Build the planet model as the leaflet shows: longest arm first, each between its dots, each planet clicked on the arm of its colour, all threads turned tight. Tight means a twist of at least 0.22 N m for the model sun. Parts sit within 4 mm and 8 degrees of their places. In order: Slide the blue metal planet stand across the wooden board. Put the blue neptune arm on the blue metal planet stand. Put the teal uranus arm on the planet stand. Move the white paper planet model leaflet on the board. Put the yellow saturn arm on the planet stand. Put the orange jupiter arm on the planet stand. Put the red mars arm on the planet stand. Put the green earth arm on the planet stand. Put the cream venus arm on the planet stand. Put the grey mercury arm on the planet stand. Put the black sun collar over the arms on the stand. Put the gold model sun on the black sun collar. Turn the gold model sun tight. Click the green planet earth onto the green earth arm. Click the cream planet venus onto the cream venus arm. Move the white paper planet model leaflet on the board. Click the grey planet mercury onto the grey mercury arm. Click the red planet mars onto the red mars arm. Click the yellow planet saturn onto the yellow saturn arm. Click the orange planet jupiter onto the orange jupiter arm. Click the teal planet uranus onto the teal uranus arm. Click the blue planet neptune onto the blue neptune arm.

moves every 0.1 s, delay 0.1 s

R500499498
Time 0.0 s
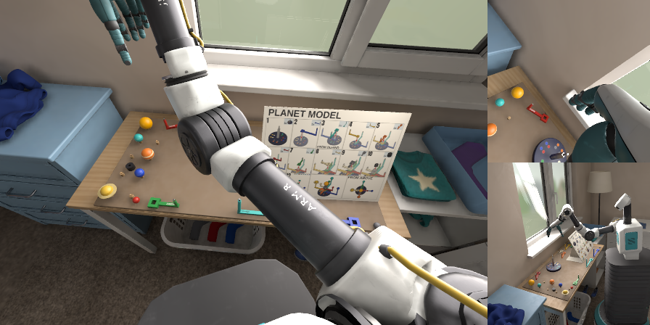C554 R440548359500600500471500596096t515488623i521606624m504606625r487607622l472604602e489560304 E483547

E507500
E526500
R499498499 E554499
E585498
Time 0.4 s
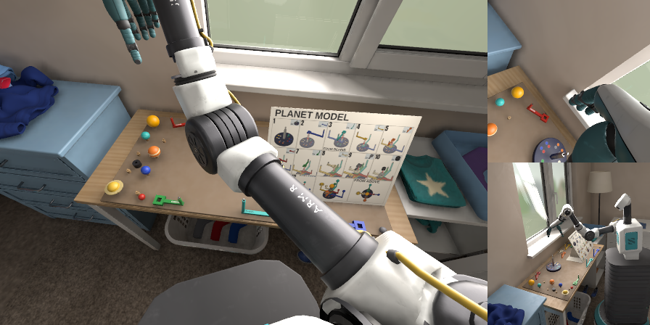C554 R458548366500600500485500599096t515488623i521606624m504606625r487607622l472604602e499560304 E491547

E614498
E637498
E652498
E660497
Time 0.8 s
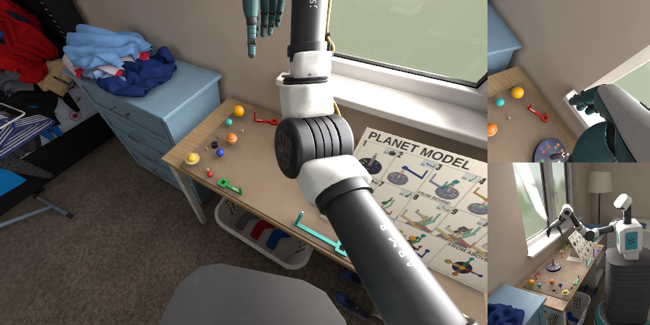C553 R529549368500600500534500594096t515488623i521606624m504606625r487607622l472604602e535560295 E520547

E659497
E651497
E634498
E609498
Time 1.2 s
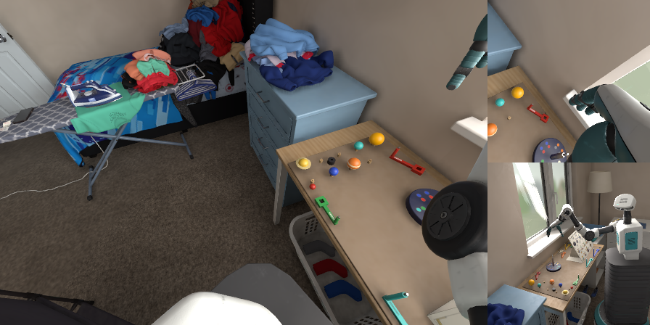C549 R609550319500600500585500552096t515488623i521606624m504606625r487607622l472604602e568562257 E558546

E579499
E546499
hold
hold
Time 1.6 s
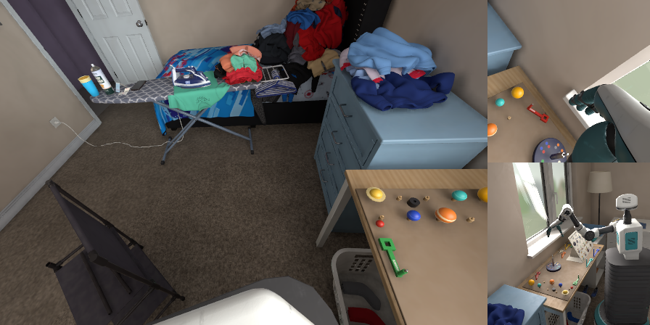C547 R629550286500600500596500527096t515488623i521606624m504606625r487607622l472604602e573562237 E574546

hold
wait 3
E499500
E488501
E468502
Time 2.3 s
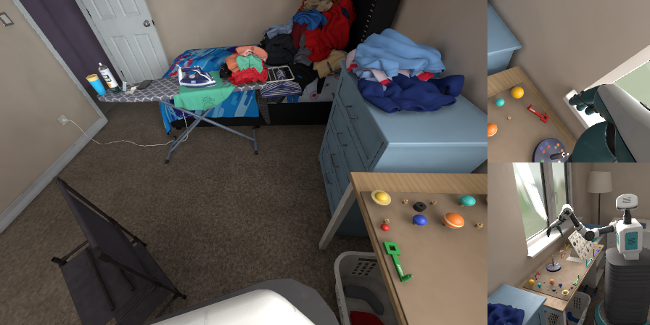C548 R628550288500600500596500529096t515488623i521606624m504606625r487607622l472604602e573562239 E573546

E441504
E413505
E387507
E364508
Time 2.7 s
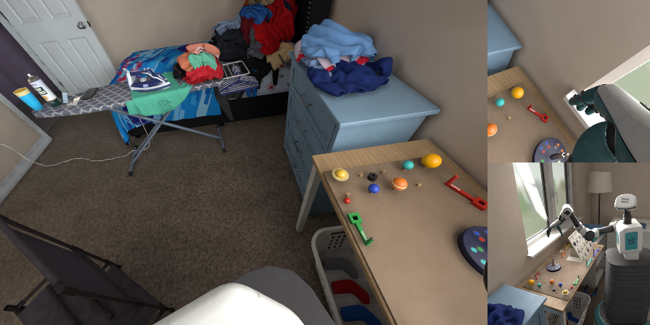C550 R603549326500600500582500557096t515488623i521606624m504606625r487607622l472604602e566561262 E555547

E347509
E336510
E330510
E331510
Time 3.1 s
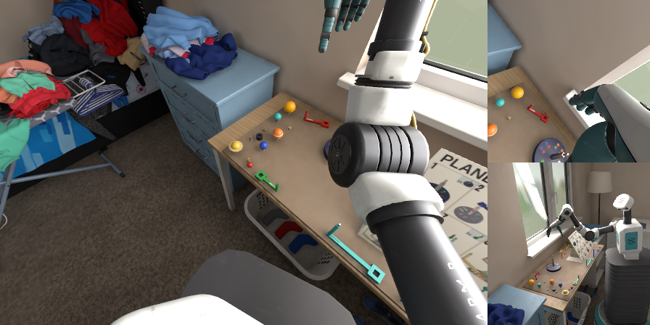C556 R503547372500600500517500599096t515488623i521606624m504606625r487607622l472604602e523559301 E510550

E338510
E352509
E371508
E394506
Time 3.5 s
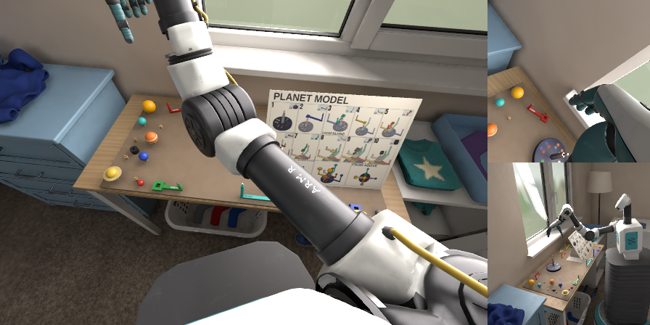C558 R425547352500600500460500592096t515488623i521606624m504606625r487607622l472604602e480559303 E476552

E421505
E451503
hold
hold
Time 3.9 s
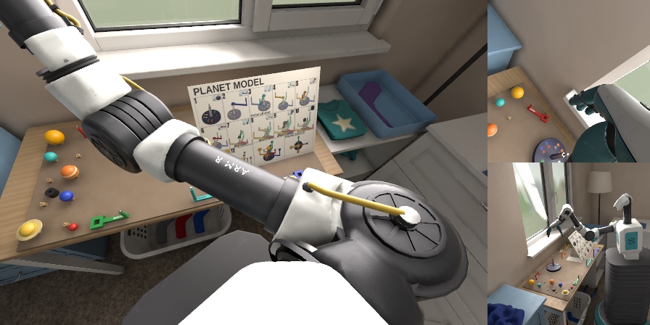C558 R394547327500600500437500577096t515488623i521606624m504606625r487607622l472604602e461559296 E461553

hold
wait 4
Rm500497500
Ri498500500m500480498r500487501l500497502
Ri496500500m501453483r500460494l502476507
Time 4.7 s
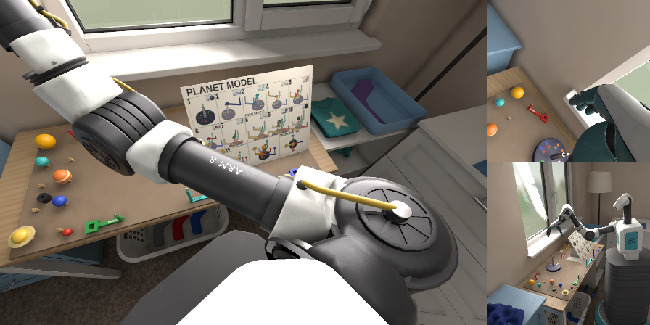C558 R393547326500600500436500577096t515488623i521606624m504604625r487606622l472604602e460559295 E460553

Ri495500500m502445459r502440468l506444494
Rm502462455r503450451l507440465
Ri498500500m501486468r503477455l504464454
Rl501492468
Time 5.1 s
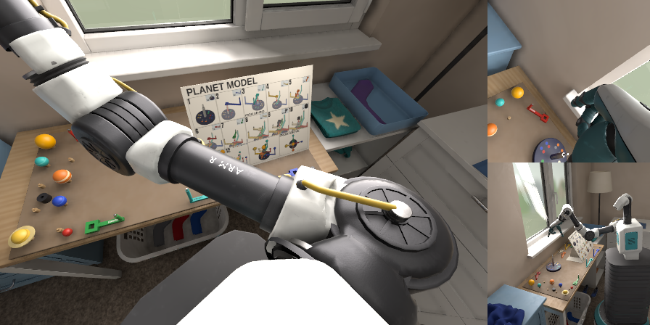C558 R393547326500600500436500577071t515488623i516604624m506544578r490540576l479538574e460559295 E460553

Rl500501486
Rr500500497
R495494511505505505500l501500497
R486487527511511512500
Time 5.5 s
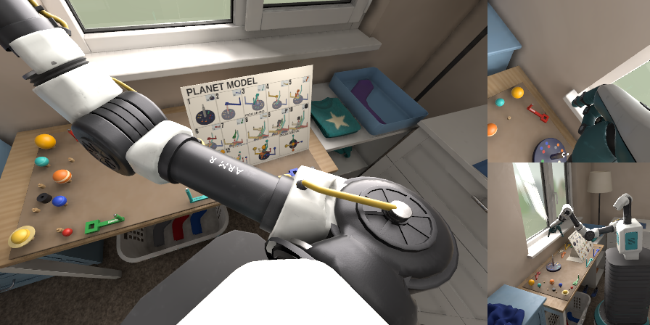C558 R393547327499600500436499577072t515488623i515605624m506544574r490540567l478539561e460559295 E460553

R483482537514514516500
R485480540515514516500
R488478541517514517500
R491477541518514517500
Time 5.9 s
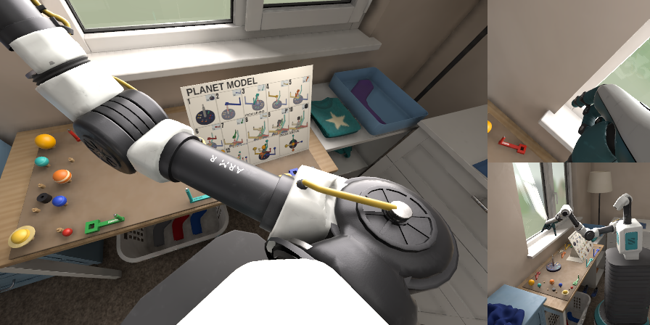C558 R385540344480595522456471585072t515488623i515606624m506544574r490540566l479539560e461559296 E460553

R494475540519513517500
R497474540521512517500
R500474539523511516500
R502472538525510515500
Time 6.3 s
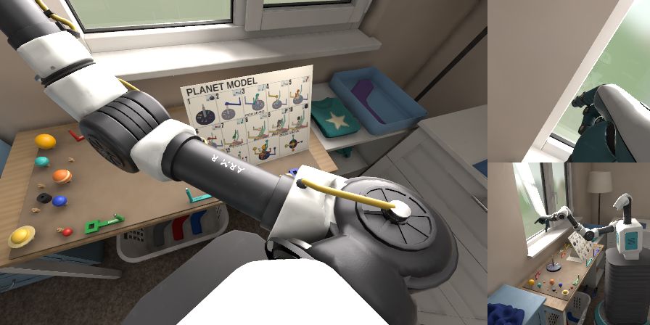C558 R383529363465578552482440578072t515488623i515606624m506544574r490540566l479539560e461561297 E460553

R504470534528508514500
R505470531531507513500
R504472523533503511500
R502475515535499507500
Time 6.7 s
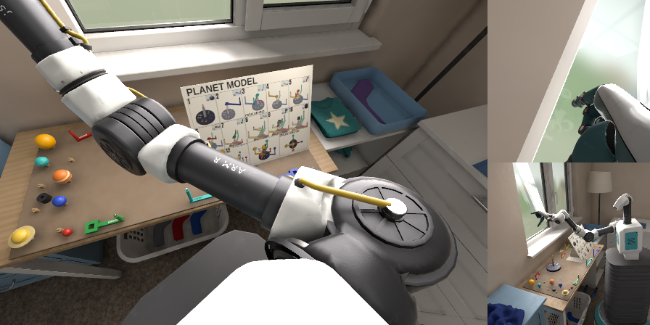C558 R384516379461543581504412548072t515488623i515606624m506544574r490540566l479539560e463566298 E460553

R497482505534495502500
R492490497532492497500
R487500491529489492500
R482510487526487487500
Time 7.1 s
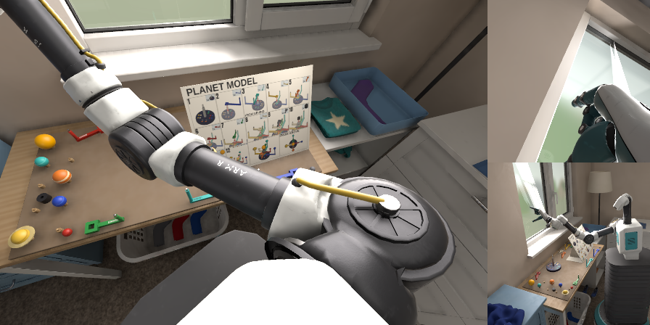C558 R381508381453502588502400503072t515488623i515606624m506544574r490540566l479539560e465572300 E460553

R483515487520488487500
R490512490511491490500e498506496
R495508493505495494500e495501492
R496505493503496494500e497501495
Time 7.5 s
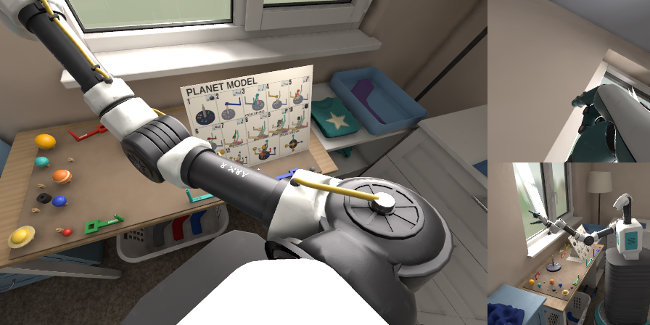C558 R374514377439490579487403478072t515488623i515606624m506544574r490540566l479539560e465575298 E460553

R496507495503497494500
R497506496503497495500
R497507495503497495500
R497506495503497495500
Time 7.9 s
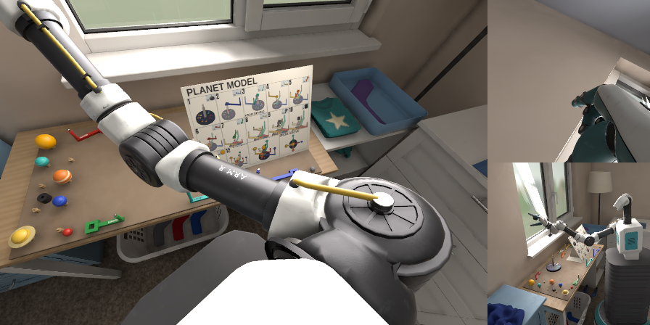C558 R372518376435493575480406473072t515488623i515606624m506544574r490540566l479539560e466576299 E460553

R496506494502496495500
R495510494502495493500
R492524493503493486500
R490538493503491478500
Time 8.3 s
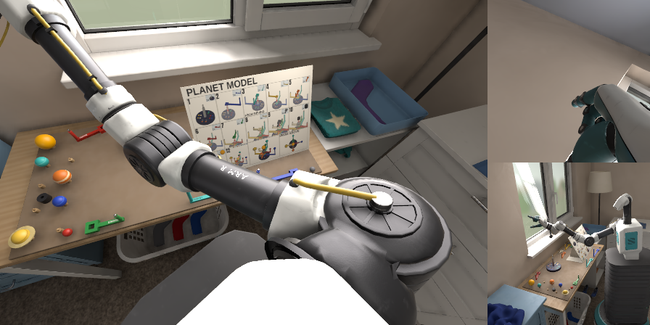C558 R370523374429497571473409468072t515488623i515606624m506544574r490540566l479539560e467578299 E460553

R493546495501492475500
R497547498498494474500
R502547501496496475500
R507545503494498475500
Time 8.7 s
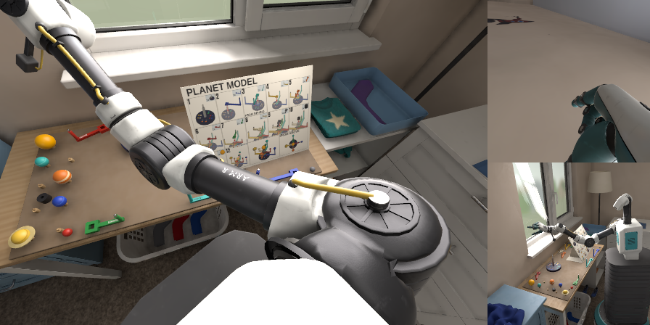C558 R367547373427527562442426465072t515488623i515606624m506544574r490540566l479539560e468580300 E460553

R512544504492501475500
R517542505490503475500
R522539507489506476500
R526537508489509476500
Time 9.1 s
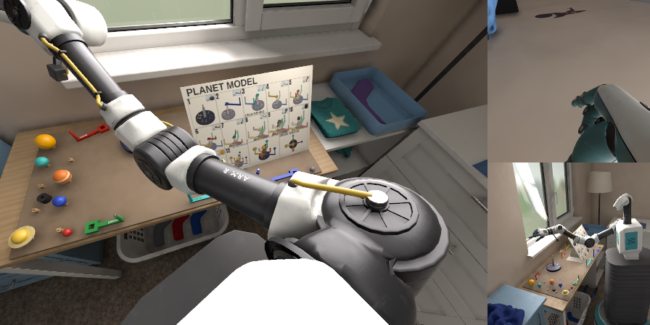C558 R374565375442556559421445474072t515488623i515606624m506544574r490540566l479539560e469581300 E460553

R530532508489512477500
R534528508489515479500
R538523508489518480500
R541519507489520480500
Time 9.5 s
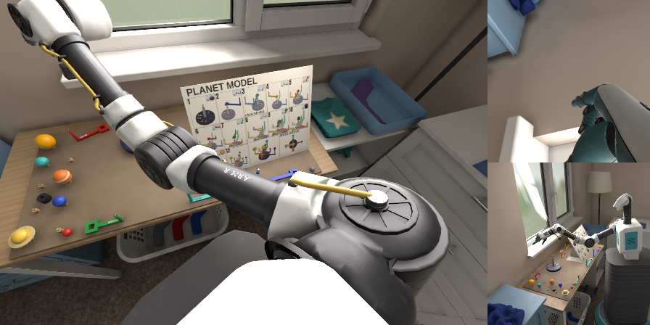C558 R389580379475580555404471499072t515488623i515606624m506544574r490540566l479539560e469582300 E460553

R544512505489523482500
R546507503491525483500
R547502501492527485500
R546497498493529486500
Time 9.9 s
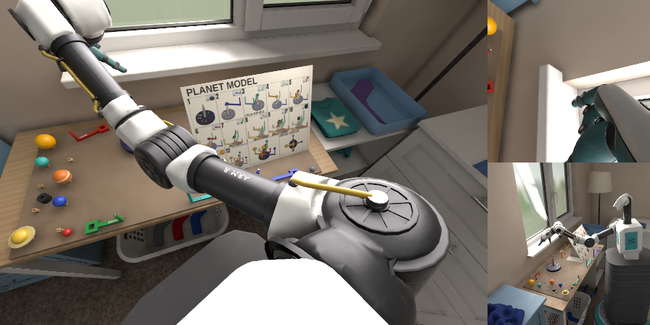C558 R410586382514589543406498535072t515488623i515606624m506544574r490540566l479539560e469581300 E460553

R546492495495531488500
R544488492497532489500
R542484489499533491500
R536483488500531493500
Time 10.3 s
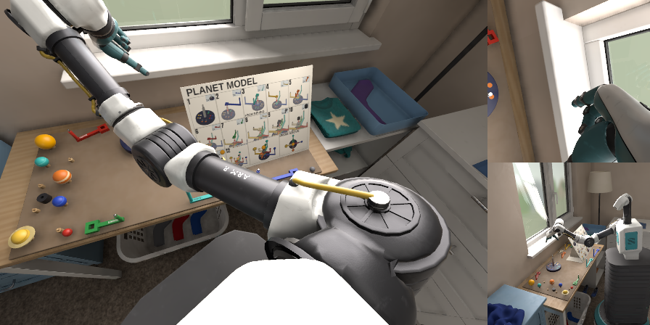C558 R431584379544587523433515573072t515488623i515606624m506544574r490540566l479539560e468579301 E460553

R520489492500518496500
hold
R500497499
R500497499500500499500
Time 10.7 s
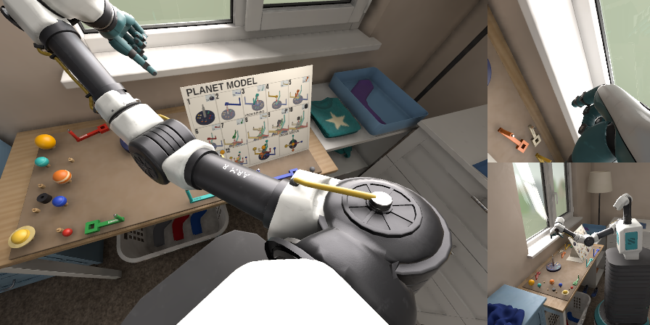C558 R439580376552584512452518586072t515488623i515606624m506544574r490540566l479539560e468577301 E460553

R500498498
hold
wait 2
R499497498
hold
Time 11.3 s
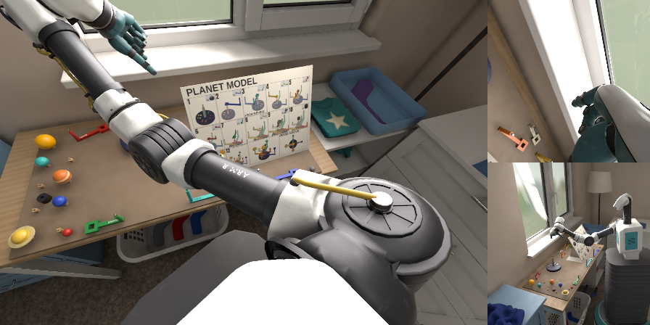C558 R439580376553584511452518586072t515488623i515606624m506544574r490540566l479539560e467577301 E460553

hold
hold
hold
B500505496
R500498498 B501514489
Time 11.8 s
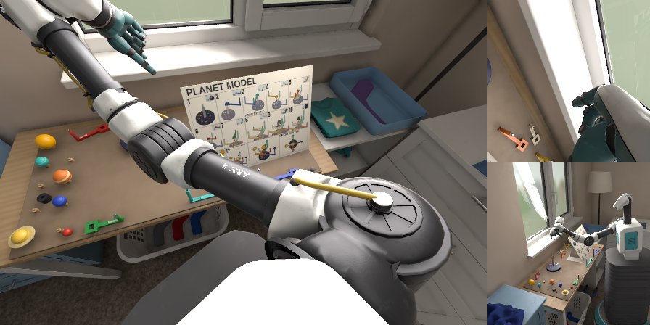C558 R439580376553584511452518586072t515488623i515606624m506544574r490540566l479539560e467577301 E460553

B502523481
B503532474
B503540467
B504546462
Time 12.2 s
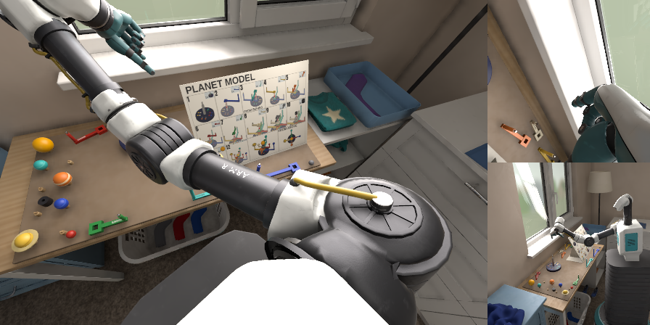C558 R438580375553584512452518586072t515488623i515606624m506544574r490540566l479539560e465577299 E460553

B505553456
B506558452
B507562448
B508566445
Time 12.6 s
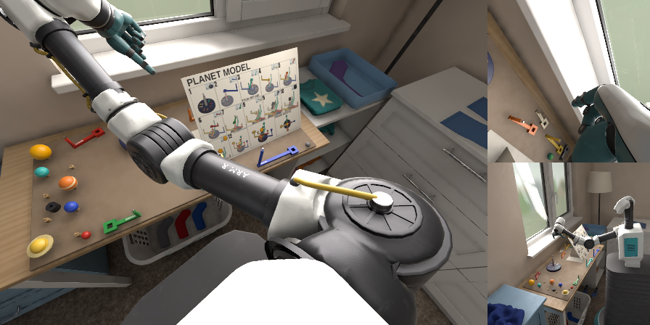C558 R438580376553584512452518586072t515488623i515606624m506544574r490540566l479539560e465577299 E460553

B508568444
B507568444
B507568444
B507566446
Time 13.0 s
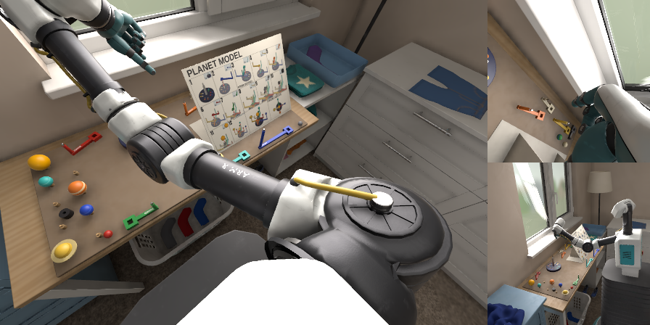C558 R438580376553584512452518586072t515488623i515606624m506544574r490540566l479539560e466577300 E460553

B507563448
R500499499 B506559451
B505553455
B505547461
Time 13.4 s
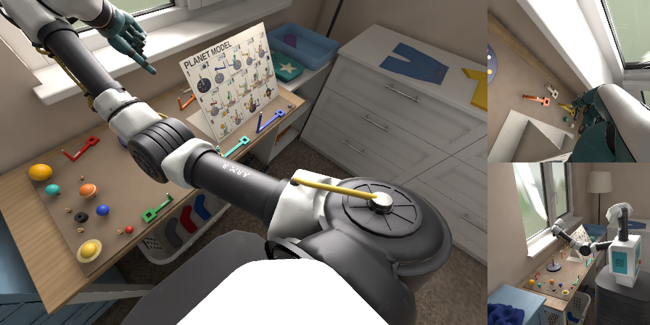C558 R439580376553584512452518586072t515488623i515606624m506544574r490540566l479539560e467577301 E460553

B504540467
B503532473
B502524480
B501515488
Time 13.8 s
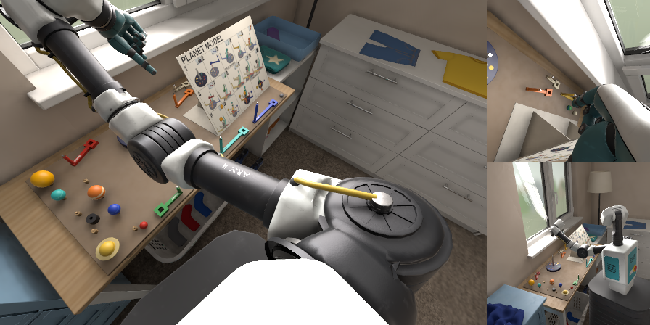C558 R439580376553584512452518586072t515488623i515606624m506544574r490540566l479539560e468577301 E460553

hold
hold
hold
hold
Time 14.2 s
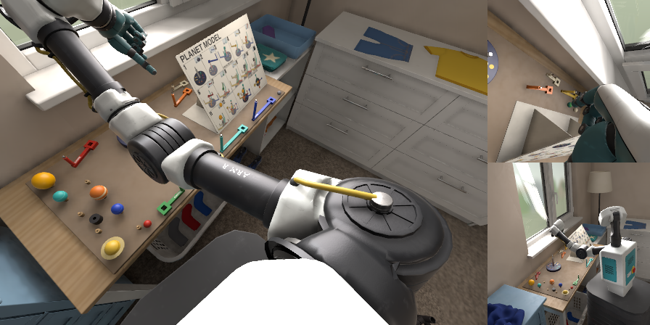C558 R439580376553584512452518586072t515488623i515606624m506544574r490540566l479539560e468577301 E460553

hold
hold
R497500502
R496502506
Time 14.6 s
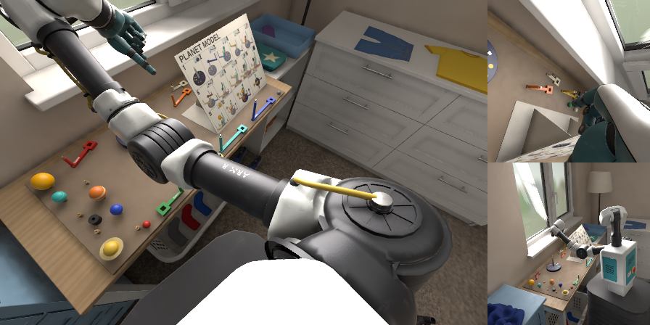C558 R439580376553584512452518586072t515488623i515606624m506544574r490540566l479539560e468577301 E460553

R497505502500499500500
R499507495
R500505494501499500500
R500501496
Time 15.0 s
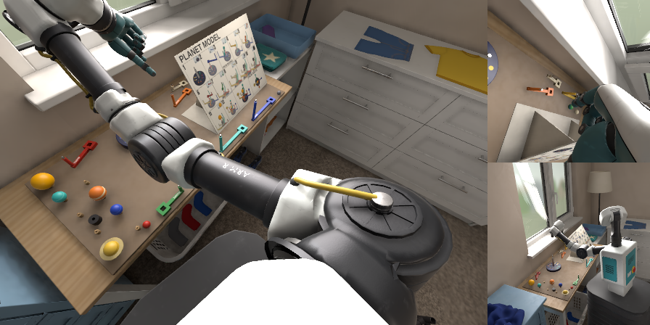C558 R437583376553584512451519585072t515488623i515606624m506544574r490540566l479539560e468578300 E460553

hold
hold
R508502498499501505500t500505501i500495501
R518505497499501511500t500512501i500489501
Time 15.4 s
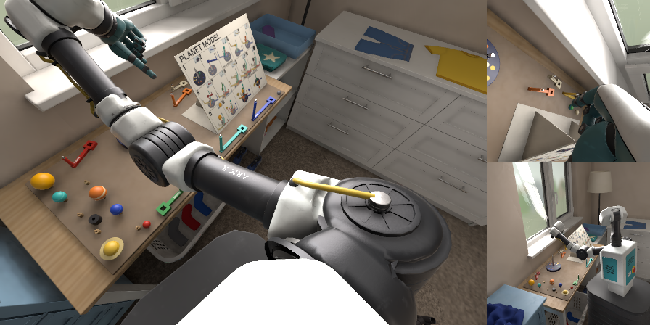C558 R438583376552584513451518585072t515488623i515605624m506544574r490540566l479539560e468580300 E460553

R524508497498501515500t500513501i500487501
R525509496498502516500t500513500i500486500
R525510495497502516500t500512500i500487500
R523511495496500515500t500513500i500487500
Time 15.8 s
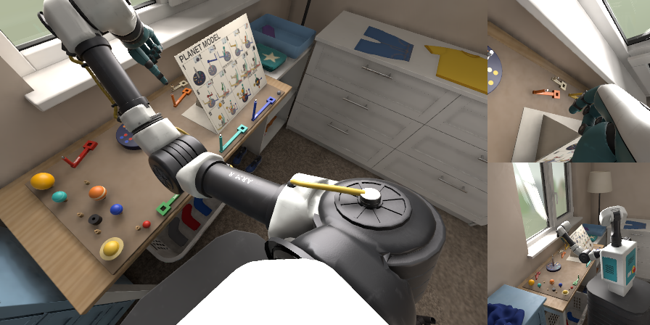C558 R447588375532594509450509586047t515504624i515588625m506544574r490540566l479539560e476593301 E460553

R519510494494499515500t500513500i500487500
R516509493492499513500t500511500i500488500
R511509492491499511500t500509500i500496500
R506509492491499508500t500507500i500496500
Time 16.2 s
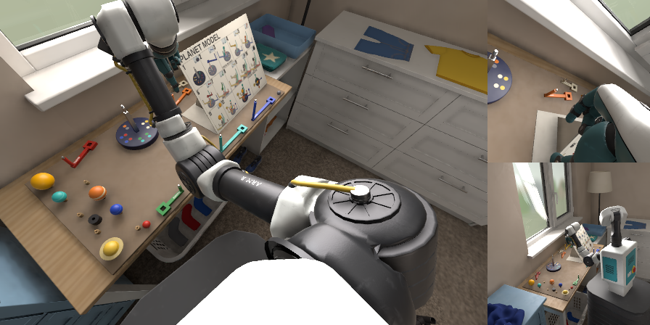C558 R454593373512599500447506585024t515519624i516572625m506544574r490540566l479539560e486601305 E460553

R502504495494499505500t500502500i499497500
R500500497t500499500i500499500
R500498498499500500500t501509498i501490498m500500499r500501498l500500499
Rt500501500i500499500m501500500r500501500l500500499
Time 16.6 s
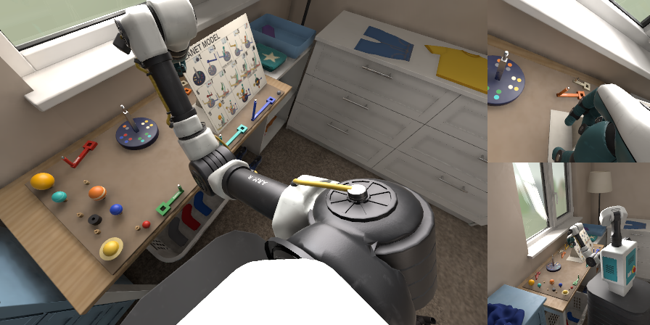C558 R454596371506600493446509583020t515522624i515571625m506544574r490540566l479539560e488602306 E460553

Rt501510498i501491498m500500499r500500499
Rt499497501i499503501m500500501r500500501l500500501
Ri499503501
B500500504
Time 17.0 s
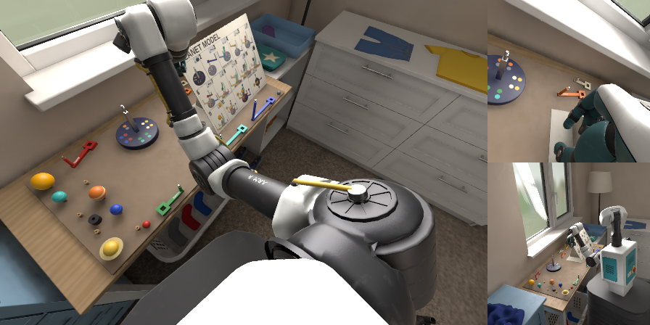C558 R455596371506600493446509583012t515528624i516566625m506544574r490540566l479539560e488602306 E460553

B500499518
B500499536
B500499550
B500498558
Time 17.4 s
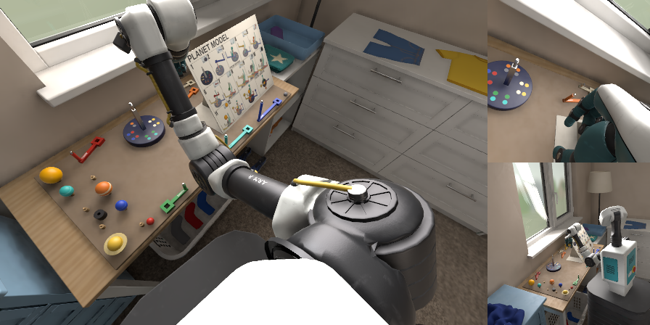C558 R454596371506600493446509583017t515525625i515569626m506544575r490540566l479539560e486602306 E460553

B500498559
B500498553
B500499540
B500499523
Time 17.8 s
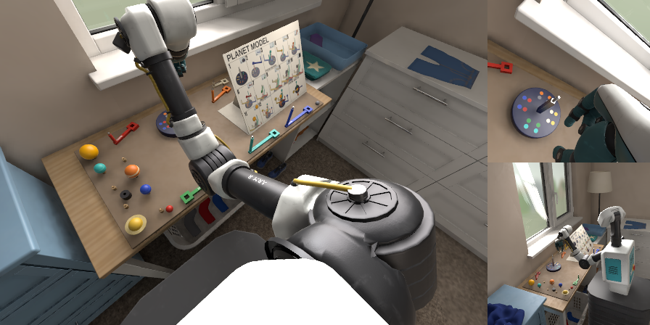C558 R455596371506600493446510583017t515525625i515569626m506544575r490540566l479539560e487602306 E460553

hold
hold
hold
hold
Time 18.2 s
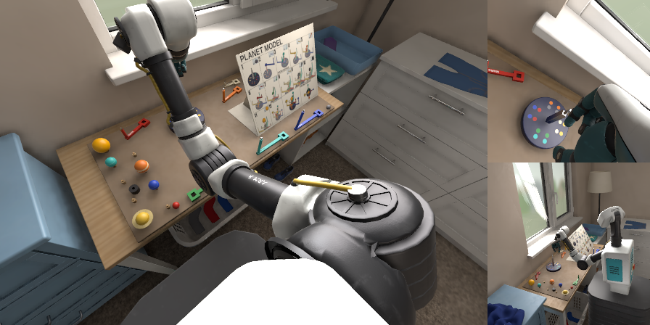C558 R455596371506600493446509583017t515525625i515569626m506544575r490540566l479539560e488602306 E460553

hold
R497498505498500507500
R494498513496500513500
R492500520495500516500
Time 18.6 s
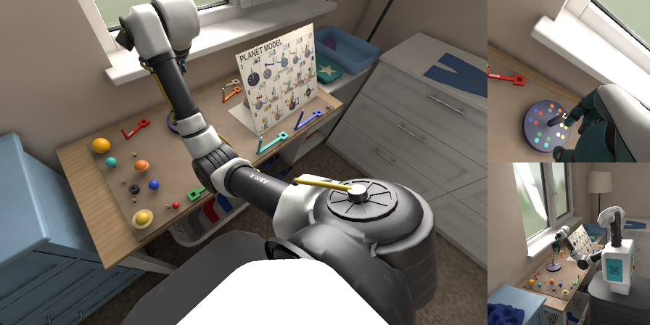C558 R453596374497599490445507583017t515525625i515569626m506544575r490540566l479539560e492602310 E460553

R489503525495499516500
R491507530495499516500
R495511534493499516500
R501516530492499514500
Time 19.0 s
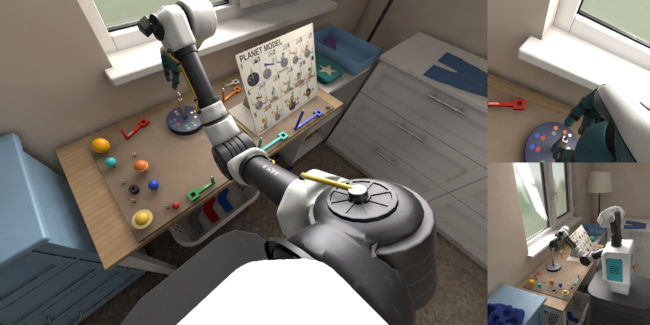C558 R449599386476595481443502582017t515524625i515569626m506544575r490540566l479539560e504600318 E460553

R506520523493499513500
R505520512494500511500
R503517505495500509500
R501509500498500506500
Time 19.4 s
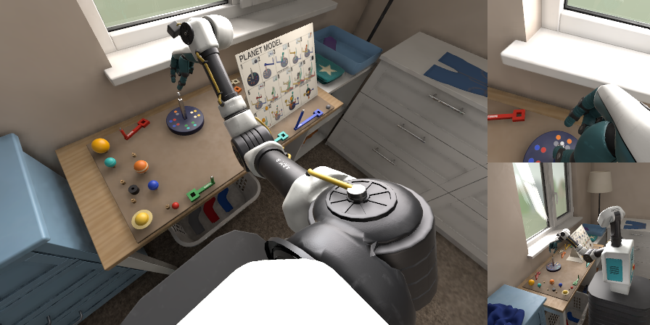C558 R450607392461588471441501581017t515524625i515569626m506544575r490540566l479539560e513601321 E460553

hold
hold
hold
R499507499500499500500
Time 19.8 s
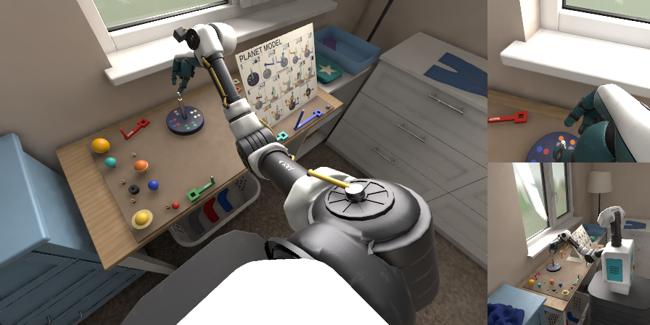C558 R450608393459587471442500581017t515524625i515569626m506544575r490540566l479539560e515602321 E460553

R499517499
R499528498
R500535498
R500538499
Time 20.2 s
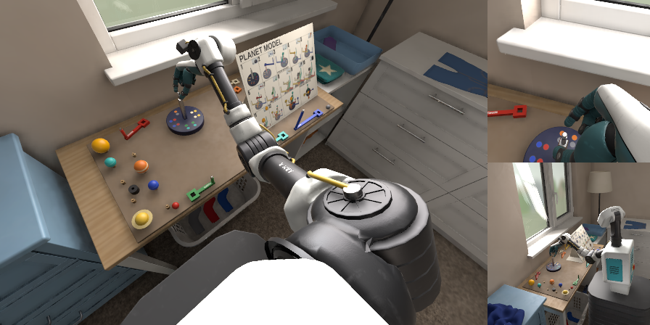C558 R450620393460587470441500581017t515524625i515569626m506544575r490540566l479539560e516605319 E460553

R500538499
R500539498
R500536498
R500525498
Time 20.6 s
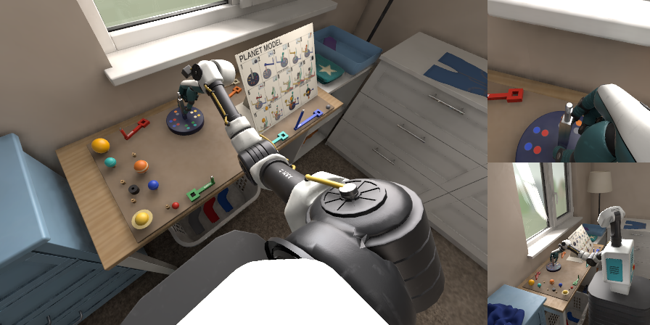C558 R449637392460586470441500580017t515524625i515569626m506544575r490540566l479539560e516609315 E460553

R500511499
R500502499
hold
hold
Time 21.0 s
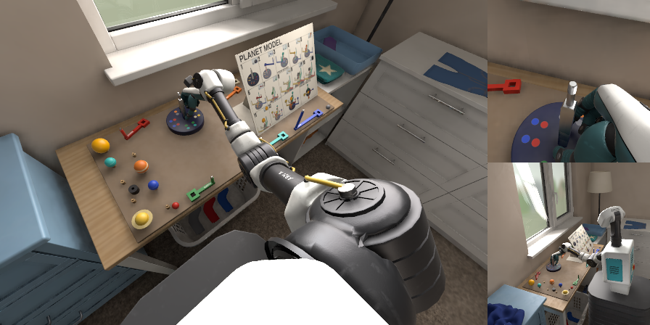C558 R449641393459587470441500581017t515524625i515569626m506544575r490540566l479539560e516610315 E460553

Rt500506500i500494500
hold
Rt500506500i500494500
Rt500505500i500494500
Rt500505500i501494500
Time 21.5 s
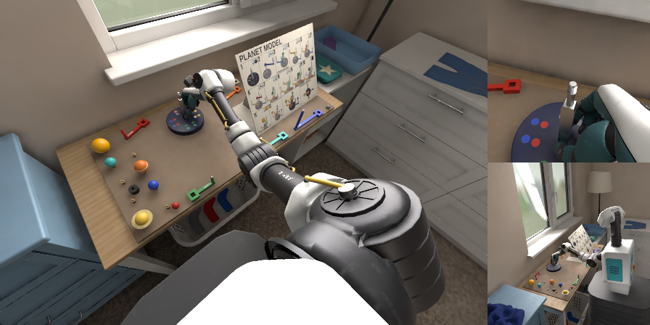C558 R449640393460587470441500581005t515532625i515561626m506544575r490540566l479539560e516610315 E460553

Rt500505500i501493500
Rt500505500i500499500
Rt501508497i502490496m500500499r500500499l500500499
Rt502523490i504475489m500500497r500500497l500500498
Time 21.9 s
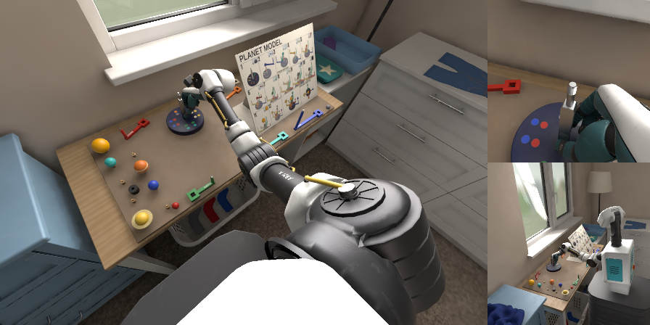C558 R449640393460587470441500581002t515535625i516560626m506544574r490540566l479539560e516610315 E460553

Rt504535481i507463479l501500497
Rt505537480i507461477m500500497r500500497
Rm500500497r500500497l501501497
Rm500500497
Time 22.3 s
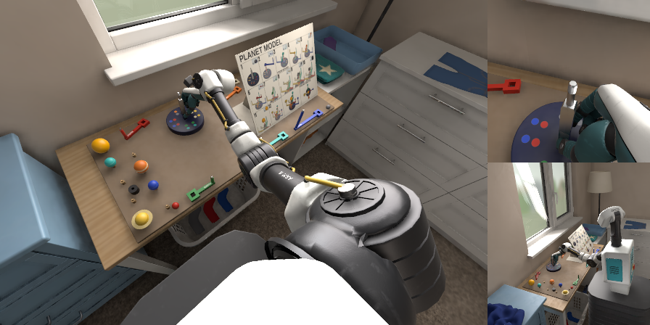C558 R449641392459587470441500581000t515536624i516558626m506544570r490540562l479539556e516610315 E460553

Rm500500497r500500497l500500498
Rm500500497r500500497l500500498
hold
Rm500500497r499501497l500501498
hold
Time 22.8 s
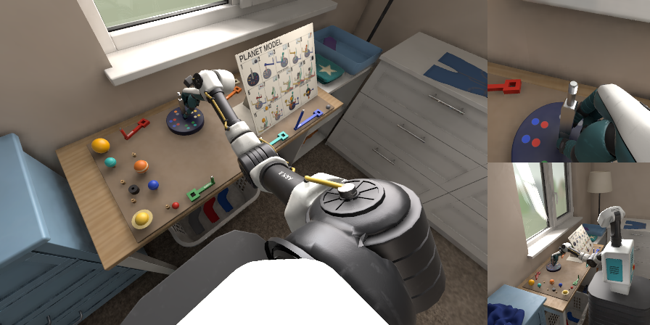C558 R449641393459587471441500581000t515536624i516558626m506544566r490541558l479540553e516610315 E460553

R500497499m500500497l500501498
hold
Rm500501498r500501499l500501499
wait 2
R500495499
R500493498
R500493493500502500500
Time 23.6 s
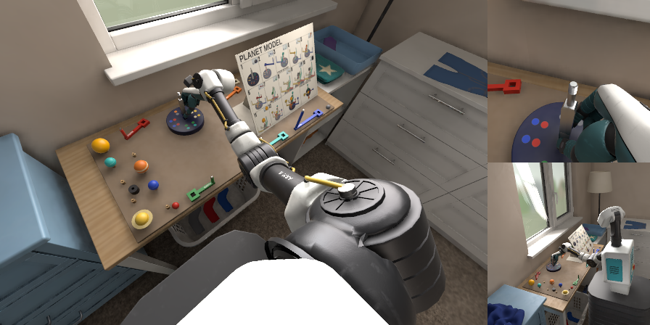C558 R450640392460587470441500581000t514536624i516558626m506545563r490542556l478542551e517610314 E460553

R500493486500504500500
R499494479500506500500
R498494475500507500500t508533482r500501499
R497494471500508500500
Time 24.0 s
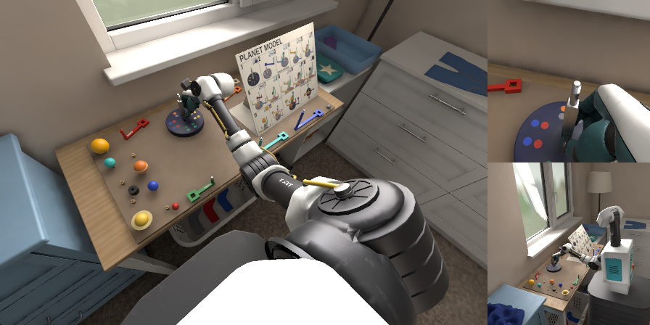C558 R450640386458587475449500586000t512539623i515561626m506545563r490542556l478542551e519616307 E460553

R496494468500508501500t510531483i510457474
R497494469
R498494473499500501500
R499494483
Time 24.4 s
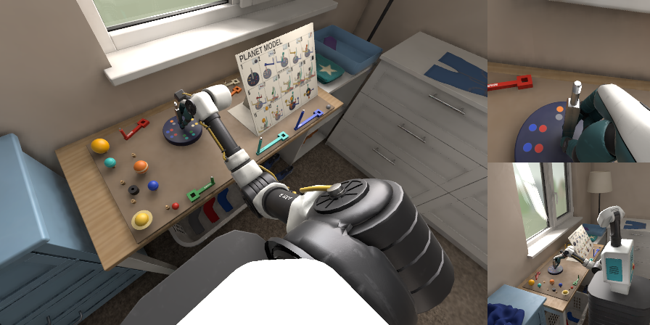C558 R449640376456587478455500589000t511540622i515561626m506545563r490543556l478542551e520623297 E460553

Rt512531483i509459476
R499494496500499500500
Ri509458475
R498493496
R499493492500501501500
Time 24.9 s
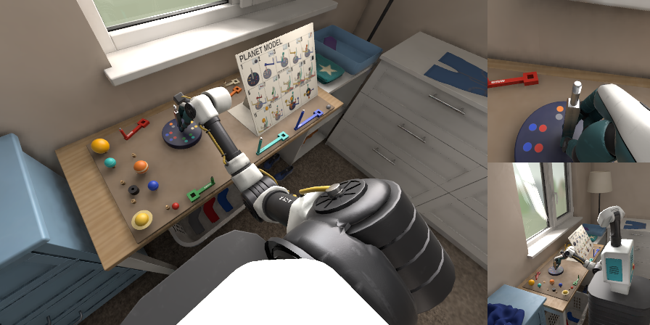C558 R449640374456587477454500589000t511540622i516561626m506545563r490543556l478542551e520623296 E460553

R499494487500503501500
R499493483500504500500t513531483i509458475
R499493479500505500500
R499493477500506501500
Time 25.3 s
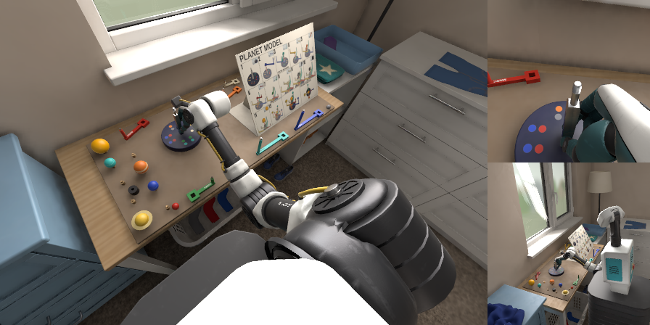C558 R449640369455587480460500592000t511540622i516561626m506545563r490543556l478542551e519626290 E460553

R498493477500505501500
R498493482500503501500
R498493487
R498493493t514531483
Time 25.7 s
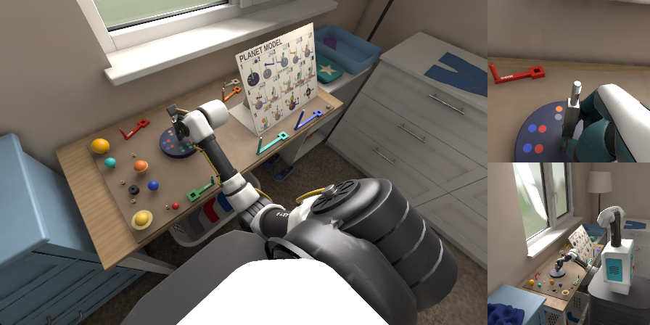C558 R449640363454587482465500594000t511540622i516561626m506545563r490543556l478542551e517629283 E460553

hold
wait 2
R500495500t508516494i504477491
R501497503t500501500i500500501
R501497502t500498500i499503500
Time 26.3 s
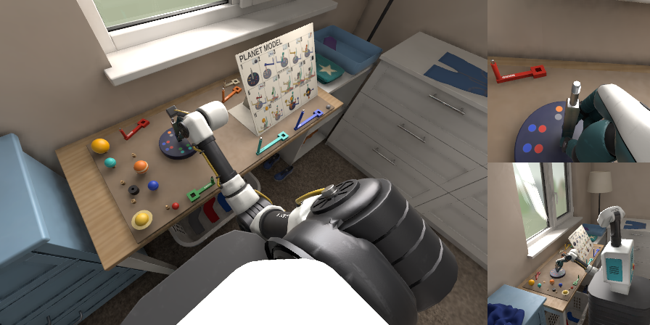C558 R449640363453587482465500594000t512538623i518560626m506545563r490543556l478542551e518629284 E460553

Rt499498499i498505499
Rt501491499i499510498m500500502r500499502l500499501
R500499500t503488500i499508499m500497504r500498506l500500503
Rt503489501i499504500m500499506r500498506l500499503
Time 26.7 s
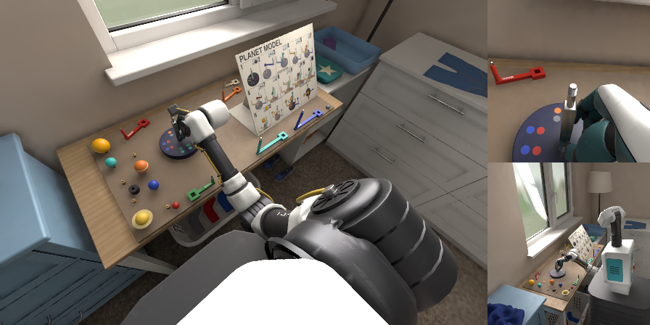C558 R449640364453586482465500594010t512531623i516568625m506545564r490542557l478541552e518629285 E460553

Rt502495501m500500506r500498504l501498506
Rt501499501i500499500m500500506r500500504
Rm500500505
R500499498m500500502r500501503l500500502
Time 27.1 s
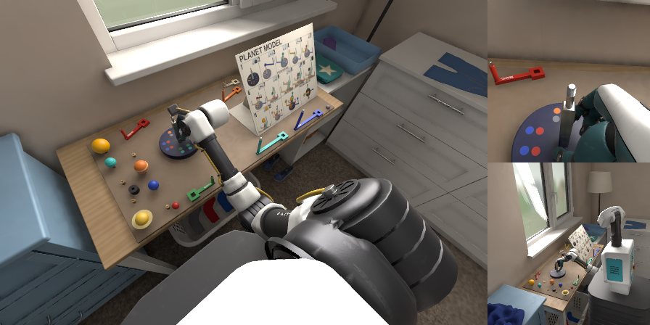C558 R449640364453586482465500594018t514524624i515570625m506543572r490540564l479539558e518629285 E460553

Rm500501502r500500502
hold
Rm500500501
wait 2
R506492501t501493500i500507500
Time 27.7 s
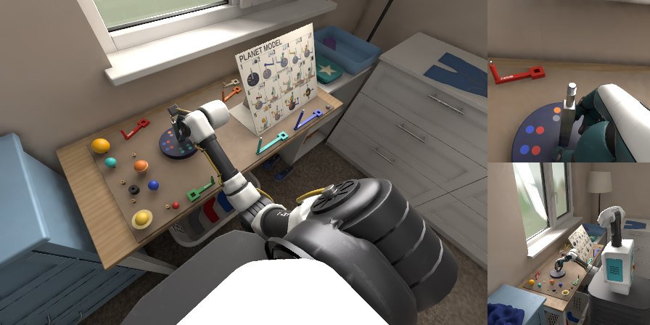C558 R449640364453586482465500594018t515524624i515570625m506543574r490540566l478539559e518629285 E460553

R513484503500498499500
R522477502500494498500t500494500
R527472498499491497500
R530471489497489496500
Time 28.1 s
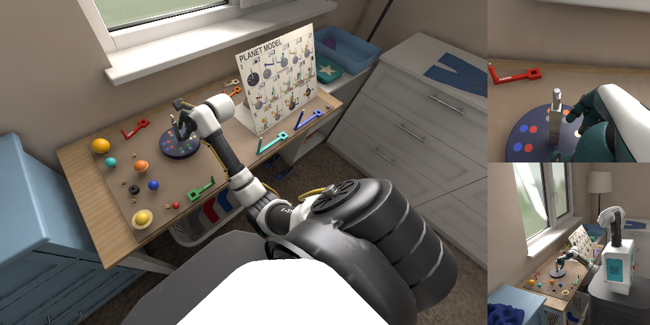C558 R456633365456587479460501591028t515517624i515577625m506543574r490540566l478539559e528627293 E460553

R530472479496488496500
R529477469499489496500
R526482465502490498500
R522487466503492500500
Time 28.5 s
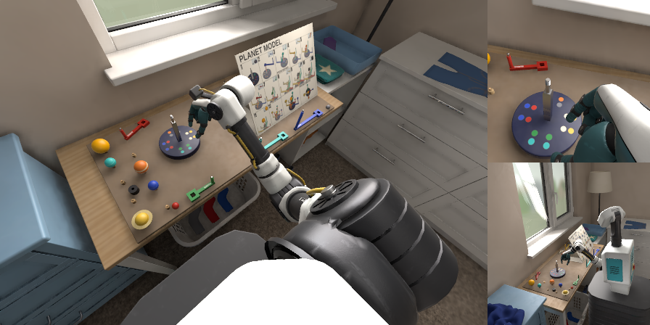C558 R469623355465589472446505584028t515517624i515577625m506543574r490540566l478539559e546623297 E460553

R518491470503494500500
R513493476503496501500
R508495482503497501500
R504497490
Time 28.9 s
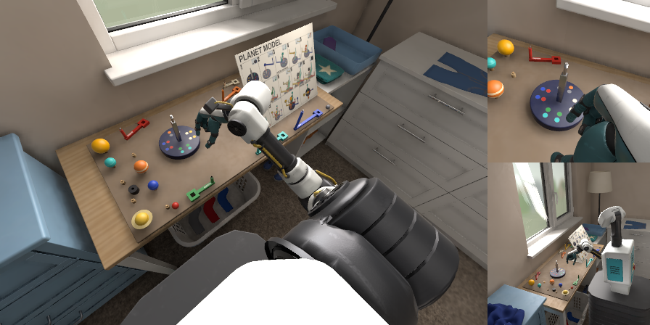C558 R476620344466590474440501580028t515517624i515577625m506543574r490540566l478539559e563619296 E460553

R501498496500499500500
hold
hold
hold
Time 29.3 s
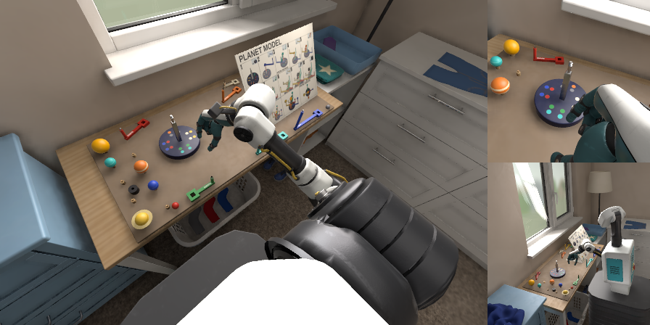C558 R477620343467591474439500579028t515517624i515577625m506543574r490540566l478539559e565618296 E460553

hold
R498498499
hold
hold
R499499499
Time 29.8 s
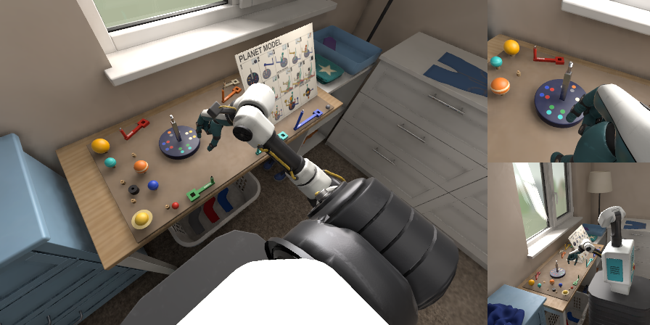C558 R476620343467591474439500579028t515517624i515577625m506543574r490540566l478539559e564619296 E460553

hold
hold
B500497498
B502488489
B503476477
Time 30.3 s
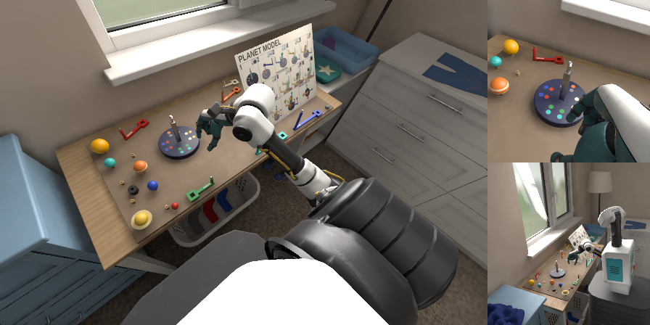C557 R477620343467591474439500579028t515517624i515577625m506543574r490540566l478539559e565619297 E460553

B504465467
B504457459
B505452454
B505451453
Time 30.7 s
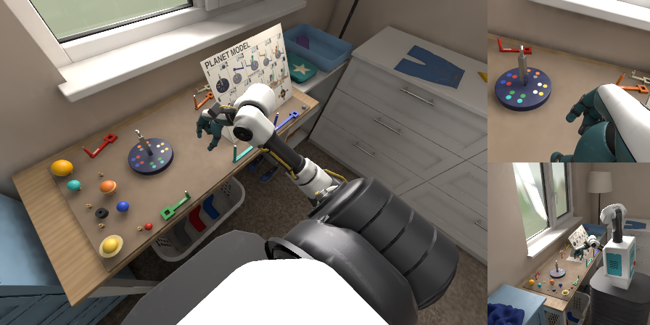C558 R477620343467591474439500579028t515517624i515577625m506543574r490540566l478539559e565618296 E460553

B504454456
B504459461
B503468469
B502479480
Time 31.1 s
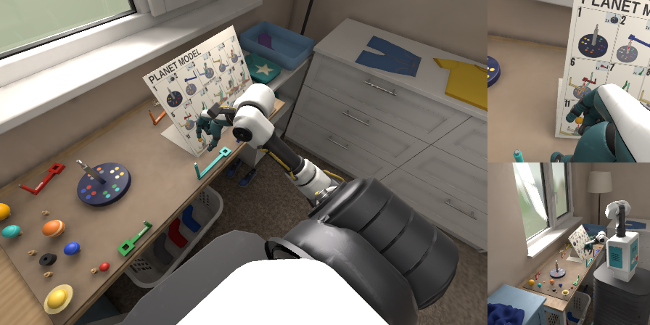C558 R476620342466590474439500579028t515517624i515577625m506543574r490540566l478539559e563619295 E460553

B501491491
hold
hold
hold
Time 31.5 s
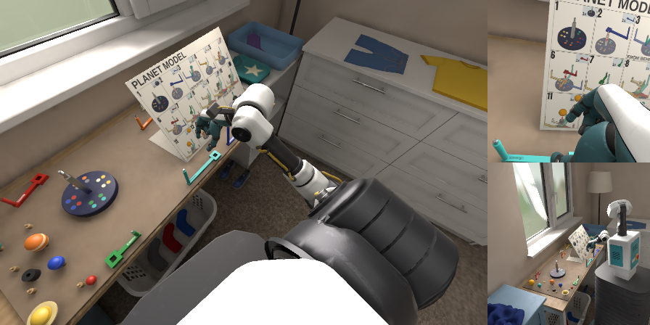C558 R476620343467591474439500579028t515517624i515577625m506543574r490540566l478539559e563620296 E460553

hold
hold
hold
hold
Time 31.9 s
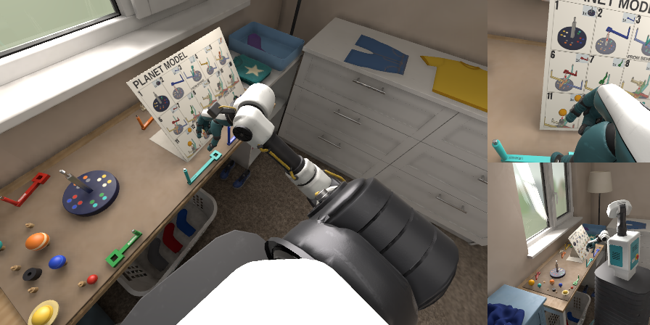C558 R476620343467591474439500579028t515517624i515577625m506543574r490540566l478539559e564619296 E460553

hold
R505497507499499498500
R512496516497497495500
R518497527496495491500
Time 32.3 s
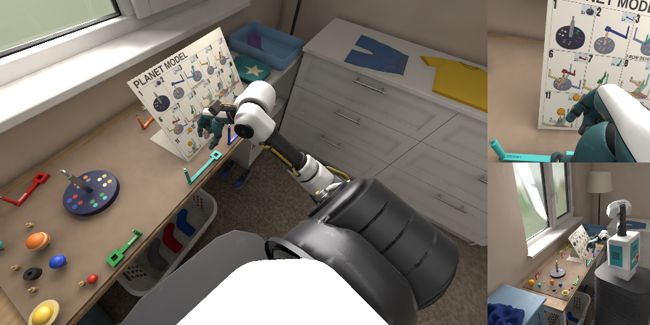C558 R479620346470591471437504578028t515517624i515577625m506543574r490540566l478539559e568613301 E460553

R522500534495494488500
R523503538494493486500
R524506540495492486500
R525508540497491490500
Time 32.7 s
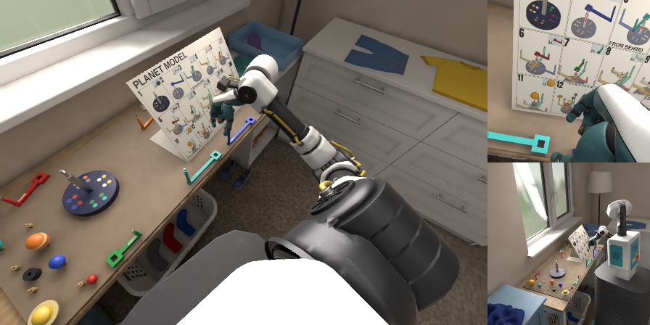C558 R490621362491592462432523570028t515517624i515577625m506543574r490540566l478539559e563607312 E460553

R527511540500492494500
R528513540503493500500
R530515540505493504500
R530516539506494509500
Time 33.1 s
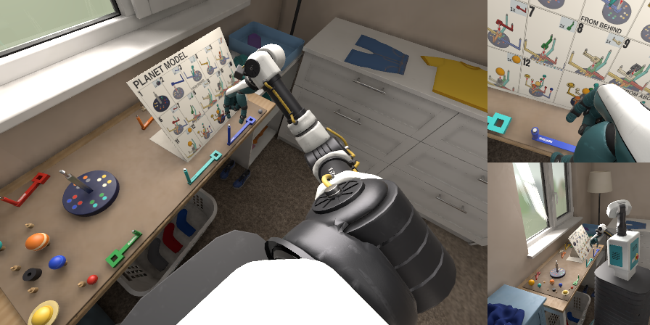C558 R502628379497593463425523562028t515517624i515577625m506543574r490540566l478539559e562602317 E460553

R529518537507495512500
R525517532507496512500
R521517527506496510500
R515515518505497507500
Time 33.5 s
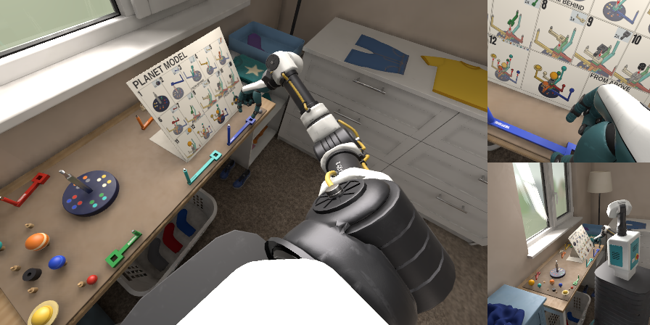C558 R513636394484594470418505557028t515517624i515577625m506543574r490540566l478539559e564597320 E460553

R509513510503499504500
R504506504502500502500
R501501500
hold
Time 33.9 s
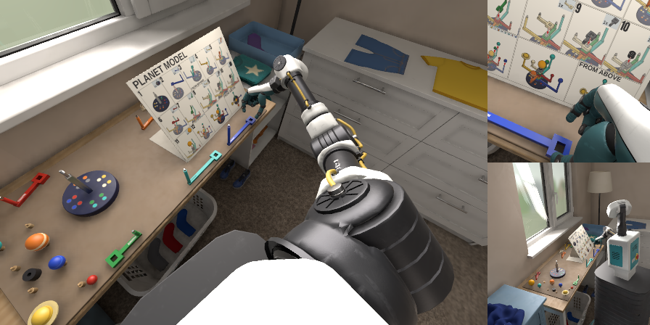C558 R515640397481594472417500556028t515517624i515577625m506543574r490540566l478539559e563597321 E460553

R500498498500500500500
hold
R500499498
R501508497
R503517496500501500500
R502518496
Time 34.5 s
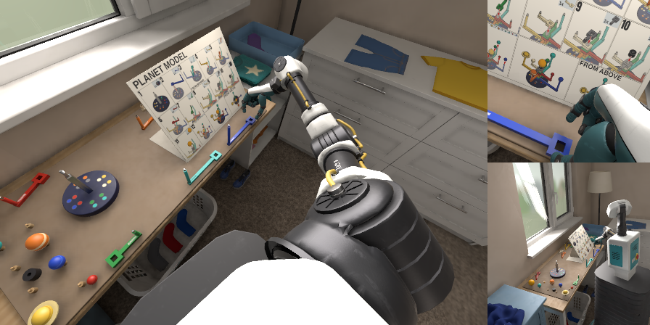C558 R516643397480594472417500556028t515517624i515577625m506543574r490540566l478539559e562598320 E460553

R501513497
R500508498
R500504499
hold
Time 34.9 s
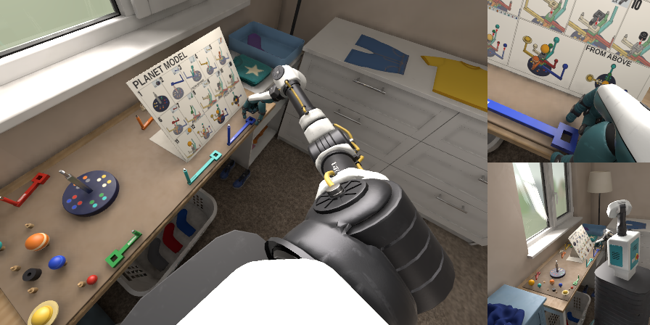C558 R516649397480594472418500557028t515517624i515576625m506543574r490540566l478539559e561599319 E460553

R500499498
hold
hold
Rt500506500i500495500
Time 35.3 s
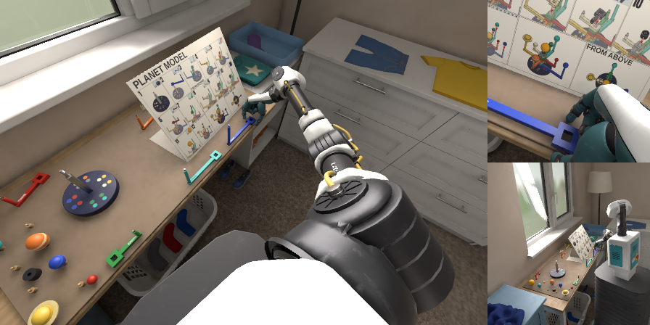C558 R516649397480594472418499557028t515517624i515576625m506543574r490540566l478539559e561599320 E460553

hold
hold
Rt500504500i500495500
Rt500504500i500494500
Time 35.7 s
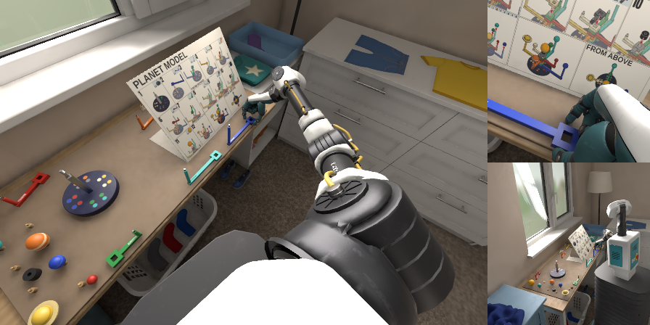C558 R516649397480594472418499557021t515523624i515575626m506543574r490540566l478539559e561599319 E460553

Rt500504500
Rt500504500i500493499
Rt500504500i500493499
Rt500504500i500493499
Rt500507498i501490498
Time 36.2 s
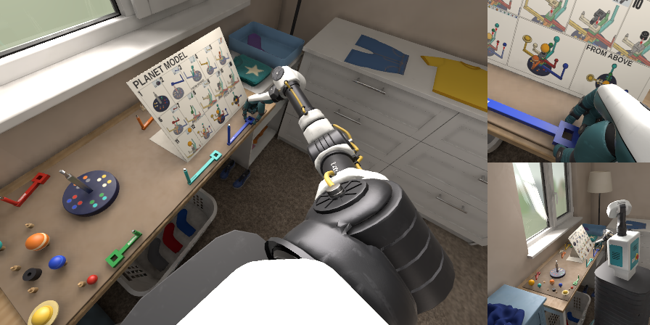C558 R516649397480594472418499557015t515528625i515571626m506543574r490540566l478539559e561599320 E460553

Rt502522493i503476493m500500497r500500497l501500498
Rt504534485i506463485
Rt505537483i507461482m500500497r500500497l501500497
Rt504538482i507461482m500500497r500500497
Rm500500497r500500497l501500498
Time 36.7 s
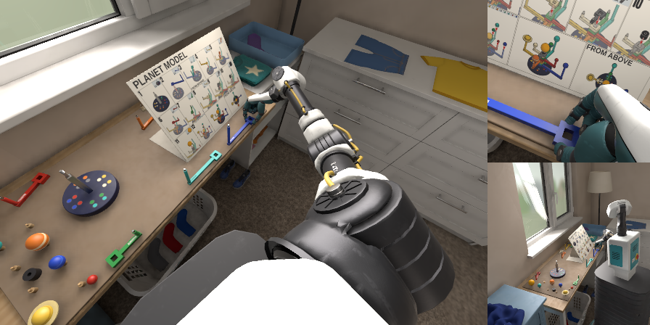C558 R516649397480594472418499557012t515529624i515569625m507543571r490540563l479539557e561599320 E460553

Rm500500497r500500497l500500498
Rm500500497r500500497l500500498
R500494498
R500484498m500500497r500501498l500501498
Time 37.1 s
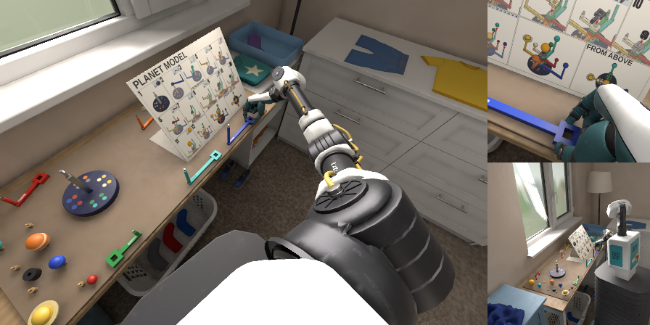C558 R516649397480594472418499557012t515530624i515570625m507544567r490540559l479539554e562599319 E460553

R496472498500501500500t504534484i507463484m500500497r500501498l500501498
R489463496500502500500t503527489i505470489r500501498l500501498
R479462492500502500500t502519494i504478494m500501498r499501498l500501498
R468467488500502500500t501517495i503480495
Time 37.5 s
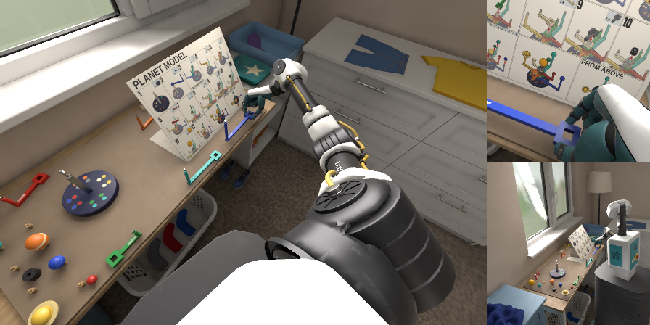C558 R511635395480594473419500559013t515529624i516570625m507544563r490541557l478541551e565597319 E460553

R464473486m500501499r499501499l500501499
R466479487t502522493i503477493r500502499
R473485489500499500500t503527490i505473491
R479489491t502526491i504475491
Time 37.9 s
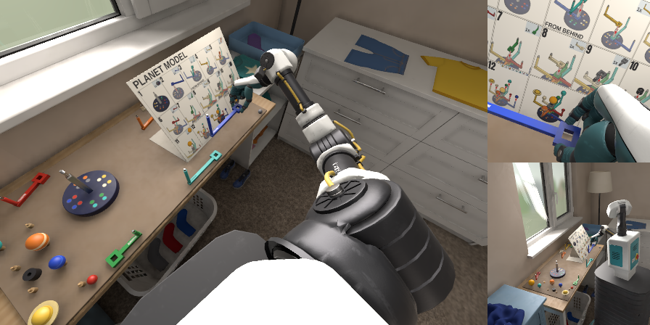C558 R499627391480594473420500559014t515528624i515569626m507545562r490543555l478542550e560600319 E460553

R487491493t502519494i502481494
R494495496
hold
hold
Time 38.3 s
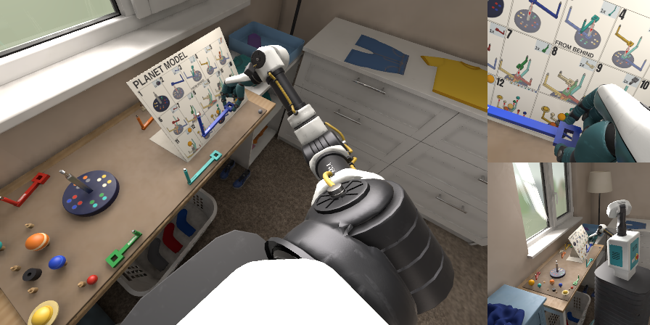C558 R494625389480594473419500559014t515528624i515569625m507545562r490543555l478542550e558601320 E460553

hold
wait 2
R501498498
hold
hold
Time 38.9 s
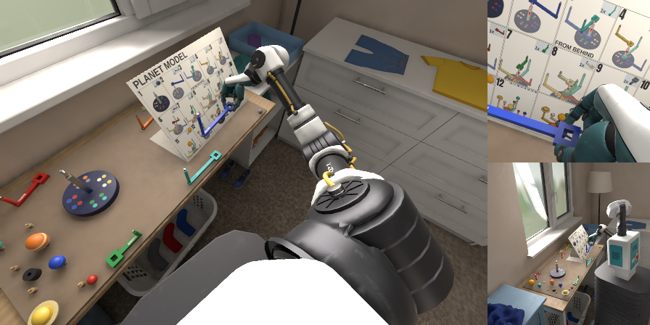C558 R494625389480594473419500559014t515528624i516569625m507545562r490543555l478542550e558601319 E460553

hold
B499503500
B497510500
B494521500
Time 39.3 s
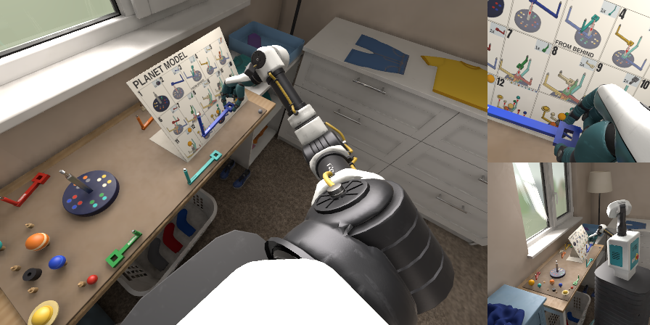C558 R494626389480594472419500559014t515528624i516569625m507545562r490543555l478542550e557601318 E460553

B491532500
B488542500
Rt504519494i502481495 B487549501
B485555501
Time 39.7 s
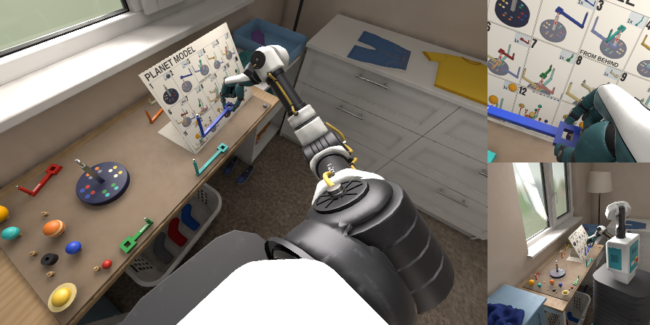C558 R494625388480594473419500559014t515528624i515569625m507545562r490543555l478542550e556601316 E460553

B484558500
B484559500
B484557501
Rt501519494 B485553501
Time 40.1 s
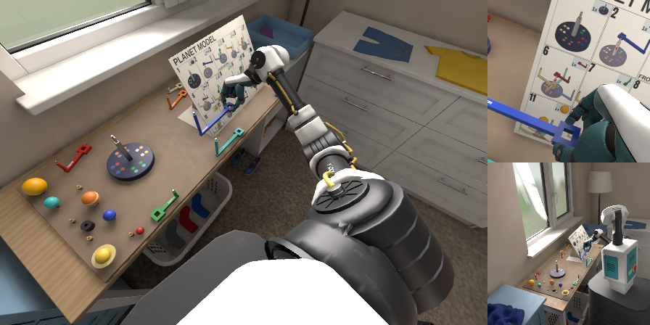C558 R494625389480594473419500559014t517528624i515569626m507545562r490543555l478542550e556601317 E460553

B487547500
B489539500
B492529501
B495518501
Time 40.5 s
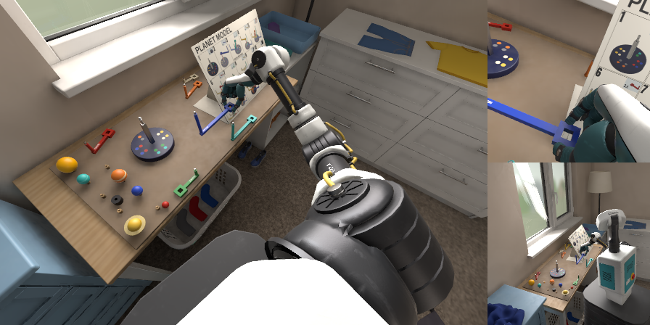C558 R495625390480594473419500559014t517528624i515569626m507545562r490543555l478542550e558601320 E460553

Rt500518494 B498508500
hold
hold
hold
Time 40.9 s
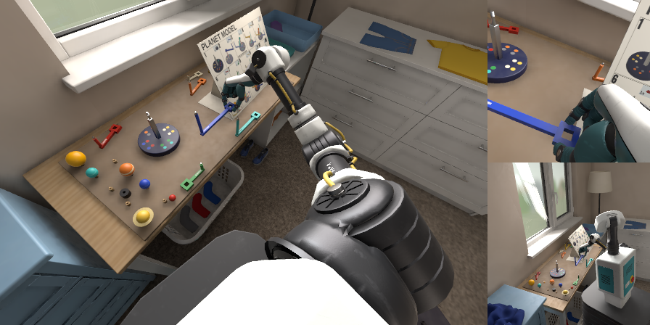C558 R495626390480594472419500559014t516528624i515569626m507545562r490543555l478542550e558601320 E460553

hold
hold
hold
hold
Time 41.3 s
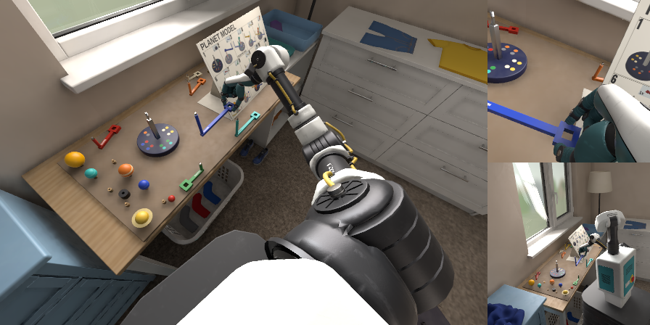C558 R494625389480594473419500559014t516528624i515569626m507545562r490543555l478542550e558601320 E460553

hold
hold
hold
R491494494
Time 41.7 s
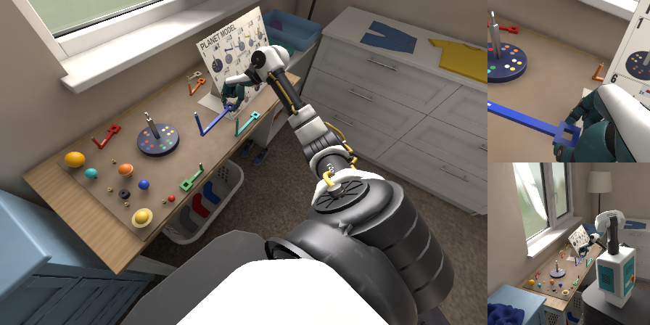C558 R494625389480594473419500559014t516528624i515569626m507545562r490543555l478542550e558601319 E460553

R480490490
R468487485500501500500
R460485481
R455484479500501500500
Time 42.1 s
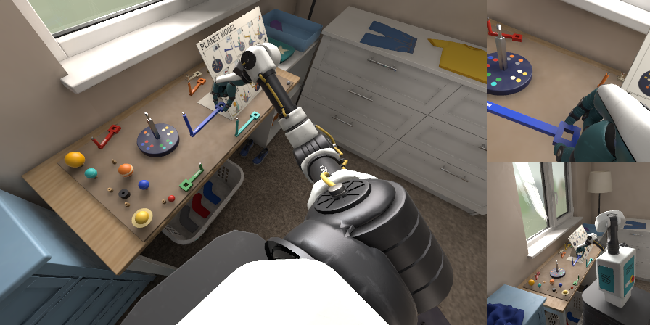C558 R480620383480594473420500560014t516528624i515569626m507545562r490543555l478542550e549606319 E460553

R452484478t500518494
R451485478500501500500
R452485479
R452484479500501500500
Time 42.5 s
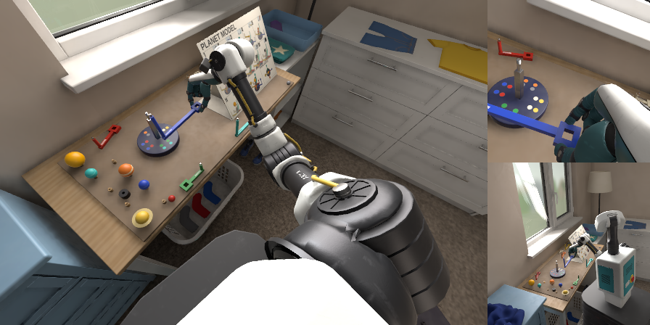C558 R459614374479594473421500561014t514528624i515569626m507545562r490543555l478542550e527611315 E460553

R452484481t502518495
R450485483501501500500
R450486485501501500500
R455489487500501500500
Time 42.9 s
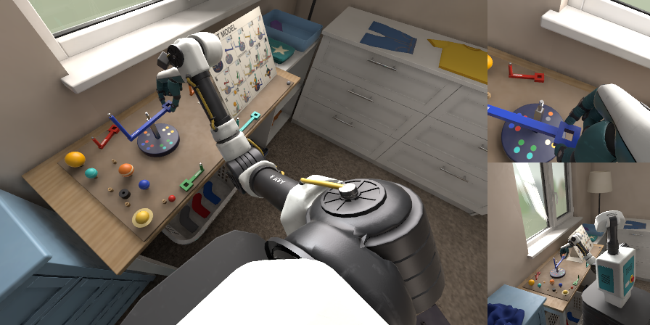C558 R441610368479594473422500562014t514528624i515569626m507545562r490543555l478542550e503609309 E460553

R462494490
R473502494
R483507496
R493505497
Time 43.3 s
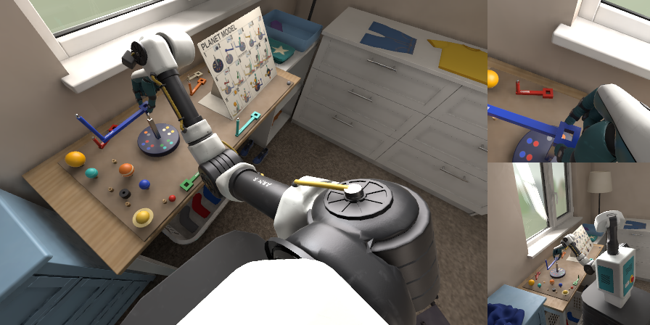C558 R428610366479594473422500562014t514528624i515569626m507545562r490543555l478542550e492606305 E460553

hold
R500499499
hold
R500498499500501501500
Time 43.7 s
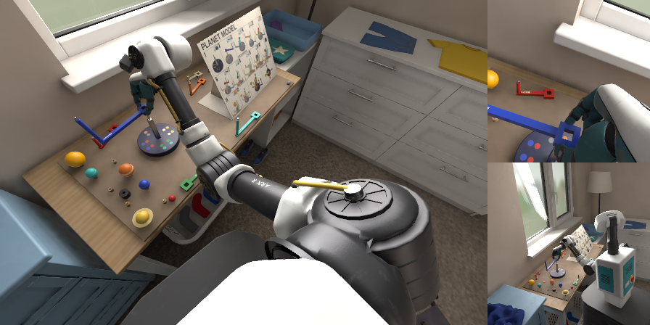C558 R428611366478594473422500562014t514528624i515569626m507545562r490543555l478542550e492606305 E460553

R502499498496503505500
R504502497492504508500
R503513497494503506500
R501523498
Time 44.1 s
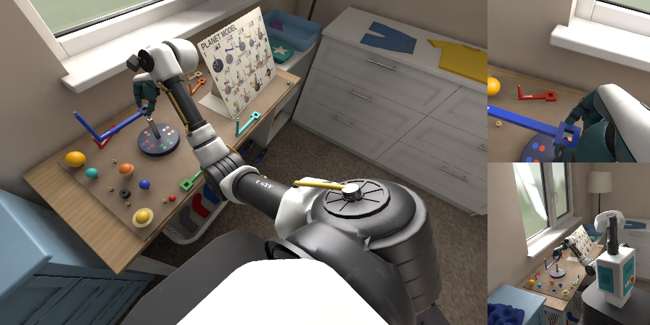C558 R428615365470590468425498566014t514528624i515569626m507545562r490543555l478542550e497609305 E460553

R499521498
R499512499
R500508499
R501508499
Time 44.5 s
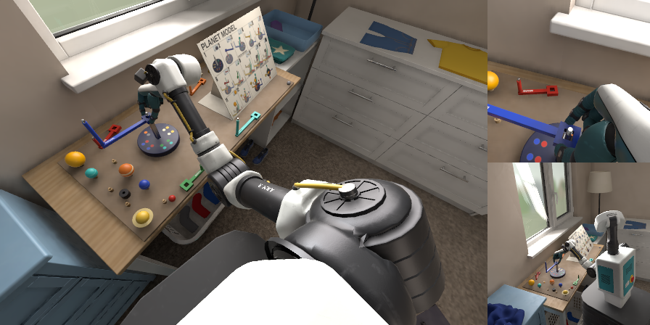C558 R428621365470590468425498566014t514528624i515569626m507545562r490543555l478542550e499612303 E460553

R500504499
hold
hold
R500511498
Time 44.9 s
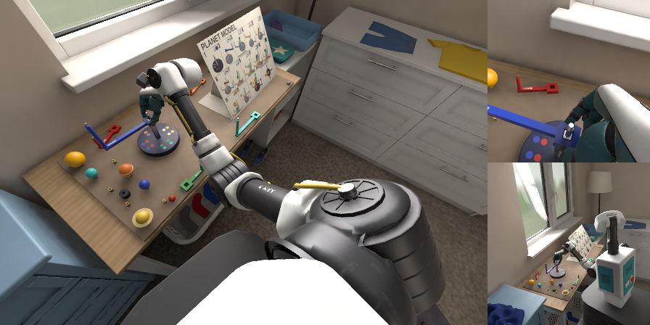C558 R428623365470590468425498566014t514528624i515569625m507545562r490543555l478542550e499612303 E460553

R500524498t503519495
R500531499
R500529499t503521494i503479494
R500529499t503519494i503481494
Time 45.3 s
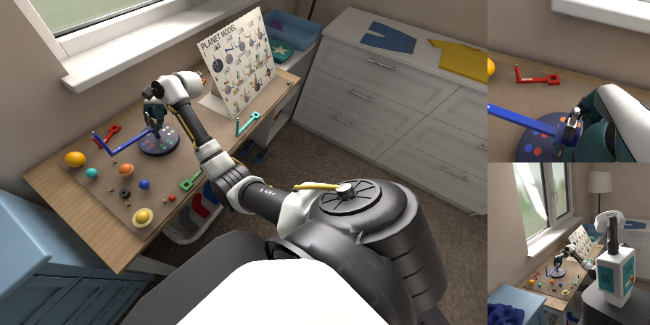C558 R428635365470590468425499566014t515528624i515569626m507545562r490543555l478542550e501615300 E460553

R500528499t502519494
R500518498
R500508498
R500501499
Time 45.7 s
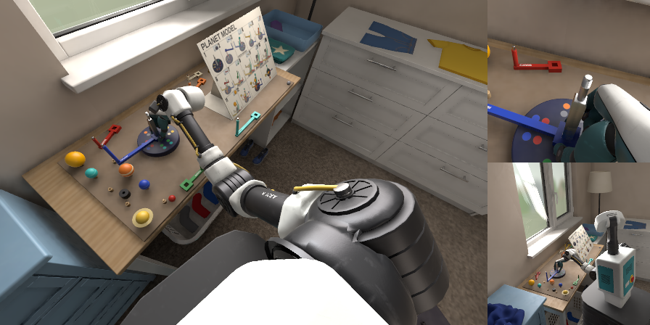C558 R428643365470590468425498566014t515528624i515569625m507545562r490543555l478542550e502617298 E460553

hold
Rt502523492i504477493
Rt502527490i504474491
Rt502522493i503478494
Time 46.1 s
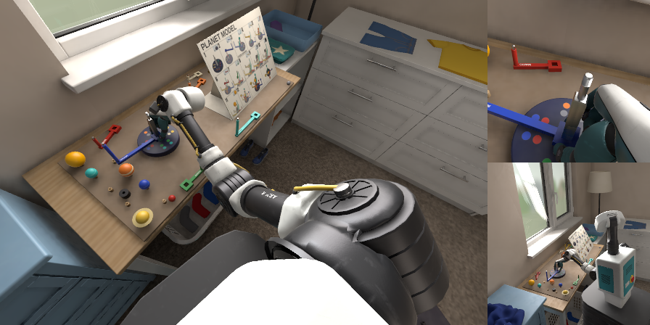C558 R428643365470590468425498566014t516528624i516569625m507545562r490543555l478542550e502617299 E460553

Rt500507498i500492498
Rt500498500i500501500
Rt500496500i500503500
Rt500495500i500505500
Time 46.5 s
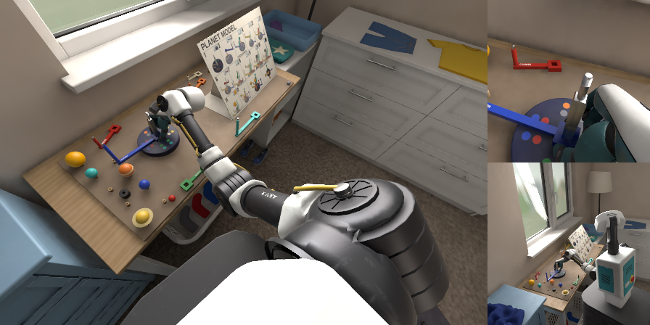C558 R428643366470590468425498566017t516526624i515571626m507545562r490543555l478542550e502617299 E460553

Rt499487500i500510500m500499505r500498504l501498502
R500497499t499486500i500506500m500499506l501498505
R503488500t498486500m500500506r500498507l500499504
R507477503500502500500t498491500m500500506r500499504l500499505
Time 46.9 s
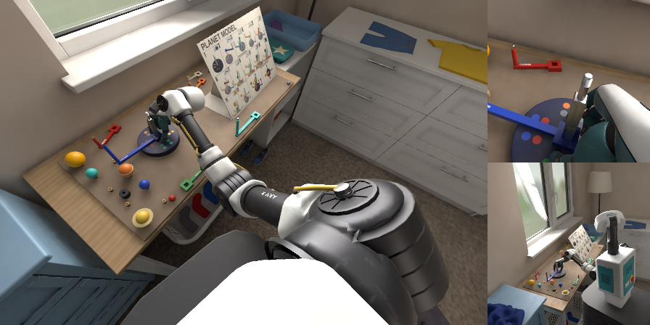C558 R429642366470590468425499566034t516513624i515579626m507544568r490541560l479540554e502617299 E460553

R520471508501506500500t499501500m500500506
R533472512501510499500t500505500r500500502l501499504
R545478514501514498500r500500502l501500502
R550485513502516498500r500500502
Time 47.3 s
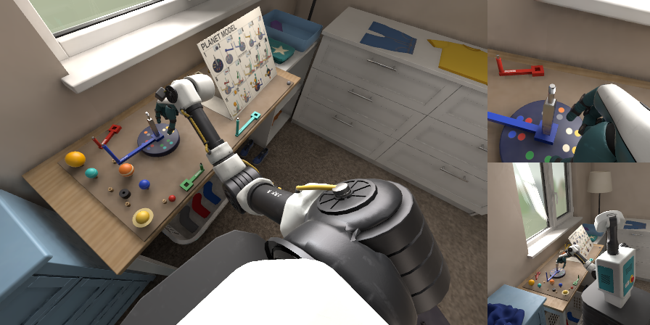C558 R442631371467590473435498576032t515514624i515579626m507544574r490540564l479539559e511619301 E460553

R552491513502517498500r500500502l500500501
R552495513501518498500
R552497514501518497500
R551497515501518497500
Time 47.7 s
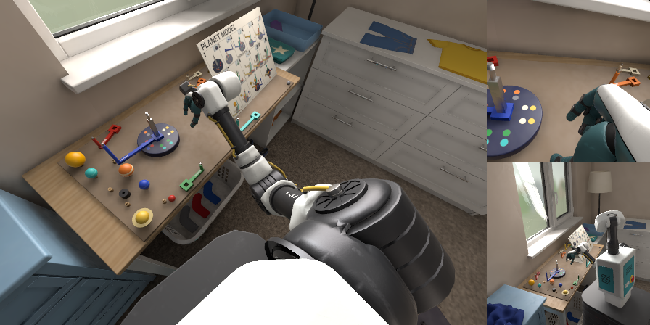C558 R464629377464592485457498590032t515515624i515579626m507544574r490540566l479539560e530622302 E460553

R551498517500518498500
R551499517500518498500
R551500518500517498500
R550500519500517499500
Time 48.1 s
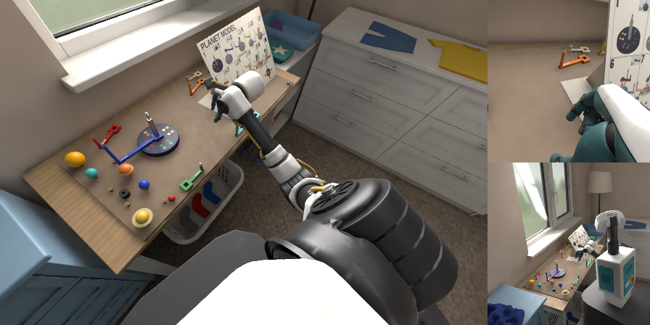C558 R486630386464593494482499598032t515515624i515579626m507544574r490540566l479539560e551618304 E460553

R549501521500517499500
R549502521500516499500
R549504522500516499500
R547506521500516499500
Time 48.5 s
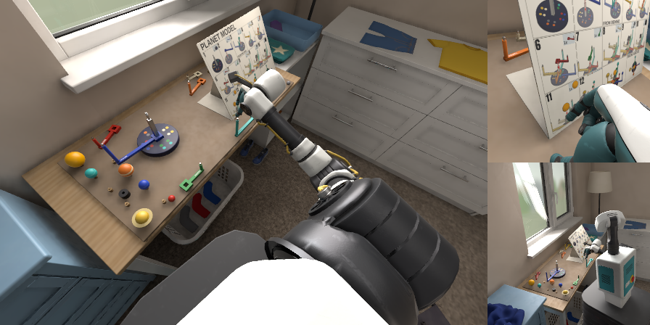C558 R507631395465593503507499600032t515515624i515579626m507544574r490540566l479539560e569609306 E460553

R541511518500515499500
R534514515500512499500
R522515509500508499500
R512514504500504499500
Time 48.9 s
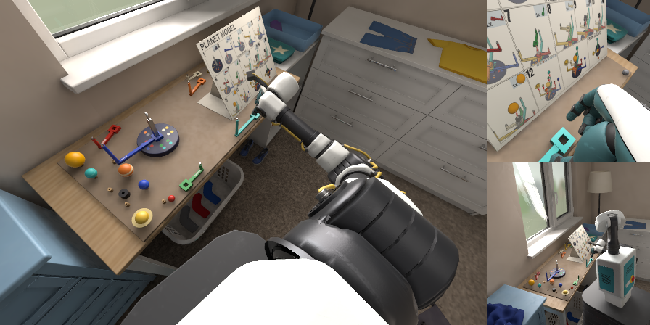C558 R522637403467594508524500597032t515515624i515579626m507544574r490540566l479539560e575605305 E460553

R504509501
hold
hold
hold
R499508500500501500500
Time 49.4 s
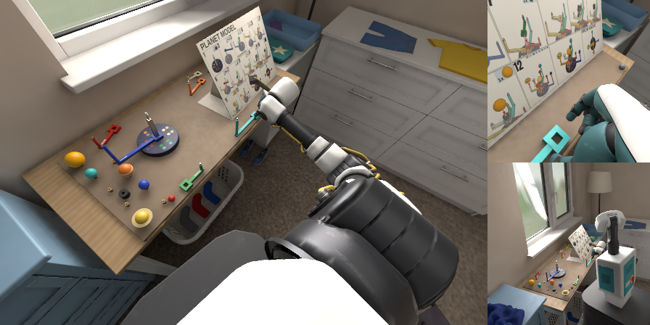C558 R523640403467594509525500597032t515515624i515579626m507544574r490540566l479539560e574606305 E460553

R498517501
R497518500
R499512499
R500507499
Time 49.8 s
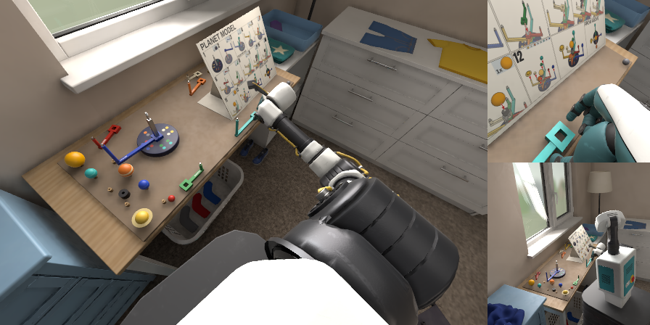C558 R522647404467594509526500597032t515515624i515579626m507544574r490540566l479539560e570610303 E460553

R500504499
R500501499
hold
hold
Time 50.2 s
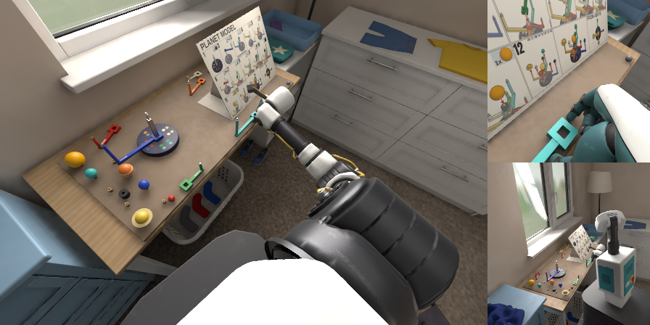C558 R523649404467594509526500597032t515515624i515579626m507544574r490540566l479539560e569611303 E460553

Rt500505500i500495500
hold
Ri500495500
Rt500504500i500494500
hold
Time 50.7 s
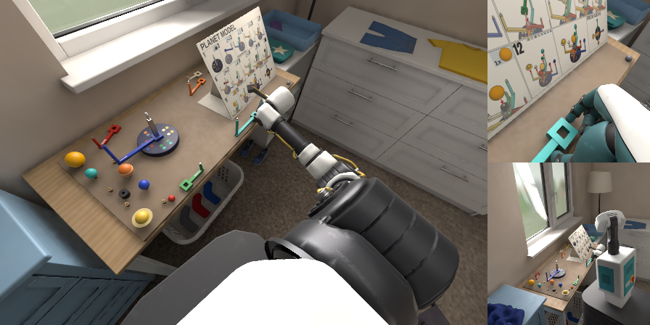C558 R523649404467594509526500597026t515519624i515575626m507544574r490540566l479539560e569611303 E460553

Rt500503500i500493499
Rt500503500i500493499
Rt500503500
Rt500499500i500499500
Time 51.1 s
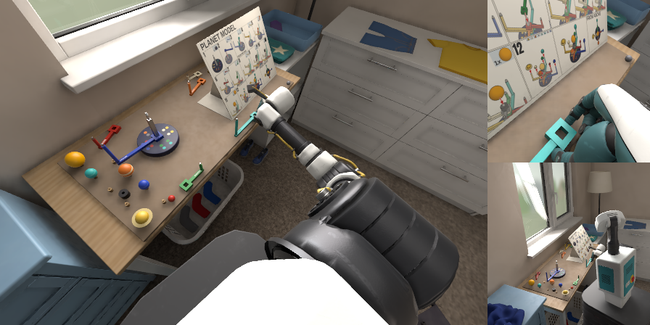C558 R523649404467594509526500597020t516522624i515570625m507544574r490540566l479539560e569611303 E460553

Rt501514497i502486496m500500499r500500499l500501499
Rt502529491i504472490m500500497r500500497l501500497
Rt503539484i506463483l501500497
Rt503536486i505468486m500500497r500500497l501501497
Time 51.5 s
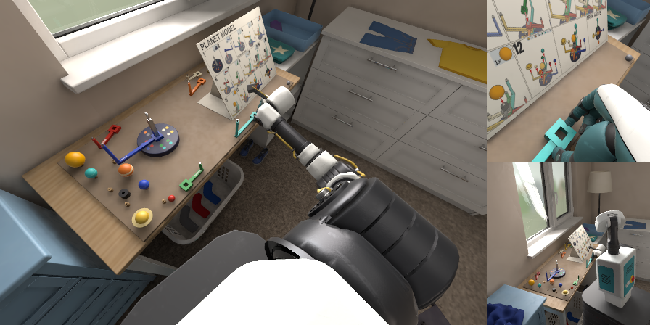C558 R523649404467594509526500597016t516524624i515566624m507544571r490540563l479539557e569611303 E460553

Rt503533488i505471488m500500497r500500497l501500497
Rt502524493i502477492m500500497l500500498
Rt501517496i499483495m500500497r500500497l500500498
Rt502517496m500500497l500500498
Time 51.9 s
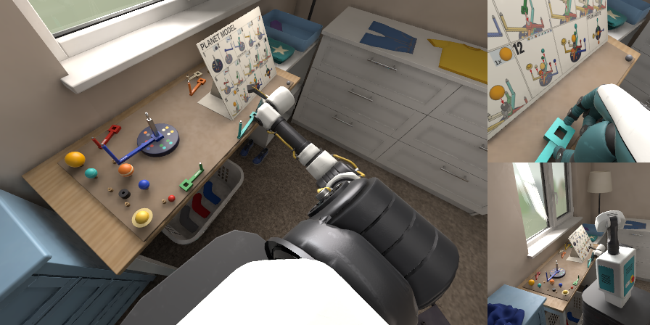C558 R523649404467594509526500597016t515524624i515567625m507544568r490540560l479539554e569611303 E460553

R500493499m500500497r500501497l500501498
R499483499501499500500t503522494i504479493m500500497l500501498
R498469499501495500500t502518495i503483495m500500497
R496459498500491500500m500501498r499501499l500501499
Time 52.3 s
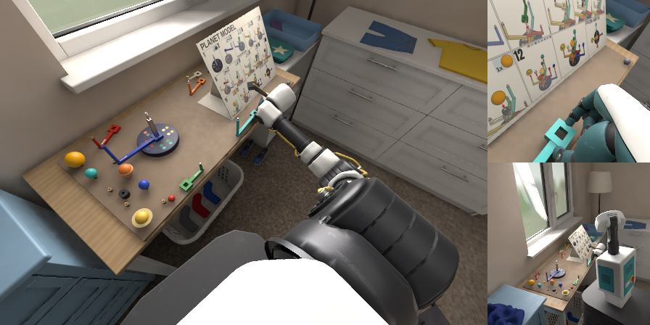C558 R522643404467594508524500597017t515524624i516567625m507544564r491541557l479540552e572608304 E460553

R491452497500488500500t502520495i502481494
R484450496500485500500r499501499l500501499
R476454495500483500500t502519495i502482495r500501499
R469462493500482500500t502518495i503483495
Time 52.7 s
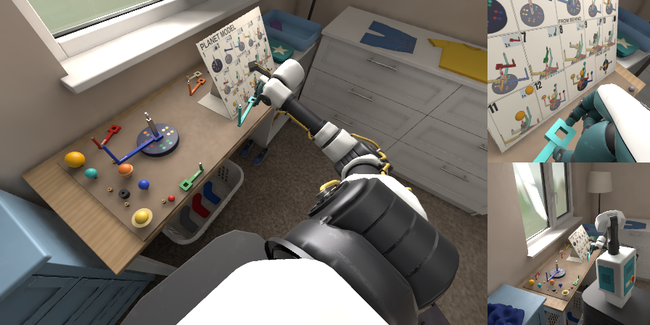C558 R514622402466594500499499600017t515524624i515567625m507545563r490542556l478542551e577597311 E460553

R462470492500482500500
R456478491500482500500r500501500
R452485489499482500500
R450489488499482500500
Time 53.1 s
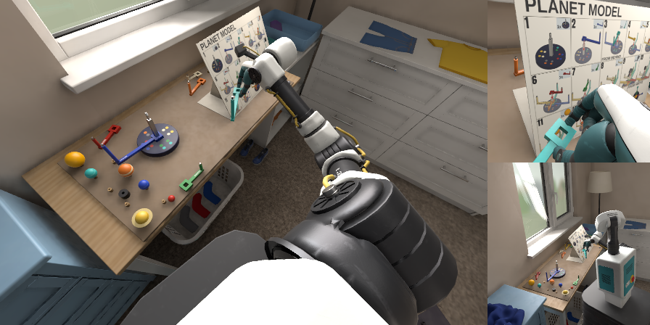C558 R498614399467594492476500597017t515524624i515568625m507545563r490543556l478542551e560603317 E460553

R449490486500483501500
R450491484501483501500
R451491482501483500500
R451491480500483500500
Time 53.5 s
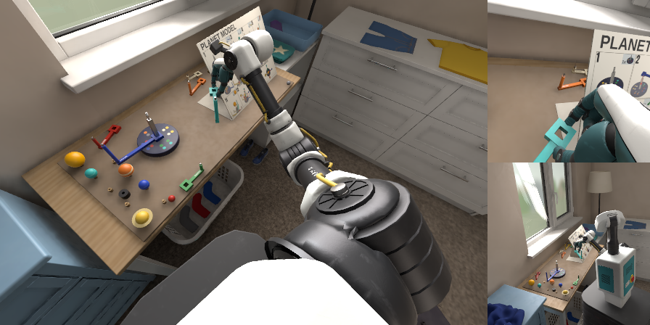C558 R477611392470594484452499588017t515524624i515568625m507545563r490543556l478542551e538608319 E460553

R452492478500483500500
R453493477500483500500
R454493476500483500500
R455493475500483500500
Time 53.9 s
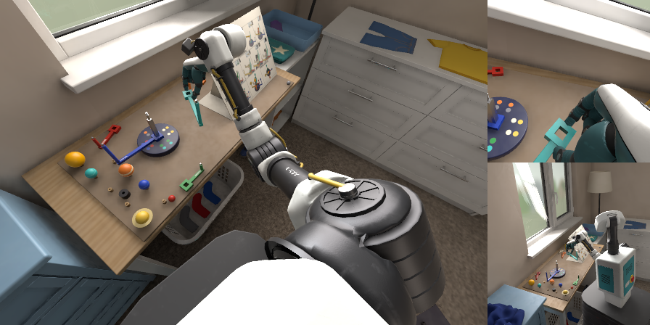C558 R454608381476594476429500570017t515524624i515568625m507545563r490543556l478542551e518607318 E460553

R455494474500483500500
R455495473500483500500
R460497475500483500500
R464500479500483500500
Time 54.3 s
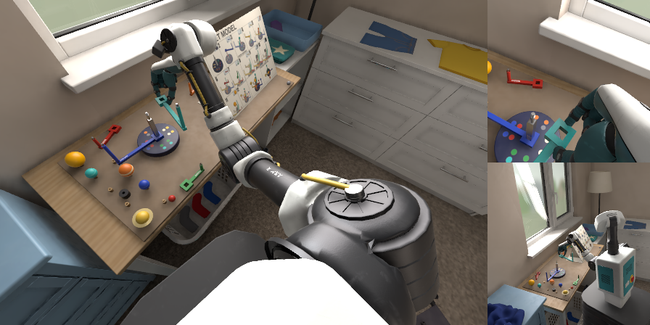C558 R438607372482594471415500553017t515524624i515568625m507545563r490543556l478542551e501603314 E460553

R472503484500484500500
R481507488501486500500
R490507492501490501500t503518496
R496502496500495501500
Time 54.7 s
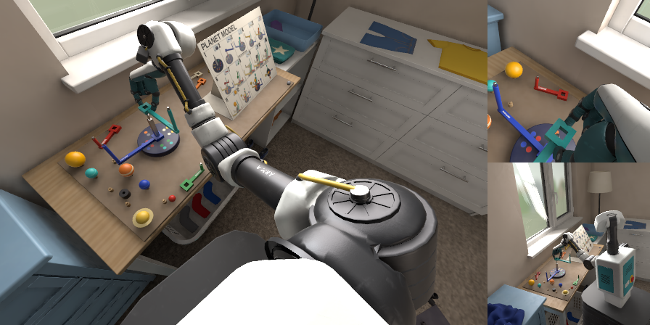C558 R430610367488594468406500534017t515524624i515568625m507545563r490543556l478542551e494599313 E460553

hold
R500498499
hold
R500500499500502500500
R500500501499504500500
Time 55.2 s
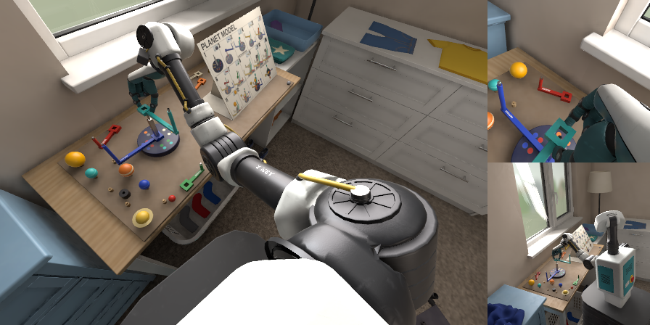C558 R429611367488594468406500533017t516524624i515568625m507545563r490543556l478542551e494599313 E460553

R500508501498504500500
R500519500
R500523499
R500517499
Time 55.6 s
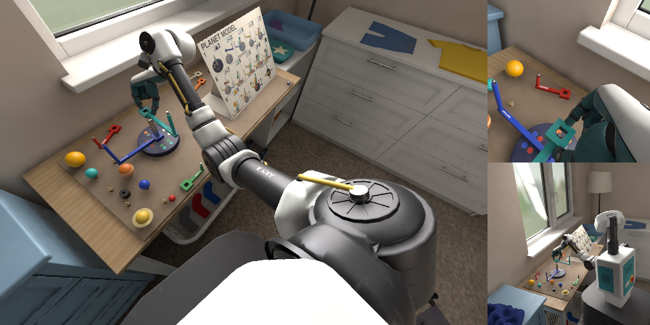C558 R429617368487593466407500537017t516524624i515568625m507545563r490543556l478542551e495602312 E460553

R500510499
R500508498
R500506498
hold
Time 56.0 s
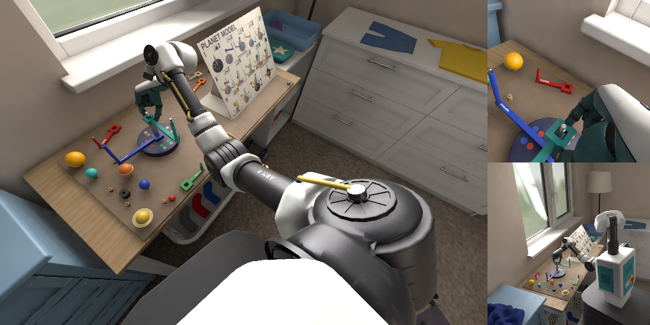C558 R429622368487593466407500537017t516524624i515567625m507545563r490543556l478542551e496603311 E460553

R500499499
hold
hold
R500509499
R500520499
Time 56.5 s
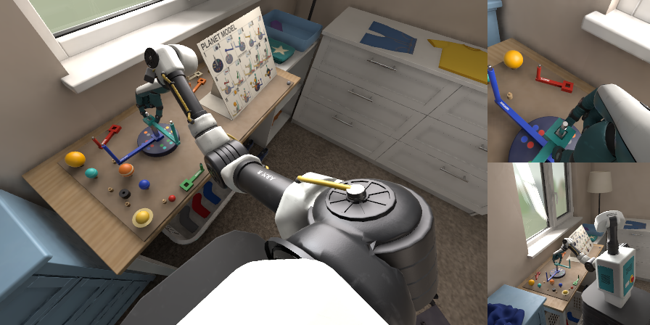C558 R429623368487593467407500537017t516524624i515567625m507545563r490543556l478542551e496604311 E460553

R500526499t501520494i502481494
R500524499t501518495i502483495
R500524499t501520494i503481494
R500523499t502524492i504477492
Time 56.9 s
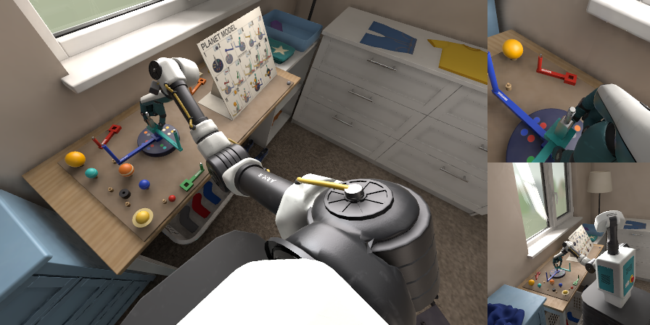C558 R429634368487593466407500537017t516524624i515567625m507545563r490543556l478542551e498606309 E460553

R500516499t501520494i503481494
R500508499t501519495i502483495
Rt501518495
Rt501520494i503481494
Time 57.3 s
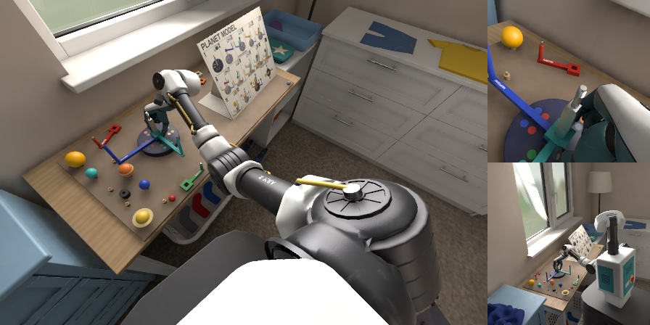C558 R429641368487593466407500537017t516524624i515567625m507545563r490543556l478542551e498607309 E460553

Rt502524493i504477493
Rt502528491i504474491
Rt502523493i504478493
Rt500508498i501493498
Rt500499500i500502500
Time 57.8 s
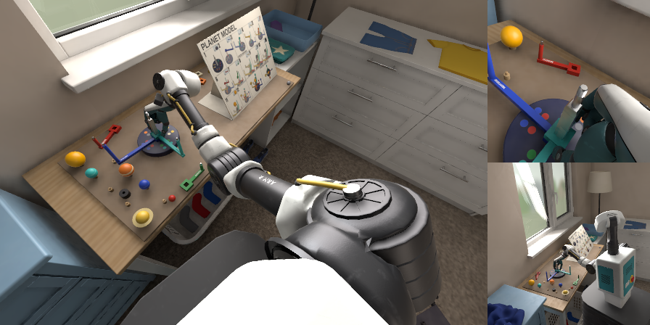C558 R429641368487593467407500537017t516524624i516567625m507545563r490543556l478542551e498607309 E460553

Rt500497500i499503500
Rt500495500i500505500
Rt499494500i500508500m500499505r500498503l500499504
Ri500506500m500499506r500497504l500499503
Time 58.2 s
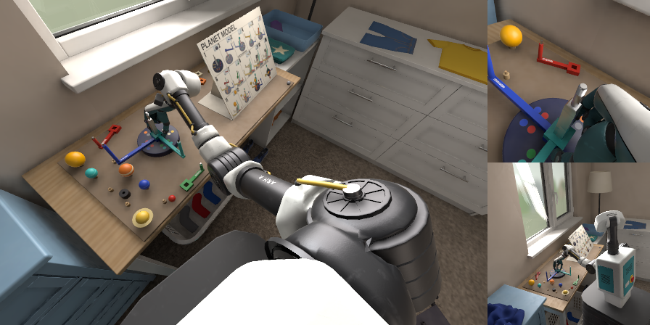C558 R429641368487593466407500537025t516519624i515573625m507545564r490543557l478541552e498607308 E460553

Rt499498500m499500506r500499505l501498506
Rm499500506r500499503l500499503
Rt500501500m500500505l500500503
Rr500500502l500500502
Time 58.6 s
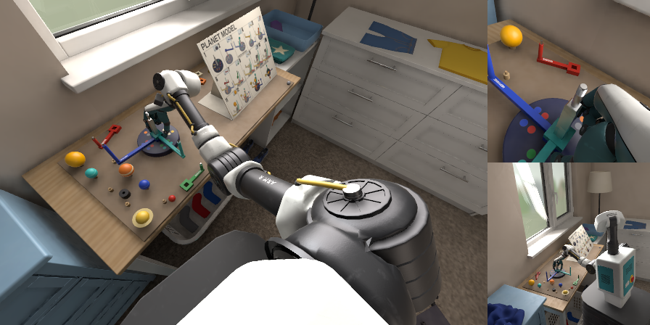C558 R429641368487593467407500537028t515517624i515576625m506544572r490540562l478540557e498607308 E460553

Rm500500502r500500502
R500496499r500500502
R501488501500501499500r500500502l501500501
R504477504500502499500r500500502
R513468508501505498500r500500502
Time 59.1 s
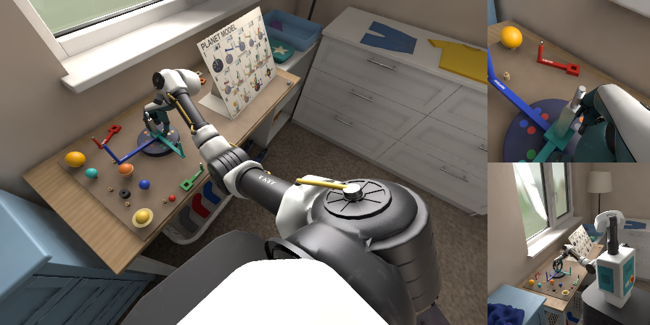C558 R430638368487593467407501538028t515517624i515576625m506544574r490540564l479539559e498606309 E460553

R523463512501507497500
R534467514501509496500
R542473516501510496500
R547480516501510495500
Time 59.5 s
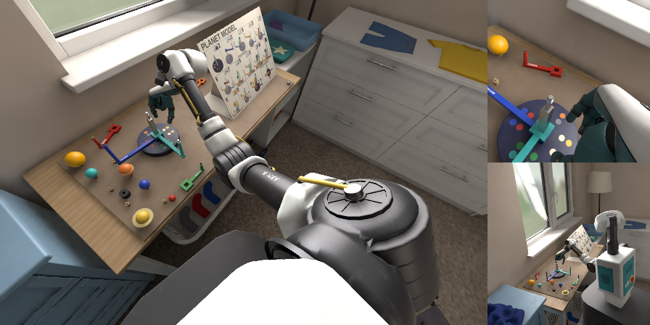C558 R441624374488594469413504548028t515517624i515576625m506544574r490540566l479540559e506606314 E460553

R548485516501509495500
R549488516500509495500
R549489516500509495500
R550490516500509495500
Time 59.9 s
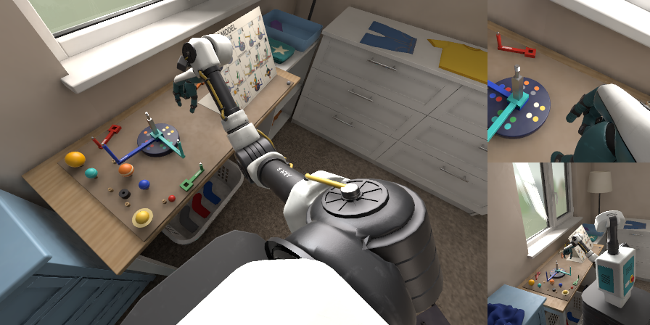C558 R462619382490595472421510560028t515517624i515576625m506544574r490540566l479540559e520606319 E460553

R550492516500510495500
R550493516499511496500
R550493517497512497500
R549494518496513497500
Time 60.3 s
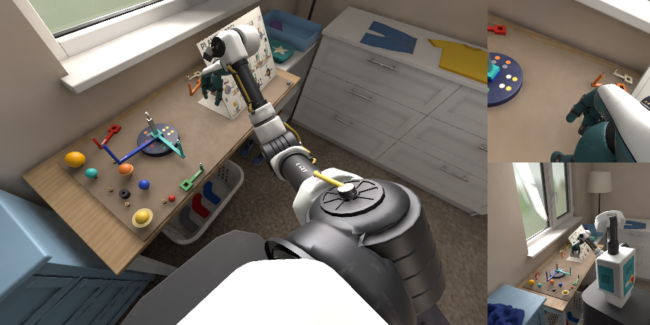C558 R483616389492596472432515572028t515517624i515576625m506544574r490540566l479540559e538603323 E460553

R550494519496514497500
R549496519495515498500
R548497519494516499500
R547498519493517500500
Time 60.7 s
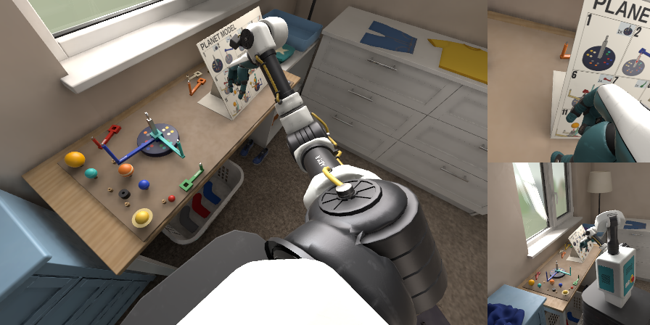C558 R505615398488594467449523583028t515517624i515576625m506544574r490540566l479540559e552596325 E460553

R544497518493517501500
R541498516494516501500
R537498514495514501500
R529498511496511500500
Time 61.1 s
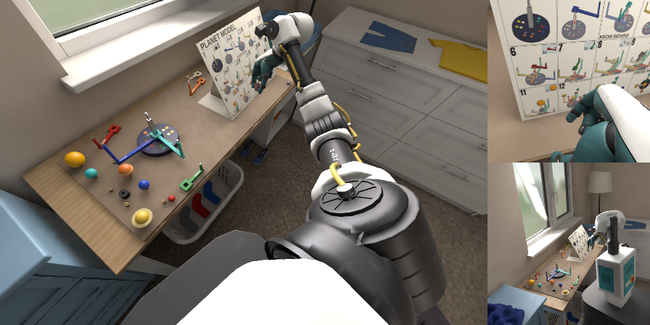C558 R523615405478590462470531590028t515517624i515576625m506544574r490540566l479540559e558589327 E460553

R520498507498508500500
R510499503499504500500
hold
R500498498
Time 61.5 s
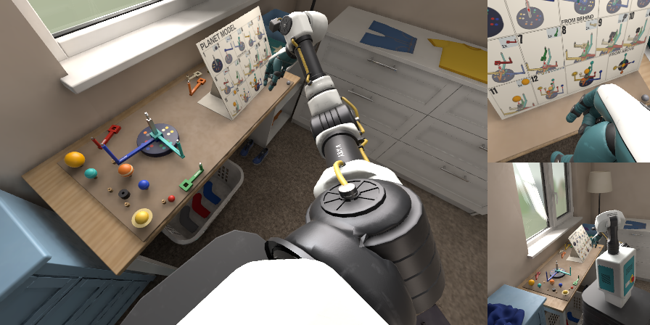C558 R530615409474588461479534591028t515517624i515576625m506544574r490540566l479540559e559586328 E460553

hold
hold
R500494498e499496500
R500488498e498490500
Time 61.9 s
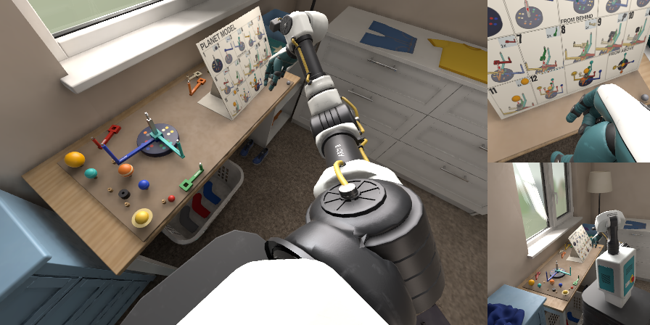C558 R530614408474588461479534591028t515517624i515576625m506544574r490540566l479540559e559586328 E460553

R499481498e496482500
R499476498501500500500e494477500
R500472498e494474500
R500471498e494473501
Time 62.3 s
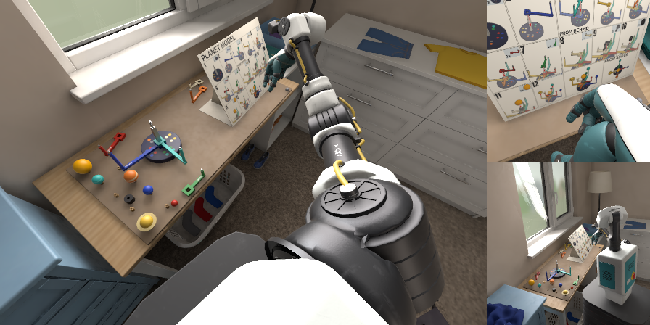C556 R527614411474589462479533592028t515517624i515576625m506544574r490540566l479540559e555586331 E460553

R500473498e493474501
R499477498e494476500
R500479498e495476500
R500477498e495475500
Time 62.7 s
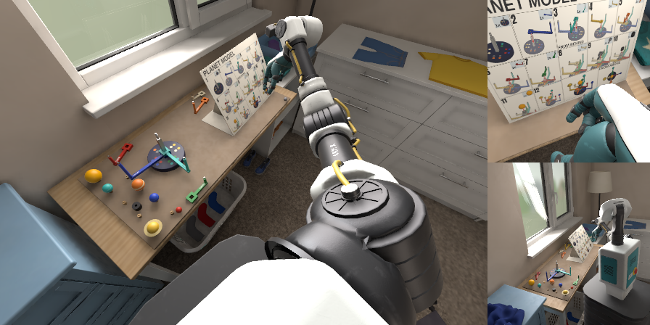C555 R525614414474589462479534592028t515517624i515576625m506544574r490540566l479540559e551586333 E460553

R500476498e495475500
R500478498500500500500e496476500
R500479498e496476500
R500478498e496475500
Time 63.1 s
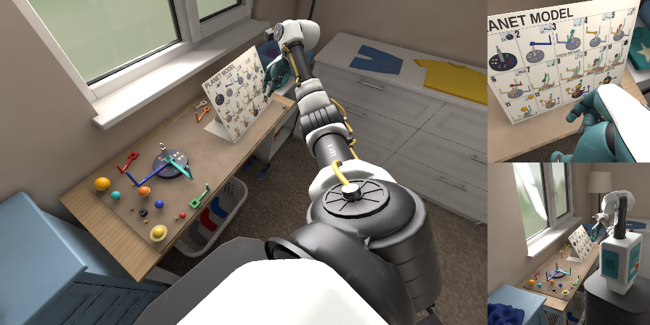C554 R523615416474588461478534592028t515517624i515576625m506544574r490540566l479540559e548587335 E460553

R500477498e496475500
R500478498e497476500
R499479498500500500500e497476500
R499480498e497476500
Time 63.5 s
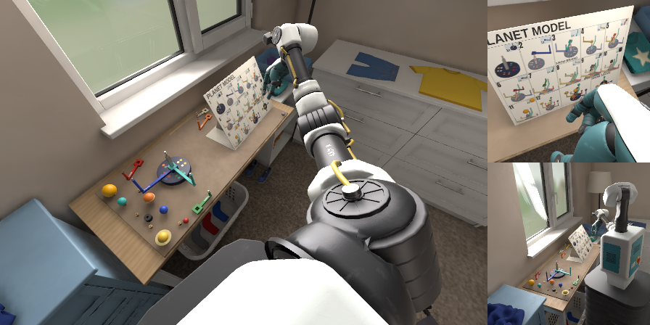C554 R522615417474588461478534592028t515517624i515576625m506544574r490540566l479540559e546586336 E460553

R500484498e498478500
R500490498e498486500
hold
hold
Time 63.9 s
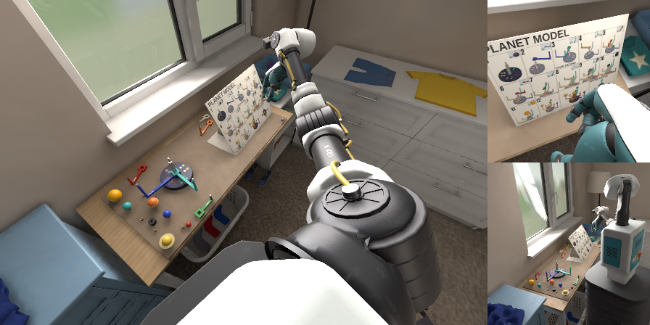C553 R522618418474588461478534592028t515517624i515576625m506544574r490540566l479540559e545586336 E460553

hold
hold
hold
hold
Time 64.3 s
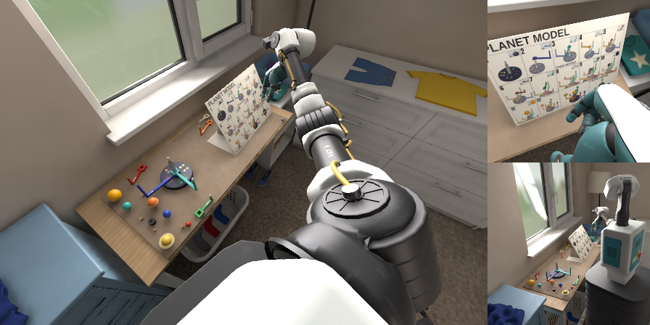C553 R522617418474588461478534592028t515517624i515576625m506544574r490540566l479540559e545586336 E460553

B499496504
B498490508
B497484513
B496478517
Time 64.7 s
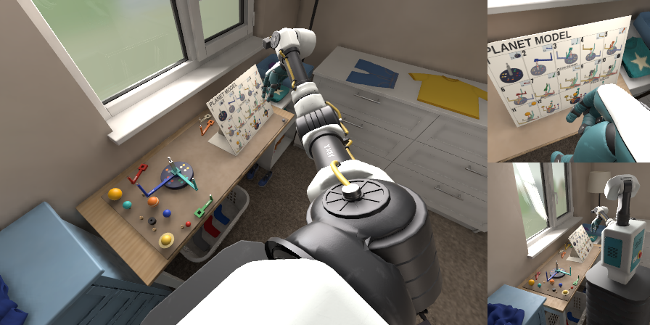C553 R523617418474588461479534592028t515517624i515576625m506544574r490540566l479540559e546586337 E460553

B496473522
B495470525
B494465528
B494462531
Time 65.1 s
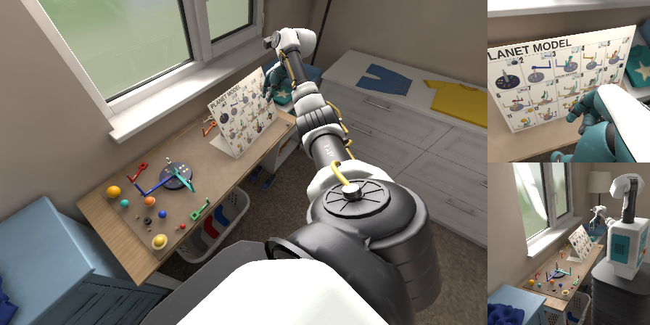C553 R522617418474588461478534592028t515517624i515576625m506544574r490540566l479540559e545586336 E460553

B494460533
B493458534
B493458535
B493458535
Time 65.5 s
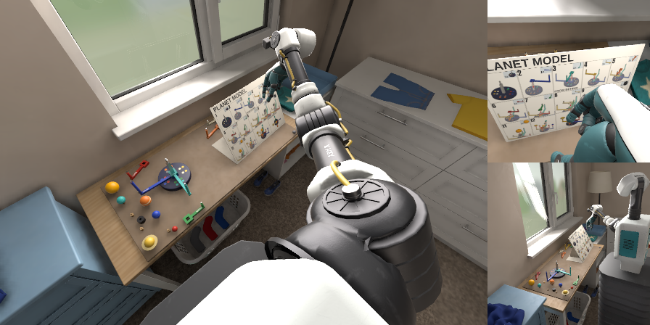C553 R522617418474588461478534592028t515517624i515576625m506544574r490540566l479540559e545586336 E460553

B493458534
B493460533
B494463531
B495466528
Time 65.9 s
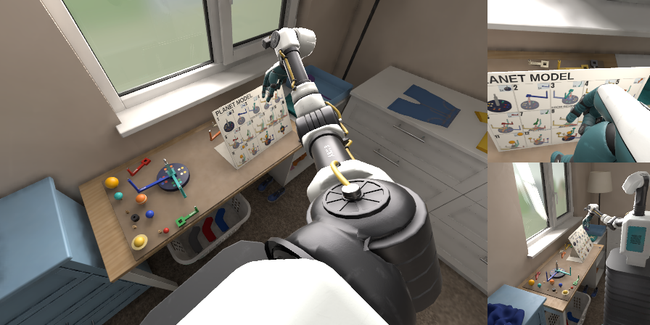C553 R522617418474588461478534592028t515517624i515576625m506544574r490540566l479540559e544586336 E460553

B495469525
B495473522
B496479518
B497484513
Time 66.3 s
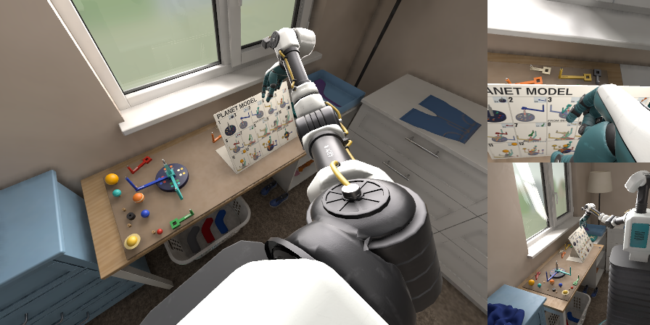C554 R521617417474588461478534591028t515517624i515576625m506544574r490540566l479540559e544586335 E460553

B498490508
B499496504
B499497503
B497495505
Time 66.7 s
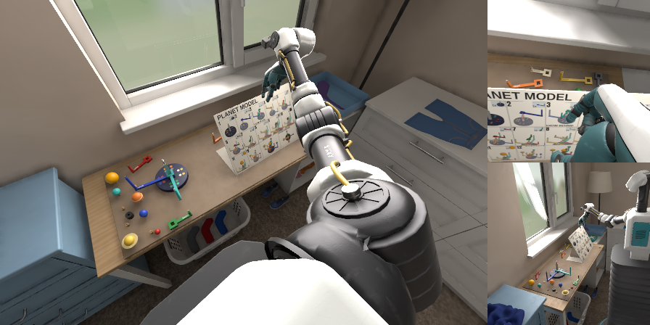C553 R521617418474588461478534592028t515517624i515576625m506544574r490540566l479540559e545586336 E460553

B493490509
B490485514
B488481519
B486477522
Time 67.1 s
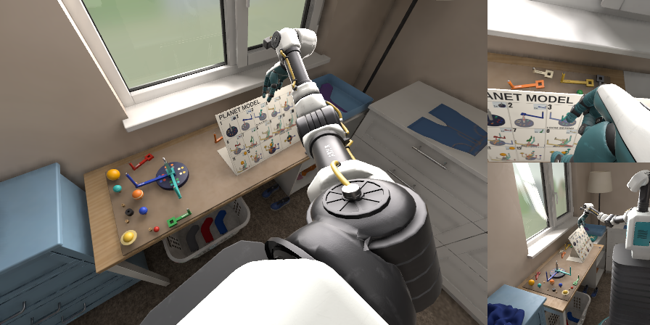C553 R523617418474588461478534592028t515517624i515576625m506544574r490540566l479540559e545586336 E460553

B483474525
B482471528
B481469531
B479467532
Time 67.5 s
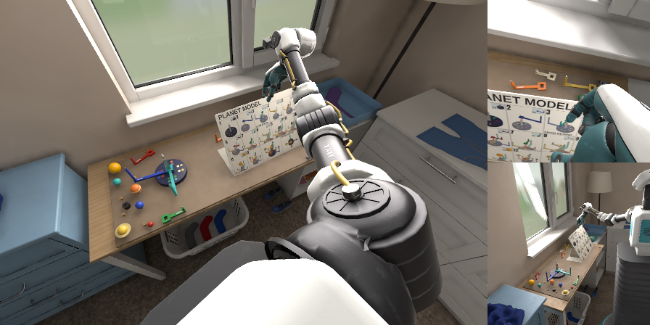C553 R522617418474588461478534592028t515517624i515576625m506544574r490540566l479540559e544586335 E460553

B478466533
B478465534
B479465534
B479466533
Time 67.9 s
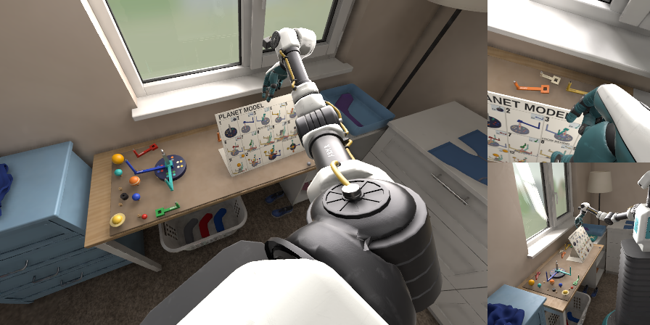C553 R522617418474588461478534592028t515517624i515576625m506544574r490540566l479540559e544586336 E460553

B480467532
B481469530
B482471528
B483474525
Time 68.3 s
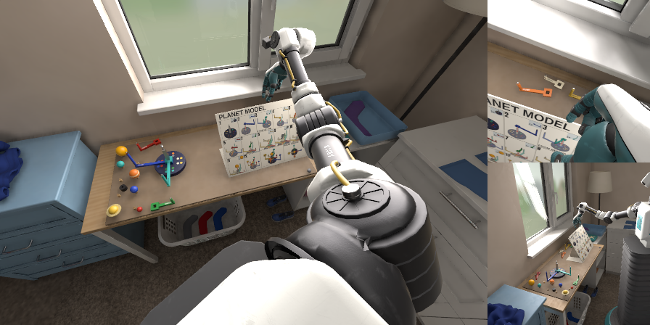C553 R522617418474588461478534592028t515517624i515576625m506544574r490540566l479540559e544586336 E460553

B485478522
B488482518
B491486514
B494490510
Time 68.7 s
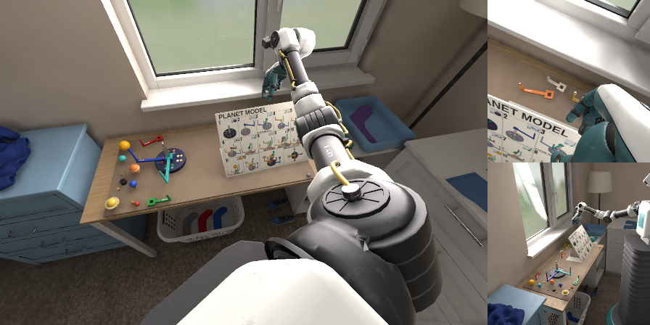C553 R521617418474588461478534592028t515517624i515576625m506544574r490540566l479540559e544586336 E460553

B497495505
hold
hold
hold
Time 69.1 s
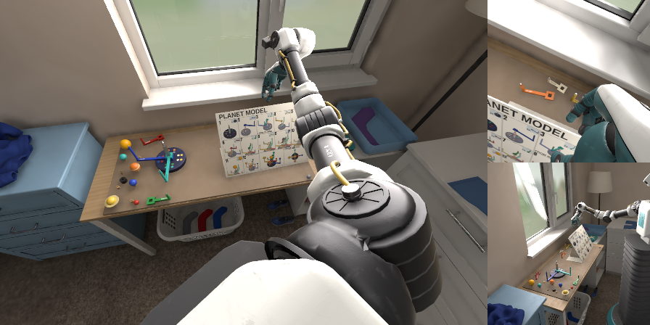C553 R522617418474588461478534592028t515517624i515576625m506544574r490540566l479540559e545586336 E460553

hold
hold
R501507499t500503500i500497500
R499516499t501514498i502486498m500500498r500500498l500500499
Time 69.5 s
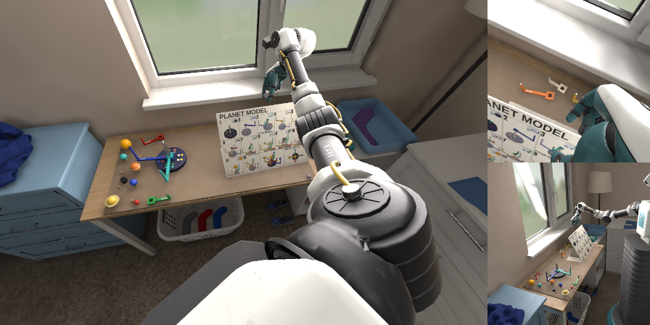C553 R522618418474588461478534592027t515518624i515576625m506544574r490540566l479540559e545586336 E460553

R498520499t500506500i500494500m500499500r499500500l500499500
R499519500500501500500t501519496i502482496m500500498r500500498l500500499
R499519499t499495501i499505501m500500501r500500501l500500501
R500517498
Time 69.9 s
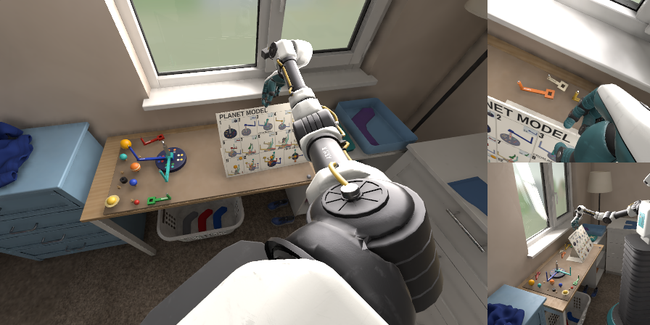C553 R521628419473588461479534592005t516532622i516562623m506543573r490540565l479539559e543588335 E460553

R500514498
R500509498m500500501
R500504498
hold
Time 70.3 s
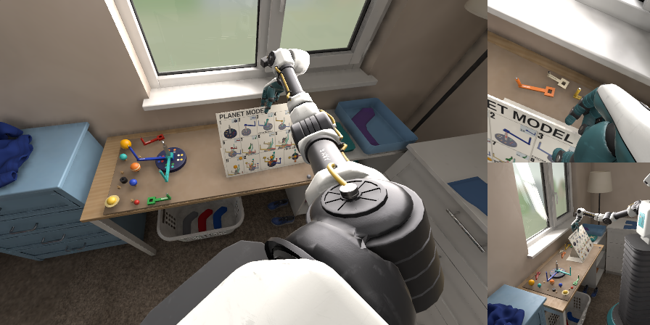C553 R522633419474588461479534592021t515522624i515572625m506543574r490540566l478539560e542590335 E460553

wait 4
R500497497
hold
hold
hold
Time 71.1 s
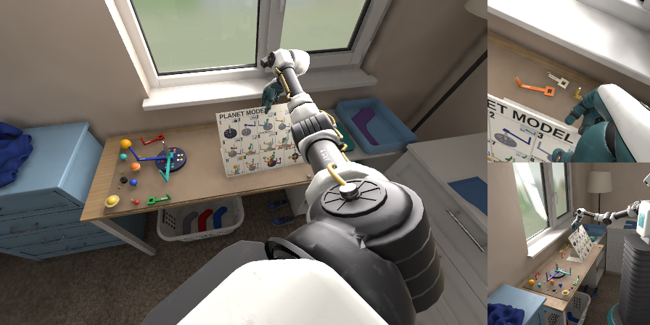C553 R522633419474588461479534592021t515522624i515572625m506543574r490540566l478539560e543590335 E460553

Rt501505500i500495500
hold
Rt500505500i500495500
Rt500504500i500495500
Rt500503500i500495500
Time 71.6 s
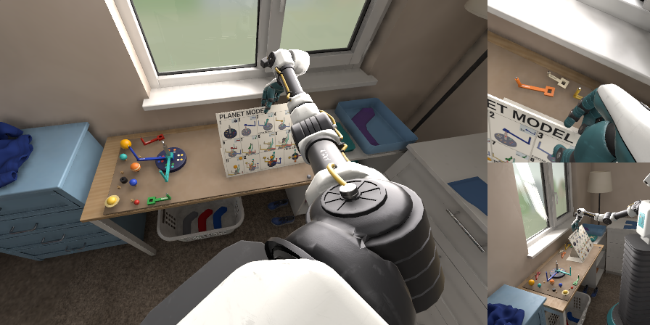C553 R522633419474588461479534592012t515528624i515565626m506543574r490540566l478539560e543590335 E460553

Rt500504500i500495500
Rt500504500i500495500
Rt500504500i501495500
Rt500504500i501495500
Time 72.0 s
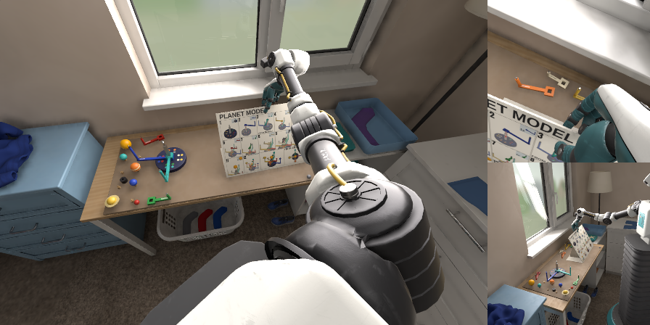C553 R522633419474588461479534592005t515532624i516560626m506543574r490540566l478539560e543590335 E460553

Rt500504500i501495500
Rt500504500i500495500
Rt500504500i500495500
Rt500504500i500499499
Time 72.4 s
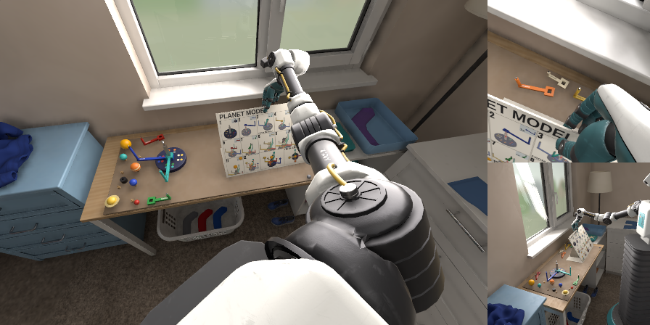C553 R522633419474588461479534592000t515537624i516555626m506543574r490540566l478539560e543590335 E460553

Rt500504500i500500499
Rt500504500
Rt500504500
Rt501513495i503486495m500500499r500500499l501500499
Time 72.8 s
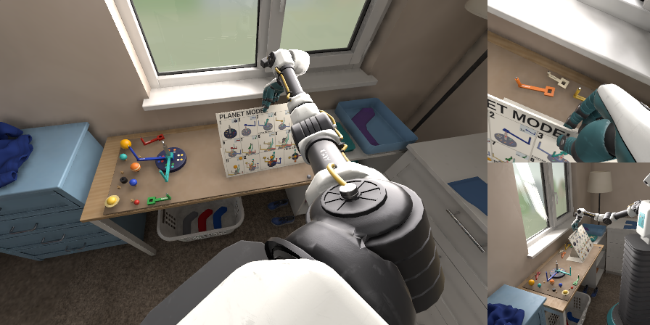C553 R522633419474588461479534592000t516541624i517556625m506543574r490540566l479539559e543590335 E460553

Rt503526487i506472486m500500497r500500497l501500497
Rt505535478i508462476
R500495494m500500497r500500497l501500497
R502491486t505534480i508464477m500500497r500500497l500500498
R505487478m500500497l500500498
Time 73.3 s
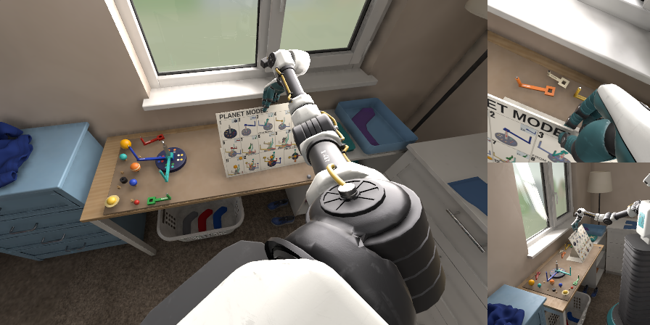C554 R522632416474588461479534592000t516543623i516554625m506544570r490540562l479539556e547592332 E460553

R507485473m500500497r500500497l500500498
R506486473
R505488475m500500497r500501497l500501498
R503486482
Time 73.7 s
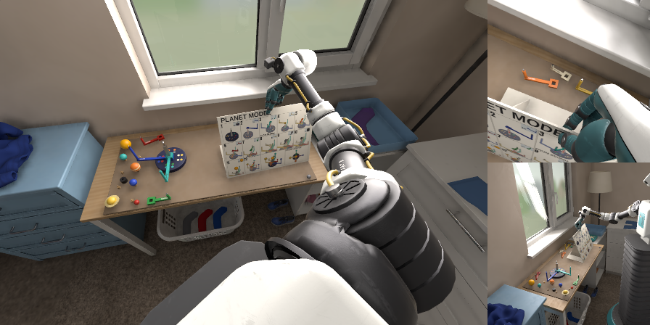C553 R524627406474589462479534592000t515543623i516554625m506544567r490540559l479540553e564593326 E460553

R501479491m500500497l500501498
R494476494499503500500m500500497r500501499
R484478490499510500500
R477484484500515500500
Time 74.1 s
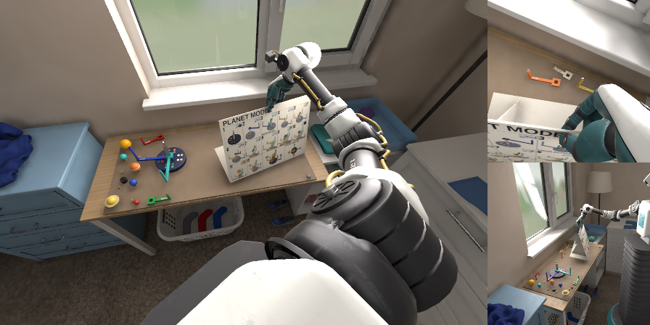C554 R521619402471588463486534593000t513543623i517553625m506544564r490541557l478541552e569590324 E460553

R474489480500517500500m500501499r499501499l500501499
R472494476500518501500
R470499472500518501500
R470502470499517500500t510534480r500501499
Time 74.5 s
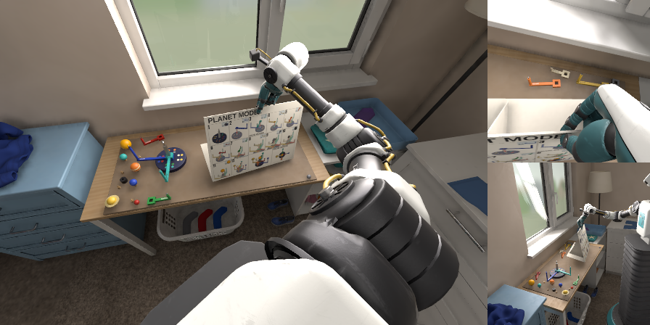C553 R509618393462588472510534594000t512543623i517553625m506545563r490542556l478542551e571594321 E460553

R472503471499515500500
R477504476500513500500
R482503481500511500500
R489501488499508500500
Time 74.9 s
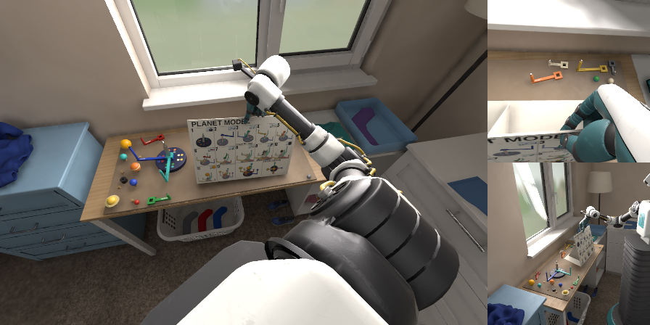C553 R500620384458588480529534590000t513543623i517553625m506545563r490543556l478542551e562606316 E460553

R495499494499504500500
R498498498
hold
Rt511534480i508465478
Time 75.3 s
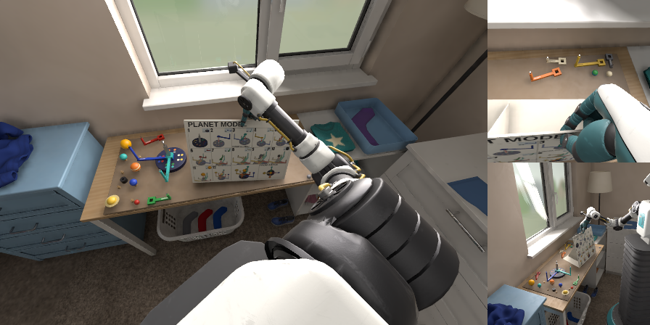C553 R498620383457588481532534588000t513543623i517553625m506545563r490543556l478542551e559609316 E460553

hold
hold
R498498500
hold
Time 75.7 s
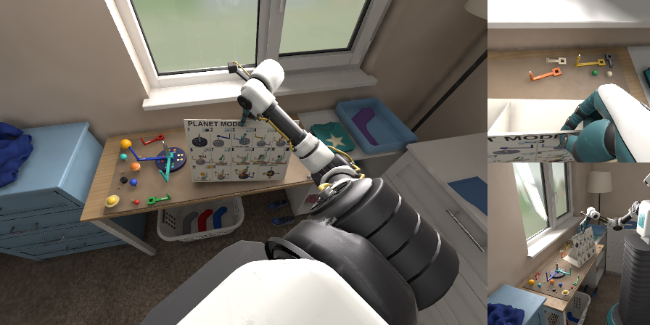C553 R498620383457588481532534588000t513543623i517553625m506545563r490543556l478542551e558609316 E460553

hold
hold
R500497499500503500500t512534479
R500496500500506500500
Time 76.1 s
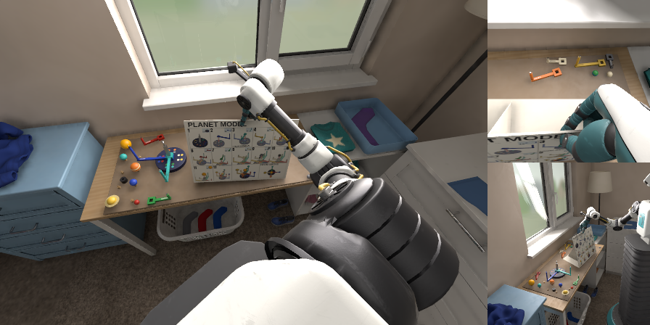C553 R498620383457588482533534588000t513543623i517553625m506545563r490543556l478542551e557609316 E460553

R500494500500508500500
R501494500500510500500
R500495500500512500500
R500497501500513500500
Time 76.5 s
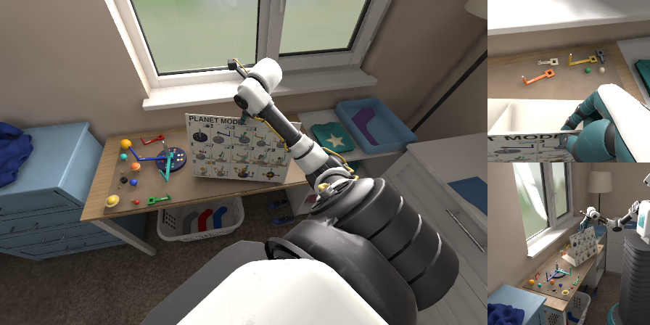C553 R498619384454588488546535582000t513543623i517553625m506545563r490543556l478542551e553611316 E460553

R500498501500513500500
R501498501500513500500
R501497500500511500500t513535479i508466478
R500497500500509500500
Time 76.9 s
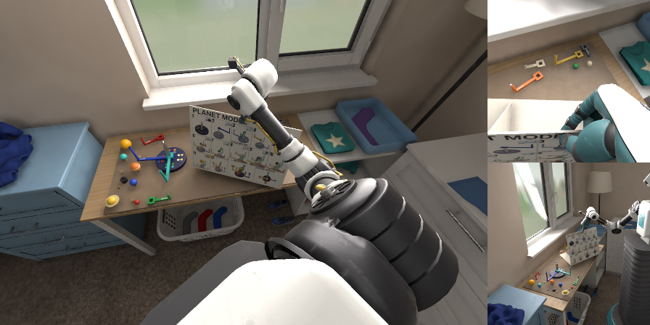C553 R499619385453588498561535571000t514543623i517553625m506545563r490543556l478542551e547614315 E460553

R500498499500506500500
R500498499500504500500
hold
R499497499500501500500
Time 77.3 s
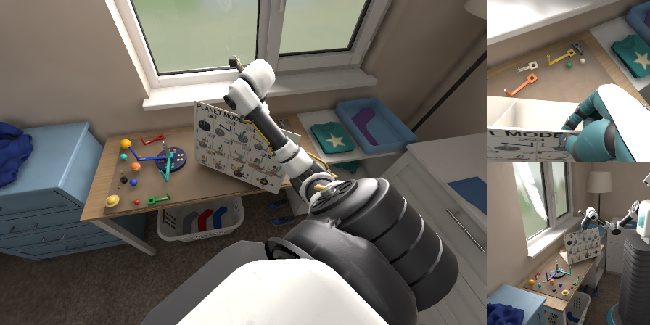C553 R499619385453588500565535568000t515542623i517553625m506545563r490543556l478542551e545615315 E460553

hold
hold
hold
hold
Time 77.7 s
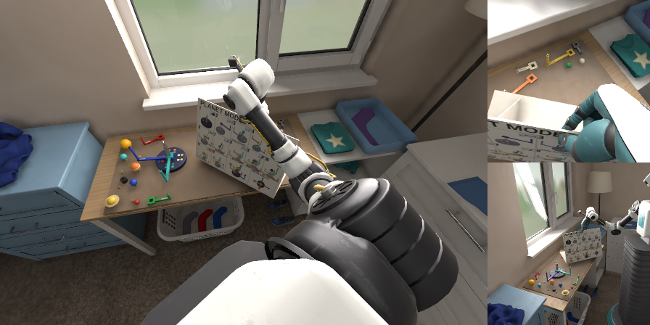C553 R499619385453588500565535568000t515542623i517553625m506545563r490543556l478542551e544615315 E460553

hold
R501497499
hold
hold
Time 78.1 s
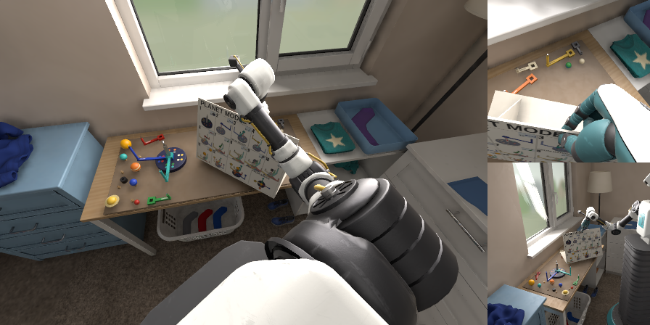C553 R499619386453588500565535568000t515542623i517553625m506545563r490543556l478542551e545615315 E460553

R499498498
hold
R499498498500498500500
R499497497500496500500
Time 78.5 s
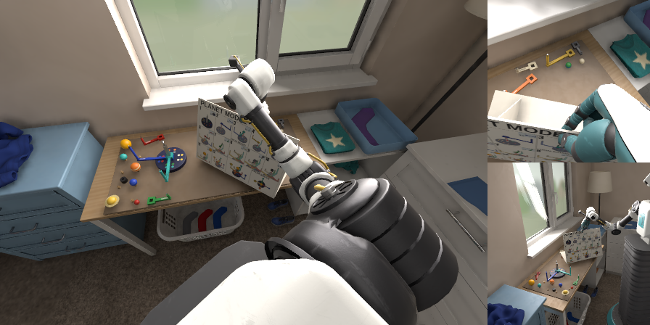C553 R499619385453588500564535568000t515542623i517553625m506545563r490543556l478542551e545615315 E460553

R498497495500493500500
R498498494500491500500
R498498495500491500500
R498497495501492500500
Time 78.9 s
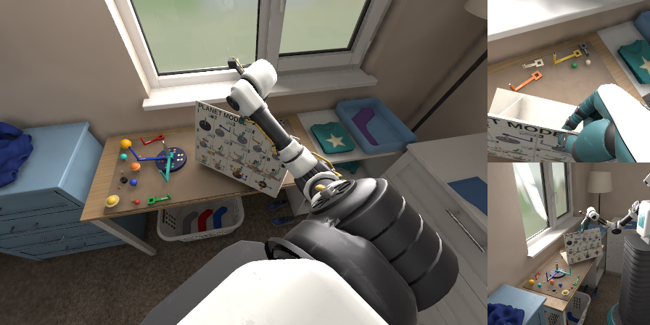C553 R499619384453588494556535575000t515542623i517553625m506545563r490543556l478542551e549614315 E460553

R498497496500493500500
R498497497500495500500
R499497498500497500500
hold
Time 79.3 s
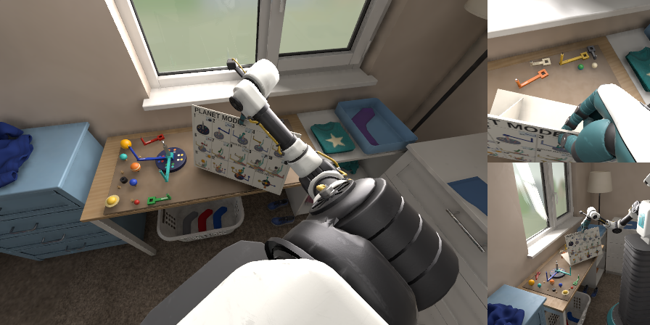C553 R498619383454588491550534579000t515542623i517553625m506545563r490543556l478542551e551613315 E460553

hold
hold
R496509501
R493519503
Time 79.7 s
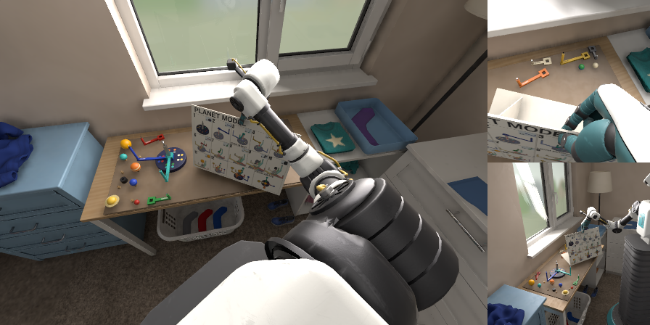C553 R498620383454588491550534580000t515542623i517553625m506545563r490543556l478542551e550614314 E460553

R494519502
R498511501
R502507507
R505506514
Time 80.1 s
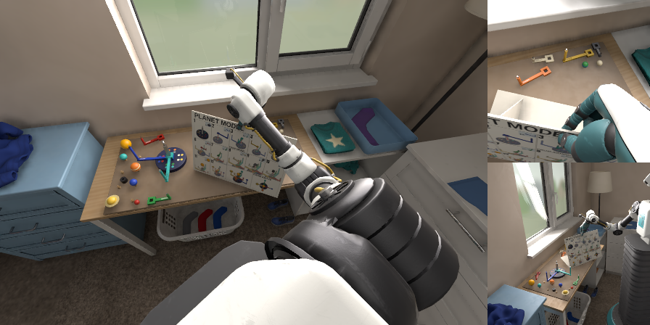C553 R497628386454588490550534580000t516542623i517553625m506545563r490543556l478542551e548616312 E460553

R507507521
R508508523
R507509521
R506508517501500500500t511535479i508466479
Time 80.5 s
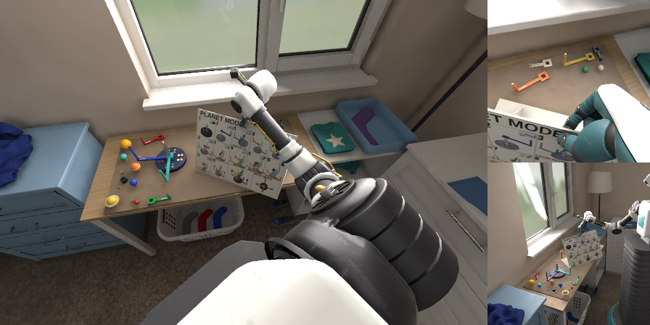C553 R500632396454588490550535580000t516542623i517553625m506545563r490543556l478542551e548614315 E460553

R503504509
hold
hold
Rt509527486i506473485
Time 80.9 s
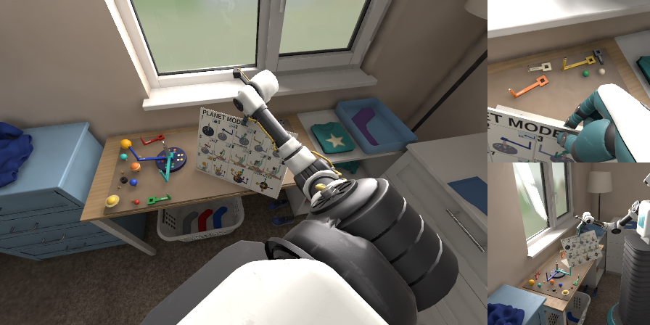C553 R501633397454588491549534580000t517542623i516554625m506545563r490543556l478542551e548613316 E460553

Rt503510496i502490496
Rt500499500i500501500
Rt500497500i499503500
Rt500495500i499504500
Rt500483500i499516499m500499505r500498504l500498504
Rt499483501i499515500m500499504r500499503l500499503
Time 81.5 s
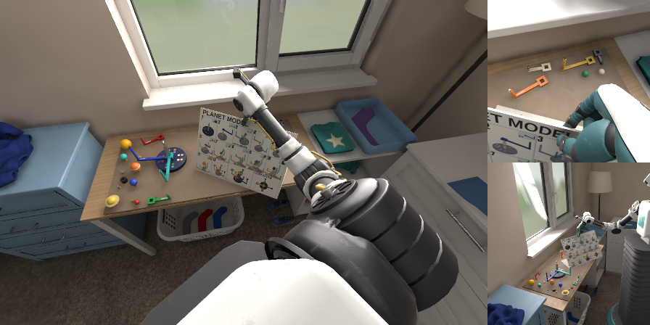C553 R501633397454588491550534580000t516538623i516558625m506545563r490543556l478542551e548614316 E460553

Rt499488501i499510500m500499507r500498506l501498505
Rt499496500m500500506
Rm500500506
Rm500500503r500500502l500500502
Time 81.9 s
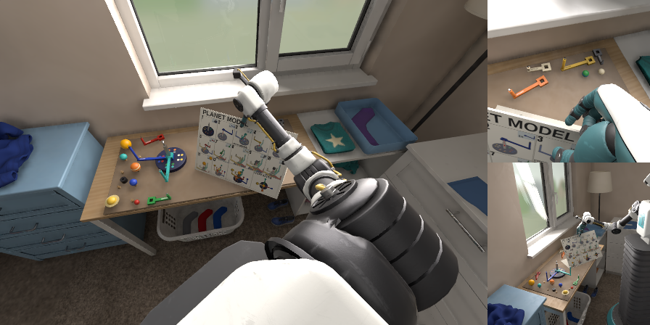C553 R501633397454588491550534580019t515523624i515571625m507543571r490540562l479539556e548614316 E460553

Rm500500502r500500502
Rr500500502l500500502
Rr500500502
Rr500500502l501500502
hold
R500497499
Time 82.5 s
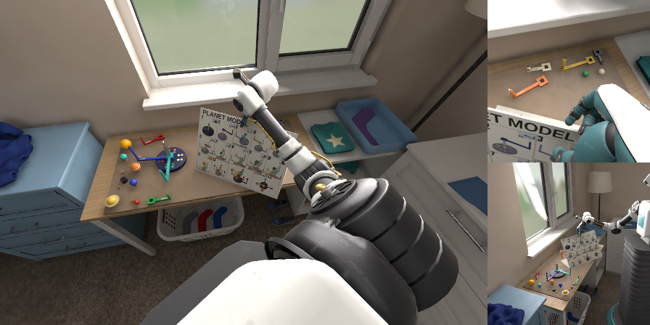C553 R501633397454588491550534580019t515523624i515571625m507543574r490540566l479539560e548614316 E460553

R500491501
R501483504
R503475507
R503471508
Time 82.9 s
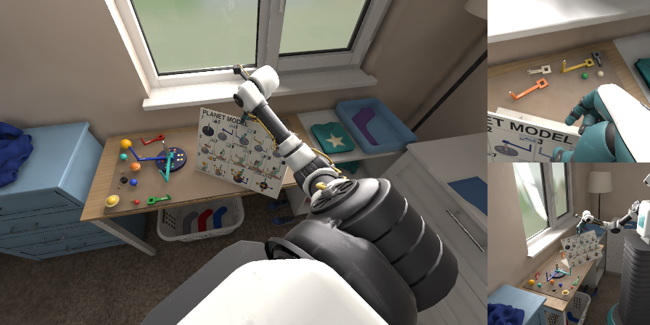C553 R502627399454588491550534580019t515523624i515571625m507543574r490540566l479539560e547611319 E460553

R503472507
R502477505
R501486502
R500494500
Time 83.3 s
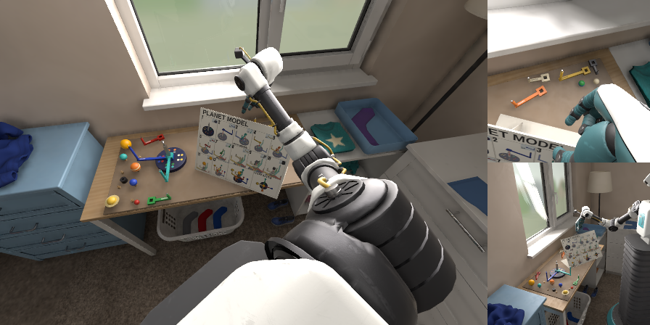C553 R503619402454588491550534580019t515523624i515571625m507543574r490540566l479539560e546607323 E460553

hold
hold
R504488500502504499500t500495500i500504500
R511479502504509498500
R526477506505512497500
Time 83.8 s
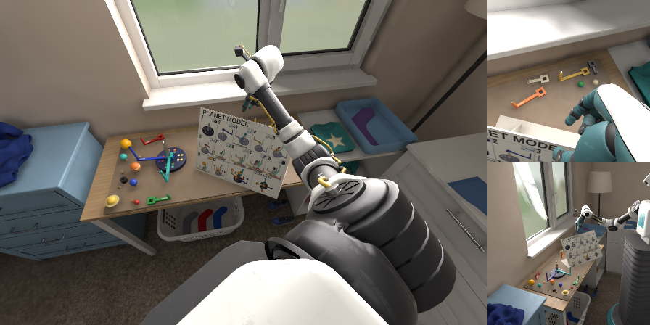C553 R504616403454589494553532578022t515521624i515573625m507543574r490540566l479539560e547606323 E460553

R539483508505514496500
R545490505505515495500
R542497500505514495500
R532500497504511496500
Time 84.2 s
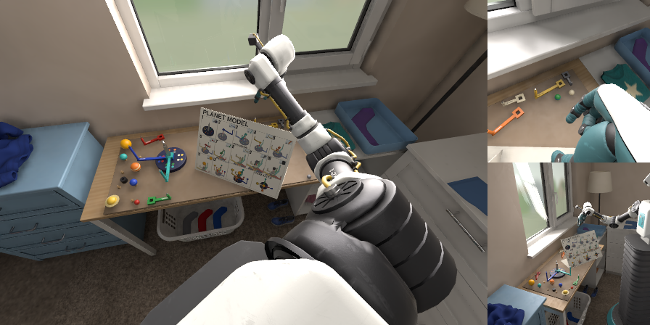C553 R521611406461591510570523567026t515519624i515575625m507543574r490540566l479539560e561600322 E460553

R521501496503508496500
R510500497
R502499499501502499500
hold
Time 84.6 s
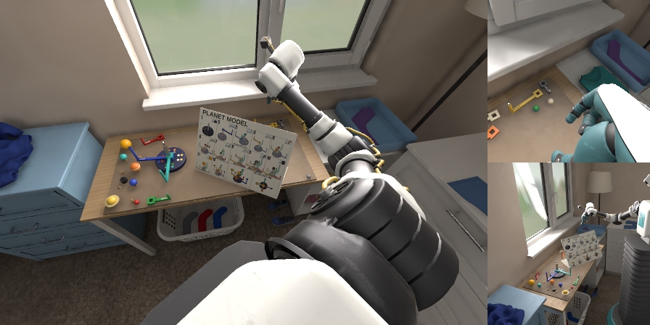C553 R529611406466592517577517561026t515519624i515575625m507543574r490540566l479539560e567597321 E460553

hold
hold
hold
B500498501
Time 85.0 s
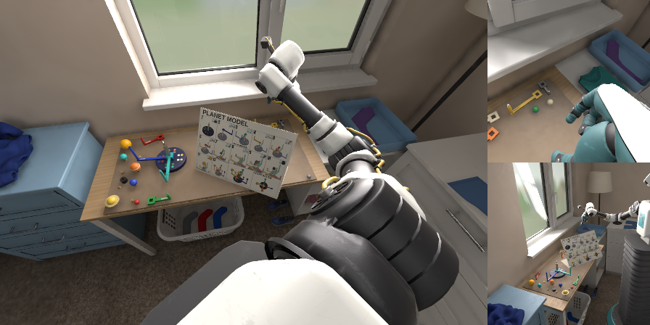C553 R529612406466592517578517560026t515519624i515575625m507543574r490540566l479539560e567597321 E460553

B500493505
B500486510
B500478515
B500471519
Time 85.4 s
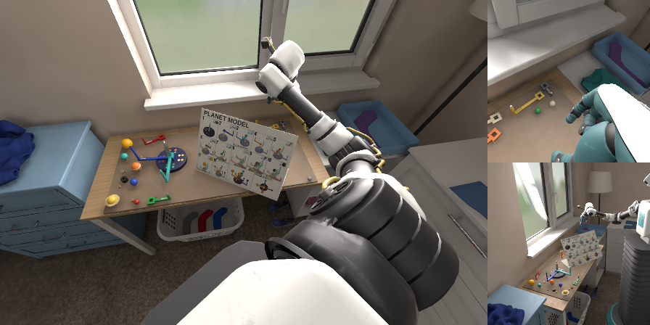C553 R530611407466592518578517560026t515519624i515575625m507543574r490540566l479539560e569597322 E460553

B500466523
B501461526
B501458528
B501456530
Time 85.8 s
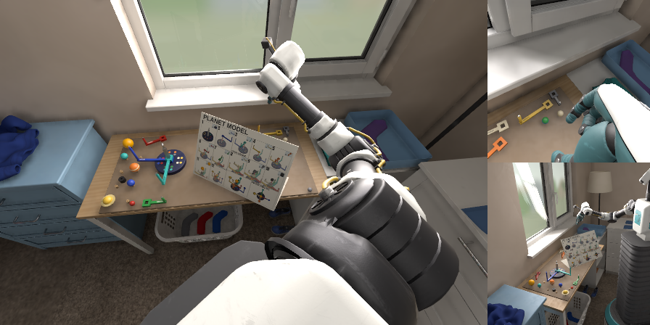C553 R529612406466592517578517560026t515519624i515575625m507543574r490540566l479539560e567597321 E460553

B501455531
B501456530
B500457529
B500460527
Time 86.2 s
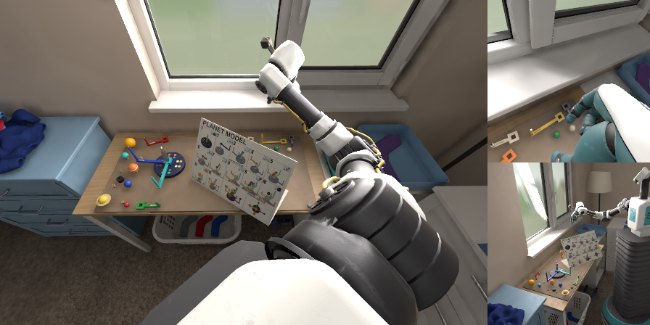C553 R529612406466592517578517560026t515519624i515575625m507543574r490540566l479539560e567597320 E460553

B500465524
B500471520
B500477516
B500484511
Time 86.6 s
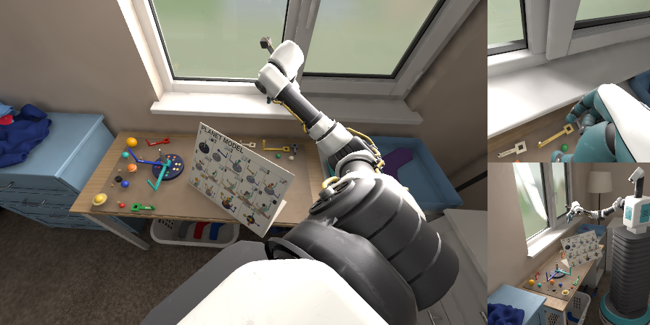C554 R528612405466592517578517560026t515519624i515575625m507543574r490540566l479539560e566597319 E460553

B500492505
hold
hold
hold
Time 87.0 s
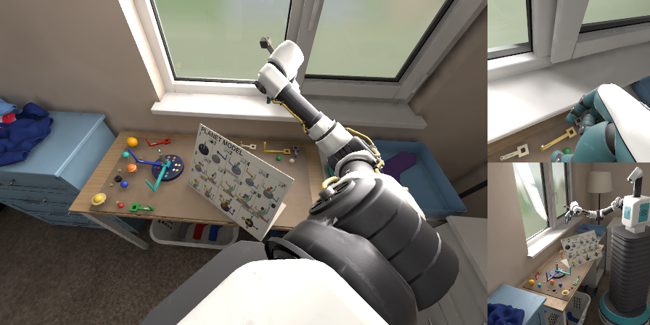C553 R528611405466592518578517561026t515519624i515575625m507543574r490540566l479539560e567598320 E460553

hold
hold
hold
hold
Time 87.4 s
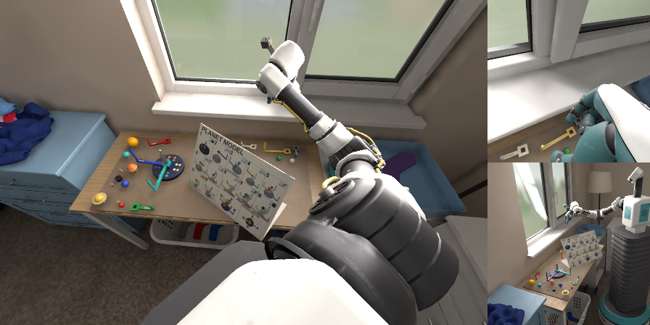C553 R529612406466592517578517560026t515519624i515575625m507543574r490540566l479539560e567597321 E460553

hold
hold
R499503499e502503500
R500511499e502510500
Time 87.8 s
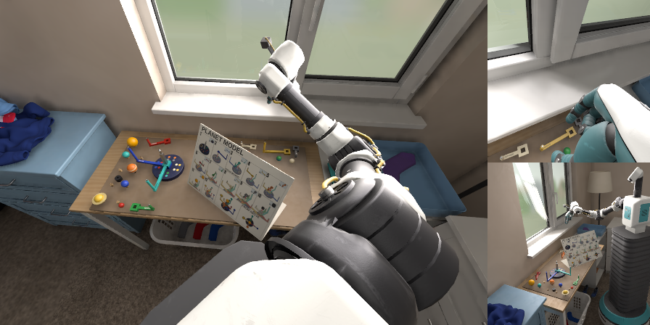C553 R529612406466592518578517560026t515519624i515575625m507543574r490540566l479539560e567597321 E460553

R500519499e503517500
R499523500e503520500
R499524500e503520500
R499521499e504518501
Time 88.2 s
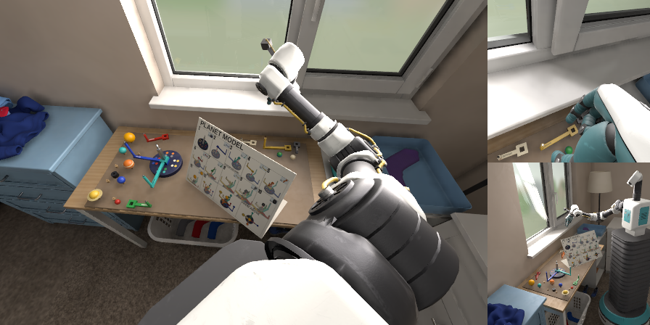C554 R530614405466592517578517560026t515519624i515575625m507543574r490540566l479539560e569597319 E460553

R499518498e505517501
R499518499e505516502
R500519499e506515502
R500518499e507514502
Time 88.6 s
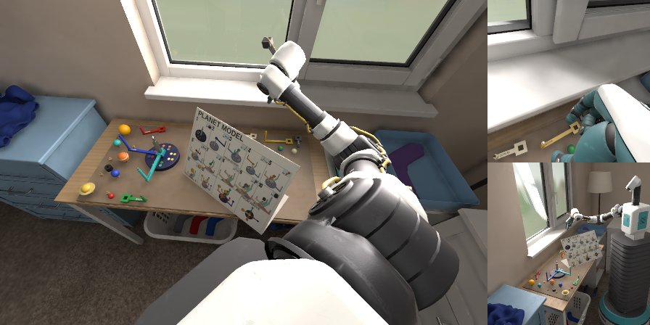C555 R531613403466593517578517560026t515519624i515575625m507543574r490540566l479539560e572594318 E460553

R499514499e508511503
R499508499e508507504
hold
hold
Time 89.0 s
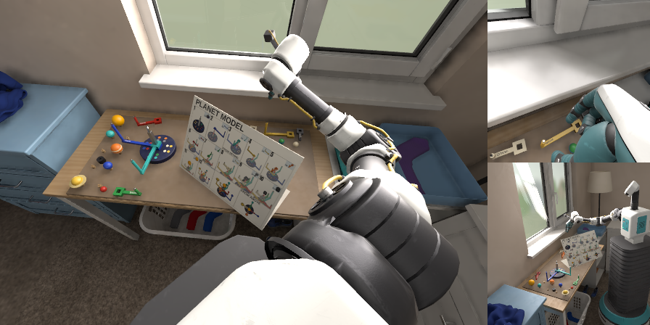C555 R533610402466592517578517560026t515519624i515575625m507543574r490540566l479539560e576591318 E460553

hold
hold
hold
R503498499500505499500
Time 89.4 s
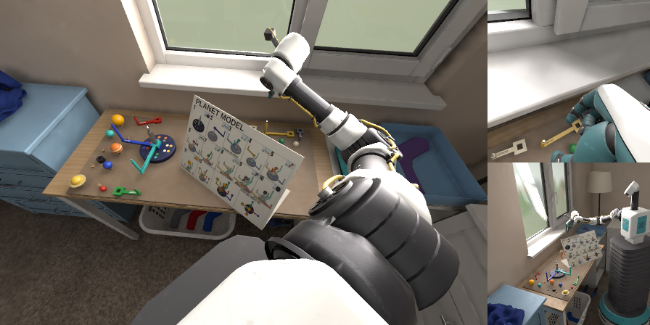C555 R532610402466592517578517560026t515519624i515575625m507543574r490540566l479539560e576591318 E460553

R508499500500509498500
R513514501500509499500
R517532501499507500500
R520542501498505501500
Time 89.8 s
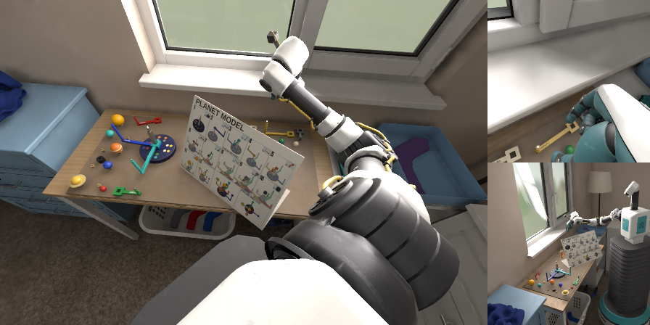C555 R539619403470593520585517550026t515519624i515575625m507543574r490540566l479539560e576593316 E460553

R521545502498505501500
R522545502499505499500
R523545502501505498500
R525543502504505495500
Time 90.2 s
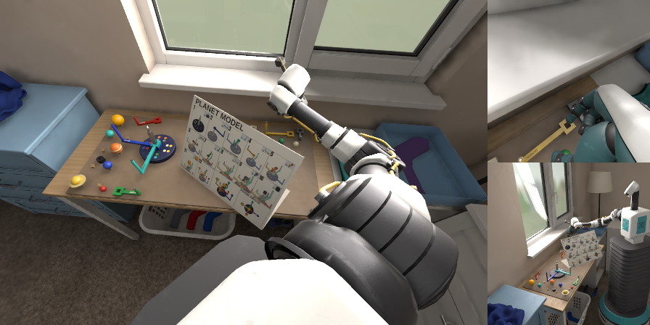C555 R548637404471593521588517544026t515519624i515575625m507543574r490540566l479539560e578598311 E460553

R526541502505506493500
R522537501505507492500
R516531501505508492500
R509525500504507494500
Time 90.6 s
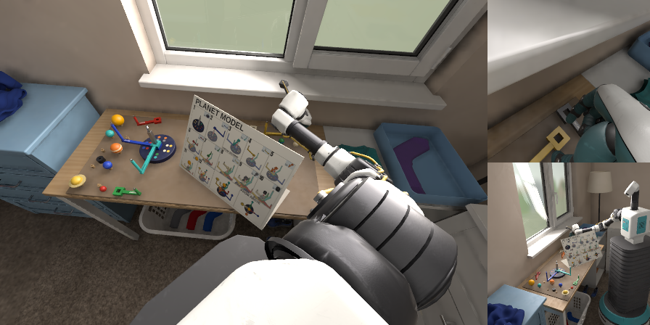C555 R558653406484594530593505536026t515519624i515575625m507543574r490540566l479539560e572608306 E460553

R503518499502506496500
R500509499501504497500
hold
hold
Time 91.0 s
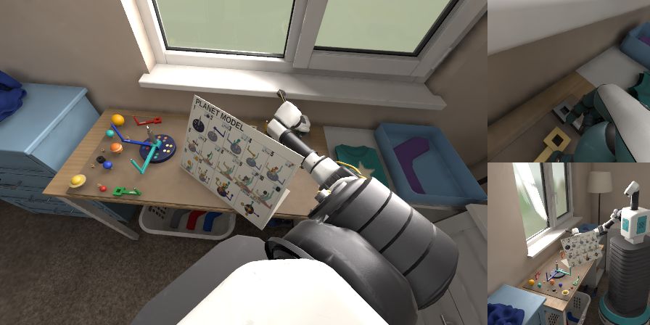C555 R559659406490594532595500531026t515519624i515575625m507543574r490540566l479539560e566613305 E460553

hold
R499508498
R498517498501500500500
R498518498
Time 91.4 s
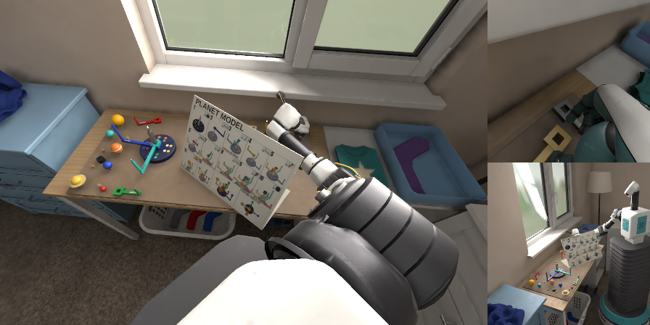C555 R559663405490594532595500530026t515519624i515575625m507543574r490540566l479539560e564614304 E460553

R499512498
R500508499
R500504499
R499501499
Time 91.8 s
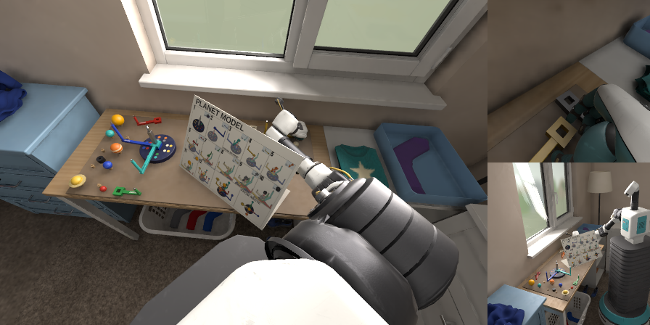C555 R559667405490594533595500530026t515519624i515575625m507543574r490540566l479539560e562616304 E460553

hold
R500500499t500499501
hold
Rt500504500i500496500
Rt500505500
Ri500496500
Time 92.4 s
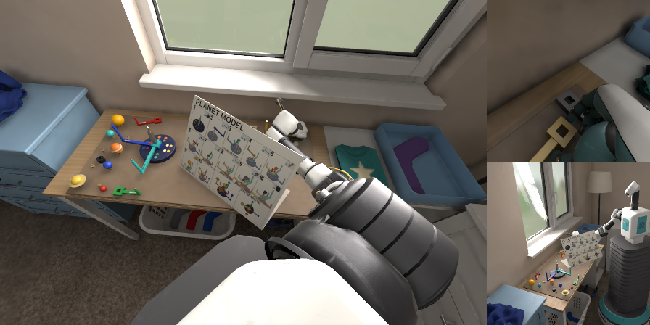C555 R559667406489594533595500531024t515519624i515573625m507543574r490540566l479539560e562616304 E460553

Rt500505500i500496500
Rt500505500i500496500
Rt500506500i500496500
Ri500496500
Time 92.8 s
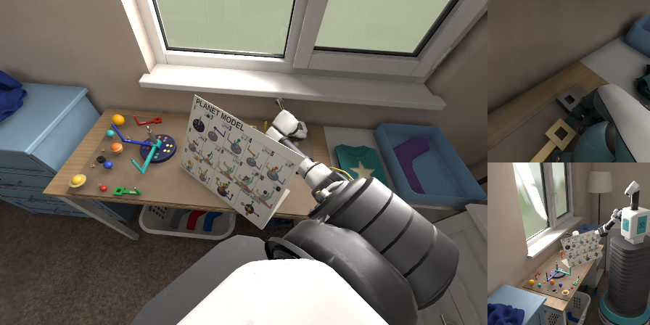C555 R559667406489594533595500531021t515520625i515569625m507543574r490540566l479539560e562616304 E460553

Rt501509498i501494499
Rt502525493i503479493m500500498r500500498l500500498
Rt504539485i506467485m500500497r500500497
Rt504541483i506465483m500500497r500500497l501500497
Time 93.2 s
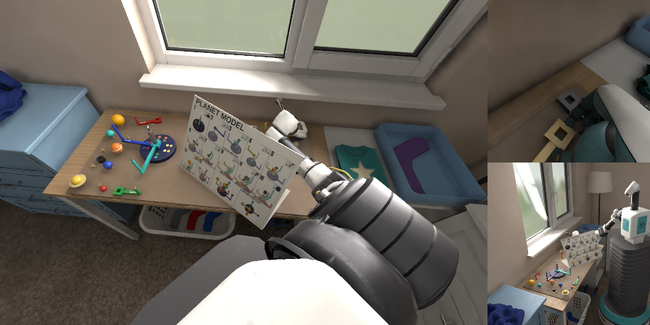C555 R559667406489594533595500531017t515523624i515566625m507544572r490540564l479539558e562616304 E460553

Rt504541483i507465483m500500497r500500497
Ri507464483m500500497r500500497l501501497
Rm500500497r500500497
Rm500500497r500500497l500500498
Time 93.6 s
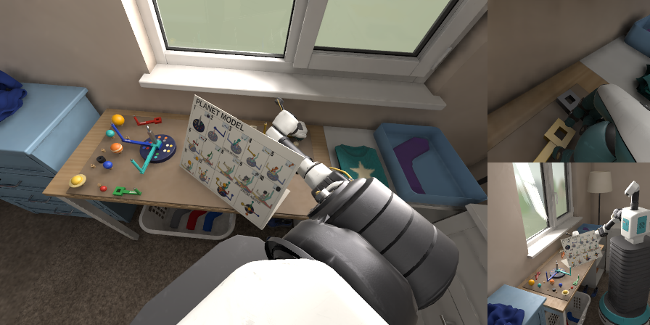C555 R559667406489594533595500531016t515524624i515566625m507544568r490540561l479540555e562616304 E460553

R501498499m500500497r500501497l500500498
R502489498500498500500
R501477497501494501500t504537485i506466484m500500497r500501498l500501498
R497470495502488503500t504529490i505473489m500500497r500501498l500501498
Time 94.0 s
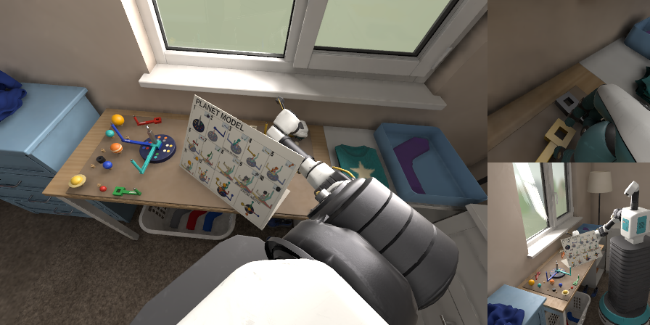C555 R559663405487594533594501534015t514525624i515566625m507544565r490541558l479540553e567614303 E460553

R492472493503484504500t504520495i503480494r500501498
R487479493501481504500m500501498l500501499
R483488494499481503500t507524493i497476491r499501499
R480494496498481503500t507529490i502473489m500501500
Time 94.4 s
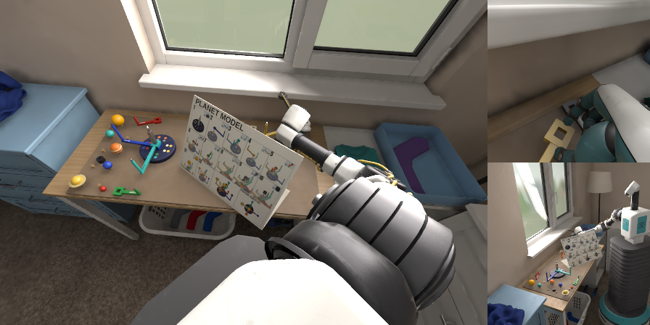C555 R552655402473592528580505560017t514524624i516566625m507545562r490542556l478542551e582603301 E460553

R477497496498480502500t506528491i503474490r499501499
R477495495498481502500t504521494i501481493m500501500r500501499
R479493494497481502500t504519495i501483494
R479490494497481501500t503523493i503479493r500501500
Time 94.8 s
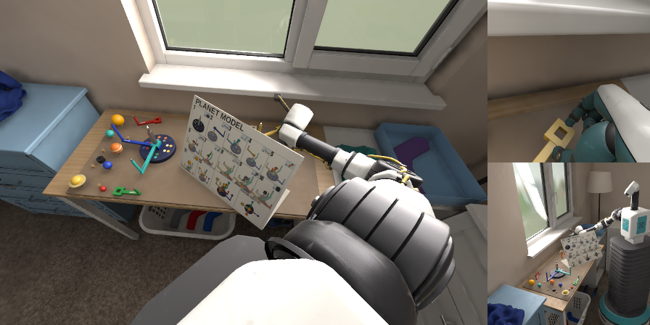C555 R543653400465592516560509580017t516524624i515567625m507546562r490543555l478542551e586598302 E460553

R478487495496481501500t503527491i505475491
R477485497496481500500t502526492i504476492
R477484498496481499500t503527492i504475491
R477483497496481498500t503519495i501481494
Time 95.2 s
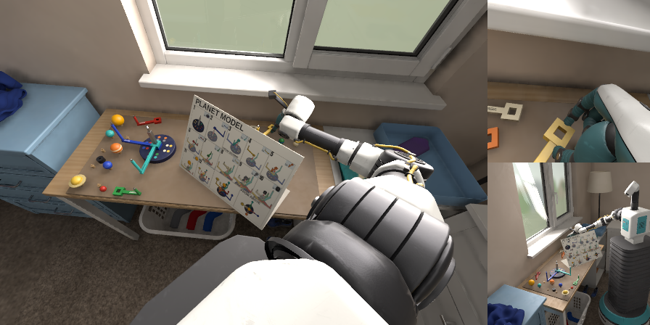C555 R534648398463593502538514591017t515524624i516567625m507546562r490543556l478542551e587593306 E460553

R477481496496481497500t503518495i502482494
R477478496497482497500
R476475496498481498500
R475468497499481499500
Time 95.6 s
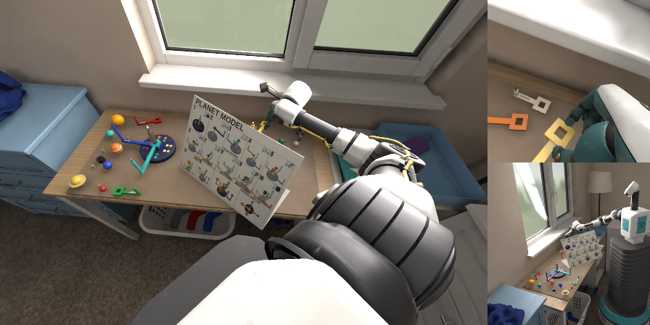C555 R525640397468594488512517598017t516524624i515567625m507546562r490543556l478542551e584592310 E460553

R475459499501481499500
R477452503501482501500
R479448507501483502500
R483450509502483503500
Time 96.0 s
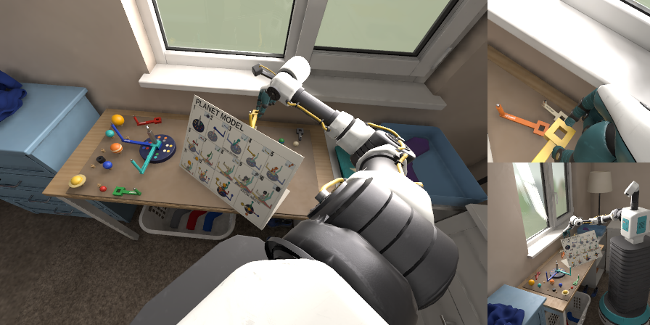C555 R515621398472594481486516598017t516524624i515567625m507546562r490543556l478542551e578589317 E460553

R487454508503482503500
R491459505504481503500t501518496m500500501
R493464501504481503500
R496469497504482503500
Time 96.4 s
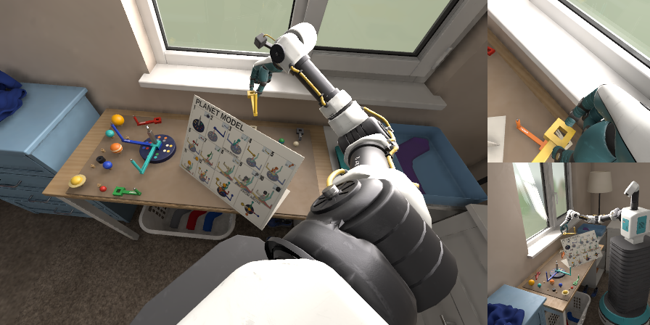C555 R511604400473594478459510591018t516523624i515567625m507546563r490543556l478542551e572586323 E460553

R497470493503481503500
R498472488503481503500
R497473484503482503500
R498477483503485503500
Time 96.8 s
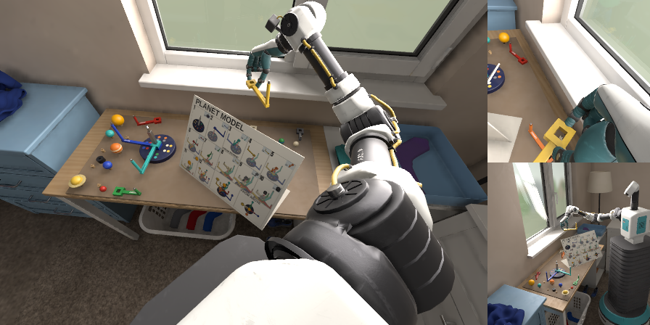C555 R510592396476594475435504576018t515523624i515566625m507546563r490543556l478542551e574579326 E460553

R497482484503489503500
R498489489502494502500t502522494i503481494
Rt502520495i503483495
hold
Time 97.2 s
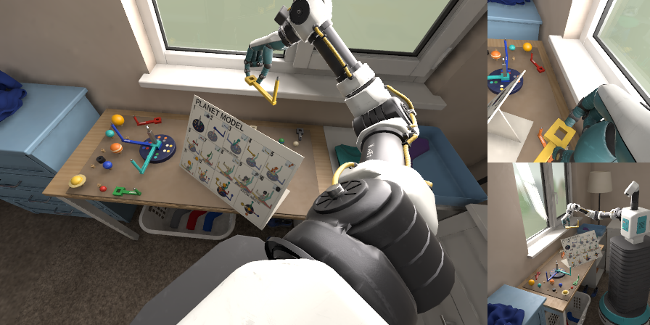C555 R509588392476594476427499569018t515524624i516567625m507546563r490543556l478542551e577575325 E460553

hold
hold
B501500501
B506504506
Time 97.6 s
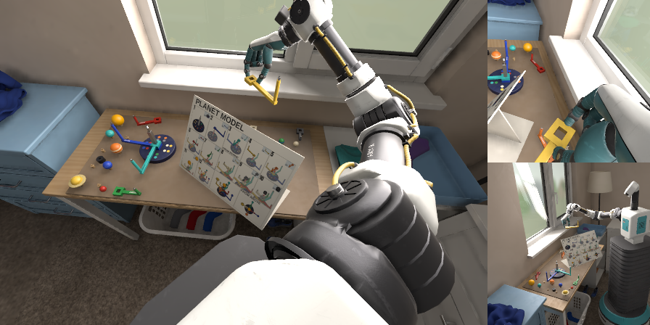C555 R509588392476594475428499569017t515524624i516567625m507546563r490543556l478542551e577575325 E460553

B515512517
B525520528
B533526538
B538530544
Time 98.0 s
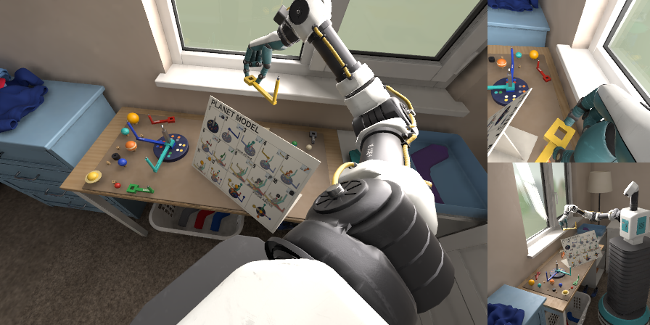C555 R508588392476594476428499569017t515524624i516567625m507546563r490543556l478542551e575576325 E460553

B540533547
B539532545
B535528540
R503497497500500500500t504519495 B528522533
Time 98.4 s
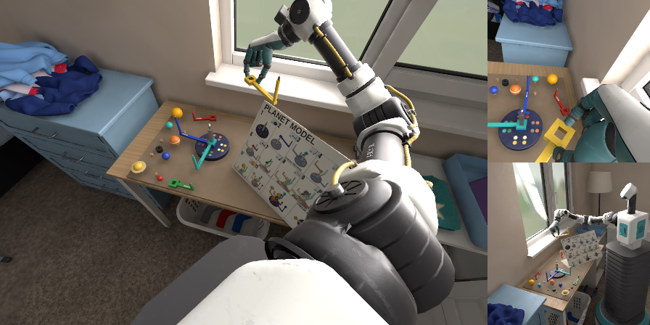C555 R510588392476594475427500569017t515524624i516567625m507546563r490543556l478542551e579575324 E460553

B519515523
B509507511
hold
hold
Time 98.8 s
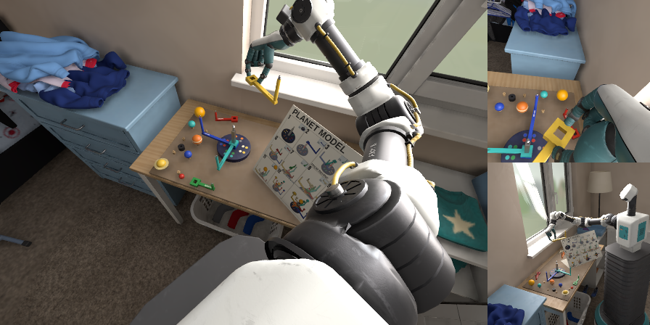C555 R511588392476594475427500569018t516524624i516567625m507546563r490543556l478542551e580574324 E460553

R500499498
hold
hold
hold
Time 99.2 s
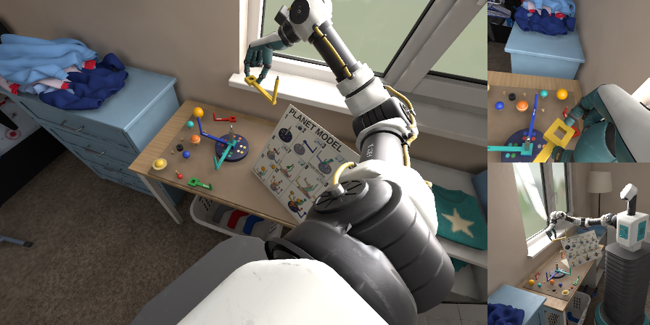C555 R509588392476594475428500569018t516524624i516567625m507546563r490543556l478542551e577575325 E460553

hold
hold
hold
hold
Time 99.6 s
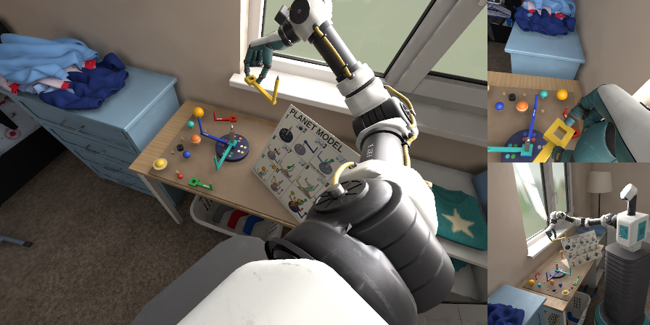C555 R509588392476594475428500569018t516524624i516567625m507546563r490543556l478542551e577575325 E460553

R496494499500494500500
R492492500500488500500
R485503500500485500500
R480517500500484499500
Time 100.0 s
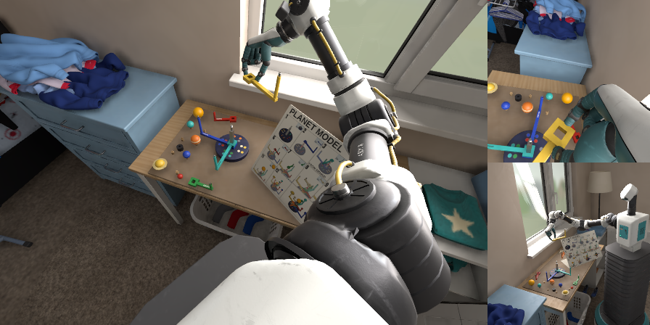C555 R506588392480594472419499558018t516524624i516567625m507546563r490543556l478542551e567581329 E460553

R477529500500484499500
R475536500500484500500
R476540499500484500500t503521494i502480493
R479541497501485500500t503525493i502476492
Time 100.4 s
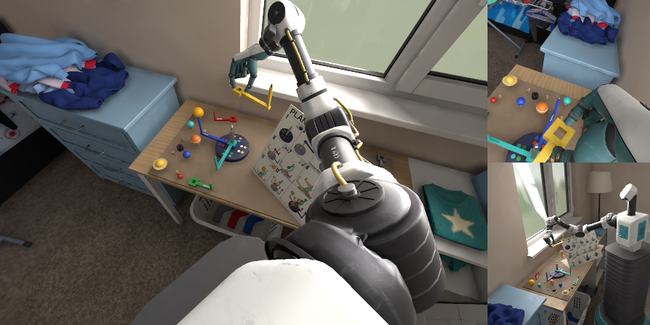C555 R497603393487594467407500537017t516524624i516567625m507546563r490543556l478542551e549589332 E460553

R483541494501485500500t503529490i503473489
R488541491501485500500t503533488i505470487
R494536488500486500500t503529491i505473490
R500530487500488499500t504532488i506470487
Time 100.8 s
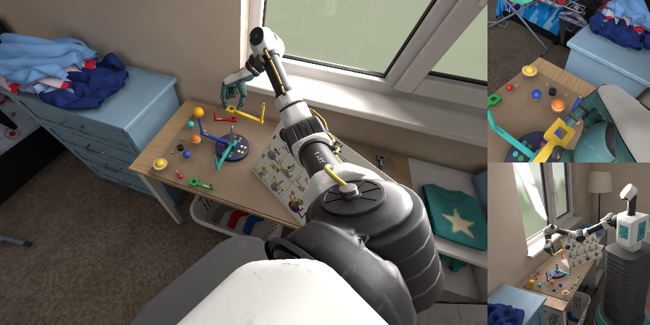C555 R492622389495594465401500513017t516524624i516567625m507546563r490543556l478542551e540595331 E460553

R502522490501492499500t504531489i504470488
R501515494501495500500t503523493i503478492m500500499r500500499l500501499
R500507496500497500500t502518495i503483495
R500501498t501518495
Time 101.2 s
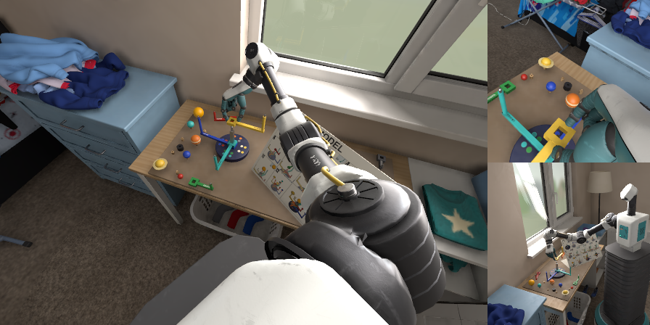C555 R492629387498594466400500506017t516524624i515567625m507546562r490543555l478543550e538597329 E460553

R500498499i503482495l500499500
hold
R500498498500501500500
R499500499499503501500
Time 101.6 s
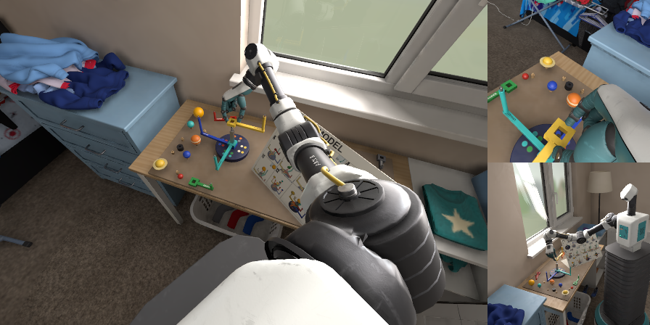C555 R492629387498594466400500506017t516524624i515567625m507546562r490543555l477542550e538597329 E460553

R499504500498505502500
R499515499499504502500
R500524498
R499521498
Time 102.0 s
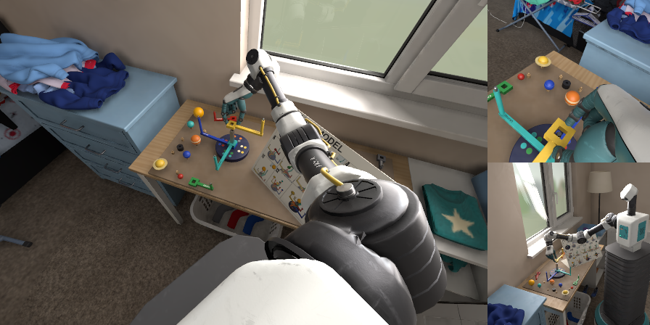C555 R492637387494593464401498511017t516524624i515567625m507546562r490543555l477542550e539599328 E460553

R500512499
R500508499
R500507498
R500505498t500518496i503481494m500500501r500500501l501500501
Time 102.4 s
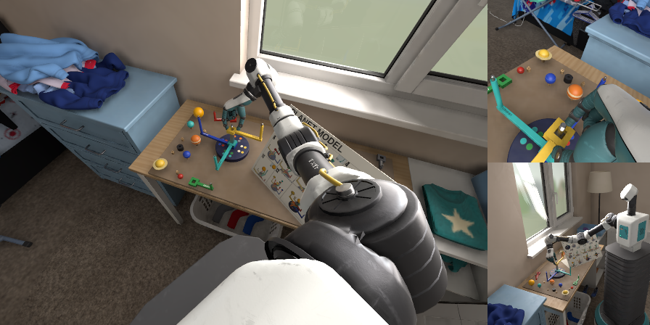C555 R492641388494593464401498511017t516524624i515567625m507546562r490543555l477542550e538600328 E460553

hold
R500498499
hold
R500499499
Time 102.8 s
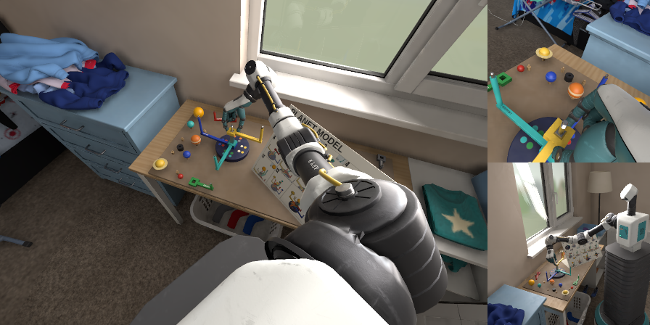C555 R492641388494593464401498511017t516524625i515567625m507546563r490543556l478542551e538600328 E460553

R500507499
R500515499t501521494i503479493
R500519499t500519495i502481494
R500520499
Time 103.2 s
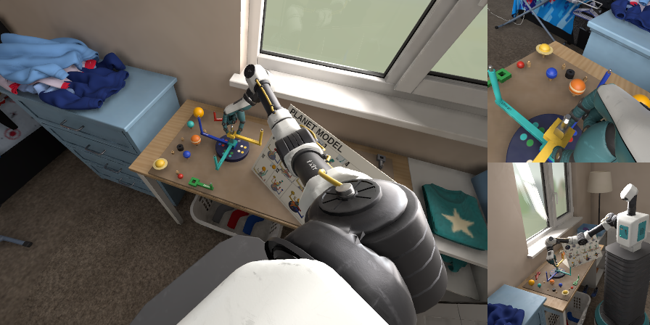C555 R492647388494593464401498511017t516524625i515567625m507546563r490543556l478542551e536601327 E460553

R500520499t500520494i503479493
R500518499t500525492i504476491
R500512499t501528491i505472489
R500506499t500521494i504479493m500500499l500500499
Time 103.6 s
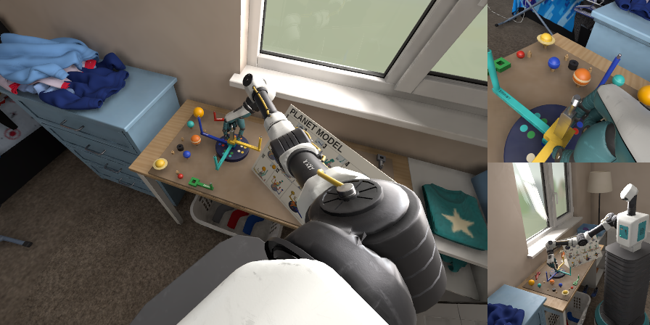C555 R492656388494593464401498511017t516524624i515566625m507546563r490543556l478542551e533601328 E460553

Rt500522493i504478492
Rt500526491i505474490
Rt500530490i504470488
Rt501533488i504467485m500500501l501500501
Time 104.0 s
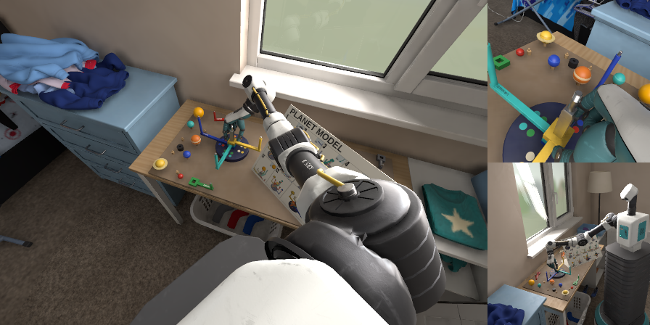C555 R492656388494593465401498512017t518524624i520567625m507546562r490543556l478542550e532600328 E460553

Rt499527491i500471488
R500499497t499510498i499491498m500499500l500501500
R500499498t500499500i501502500m500500499l500500499
Rt500497500i501503500
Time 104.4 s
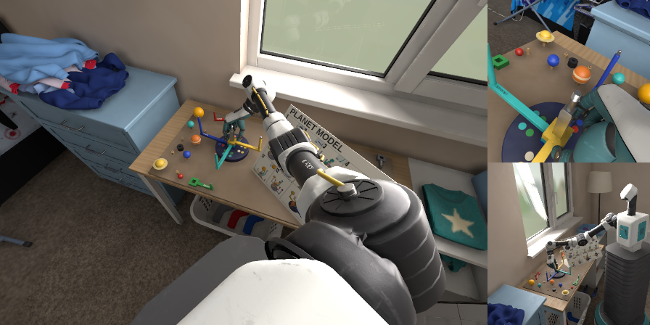C555 R492656388494593464401498512018t518523624i518568626m507545562r490543556l478542550e532600328 E460553

Rt499495500i501505500
Rt498493500i499508500m500499505r500498503l500499501
R500496498t498494500i497507500m500500507l501498505
R500487500t498498500m499499509r500498507l501497505
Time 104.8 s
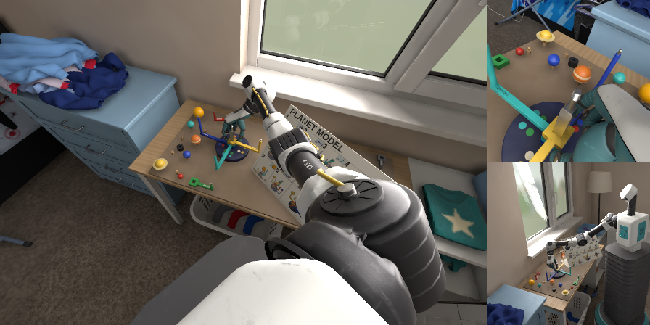C555 R492656388494593464401498511029t516517624i518576626m507545566r490541558l478540552e532600328 E460553

R501477502500501500500i498501500m499499507r500499504l501499506
R502467504500503500500i498500500
R502459506500505500500m500500503r500500502l500500503
R502452507500507500500r500499503
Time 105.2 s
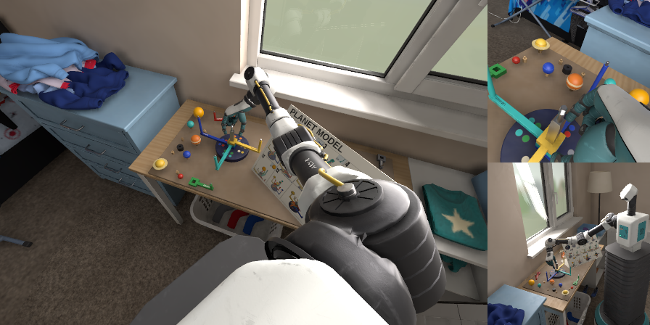C555 R492644390493593465401498515029t515517624i515577626m506544573r490540563l479539558e536599328 E460553

R502449508501509500500m500500501r500500502l500500502
R502449507501510500500r500500502
R501449506501510500500
R501449507501509500500
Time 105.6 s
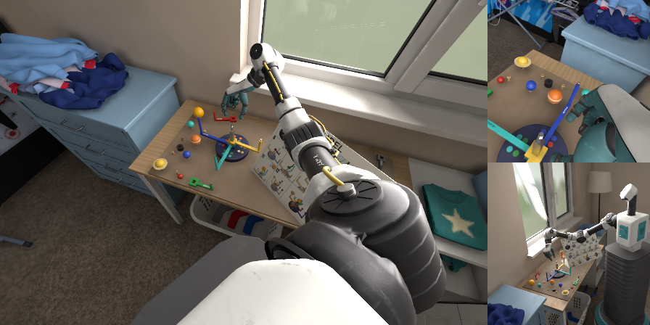C555 R493623394488594467404498529029t515517624i515577626m506544574r490540566l478539559e543595330 E460553

R502450509500509500500
R502450510500508500500
R502451511499507500500
R502456509499506500500
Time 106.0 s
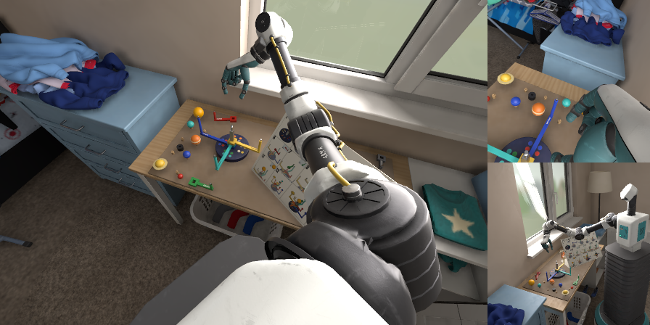C555 R493602399484594469409498540029t515517624i515577626m506544574r490540566l478539560e542587335 E460553

R501465507499505500500
R501473506500505500500
R501480504500505500500
R501488501
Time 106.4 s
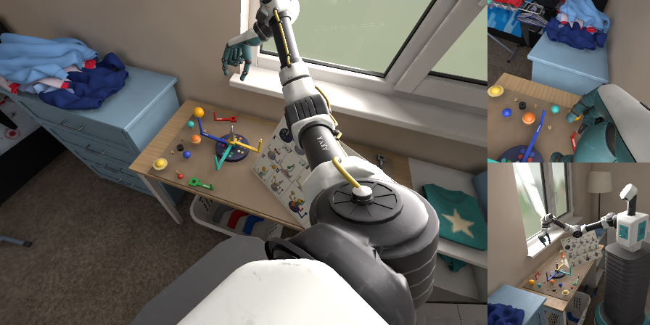C555 R494590403482593469412498547029t515517624i515577626m506544574r490540566l478539560e539581337 E460553

R500495499500501500500
hold
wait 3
R500498497
hold
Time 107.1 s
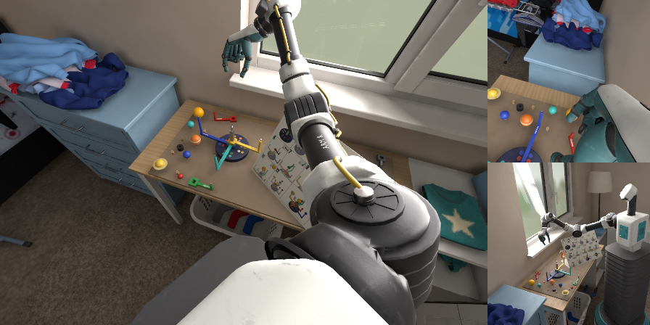C555 R494589403481593469412498548029t515517624i515577626m506544574r490540566l478539560e539581337 E460553

hold
hold
B498499500
B493496500
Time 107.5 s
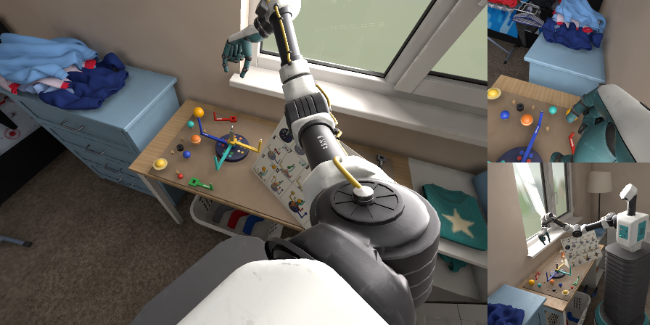C555 R494590403482593469412499548029t515517624i515577626m506544574r490540566l478539560e539581337 E460553

B486492500
B478487500
B471483500
B466480500
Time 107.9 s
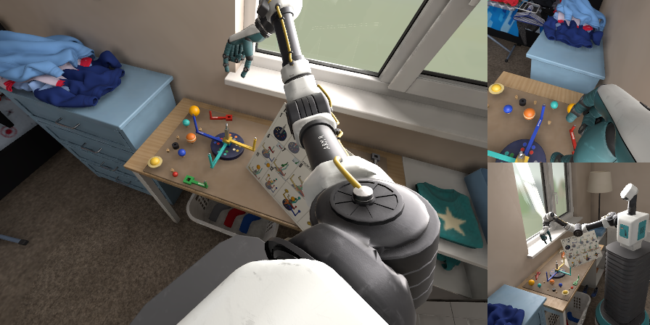C555 R495589402482593469412499548029t515517624i515577626m506544574r490540566l478539560e541581337 E460553

B462478499
B460477499
B459477500
B460477500
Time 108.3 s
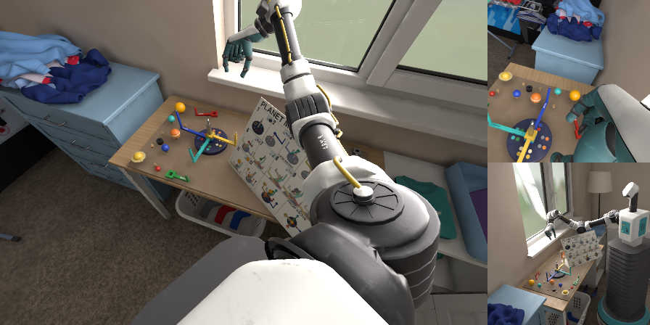C555 R494589402481593469412498548029t515517624i515577626m506544574r490540566l478539560e539581337 E460553

B462477500
B466480500
R499499499 B470483500
B476486500
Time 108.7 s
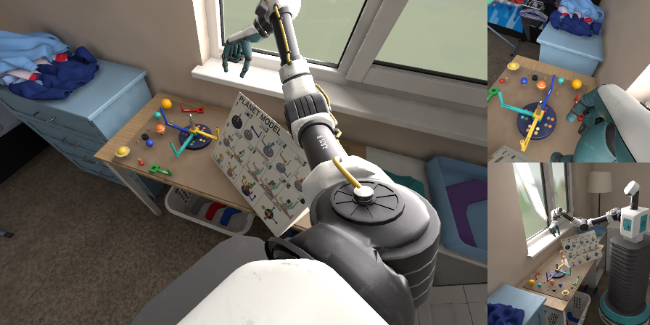C555 R493589403481593469412498548029t515517624i515577626m506544574r490540566l478539560e537581338 E460553

B484490500
B492495499
hold
hold
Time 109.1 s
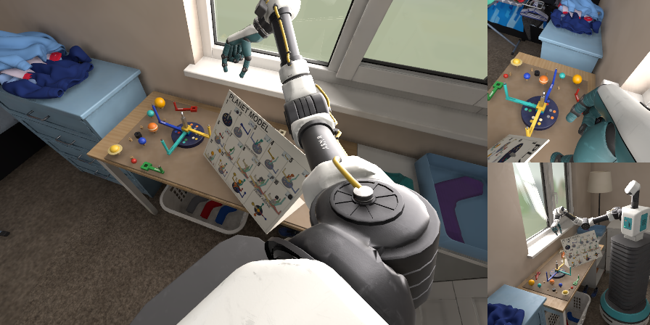C555 R493589402481593470412498548029t515517624i515577626m506544574r490540566l478539560e538581338 E460553

hold
hold
hold
R502486497500505500500
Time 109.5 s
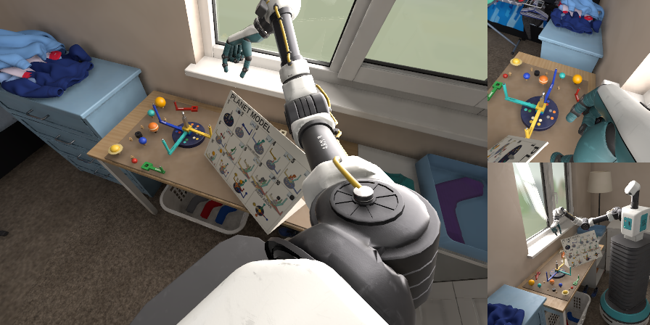C555 R494589402481593469412498548029t515517624i515577626m506544574r490540566l478539560e539581337 E460553

R502476497500510499500
R506473495500515498500
R512480493499517498500
R522499491497517496500
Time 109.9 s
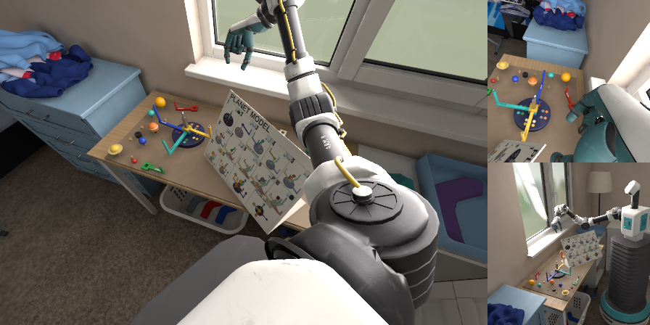C555 R498580401477594473426501567029t515517624i515577626m506544574r490540566l478539560e545581337 E460553

R529519490495515495500
R531535489495511495500
R529543489495507495500
R526546490496504496500
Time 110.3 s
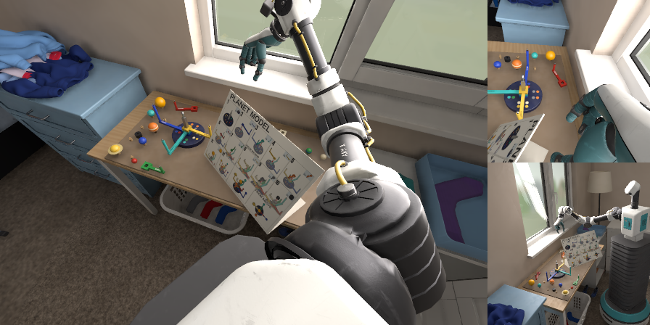C555 R509594397480593470436511576029t515517624i515577626m506544574r490540566l478539560e564584329 E460553

R525546491496503496500
R525547491496502496500
R524547491496501497500
R524548492496502497500
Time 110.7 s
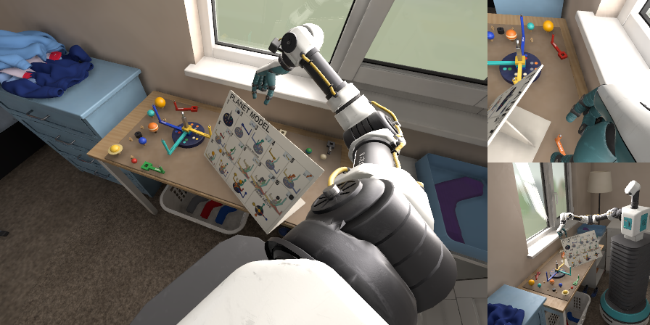C555 R521618394484592464440520577029t515517624i515577626m506544574r490540566l478539560e577583322 E460553

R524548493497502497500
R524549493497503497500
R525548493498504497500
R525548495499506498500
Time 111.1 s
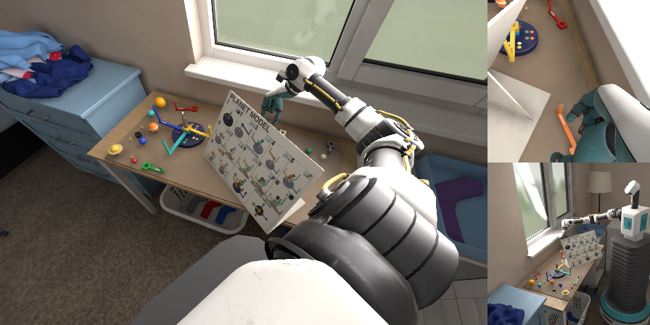C555 R530637391486591461444525579029t515517624i515577626m506544574r490540566l478539560e582584317 E460553

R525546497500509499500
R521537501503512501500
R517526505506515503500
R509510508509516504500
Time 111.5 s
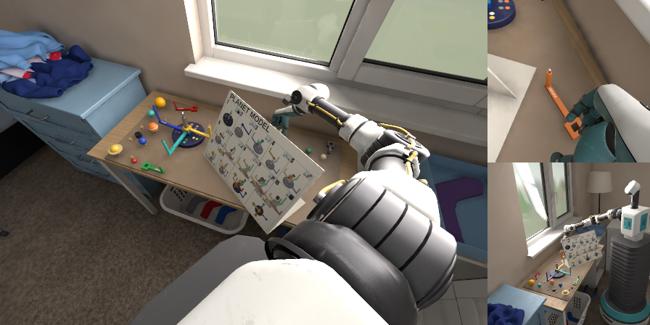C555 R539654392478592467458522588029t515517624i515577626m506544574r490540566l478539560e586586312 E460553

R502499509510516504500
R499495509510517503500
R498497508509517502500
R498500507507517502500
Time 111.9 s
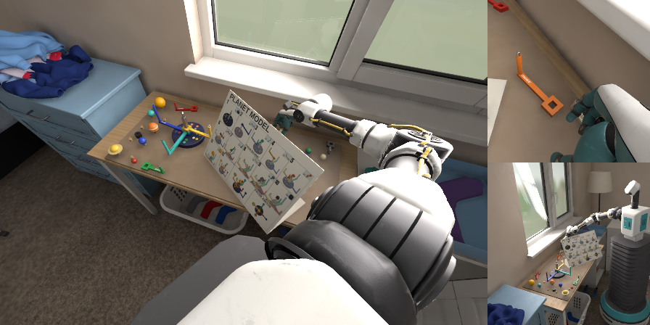C555 R540654398469594487480507598029t515517624i515577626m506544574r490540566l478539560e591582309 E460553

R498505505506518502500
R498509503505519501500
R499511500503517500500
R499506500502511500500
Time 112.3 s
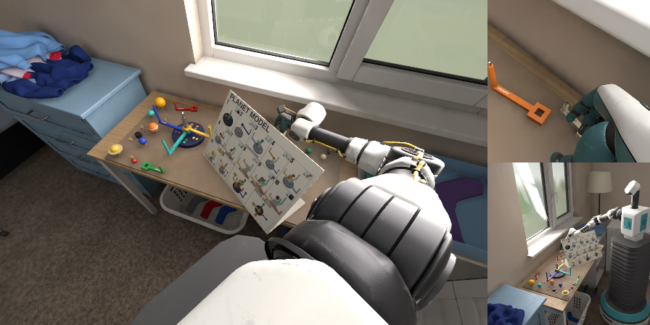C555 R539657400466594502506500600029t515517624i515577626m506544574r490540566l478539560e589593303 E460553

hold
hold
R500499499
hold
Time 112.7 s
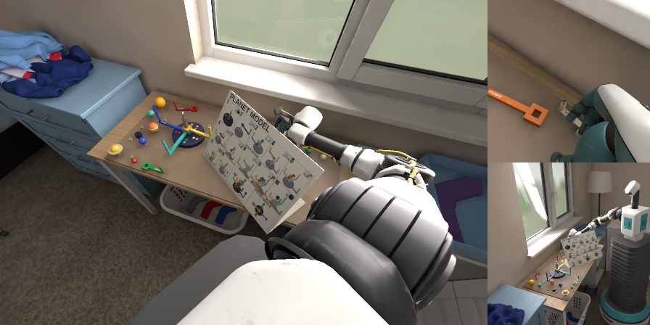C555 R539658400466594504510500600029t515517624i515577626m506544574r490540566l478539560e588595302 E460553

hold
R499498499
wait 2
R501495499499494495500t500499500i500501500
R502493499498487491500
R503492499498484489500
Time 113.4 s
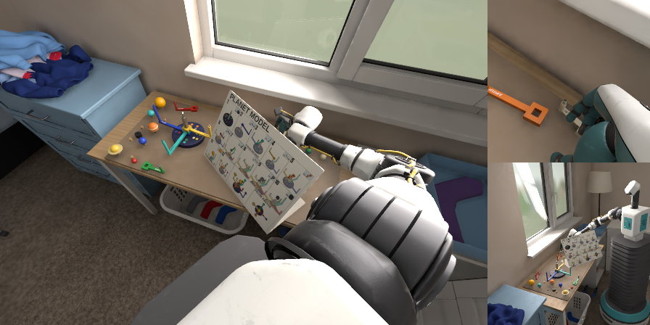C555 R540658400470595501504500600029t515516624i515577626m506544574r490540566l478539560e588593304 E460553

R503494498499485488500t500499500
R503494497500485488500
R503495497500484489500
R504496497501484489500
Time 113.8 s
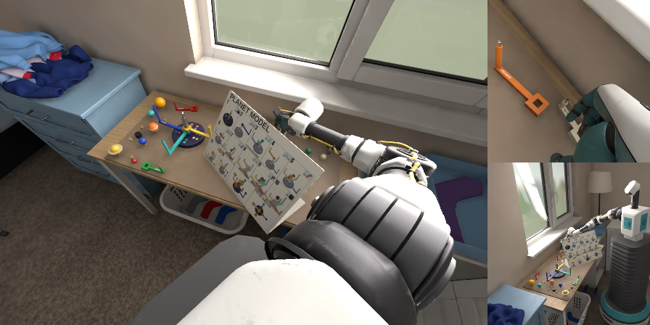C555 R542656399487599495481503598030t515515624i515578626m506544574r490540566l478539560e588591306 E460553

R505497496502485489500
R505498496504485490500
R505500495505484491500
R505501494506484491500
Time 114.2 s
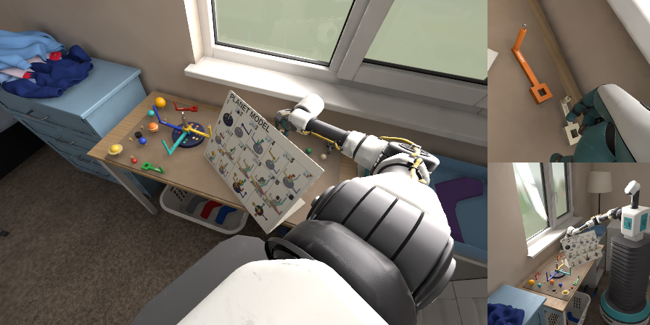C555 R545656398504600498459504591030t515515624i515578626m506544574r490540566l478539560e589588307 E460553

R506503493507484492500
R507504493508485493500
R507505493508486494500
R504502495505491496500
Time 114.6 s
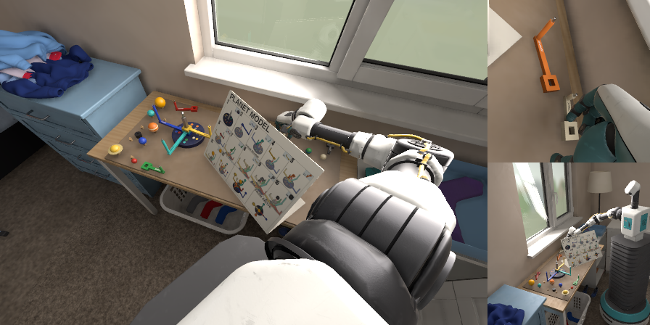C555 R548658397515598510439501580030t515515624i515578626m506544574r490540566l478539560e593583305 E460553

hold
R499498499
hold
hold
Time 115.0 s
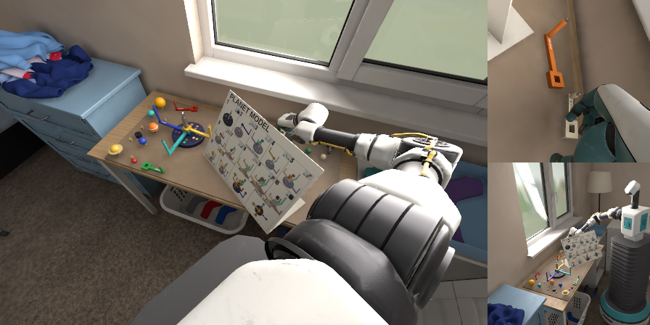C555 R549659396516598514435500576031t515515624i515578626m506544574r490540566l478539560e593583305 E460553

B495498505
B487494513
B478490521
B470486528
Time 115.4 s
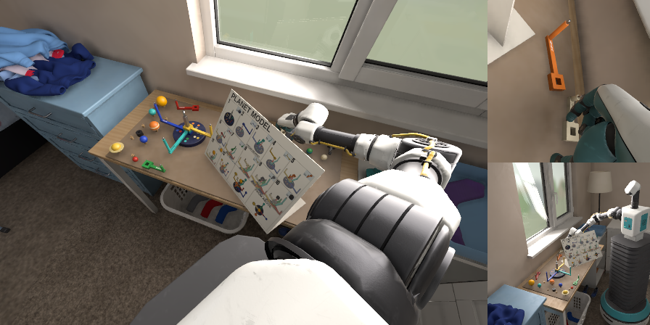C555 R550659396517598514435500576031t515515624i515578626m506544574r490540566l478539560e596582305 E460553

B464484534
B461482538
B459480540
B459481539
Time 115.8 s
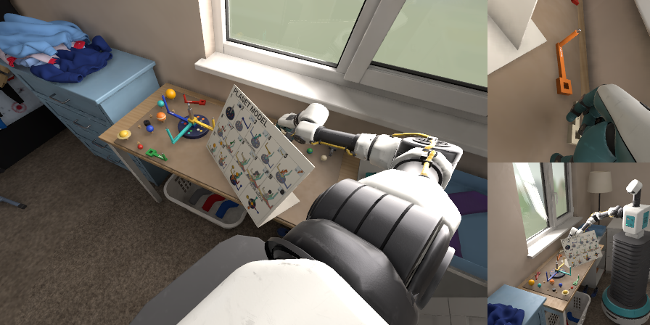C555 R549658396516598514435500576031t515515624i515578626m506544574r490540566l478539560e594583306 E460553

B461482537
B466484533
B473487526
B481491519
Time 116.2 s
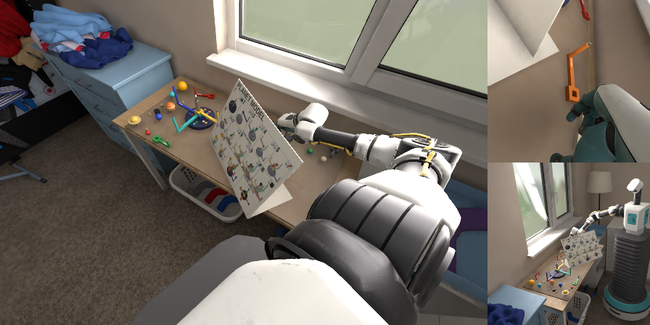C555 R548658396516598514435500576031t515515624i515578626m506544574r490540566l478539560e593583306 E460553

B490495510
hold
hold
hold
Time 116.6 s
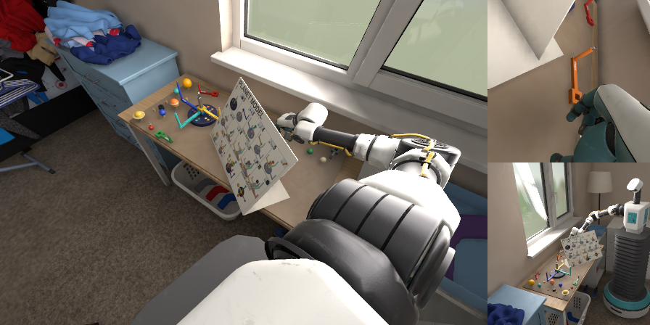C555 R548658396516598514435500576031t515515624i515578626m506544574r490540566l478539560e593583305 E460553

hold
hold
R498497506503494497500
R494497513506487494500
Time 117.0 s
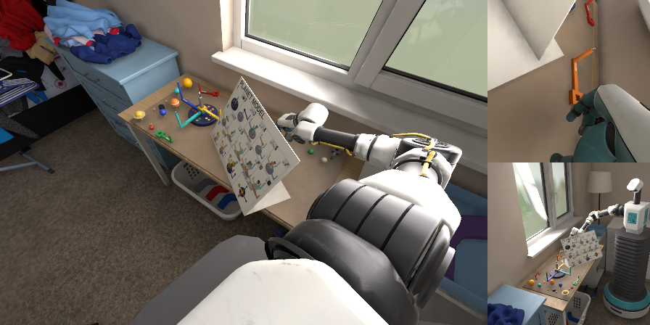C555 R548658397518597516433500574031t515515624i515578626m506544574r490540566l478539560e592584305 E460553

R491498516508485493500
R491499516508485493500
R493499516509484493500
R493499516509484494500
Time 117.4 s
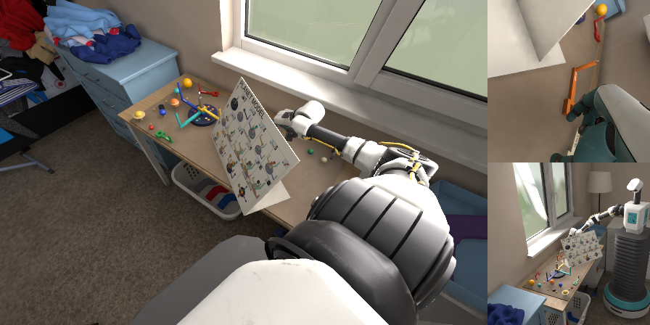C555 R546658404521593529419500559031t515515624i515578626m506544574r490540566l478539560e586594305 E460553

R493499515510485495500
R492499515510485495500
R491499513510485495500
R490500512511484496500
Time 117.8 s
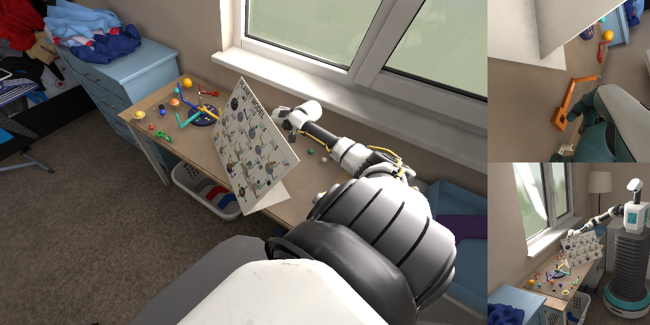C555 R543658412520586547408500539031t515515624i515578626m506544574r490540566l478539560e580599307 E460553

R490500510512484496500
R489499508512485497500
R490499506511485498500
R493500504510486498500
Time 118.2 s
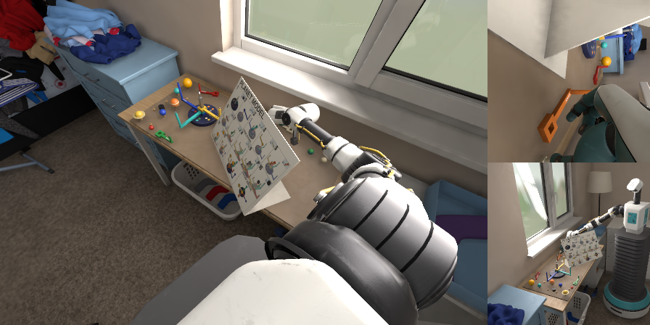C555 R538659418509575566401500514031t515515624i515578626m506544574r490540566l478539560e577601309 E460553

R496498501507491499500
hold
hold
hold
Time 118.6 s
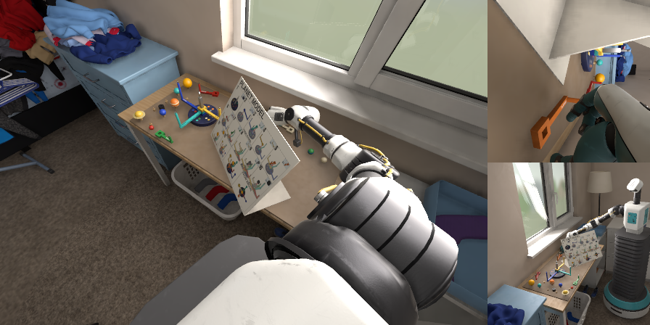C555 R537659418504571571400500507031t515515624i515578626m506544574r490540566l478539560e577601310 E460553

R499508499
R499518499
R499518499
R499512499
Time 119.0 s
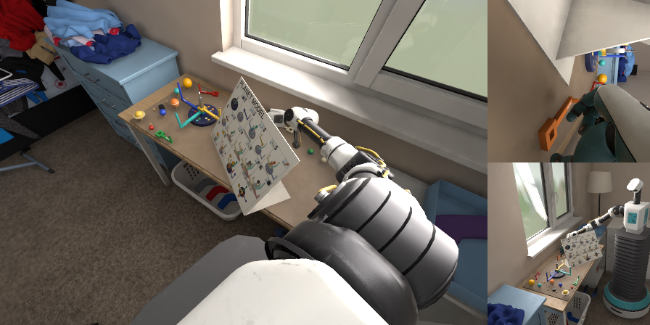C555 R537665419504571570400500507031t515515624i515578626m506544574r490540566l478539560e573604310 E460553

R499507499
R499504498
hold
R500499498
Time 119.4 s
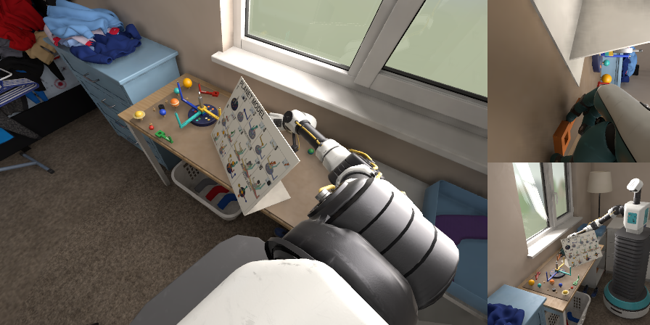C555 R536668419504571571400500506031t515515624i515578626m506544574r490540566l478539560e571605310 E460553

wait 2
Rt501505500i500495500
hold
Rt501505500i500494500
Rt501505500i500494500
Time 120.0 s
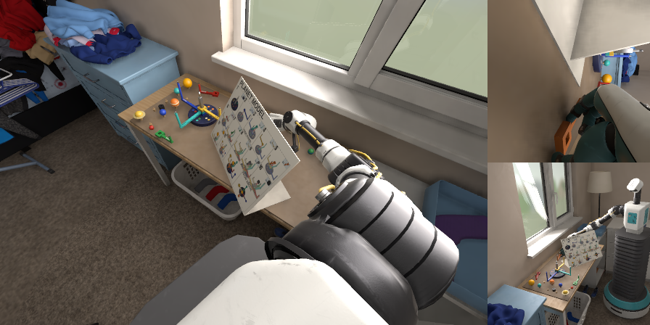C555 R537668419504571571400500507026t514518624i515575626m506544574r490540566l478539560e571605310 E460553

Ri500494500
Rt501505500i500493500
Rt501505500i500492500
Rt501505500i501492500
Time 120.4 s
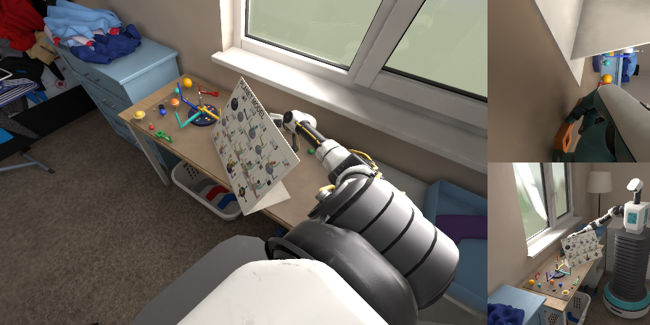C555 R537668419504571571400500507020t514522625i514570626m506544574r490540566l478539560e571605310 E460553

Rt501506500i501491500
Rt502509498i502488497
Rt503524493i505474490m500500497r500500498l501500498
Rt505538485i508462481r500500497
Rt505541482i508460479m500500497r500500497l501500497
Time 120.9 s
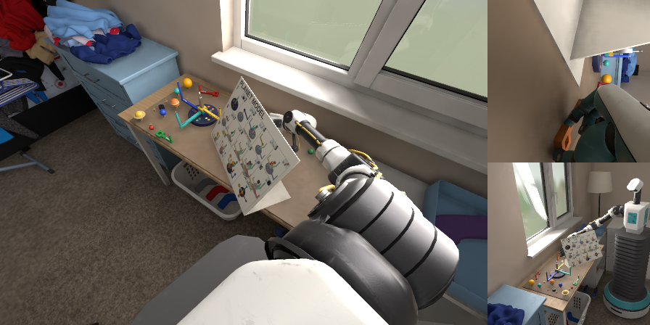C555 R536667419504571571400499506017t515524625i516567626m506544572r490540565l479539559e571605310 E460553

Ri507459479m500500497r500500497
Rm500500497r500500497l501500497
Rm500500497r500500497
Rt505539483m500500497r500500497l500500498
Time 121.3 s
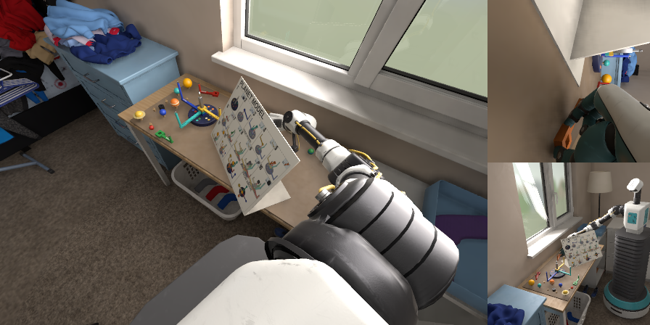C555 R537668419504571571400500507015t514525624i515567626m506544569r490540561l479539555e571605310 E460553

R500492499m500500497r500501497l500500498
R500481499
R499467500t505536485i507461481m500500497r500501498l500501498
R498455499t504529490i505468487r499501498l500501498
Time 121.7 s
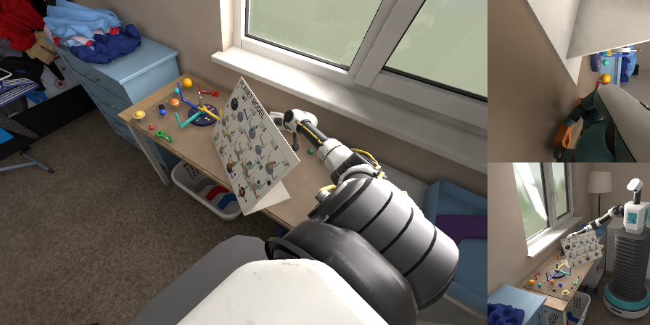C555 R537661419505571570400500507015t514525624i515567626m506544565r491541558l479540553e575602310 E460553

R497447500t502521494i503476492m500500497
R496444502t502519495i503478493m500501498r499501499l500501499
R494443504r500502499
R493443505m500501500
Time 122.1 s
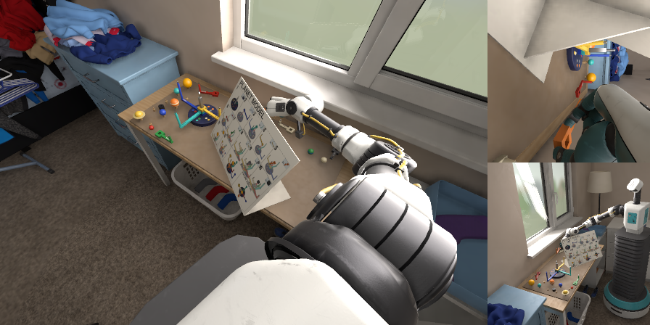C555 R536641420505571571400500507017t515524624i515566626m506544562r490542556l478541551e584588312 E460553

R491444507i504479493l500501500
R490444509
R488446512
R486447515500499500500
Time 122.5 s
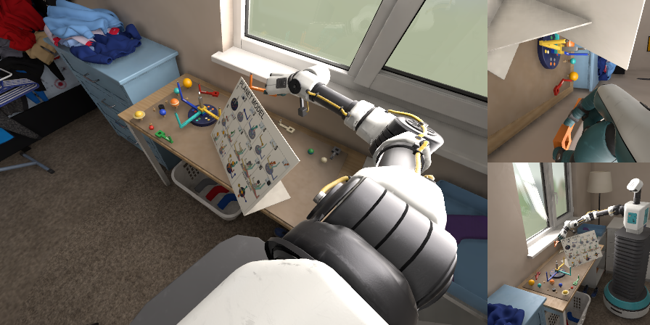C555 R532618424505571571400500507017t515523624i516566626m506545562r490543555l478542551e585578317 E460553

R483452517t502523494i502477492
R481455519
R480460521t503528491i504473489
R478464523t502525492i504475491
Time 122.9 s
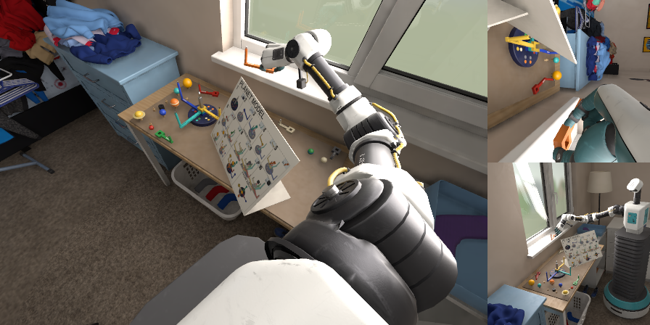C555 R525598432504571570400500506017t515523625i515566626m506545562r490543555l478542551e566585327 E460553

R477467524501499500500t503529490i505472489
R475469525t502525493i504476492
R474472526t503529491i505472489
R470472524t503532489i506468487
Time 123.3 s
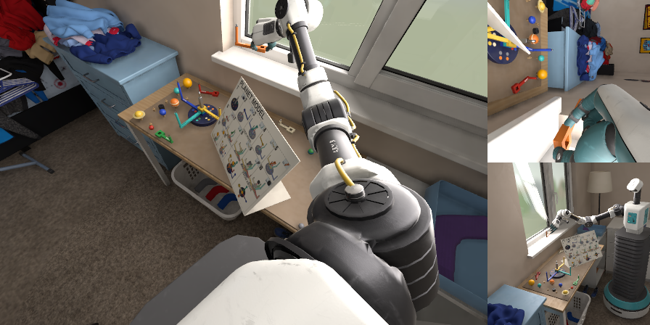C555 R515586443502571570400499504017t515524624i515566626m506545562r490543555l478542551e540577338 E460553

R465470520501502499500t504536486i507465484
R464470511501505499500t505541482i508460479
R468475495501507499500
R474481483501509500500t505539484i508461481
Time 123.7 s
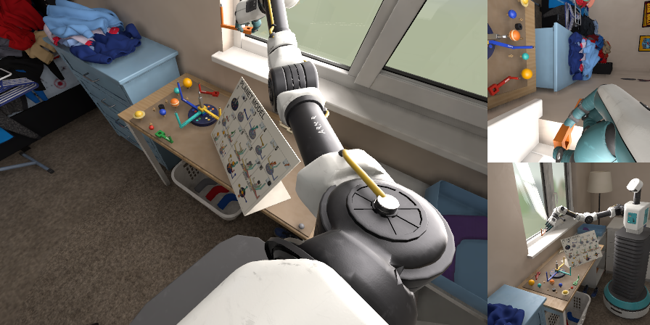C555 R501574450506571570400500508016t515525624i515566626m506545562r490543555l478542551e523564341 E460553

R478485476501509500500t503531489i506467486m500500499l500500499
R482487469500510500500t503526491i505472489
R484490460500511500500t502525493i504474491
R486494453500512500500t503528491i501470488m500500501l501500500
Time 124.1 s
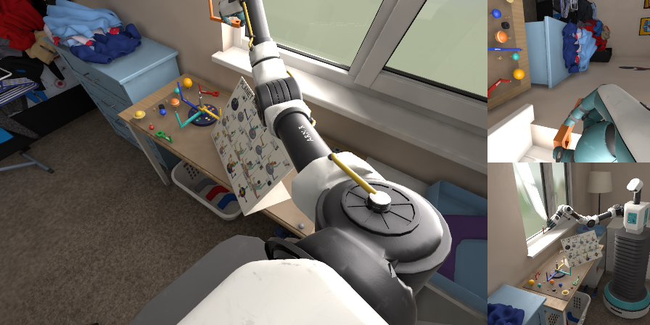C555 R492569439516571569402500522015t513525624i524566626m506545561r490543555l478542550e519578338 E460553

R488496448500512500500t508532489i498467485
R490498446500513500500t509537485i505464482
R491500445500513500500t510541483i505461480l500500501
R491503445499513500500t508541482i507461480
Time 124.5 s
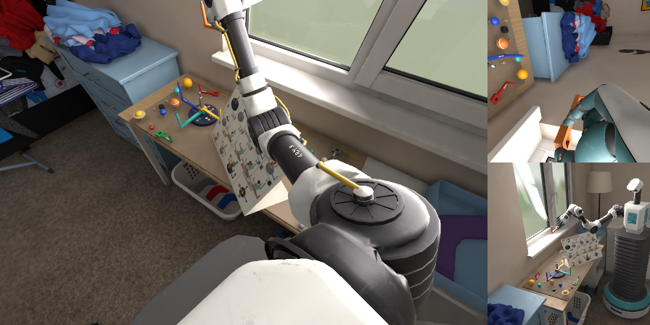C555 R488568418528570566408499540016t514524624i515565626m506545562r490543555l478542550e514593330 E460553

R492507445499512500500
R492513446499512499500
R493519448499512499500
R493527453499511499500
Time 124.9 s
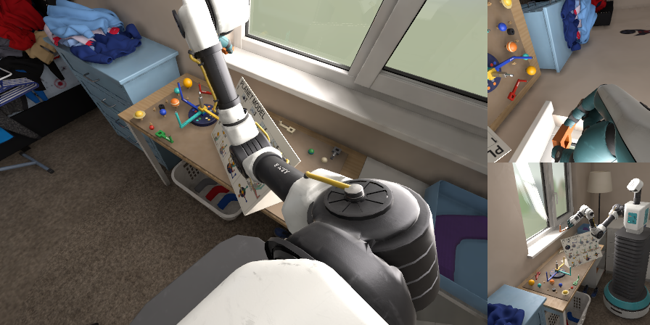C555 R485572395538571559417499555016t517524624i515566626m506545562r490543556l478542551e501605317 E460553

R494534460499510499500
R495538470500507499500
R497539481500504499500
R499533490t503540483
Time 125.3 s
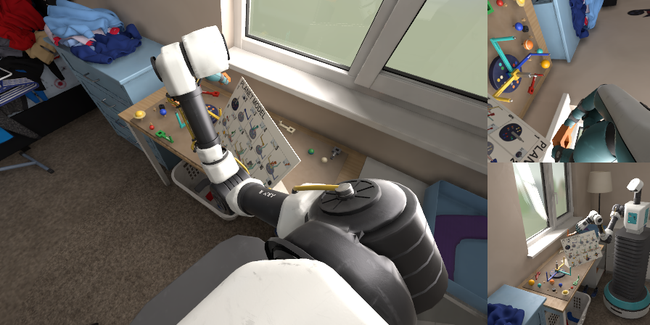C555 R483588380546571554424499565016t517524624i515566626m506545562r490543556l478542551e496617298 E460553

R499525495499501499500t502533488i506468486
R499515497t500525492i504475491m500501499r500501499l500501499
Rt500520494i503480493l500500499
hold
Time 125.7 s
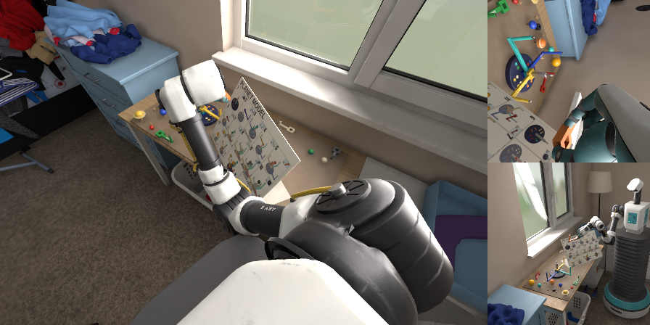C555 R483598378547571553425501566017t515523624i515566626m506546562r490544555l477542550e498621293 E460553

Rm500499501r500499500l501500500
hold
B501501500
B504502498
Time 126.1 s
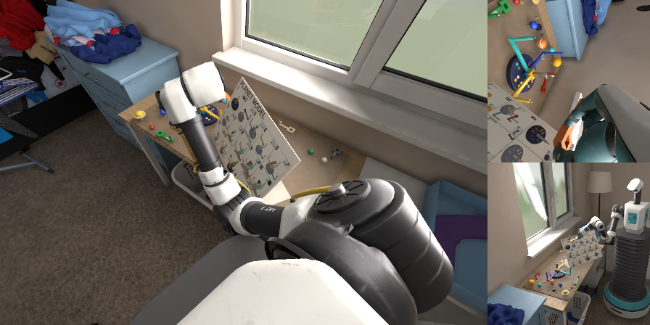C555 R483597378547571553425501566017t515523624i515566626m506545562r490543555l478542550e497621293 E460553

R499498499501500500500 B509505495
B513507493
B517510492
B521512490
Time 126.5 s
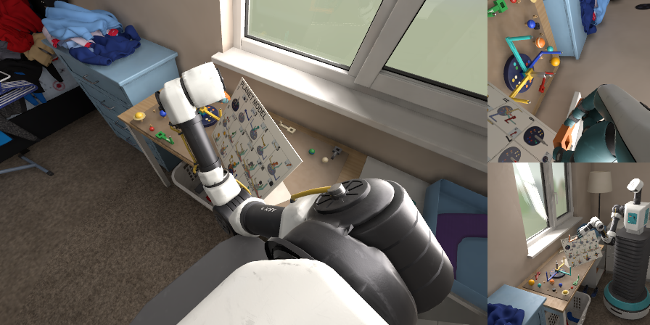C555 R482597378547570553425500566017t515523624i515566626m506545562r490543555l478542550e497621293 E460553

B524514487
B528515485
B532517484
B535519483
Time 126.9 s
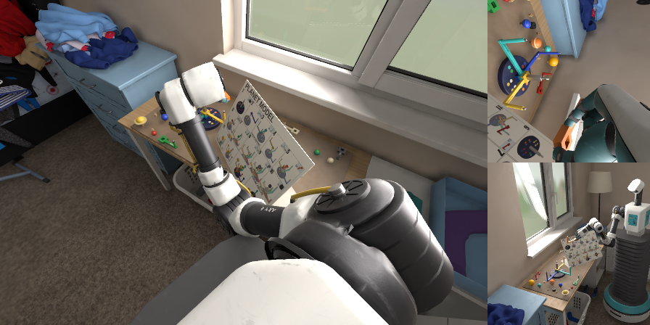C555 R483597378547570553425500566017t515523624i515566626m506545562r490543555l478542550e495621294 E460553

B537521481
B540523479
B543524478
B545525477
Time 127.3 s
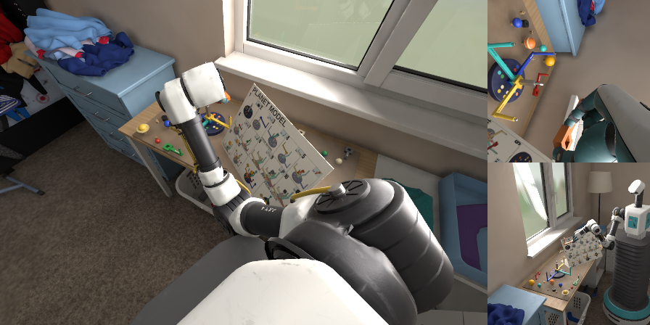C555 R483597378547570553425500566017t515523624i515566626m506545562r490543555l478542550e495621294 E460553

B547526476
B549527475
B551527474
B551528474
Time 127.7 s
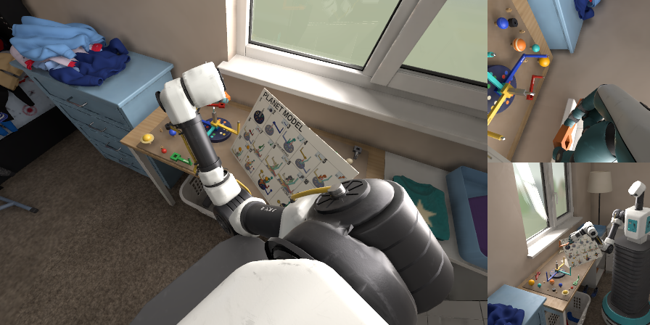C555 R483597378547570553425500566017t515523624i515566626m506545562r490543555l478542550e495621294 E460553

B551528474
B552529473
B552528473
B552528474
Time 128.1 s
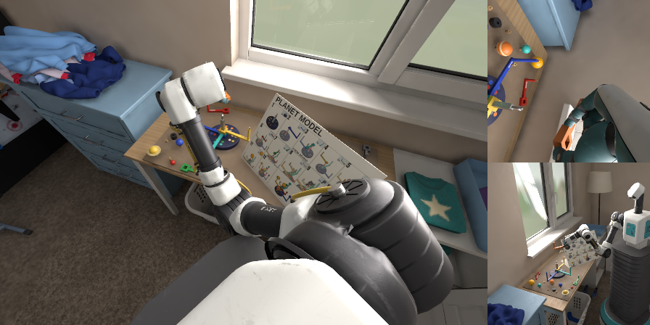C555 R483597378547570553425500566017t515523624i515566626m506545562r490543555l478542550e495621294 E460553

B551528474
B549527475
B549527475
B548526476
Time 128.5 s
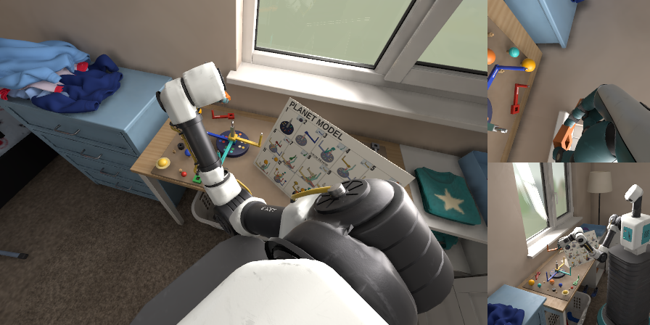C555 R483597378547570553425500566017t515523624i515566626m506545562r490543555l478542550e498621293 E460553

B546525477
B542524478
B540523479
B537520481
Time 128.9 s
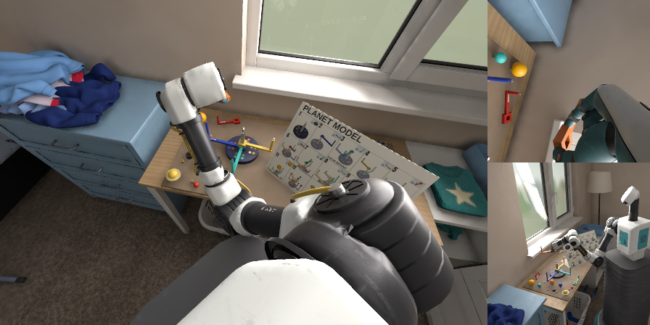C555 R483597378547570553425500566017t515523624i515566626m506545562r490543555l478542550e497621293 E460553

B535519482
B532518484
B529516485
B525514487
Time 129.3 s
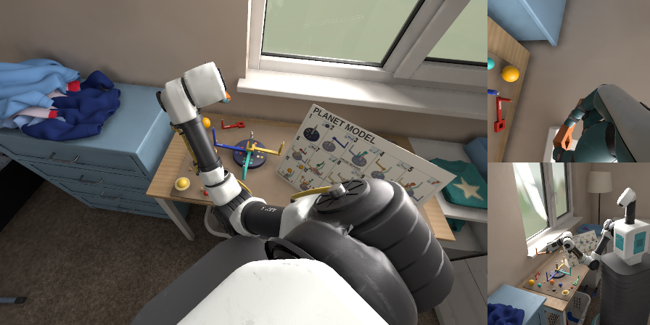C555 R483597378547570553425500566017t515523624i515566626m506545562r490543555l478542550e497621293 E460553

B520512490
B517510491
B513507493
B509505495
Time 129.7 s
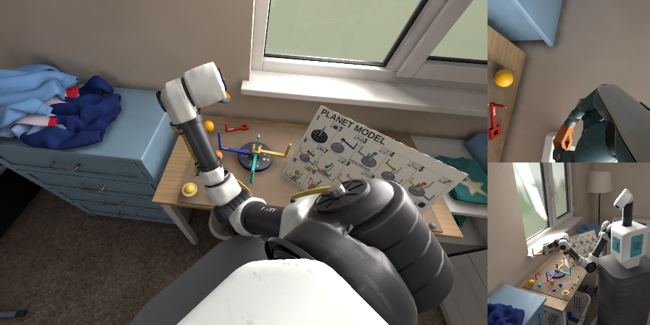C555 R483597378547570553425500566017t515523624i515566626m506545562r490543555l478542550e498621293 E460553

B505503498
hold
hold
Rt500521495r499500501l500499501
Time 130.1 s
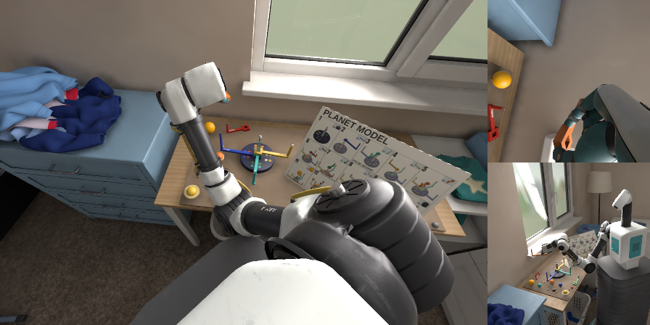C555 R483597378547570553425500566017t515523624i515566626m506545562r490543555l478542550e498621293 E460553

hold
hold
R507505497500504500500
R516512494500509500500
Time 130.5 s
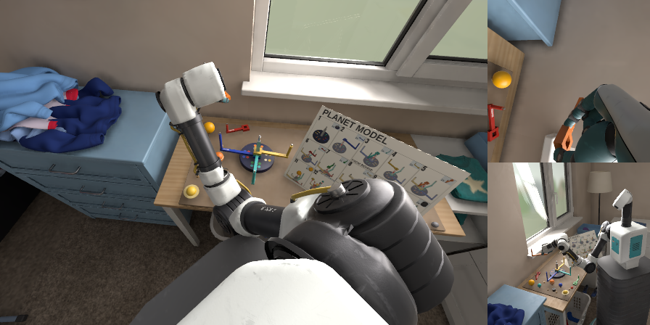C555 R484598378548571552426500568017t513523624i515566626m506545562r489543556l478541551e499622292 E460553

R523520491500514500500
R528524490501517500500
R531528491501518500500
R532529491500518500500
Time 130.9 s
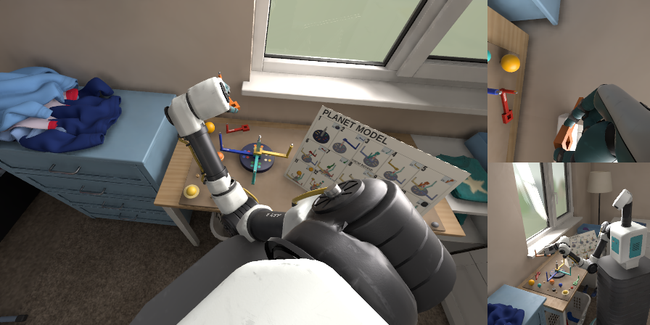C555 R496609374558571540444500583017t513523624i515566626m506545562r489543556l478541551e507628287 E460553

R533531493500518500500t503521494
R534532495500517499500
R531530498500514499500
R525525500500512500500
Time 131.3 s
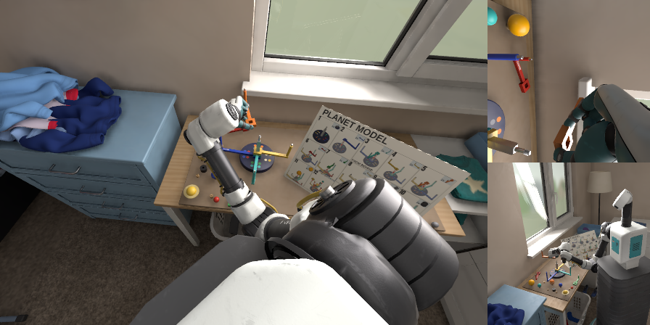C555 R510623372567570525465500594017t514523624i515566626m506545562r489543556l478541551e521632284 E460553

R516518501500513500500
R509512501501514500500
R504505501501509500500
R501500500
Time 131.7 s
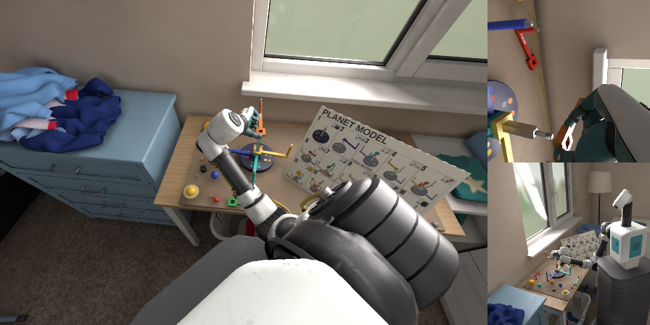C555 R515629372570571514481499598017t514523624i515566626m506545562r489543556l478541551e525632285 E460553

hold
hold
R498499501500504505500
R497502503500507509500
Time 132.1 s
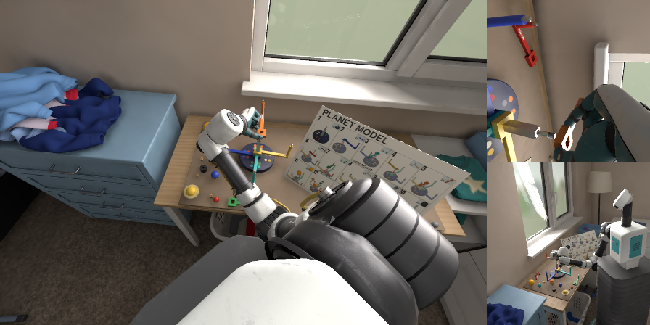C555 R515630373568572512484499599017t514523624i515566626m506545562r489543556l478541551e524631286 E460553

R498513502500505506500
R499523500
R500521498
R500512498
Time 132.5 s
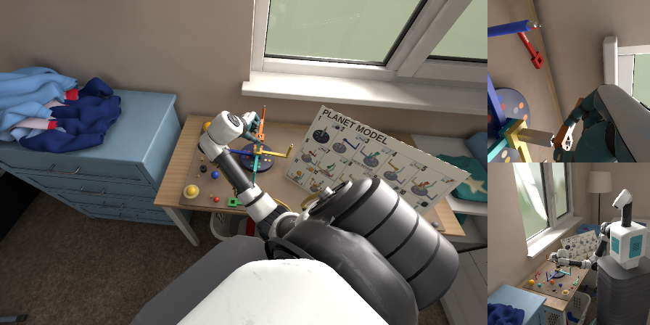C555 R515638373564576508489498599017t514523624i515566626m506545562r489543556l478541551e526632285 E460553

R500508498
R499508499
R500505499t504524494i504478493
Rt503522495i503480494
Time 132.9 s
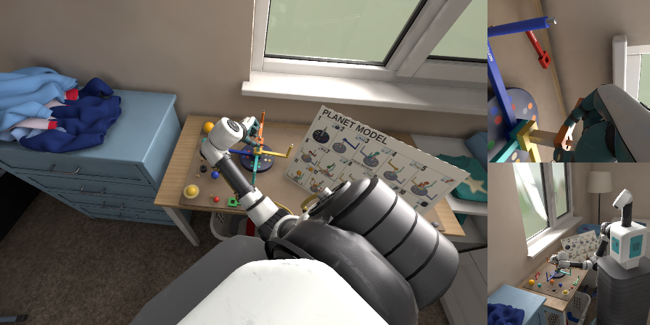C555 R515641373565576508489498599017t514523624i515566626m506545562r489543556l478541551e527632283 E460553

R500498499
hold
R500500499
R500509499
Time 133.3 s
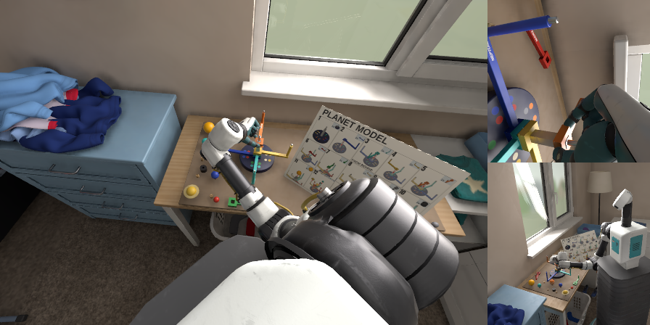C555 R515642373564576509489498599017t514523625i515566626m506545562r489543556l478541551e527632283 E460553

R500519499
R500524499
R500523499t502521494
R500516499
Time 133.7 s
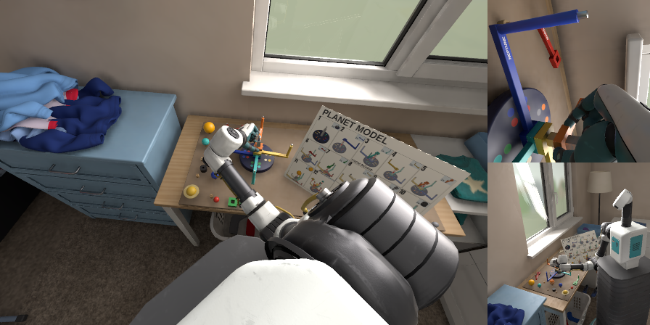C555 R515652373565576508489498599017t515523625i515566626m506545562r489543556l478541551e528633280 E460553

R500508499
hold
hold
Rt502518496i503483495
R500499499t501506499i501494499
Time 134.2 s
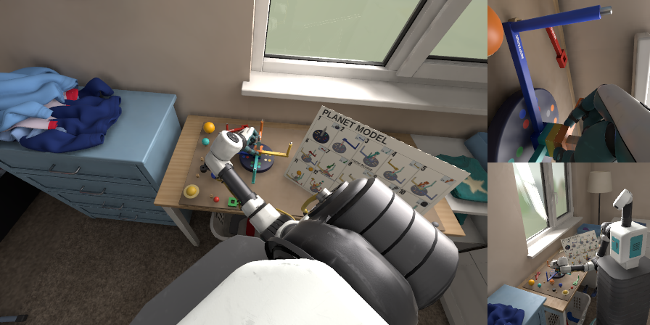C555 R515653373564576509489498599018t514523625i515567626m506545562r489543556l478541551e528633280 E460553

Rt500499500i500501500
Rt500497500i500503500
Rt500495500i500505500
R499497499500500501500t501491499i500512499m500499505r500498503l501499504
R496489499500500502500t501494499i500509499m500499506r500499503l501499503
R492480498500499504500t501499500i500504500m500500506r501498506l501498506
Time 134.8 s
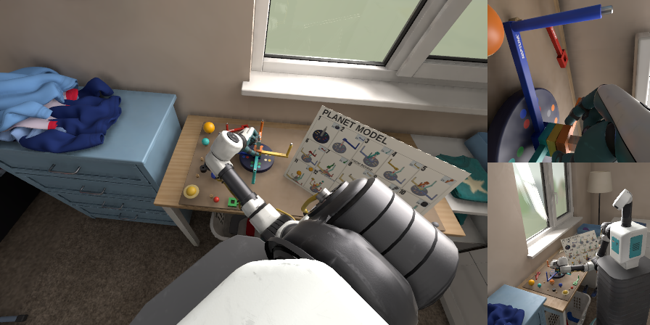C555 R514653373564577508489498599029t514516624i515576626m506544565r489542558l478541553e528633280 E460553

R488477498499497509500m500500506r500500504l500500503
R486481500499496513500i500499500m500500505r500500504l500500503
R485501506500496514500t500501500m500500504r500500502l500500502
R486521512500496513500m500500502r500500502
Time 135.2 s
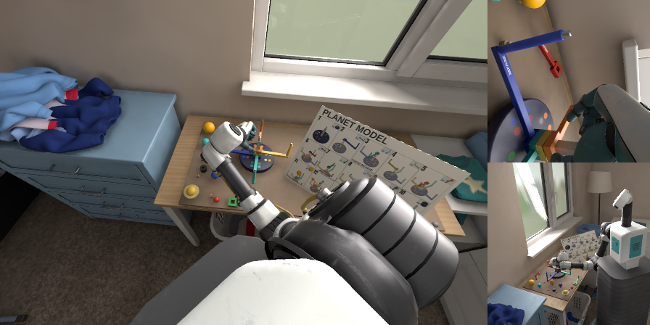C555 R509646374552585511485497599029t515516624i515577626m506544573r490541563l478540557e528633282 E460553

R492525526499496514500r500500502
R497517539497496515500l501500501
R502508547496495515500r500499501
R504503550496495514500r500499501
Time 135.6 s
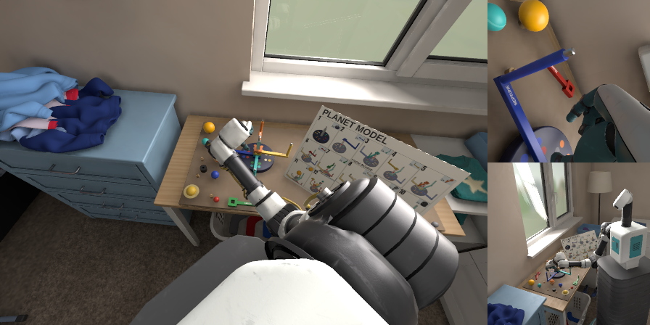C555 R505656386533594510480497598029t515517624i515577625m506544574r490541565l479539559e535629293 E460553

R505499550496496514500
R505497548496496514500
R505497543496497513500
R504498535497497511500
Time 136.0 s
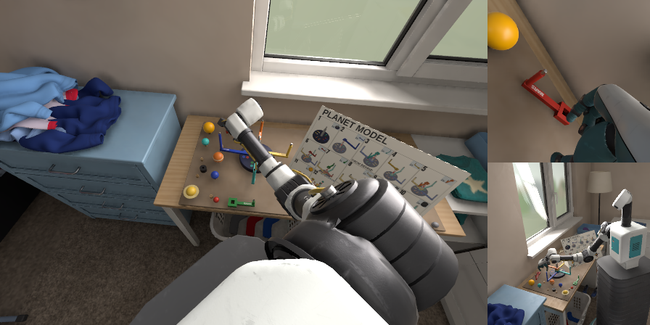C555 R506657407513599504474499597029t515517624i515577625m506544574r490540566l479540559e538618310 E460553

R503500527497498509500
R503501519498498507500
R502500509499499504500
hold
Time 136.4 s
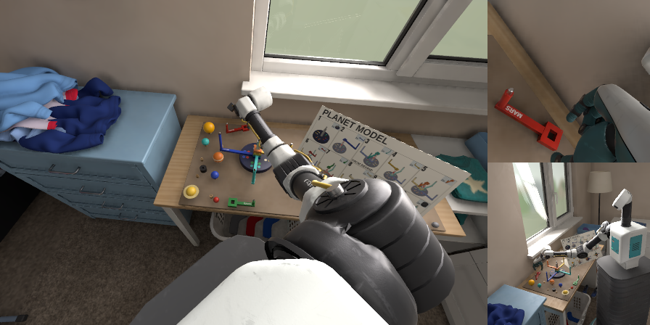C555 R507658417501600499471501596029t515517624i515577625m506544574r490540566l479540559e537612317 E460553

hold
R500498498501500500500
hold
R500500499
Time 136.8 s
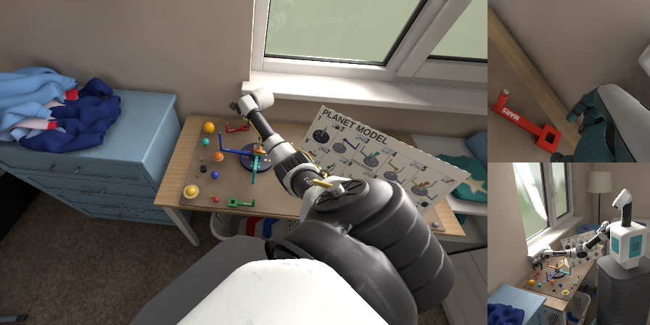C555 R507658417500600500471500596029t515517624i515577625m506544574r490540566l479540559e537613317 E460553

R500508499
R500517499
R500517499
R499512499
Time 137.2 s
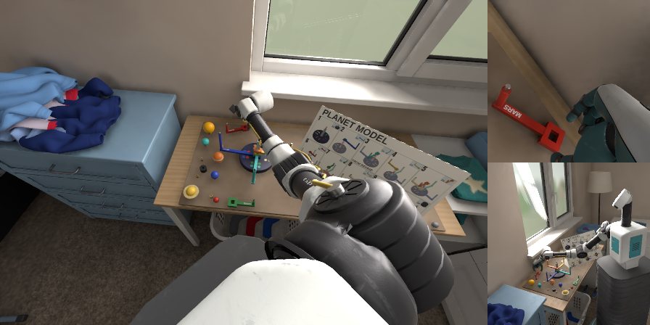C555 R507664418500600500471500596029t515517624i515577625m506544574r490540566l479540559e535613317 E460553

R499507498
R500504498
hold
hold
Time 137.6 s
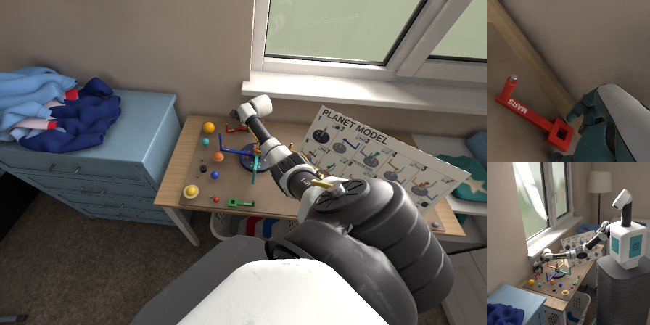C555 R507667418500600500471500596029t515516624i515577625m506544574r490540566l479540559e534613317 E460553

Rt500505500i500495500
hold
Ri500495500
R500500499t500505500i500495500
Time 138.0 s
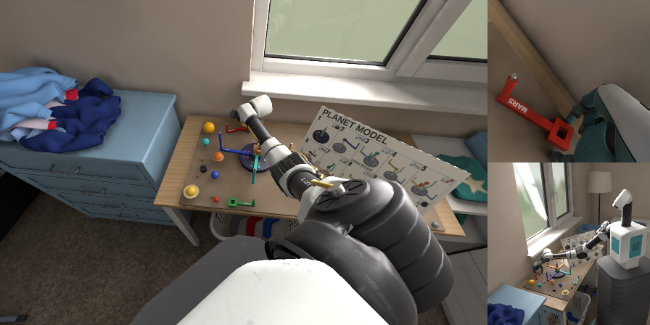C555 R507667418500600500471500596026t515517625i515573626m506544574r490540566l479540559e534613317 E460553

Rt500505500i500498500
Ri500500499
Rt500509498i501491498
R500500499t501524494i503476493m500500497r500500497l500500498
Rt501521495i503478495
Rt501514497i502484496m500500497r500500497l500500497
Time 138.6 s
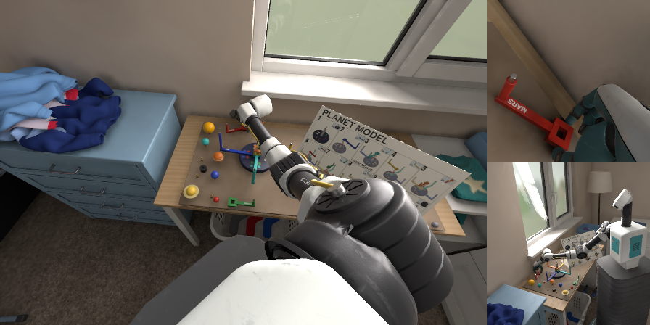C555 R507667418500600500471500596015t515525623i515567624m507544572r490540564l479540558e534613317 E460553

Rt501515497i502484496m500500497r500500497
Rt502517496i503482495m500500497l500501498
Rt502519495i503480494m500500497r500501498l500501498
R500498498t502520494i503478493
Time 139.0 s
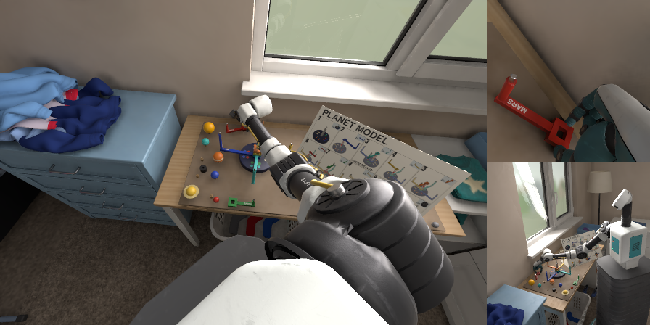C555 R507667418500600500471500596015t515526624i515567625m507544568r490540561l478540555e534613317 E460553

R500491496500502500500t502521494i503477493r500501498
R499482492500504500500t502523493i504476492m500500499
R497478480500509500500
R494480466500514500500t502525492i504475491r500501499l501500499
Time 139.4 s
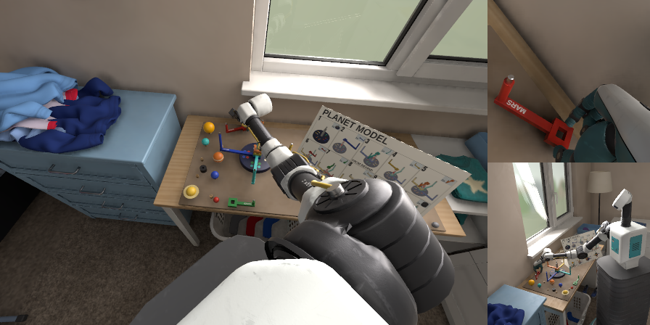C555 R507663415500600500475500597015t515525624i515566625m507544567r490541559l478541554e537616313 E460553

R493483456500516500500t503527491i505474490
R493484453500516500500
R496484453499516500500t503529490i505472489m500501499l500500499
R500481457499515500500
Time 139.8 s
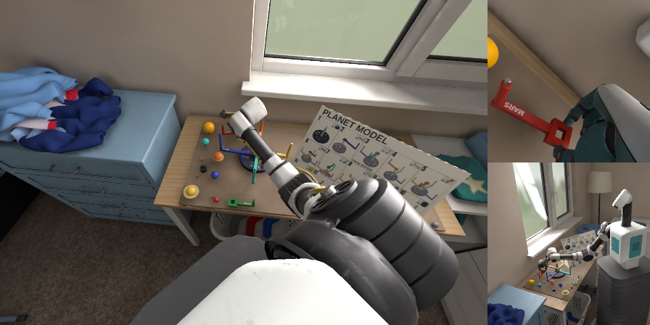C555 R504656398500600501498499600014t515526624i519566625m507544566r490542559l479541553e541624301 E460553

R507479466499511500500t504530489i503470487m500500499r500500499
R512479477499508500500t505532488i506469487m500500499
R513487486499506500500
R510496491500504500500t504533487i506468486m500500499r499501499l500501499
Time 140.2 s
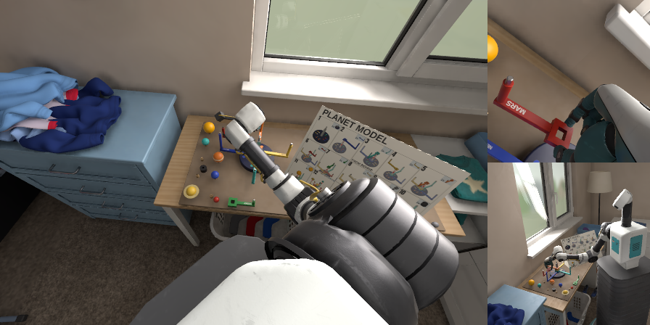C555 R508648385500600501514499599015t516526624i515566625m507544565r490542558l478541553e547626296 E460553

R505500495t503534486i506467485
Rt503535485i506466484m500500499
R499498499499500500500t503536485i506465484r500500499
Rt504536484i506464482
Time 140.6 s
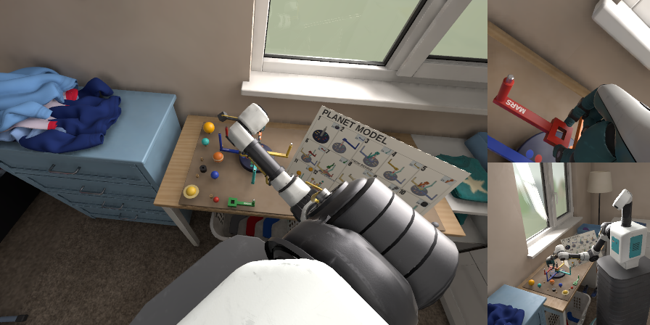C555 R510649384500600500517500599014t515526624i517566625m507544564r489543557l478542552e549626295 E460553

hold
hold
R500494499e501495500
R500486499e500488500
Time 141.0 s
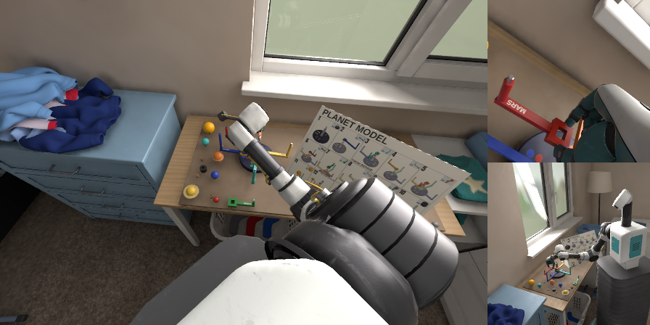C555 R510649384500600500517500599014t515526624i515566625m507545564r490543557l478542552e549625296 E460553

R499477499501500500500e500480500
R499473499e500477500
R500473499e500476501
R500477499e500477500
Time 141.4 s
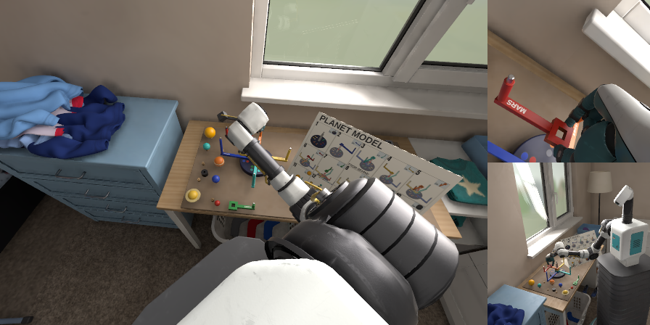C554 R508647386500600500517500599014t515526624i515566625m507545564r490543557l478542552e547624297 E460553

R500479499e500478499
R500479499e500478499
R499478499e500478499
R499479498e500478499
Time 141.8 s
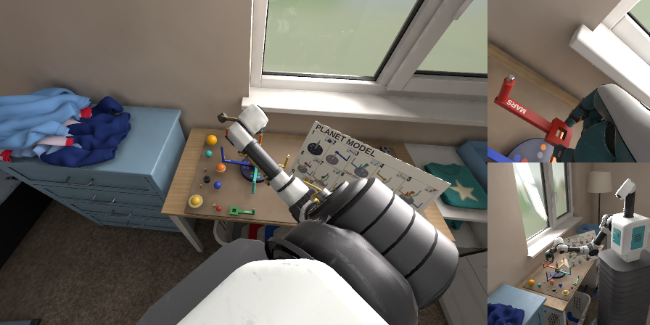C554 R507647387500600500517500599014t515526624i515566625m507545564r490543557l478542552e545625298 E460553

R499481498e501478499
R500487499e501480497
hold
hold
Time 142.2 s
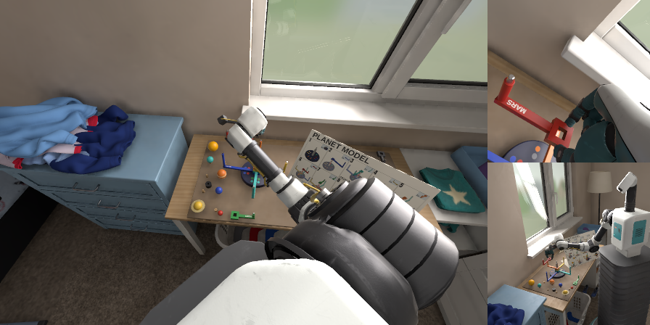C553 R507650388500600500517500599014t515526624i515566625m507545564r490542557l478542552e544626298 E460553

hold
hold
hold
R506495491
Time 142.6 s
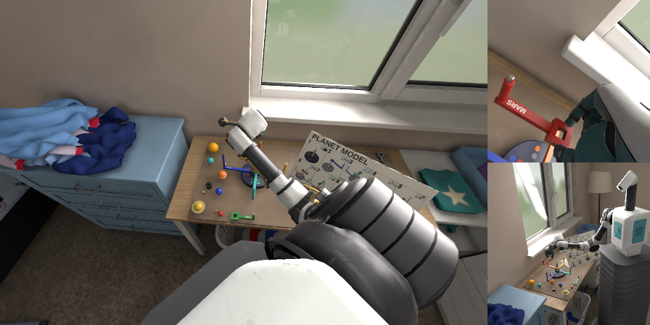C553 R507650388500600500517500599014t515526624i515566625m507545564r490542557l478542552e544626298 E460553

R514495484500499500500
R519501478
R519506476
R513510480500501500500
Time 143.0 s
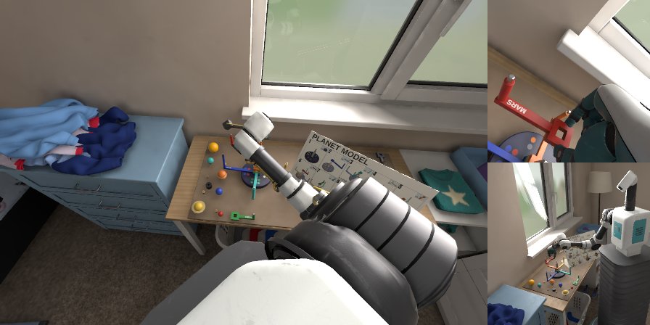C553 R513651381500600500516500599014t515526624i515566625m507545564r490542557l478542552e557625293 E460553

R507511486
R502507493
hold
hold
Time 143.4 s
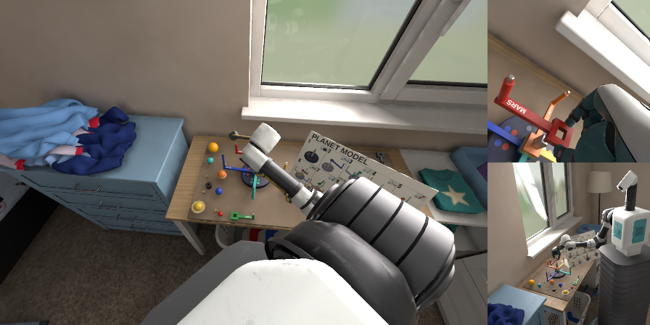C553 R516655376500600500517500599014t515526624i515566625m507545564r490542557l478542552e560625289 E460553

hold
hold
hold
R500500499500500502500
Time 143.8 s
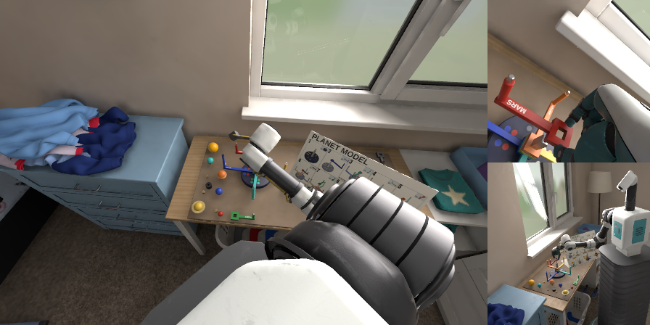C553 R516655376500600500517500599014t515526624i515566625m507545564r490542557l478542552e560625290 E460553

R500504499500500503500
R500515499501500503500
R499524499
R499521499
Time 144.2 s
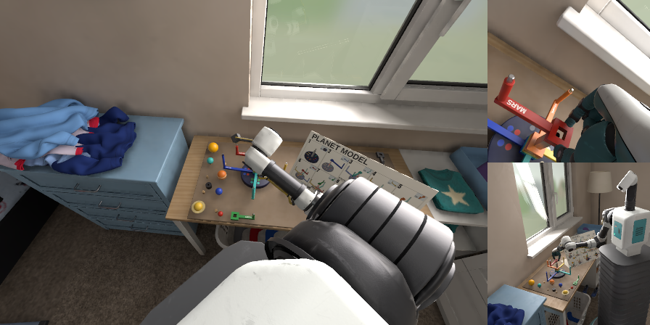C553 R516661376496600501517500599014t515526624i515566625m507545564r490542557l478542552e561625287 E460553

R499512499
R499509499
R499508499
R500504499
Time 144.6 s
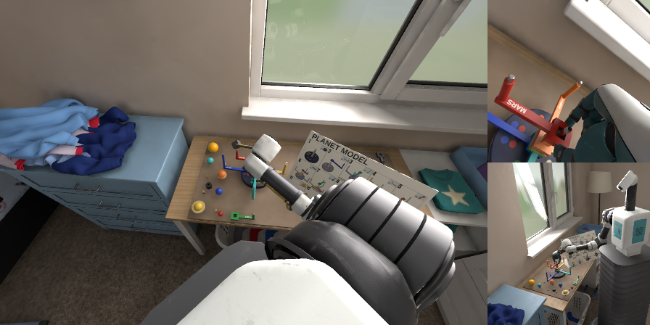C553 R516666376496600501517500599014t515526624i515566625m507545564r490542557l478542552e560627285 E460553

hold
R499499500
hold
R499500499
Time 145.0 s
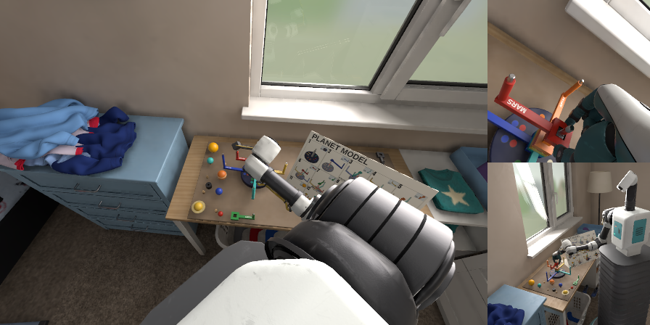C553 R516667376496600501517500599014t515526624i515566625m507545564r490542557l478542552e559627285 E460553

R499506499
R499513499
R499517500
R500517500
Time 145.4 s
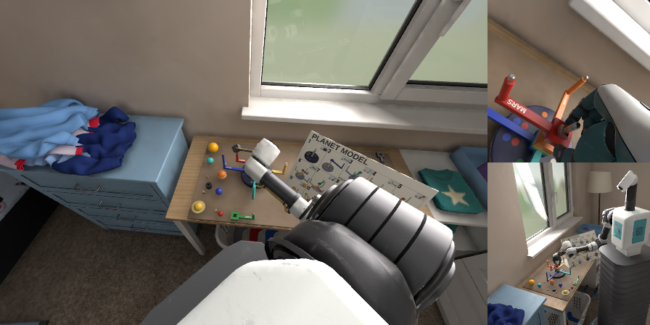C553 R516672376496600501517500599014t516526624i515566625m507545564r490542557l478542552e558628283 E460553

R499511499
R499506499
hold
hold
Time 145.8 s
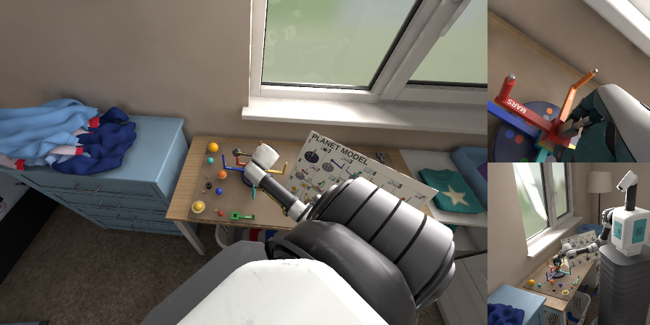C553 R516676376496600501517500599014t516526624i515566625m507545564r490542557l478542552e556629282 E460553

hold
Rt501520494i503480493
Rt501500500i500499500
Rt500498500i500502500
R500498499t500496500i500504500
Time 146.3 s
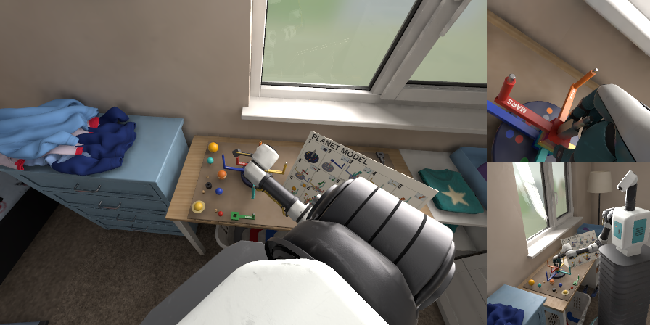C553 R516676376496600501517500599017t516525624i515568625m507545564r490542557l478542552e556629282 E460553

Rt499490500i500509500m500499503r500500502l500499501
Ri500510500m500499506r500499504l501498503
R499498500t500495500i500505500m500500506r500499503l501497504
Rm499500506r500497504l501499505
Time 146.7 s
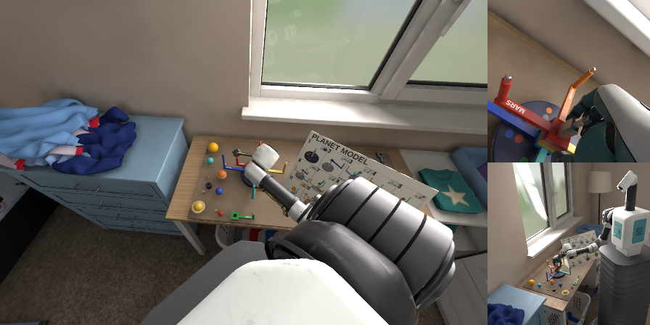C553 R516676376496600501517500599030t515516624i515577625m507543568r490542559l478540554e556629282 E460553

Rt500501500m499500505r500498504
Rl500500503
Rr500500502
Rr500500502l500500502
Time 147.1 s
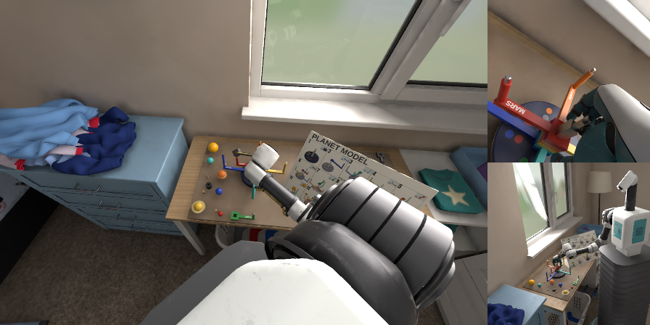C553 R516676376496600501517500599029t515516624i515577625m506543574r490539564l478539558e556629282 E460553

R499493499500499500500
R499482499500498500500r500501501
R499469498500495501500r500501501
R498457497500490502500
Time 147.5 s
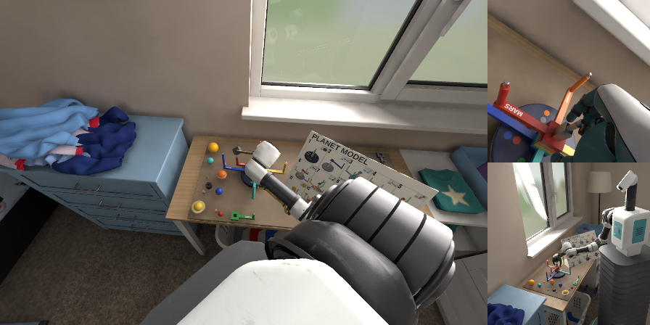C553 R516669376496600501513500599029t515516624i515577625m506543574r490540566l478539560e561627284 E460553

R495451493500485503500
R490452486499482503500
R483462478499481503500
R475475470498481502500
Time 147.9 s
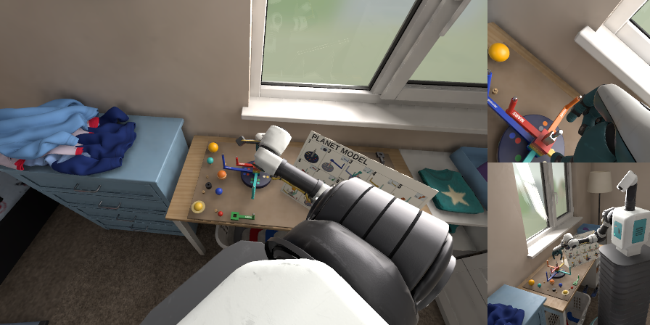C553 R512650370492600500489500599029t515516624i515577625m506543574r490540566l478539560e577614291 E460553

R470489463498481502500
R468501459498482502500
R470509457499482503500
R475514458498482504500
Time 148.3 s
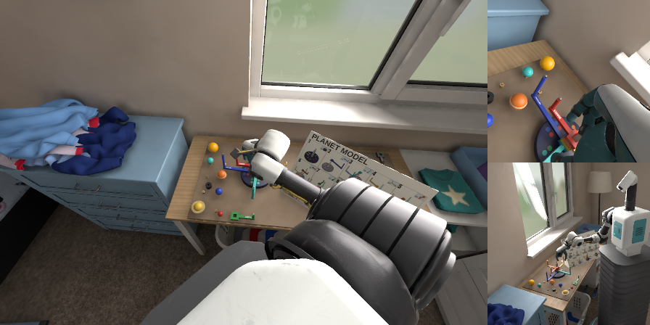C553 R500650354490599495462501593029t515516624i515577625m506543574r490540566l478539560e572621281 E460553

R481517459497482504500
R485520461497482505500
R488522464496482506500
R490524468496482506500
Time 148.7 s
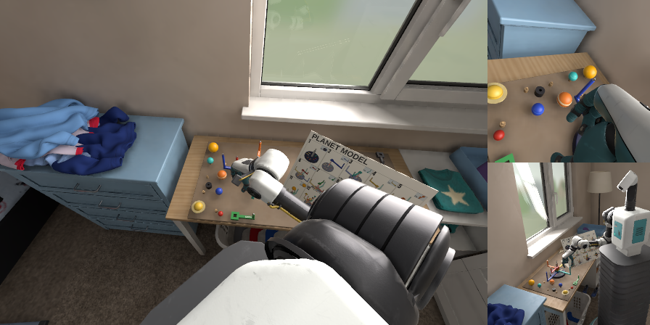C553 R493658337485598487439501579029t515516624i515577625m506543574r490540566l478539560e571624268 E460553

R492526474496483505500
R493529478495483505500
R495530483495483504500
R496532489495482504500
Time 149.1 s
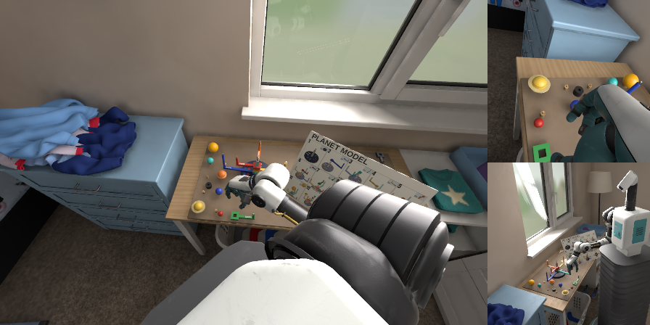C553 R490671327483596477421501561029t515516624i515577625m506543574r490540566l478539560e573624265 E460553

R497530494496484503500
R498525497497488502500
R498516499498492501500
hold
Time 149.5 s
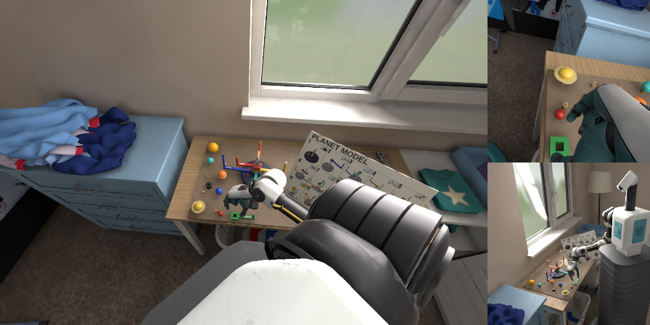C553 R490681324485594470411500545029t515516624i515577625m506543574r490540566l478539560e570625269 E460553

R499500500
hold
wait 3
R499500501
hold
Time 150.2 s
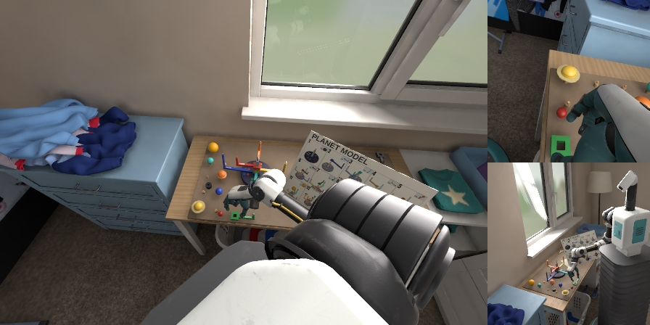C553 R490682324485594469410500544029t515516624i515577625m506543574r490540566l478539560e570625269 E460553

hold
hold
R498507500
R498515500
R499518500
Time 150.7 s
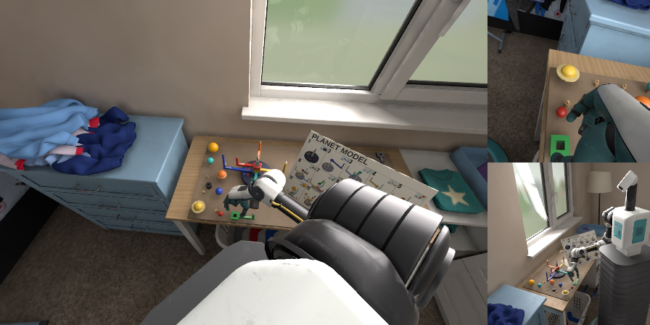C553 R490684325485594469410500544029t515516624i515577625m506543574r490540566l478539560e567626269 E460553

R499517500
R499515499
R499512499
R499508500
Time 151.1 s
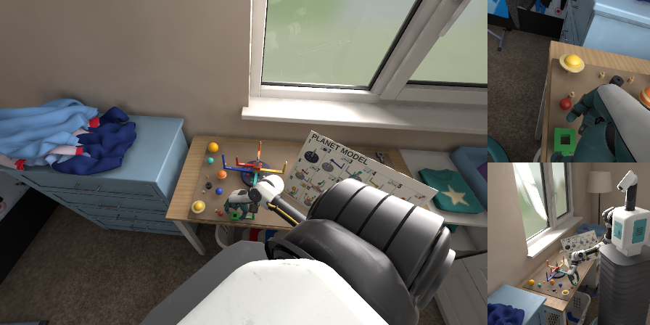C553 R490692325485594469410500544029t515516624i515577625m506543574r490540566l478539560e564628267 E460553

R499505500
R499502500
hold
hold
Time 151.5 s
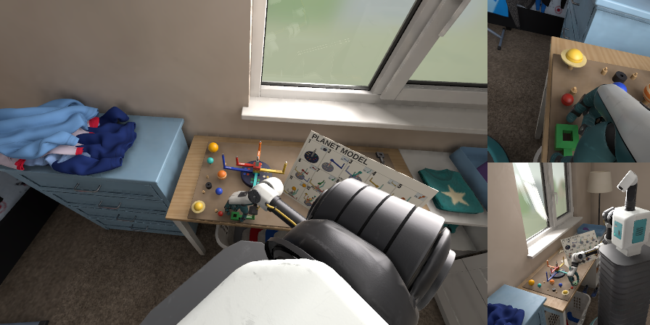C553 R490694325485594469410500544029t515516624i515577625m506543574r490540566l478539560e564628268 E460553

Rt500505500i500495500
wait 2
Rt500504500i500495500
Rt500504500i500495500
Ri500495500
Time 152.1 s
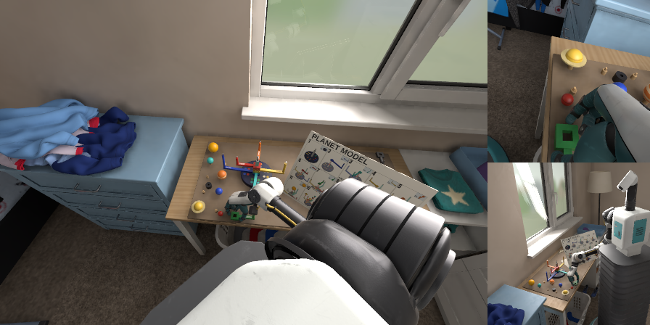C553 R490694325485594469410500544025t515519624i515573625m506543574r490540566l478539560e563628268 E460553

Rt499504500i500494500
Rt499504500i500494500
Rt499504500i500493500
Rt500504500i500492499
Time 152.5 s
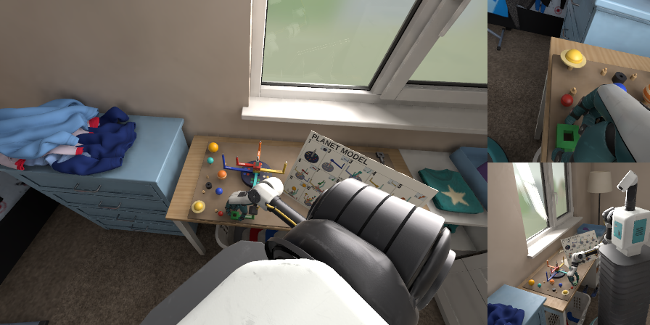C553 R489694325485594470410500544020t515522624i515571626m506543574r490540566l478539560e564628267 E460553

Rt500501500i500495499
Rt501515497i502482495m500500499r500500499l501500499
Rt503530490i505469488m500500497r500500497l501500497
Rt504540483i507460481
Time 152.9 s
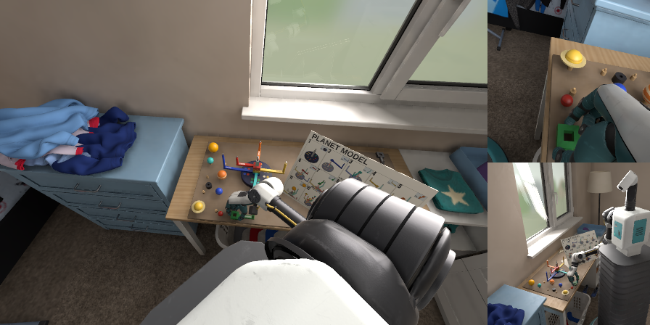C553 R490694325485594470410500544017t515524624i515568626m506543573r490540566l479539559e564628268 E460553

Rm500500497r500500497l501500497
Rt504540483i508461481m500500497r500500497l501500497
Rt504539483m500500497
Rm500500497r500500497l500500498
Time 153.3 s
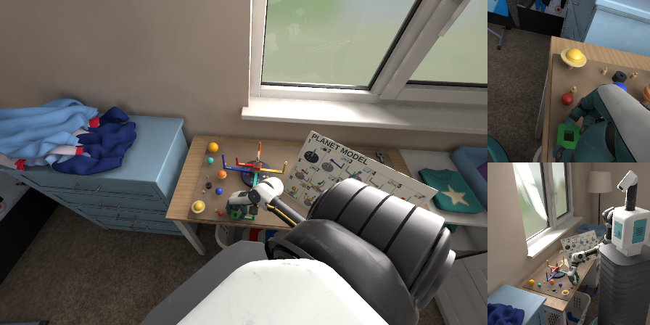C553 R490694325485594469410500544015t515525624i515567625m506543568r490540561l479539555e563628268 E460553

hold
R499495500500501500500m500500497r500501497l500500498
R499485500500504500500
R500477500500509500500t503536485i507463483m500500497r500501498l500501498
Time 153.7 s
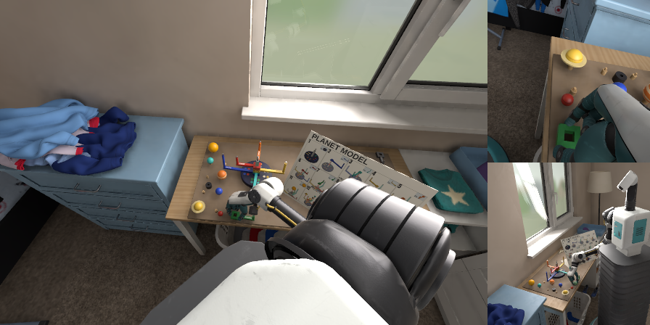C553 R490692325484594470411500545015t515526624i515567625m506544565r490540558l479539553e565628267 E460553

R501474500500514499500t502528490i505470489r500501498
R500472501500517500500t502520494i504478493m500501498l500501498
R500472502500518500500t502520494r499501499l500501499
R501473503500519500500t504524492i499474490m500502499r499501499
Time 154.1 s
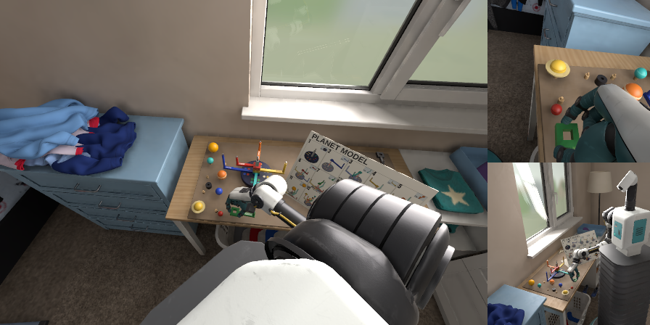C553 R490681325479594473422500563016t514525624i519567626m506544563r490542556l478541551e570625261 E460553

R501473505500519500500t504529490i502470488m500501500r499502499l500501500
R502474507500518500500t504533488i503467486
R503475510500518500500t505536486i500463483r500501500
R504476513500517500500t509539483i497461479
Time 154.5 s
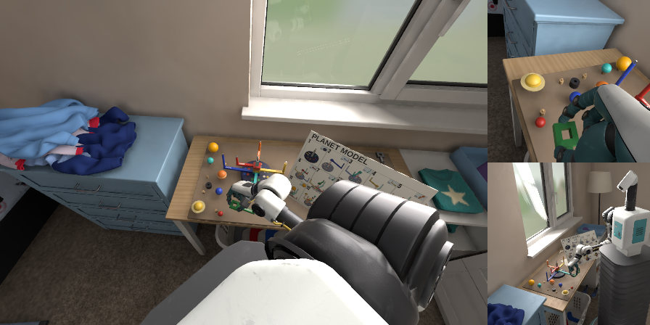C553 R491670328472594480443500582015t512526624i522566626m506545562r490543555l478542551e571624257 E460553

R505477517500517499500t511539483i503461480
R507478525500518499500t508537484i505464483
R511480534500518500500t504531489i504470488
R514483539500518500500t501534487i506467486
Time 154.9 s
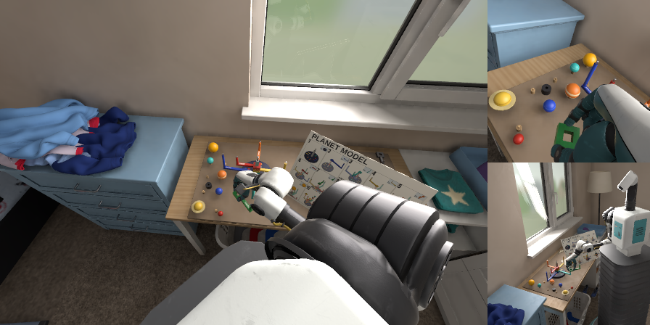C553 R494661338468594488466500594016t520525624i515567626m506545562r490543556l478542551e574623264 E460553

R515485541500518499500t499527491i503473490m500500499r500500499
R515486539500518499500
R514486536501518500500t500531489i505470488
R515488533501518500500t500530490i505471489
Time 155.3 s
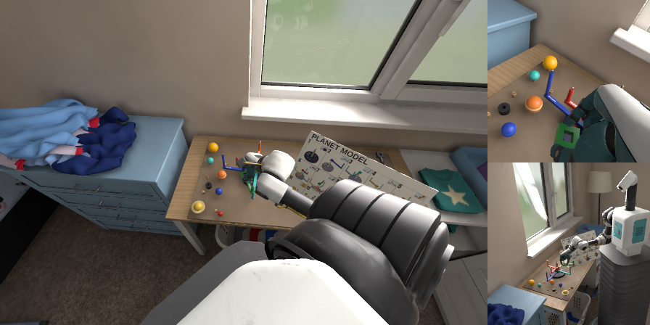C553 R501655355466594497492500600016t519525624i515567626m506545562r490543555l478542551e579618277 E460553

R515489530500518500500t500523493i504477492
R514491528500518499500t501519495i498480494
R513493525500518499500t504519495i494480493m500500501
R512497523500518499500t505522494i500478493
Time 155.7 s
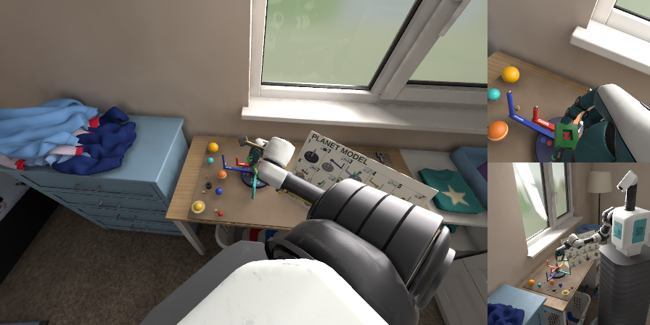C553 R509650369467594507522500598017t516524624i515567626m506545562r490543555l478542551e577616285 E460553

R510502520501518500500t503521494i502480494
R507508514501517500500t501522493i503479493
R504512508500515499500t500525492i504475491
R501511504500511499500t500521494i504479493
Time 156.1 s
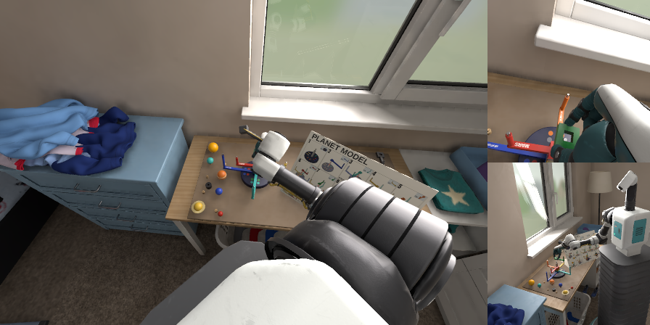C553 R513654376470594515545500589016t518525624i515567626m506545562r490543555l478542551e567623285 E460553

Rt500519495i503481494
R499501500
Rt500519495
hold
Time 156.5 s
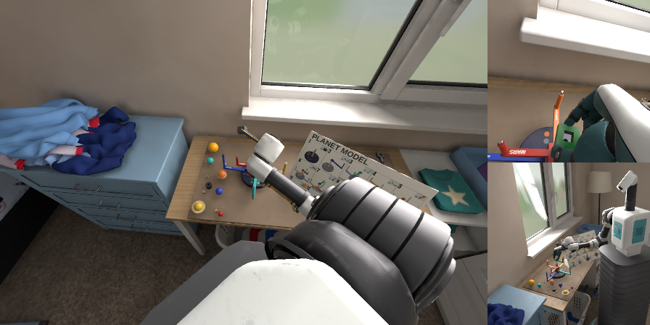C553 R513656377471594517549500587017t518524624i515567626m506545562r490543555l478542551e565625284 E460553

R499498499500498499500
R499499499499494497500
R499500500499491496500t499520494
R499500501499489496500
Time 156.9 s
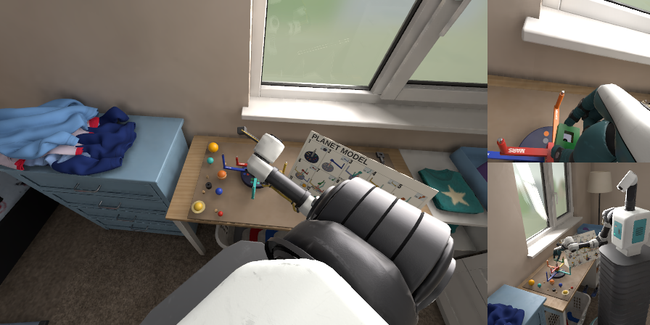C553 R513656377473595514542499591017t517524624i515567626m506545562r490543555l478542551e566624285 E460553

R499507500499492497500
R499519500500496498500
R499524499
R498517499500500500500
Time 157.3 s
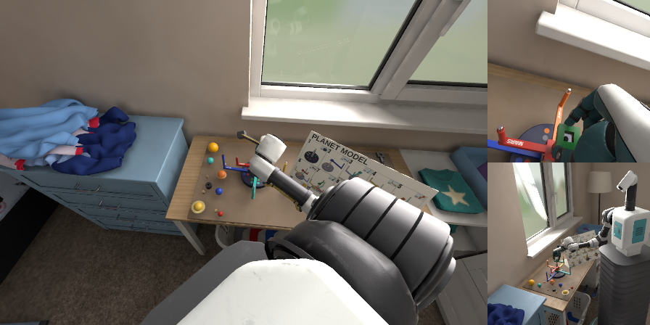C553 R513662377475596511535499594017t516525624i515567626m506545562r490543555l478542551e565625283 E460553

R499510499
R499508500
R500507499
Rt499520494
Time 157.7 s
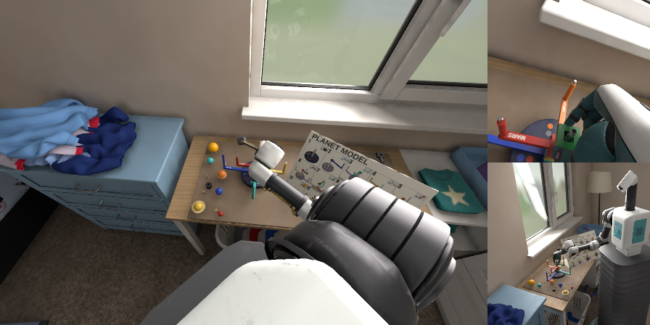C553 R513667377474596511535499594017t517524624i515567626m506545562r490543555l478542551e563626282 E460553

R500500500
Ri503481494
Rt499524493i504477492r500500501
R500504500t500530490i505471489
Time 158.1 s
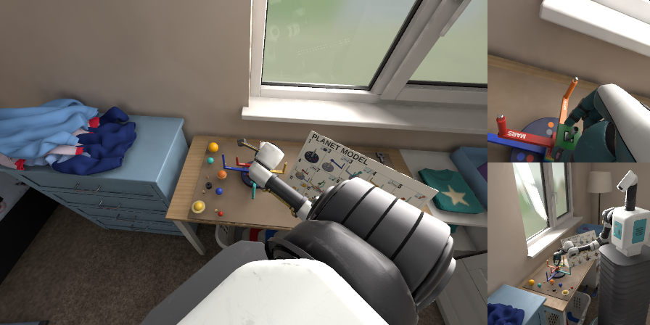C553 R513667377474596511535499593017t517524624i515567626m506545562r490543555l478542551e563626282 E460553

R500514500t501534487i506468486
R499517500t501538485i505465484
R499514500t501541482i503463481
R499506500
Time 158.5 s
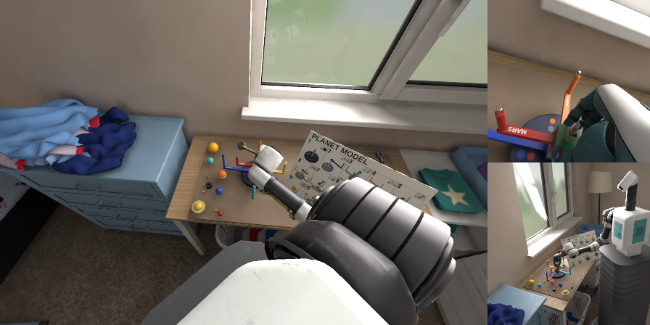C553 R513673377474596511536499593016t516524624i515565625m506545562r490543556l478542551e561628280 E460553

Rt502540483
R500500499
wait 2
Rt500522494i502480493
R499499500t500501500i500499500
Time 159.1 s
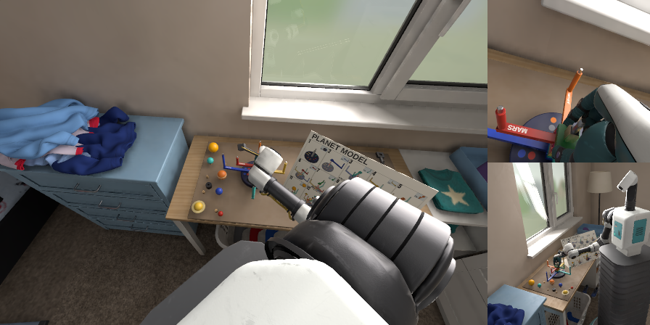C553 R513673377474596511536499593016t516524624i516566625m506545562r490543556l478542551e561628280 E460553

Rt500498500i500502500
Rt500496500i501504500
Rt499491500i500510500m500499503r500499502l500499501
R499497499i499510500m500499506r500500504l501497503
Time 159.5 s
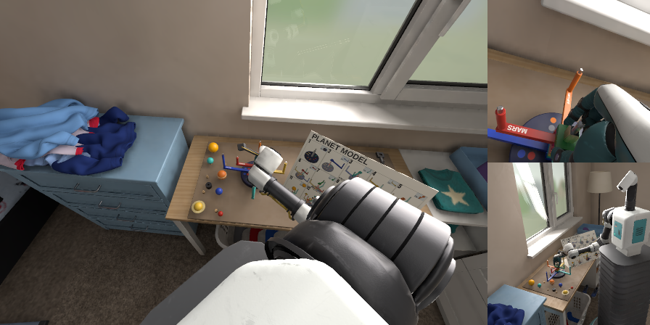C553 R513673377475596511536499593022t517521625i516569626m506545563r490543556l478542551e560628280 E460553

R500488498t498493500i499506500r500499504l500499504
R501477497t498498499m500500506l501499503
R500465496t499502500m500500505r500497504l500501504
R495458494500499501500m500499505r500498504
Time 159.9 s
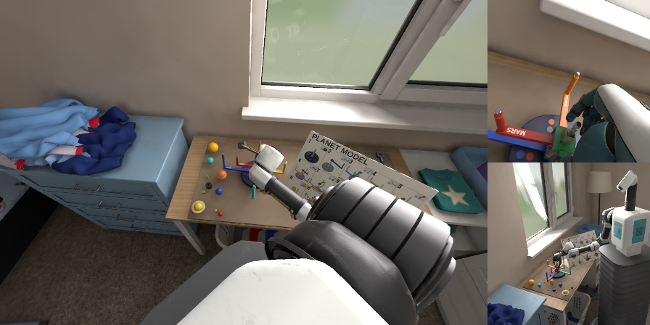C553 R514667376475596511536499593032t515514624i515577626m506544570r490542561l478540555e565625282 E460553

R481462488500498503500t500503500r500499504l500500503
R468472483499498504500
R464483478499499502500t500501500r500500502
R468490477500500499500l501500501
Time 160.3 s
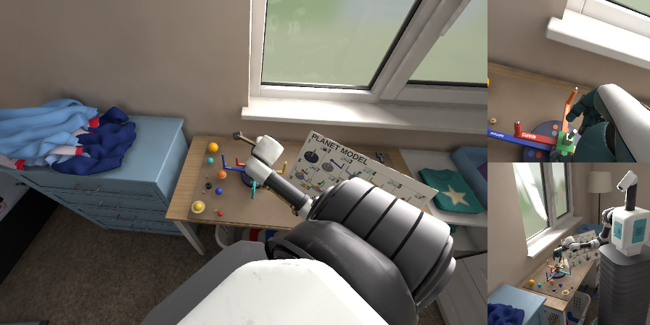C553 R504653371470595510534500594028t515517624i515577626m506543574r490540565l478540559e556629279 E460553

R477495479500501497500
R485497483500502496500l501499501
R493498490
R497499497
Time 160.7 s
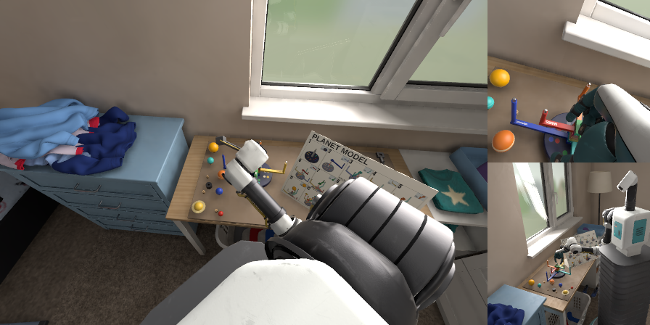C553 R497652363475596511536499593029t515517624i515577626m506543574r490540566l479539560e542635271 E460553

hold
hold
hold
B498499502
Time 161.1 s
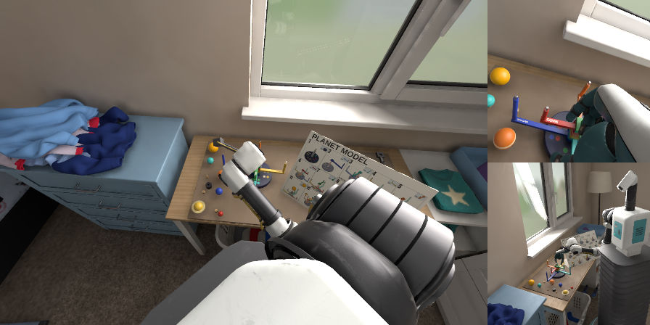C553 R496652362475596511536499593028t515517624i515577626m506543574r490540566l479539560e541635271 E460553

B494497505
B489495509
B484494512
R502498498 B480492516
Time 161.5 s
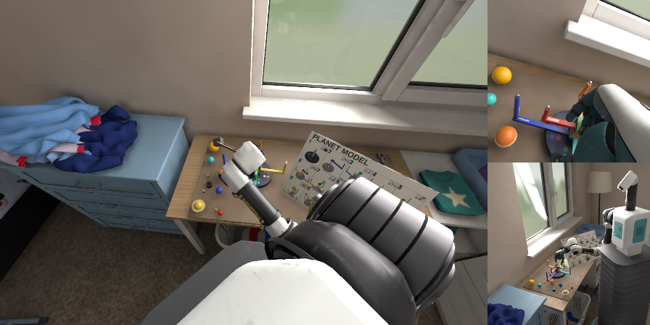C553 R497652362475596511536499593028t515517624i515577626m506543574r490540566l479539560e543635270 E460553

B476489519
B472487522
B468486525
B464484529
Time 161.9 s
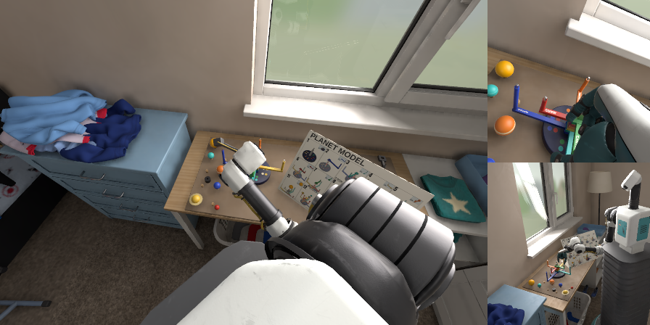C553 R497652362475596511536499593028t515517624i515577626m506543574r490540566l479539560e544635270 E460553

B462483531
B459481533
B455480536
B454479537
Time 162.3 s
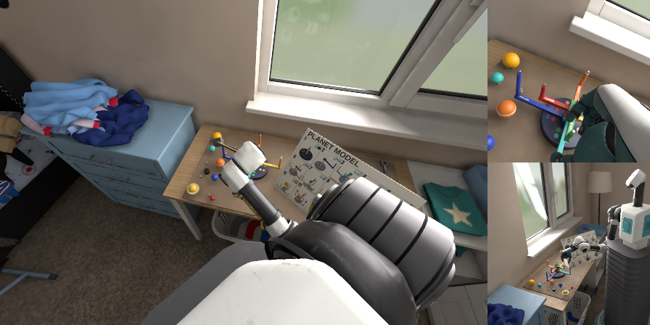C553 R497652363475596511536499593028t515517624i515577626m506543574r490540566l479539560e544635271 E460553

B451477539
B450477541
B448476542
B447476542
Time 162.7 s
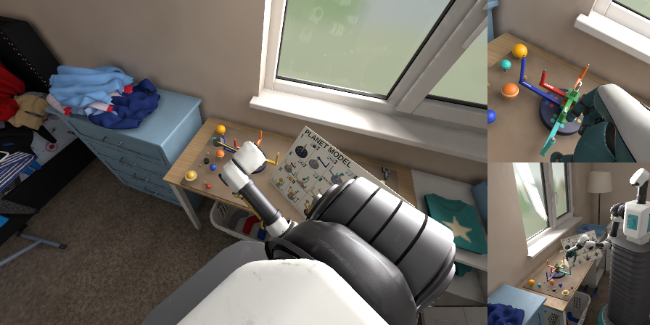C553 R497652363475596511536499593028t515517624i515577626m506543574r490540566l479539560e544635271 E460553

B447475543
B447475543
B448476542
B449476542
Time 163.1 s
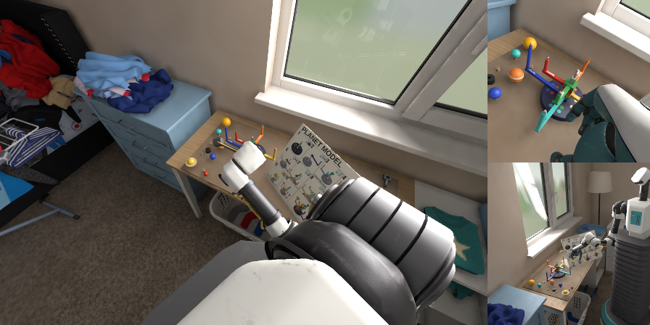C553 R497652363475596511536499593028t515517624i515577626m506543574r490540566l479539560e544635271 E460553

B449476542
B450477540
B452478539
B454479537
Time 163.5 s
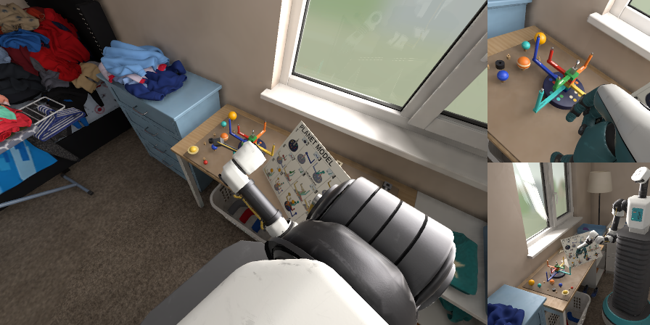C553 R496652363475596511536499593028t515517624i515577626m506543574r490540566l479539560e543635271 E460553

B456480535
B459482533
B463483530
B466484527
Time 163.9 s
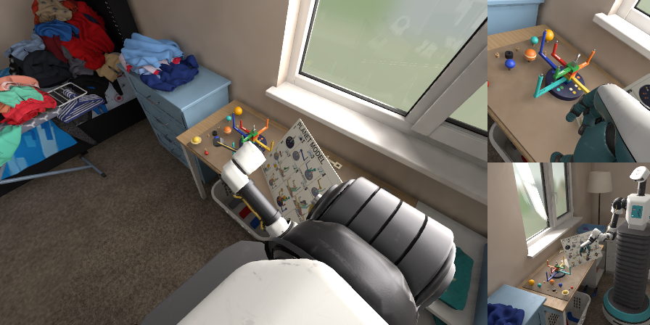C553 R496651363475596511536499593028t515517624i515577626m506543574r490540566l479539560e541635272 E460553

B469486525
B473488522
B477490518
B481492515
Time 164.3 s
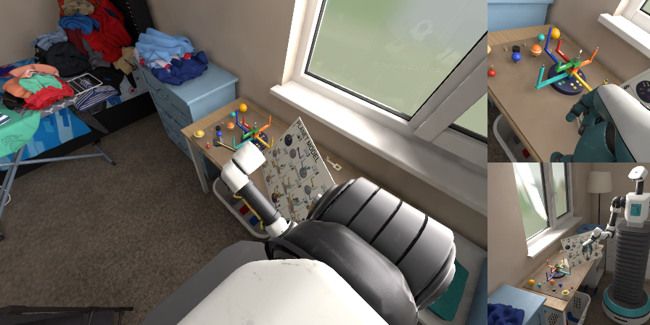C553 R496651363474596511536499593028t515517624i515577626m506543574r490540566l479539560e541635271 E460553

B486494512
B490496508
B495498504
hold
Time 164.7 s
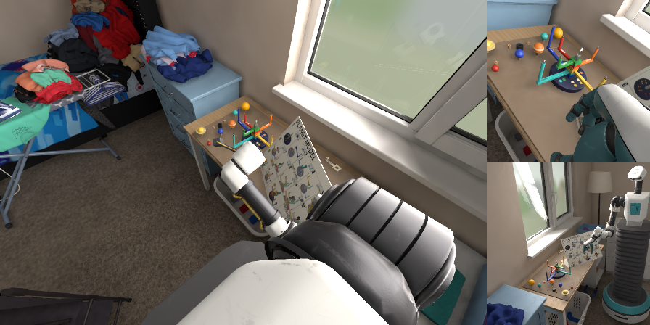C553 R496652363475596511536499593028t515517624i515577626m506543574r490540566l479539560e540635271 E460553

hold
hold
hold
hold
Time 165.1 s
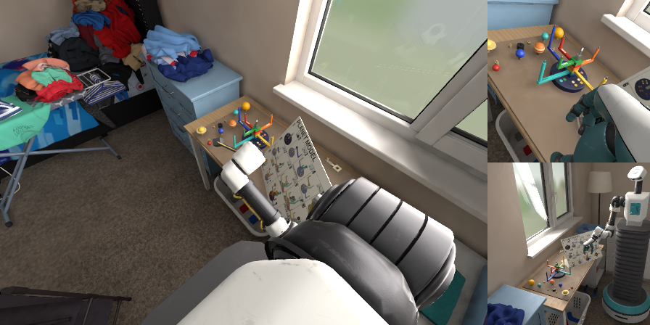C553 R497652362475596511536499593028t515517624i515577626m506543574r490540566l479539560e542635271 E460553

R499490508499501500500
R499482518497503500500
R501476530495505500500
R504474539494507500500
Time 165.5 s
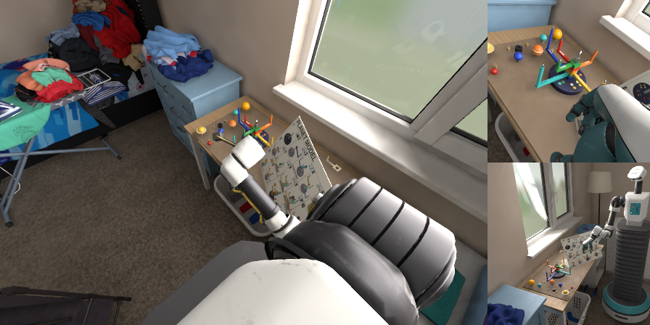C553 R496647368475596509538502592028t515517624i515577626m506543574r490540566l479539560e541633283 E460553

R509475546493509499500
R515480549493510499500
R521486549493512499500
R526491548493513499500
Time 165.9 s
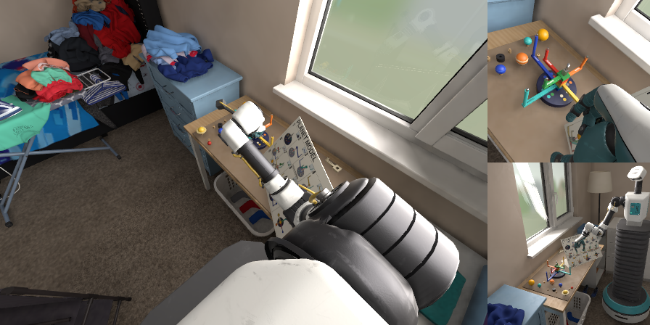C553 R502638387476597502550511586028t515517624i515577626m506543574r490540566l479539560e541623305 E460553

R530494545493513500500
R534495544494513501500
R537496541495512501500
R539496537496512501500
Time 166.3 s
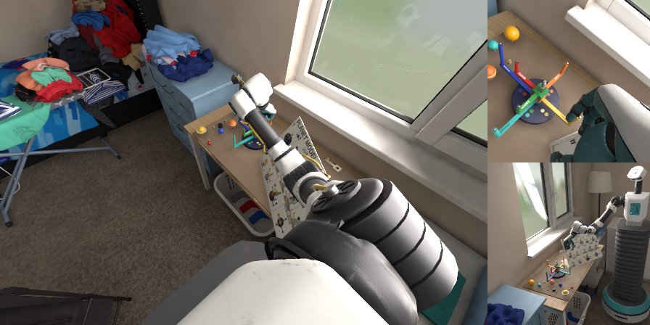C553 R516637407475597496566520573028t515517624i515577626m506543574r490540566l479539560e540611320 E460553

R543496534497512502500
R546497531497512503500
R549500525497512504500
R551504518497513504500
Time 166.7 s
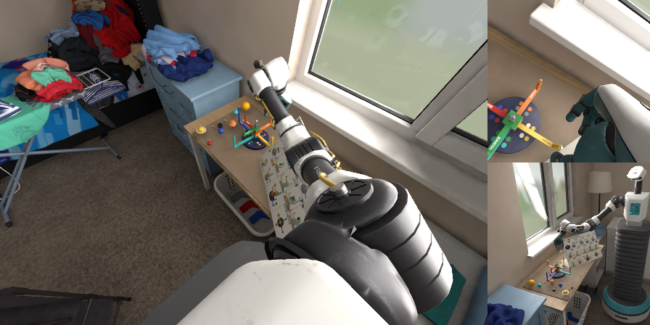C553 R534636421470595494576528559028t515517624i515577626m506543574r490540566l479539560e541598330 E460553

R551510505497514503500
R550516493496514502500
R546523482495511500500
R540527474494508500500
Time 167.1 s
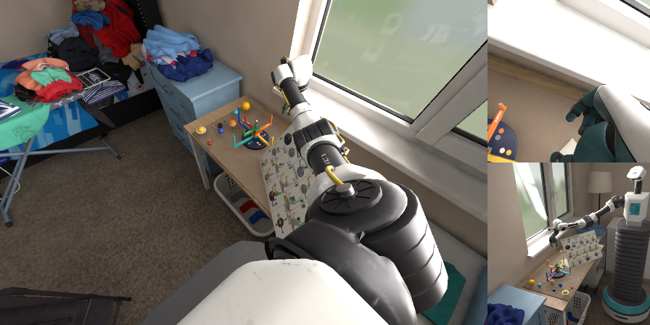C553 R556642423464593495585535540028t515517624i515577626m506543574r490540566l479539560e548593332 E460553

R530533469494503503500
R523535467496500507500
R520532467499501510500
R519525469502504512500
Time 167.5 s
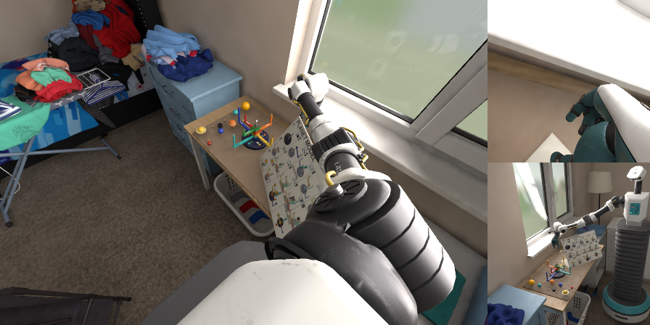C553 R568657410457590490584543534028t515517624i515577626m506543574r490540566l479539560e565597322 E460553

R520523470503507512500
R524524470504509512500
R527525471504509510500
R531526470503509507500
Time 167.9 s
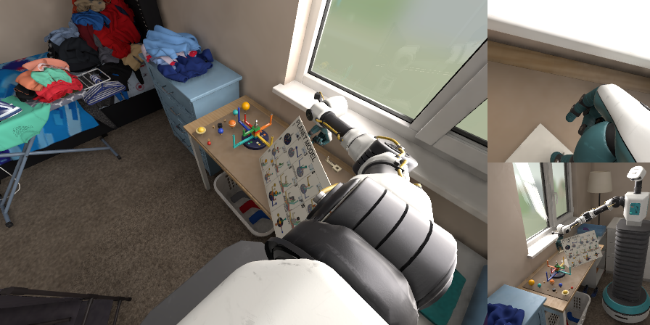C553 R576668398442582499578556527028t515517624i515577626m506543574r490540566l479539560e585590311 E460553

R535527469503507503500
R538523469501504496500
R536517471500500490500
R529510476500495486500
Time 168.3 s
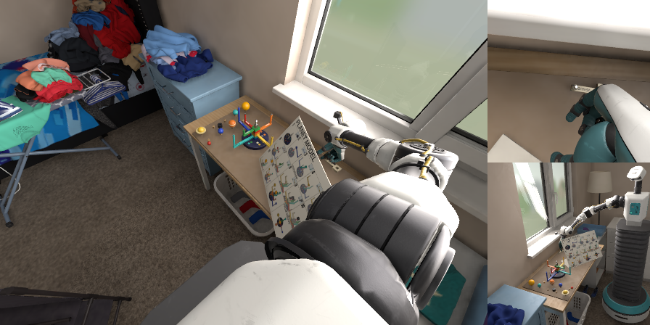C553 R592680386442582506580555523028t515517624i515577626m506543574r490540566l479539560e592585305 E460553

R522505483500491485500
R516502490500490484500
R513502494500490484500
R512501498501489483500
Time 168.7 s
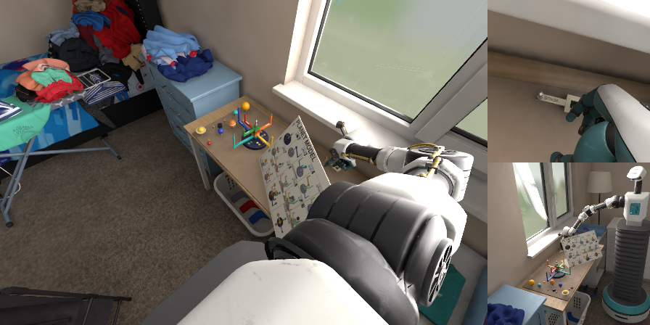C553 R602683380461592500587536533028t515517624i515577626m506543574r490540566l479539560e594585301 E460553

R512500501502489484500
R512500503503490484500
R513499505503490484500
R513499505503490485500
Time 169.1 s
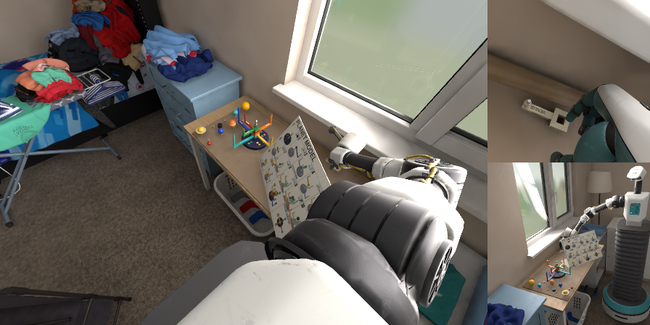C553 R609685381485599498587514548028t515517624i515577626m506543574r490540566l479539560e592592298 E460553

R512499505503491487500
R506499502501495492500
hold
R499498500
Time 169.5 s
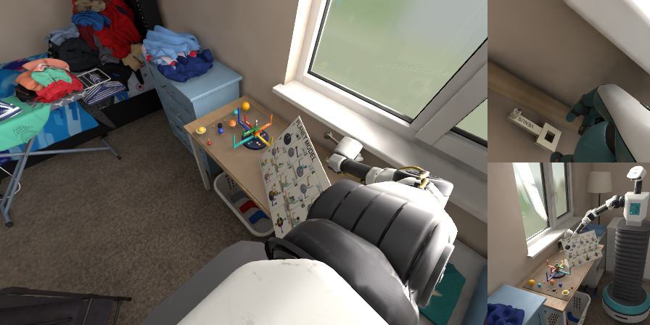C553 R614685383500600500582500557028t515517624i515577626m506543574r490540566l479539560e590597296 E460553

R499498499501500500500
R499498499
hold
R499500500
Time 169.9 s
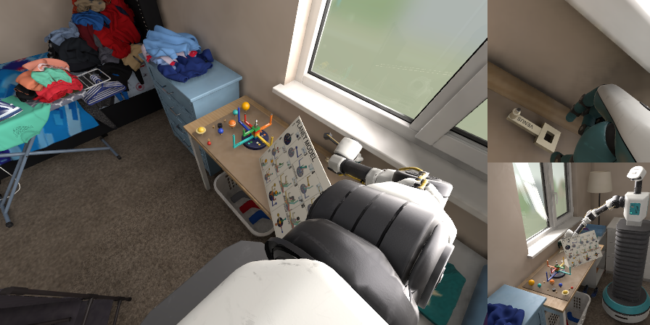C553 R614685383500600500582500557028t515517624i515577626m506543574r490540566l479539560e590597296 E460553

R499509500
R498516500
R497516499
R498512499
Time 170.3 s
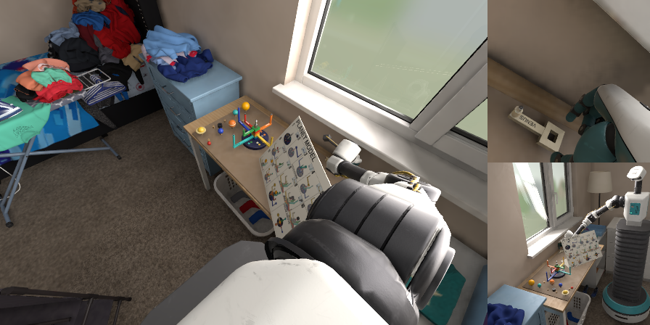C553 R614690383500600500582500557028t515517624i515577626m506543574r490540566l479539560e584604297 E460553

R499507499
R499503499
R499501499
R498499499
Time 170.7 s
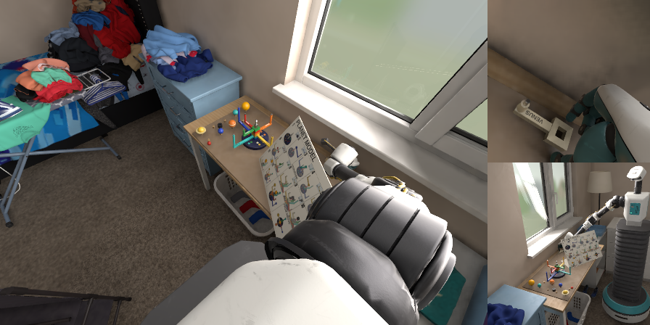C553 R614694383500600500582500557029t515517624i515577626m506543574r490540566l479539560e582606297 E460553

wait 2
Rt500505500i500495500
hold
Ri499499500
Rt500506500
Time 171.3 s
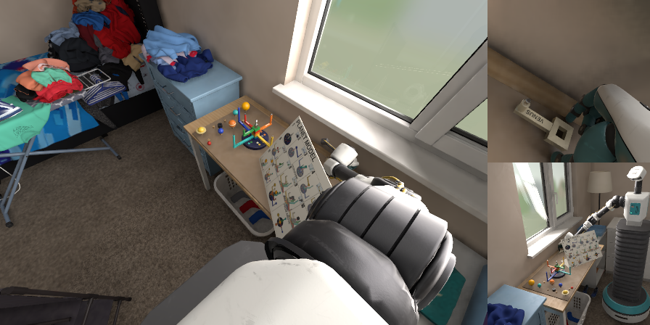C553 R614694383500600500582500557026t514519625i515577626m506543574r490540566l479539560e582606297 E460553

hold
Rt500506500
Rt501506499
Rt501507499
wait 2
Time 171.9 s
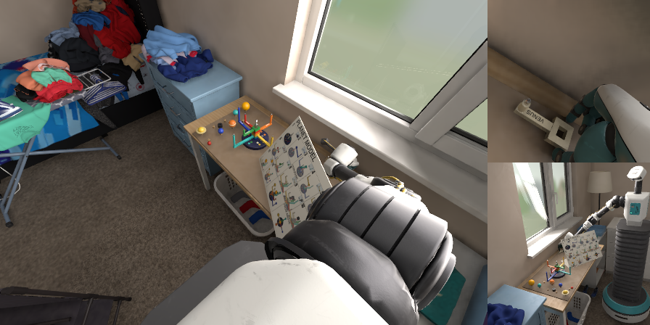C553 R614694383500600500582500557021t515524625i514577626m506543574r490540566l479539560e582606297 E460553

Rt500504500
Rt500504500
hold
Rt500505500
Rt500506500
hold
Rt500507499
Rt500508499
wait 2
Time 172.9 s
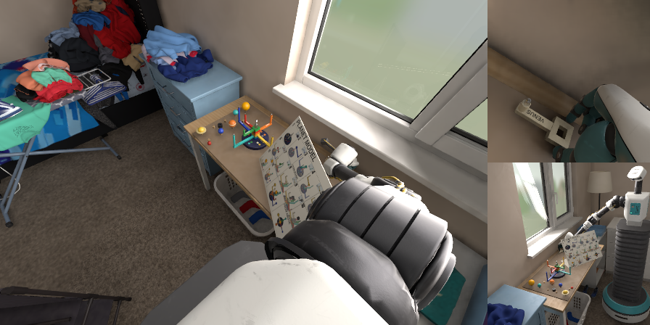C553 R614693383499600500582500557019t515526625i514576626m506543574r490540566l479539560e582606298 E460553

Rt500508499
hold
Rt500509499
R500500499500500499500
Rt500510499
Rt501511499
hold
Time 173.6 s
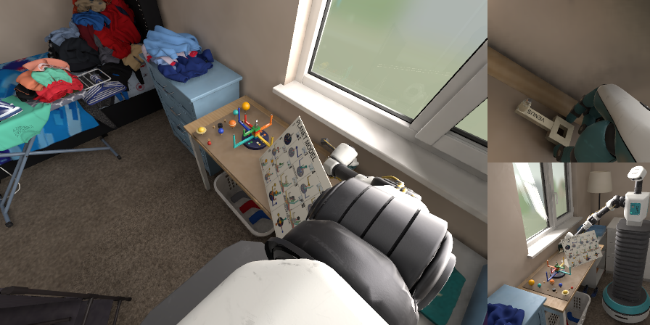C553 R614693384499600500582500557017t514527626i514576626m506543574r490540566l479539560e582606298 E460553

Rt501512498
R501501499t501513498
hold
Rt501512498
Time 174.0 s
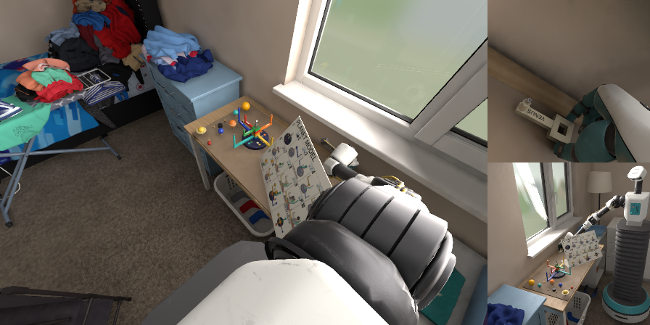C553 R614693384499600500582501557014t514530626i514576626m506543574r490540566l479539560e582606298 E460553

Rt501510498i501497500
Rt502524492i502481496m500500499r500501498l500501498
Rt504537483i504467489m500500497r500500497l500500497
Rt506546475i506460484r500500497
Rm500500497r500500497l501500497
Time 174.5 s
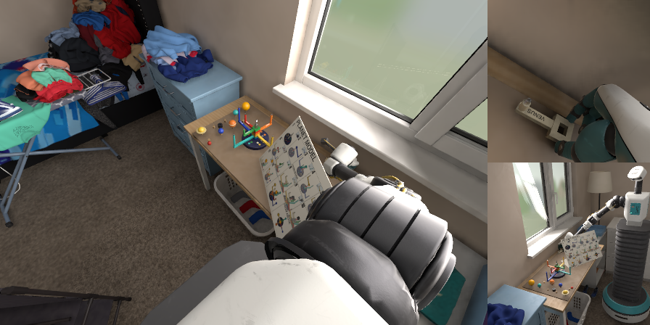C553 R614693384499600500582501557011t515532626i514573625m506543572r490540564l479539558e582606298 E460553

Rm500500497r500500497
Rm500500497r500500497l501501498
Rm500500497r500500497l500500498
R500498499500499499500
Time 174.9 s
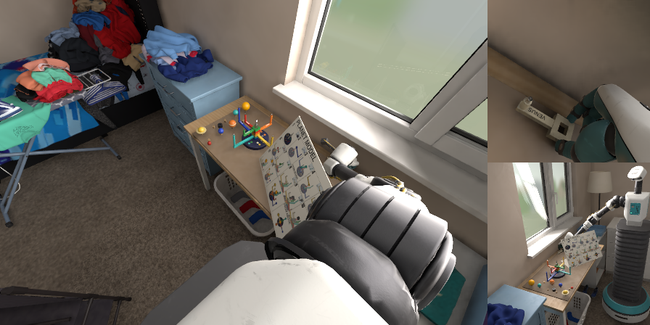C553 R614693384499600500582500557010t515534626i514573625m506543568r490540560l479540554e582606298 E460553

R498491497500496500500m500500497r500501497l500500498
R494484497499492501500
R488483496499487501500
R483486497499483502500t505543477m500501498r499501499l500501499
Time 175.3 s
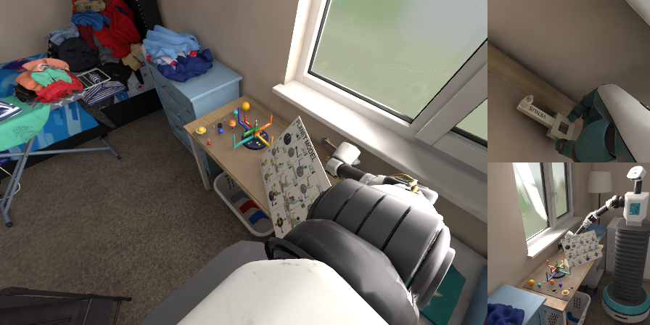C553 R610689382498600499573502569009t515535625i514575625m506543565r490541558l479540552e589599295 E460553

R482492499499481503500
R483495502500481503500
R484497505500482504500m500501499r500501499l500501499
R485498507499482504500
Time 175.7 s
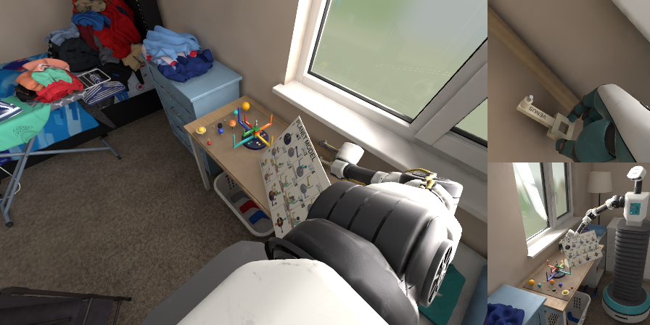C553 R604688383495600497554505584010t515535625i514575625m506545563r490541557l478541552e593594294 E460553

R485497508499481504500
R484497508499481503500
R485496508499482502500
R485496507500482502500
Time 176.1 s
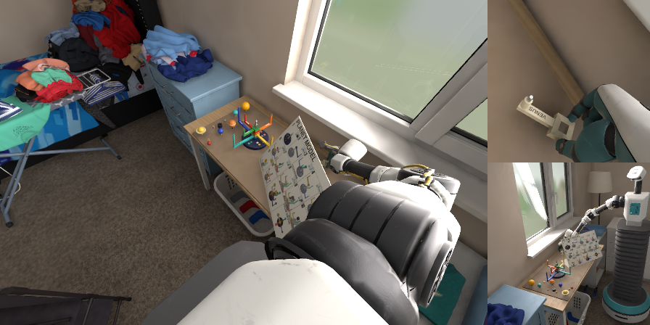C553 R598688387491599494528509596010t515535625i514575625m506545563r490542556l478542551e592594297 E460553

R485496505500481502500
R485496504499480502500
R485495503499481501500
R485495501499481500500
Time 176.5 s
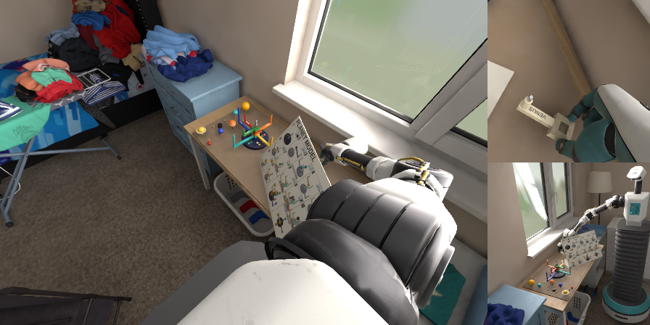C553 R593687389490599490500510600010t515535625i514575625m506545563r490542556l478542551e590593301 E460553

R485495499499481500500
R485495498500481500500
R487495497500480499500
R488495496500480499500
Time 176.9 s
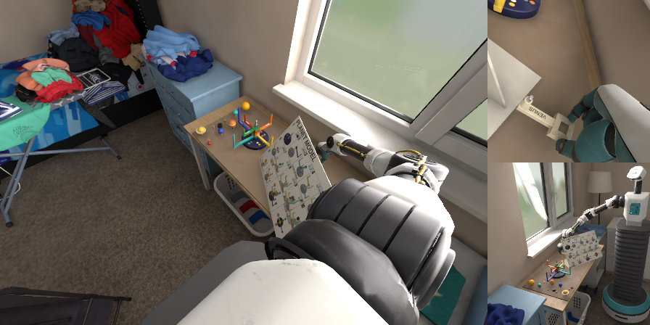C553 R587686389494599488472510596010t515535625i514575625m506545563r490542556l478542551e588592305 E460553

R489495495500481499500
R490495494501481499500
R491494494501481499500
R492494493501481498500
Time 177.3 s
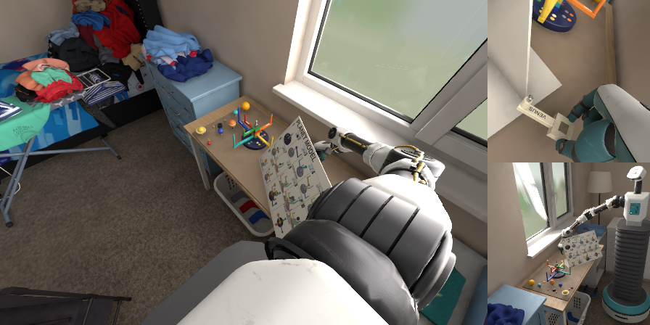C553 R583684387499599488444510582010t515535625i514575625m506545563r490542556l478542551e587591307 E460553

R493493493501481498500
R495492493500481498500
R497490493500481498500
R498490493500481498500
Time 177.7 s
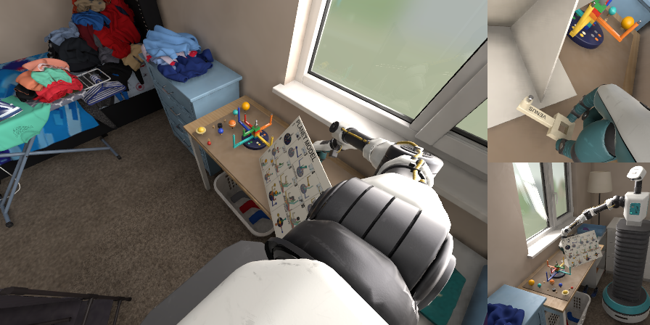C553 R582682385505599489425511566010t515535625i514575625m506545563r490542556l478542551e587589309 E460553

R499488495499481498500
R500487497499481497500
R500486500500482496500
R500487501500484496500
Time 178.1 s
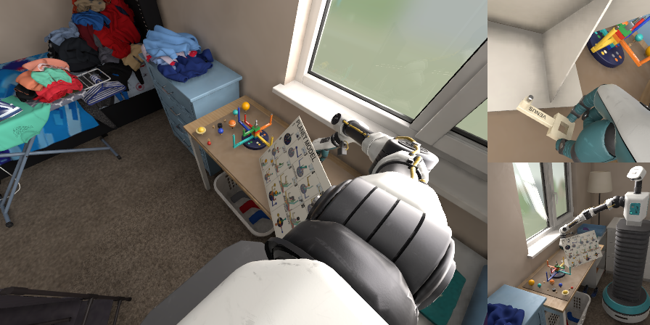C553 R583678384512599491411515543010t515535625i514575625m506545563r490542556l478542551e584589312 E460553

R499491500500490498500
R499495499
R499497498
hold
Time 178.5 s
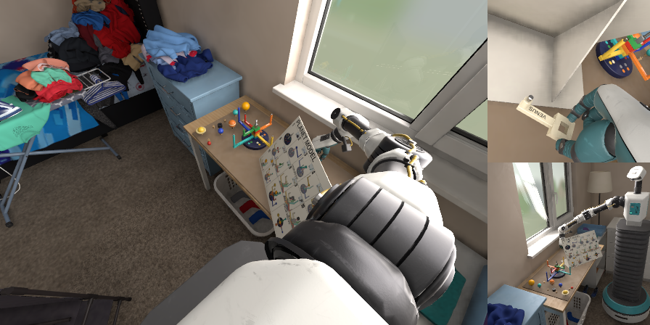C553 R583676385514599492407516534010t515535625i514575625m506545563r490542556l478542551e583589313 E460553

R499496499500498499500
R499489502501492498500t505542478i507459484r500501499
R498482504501485497500
R498477506501482496500
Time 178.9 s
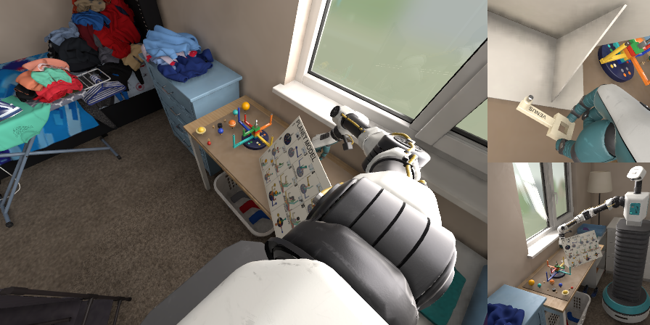C553 R583673387518598495404518523010t515535625i514575625m506545563r490543556l478542551e581588315 E460553

R497474506500481497500
R497469507500481497500
R496464507500481497500
R494457508501482497500
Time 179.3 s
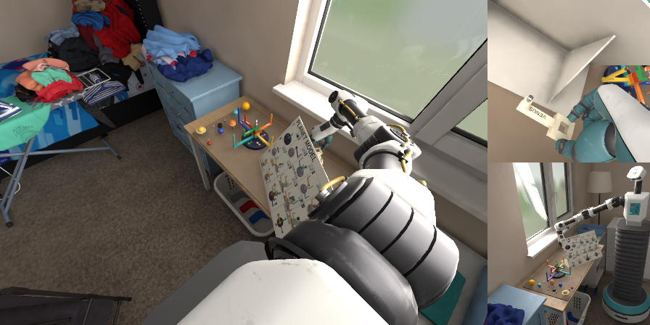C553 R583661391522597501403522496010t515535625i514575625m506545563r490543556l478542551e578586320 E460553

R492450511502484497500
R491446513503488497500
R488447514504492498500
R484448513503494498500
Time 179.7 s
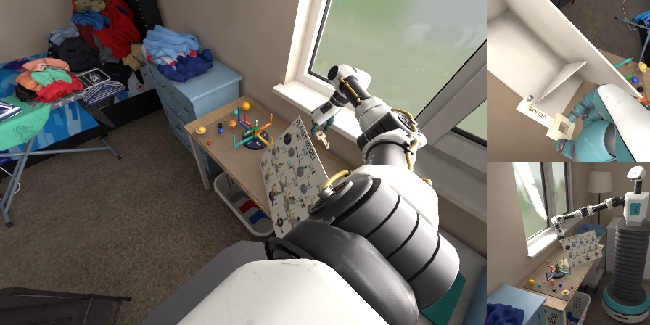C553 R579637398525596511406527478010t515535625i514575625m506545563r490543556l478542551e579578323 E460553

R479449512502495500500
R472452509502495503500
R466458505501494505500
R459467498499494507500
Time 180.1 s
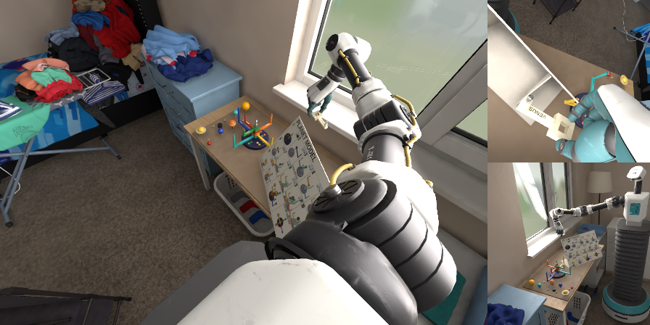C553 R569620403521597515407525472010t515535625i514575625m506545563r490543556l478542551e574575327 E460553

R452477492497493510500
R451489485495493510500
R451497479493494509500
R452503473492494507500
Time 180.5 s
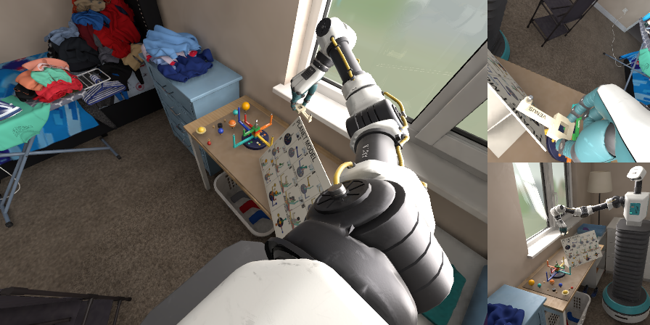C553 R545615396506600508409508460010t515535625i514575625m506545563r490543556l478542551e572578328 E460553

R453505469493493505500
R456508466494492503500
R458510464494491502500
R460513462495489502500
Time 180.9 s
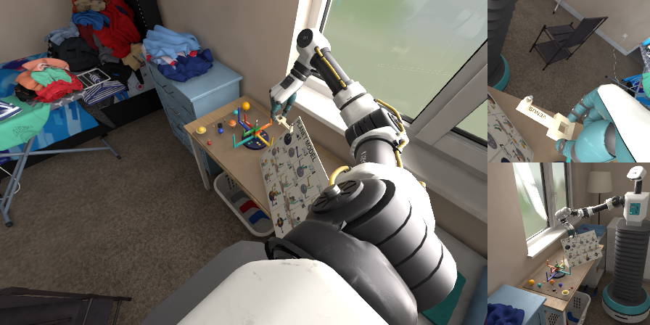C553 R528618384502600501413502450010t515535625i514575625m506545563r490543556l478542551e573583326 E460553

R462514461496488501500
R464515459498487500500
R466514458499486500500
R472512461500486501500
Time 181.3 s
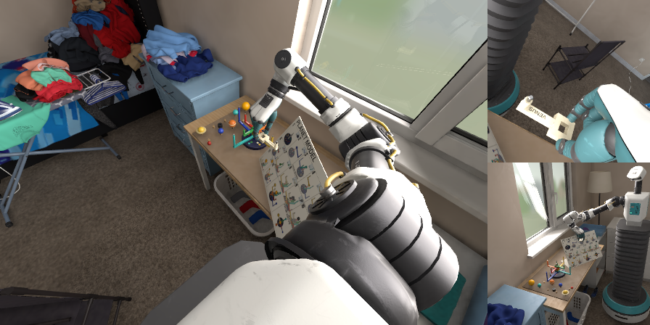C553 R513625367502600498425500434010t515535625i514575625m506545563r490543556l478542551e571591322 E460553

R478509465500487501500
R485505471501489501500
R490502478501492501500
R495500488
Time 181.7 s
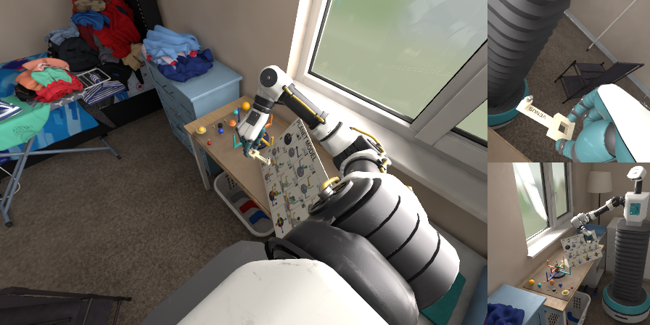C553 R506628355501600500436500423010t515535625i514575625m506545563r490543556l478542551e570597320 E460553

R498499495500499500500
R500499499
hold
Rt504542478i507459483
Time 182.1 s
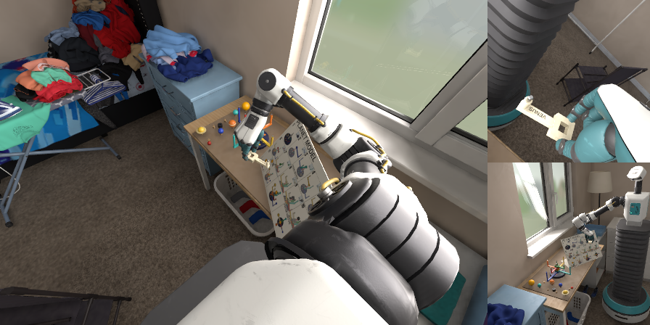C553 R506628354501600500437500422010t515535625i514575625m506545563r490543556l478542551e570597319 E460553

B503500499
R499498499 B508501497
B513502496
R497499501500500500500 B518503494
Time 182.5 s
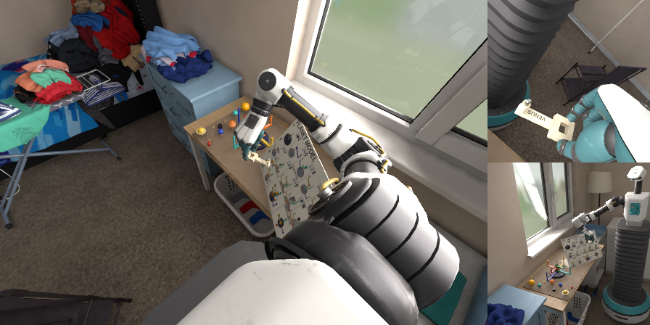C553 R505628354501600500437500422010t512535625i515575625m506545563r490543556l478542551e569597320 E460553

B523503492
B528503491
B532504490
Rt509542478 B537505488
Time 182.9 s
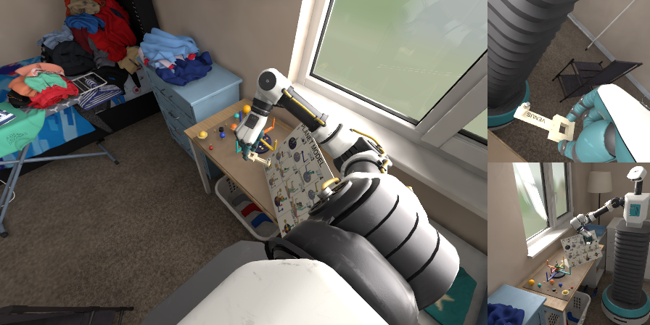C553 R505628354501600500437500422010t511535625i515575625m506545563r490543556l478542551e570596320 E460553

B540505487
B543505486
B545506485
B547506485
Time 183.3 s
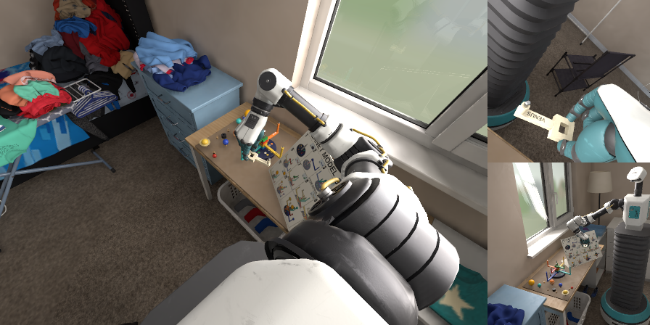C553 R506628354501600500437500422010t512535625i515575625m506545563r490543556l478542551e572596318 E460553

B550506484
B551506483
B551506483
Rt510542478 B551506483
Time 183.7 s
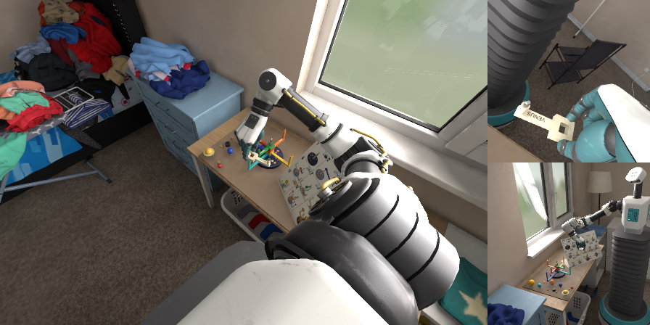C553 R506628354501600500437500422010t512535625i515575625m506545563r490543556l478542551e570596319 E460553

B551506484
B550506484
B548506484
B546506485
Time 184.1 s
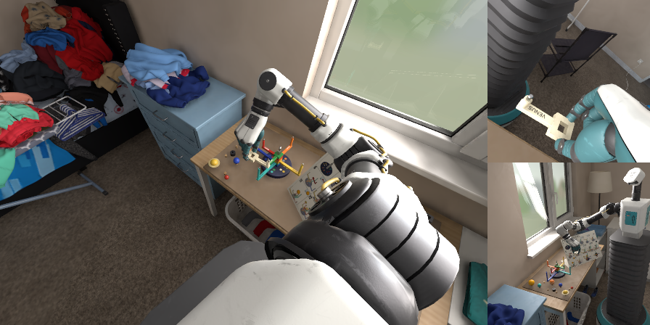C553 R506628354501600500437500422010t517535626i515575625m506545563r490543556l478542551e572596318 E460553

B544506486
Rt503542478 B540505487
B537504487
B533504489
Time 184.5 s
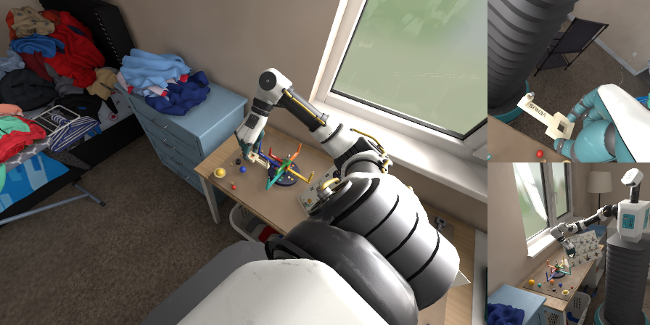C553 R506628354501600500437500422010t517535626i515575625m506545563r490543556l478542551e571596319 E460553

B529504491
B524503492
B520503493
B514502495
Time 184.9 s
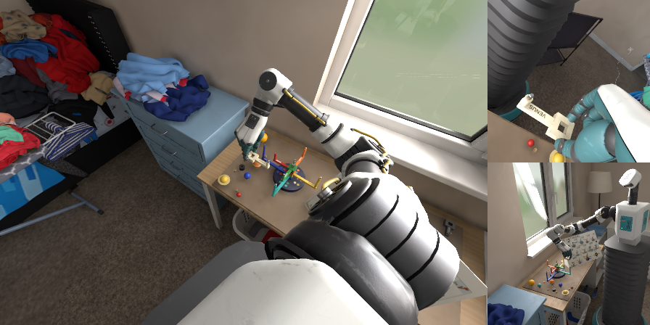C554 R506628354501600500437500422010t516535626i515575625m506545563r490543556l478542551e571596319 E460553

B509501497
B504500499
hold
hold
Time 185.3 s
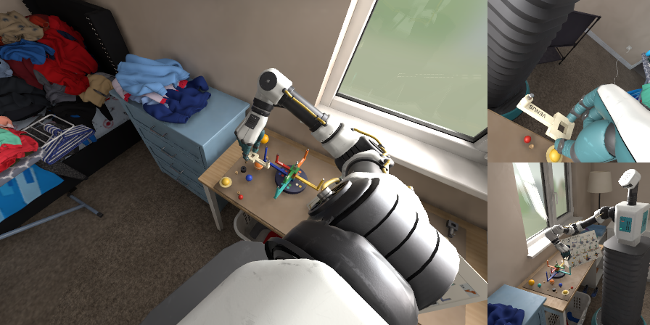C553 R506628354501600500437500422010t516535626i515575625m506545563r490543556l478542551e571596319 E460553

R506500505500501500500
R512504512500502500500
R520511520500503500500
R527518525500504500500
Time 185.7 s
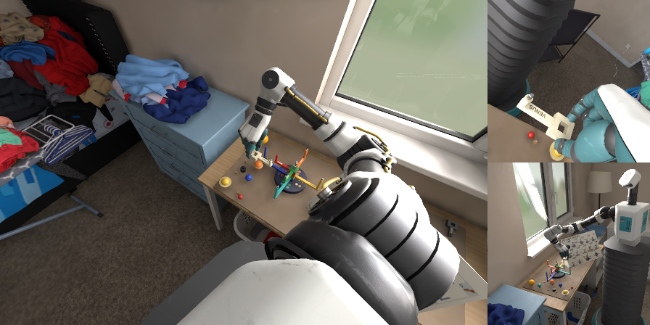C553 R513632361500600499434500425010t516535626i515575625m506545563r490543556l478542551e573594320 E460553

R532523526501504500500
R535524524501503500500
R538524519
R542523514
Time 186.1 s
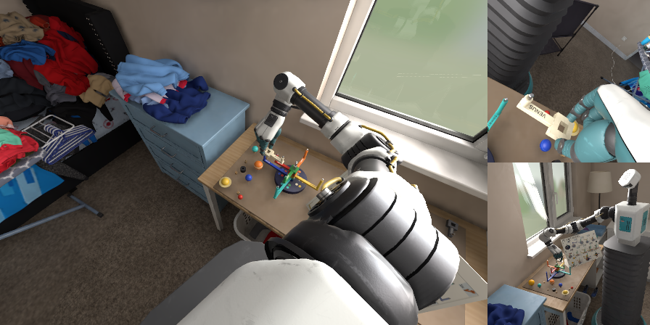C553 R526642370500600500432500427010t516535626i515575625m506545563r490543556l478542551e574593319 E460553

R544521506500499499500
R545519500501497499500t503542478
R540516496501496500500
R534513495500496500500
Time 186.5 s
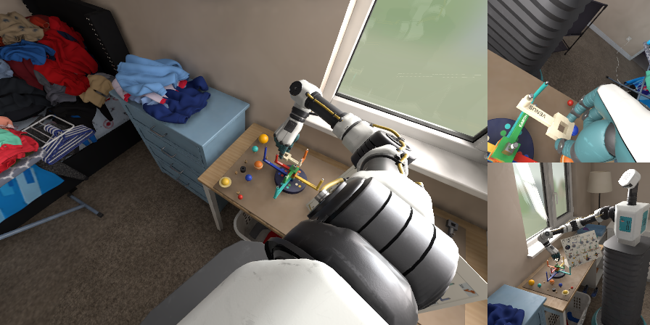C553 R545651371500600500434500425010t515535625i515575625m506545563r490543556l478542551e579589317 E460553

R524512496
R516510497500498499500
R507505498
hold
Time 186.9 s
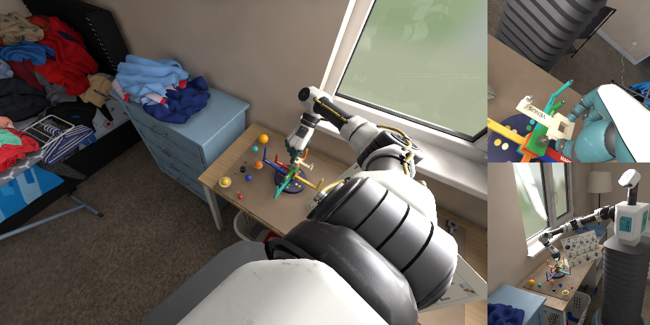C553 R553655370500600500437500423010t515535625i515575625m506545563r490543556l478542551e580589316 E460553

hold
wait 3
R499498498
hold
hold
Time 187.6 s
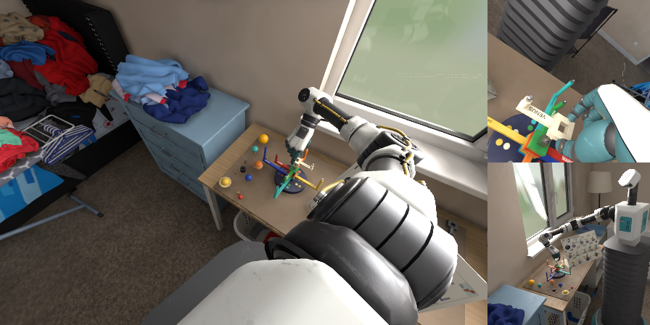C553 R552655370501600500437500423010t515535625i515575625m506545563r490543556l478542551e581588316 E460553

R502499501500502500500
R504502503500504499500
R502513503
R500522500
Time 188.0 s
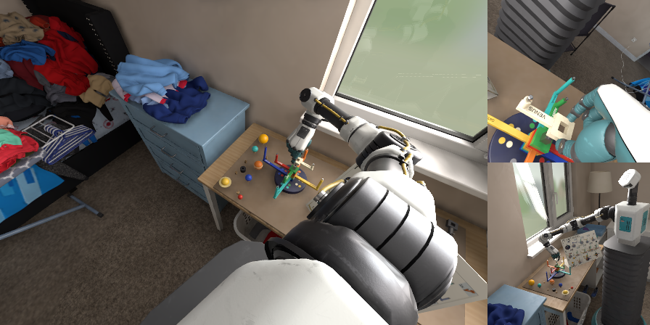C553 R554660371501600499434500425010t515535625i515575625m506545563r490543556l478542551e578591317 E460553

R498520498
R499513499501500500500
R499508499
R500508498
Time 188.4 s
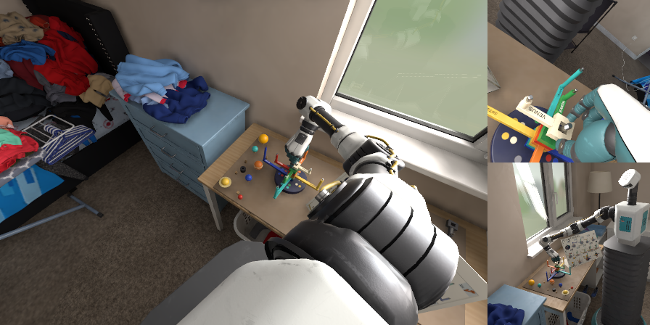C553 R554665371501600500434501425010t515535625i515575625m506545563r490543556l478542551e574596316 E460553

R499509498
R499508498
R499506498
R500504498
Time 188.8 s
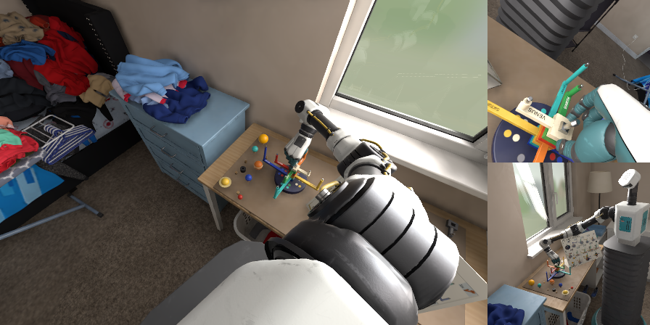C553 R554669371501600500434501425010t514535625i515575625m506545563r490543556l478542551e571599316 E460553

hold
hold
hold
Rt502522492i503478495
Rt501500500i500499500
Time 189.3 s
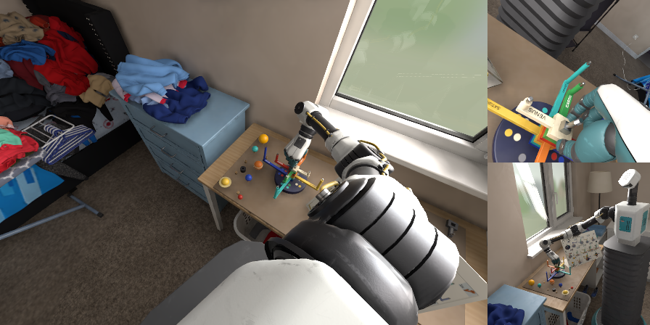C553 R554670371501600500434501425011t514534625i515575625m506545563r490543556l478542551e571599316 E460553

Rt500498500i500502500
Rt500497500i500504500
Rt500486499i500510500m500499503r500499502l500499501
R499496499t501479498i500512500m500499507r500498506l501497503
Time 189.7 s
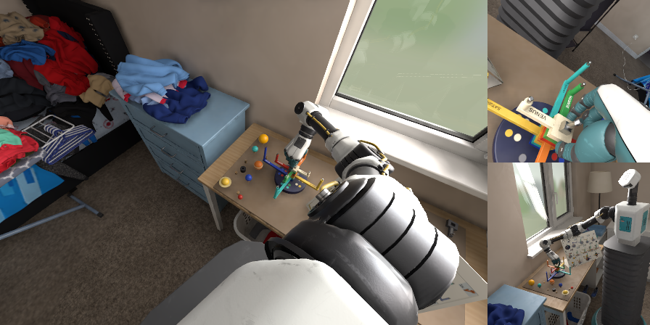C553 R554670371501600500434501425019t514529626i515580625m506545563r490542556l478541551e571599316 E460553

R499487499500502499500t501485499i500506500m500498507r500499504l501498505
R499478500500504499500t501494499i500497500m500499507r500499503
R498472503501509498500i500492500m500500505r500499505l500500502
R497472508501515497500t500501500i500492500l500500502
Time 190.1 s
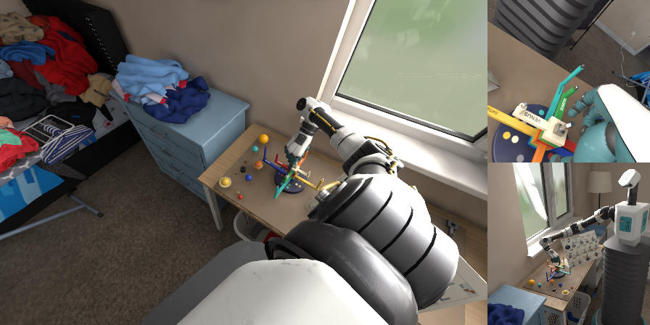C553 R554663372503600501429503430033t515515624i515583626m506543572r490540562l479539556e577594316 E460553

R496477514501517497500r500500504
R495484518501517496500m500500501l500500502
R494490521501517496500
R494493523501517496500l500500502
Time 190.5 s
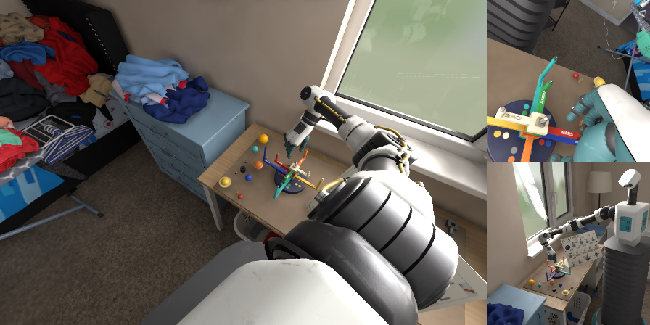C553 R552656380509600500414508450031t515515624i515578626m506543574r490540566l478539558e577590318 E460553

R495494522501517496500
R496493521500517495500
R498490518500517496500
R498487514499517497500
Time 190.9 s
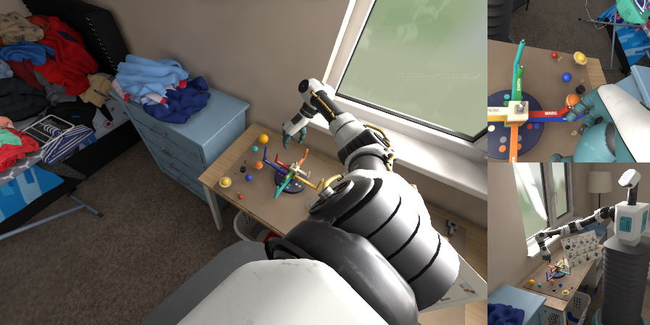C553 R551654389514599497404513473031t515515624i515578626m506543574r490540566l478539559e571592322 E460553

R500484510499517497500
R501482507498517498500
R502480504497517498500
R502480502497517499500
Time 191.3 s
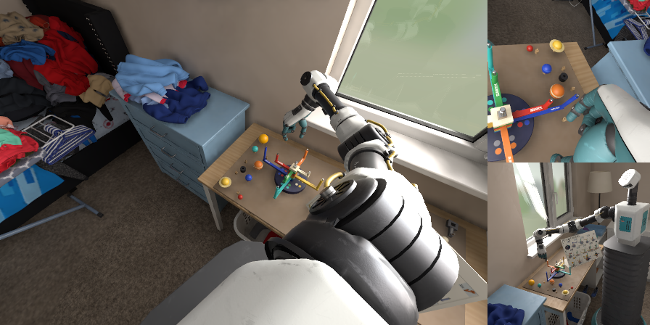C553 R552647393516598489401516498031t515515624i515578626m506543574r490540566l478539559e572589323 E460553

R502481500497518499500
R502483500497518499500
R502487499497517499500
R501490499497517499500
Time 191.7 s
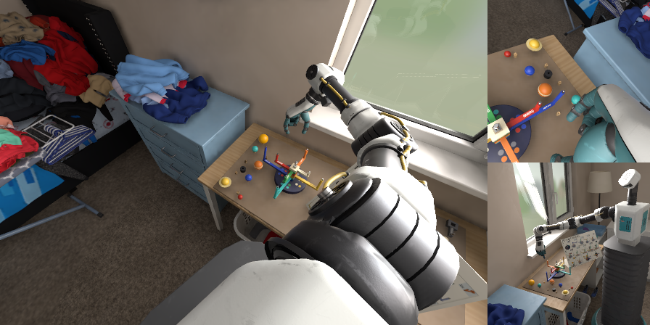C553 R553640394514597480404518523031t515515624i515578626m506543574r490540566l478539559e578583321 E460553

R500493500497517499500
R500495500498516500500
R500496499499510500500
hold
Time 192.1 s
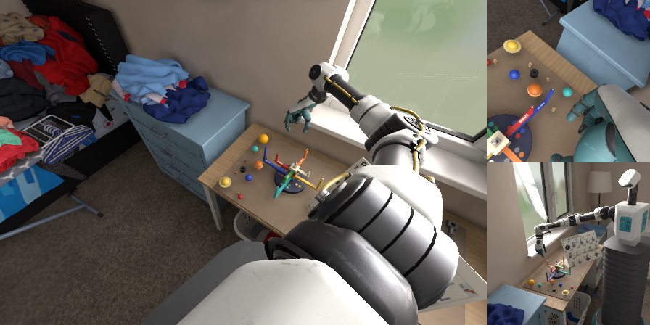C553 R553639394510596474411520542031t515515624i515578626m506543574r490540566l478539559e583578320 E460553

hold
R499499498500500500500
hold
B497499498
R500498498 B491496494
B484493490
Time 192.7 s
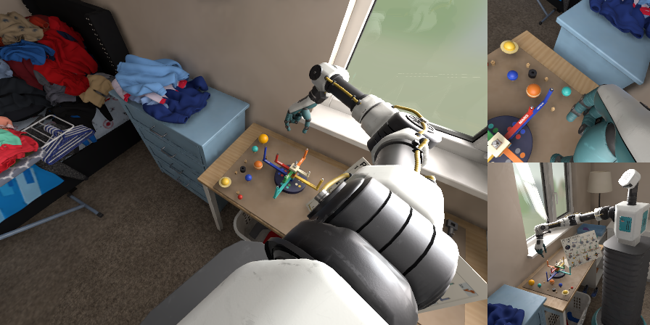C554 R553639393510596474412520542031t515515624i515578626m506543574r490540566l478539559e584578319 E460553

B478491486
B472489483
B466487480
B462485477
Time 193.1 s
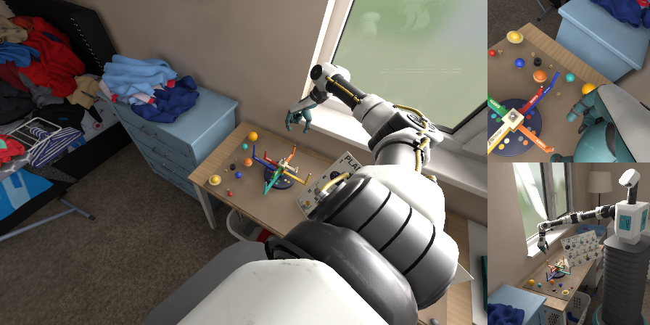C554 R554639393509596474412520542031t515515624i515578626m506543574r490540566l478539559e586578317 E460553

B460484475
B458483474
B456483473
B456483473
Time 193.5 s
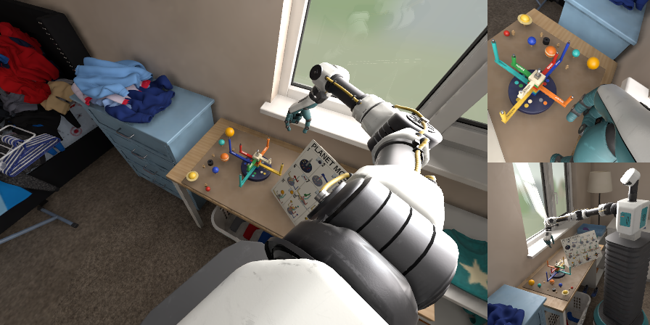C553 R553639394509596474411520542031t515515624i515578626m506543574r490540566l478539559e586578317 E460553

B456483473
B458483474
B461484476
B466486478
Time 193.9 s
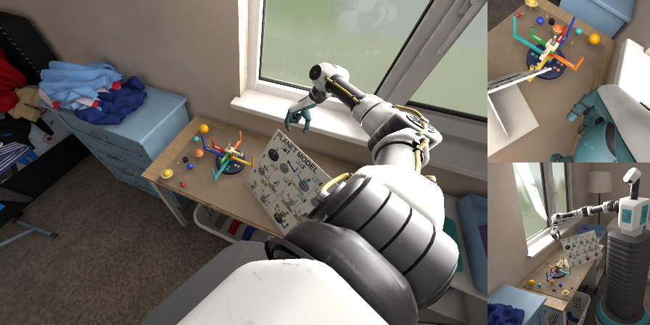C553 R553639394509596474411520542031t515515624i515578626m506543574r490540566l478539559e585578318 E460553

B470488481
B475490485
B481493489
B488495492
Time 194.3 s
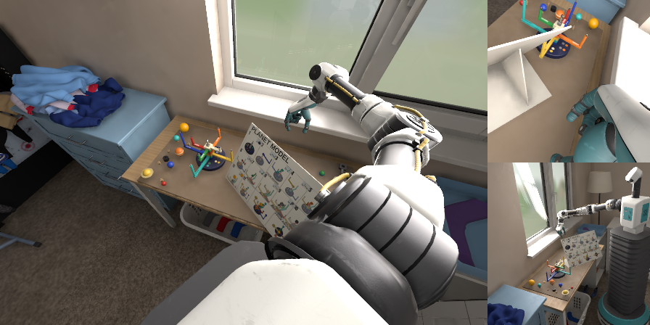C553 R552639394509596474411520542031t515515624i515578626m506543574r490540566l478539559e583578319 E460553

hold
hold
hold
hold
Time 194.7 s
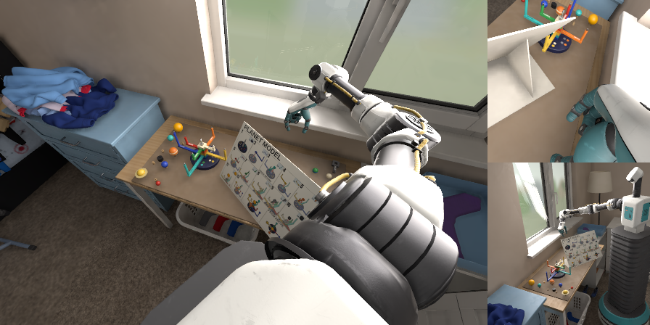C553 R552639394509596474411520542031t515515624i515578626m506543574r490540566l478539559e582578320 E460553

hold
hold
hold
hold
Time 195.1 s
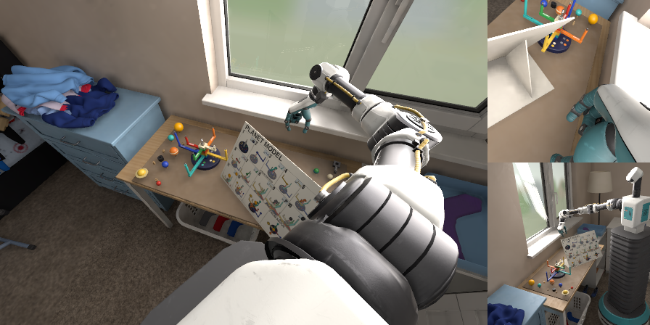C553 R553639394509596474412520542031t515515624i515578626m506543574r490540566l478539559e583578320 E460553

hold
R501498497503498497500
R503501495505496493500
R504516494508494490500
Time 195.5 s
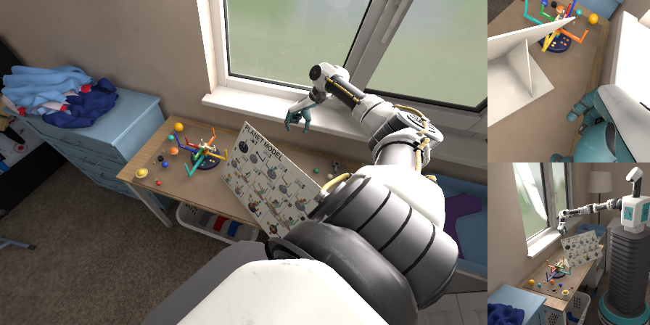C553 R554639393513596477411522541031t515515624i515578626m506543574r490540566l478539559e585575319 E460553

R505533493509493488500
R506544493510492487500
R506549493511492487500
R506550493511492488500
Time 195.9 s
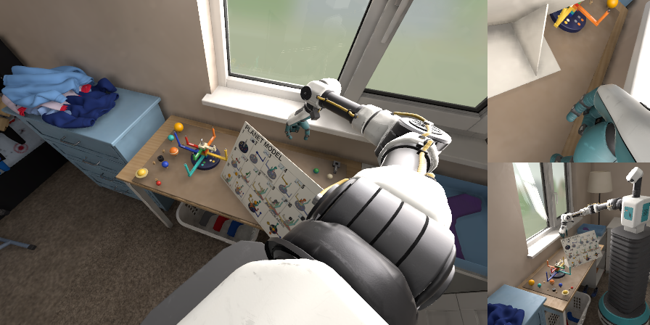C553 R557657392534594494412534534031t515515624i515578626m506543574r490540566l478539559e585584314 E460553

R509551494510494489500
R514549495508501491500
R518545496507507493500
R521535497505513496500
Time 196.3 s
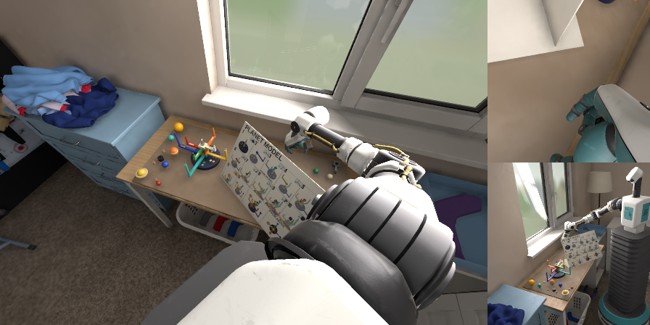C553 R563676390545589505416540537031t515515624i515578626m506543574r490540566l478539559e580601307 E460553

R521524499503517499500
R520515500502518501500
R518509500502518502500
R517505500502518503500
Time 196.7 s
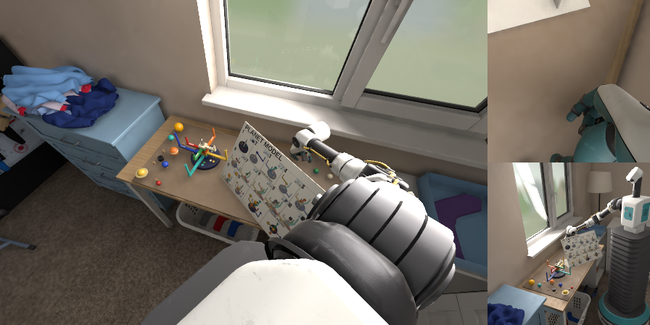C553 R572686390546589497428539557031t515515624i515578626m506543574r490540566l478539559e577605305 E460553

R517503500501518504500
R516500501501518504500
R515499501501518504500
R515498500501517504500
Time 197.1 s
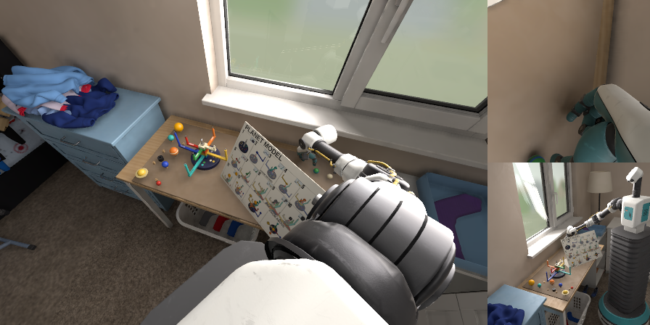C553 R579688390539591487444535575031t515515624i515578626m506543574r490540566l478539559e578604306 E460553

R515497500502517505500
R515496500502517505500
R515496500502518505500
R514495500503518505500
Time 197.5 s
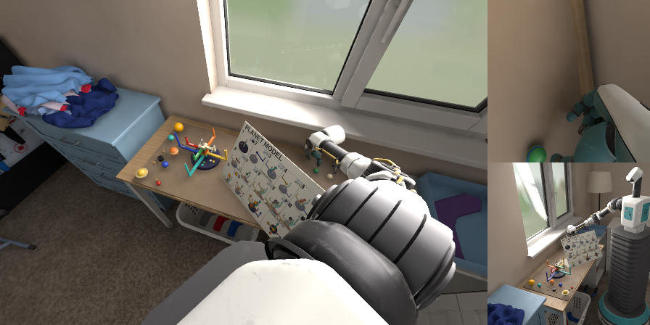C553 R585688390527594480463529588031t515515624i515578626m506543574r490540566l478539559e580601306 E460553

R514494500503517505500
R514494499503517505500
R514494499503517505500
R514494499504517504500
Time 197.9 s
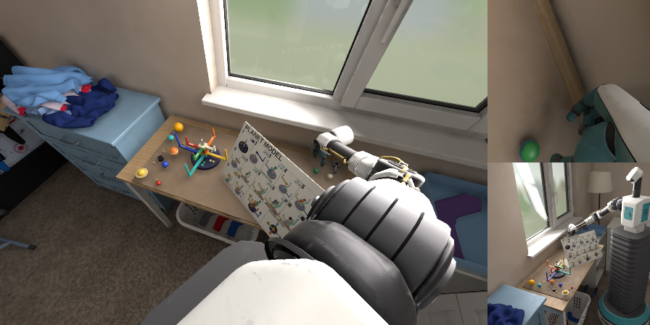C553 R591687391514597479485523596031t515515624i515578626m506543574r490540566l478539559e584598305 E460553

R514494499504517504500
R514494499504517504500
R514494499505518504500
R513495498505517504500
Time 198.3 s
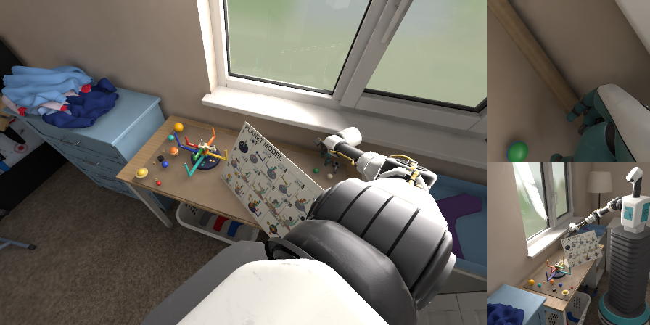C553 R597685391503598483509517598031t515515624i515578626m506543574r490540566l478539559e587595303 E460553

R513495498505517504500
R514495499505517503500
R514495499506517502500
R513496498506518502500
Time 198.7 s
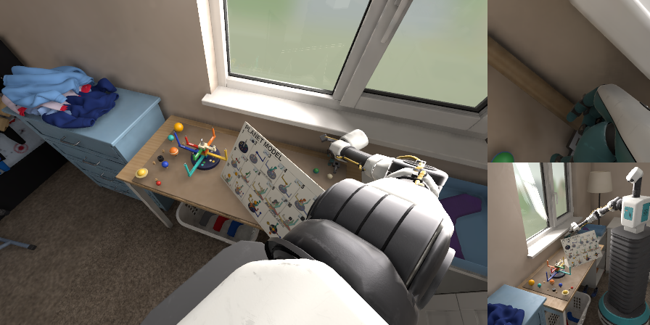C553 R604684391493599492536510593031t515515624i515578626m506543574r490540566l478539559e590594301 E460553

R513497498506518502500
R513497498506517502500
R512498498506517502500
R511501498506516501500
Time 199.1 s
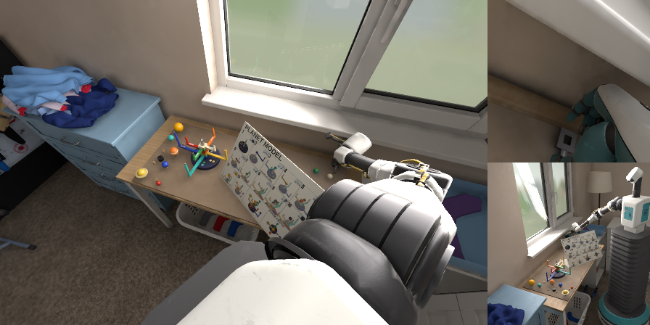C553 R609683392490599502555504583031t515515624i515578626m506543574r490540566l478539559e590595299 E460553

R510503498505514500500
R505502498504509500500
hold
hold
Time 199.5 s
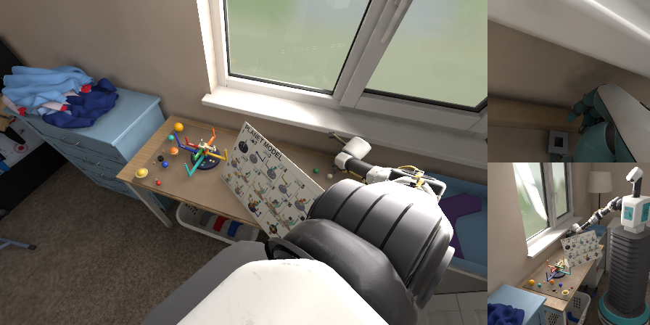C553 R613685391490599510569500573031t515515624i515578626m506543574r490540566l478539559e589598297 E460553

hold
hold
R499507499
R499517499
R497518499
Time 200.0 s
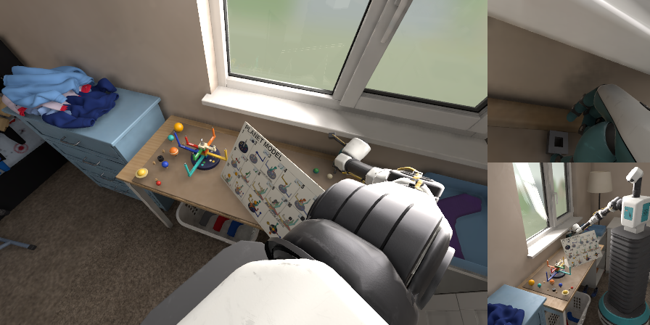C553 R614689392490599510569500573031t515515624i515578626m506543574r490540566l478539559e584602299 E460553

R497512499
R498507499
R498503498
R498500498
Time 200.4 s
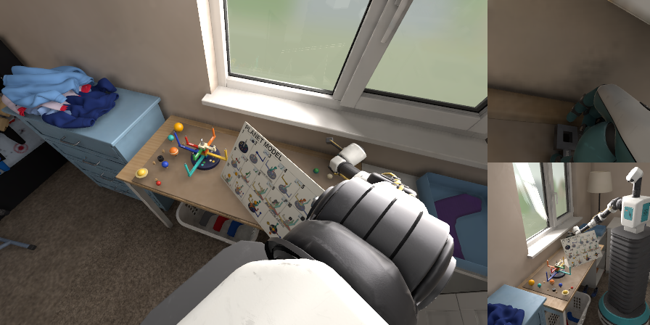C553 R613694391490599510569500573031t515515624i515578626m506543574r490540566l478539559e579607300 E460553

hold
hold
Rt500505500i500495500
hold
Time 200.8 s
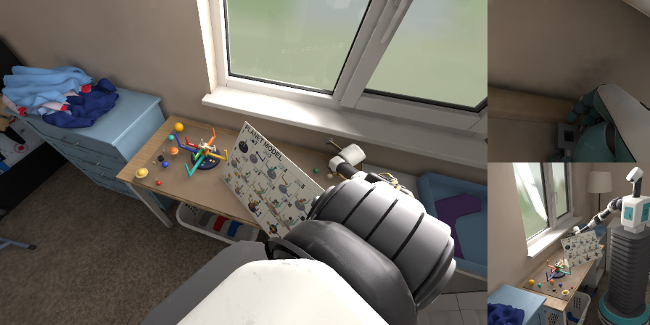C553 R613694392490599510569500573030t515515624i515578626m506543574r490540566l478539559e579607301 E460553

Ri500495500
Rt500505500i500494500
R499499499t500505500i500494500
Ri500494500
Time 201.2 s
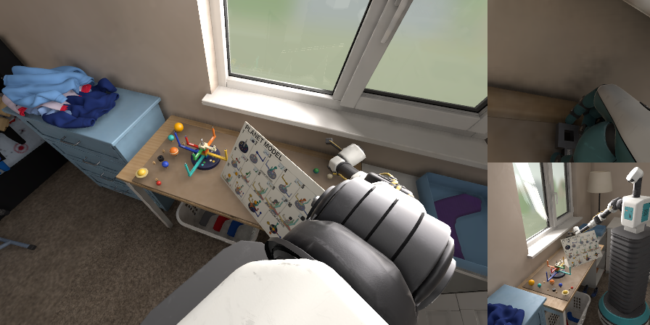C553 R613694392490599510569500573025t515516625i515570626m506543574r490540566l478539559e579607301 E460553

Rt500501500i500494500
Ri500494500
Ri500493500
Ri501492500
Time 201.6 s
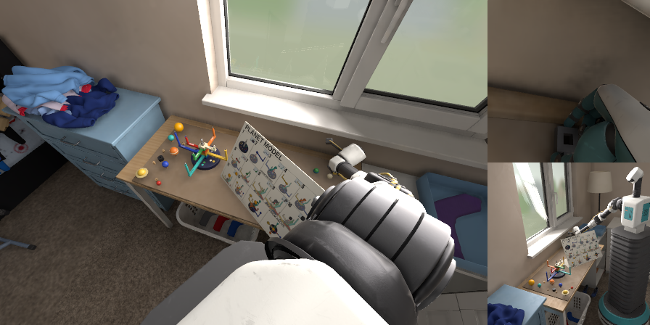C553 R613694392490599510569500573024t515516625i515566626m506543574r490540566l478539559e579607301 E460553

Ri501491499
Rt501510499i502489497
Rt502526494i504475490m500500497r500500498l501500498
Rt503539487i507464481r500500497
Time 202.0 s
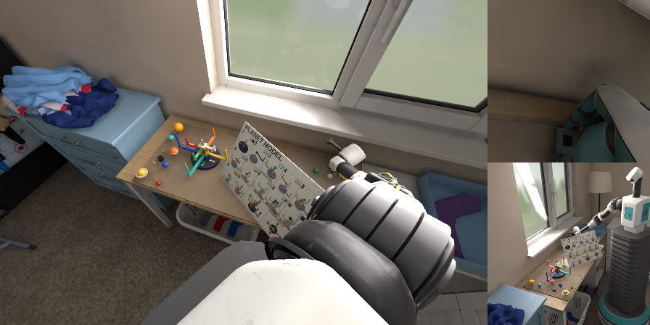C553 R614694392490599510569499573021t515517625i515562626m506543574r490540566l478539559e579607301 E460553

Rt504543484i508462478m500500497l501501497
Rt504544484i508461478m500500497r500500497
Rt504543484m500500497r500500497l501500498
Ri508461478m500500497r500500497l500500498
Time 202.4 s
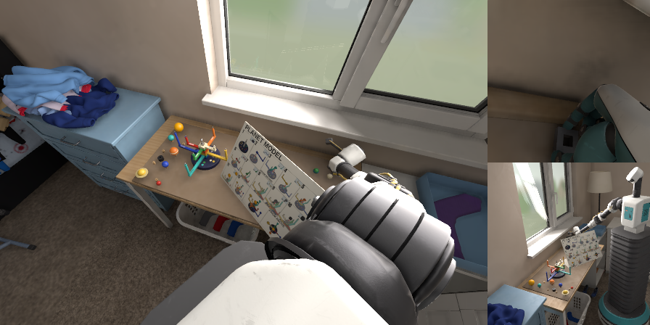C553 R614694392490599510569500573018t515519625i516561626m506544570r490540562l479540556e579607301 E460553

Rm500500497r500500497l500500498
R498497499
R496488497499499501500m500500497r500501497l500501498
R490478495498496502500
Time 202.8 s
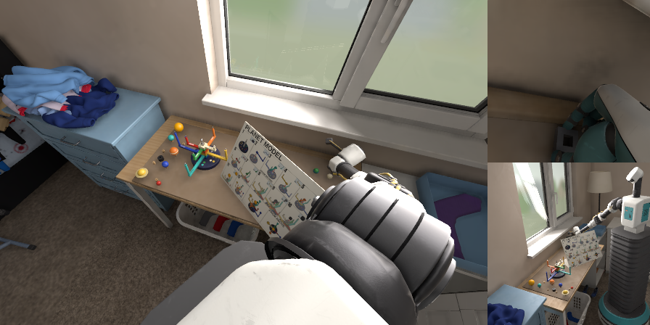C553 R613693391490599510569500573018t515519624i516561626m507544567r490540559l479540554e581605300 E460553

R477473492496492504500m500500497l500501498
R462475489494489506500t505542484m500501498r499501499
R450482491492486507500
R445489494491485507500
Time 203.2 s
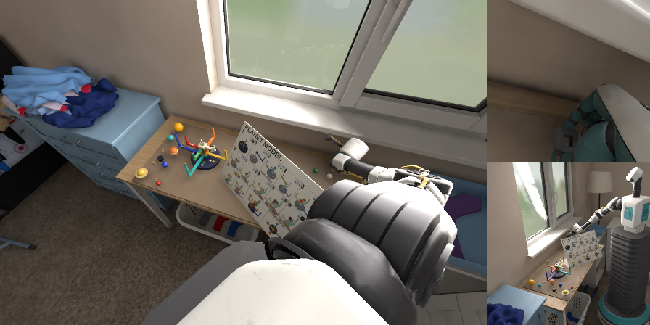C553 R601684388483599502559509581018t515519624i516561626m507544564r490542557l478541552e593591298 E460553

R444491497492484506500m500500499r500501499l500501499
R445490497492483506500
R449489496493483505500
R455488496494482504500
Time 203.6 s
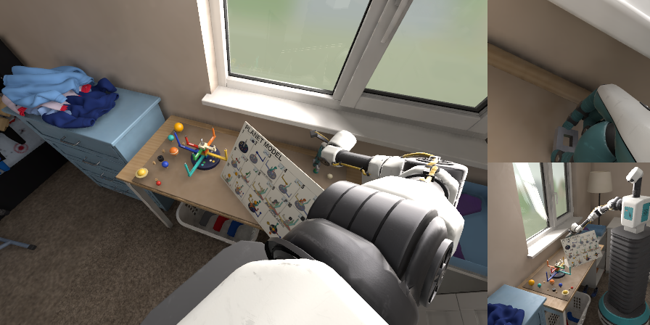C553 R579681386476596485537523590018t515519624i516561626m507545563r490542556l478542551e593588301 E460553

R460488496494482504500
R462487496495481504500
R465486496496481504500
R467484497496482504500
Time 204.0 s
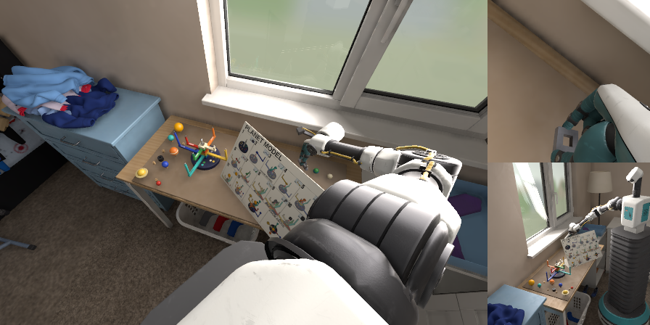C553 R560676384477593470506532594018t516519624i516561626m507545563r490542556l478542551e591587304 E460553

R469482499497482503500
R470480500499481503500
R472479500500481503500
R473478501501481502500
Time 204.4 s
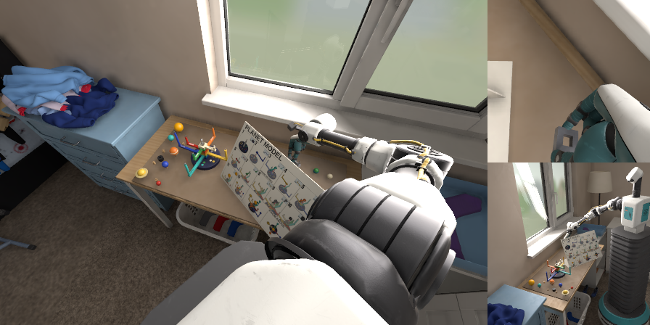C553 R549669384481591463482534592018t516519624i516561626m507545563r490542556l478542551e589587308 E460553

R475478502502481501500
R477479503503481501500
R481479506504482501500
R485479508506482502500
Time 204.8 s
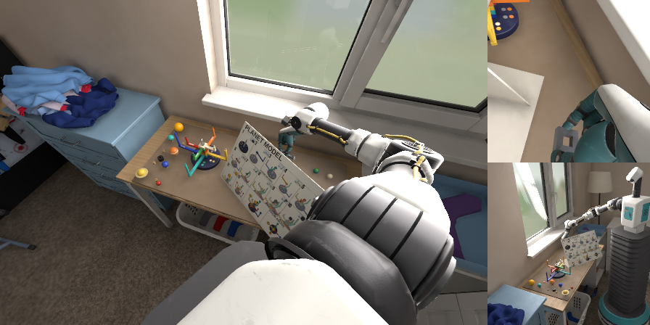C553 R539661385491592462456530584018t516519624i516561626m507545563r490542556l478542551e585589311 E460553

R490479511507482502500
R494479514507483502500
R498479516508483503500
R502480517509484504500
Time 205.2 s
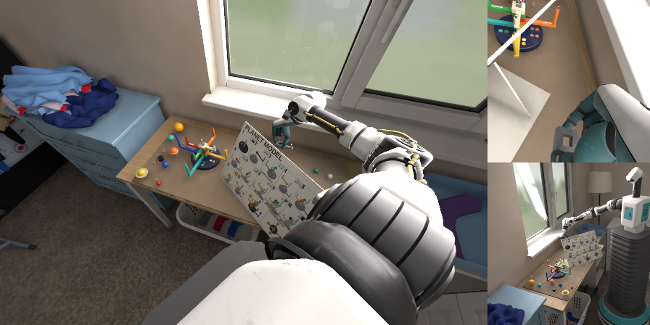C553 R536652391497595470434521573018t516519624i516561626m507545563r490542556l478542551e582588315 E460553

R509481519510485505500
R515482519510486506500
R517485516509488506500
R515489511508491505500
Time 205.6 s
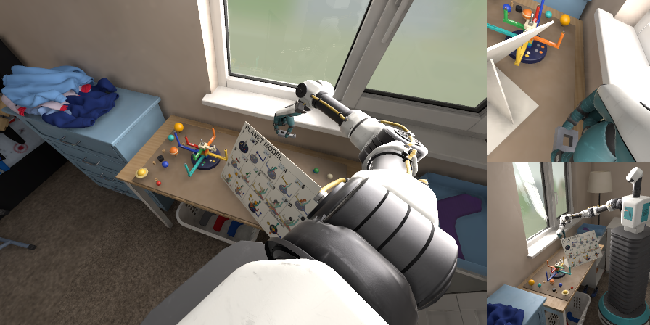C553 R541645400495598483419506558018t516519625i516561626m507545563r490542556l478542551e580585319 E460553

R509494504
R503496500
hold
hold
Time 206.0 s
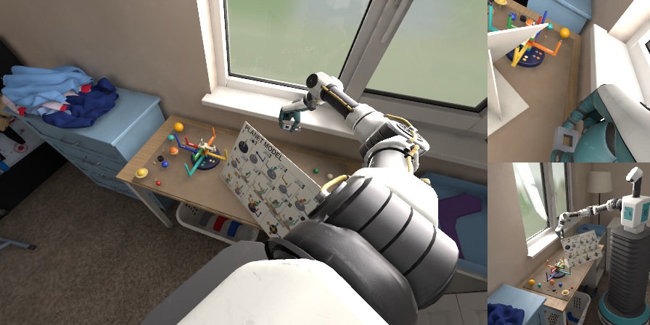C553 R544644402492599488416500554018t516519625i516561626m507545563r490542556l478542551e581583319 E460553

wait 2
R500498498
R500499498
hold
R500498498
hold
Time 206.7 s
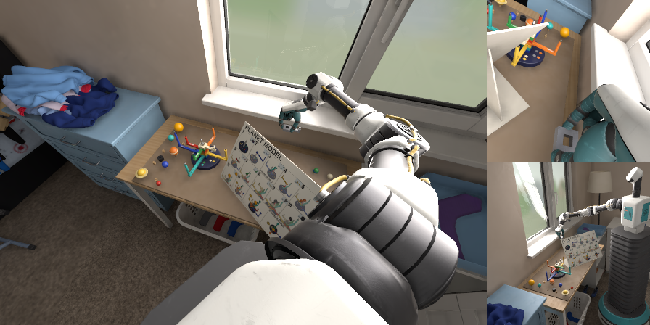C553 R544644402492599488416500554018t516519625i516561626m507545563r490542556l478542551e581583319 E460553

hold
R499499498500499500500 B501501500
B505503500
B511506500
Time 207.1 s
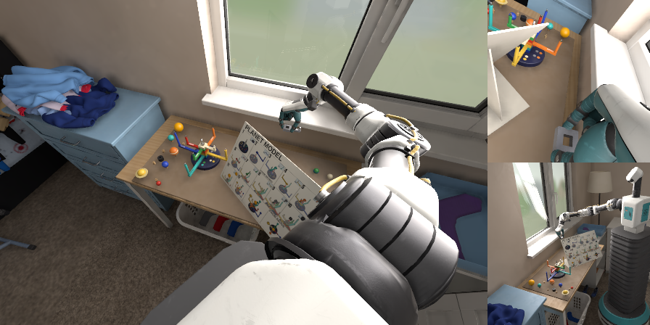C553 R544644402492599488415500553018t516519625i516561626m507545563r490542556l478542551e579584319 E460553

B518510500
B524514500
R496498500 B529517500
B533519500
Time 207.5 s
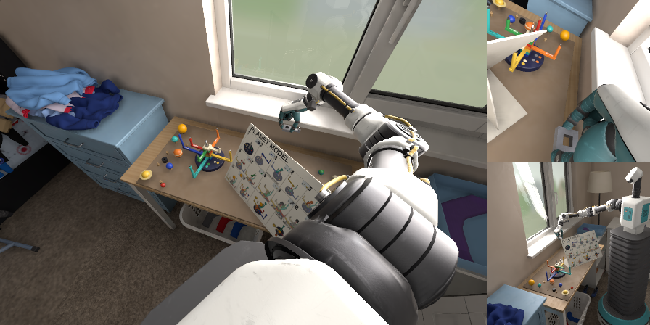C553 R543644402492599488415500553018t516519625i516561626m507545563r490542556l478542551e580584319 E460553

B537522500
B541524501
B545526501
B547527500
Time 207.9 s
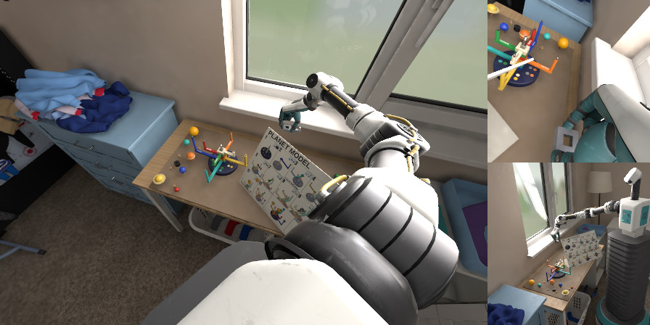C553 R544644402492599488415500553018t516519625i516561626m507545563r490542556l478542551e577583320 E460553

B549529500
B550529500
B551529500
B551529500
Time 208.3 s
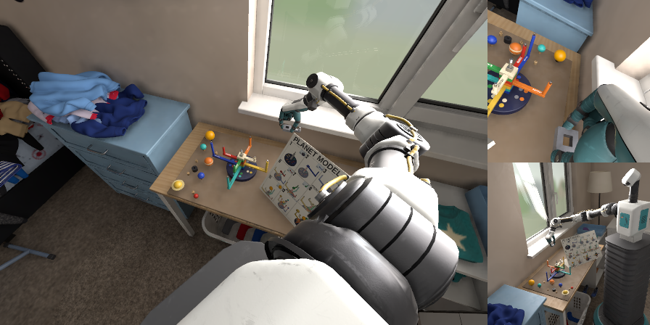C553 R544644402492599488415500553018t516519625i516561626m507545563r490542556l478542551e581583319 E460553

B549529501
B547528501
B545526500
Rt503542484r500501500 B542524500
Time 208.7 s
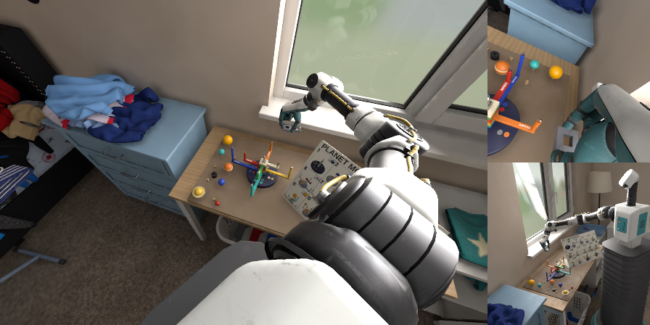C553 R544644402492599487415500553018t516519625i516561626m507545563r490542556l478542551e579583320 E460553

B538522500
B534520500
B529517500
B524514500
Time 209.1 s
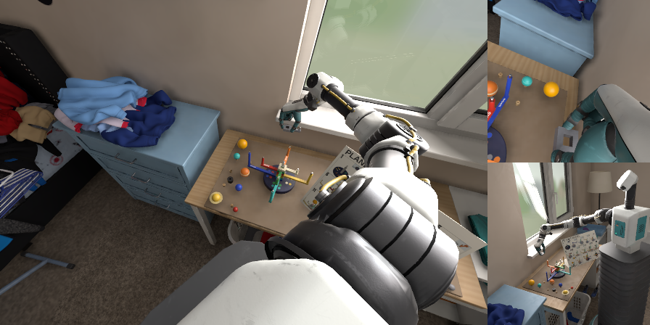C553 R545644402492599487415500553018t515519624i516561626m507545563r490543556l478542551e580583319 E460553

B519510500
B513507500
B506504500
hold
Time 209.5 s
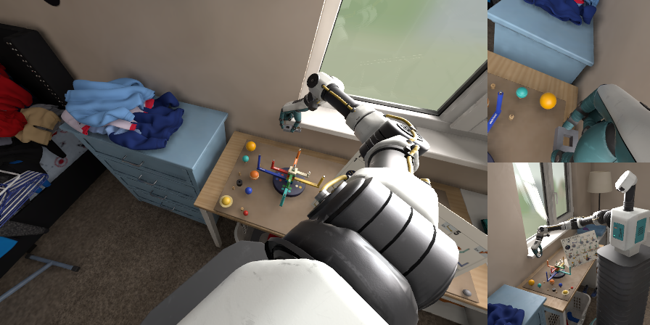C554 R545644402493599487415500553018t515519624i516561626m507545563r490543556l478542551e582583318 E460553

hold
hold
hold
hold
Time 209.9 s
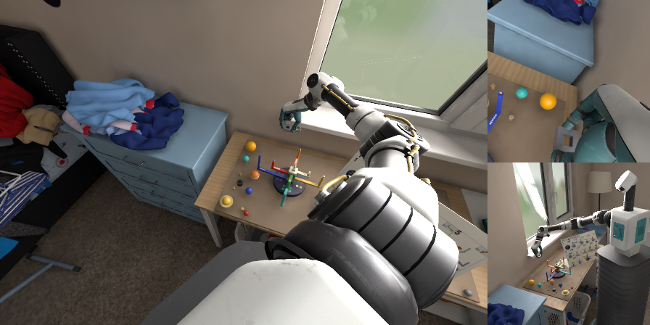C553 R544644402492599487415500553018t515519624i516561626m507545563r490543556l478542551e580583319 E460553

R499492495500493500500
R500487491500486500500
R500488488500482500500
R500495484500481500500
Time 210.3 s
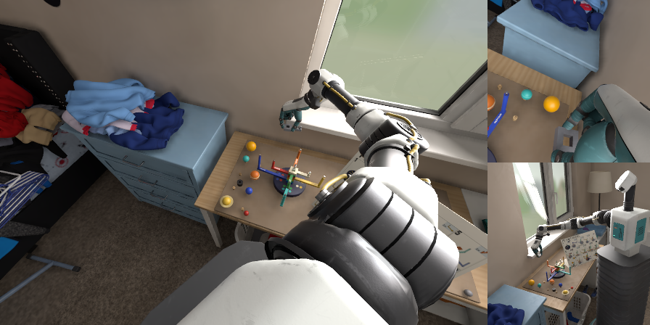C553 R544641400494599487409500541018t515519624i516561626m507545563r490543556l478542551e579583320 E460553

R500501481500481500500
R500504479500481500500
R500506478500481500500
R501507478500481500500
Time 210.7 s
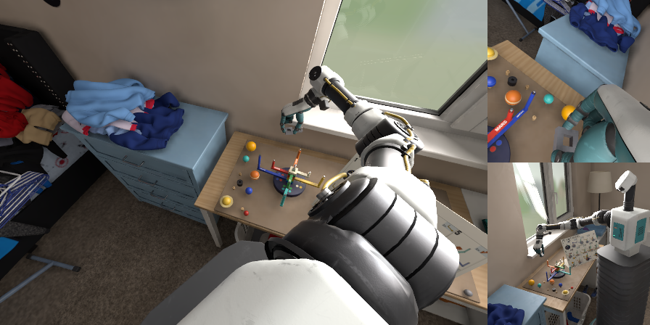C553 R545642393498599486401500514018t515519624i516561626m507545563r490543556l478542551e579584320 E460553

R501508478500481500500
R501508478500481500500
R501508478500481499500
R502508478500481499500
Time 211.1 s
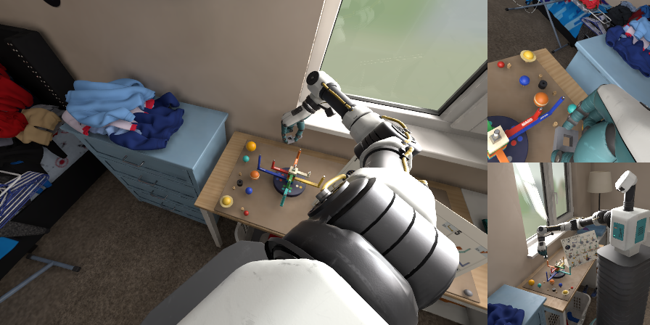C553 R546647383502599486402500482018t515519624i516561626m507545563r490543556l478542551e578586320 E460553

R503507477499481500500
R504506478499481500500
R505505479500481500500
R506504479500481500500
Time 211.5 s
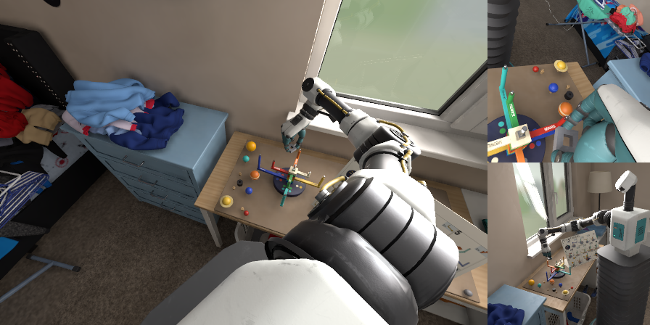C553 R548651374506599488411500455018t515519624i516561626m507545563r490543556l478542551e579587318 E460553

R508504479500481500500
R508505480500481500500
R508507483500484500500
R506508487499487500500
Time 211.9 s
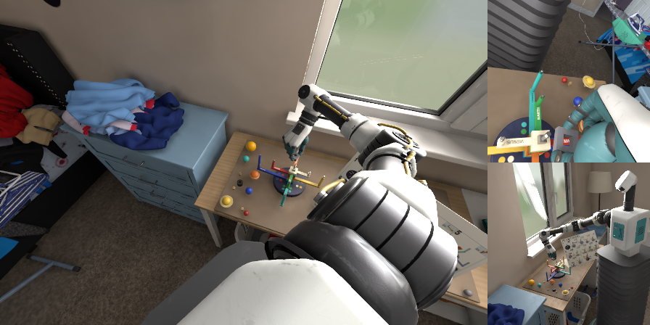C553 R551653367509599490425500434018t515519624i516561626m507545563r490543556l478542551e581588316 E460553

R503506492499492500500
hold
R499498499500500499500
hold
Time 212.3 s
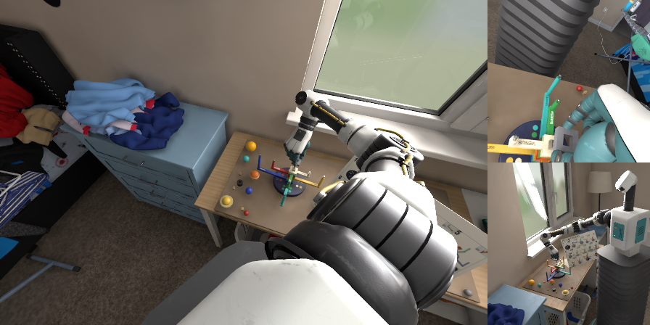C553 R552655365510599490431499428018t515519624i516561626m507545563r490543556l478542551e580590315 E460553

hold
R499500496501496501500
R498503493502493501500
R498513494501495501500
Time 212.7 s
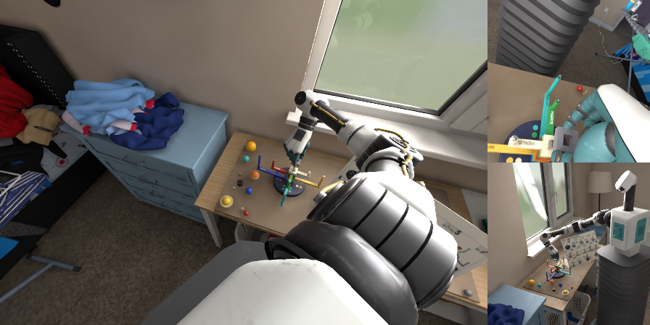C553 R552656364510599492435500424018t515519624i516561626m507545563r490543556l478542551e581590315 E460553

R499523498
R499521499
R499512499
R499507499
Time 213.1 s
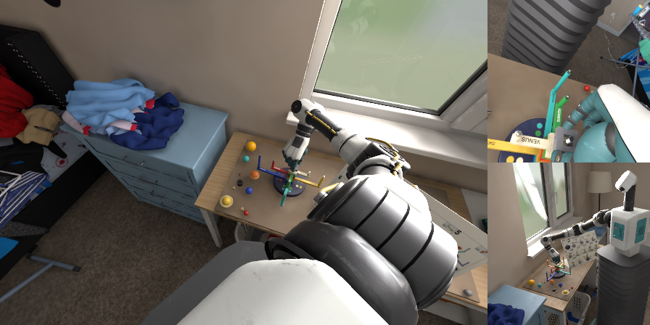C553 R552664363509599491436499423018t515519624i516561626m507545563r490543556l478542551e576597314 E460553

R499505499
R499504499
R499503499
R499501499
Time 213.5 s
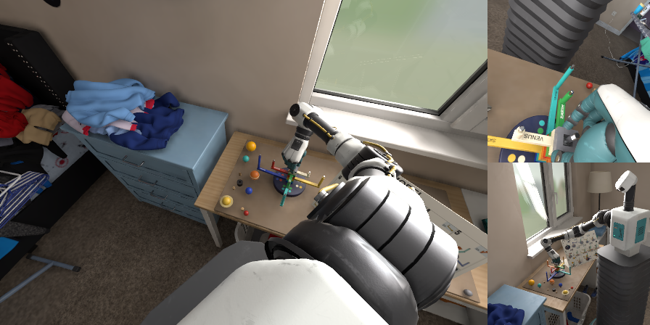C553 R552667364509599492436499423018t515519624i516561626m507545563r490543556l478542551e574599314 E460553

hold
hold
Rt502523495i504479492
R499499499t501500500i500499500
Rt500498500i499502500
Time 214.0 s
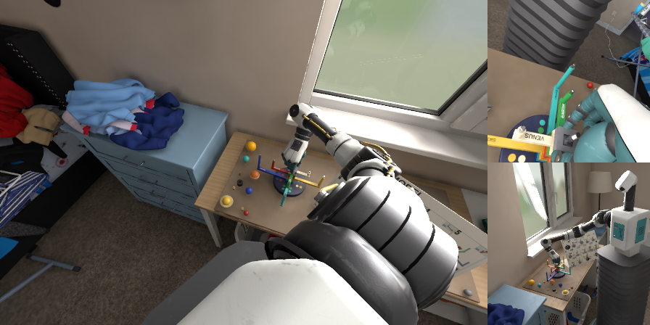C553 R552667364509599492436500423019t516519625i517561626m507545563r490543556l478542551e574599314 E460553

Rt499496500i498504500
Rt499493499i499514499m500500502r500499502l500499501
Rt499492499i499517498m500499507r500500504l501497503
Rt500498500i500510499m500500507r500499505l500499504
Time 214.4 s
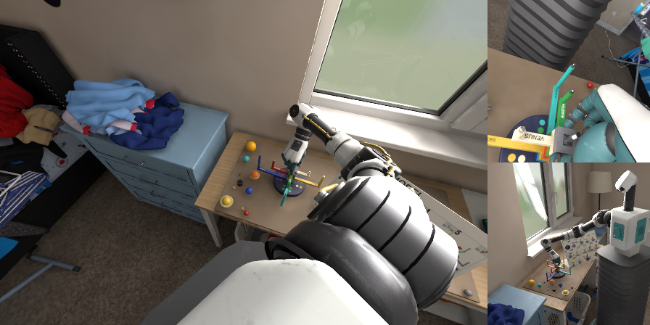C553 R552668364509599492436499423033t515511624i515574625m507544565r490543558l478541552e574599314 E460553

Rt500505500i500502500m500500506r500497505l500499503
Rt500507500m500500505r500497504l501499506
Rt500505500r500498503
Rm500500503r500500502
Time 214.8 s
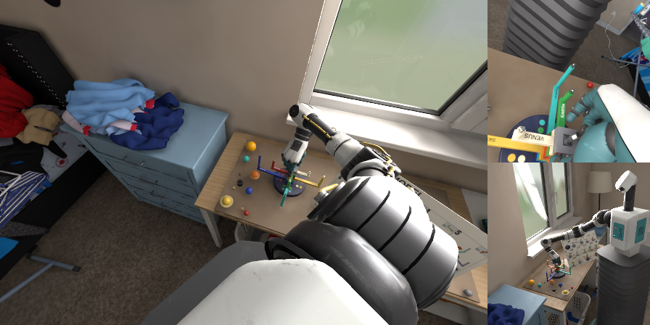C553 R552668364509599492436500423030t515515624i515577625m507544572r490540563l479539557e574599314 E460553

Rr500500502l500500501
R498493500501501500500t500502500
R496484502501504501500t499502500
R488480509501508503500r500501501
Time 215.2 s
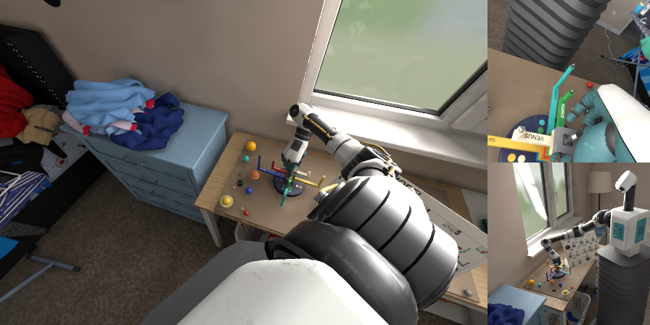C553 R551666364509599492435500424029t516516624i515576625m507544574r490540565l479539559e576597314 E460553

R476481519501513504500
R465484526502517504500
R459488526502518504500
R456493518503518504500
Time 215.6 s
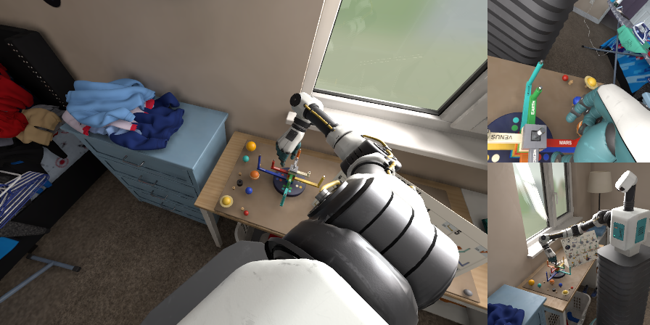C553 R540659373502600493421497439028t515518624i515576625m507544574r490540566l479539559e570597318 E460553

R456498507506517504500
R458501496508517503500
R459503488508517503500
R459505483509517503500
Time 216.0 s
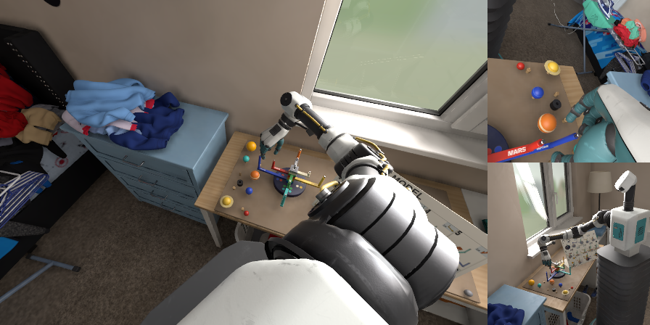C553 R522659376497600501408498461028t514518624i515576625m507544574r490540566l479539559e574600313 E460553

R460508480509517502500
R462511479509517501500
R465515481510516501500
R471519484510516501500
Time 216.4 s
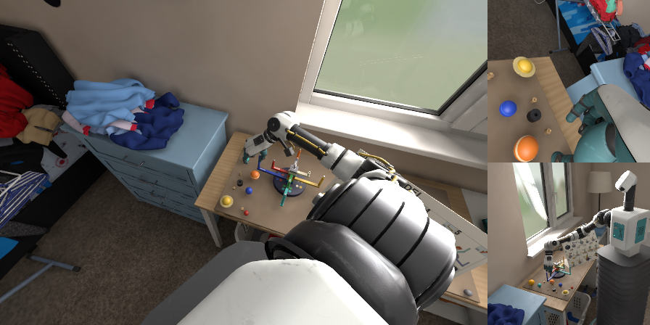C553 R505663369497599515401499485028t514518624i515576625m507544574r490540566l479539559e576608303 E460553

R476524486509517500500
R481528489509517499500
R485531492509516499500
R490530494507514499500
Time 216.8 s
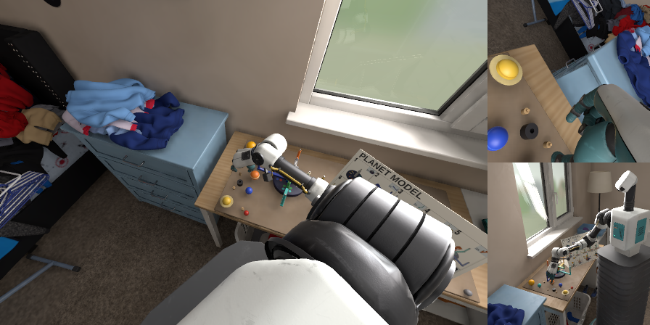C553 R496676365503596529401499512028t514518624i515576625m507544574r490540566l479539559e564625285 E460553

R495526496505511498500
R498518498504507498500
hold
hold
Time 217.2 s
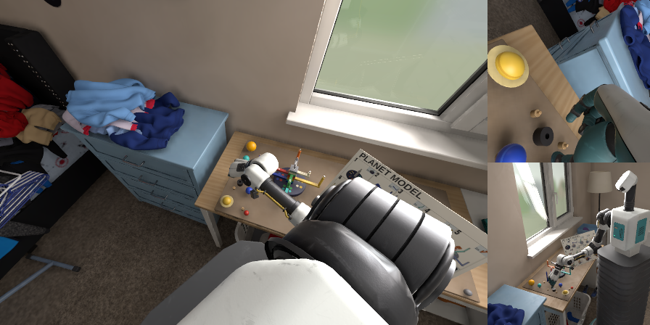C553 R495684364508594533403500523028t514518624i515576625m507544574r490540566l479539559e557630278 E460553

R500499500500500500500
hold
hold
hold
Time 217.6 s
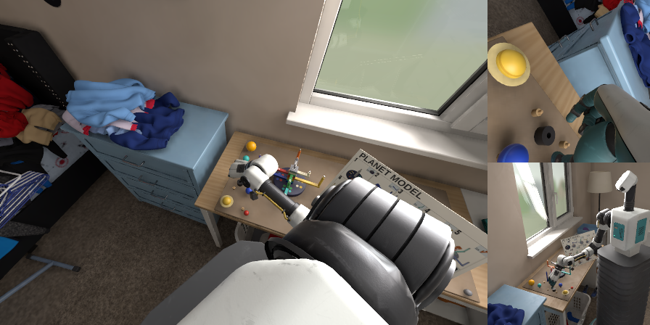C553 R495684364508594533403500523028t514518624i515576625m507544574r490540566l479539559e557630278 E460553

hold
R499499500
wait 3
R498509499t500503500i500497500
R498518499t501509499i501490499m500500498r500500498l500501499
R498519499t501504500i501496500m499500500r500500499l500501500
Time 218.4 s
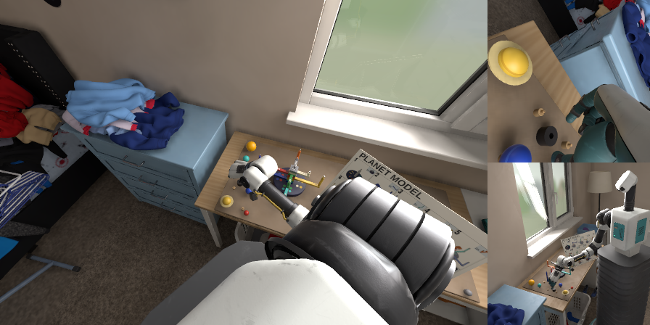C553 R494688364508594533403500523022t515521624i515573625m507544574r490540566l479539559e554631277 E460553

R499514500t500498500i500502500r500500501l500500501
R499509499r500500501
R499506499
hold
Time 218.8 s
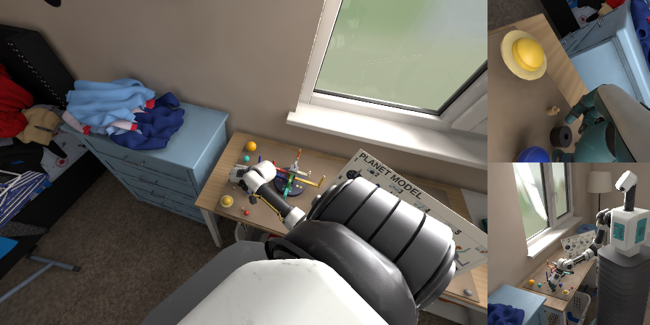C553 R494693364508594533403500523025t515519624i516574625m506544574r490540566l479539560e552631277 E460553

hold
hold
Rt500505500i499496500
hold
Rt500505500i500495500
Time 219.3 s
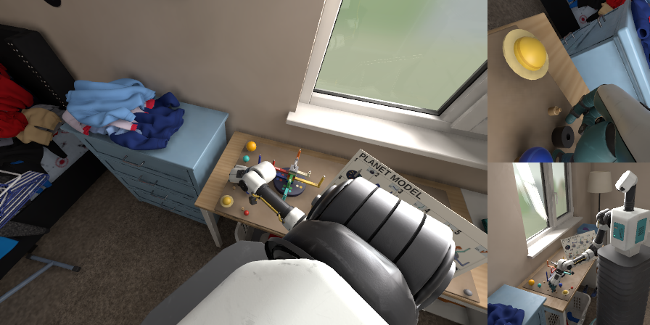C553 R494693364508594533403500523021t515523624i515572625m506544574r490540566l479539560e552631277 E460553

Rt500504500i500495500
Rt500503500i500495500
Rt500503500i500495500
Rt500504500i500495500
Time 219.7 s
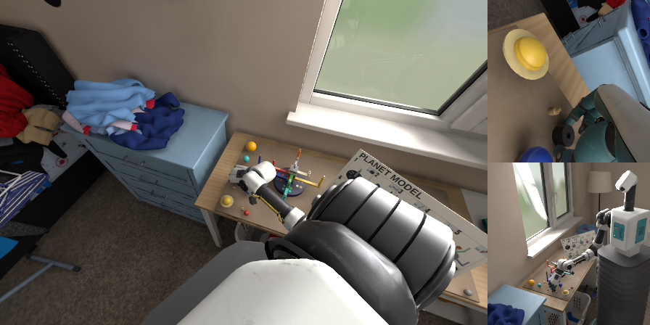C553 R494693364508594533403500523014t515526624i515567626m506544574r490540566l479539560e552631277 E460553

Rt500501500i500499500
Rt501505499i501494498r500500499l500500499
Rt501512497i502487496m501500497r500500497l501500497
Rt501517495i502483495
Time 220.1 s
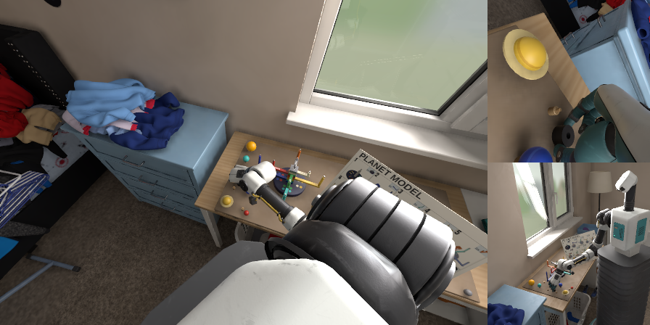C553 R494693364508594533403500523012t515527624i516565625m506544573r490540565l479539559e552631277 E460553

Rm500500497r500500497l501501497
Rt501517495i502484495m500500497r500500497l501500497
Rm500500497l500500498
Rm500500497r500500497l500500498
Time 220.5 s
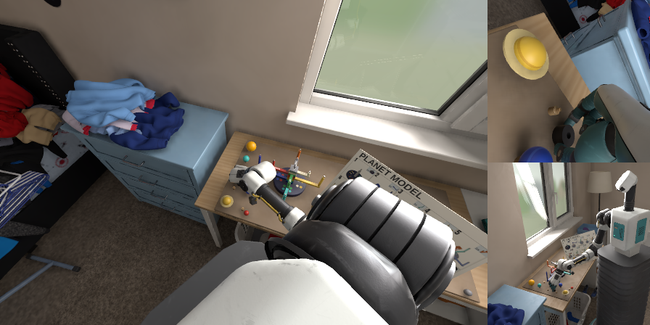C553 R494693364508594533403500523011t515528624i515565625m507544568r491540560l479539555e552631277 E460553

hold
Rm500500497r500500497l500501498
R499493500500501500500
R499483500500503500500
R501472500500507500500m500500497r499501499l500501498
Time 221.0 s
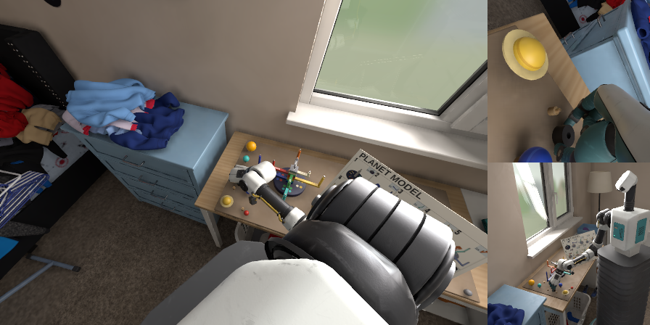C553 R494690364509594533403500525011t515528624i515565625m507544565r491540558l479540553e553631277 E460553

R502463500500512500500
R504459500500515500500
R506459502500517500500m500501499r500501499
R509463503500518500500
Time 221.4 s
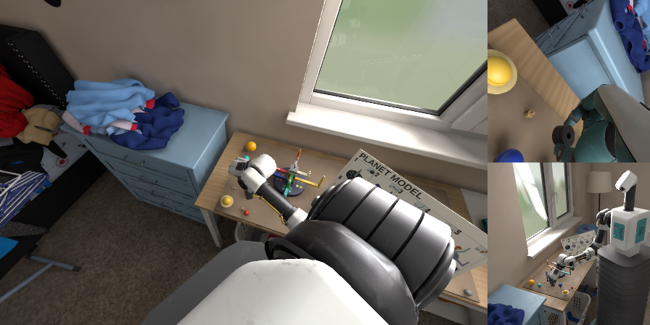C553 R496674365515594531411499545011t515528624i515565625m507544563r490541557l478541551e556630276 E460553

R513468504500518499500
R516472504500518499500r500502499l500501500
R518477505500518499500
R520482505500518500500
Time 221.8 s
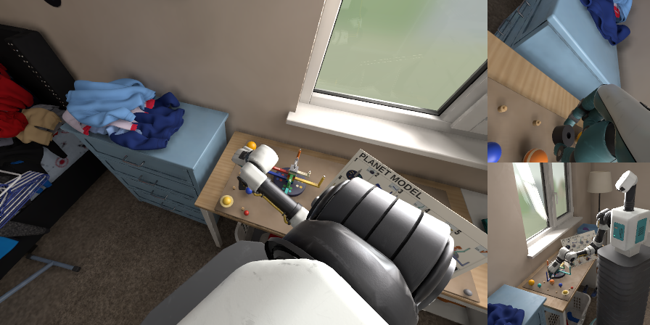C553 R503663366522594526424500564012t515528624i515565625m507545562r490543556l478542551e560629277 E460553

R522486506500518500500
R525488506500518499500
R525490506500518499500
R525491505500518500500
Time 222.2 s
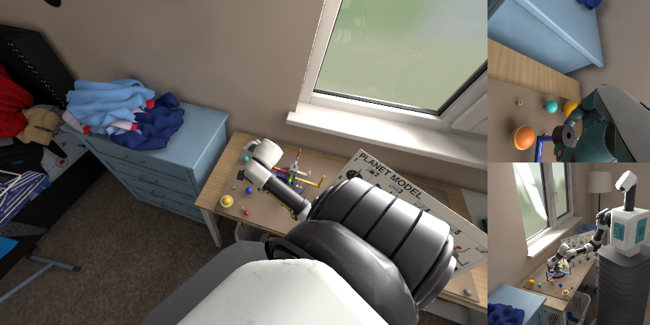C553 R515658369529594518446500584012t515528624i515565625m507545562r490543556l478542551e566625281 E460553

R525492504500518500500
R526492503500518499500
R525493501500518499500
R524493501500518499500
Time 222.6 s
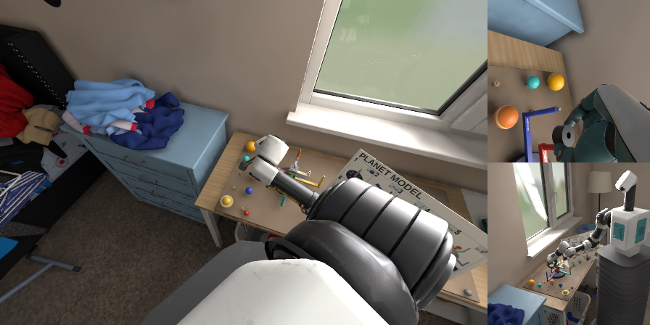C553 R525655370532594511467500595012t515528624i515565625m507545562r490543556l478542551e573620284 E460553

R524493500500518499500
R524494499500518500500
R524495497500518500500
R523496496500517499500
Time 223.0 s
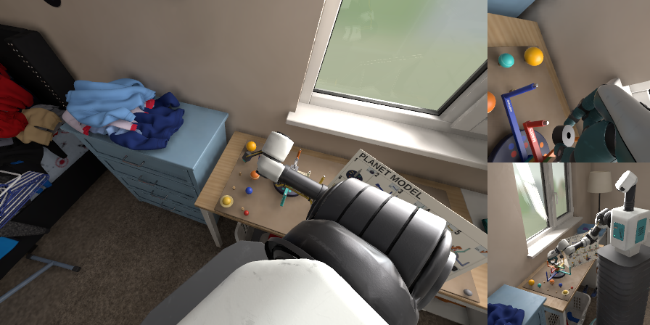C553 R537653369534594501497500600012t515528624i515565625m507545562r490543556l478542551e580613288 E460553

R523497496500518499500
R522498496500518499500
R521499496499518500500
R518502497500517500500
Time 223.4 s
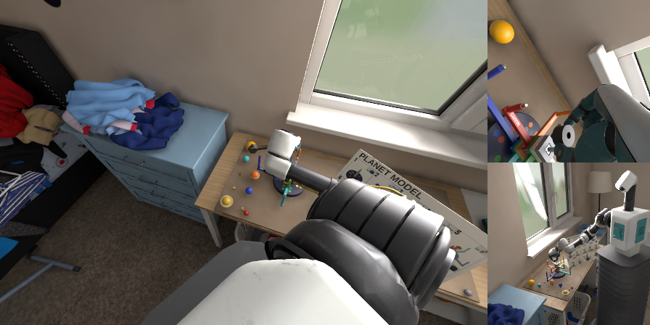C553 R546652367533594494520500598012t515528624i515565625m507545562r490543556l478542551e585607292 E460553

R514506498500517499500
R508507498499513499500
hold
R499499500500501500500
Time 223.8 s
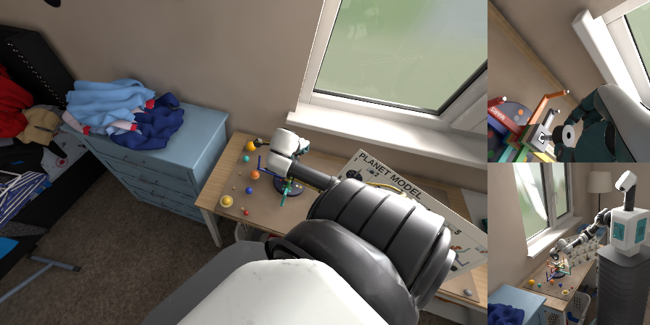C553 R551655366531594486540500591012t515528624i515565625m507545562r490543556l478542551e582610291 E460553

R499498500
Rt500516496i503483495
hold
R499500499
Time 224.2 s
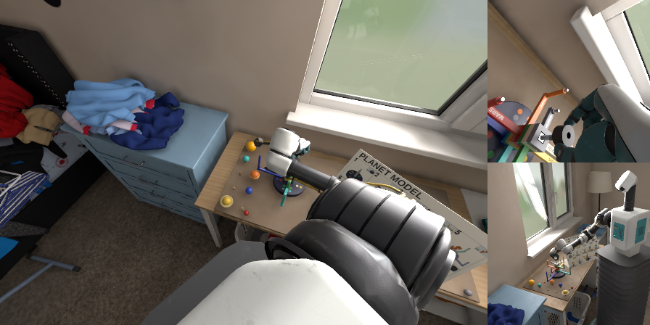C553 R551655366531594486540500591012t514528624i515565625m507545562r490543556l478542551e582609292 E460553

R499501499
R500502499
R499502499
R499503499
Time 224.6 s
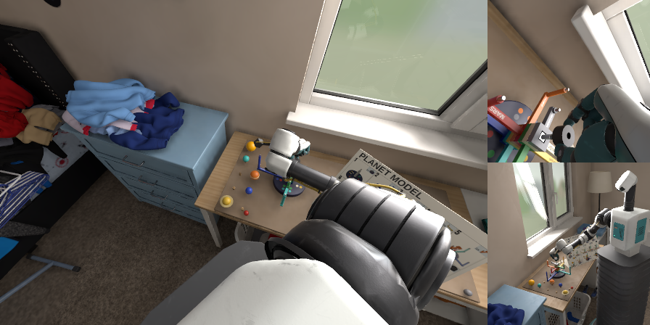C553 R552656366531594486540500591012t514528624i516565625m507545562r490543556l478542551e582610291 E460553

R499505500
R499507500
R498510500
R498511500
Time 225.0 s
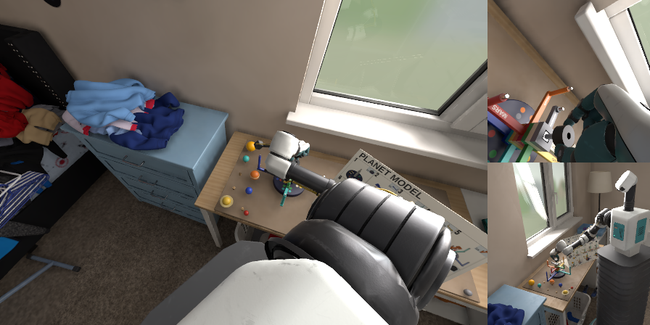C553 R552659366531594486540500592012t514528624i516565625m507545562r490543556l478542551e580613289 E460553

R499510499t502517495i502484495
R499508499
R499506499
R499503500
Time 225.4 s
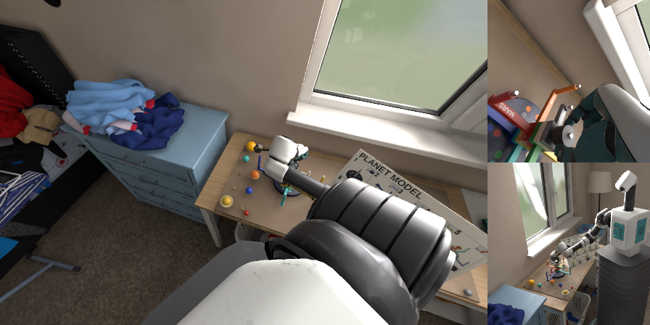C553 R552664366531594486540500591012t514528624i515565625m507545562r490543556l478542551e577616287 E460553

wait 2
Rt502512497i502488497
R499499500t501504499i501496499
Rt500499500i500501500
Rt500497500i500503500
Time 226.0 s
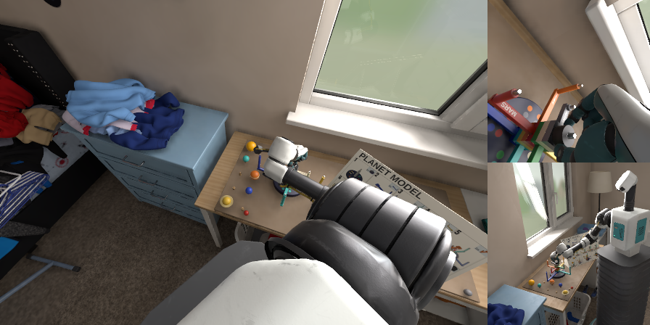C553 R552664366531594486540500592014t514527624i515567625m507545562r490543556l478542551e577616287 E460553

Rt500495500i500505500
Rt500483500i500517500m500499505r500498504l501498503
Rt500481500i500519500m500498507r500499503l500499503
Rt500486500i500514500m500499508r500498506l500499504
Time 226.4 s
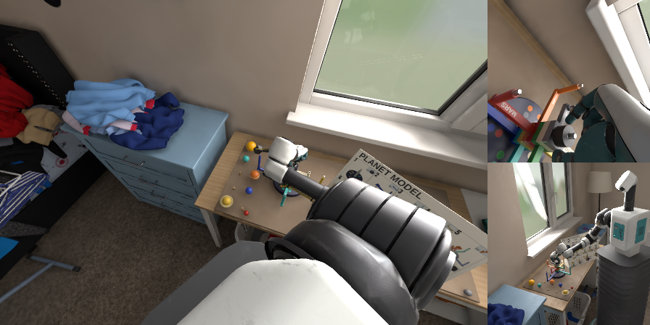C553 R552664366531594486540500592035t514513625i515582626m507544567r490542559l478541553e577616287 E460553

Ri500505500m500500506l500499502
Rt501499500m500500505r500500504l501498504
Rr500500502
Rr500500502l501499503
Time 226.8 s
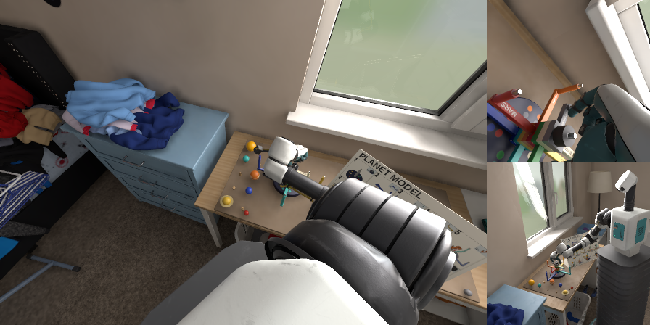C553 R552664366531594486540500592043t515507624i515587626m507543574r490541565l479539559e577616287 E460553

Rr500500502l500500502
Rr500500502
R499497500r500499501
R497490503500499500500r500499501
R494483507500496501500
R486485520500491502500
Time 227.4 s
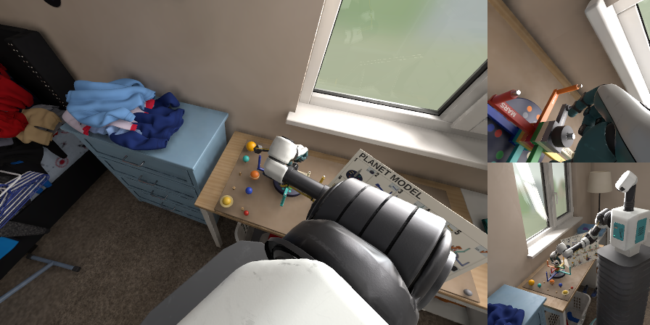C553 R551662367531594487539500592043t515507624i515587626m507543574r490540566l479539559e579614289 E460553

R478494533499487503500
R472501541499485503500
R470505542499484504500
R468507541500484505500
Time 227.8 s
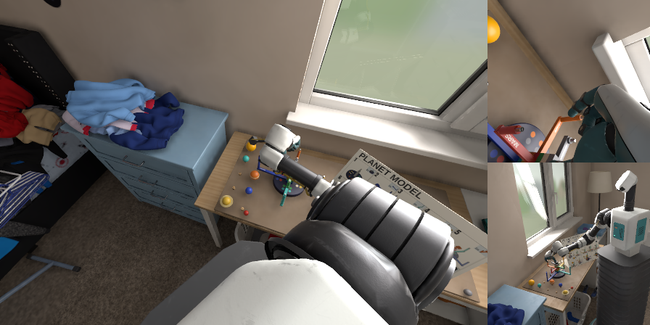C553 R540661383528595491518504598043t515507624i515587626m507543574r490540566l479539559e567619296 E460553

R468509538501484506500
R467512536501485508500
R466514535502485510500
R464515533502486511500
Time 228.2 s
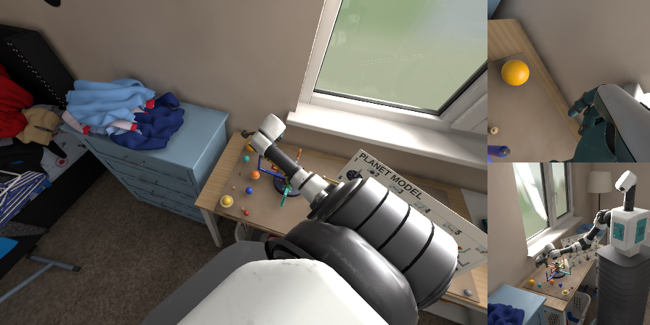C553 R528665398521598496498505600043t515507624i515587626m507543574r490540566l479539559e552621304 E460553

R465515531502486511500
R468514528501488510500
R473512523501490509500
R479509517501492507500
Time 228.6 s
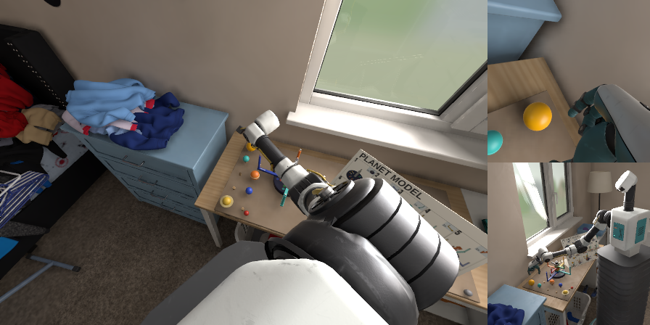C553 R514672411506600499479502598043t515507624i515587626m507543574r490540566l479539559e539618312 E460553

R486506511500494505500
R493502505500497503500
R498500501
hold
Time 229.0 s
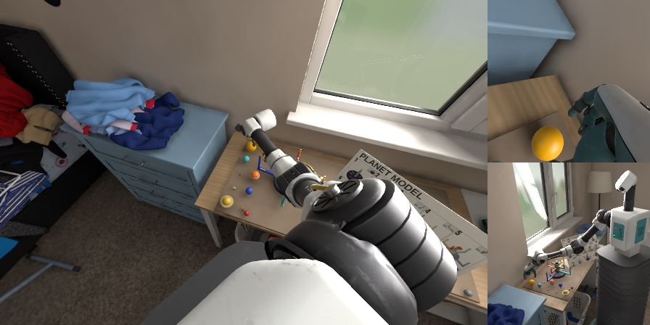C553 R509675416500600500472500596043t515507624i515587626m507543574r490540566l479539559e535616315 E460553

R500498498
R500499498
R500508498
R501517498
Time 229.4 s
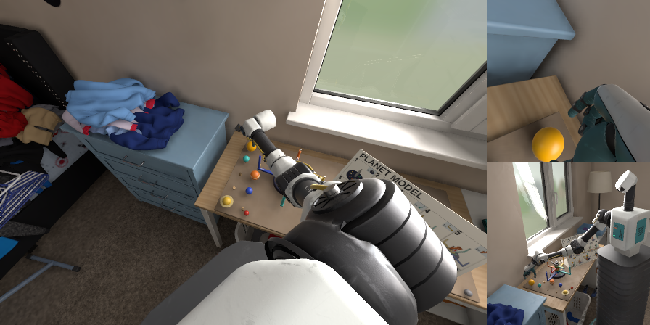C553 R509677416500600500472500596043t515507624i515587626m507543574r490540566l479539559e534616315 E460553

R500522498
R500522498
R499517498
R500511498
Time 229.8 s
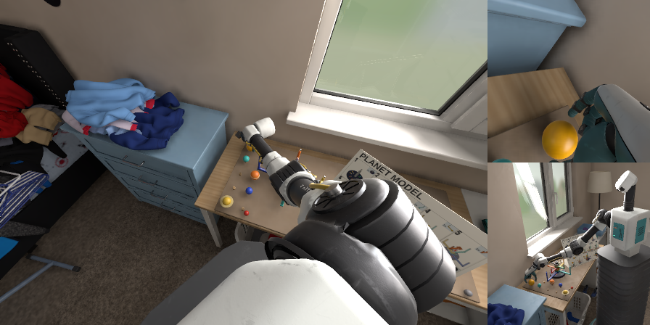C553 R509687416500600500472500596043t515507624i515587626m507543574r490540566l479539559e530615317 E460553

R500504499
hold
hold
hold
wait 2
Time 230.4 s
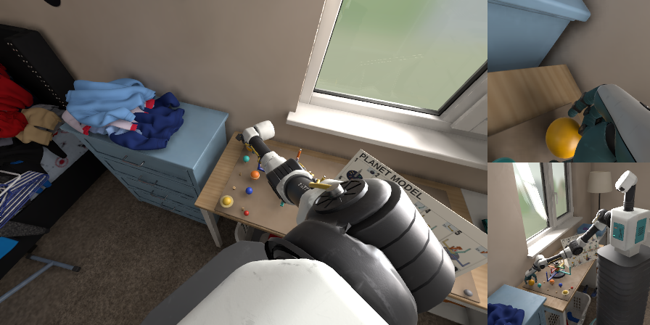C553 R509688416500600500472500596043t515507624i515587626m507543574r490540566l479539559e529615317 E460553

R500497498
hold
R501497498
hold
hold
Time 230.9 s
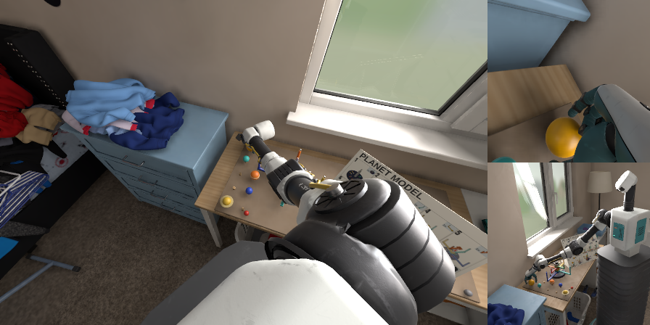C553 R509688416500600500472500596043t515507624i515586626m507543574r490540566l479539559e529615317 E460553

Rt500504500i500496500
hold
Rt500504500i500496500
Rt500504500i500496500
Ri500496500
Rt500503500i500495500
Rt500503500i500495500
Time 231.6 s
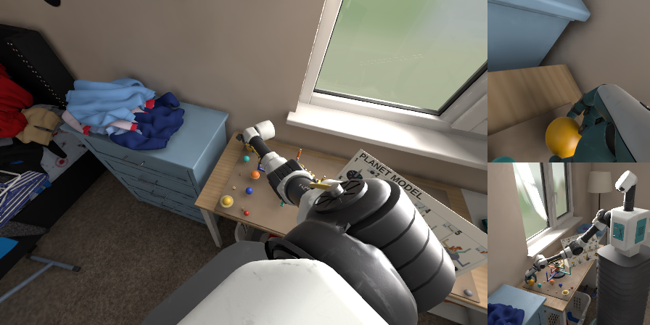C553 R509688416500600500472500596032t515514625i515578626m507543574r490540566l479539559e529615317 E460553

Rt500504500i500495500
Rt500506499i501493499
Rt501521496i502478495m500500498r500500498l500500498
Rt503536490i505465488m500500497r500500497l501500497
Rt503540487i505461485m500500497r500500497
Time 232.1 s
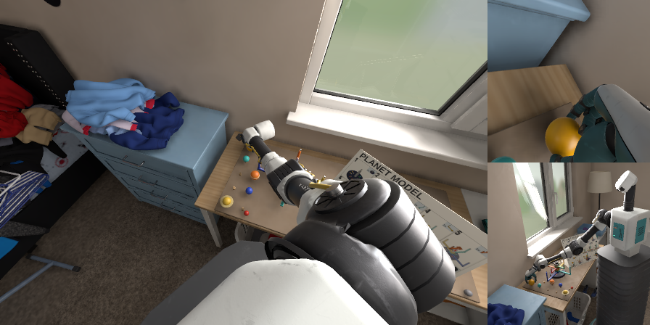C553 R509688416500600500472500596029t515516624i515575625m507543573r490540565l478539558e529615317 E460553

Rt504541486i505460484m500500497r500500497l501501497
Rm500500497r500500497
Rm500500497r500500497l500500498
Rm500500497r500500497l500500498
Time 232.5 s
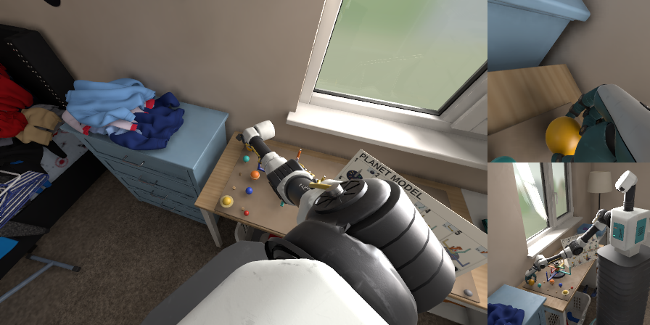C553 R509688416500600500472500596028t515517624i515575625m507543569r490540561l479540555e529615317 E460553

hold
R500496498i506460485m500500497r500501497l500501498
R500487498501498500500
R500476498501496500500
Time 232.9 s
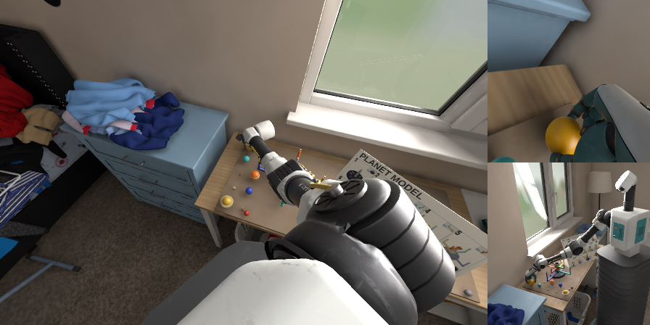C553 R509687415500600500471500596028t516517624i515575625m507543566r491540558l479540552e531616316 E460553

R499467498500490500500m500501498r499501499l500501499
R497464496500484500500
R494464494500481500500
R492467492499481500500m500501499r500501499
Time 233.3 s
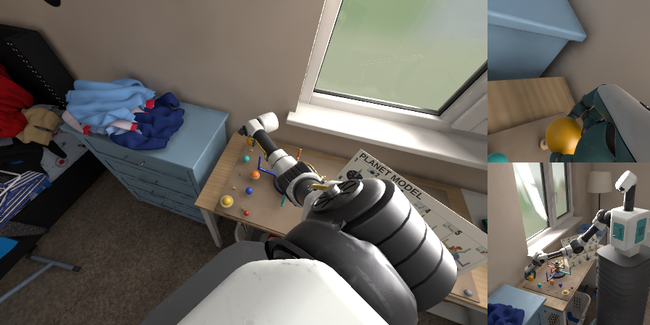C553 R508674415500600501455499589028t516517624i515575625m507544563r490541557l478541551e539615316 E460553

R489469490499481500500
R486470488500481500500
R482473485500481500500
R479476482499481500500
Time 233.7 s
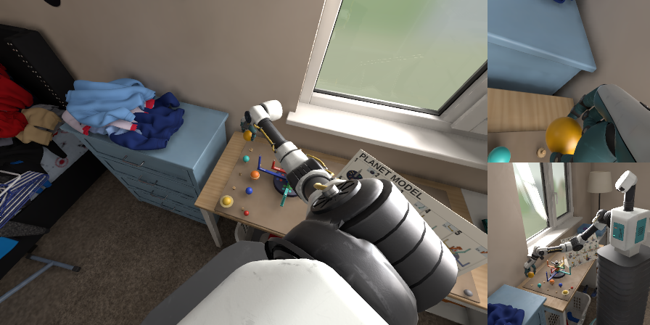C553 R503662411501600501433500574028t516517624i515575625m507545563r490542556l478541551e544613317 E460553

R473479478499480501500
R469482476500481501500
R466485474500481500500
R465488473499481500500
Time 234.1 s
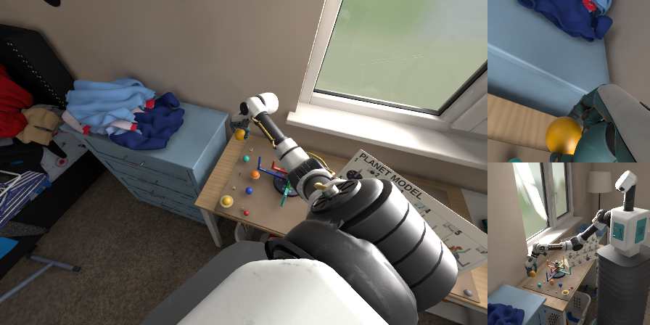C553 R490654400500600501413500549028t516517624i515575625m507545563r490542556l478541551e541614316 E460553

R463490473499481500500
R463492474500481500500
R462494474500481500500
R462497475500482500500
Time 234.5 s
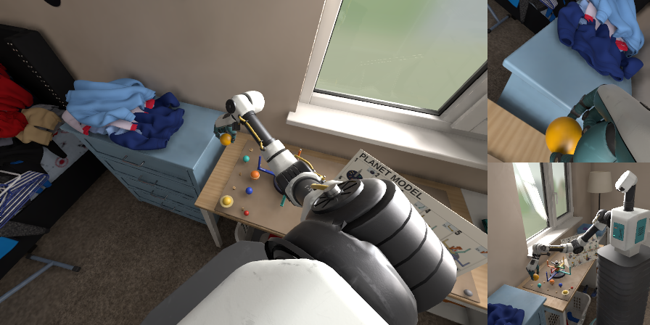C553 R476651391501600501403500526028t516517624i515575625m507545563r490542556l478541551e530616315 E460553

R461498476500481500500t502540486r500501499
R460500476499481500500
R460501476499482500500
R460502476500482500500
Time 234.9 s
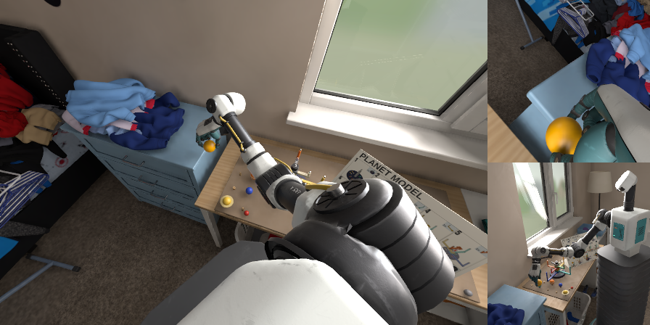C553 R459652381500600500400500498028t516517624i515575625m507545563r490543556l478541551e515616314 E460553

R462502478500483500500
R465501479500484500500
R473500484500487500500
R480500488500491501500
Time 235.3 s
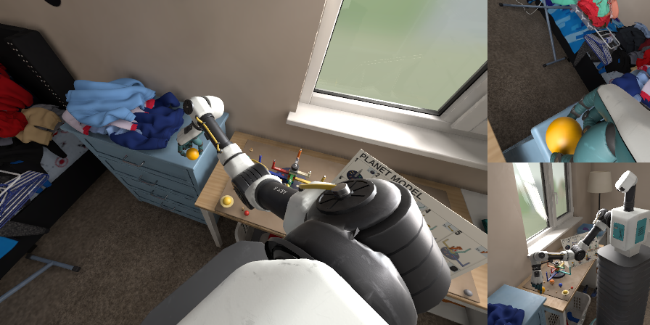C553 R444653372501600500404501473028t515517624i515575625m507545563r490543556l478541551e502612312 E460553

R490499493500495500500
hold
hold
hold
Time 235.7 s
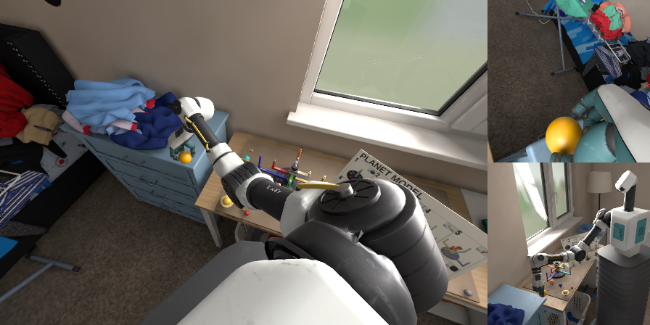C553 R440654370501600500406500467028t515517624i515575625m507545563r490543556l478541551e499611312 E460553

hold
B496497495
B489491487
B481485478
B474480471
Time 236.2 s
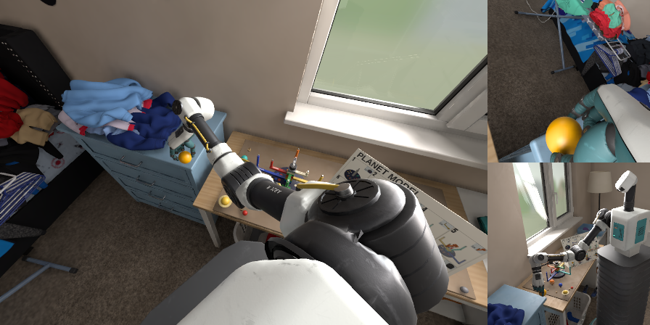C553 R441654370501600500405501467028t515517624i515575625m507545563r490543556l478541551e505612311 E460553

B469477465
B466474461
B464473460
B465474461
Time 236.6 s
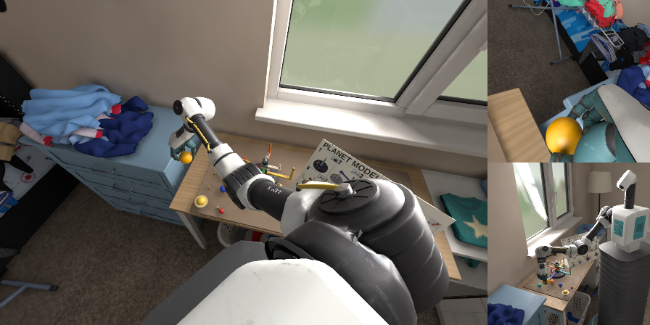C553 R440654370500600500405500467028t515517624i515575625m507545563r490543556l478541551e503612311 E460553

B468477463
R498499498 B473480468
B479484476
B486489484
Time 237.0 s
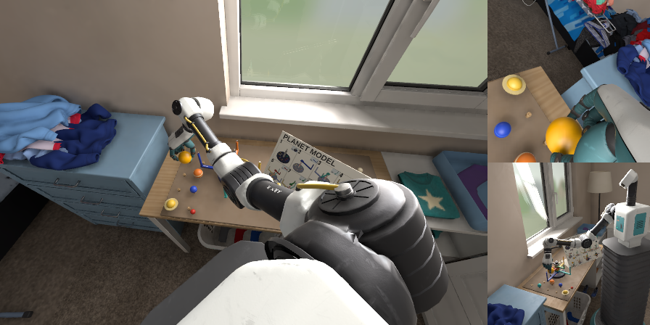C553 R439654370500600500405500467028t515517624i515575625m507545563r490543556l478541551e499611312 E460553

B494495493
hold
hold
hold
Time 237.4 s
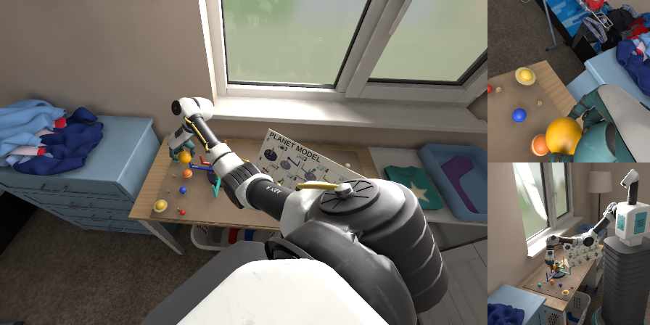C553 R439654370500600500405500467028t515517624i515575625m507545563r490543556l478541551e498611312 E460553

hold
hold
Rt501540486
hold
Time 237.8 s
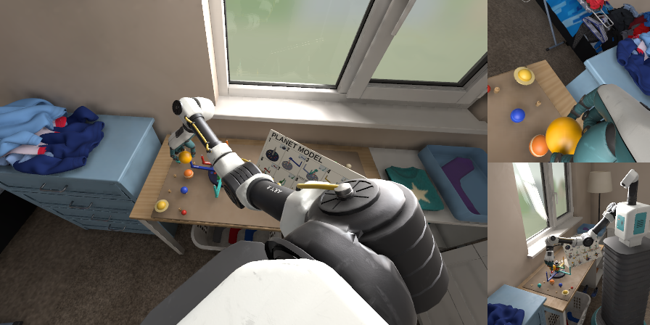C553 R440654370500600500405500467028t515517624i515575625m507545563r490543556l478541551e499611312 E460553

hold
hold
hold
R508492500500497500500
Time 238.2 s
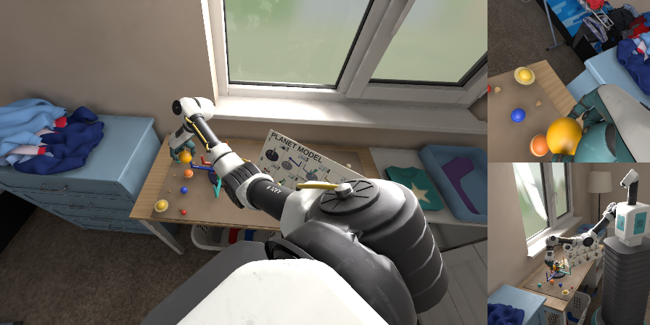C553 R440654370501600500405500467028t513517624i515575625m507545563r490543556l478541551e499611312 E460553

R518487502500493500500
R532488505500489500500t505540486
R542492506500487500500
R549495507500486500500
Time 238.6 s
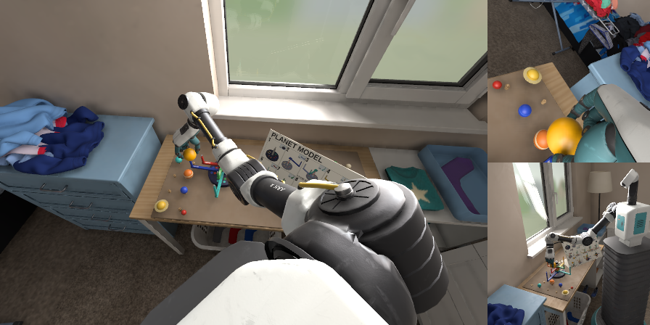C553 R452650373501600500411501454028t513517624i515575625m507545563r490543556l478541551e507611316 E460553

R550496508500484500500
R545498509500484500500
R536499508499484500500
R525501506500483500500
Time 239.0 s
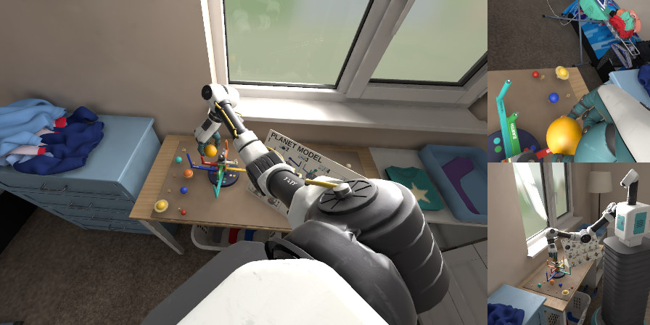C553 R469650376500600500422500437028t513517624i515575625m507545563r490543556l478541551e516608322 E460553

R515502505500484500500
R507501502500490499500
R502499499t506540487
hold
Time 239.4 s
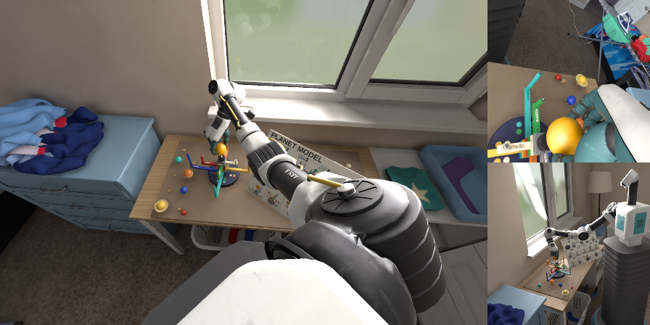C553 R475651378500600500435500424028t513517624i515575625m507545563r490543556l478541551e515605325 E460553

R500498498500500500500
hold
hold
R500503498
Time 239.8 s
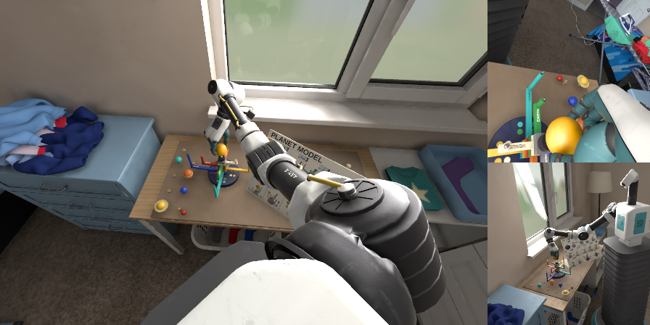C553 R475651378500600500435500424028t515517624i515575625m507545563r490543556l478541551e514604325 E460553

R500507497
R500507497
R500505498
hold
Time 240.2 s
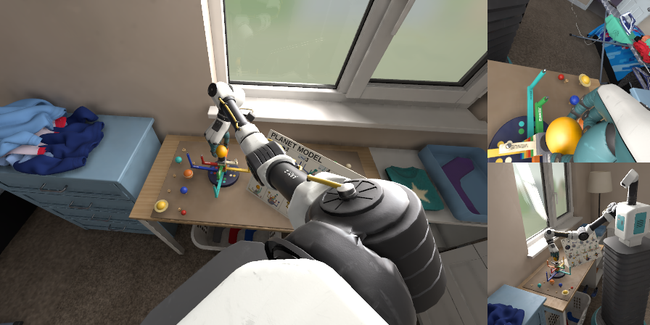C553 R475654378500600500435500424028t515517624i515575625m507545563r490543556l478541551e514605325 E460553

R499499498
hold
hold
R500499498500506501500
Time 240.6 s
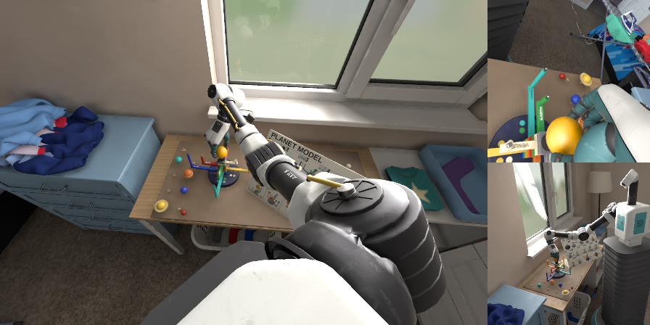C553 R475655378500600500435500424028t515517624i515575625m507545563r490543556l478541551e514605324 E460553

R500499499499514501500
R500499499499529500500
R500499499500543500500
R500499498500549501500
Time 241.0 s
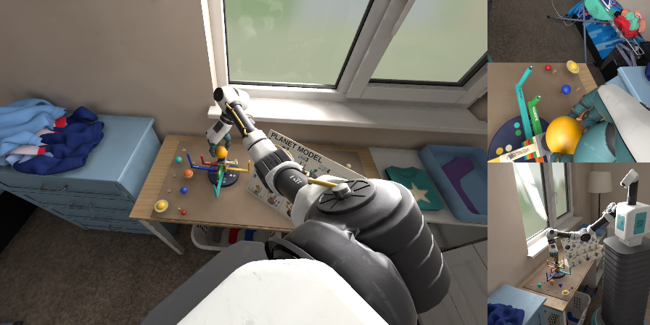C553 R475655378501600500407501463028t515517624i515575625m507545563r490543556l478541551e525613319 E460553

R500500498500551501500
R499500498500551501500
R499499498500551501500
R499499498500550501500
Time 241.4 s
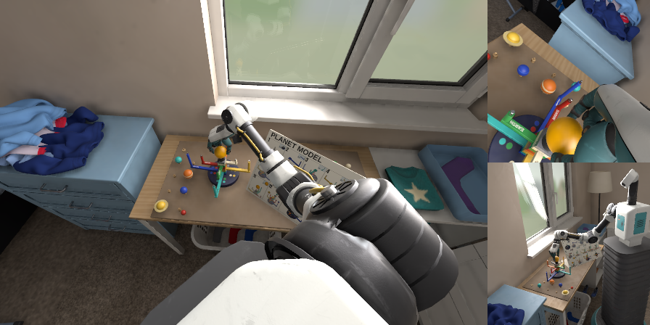C553 R475655378500600500404501527028t515517624i515575625m507545563r490543556l478541551e537623306 E460553

R499500498500551500500
R498499499500551500500
R499499499501551500500
R499499499501551499500
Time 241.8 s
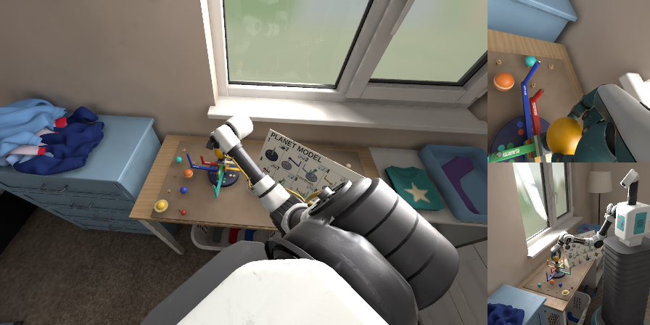C553 R475655378499600499448500585028t514517624i515575625m507545563r490543556l478541551e527630293 E460553

R499500499501551499500
R499499499500551499500
R499499499500551499500
R499500499500552499500
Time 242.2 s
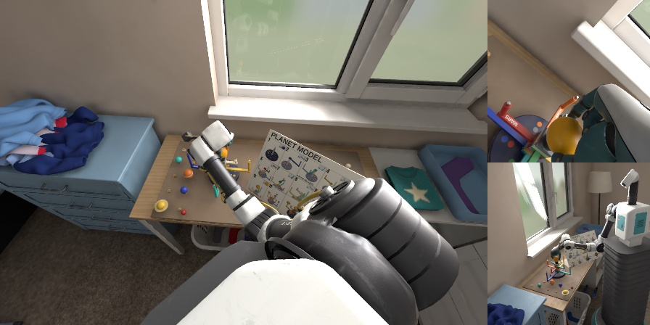C553 R475655378499600499520501598028t514517624i515576625m507545563r490543556l478541551e509629288 E460553

R499500499500551499500
R499499499500551499500
R498499499500551498500
R499500499500551499500
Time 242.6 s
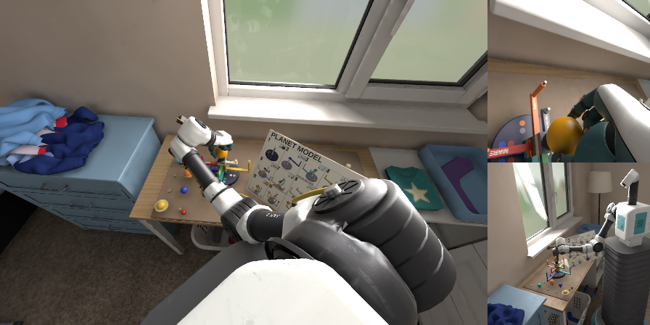C553 R475655379499600500581501558028t514517624i515576625m507545563r490543556l478541551e496621296 E460553

R499499499500547499500
R499499499499530499500
R499499499499512499500
hold
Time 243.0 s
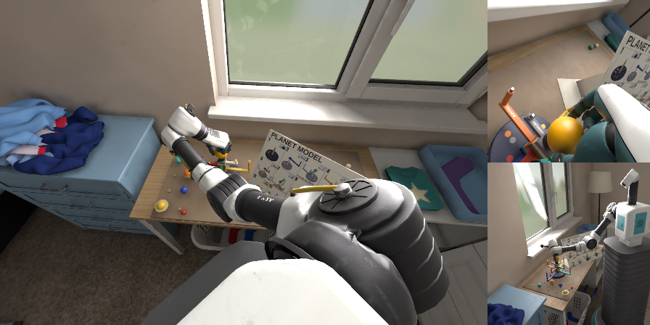C553 R475655378500600500599500517028t513518624i515576625m507545563r490543556l478541551e490612304 E460553

hold
R499498498500499500500t505531492i505468491
R499497498500497500500t501511498i501489498
R499497498500495499500t499499500i499501500
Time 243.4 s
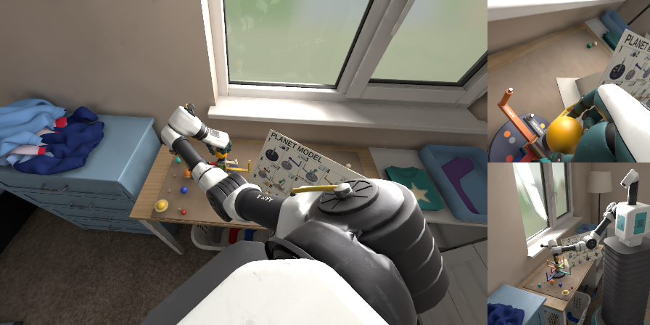C553 R475655378499600500598501518029t514517624i516576626m507545563r490543556l478541551e490613304 E460553

R499498499500491499500t499497500i498503500
R500498499500475500500t499495500i500504500
R500498498500458500500t500490500i501508500m500499505r500498504l500500503
R501498498500451500500t501494500m500498507r500499503l500499503
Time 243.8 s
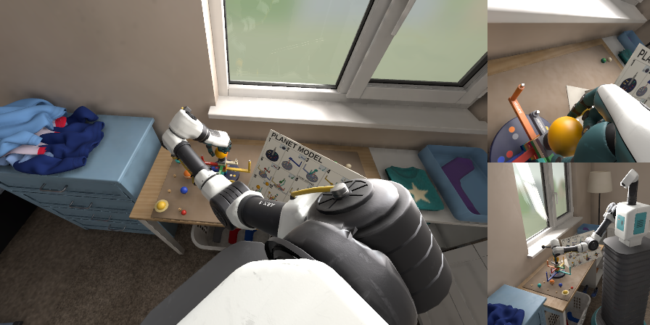C553 R475655378500600499586501552037t513511624i515582626m507545564r490542556l478541552e495620297 E460553

R501498498501450500500t501498500i500501500m500498507r500498506l501498506
R500498499501449500500t501501500i500498500m500500506r500499504
R500499499501449500500m500500505l500500503
R500499499500449500500r500500502l500500502
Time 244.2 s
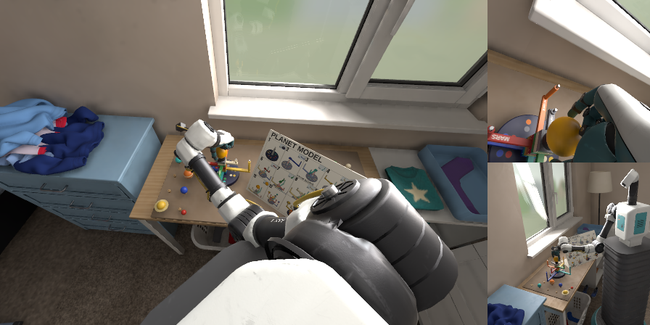C553 R475655378500600500518500598040t515509624i515584626m507543573r490540562l478540558e507629288 E460553

R500499499500449500500t500501500r500500502l500500502
R499498499500449500500r500500502
R499498499500449501500r500500502
R500499499500449501500r500500502
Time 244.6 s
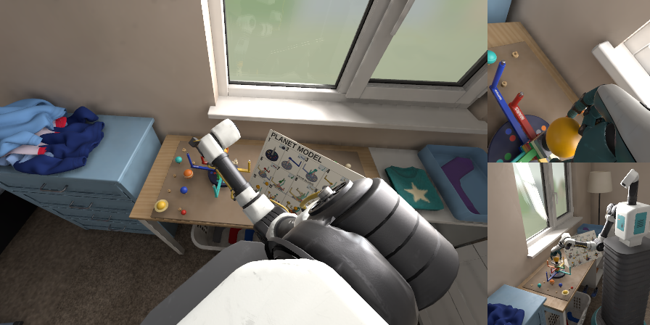C553 R475655378501600500454500589039t515510624i515584626m507543574r490540565l478539559e525630292 E460553

R500499499500449501500
R500499499499449500500
R499498499499449500500
R499498499499449500500
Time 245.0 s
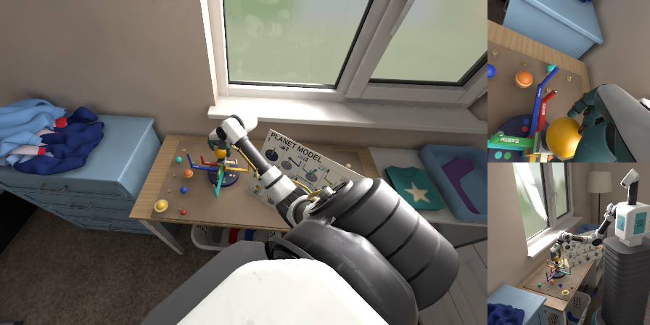C553 R474655378501600501406501533039t515510624i515584626m507543574r490540566l479540559e536624305 E460553

R500498499499449500500
R500497499498449501500
R500497499498452501500
R499497498499470500500
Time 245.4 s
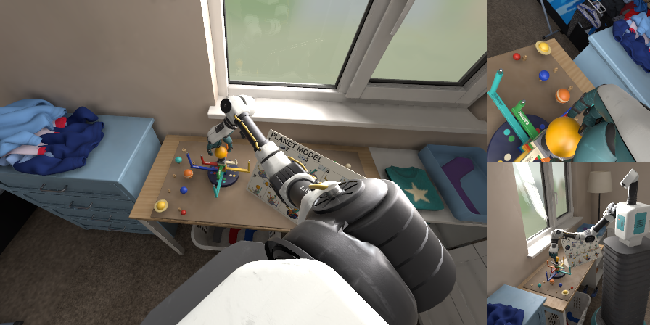C553 R475655378500600501408500461039t515510624i515584626m507543574r490540566l479540559e527614318 E460553

R499497498499489500500
R501498498
R501498499500500500500
R501498499
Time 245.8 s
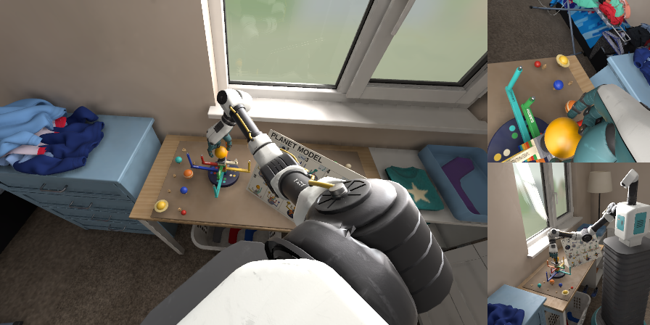C553 R475655378500600500412500452039t515510624i515584626m507543574r490540566l479540559e524612320 E460553

Rt500505500i500496500
hold
R500498498500501500500i500495500
Rt500504500i500495500
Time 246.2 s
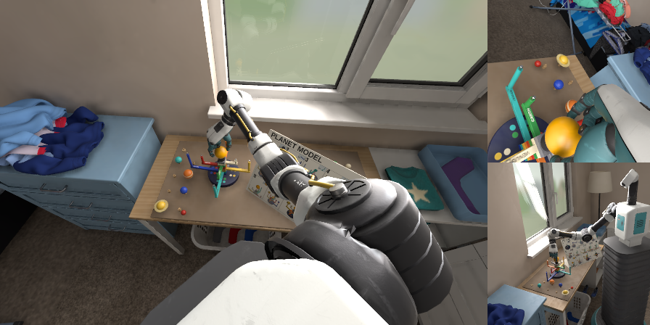C553 R475655378500600500412500452033t515513624i515580626m507543574r490540566l479540559e525612320 E460553

R501498498500501500500t501500500i500499500
R500498499500502500500t501510499i501490499m500500499r500500499l500500499
R500499499500506500500t502525495i503476494m500500497r500500497l500500498
R500499499500523499500t503539489i505463487l501500497
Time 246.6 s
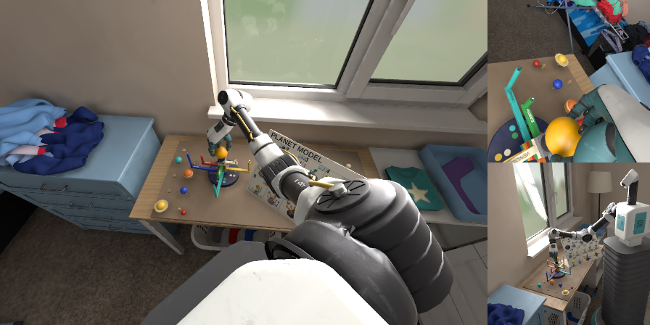C553 R475655378500600500408500460028t514516624i516575625m507543572r490540564l478540558e526613319 E460553

R501498498500541499500t503536490i504466489m500500497r500500497
R501498498501549500500m500500497r500500497l501501498
R500498498501552501500t506530493i501471492m500500497r500500497l500500498
R500498499501552500500t506524495i502477494m500500497r500500497l500500498
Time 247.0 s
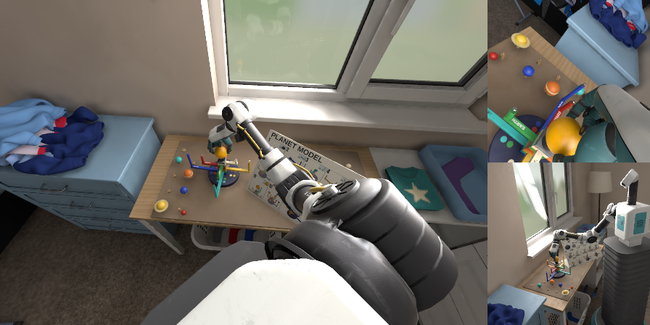C553 R475655378500600500402500521028t513517624i515576625m507543569r490540561l479540555e537622308 E460553

R500498499500552500500t505517497i501483497m500500497r500500497l500500498
R499498499500552500500t504512498i501487498m500500497l500501498
R499499498501552500500t502509499i500491499m500500497r500501497l500501498
R500499498501552499500t501507499i500493499m500501498l500501498
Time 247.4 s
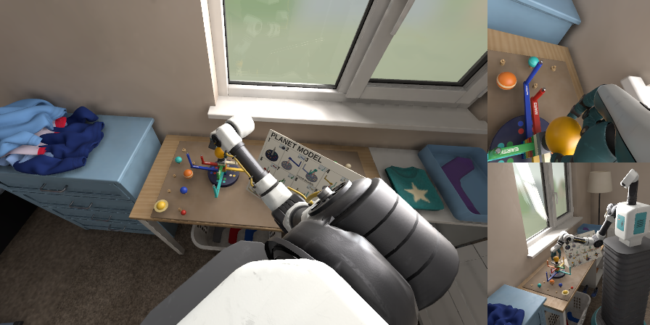C553 R475655378499600500452500588029t515516624i515577625m507543565r490541557l479541552e528630293 E460553

R500499498500552499500t501508499i501492499r499501499
R499499499500552499500t501511499i501488498m500501499r499502500
R499499499500552499500t501516498i502483497
R499498499500552498500t502520497i502480496r500501499
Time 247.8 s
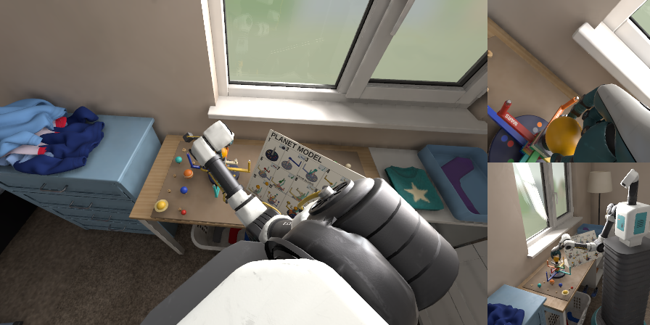C553 R476655378499600500517501599030t515516624i515576625m507545564r490542557l478541551e511630288 E460553

R499498498500552498500
R499498498500552499500i502482497
R499498499500552499500t502517497i502484497
R499498499499552499500t502516497i502485497
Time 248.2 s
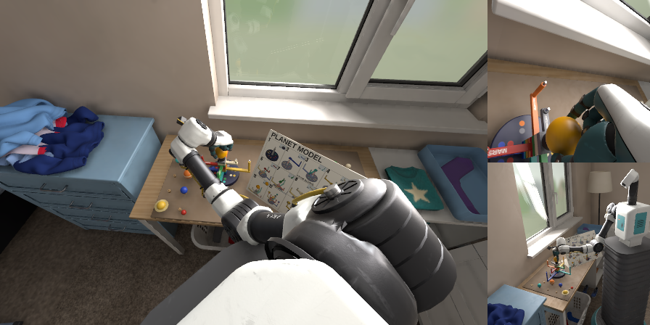C553 R475655378499600501586500552029t514516624i515576625m507545563r490543556l478541551e496622295 E460553

R500498498499548499500t503514498i501486498m500501499
R500498498499531499500t503513498i501487498
R500498499499512499500
hold
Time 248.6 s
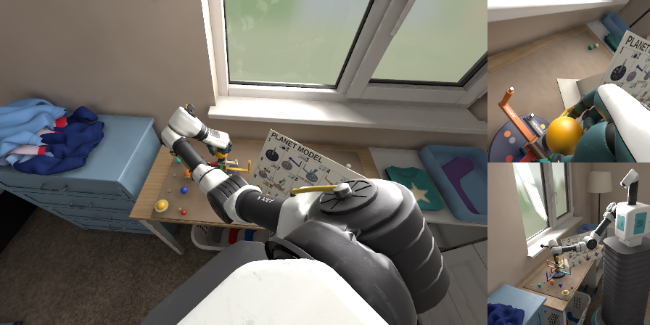C553 R476655378500600500599500517030t514516624i515576625m507546562r490543556l478541551e491613304 E460553

hold
R500498498500499500500t502510499i501490499
R500498499500498500500t500503500i500497500
R500498499500496500500t500499500i500501500
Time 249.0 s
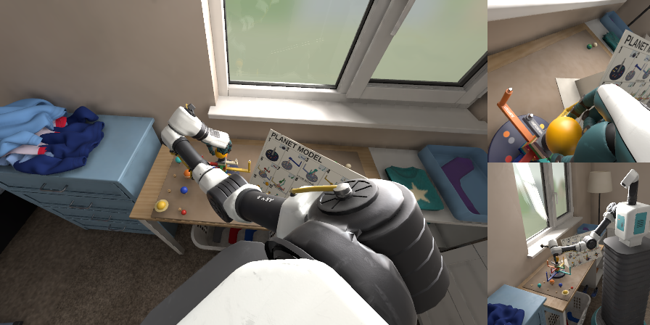C553 R476655378500600500598500518031t514515624i515577626m507546562r490543556l478541551e491613304 E460553

R500498499500491500500t500497500i500503500
R499499498500475500500t500496500i500505500
R499499498500458500500t500495500i500506500m500499505r500499502l500499502
R500498498500451500500t500497500m500499506r500498506l500498505
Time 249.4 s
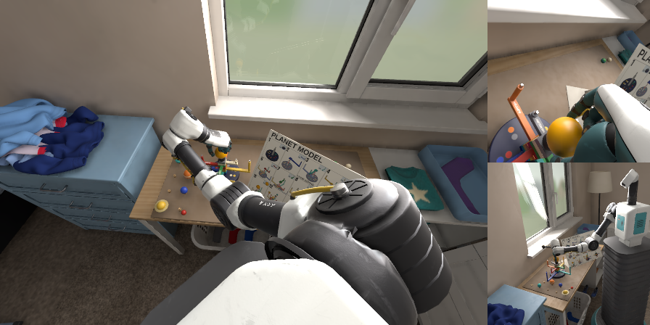C553 R476655378500600499581501559039t514510624i514583626m507545565r490542558l478541552e495620297 E460553

R501498498501449500500t501499500i501502500m500500506r500500505l500499504
R501498499501449500500m500500506r500499503
R500498499501449500500m500499505r500500502l501500502
R499499499500449500500m499499504r500500502
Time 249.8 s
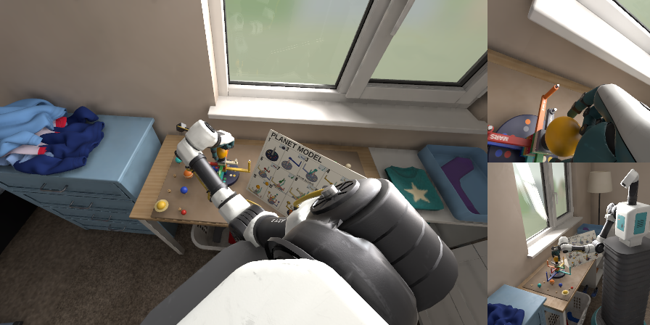C553 R475655378500600500518500598039t515510624i515584626m507544573r490541562l478540556e508629288 E460553

R500499499500449500500r500500502
R499498499500449501500m500500501r500500502l500500502
R499498499500449501500r500500502
R499499499500449500500r500500502l500500502
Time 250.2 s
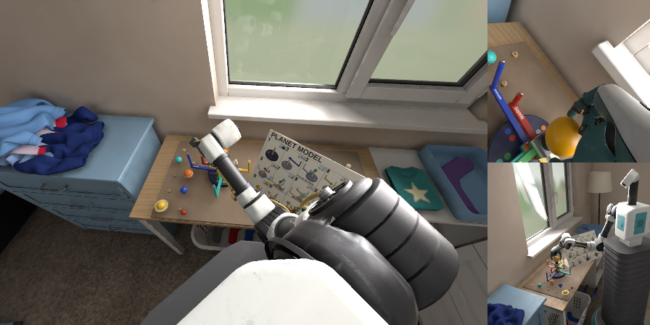C553 R475655378501600500454500589039t515510624i515584626m506544574r490541565l478539558e525631292 E460553

R500499499499449500500r500499501
R500499498499449501500
R500498499499448501500
R499498499499449501500
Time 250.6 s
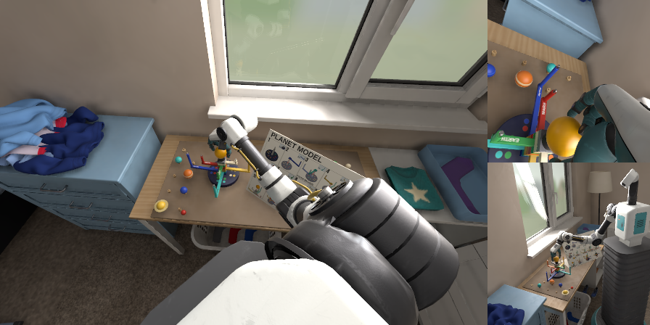C553 R475655378501600501403501523039t515510624i515584626m506544574r490540566l478539559e537624305 E460553

R499498499499449500500
R500498499499449500500
R499497499498452500500
R499497498498470501500
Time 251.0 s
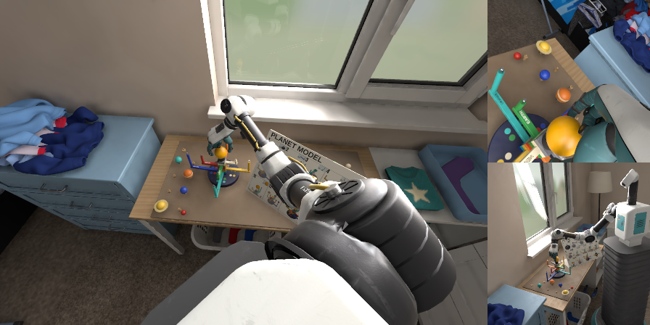C553 R475655378501600501408501461039t515510624i515584626m506544574r490540566l478539559e527614318 E460553

R499497498499489501500
hold
hold
hold
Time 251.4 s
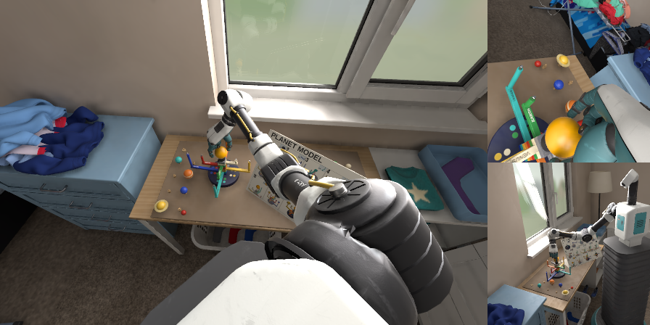C553 R475655378499600500412500452039t515510624i515584626m506544574r490540566l478539559e525612320 E460553

hold
hold
R500499499
hold
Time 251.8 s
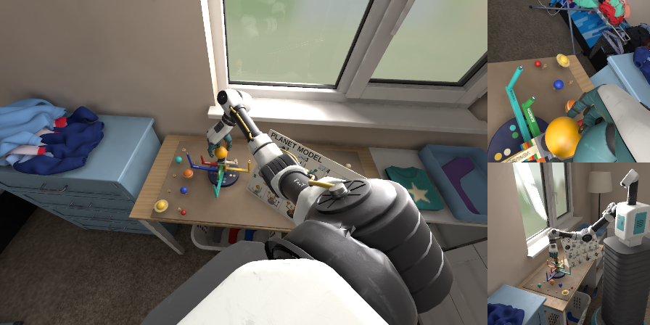C553 R475655378500600500412500452039t515510624i515584626m506544574r490540566l478539559e525612320 E460553

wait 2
Rt500505500i500496500
hold
R500498499500501499500i500495500
Rt500504500i500495500
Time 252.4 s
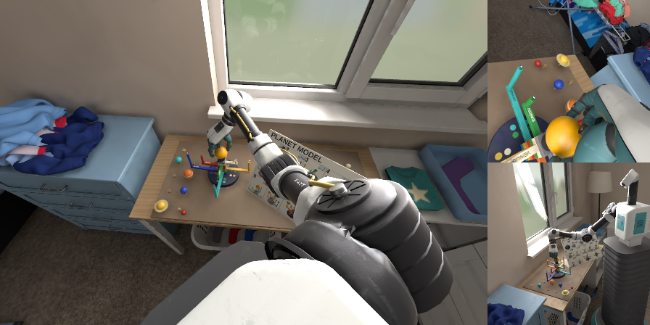C553 R475655378500600500412500452033t515514624i515580626m506544574r490540566l478539559e524612320 E460553

R499498498500502500500
R499498498500506500500t500499500i500499500
R500498499501523500500t501515498i501485498m500500499r500500499l500500499
R501499499501541500500t503530493i503471492m500500497r500500497l501500497
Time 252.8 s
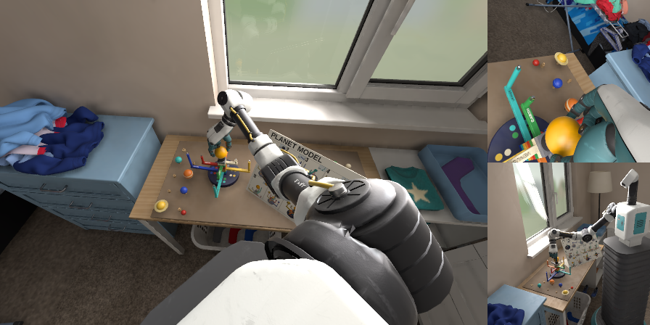C553 R475655378500600500408500460032t515514624i515578626m506544574r490540566l478539559e528614317 E460553

R501499498500550500500t504540488i504463487
R500498498500552501500t504532491i504468490m500500497r500500497l501501497
R500498498501551501500t503526494i505474493m500500497r500500497
R499498498501551500500t503518496i504481496m500500497l500500498
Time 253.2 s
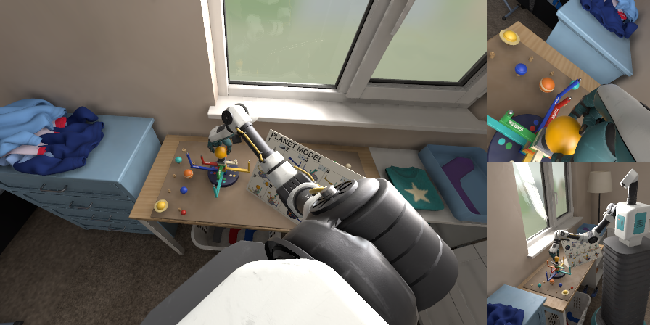C553 R475655378500600500405500530027t514518624i514576625m506544570r490540562l479540556e537624304 E460553

R499498498500552500500t503513498i502486498m500500497r500500497l500500498
R499498498500553500500t503509499i501491499m500500497l500500498
R499498498501552500500t503506499i500494499m500500497r500501497l500501498
R498498498501552499500t503506500i500494499m500500497l500501498
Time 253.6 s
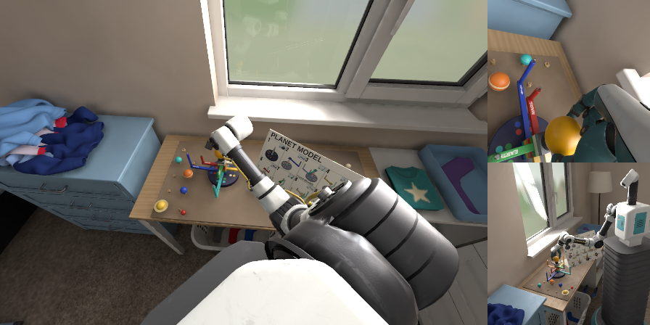C553 R475655378499600499452500588029t514516624i516577626m506544566r490540559l479540553e524631291 E460553

R498498498500552499500t503509499i500491499m500501498
R498498499500552499500t503515498i501485498r500501499
R498498499500552499500t503521496i502480496m500501499
R498498499500552499500t503520496i502481496r499501499
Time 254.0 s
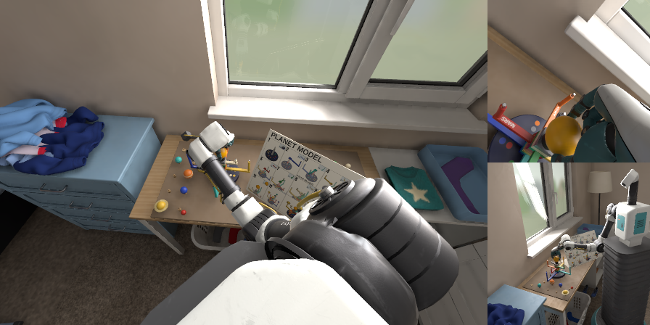C553 R476656378499600500526501596030t514516624i515576625m506545564r490541557l478541552e506628288 E460553

R498498499500552499500r499501499l500501499
R498498499500552499500t504518497i502483497
R498498500500552499500t504516498i502485497r500501499
R499497500500548499500t504514498i502486498m500500499
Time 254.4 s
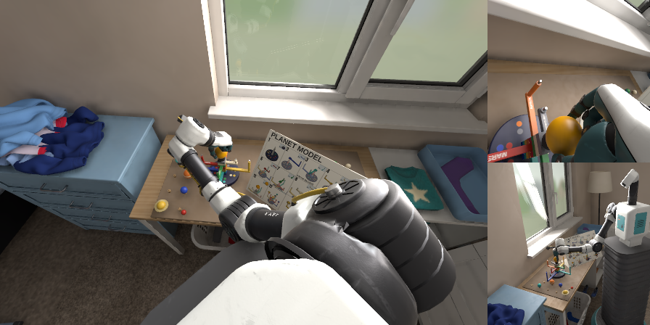C553 R475656378500600500590500543029t513517624i514576625m506545563r490542556l478542551e494618299 E460553

R499497500500531499500t504513498i502487498
Rr500501500
R500497499499502500500
Rt505514498i502485497
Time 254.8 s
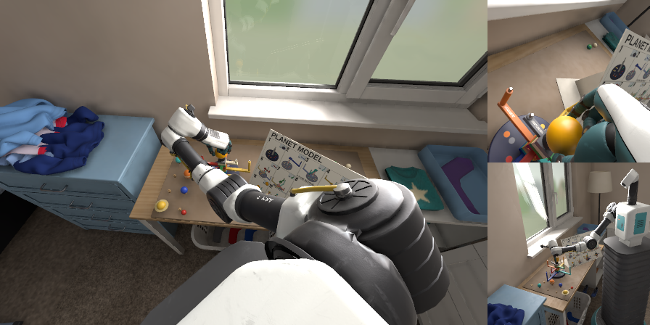C553 R476656378500600500598499517029t513517624i515577625m507545562r490543556l478542551e490613304 E460553

R500497500500500500500t505516498i502484497
Rt503512498i501488498
R499497500500499500500t501504500i501496500
R499497500500498500500t500499500i500501500
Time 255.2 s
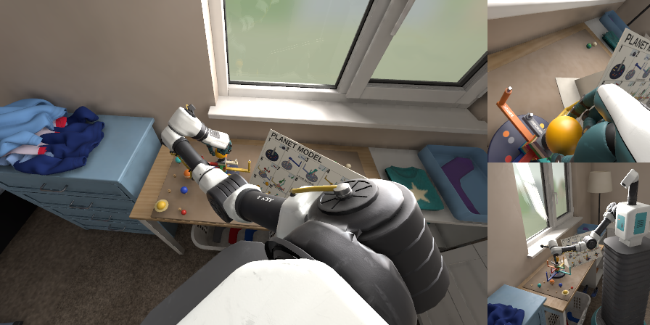C553 R476656378500600500599500517030t514516624i515577625m507545562r490543556l478542551e490613304 E460553

R499497500500496500500t500497500i500503500
R500498500500491500500t500495500i500505500
R500498499500475500500t501494500i500506500m500499505r500498503l501498503
R500499498500458500500t501496500i500504500m500498507r500499503l500499503
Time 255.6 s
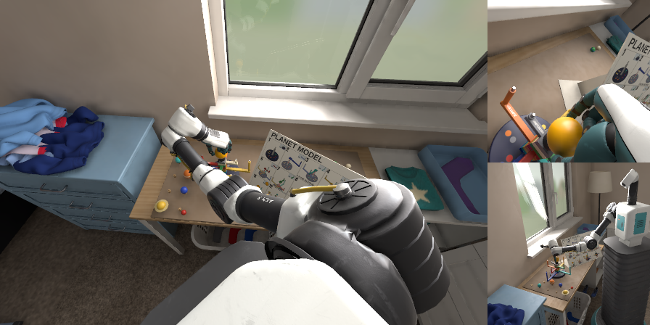C553 R476655378500600500596500528036t514512624i515581625m507545563r490543556l478542551e493616300 E460553

R500498497500450500500t501499500m500498508r500498506l500499504
R500498498501449500500m500500506r500499504l500499502
R500498499501450500500m500501504l501498504
R500499499500449500500m500501503r500500502
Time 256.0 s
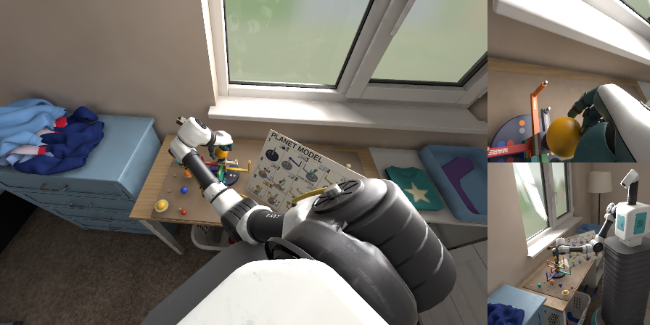C553 R475655379500600500553500585039t515510624i515584625m507543572r490541562l478540555e504627289 E460553

R500499499500449500500r500500502l501499504
R500498499501449500500r500500502l500500502
R500498499500449500500r500500502
R499499499500448501500
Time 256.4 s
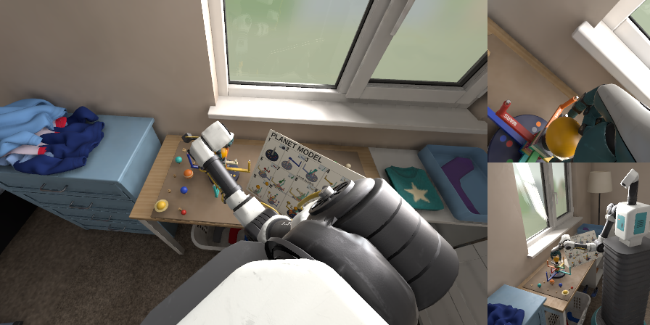C553 R475655379501600500481500598039t515510624i515584625m506544574r490541564l479539559e520631289 E460553

R499499499500449501500
R499498499499449501500r500500501
R499499499499449500500
R500499499499449500500
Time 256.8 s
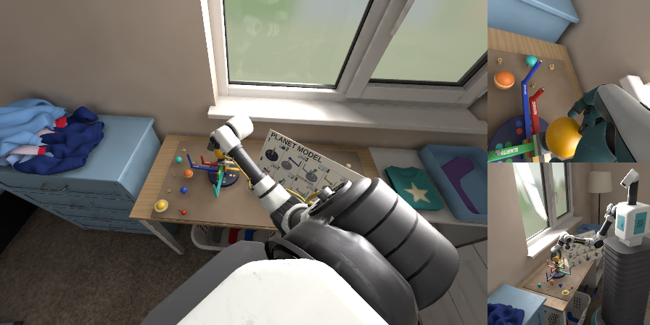C553 R475655378501600501419500558039t515510624i515584625m506544574r490541566l478539559e535626301 E460553

R500498499499449501500
R500498499499449501500
R500498499499448500500
R499497499499452500500
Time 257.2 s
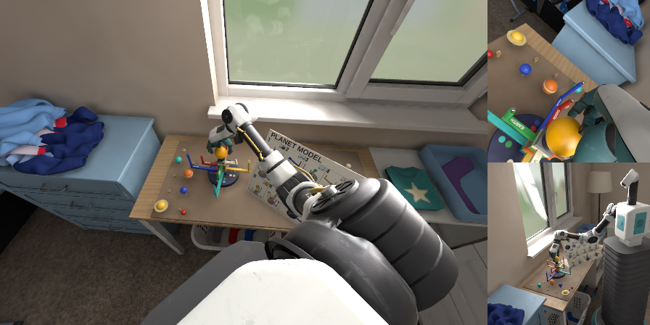C553 R475656378500600501401501486039t515510624i515584625m507544574r490541566l478539559e531617315 E460553

R499497498498470500500
hold
R501497498499498500500
hold
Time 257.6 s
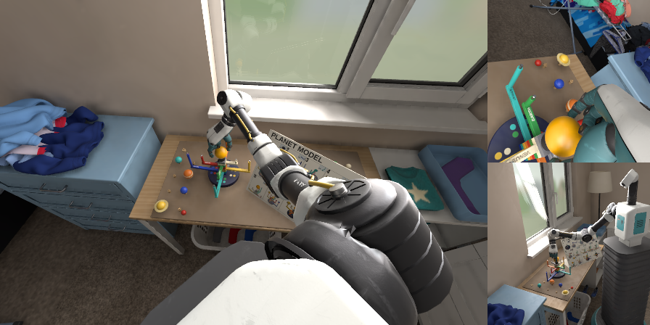C553 R475656378500600500412500452039t515510624i515584625m506544574r490541566l478539559e525612320 E460553

hold
R500499499t500505500i500495500
R499499499501501500500
R500499498501502500500i500495500
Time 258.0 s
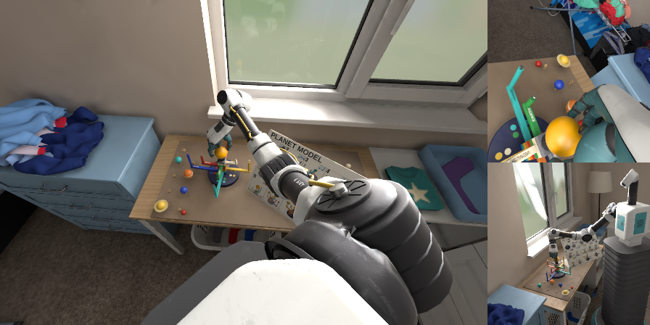C553 R475655378500600500412500452034t515513624i515580625m506544574r490541566l478539559e524612320 E460553

R500498498t500504500i500495500
R500498499500502500500i501495500
R500498499500506500500t501517498i502483497m500500498r500500498l501500498
R500498499500523499500t503532492i504470491m500500497r500500497
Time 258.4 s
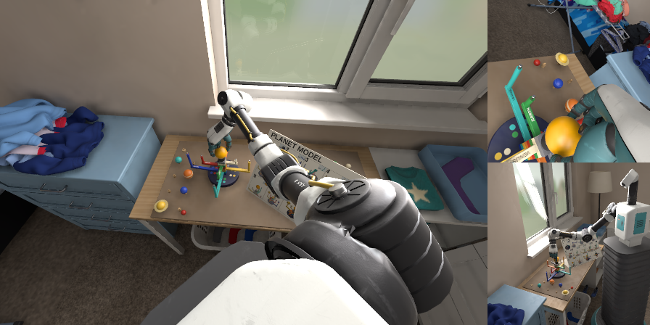C553 R475655378500600500411500455031t515515624i515577626m506544574r490541566l478539559e526613319 E460553

R500498499500541499500t504537489i505465488m500500497r500500497l501500497
R501498498500550500500t503532491i503470491m500500497r500500497
R500498497500551501500t504529493i501472492m500500497r500500497l501500497
R500498497501551500500t507524495i499476494m500500497r500500497
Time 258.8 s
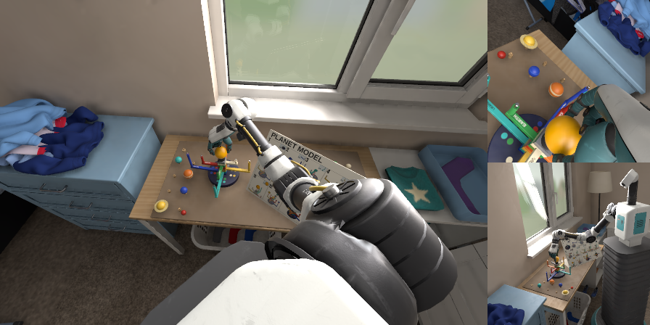C553 R475656378501600499401501512027t512518624i517576625m507544570r490540562l479539556e537622307 E460553

R499498499501552500500t506518497i501481497m500500497r500500497l500500498
R499498499501551500500t505513498i501486498m500500497r500500497l500500498
R499498498501551500500t503510499i500490499m500500497
R499498498500552499500t502508499i500492499m500500497r500501498l500501498
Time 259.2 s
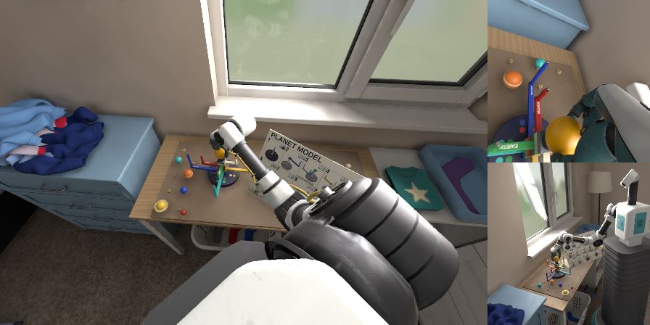C553 R475656378500600500436500577029t515516624i515576626m507544566r490540559l479539553e529630293 E460553

R499498499500552499500t501506499i500494499m500501498l500501499
R499498499500552499500t501505499i500495499m500500501r499502500l500502500
R498498499500552499500i500496499m500500503r499501502l500501502
R499498499500552499500t502509499i501492499
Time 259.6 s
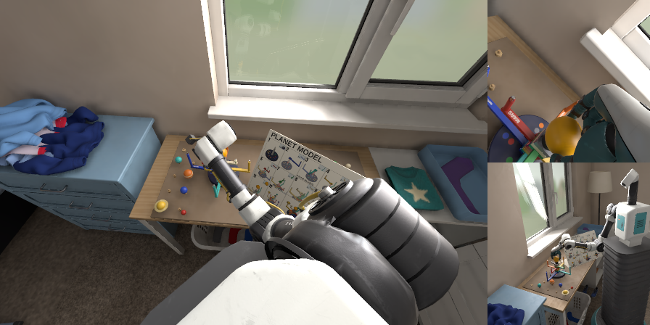C553 R476656379499600499517501599030t515515624i514576625m507544565r490542558l479541553e511630288 E460553

R499498499500552498500t503515498i502487498m500500501r500500501l500500501
R498498499500552498500t503522496i503481496m500500499r500500499l500500499
R498498499500552499500m500500497r500501498
R499498499500552500500t503520497r500501498l500501498
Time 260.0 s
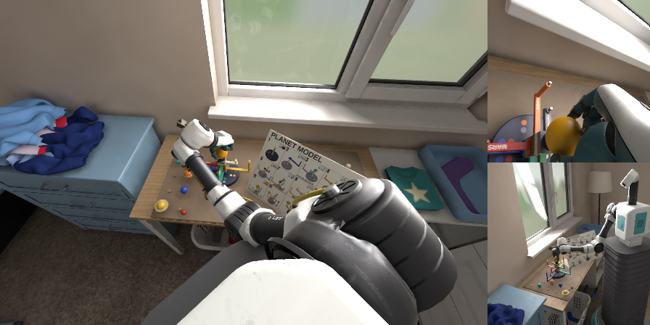C553 R476656378499600500574500567029t514516624i515575625m507544566r490542559l478541553e497622295 E460553

R499497499499549499500t504518497i501484497m500501498r500501498
R499497499499531499500t505517497i502485497
Rt505515498i502486498
R500497499499502500500t505514498i502487498m500500499
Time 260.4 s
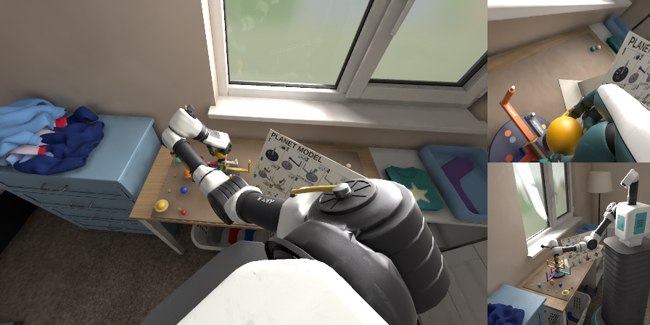C553 R476656378500600501598500517029t514516624i515576625m507545563r490543557l478542551e491613304 E460553

Rt504513498i501488498
Rt504512498r500500499
R499497500t502509499i501491499
R499497500500499500500t501503500i501497500r500501500
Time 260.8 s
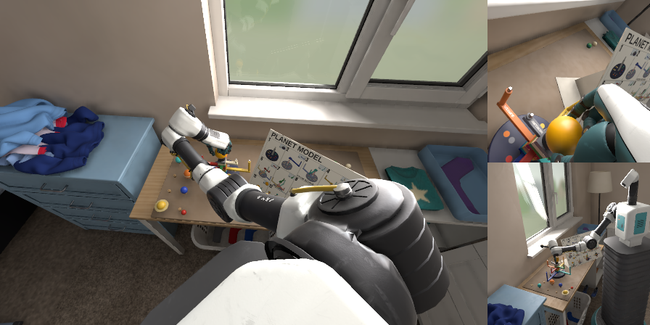C553 R476656378500600500599500517029t515516624i514576625m507545562r490543556l478542551e491613304 E460553

R499497500500498500500t500499500i500501500r500500501
R499497499500495500500t500497500i500503500
R499498499499490500500t501495500i501505500
R500498498499475500500t501494500i501507500m500499505r500499502l501498502
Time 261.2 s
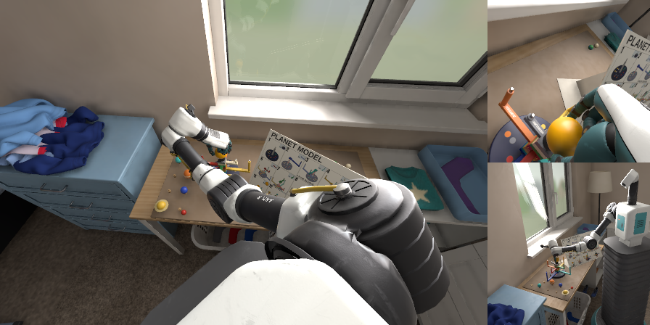C553 R475656378500600500598500522033t514514624i514579625m507545562r490543557l478542551e491614303 E460553

R500498498500459500500t501497500i501505500m500498507r500497504l500499503
R500498498500451500500t500499500i500502500m500499508r500497504l501498505
R500498498501449500500m500500506r500499506l500499503
R500499499501449500500m500500504r500500505
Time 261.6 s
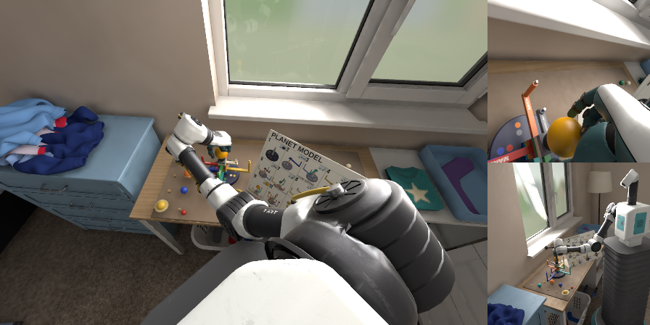C553 R475655378500600499568501573039t515509624i515584625m507543570r490540561l478540556e501625291 E460553

R500499499501449500500m500500503l500500502
R500499499500449500500
R500499499500449500500r500500501
R499498499500449500500l501500502
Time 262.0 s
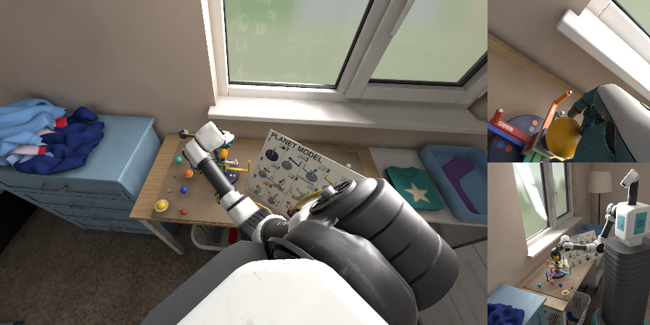C553 R475656379500600500499500600039t515509624i515584625m507543574r490540565l478539558e516631288 E460553

R499498499500449501500
R499499499500448501500
R500499499499449501500
R500499498499449500500
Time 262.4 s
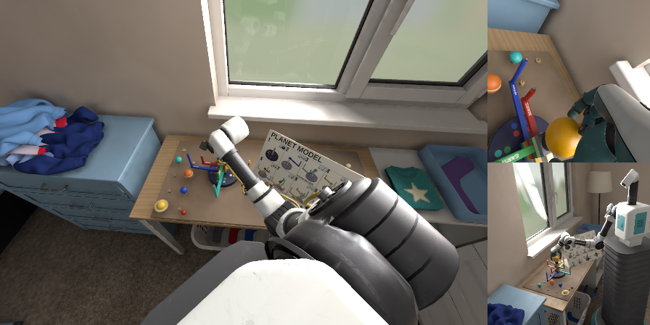C553 R475656379501600501424500565039t515509624i515584625m507543574r490540566l479539559e533628298 E460553

R499498499499449500500
R499498499499449501500
R500498499499448501500
R500498499499449500500
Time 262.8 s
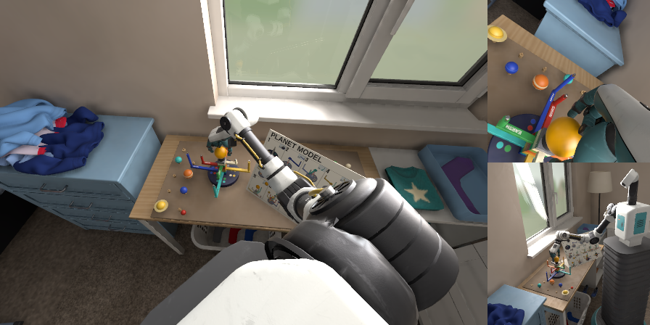C553 R475656378501600501400501505039t515509624i515584625m507543574r490540566l479539559e534619312 E460553

R499497499498453500500
R499497498498469501500
hold
R501498498500498500500
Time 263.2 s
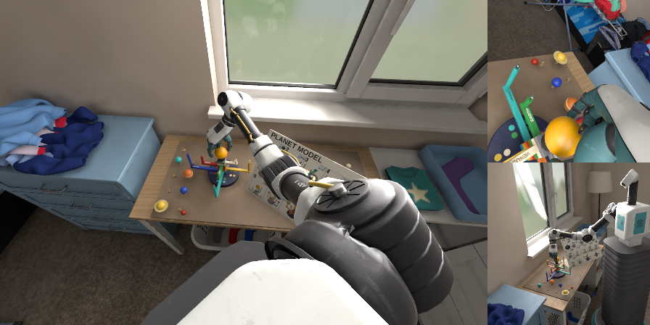C553 R475656378500600500413499452039t515509624i515584625m507543574r490540566l479539559e525612320 E460553

hold
hold
R500498499500501499500t500505500i500495500
hold
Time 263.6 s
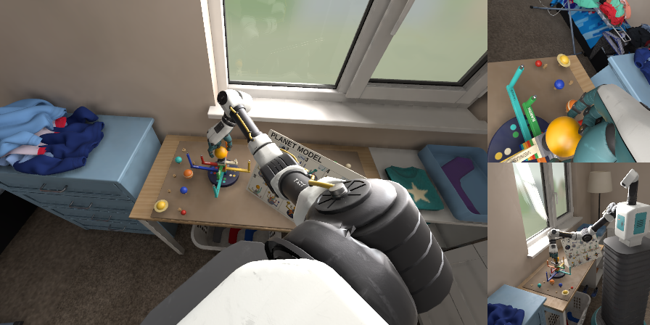C553 R475656378500600500412500452038t515510624i515583625m507543574r490540566l479539559e524612320 E460553

R499498499500501500500i500495500
R500498498500502500500t500504500i500495500
hold
R500498498500505500500t500499500i500499500
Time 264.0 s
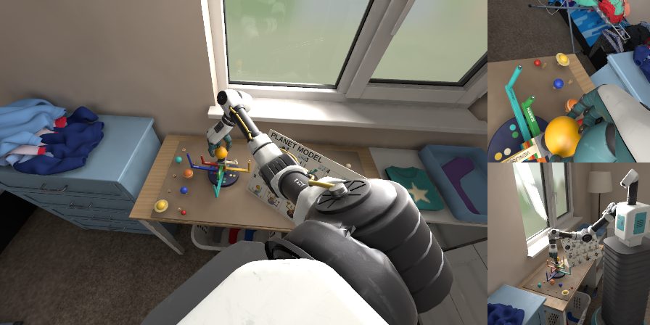C553 R475656378500600500411500453031t515515624i515578626m507543574r490540566l479539559e525612320 E460553

R500499499500523500500t502514498i502484497m500500499r500500499l500500499
R501499499501541500500t503530493i503470492m500500497r500500497l500500497
R501498498501550500500t505539488i505463487
R500498498500552500500t504534491i505467490m500500497r500500497l501500497
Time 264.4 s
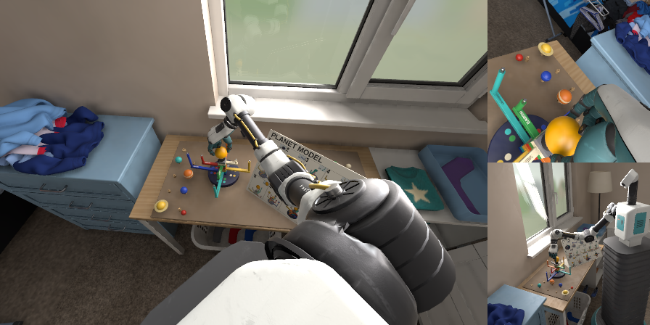C553 R475656378501600500400501492028t515517624i514576625m507543572r490540564l479539557e535620311 E460553

R500498498500552500500t503527493i504472492m500500497r500500497l501501498
R499498498501552500500t503521496i501477495m500500497r500500497l501501498
R499498498501552500500t504515498i499483497m500500497r500500497l500500498
R499498498501552500500t503511499i501488498m500500497r500500497l500500498
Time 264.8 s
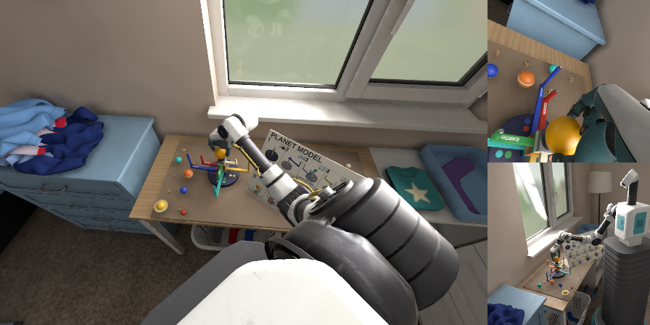C553 R475656378500600499423500563028t514517624i515576625m507544568r490540561l479540555e532628297 E460553

R499498499501552500500t502507499i501491499m500500497l500500498
R499498499500553499500t502505499i501494499m500500497r500501498l500501498
R499498498500553499500m500501498
R499498498500552499500t502510499i501490498r500501499
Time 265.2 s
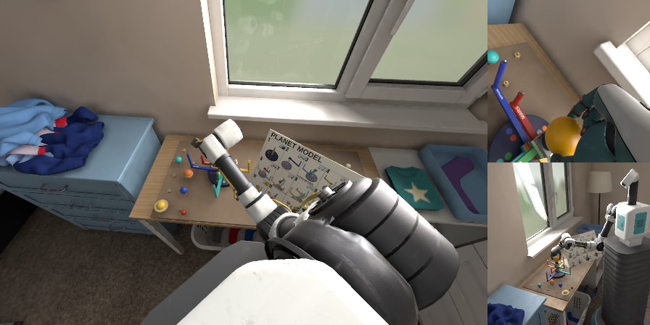C553 R475656379499600499488501599030t515515624i515576625m507544565r490540558l479541552e515631288 E460553

R499498499500552499500t503516498i502483497r499502499
R498498499500553499500t503524495i503476494
R498498499500552499500t503525495m500500499
R498498499500552499500t503525495i502476495r500501499l500501499
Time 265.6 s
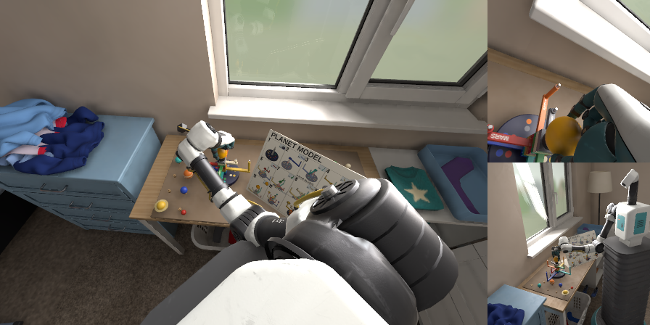C553 R476656378499600500560501580029t514516624i515575625m507544564r490542557l479541552e499624292 E460553

R498497499500552499500t504523496i502478495
R499497499500548499500t504521496i502480496m500501499
R499497499500531499500t504517497i503482496
Rt503514498i502485498
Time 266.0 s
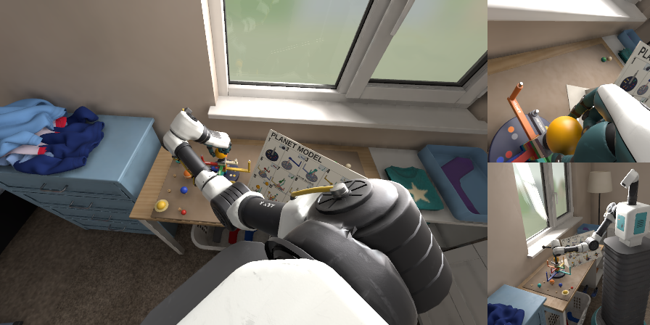C553 R476656378500600500598500522029t514517624i514576625m507545563r490543556l478542551e491613303 E460553

Rt503512498i502487498
Rt503511499
Rt502508499i502490499
Rt500503500i500497500
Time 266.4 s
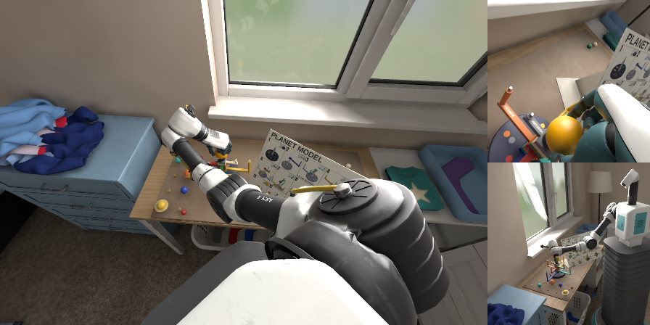C553 R475656378500600500598500517030t514516624i514577625m507545562r490543556l478542551e490613304 E460553

R500498500500498500500t500499500i500501500
R500498500500496500500t500497500i500503500
R500498499500491500500t500495500i500505500
R499498499500475500500t501494500i500506500m500499505r500500503l500498504
R500499498500458500500t501496500i501504500m500499506r500499504l500499503
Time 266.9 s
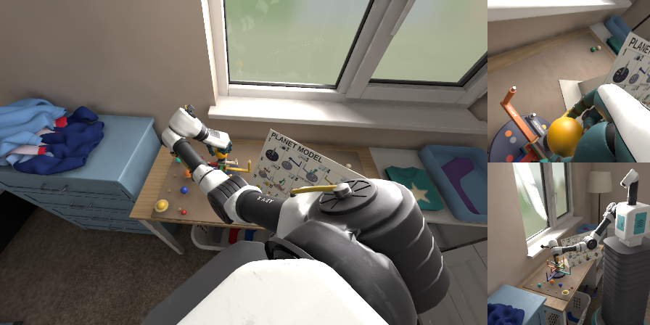C553 R476656378500600500596500529036t514512624i514581626m507545563r490543556l478542551e493616300 E460553

R501498497500451500500t501499500m500500506r500498507l501498506
R500498498500450500500m500500506r500499504l500500503
R500498499501449500500m500499505r500501503l500500503
R500499499501449500500m500499504r500500502l500500502
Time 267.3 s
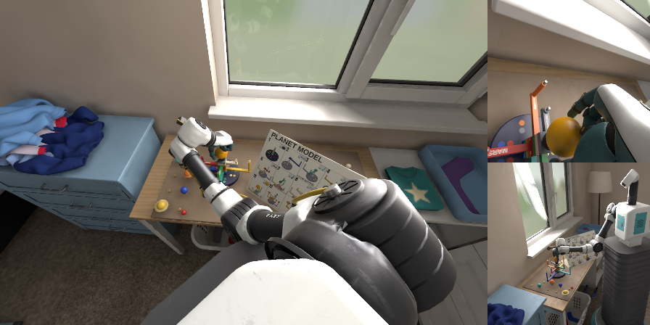C553 R475656379500600500545500590039t515510624i515584626m507544572r490541563l478540557e504627289 E460553

R500499499500449500500r500500502
R500498499500449500500
R499498499500449500500r500499501l500499501
R499499499500449501500r500499501
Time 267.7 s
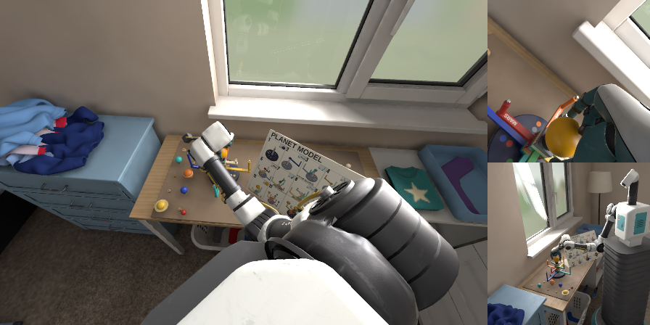C553 R475656379501600500481500598039t515510624i515584626m507544574r490541565l478540558e520631289 E460553

R499499499500449501500
R499498499499449501500r500500501l501500501
R500498499499449501500
R500499499499449500500
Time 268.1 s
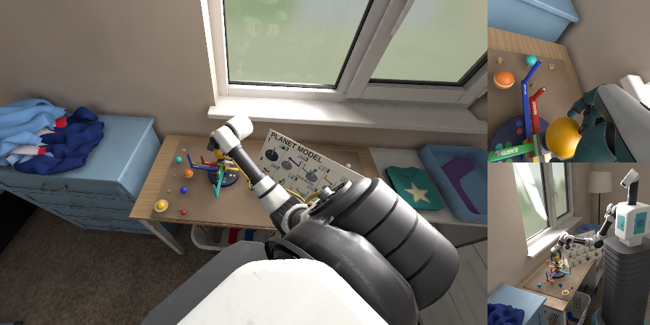C553 R475656378501600501418500558039t515510624i515584626m507544574r490540566l479539560e536626301 E460553

R500499499499449500500
R499498499499449501500
R500497499499449501500
R499497499499452500500
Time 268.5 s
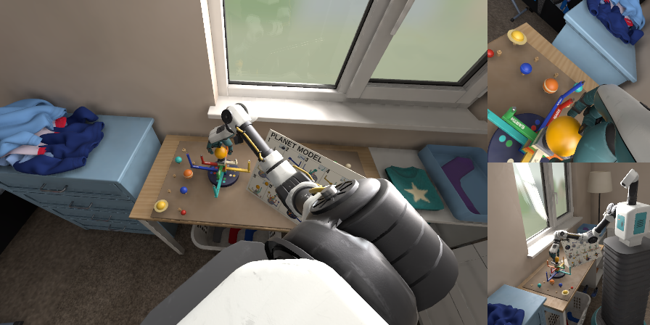C553 R475656378500600501401501487039t515510624i515584626m507544574r490541566l479539560e531617315 E460553

R499497498498469500500
hold
R501498498499498500500
hold
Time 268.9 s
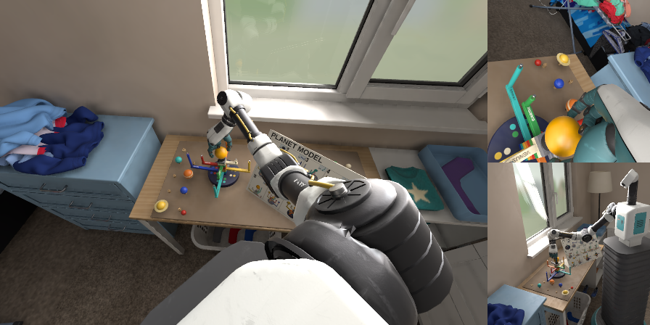C553 R475656378500600500413500451039t515510624i515584626m507544574r490541566l479539560e524612320 E460553

hold
Rt500505500i500495500
R499498498500501500500
R500498498501502500500i500495500
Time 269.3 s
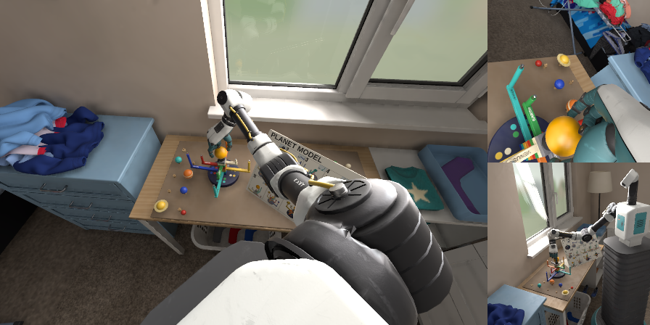C553 R475656378500600500412500452035t515512624i515581626m507544574r490541566l479539560e524612320 E460553

Rt500499500i500495500
R500498499500502500500t501508499i501491499r500500499l500500499
R500498499500505499500t501523496i502478495m500500497r500500497l500500497
R500499499500522499500t503537490i504465489
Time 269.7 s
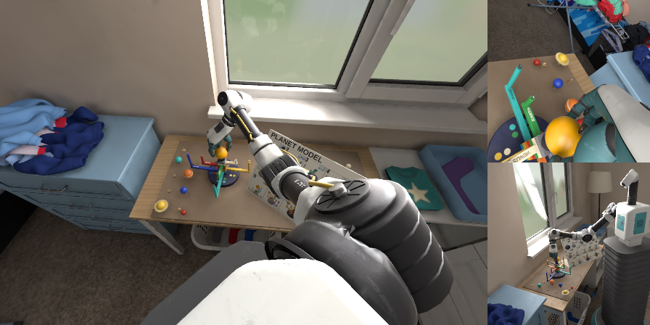C553 R475656378500600500411500455030t515515624i515576625m507544574r490541566l479539559e525613319 E460553

R501498499500541500500t503537489i504464488m500500497r500500497l501500497
R501498499500551501500i505466489m500500497r500500497l501501497
R500498499501552500500t502531493i505471492m500500497r500500497
R499498499501551500500t501523495i504477494m500500497r500500497l500500498
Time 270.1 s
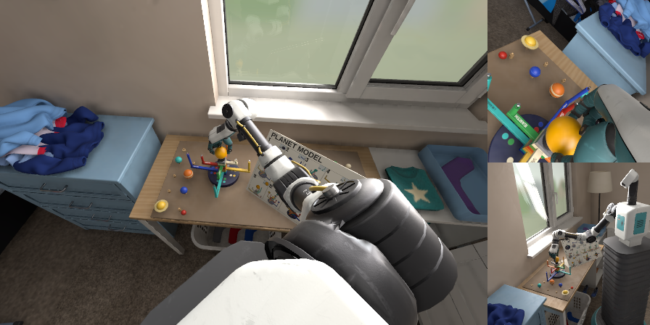C553 R475656378500600499401501512028t515517624i515576625m507544569r490540562l479540555e537622308 E460553

R499498498501551500500t502517498i501483497m500500497r500500497l500500498
R499498499501552500500t502512498i501487498m500500497l500500498
R499498499500552500500t503509499i501490499m500500497r500501497l500501498
R499498499500552500500t502507499i500493499
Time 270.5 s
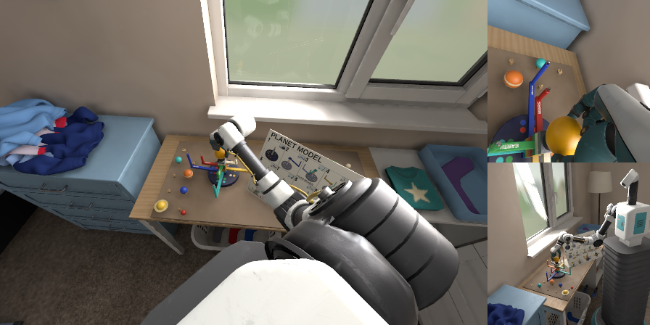C553 R475656378500600500436500577029t514516624i515576625m507544565r490540558l479540553e528630293 E460553

R499498499500552499500t502509499i500492499m500501499r499501499l500501499
R499498499500552499500t502513498i501488498m500501499r499502499
R499498499501552499500t502517497i502484497
R499498499500552498500
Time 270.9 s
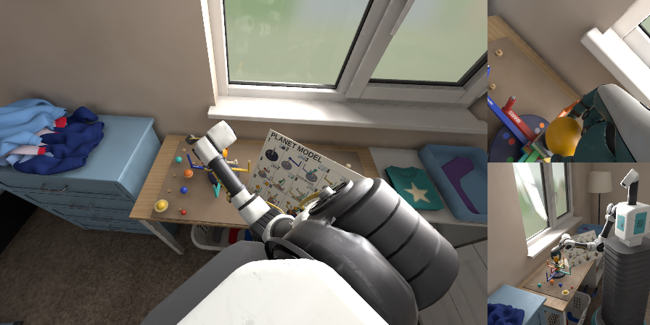C553 R475656379499600499508501600030t514515624i515576625m507545564r490542556l478541551e511630287 E460553

R499498499500552498500t503518497i502484497
R499498499500552499500l500501499
R498498499500552499500
R498498499499552499500
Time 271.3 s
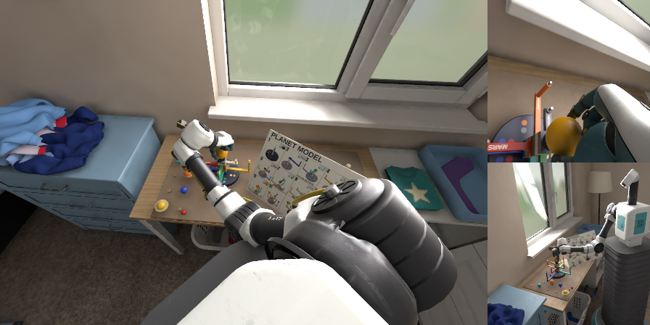C553 R476656379499600501574500567030t514516624i515575625m507545563r490543556l478542551e497622295 E460553

R499498499499549499500
R499497499499531499500
Rt505516498i501485497m500500499
hold
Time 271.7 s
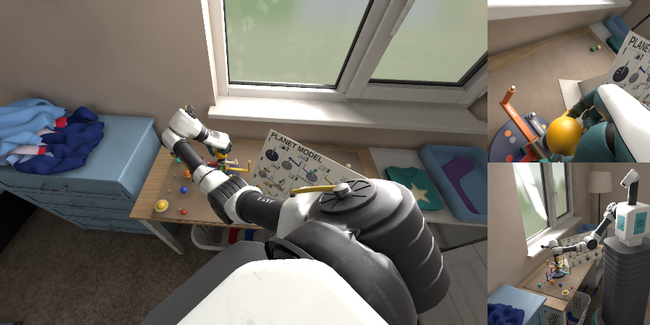C553 R476656378501600500599499517029t513516624i515576625m507545563r490543556l478542551e490613304 E460553

hold
R499497499500499500500t502508499i501493499
R499498500500498500500t499500500i501500500m500500501
R499498499499496500500t499498500i501502500
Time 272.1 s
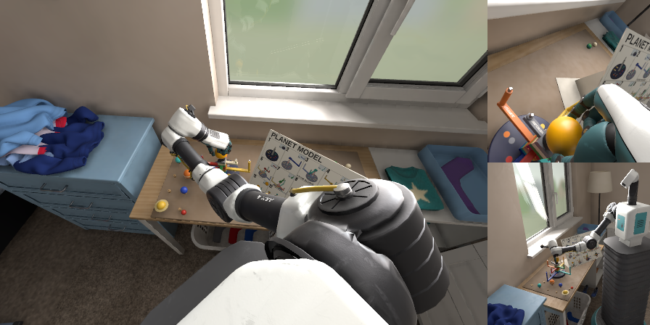C553 R476656378500600501598500518031t514515624i514577625m507545563r490543556l478542551e490613304 E460553

R500497499499490500500t499496500i500503500
R500498499500474500500t500494500i500506500m500499503r500499502l500499501
R500499498500458500500t501495500i500506500m500499506r500500504l501497503
R500498497500451500500t502498500i501503500m500499507r500499504l500499504
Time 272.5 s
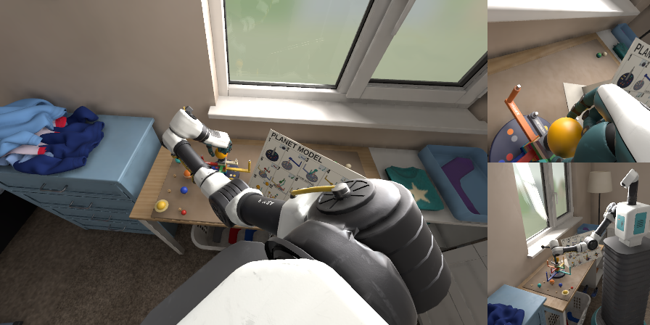C553 R476656378500600500590500544038t513510624i515582625m507544565r490542557l478541551e495620297 E460553

R500498498500449500500m500500506r501497504l500499503
R500498499500450500500t501501500m500500505r500498504l501499505
R500499499501449500500r500499505
R500499499501448500500l501500504
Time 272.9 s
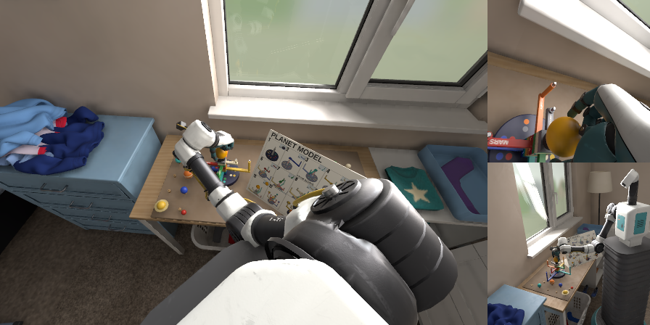C553 R475656379500600499537501593039t515510624i515584625m507543573r490540563l479539557e508629288 E460553

R500499499500449500500l500500502
R499498499500449500500r500500501
R499498499500449501500
R499499499499449501500
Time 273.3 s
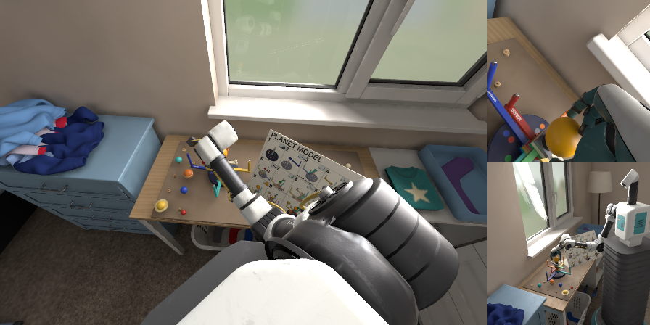C553 R475656379501600501453500589039t515510624i516584625m507543574r490540566l479539559e525631291 E460553

R499499499499449500500
R499499499499449500500
R500498499499449501500
R500498499499449501500
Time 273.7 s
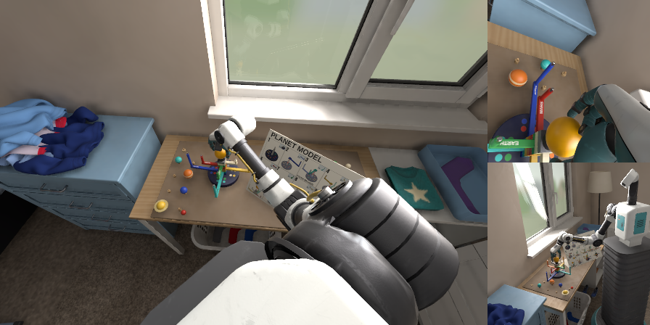C553 R475656378501600501409501541039t515510624i516584625m507543574r490540566l479539559e536624305 E460553

R500498499499449500500
R500498499499449500500
R499497499498452500500
R499497498498470501500
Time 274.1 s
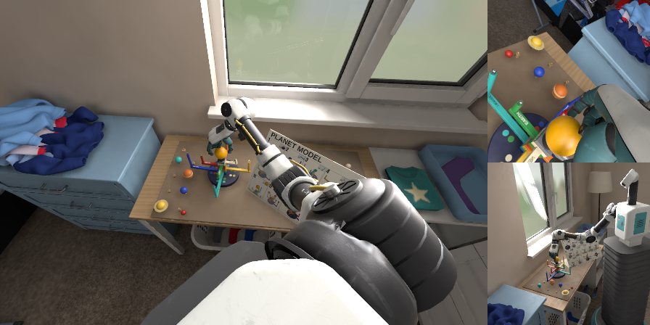C553 R475656378501600501405501468039t515510624i516584625m507543574r490540566l479539559e526614318 E460553

R499497498499489501500
hold
R501497498
Rt500505500i499495500
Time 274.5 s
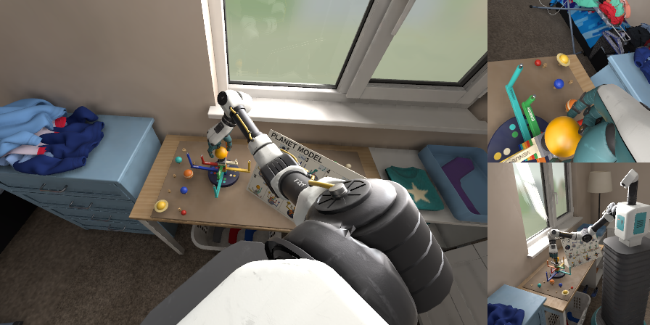C553 R475656378499600500412500452039t515510624i516584625m507543574r490540566l479539559e524612320 E460553

hold
R499499499500501499500t500505500i500495500
Rt500504500i500495500
R500498499500501500500
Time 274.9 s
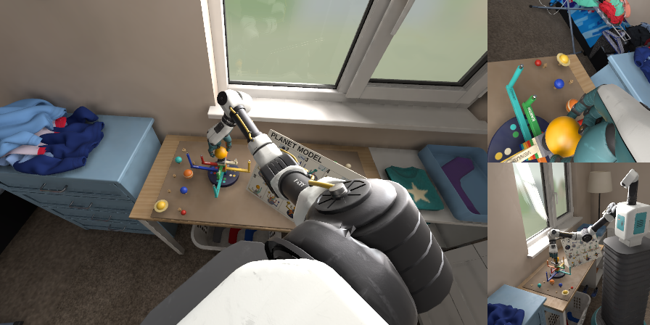C553 R475656378500600500412500453031t515515624i515578625m507543574r490540566l479539559e524612320 E460553

R500498498500502500500t501507499i501493499
R500498498500506500500t502523496i503478495m500500498r500500497l500501498
R500498499500523500500t504536490i505465489m500500497l501500497
R501498499501541500500t504536490i504465489m500500497r500500497l501501497
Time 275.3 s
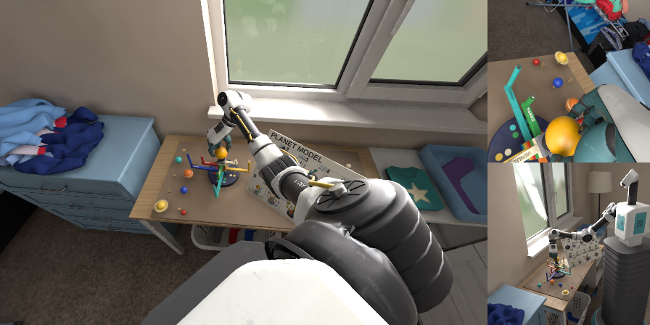C553 R475656378500600500408500460028t515516624i516575625m507543573r490540564l478539558e528615317 E460553

R501498498501549500500t503534491i502467490m500500497r500500497l501501498
R500498498500551500500t504530493i502471492m500500497r500500497l501500498
R500498499500551500500t503523495i504477495m500500497r500500497l500500498
R499498499501552500500t502516497i503483497m500500497r500500497l500500498
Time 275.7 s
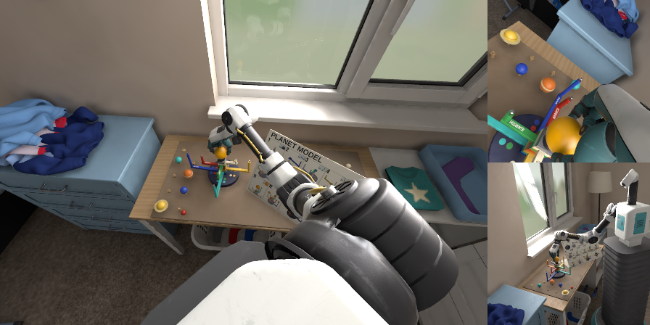C553 R475656378501600499408501539028t515517624i516576625m507544568r490540561l479540555e536624304 E460553

R499498498501553500500t502512498i501487498m500500497l500500498
R499498498501551500500t501509499i500490499m500500497r500501497l500501498
R499498499501551500500t501507499i500493499r500501498l500501498
R499498499500552499500t501506499m500501499r500502499
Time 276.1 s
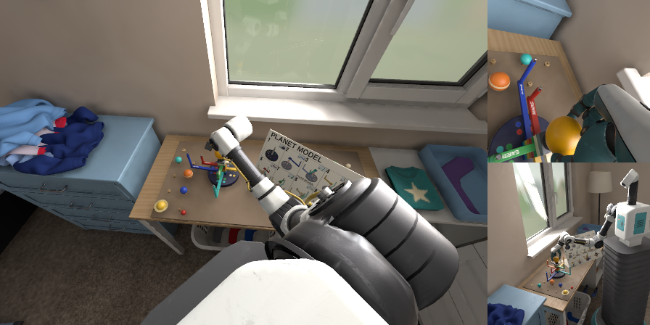C553 R475656378499600500452500588029t514516624i515576626m507544565r490540558l479541552e524631290 E460553

R499498499500552499500t502507499
R499498499500552499500t502511499i501489499
R499498499500552498500t502517497i502484497
R499498499500552498500t502519497i502483497m500500499r499501499l500501500
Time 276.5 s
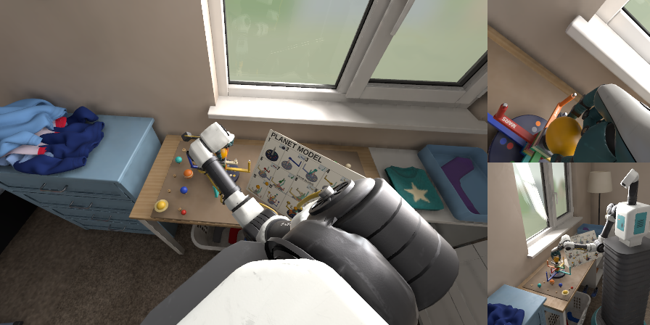C553 R476656378499600500526500597030t514516624i515576625m507544564r490542557l478541552e507628288 E460553

R499498499500552499500t502517497i502484497
R499498499499552499500t503515498i502486498l500501499
R499498499499552499500t503514498i501488498
R499498499499549499500t503513498i501489498m500501499
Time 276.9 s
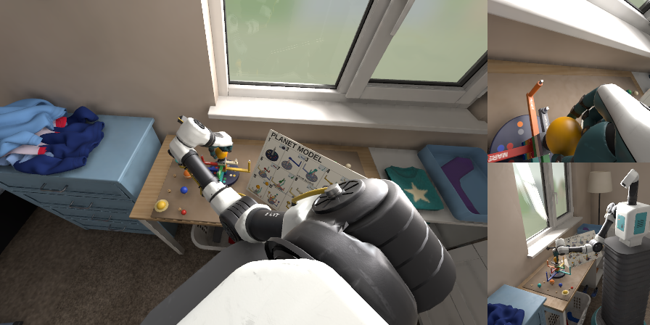C553 R476656379500600500590500544029t514516624i515576625m507544563r490543556l478542551e494618299 E460553

R499497499500532499500t503512499
hold
R500497499499502500500t504511499
hold
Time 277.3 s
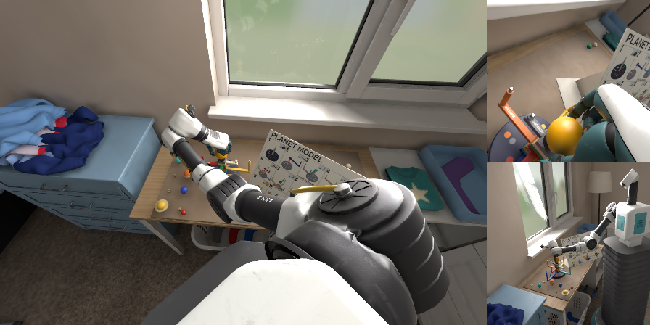C553 R476656378500600501599499517030t513516624i514576625m507545563r490543556l478542551e491613304 E460553

Rt504512498
hold
R499498499500499500500t501505500i500495500
R499498499500498500500t500499500i500501500
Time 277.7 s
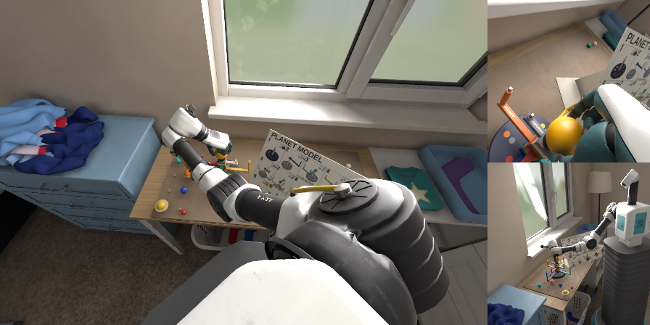C553 R476656378500600501599500517030t514516624i514576625m507545563r490543556l478542551e491613304 E460553

R499498499499496500500t500497500i500502500
R499498499499494500500t500495500i500504500
R500498499500480500500t501494500i501506500m500499504r500498502l500499501
R500498498500462500500t501497500m500499506r500499504l501497503
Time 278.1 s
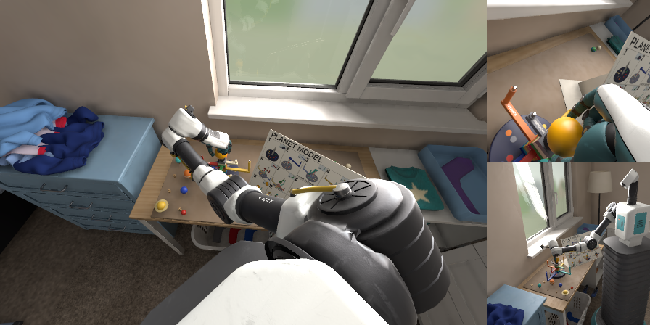C553 R475656378500600500595500531037t514511624i514581625m507545563r490542557l478542551e492616301 E460553

R500498498500452500500m500500506r501497505l501498506
R500498498501449500500m500500506r500499506l501499504
R501498499501449500500m500499505
R501499499500449500500m500499504r500501503l500500502
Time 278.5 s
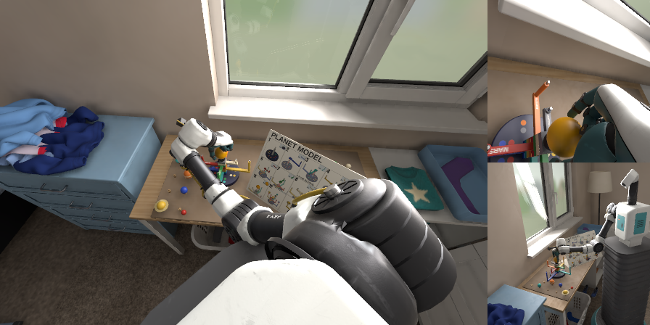C553 R475656379500600500550500587039t515510624i515584625m507544572r490540563l479540556e503627290 E460553

R500499499500449500500r500500502
R499499499501449500500r500500502l500500502
R499498499501449500500
R499498499500449500500l500500501
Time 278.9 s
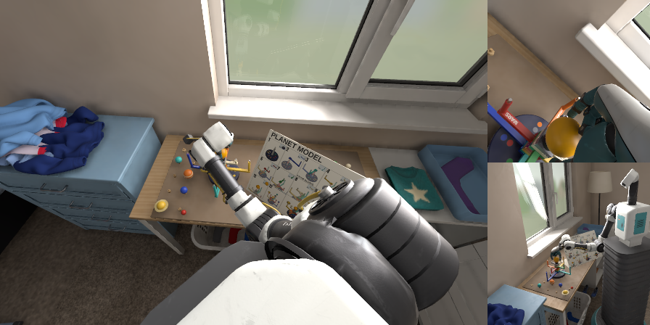C553 R475656379501600500477500597039t515510624i515584625m507544574r490540566l478540558e519631288 E460553

R499499499499448501500
R499499499499448501500
R500498499499449501500l501499501
R500498499499449501500
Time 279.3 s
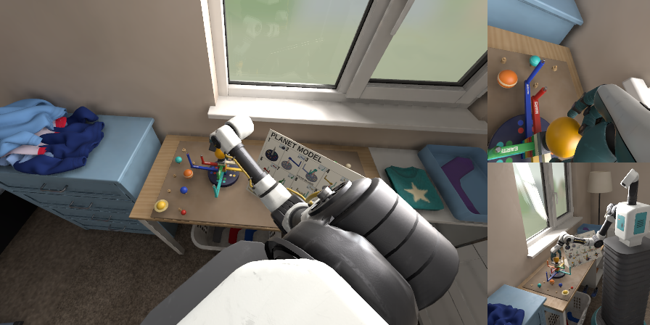C553 R475656378501600501416500555039t515510624i515584625m507544574r490540566l478539559e535627300 E460553

R500498499499449500500
R499498499499449500500
R499498499499449500500
R500498499498449500500
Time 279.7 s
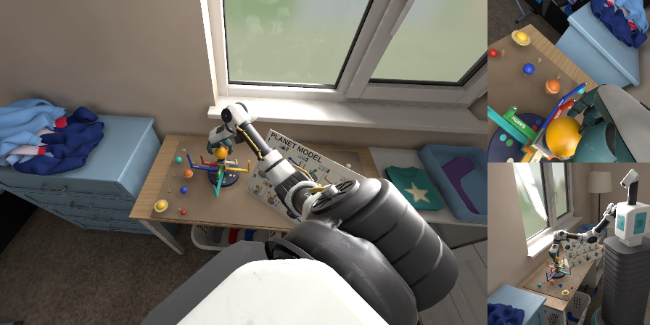C553 R475656378501600501402501482039t515510624i515584625m507544574r490540566l479539560e531617314 E460553

R499497498498464501500
R499496498499483501500
hold
hold
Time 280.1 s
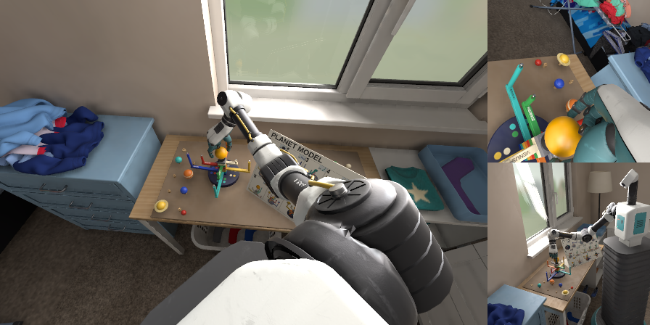C553 R475656378500600500413500451039t515510624i515584625m507544574r490540566l479539560e524612320 E460553

hold
hold
R499499499500501500500t500505500i500495500
hold
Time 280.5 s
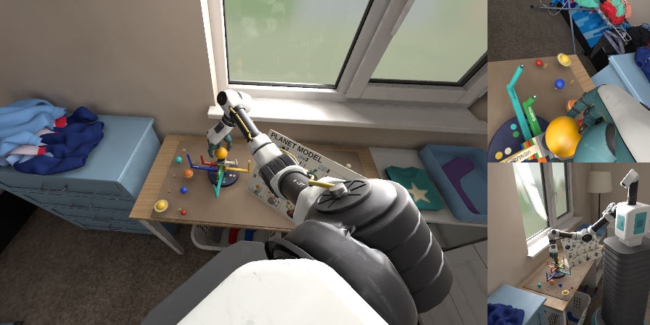C553 R475656378500600500412500452037t515511624i515583625m507544574r490540566l479539560e524612320 E460553

R500498499500501500500i500495500
R501498499500502500500t500499500i500495500
R500498498i500495500
R500498498500505500500t500501500i500499500
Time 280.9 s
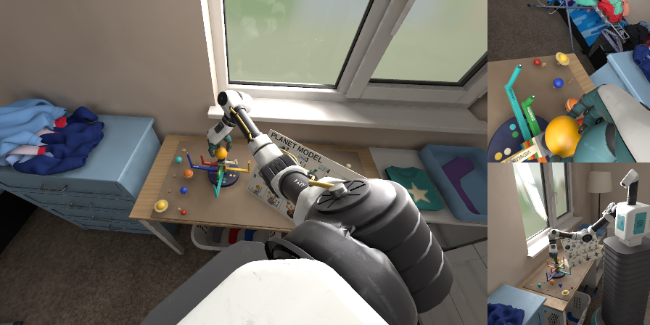C553 R475656378500600500411500454033t515513624i515577626m507544574r490540566l479539560e525612320 E460553

R500499499500523499500t501516498i502485497m500500499r500500498l500501499
R501499499500541499500t503532493i504471492m500500497r500500497l500500497
R501499498500549500500t504541488i505462486l501500497
R501498498501551501500t505539488m500500497r500500497l501500497
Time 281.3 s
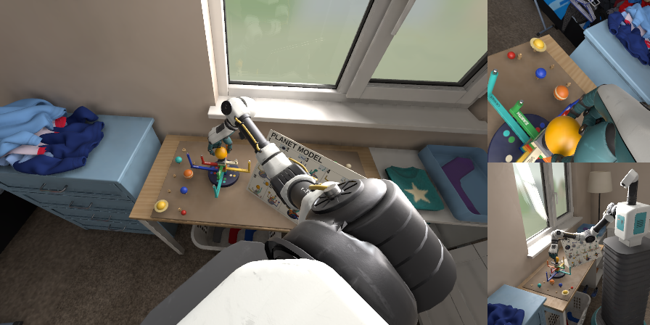C553 R475656378501600499400501502028t513517624i516575625m507544571r490540564l479539557e535619311 E460553

R500498498501552500500t506540487i505460485m500500497r500500497
R499499498501552500500m500500497l500500498
R499499498501552500500m500500497r500500497l500500498
R499499499501552500500
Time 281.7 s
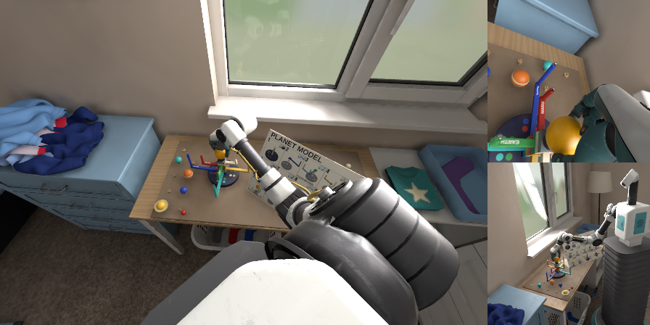C553 R475657378500600500429500570027t514517624i514575625m507544567r490540560l479539555e532628297 E460553

R499499499500552500500i507460485m500500497r500501497l500501498
R499499499500552500500
R499499499501552499500
R499499499501549498500t509540486i505460484m500501498r500501498l500501498
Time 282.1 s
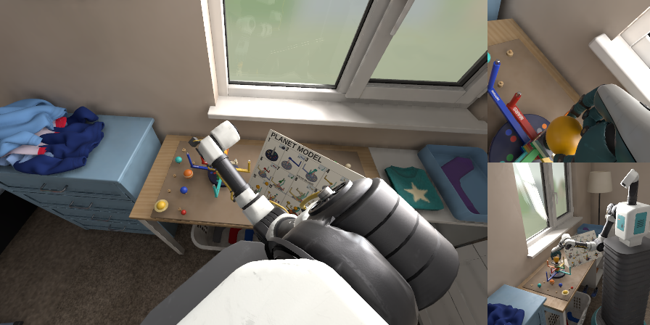C553 R475657379499600499497500600027t509518624i517575625m507544565r490541558l479540553e515631288 E460553

R499498499501531499500
R499498499500512499500t514540487r500501499l500501499
R500498499t517539487r499502499
hold
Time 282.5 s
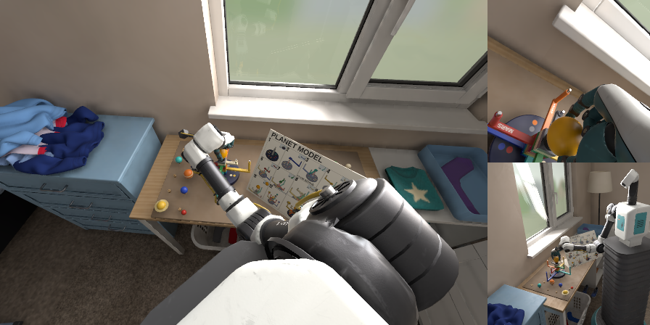C553 R475657378500600500523500597027t506518624i518574625m507545563r490542556l478541551e509629287 E460553

Rt518540486i503461485
hold
Rt512528493i501473492
Rt503507499i500493499
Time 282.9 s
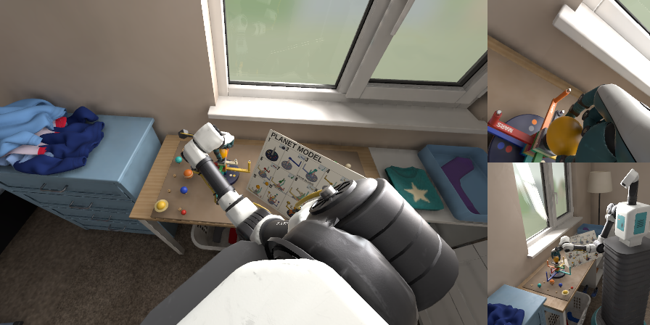C553 R475657378500600500523500597027t508517624i518575625m507545563r490543556l478541551e509629287 E460553

R499499499t499498500i500501500
Rt500497500i500503500
Rt502492500i500506500m500500501r500499501l500500501
R500498499500501500500t506489500i499512500m500499505r500498504l500499504
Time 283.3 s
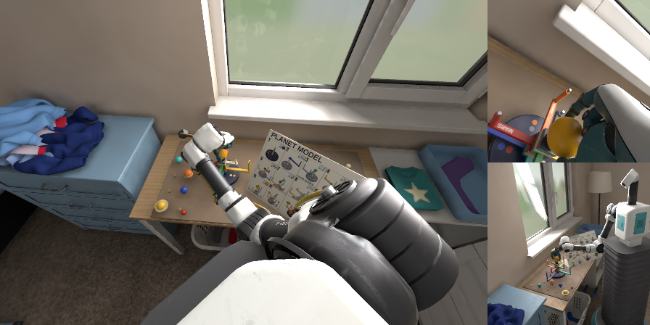C553 R475657378500600500524500597036t508511624i518580625m507545564r490542556l478541552e508629287 E460553

Rt506493500i498509500m500498507l500499503
Rt505499501i498503500m500499507r500499506l501498505
Rm500500506l501500503
Ri499498500r500500504l500500503
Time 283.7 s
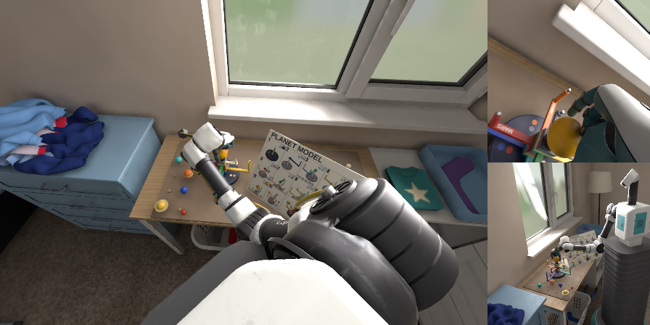C553 R475657379500600500525500597042t514507624i516586625m507543572r490541563l478540557e508629287 E460553

Rt501501500r500499503l500500502
Rt501501500m499500502r500500502
R500496499r500500502
R500485499l501500501
R501472500
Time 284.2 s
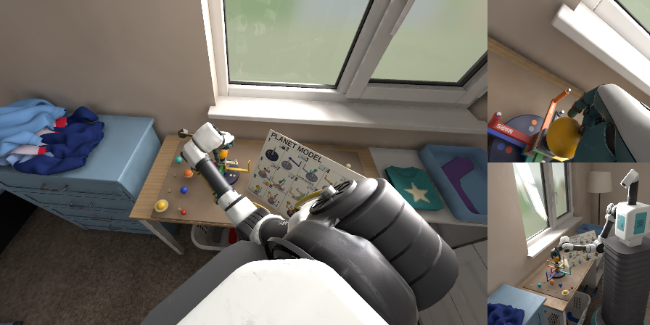C553 R475656379500600500525500597041t515508625i515585625m506543575r490540566l478540559e508629288 E460553

R504459503500498500500
R510453507500495500500
R519453515500491499500l500499500
R528457521500487499500
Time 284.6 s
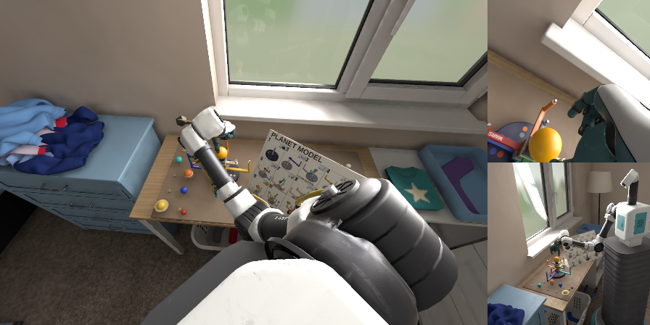C553 R479639381500600500520500598041t515508625i515585625m506543575r490540566l479540559e510626297 E460553

R534465527500484499500
R539474529500482499500
R543480528500482499500
R547485525500484500500
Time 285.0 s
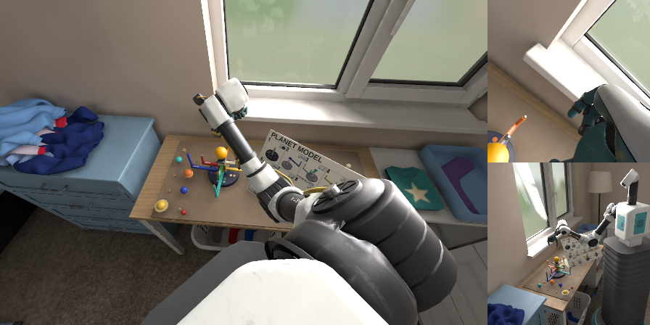C553 R496625394502600500492500600041t515508625i515585625m506543575r490540566l478539559e533619312 E460553

R550491521500486501500
R550496517500487501500
R546500512500490502500
R539501509500492502500
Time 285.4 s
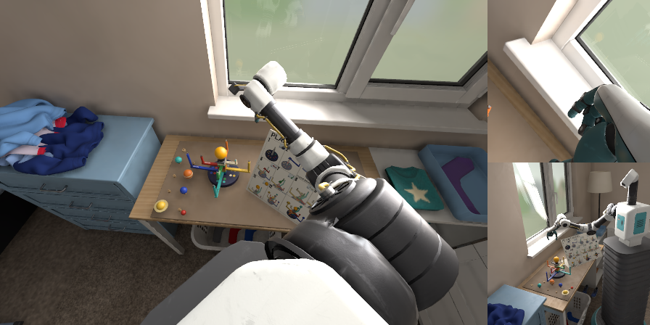C553 R515624402502600500475501597041t515508625i515585625m506543575r490540566l478539559e568601317 E460553

R529501506500493502500
R519501504500494501500
R509500502
hold
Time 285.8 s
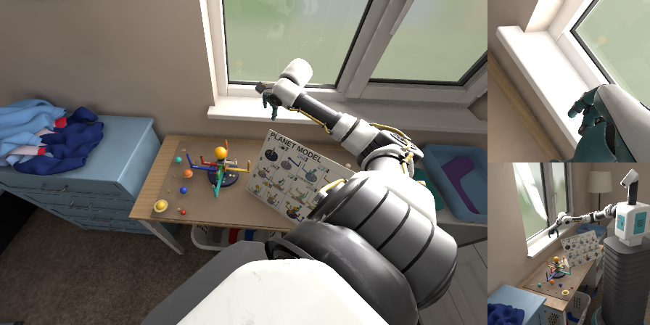C553 R526624405500600500466500594041t515508625i515585625m506543575r490540566l478539559e582585317 E460553

hold
hold
B499499500
B497497500
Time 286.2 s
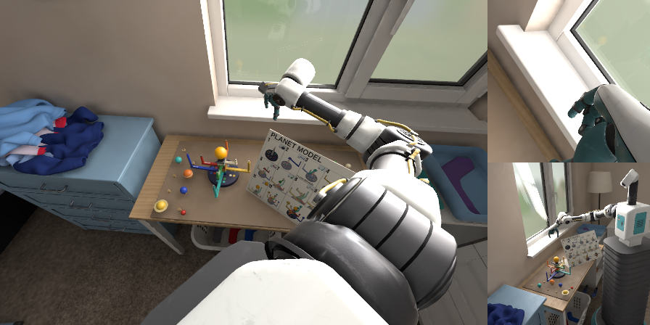C553 R526625405500600500466500594041t515508625i515585625m506543575r490540566l478539559e582585317 E460553

B493493500
B488489500
B483484500
B480481500
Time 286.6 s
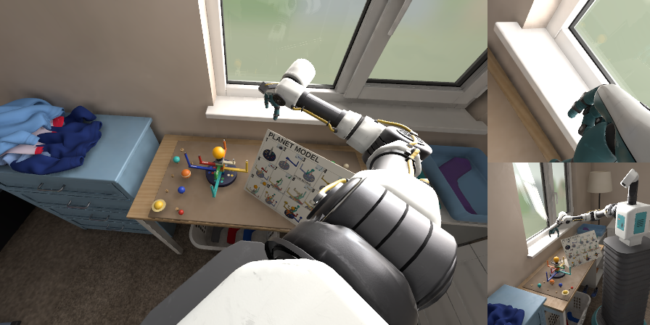C553 R527625405500600500466500594041t515508625i515585625m506543575r490540566l478539559e585585316 E460553

B477478499
B474475499
B472473500
B471473500
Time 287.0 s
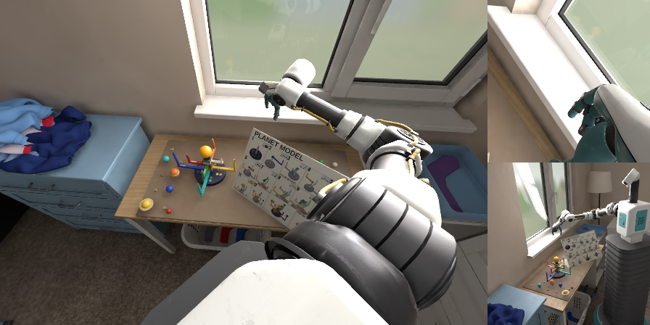C553 R526625405500600500466500594041t515508625i515585625m506543575r490540566l478539559e583585317 E460553

B471472500
B471472500
B472474499
B474476499
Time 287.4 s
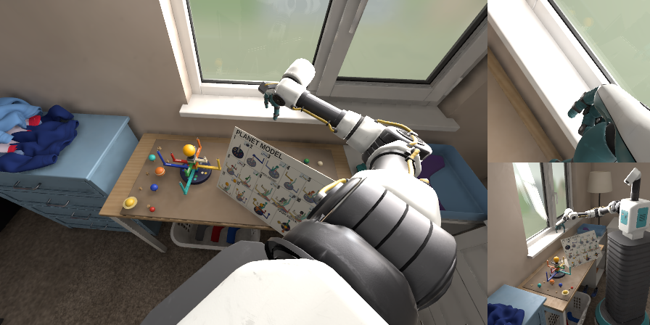C553 R526625405500600500466500594041t515508625i515585625m506543575r490540566l478539559e584585316 E460553

B477477500
B480481500
B484485500
B488489500
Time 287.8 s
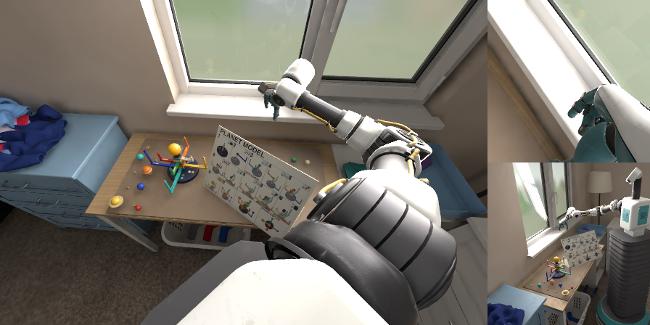C553 R526625405500600500466500594041t515508625i515585625m506543575r490540566l478539559e582585317 E460553

B493493500
B497497500
hold
hold
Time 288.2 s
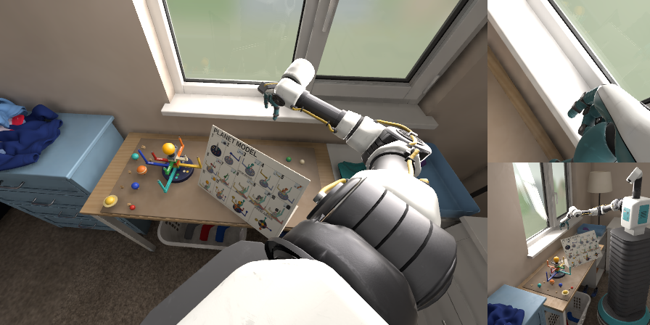C553 R526624405500600500466500594041t515508625i515585625m506543575r490540566l478539559e581586317 E460553

hold
hold
hold
hold
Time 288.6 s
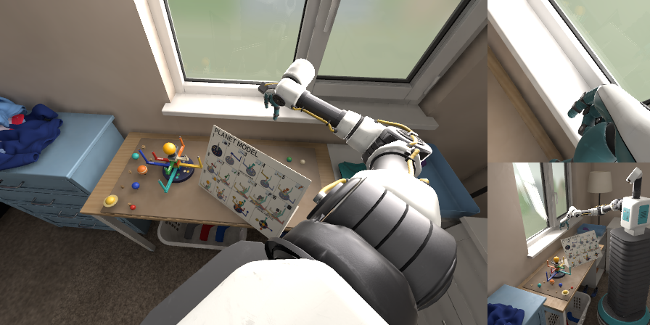C553 R526625405500600500466500594041t515508625i515585625m506543575r490540566l478539559e582585317 E460553

hold
hold
R501508498500499500500t500511500i500489500
R503520497499498499500t501509500i501490500m500500499r500500499
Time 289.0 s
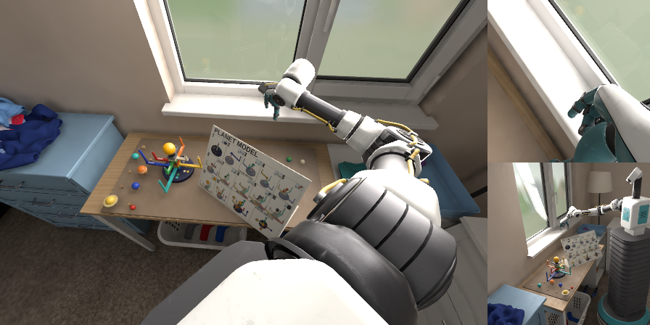C553 R527627405501600500465501594032t515514625i515579625m506543575r490540566l478539559e583586316 E460553

R506532495499498499500t500502500i500497500r501500500
R507540494499497499500t500502500i500497500
R509546494498497499500t499502500
R509549493498497499500t500504500i500497500r499500500
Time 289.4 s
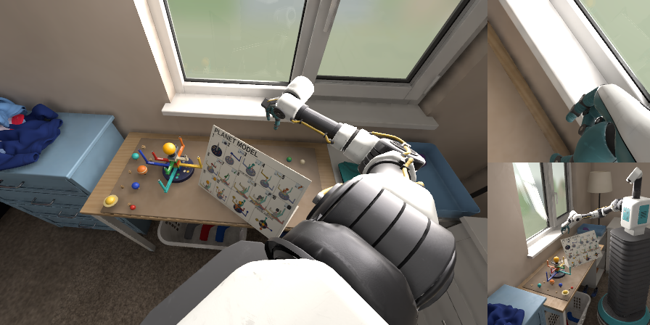C553 R530643403502600497462503592028t515517625i515575625m506543574r491540566l479539559e580594312 E460553

R510549493499496499500t501510498i501489498r499500499
R514547493499496499500t502523495i502477494m501500497r500500497l501501498
R522542493500495499500t500499500i500502500m500500501r500500501l500500501
R531536492501494500500i499511502r500500501l500500501
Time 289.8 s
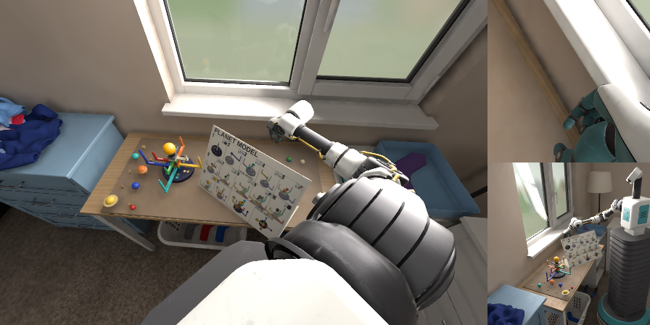C553 R538666400503600496455505589011t516528623i516565624m506543573r490540566l479539559e578603307 E460553

R540523493502494502500
R545514495503494503500
R536516497503496502500
R522523497502498501500
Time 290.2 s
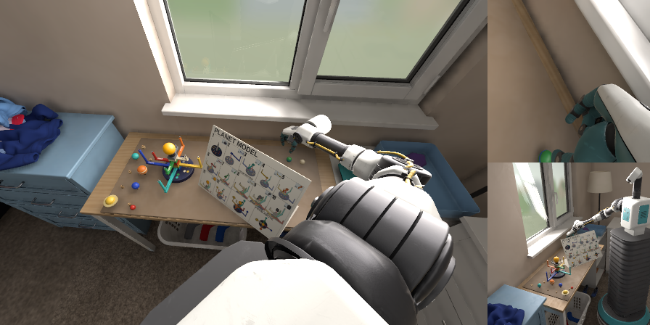C553 R553673398501600499448501586024t515519624i515574625m506543574r490540566l479539560e585596306 E460553

R508524498
R502518499
R499509499
hold
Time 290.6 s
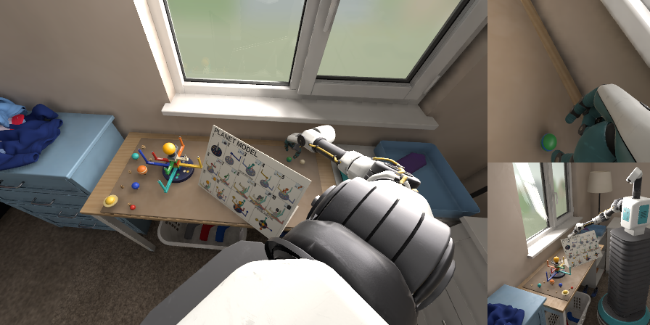C553 R556682398500600500448500585025t515519624i515574625m506543575r490540566l479539560e581602305 E460553

hold
hold
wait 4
R499508499
R499518499
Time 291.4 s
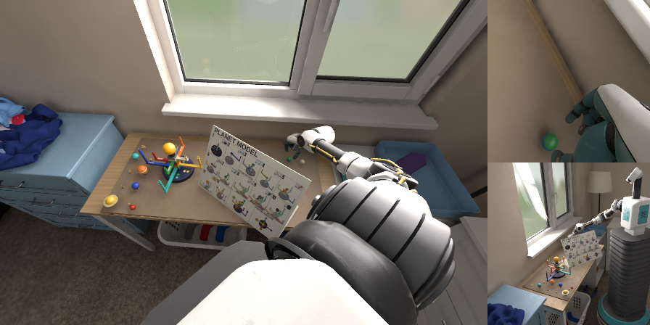C553 R556682398500600500448500585025t515519624i515574625m506543575r490540566l479539560e579603305 E460553

R498519499
R498514499
R499509499
R499506499
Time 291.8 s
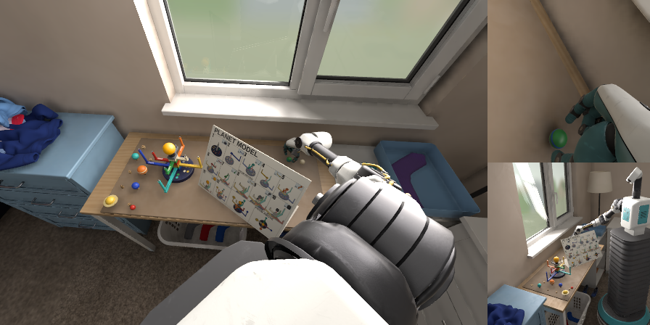C553 R556691398500600500448500585025t515519624i515574625m506543575r490540566l479539560e574608305 E460553

hold
R499499498
hold
hold
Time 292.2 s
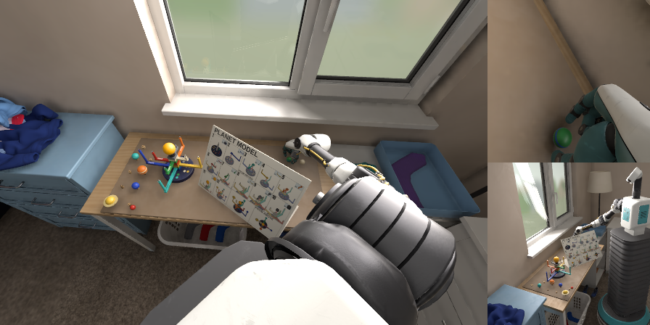C553 R556692398500600500448500585025t515519624i515574625m506543575r490540566l479539560e573608306 E460553

Rt500505500i500496500
hold
Rt500505500i500496500
Rt500504500i500495500
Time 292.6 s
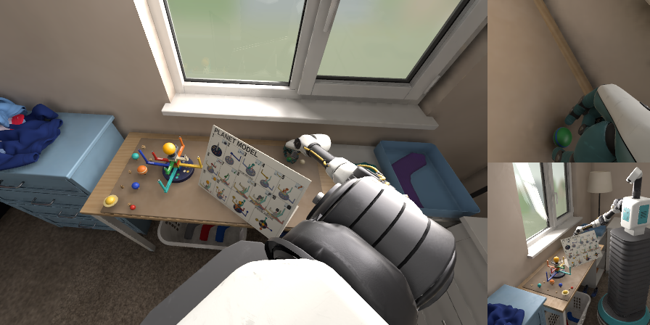C553 R556692398500600500448500585018t515524624i516571625m506543574r490540566l479539560e573608306 E460553

Rt500504500
Rt500504500i500495500
Rt500504500i500495500
Rt500504500i500495500
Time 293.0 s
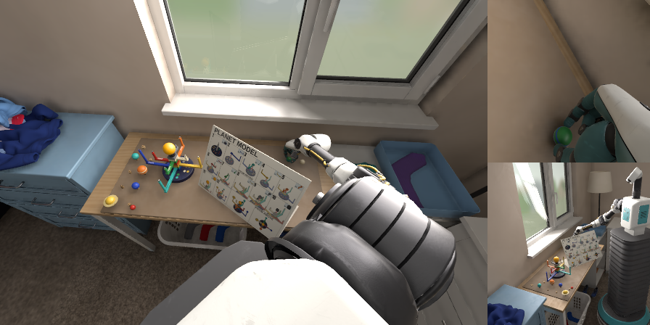C553 R556692398500600500448500585012t515528624i516566626m506543574r490540566l479539560e573608306 E460553

Rt500502499i500498499
Rt500507498i500493498m500501498r500500498l500500499
Rt501512496i501488496m500500497r500500497l501500497
Rt501513496i502487496m500500497r500500497
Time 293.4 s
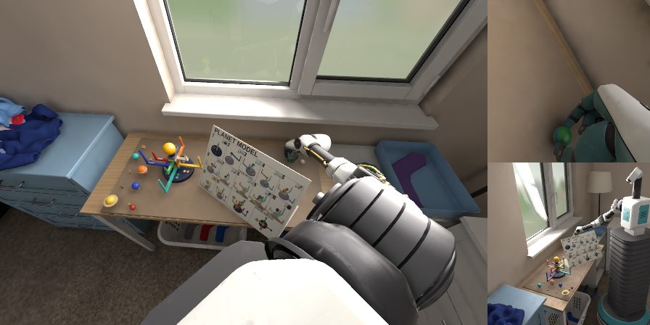C553 R556692398500600500448500585010t515529624i515565625m506544573r490540564l479539558e573608306 E460553

Rt501513496i502487496m500500497r500500497l501501497
Rm500500497r500500497l501501497
Rm500500497r500500497
Rm500500497r500500497l500500498
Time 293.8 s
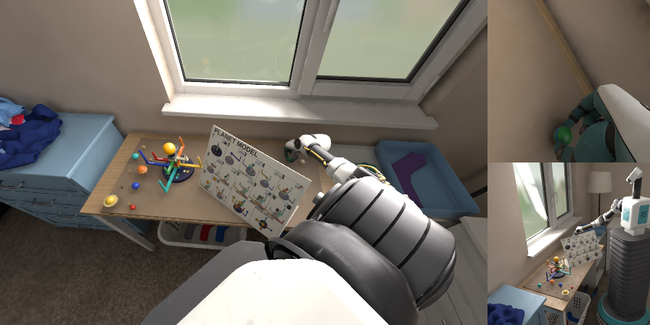C553 R556692398500600500448500585009t516530624i515564625m506544569r490540561l479540555e573608306 E460553

hold
R499496499i502487496m500500497r500501497l500500498
R499487499
R499475499m500500497l500501498
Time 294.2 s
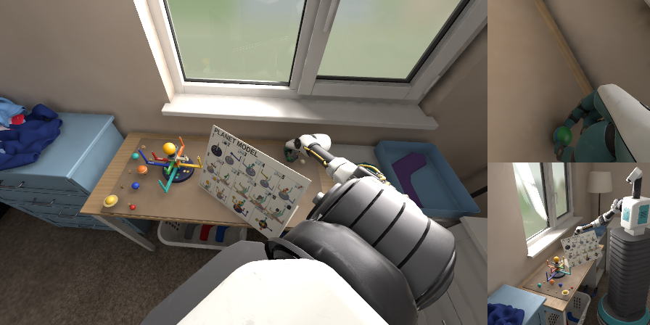C553 R556690398500600500448500585009t516530624i516564625m506544566r490541558l479540552e574607305 E460553

R496461500
R491452500m500501498r499501499l500501499
R483448501
R477448502
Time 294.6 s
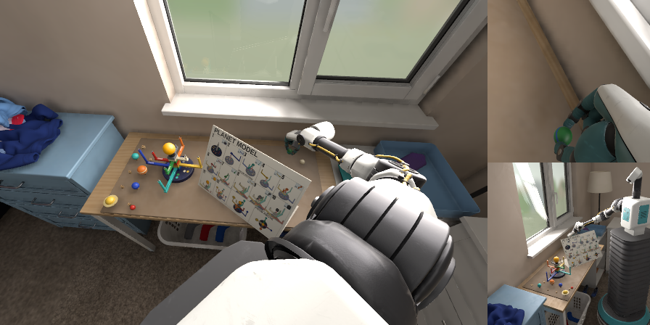C553 R552672399500600500448500585010t516530624i516564625m506544563r490542556l478541551e586595306 E460553

R471452504500501500500r500502499l500501500
R465456505
R460460505
R458463506500501500500
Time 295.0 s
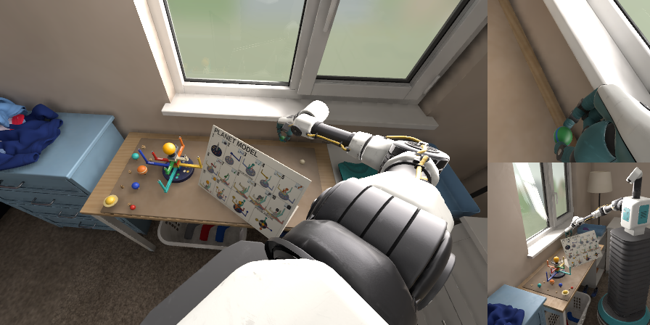C553 R538653401500600500449500586010t516530624i516564625m506545563r490543556l478542551e587588310 E460553

R455467506
R452470507500501500500
R450474508500501500500
R449477508500501500500
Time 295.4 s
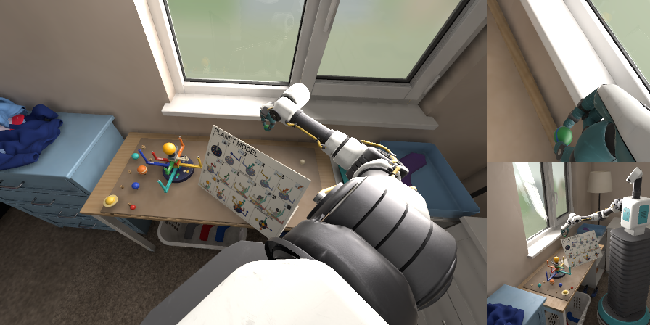C553 R519640404500600500450500587010t516530624i516564625m506545563r490543556l478542551e570602314 E460553

R449479508500502500500
R448480508
R448482507500501500500
R447483507
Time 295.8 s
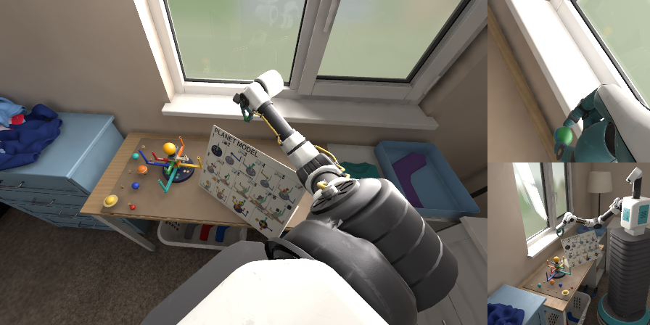C553 R497633408500600500452500588010t516530624i516564625m506545563r490543556l478542551e542611319 E460553

R446484506
R446484505
R446486503501499500500
R447487501501498500500
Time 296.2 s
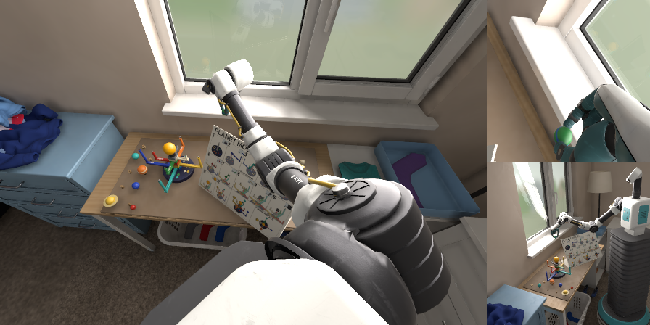C553 R474627411500600500452500588010t516530624i516564625m506545563r490543556l478542551e516608322 E460553

R446489498501496500500
R446490495501494500500
R446493491500492500500
R447496486500490500500
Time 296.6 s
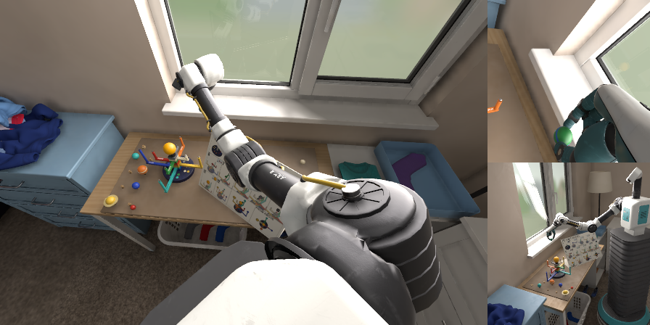C553 R448624409500600499443501582010t516530624i516564625m506545563r490543556l478542551e497600322 E460553

R451502480501486500500t500512497
R456506475501483500500
R464510471500482500500
R473511470500482501500
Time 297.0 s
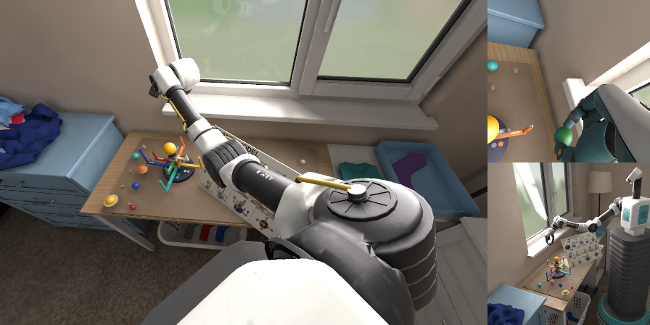C553 R432626401501600500427501568010t515530624i516564625m506545563r490543556l478542551e487597318 E460553

R481515468500481501500
R486516468500481500500
R488517468500481500500
R489517468500481500500
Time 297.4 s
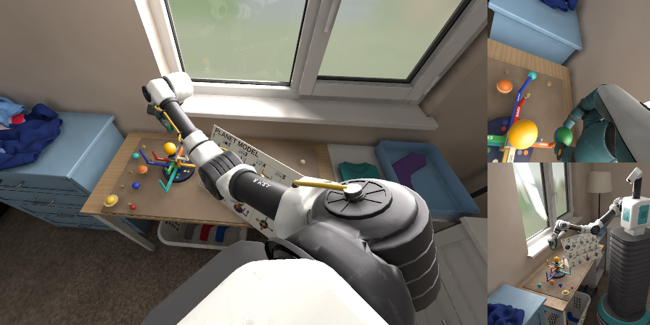C553 R424635386500600500409500542010t515530624i516564625m506545563r490543556l478542551e486603312 E460553

R490519468500481500500
R490520469500481500500
R490521470500481500500
R491522472499482500500
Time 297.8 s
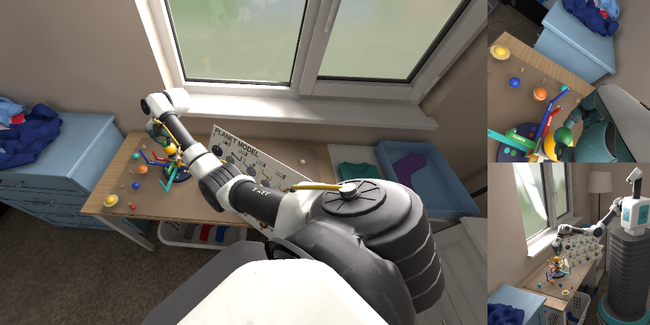C553 R420644374500600501401500515010t515530624i516564625m506545563r490543556l478542551e486607307 E460553

R492524474499482500500
R493526477500483500500
R496523485500486500500
R498518491500490500500
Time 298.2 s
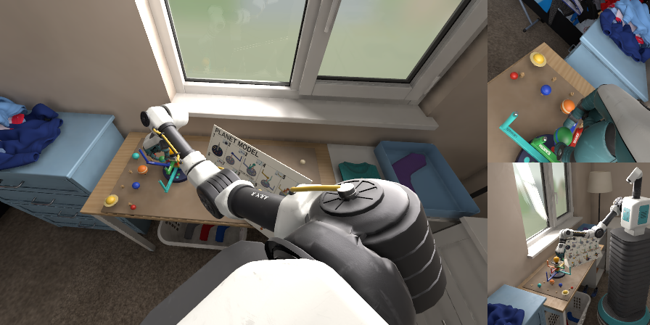C553 R418654366501600500400501493010t515530624i516564625m506545563r490543556l478542551e485608305 E460553

R499509496
R500502498500499501500
hold
hold
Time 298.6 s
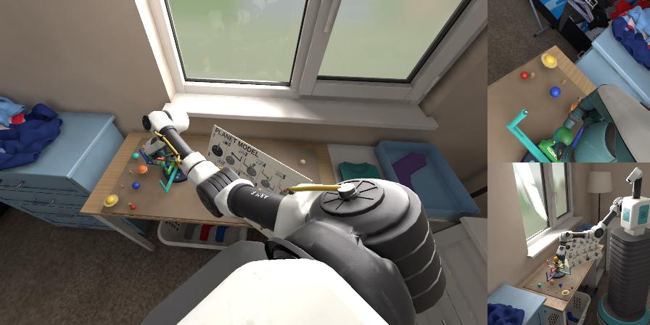C553 R417657365500600500401500489010t515530624i516564625m506545563r490543556l478542551e485608305 E460553

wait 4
R501498499
hold
hold
hold
R500501498
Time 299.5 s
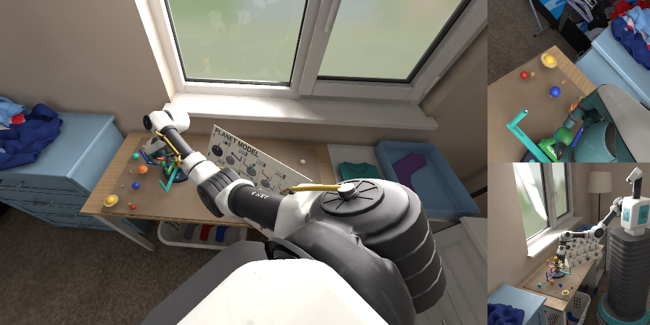C553 R418657365500600500401500489010t515530624i516564625m506545563r490543556l478542551e485608305 E460553

R501504497
R501504497
R500502498
R500501499
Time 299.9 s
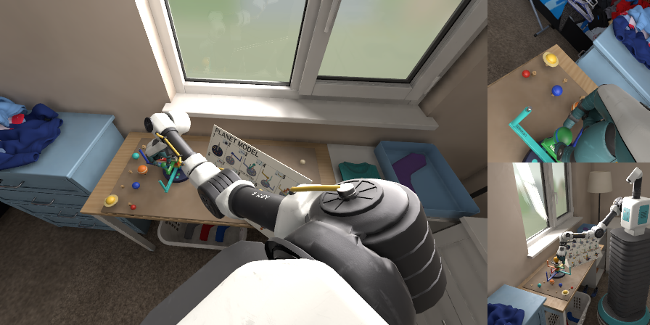C553 R418659365500600500401500489010t515530624i516564625m506545563r490543556l478542551e486609305 E460553

R500502499
R500503499
R500502499
R500500499
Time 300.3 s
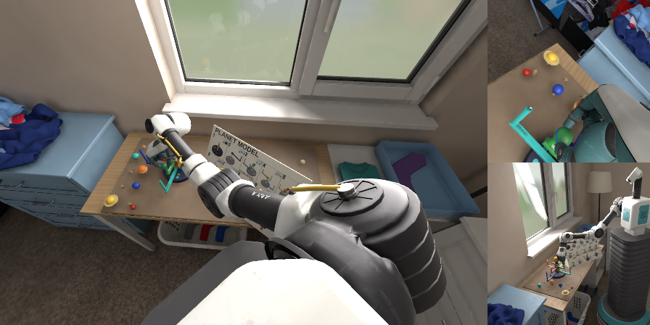C553 R418661365500600500401500489010t515530624i516564625m506545563r490543556l478542551e486608305 E460553

hold
hold
R500500498t502517495i503483494
R500502498t503529489i504472488m500500501r500499501l501499501
R500503498t505537483i507464482
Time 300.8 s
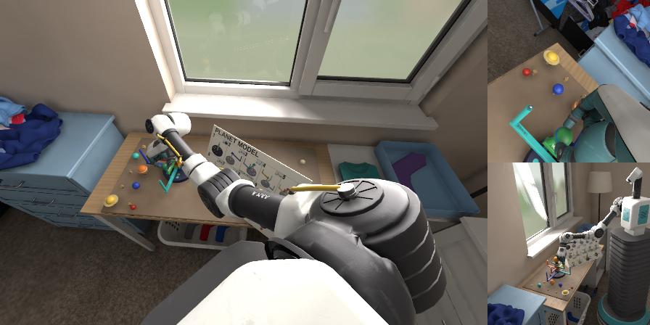C553 R418661365500600500401500489010t515530624i517564625m506545563r490543556l478542551e486608305 E460553

R500504498i504464481
R500506498t507537482m500500499r500501499l500501499
R501509499t508537482
R501511499
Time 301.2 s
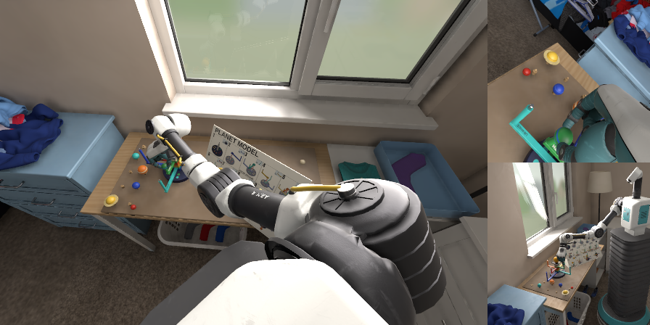C553 R417662366499600501401499489008t513531624i517563625m506545563r490543556l478542551e485608306 E460553

R501512499
R501511499
hold
hold
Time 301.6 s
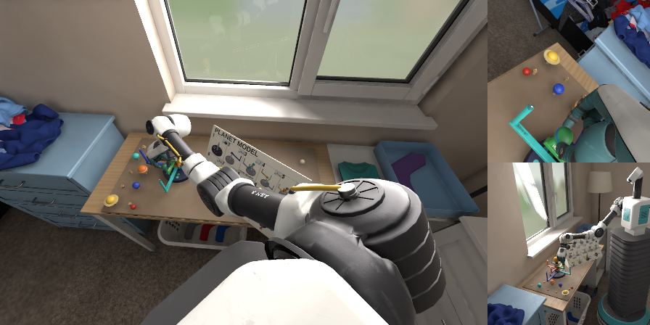C553 R417662366499600501401499489008t514531623i517563625m506545563r490543556l478542551e485608307 E460553

R502505499
R502500499
R502498499
R502495499
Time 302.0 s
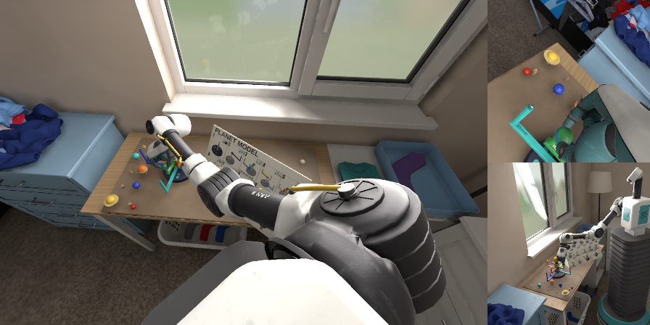C553 R418662366499600500401500489008t514531623i517563625m506545563r490543556l478542551e486608306 E460553

R501494498
hold
R500495498
hold
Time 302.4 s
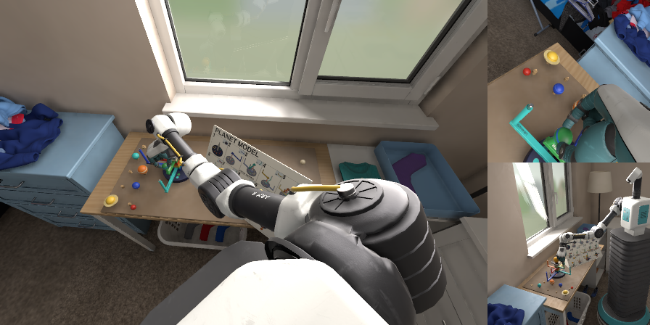C553 R418661365500600500401500489008t513531624i517563625m506545563r490543556l478542551e486609305 E460553

hold
R500498498t505528489i504472488
R500500498t502510497i501490497
R500500498t500499500i500501500
Rt500497500i500503500
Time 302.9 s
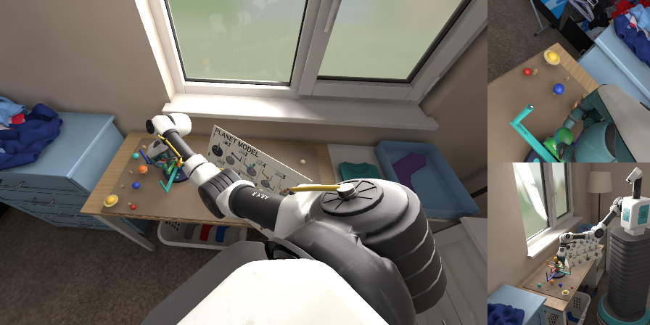C553 R418661365500600500401500489010t513529624i516564625m506545563r490543556l478542551e486609305 E460553

Rt500496500i500504500
R500497499t502489500i500510500m500499505r500498503l500498503
R500488499t502491500m500498507r500499503l500499503
R501476499500501499500t502495500i499504500m500498507r500498506l501498505
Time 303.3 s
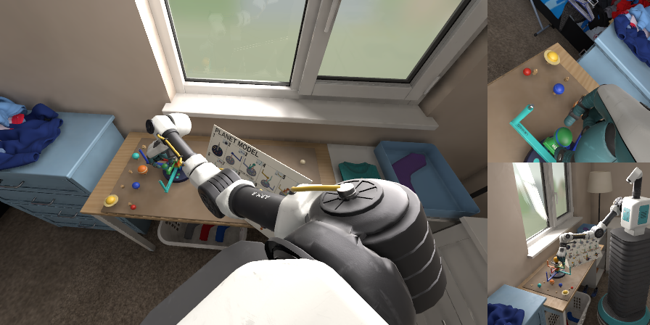C553 R418658365500600500401500489024t514519624i516575625m506543568r490542559l478541553e486609305 E460553

R505463501500504499500m500500506r500499504l501499503
R510455505500506500500m500501504l500500502
R518454510499507500500m500501503r500500502l501499503
R525456514499508499500r500500502
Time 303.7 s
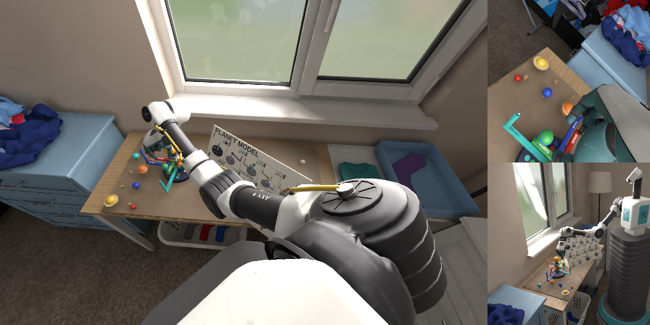C553 R424640369500600500400500499024t515519624i515574625m506543573r490541563l479539557e488609306 E460553

R532460518499508499500r500500502l501499503
R536466520498508499500r500500502
R539471523498508499500l500500501
R542475524498508500500r500499501
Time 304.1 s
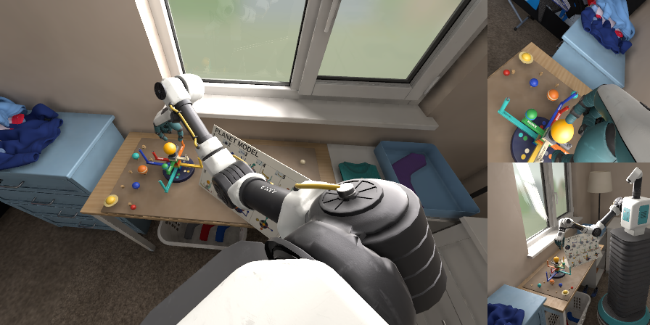C553 R437628377501600498400501509024t515519624i515574625m506543574r490541565l479539559e496608314 E460553

R544479525498508500500
R545483525498507499500
R545486524499507499500
R547490523499507500500
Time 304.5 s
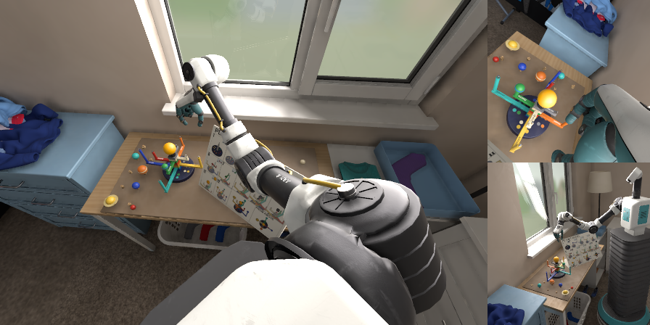C553 R457621388501600496402502520024t515519624i515574625m506543574r490540566l479539560e511606323 E460553

R549494521499506500500
R550497519499505500500
R550501516499504500500
R551505513499503499500
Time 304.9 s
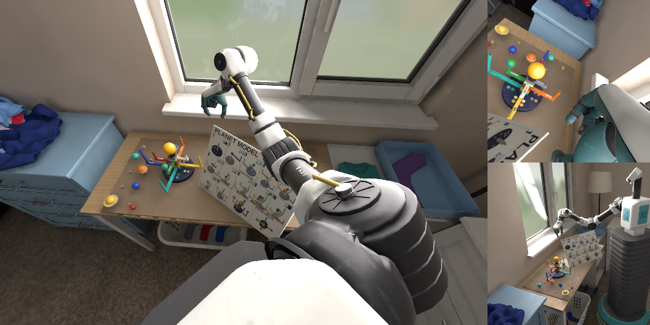C553 R478620396501600494404502528024t515519624i515574625m506543574r490540566l479539560e530603328 E460553

R552509510500502500500
R551512507501502500500
R551515505
R549518502
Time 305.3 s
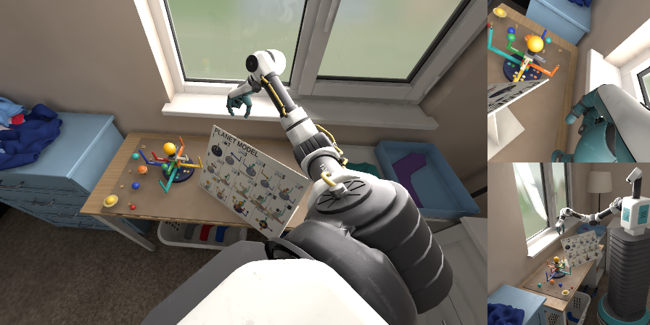C553 R503627401501600494405503531024t515519624i515574625m506543574r490540566l479539560e551600327 E460553

R548520500
R548522499501499500500
R548525497501498500500
R546526495501498500500
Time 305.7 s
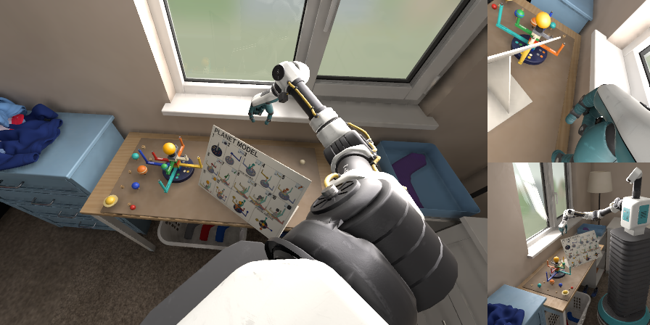C553 R523638400501600495404502529024t515519624i515574625m506543574r490540566l479539560e568594323 E460553

R545528493501498500500
R544528493502498500500
R544529493
R543529493501502500500
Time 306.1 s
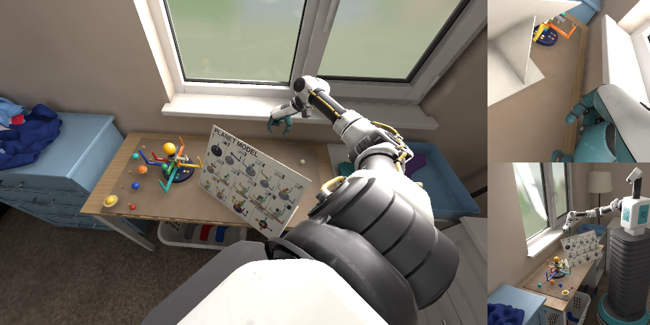C553 R540649398501600497404502527024t515519624i515574625m506543574r490540566l479539560e578588318 E460553

R542530493501505500500
R542531493502507500500
R540532493502511500500
R537531493501515500500
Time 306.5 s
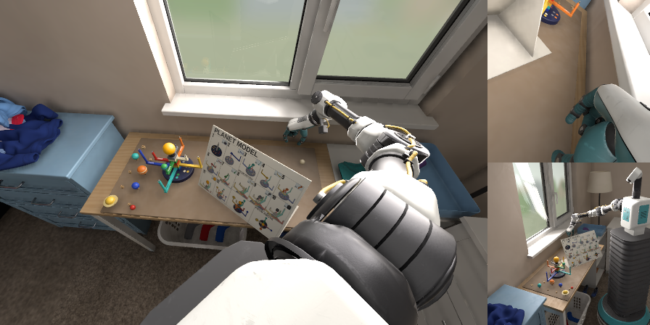C553 R558664396500600499407500537024t515519624i515574625m506543574r490540566l479539560e582587315 E460553

R531528494501517500500
R523523495501518499500
R516518496501518499500
R511515497501518500500
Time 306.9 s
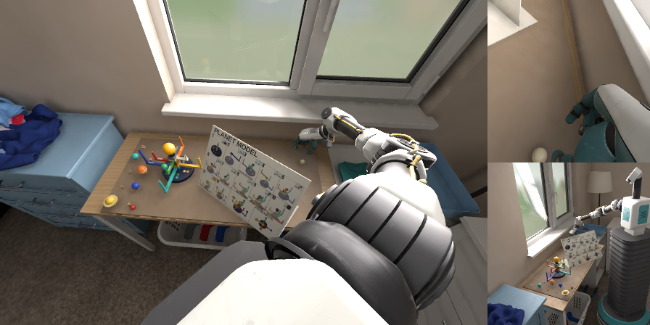C553 R570676394500600500422500562024t515519624i515574625m506543574r490540566l479539560e585589311 E460553

R507513498500519500500
R505511498500519499500
R502509498500519499500
R500507498501517500500
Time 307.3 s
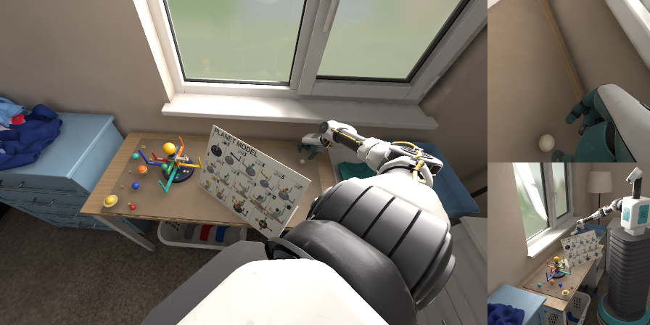C553 R572681394500600499440501580024t515519624i515574625m506543574r490540566l479539560e587591307 E460553

R499503499501511500500
hold
hold
hold
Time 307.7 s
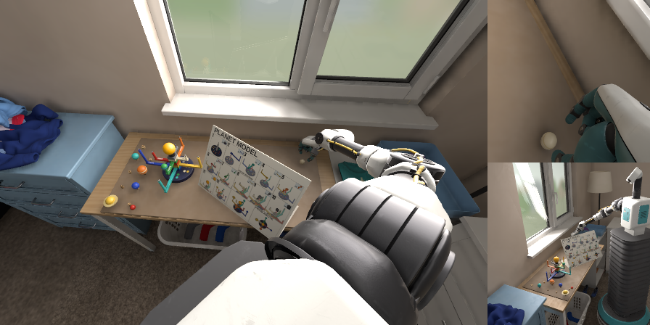C553 R572682394500600500448500585024t515519624i515574625m506543574r490540566l479539560e588592305 E460553

hold
hold
R497498498
hold
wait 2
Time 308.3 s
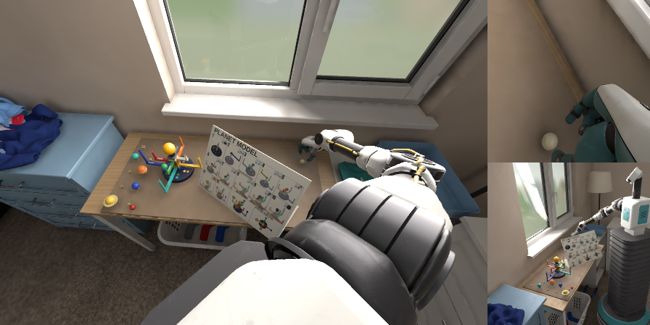C553 R572682394500600500448500585024t515519624i515574625m506543574r490540566l479539560e588592305 E460553

R499507499
R498517499
R497519499
R498514499
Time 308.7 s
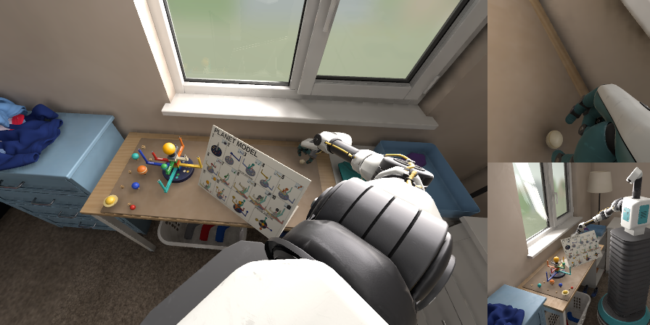C553 R572688394500600500448500585024t515519624i515574625m506543574r490540566l479539560e583599305 E460553

R498509499
R498505499
R499501499
R499499498
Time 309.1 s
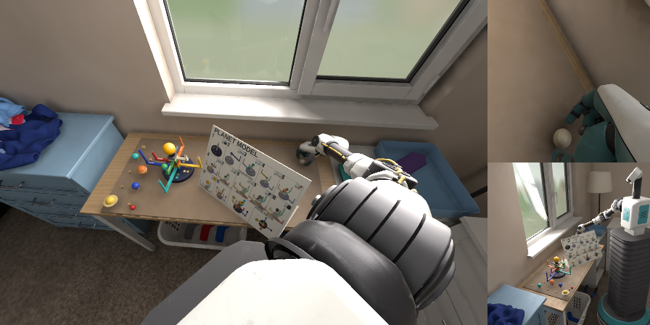C553 R572692394500600500447500585024t515519624i515574625m506543574r490540566l479539560e580602305 E460553

hold
hold
Rt500504500i500496500
hold
Ri500496500
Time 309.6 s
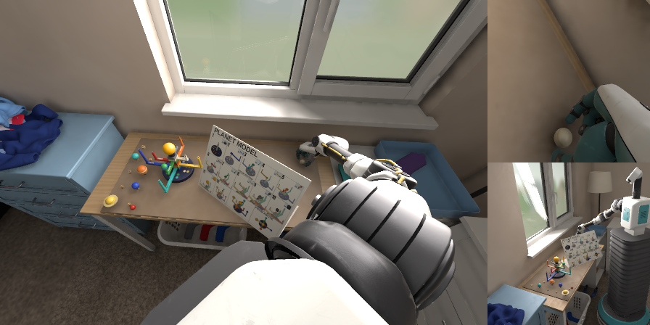C553 R572692394500600500448500585021t515521624i515572625m506543574r490540566l479539560e580602305 E460553

Rt500503500i500496500
Ri500496500
Rt500503500i500496500
Ri500496500
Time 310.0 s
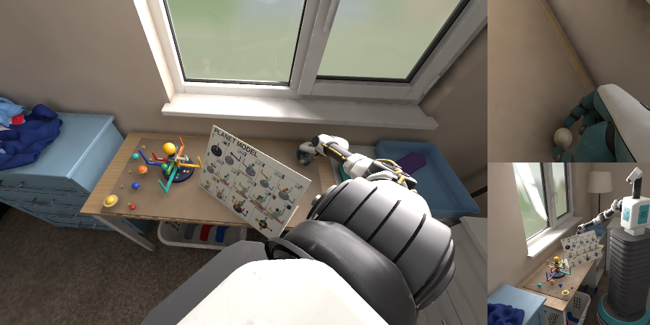C553 R572692394500600500448500585016t515525624i515567625m506543574r490540566l479539560e580602305 E460553

Rt500503500i500496500
Ri500496500
Rt500498500i500495500
Rt500501500i500498499
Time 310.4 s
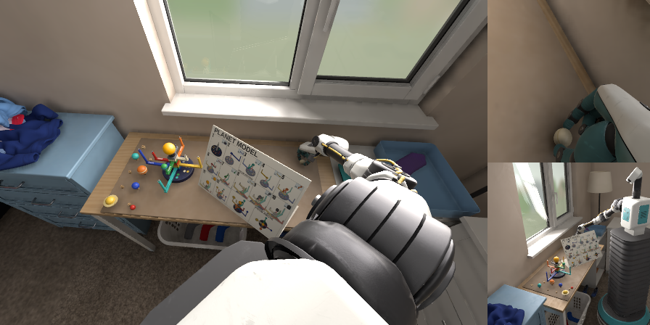C553 R572692394500600500448500585012t515526624i516563626m506543574r490540566l479539560e580602305 E460553

R499498499t501506499i501494498m500500499r500501499l500501499
Rt501513497i501491497m500500497r500500497l500500497
Rt501514497i501489497l501500497
Rm500500497r500500497l501500497
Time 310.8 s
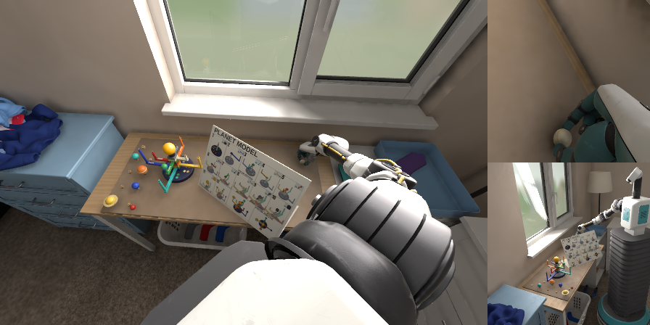C553 R572692394500600500448500585009t515528624i515562625m506544571r490540563l479539557e580602305 E460553

Rt501513497i502488496m500500497r500500497l501501497
Rm500500497r500500497
Rm500500497r500500497l500500498
Rm500500497r500501497l500500498
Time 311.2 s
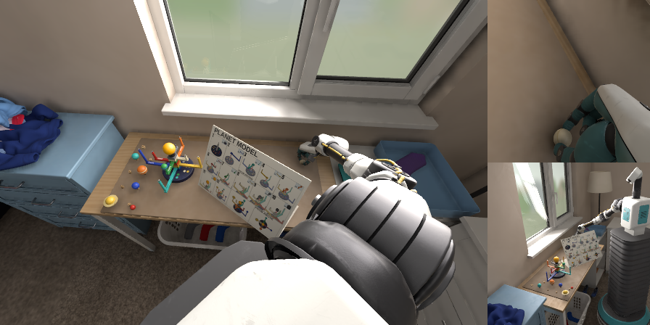C553 R572692394500600500447500585009t515528624i515561625m506544568r491540560l479540554e580602305 E460553

R499496499
R499487499m500500497r499501498l500501498
R497475500
R490463502500501500500
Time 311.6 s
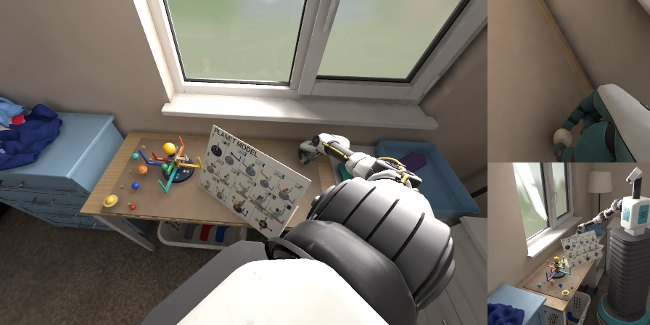C553 R572687394500600500448500585009t515528624i515561625m506544565r490541557l479541552e584598305 E460553

R482456503m500501498r500501499l500501499
R472456505500501500500
R464458507500502500500
R459461509r500502499
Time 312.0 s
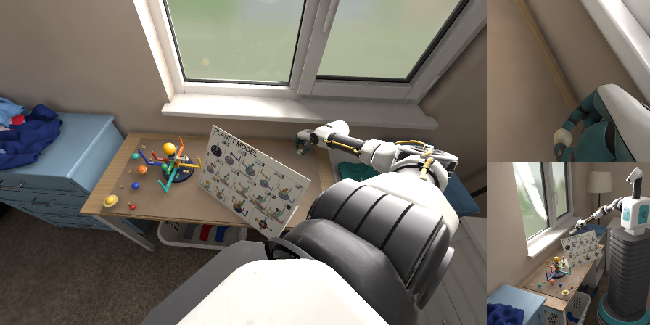C553 R561669397501600500449500586010t515528624i515561625m506545563r490542556l478541551e591584307 E460553

R457463510500502500500
R456466511500502501500
R455468511500502501500
R454471511500502500500
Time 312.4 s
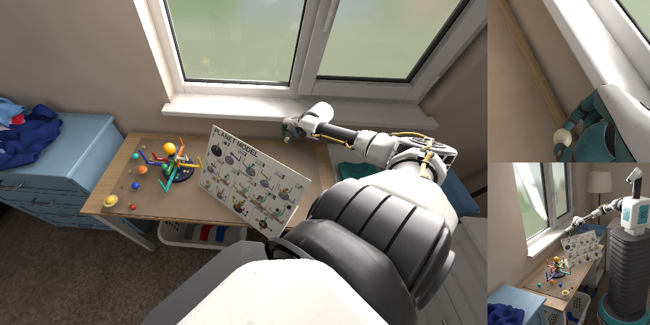C553 R541654403500600500452500588010t515528624i515561625m506545563r490543555l478542551e588587310 E460553

R453472511500503500500
R452473511
R451474511500502500500
R451475510500502500500
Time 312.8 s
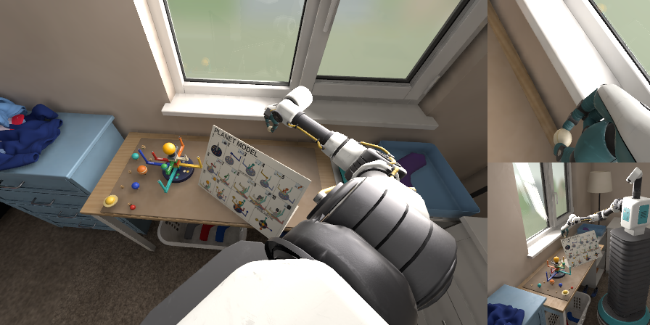C553 R523644407500600500455500589010t515528624i515561625m506545563r490543555l478542551e570603314 E460553

R451475510500502500500
R451476508
R449477506500501500500
R449478503
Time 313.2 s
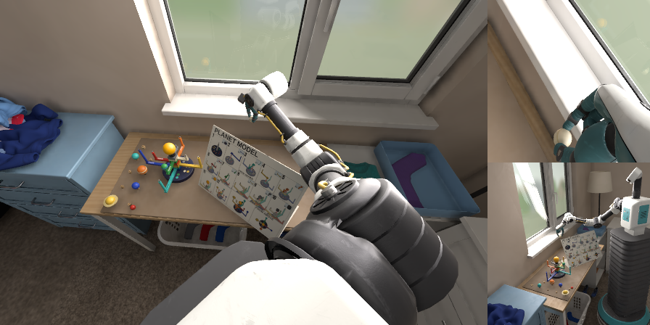C553 R502635411499600500457500590010t515528624i515561625m506545563r490543555l478542551e545610320 E460553

R449479500501501499500
R449481496
R448483492500499500500
R449486488500498500500
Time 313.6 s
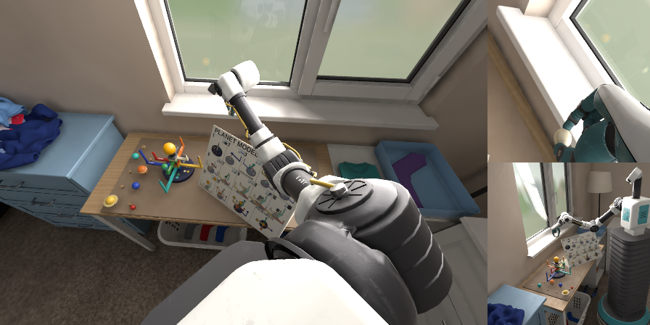C553 R480627410500600500457500590010t515528624i515561625m506545563r490543555l478542551e521610321 E460553

R449489483500498500500
R452494476501497500500
R454498471501496500500
R457503467500495500500
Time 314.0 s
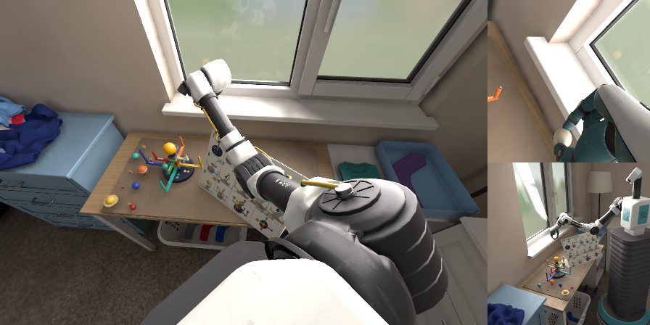C553 R460625402500600500453500588010t515528624i515561625m506545563r490543555l478542551e503610316 E460553

R459509466500494500500
R462518467500494500500
R465526469500495500500
R472535474500496500500
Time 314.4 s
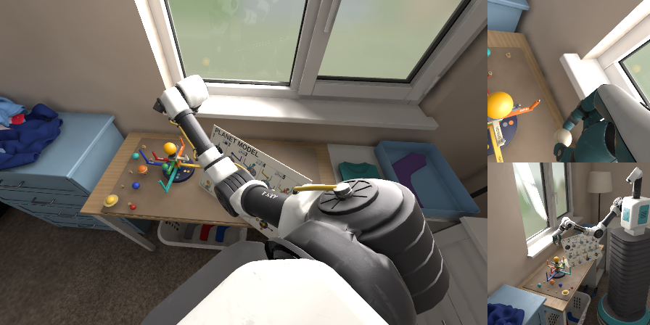C553 R441634387500600500445500584010t515528624i515561625m506545563r490543555l478542551e493614305 E460553

R478541479500496500500
R486542486500497500500
R492538492500497501500
R497530496
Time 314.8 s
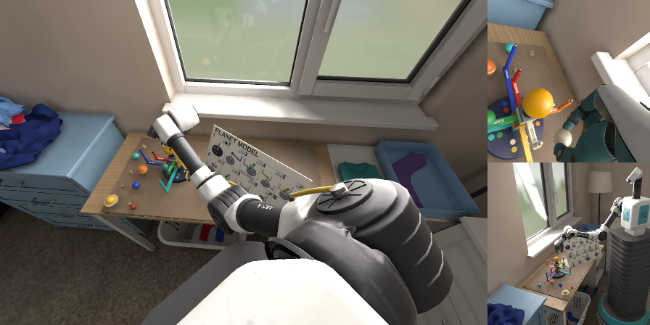C553 R436652382500600500441500581010t515528624i515561625m506545563r490543555l478542551e492618297 E460553

R499521498
R499511498
hold
hold
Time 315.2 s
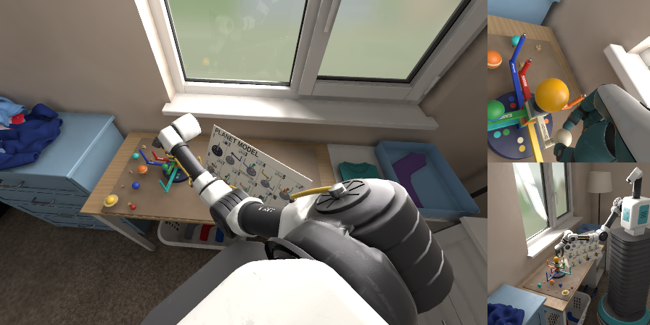C553 R436657382500600500441500581010t515528624i515561625m506545563r490543555l478542551e492619296 E460553

hold
hold
R501498499
R502498499
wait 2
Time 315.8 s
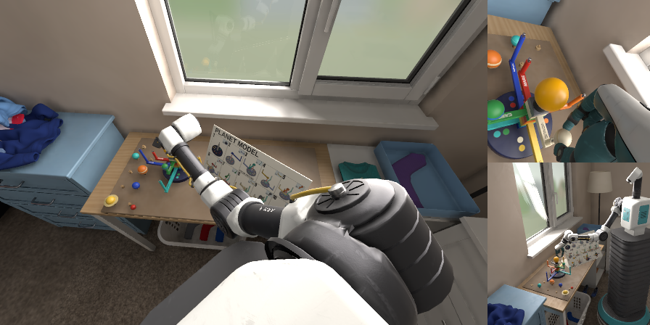C553 R436657382500600500441500581010t515528624i515561625m506545563r490543555l478542551e493619296 E460553

Rt500513496i502489497
hold
hold
R499501499
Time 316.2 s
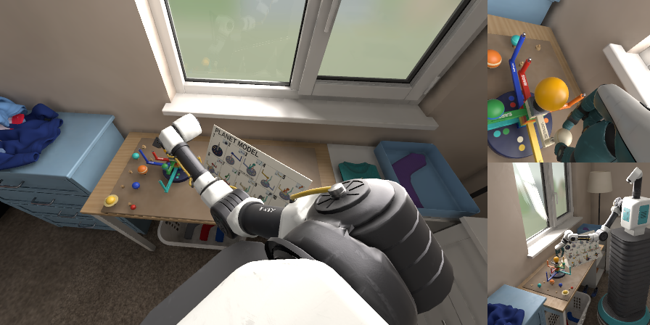C553 R436657382500600500441500581009t514529624i516562626m506545563r490543555l478542551e493619296 E460553

R498504500
R499504500
R499502499
R500502498
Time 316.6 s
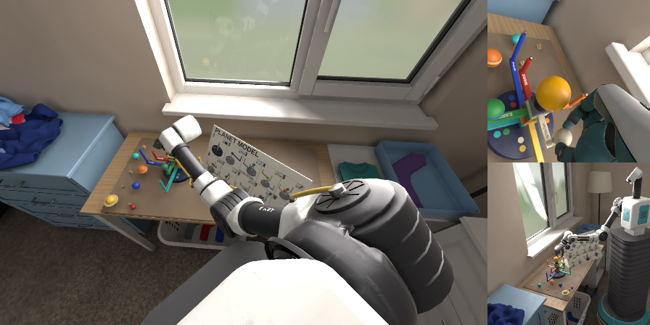C553 R436659383500600500441500581009t514529623i516562626m506545563r490543555l478542551e493619296 E460553

R500503498
R500502499
R500502499
hold
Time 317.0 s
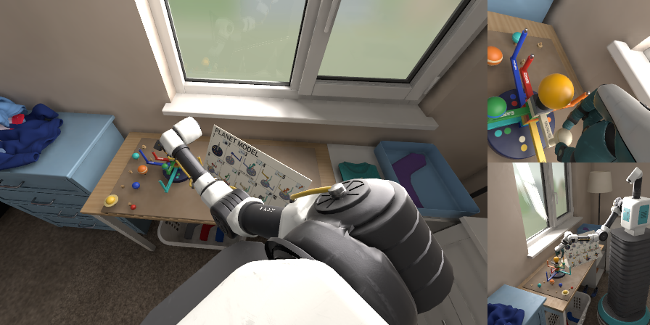C553 R436661382500600500441500581009t514529623i516562626m506545563r490543555l478542551e493619296 E460553

hold
hold
R500500499t503521493i503478491m500500501r500499501l500500501
R500502499t505533486i506466483
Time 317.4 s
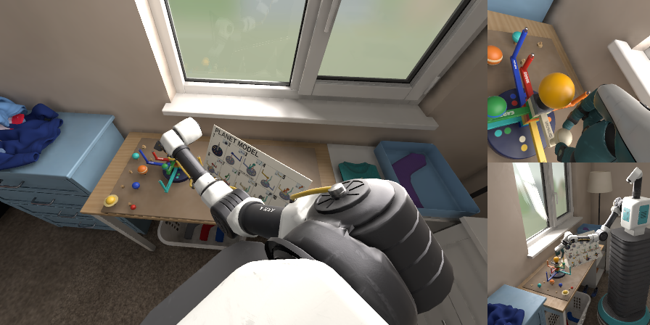C553 R436661383500600500441500581009t514529623i515562625m506545563r490543556l478542551e493619296 E460553

R500503498t506536483i508464480
R500503498t506538482i508464480
R500506498r499501499l500500499
R500508498m500500499
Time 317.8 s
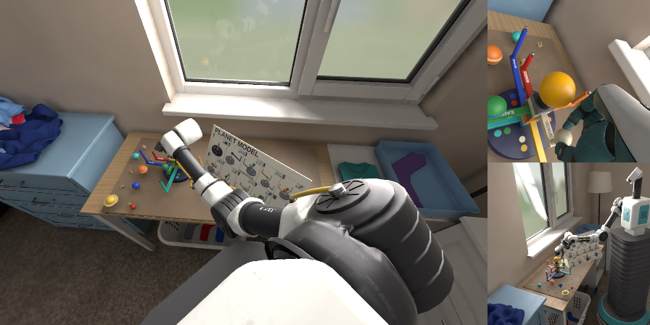C553 R435662383499600501441499581008t515530624i516561625m507545563r490543556l478542551e493619297 E460553

R500510498
R500511498
R500510498
R500511498
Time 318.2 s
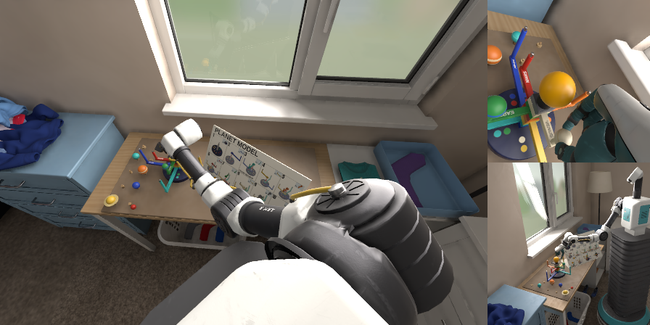C553 R435662384499600501441498581008t515530624i516561625m507545562r489543556l478542551e493619298 E460553

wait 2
R500506498
R500501498
R499497498
R499495497
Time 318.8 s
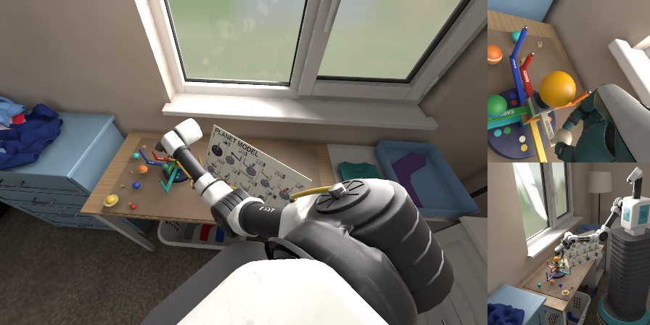C553 R436661383500600500441500581008t515530624i516561625m507545562r489543556l478542551e493619296 E460553

R499494497
hold
R500495498
hold
Rt505537483i508463480
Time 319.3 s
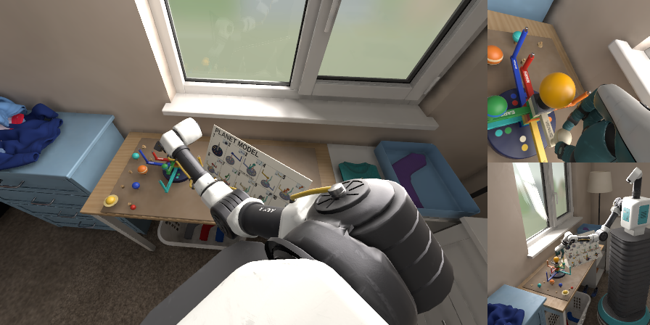C553 R436661382500600500441500581007t515531624i515561625m507545562r489543556l478542551e493619296 E460553

hold
Rt503528489i506471486
R500498499t501510497i502489496
R500500499t500498500i500501500
Rt500497500i500503500
Rt500496500i500504500
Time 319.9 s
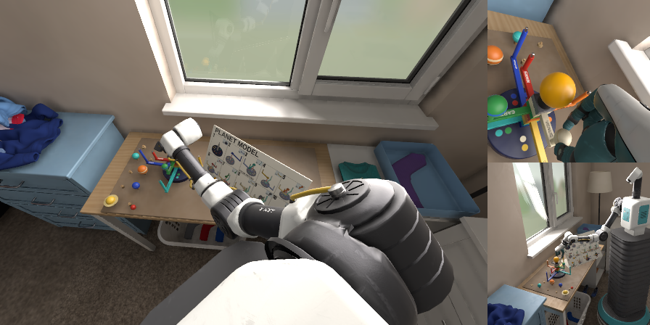C553 R436661382500600500441500581012t515528624i515564625m507545562r489543556l478542551e493619296 E460553

Rt500492500i500509500m500499505r500498504l501499504
R500498499t500493500m500499504r500499503l501499503
R500489499499501500500t500496500m500498508r500498507l501498505
R500478500499504500500i500501500m500500506r500499504l500499503
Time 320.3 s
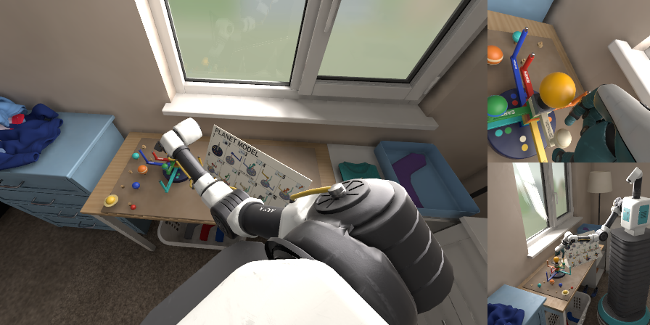C553 R436660382500600499442500581022t515521624i515572625m507543568r490541560l478540554e493619296 E460553

R500469503497509500500m500500506r500500504l500500503
R500466507495514501500r500500502l500500503
R500467512495516502500r500500502l501500502
R502472514496517502500r500500502
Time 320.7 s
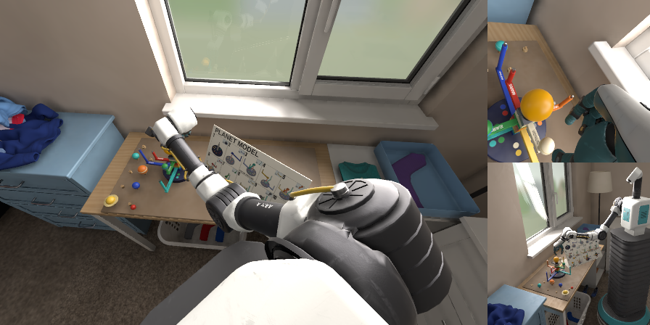C553 R436645386496600493460505592022t515521624i515572625m507543573r490541564l478539558e489614301 E460553

R503476515496517502500r500500502l501500501
R503478515496517503500
R505478513495517503500r500499501
R508478510495517503500m500500501
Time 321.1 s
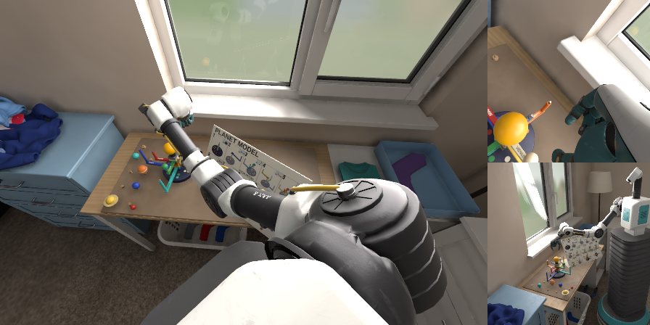C553 R437638392491599489481509598022t515521624i515572625m507543573r490541566l479539559e487608307 E460553

R511477506496517504500
R514477504495517504500
R517476501495516504500
R518475500495516505500
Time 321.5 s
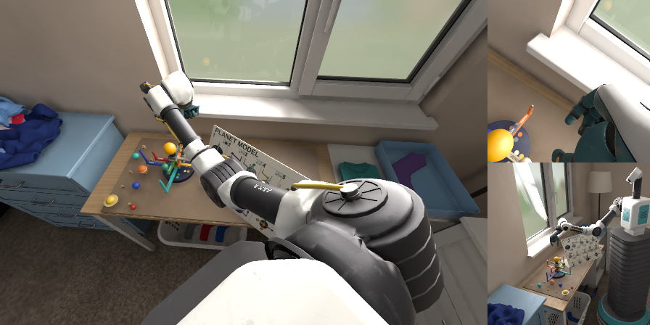C553 R442628394481597485505516599022t515521624i515572625m507543574r490540566l479539559e488605311 E460553

R519477498495516506500
R519478496495516506500
R518481496495516505500
R515483496496517505500
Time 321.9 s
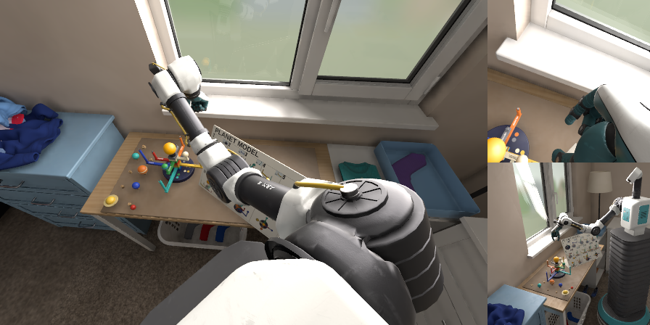C553 R450620394469594485527524593022t515521624i515572625m507543574r490540566l479539559e491605314 E460553

R511486497496517506500
R509489497497516506500
R507492497498516506500
R504495497498515505500
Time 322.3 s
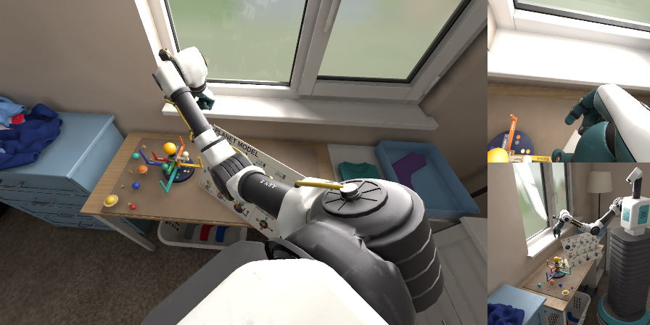C553 R454615393457590490547531583022t515521624i515572625m507543574r490540566l479539559e493606314 E460553

R502497498498510503500
hold
hold
hold
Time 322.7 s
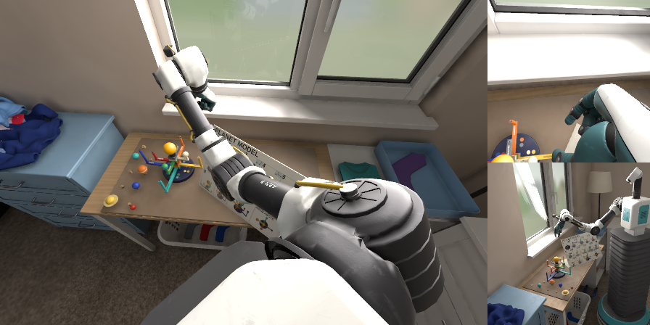C553 R454615393454588492553534578022t515521624i515572625m507543574r490540566l479539559e493605315 E460553

R500498498 B496501497
B486504487
B472508475
B459511463
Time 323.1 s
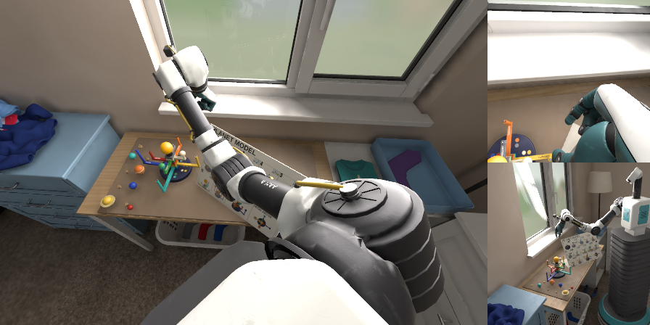C554 R455616391454589492553535577022t515521624i515572625m507543574r490540566l479539559e495606311 E460553

B450514455
B445516451
B446516452
B452514457
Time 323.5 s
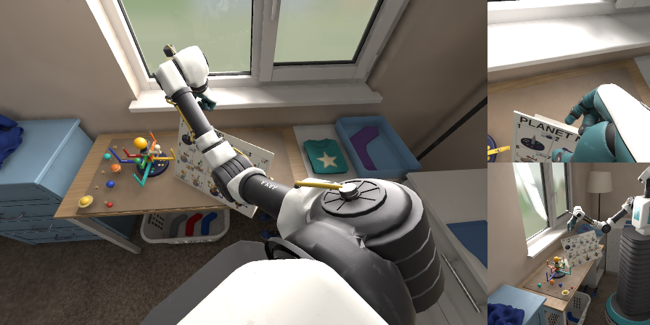C553 R454614393454588493553534578022t515521624i515572625m507543574r490540566l479539559e492606315 E460553

B463511466
B476507478
B490503490
hold
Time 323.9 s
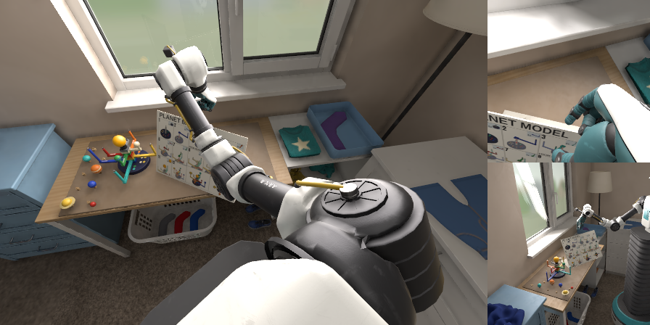C553 R453614395454588493553534578022t515521624i515572625m507543574r490540566l479539559e492605317 E460553

hold
hold
hold
hold
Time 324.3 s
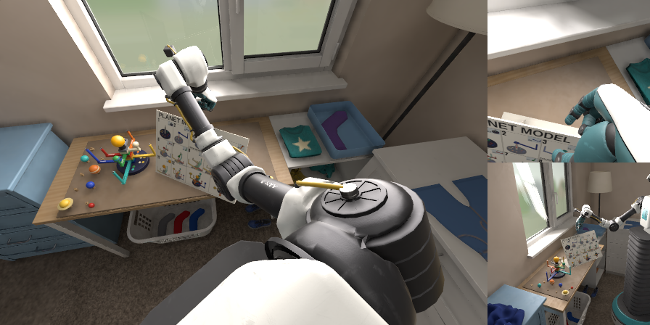C554 R454615393454588492553534578022t515521624i515572625m507543574r490540566l479539559e493605314 E460553

hold
hold
hold
hold
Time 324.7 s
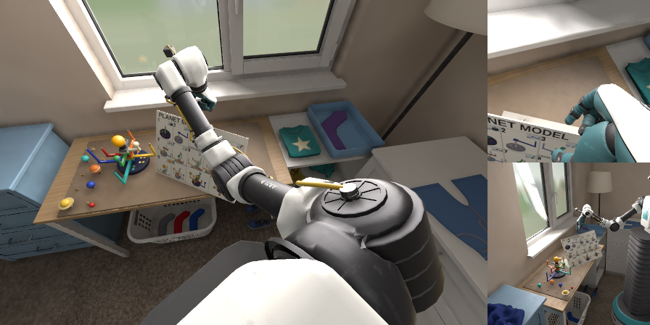C553 R454615393454588492553534578022t515521624i515572625m507543574r490540566l479539559e493605315 E460553

hold
R501509497
R502520497500501500500
R503526498
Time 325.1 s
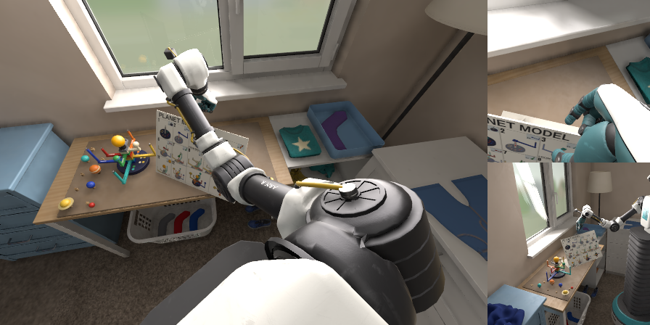C553 R455620393454588492553534577022t515521624i515572625m507543574r490540566l479539559e494608313 E460553

R503525499501501500500
R502523498
R500518498
R499514498
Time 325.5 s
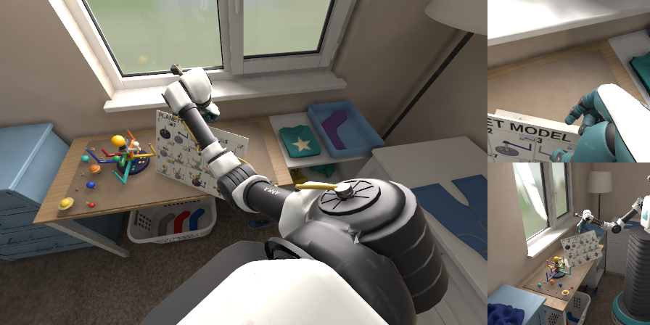C553 R455630393454588493554534577022t515521624i515572625m507543574r490540566l479539559e497612310 E460553

R500510498
R500504499
hold
hold
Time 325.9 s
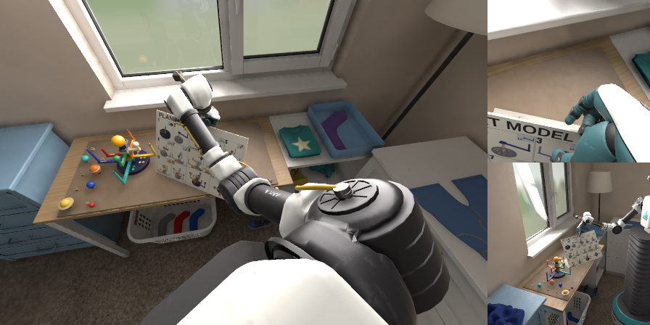C553 R455633393454588493554534577022t515521624i515572625m507543574r490540566l479539559e497613309 E460553

hold
R500498498t500504501i500495500
hold
Rt500504500i500495500
Rt500506500i500495500
Ri500495500
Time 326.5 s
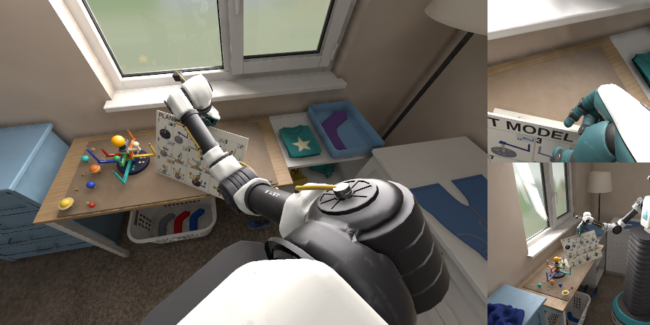C553 R455633393454588493554534577015t515525625i515567626m507543574r490540566l479539559e497613309 E460553

Rt500505500i500495500
Rt500505500i500494500
Rt500505500i500494500
Rt500505500i501494500
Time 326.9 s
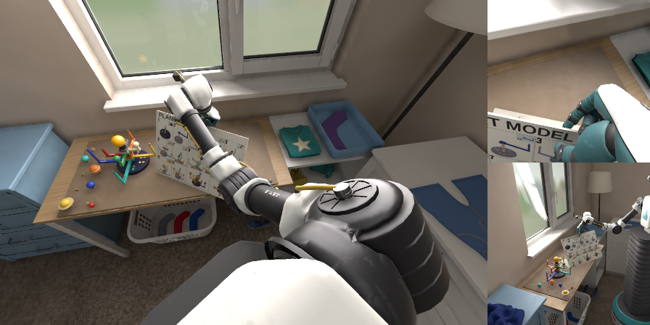C553 R455633393454588493554534577005t515531625i515560626m507543574r490540566l479539559e497613309 E460553

Rt500505500i501494500
Rt500505500i501494500
Rt500505500i501495500
Rt500505500i500498499
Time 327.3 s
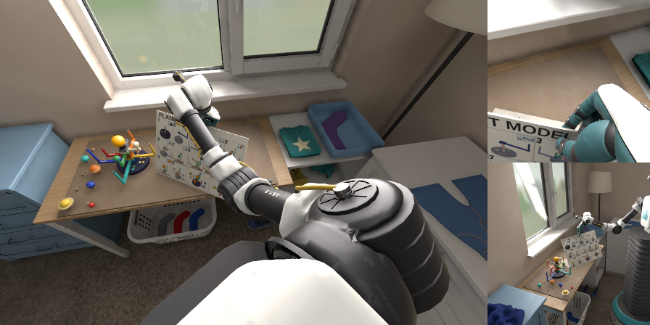C553 R455633393454588493554534577000t515537625i516555626m507543574r490540566l479539559e497613309 E460553

Ri500497499
Rt501515494i503482493m500500498r500500498l500500499
Rt503528486i506467484m500500497r500500497l500500497
Rt505537478i508459474m500500497
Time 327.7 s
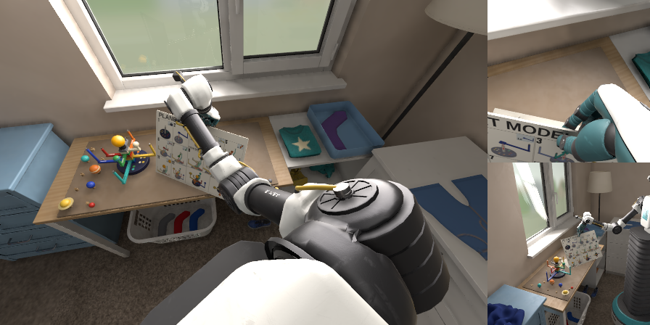C553 R455633393454589493554534577000t516540625i519553626m507543573r490540565l479539559e497613309 E460553

R498495495m500500497r500500497l501501497
R495491487500501500500t506538478m500500497r500500497
R492488480m500500497l501501498
R490487476m500500497r500500497l500500498
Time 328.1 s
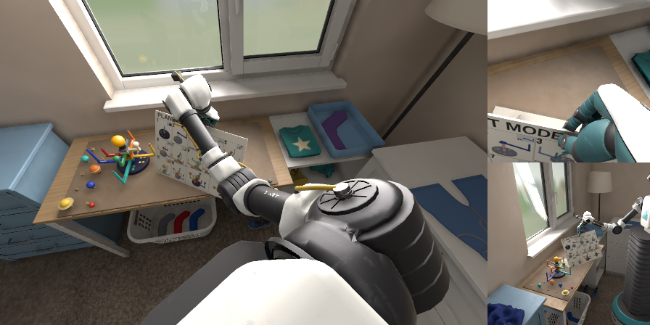C553 R453631388454588494555534576000t514541624i517551626m507543569r490540561l479540555e495614306 E460553

R489487475
R490489477m500500497r500501497l500500498
R493488483
R497483492t508538478m500500497r500501498l500501498
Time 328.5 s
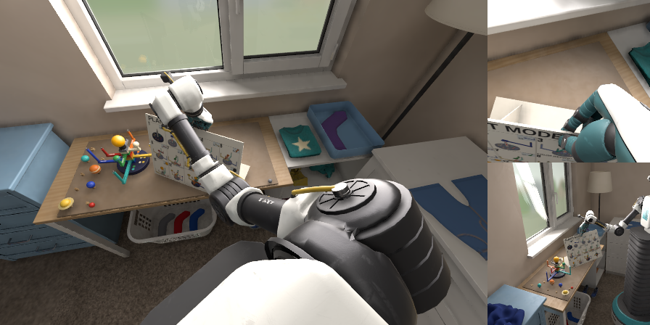C553 R450627380454588494555534576000t513540624i517551625m507543566r490540558l478540553e491615301 E460553

R504479499500499500500
R513479503500498500500
R523482506500495500500t511538478i509462476m500501499r500501499
R533487511500492500500
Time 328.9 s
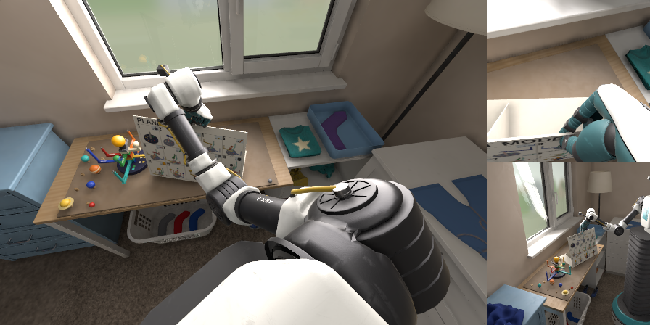C553 R453620381454588493553534578000t511541624i517550625m507543564r490541557l478541551e493614305 E460553

R538492515500489501500
R538496518500485500500m500501500r500501499
R534496520500483500500
R528497520500482500500
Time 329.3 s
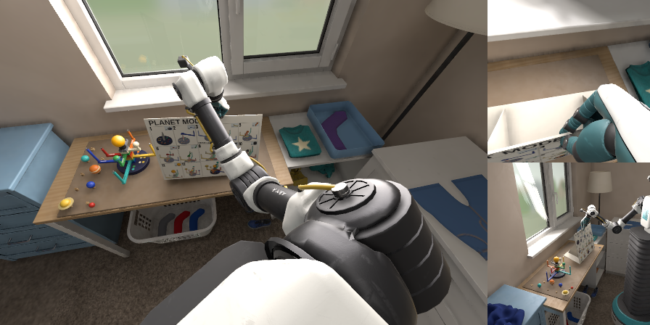C553 R468618388456589484538534586000t511541624i517550625m507545563r490542556l478541551e511613316 E460553

R522497519500482500500t513537478
R516497517500482501500
R510497515500484501500
R506497513501486500500
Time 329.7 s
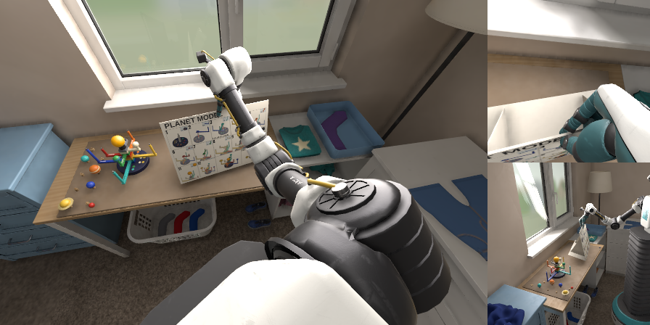C553 R477618395462588472513535593000t511541624i517550625m507545563r490542556l478541551e523608323 E460553

R503498509501489500500t514537477i509463476
R501499505501492500500
R500499502500495500500
hold
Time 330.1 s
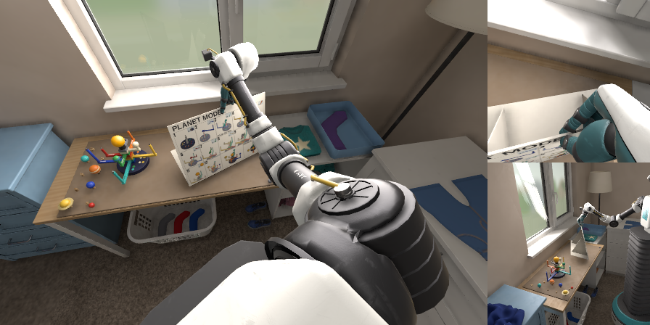C553 R478618399466588467499534594000t511541623i517550625m507545563r490542556l478541551e523605326 E460553

hold
Rt515538478i509464477
hold
R500497498501501500500
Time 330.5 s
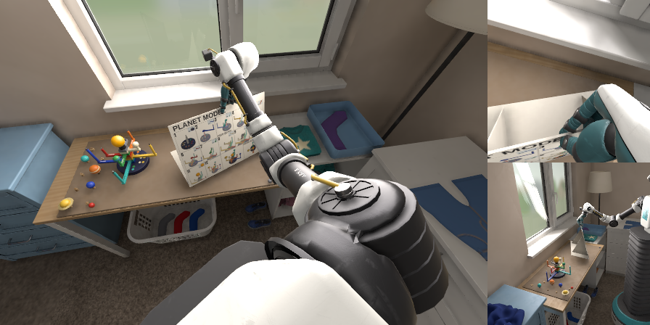C553 R478618399467588467498534594000t512541623i517550625m507545563r490542556l478541551e523605326 E460553

R500497498500503500500
R500498498500506500500
R500498498500509500500t516538477
R500498498500510500500
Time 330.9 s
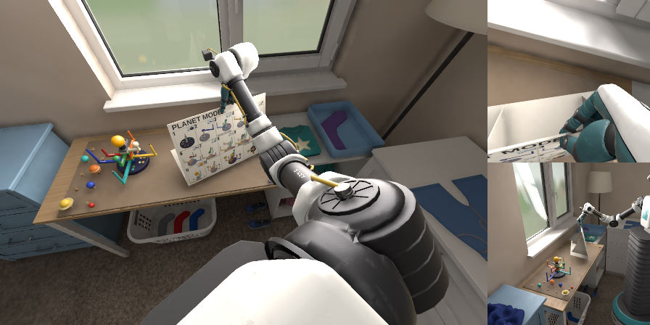C553 R478619399465588469504534594000t512541624i517550625m507545563r490542556l478541551e523606325 E460553

R500497498500511500500
R500497497500511500500
R500497497500510500500
R501497498500509500500
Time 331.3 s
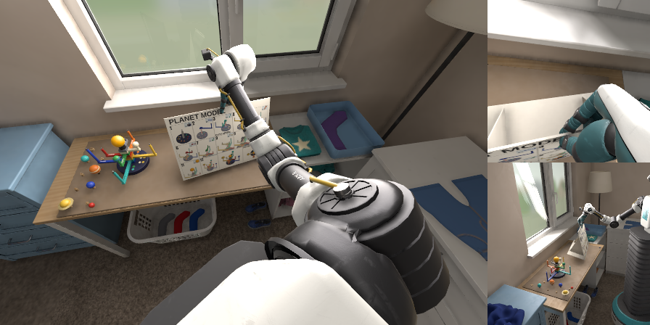C553 R478618399460588476521534592000t512541624i517550625m507545563r490542556l478541551e522608323 E460553

R501497498500508500500
R500497498500505500500
R500498498500502500500
Rt517539477i509465478
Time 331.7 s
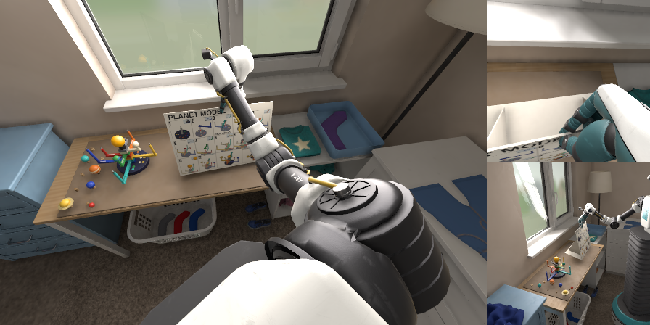C553 R479618399458588479528534590000t512541624i517550625m507545563r490542556l478541551e521609323 E460553

hold
hold
R502506489
R504515481
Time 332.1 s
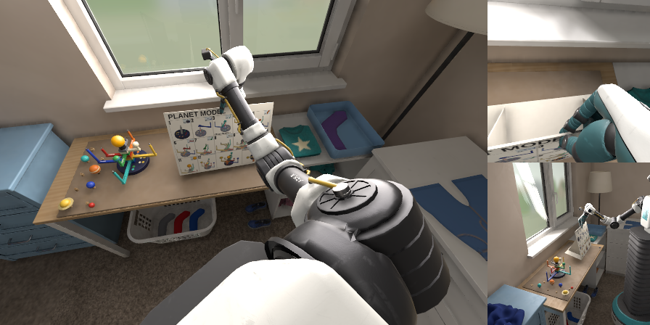C553 R479619399458588479528534590000t513540624i517550625m507545563r490542556l478541551e522610321 E460553

R504516485
R502511495
R498512509t517540476r500501501
R496514521
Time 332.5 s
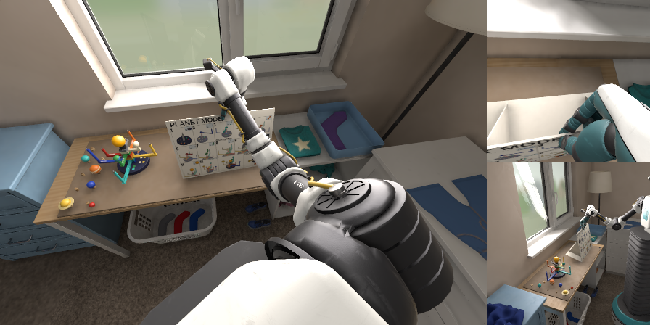C553 R479624396459589481528533590000t513539624i517550625m507545563r490542554l478541551e523613320 E460553

R496516526
R496516526
R495514523
R496514519
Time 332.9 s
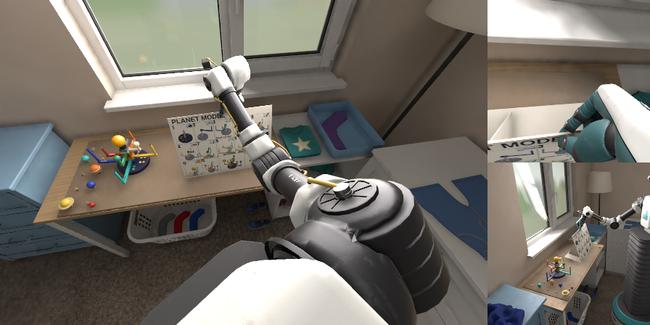C553 R477629408460589479527533590000t514540624i517550625m507545563r490542554l478541551e516606324 E460553

R497513515
R498513511
R499510504
hold
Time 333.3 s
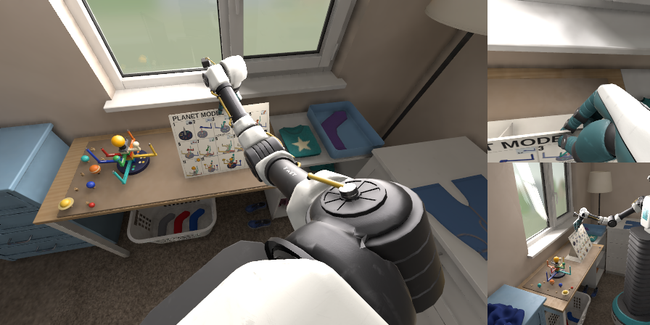C553 R475632414459589479527534590000t514540624i517551625m507545563r490542554l478541551e513602327 E460553

hold
hold
R500502499
R500499502
R499500504
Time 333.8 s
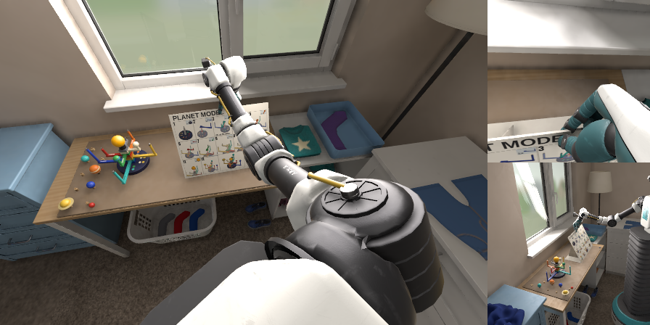C553 R475632415459589479528534590000t514540624i517551625m507545563r490542554l478541551e512601328 E460553

R499501505
R499500505
R499500503
R499499501
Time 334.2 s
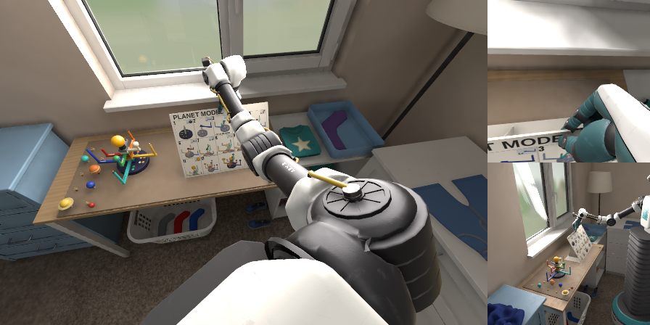C553 R475633417459588478528535589000t514540624i517551626m507545563r490542554l478541551e511598329 E460553

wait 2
Rt514531484i507472485
Rt505511496i502490496r500501500
Rt500499500i500501500r500500499
R500498498501501501500t500496500i500502500r500499500
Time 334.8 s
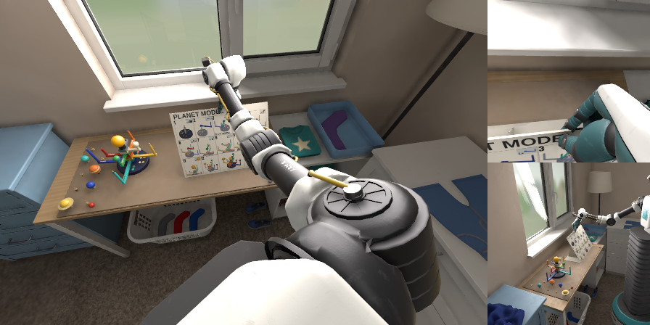C553 R474633417458588479528535590000t513540624i517553626m507545563r490543555l478541551e511598329 E460553

Rt501495500i499504499
Rt502483500i498518499m500498503r500499504l500500503
Ri498520498m500499504r500499507l500499503
R501497499t501490500i499513499m500499508l501498506
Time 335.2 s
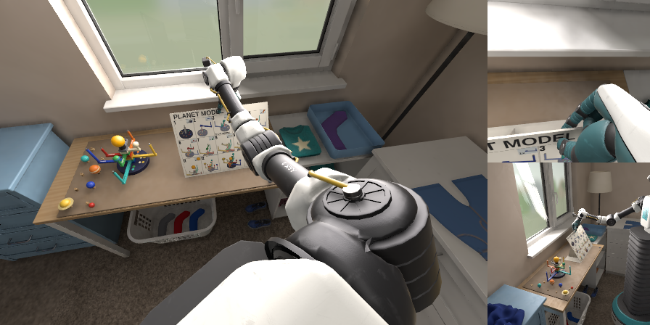C553 R474633417458588479528534590010t514529624i515564625m507544565r491541557l478541553e511599328 E460553

R500492501i500503500r499499504
R499485504i500498501m500500506r499501506l500500503
R498475507l500500502
R498470508
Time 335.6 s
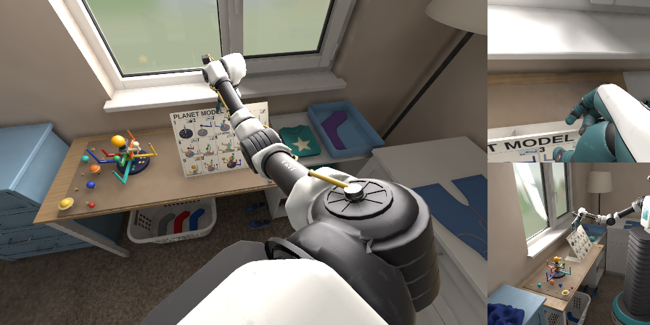C553 R474627419458588479528535589019t515523624i515571625m507543573r490541565l478540558e509595330 E460553

R498471506r500500501
R498476504l501500501
R499486502
R500494500
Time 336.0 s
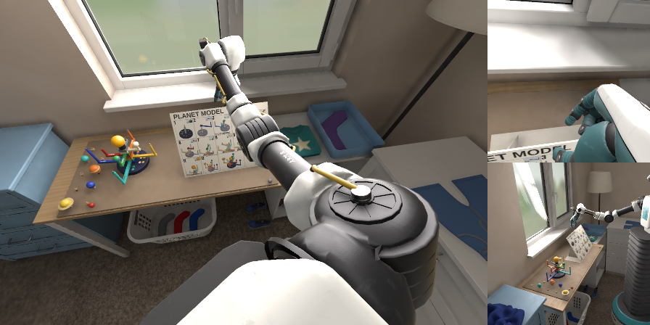C553 R473618422458588479528534590019t515523624i515571625m507543574r490541566l479539559e507588333 E460553

hold
hold
R503490494501500499500
R508484487501499498500
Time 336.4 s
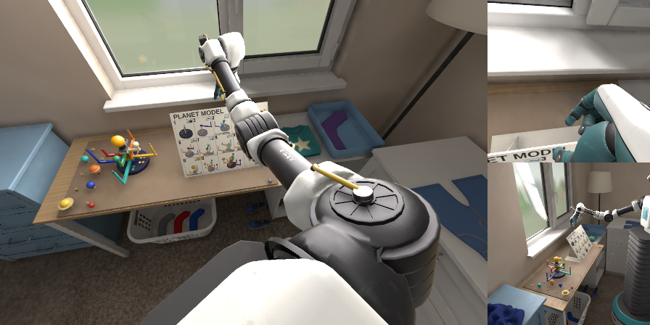C553 R474617422458589480528534590019t515523624i515571625m507543574r490541566l479539559e508588333 E460553

R516495477501498497500
R523511468501498496500
R526524464501498495500
R527529464501498495500
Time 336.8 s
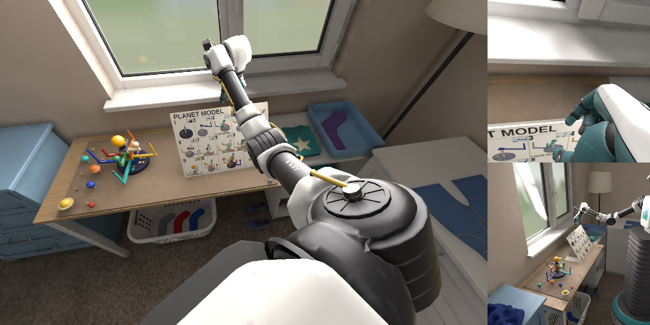C553 R483621411464591481528530591019t515523624i515571625m507543574r490541566l479539559e518603327 E460553

R525533465501498495500
R525535466501498495500
R524535467501497495500
R525534468502497495500
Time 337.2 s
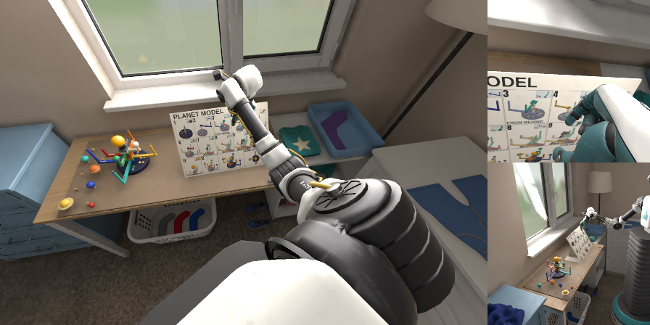C553 R495638395472594482527525593019t515523624i515571625m507543574r490541566l479539559e535616315 E460553

R526535468502497495500
R526535469502496495500
R527535470503495495500
R528535471504494495500
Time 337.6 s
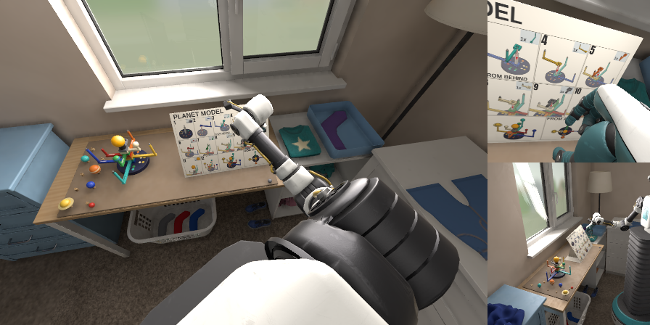C553 R507653382481597485523519595019t515523624i515571625m507543574r490541566l479539559e552622302 E460553

R529535472504492494500
R530535474505491494500
R532535477507490494500
R532536479507489494500
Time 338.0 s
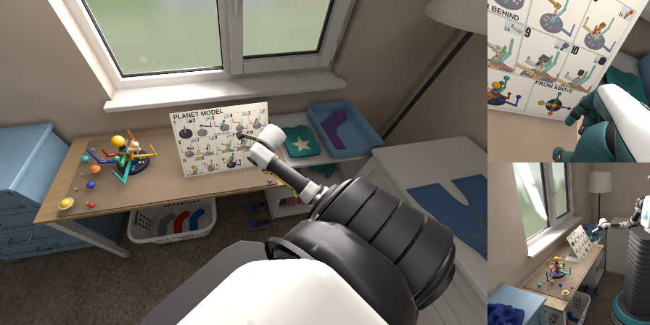C553 R519667373490599491513511599019t515523624i515571625m507543574r490541566l479539559e569621288 E460553

R527533482507490494500
R521531486506491495500
R512526490505494496500
R506519495504496497500
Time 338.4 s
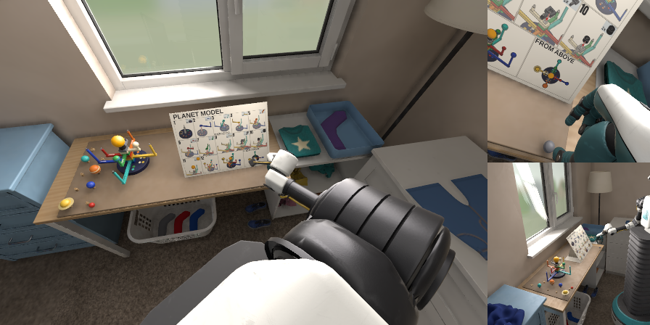C553 R529681368498600499500501600019t515523624i515571625m507543574r490541566l479539559e575620278 E460553

R502510498502498498500
hold
hold
hold
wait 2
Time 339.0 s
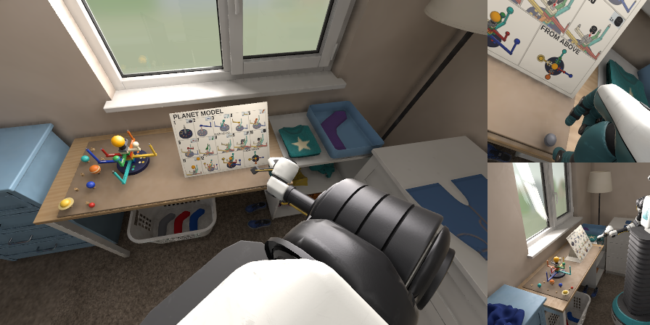C553 R530684367500600500498500600019t515523624i515571625m507543574r490541566l479539559e575621277 E460553

R497499500
R497499501
hold
hold
hold
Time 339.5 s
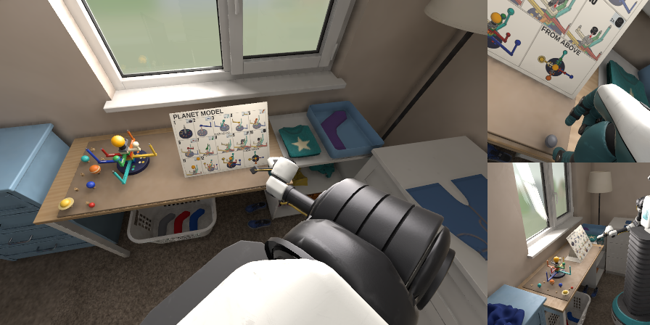C553 R529684368500600500498500600019t515523624i515571625m507543574r490541566l479539559e574621277 E460553

R499509500
R499518500
R499519499
R498513499
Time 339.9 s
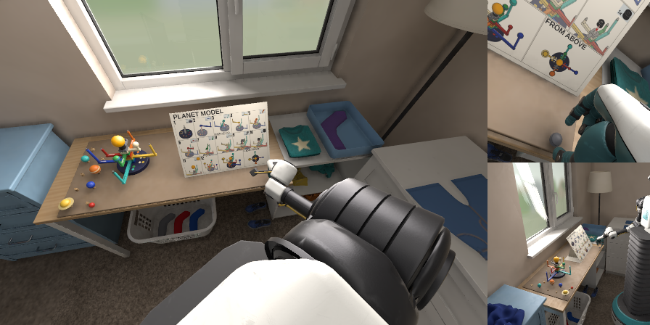C553 R529691367500600500498500600019t515523624i515571625m507543574r490541566l479539559e570624275 E460553

R499508500
R499505500
hold
hold
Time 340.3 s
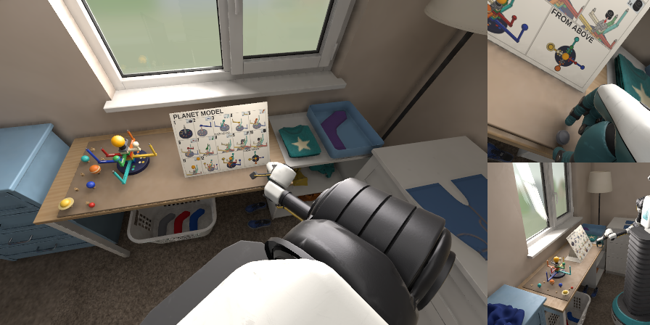C553 R529693368500600500498500600019t515523624i515571625m507543574r490541566l479539559e568625275 E460553

hold
Rt500504500i500496500
hold
Ri500495500
Rt500503500i500495500
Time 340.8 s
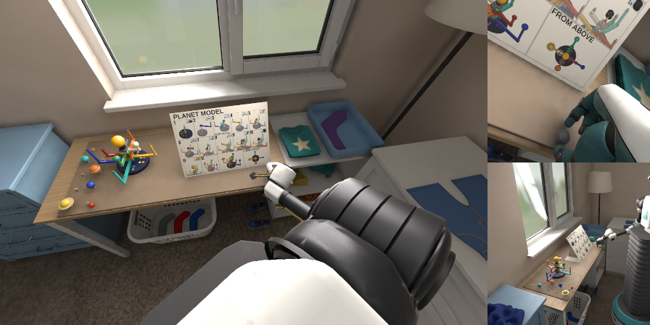C553 R529693368500600500498500600014t515527624i515567625m507543574r490541566l479539559e568625275 E460553

Rt500503500i500495500
Rt500503500i501495500
Rt500503500i501495500
Rt500503500i501495500
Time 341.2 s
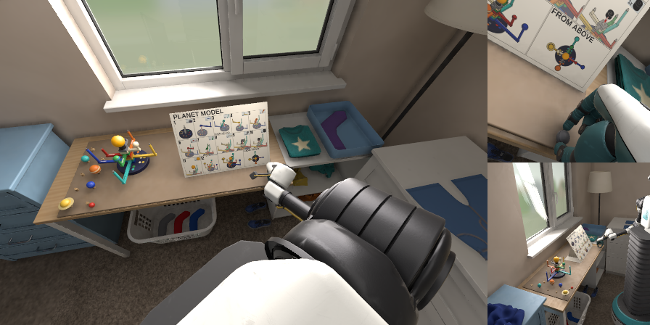C553 R529693368500600500498500600008t515530624i516561626m507543574r490541566l479539559e568625275 E460553

Rt500499500i500499500
Rt500503499i500496498
Rt501508498i501492497m500500497r500500497l500500497
Rt501510497i501491497
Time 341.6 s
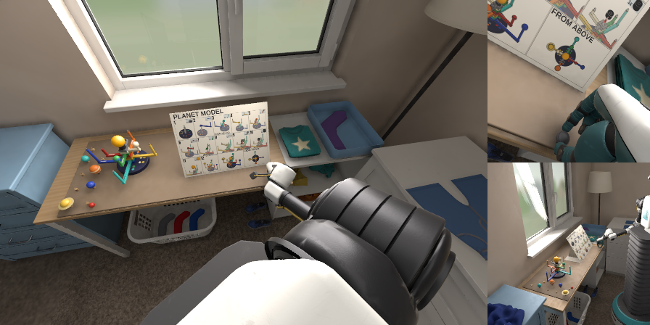C553 R529693368500600500498500600007t515530624i516559625m507544573r490541565l479539559e569625275 E460553

Rt501510498m500500497r500500497
Rm500500497r500500497l501501498
Ri502491497m500500497l501501498
Rt501510497i502490497m500500497r500500497l501501498
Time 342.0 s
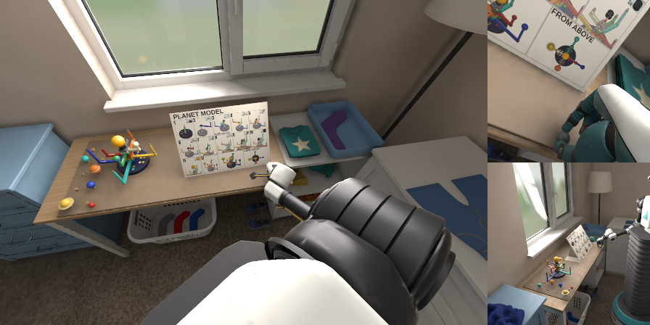C553 R529693368500600500498500600005t515531624i516559625m507544568r490540561l479540555e569625275 E460553

Rt501511497m500500497r500500497l500500498
R500494500m500500497l500500498
R500483500500501500500m500500497r500501497l500500498
R501471501500505500500
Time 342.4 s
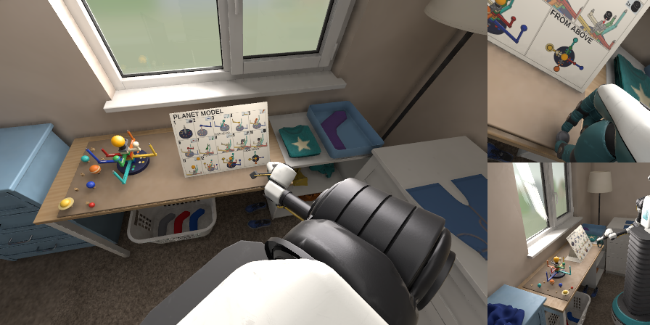C553 R529690368500600500499500600005t515532624i516559625m507544565r490541558l479541553e570624275 E460553

R504460503500510500500m500501498l500501498
R506454506500513500500
R505451511500515500500r500501499
R502453515499514500500
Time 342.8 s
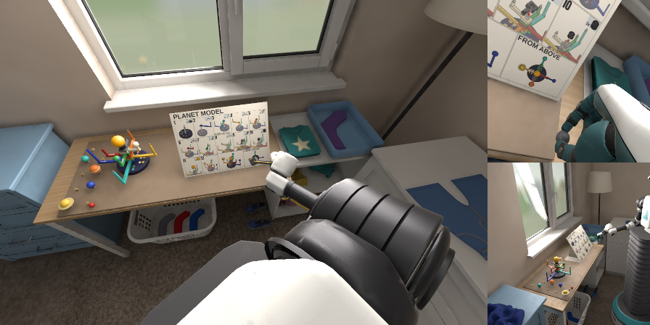C553 R532672370499600501517499599005t515532624i516559625m507545563r490542557l478542551e578617282 E460553

R499458516499511500500
R497465514500509499500
R496474510500507499500
R497483506500505500500
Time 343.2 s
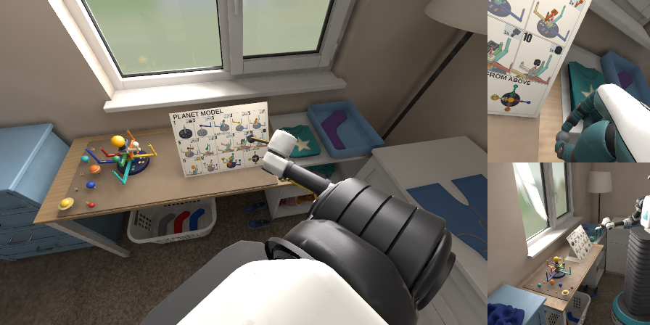C553 R531657376500600501531500595005t515532624i516559625m507545563r490542556l478542551e578613291 E460553

R498492502
hold
hold
hold
hold
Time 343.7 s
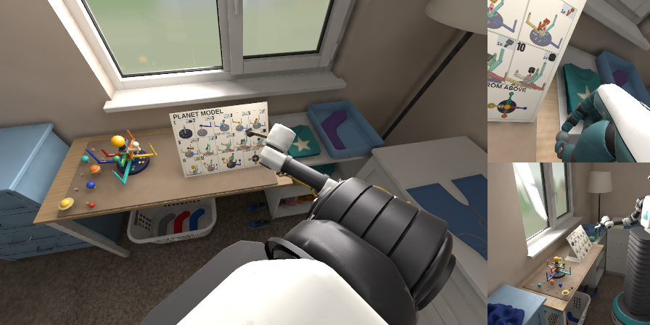C553 R531655377499600500532500595005t515532624i516559625m507545563r490542556l478542551e578613293 E460553

hold
B503504499
B508511497
B515519495
B521527494
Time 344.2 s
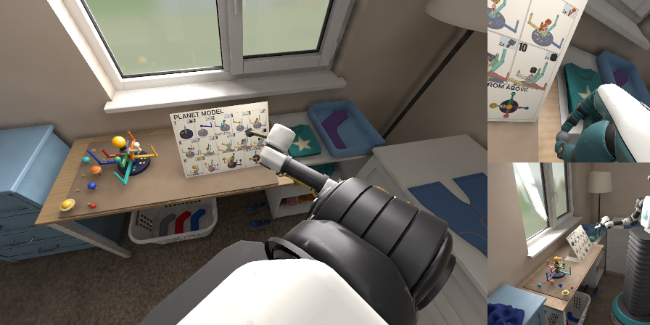C553 R530655376499600501532500595005t515532624i516559625m507545563r490542556l478542551e575613292 E460553

B526534492
B530539490
B535544489
B538548488
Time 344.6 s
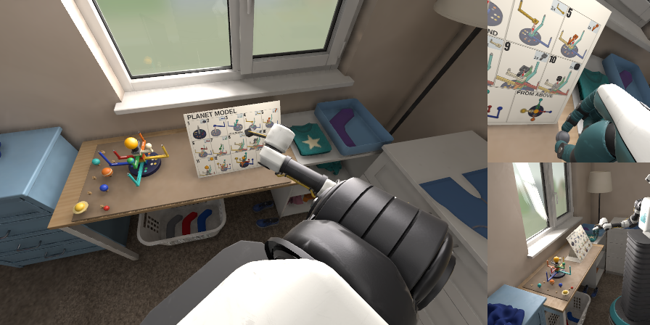C553 R530655377499600501532500595005t515532624i516559625m507545563r490542556l478542551e577613293 E460553

B540551487
B541553487
B542553487
B542552487
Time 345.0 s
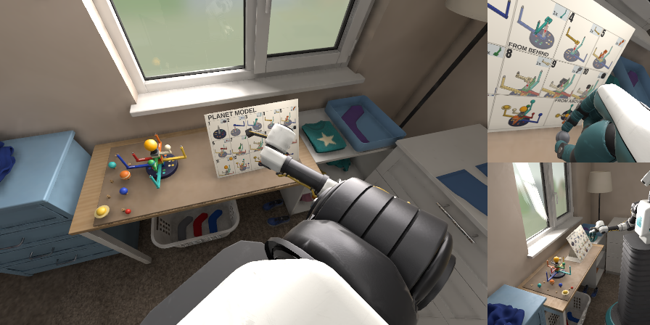C553 R531655377500600501532500595005t515532624i516559625m507545563r490542556l478542551e578613293 E460553

B540551487
B537548488
B535544489
B530538491
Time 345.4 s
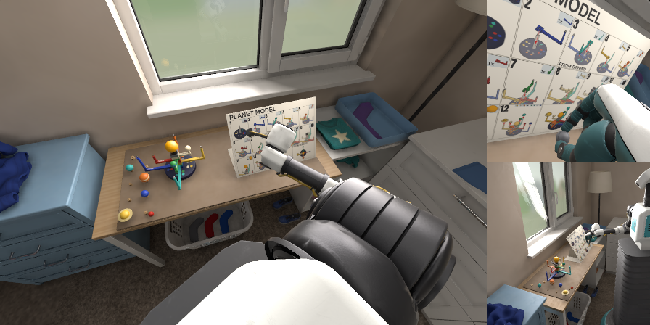C553 R532655377500600500532500595005t515532624i516559625m507545563r490542556l478542551e579613293 E460553

Rt502511497i501490497r499501499 B525533492
B521527493
B515518495
R501498499500500500500 B508511498
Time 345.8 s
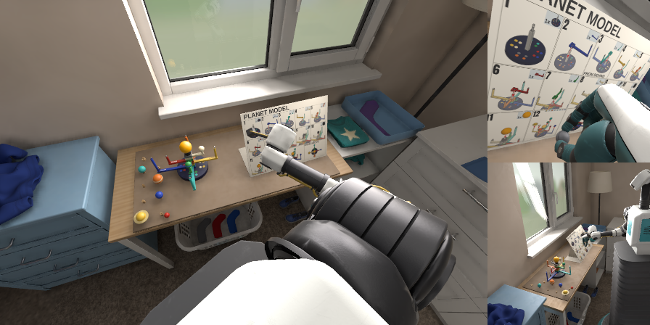C553 R532655377500600500532500595005t516532624i516559625m507545563r490543556l478542551e581612293 E460553

B503505499
B503506499
B508513497
B513522495
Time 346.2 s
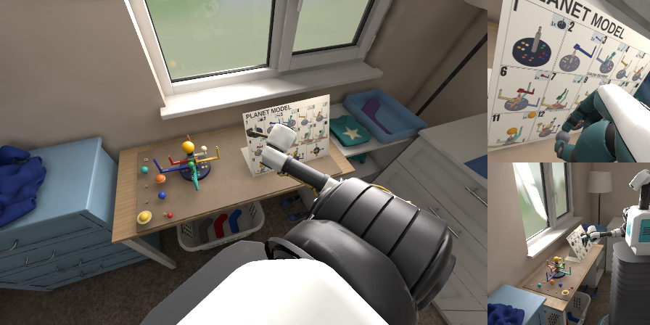C553 R530656377499600500532500595005t516532624i516559625m507545563r490543556l478542551e575612292 E460553

B517530493
B522537492
B526544490
B529549489
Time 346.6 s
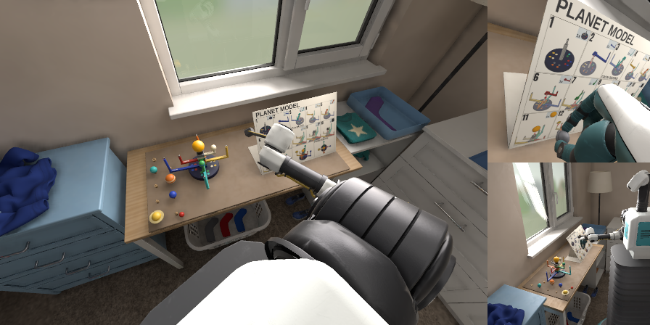C553 R530655376500600500532500595005t516532624i516559625m507545563r490543556l478542551e576613292 E460553

B531553488
B533556487
B534558486
B535558487
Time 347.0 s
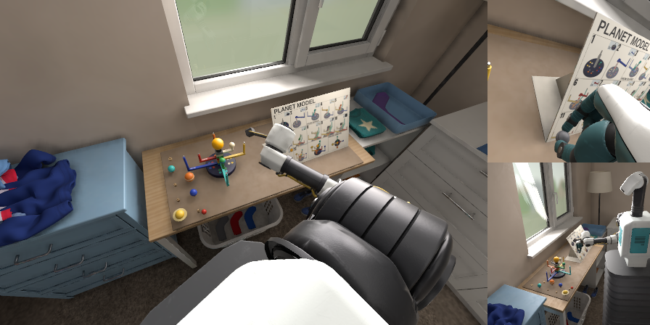C553 R531655377500600500532500595005t516532624i516559625m507545563r490543556l478542551e577613293 E460553

B534558487
B532555487
B531552488
B528547490
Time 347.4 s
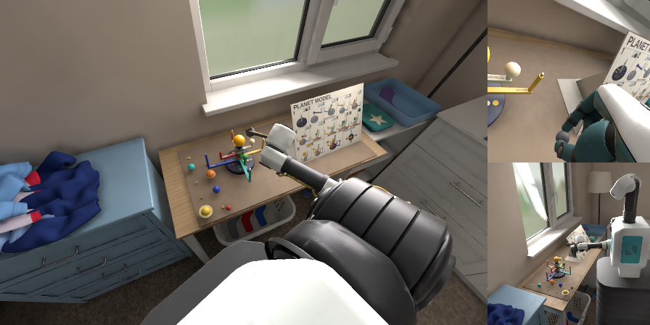C553 R532655377500600500532500595005t516532624i516559625m507545563r490543556l478542551e579613293 E460553

B524542491
B521536492
B517528493
B512520495
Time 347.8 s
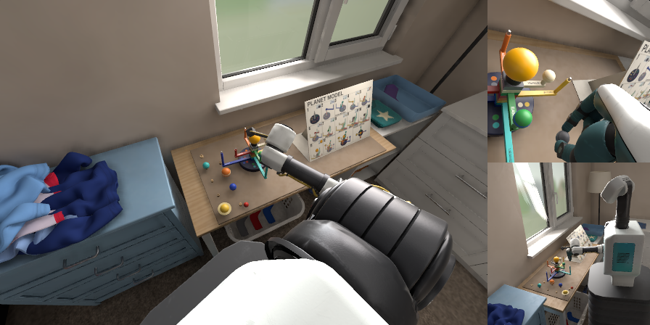C553 R532655377500600500532500595005t516532624i516559625m507545563r490543556l478542551e581612294 E460553

B507512497
hold
hold
hold
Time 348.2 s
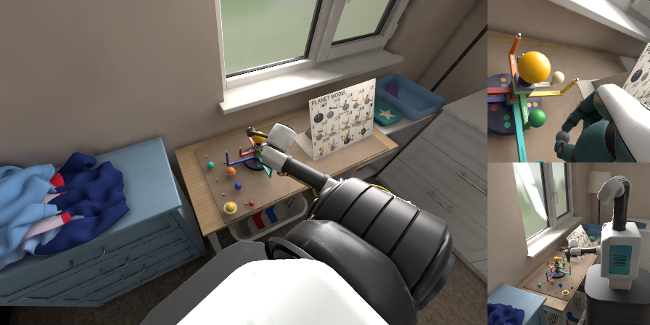C553 R532656377500600500532500595005t516532624i516559625m507545563r490543556l478542551e579612293 E460553

hold
hold
hold
hold
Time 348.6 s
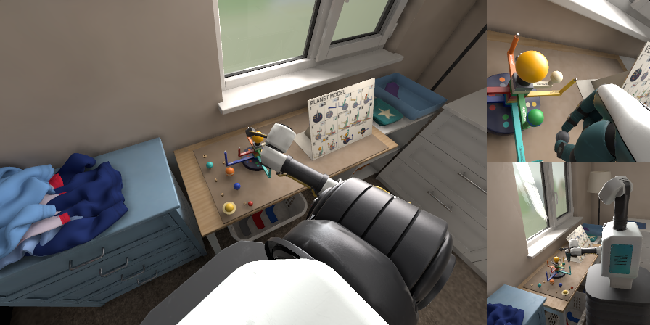C553 R531655377500600500532500595005t516532624i516559625m507545563r490543556l478542551e578613293 E460553

hold
hold
R497492505500503500500
R493485512500507500500
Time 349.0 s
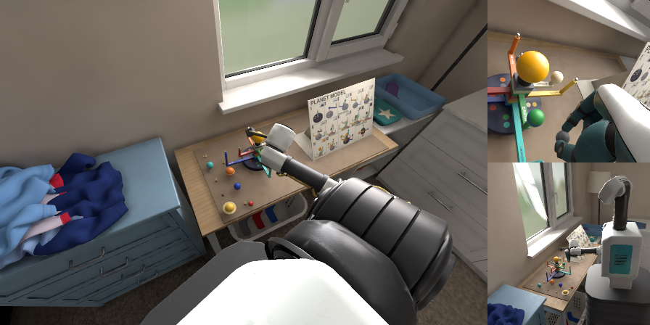C553 R531654377500600500534500594005t516532624i516559625m507545563r490543556l478542551e577613293 E460553

R489481523500508500500
R485481532500509499500
R482482538500509499500t500510497
R480483540500508500500
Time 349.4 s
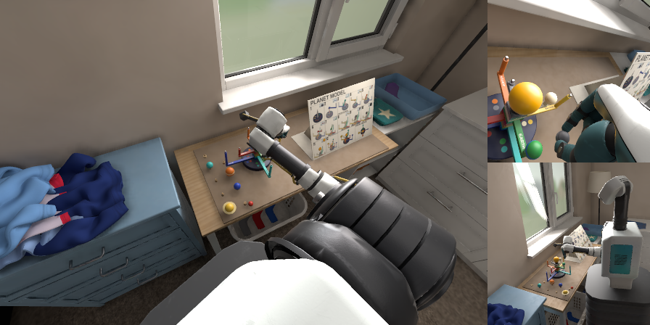C553 R526647390500600500546500589005t516532624i516559625m507545563r490543556l478542551e558619303 E460553

R479486541500508500500
R476491540501509500500
R473503535501508499500
R473515528501507499500
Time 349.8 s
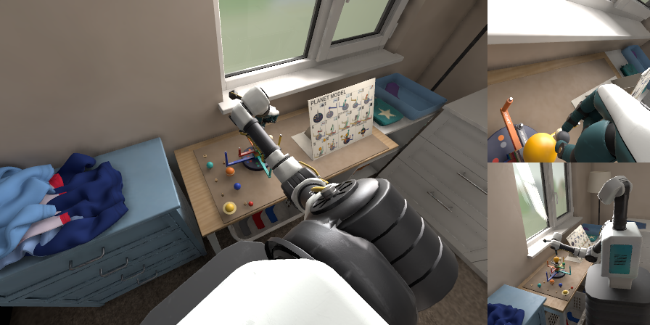C553 R515646409500600499557501582005t515532624i516559625m507545563r490543556l478542551e533617314 E460553

R480524517501506500500
R489527508501504500500
R497524503501503500500
R500517500501502500500
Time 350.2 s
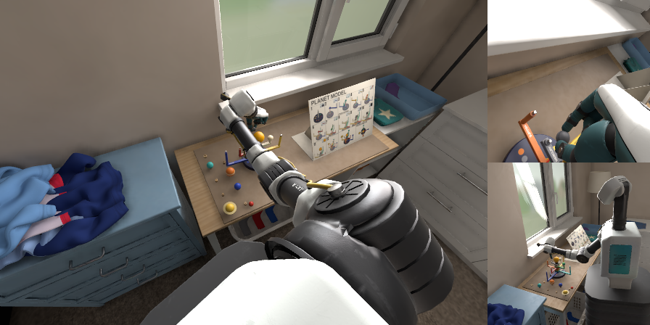C553 R511655413500600499562501579005t515532624i516559625m507545563r490543556l478542551e522615317 E460553

R500508499
hold
R500499498
hold
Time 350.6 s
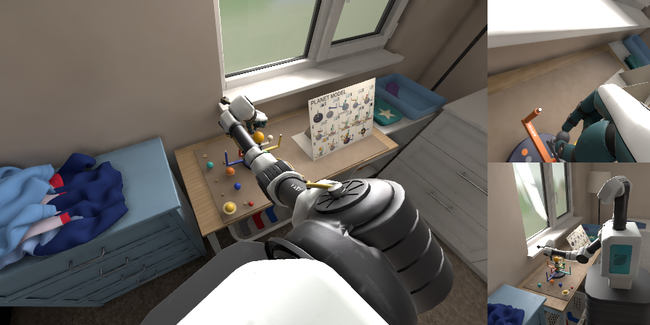C553 R511658413500600500562500578005t515532624i516559625m507545563r490543556l478542551e522615316 E460553

R500499499
R500502499
R500505499
R500505499
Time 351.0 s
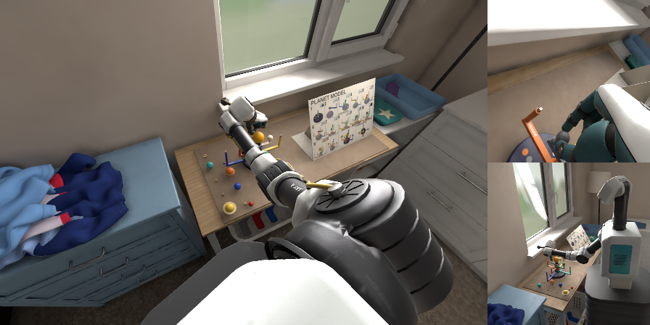C553 R511660413500600500562500578005t515532624i516559625m507545563r490543556l478542551e521615316 E460553

R500503499
R500502499
R500502499
hold
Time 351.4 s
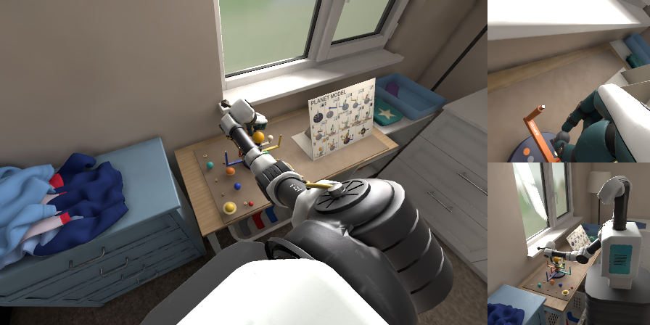C553 R511662413500600500562500578005t515532624i516559625m507545563r490543556l478542551e521615316 E460553

hold
hold
hold
R500498498
hold
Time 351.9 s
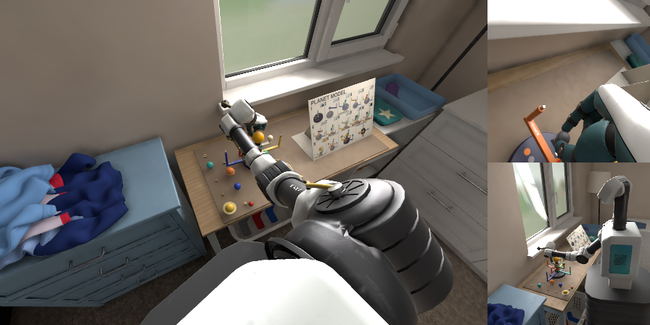C553 R511662413500600500562500578005t515532624i516559625m507545563r490543556l478542551e521615316 E460553

R501498498
hold
hold
Rt502511497
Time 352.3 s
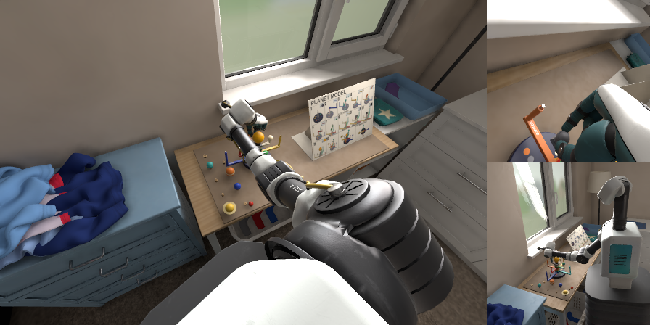C553 R511662413500600500562500578005t515532624i516559625m507545563r490543556l478542551e521615316 E460553

R500498498t503515495i502487495r500500501l500500501
R500500498t504526490i505475489m500500501
R500501498t505537481i507465480
R500503498
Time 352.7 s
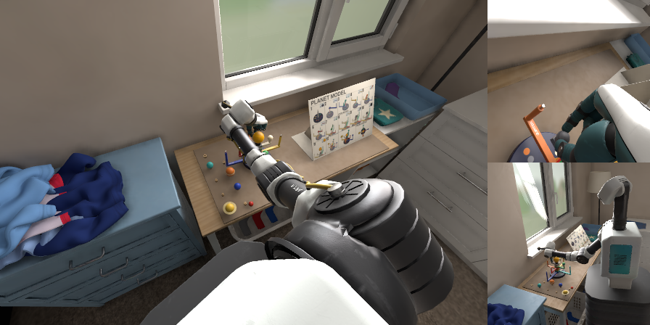C553 R511662413500600500562500578003t516534623i516558625m507545564r490543557l478542551e521615316 E460553

R500505498t504535483i507467481m500500499
R500507498t503529487i506471485
R500509498t502524490i504475489m499500500
R500511498t502519493i504481492m499500502r500500501l501499501
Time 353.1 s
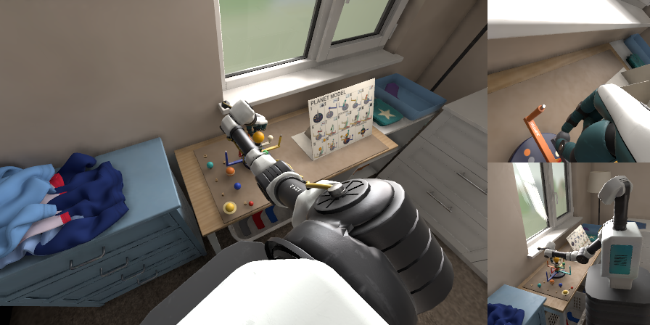C553 R511663414500600501562499578003t516534623i516558625m507545563r490543557l478542551e521615317 E460553

R500512497t501514496i502486495m500499503r500499502l501499502
hold
Ri499484494m500500502r500499502l501500502
Rt502517494i502483493
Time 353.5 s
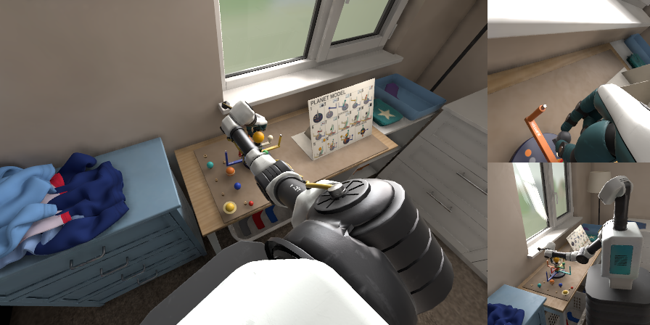C553 R511663414499600501562499578004t514532624i517558625m506544566r490541559l479541554e521615317 E460553

Rt502518494i502482493m500500501
Rt503519494i502481492
R501505496t503520493i503480491
R501500496
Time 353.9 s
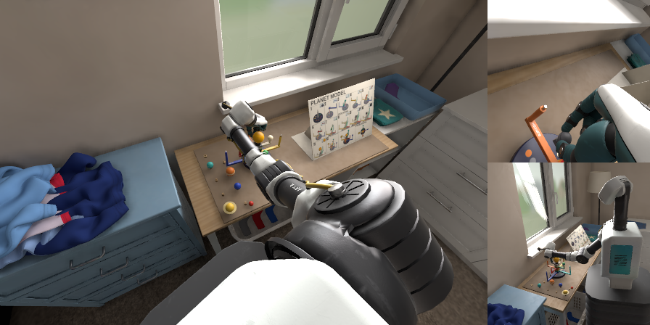C553 R511663414500600501562500578003t515532624i520557625m507544567r490541560l479541554e521615317 E460553

R500497497t502522492i500478490r500500499
R500495498i495486493m500500499l500500499
R501493499t503512496i497496498
R502494498t504507498i498499500m499500500
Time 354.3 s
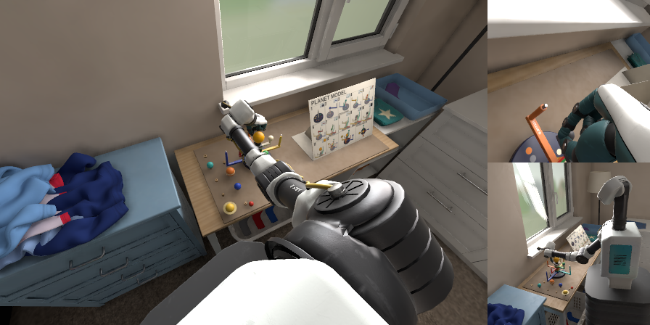C553 R511662413500600500562501578000t512539622i520546621m507544566r490541559l478541554e522615316 E460553

Rt503494503i496509505m500500508r500499507l500498506
R502498498i498507505
Ri498506504m500500506
Rt502506499i499503501
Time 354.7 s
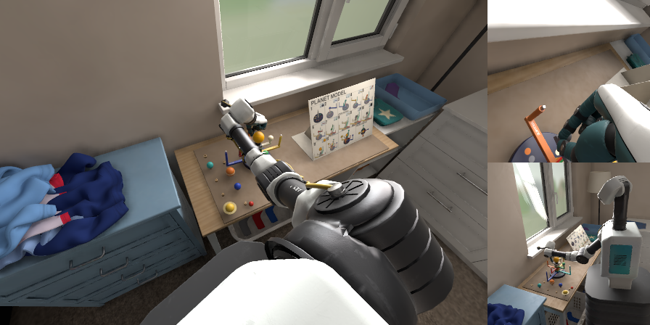C553 R511661413499600500562500578000t514533625i518546623m506544574r490540566l478539559e522615316 E460553

Rt502516496i500497498m500500499r500500499l501500499
R502499498t502509497i500504500m500500499r500500499l501500499
R500497498500500500500t501495500i498516503r500499500l501500500
Rt501486500i497525503m500500501r500500501
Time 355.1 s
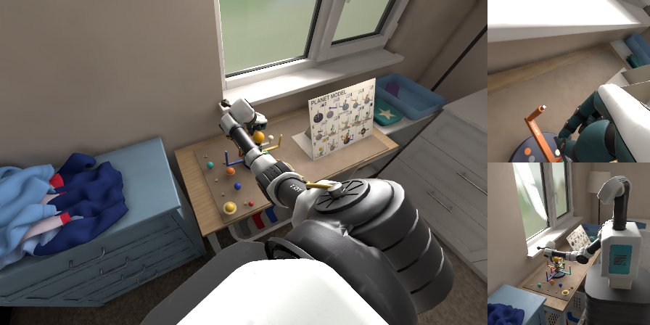C553 R510661413499600500562501578000t514534624i517550623m506544574r490540565l479539559e521615316 E460553

R501498498t501486501i497525503
Ri497526502
R501497499t500496500i499510500
R499487498500498500500i500501500
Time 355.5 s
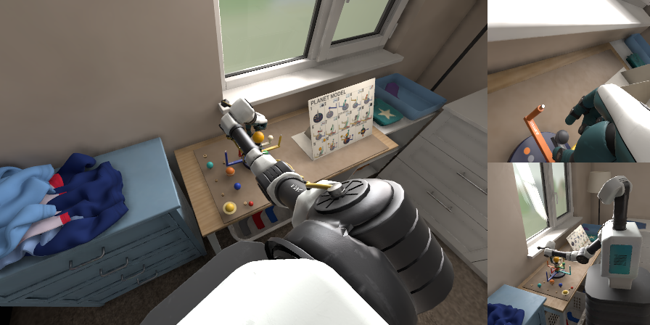C553 R510660413499600500562501579023t515522625i515576625m506544574r490540566l479539559e521615316 E460553

R498477496500495500500i500496500
R498470488500490500500
R497468478499485500500i500498500
R494474467498483500500
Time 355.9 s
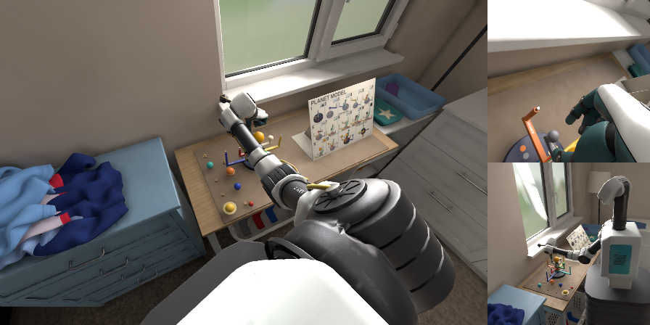C553 R510650408499600500551501586021t515522624i515573625m506544574r490540566l479539559e528618313 E460553

R492482459497482500500
R491491452497482500500
R490497448497482500500
R492503446497482500500
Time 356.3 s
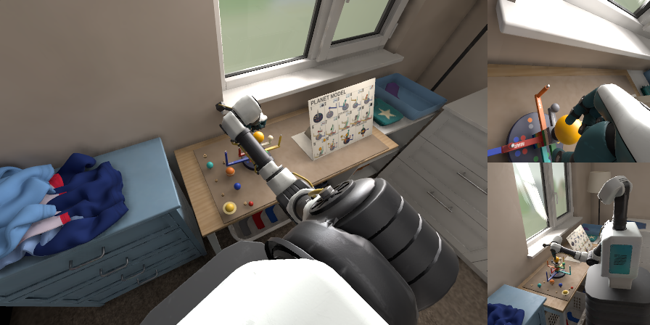C553 R505645386500600496523504597021t515522624i515572625m506544574r490540566l479539559e538625302 E460553

R494506446498482500500
R497510445499483500500
R499512446500483500500
R501516448501483501500
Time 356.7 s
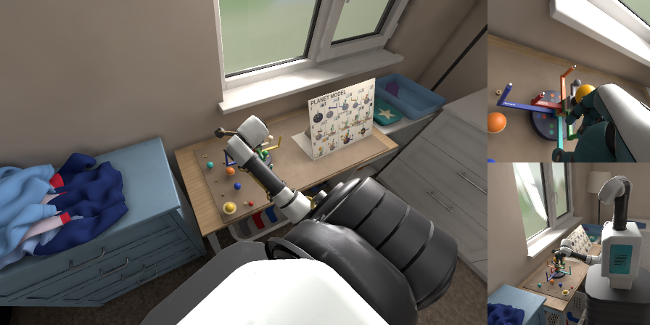C553 R505649367502600496501504600021t515522624i515572625m506544574r490540566l479539559e549630285 E460553

R503519449501482501500
R504524453501482501500
R503530458501482501500
R502537466501482502500
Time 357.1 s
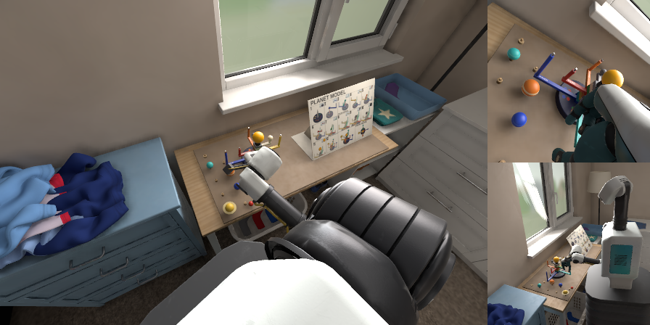C553 R506660347502600499475501597021t515522624i515572625m506544574r490540566l479539559e561629264 E460553

R501541474501482502500
R501542483500484501500
R500538491500487500500
R500530496500491500500
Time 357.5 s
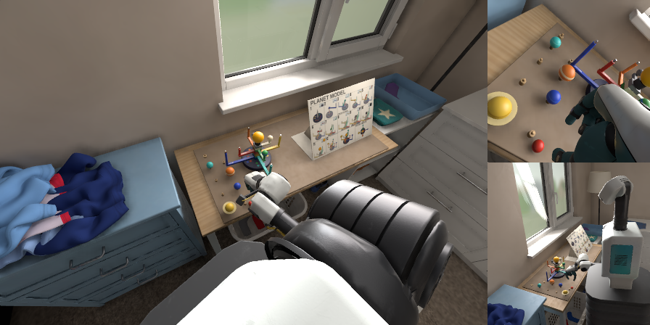C553 R507679339500600500451500587021t515522624i515572625m506544574r490540566l479539559e567627255 E460553

R499520498500494501500
R499511499
R499503500500499500500
hold
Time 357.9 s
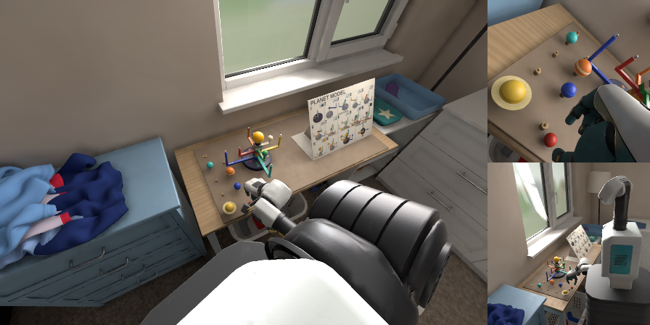C553 R507683339500600500448500585021t515522624i515572625m506544574r490540566l479539559e567626254 E460553

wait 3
R497500501
hold
R498499501
hold
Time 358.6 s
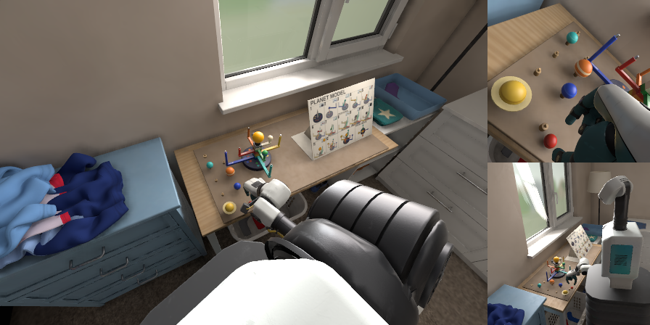C553 R507683339500600500448500585021t515522624i515572625m506544574r490540566l479539559e566627254 E460553

hold
R499509499
R499519499
R499520499
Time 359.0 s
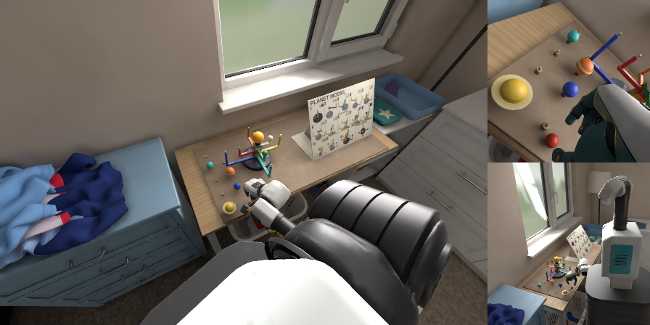C553 R506687339500600500448500585021t515522624i515572625m506544574r490540566l479539559e565628254 E460553

R499514500
R499509500
R498505500
R498502500
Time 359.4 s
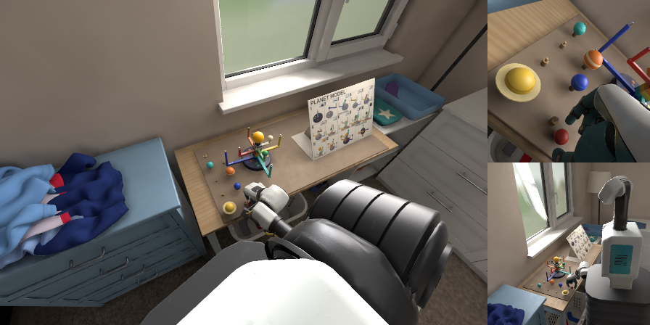C553 R506692339500600500448500585021t515522624i515572625m506544574r490540566l479539559e563628253 E460553

R499500500
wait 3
Rt500505500i500495500
hold
Rt500505500i500495500
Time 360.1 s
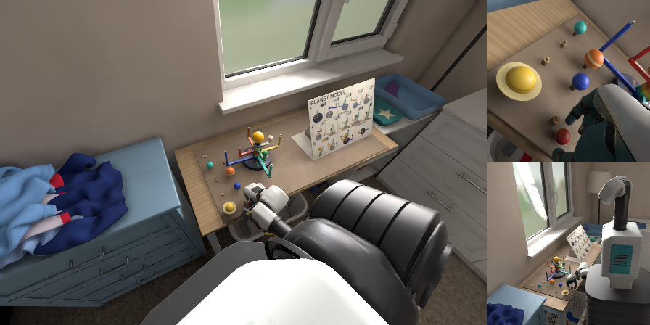C553 R506693339500600500448500585018t515524624i515570625m506544574r490540566l479539559e563628253 E460553

Rt500504500i500495500
Rt500504500i500495500
Rt500504500i500495500
Rt500504500i501495500
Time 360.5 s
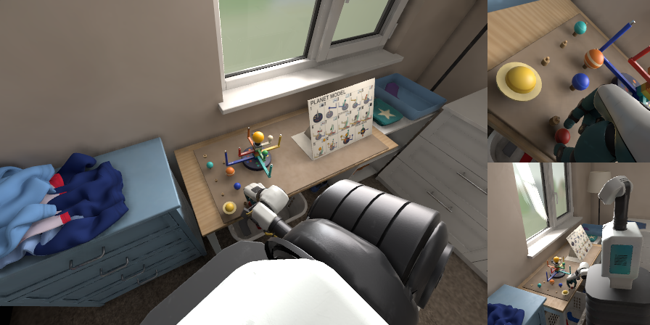C553 R507693339500600500448500585009t515530624i515564626m506544574r490540566l479539559e563628253 E460553

Rt500501500i500498500
Rt501505498i501494498m500500499r500500499
Rt501510497i501490497m500500497r500500497l500500498
Rt501512496i502488496l501500497
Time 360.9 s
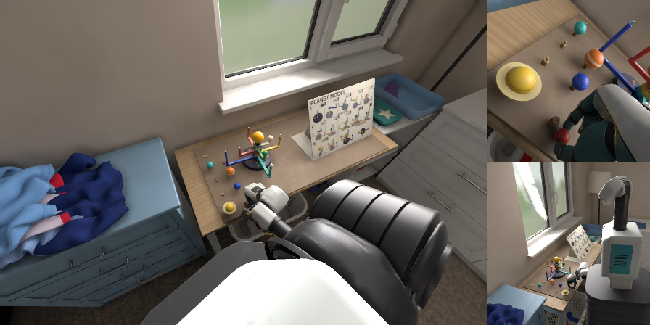C553 R507693339500600500448500585008t515530624i515562625m506544574r490540566l479539559e563628253 E460553

Rm500500497r500500497
Rt501512497m500500497r500500497l501501497
Rm500500497r500500497
Rm500500497r500500497l500500498
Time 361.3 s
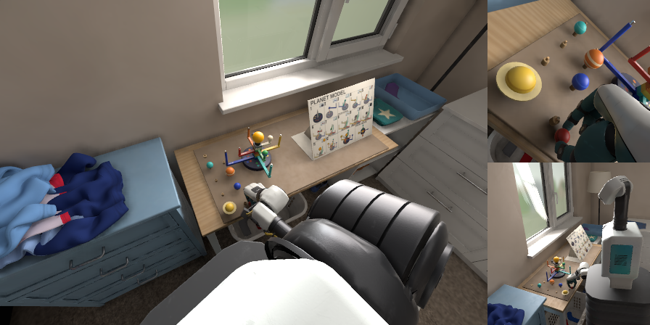C553 R507693339500600500448500585007t515531624i516561625m507544570r490540562l479539555e563628253 E460553

R499498500m500500497r500500497l500500498
R499491500
R498481501500499500500m500500497r500501498l500501498
R496470509
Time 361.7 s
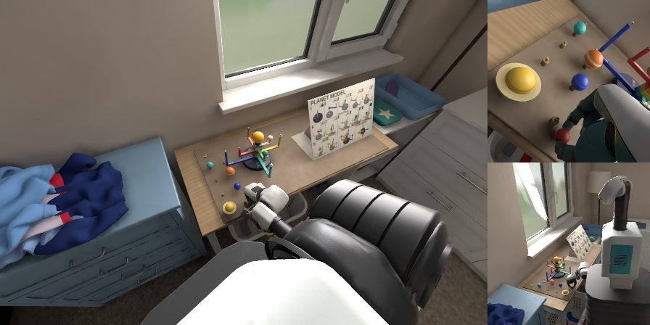C553 R507690339500600500448500585007t515531624i516561625m507544567r490540559l479540553e564628254 E460553

R494464518m500500497r500501498
R490467530
R487474540500500499500t502512497m500501498r499501499l500501499
R486478546
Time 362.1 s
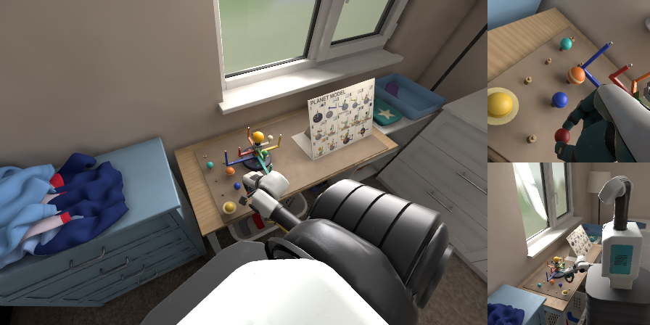C553 R503676351500600500447500585007t515531624i516561625m507544563r490541557l479541552e565628267 E460553

R487478547500499500500
R488477546r500502499l500501500
R489476544501498500500
R490473544501497499500
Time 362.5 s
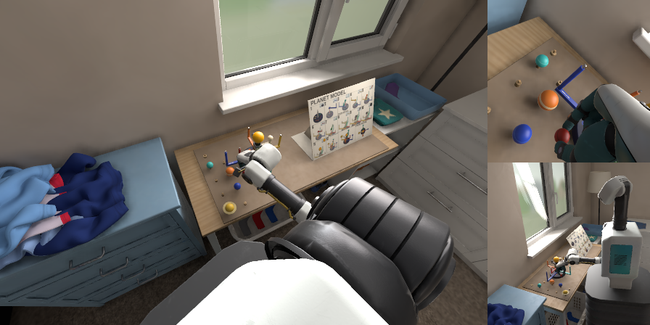C553 R499668368500600500446500584007t515531624i516561625m507545563r490543556l478542551e559627286 E460553

R491472543500497499500
R492476539500497500500
R492481534
R494491526501498500500
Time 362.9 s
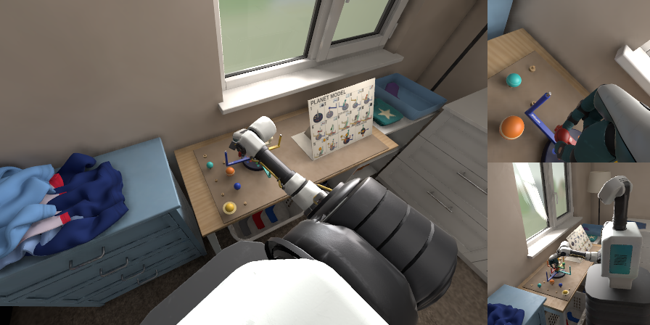C553 R496658386500600500442501582007t515531624i516561625m507545563r490543556l478542551e551623301 E460553

R495499517
R498502508501499500500
hold
R500499499
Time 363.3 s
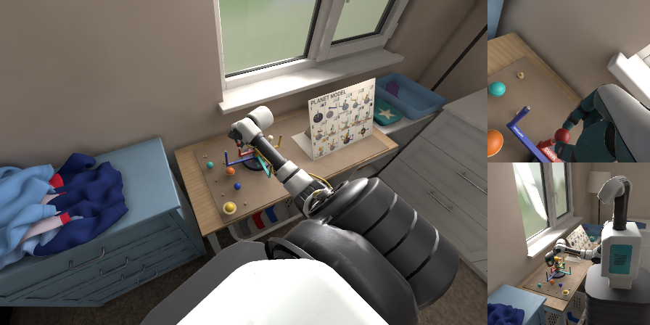C553 R494658393500600500441500580007t515531624i516561625m507545563r490543556l478542551e547622304 E460553

hold
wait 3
R501498498
hold
R500498498
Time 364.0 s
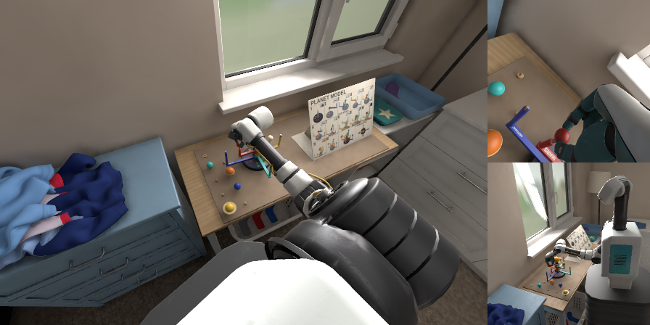C553 R494658392500600500441500581007t515531624i516561625m507545563r490543556l478542551e548622304 E460553

hold
hold
R500502499
R500506498
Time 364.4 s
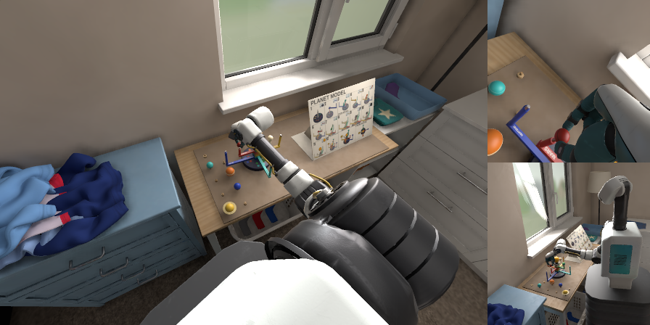C553 R494658392500600500441500581007t515531624i516561625m507545563r490543556l478542551e548622304 E460553

R500506498
R500504499
R500503499
R499502499
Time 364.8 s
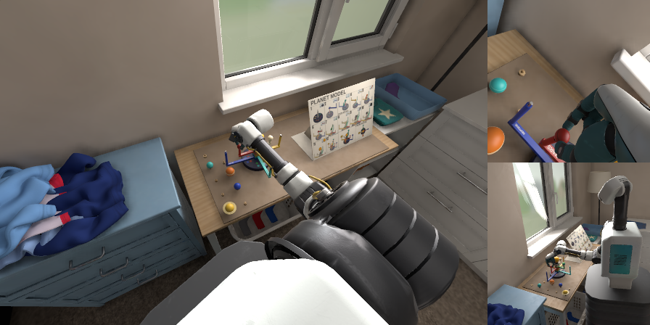C553 R495661392500600500441500580007t515531624i516561625m507545563r490543556l478542551e547623303 E460553

R499500499t503512497
hold
hold
R499500499t503522492i503480492m500500501r500499501l501499501
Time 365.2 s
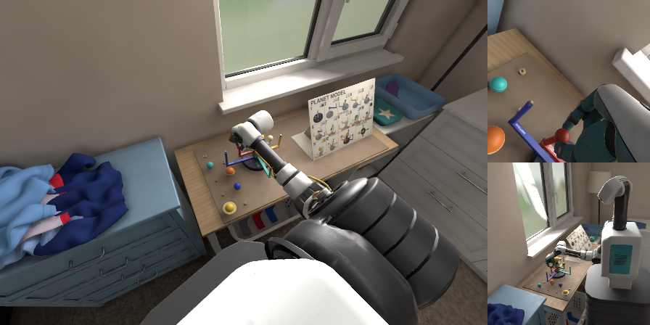C553 R495662392500600500441500581007t516531624i516561625m507545563r490543556l478542551e547623303 E460553

R499502499t504534484i506468484
R499503499t505538481i507465481
R500504499t505538481i508464481r500501500l500500499
R500506499i508464480r500501499
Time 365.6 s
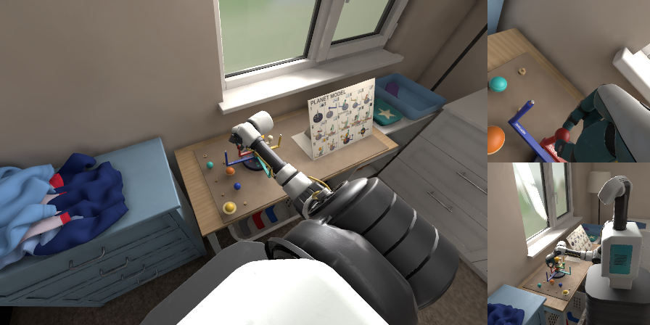C553 R494662393500600501441499580005t516533624i516561625m507545563r490542557l478541552e547623303 E460553

R500509499m500500499
R500511498
R500512498
hold
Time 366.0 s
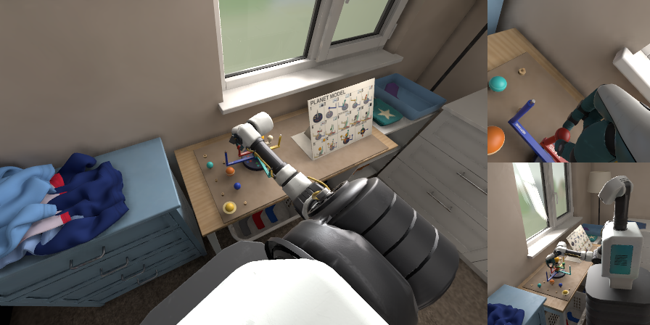C553 R494663393500600502441499580005t516533624i515561625m507545562r490543556l478541551e546623304 E460553

hold
hold
R500505499
R500500499
R499497499
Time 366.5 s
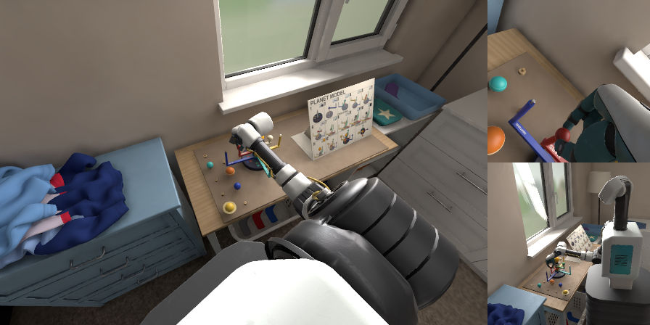C553 R494663393500600501441499580005t516533624i515561625m507545562r490543556l478541551e547623304 E460553

R499495499
R499495499
R499495499
R499495499
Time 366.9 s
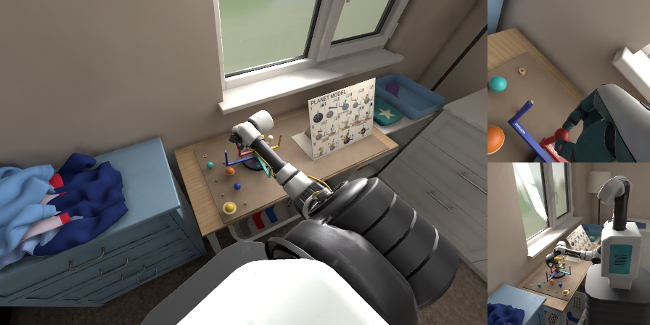C553 R495662392501600500441500581005t516533624i516560625m507545562r490543556l478541551e547623303 E460553

hold
hold
R498498499t503529488i506472487
R498500499t501510497i502490497
R499500499t500499500i500501500
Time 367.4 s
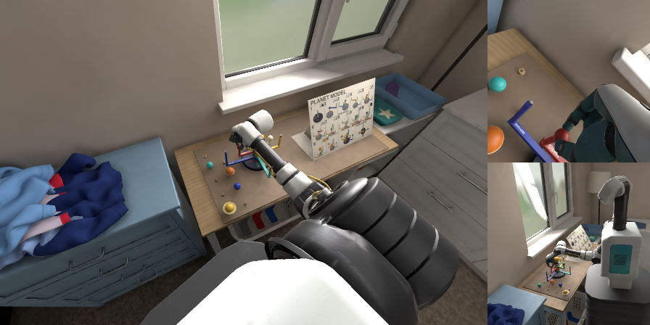C553 R494662392500600500441500581005t516533624i516560625m507545562r490543556l478541551e546623303 E460553

Rt500497500i500503500
Rt501496500i500504500
R500498498t500484500i500517500m500499505r500498503l500500503
R500490496500499500500t499484500m500499504r500498506l500499503
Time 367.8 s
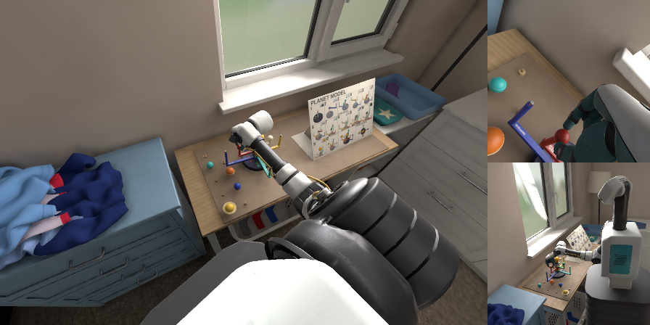C553 R494662393500600501441500580012t516528624i515565625m507545562r490543556l478541551e547623303 E460553

R499482492500498500500t499489500i500510500m500498508r500499504l501498506
R497485478499492501500t499497500m499499507r500500502l500499503
R496495463499487501500m499500506r500500502l500500503
R495505454499484501500t500501500l500500502
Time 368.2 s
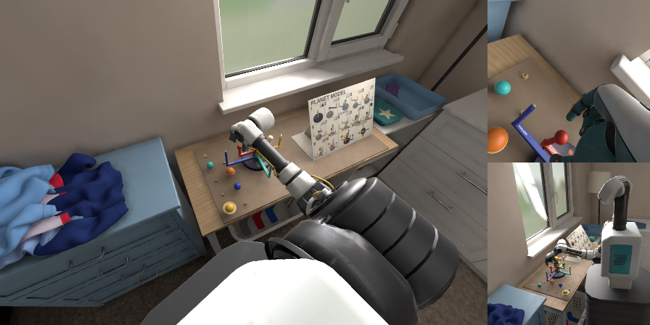C553 R493657384499600500432500574031t515515625i515578625m506543572r490541561l478540556e554622300 E460553

R494511452498483501500m500501502r500500502
R494514451498483501500r500500502l501500502
R493516450499483501500r500500502
R491517451499485500500r500500502
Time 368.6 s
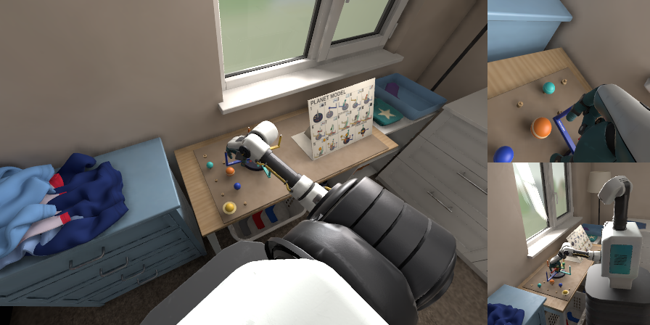C553 R491662366499600498418500558031t515515624i515578625m506544574r490541564l479540559e561624290 E460553

R490518451500486500500l500499501
R490518452500488500500r500499501
R490518454501489499500
R491516459501490499500
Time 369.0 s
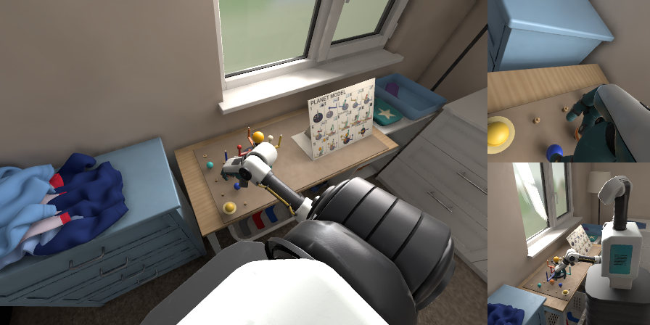C553 R487670346499600499409500540031t515515624i515578625m506544574r490540566l479539560e559630274 E460553

R492514466501490499500
R494510475500490500500
R495507483500490500500
R497503491
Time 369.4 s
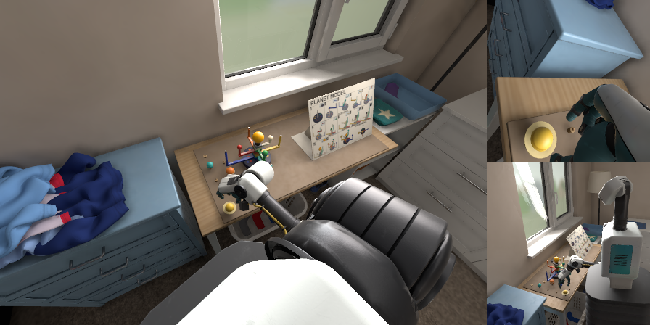C553 R484676332500600500403500524031t515515624i515578625m506544574r490540566l478539560e555632265 E460553

hold
hold
hold
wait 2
R498499501
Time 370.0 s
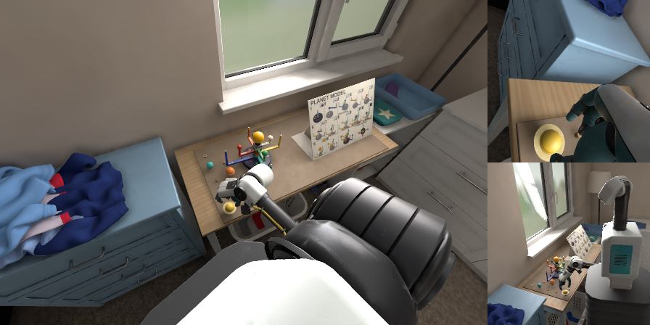C553 R484677331500600500403500523031t515515624i515578625m506544574r490540566l478539560e555632264 E460553

hold
hold
hold
R499510500
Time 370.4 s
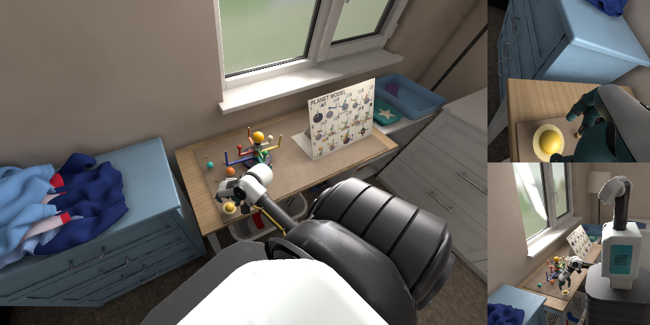C553 R484677332500600500403500523031t515515624i515578625m506544574r490540566l478539560e554632264 E460553

R499519500
R499519499500499500500
R499514500
R499510500
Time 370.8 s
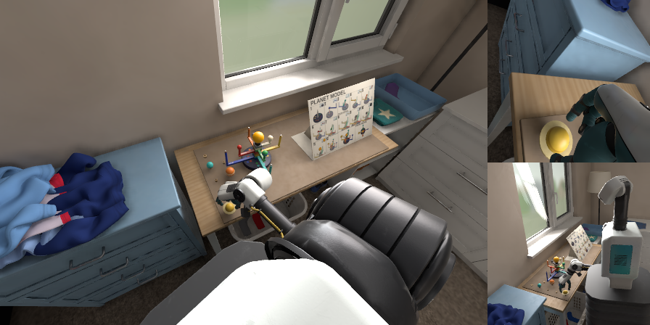C553 R484685332500600500403500522031t515515624i515578625m506544574r490540566l478539560e553633263 E460553

R499506500
hold
hold
R499499500
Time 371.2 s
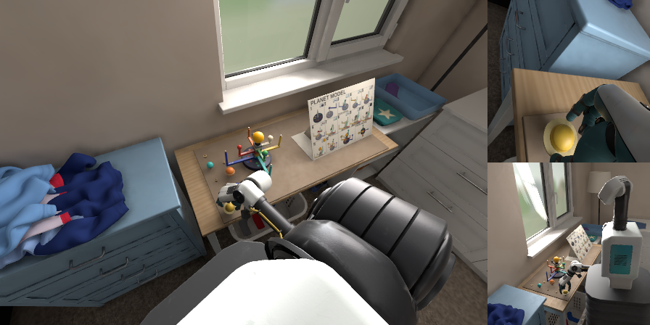C553 R484686332500600500403500522031t515515624i515578625m506544574r490540566l478539560e552633263 E460553

hold
Rt500505500i500495500
hold
Rt500505500i499500500
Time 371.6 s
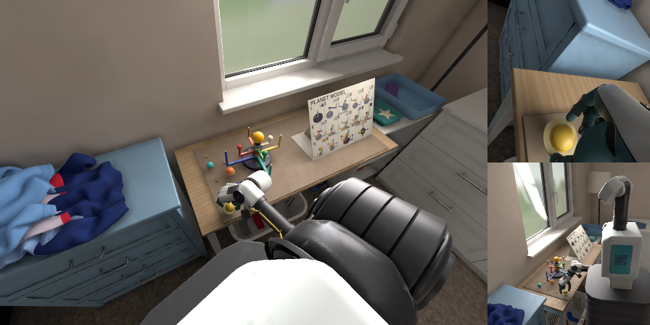C553 R484686332500600500403500522027t515518625i515576626m506544574r490540566l478539560e552633263 E460553

Rt500505500i500501500
hold
Rt501506499i501492499
Rt501521495i502476495m500500497r500500498l501501498
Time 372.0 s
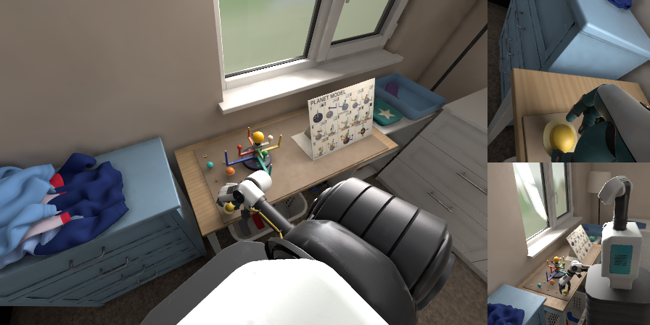C553 R484686332500600500403500522025t515520625i515576625m506544574r490540566l478539560e552633263 E460553

Rt503535488i504464488r500500497l501500497
Rt504538485i505463485m500500497r500500497l501500497
Rm500500497r500500497l501500497
Rm500500497r500500497
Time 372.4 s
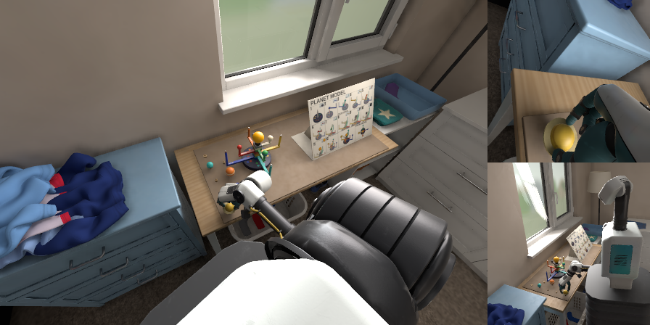C553 R484686332500600500403500522021t514522624i517572625m506544570r490540562l479539556e552633263 E460553

Rm500500497r500500497l500500498
R499500499m500500497r500500497l500500498
hold
Rm500500497r500501498l500501498
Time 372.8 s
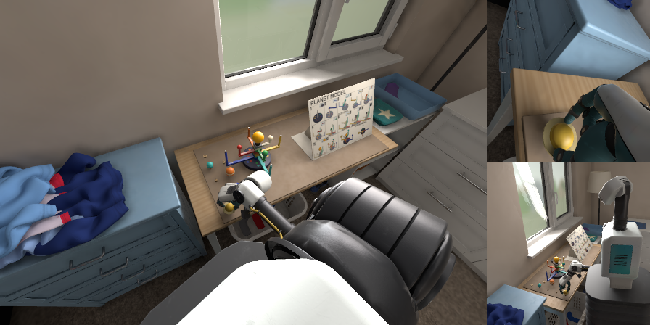C553 R484686332500600500403500522021t514522624i517573625m506544566r491540559l479539554e552633263 E460553

hold
Rm500500497r499501498l500501498
hold
hold
R499489499m500501499r500502499l500501499
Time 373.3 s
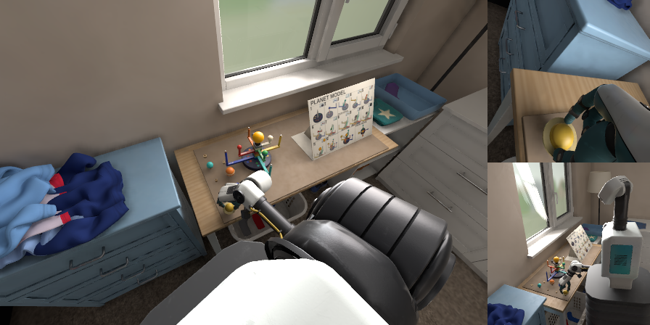C553 R484686332500600500403500522021t514522624i517573625m506544563r490541557l479540552e552633263 E460553

R499476500
R500461502
R501453504
R502448509
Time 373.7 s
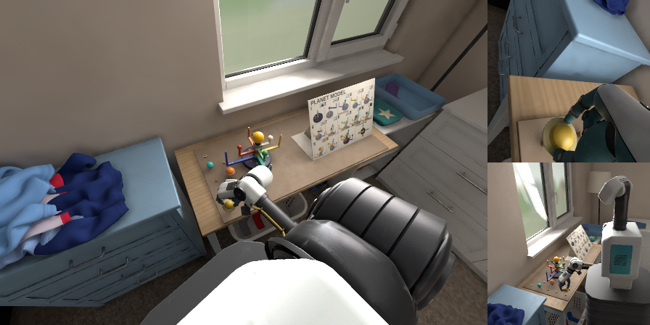C553 R484674332500600500403500522021t514522624i517573625m506545562r490543556l478541551e557631267 E460553

R504448515
R508452523
R511459530
R514468540500501500500
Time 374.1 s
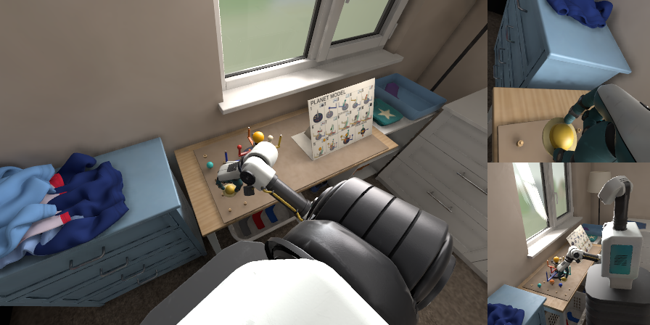C553 R487654340500600500403500522021t514522624i517573625m506545562r490543556l478541551e571620288 E460553

R517479545
R519487549500501500500
R520493550500501500500
R522496549500503500500
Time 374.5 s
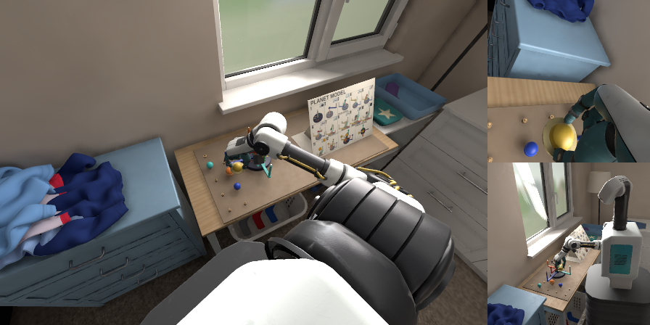C553 R495646359500600500403500524021t514522624i517573625m506545562r490543556l478541551e579603305 E460553

R525496547500504500500
R529496545501505500500
R532496544501507500500
R534495541501509500500
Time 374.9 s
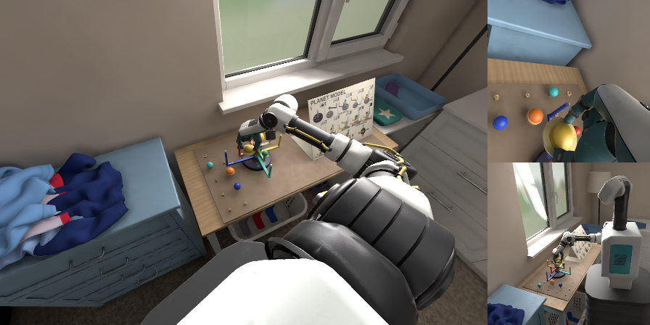C553 R507645380500600500405500530021t514522624i517573625m506545562r490543556l478541551e580594312 E460553

R536494538500510500500
R539495536500511500500
R541496535501513499500
R541499533501514499500
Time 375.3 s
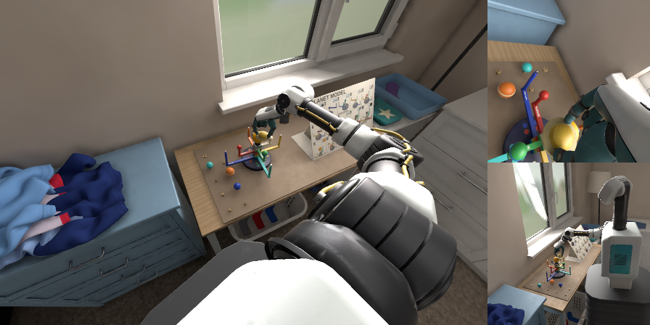C553 R526643398500600500412500547021t514522624i517573625m506545562r490543556l478541551e581588316 E460553

R540504531501513500500
R534513527500511500500
R525520520500508499500
R514522511500505499500
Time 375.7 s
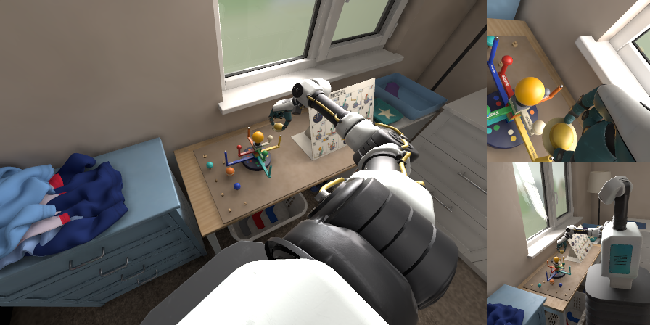C553 R540647410499600499420500560021t514522624i517573625m506545562r490543556l478541551e575591319 E460553

R505519503
R500510499
hold
hold
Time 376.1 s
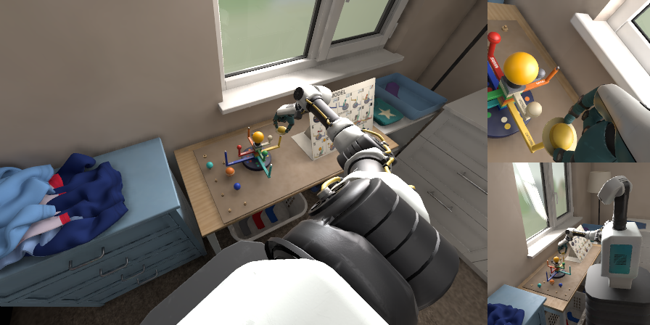C553 R543654412500600499422500562021t514522624i517573625m506545562r490543556l478541551e572594319 E460553

hold
hold
R500498498
hold
R500497498
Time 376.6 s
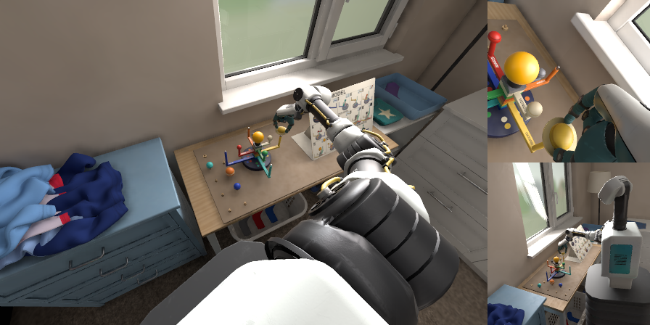C553 R543654412500600500422500562021t514522624i517573625m506545562r490543556l478541551e572594319 E460553

hold
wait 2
R500501498
R501503498
R500504498
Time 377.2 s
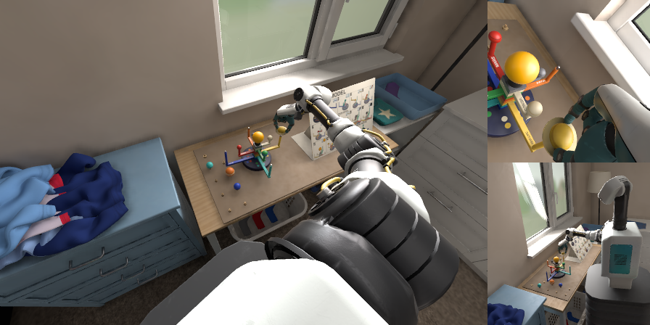C553 R543655411500600500422500562021t514522624i517573625m506545562r490543556l478541551e572595319 E460553

R499502499
R499502499
R500502498
R500502498
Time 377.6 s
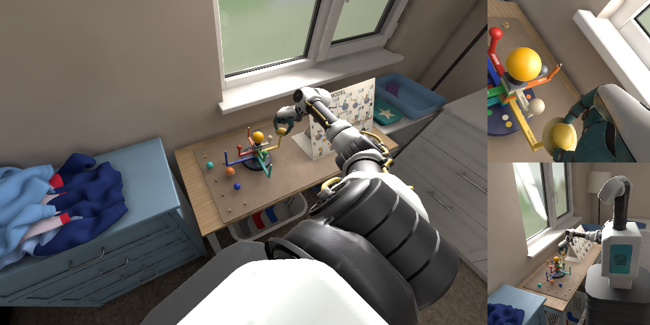C553 R543657411500600500422500562021t514522624i517573625m506545562r490543556l478541551e571596319 E460553

R500501498
hold
hold
R499501498
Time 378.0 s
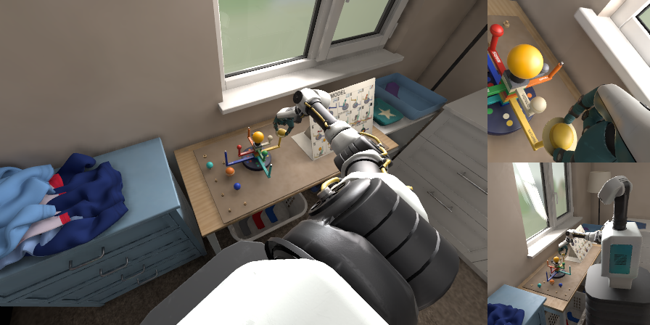C553 R543658411500600500422500562021t514523624i517573625m506545562r490543556l478541551e570596319 E460553

R499502498
R499502499
R499503498
R499506498
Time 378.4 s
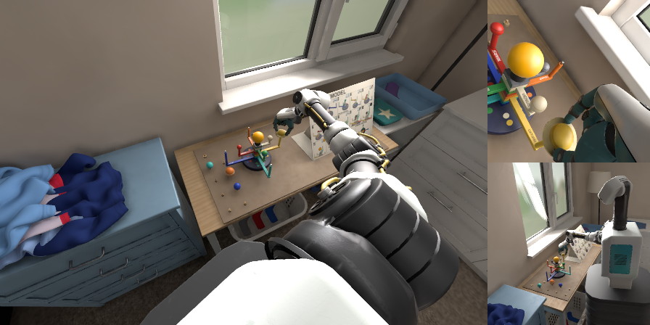C553 R543659412500600500422500562021t513522624i517572625m506545562r490543556l478541551e569597320 E460553

R499509497
R498510497
R498510497
R498510497
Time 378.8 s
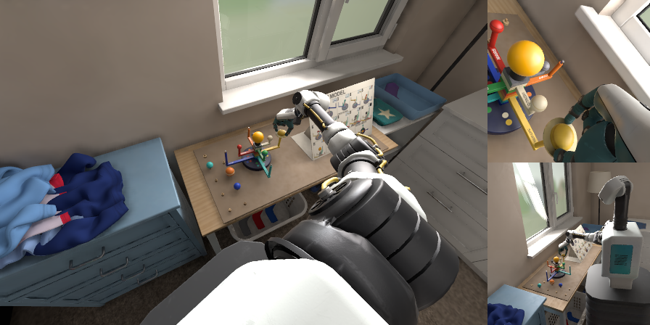C553 R543659413500600501422499562022t513522624i517572625m506545562r490543556l478541551e568597321 E460553

R498509497
R499504497
R499499497
R499496497
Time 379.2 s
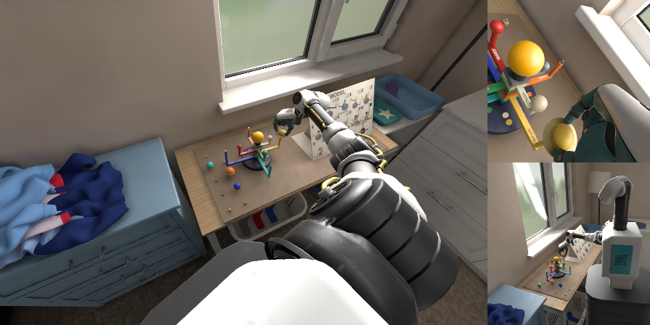C553 R543659412500600500422500562022t513522624i517572625m506545562r490543556l478541551e569597320 E460553

R499493497
R499492497
R499493498
hold
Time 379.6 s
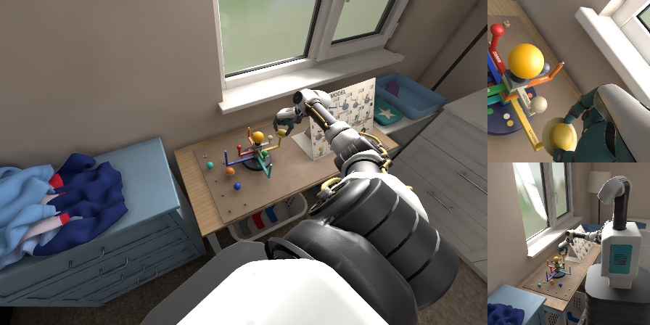C553 R543658411500600499422500562022t514522624i517572625m506545562r490543556l478541551e570596319 E460553

R500494499
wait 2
R500497499t505537486i503464485
R500499498t504527492i502474491m500499503r500499502l500499501
R500499498t502506498i499494498m500498507r500498507l501499505
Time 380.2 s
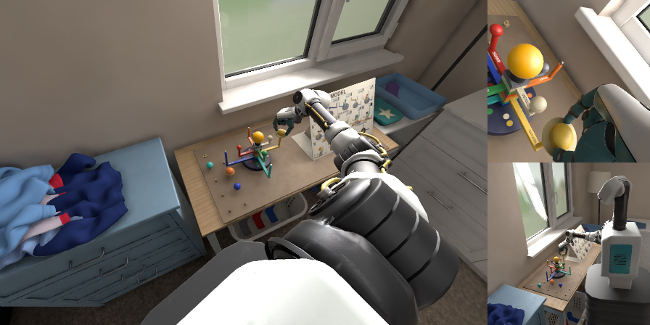C553 R543658411500600500422500562021t514522624i518573625m506544564r490542557l478541551e570596319 E460553

Rt501490500i498509500m500500508r500498506l501497506
Rt501488500i498511500m500501507l501499506
R499497498500501500500t501487500i498512500m500500506r500500502
R499491498500503500500t500494500i499504500r500500502l500500503
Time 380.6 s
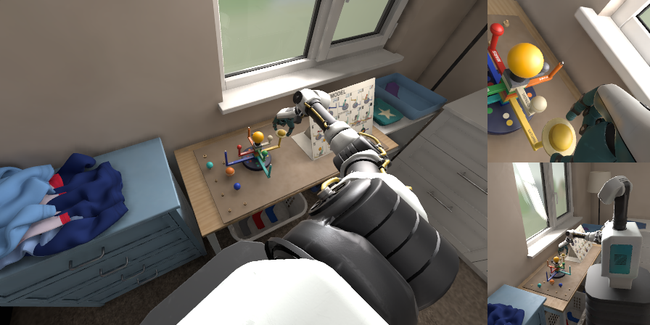C553 R543658411500600500422500562037t515512624i516583625m506544573r490540563l479539558e570596319 E460553

R499483498500505500500t500499500r500500502
R498481498500510499500r500500502l500500501
R494485497500515500500r500500502
R489487496501517500500
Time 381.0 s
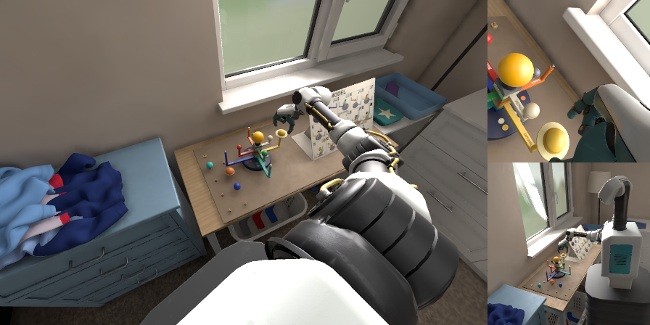C553 R542652411500600500432500573038t515510624i515583625m506543575r490540565l479539560e576594317 E460553

R485487496501518500500
R481487496500518499500
R476488495500518499500
R471488495501518500500
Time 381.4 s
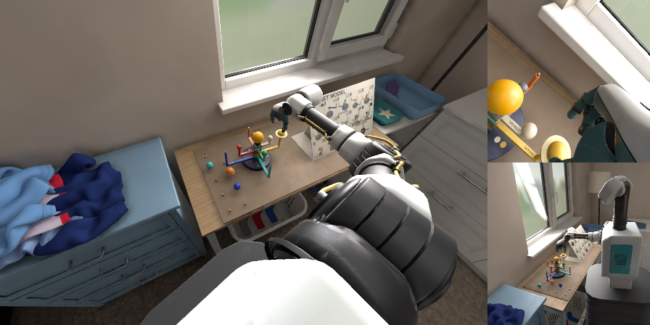C553 R535647410502600500453501588038t515511624i515583625m506543575r490540566l479539560e576597314 E460553

R467488494501518499500
R465489492500518499500
R463490489500518499500
R463493485500518499500
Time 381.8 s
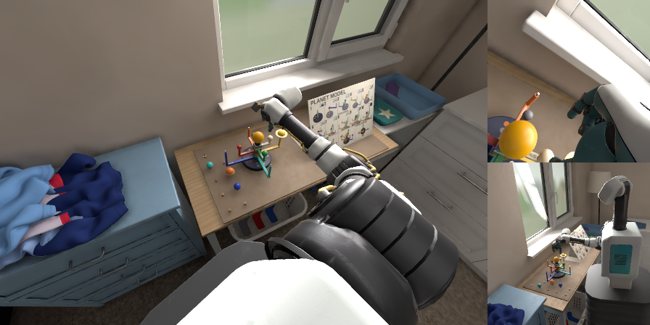C553 R520643407502600501478500598038t515511624i515583625m506543575r490540566l479539560e562609313 E460553

R463495481500518499500
R463496477500518500500
R464498474500518500500
R466501470500518500500
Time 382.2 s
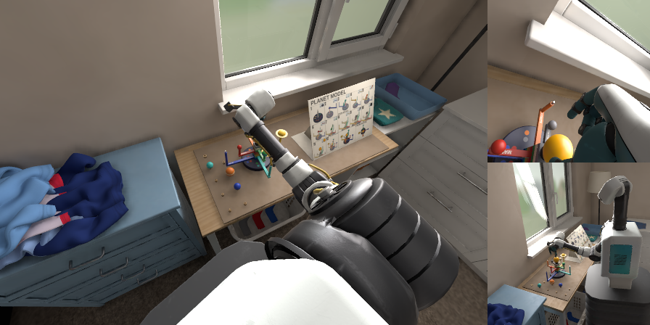C553 R505642398502600500505500600038t515511624i515583625m506543575r490540566l479539560e541621308 E460553

R466504467500518500500
R468509467500518500500
R471514469500518500500
R476521473500518500500
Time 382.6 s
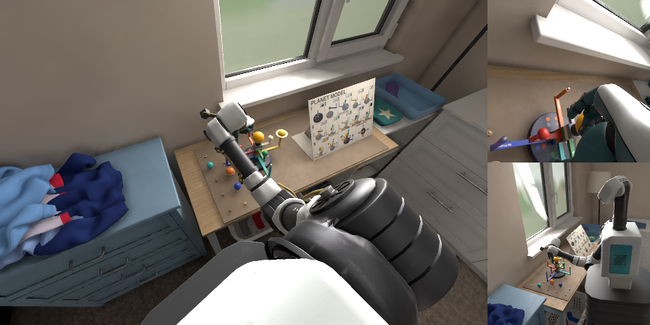C553 R492646385501600500532500595038t515511624i515583625m506543575r490540566l479539560e520628296 E460553

R480527478500517501500
R484535482500517501500
R488539486500517500500
R492538490500516500500
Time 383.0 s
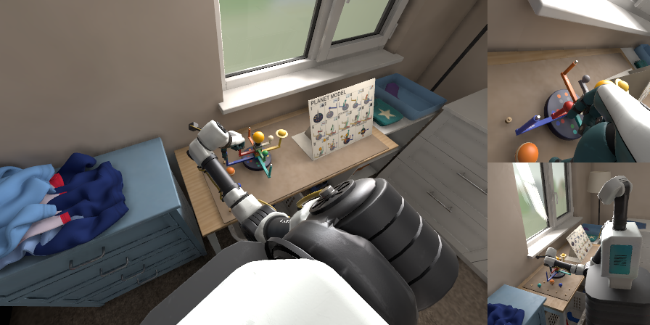C553 R484663377500600500558500582038t515511624i515583625m506543575r490540566l479539560e510629288 E460553

R495535494500513500500
R498528497500510500500
R499520498500507500500
R500509499
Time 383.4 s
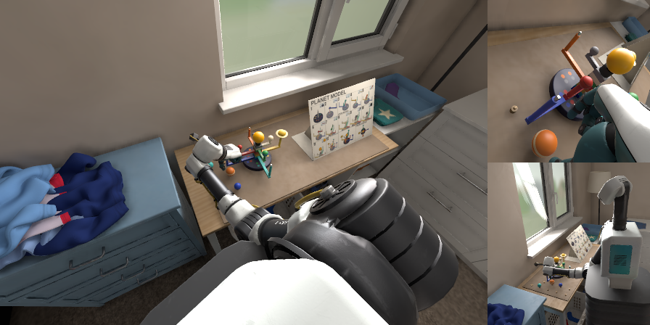C553 R483673376500600500568500573038t515511624i515583625m506543575r490540566l479539560e507629288 E460553

R500502499501501500500
hold
hold
R500508498
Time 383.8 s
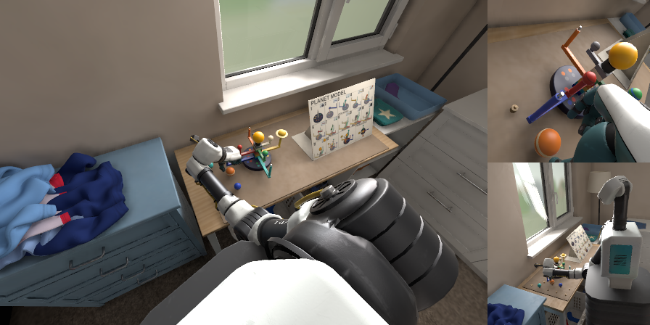C553 R483674376500600501569499573038t515511624i515583625m506543575r490540566l479539560e507629288 E460553

R500519498
R500522498499500500500
R499520499
R499514500
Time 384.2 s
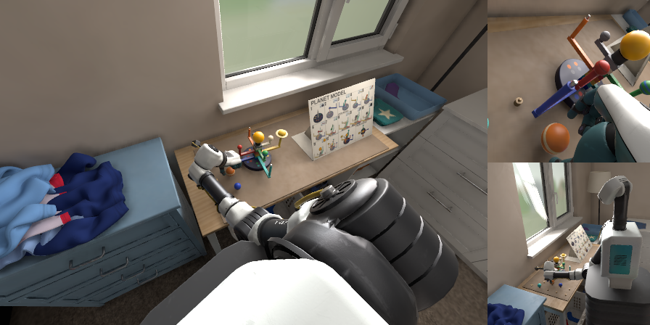C553 R483683376500600500569500573038t515511624i515583625m506543575r490540566l479539560e507628288 E460553

R500510499
hold
hold
hold
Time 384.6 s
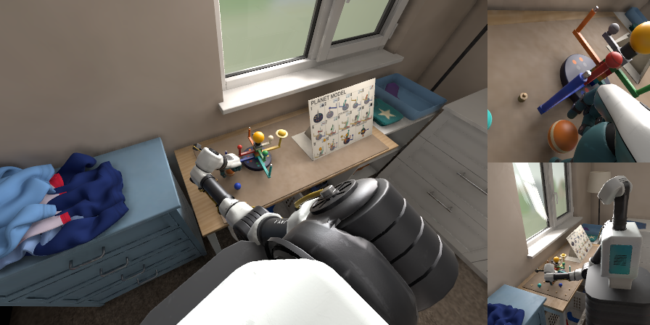C553 R483686376500600500569500573038t515511624i515583625m506543575r490540566l479539560e507628288 E460553

Rt500505500i500495500
R500499499
Ri500495500
Rt500504500i500495500
Ri500495500
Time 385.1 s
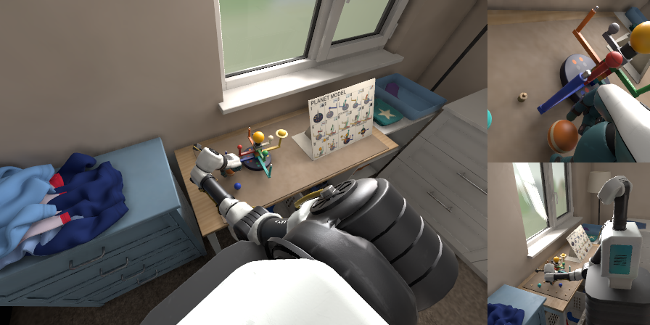C553 R483687376500600500569500573030t515515624i515578625m506543575r490540566l479539560e507628288 E460553

Rt500504500i500495500
Rt500504500i500495500
Rt500504500i500495500
Rt500502500i500496500m500500499
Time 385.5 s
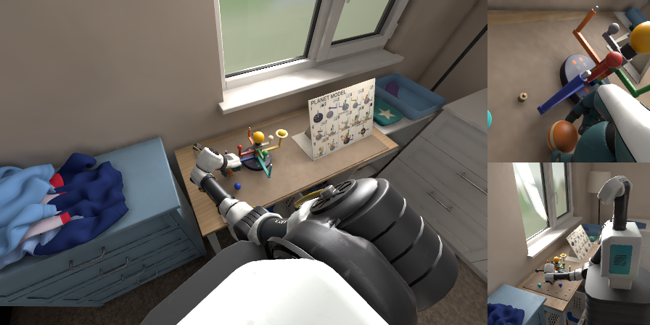C553 R483686376500600500569500573024t515519624i515573626m506543574r490540566l479539560e507628288 E460553

Rt500510499i501489498m500500497r500500498l500500498
Rt501518496i502482495r500500497l501500497
Rt502520495i503480494m500500497
Rt502522495i503479494m500500497r500500497l501501497
Rt502521495m500500497r500500497
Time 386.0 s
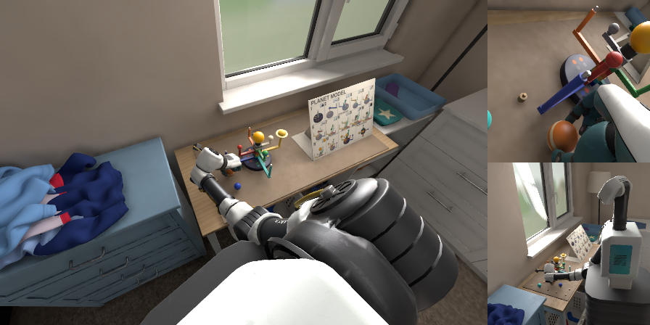C553 R483687376500600500569500573022t515520624i516571625m506543570r490540563l479539556e507628288 E460553

Rm500500497l500500498
Rm500500497r500500497l500500498
hold
R499492499m500500497r500501497l500501498
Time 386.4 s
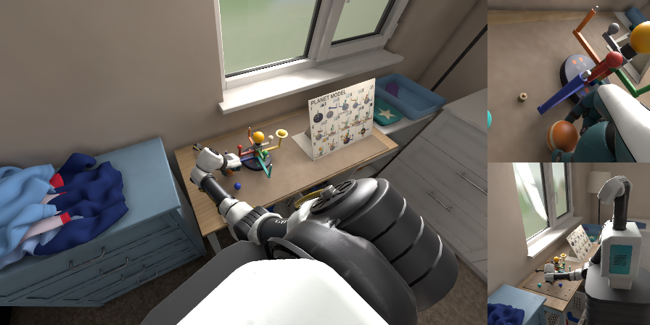C553 R483687376500600500569500573022t515520624i516571625m506544567r490540559l479540554e507628288 E460553

R499482499
R500470499
R501460500500499500500m500501498r499501499l500501499
R503452503
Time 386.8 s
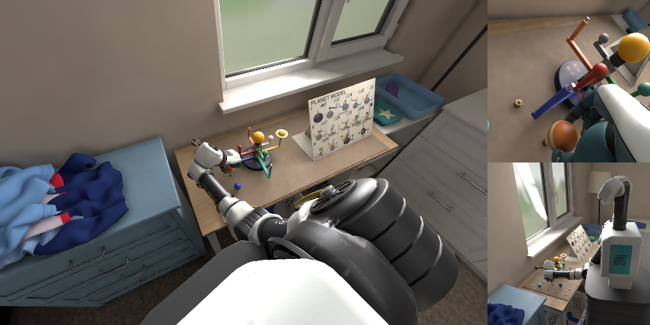C553 R483676376500600500568500573022t515520624i516571625m506544564r490541557l479541552e507629288 E460553

R504448507500498500500
R507450512500495500500m500501499r500501499l500501499
R511454519500492500500
R516464528500490500500
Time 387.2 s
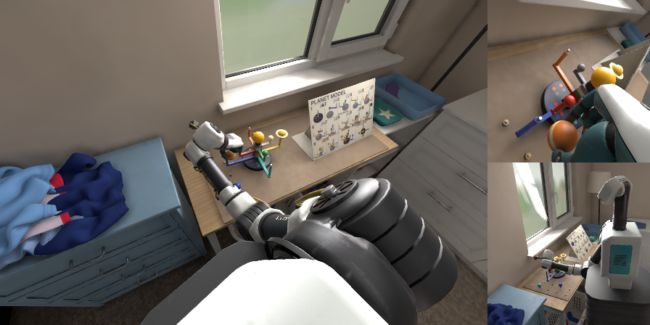C553 R487653383500600500561500579023t515520624i516571625m506545562r490542556l478542551e509627294 E460553

R521478536500487499500
R524489543500485500500
R524497545501484500500
R523501546501483500500
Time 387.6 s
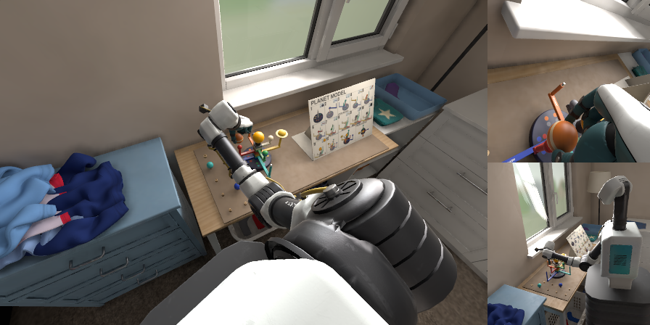C553 R497650402500600500542500591023t515520624i516571625m506545562r490542556l478542551e519622307 E460553

R520503545501483500500
R517503543501484501500
R514504537501486501500
R510505529501489500500
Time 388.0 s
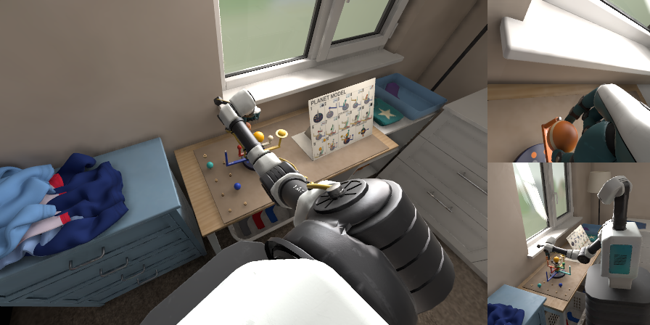C553 R504652418500600499523501597023t515520624i516571625m506545562r490542556l478542551e525614318 E460553

R507505522501492500500
R504504512501495500500
R502501504t503521495
hold
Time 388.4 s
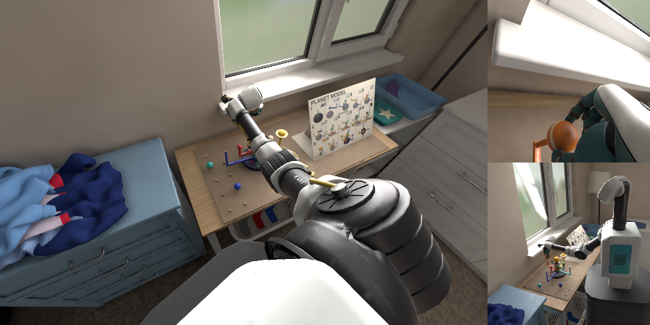C553 R506654424500600500515500599023t515520624i516571625m506545562r490542556l478542551e524610322 E460553

hold
hold
R500502499
R501505500
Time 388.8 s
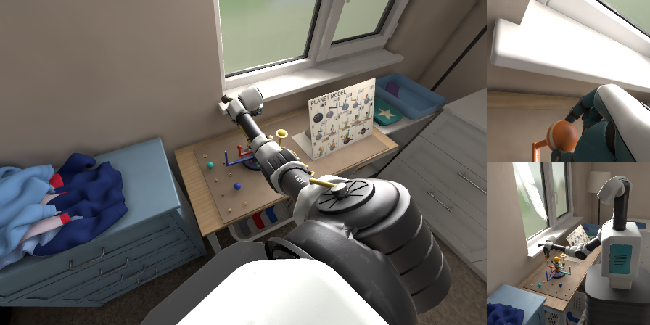C553 R506655425500600500515500599023t516520624i516571625m506545562r490542556l478542551e524610322 E460553

R500504500
R500502499
R500501498
R500502498
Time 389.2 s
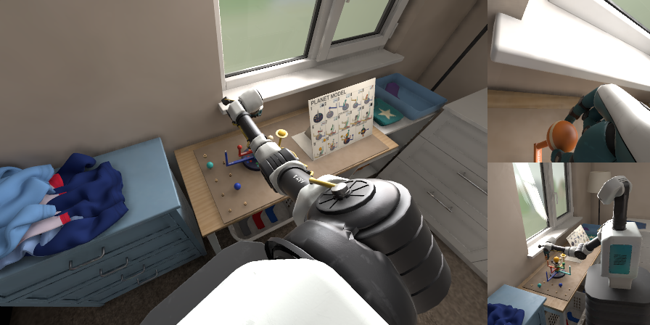C553 R506657425500600500515500599023t516520624i516571625m506545562r490542556l478542551e523610322 E460553

R500502499
R500501499
hold
hold
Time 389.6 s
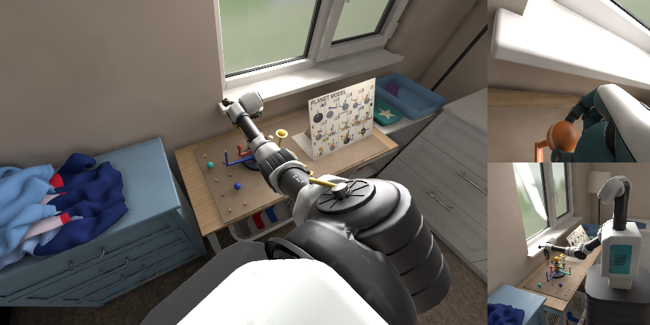C553 R506658425500600500515500599023t516520624i516571625m506545562r490542556l478542551e523609322 E460553

hold
R500500498t504532490i504470490m500500501l500499500
R500502498t505540485i506462484
R500503499t505541484i505462483
R499503499i505461483
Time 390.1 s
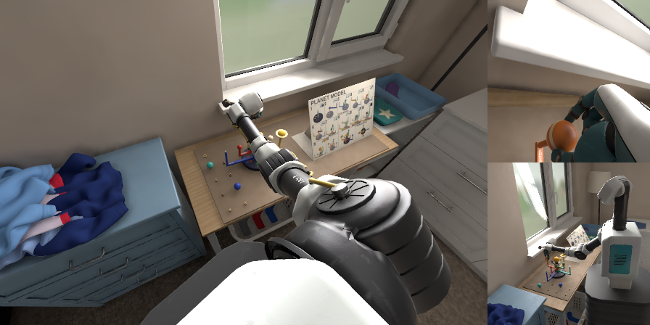C553 R506659425500600500515500599022t516521624i514571625m506545563r490542556l478541551e523609322 E460553

R500506498m500500499
R500508498
R500509498
R500510498
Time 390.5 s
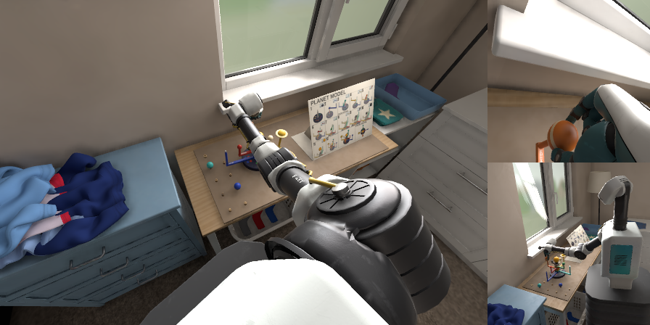C553 R506660426500600501515499599022t516521624i514571625m506545562r490543556l478541551e522609324 E460553

R500511498
R500509498
R500505498t503540485
R500500497
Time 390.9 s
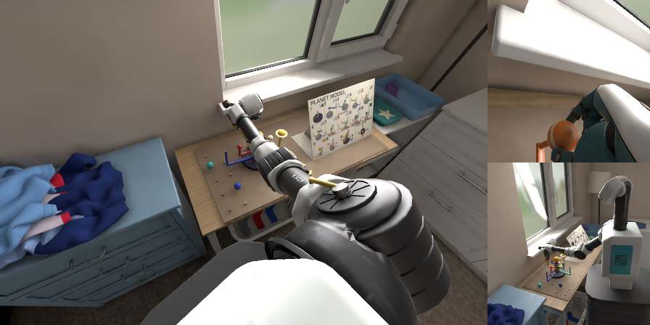C553 R506660426500600501515500599022t516521624i514571625m506545562r490543556l478541551e522609324 E460553

R500497498
R499494498
R499493498
R499493498
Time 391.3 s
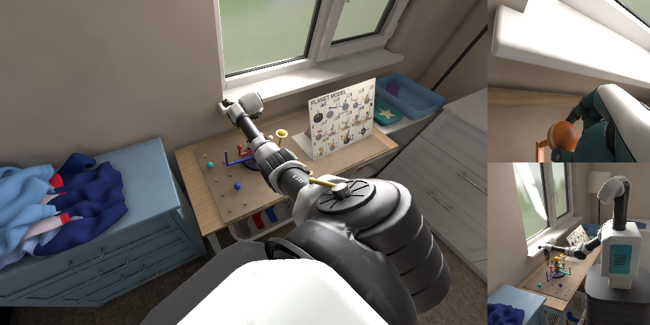C553 R506659425500600499515501599022t516521624i514571625m506545562r490543556l478541551e523610322 E460553

R499493499
hold
hold
R499497499t501522494i503479494
R499499499t500501500i500500501
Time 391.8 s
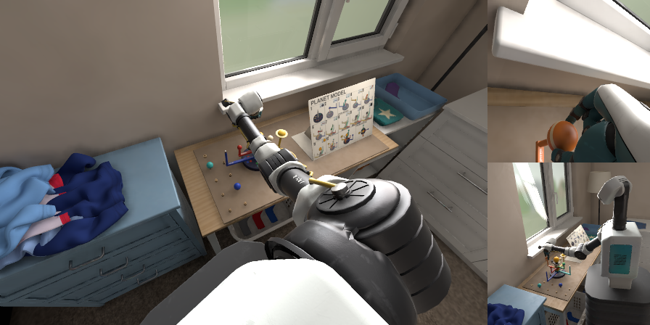C553 R506659425500600500515500599022t516521624i514571625m506545562r490543556l478541551e523610322 E460553

R500499499t500498500i500502500
R500499499t500496500i500504500
Rt500490499i500509499m500499503r500499502l500500501
R500497498i501509500m500499506r500497503l501497503
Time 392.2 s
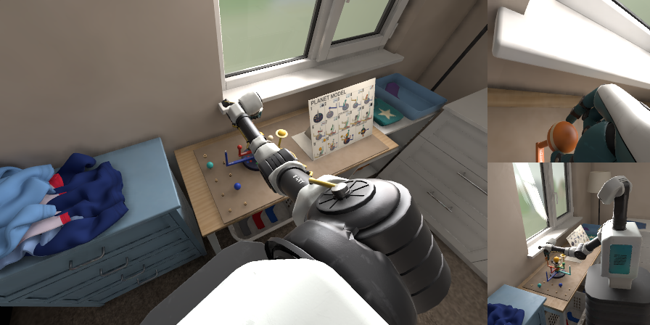C553 R506659425500600500515500599030t515516624i514577625m506545563r490542557l478541551e523610322 E460553

R500488498t500495500i501505500r500498506l501498505
R497478496500499500500t500500501i501500500m500500506r500499504l501499503
R483475488499494499500t500502501i500499500m500500505r500500503l501500502
R469480478498489498500m500499505r500500502l500500502
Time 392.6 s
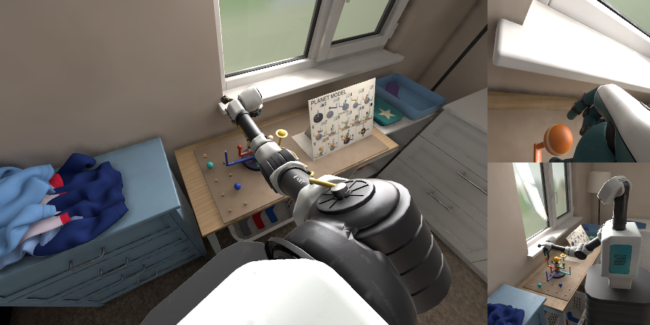C553 R501651422501600499509501600036t515512625i515581625m506544572r490540562l479539556e523610321 E460553

R459490472498486498500r500500502l500500502
R456501469498486498500t500501500r500500502
R458512468499487499500r500500502l501500502
R460518468500489500500r500500502
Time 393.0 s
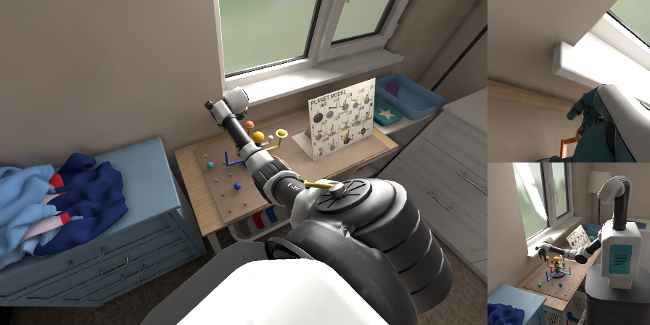C553 R486653411504600498492502600035t515512625i515581625m506543574r490540564l478539558e517616314 E460553

R463524468500491500500
R465527469500492501500l500500501
R468529469501493502500
R469530469501494502500
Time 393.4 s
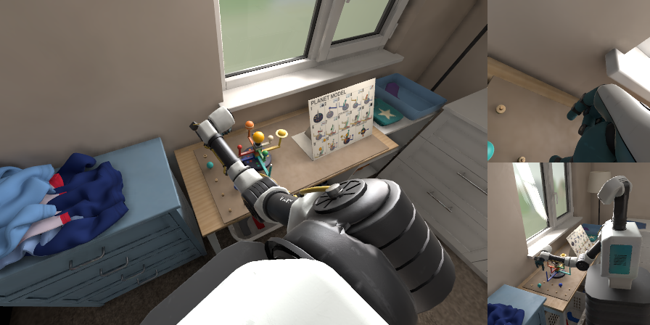C553 R471665398503600499479502598035t515513625i515581625m506543574r490540566l479539559e511622303 E460553

R472527472501494502500
R476523476501495502500
R482518481501497502500
R487512486500498501500
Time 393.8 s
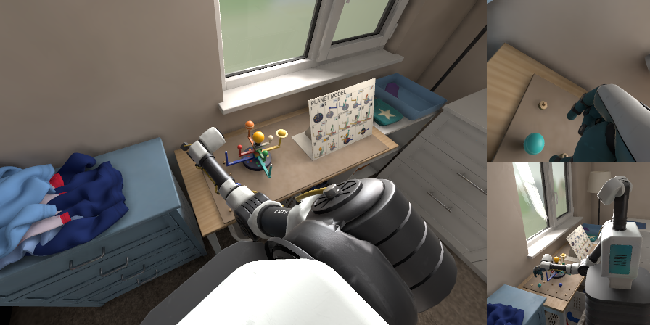C553 R460675388500600500473500596035t515513625i515581625m506543574r490540566l479539559e506625295 E460553

R493505493
R498501497500499500500
hold
hold
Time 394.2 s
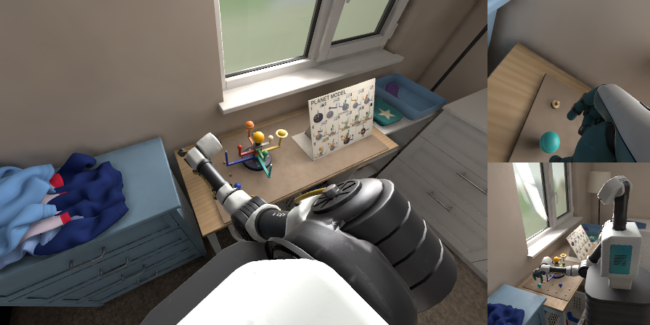C553 R458678387500600500471500596035t515513625i515581625m506543574r490540566l479539559e506626294 E460553

hold
hold
R500508499t500504500i500496500
R500517499t501517498i502483498m500500498r500500498l500500498
R500520499t500506499i501494499m500501500r500501500l501500500
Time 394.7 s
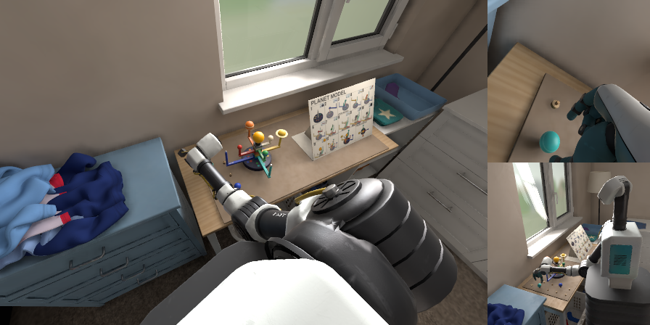C553 R458680387500600500471500596031t515515625i515578625m506543574r490540566l479539559e505625294 E460553

R500516500t500498500i500503500m500500501r500500501l500500501
R500511499t499493501i499508501l500500501
R500507499
hold
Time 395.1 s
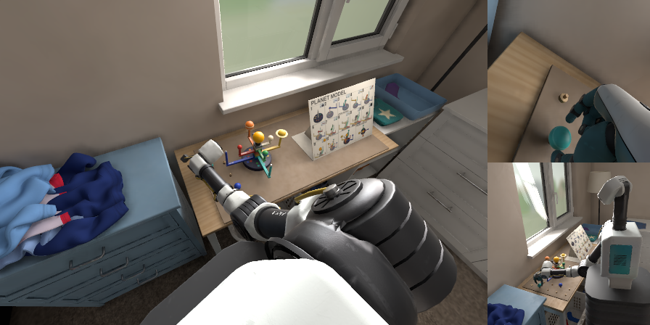C553 R459688387500600500471500596028t515517625i515577625m506543574r490540566l479539560e505625295 E460553

hold
hold
Rt500507500i500495500
hold
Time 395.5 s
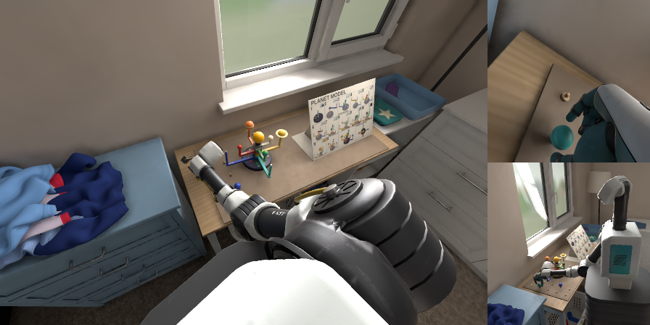C553 R458688387500600500471500596027t515518625i515576625m506543574r490540566l479539560e505625295 E460553

Rt500506500i500495500
Rt500505500i500496500
Rt500505500i500496500
Rt500505500i500495500
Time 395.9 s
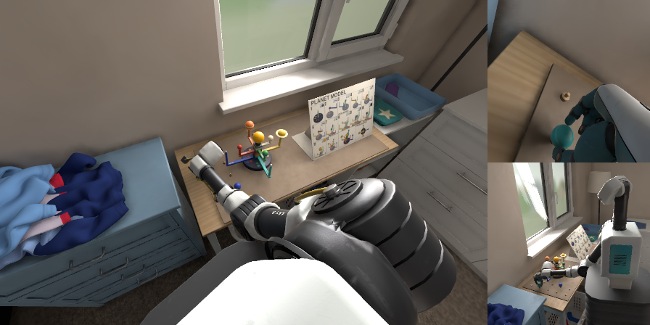C553 R459688387500600500471500596017t515525625i515570625m506543574r490540566l479539560e505625295 E460553

Rt500500499i500495500
R499499499t500502499i500499500
Rt500508498i500494498m500500499r500500499l500500499
Rt501515497i501489497m500500497r500500497l501500497
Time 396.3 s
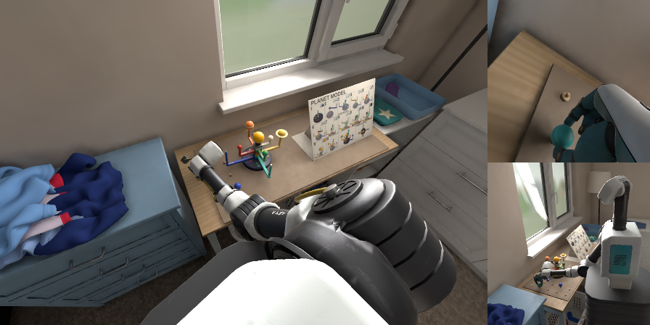C553 R458688387500600500471500596015t515526624i515568625m506543574r490540566l478539559e504625295 E460553

Rt502518496i502485496
Rm500500497r500500497l501501497
R500498499m500500497r500500497l501500497
Rm500500497r500500497l500500498
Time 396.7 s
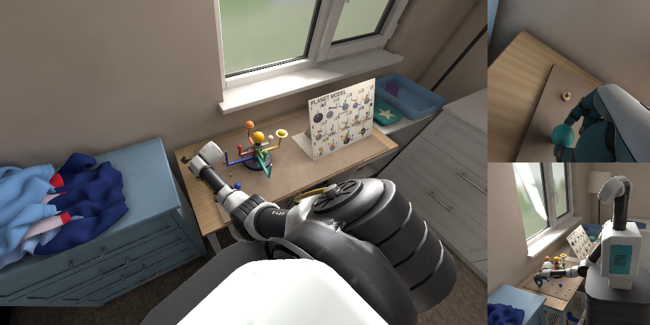C553 R458688387500600500471500596013t515527624i515568625m506543570r490540562l479540556e504625295 E460553

Rm500500497r500500497l500500498
hold
Rm500500497r500501497l500501498
R500493499
R500483499m500500497l500501498
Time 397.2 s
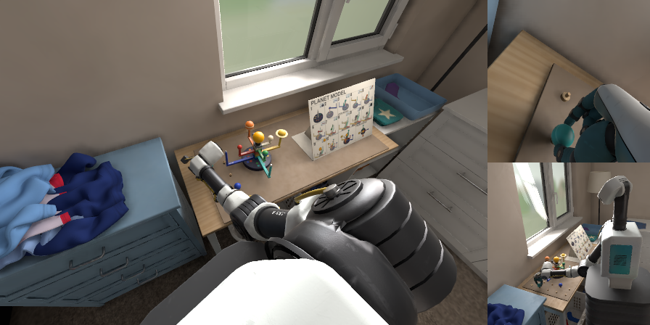C553 R458688387500600500471500596013t515528624i515568625m506543566r490540558l479540553e505625295 E460553

R502471498501501501500m500501498r500501499
R507460496500502500500
R515455493500504500500
R523455490500506500500i502485496m500501499r499501499l500501499
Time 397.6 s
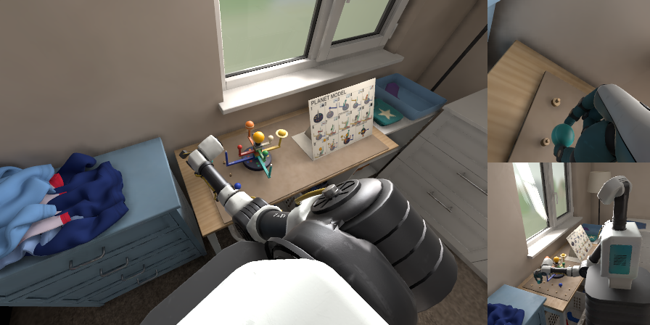C553 R461675386500600500473499596013t515528624i515568625m506544564r490541557l478541551e508627292 E460553

R531462486500508500500
R538467484499510500500
R543474483499512499500
R545480482499513499500
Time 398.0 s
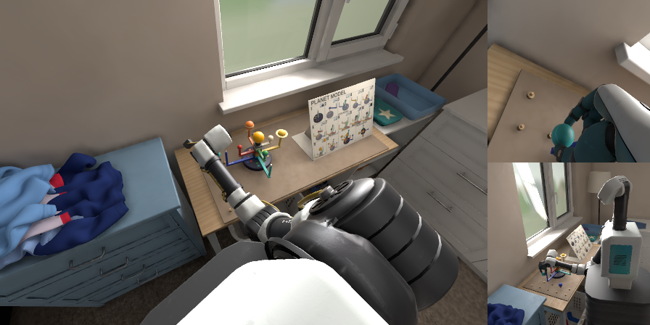C553 R474659381499600501486499599014t515528624i515568625m506545563r490542556l478542551e519631288 E460553

R547484481500513500500
R548486481500513500500
R549487482499514499500
R549489483499514499500
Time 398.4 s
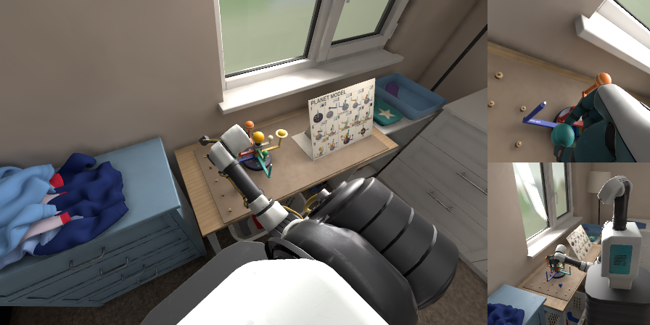C553 R494653373499600501505499600014t515528624i515568625m506545563r490542556l478542551e537633284 E460553

R550492485499515500500
R551495488500515500500
R547499493500515499500
R540505499499513499500
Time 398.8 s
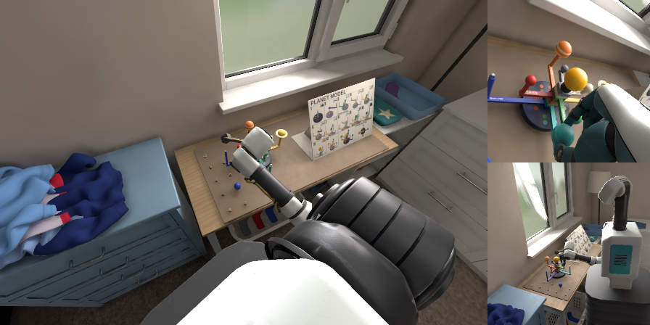C553 R516651367499600501526499596014t515528624i515568625m506545563r490542556l478542551e562626284 E460553

R529509503499510500500
R519511503500507500500
R510509502500504499500
R503504501500502499500
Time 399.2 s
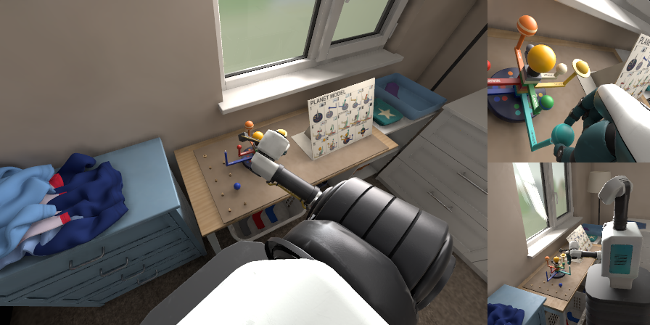C553 R527655368499600500539500592014t515528624i515568625m506545563r490542556l478542551e572620286 E460553

hold
hold
hold
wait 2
R498500500
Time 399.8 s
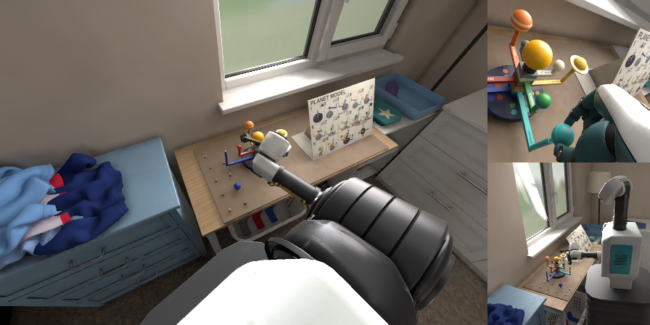C553 R528656368500600500540500591014t515528624i515568625m506545563r490542556l478542551e572620286 E460553

hold
hold
R499498500
hold
R499499500
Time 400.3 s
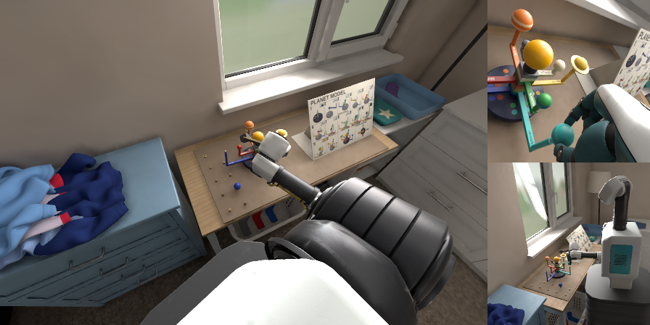C553 R528656369500600500540500591014t515528624i515568625m506545563r490542556l478542551e571620286 E460553

R498501499
R497503498
R497503498
R498503499
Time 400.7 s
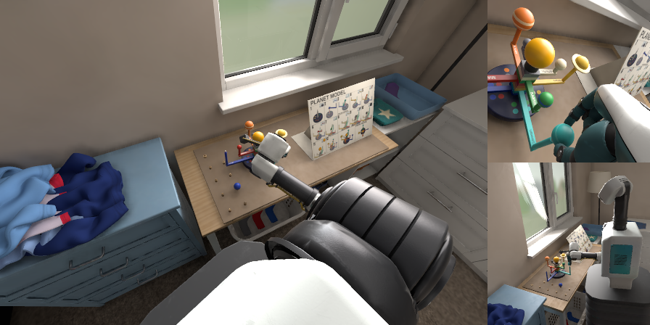C553 R527657368500600500540500591014t515528624i515568625m506545563r490542556l478542551e570622285 E460553

R499503500
R499503500
R499503500
R499502500
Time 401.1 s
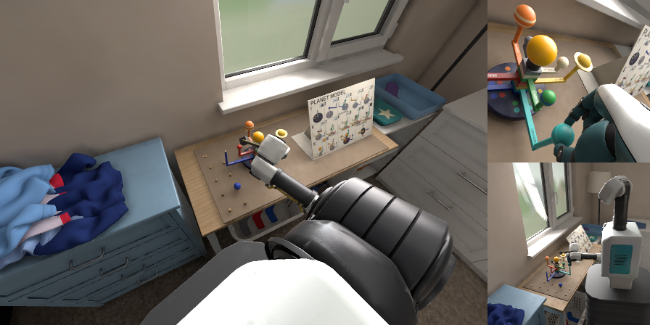C553 R527659368500600500540500592014t515528624i515568625m506545563r490542556l478542551e569622284 E460553

R499501499
hold
hold
hold
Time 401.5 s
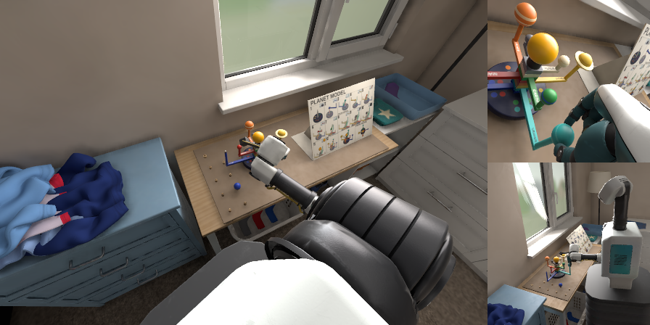C553 R527660368500600500540500591014t515528624i515568625m506545563r490542556l478542551e569623283 E460553

R499500500t503525491i503475491m500500501r500501500l500500501
R499502500t505537483i506464483
R499503500t505538482i507463482
R498504500t505539482i507463482m500500499
R498507501l501500500
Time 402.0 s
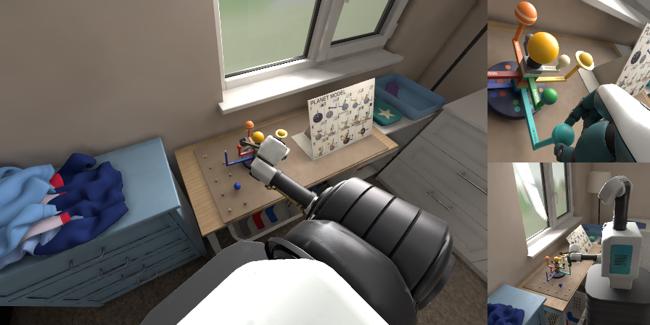C553 R528661368500600501540499591013t515529624i515567625m506545564r490543556l478542551e569623283 E460553

R498510502
R498511502
R498511502
R499511502
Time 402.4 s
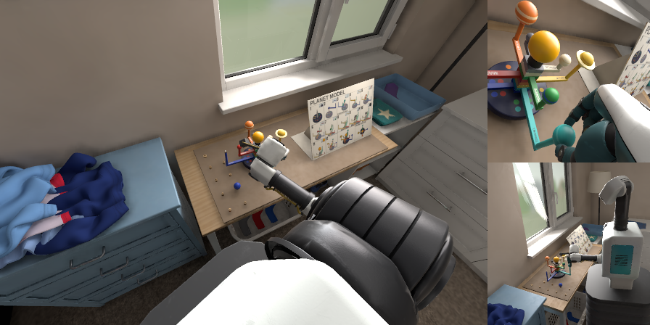C553 R527662370500600501540499591013t513528624i515567624m506545563r490543556l478542551e567624284 E460553

R499510502
R499505500
R499499499
R500496499
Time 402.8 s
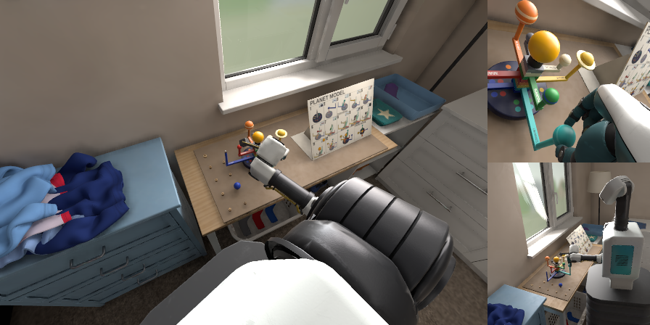C553 R527661370500600501541499591013t513528624i516566624m506545563r490543556l478542551e568623285 E460553

R500495499
R499494499
R499494499
R499495499
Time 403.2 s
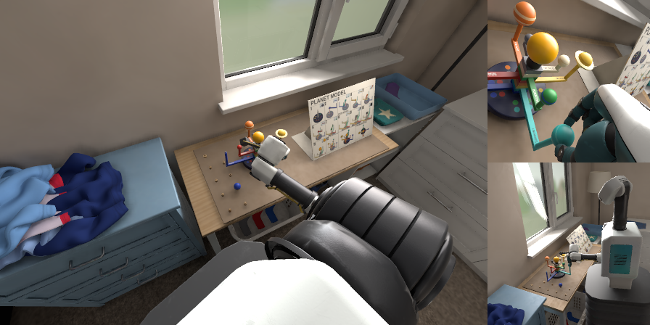C553 R528660368500600500540500591013t514528624i516566624m506545563r490543556l478542551e570622283 E460553

hold
hold
R499499499t502521493i502480493
R499501499t500499500i500499500
Rt500498500i500502500
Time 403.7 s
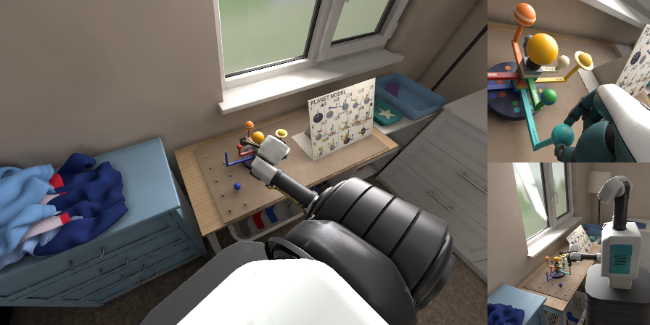C553 R528660368500600500540500591014t514528624i516567625m506545563r490543556l478542551e569623283 E460553

Rt501496500i501504500
Rt501488499i500510500m500499503r500499502l500499501
R499498500i500511501m500499506r500498504l500500503
R498489499500498500500t500494500i499505501r500499503l500499504
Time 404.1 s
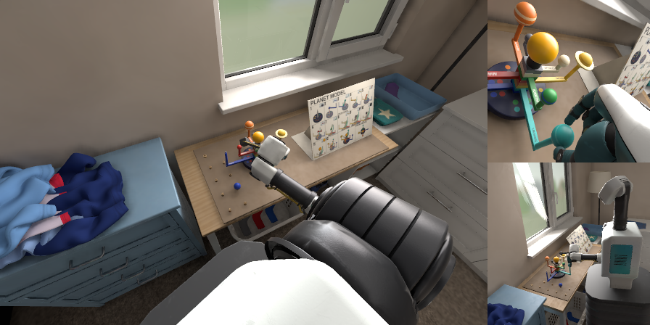C553 R528660368500600500540500591026t514519624i516575625m506544564r490542558l478541552e569622283 E460553

R497480498500495500500i499499500m500500506r500499506
R492479496500490500500m500500506r500499505l501497504
R487483494499485500500t501501500i500499500r500499505l501498503
R481487493499483500500r500500502l501499503
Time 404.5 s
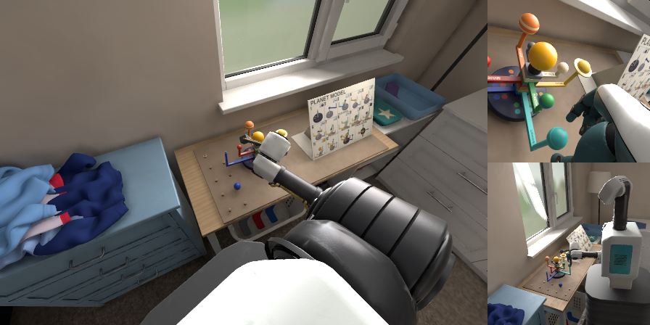C553 R525654367500600500530500595030t514516624i515577625m506544572r490540564l478539557e575618286 E460553

R478491492499483499500r500500501
R475496491499482499500
R473499491500482500500l500500501
R471503491500482500500
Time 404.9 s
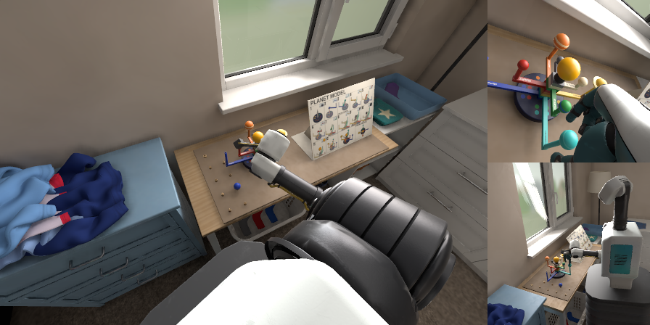C553 R516651364501600499504501600029t515516624i515577626m506544574r490540566l479539559e570622284 E460553

R470508491500483500500
R467515491500483500500
R465522491500482501500
R466529492501482501500
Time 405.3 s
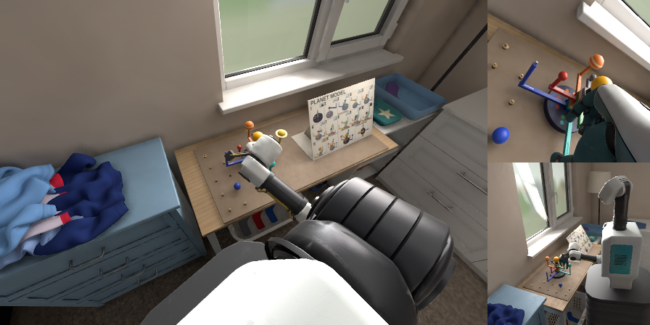C553 R503656360501600499478501598029t515516624i515577626m506544574r490540566l479539560e556630276 E460553

R472533494501483501500
R480534496501485501500
R487532497501487501500
R493527498500490501500
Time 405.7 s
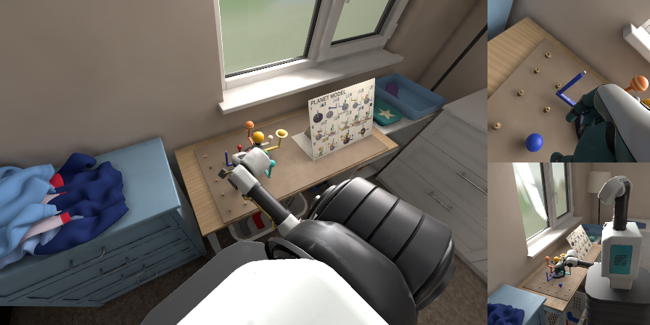C553 R492672358500600500453500589029t515516624i515577626m506544574r490540566l479539560e548633271 E460553

R497520498500493500500
R499510499500496500500
hold
hold
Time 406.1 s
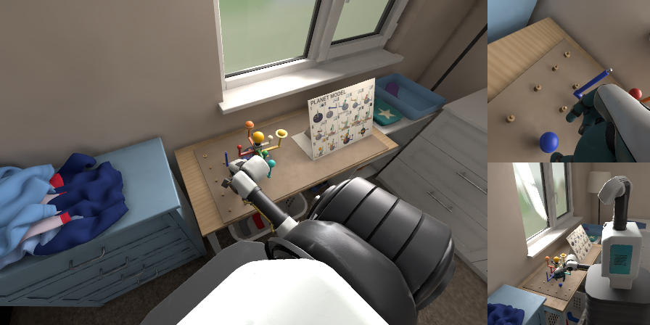C553 R492678358500600500447500585029t515516624i515577626m506544574r490540566l479539560e548633271 E460553

hold
R500509500
R500519500
R499520499
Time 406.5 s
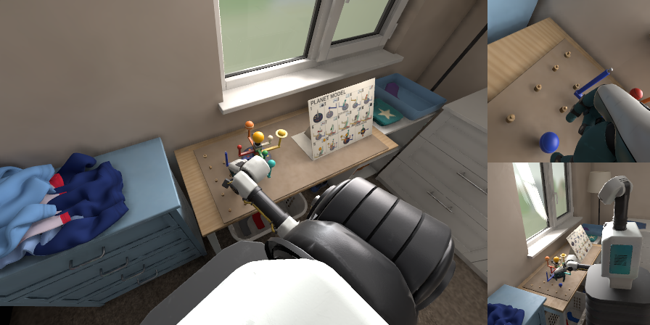C553 R492681358500600500448500585029t515516624i515577626m506544574r490540566l479539560e548634270 E460553

R499516499
R499512499
R499508500
R499503500
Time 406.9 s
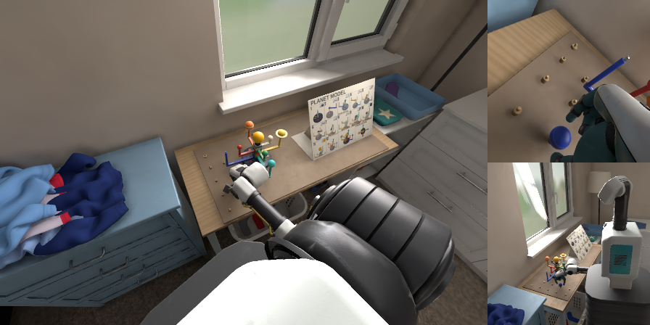C553 R492688358500600500448500585029t515516624i515577626m506544574r490540566l479539560e546634269 E460553

hold
hold
Rt500505500i500495500
hold
Ri500494500
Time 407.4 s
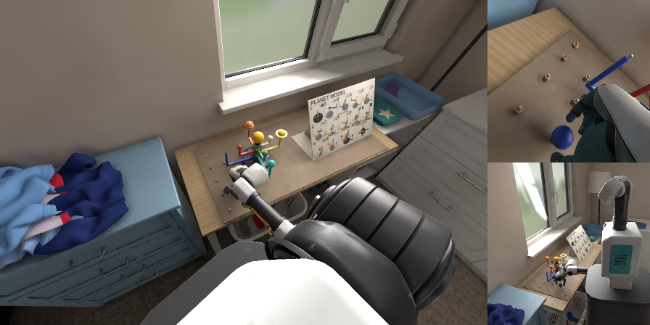C553 R492688358500600500448500585024t515520624i515573626m506544574r490540566l479539560e546634269 E460553

Rt500504500i500494500
Ri500494500
Rt500503500i500494500
Rt500504500i500494500
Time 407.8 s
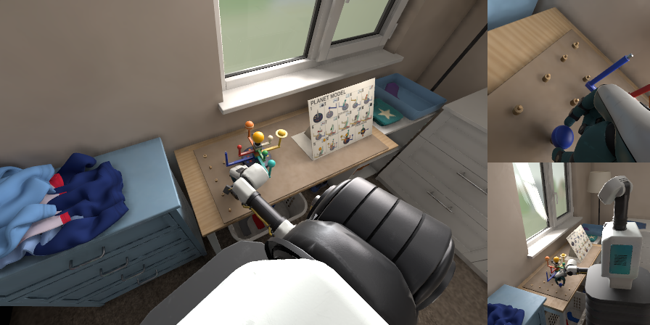C553 R492688358500600500448500585018t515523624i515567626m506544574r490540566l479539560e546634269 E460553

Rt500501500i500499499
Rt500505499i501493498l500500499
Rt501511497i502488496m500500497r500500497l501500498
Rt501516496i502484495l501500497
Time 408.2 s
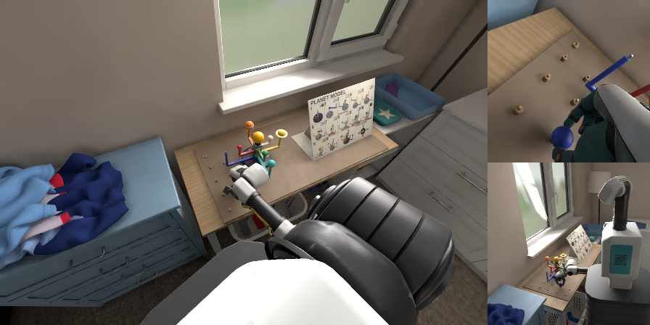C553 R492688358500600500448500585016t515524624i515565625m507544574r490540566l478539559e546634269 E460553

Rm500500497r500500497
Rm500500497r500500497l501500497
Rm500500497r500500497
Rm500500497r500500497l500501498
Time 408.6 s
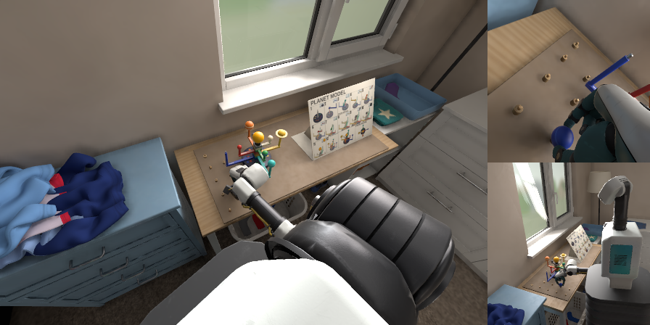C553 R492688358500600500448500585015t516525624i515565625m507544569r490540561l479539556e546634269 E460553

Rm500500497r500501497l500500498
hold
R499493499m500500497r500501498l500501498
R499483500500499500500
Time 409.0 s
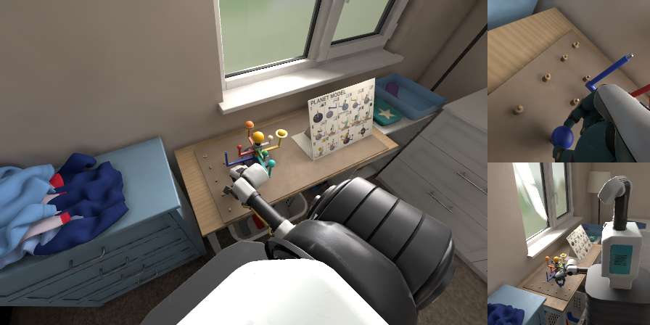C553 R492688358500600500448500585015t516525624i515565625m507544566r490541558l479539553e546634269 E460553

R496472504500497500500
R490464511500495500500m500501498r499501499l500501499
R485460520500495500500
R483460528500496500500
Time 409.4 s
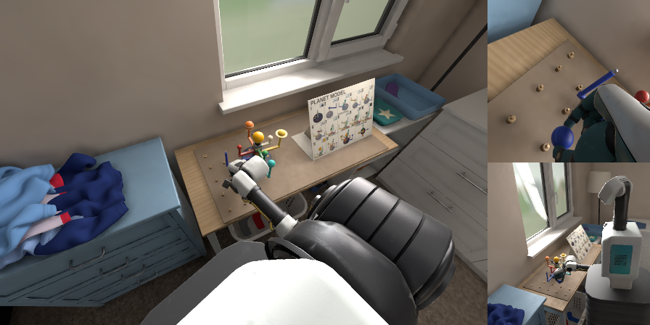C553 R489676361499600500443499582015t516525624i515565625m507545563r490541557l478541552e546633277 E460553

R483462534r500501499l500501499
R484465537
R487469536
R489474533
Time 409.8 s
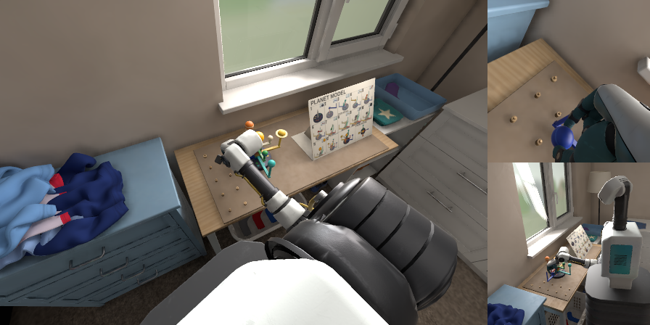C553 R482659378500600500441500581015t516525624i515564625m507545563r490542556l478542551e538630293 E460553

R490483527
R493494519
R496500510500499500500
R498500503
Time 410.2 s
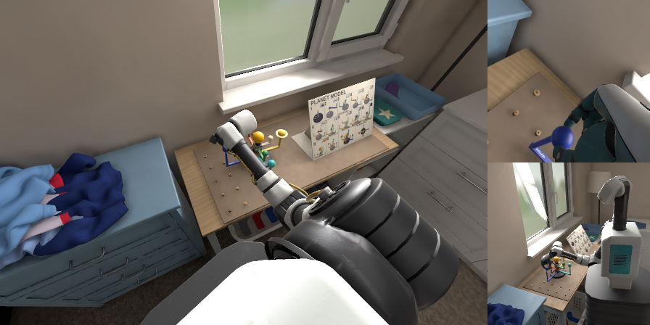C553 R479656386500600500441500581015t516525624i515565625m507545563r490542556l478542551e533626300 E460553

hold
hold
hold
hold
R500498499
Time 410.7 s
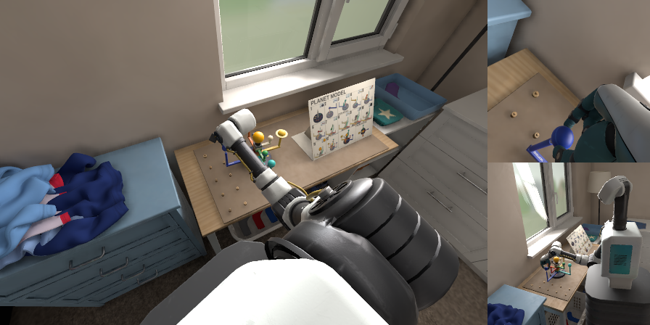C553 R479656387500600500441500580015t516525624i515564625m507545563r490542556l478542551e533626301 E460553

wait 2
R500502498
R499506499
R499507499
R499504499
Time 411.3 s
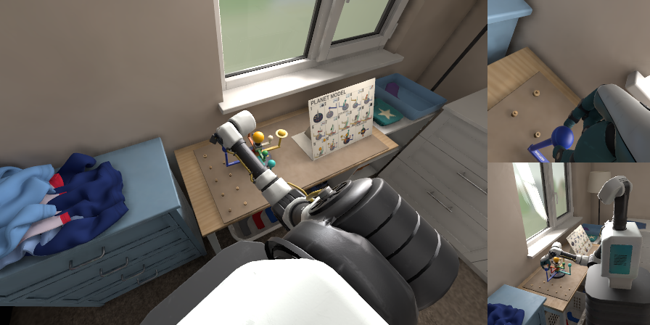C553 R479658387500600500441500580015t516525624i515565625m507545563r490542556l478542551e532627300 E460553

R500502499
R500502499
Rt500515496r500501500
hold
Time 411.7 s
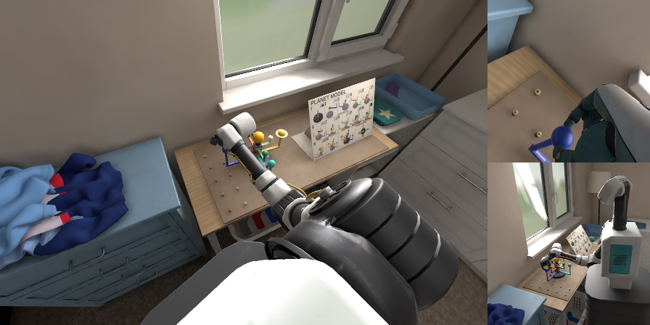C553 R479660387500600500441500580015t515525624i515565625m507545563r490543556l478542551e532627300 E460553

hold
R500500499t501525492i504475491m500500501r500500501l501499501
R500502499t503537485i507464482
R500503498t504538484i508463481
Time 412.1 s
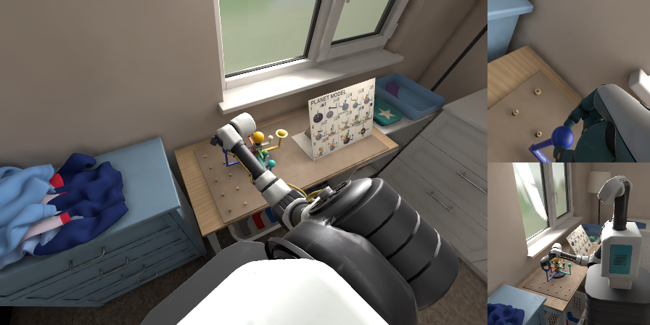C553 R479660387499600500441500580014t515526624i515564625m507545563r490543557l478541551e532627300 E460553

R501504499t504538483i508463481r500500499
R502507499l500501499
R502511499500500499500m500500499
R503513499
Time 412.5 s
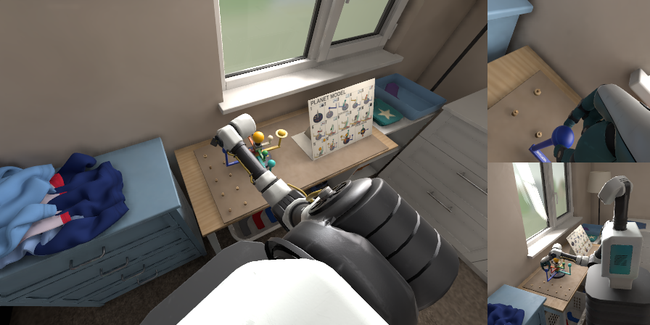C553 R479661388499600501441499580013t515526623i515564625m507545563r490543556l478542551e532627300 E460553

R503513499
R503513500
R503512500
R502506499
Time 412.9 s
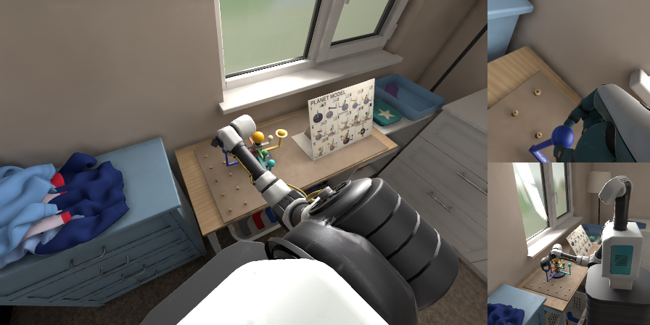C553 R479661389499600501440498580013t516526623i515564625m507545562r490543556l478542551e532627301 E460553

R501500498
R500498498
R500495498
R500494498
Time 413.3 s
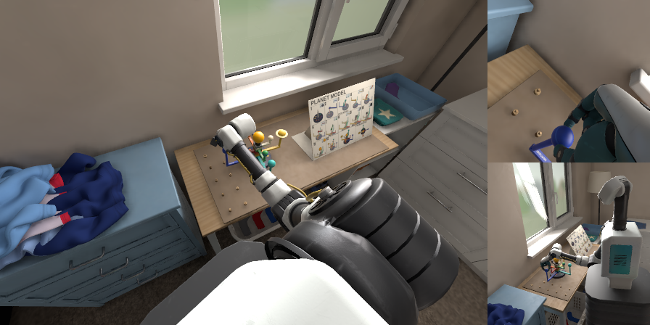C553 R479660387500600500441500580013t515526623i515564625m507545562r490543556l478542551e532627299 E460553

R500494498
R499494498
hold
hold
R499498499t504529490i506470487
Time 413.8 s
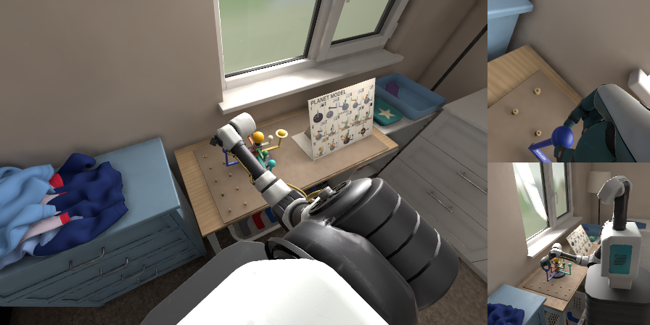C553 R479660387500600500441500580013t515526623i515564625m507545562r490543556l478542551e532627299 E460553

R499500499t501510498i502489497
R499500498t500499500i500501500
Rt500498500i500503500
Rt500496499i500505500
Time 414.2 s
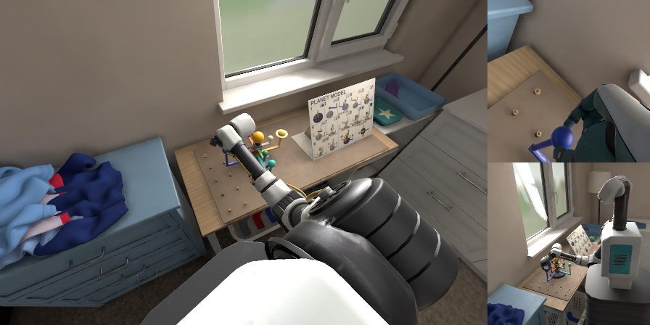C553 R479660387500600500441500580017t515524624i515566625m507545562r490543556l478542551e532627299 E460553

R500498499t500493500i500510500m500499505r500500503l500498504
R500489499t500494500i500508500m500498507r500499504l500499503
R499478499t500498501i500504500m499499508r500498507l501498506
R495467498m499500506l500500503
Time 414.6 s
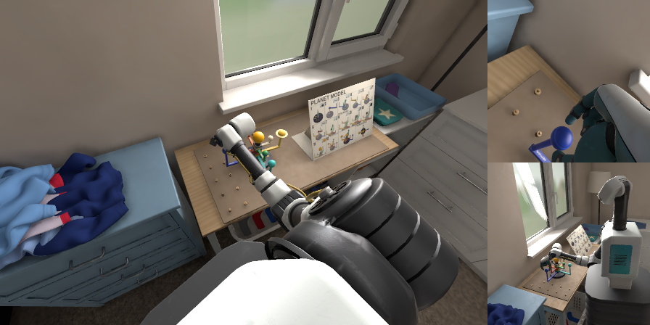C553 R479656387500600500441500580027t514517624i515575625m507543569r490542560l478540554e532627300 E460553

R488460497m500500505r500500503l500500503
R477459496499500499500m500500502r500500502l500500502
R466463494499499499500m500500502r500500502
R458470492499499499500
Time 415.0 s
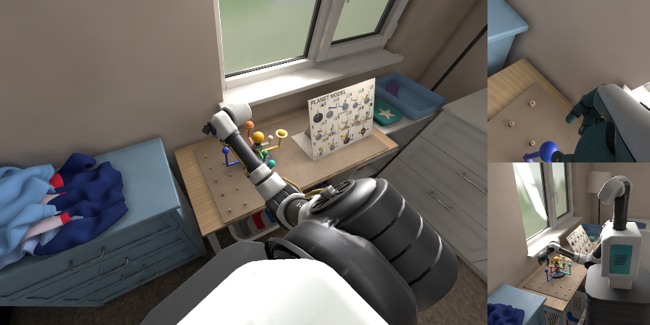C553 R472642386500600500441501580026t514518624i515575625m506543573r490541564l478540558e520624304 E460553

R455476492499499499500r500499501l501500501
R455478491r500499501
R456478489l500499501
R461480489501501500500l500499501
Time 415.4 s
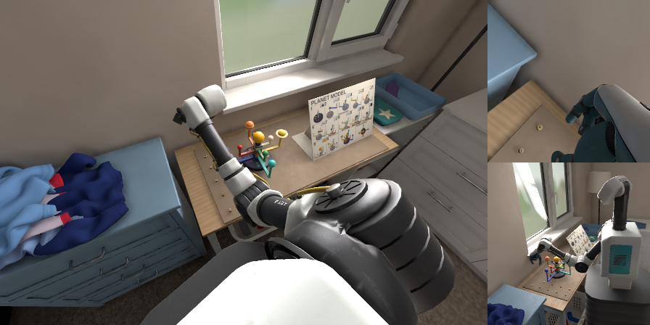C553 R451631382501600498440502580026t514518624i515575625m506543574r490540566l479540559e499619303 E460553

R468483490502501501500
R476488491
R483491494501501501500
R490495496
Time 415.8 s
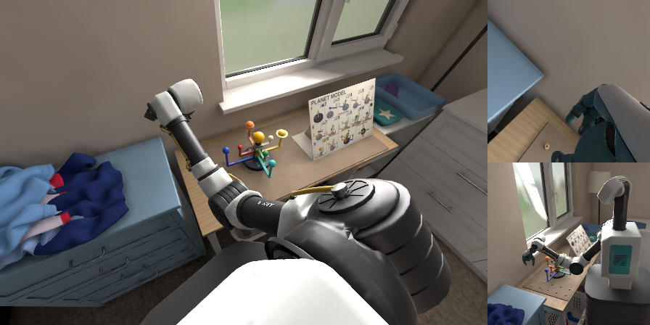C553 R441626379500600500440500580026t514518624i515575625m506543574r490540566l479539560e489615300 E460553

hold
hold
hold
hold
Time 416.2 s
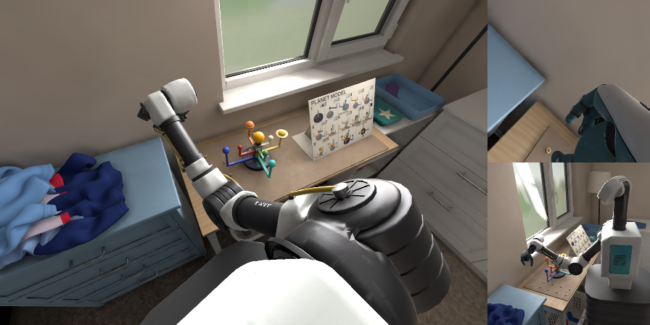C553 R439626379500600500441500581026t514518624i515575625m506543574r490540566l479539560e488614299 E460553

hold
hold
hold
hold
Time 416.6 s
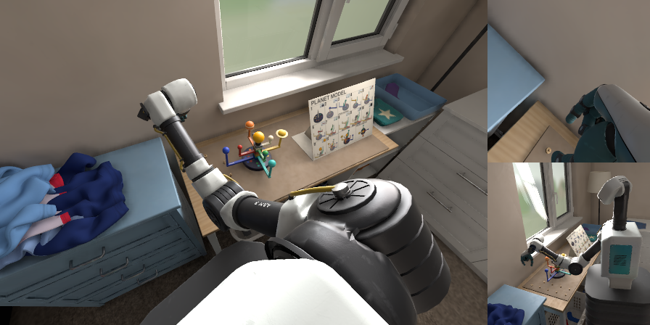C553 R439626379500600500441500581026t514518624i515575625m506543574r490540566l479539560e488615299 E460553

hold
hold
hold
hold
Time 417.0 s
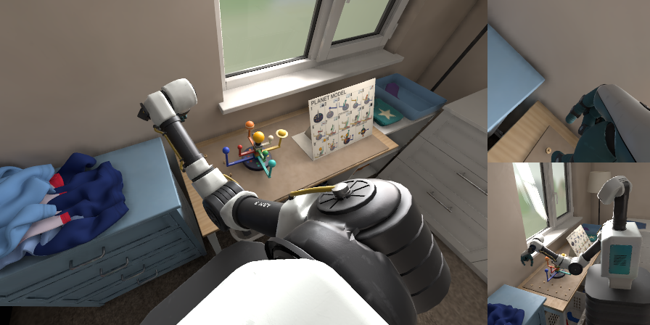C553 R439626379500600500441500581026t514518624i515575625m506543574r490540566l479539560e488615299 E460553

done
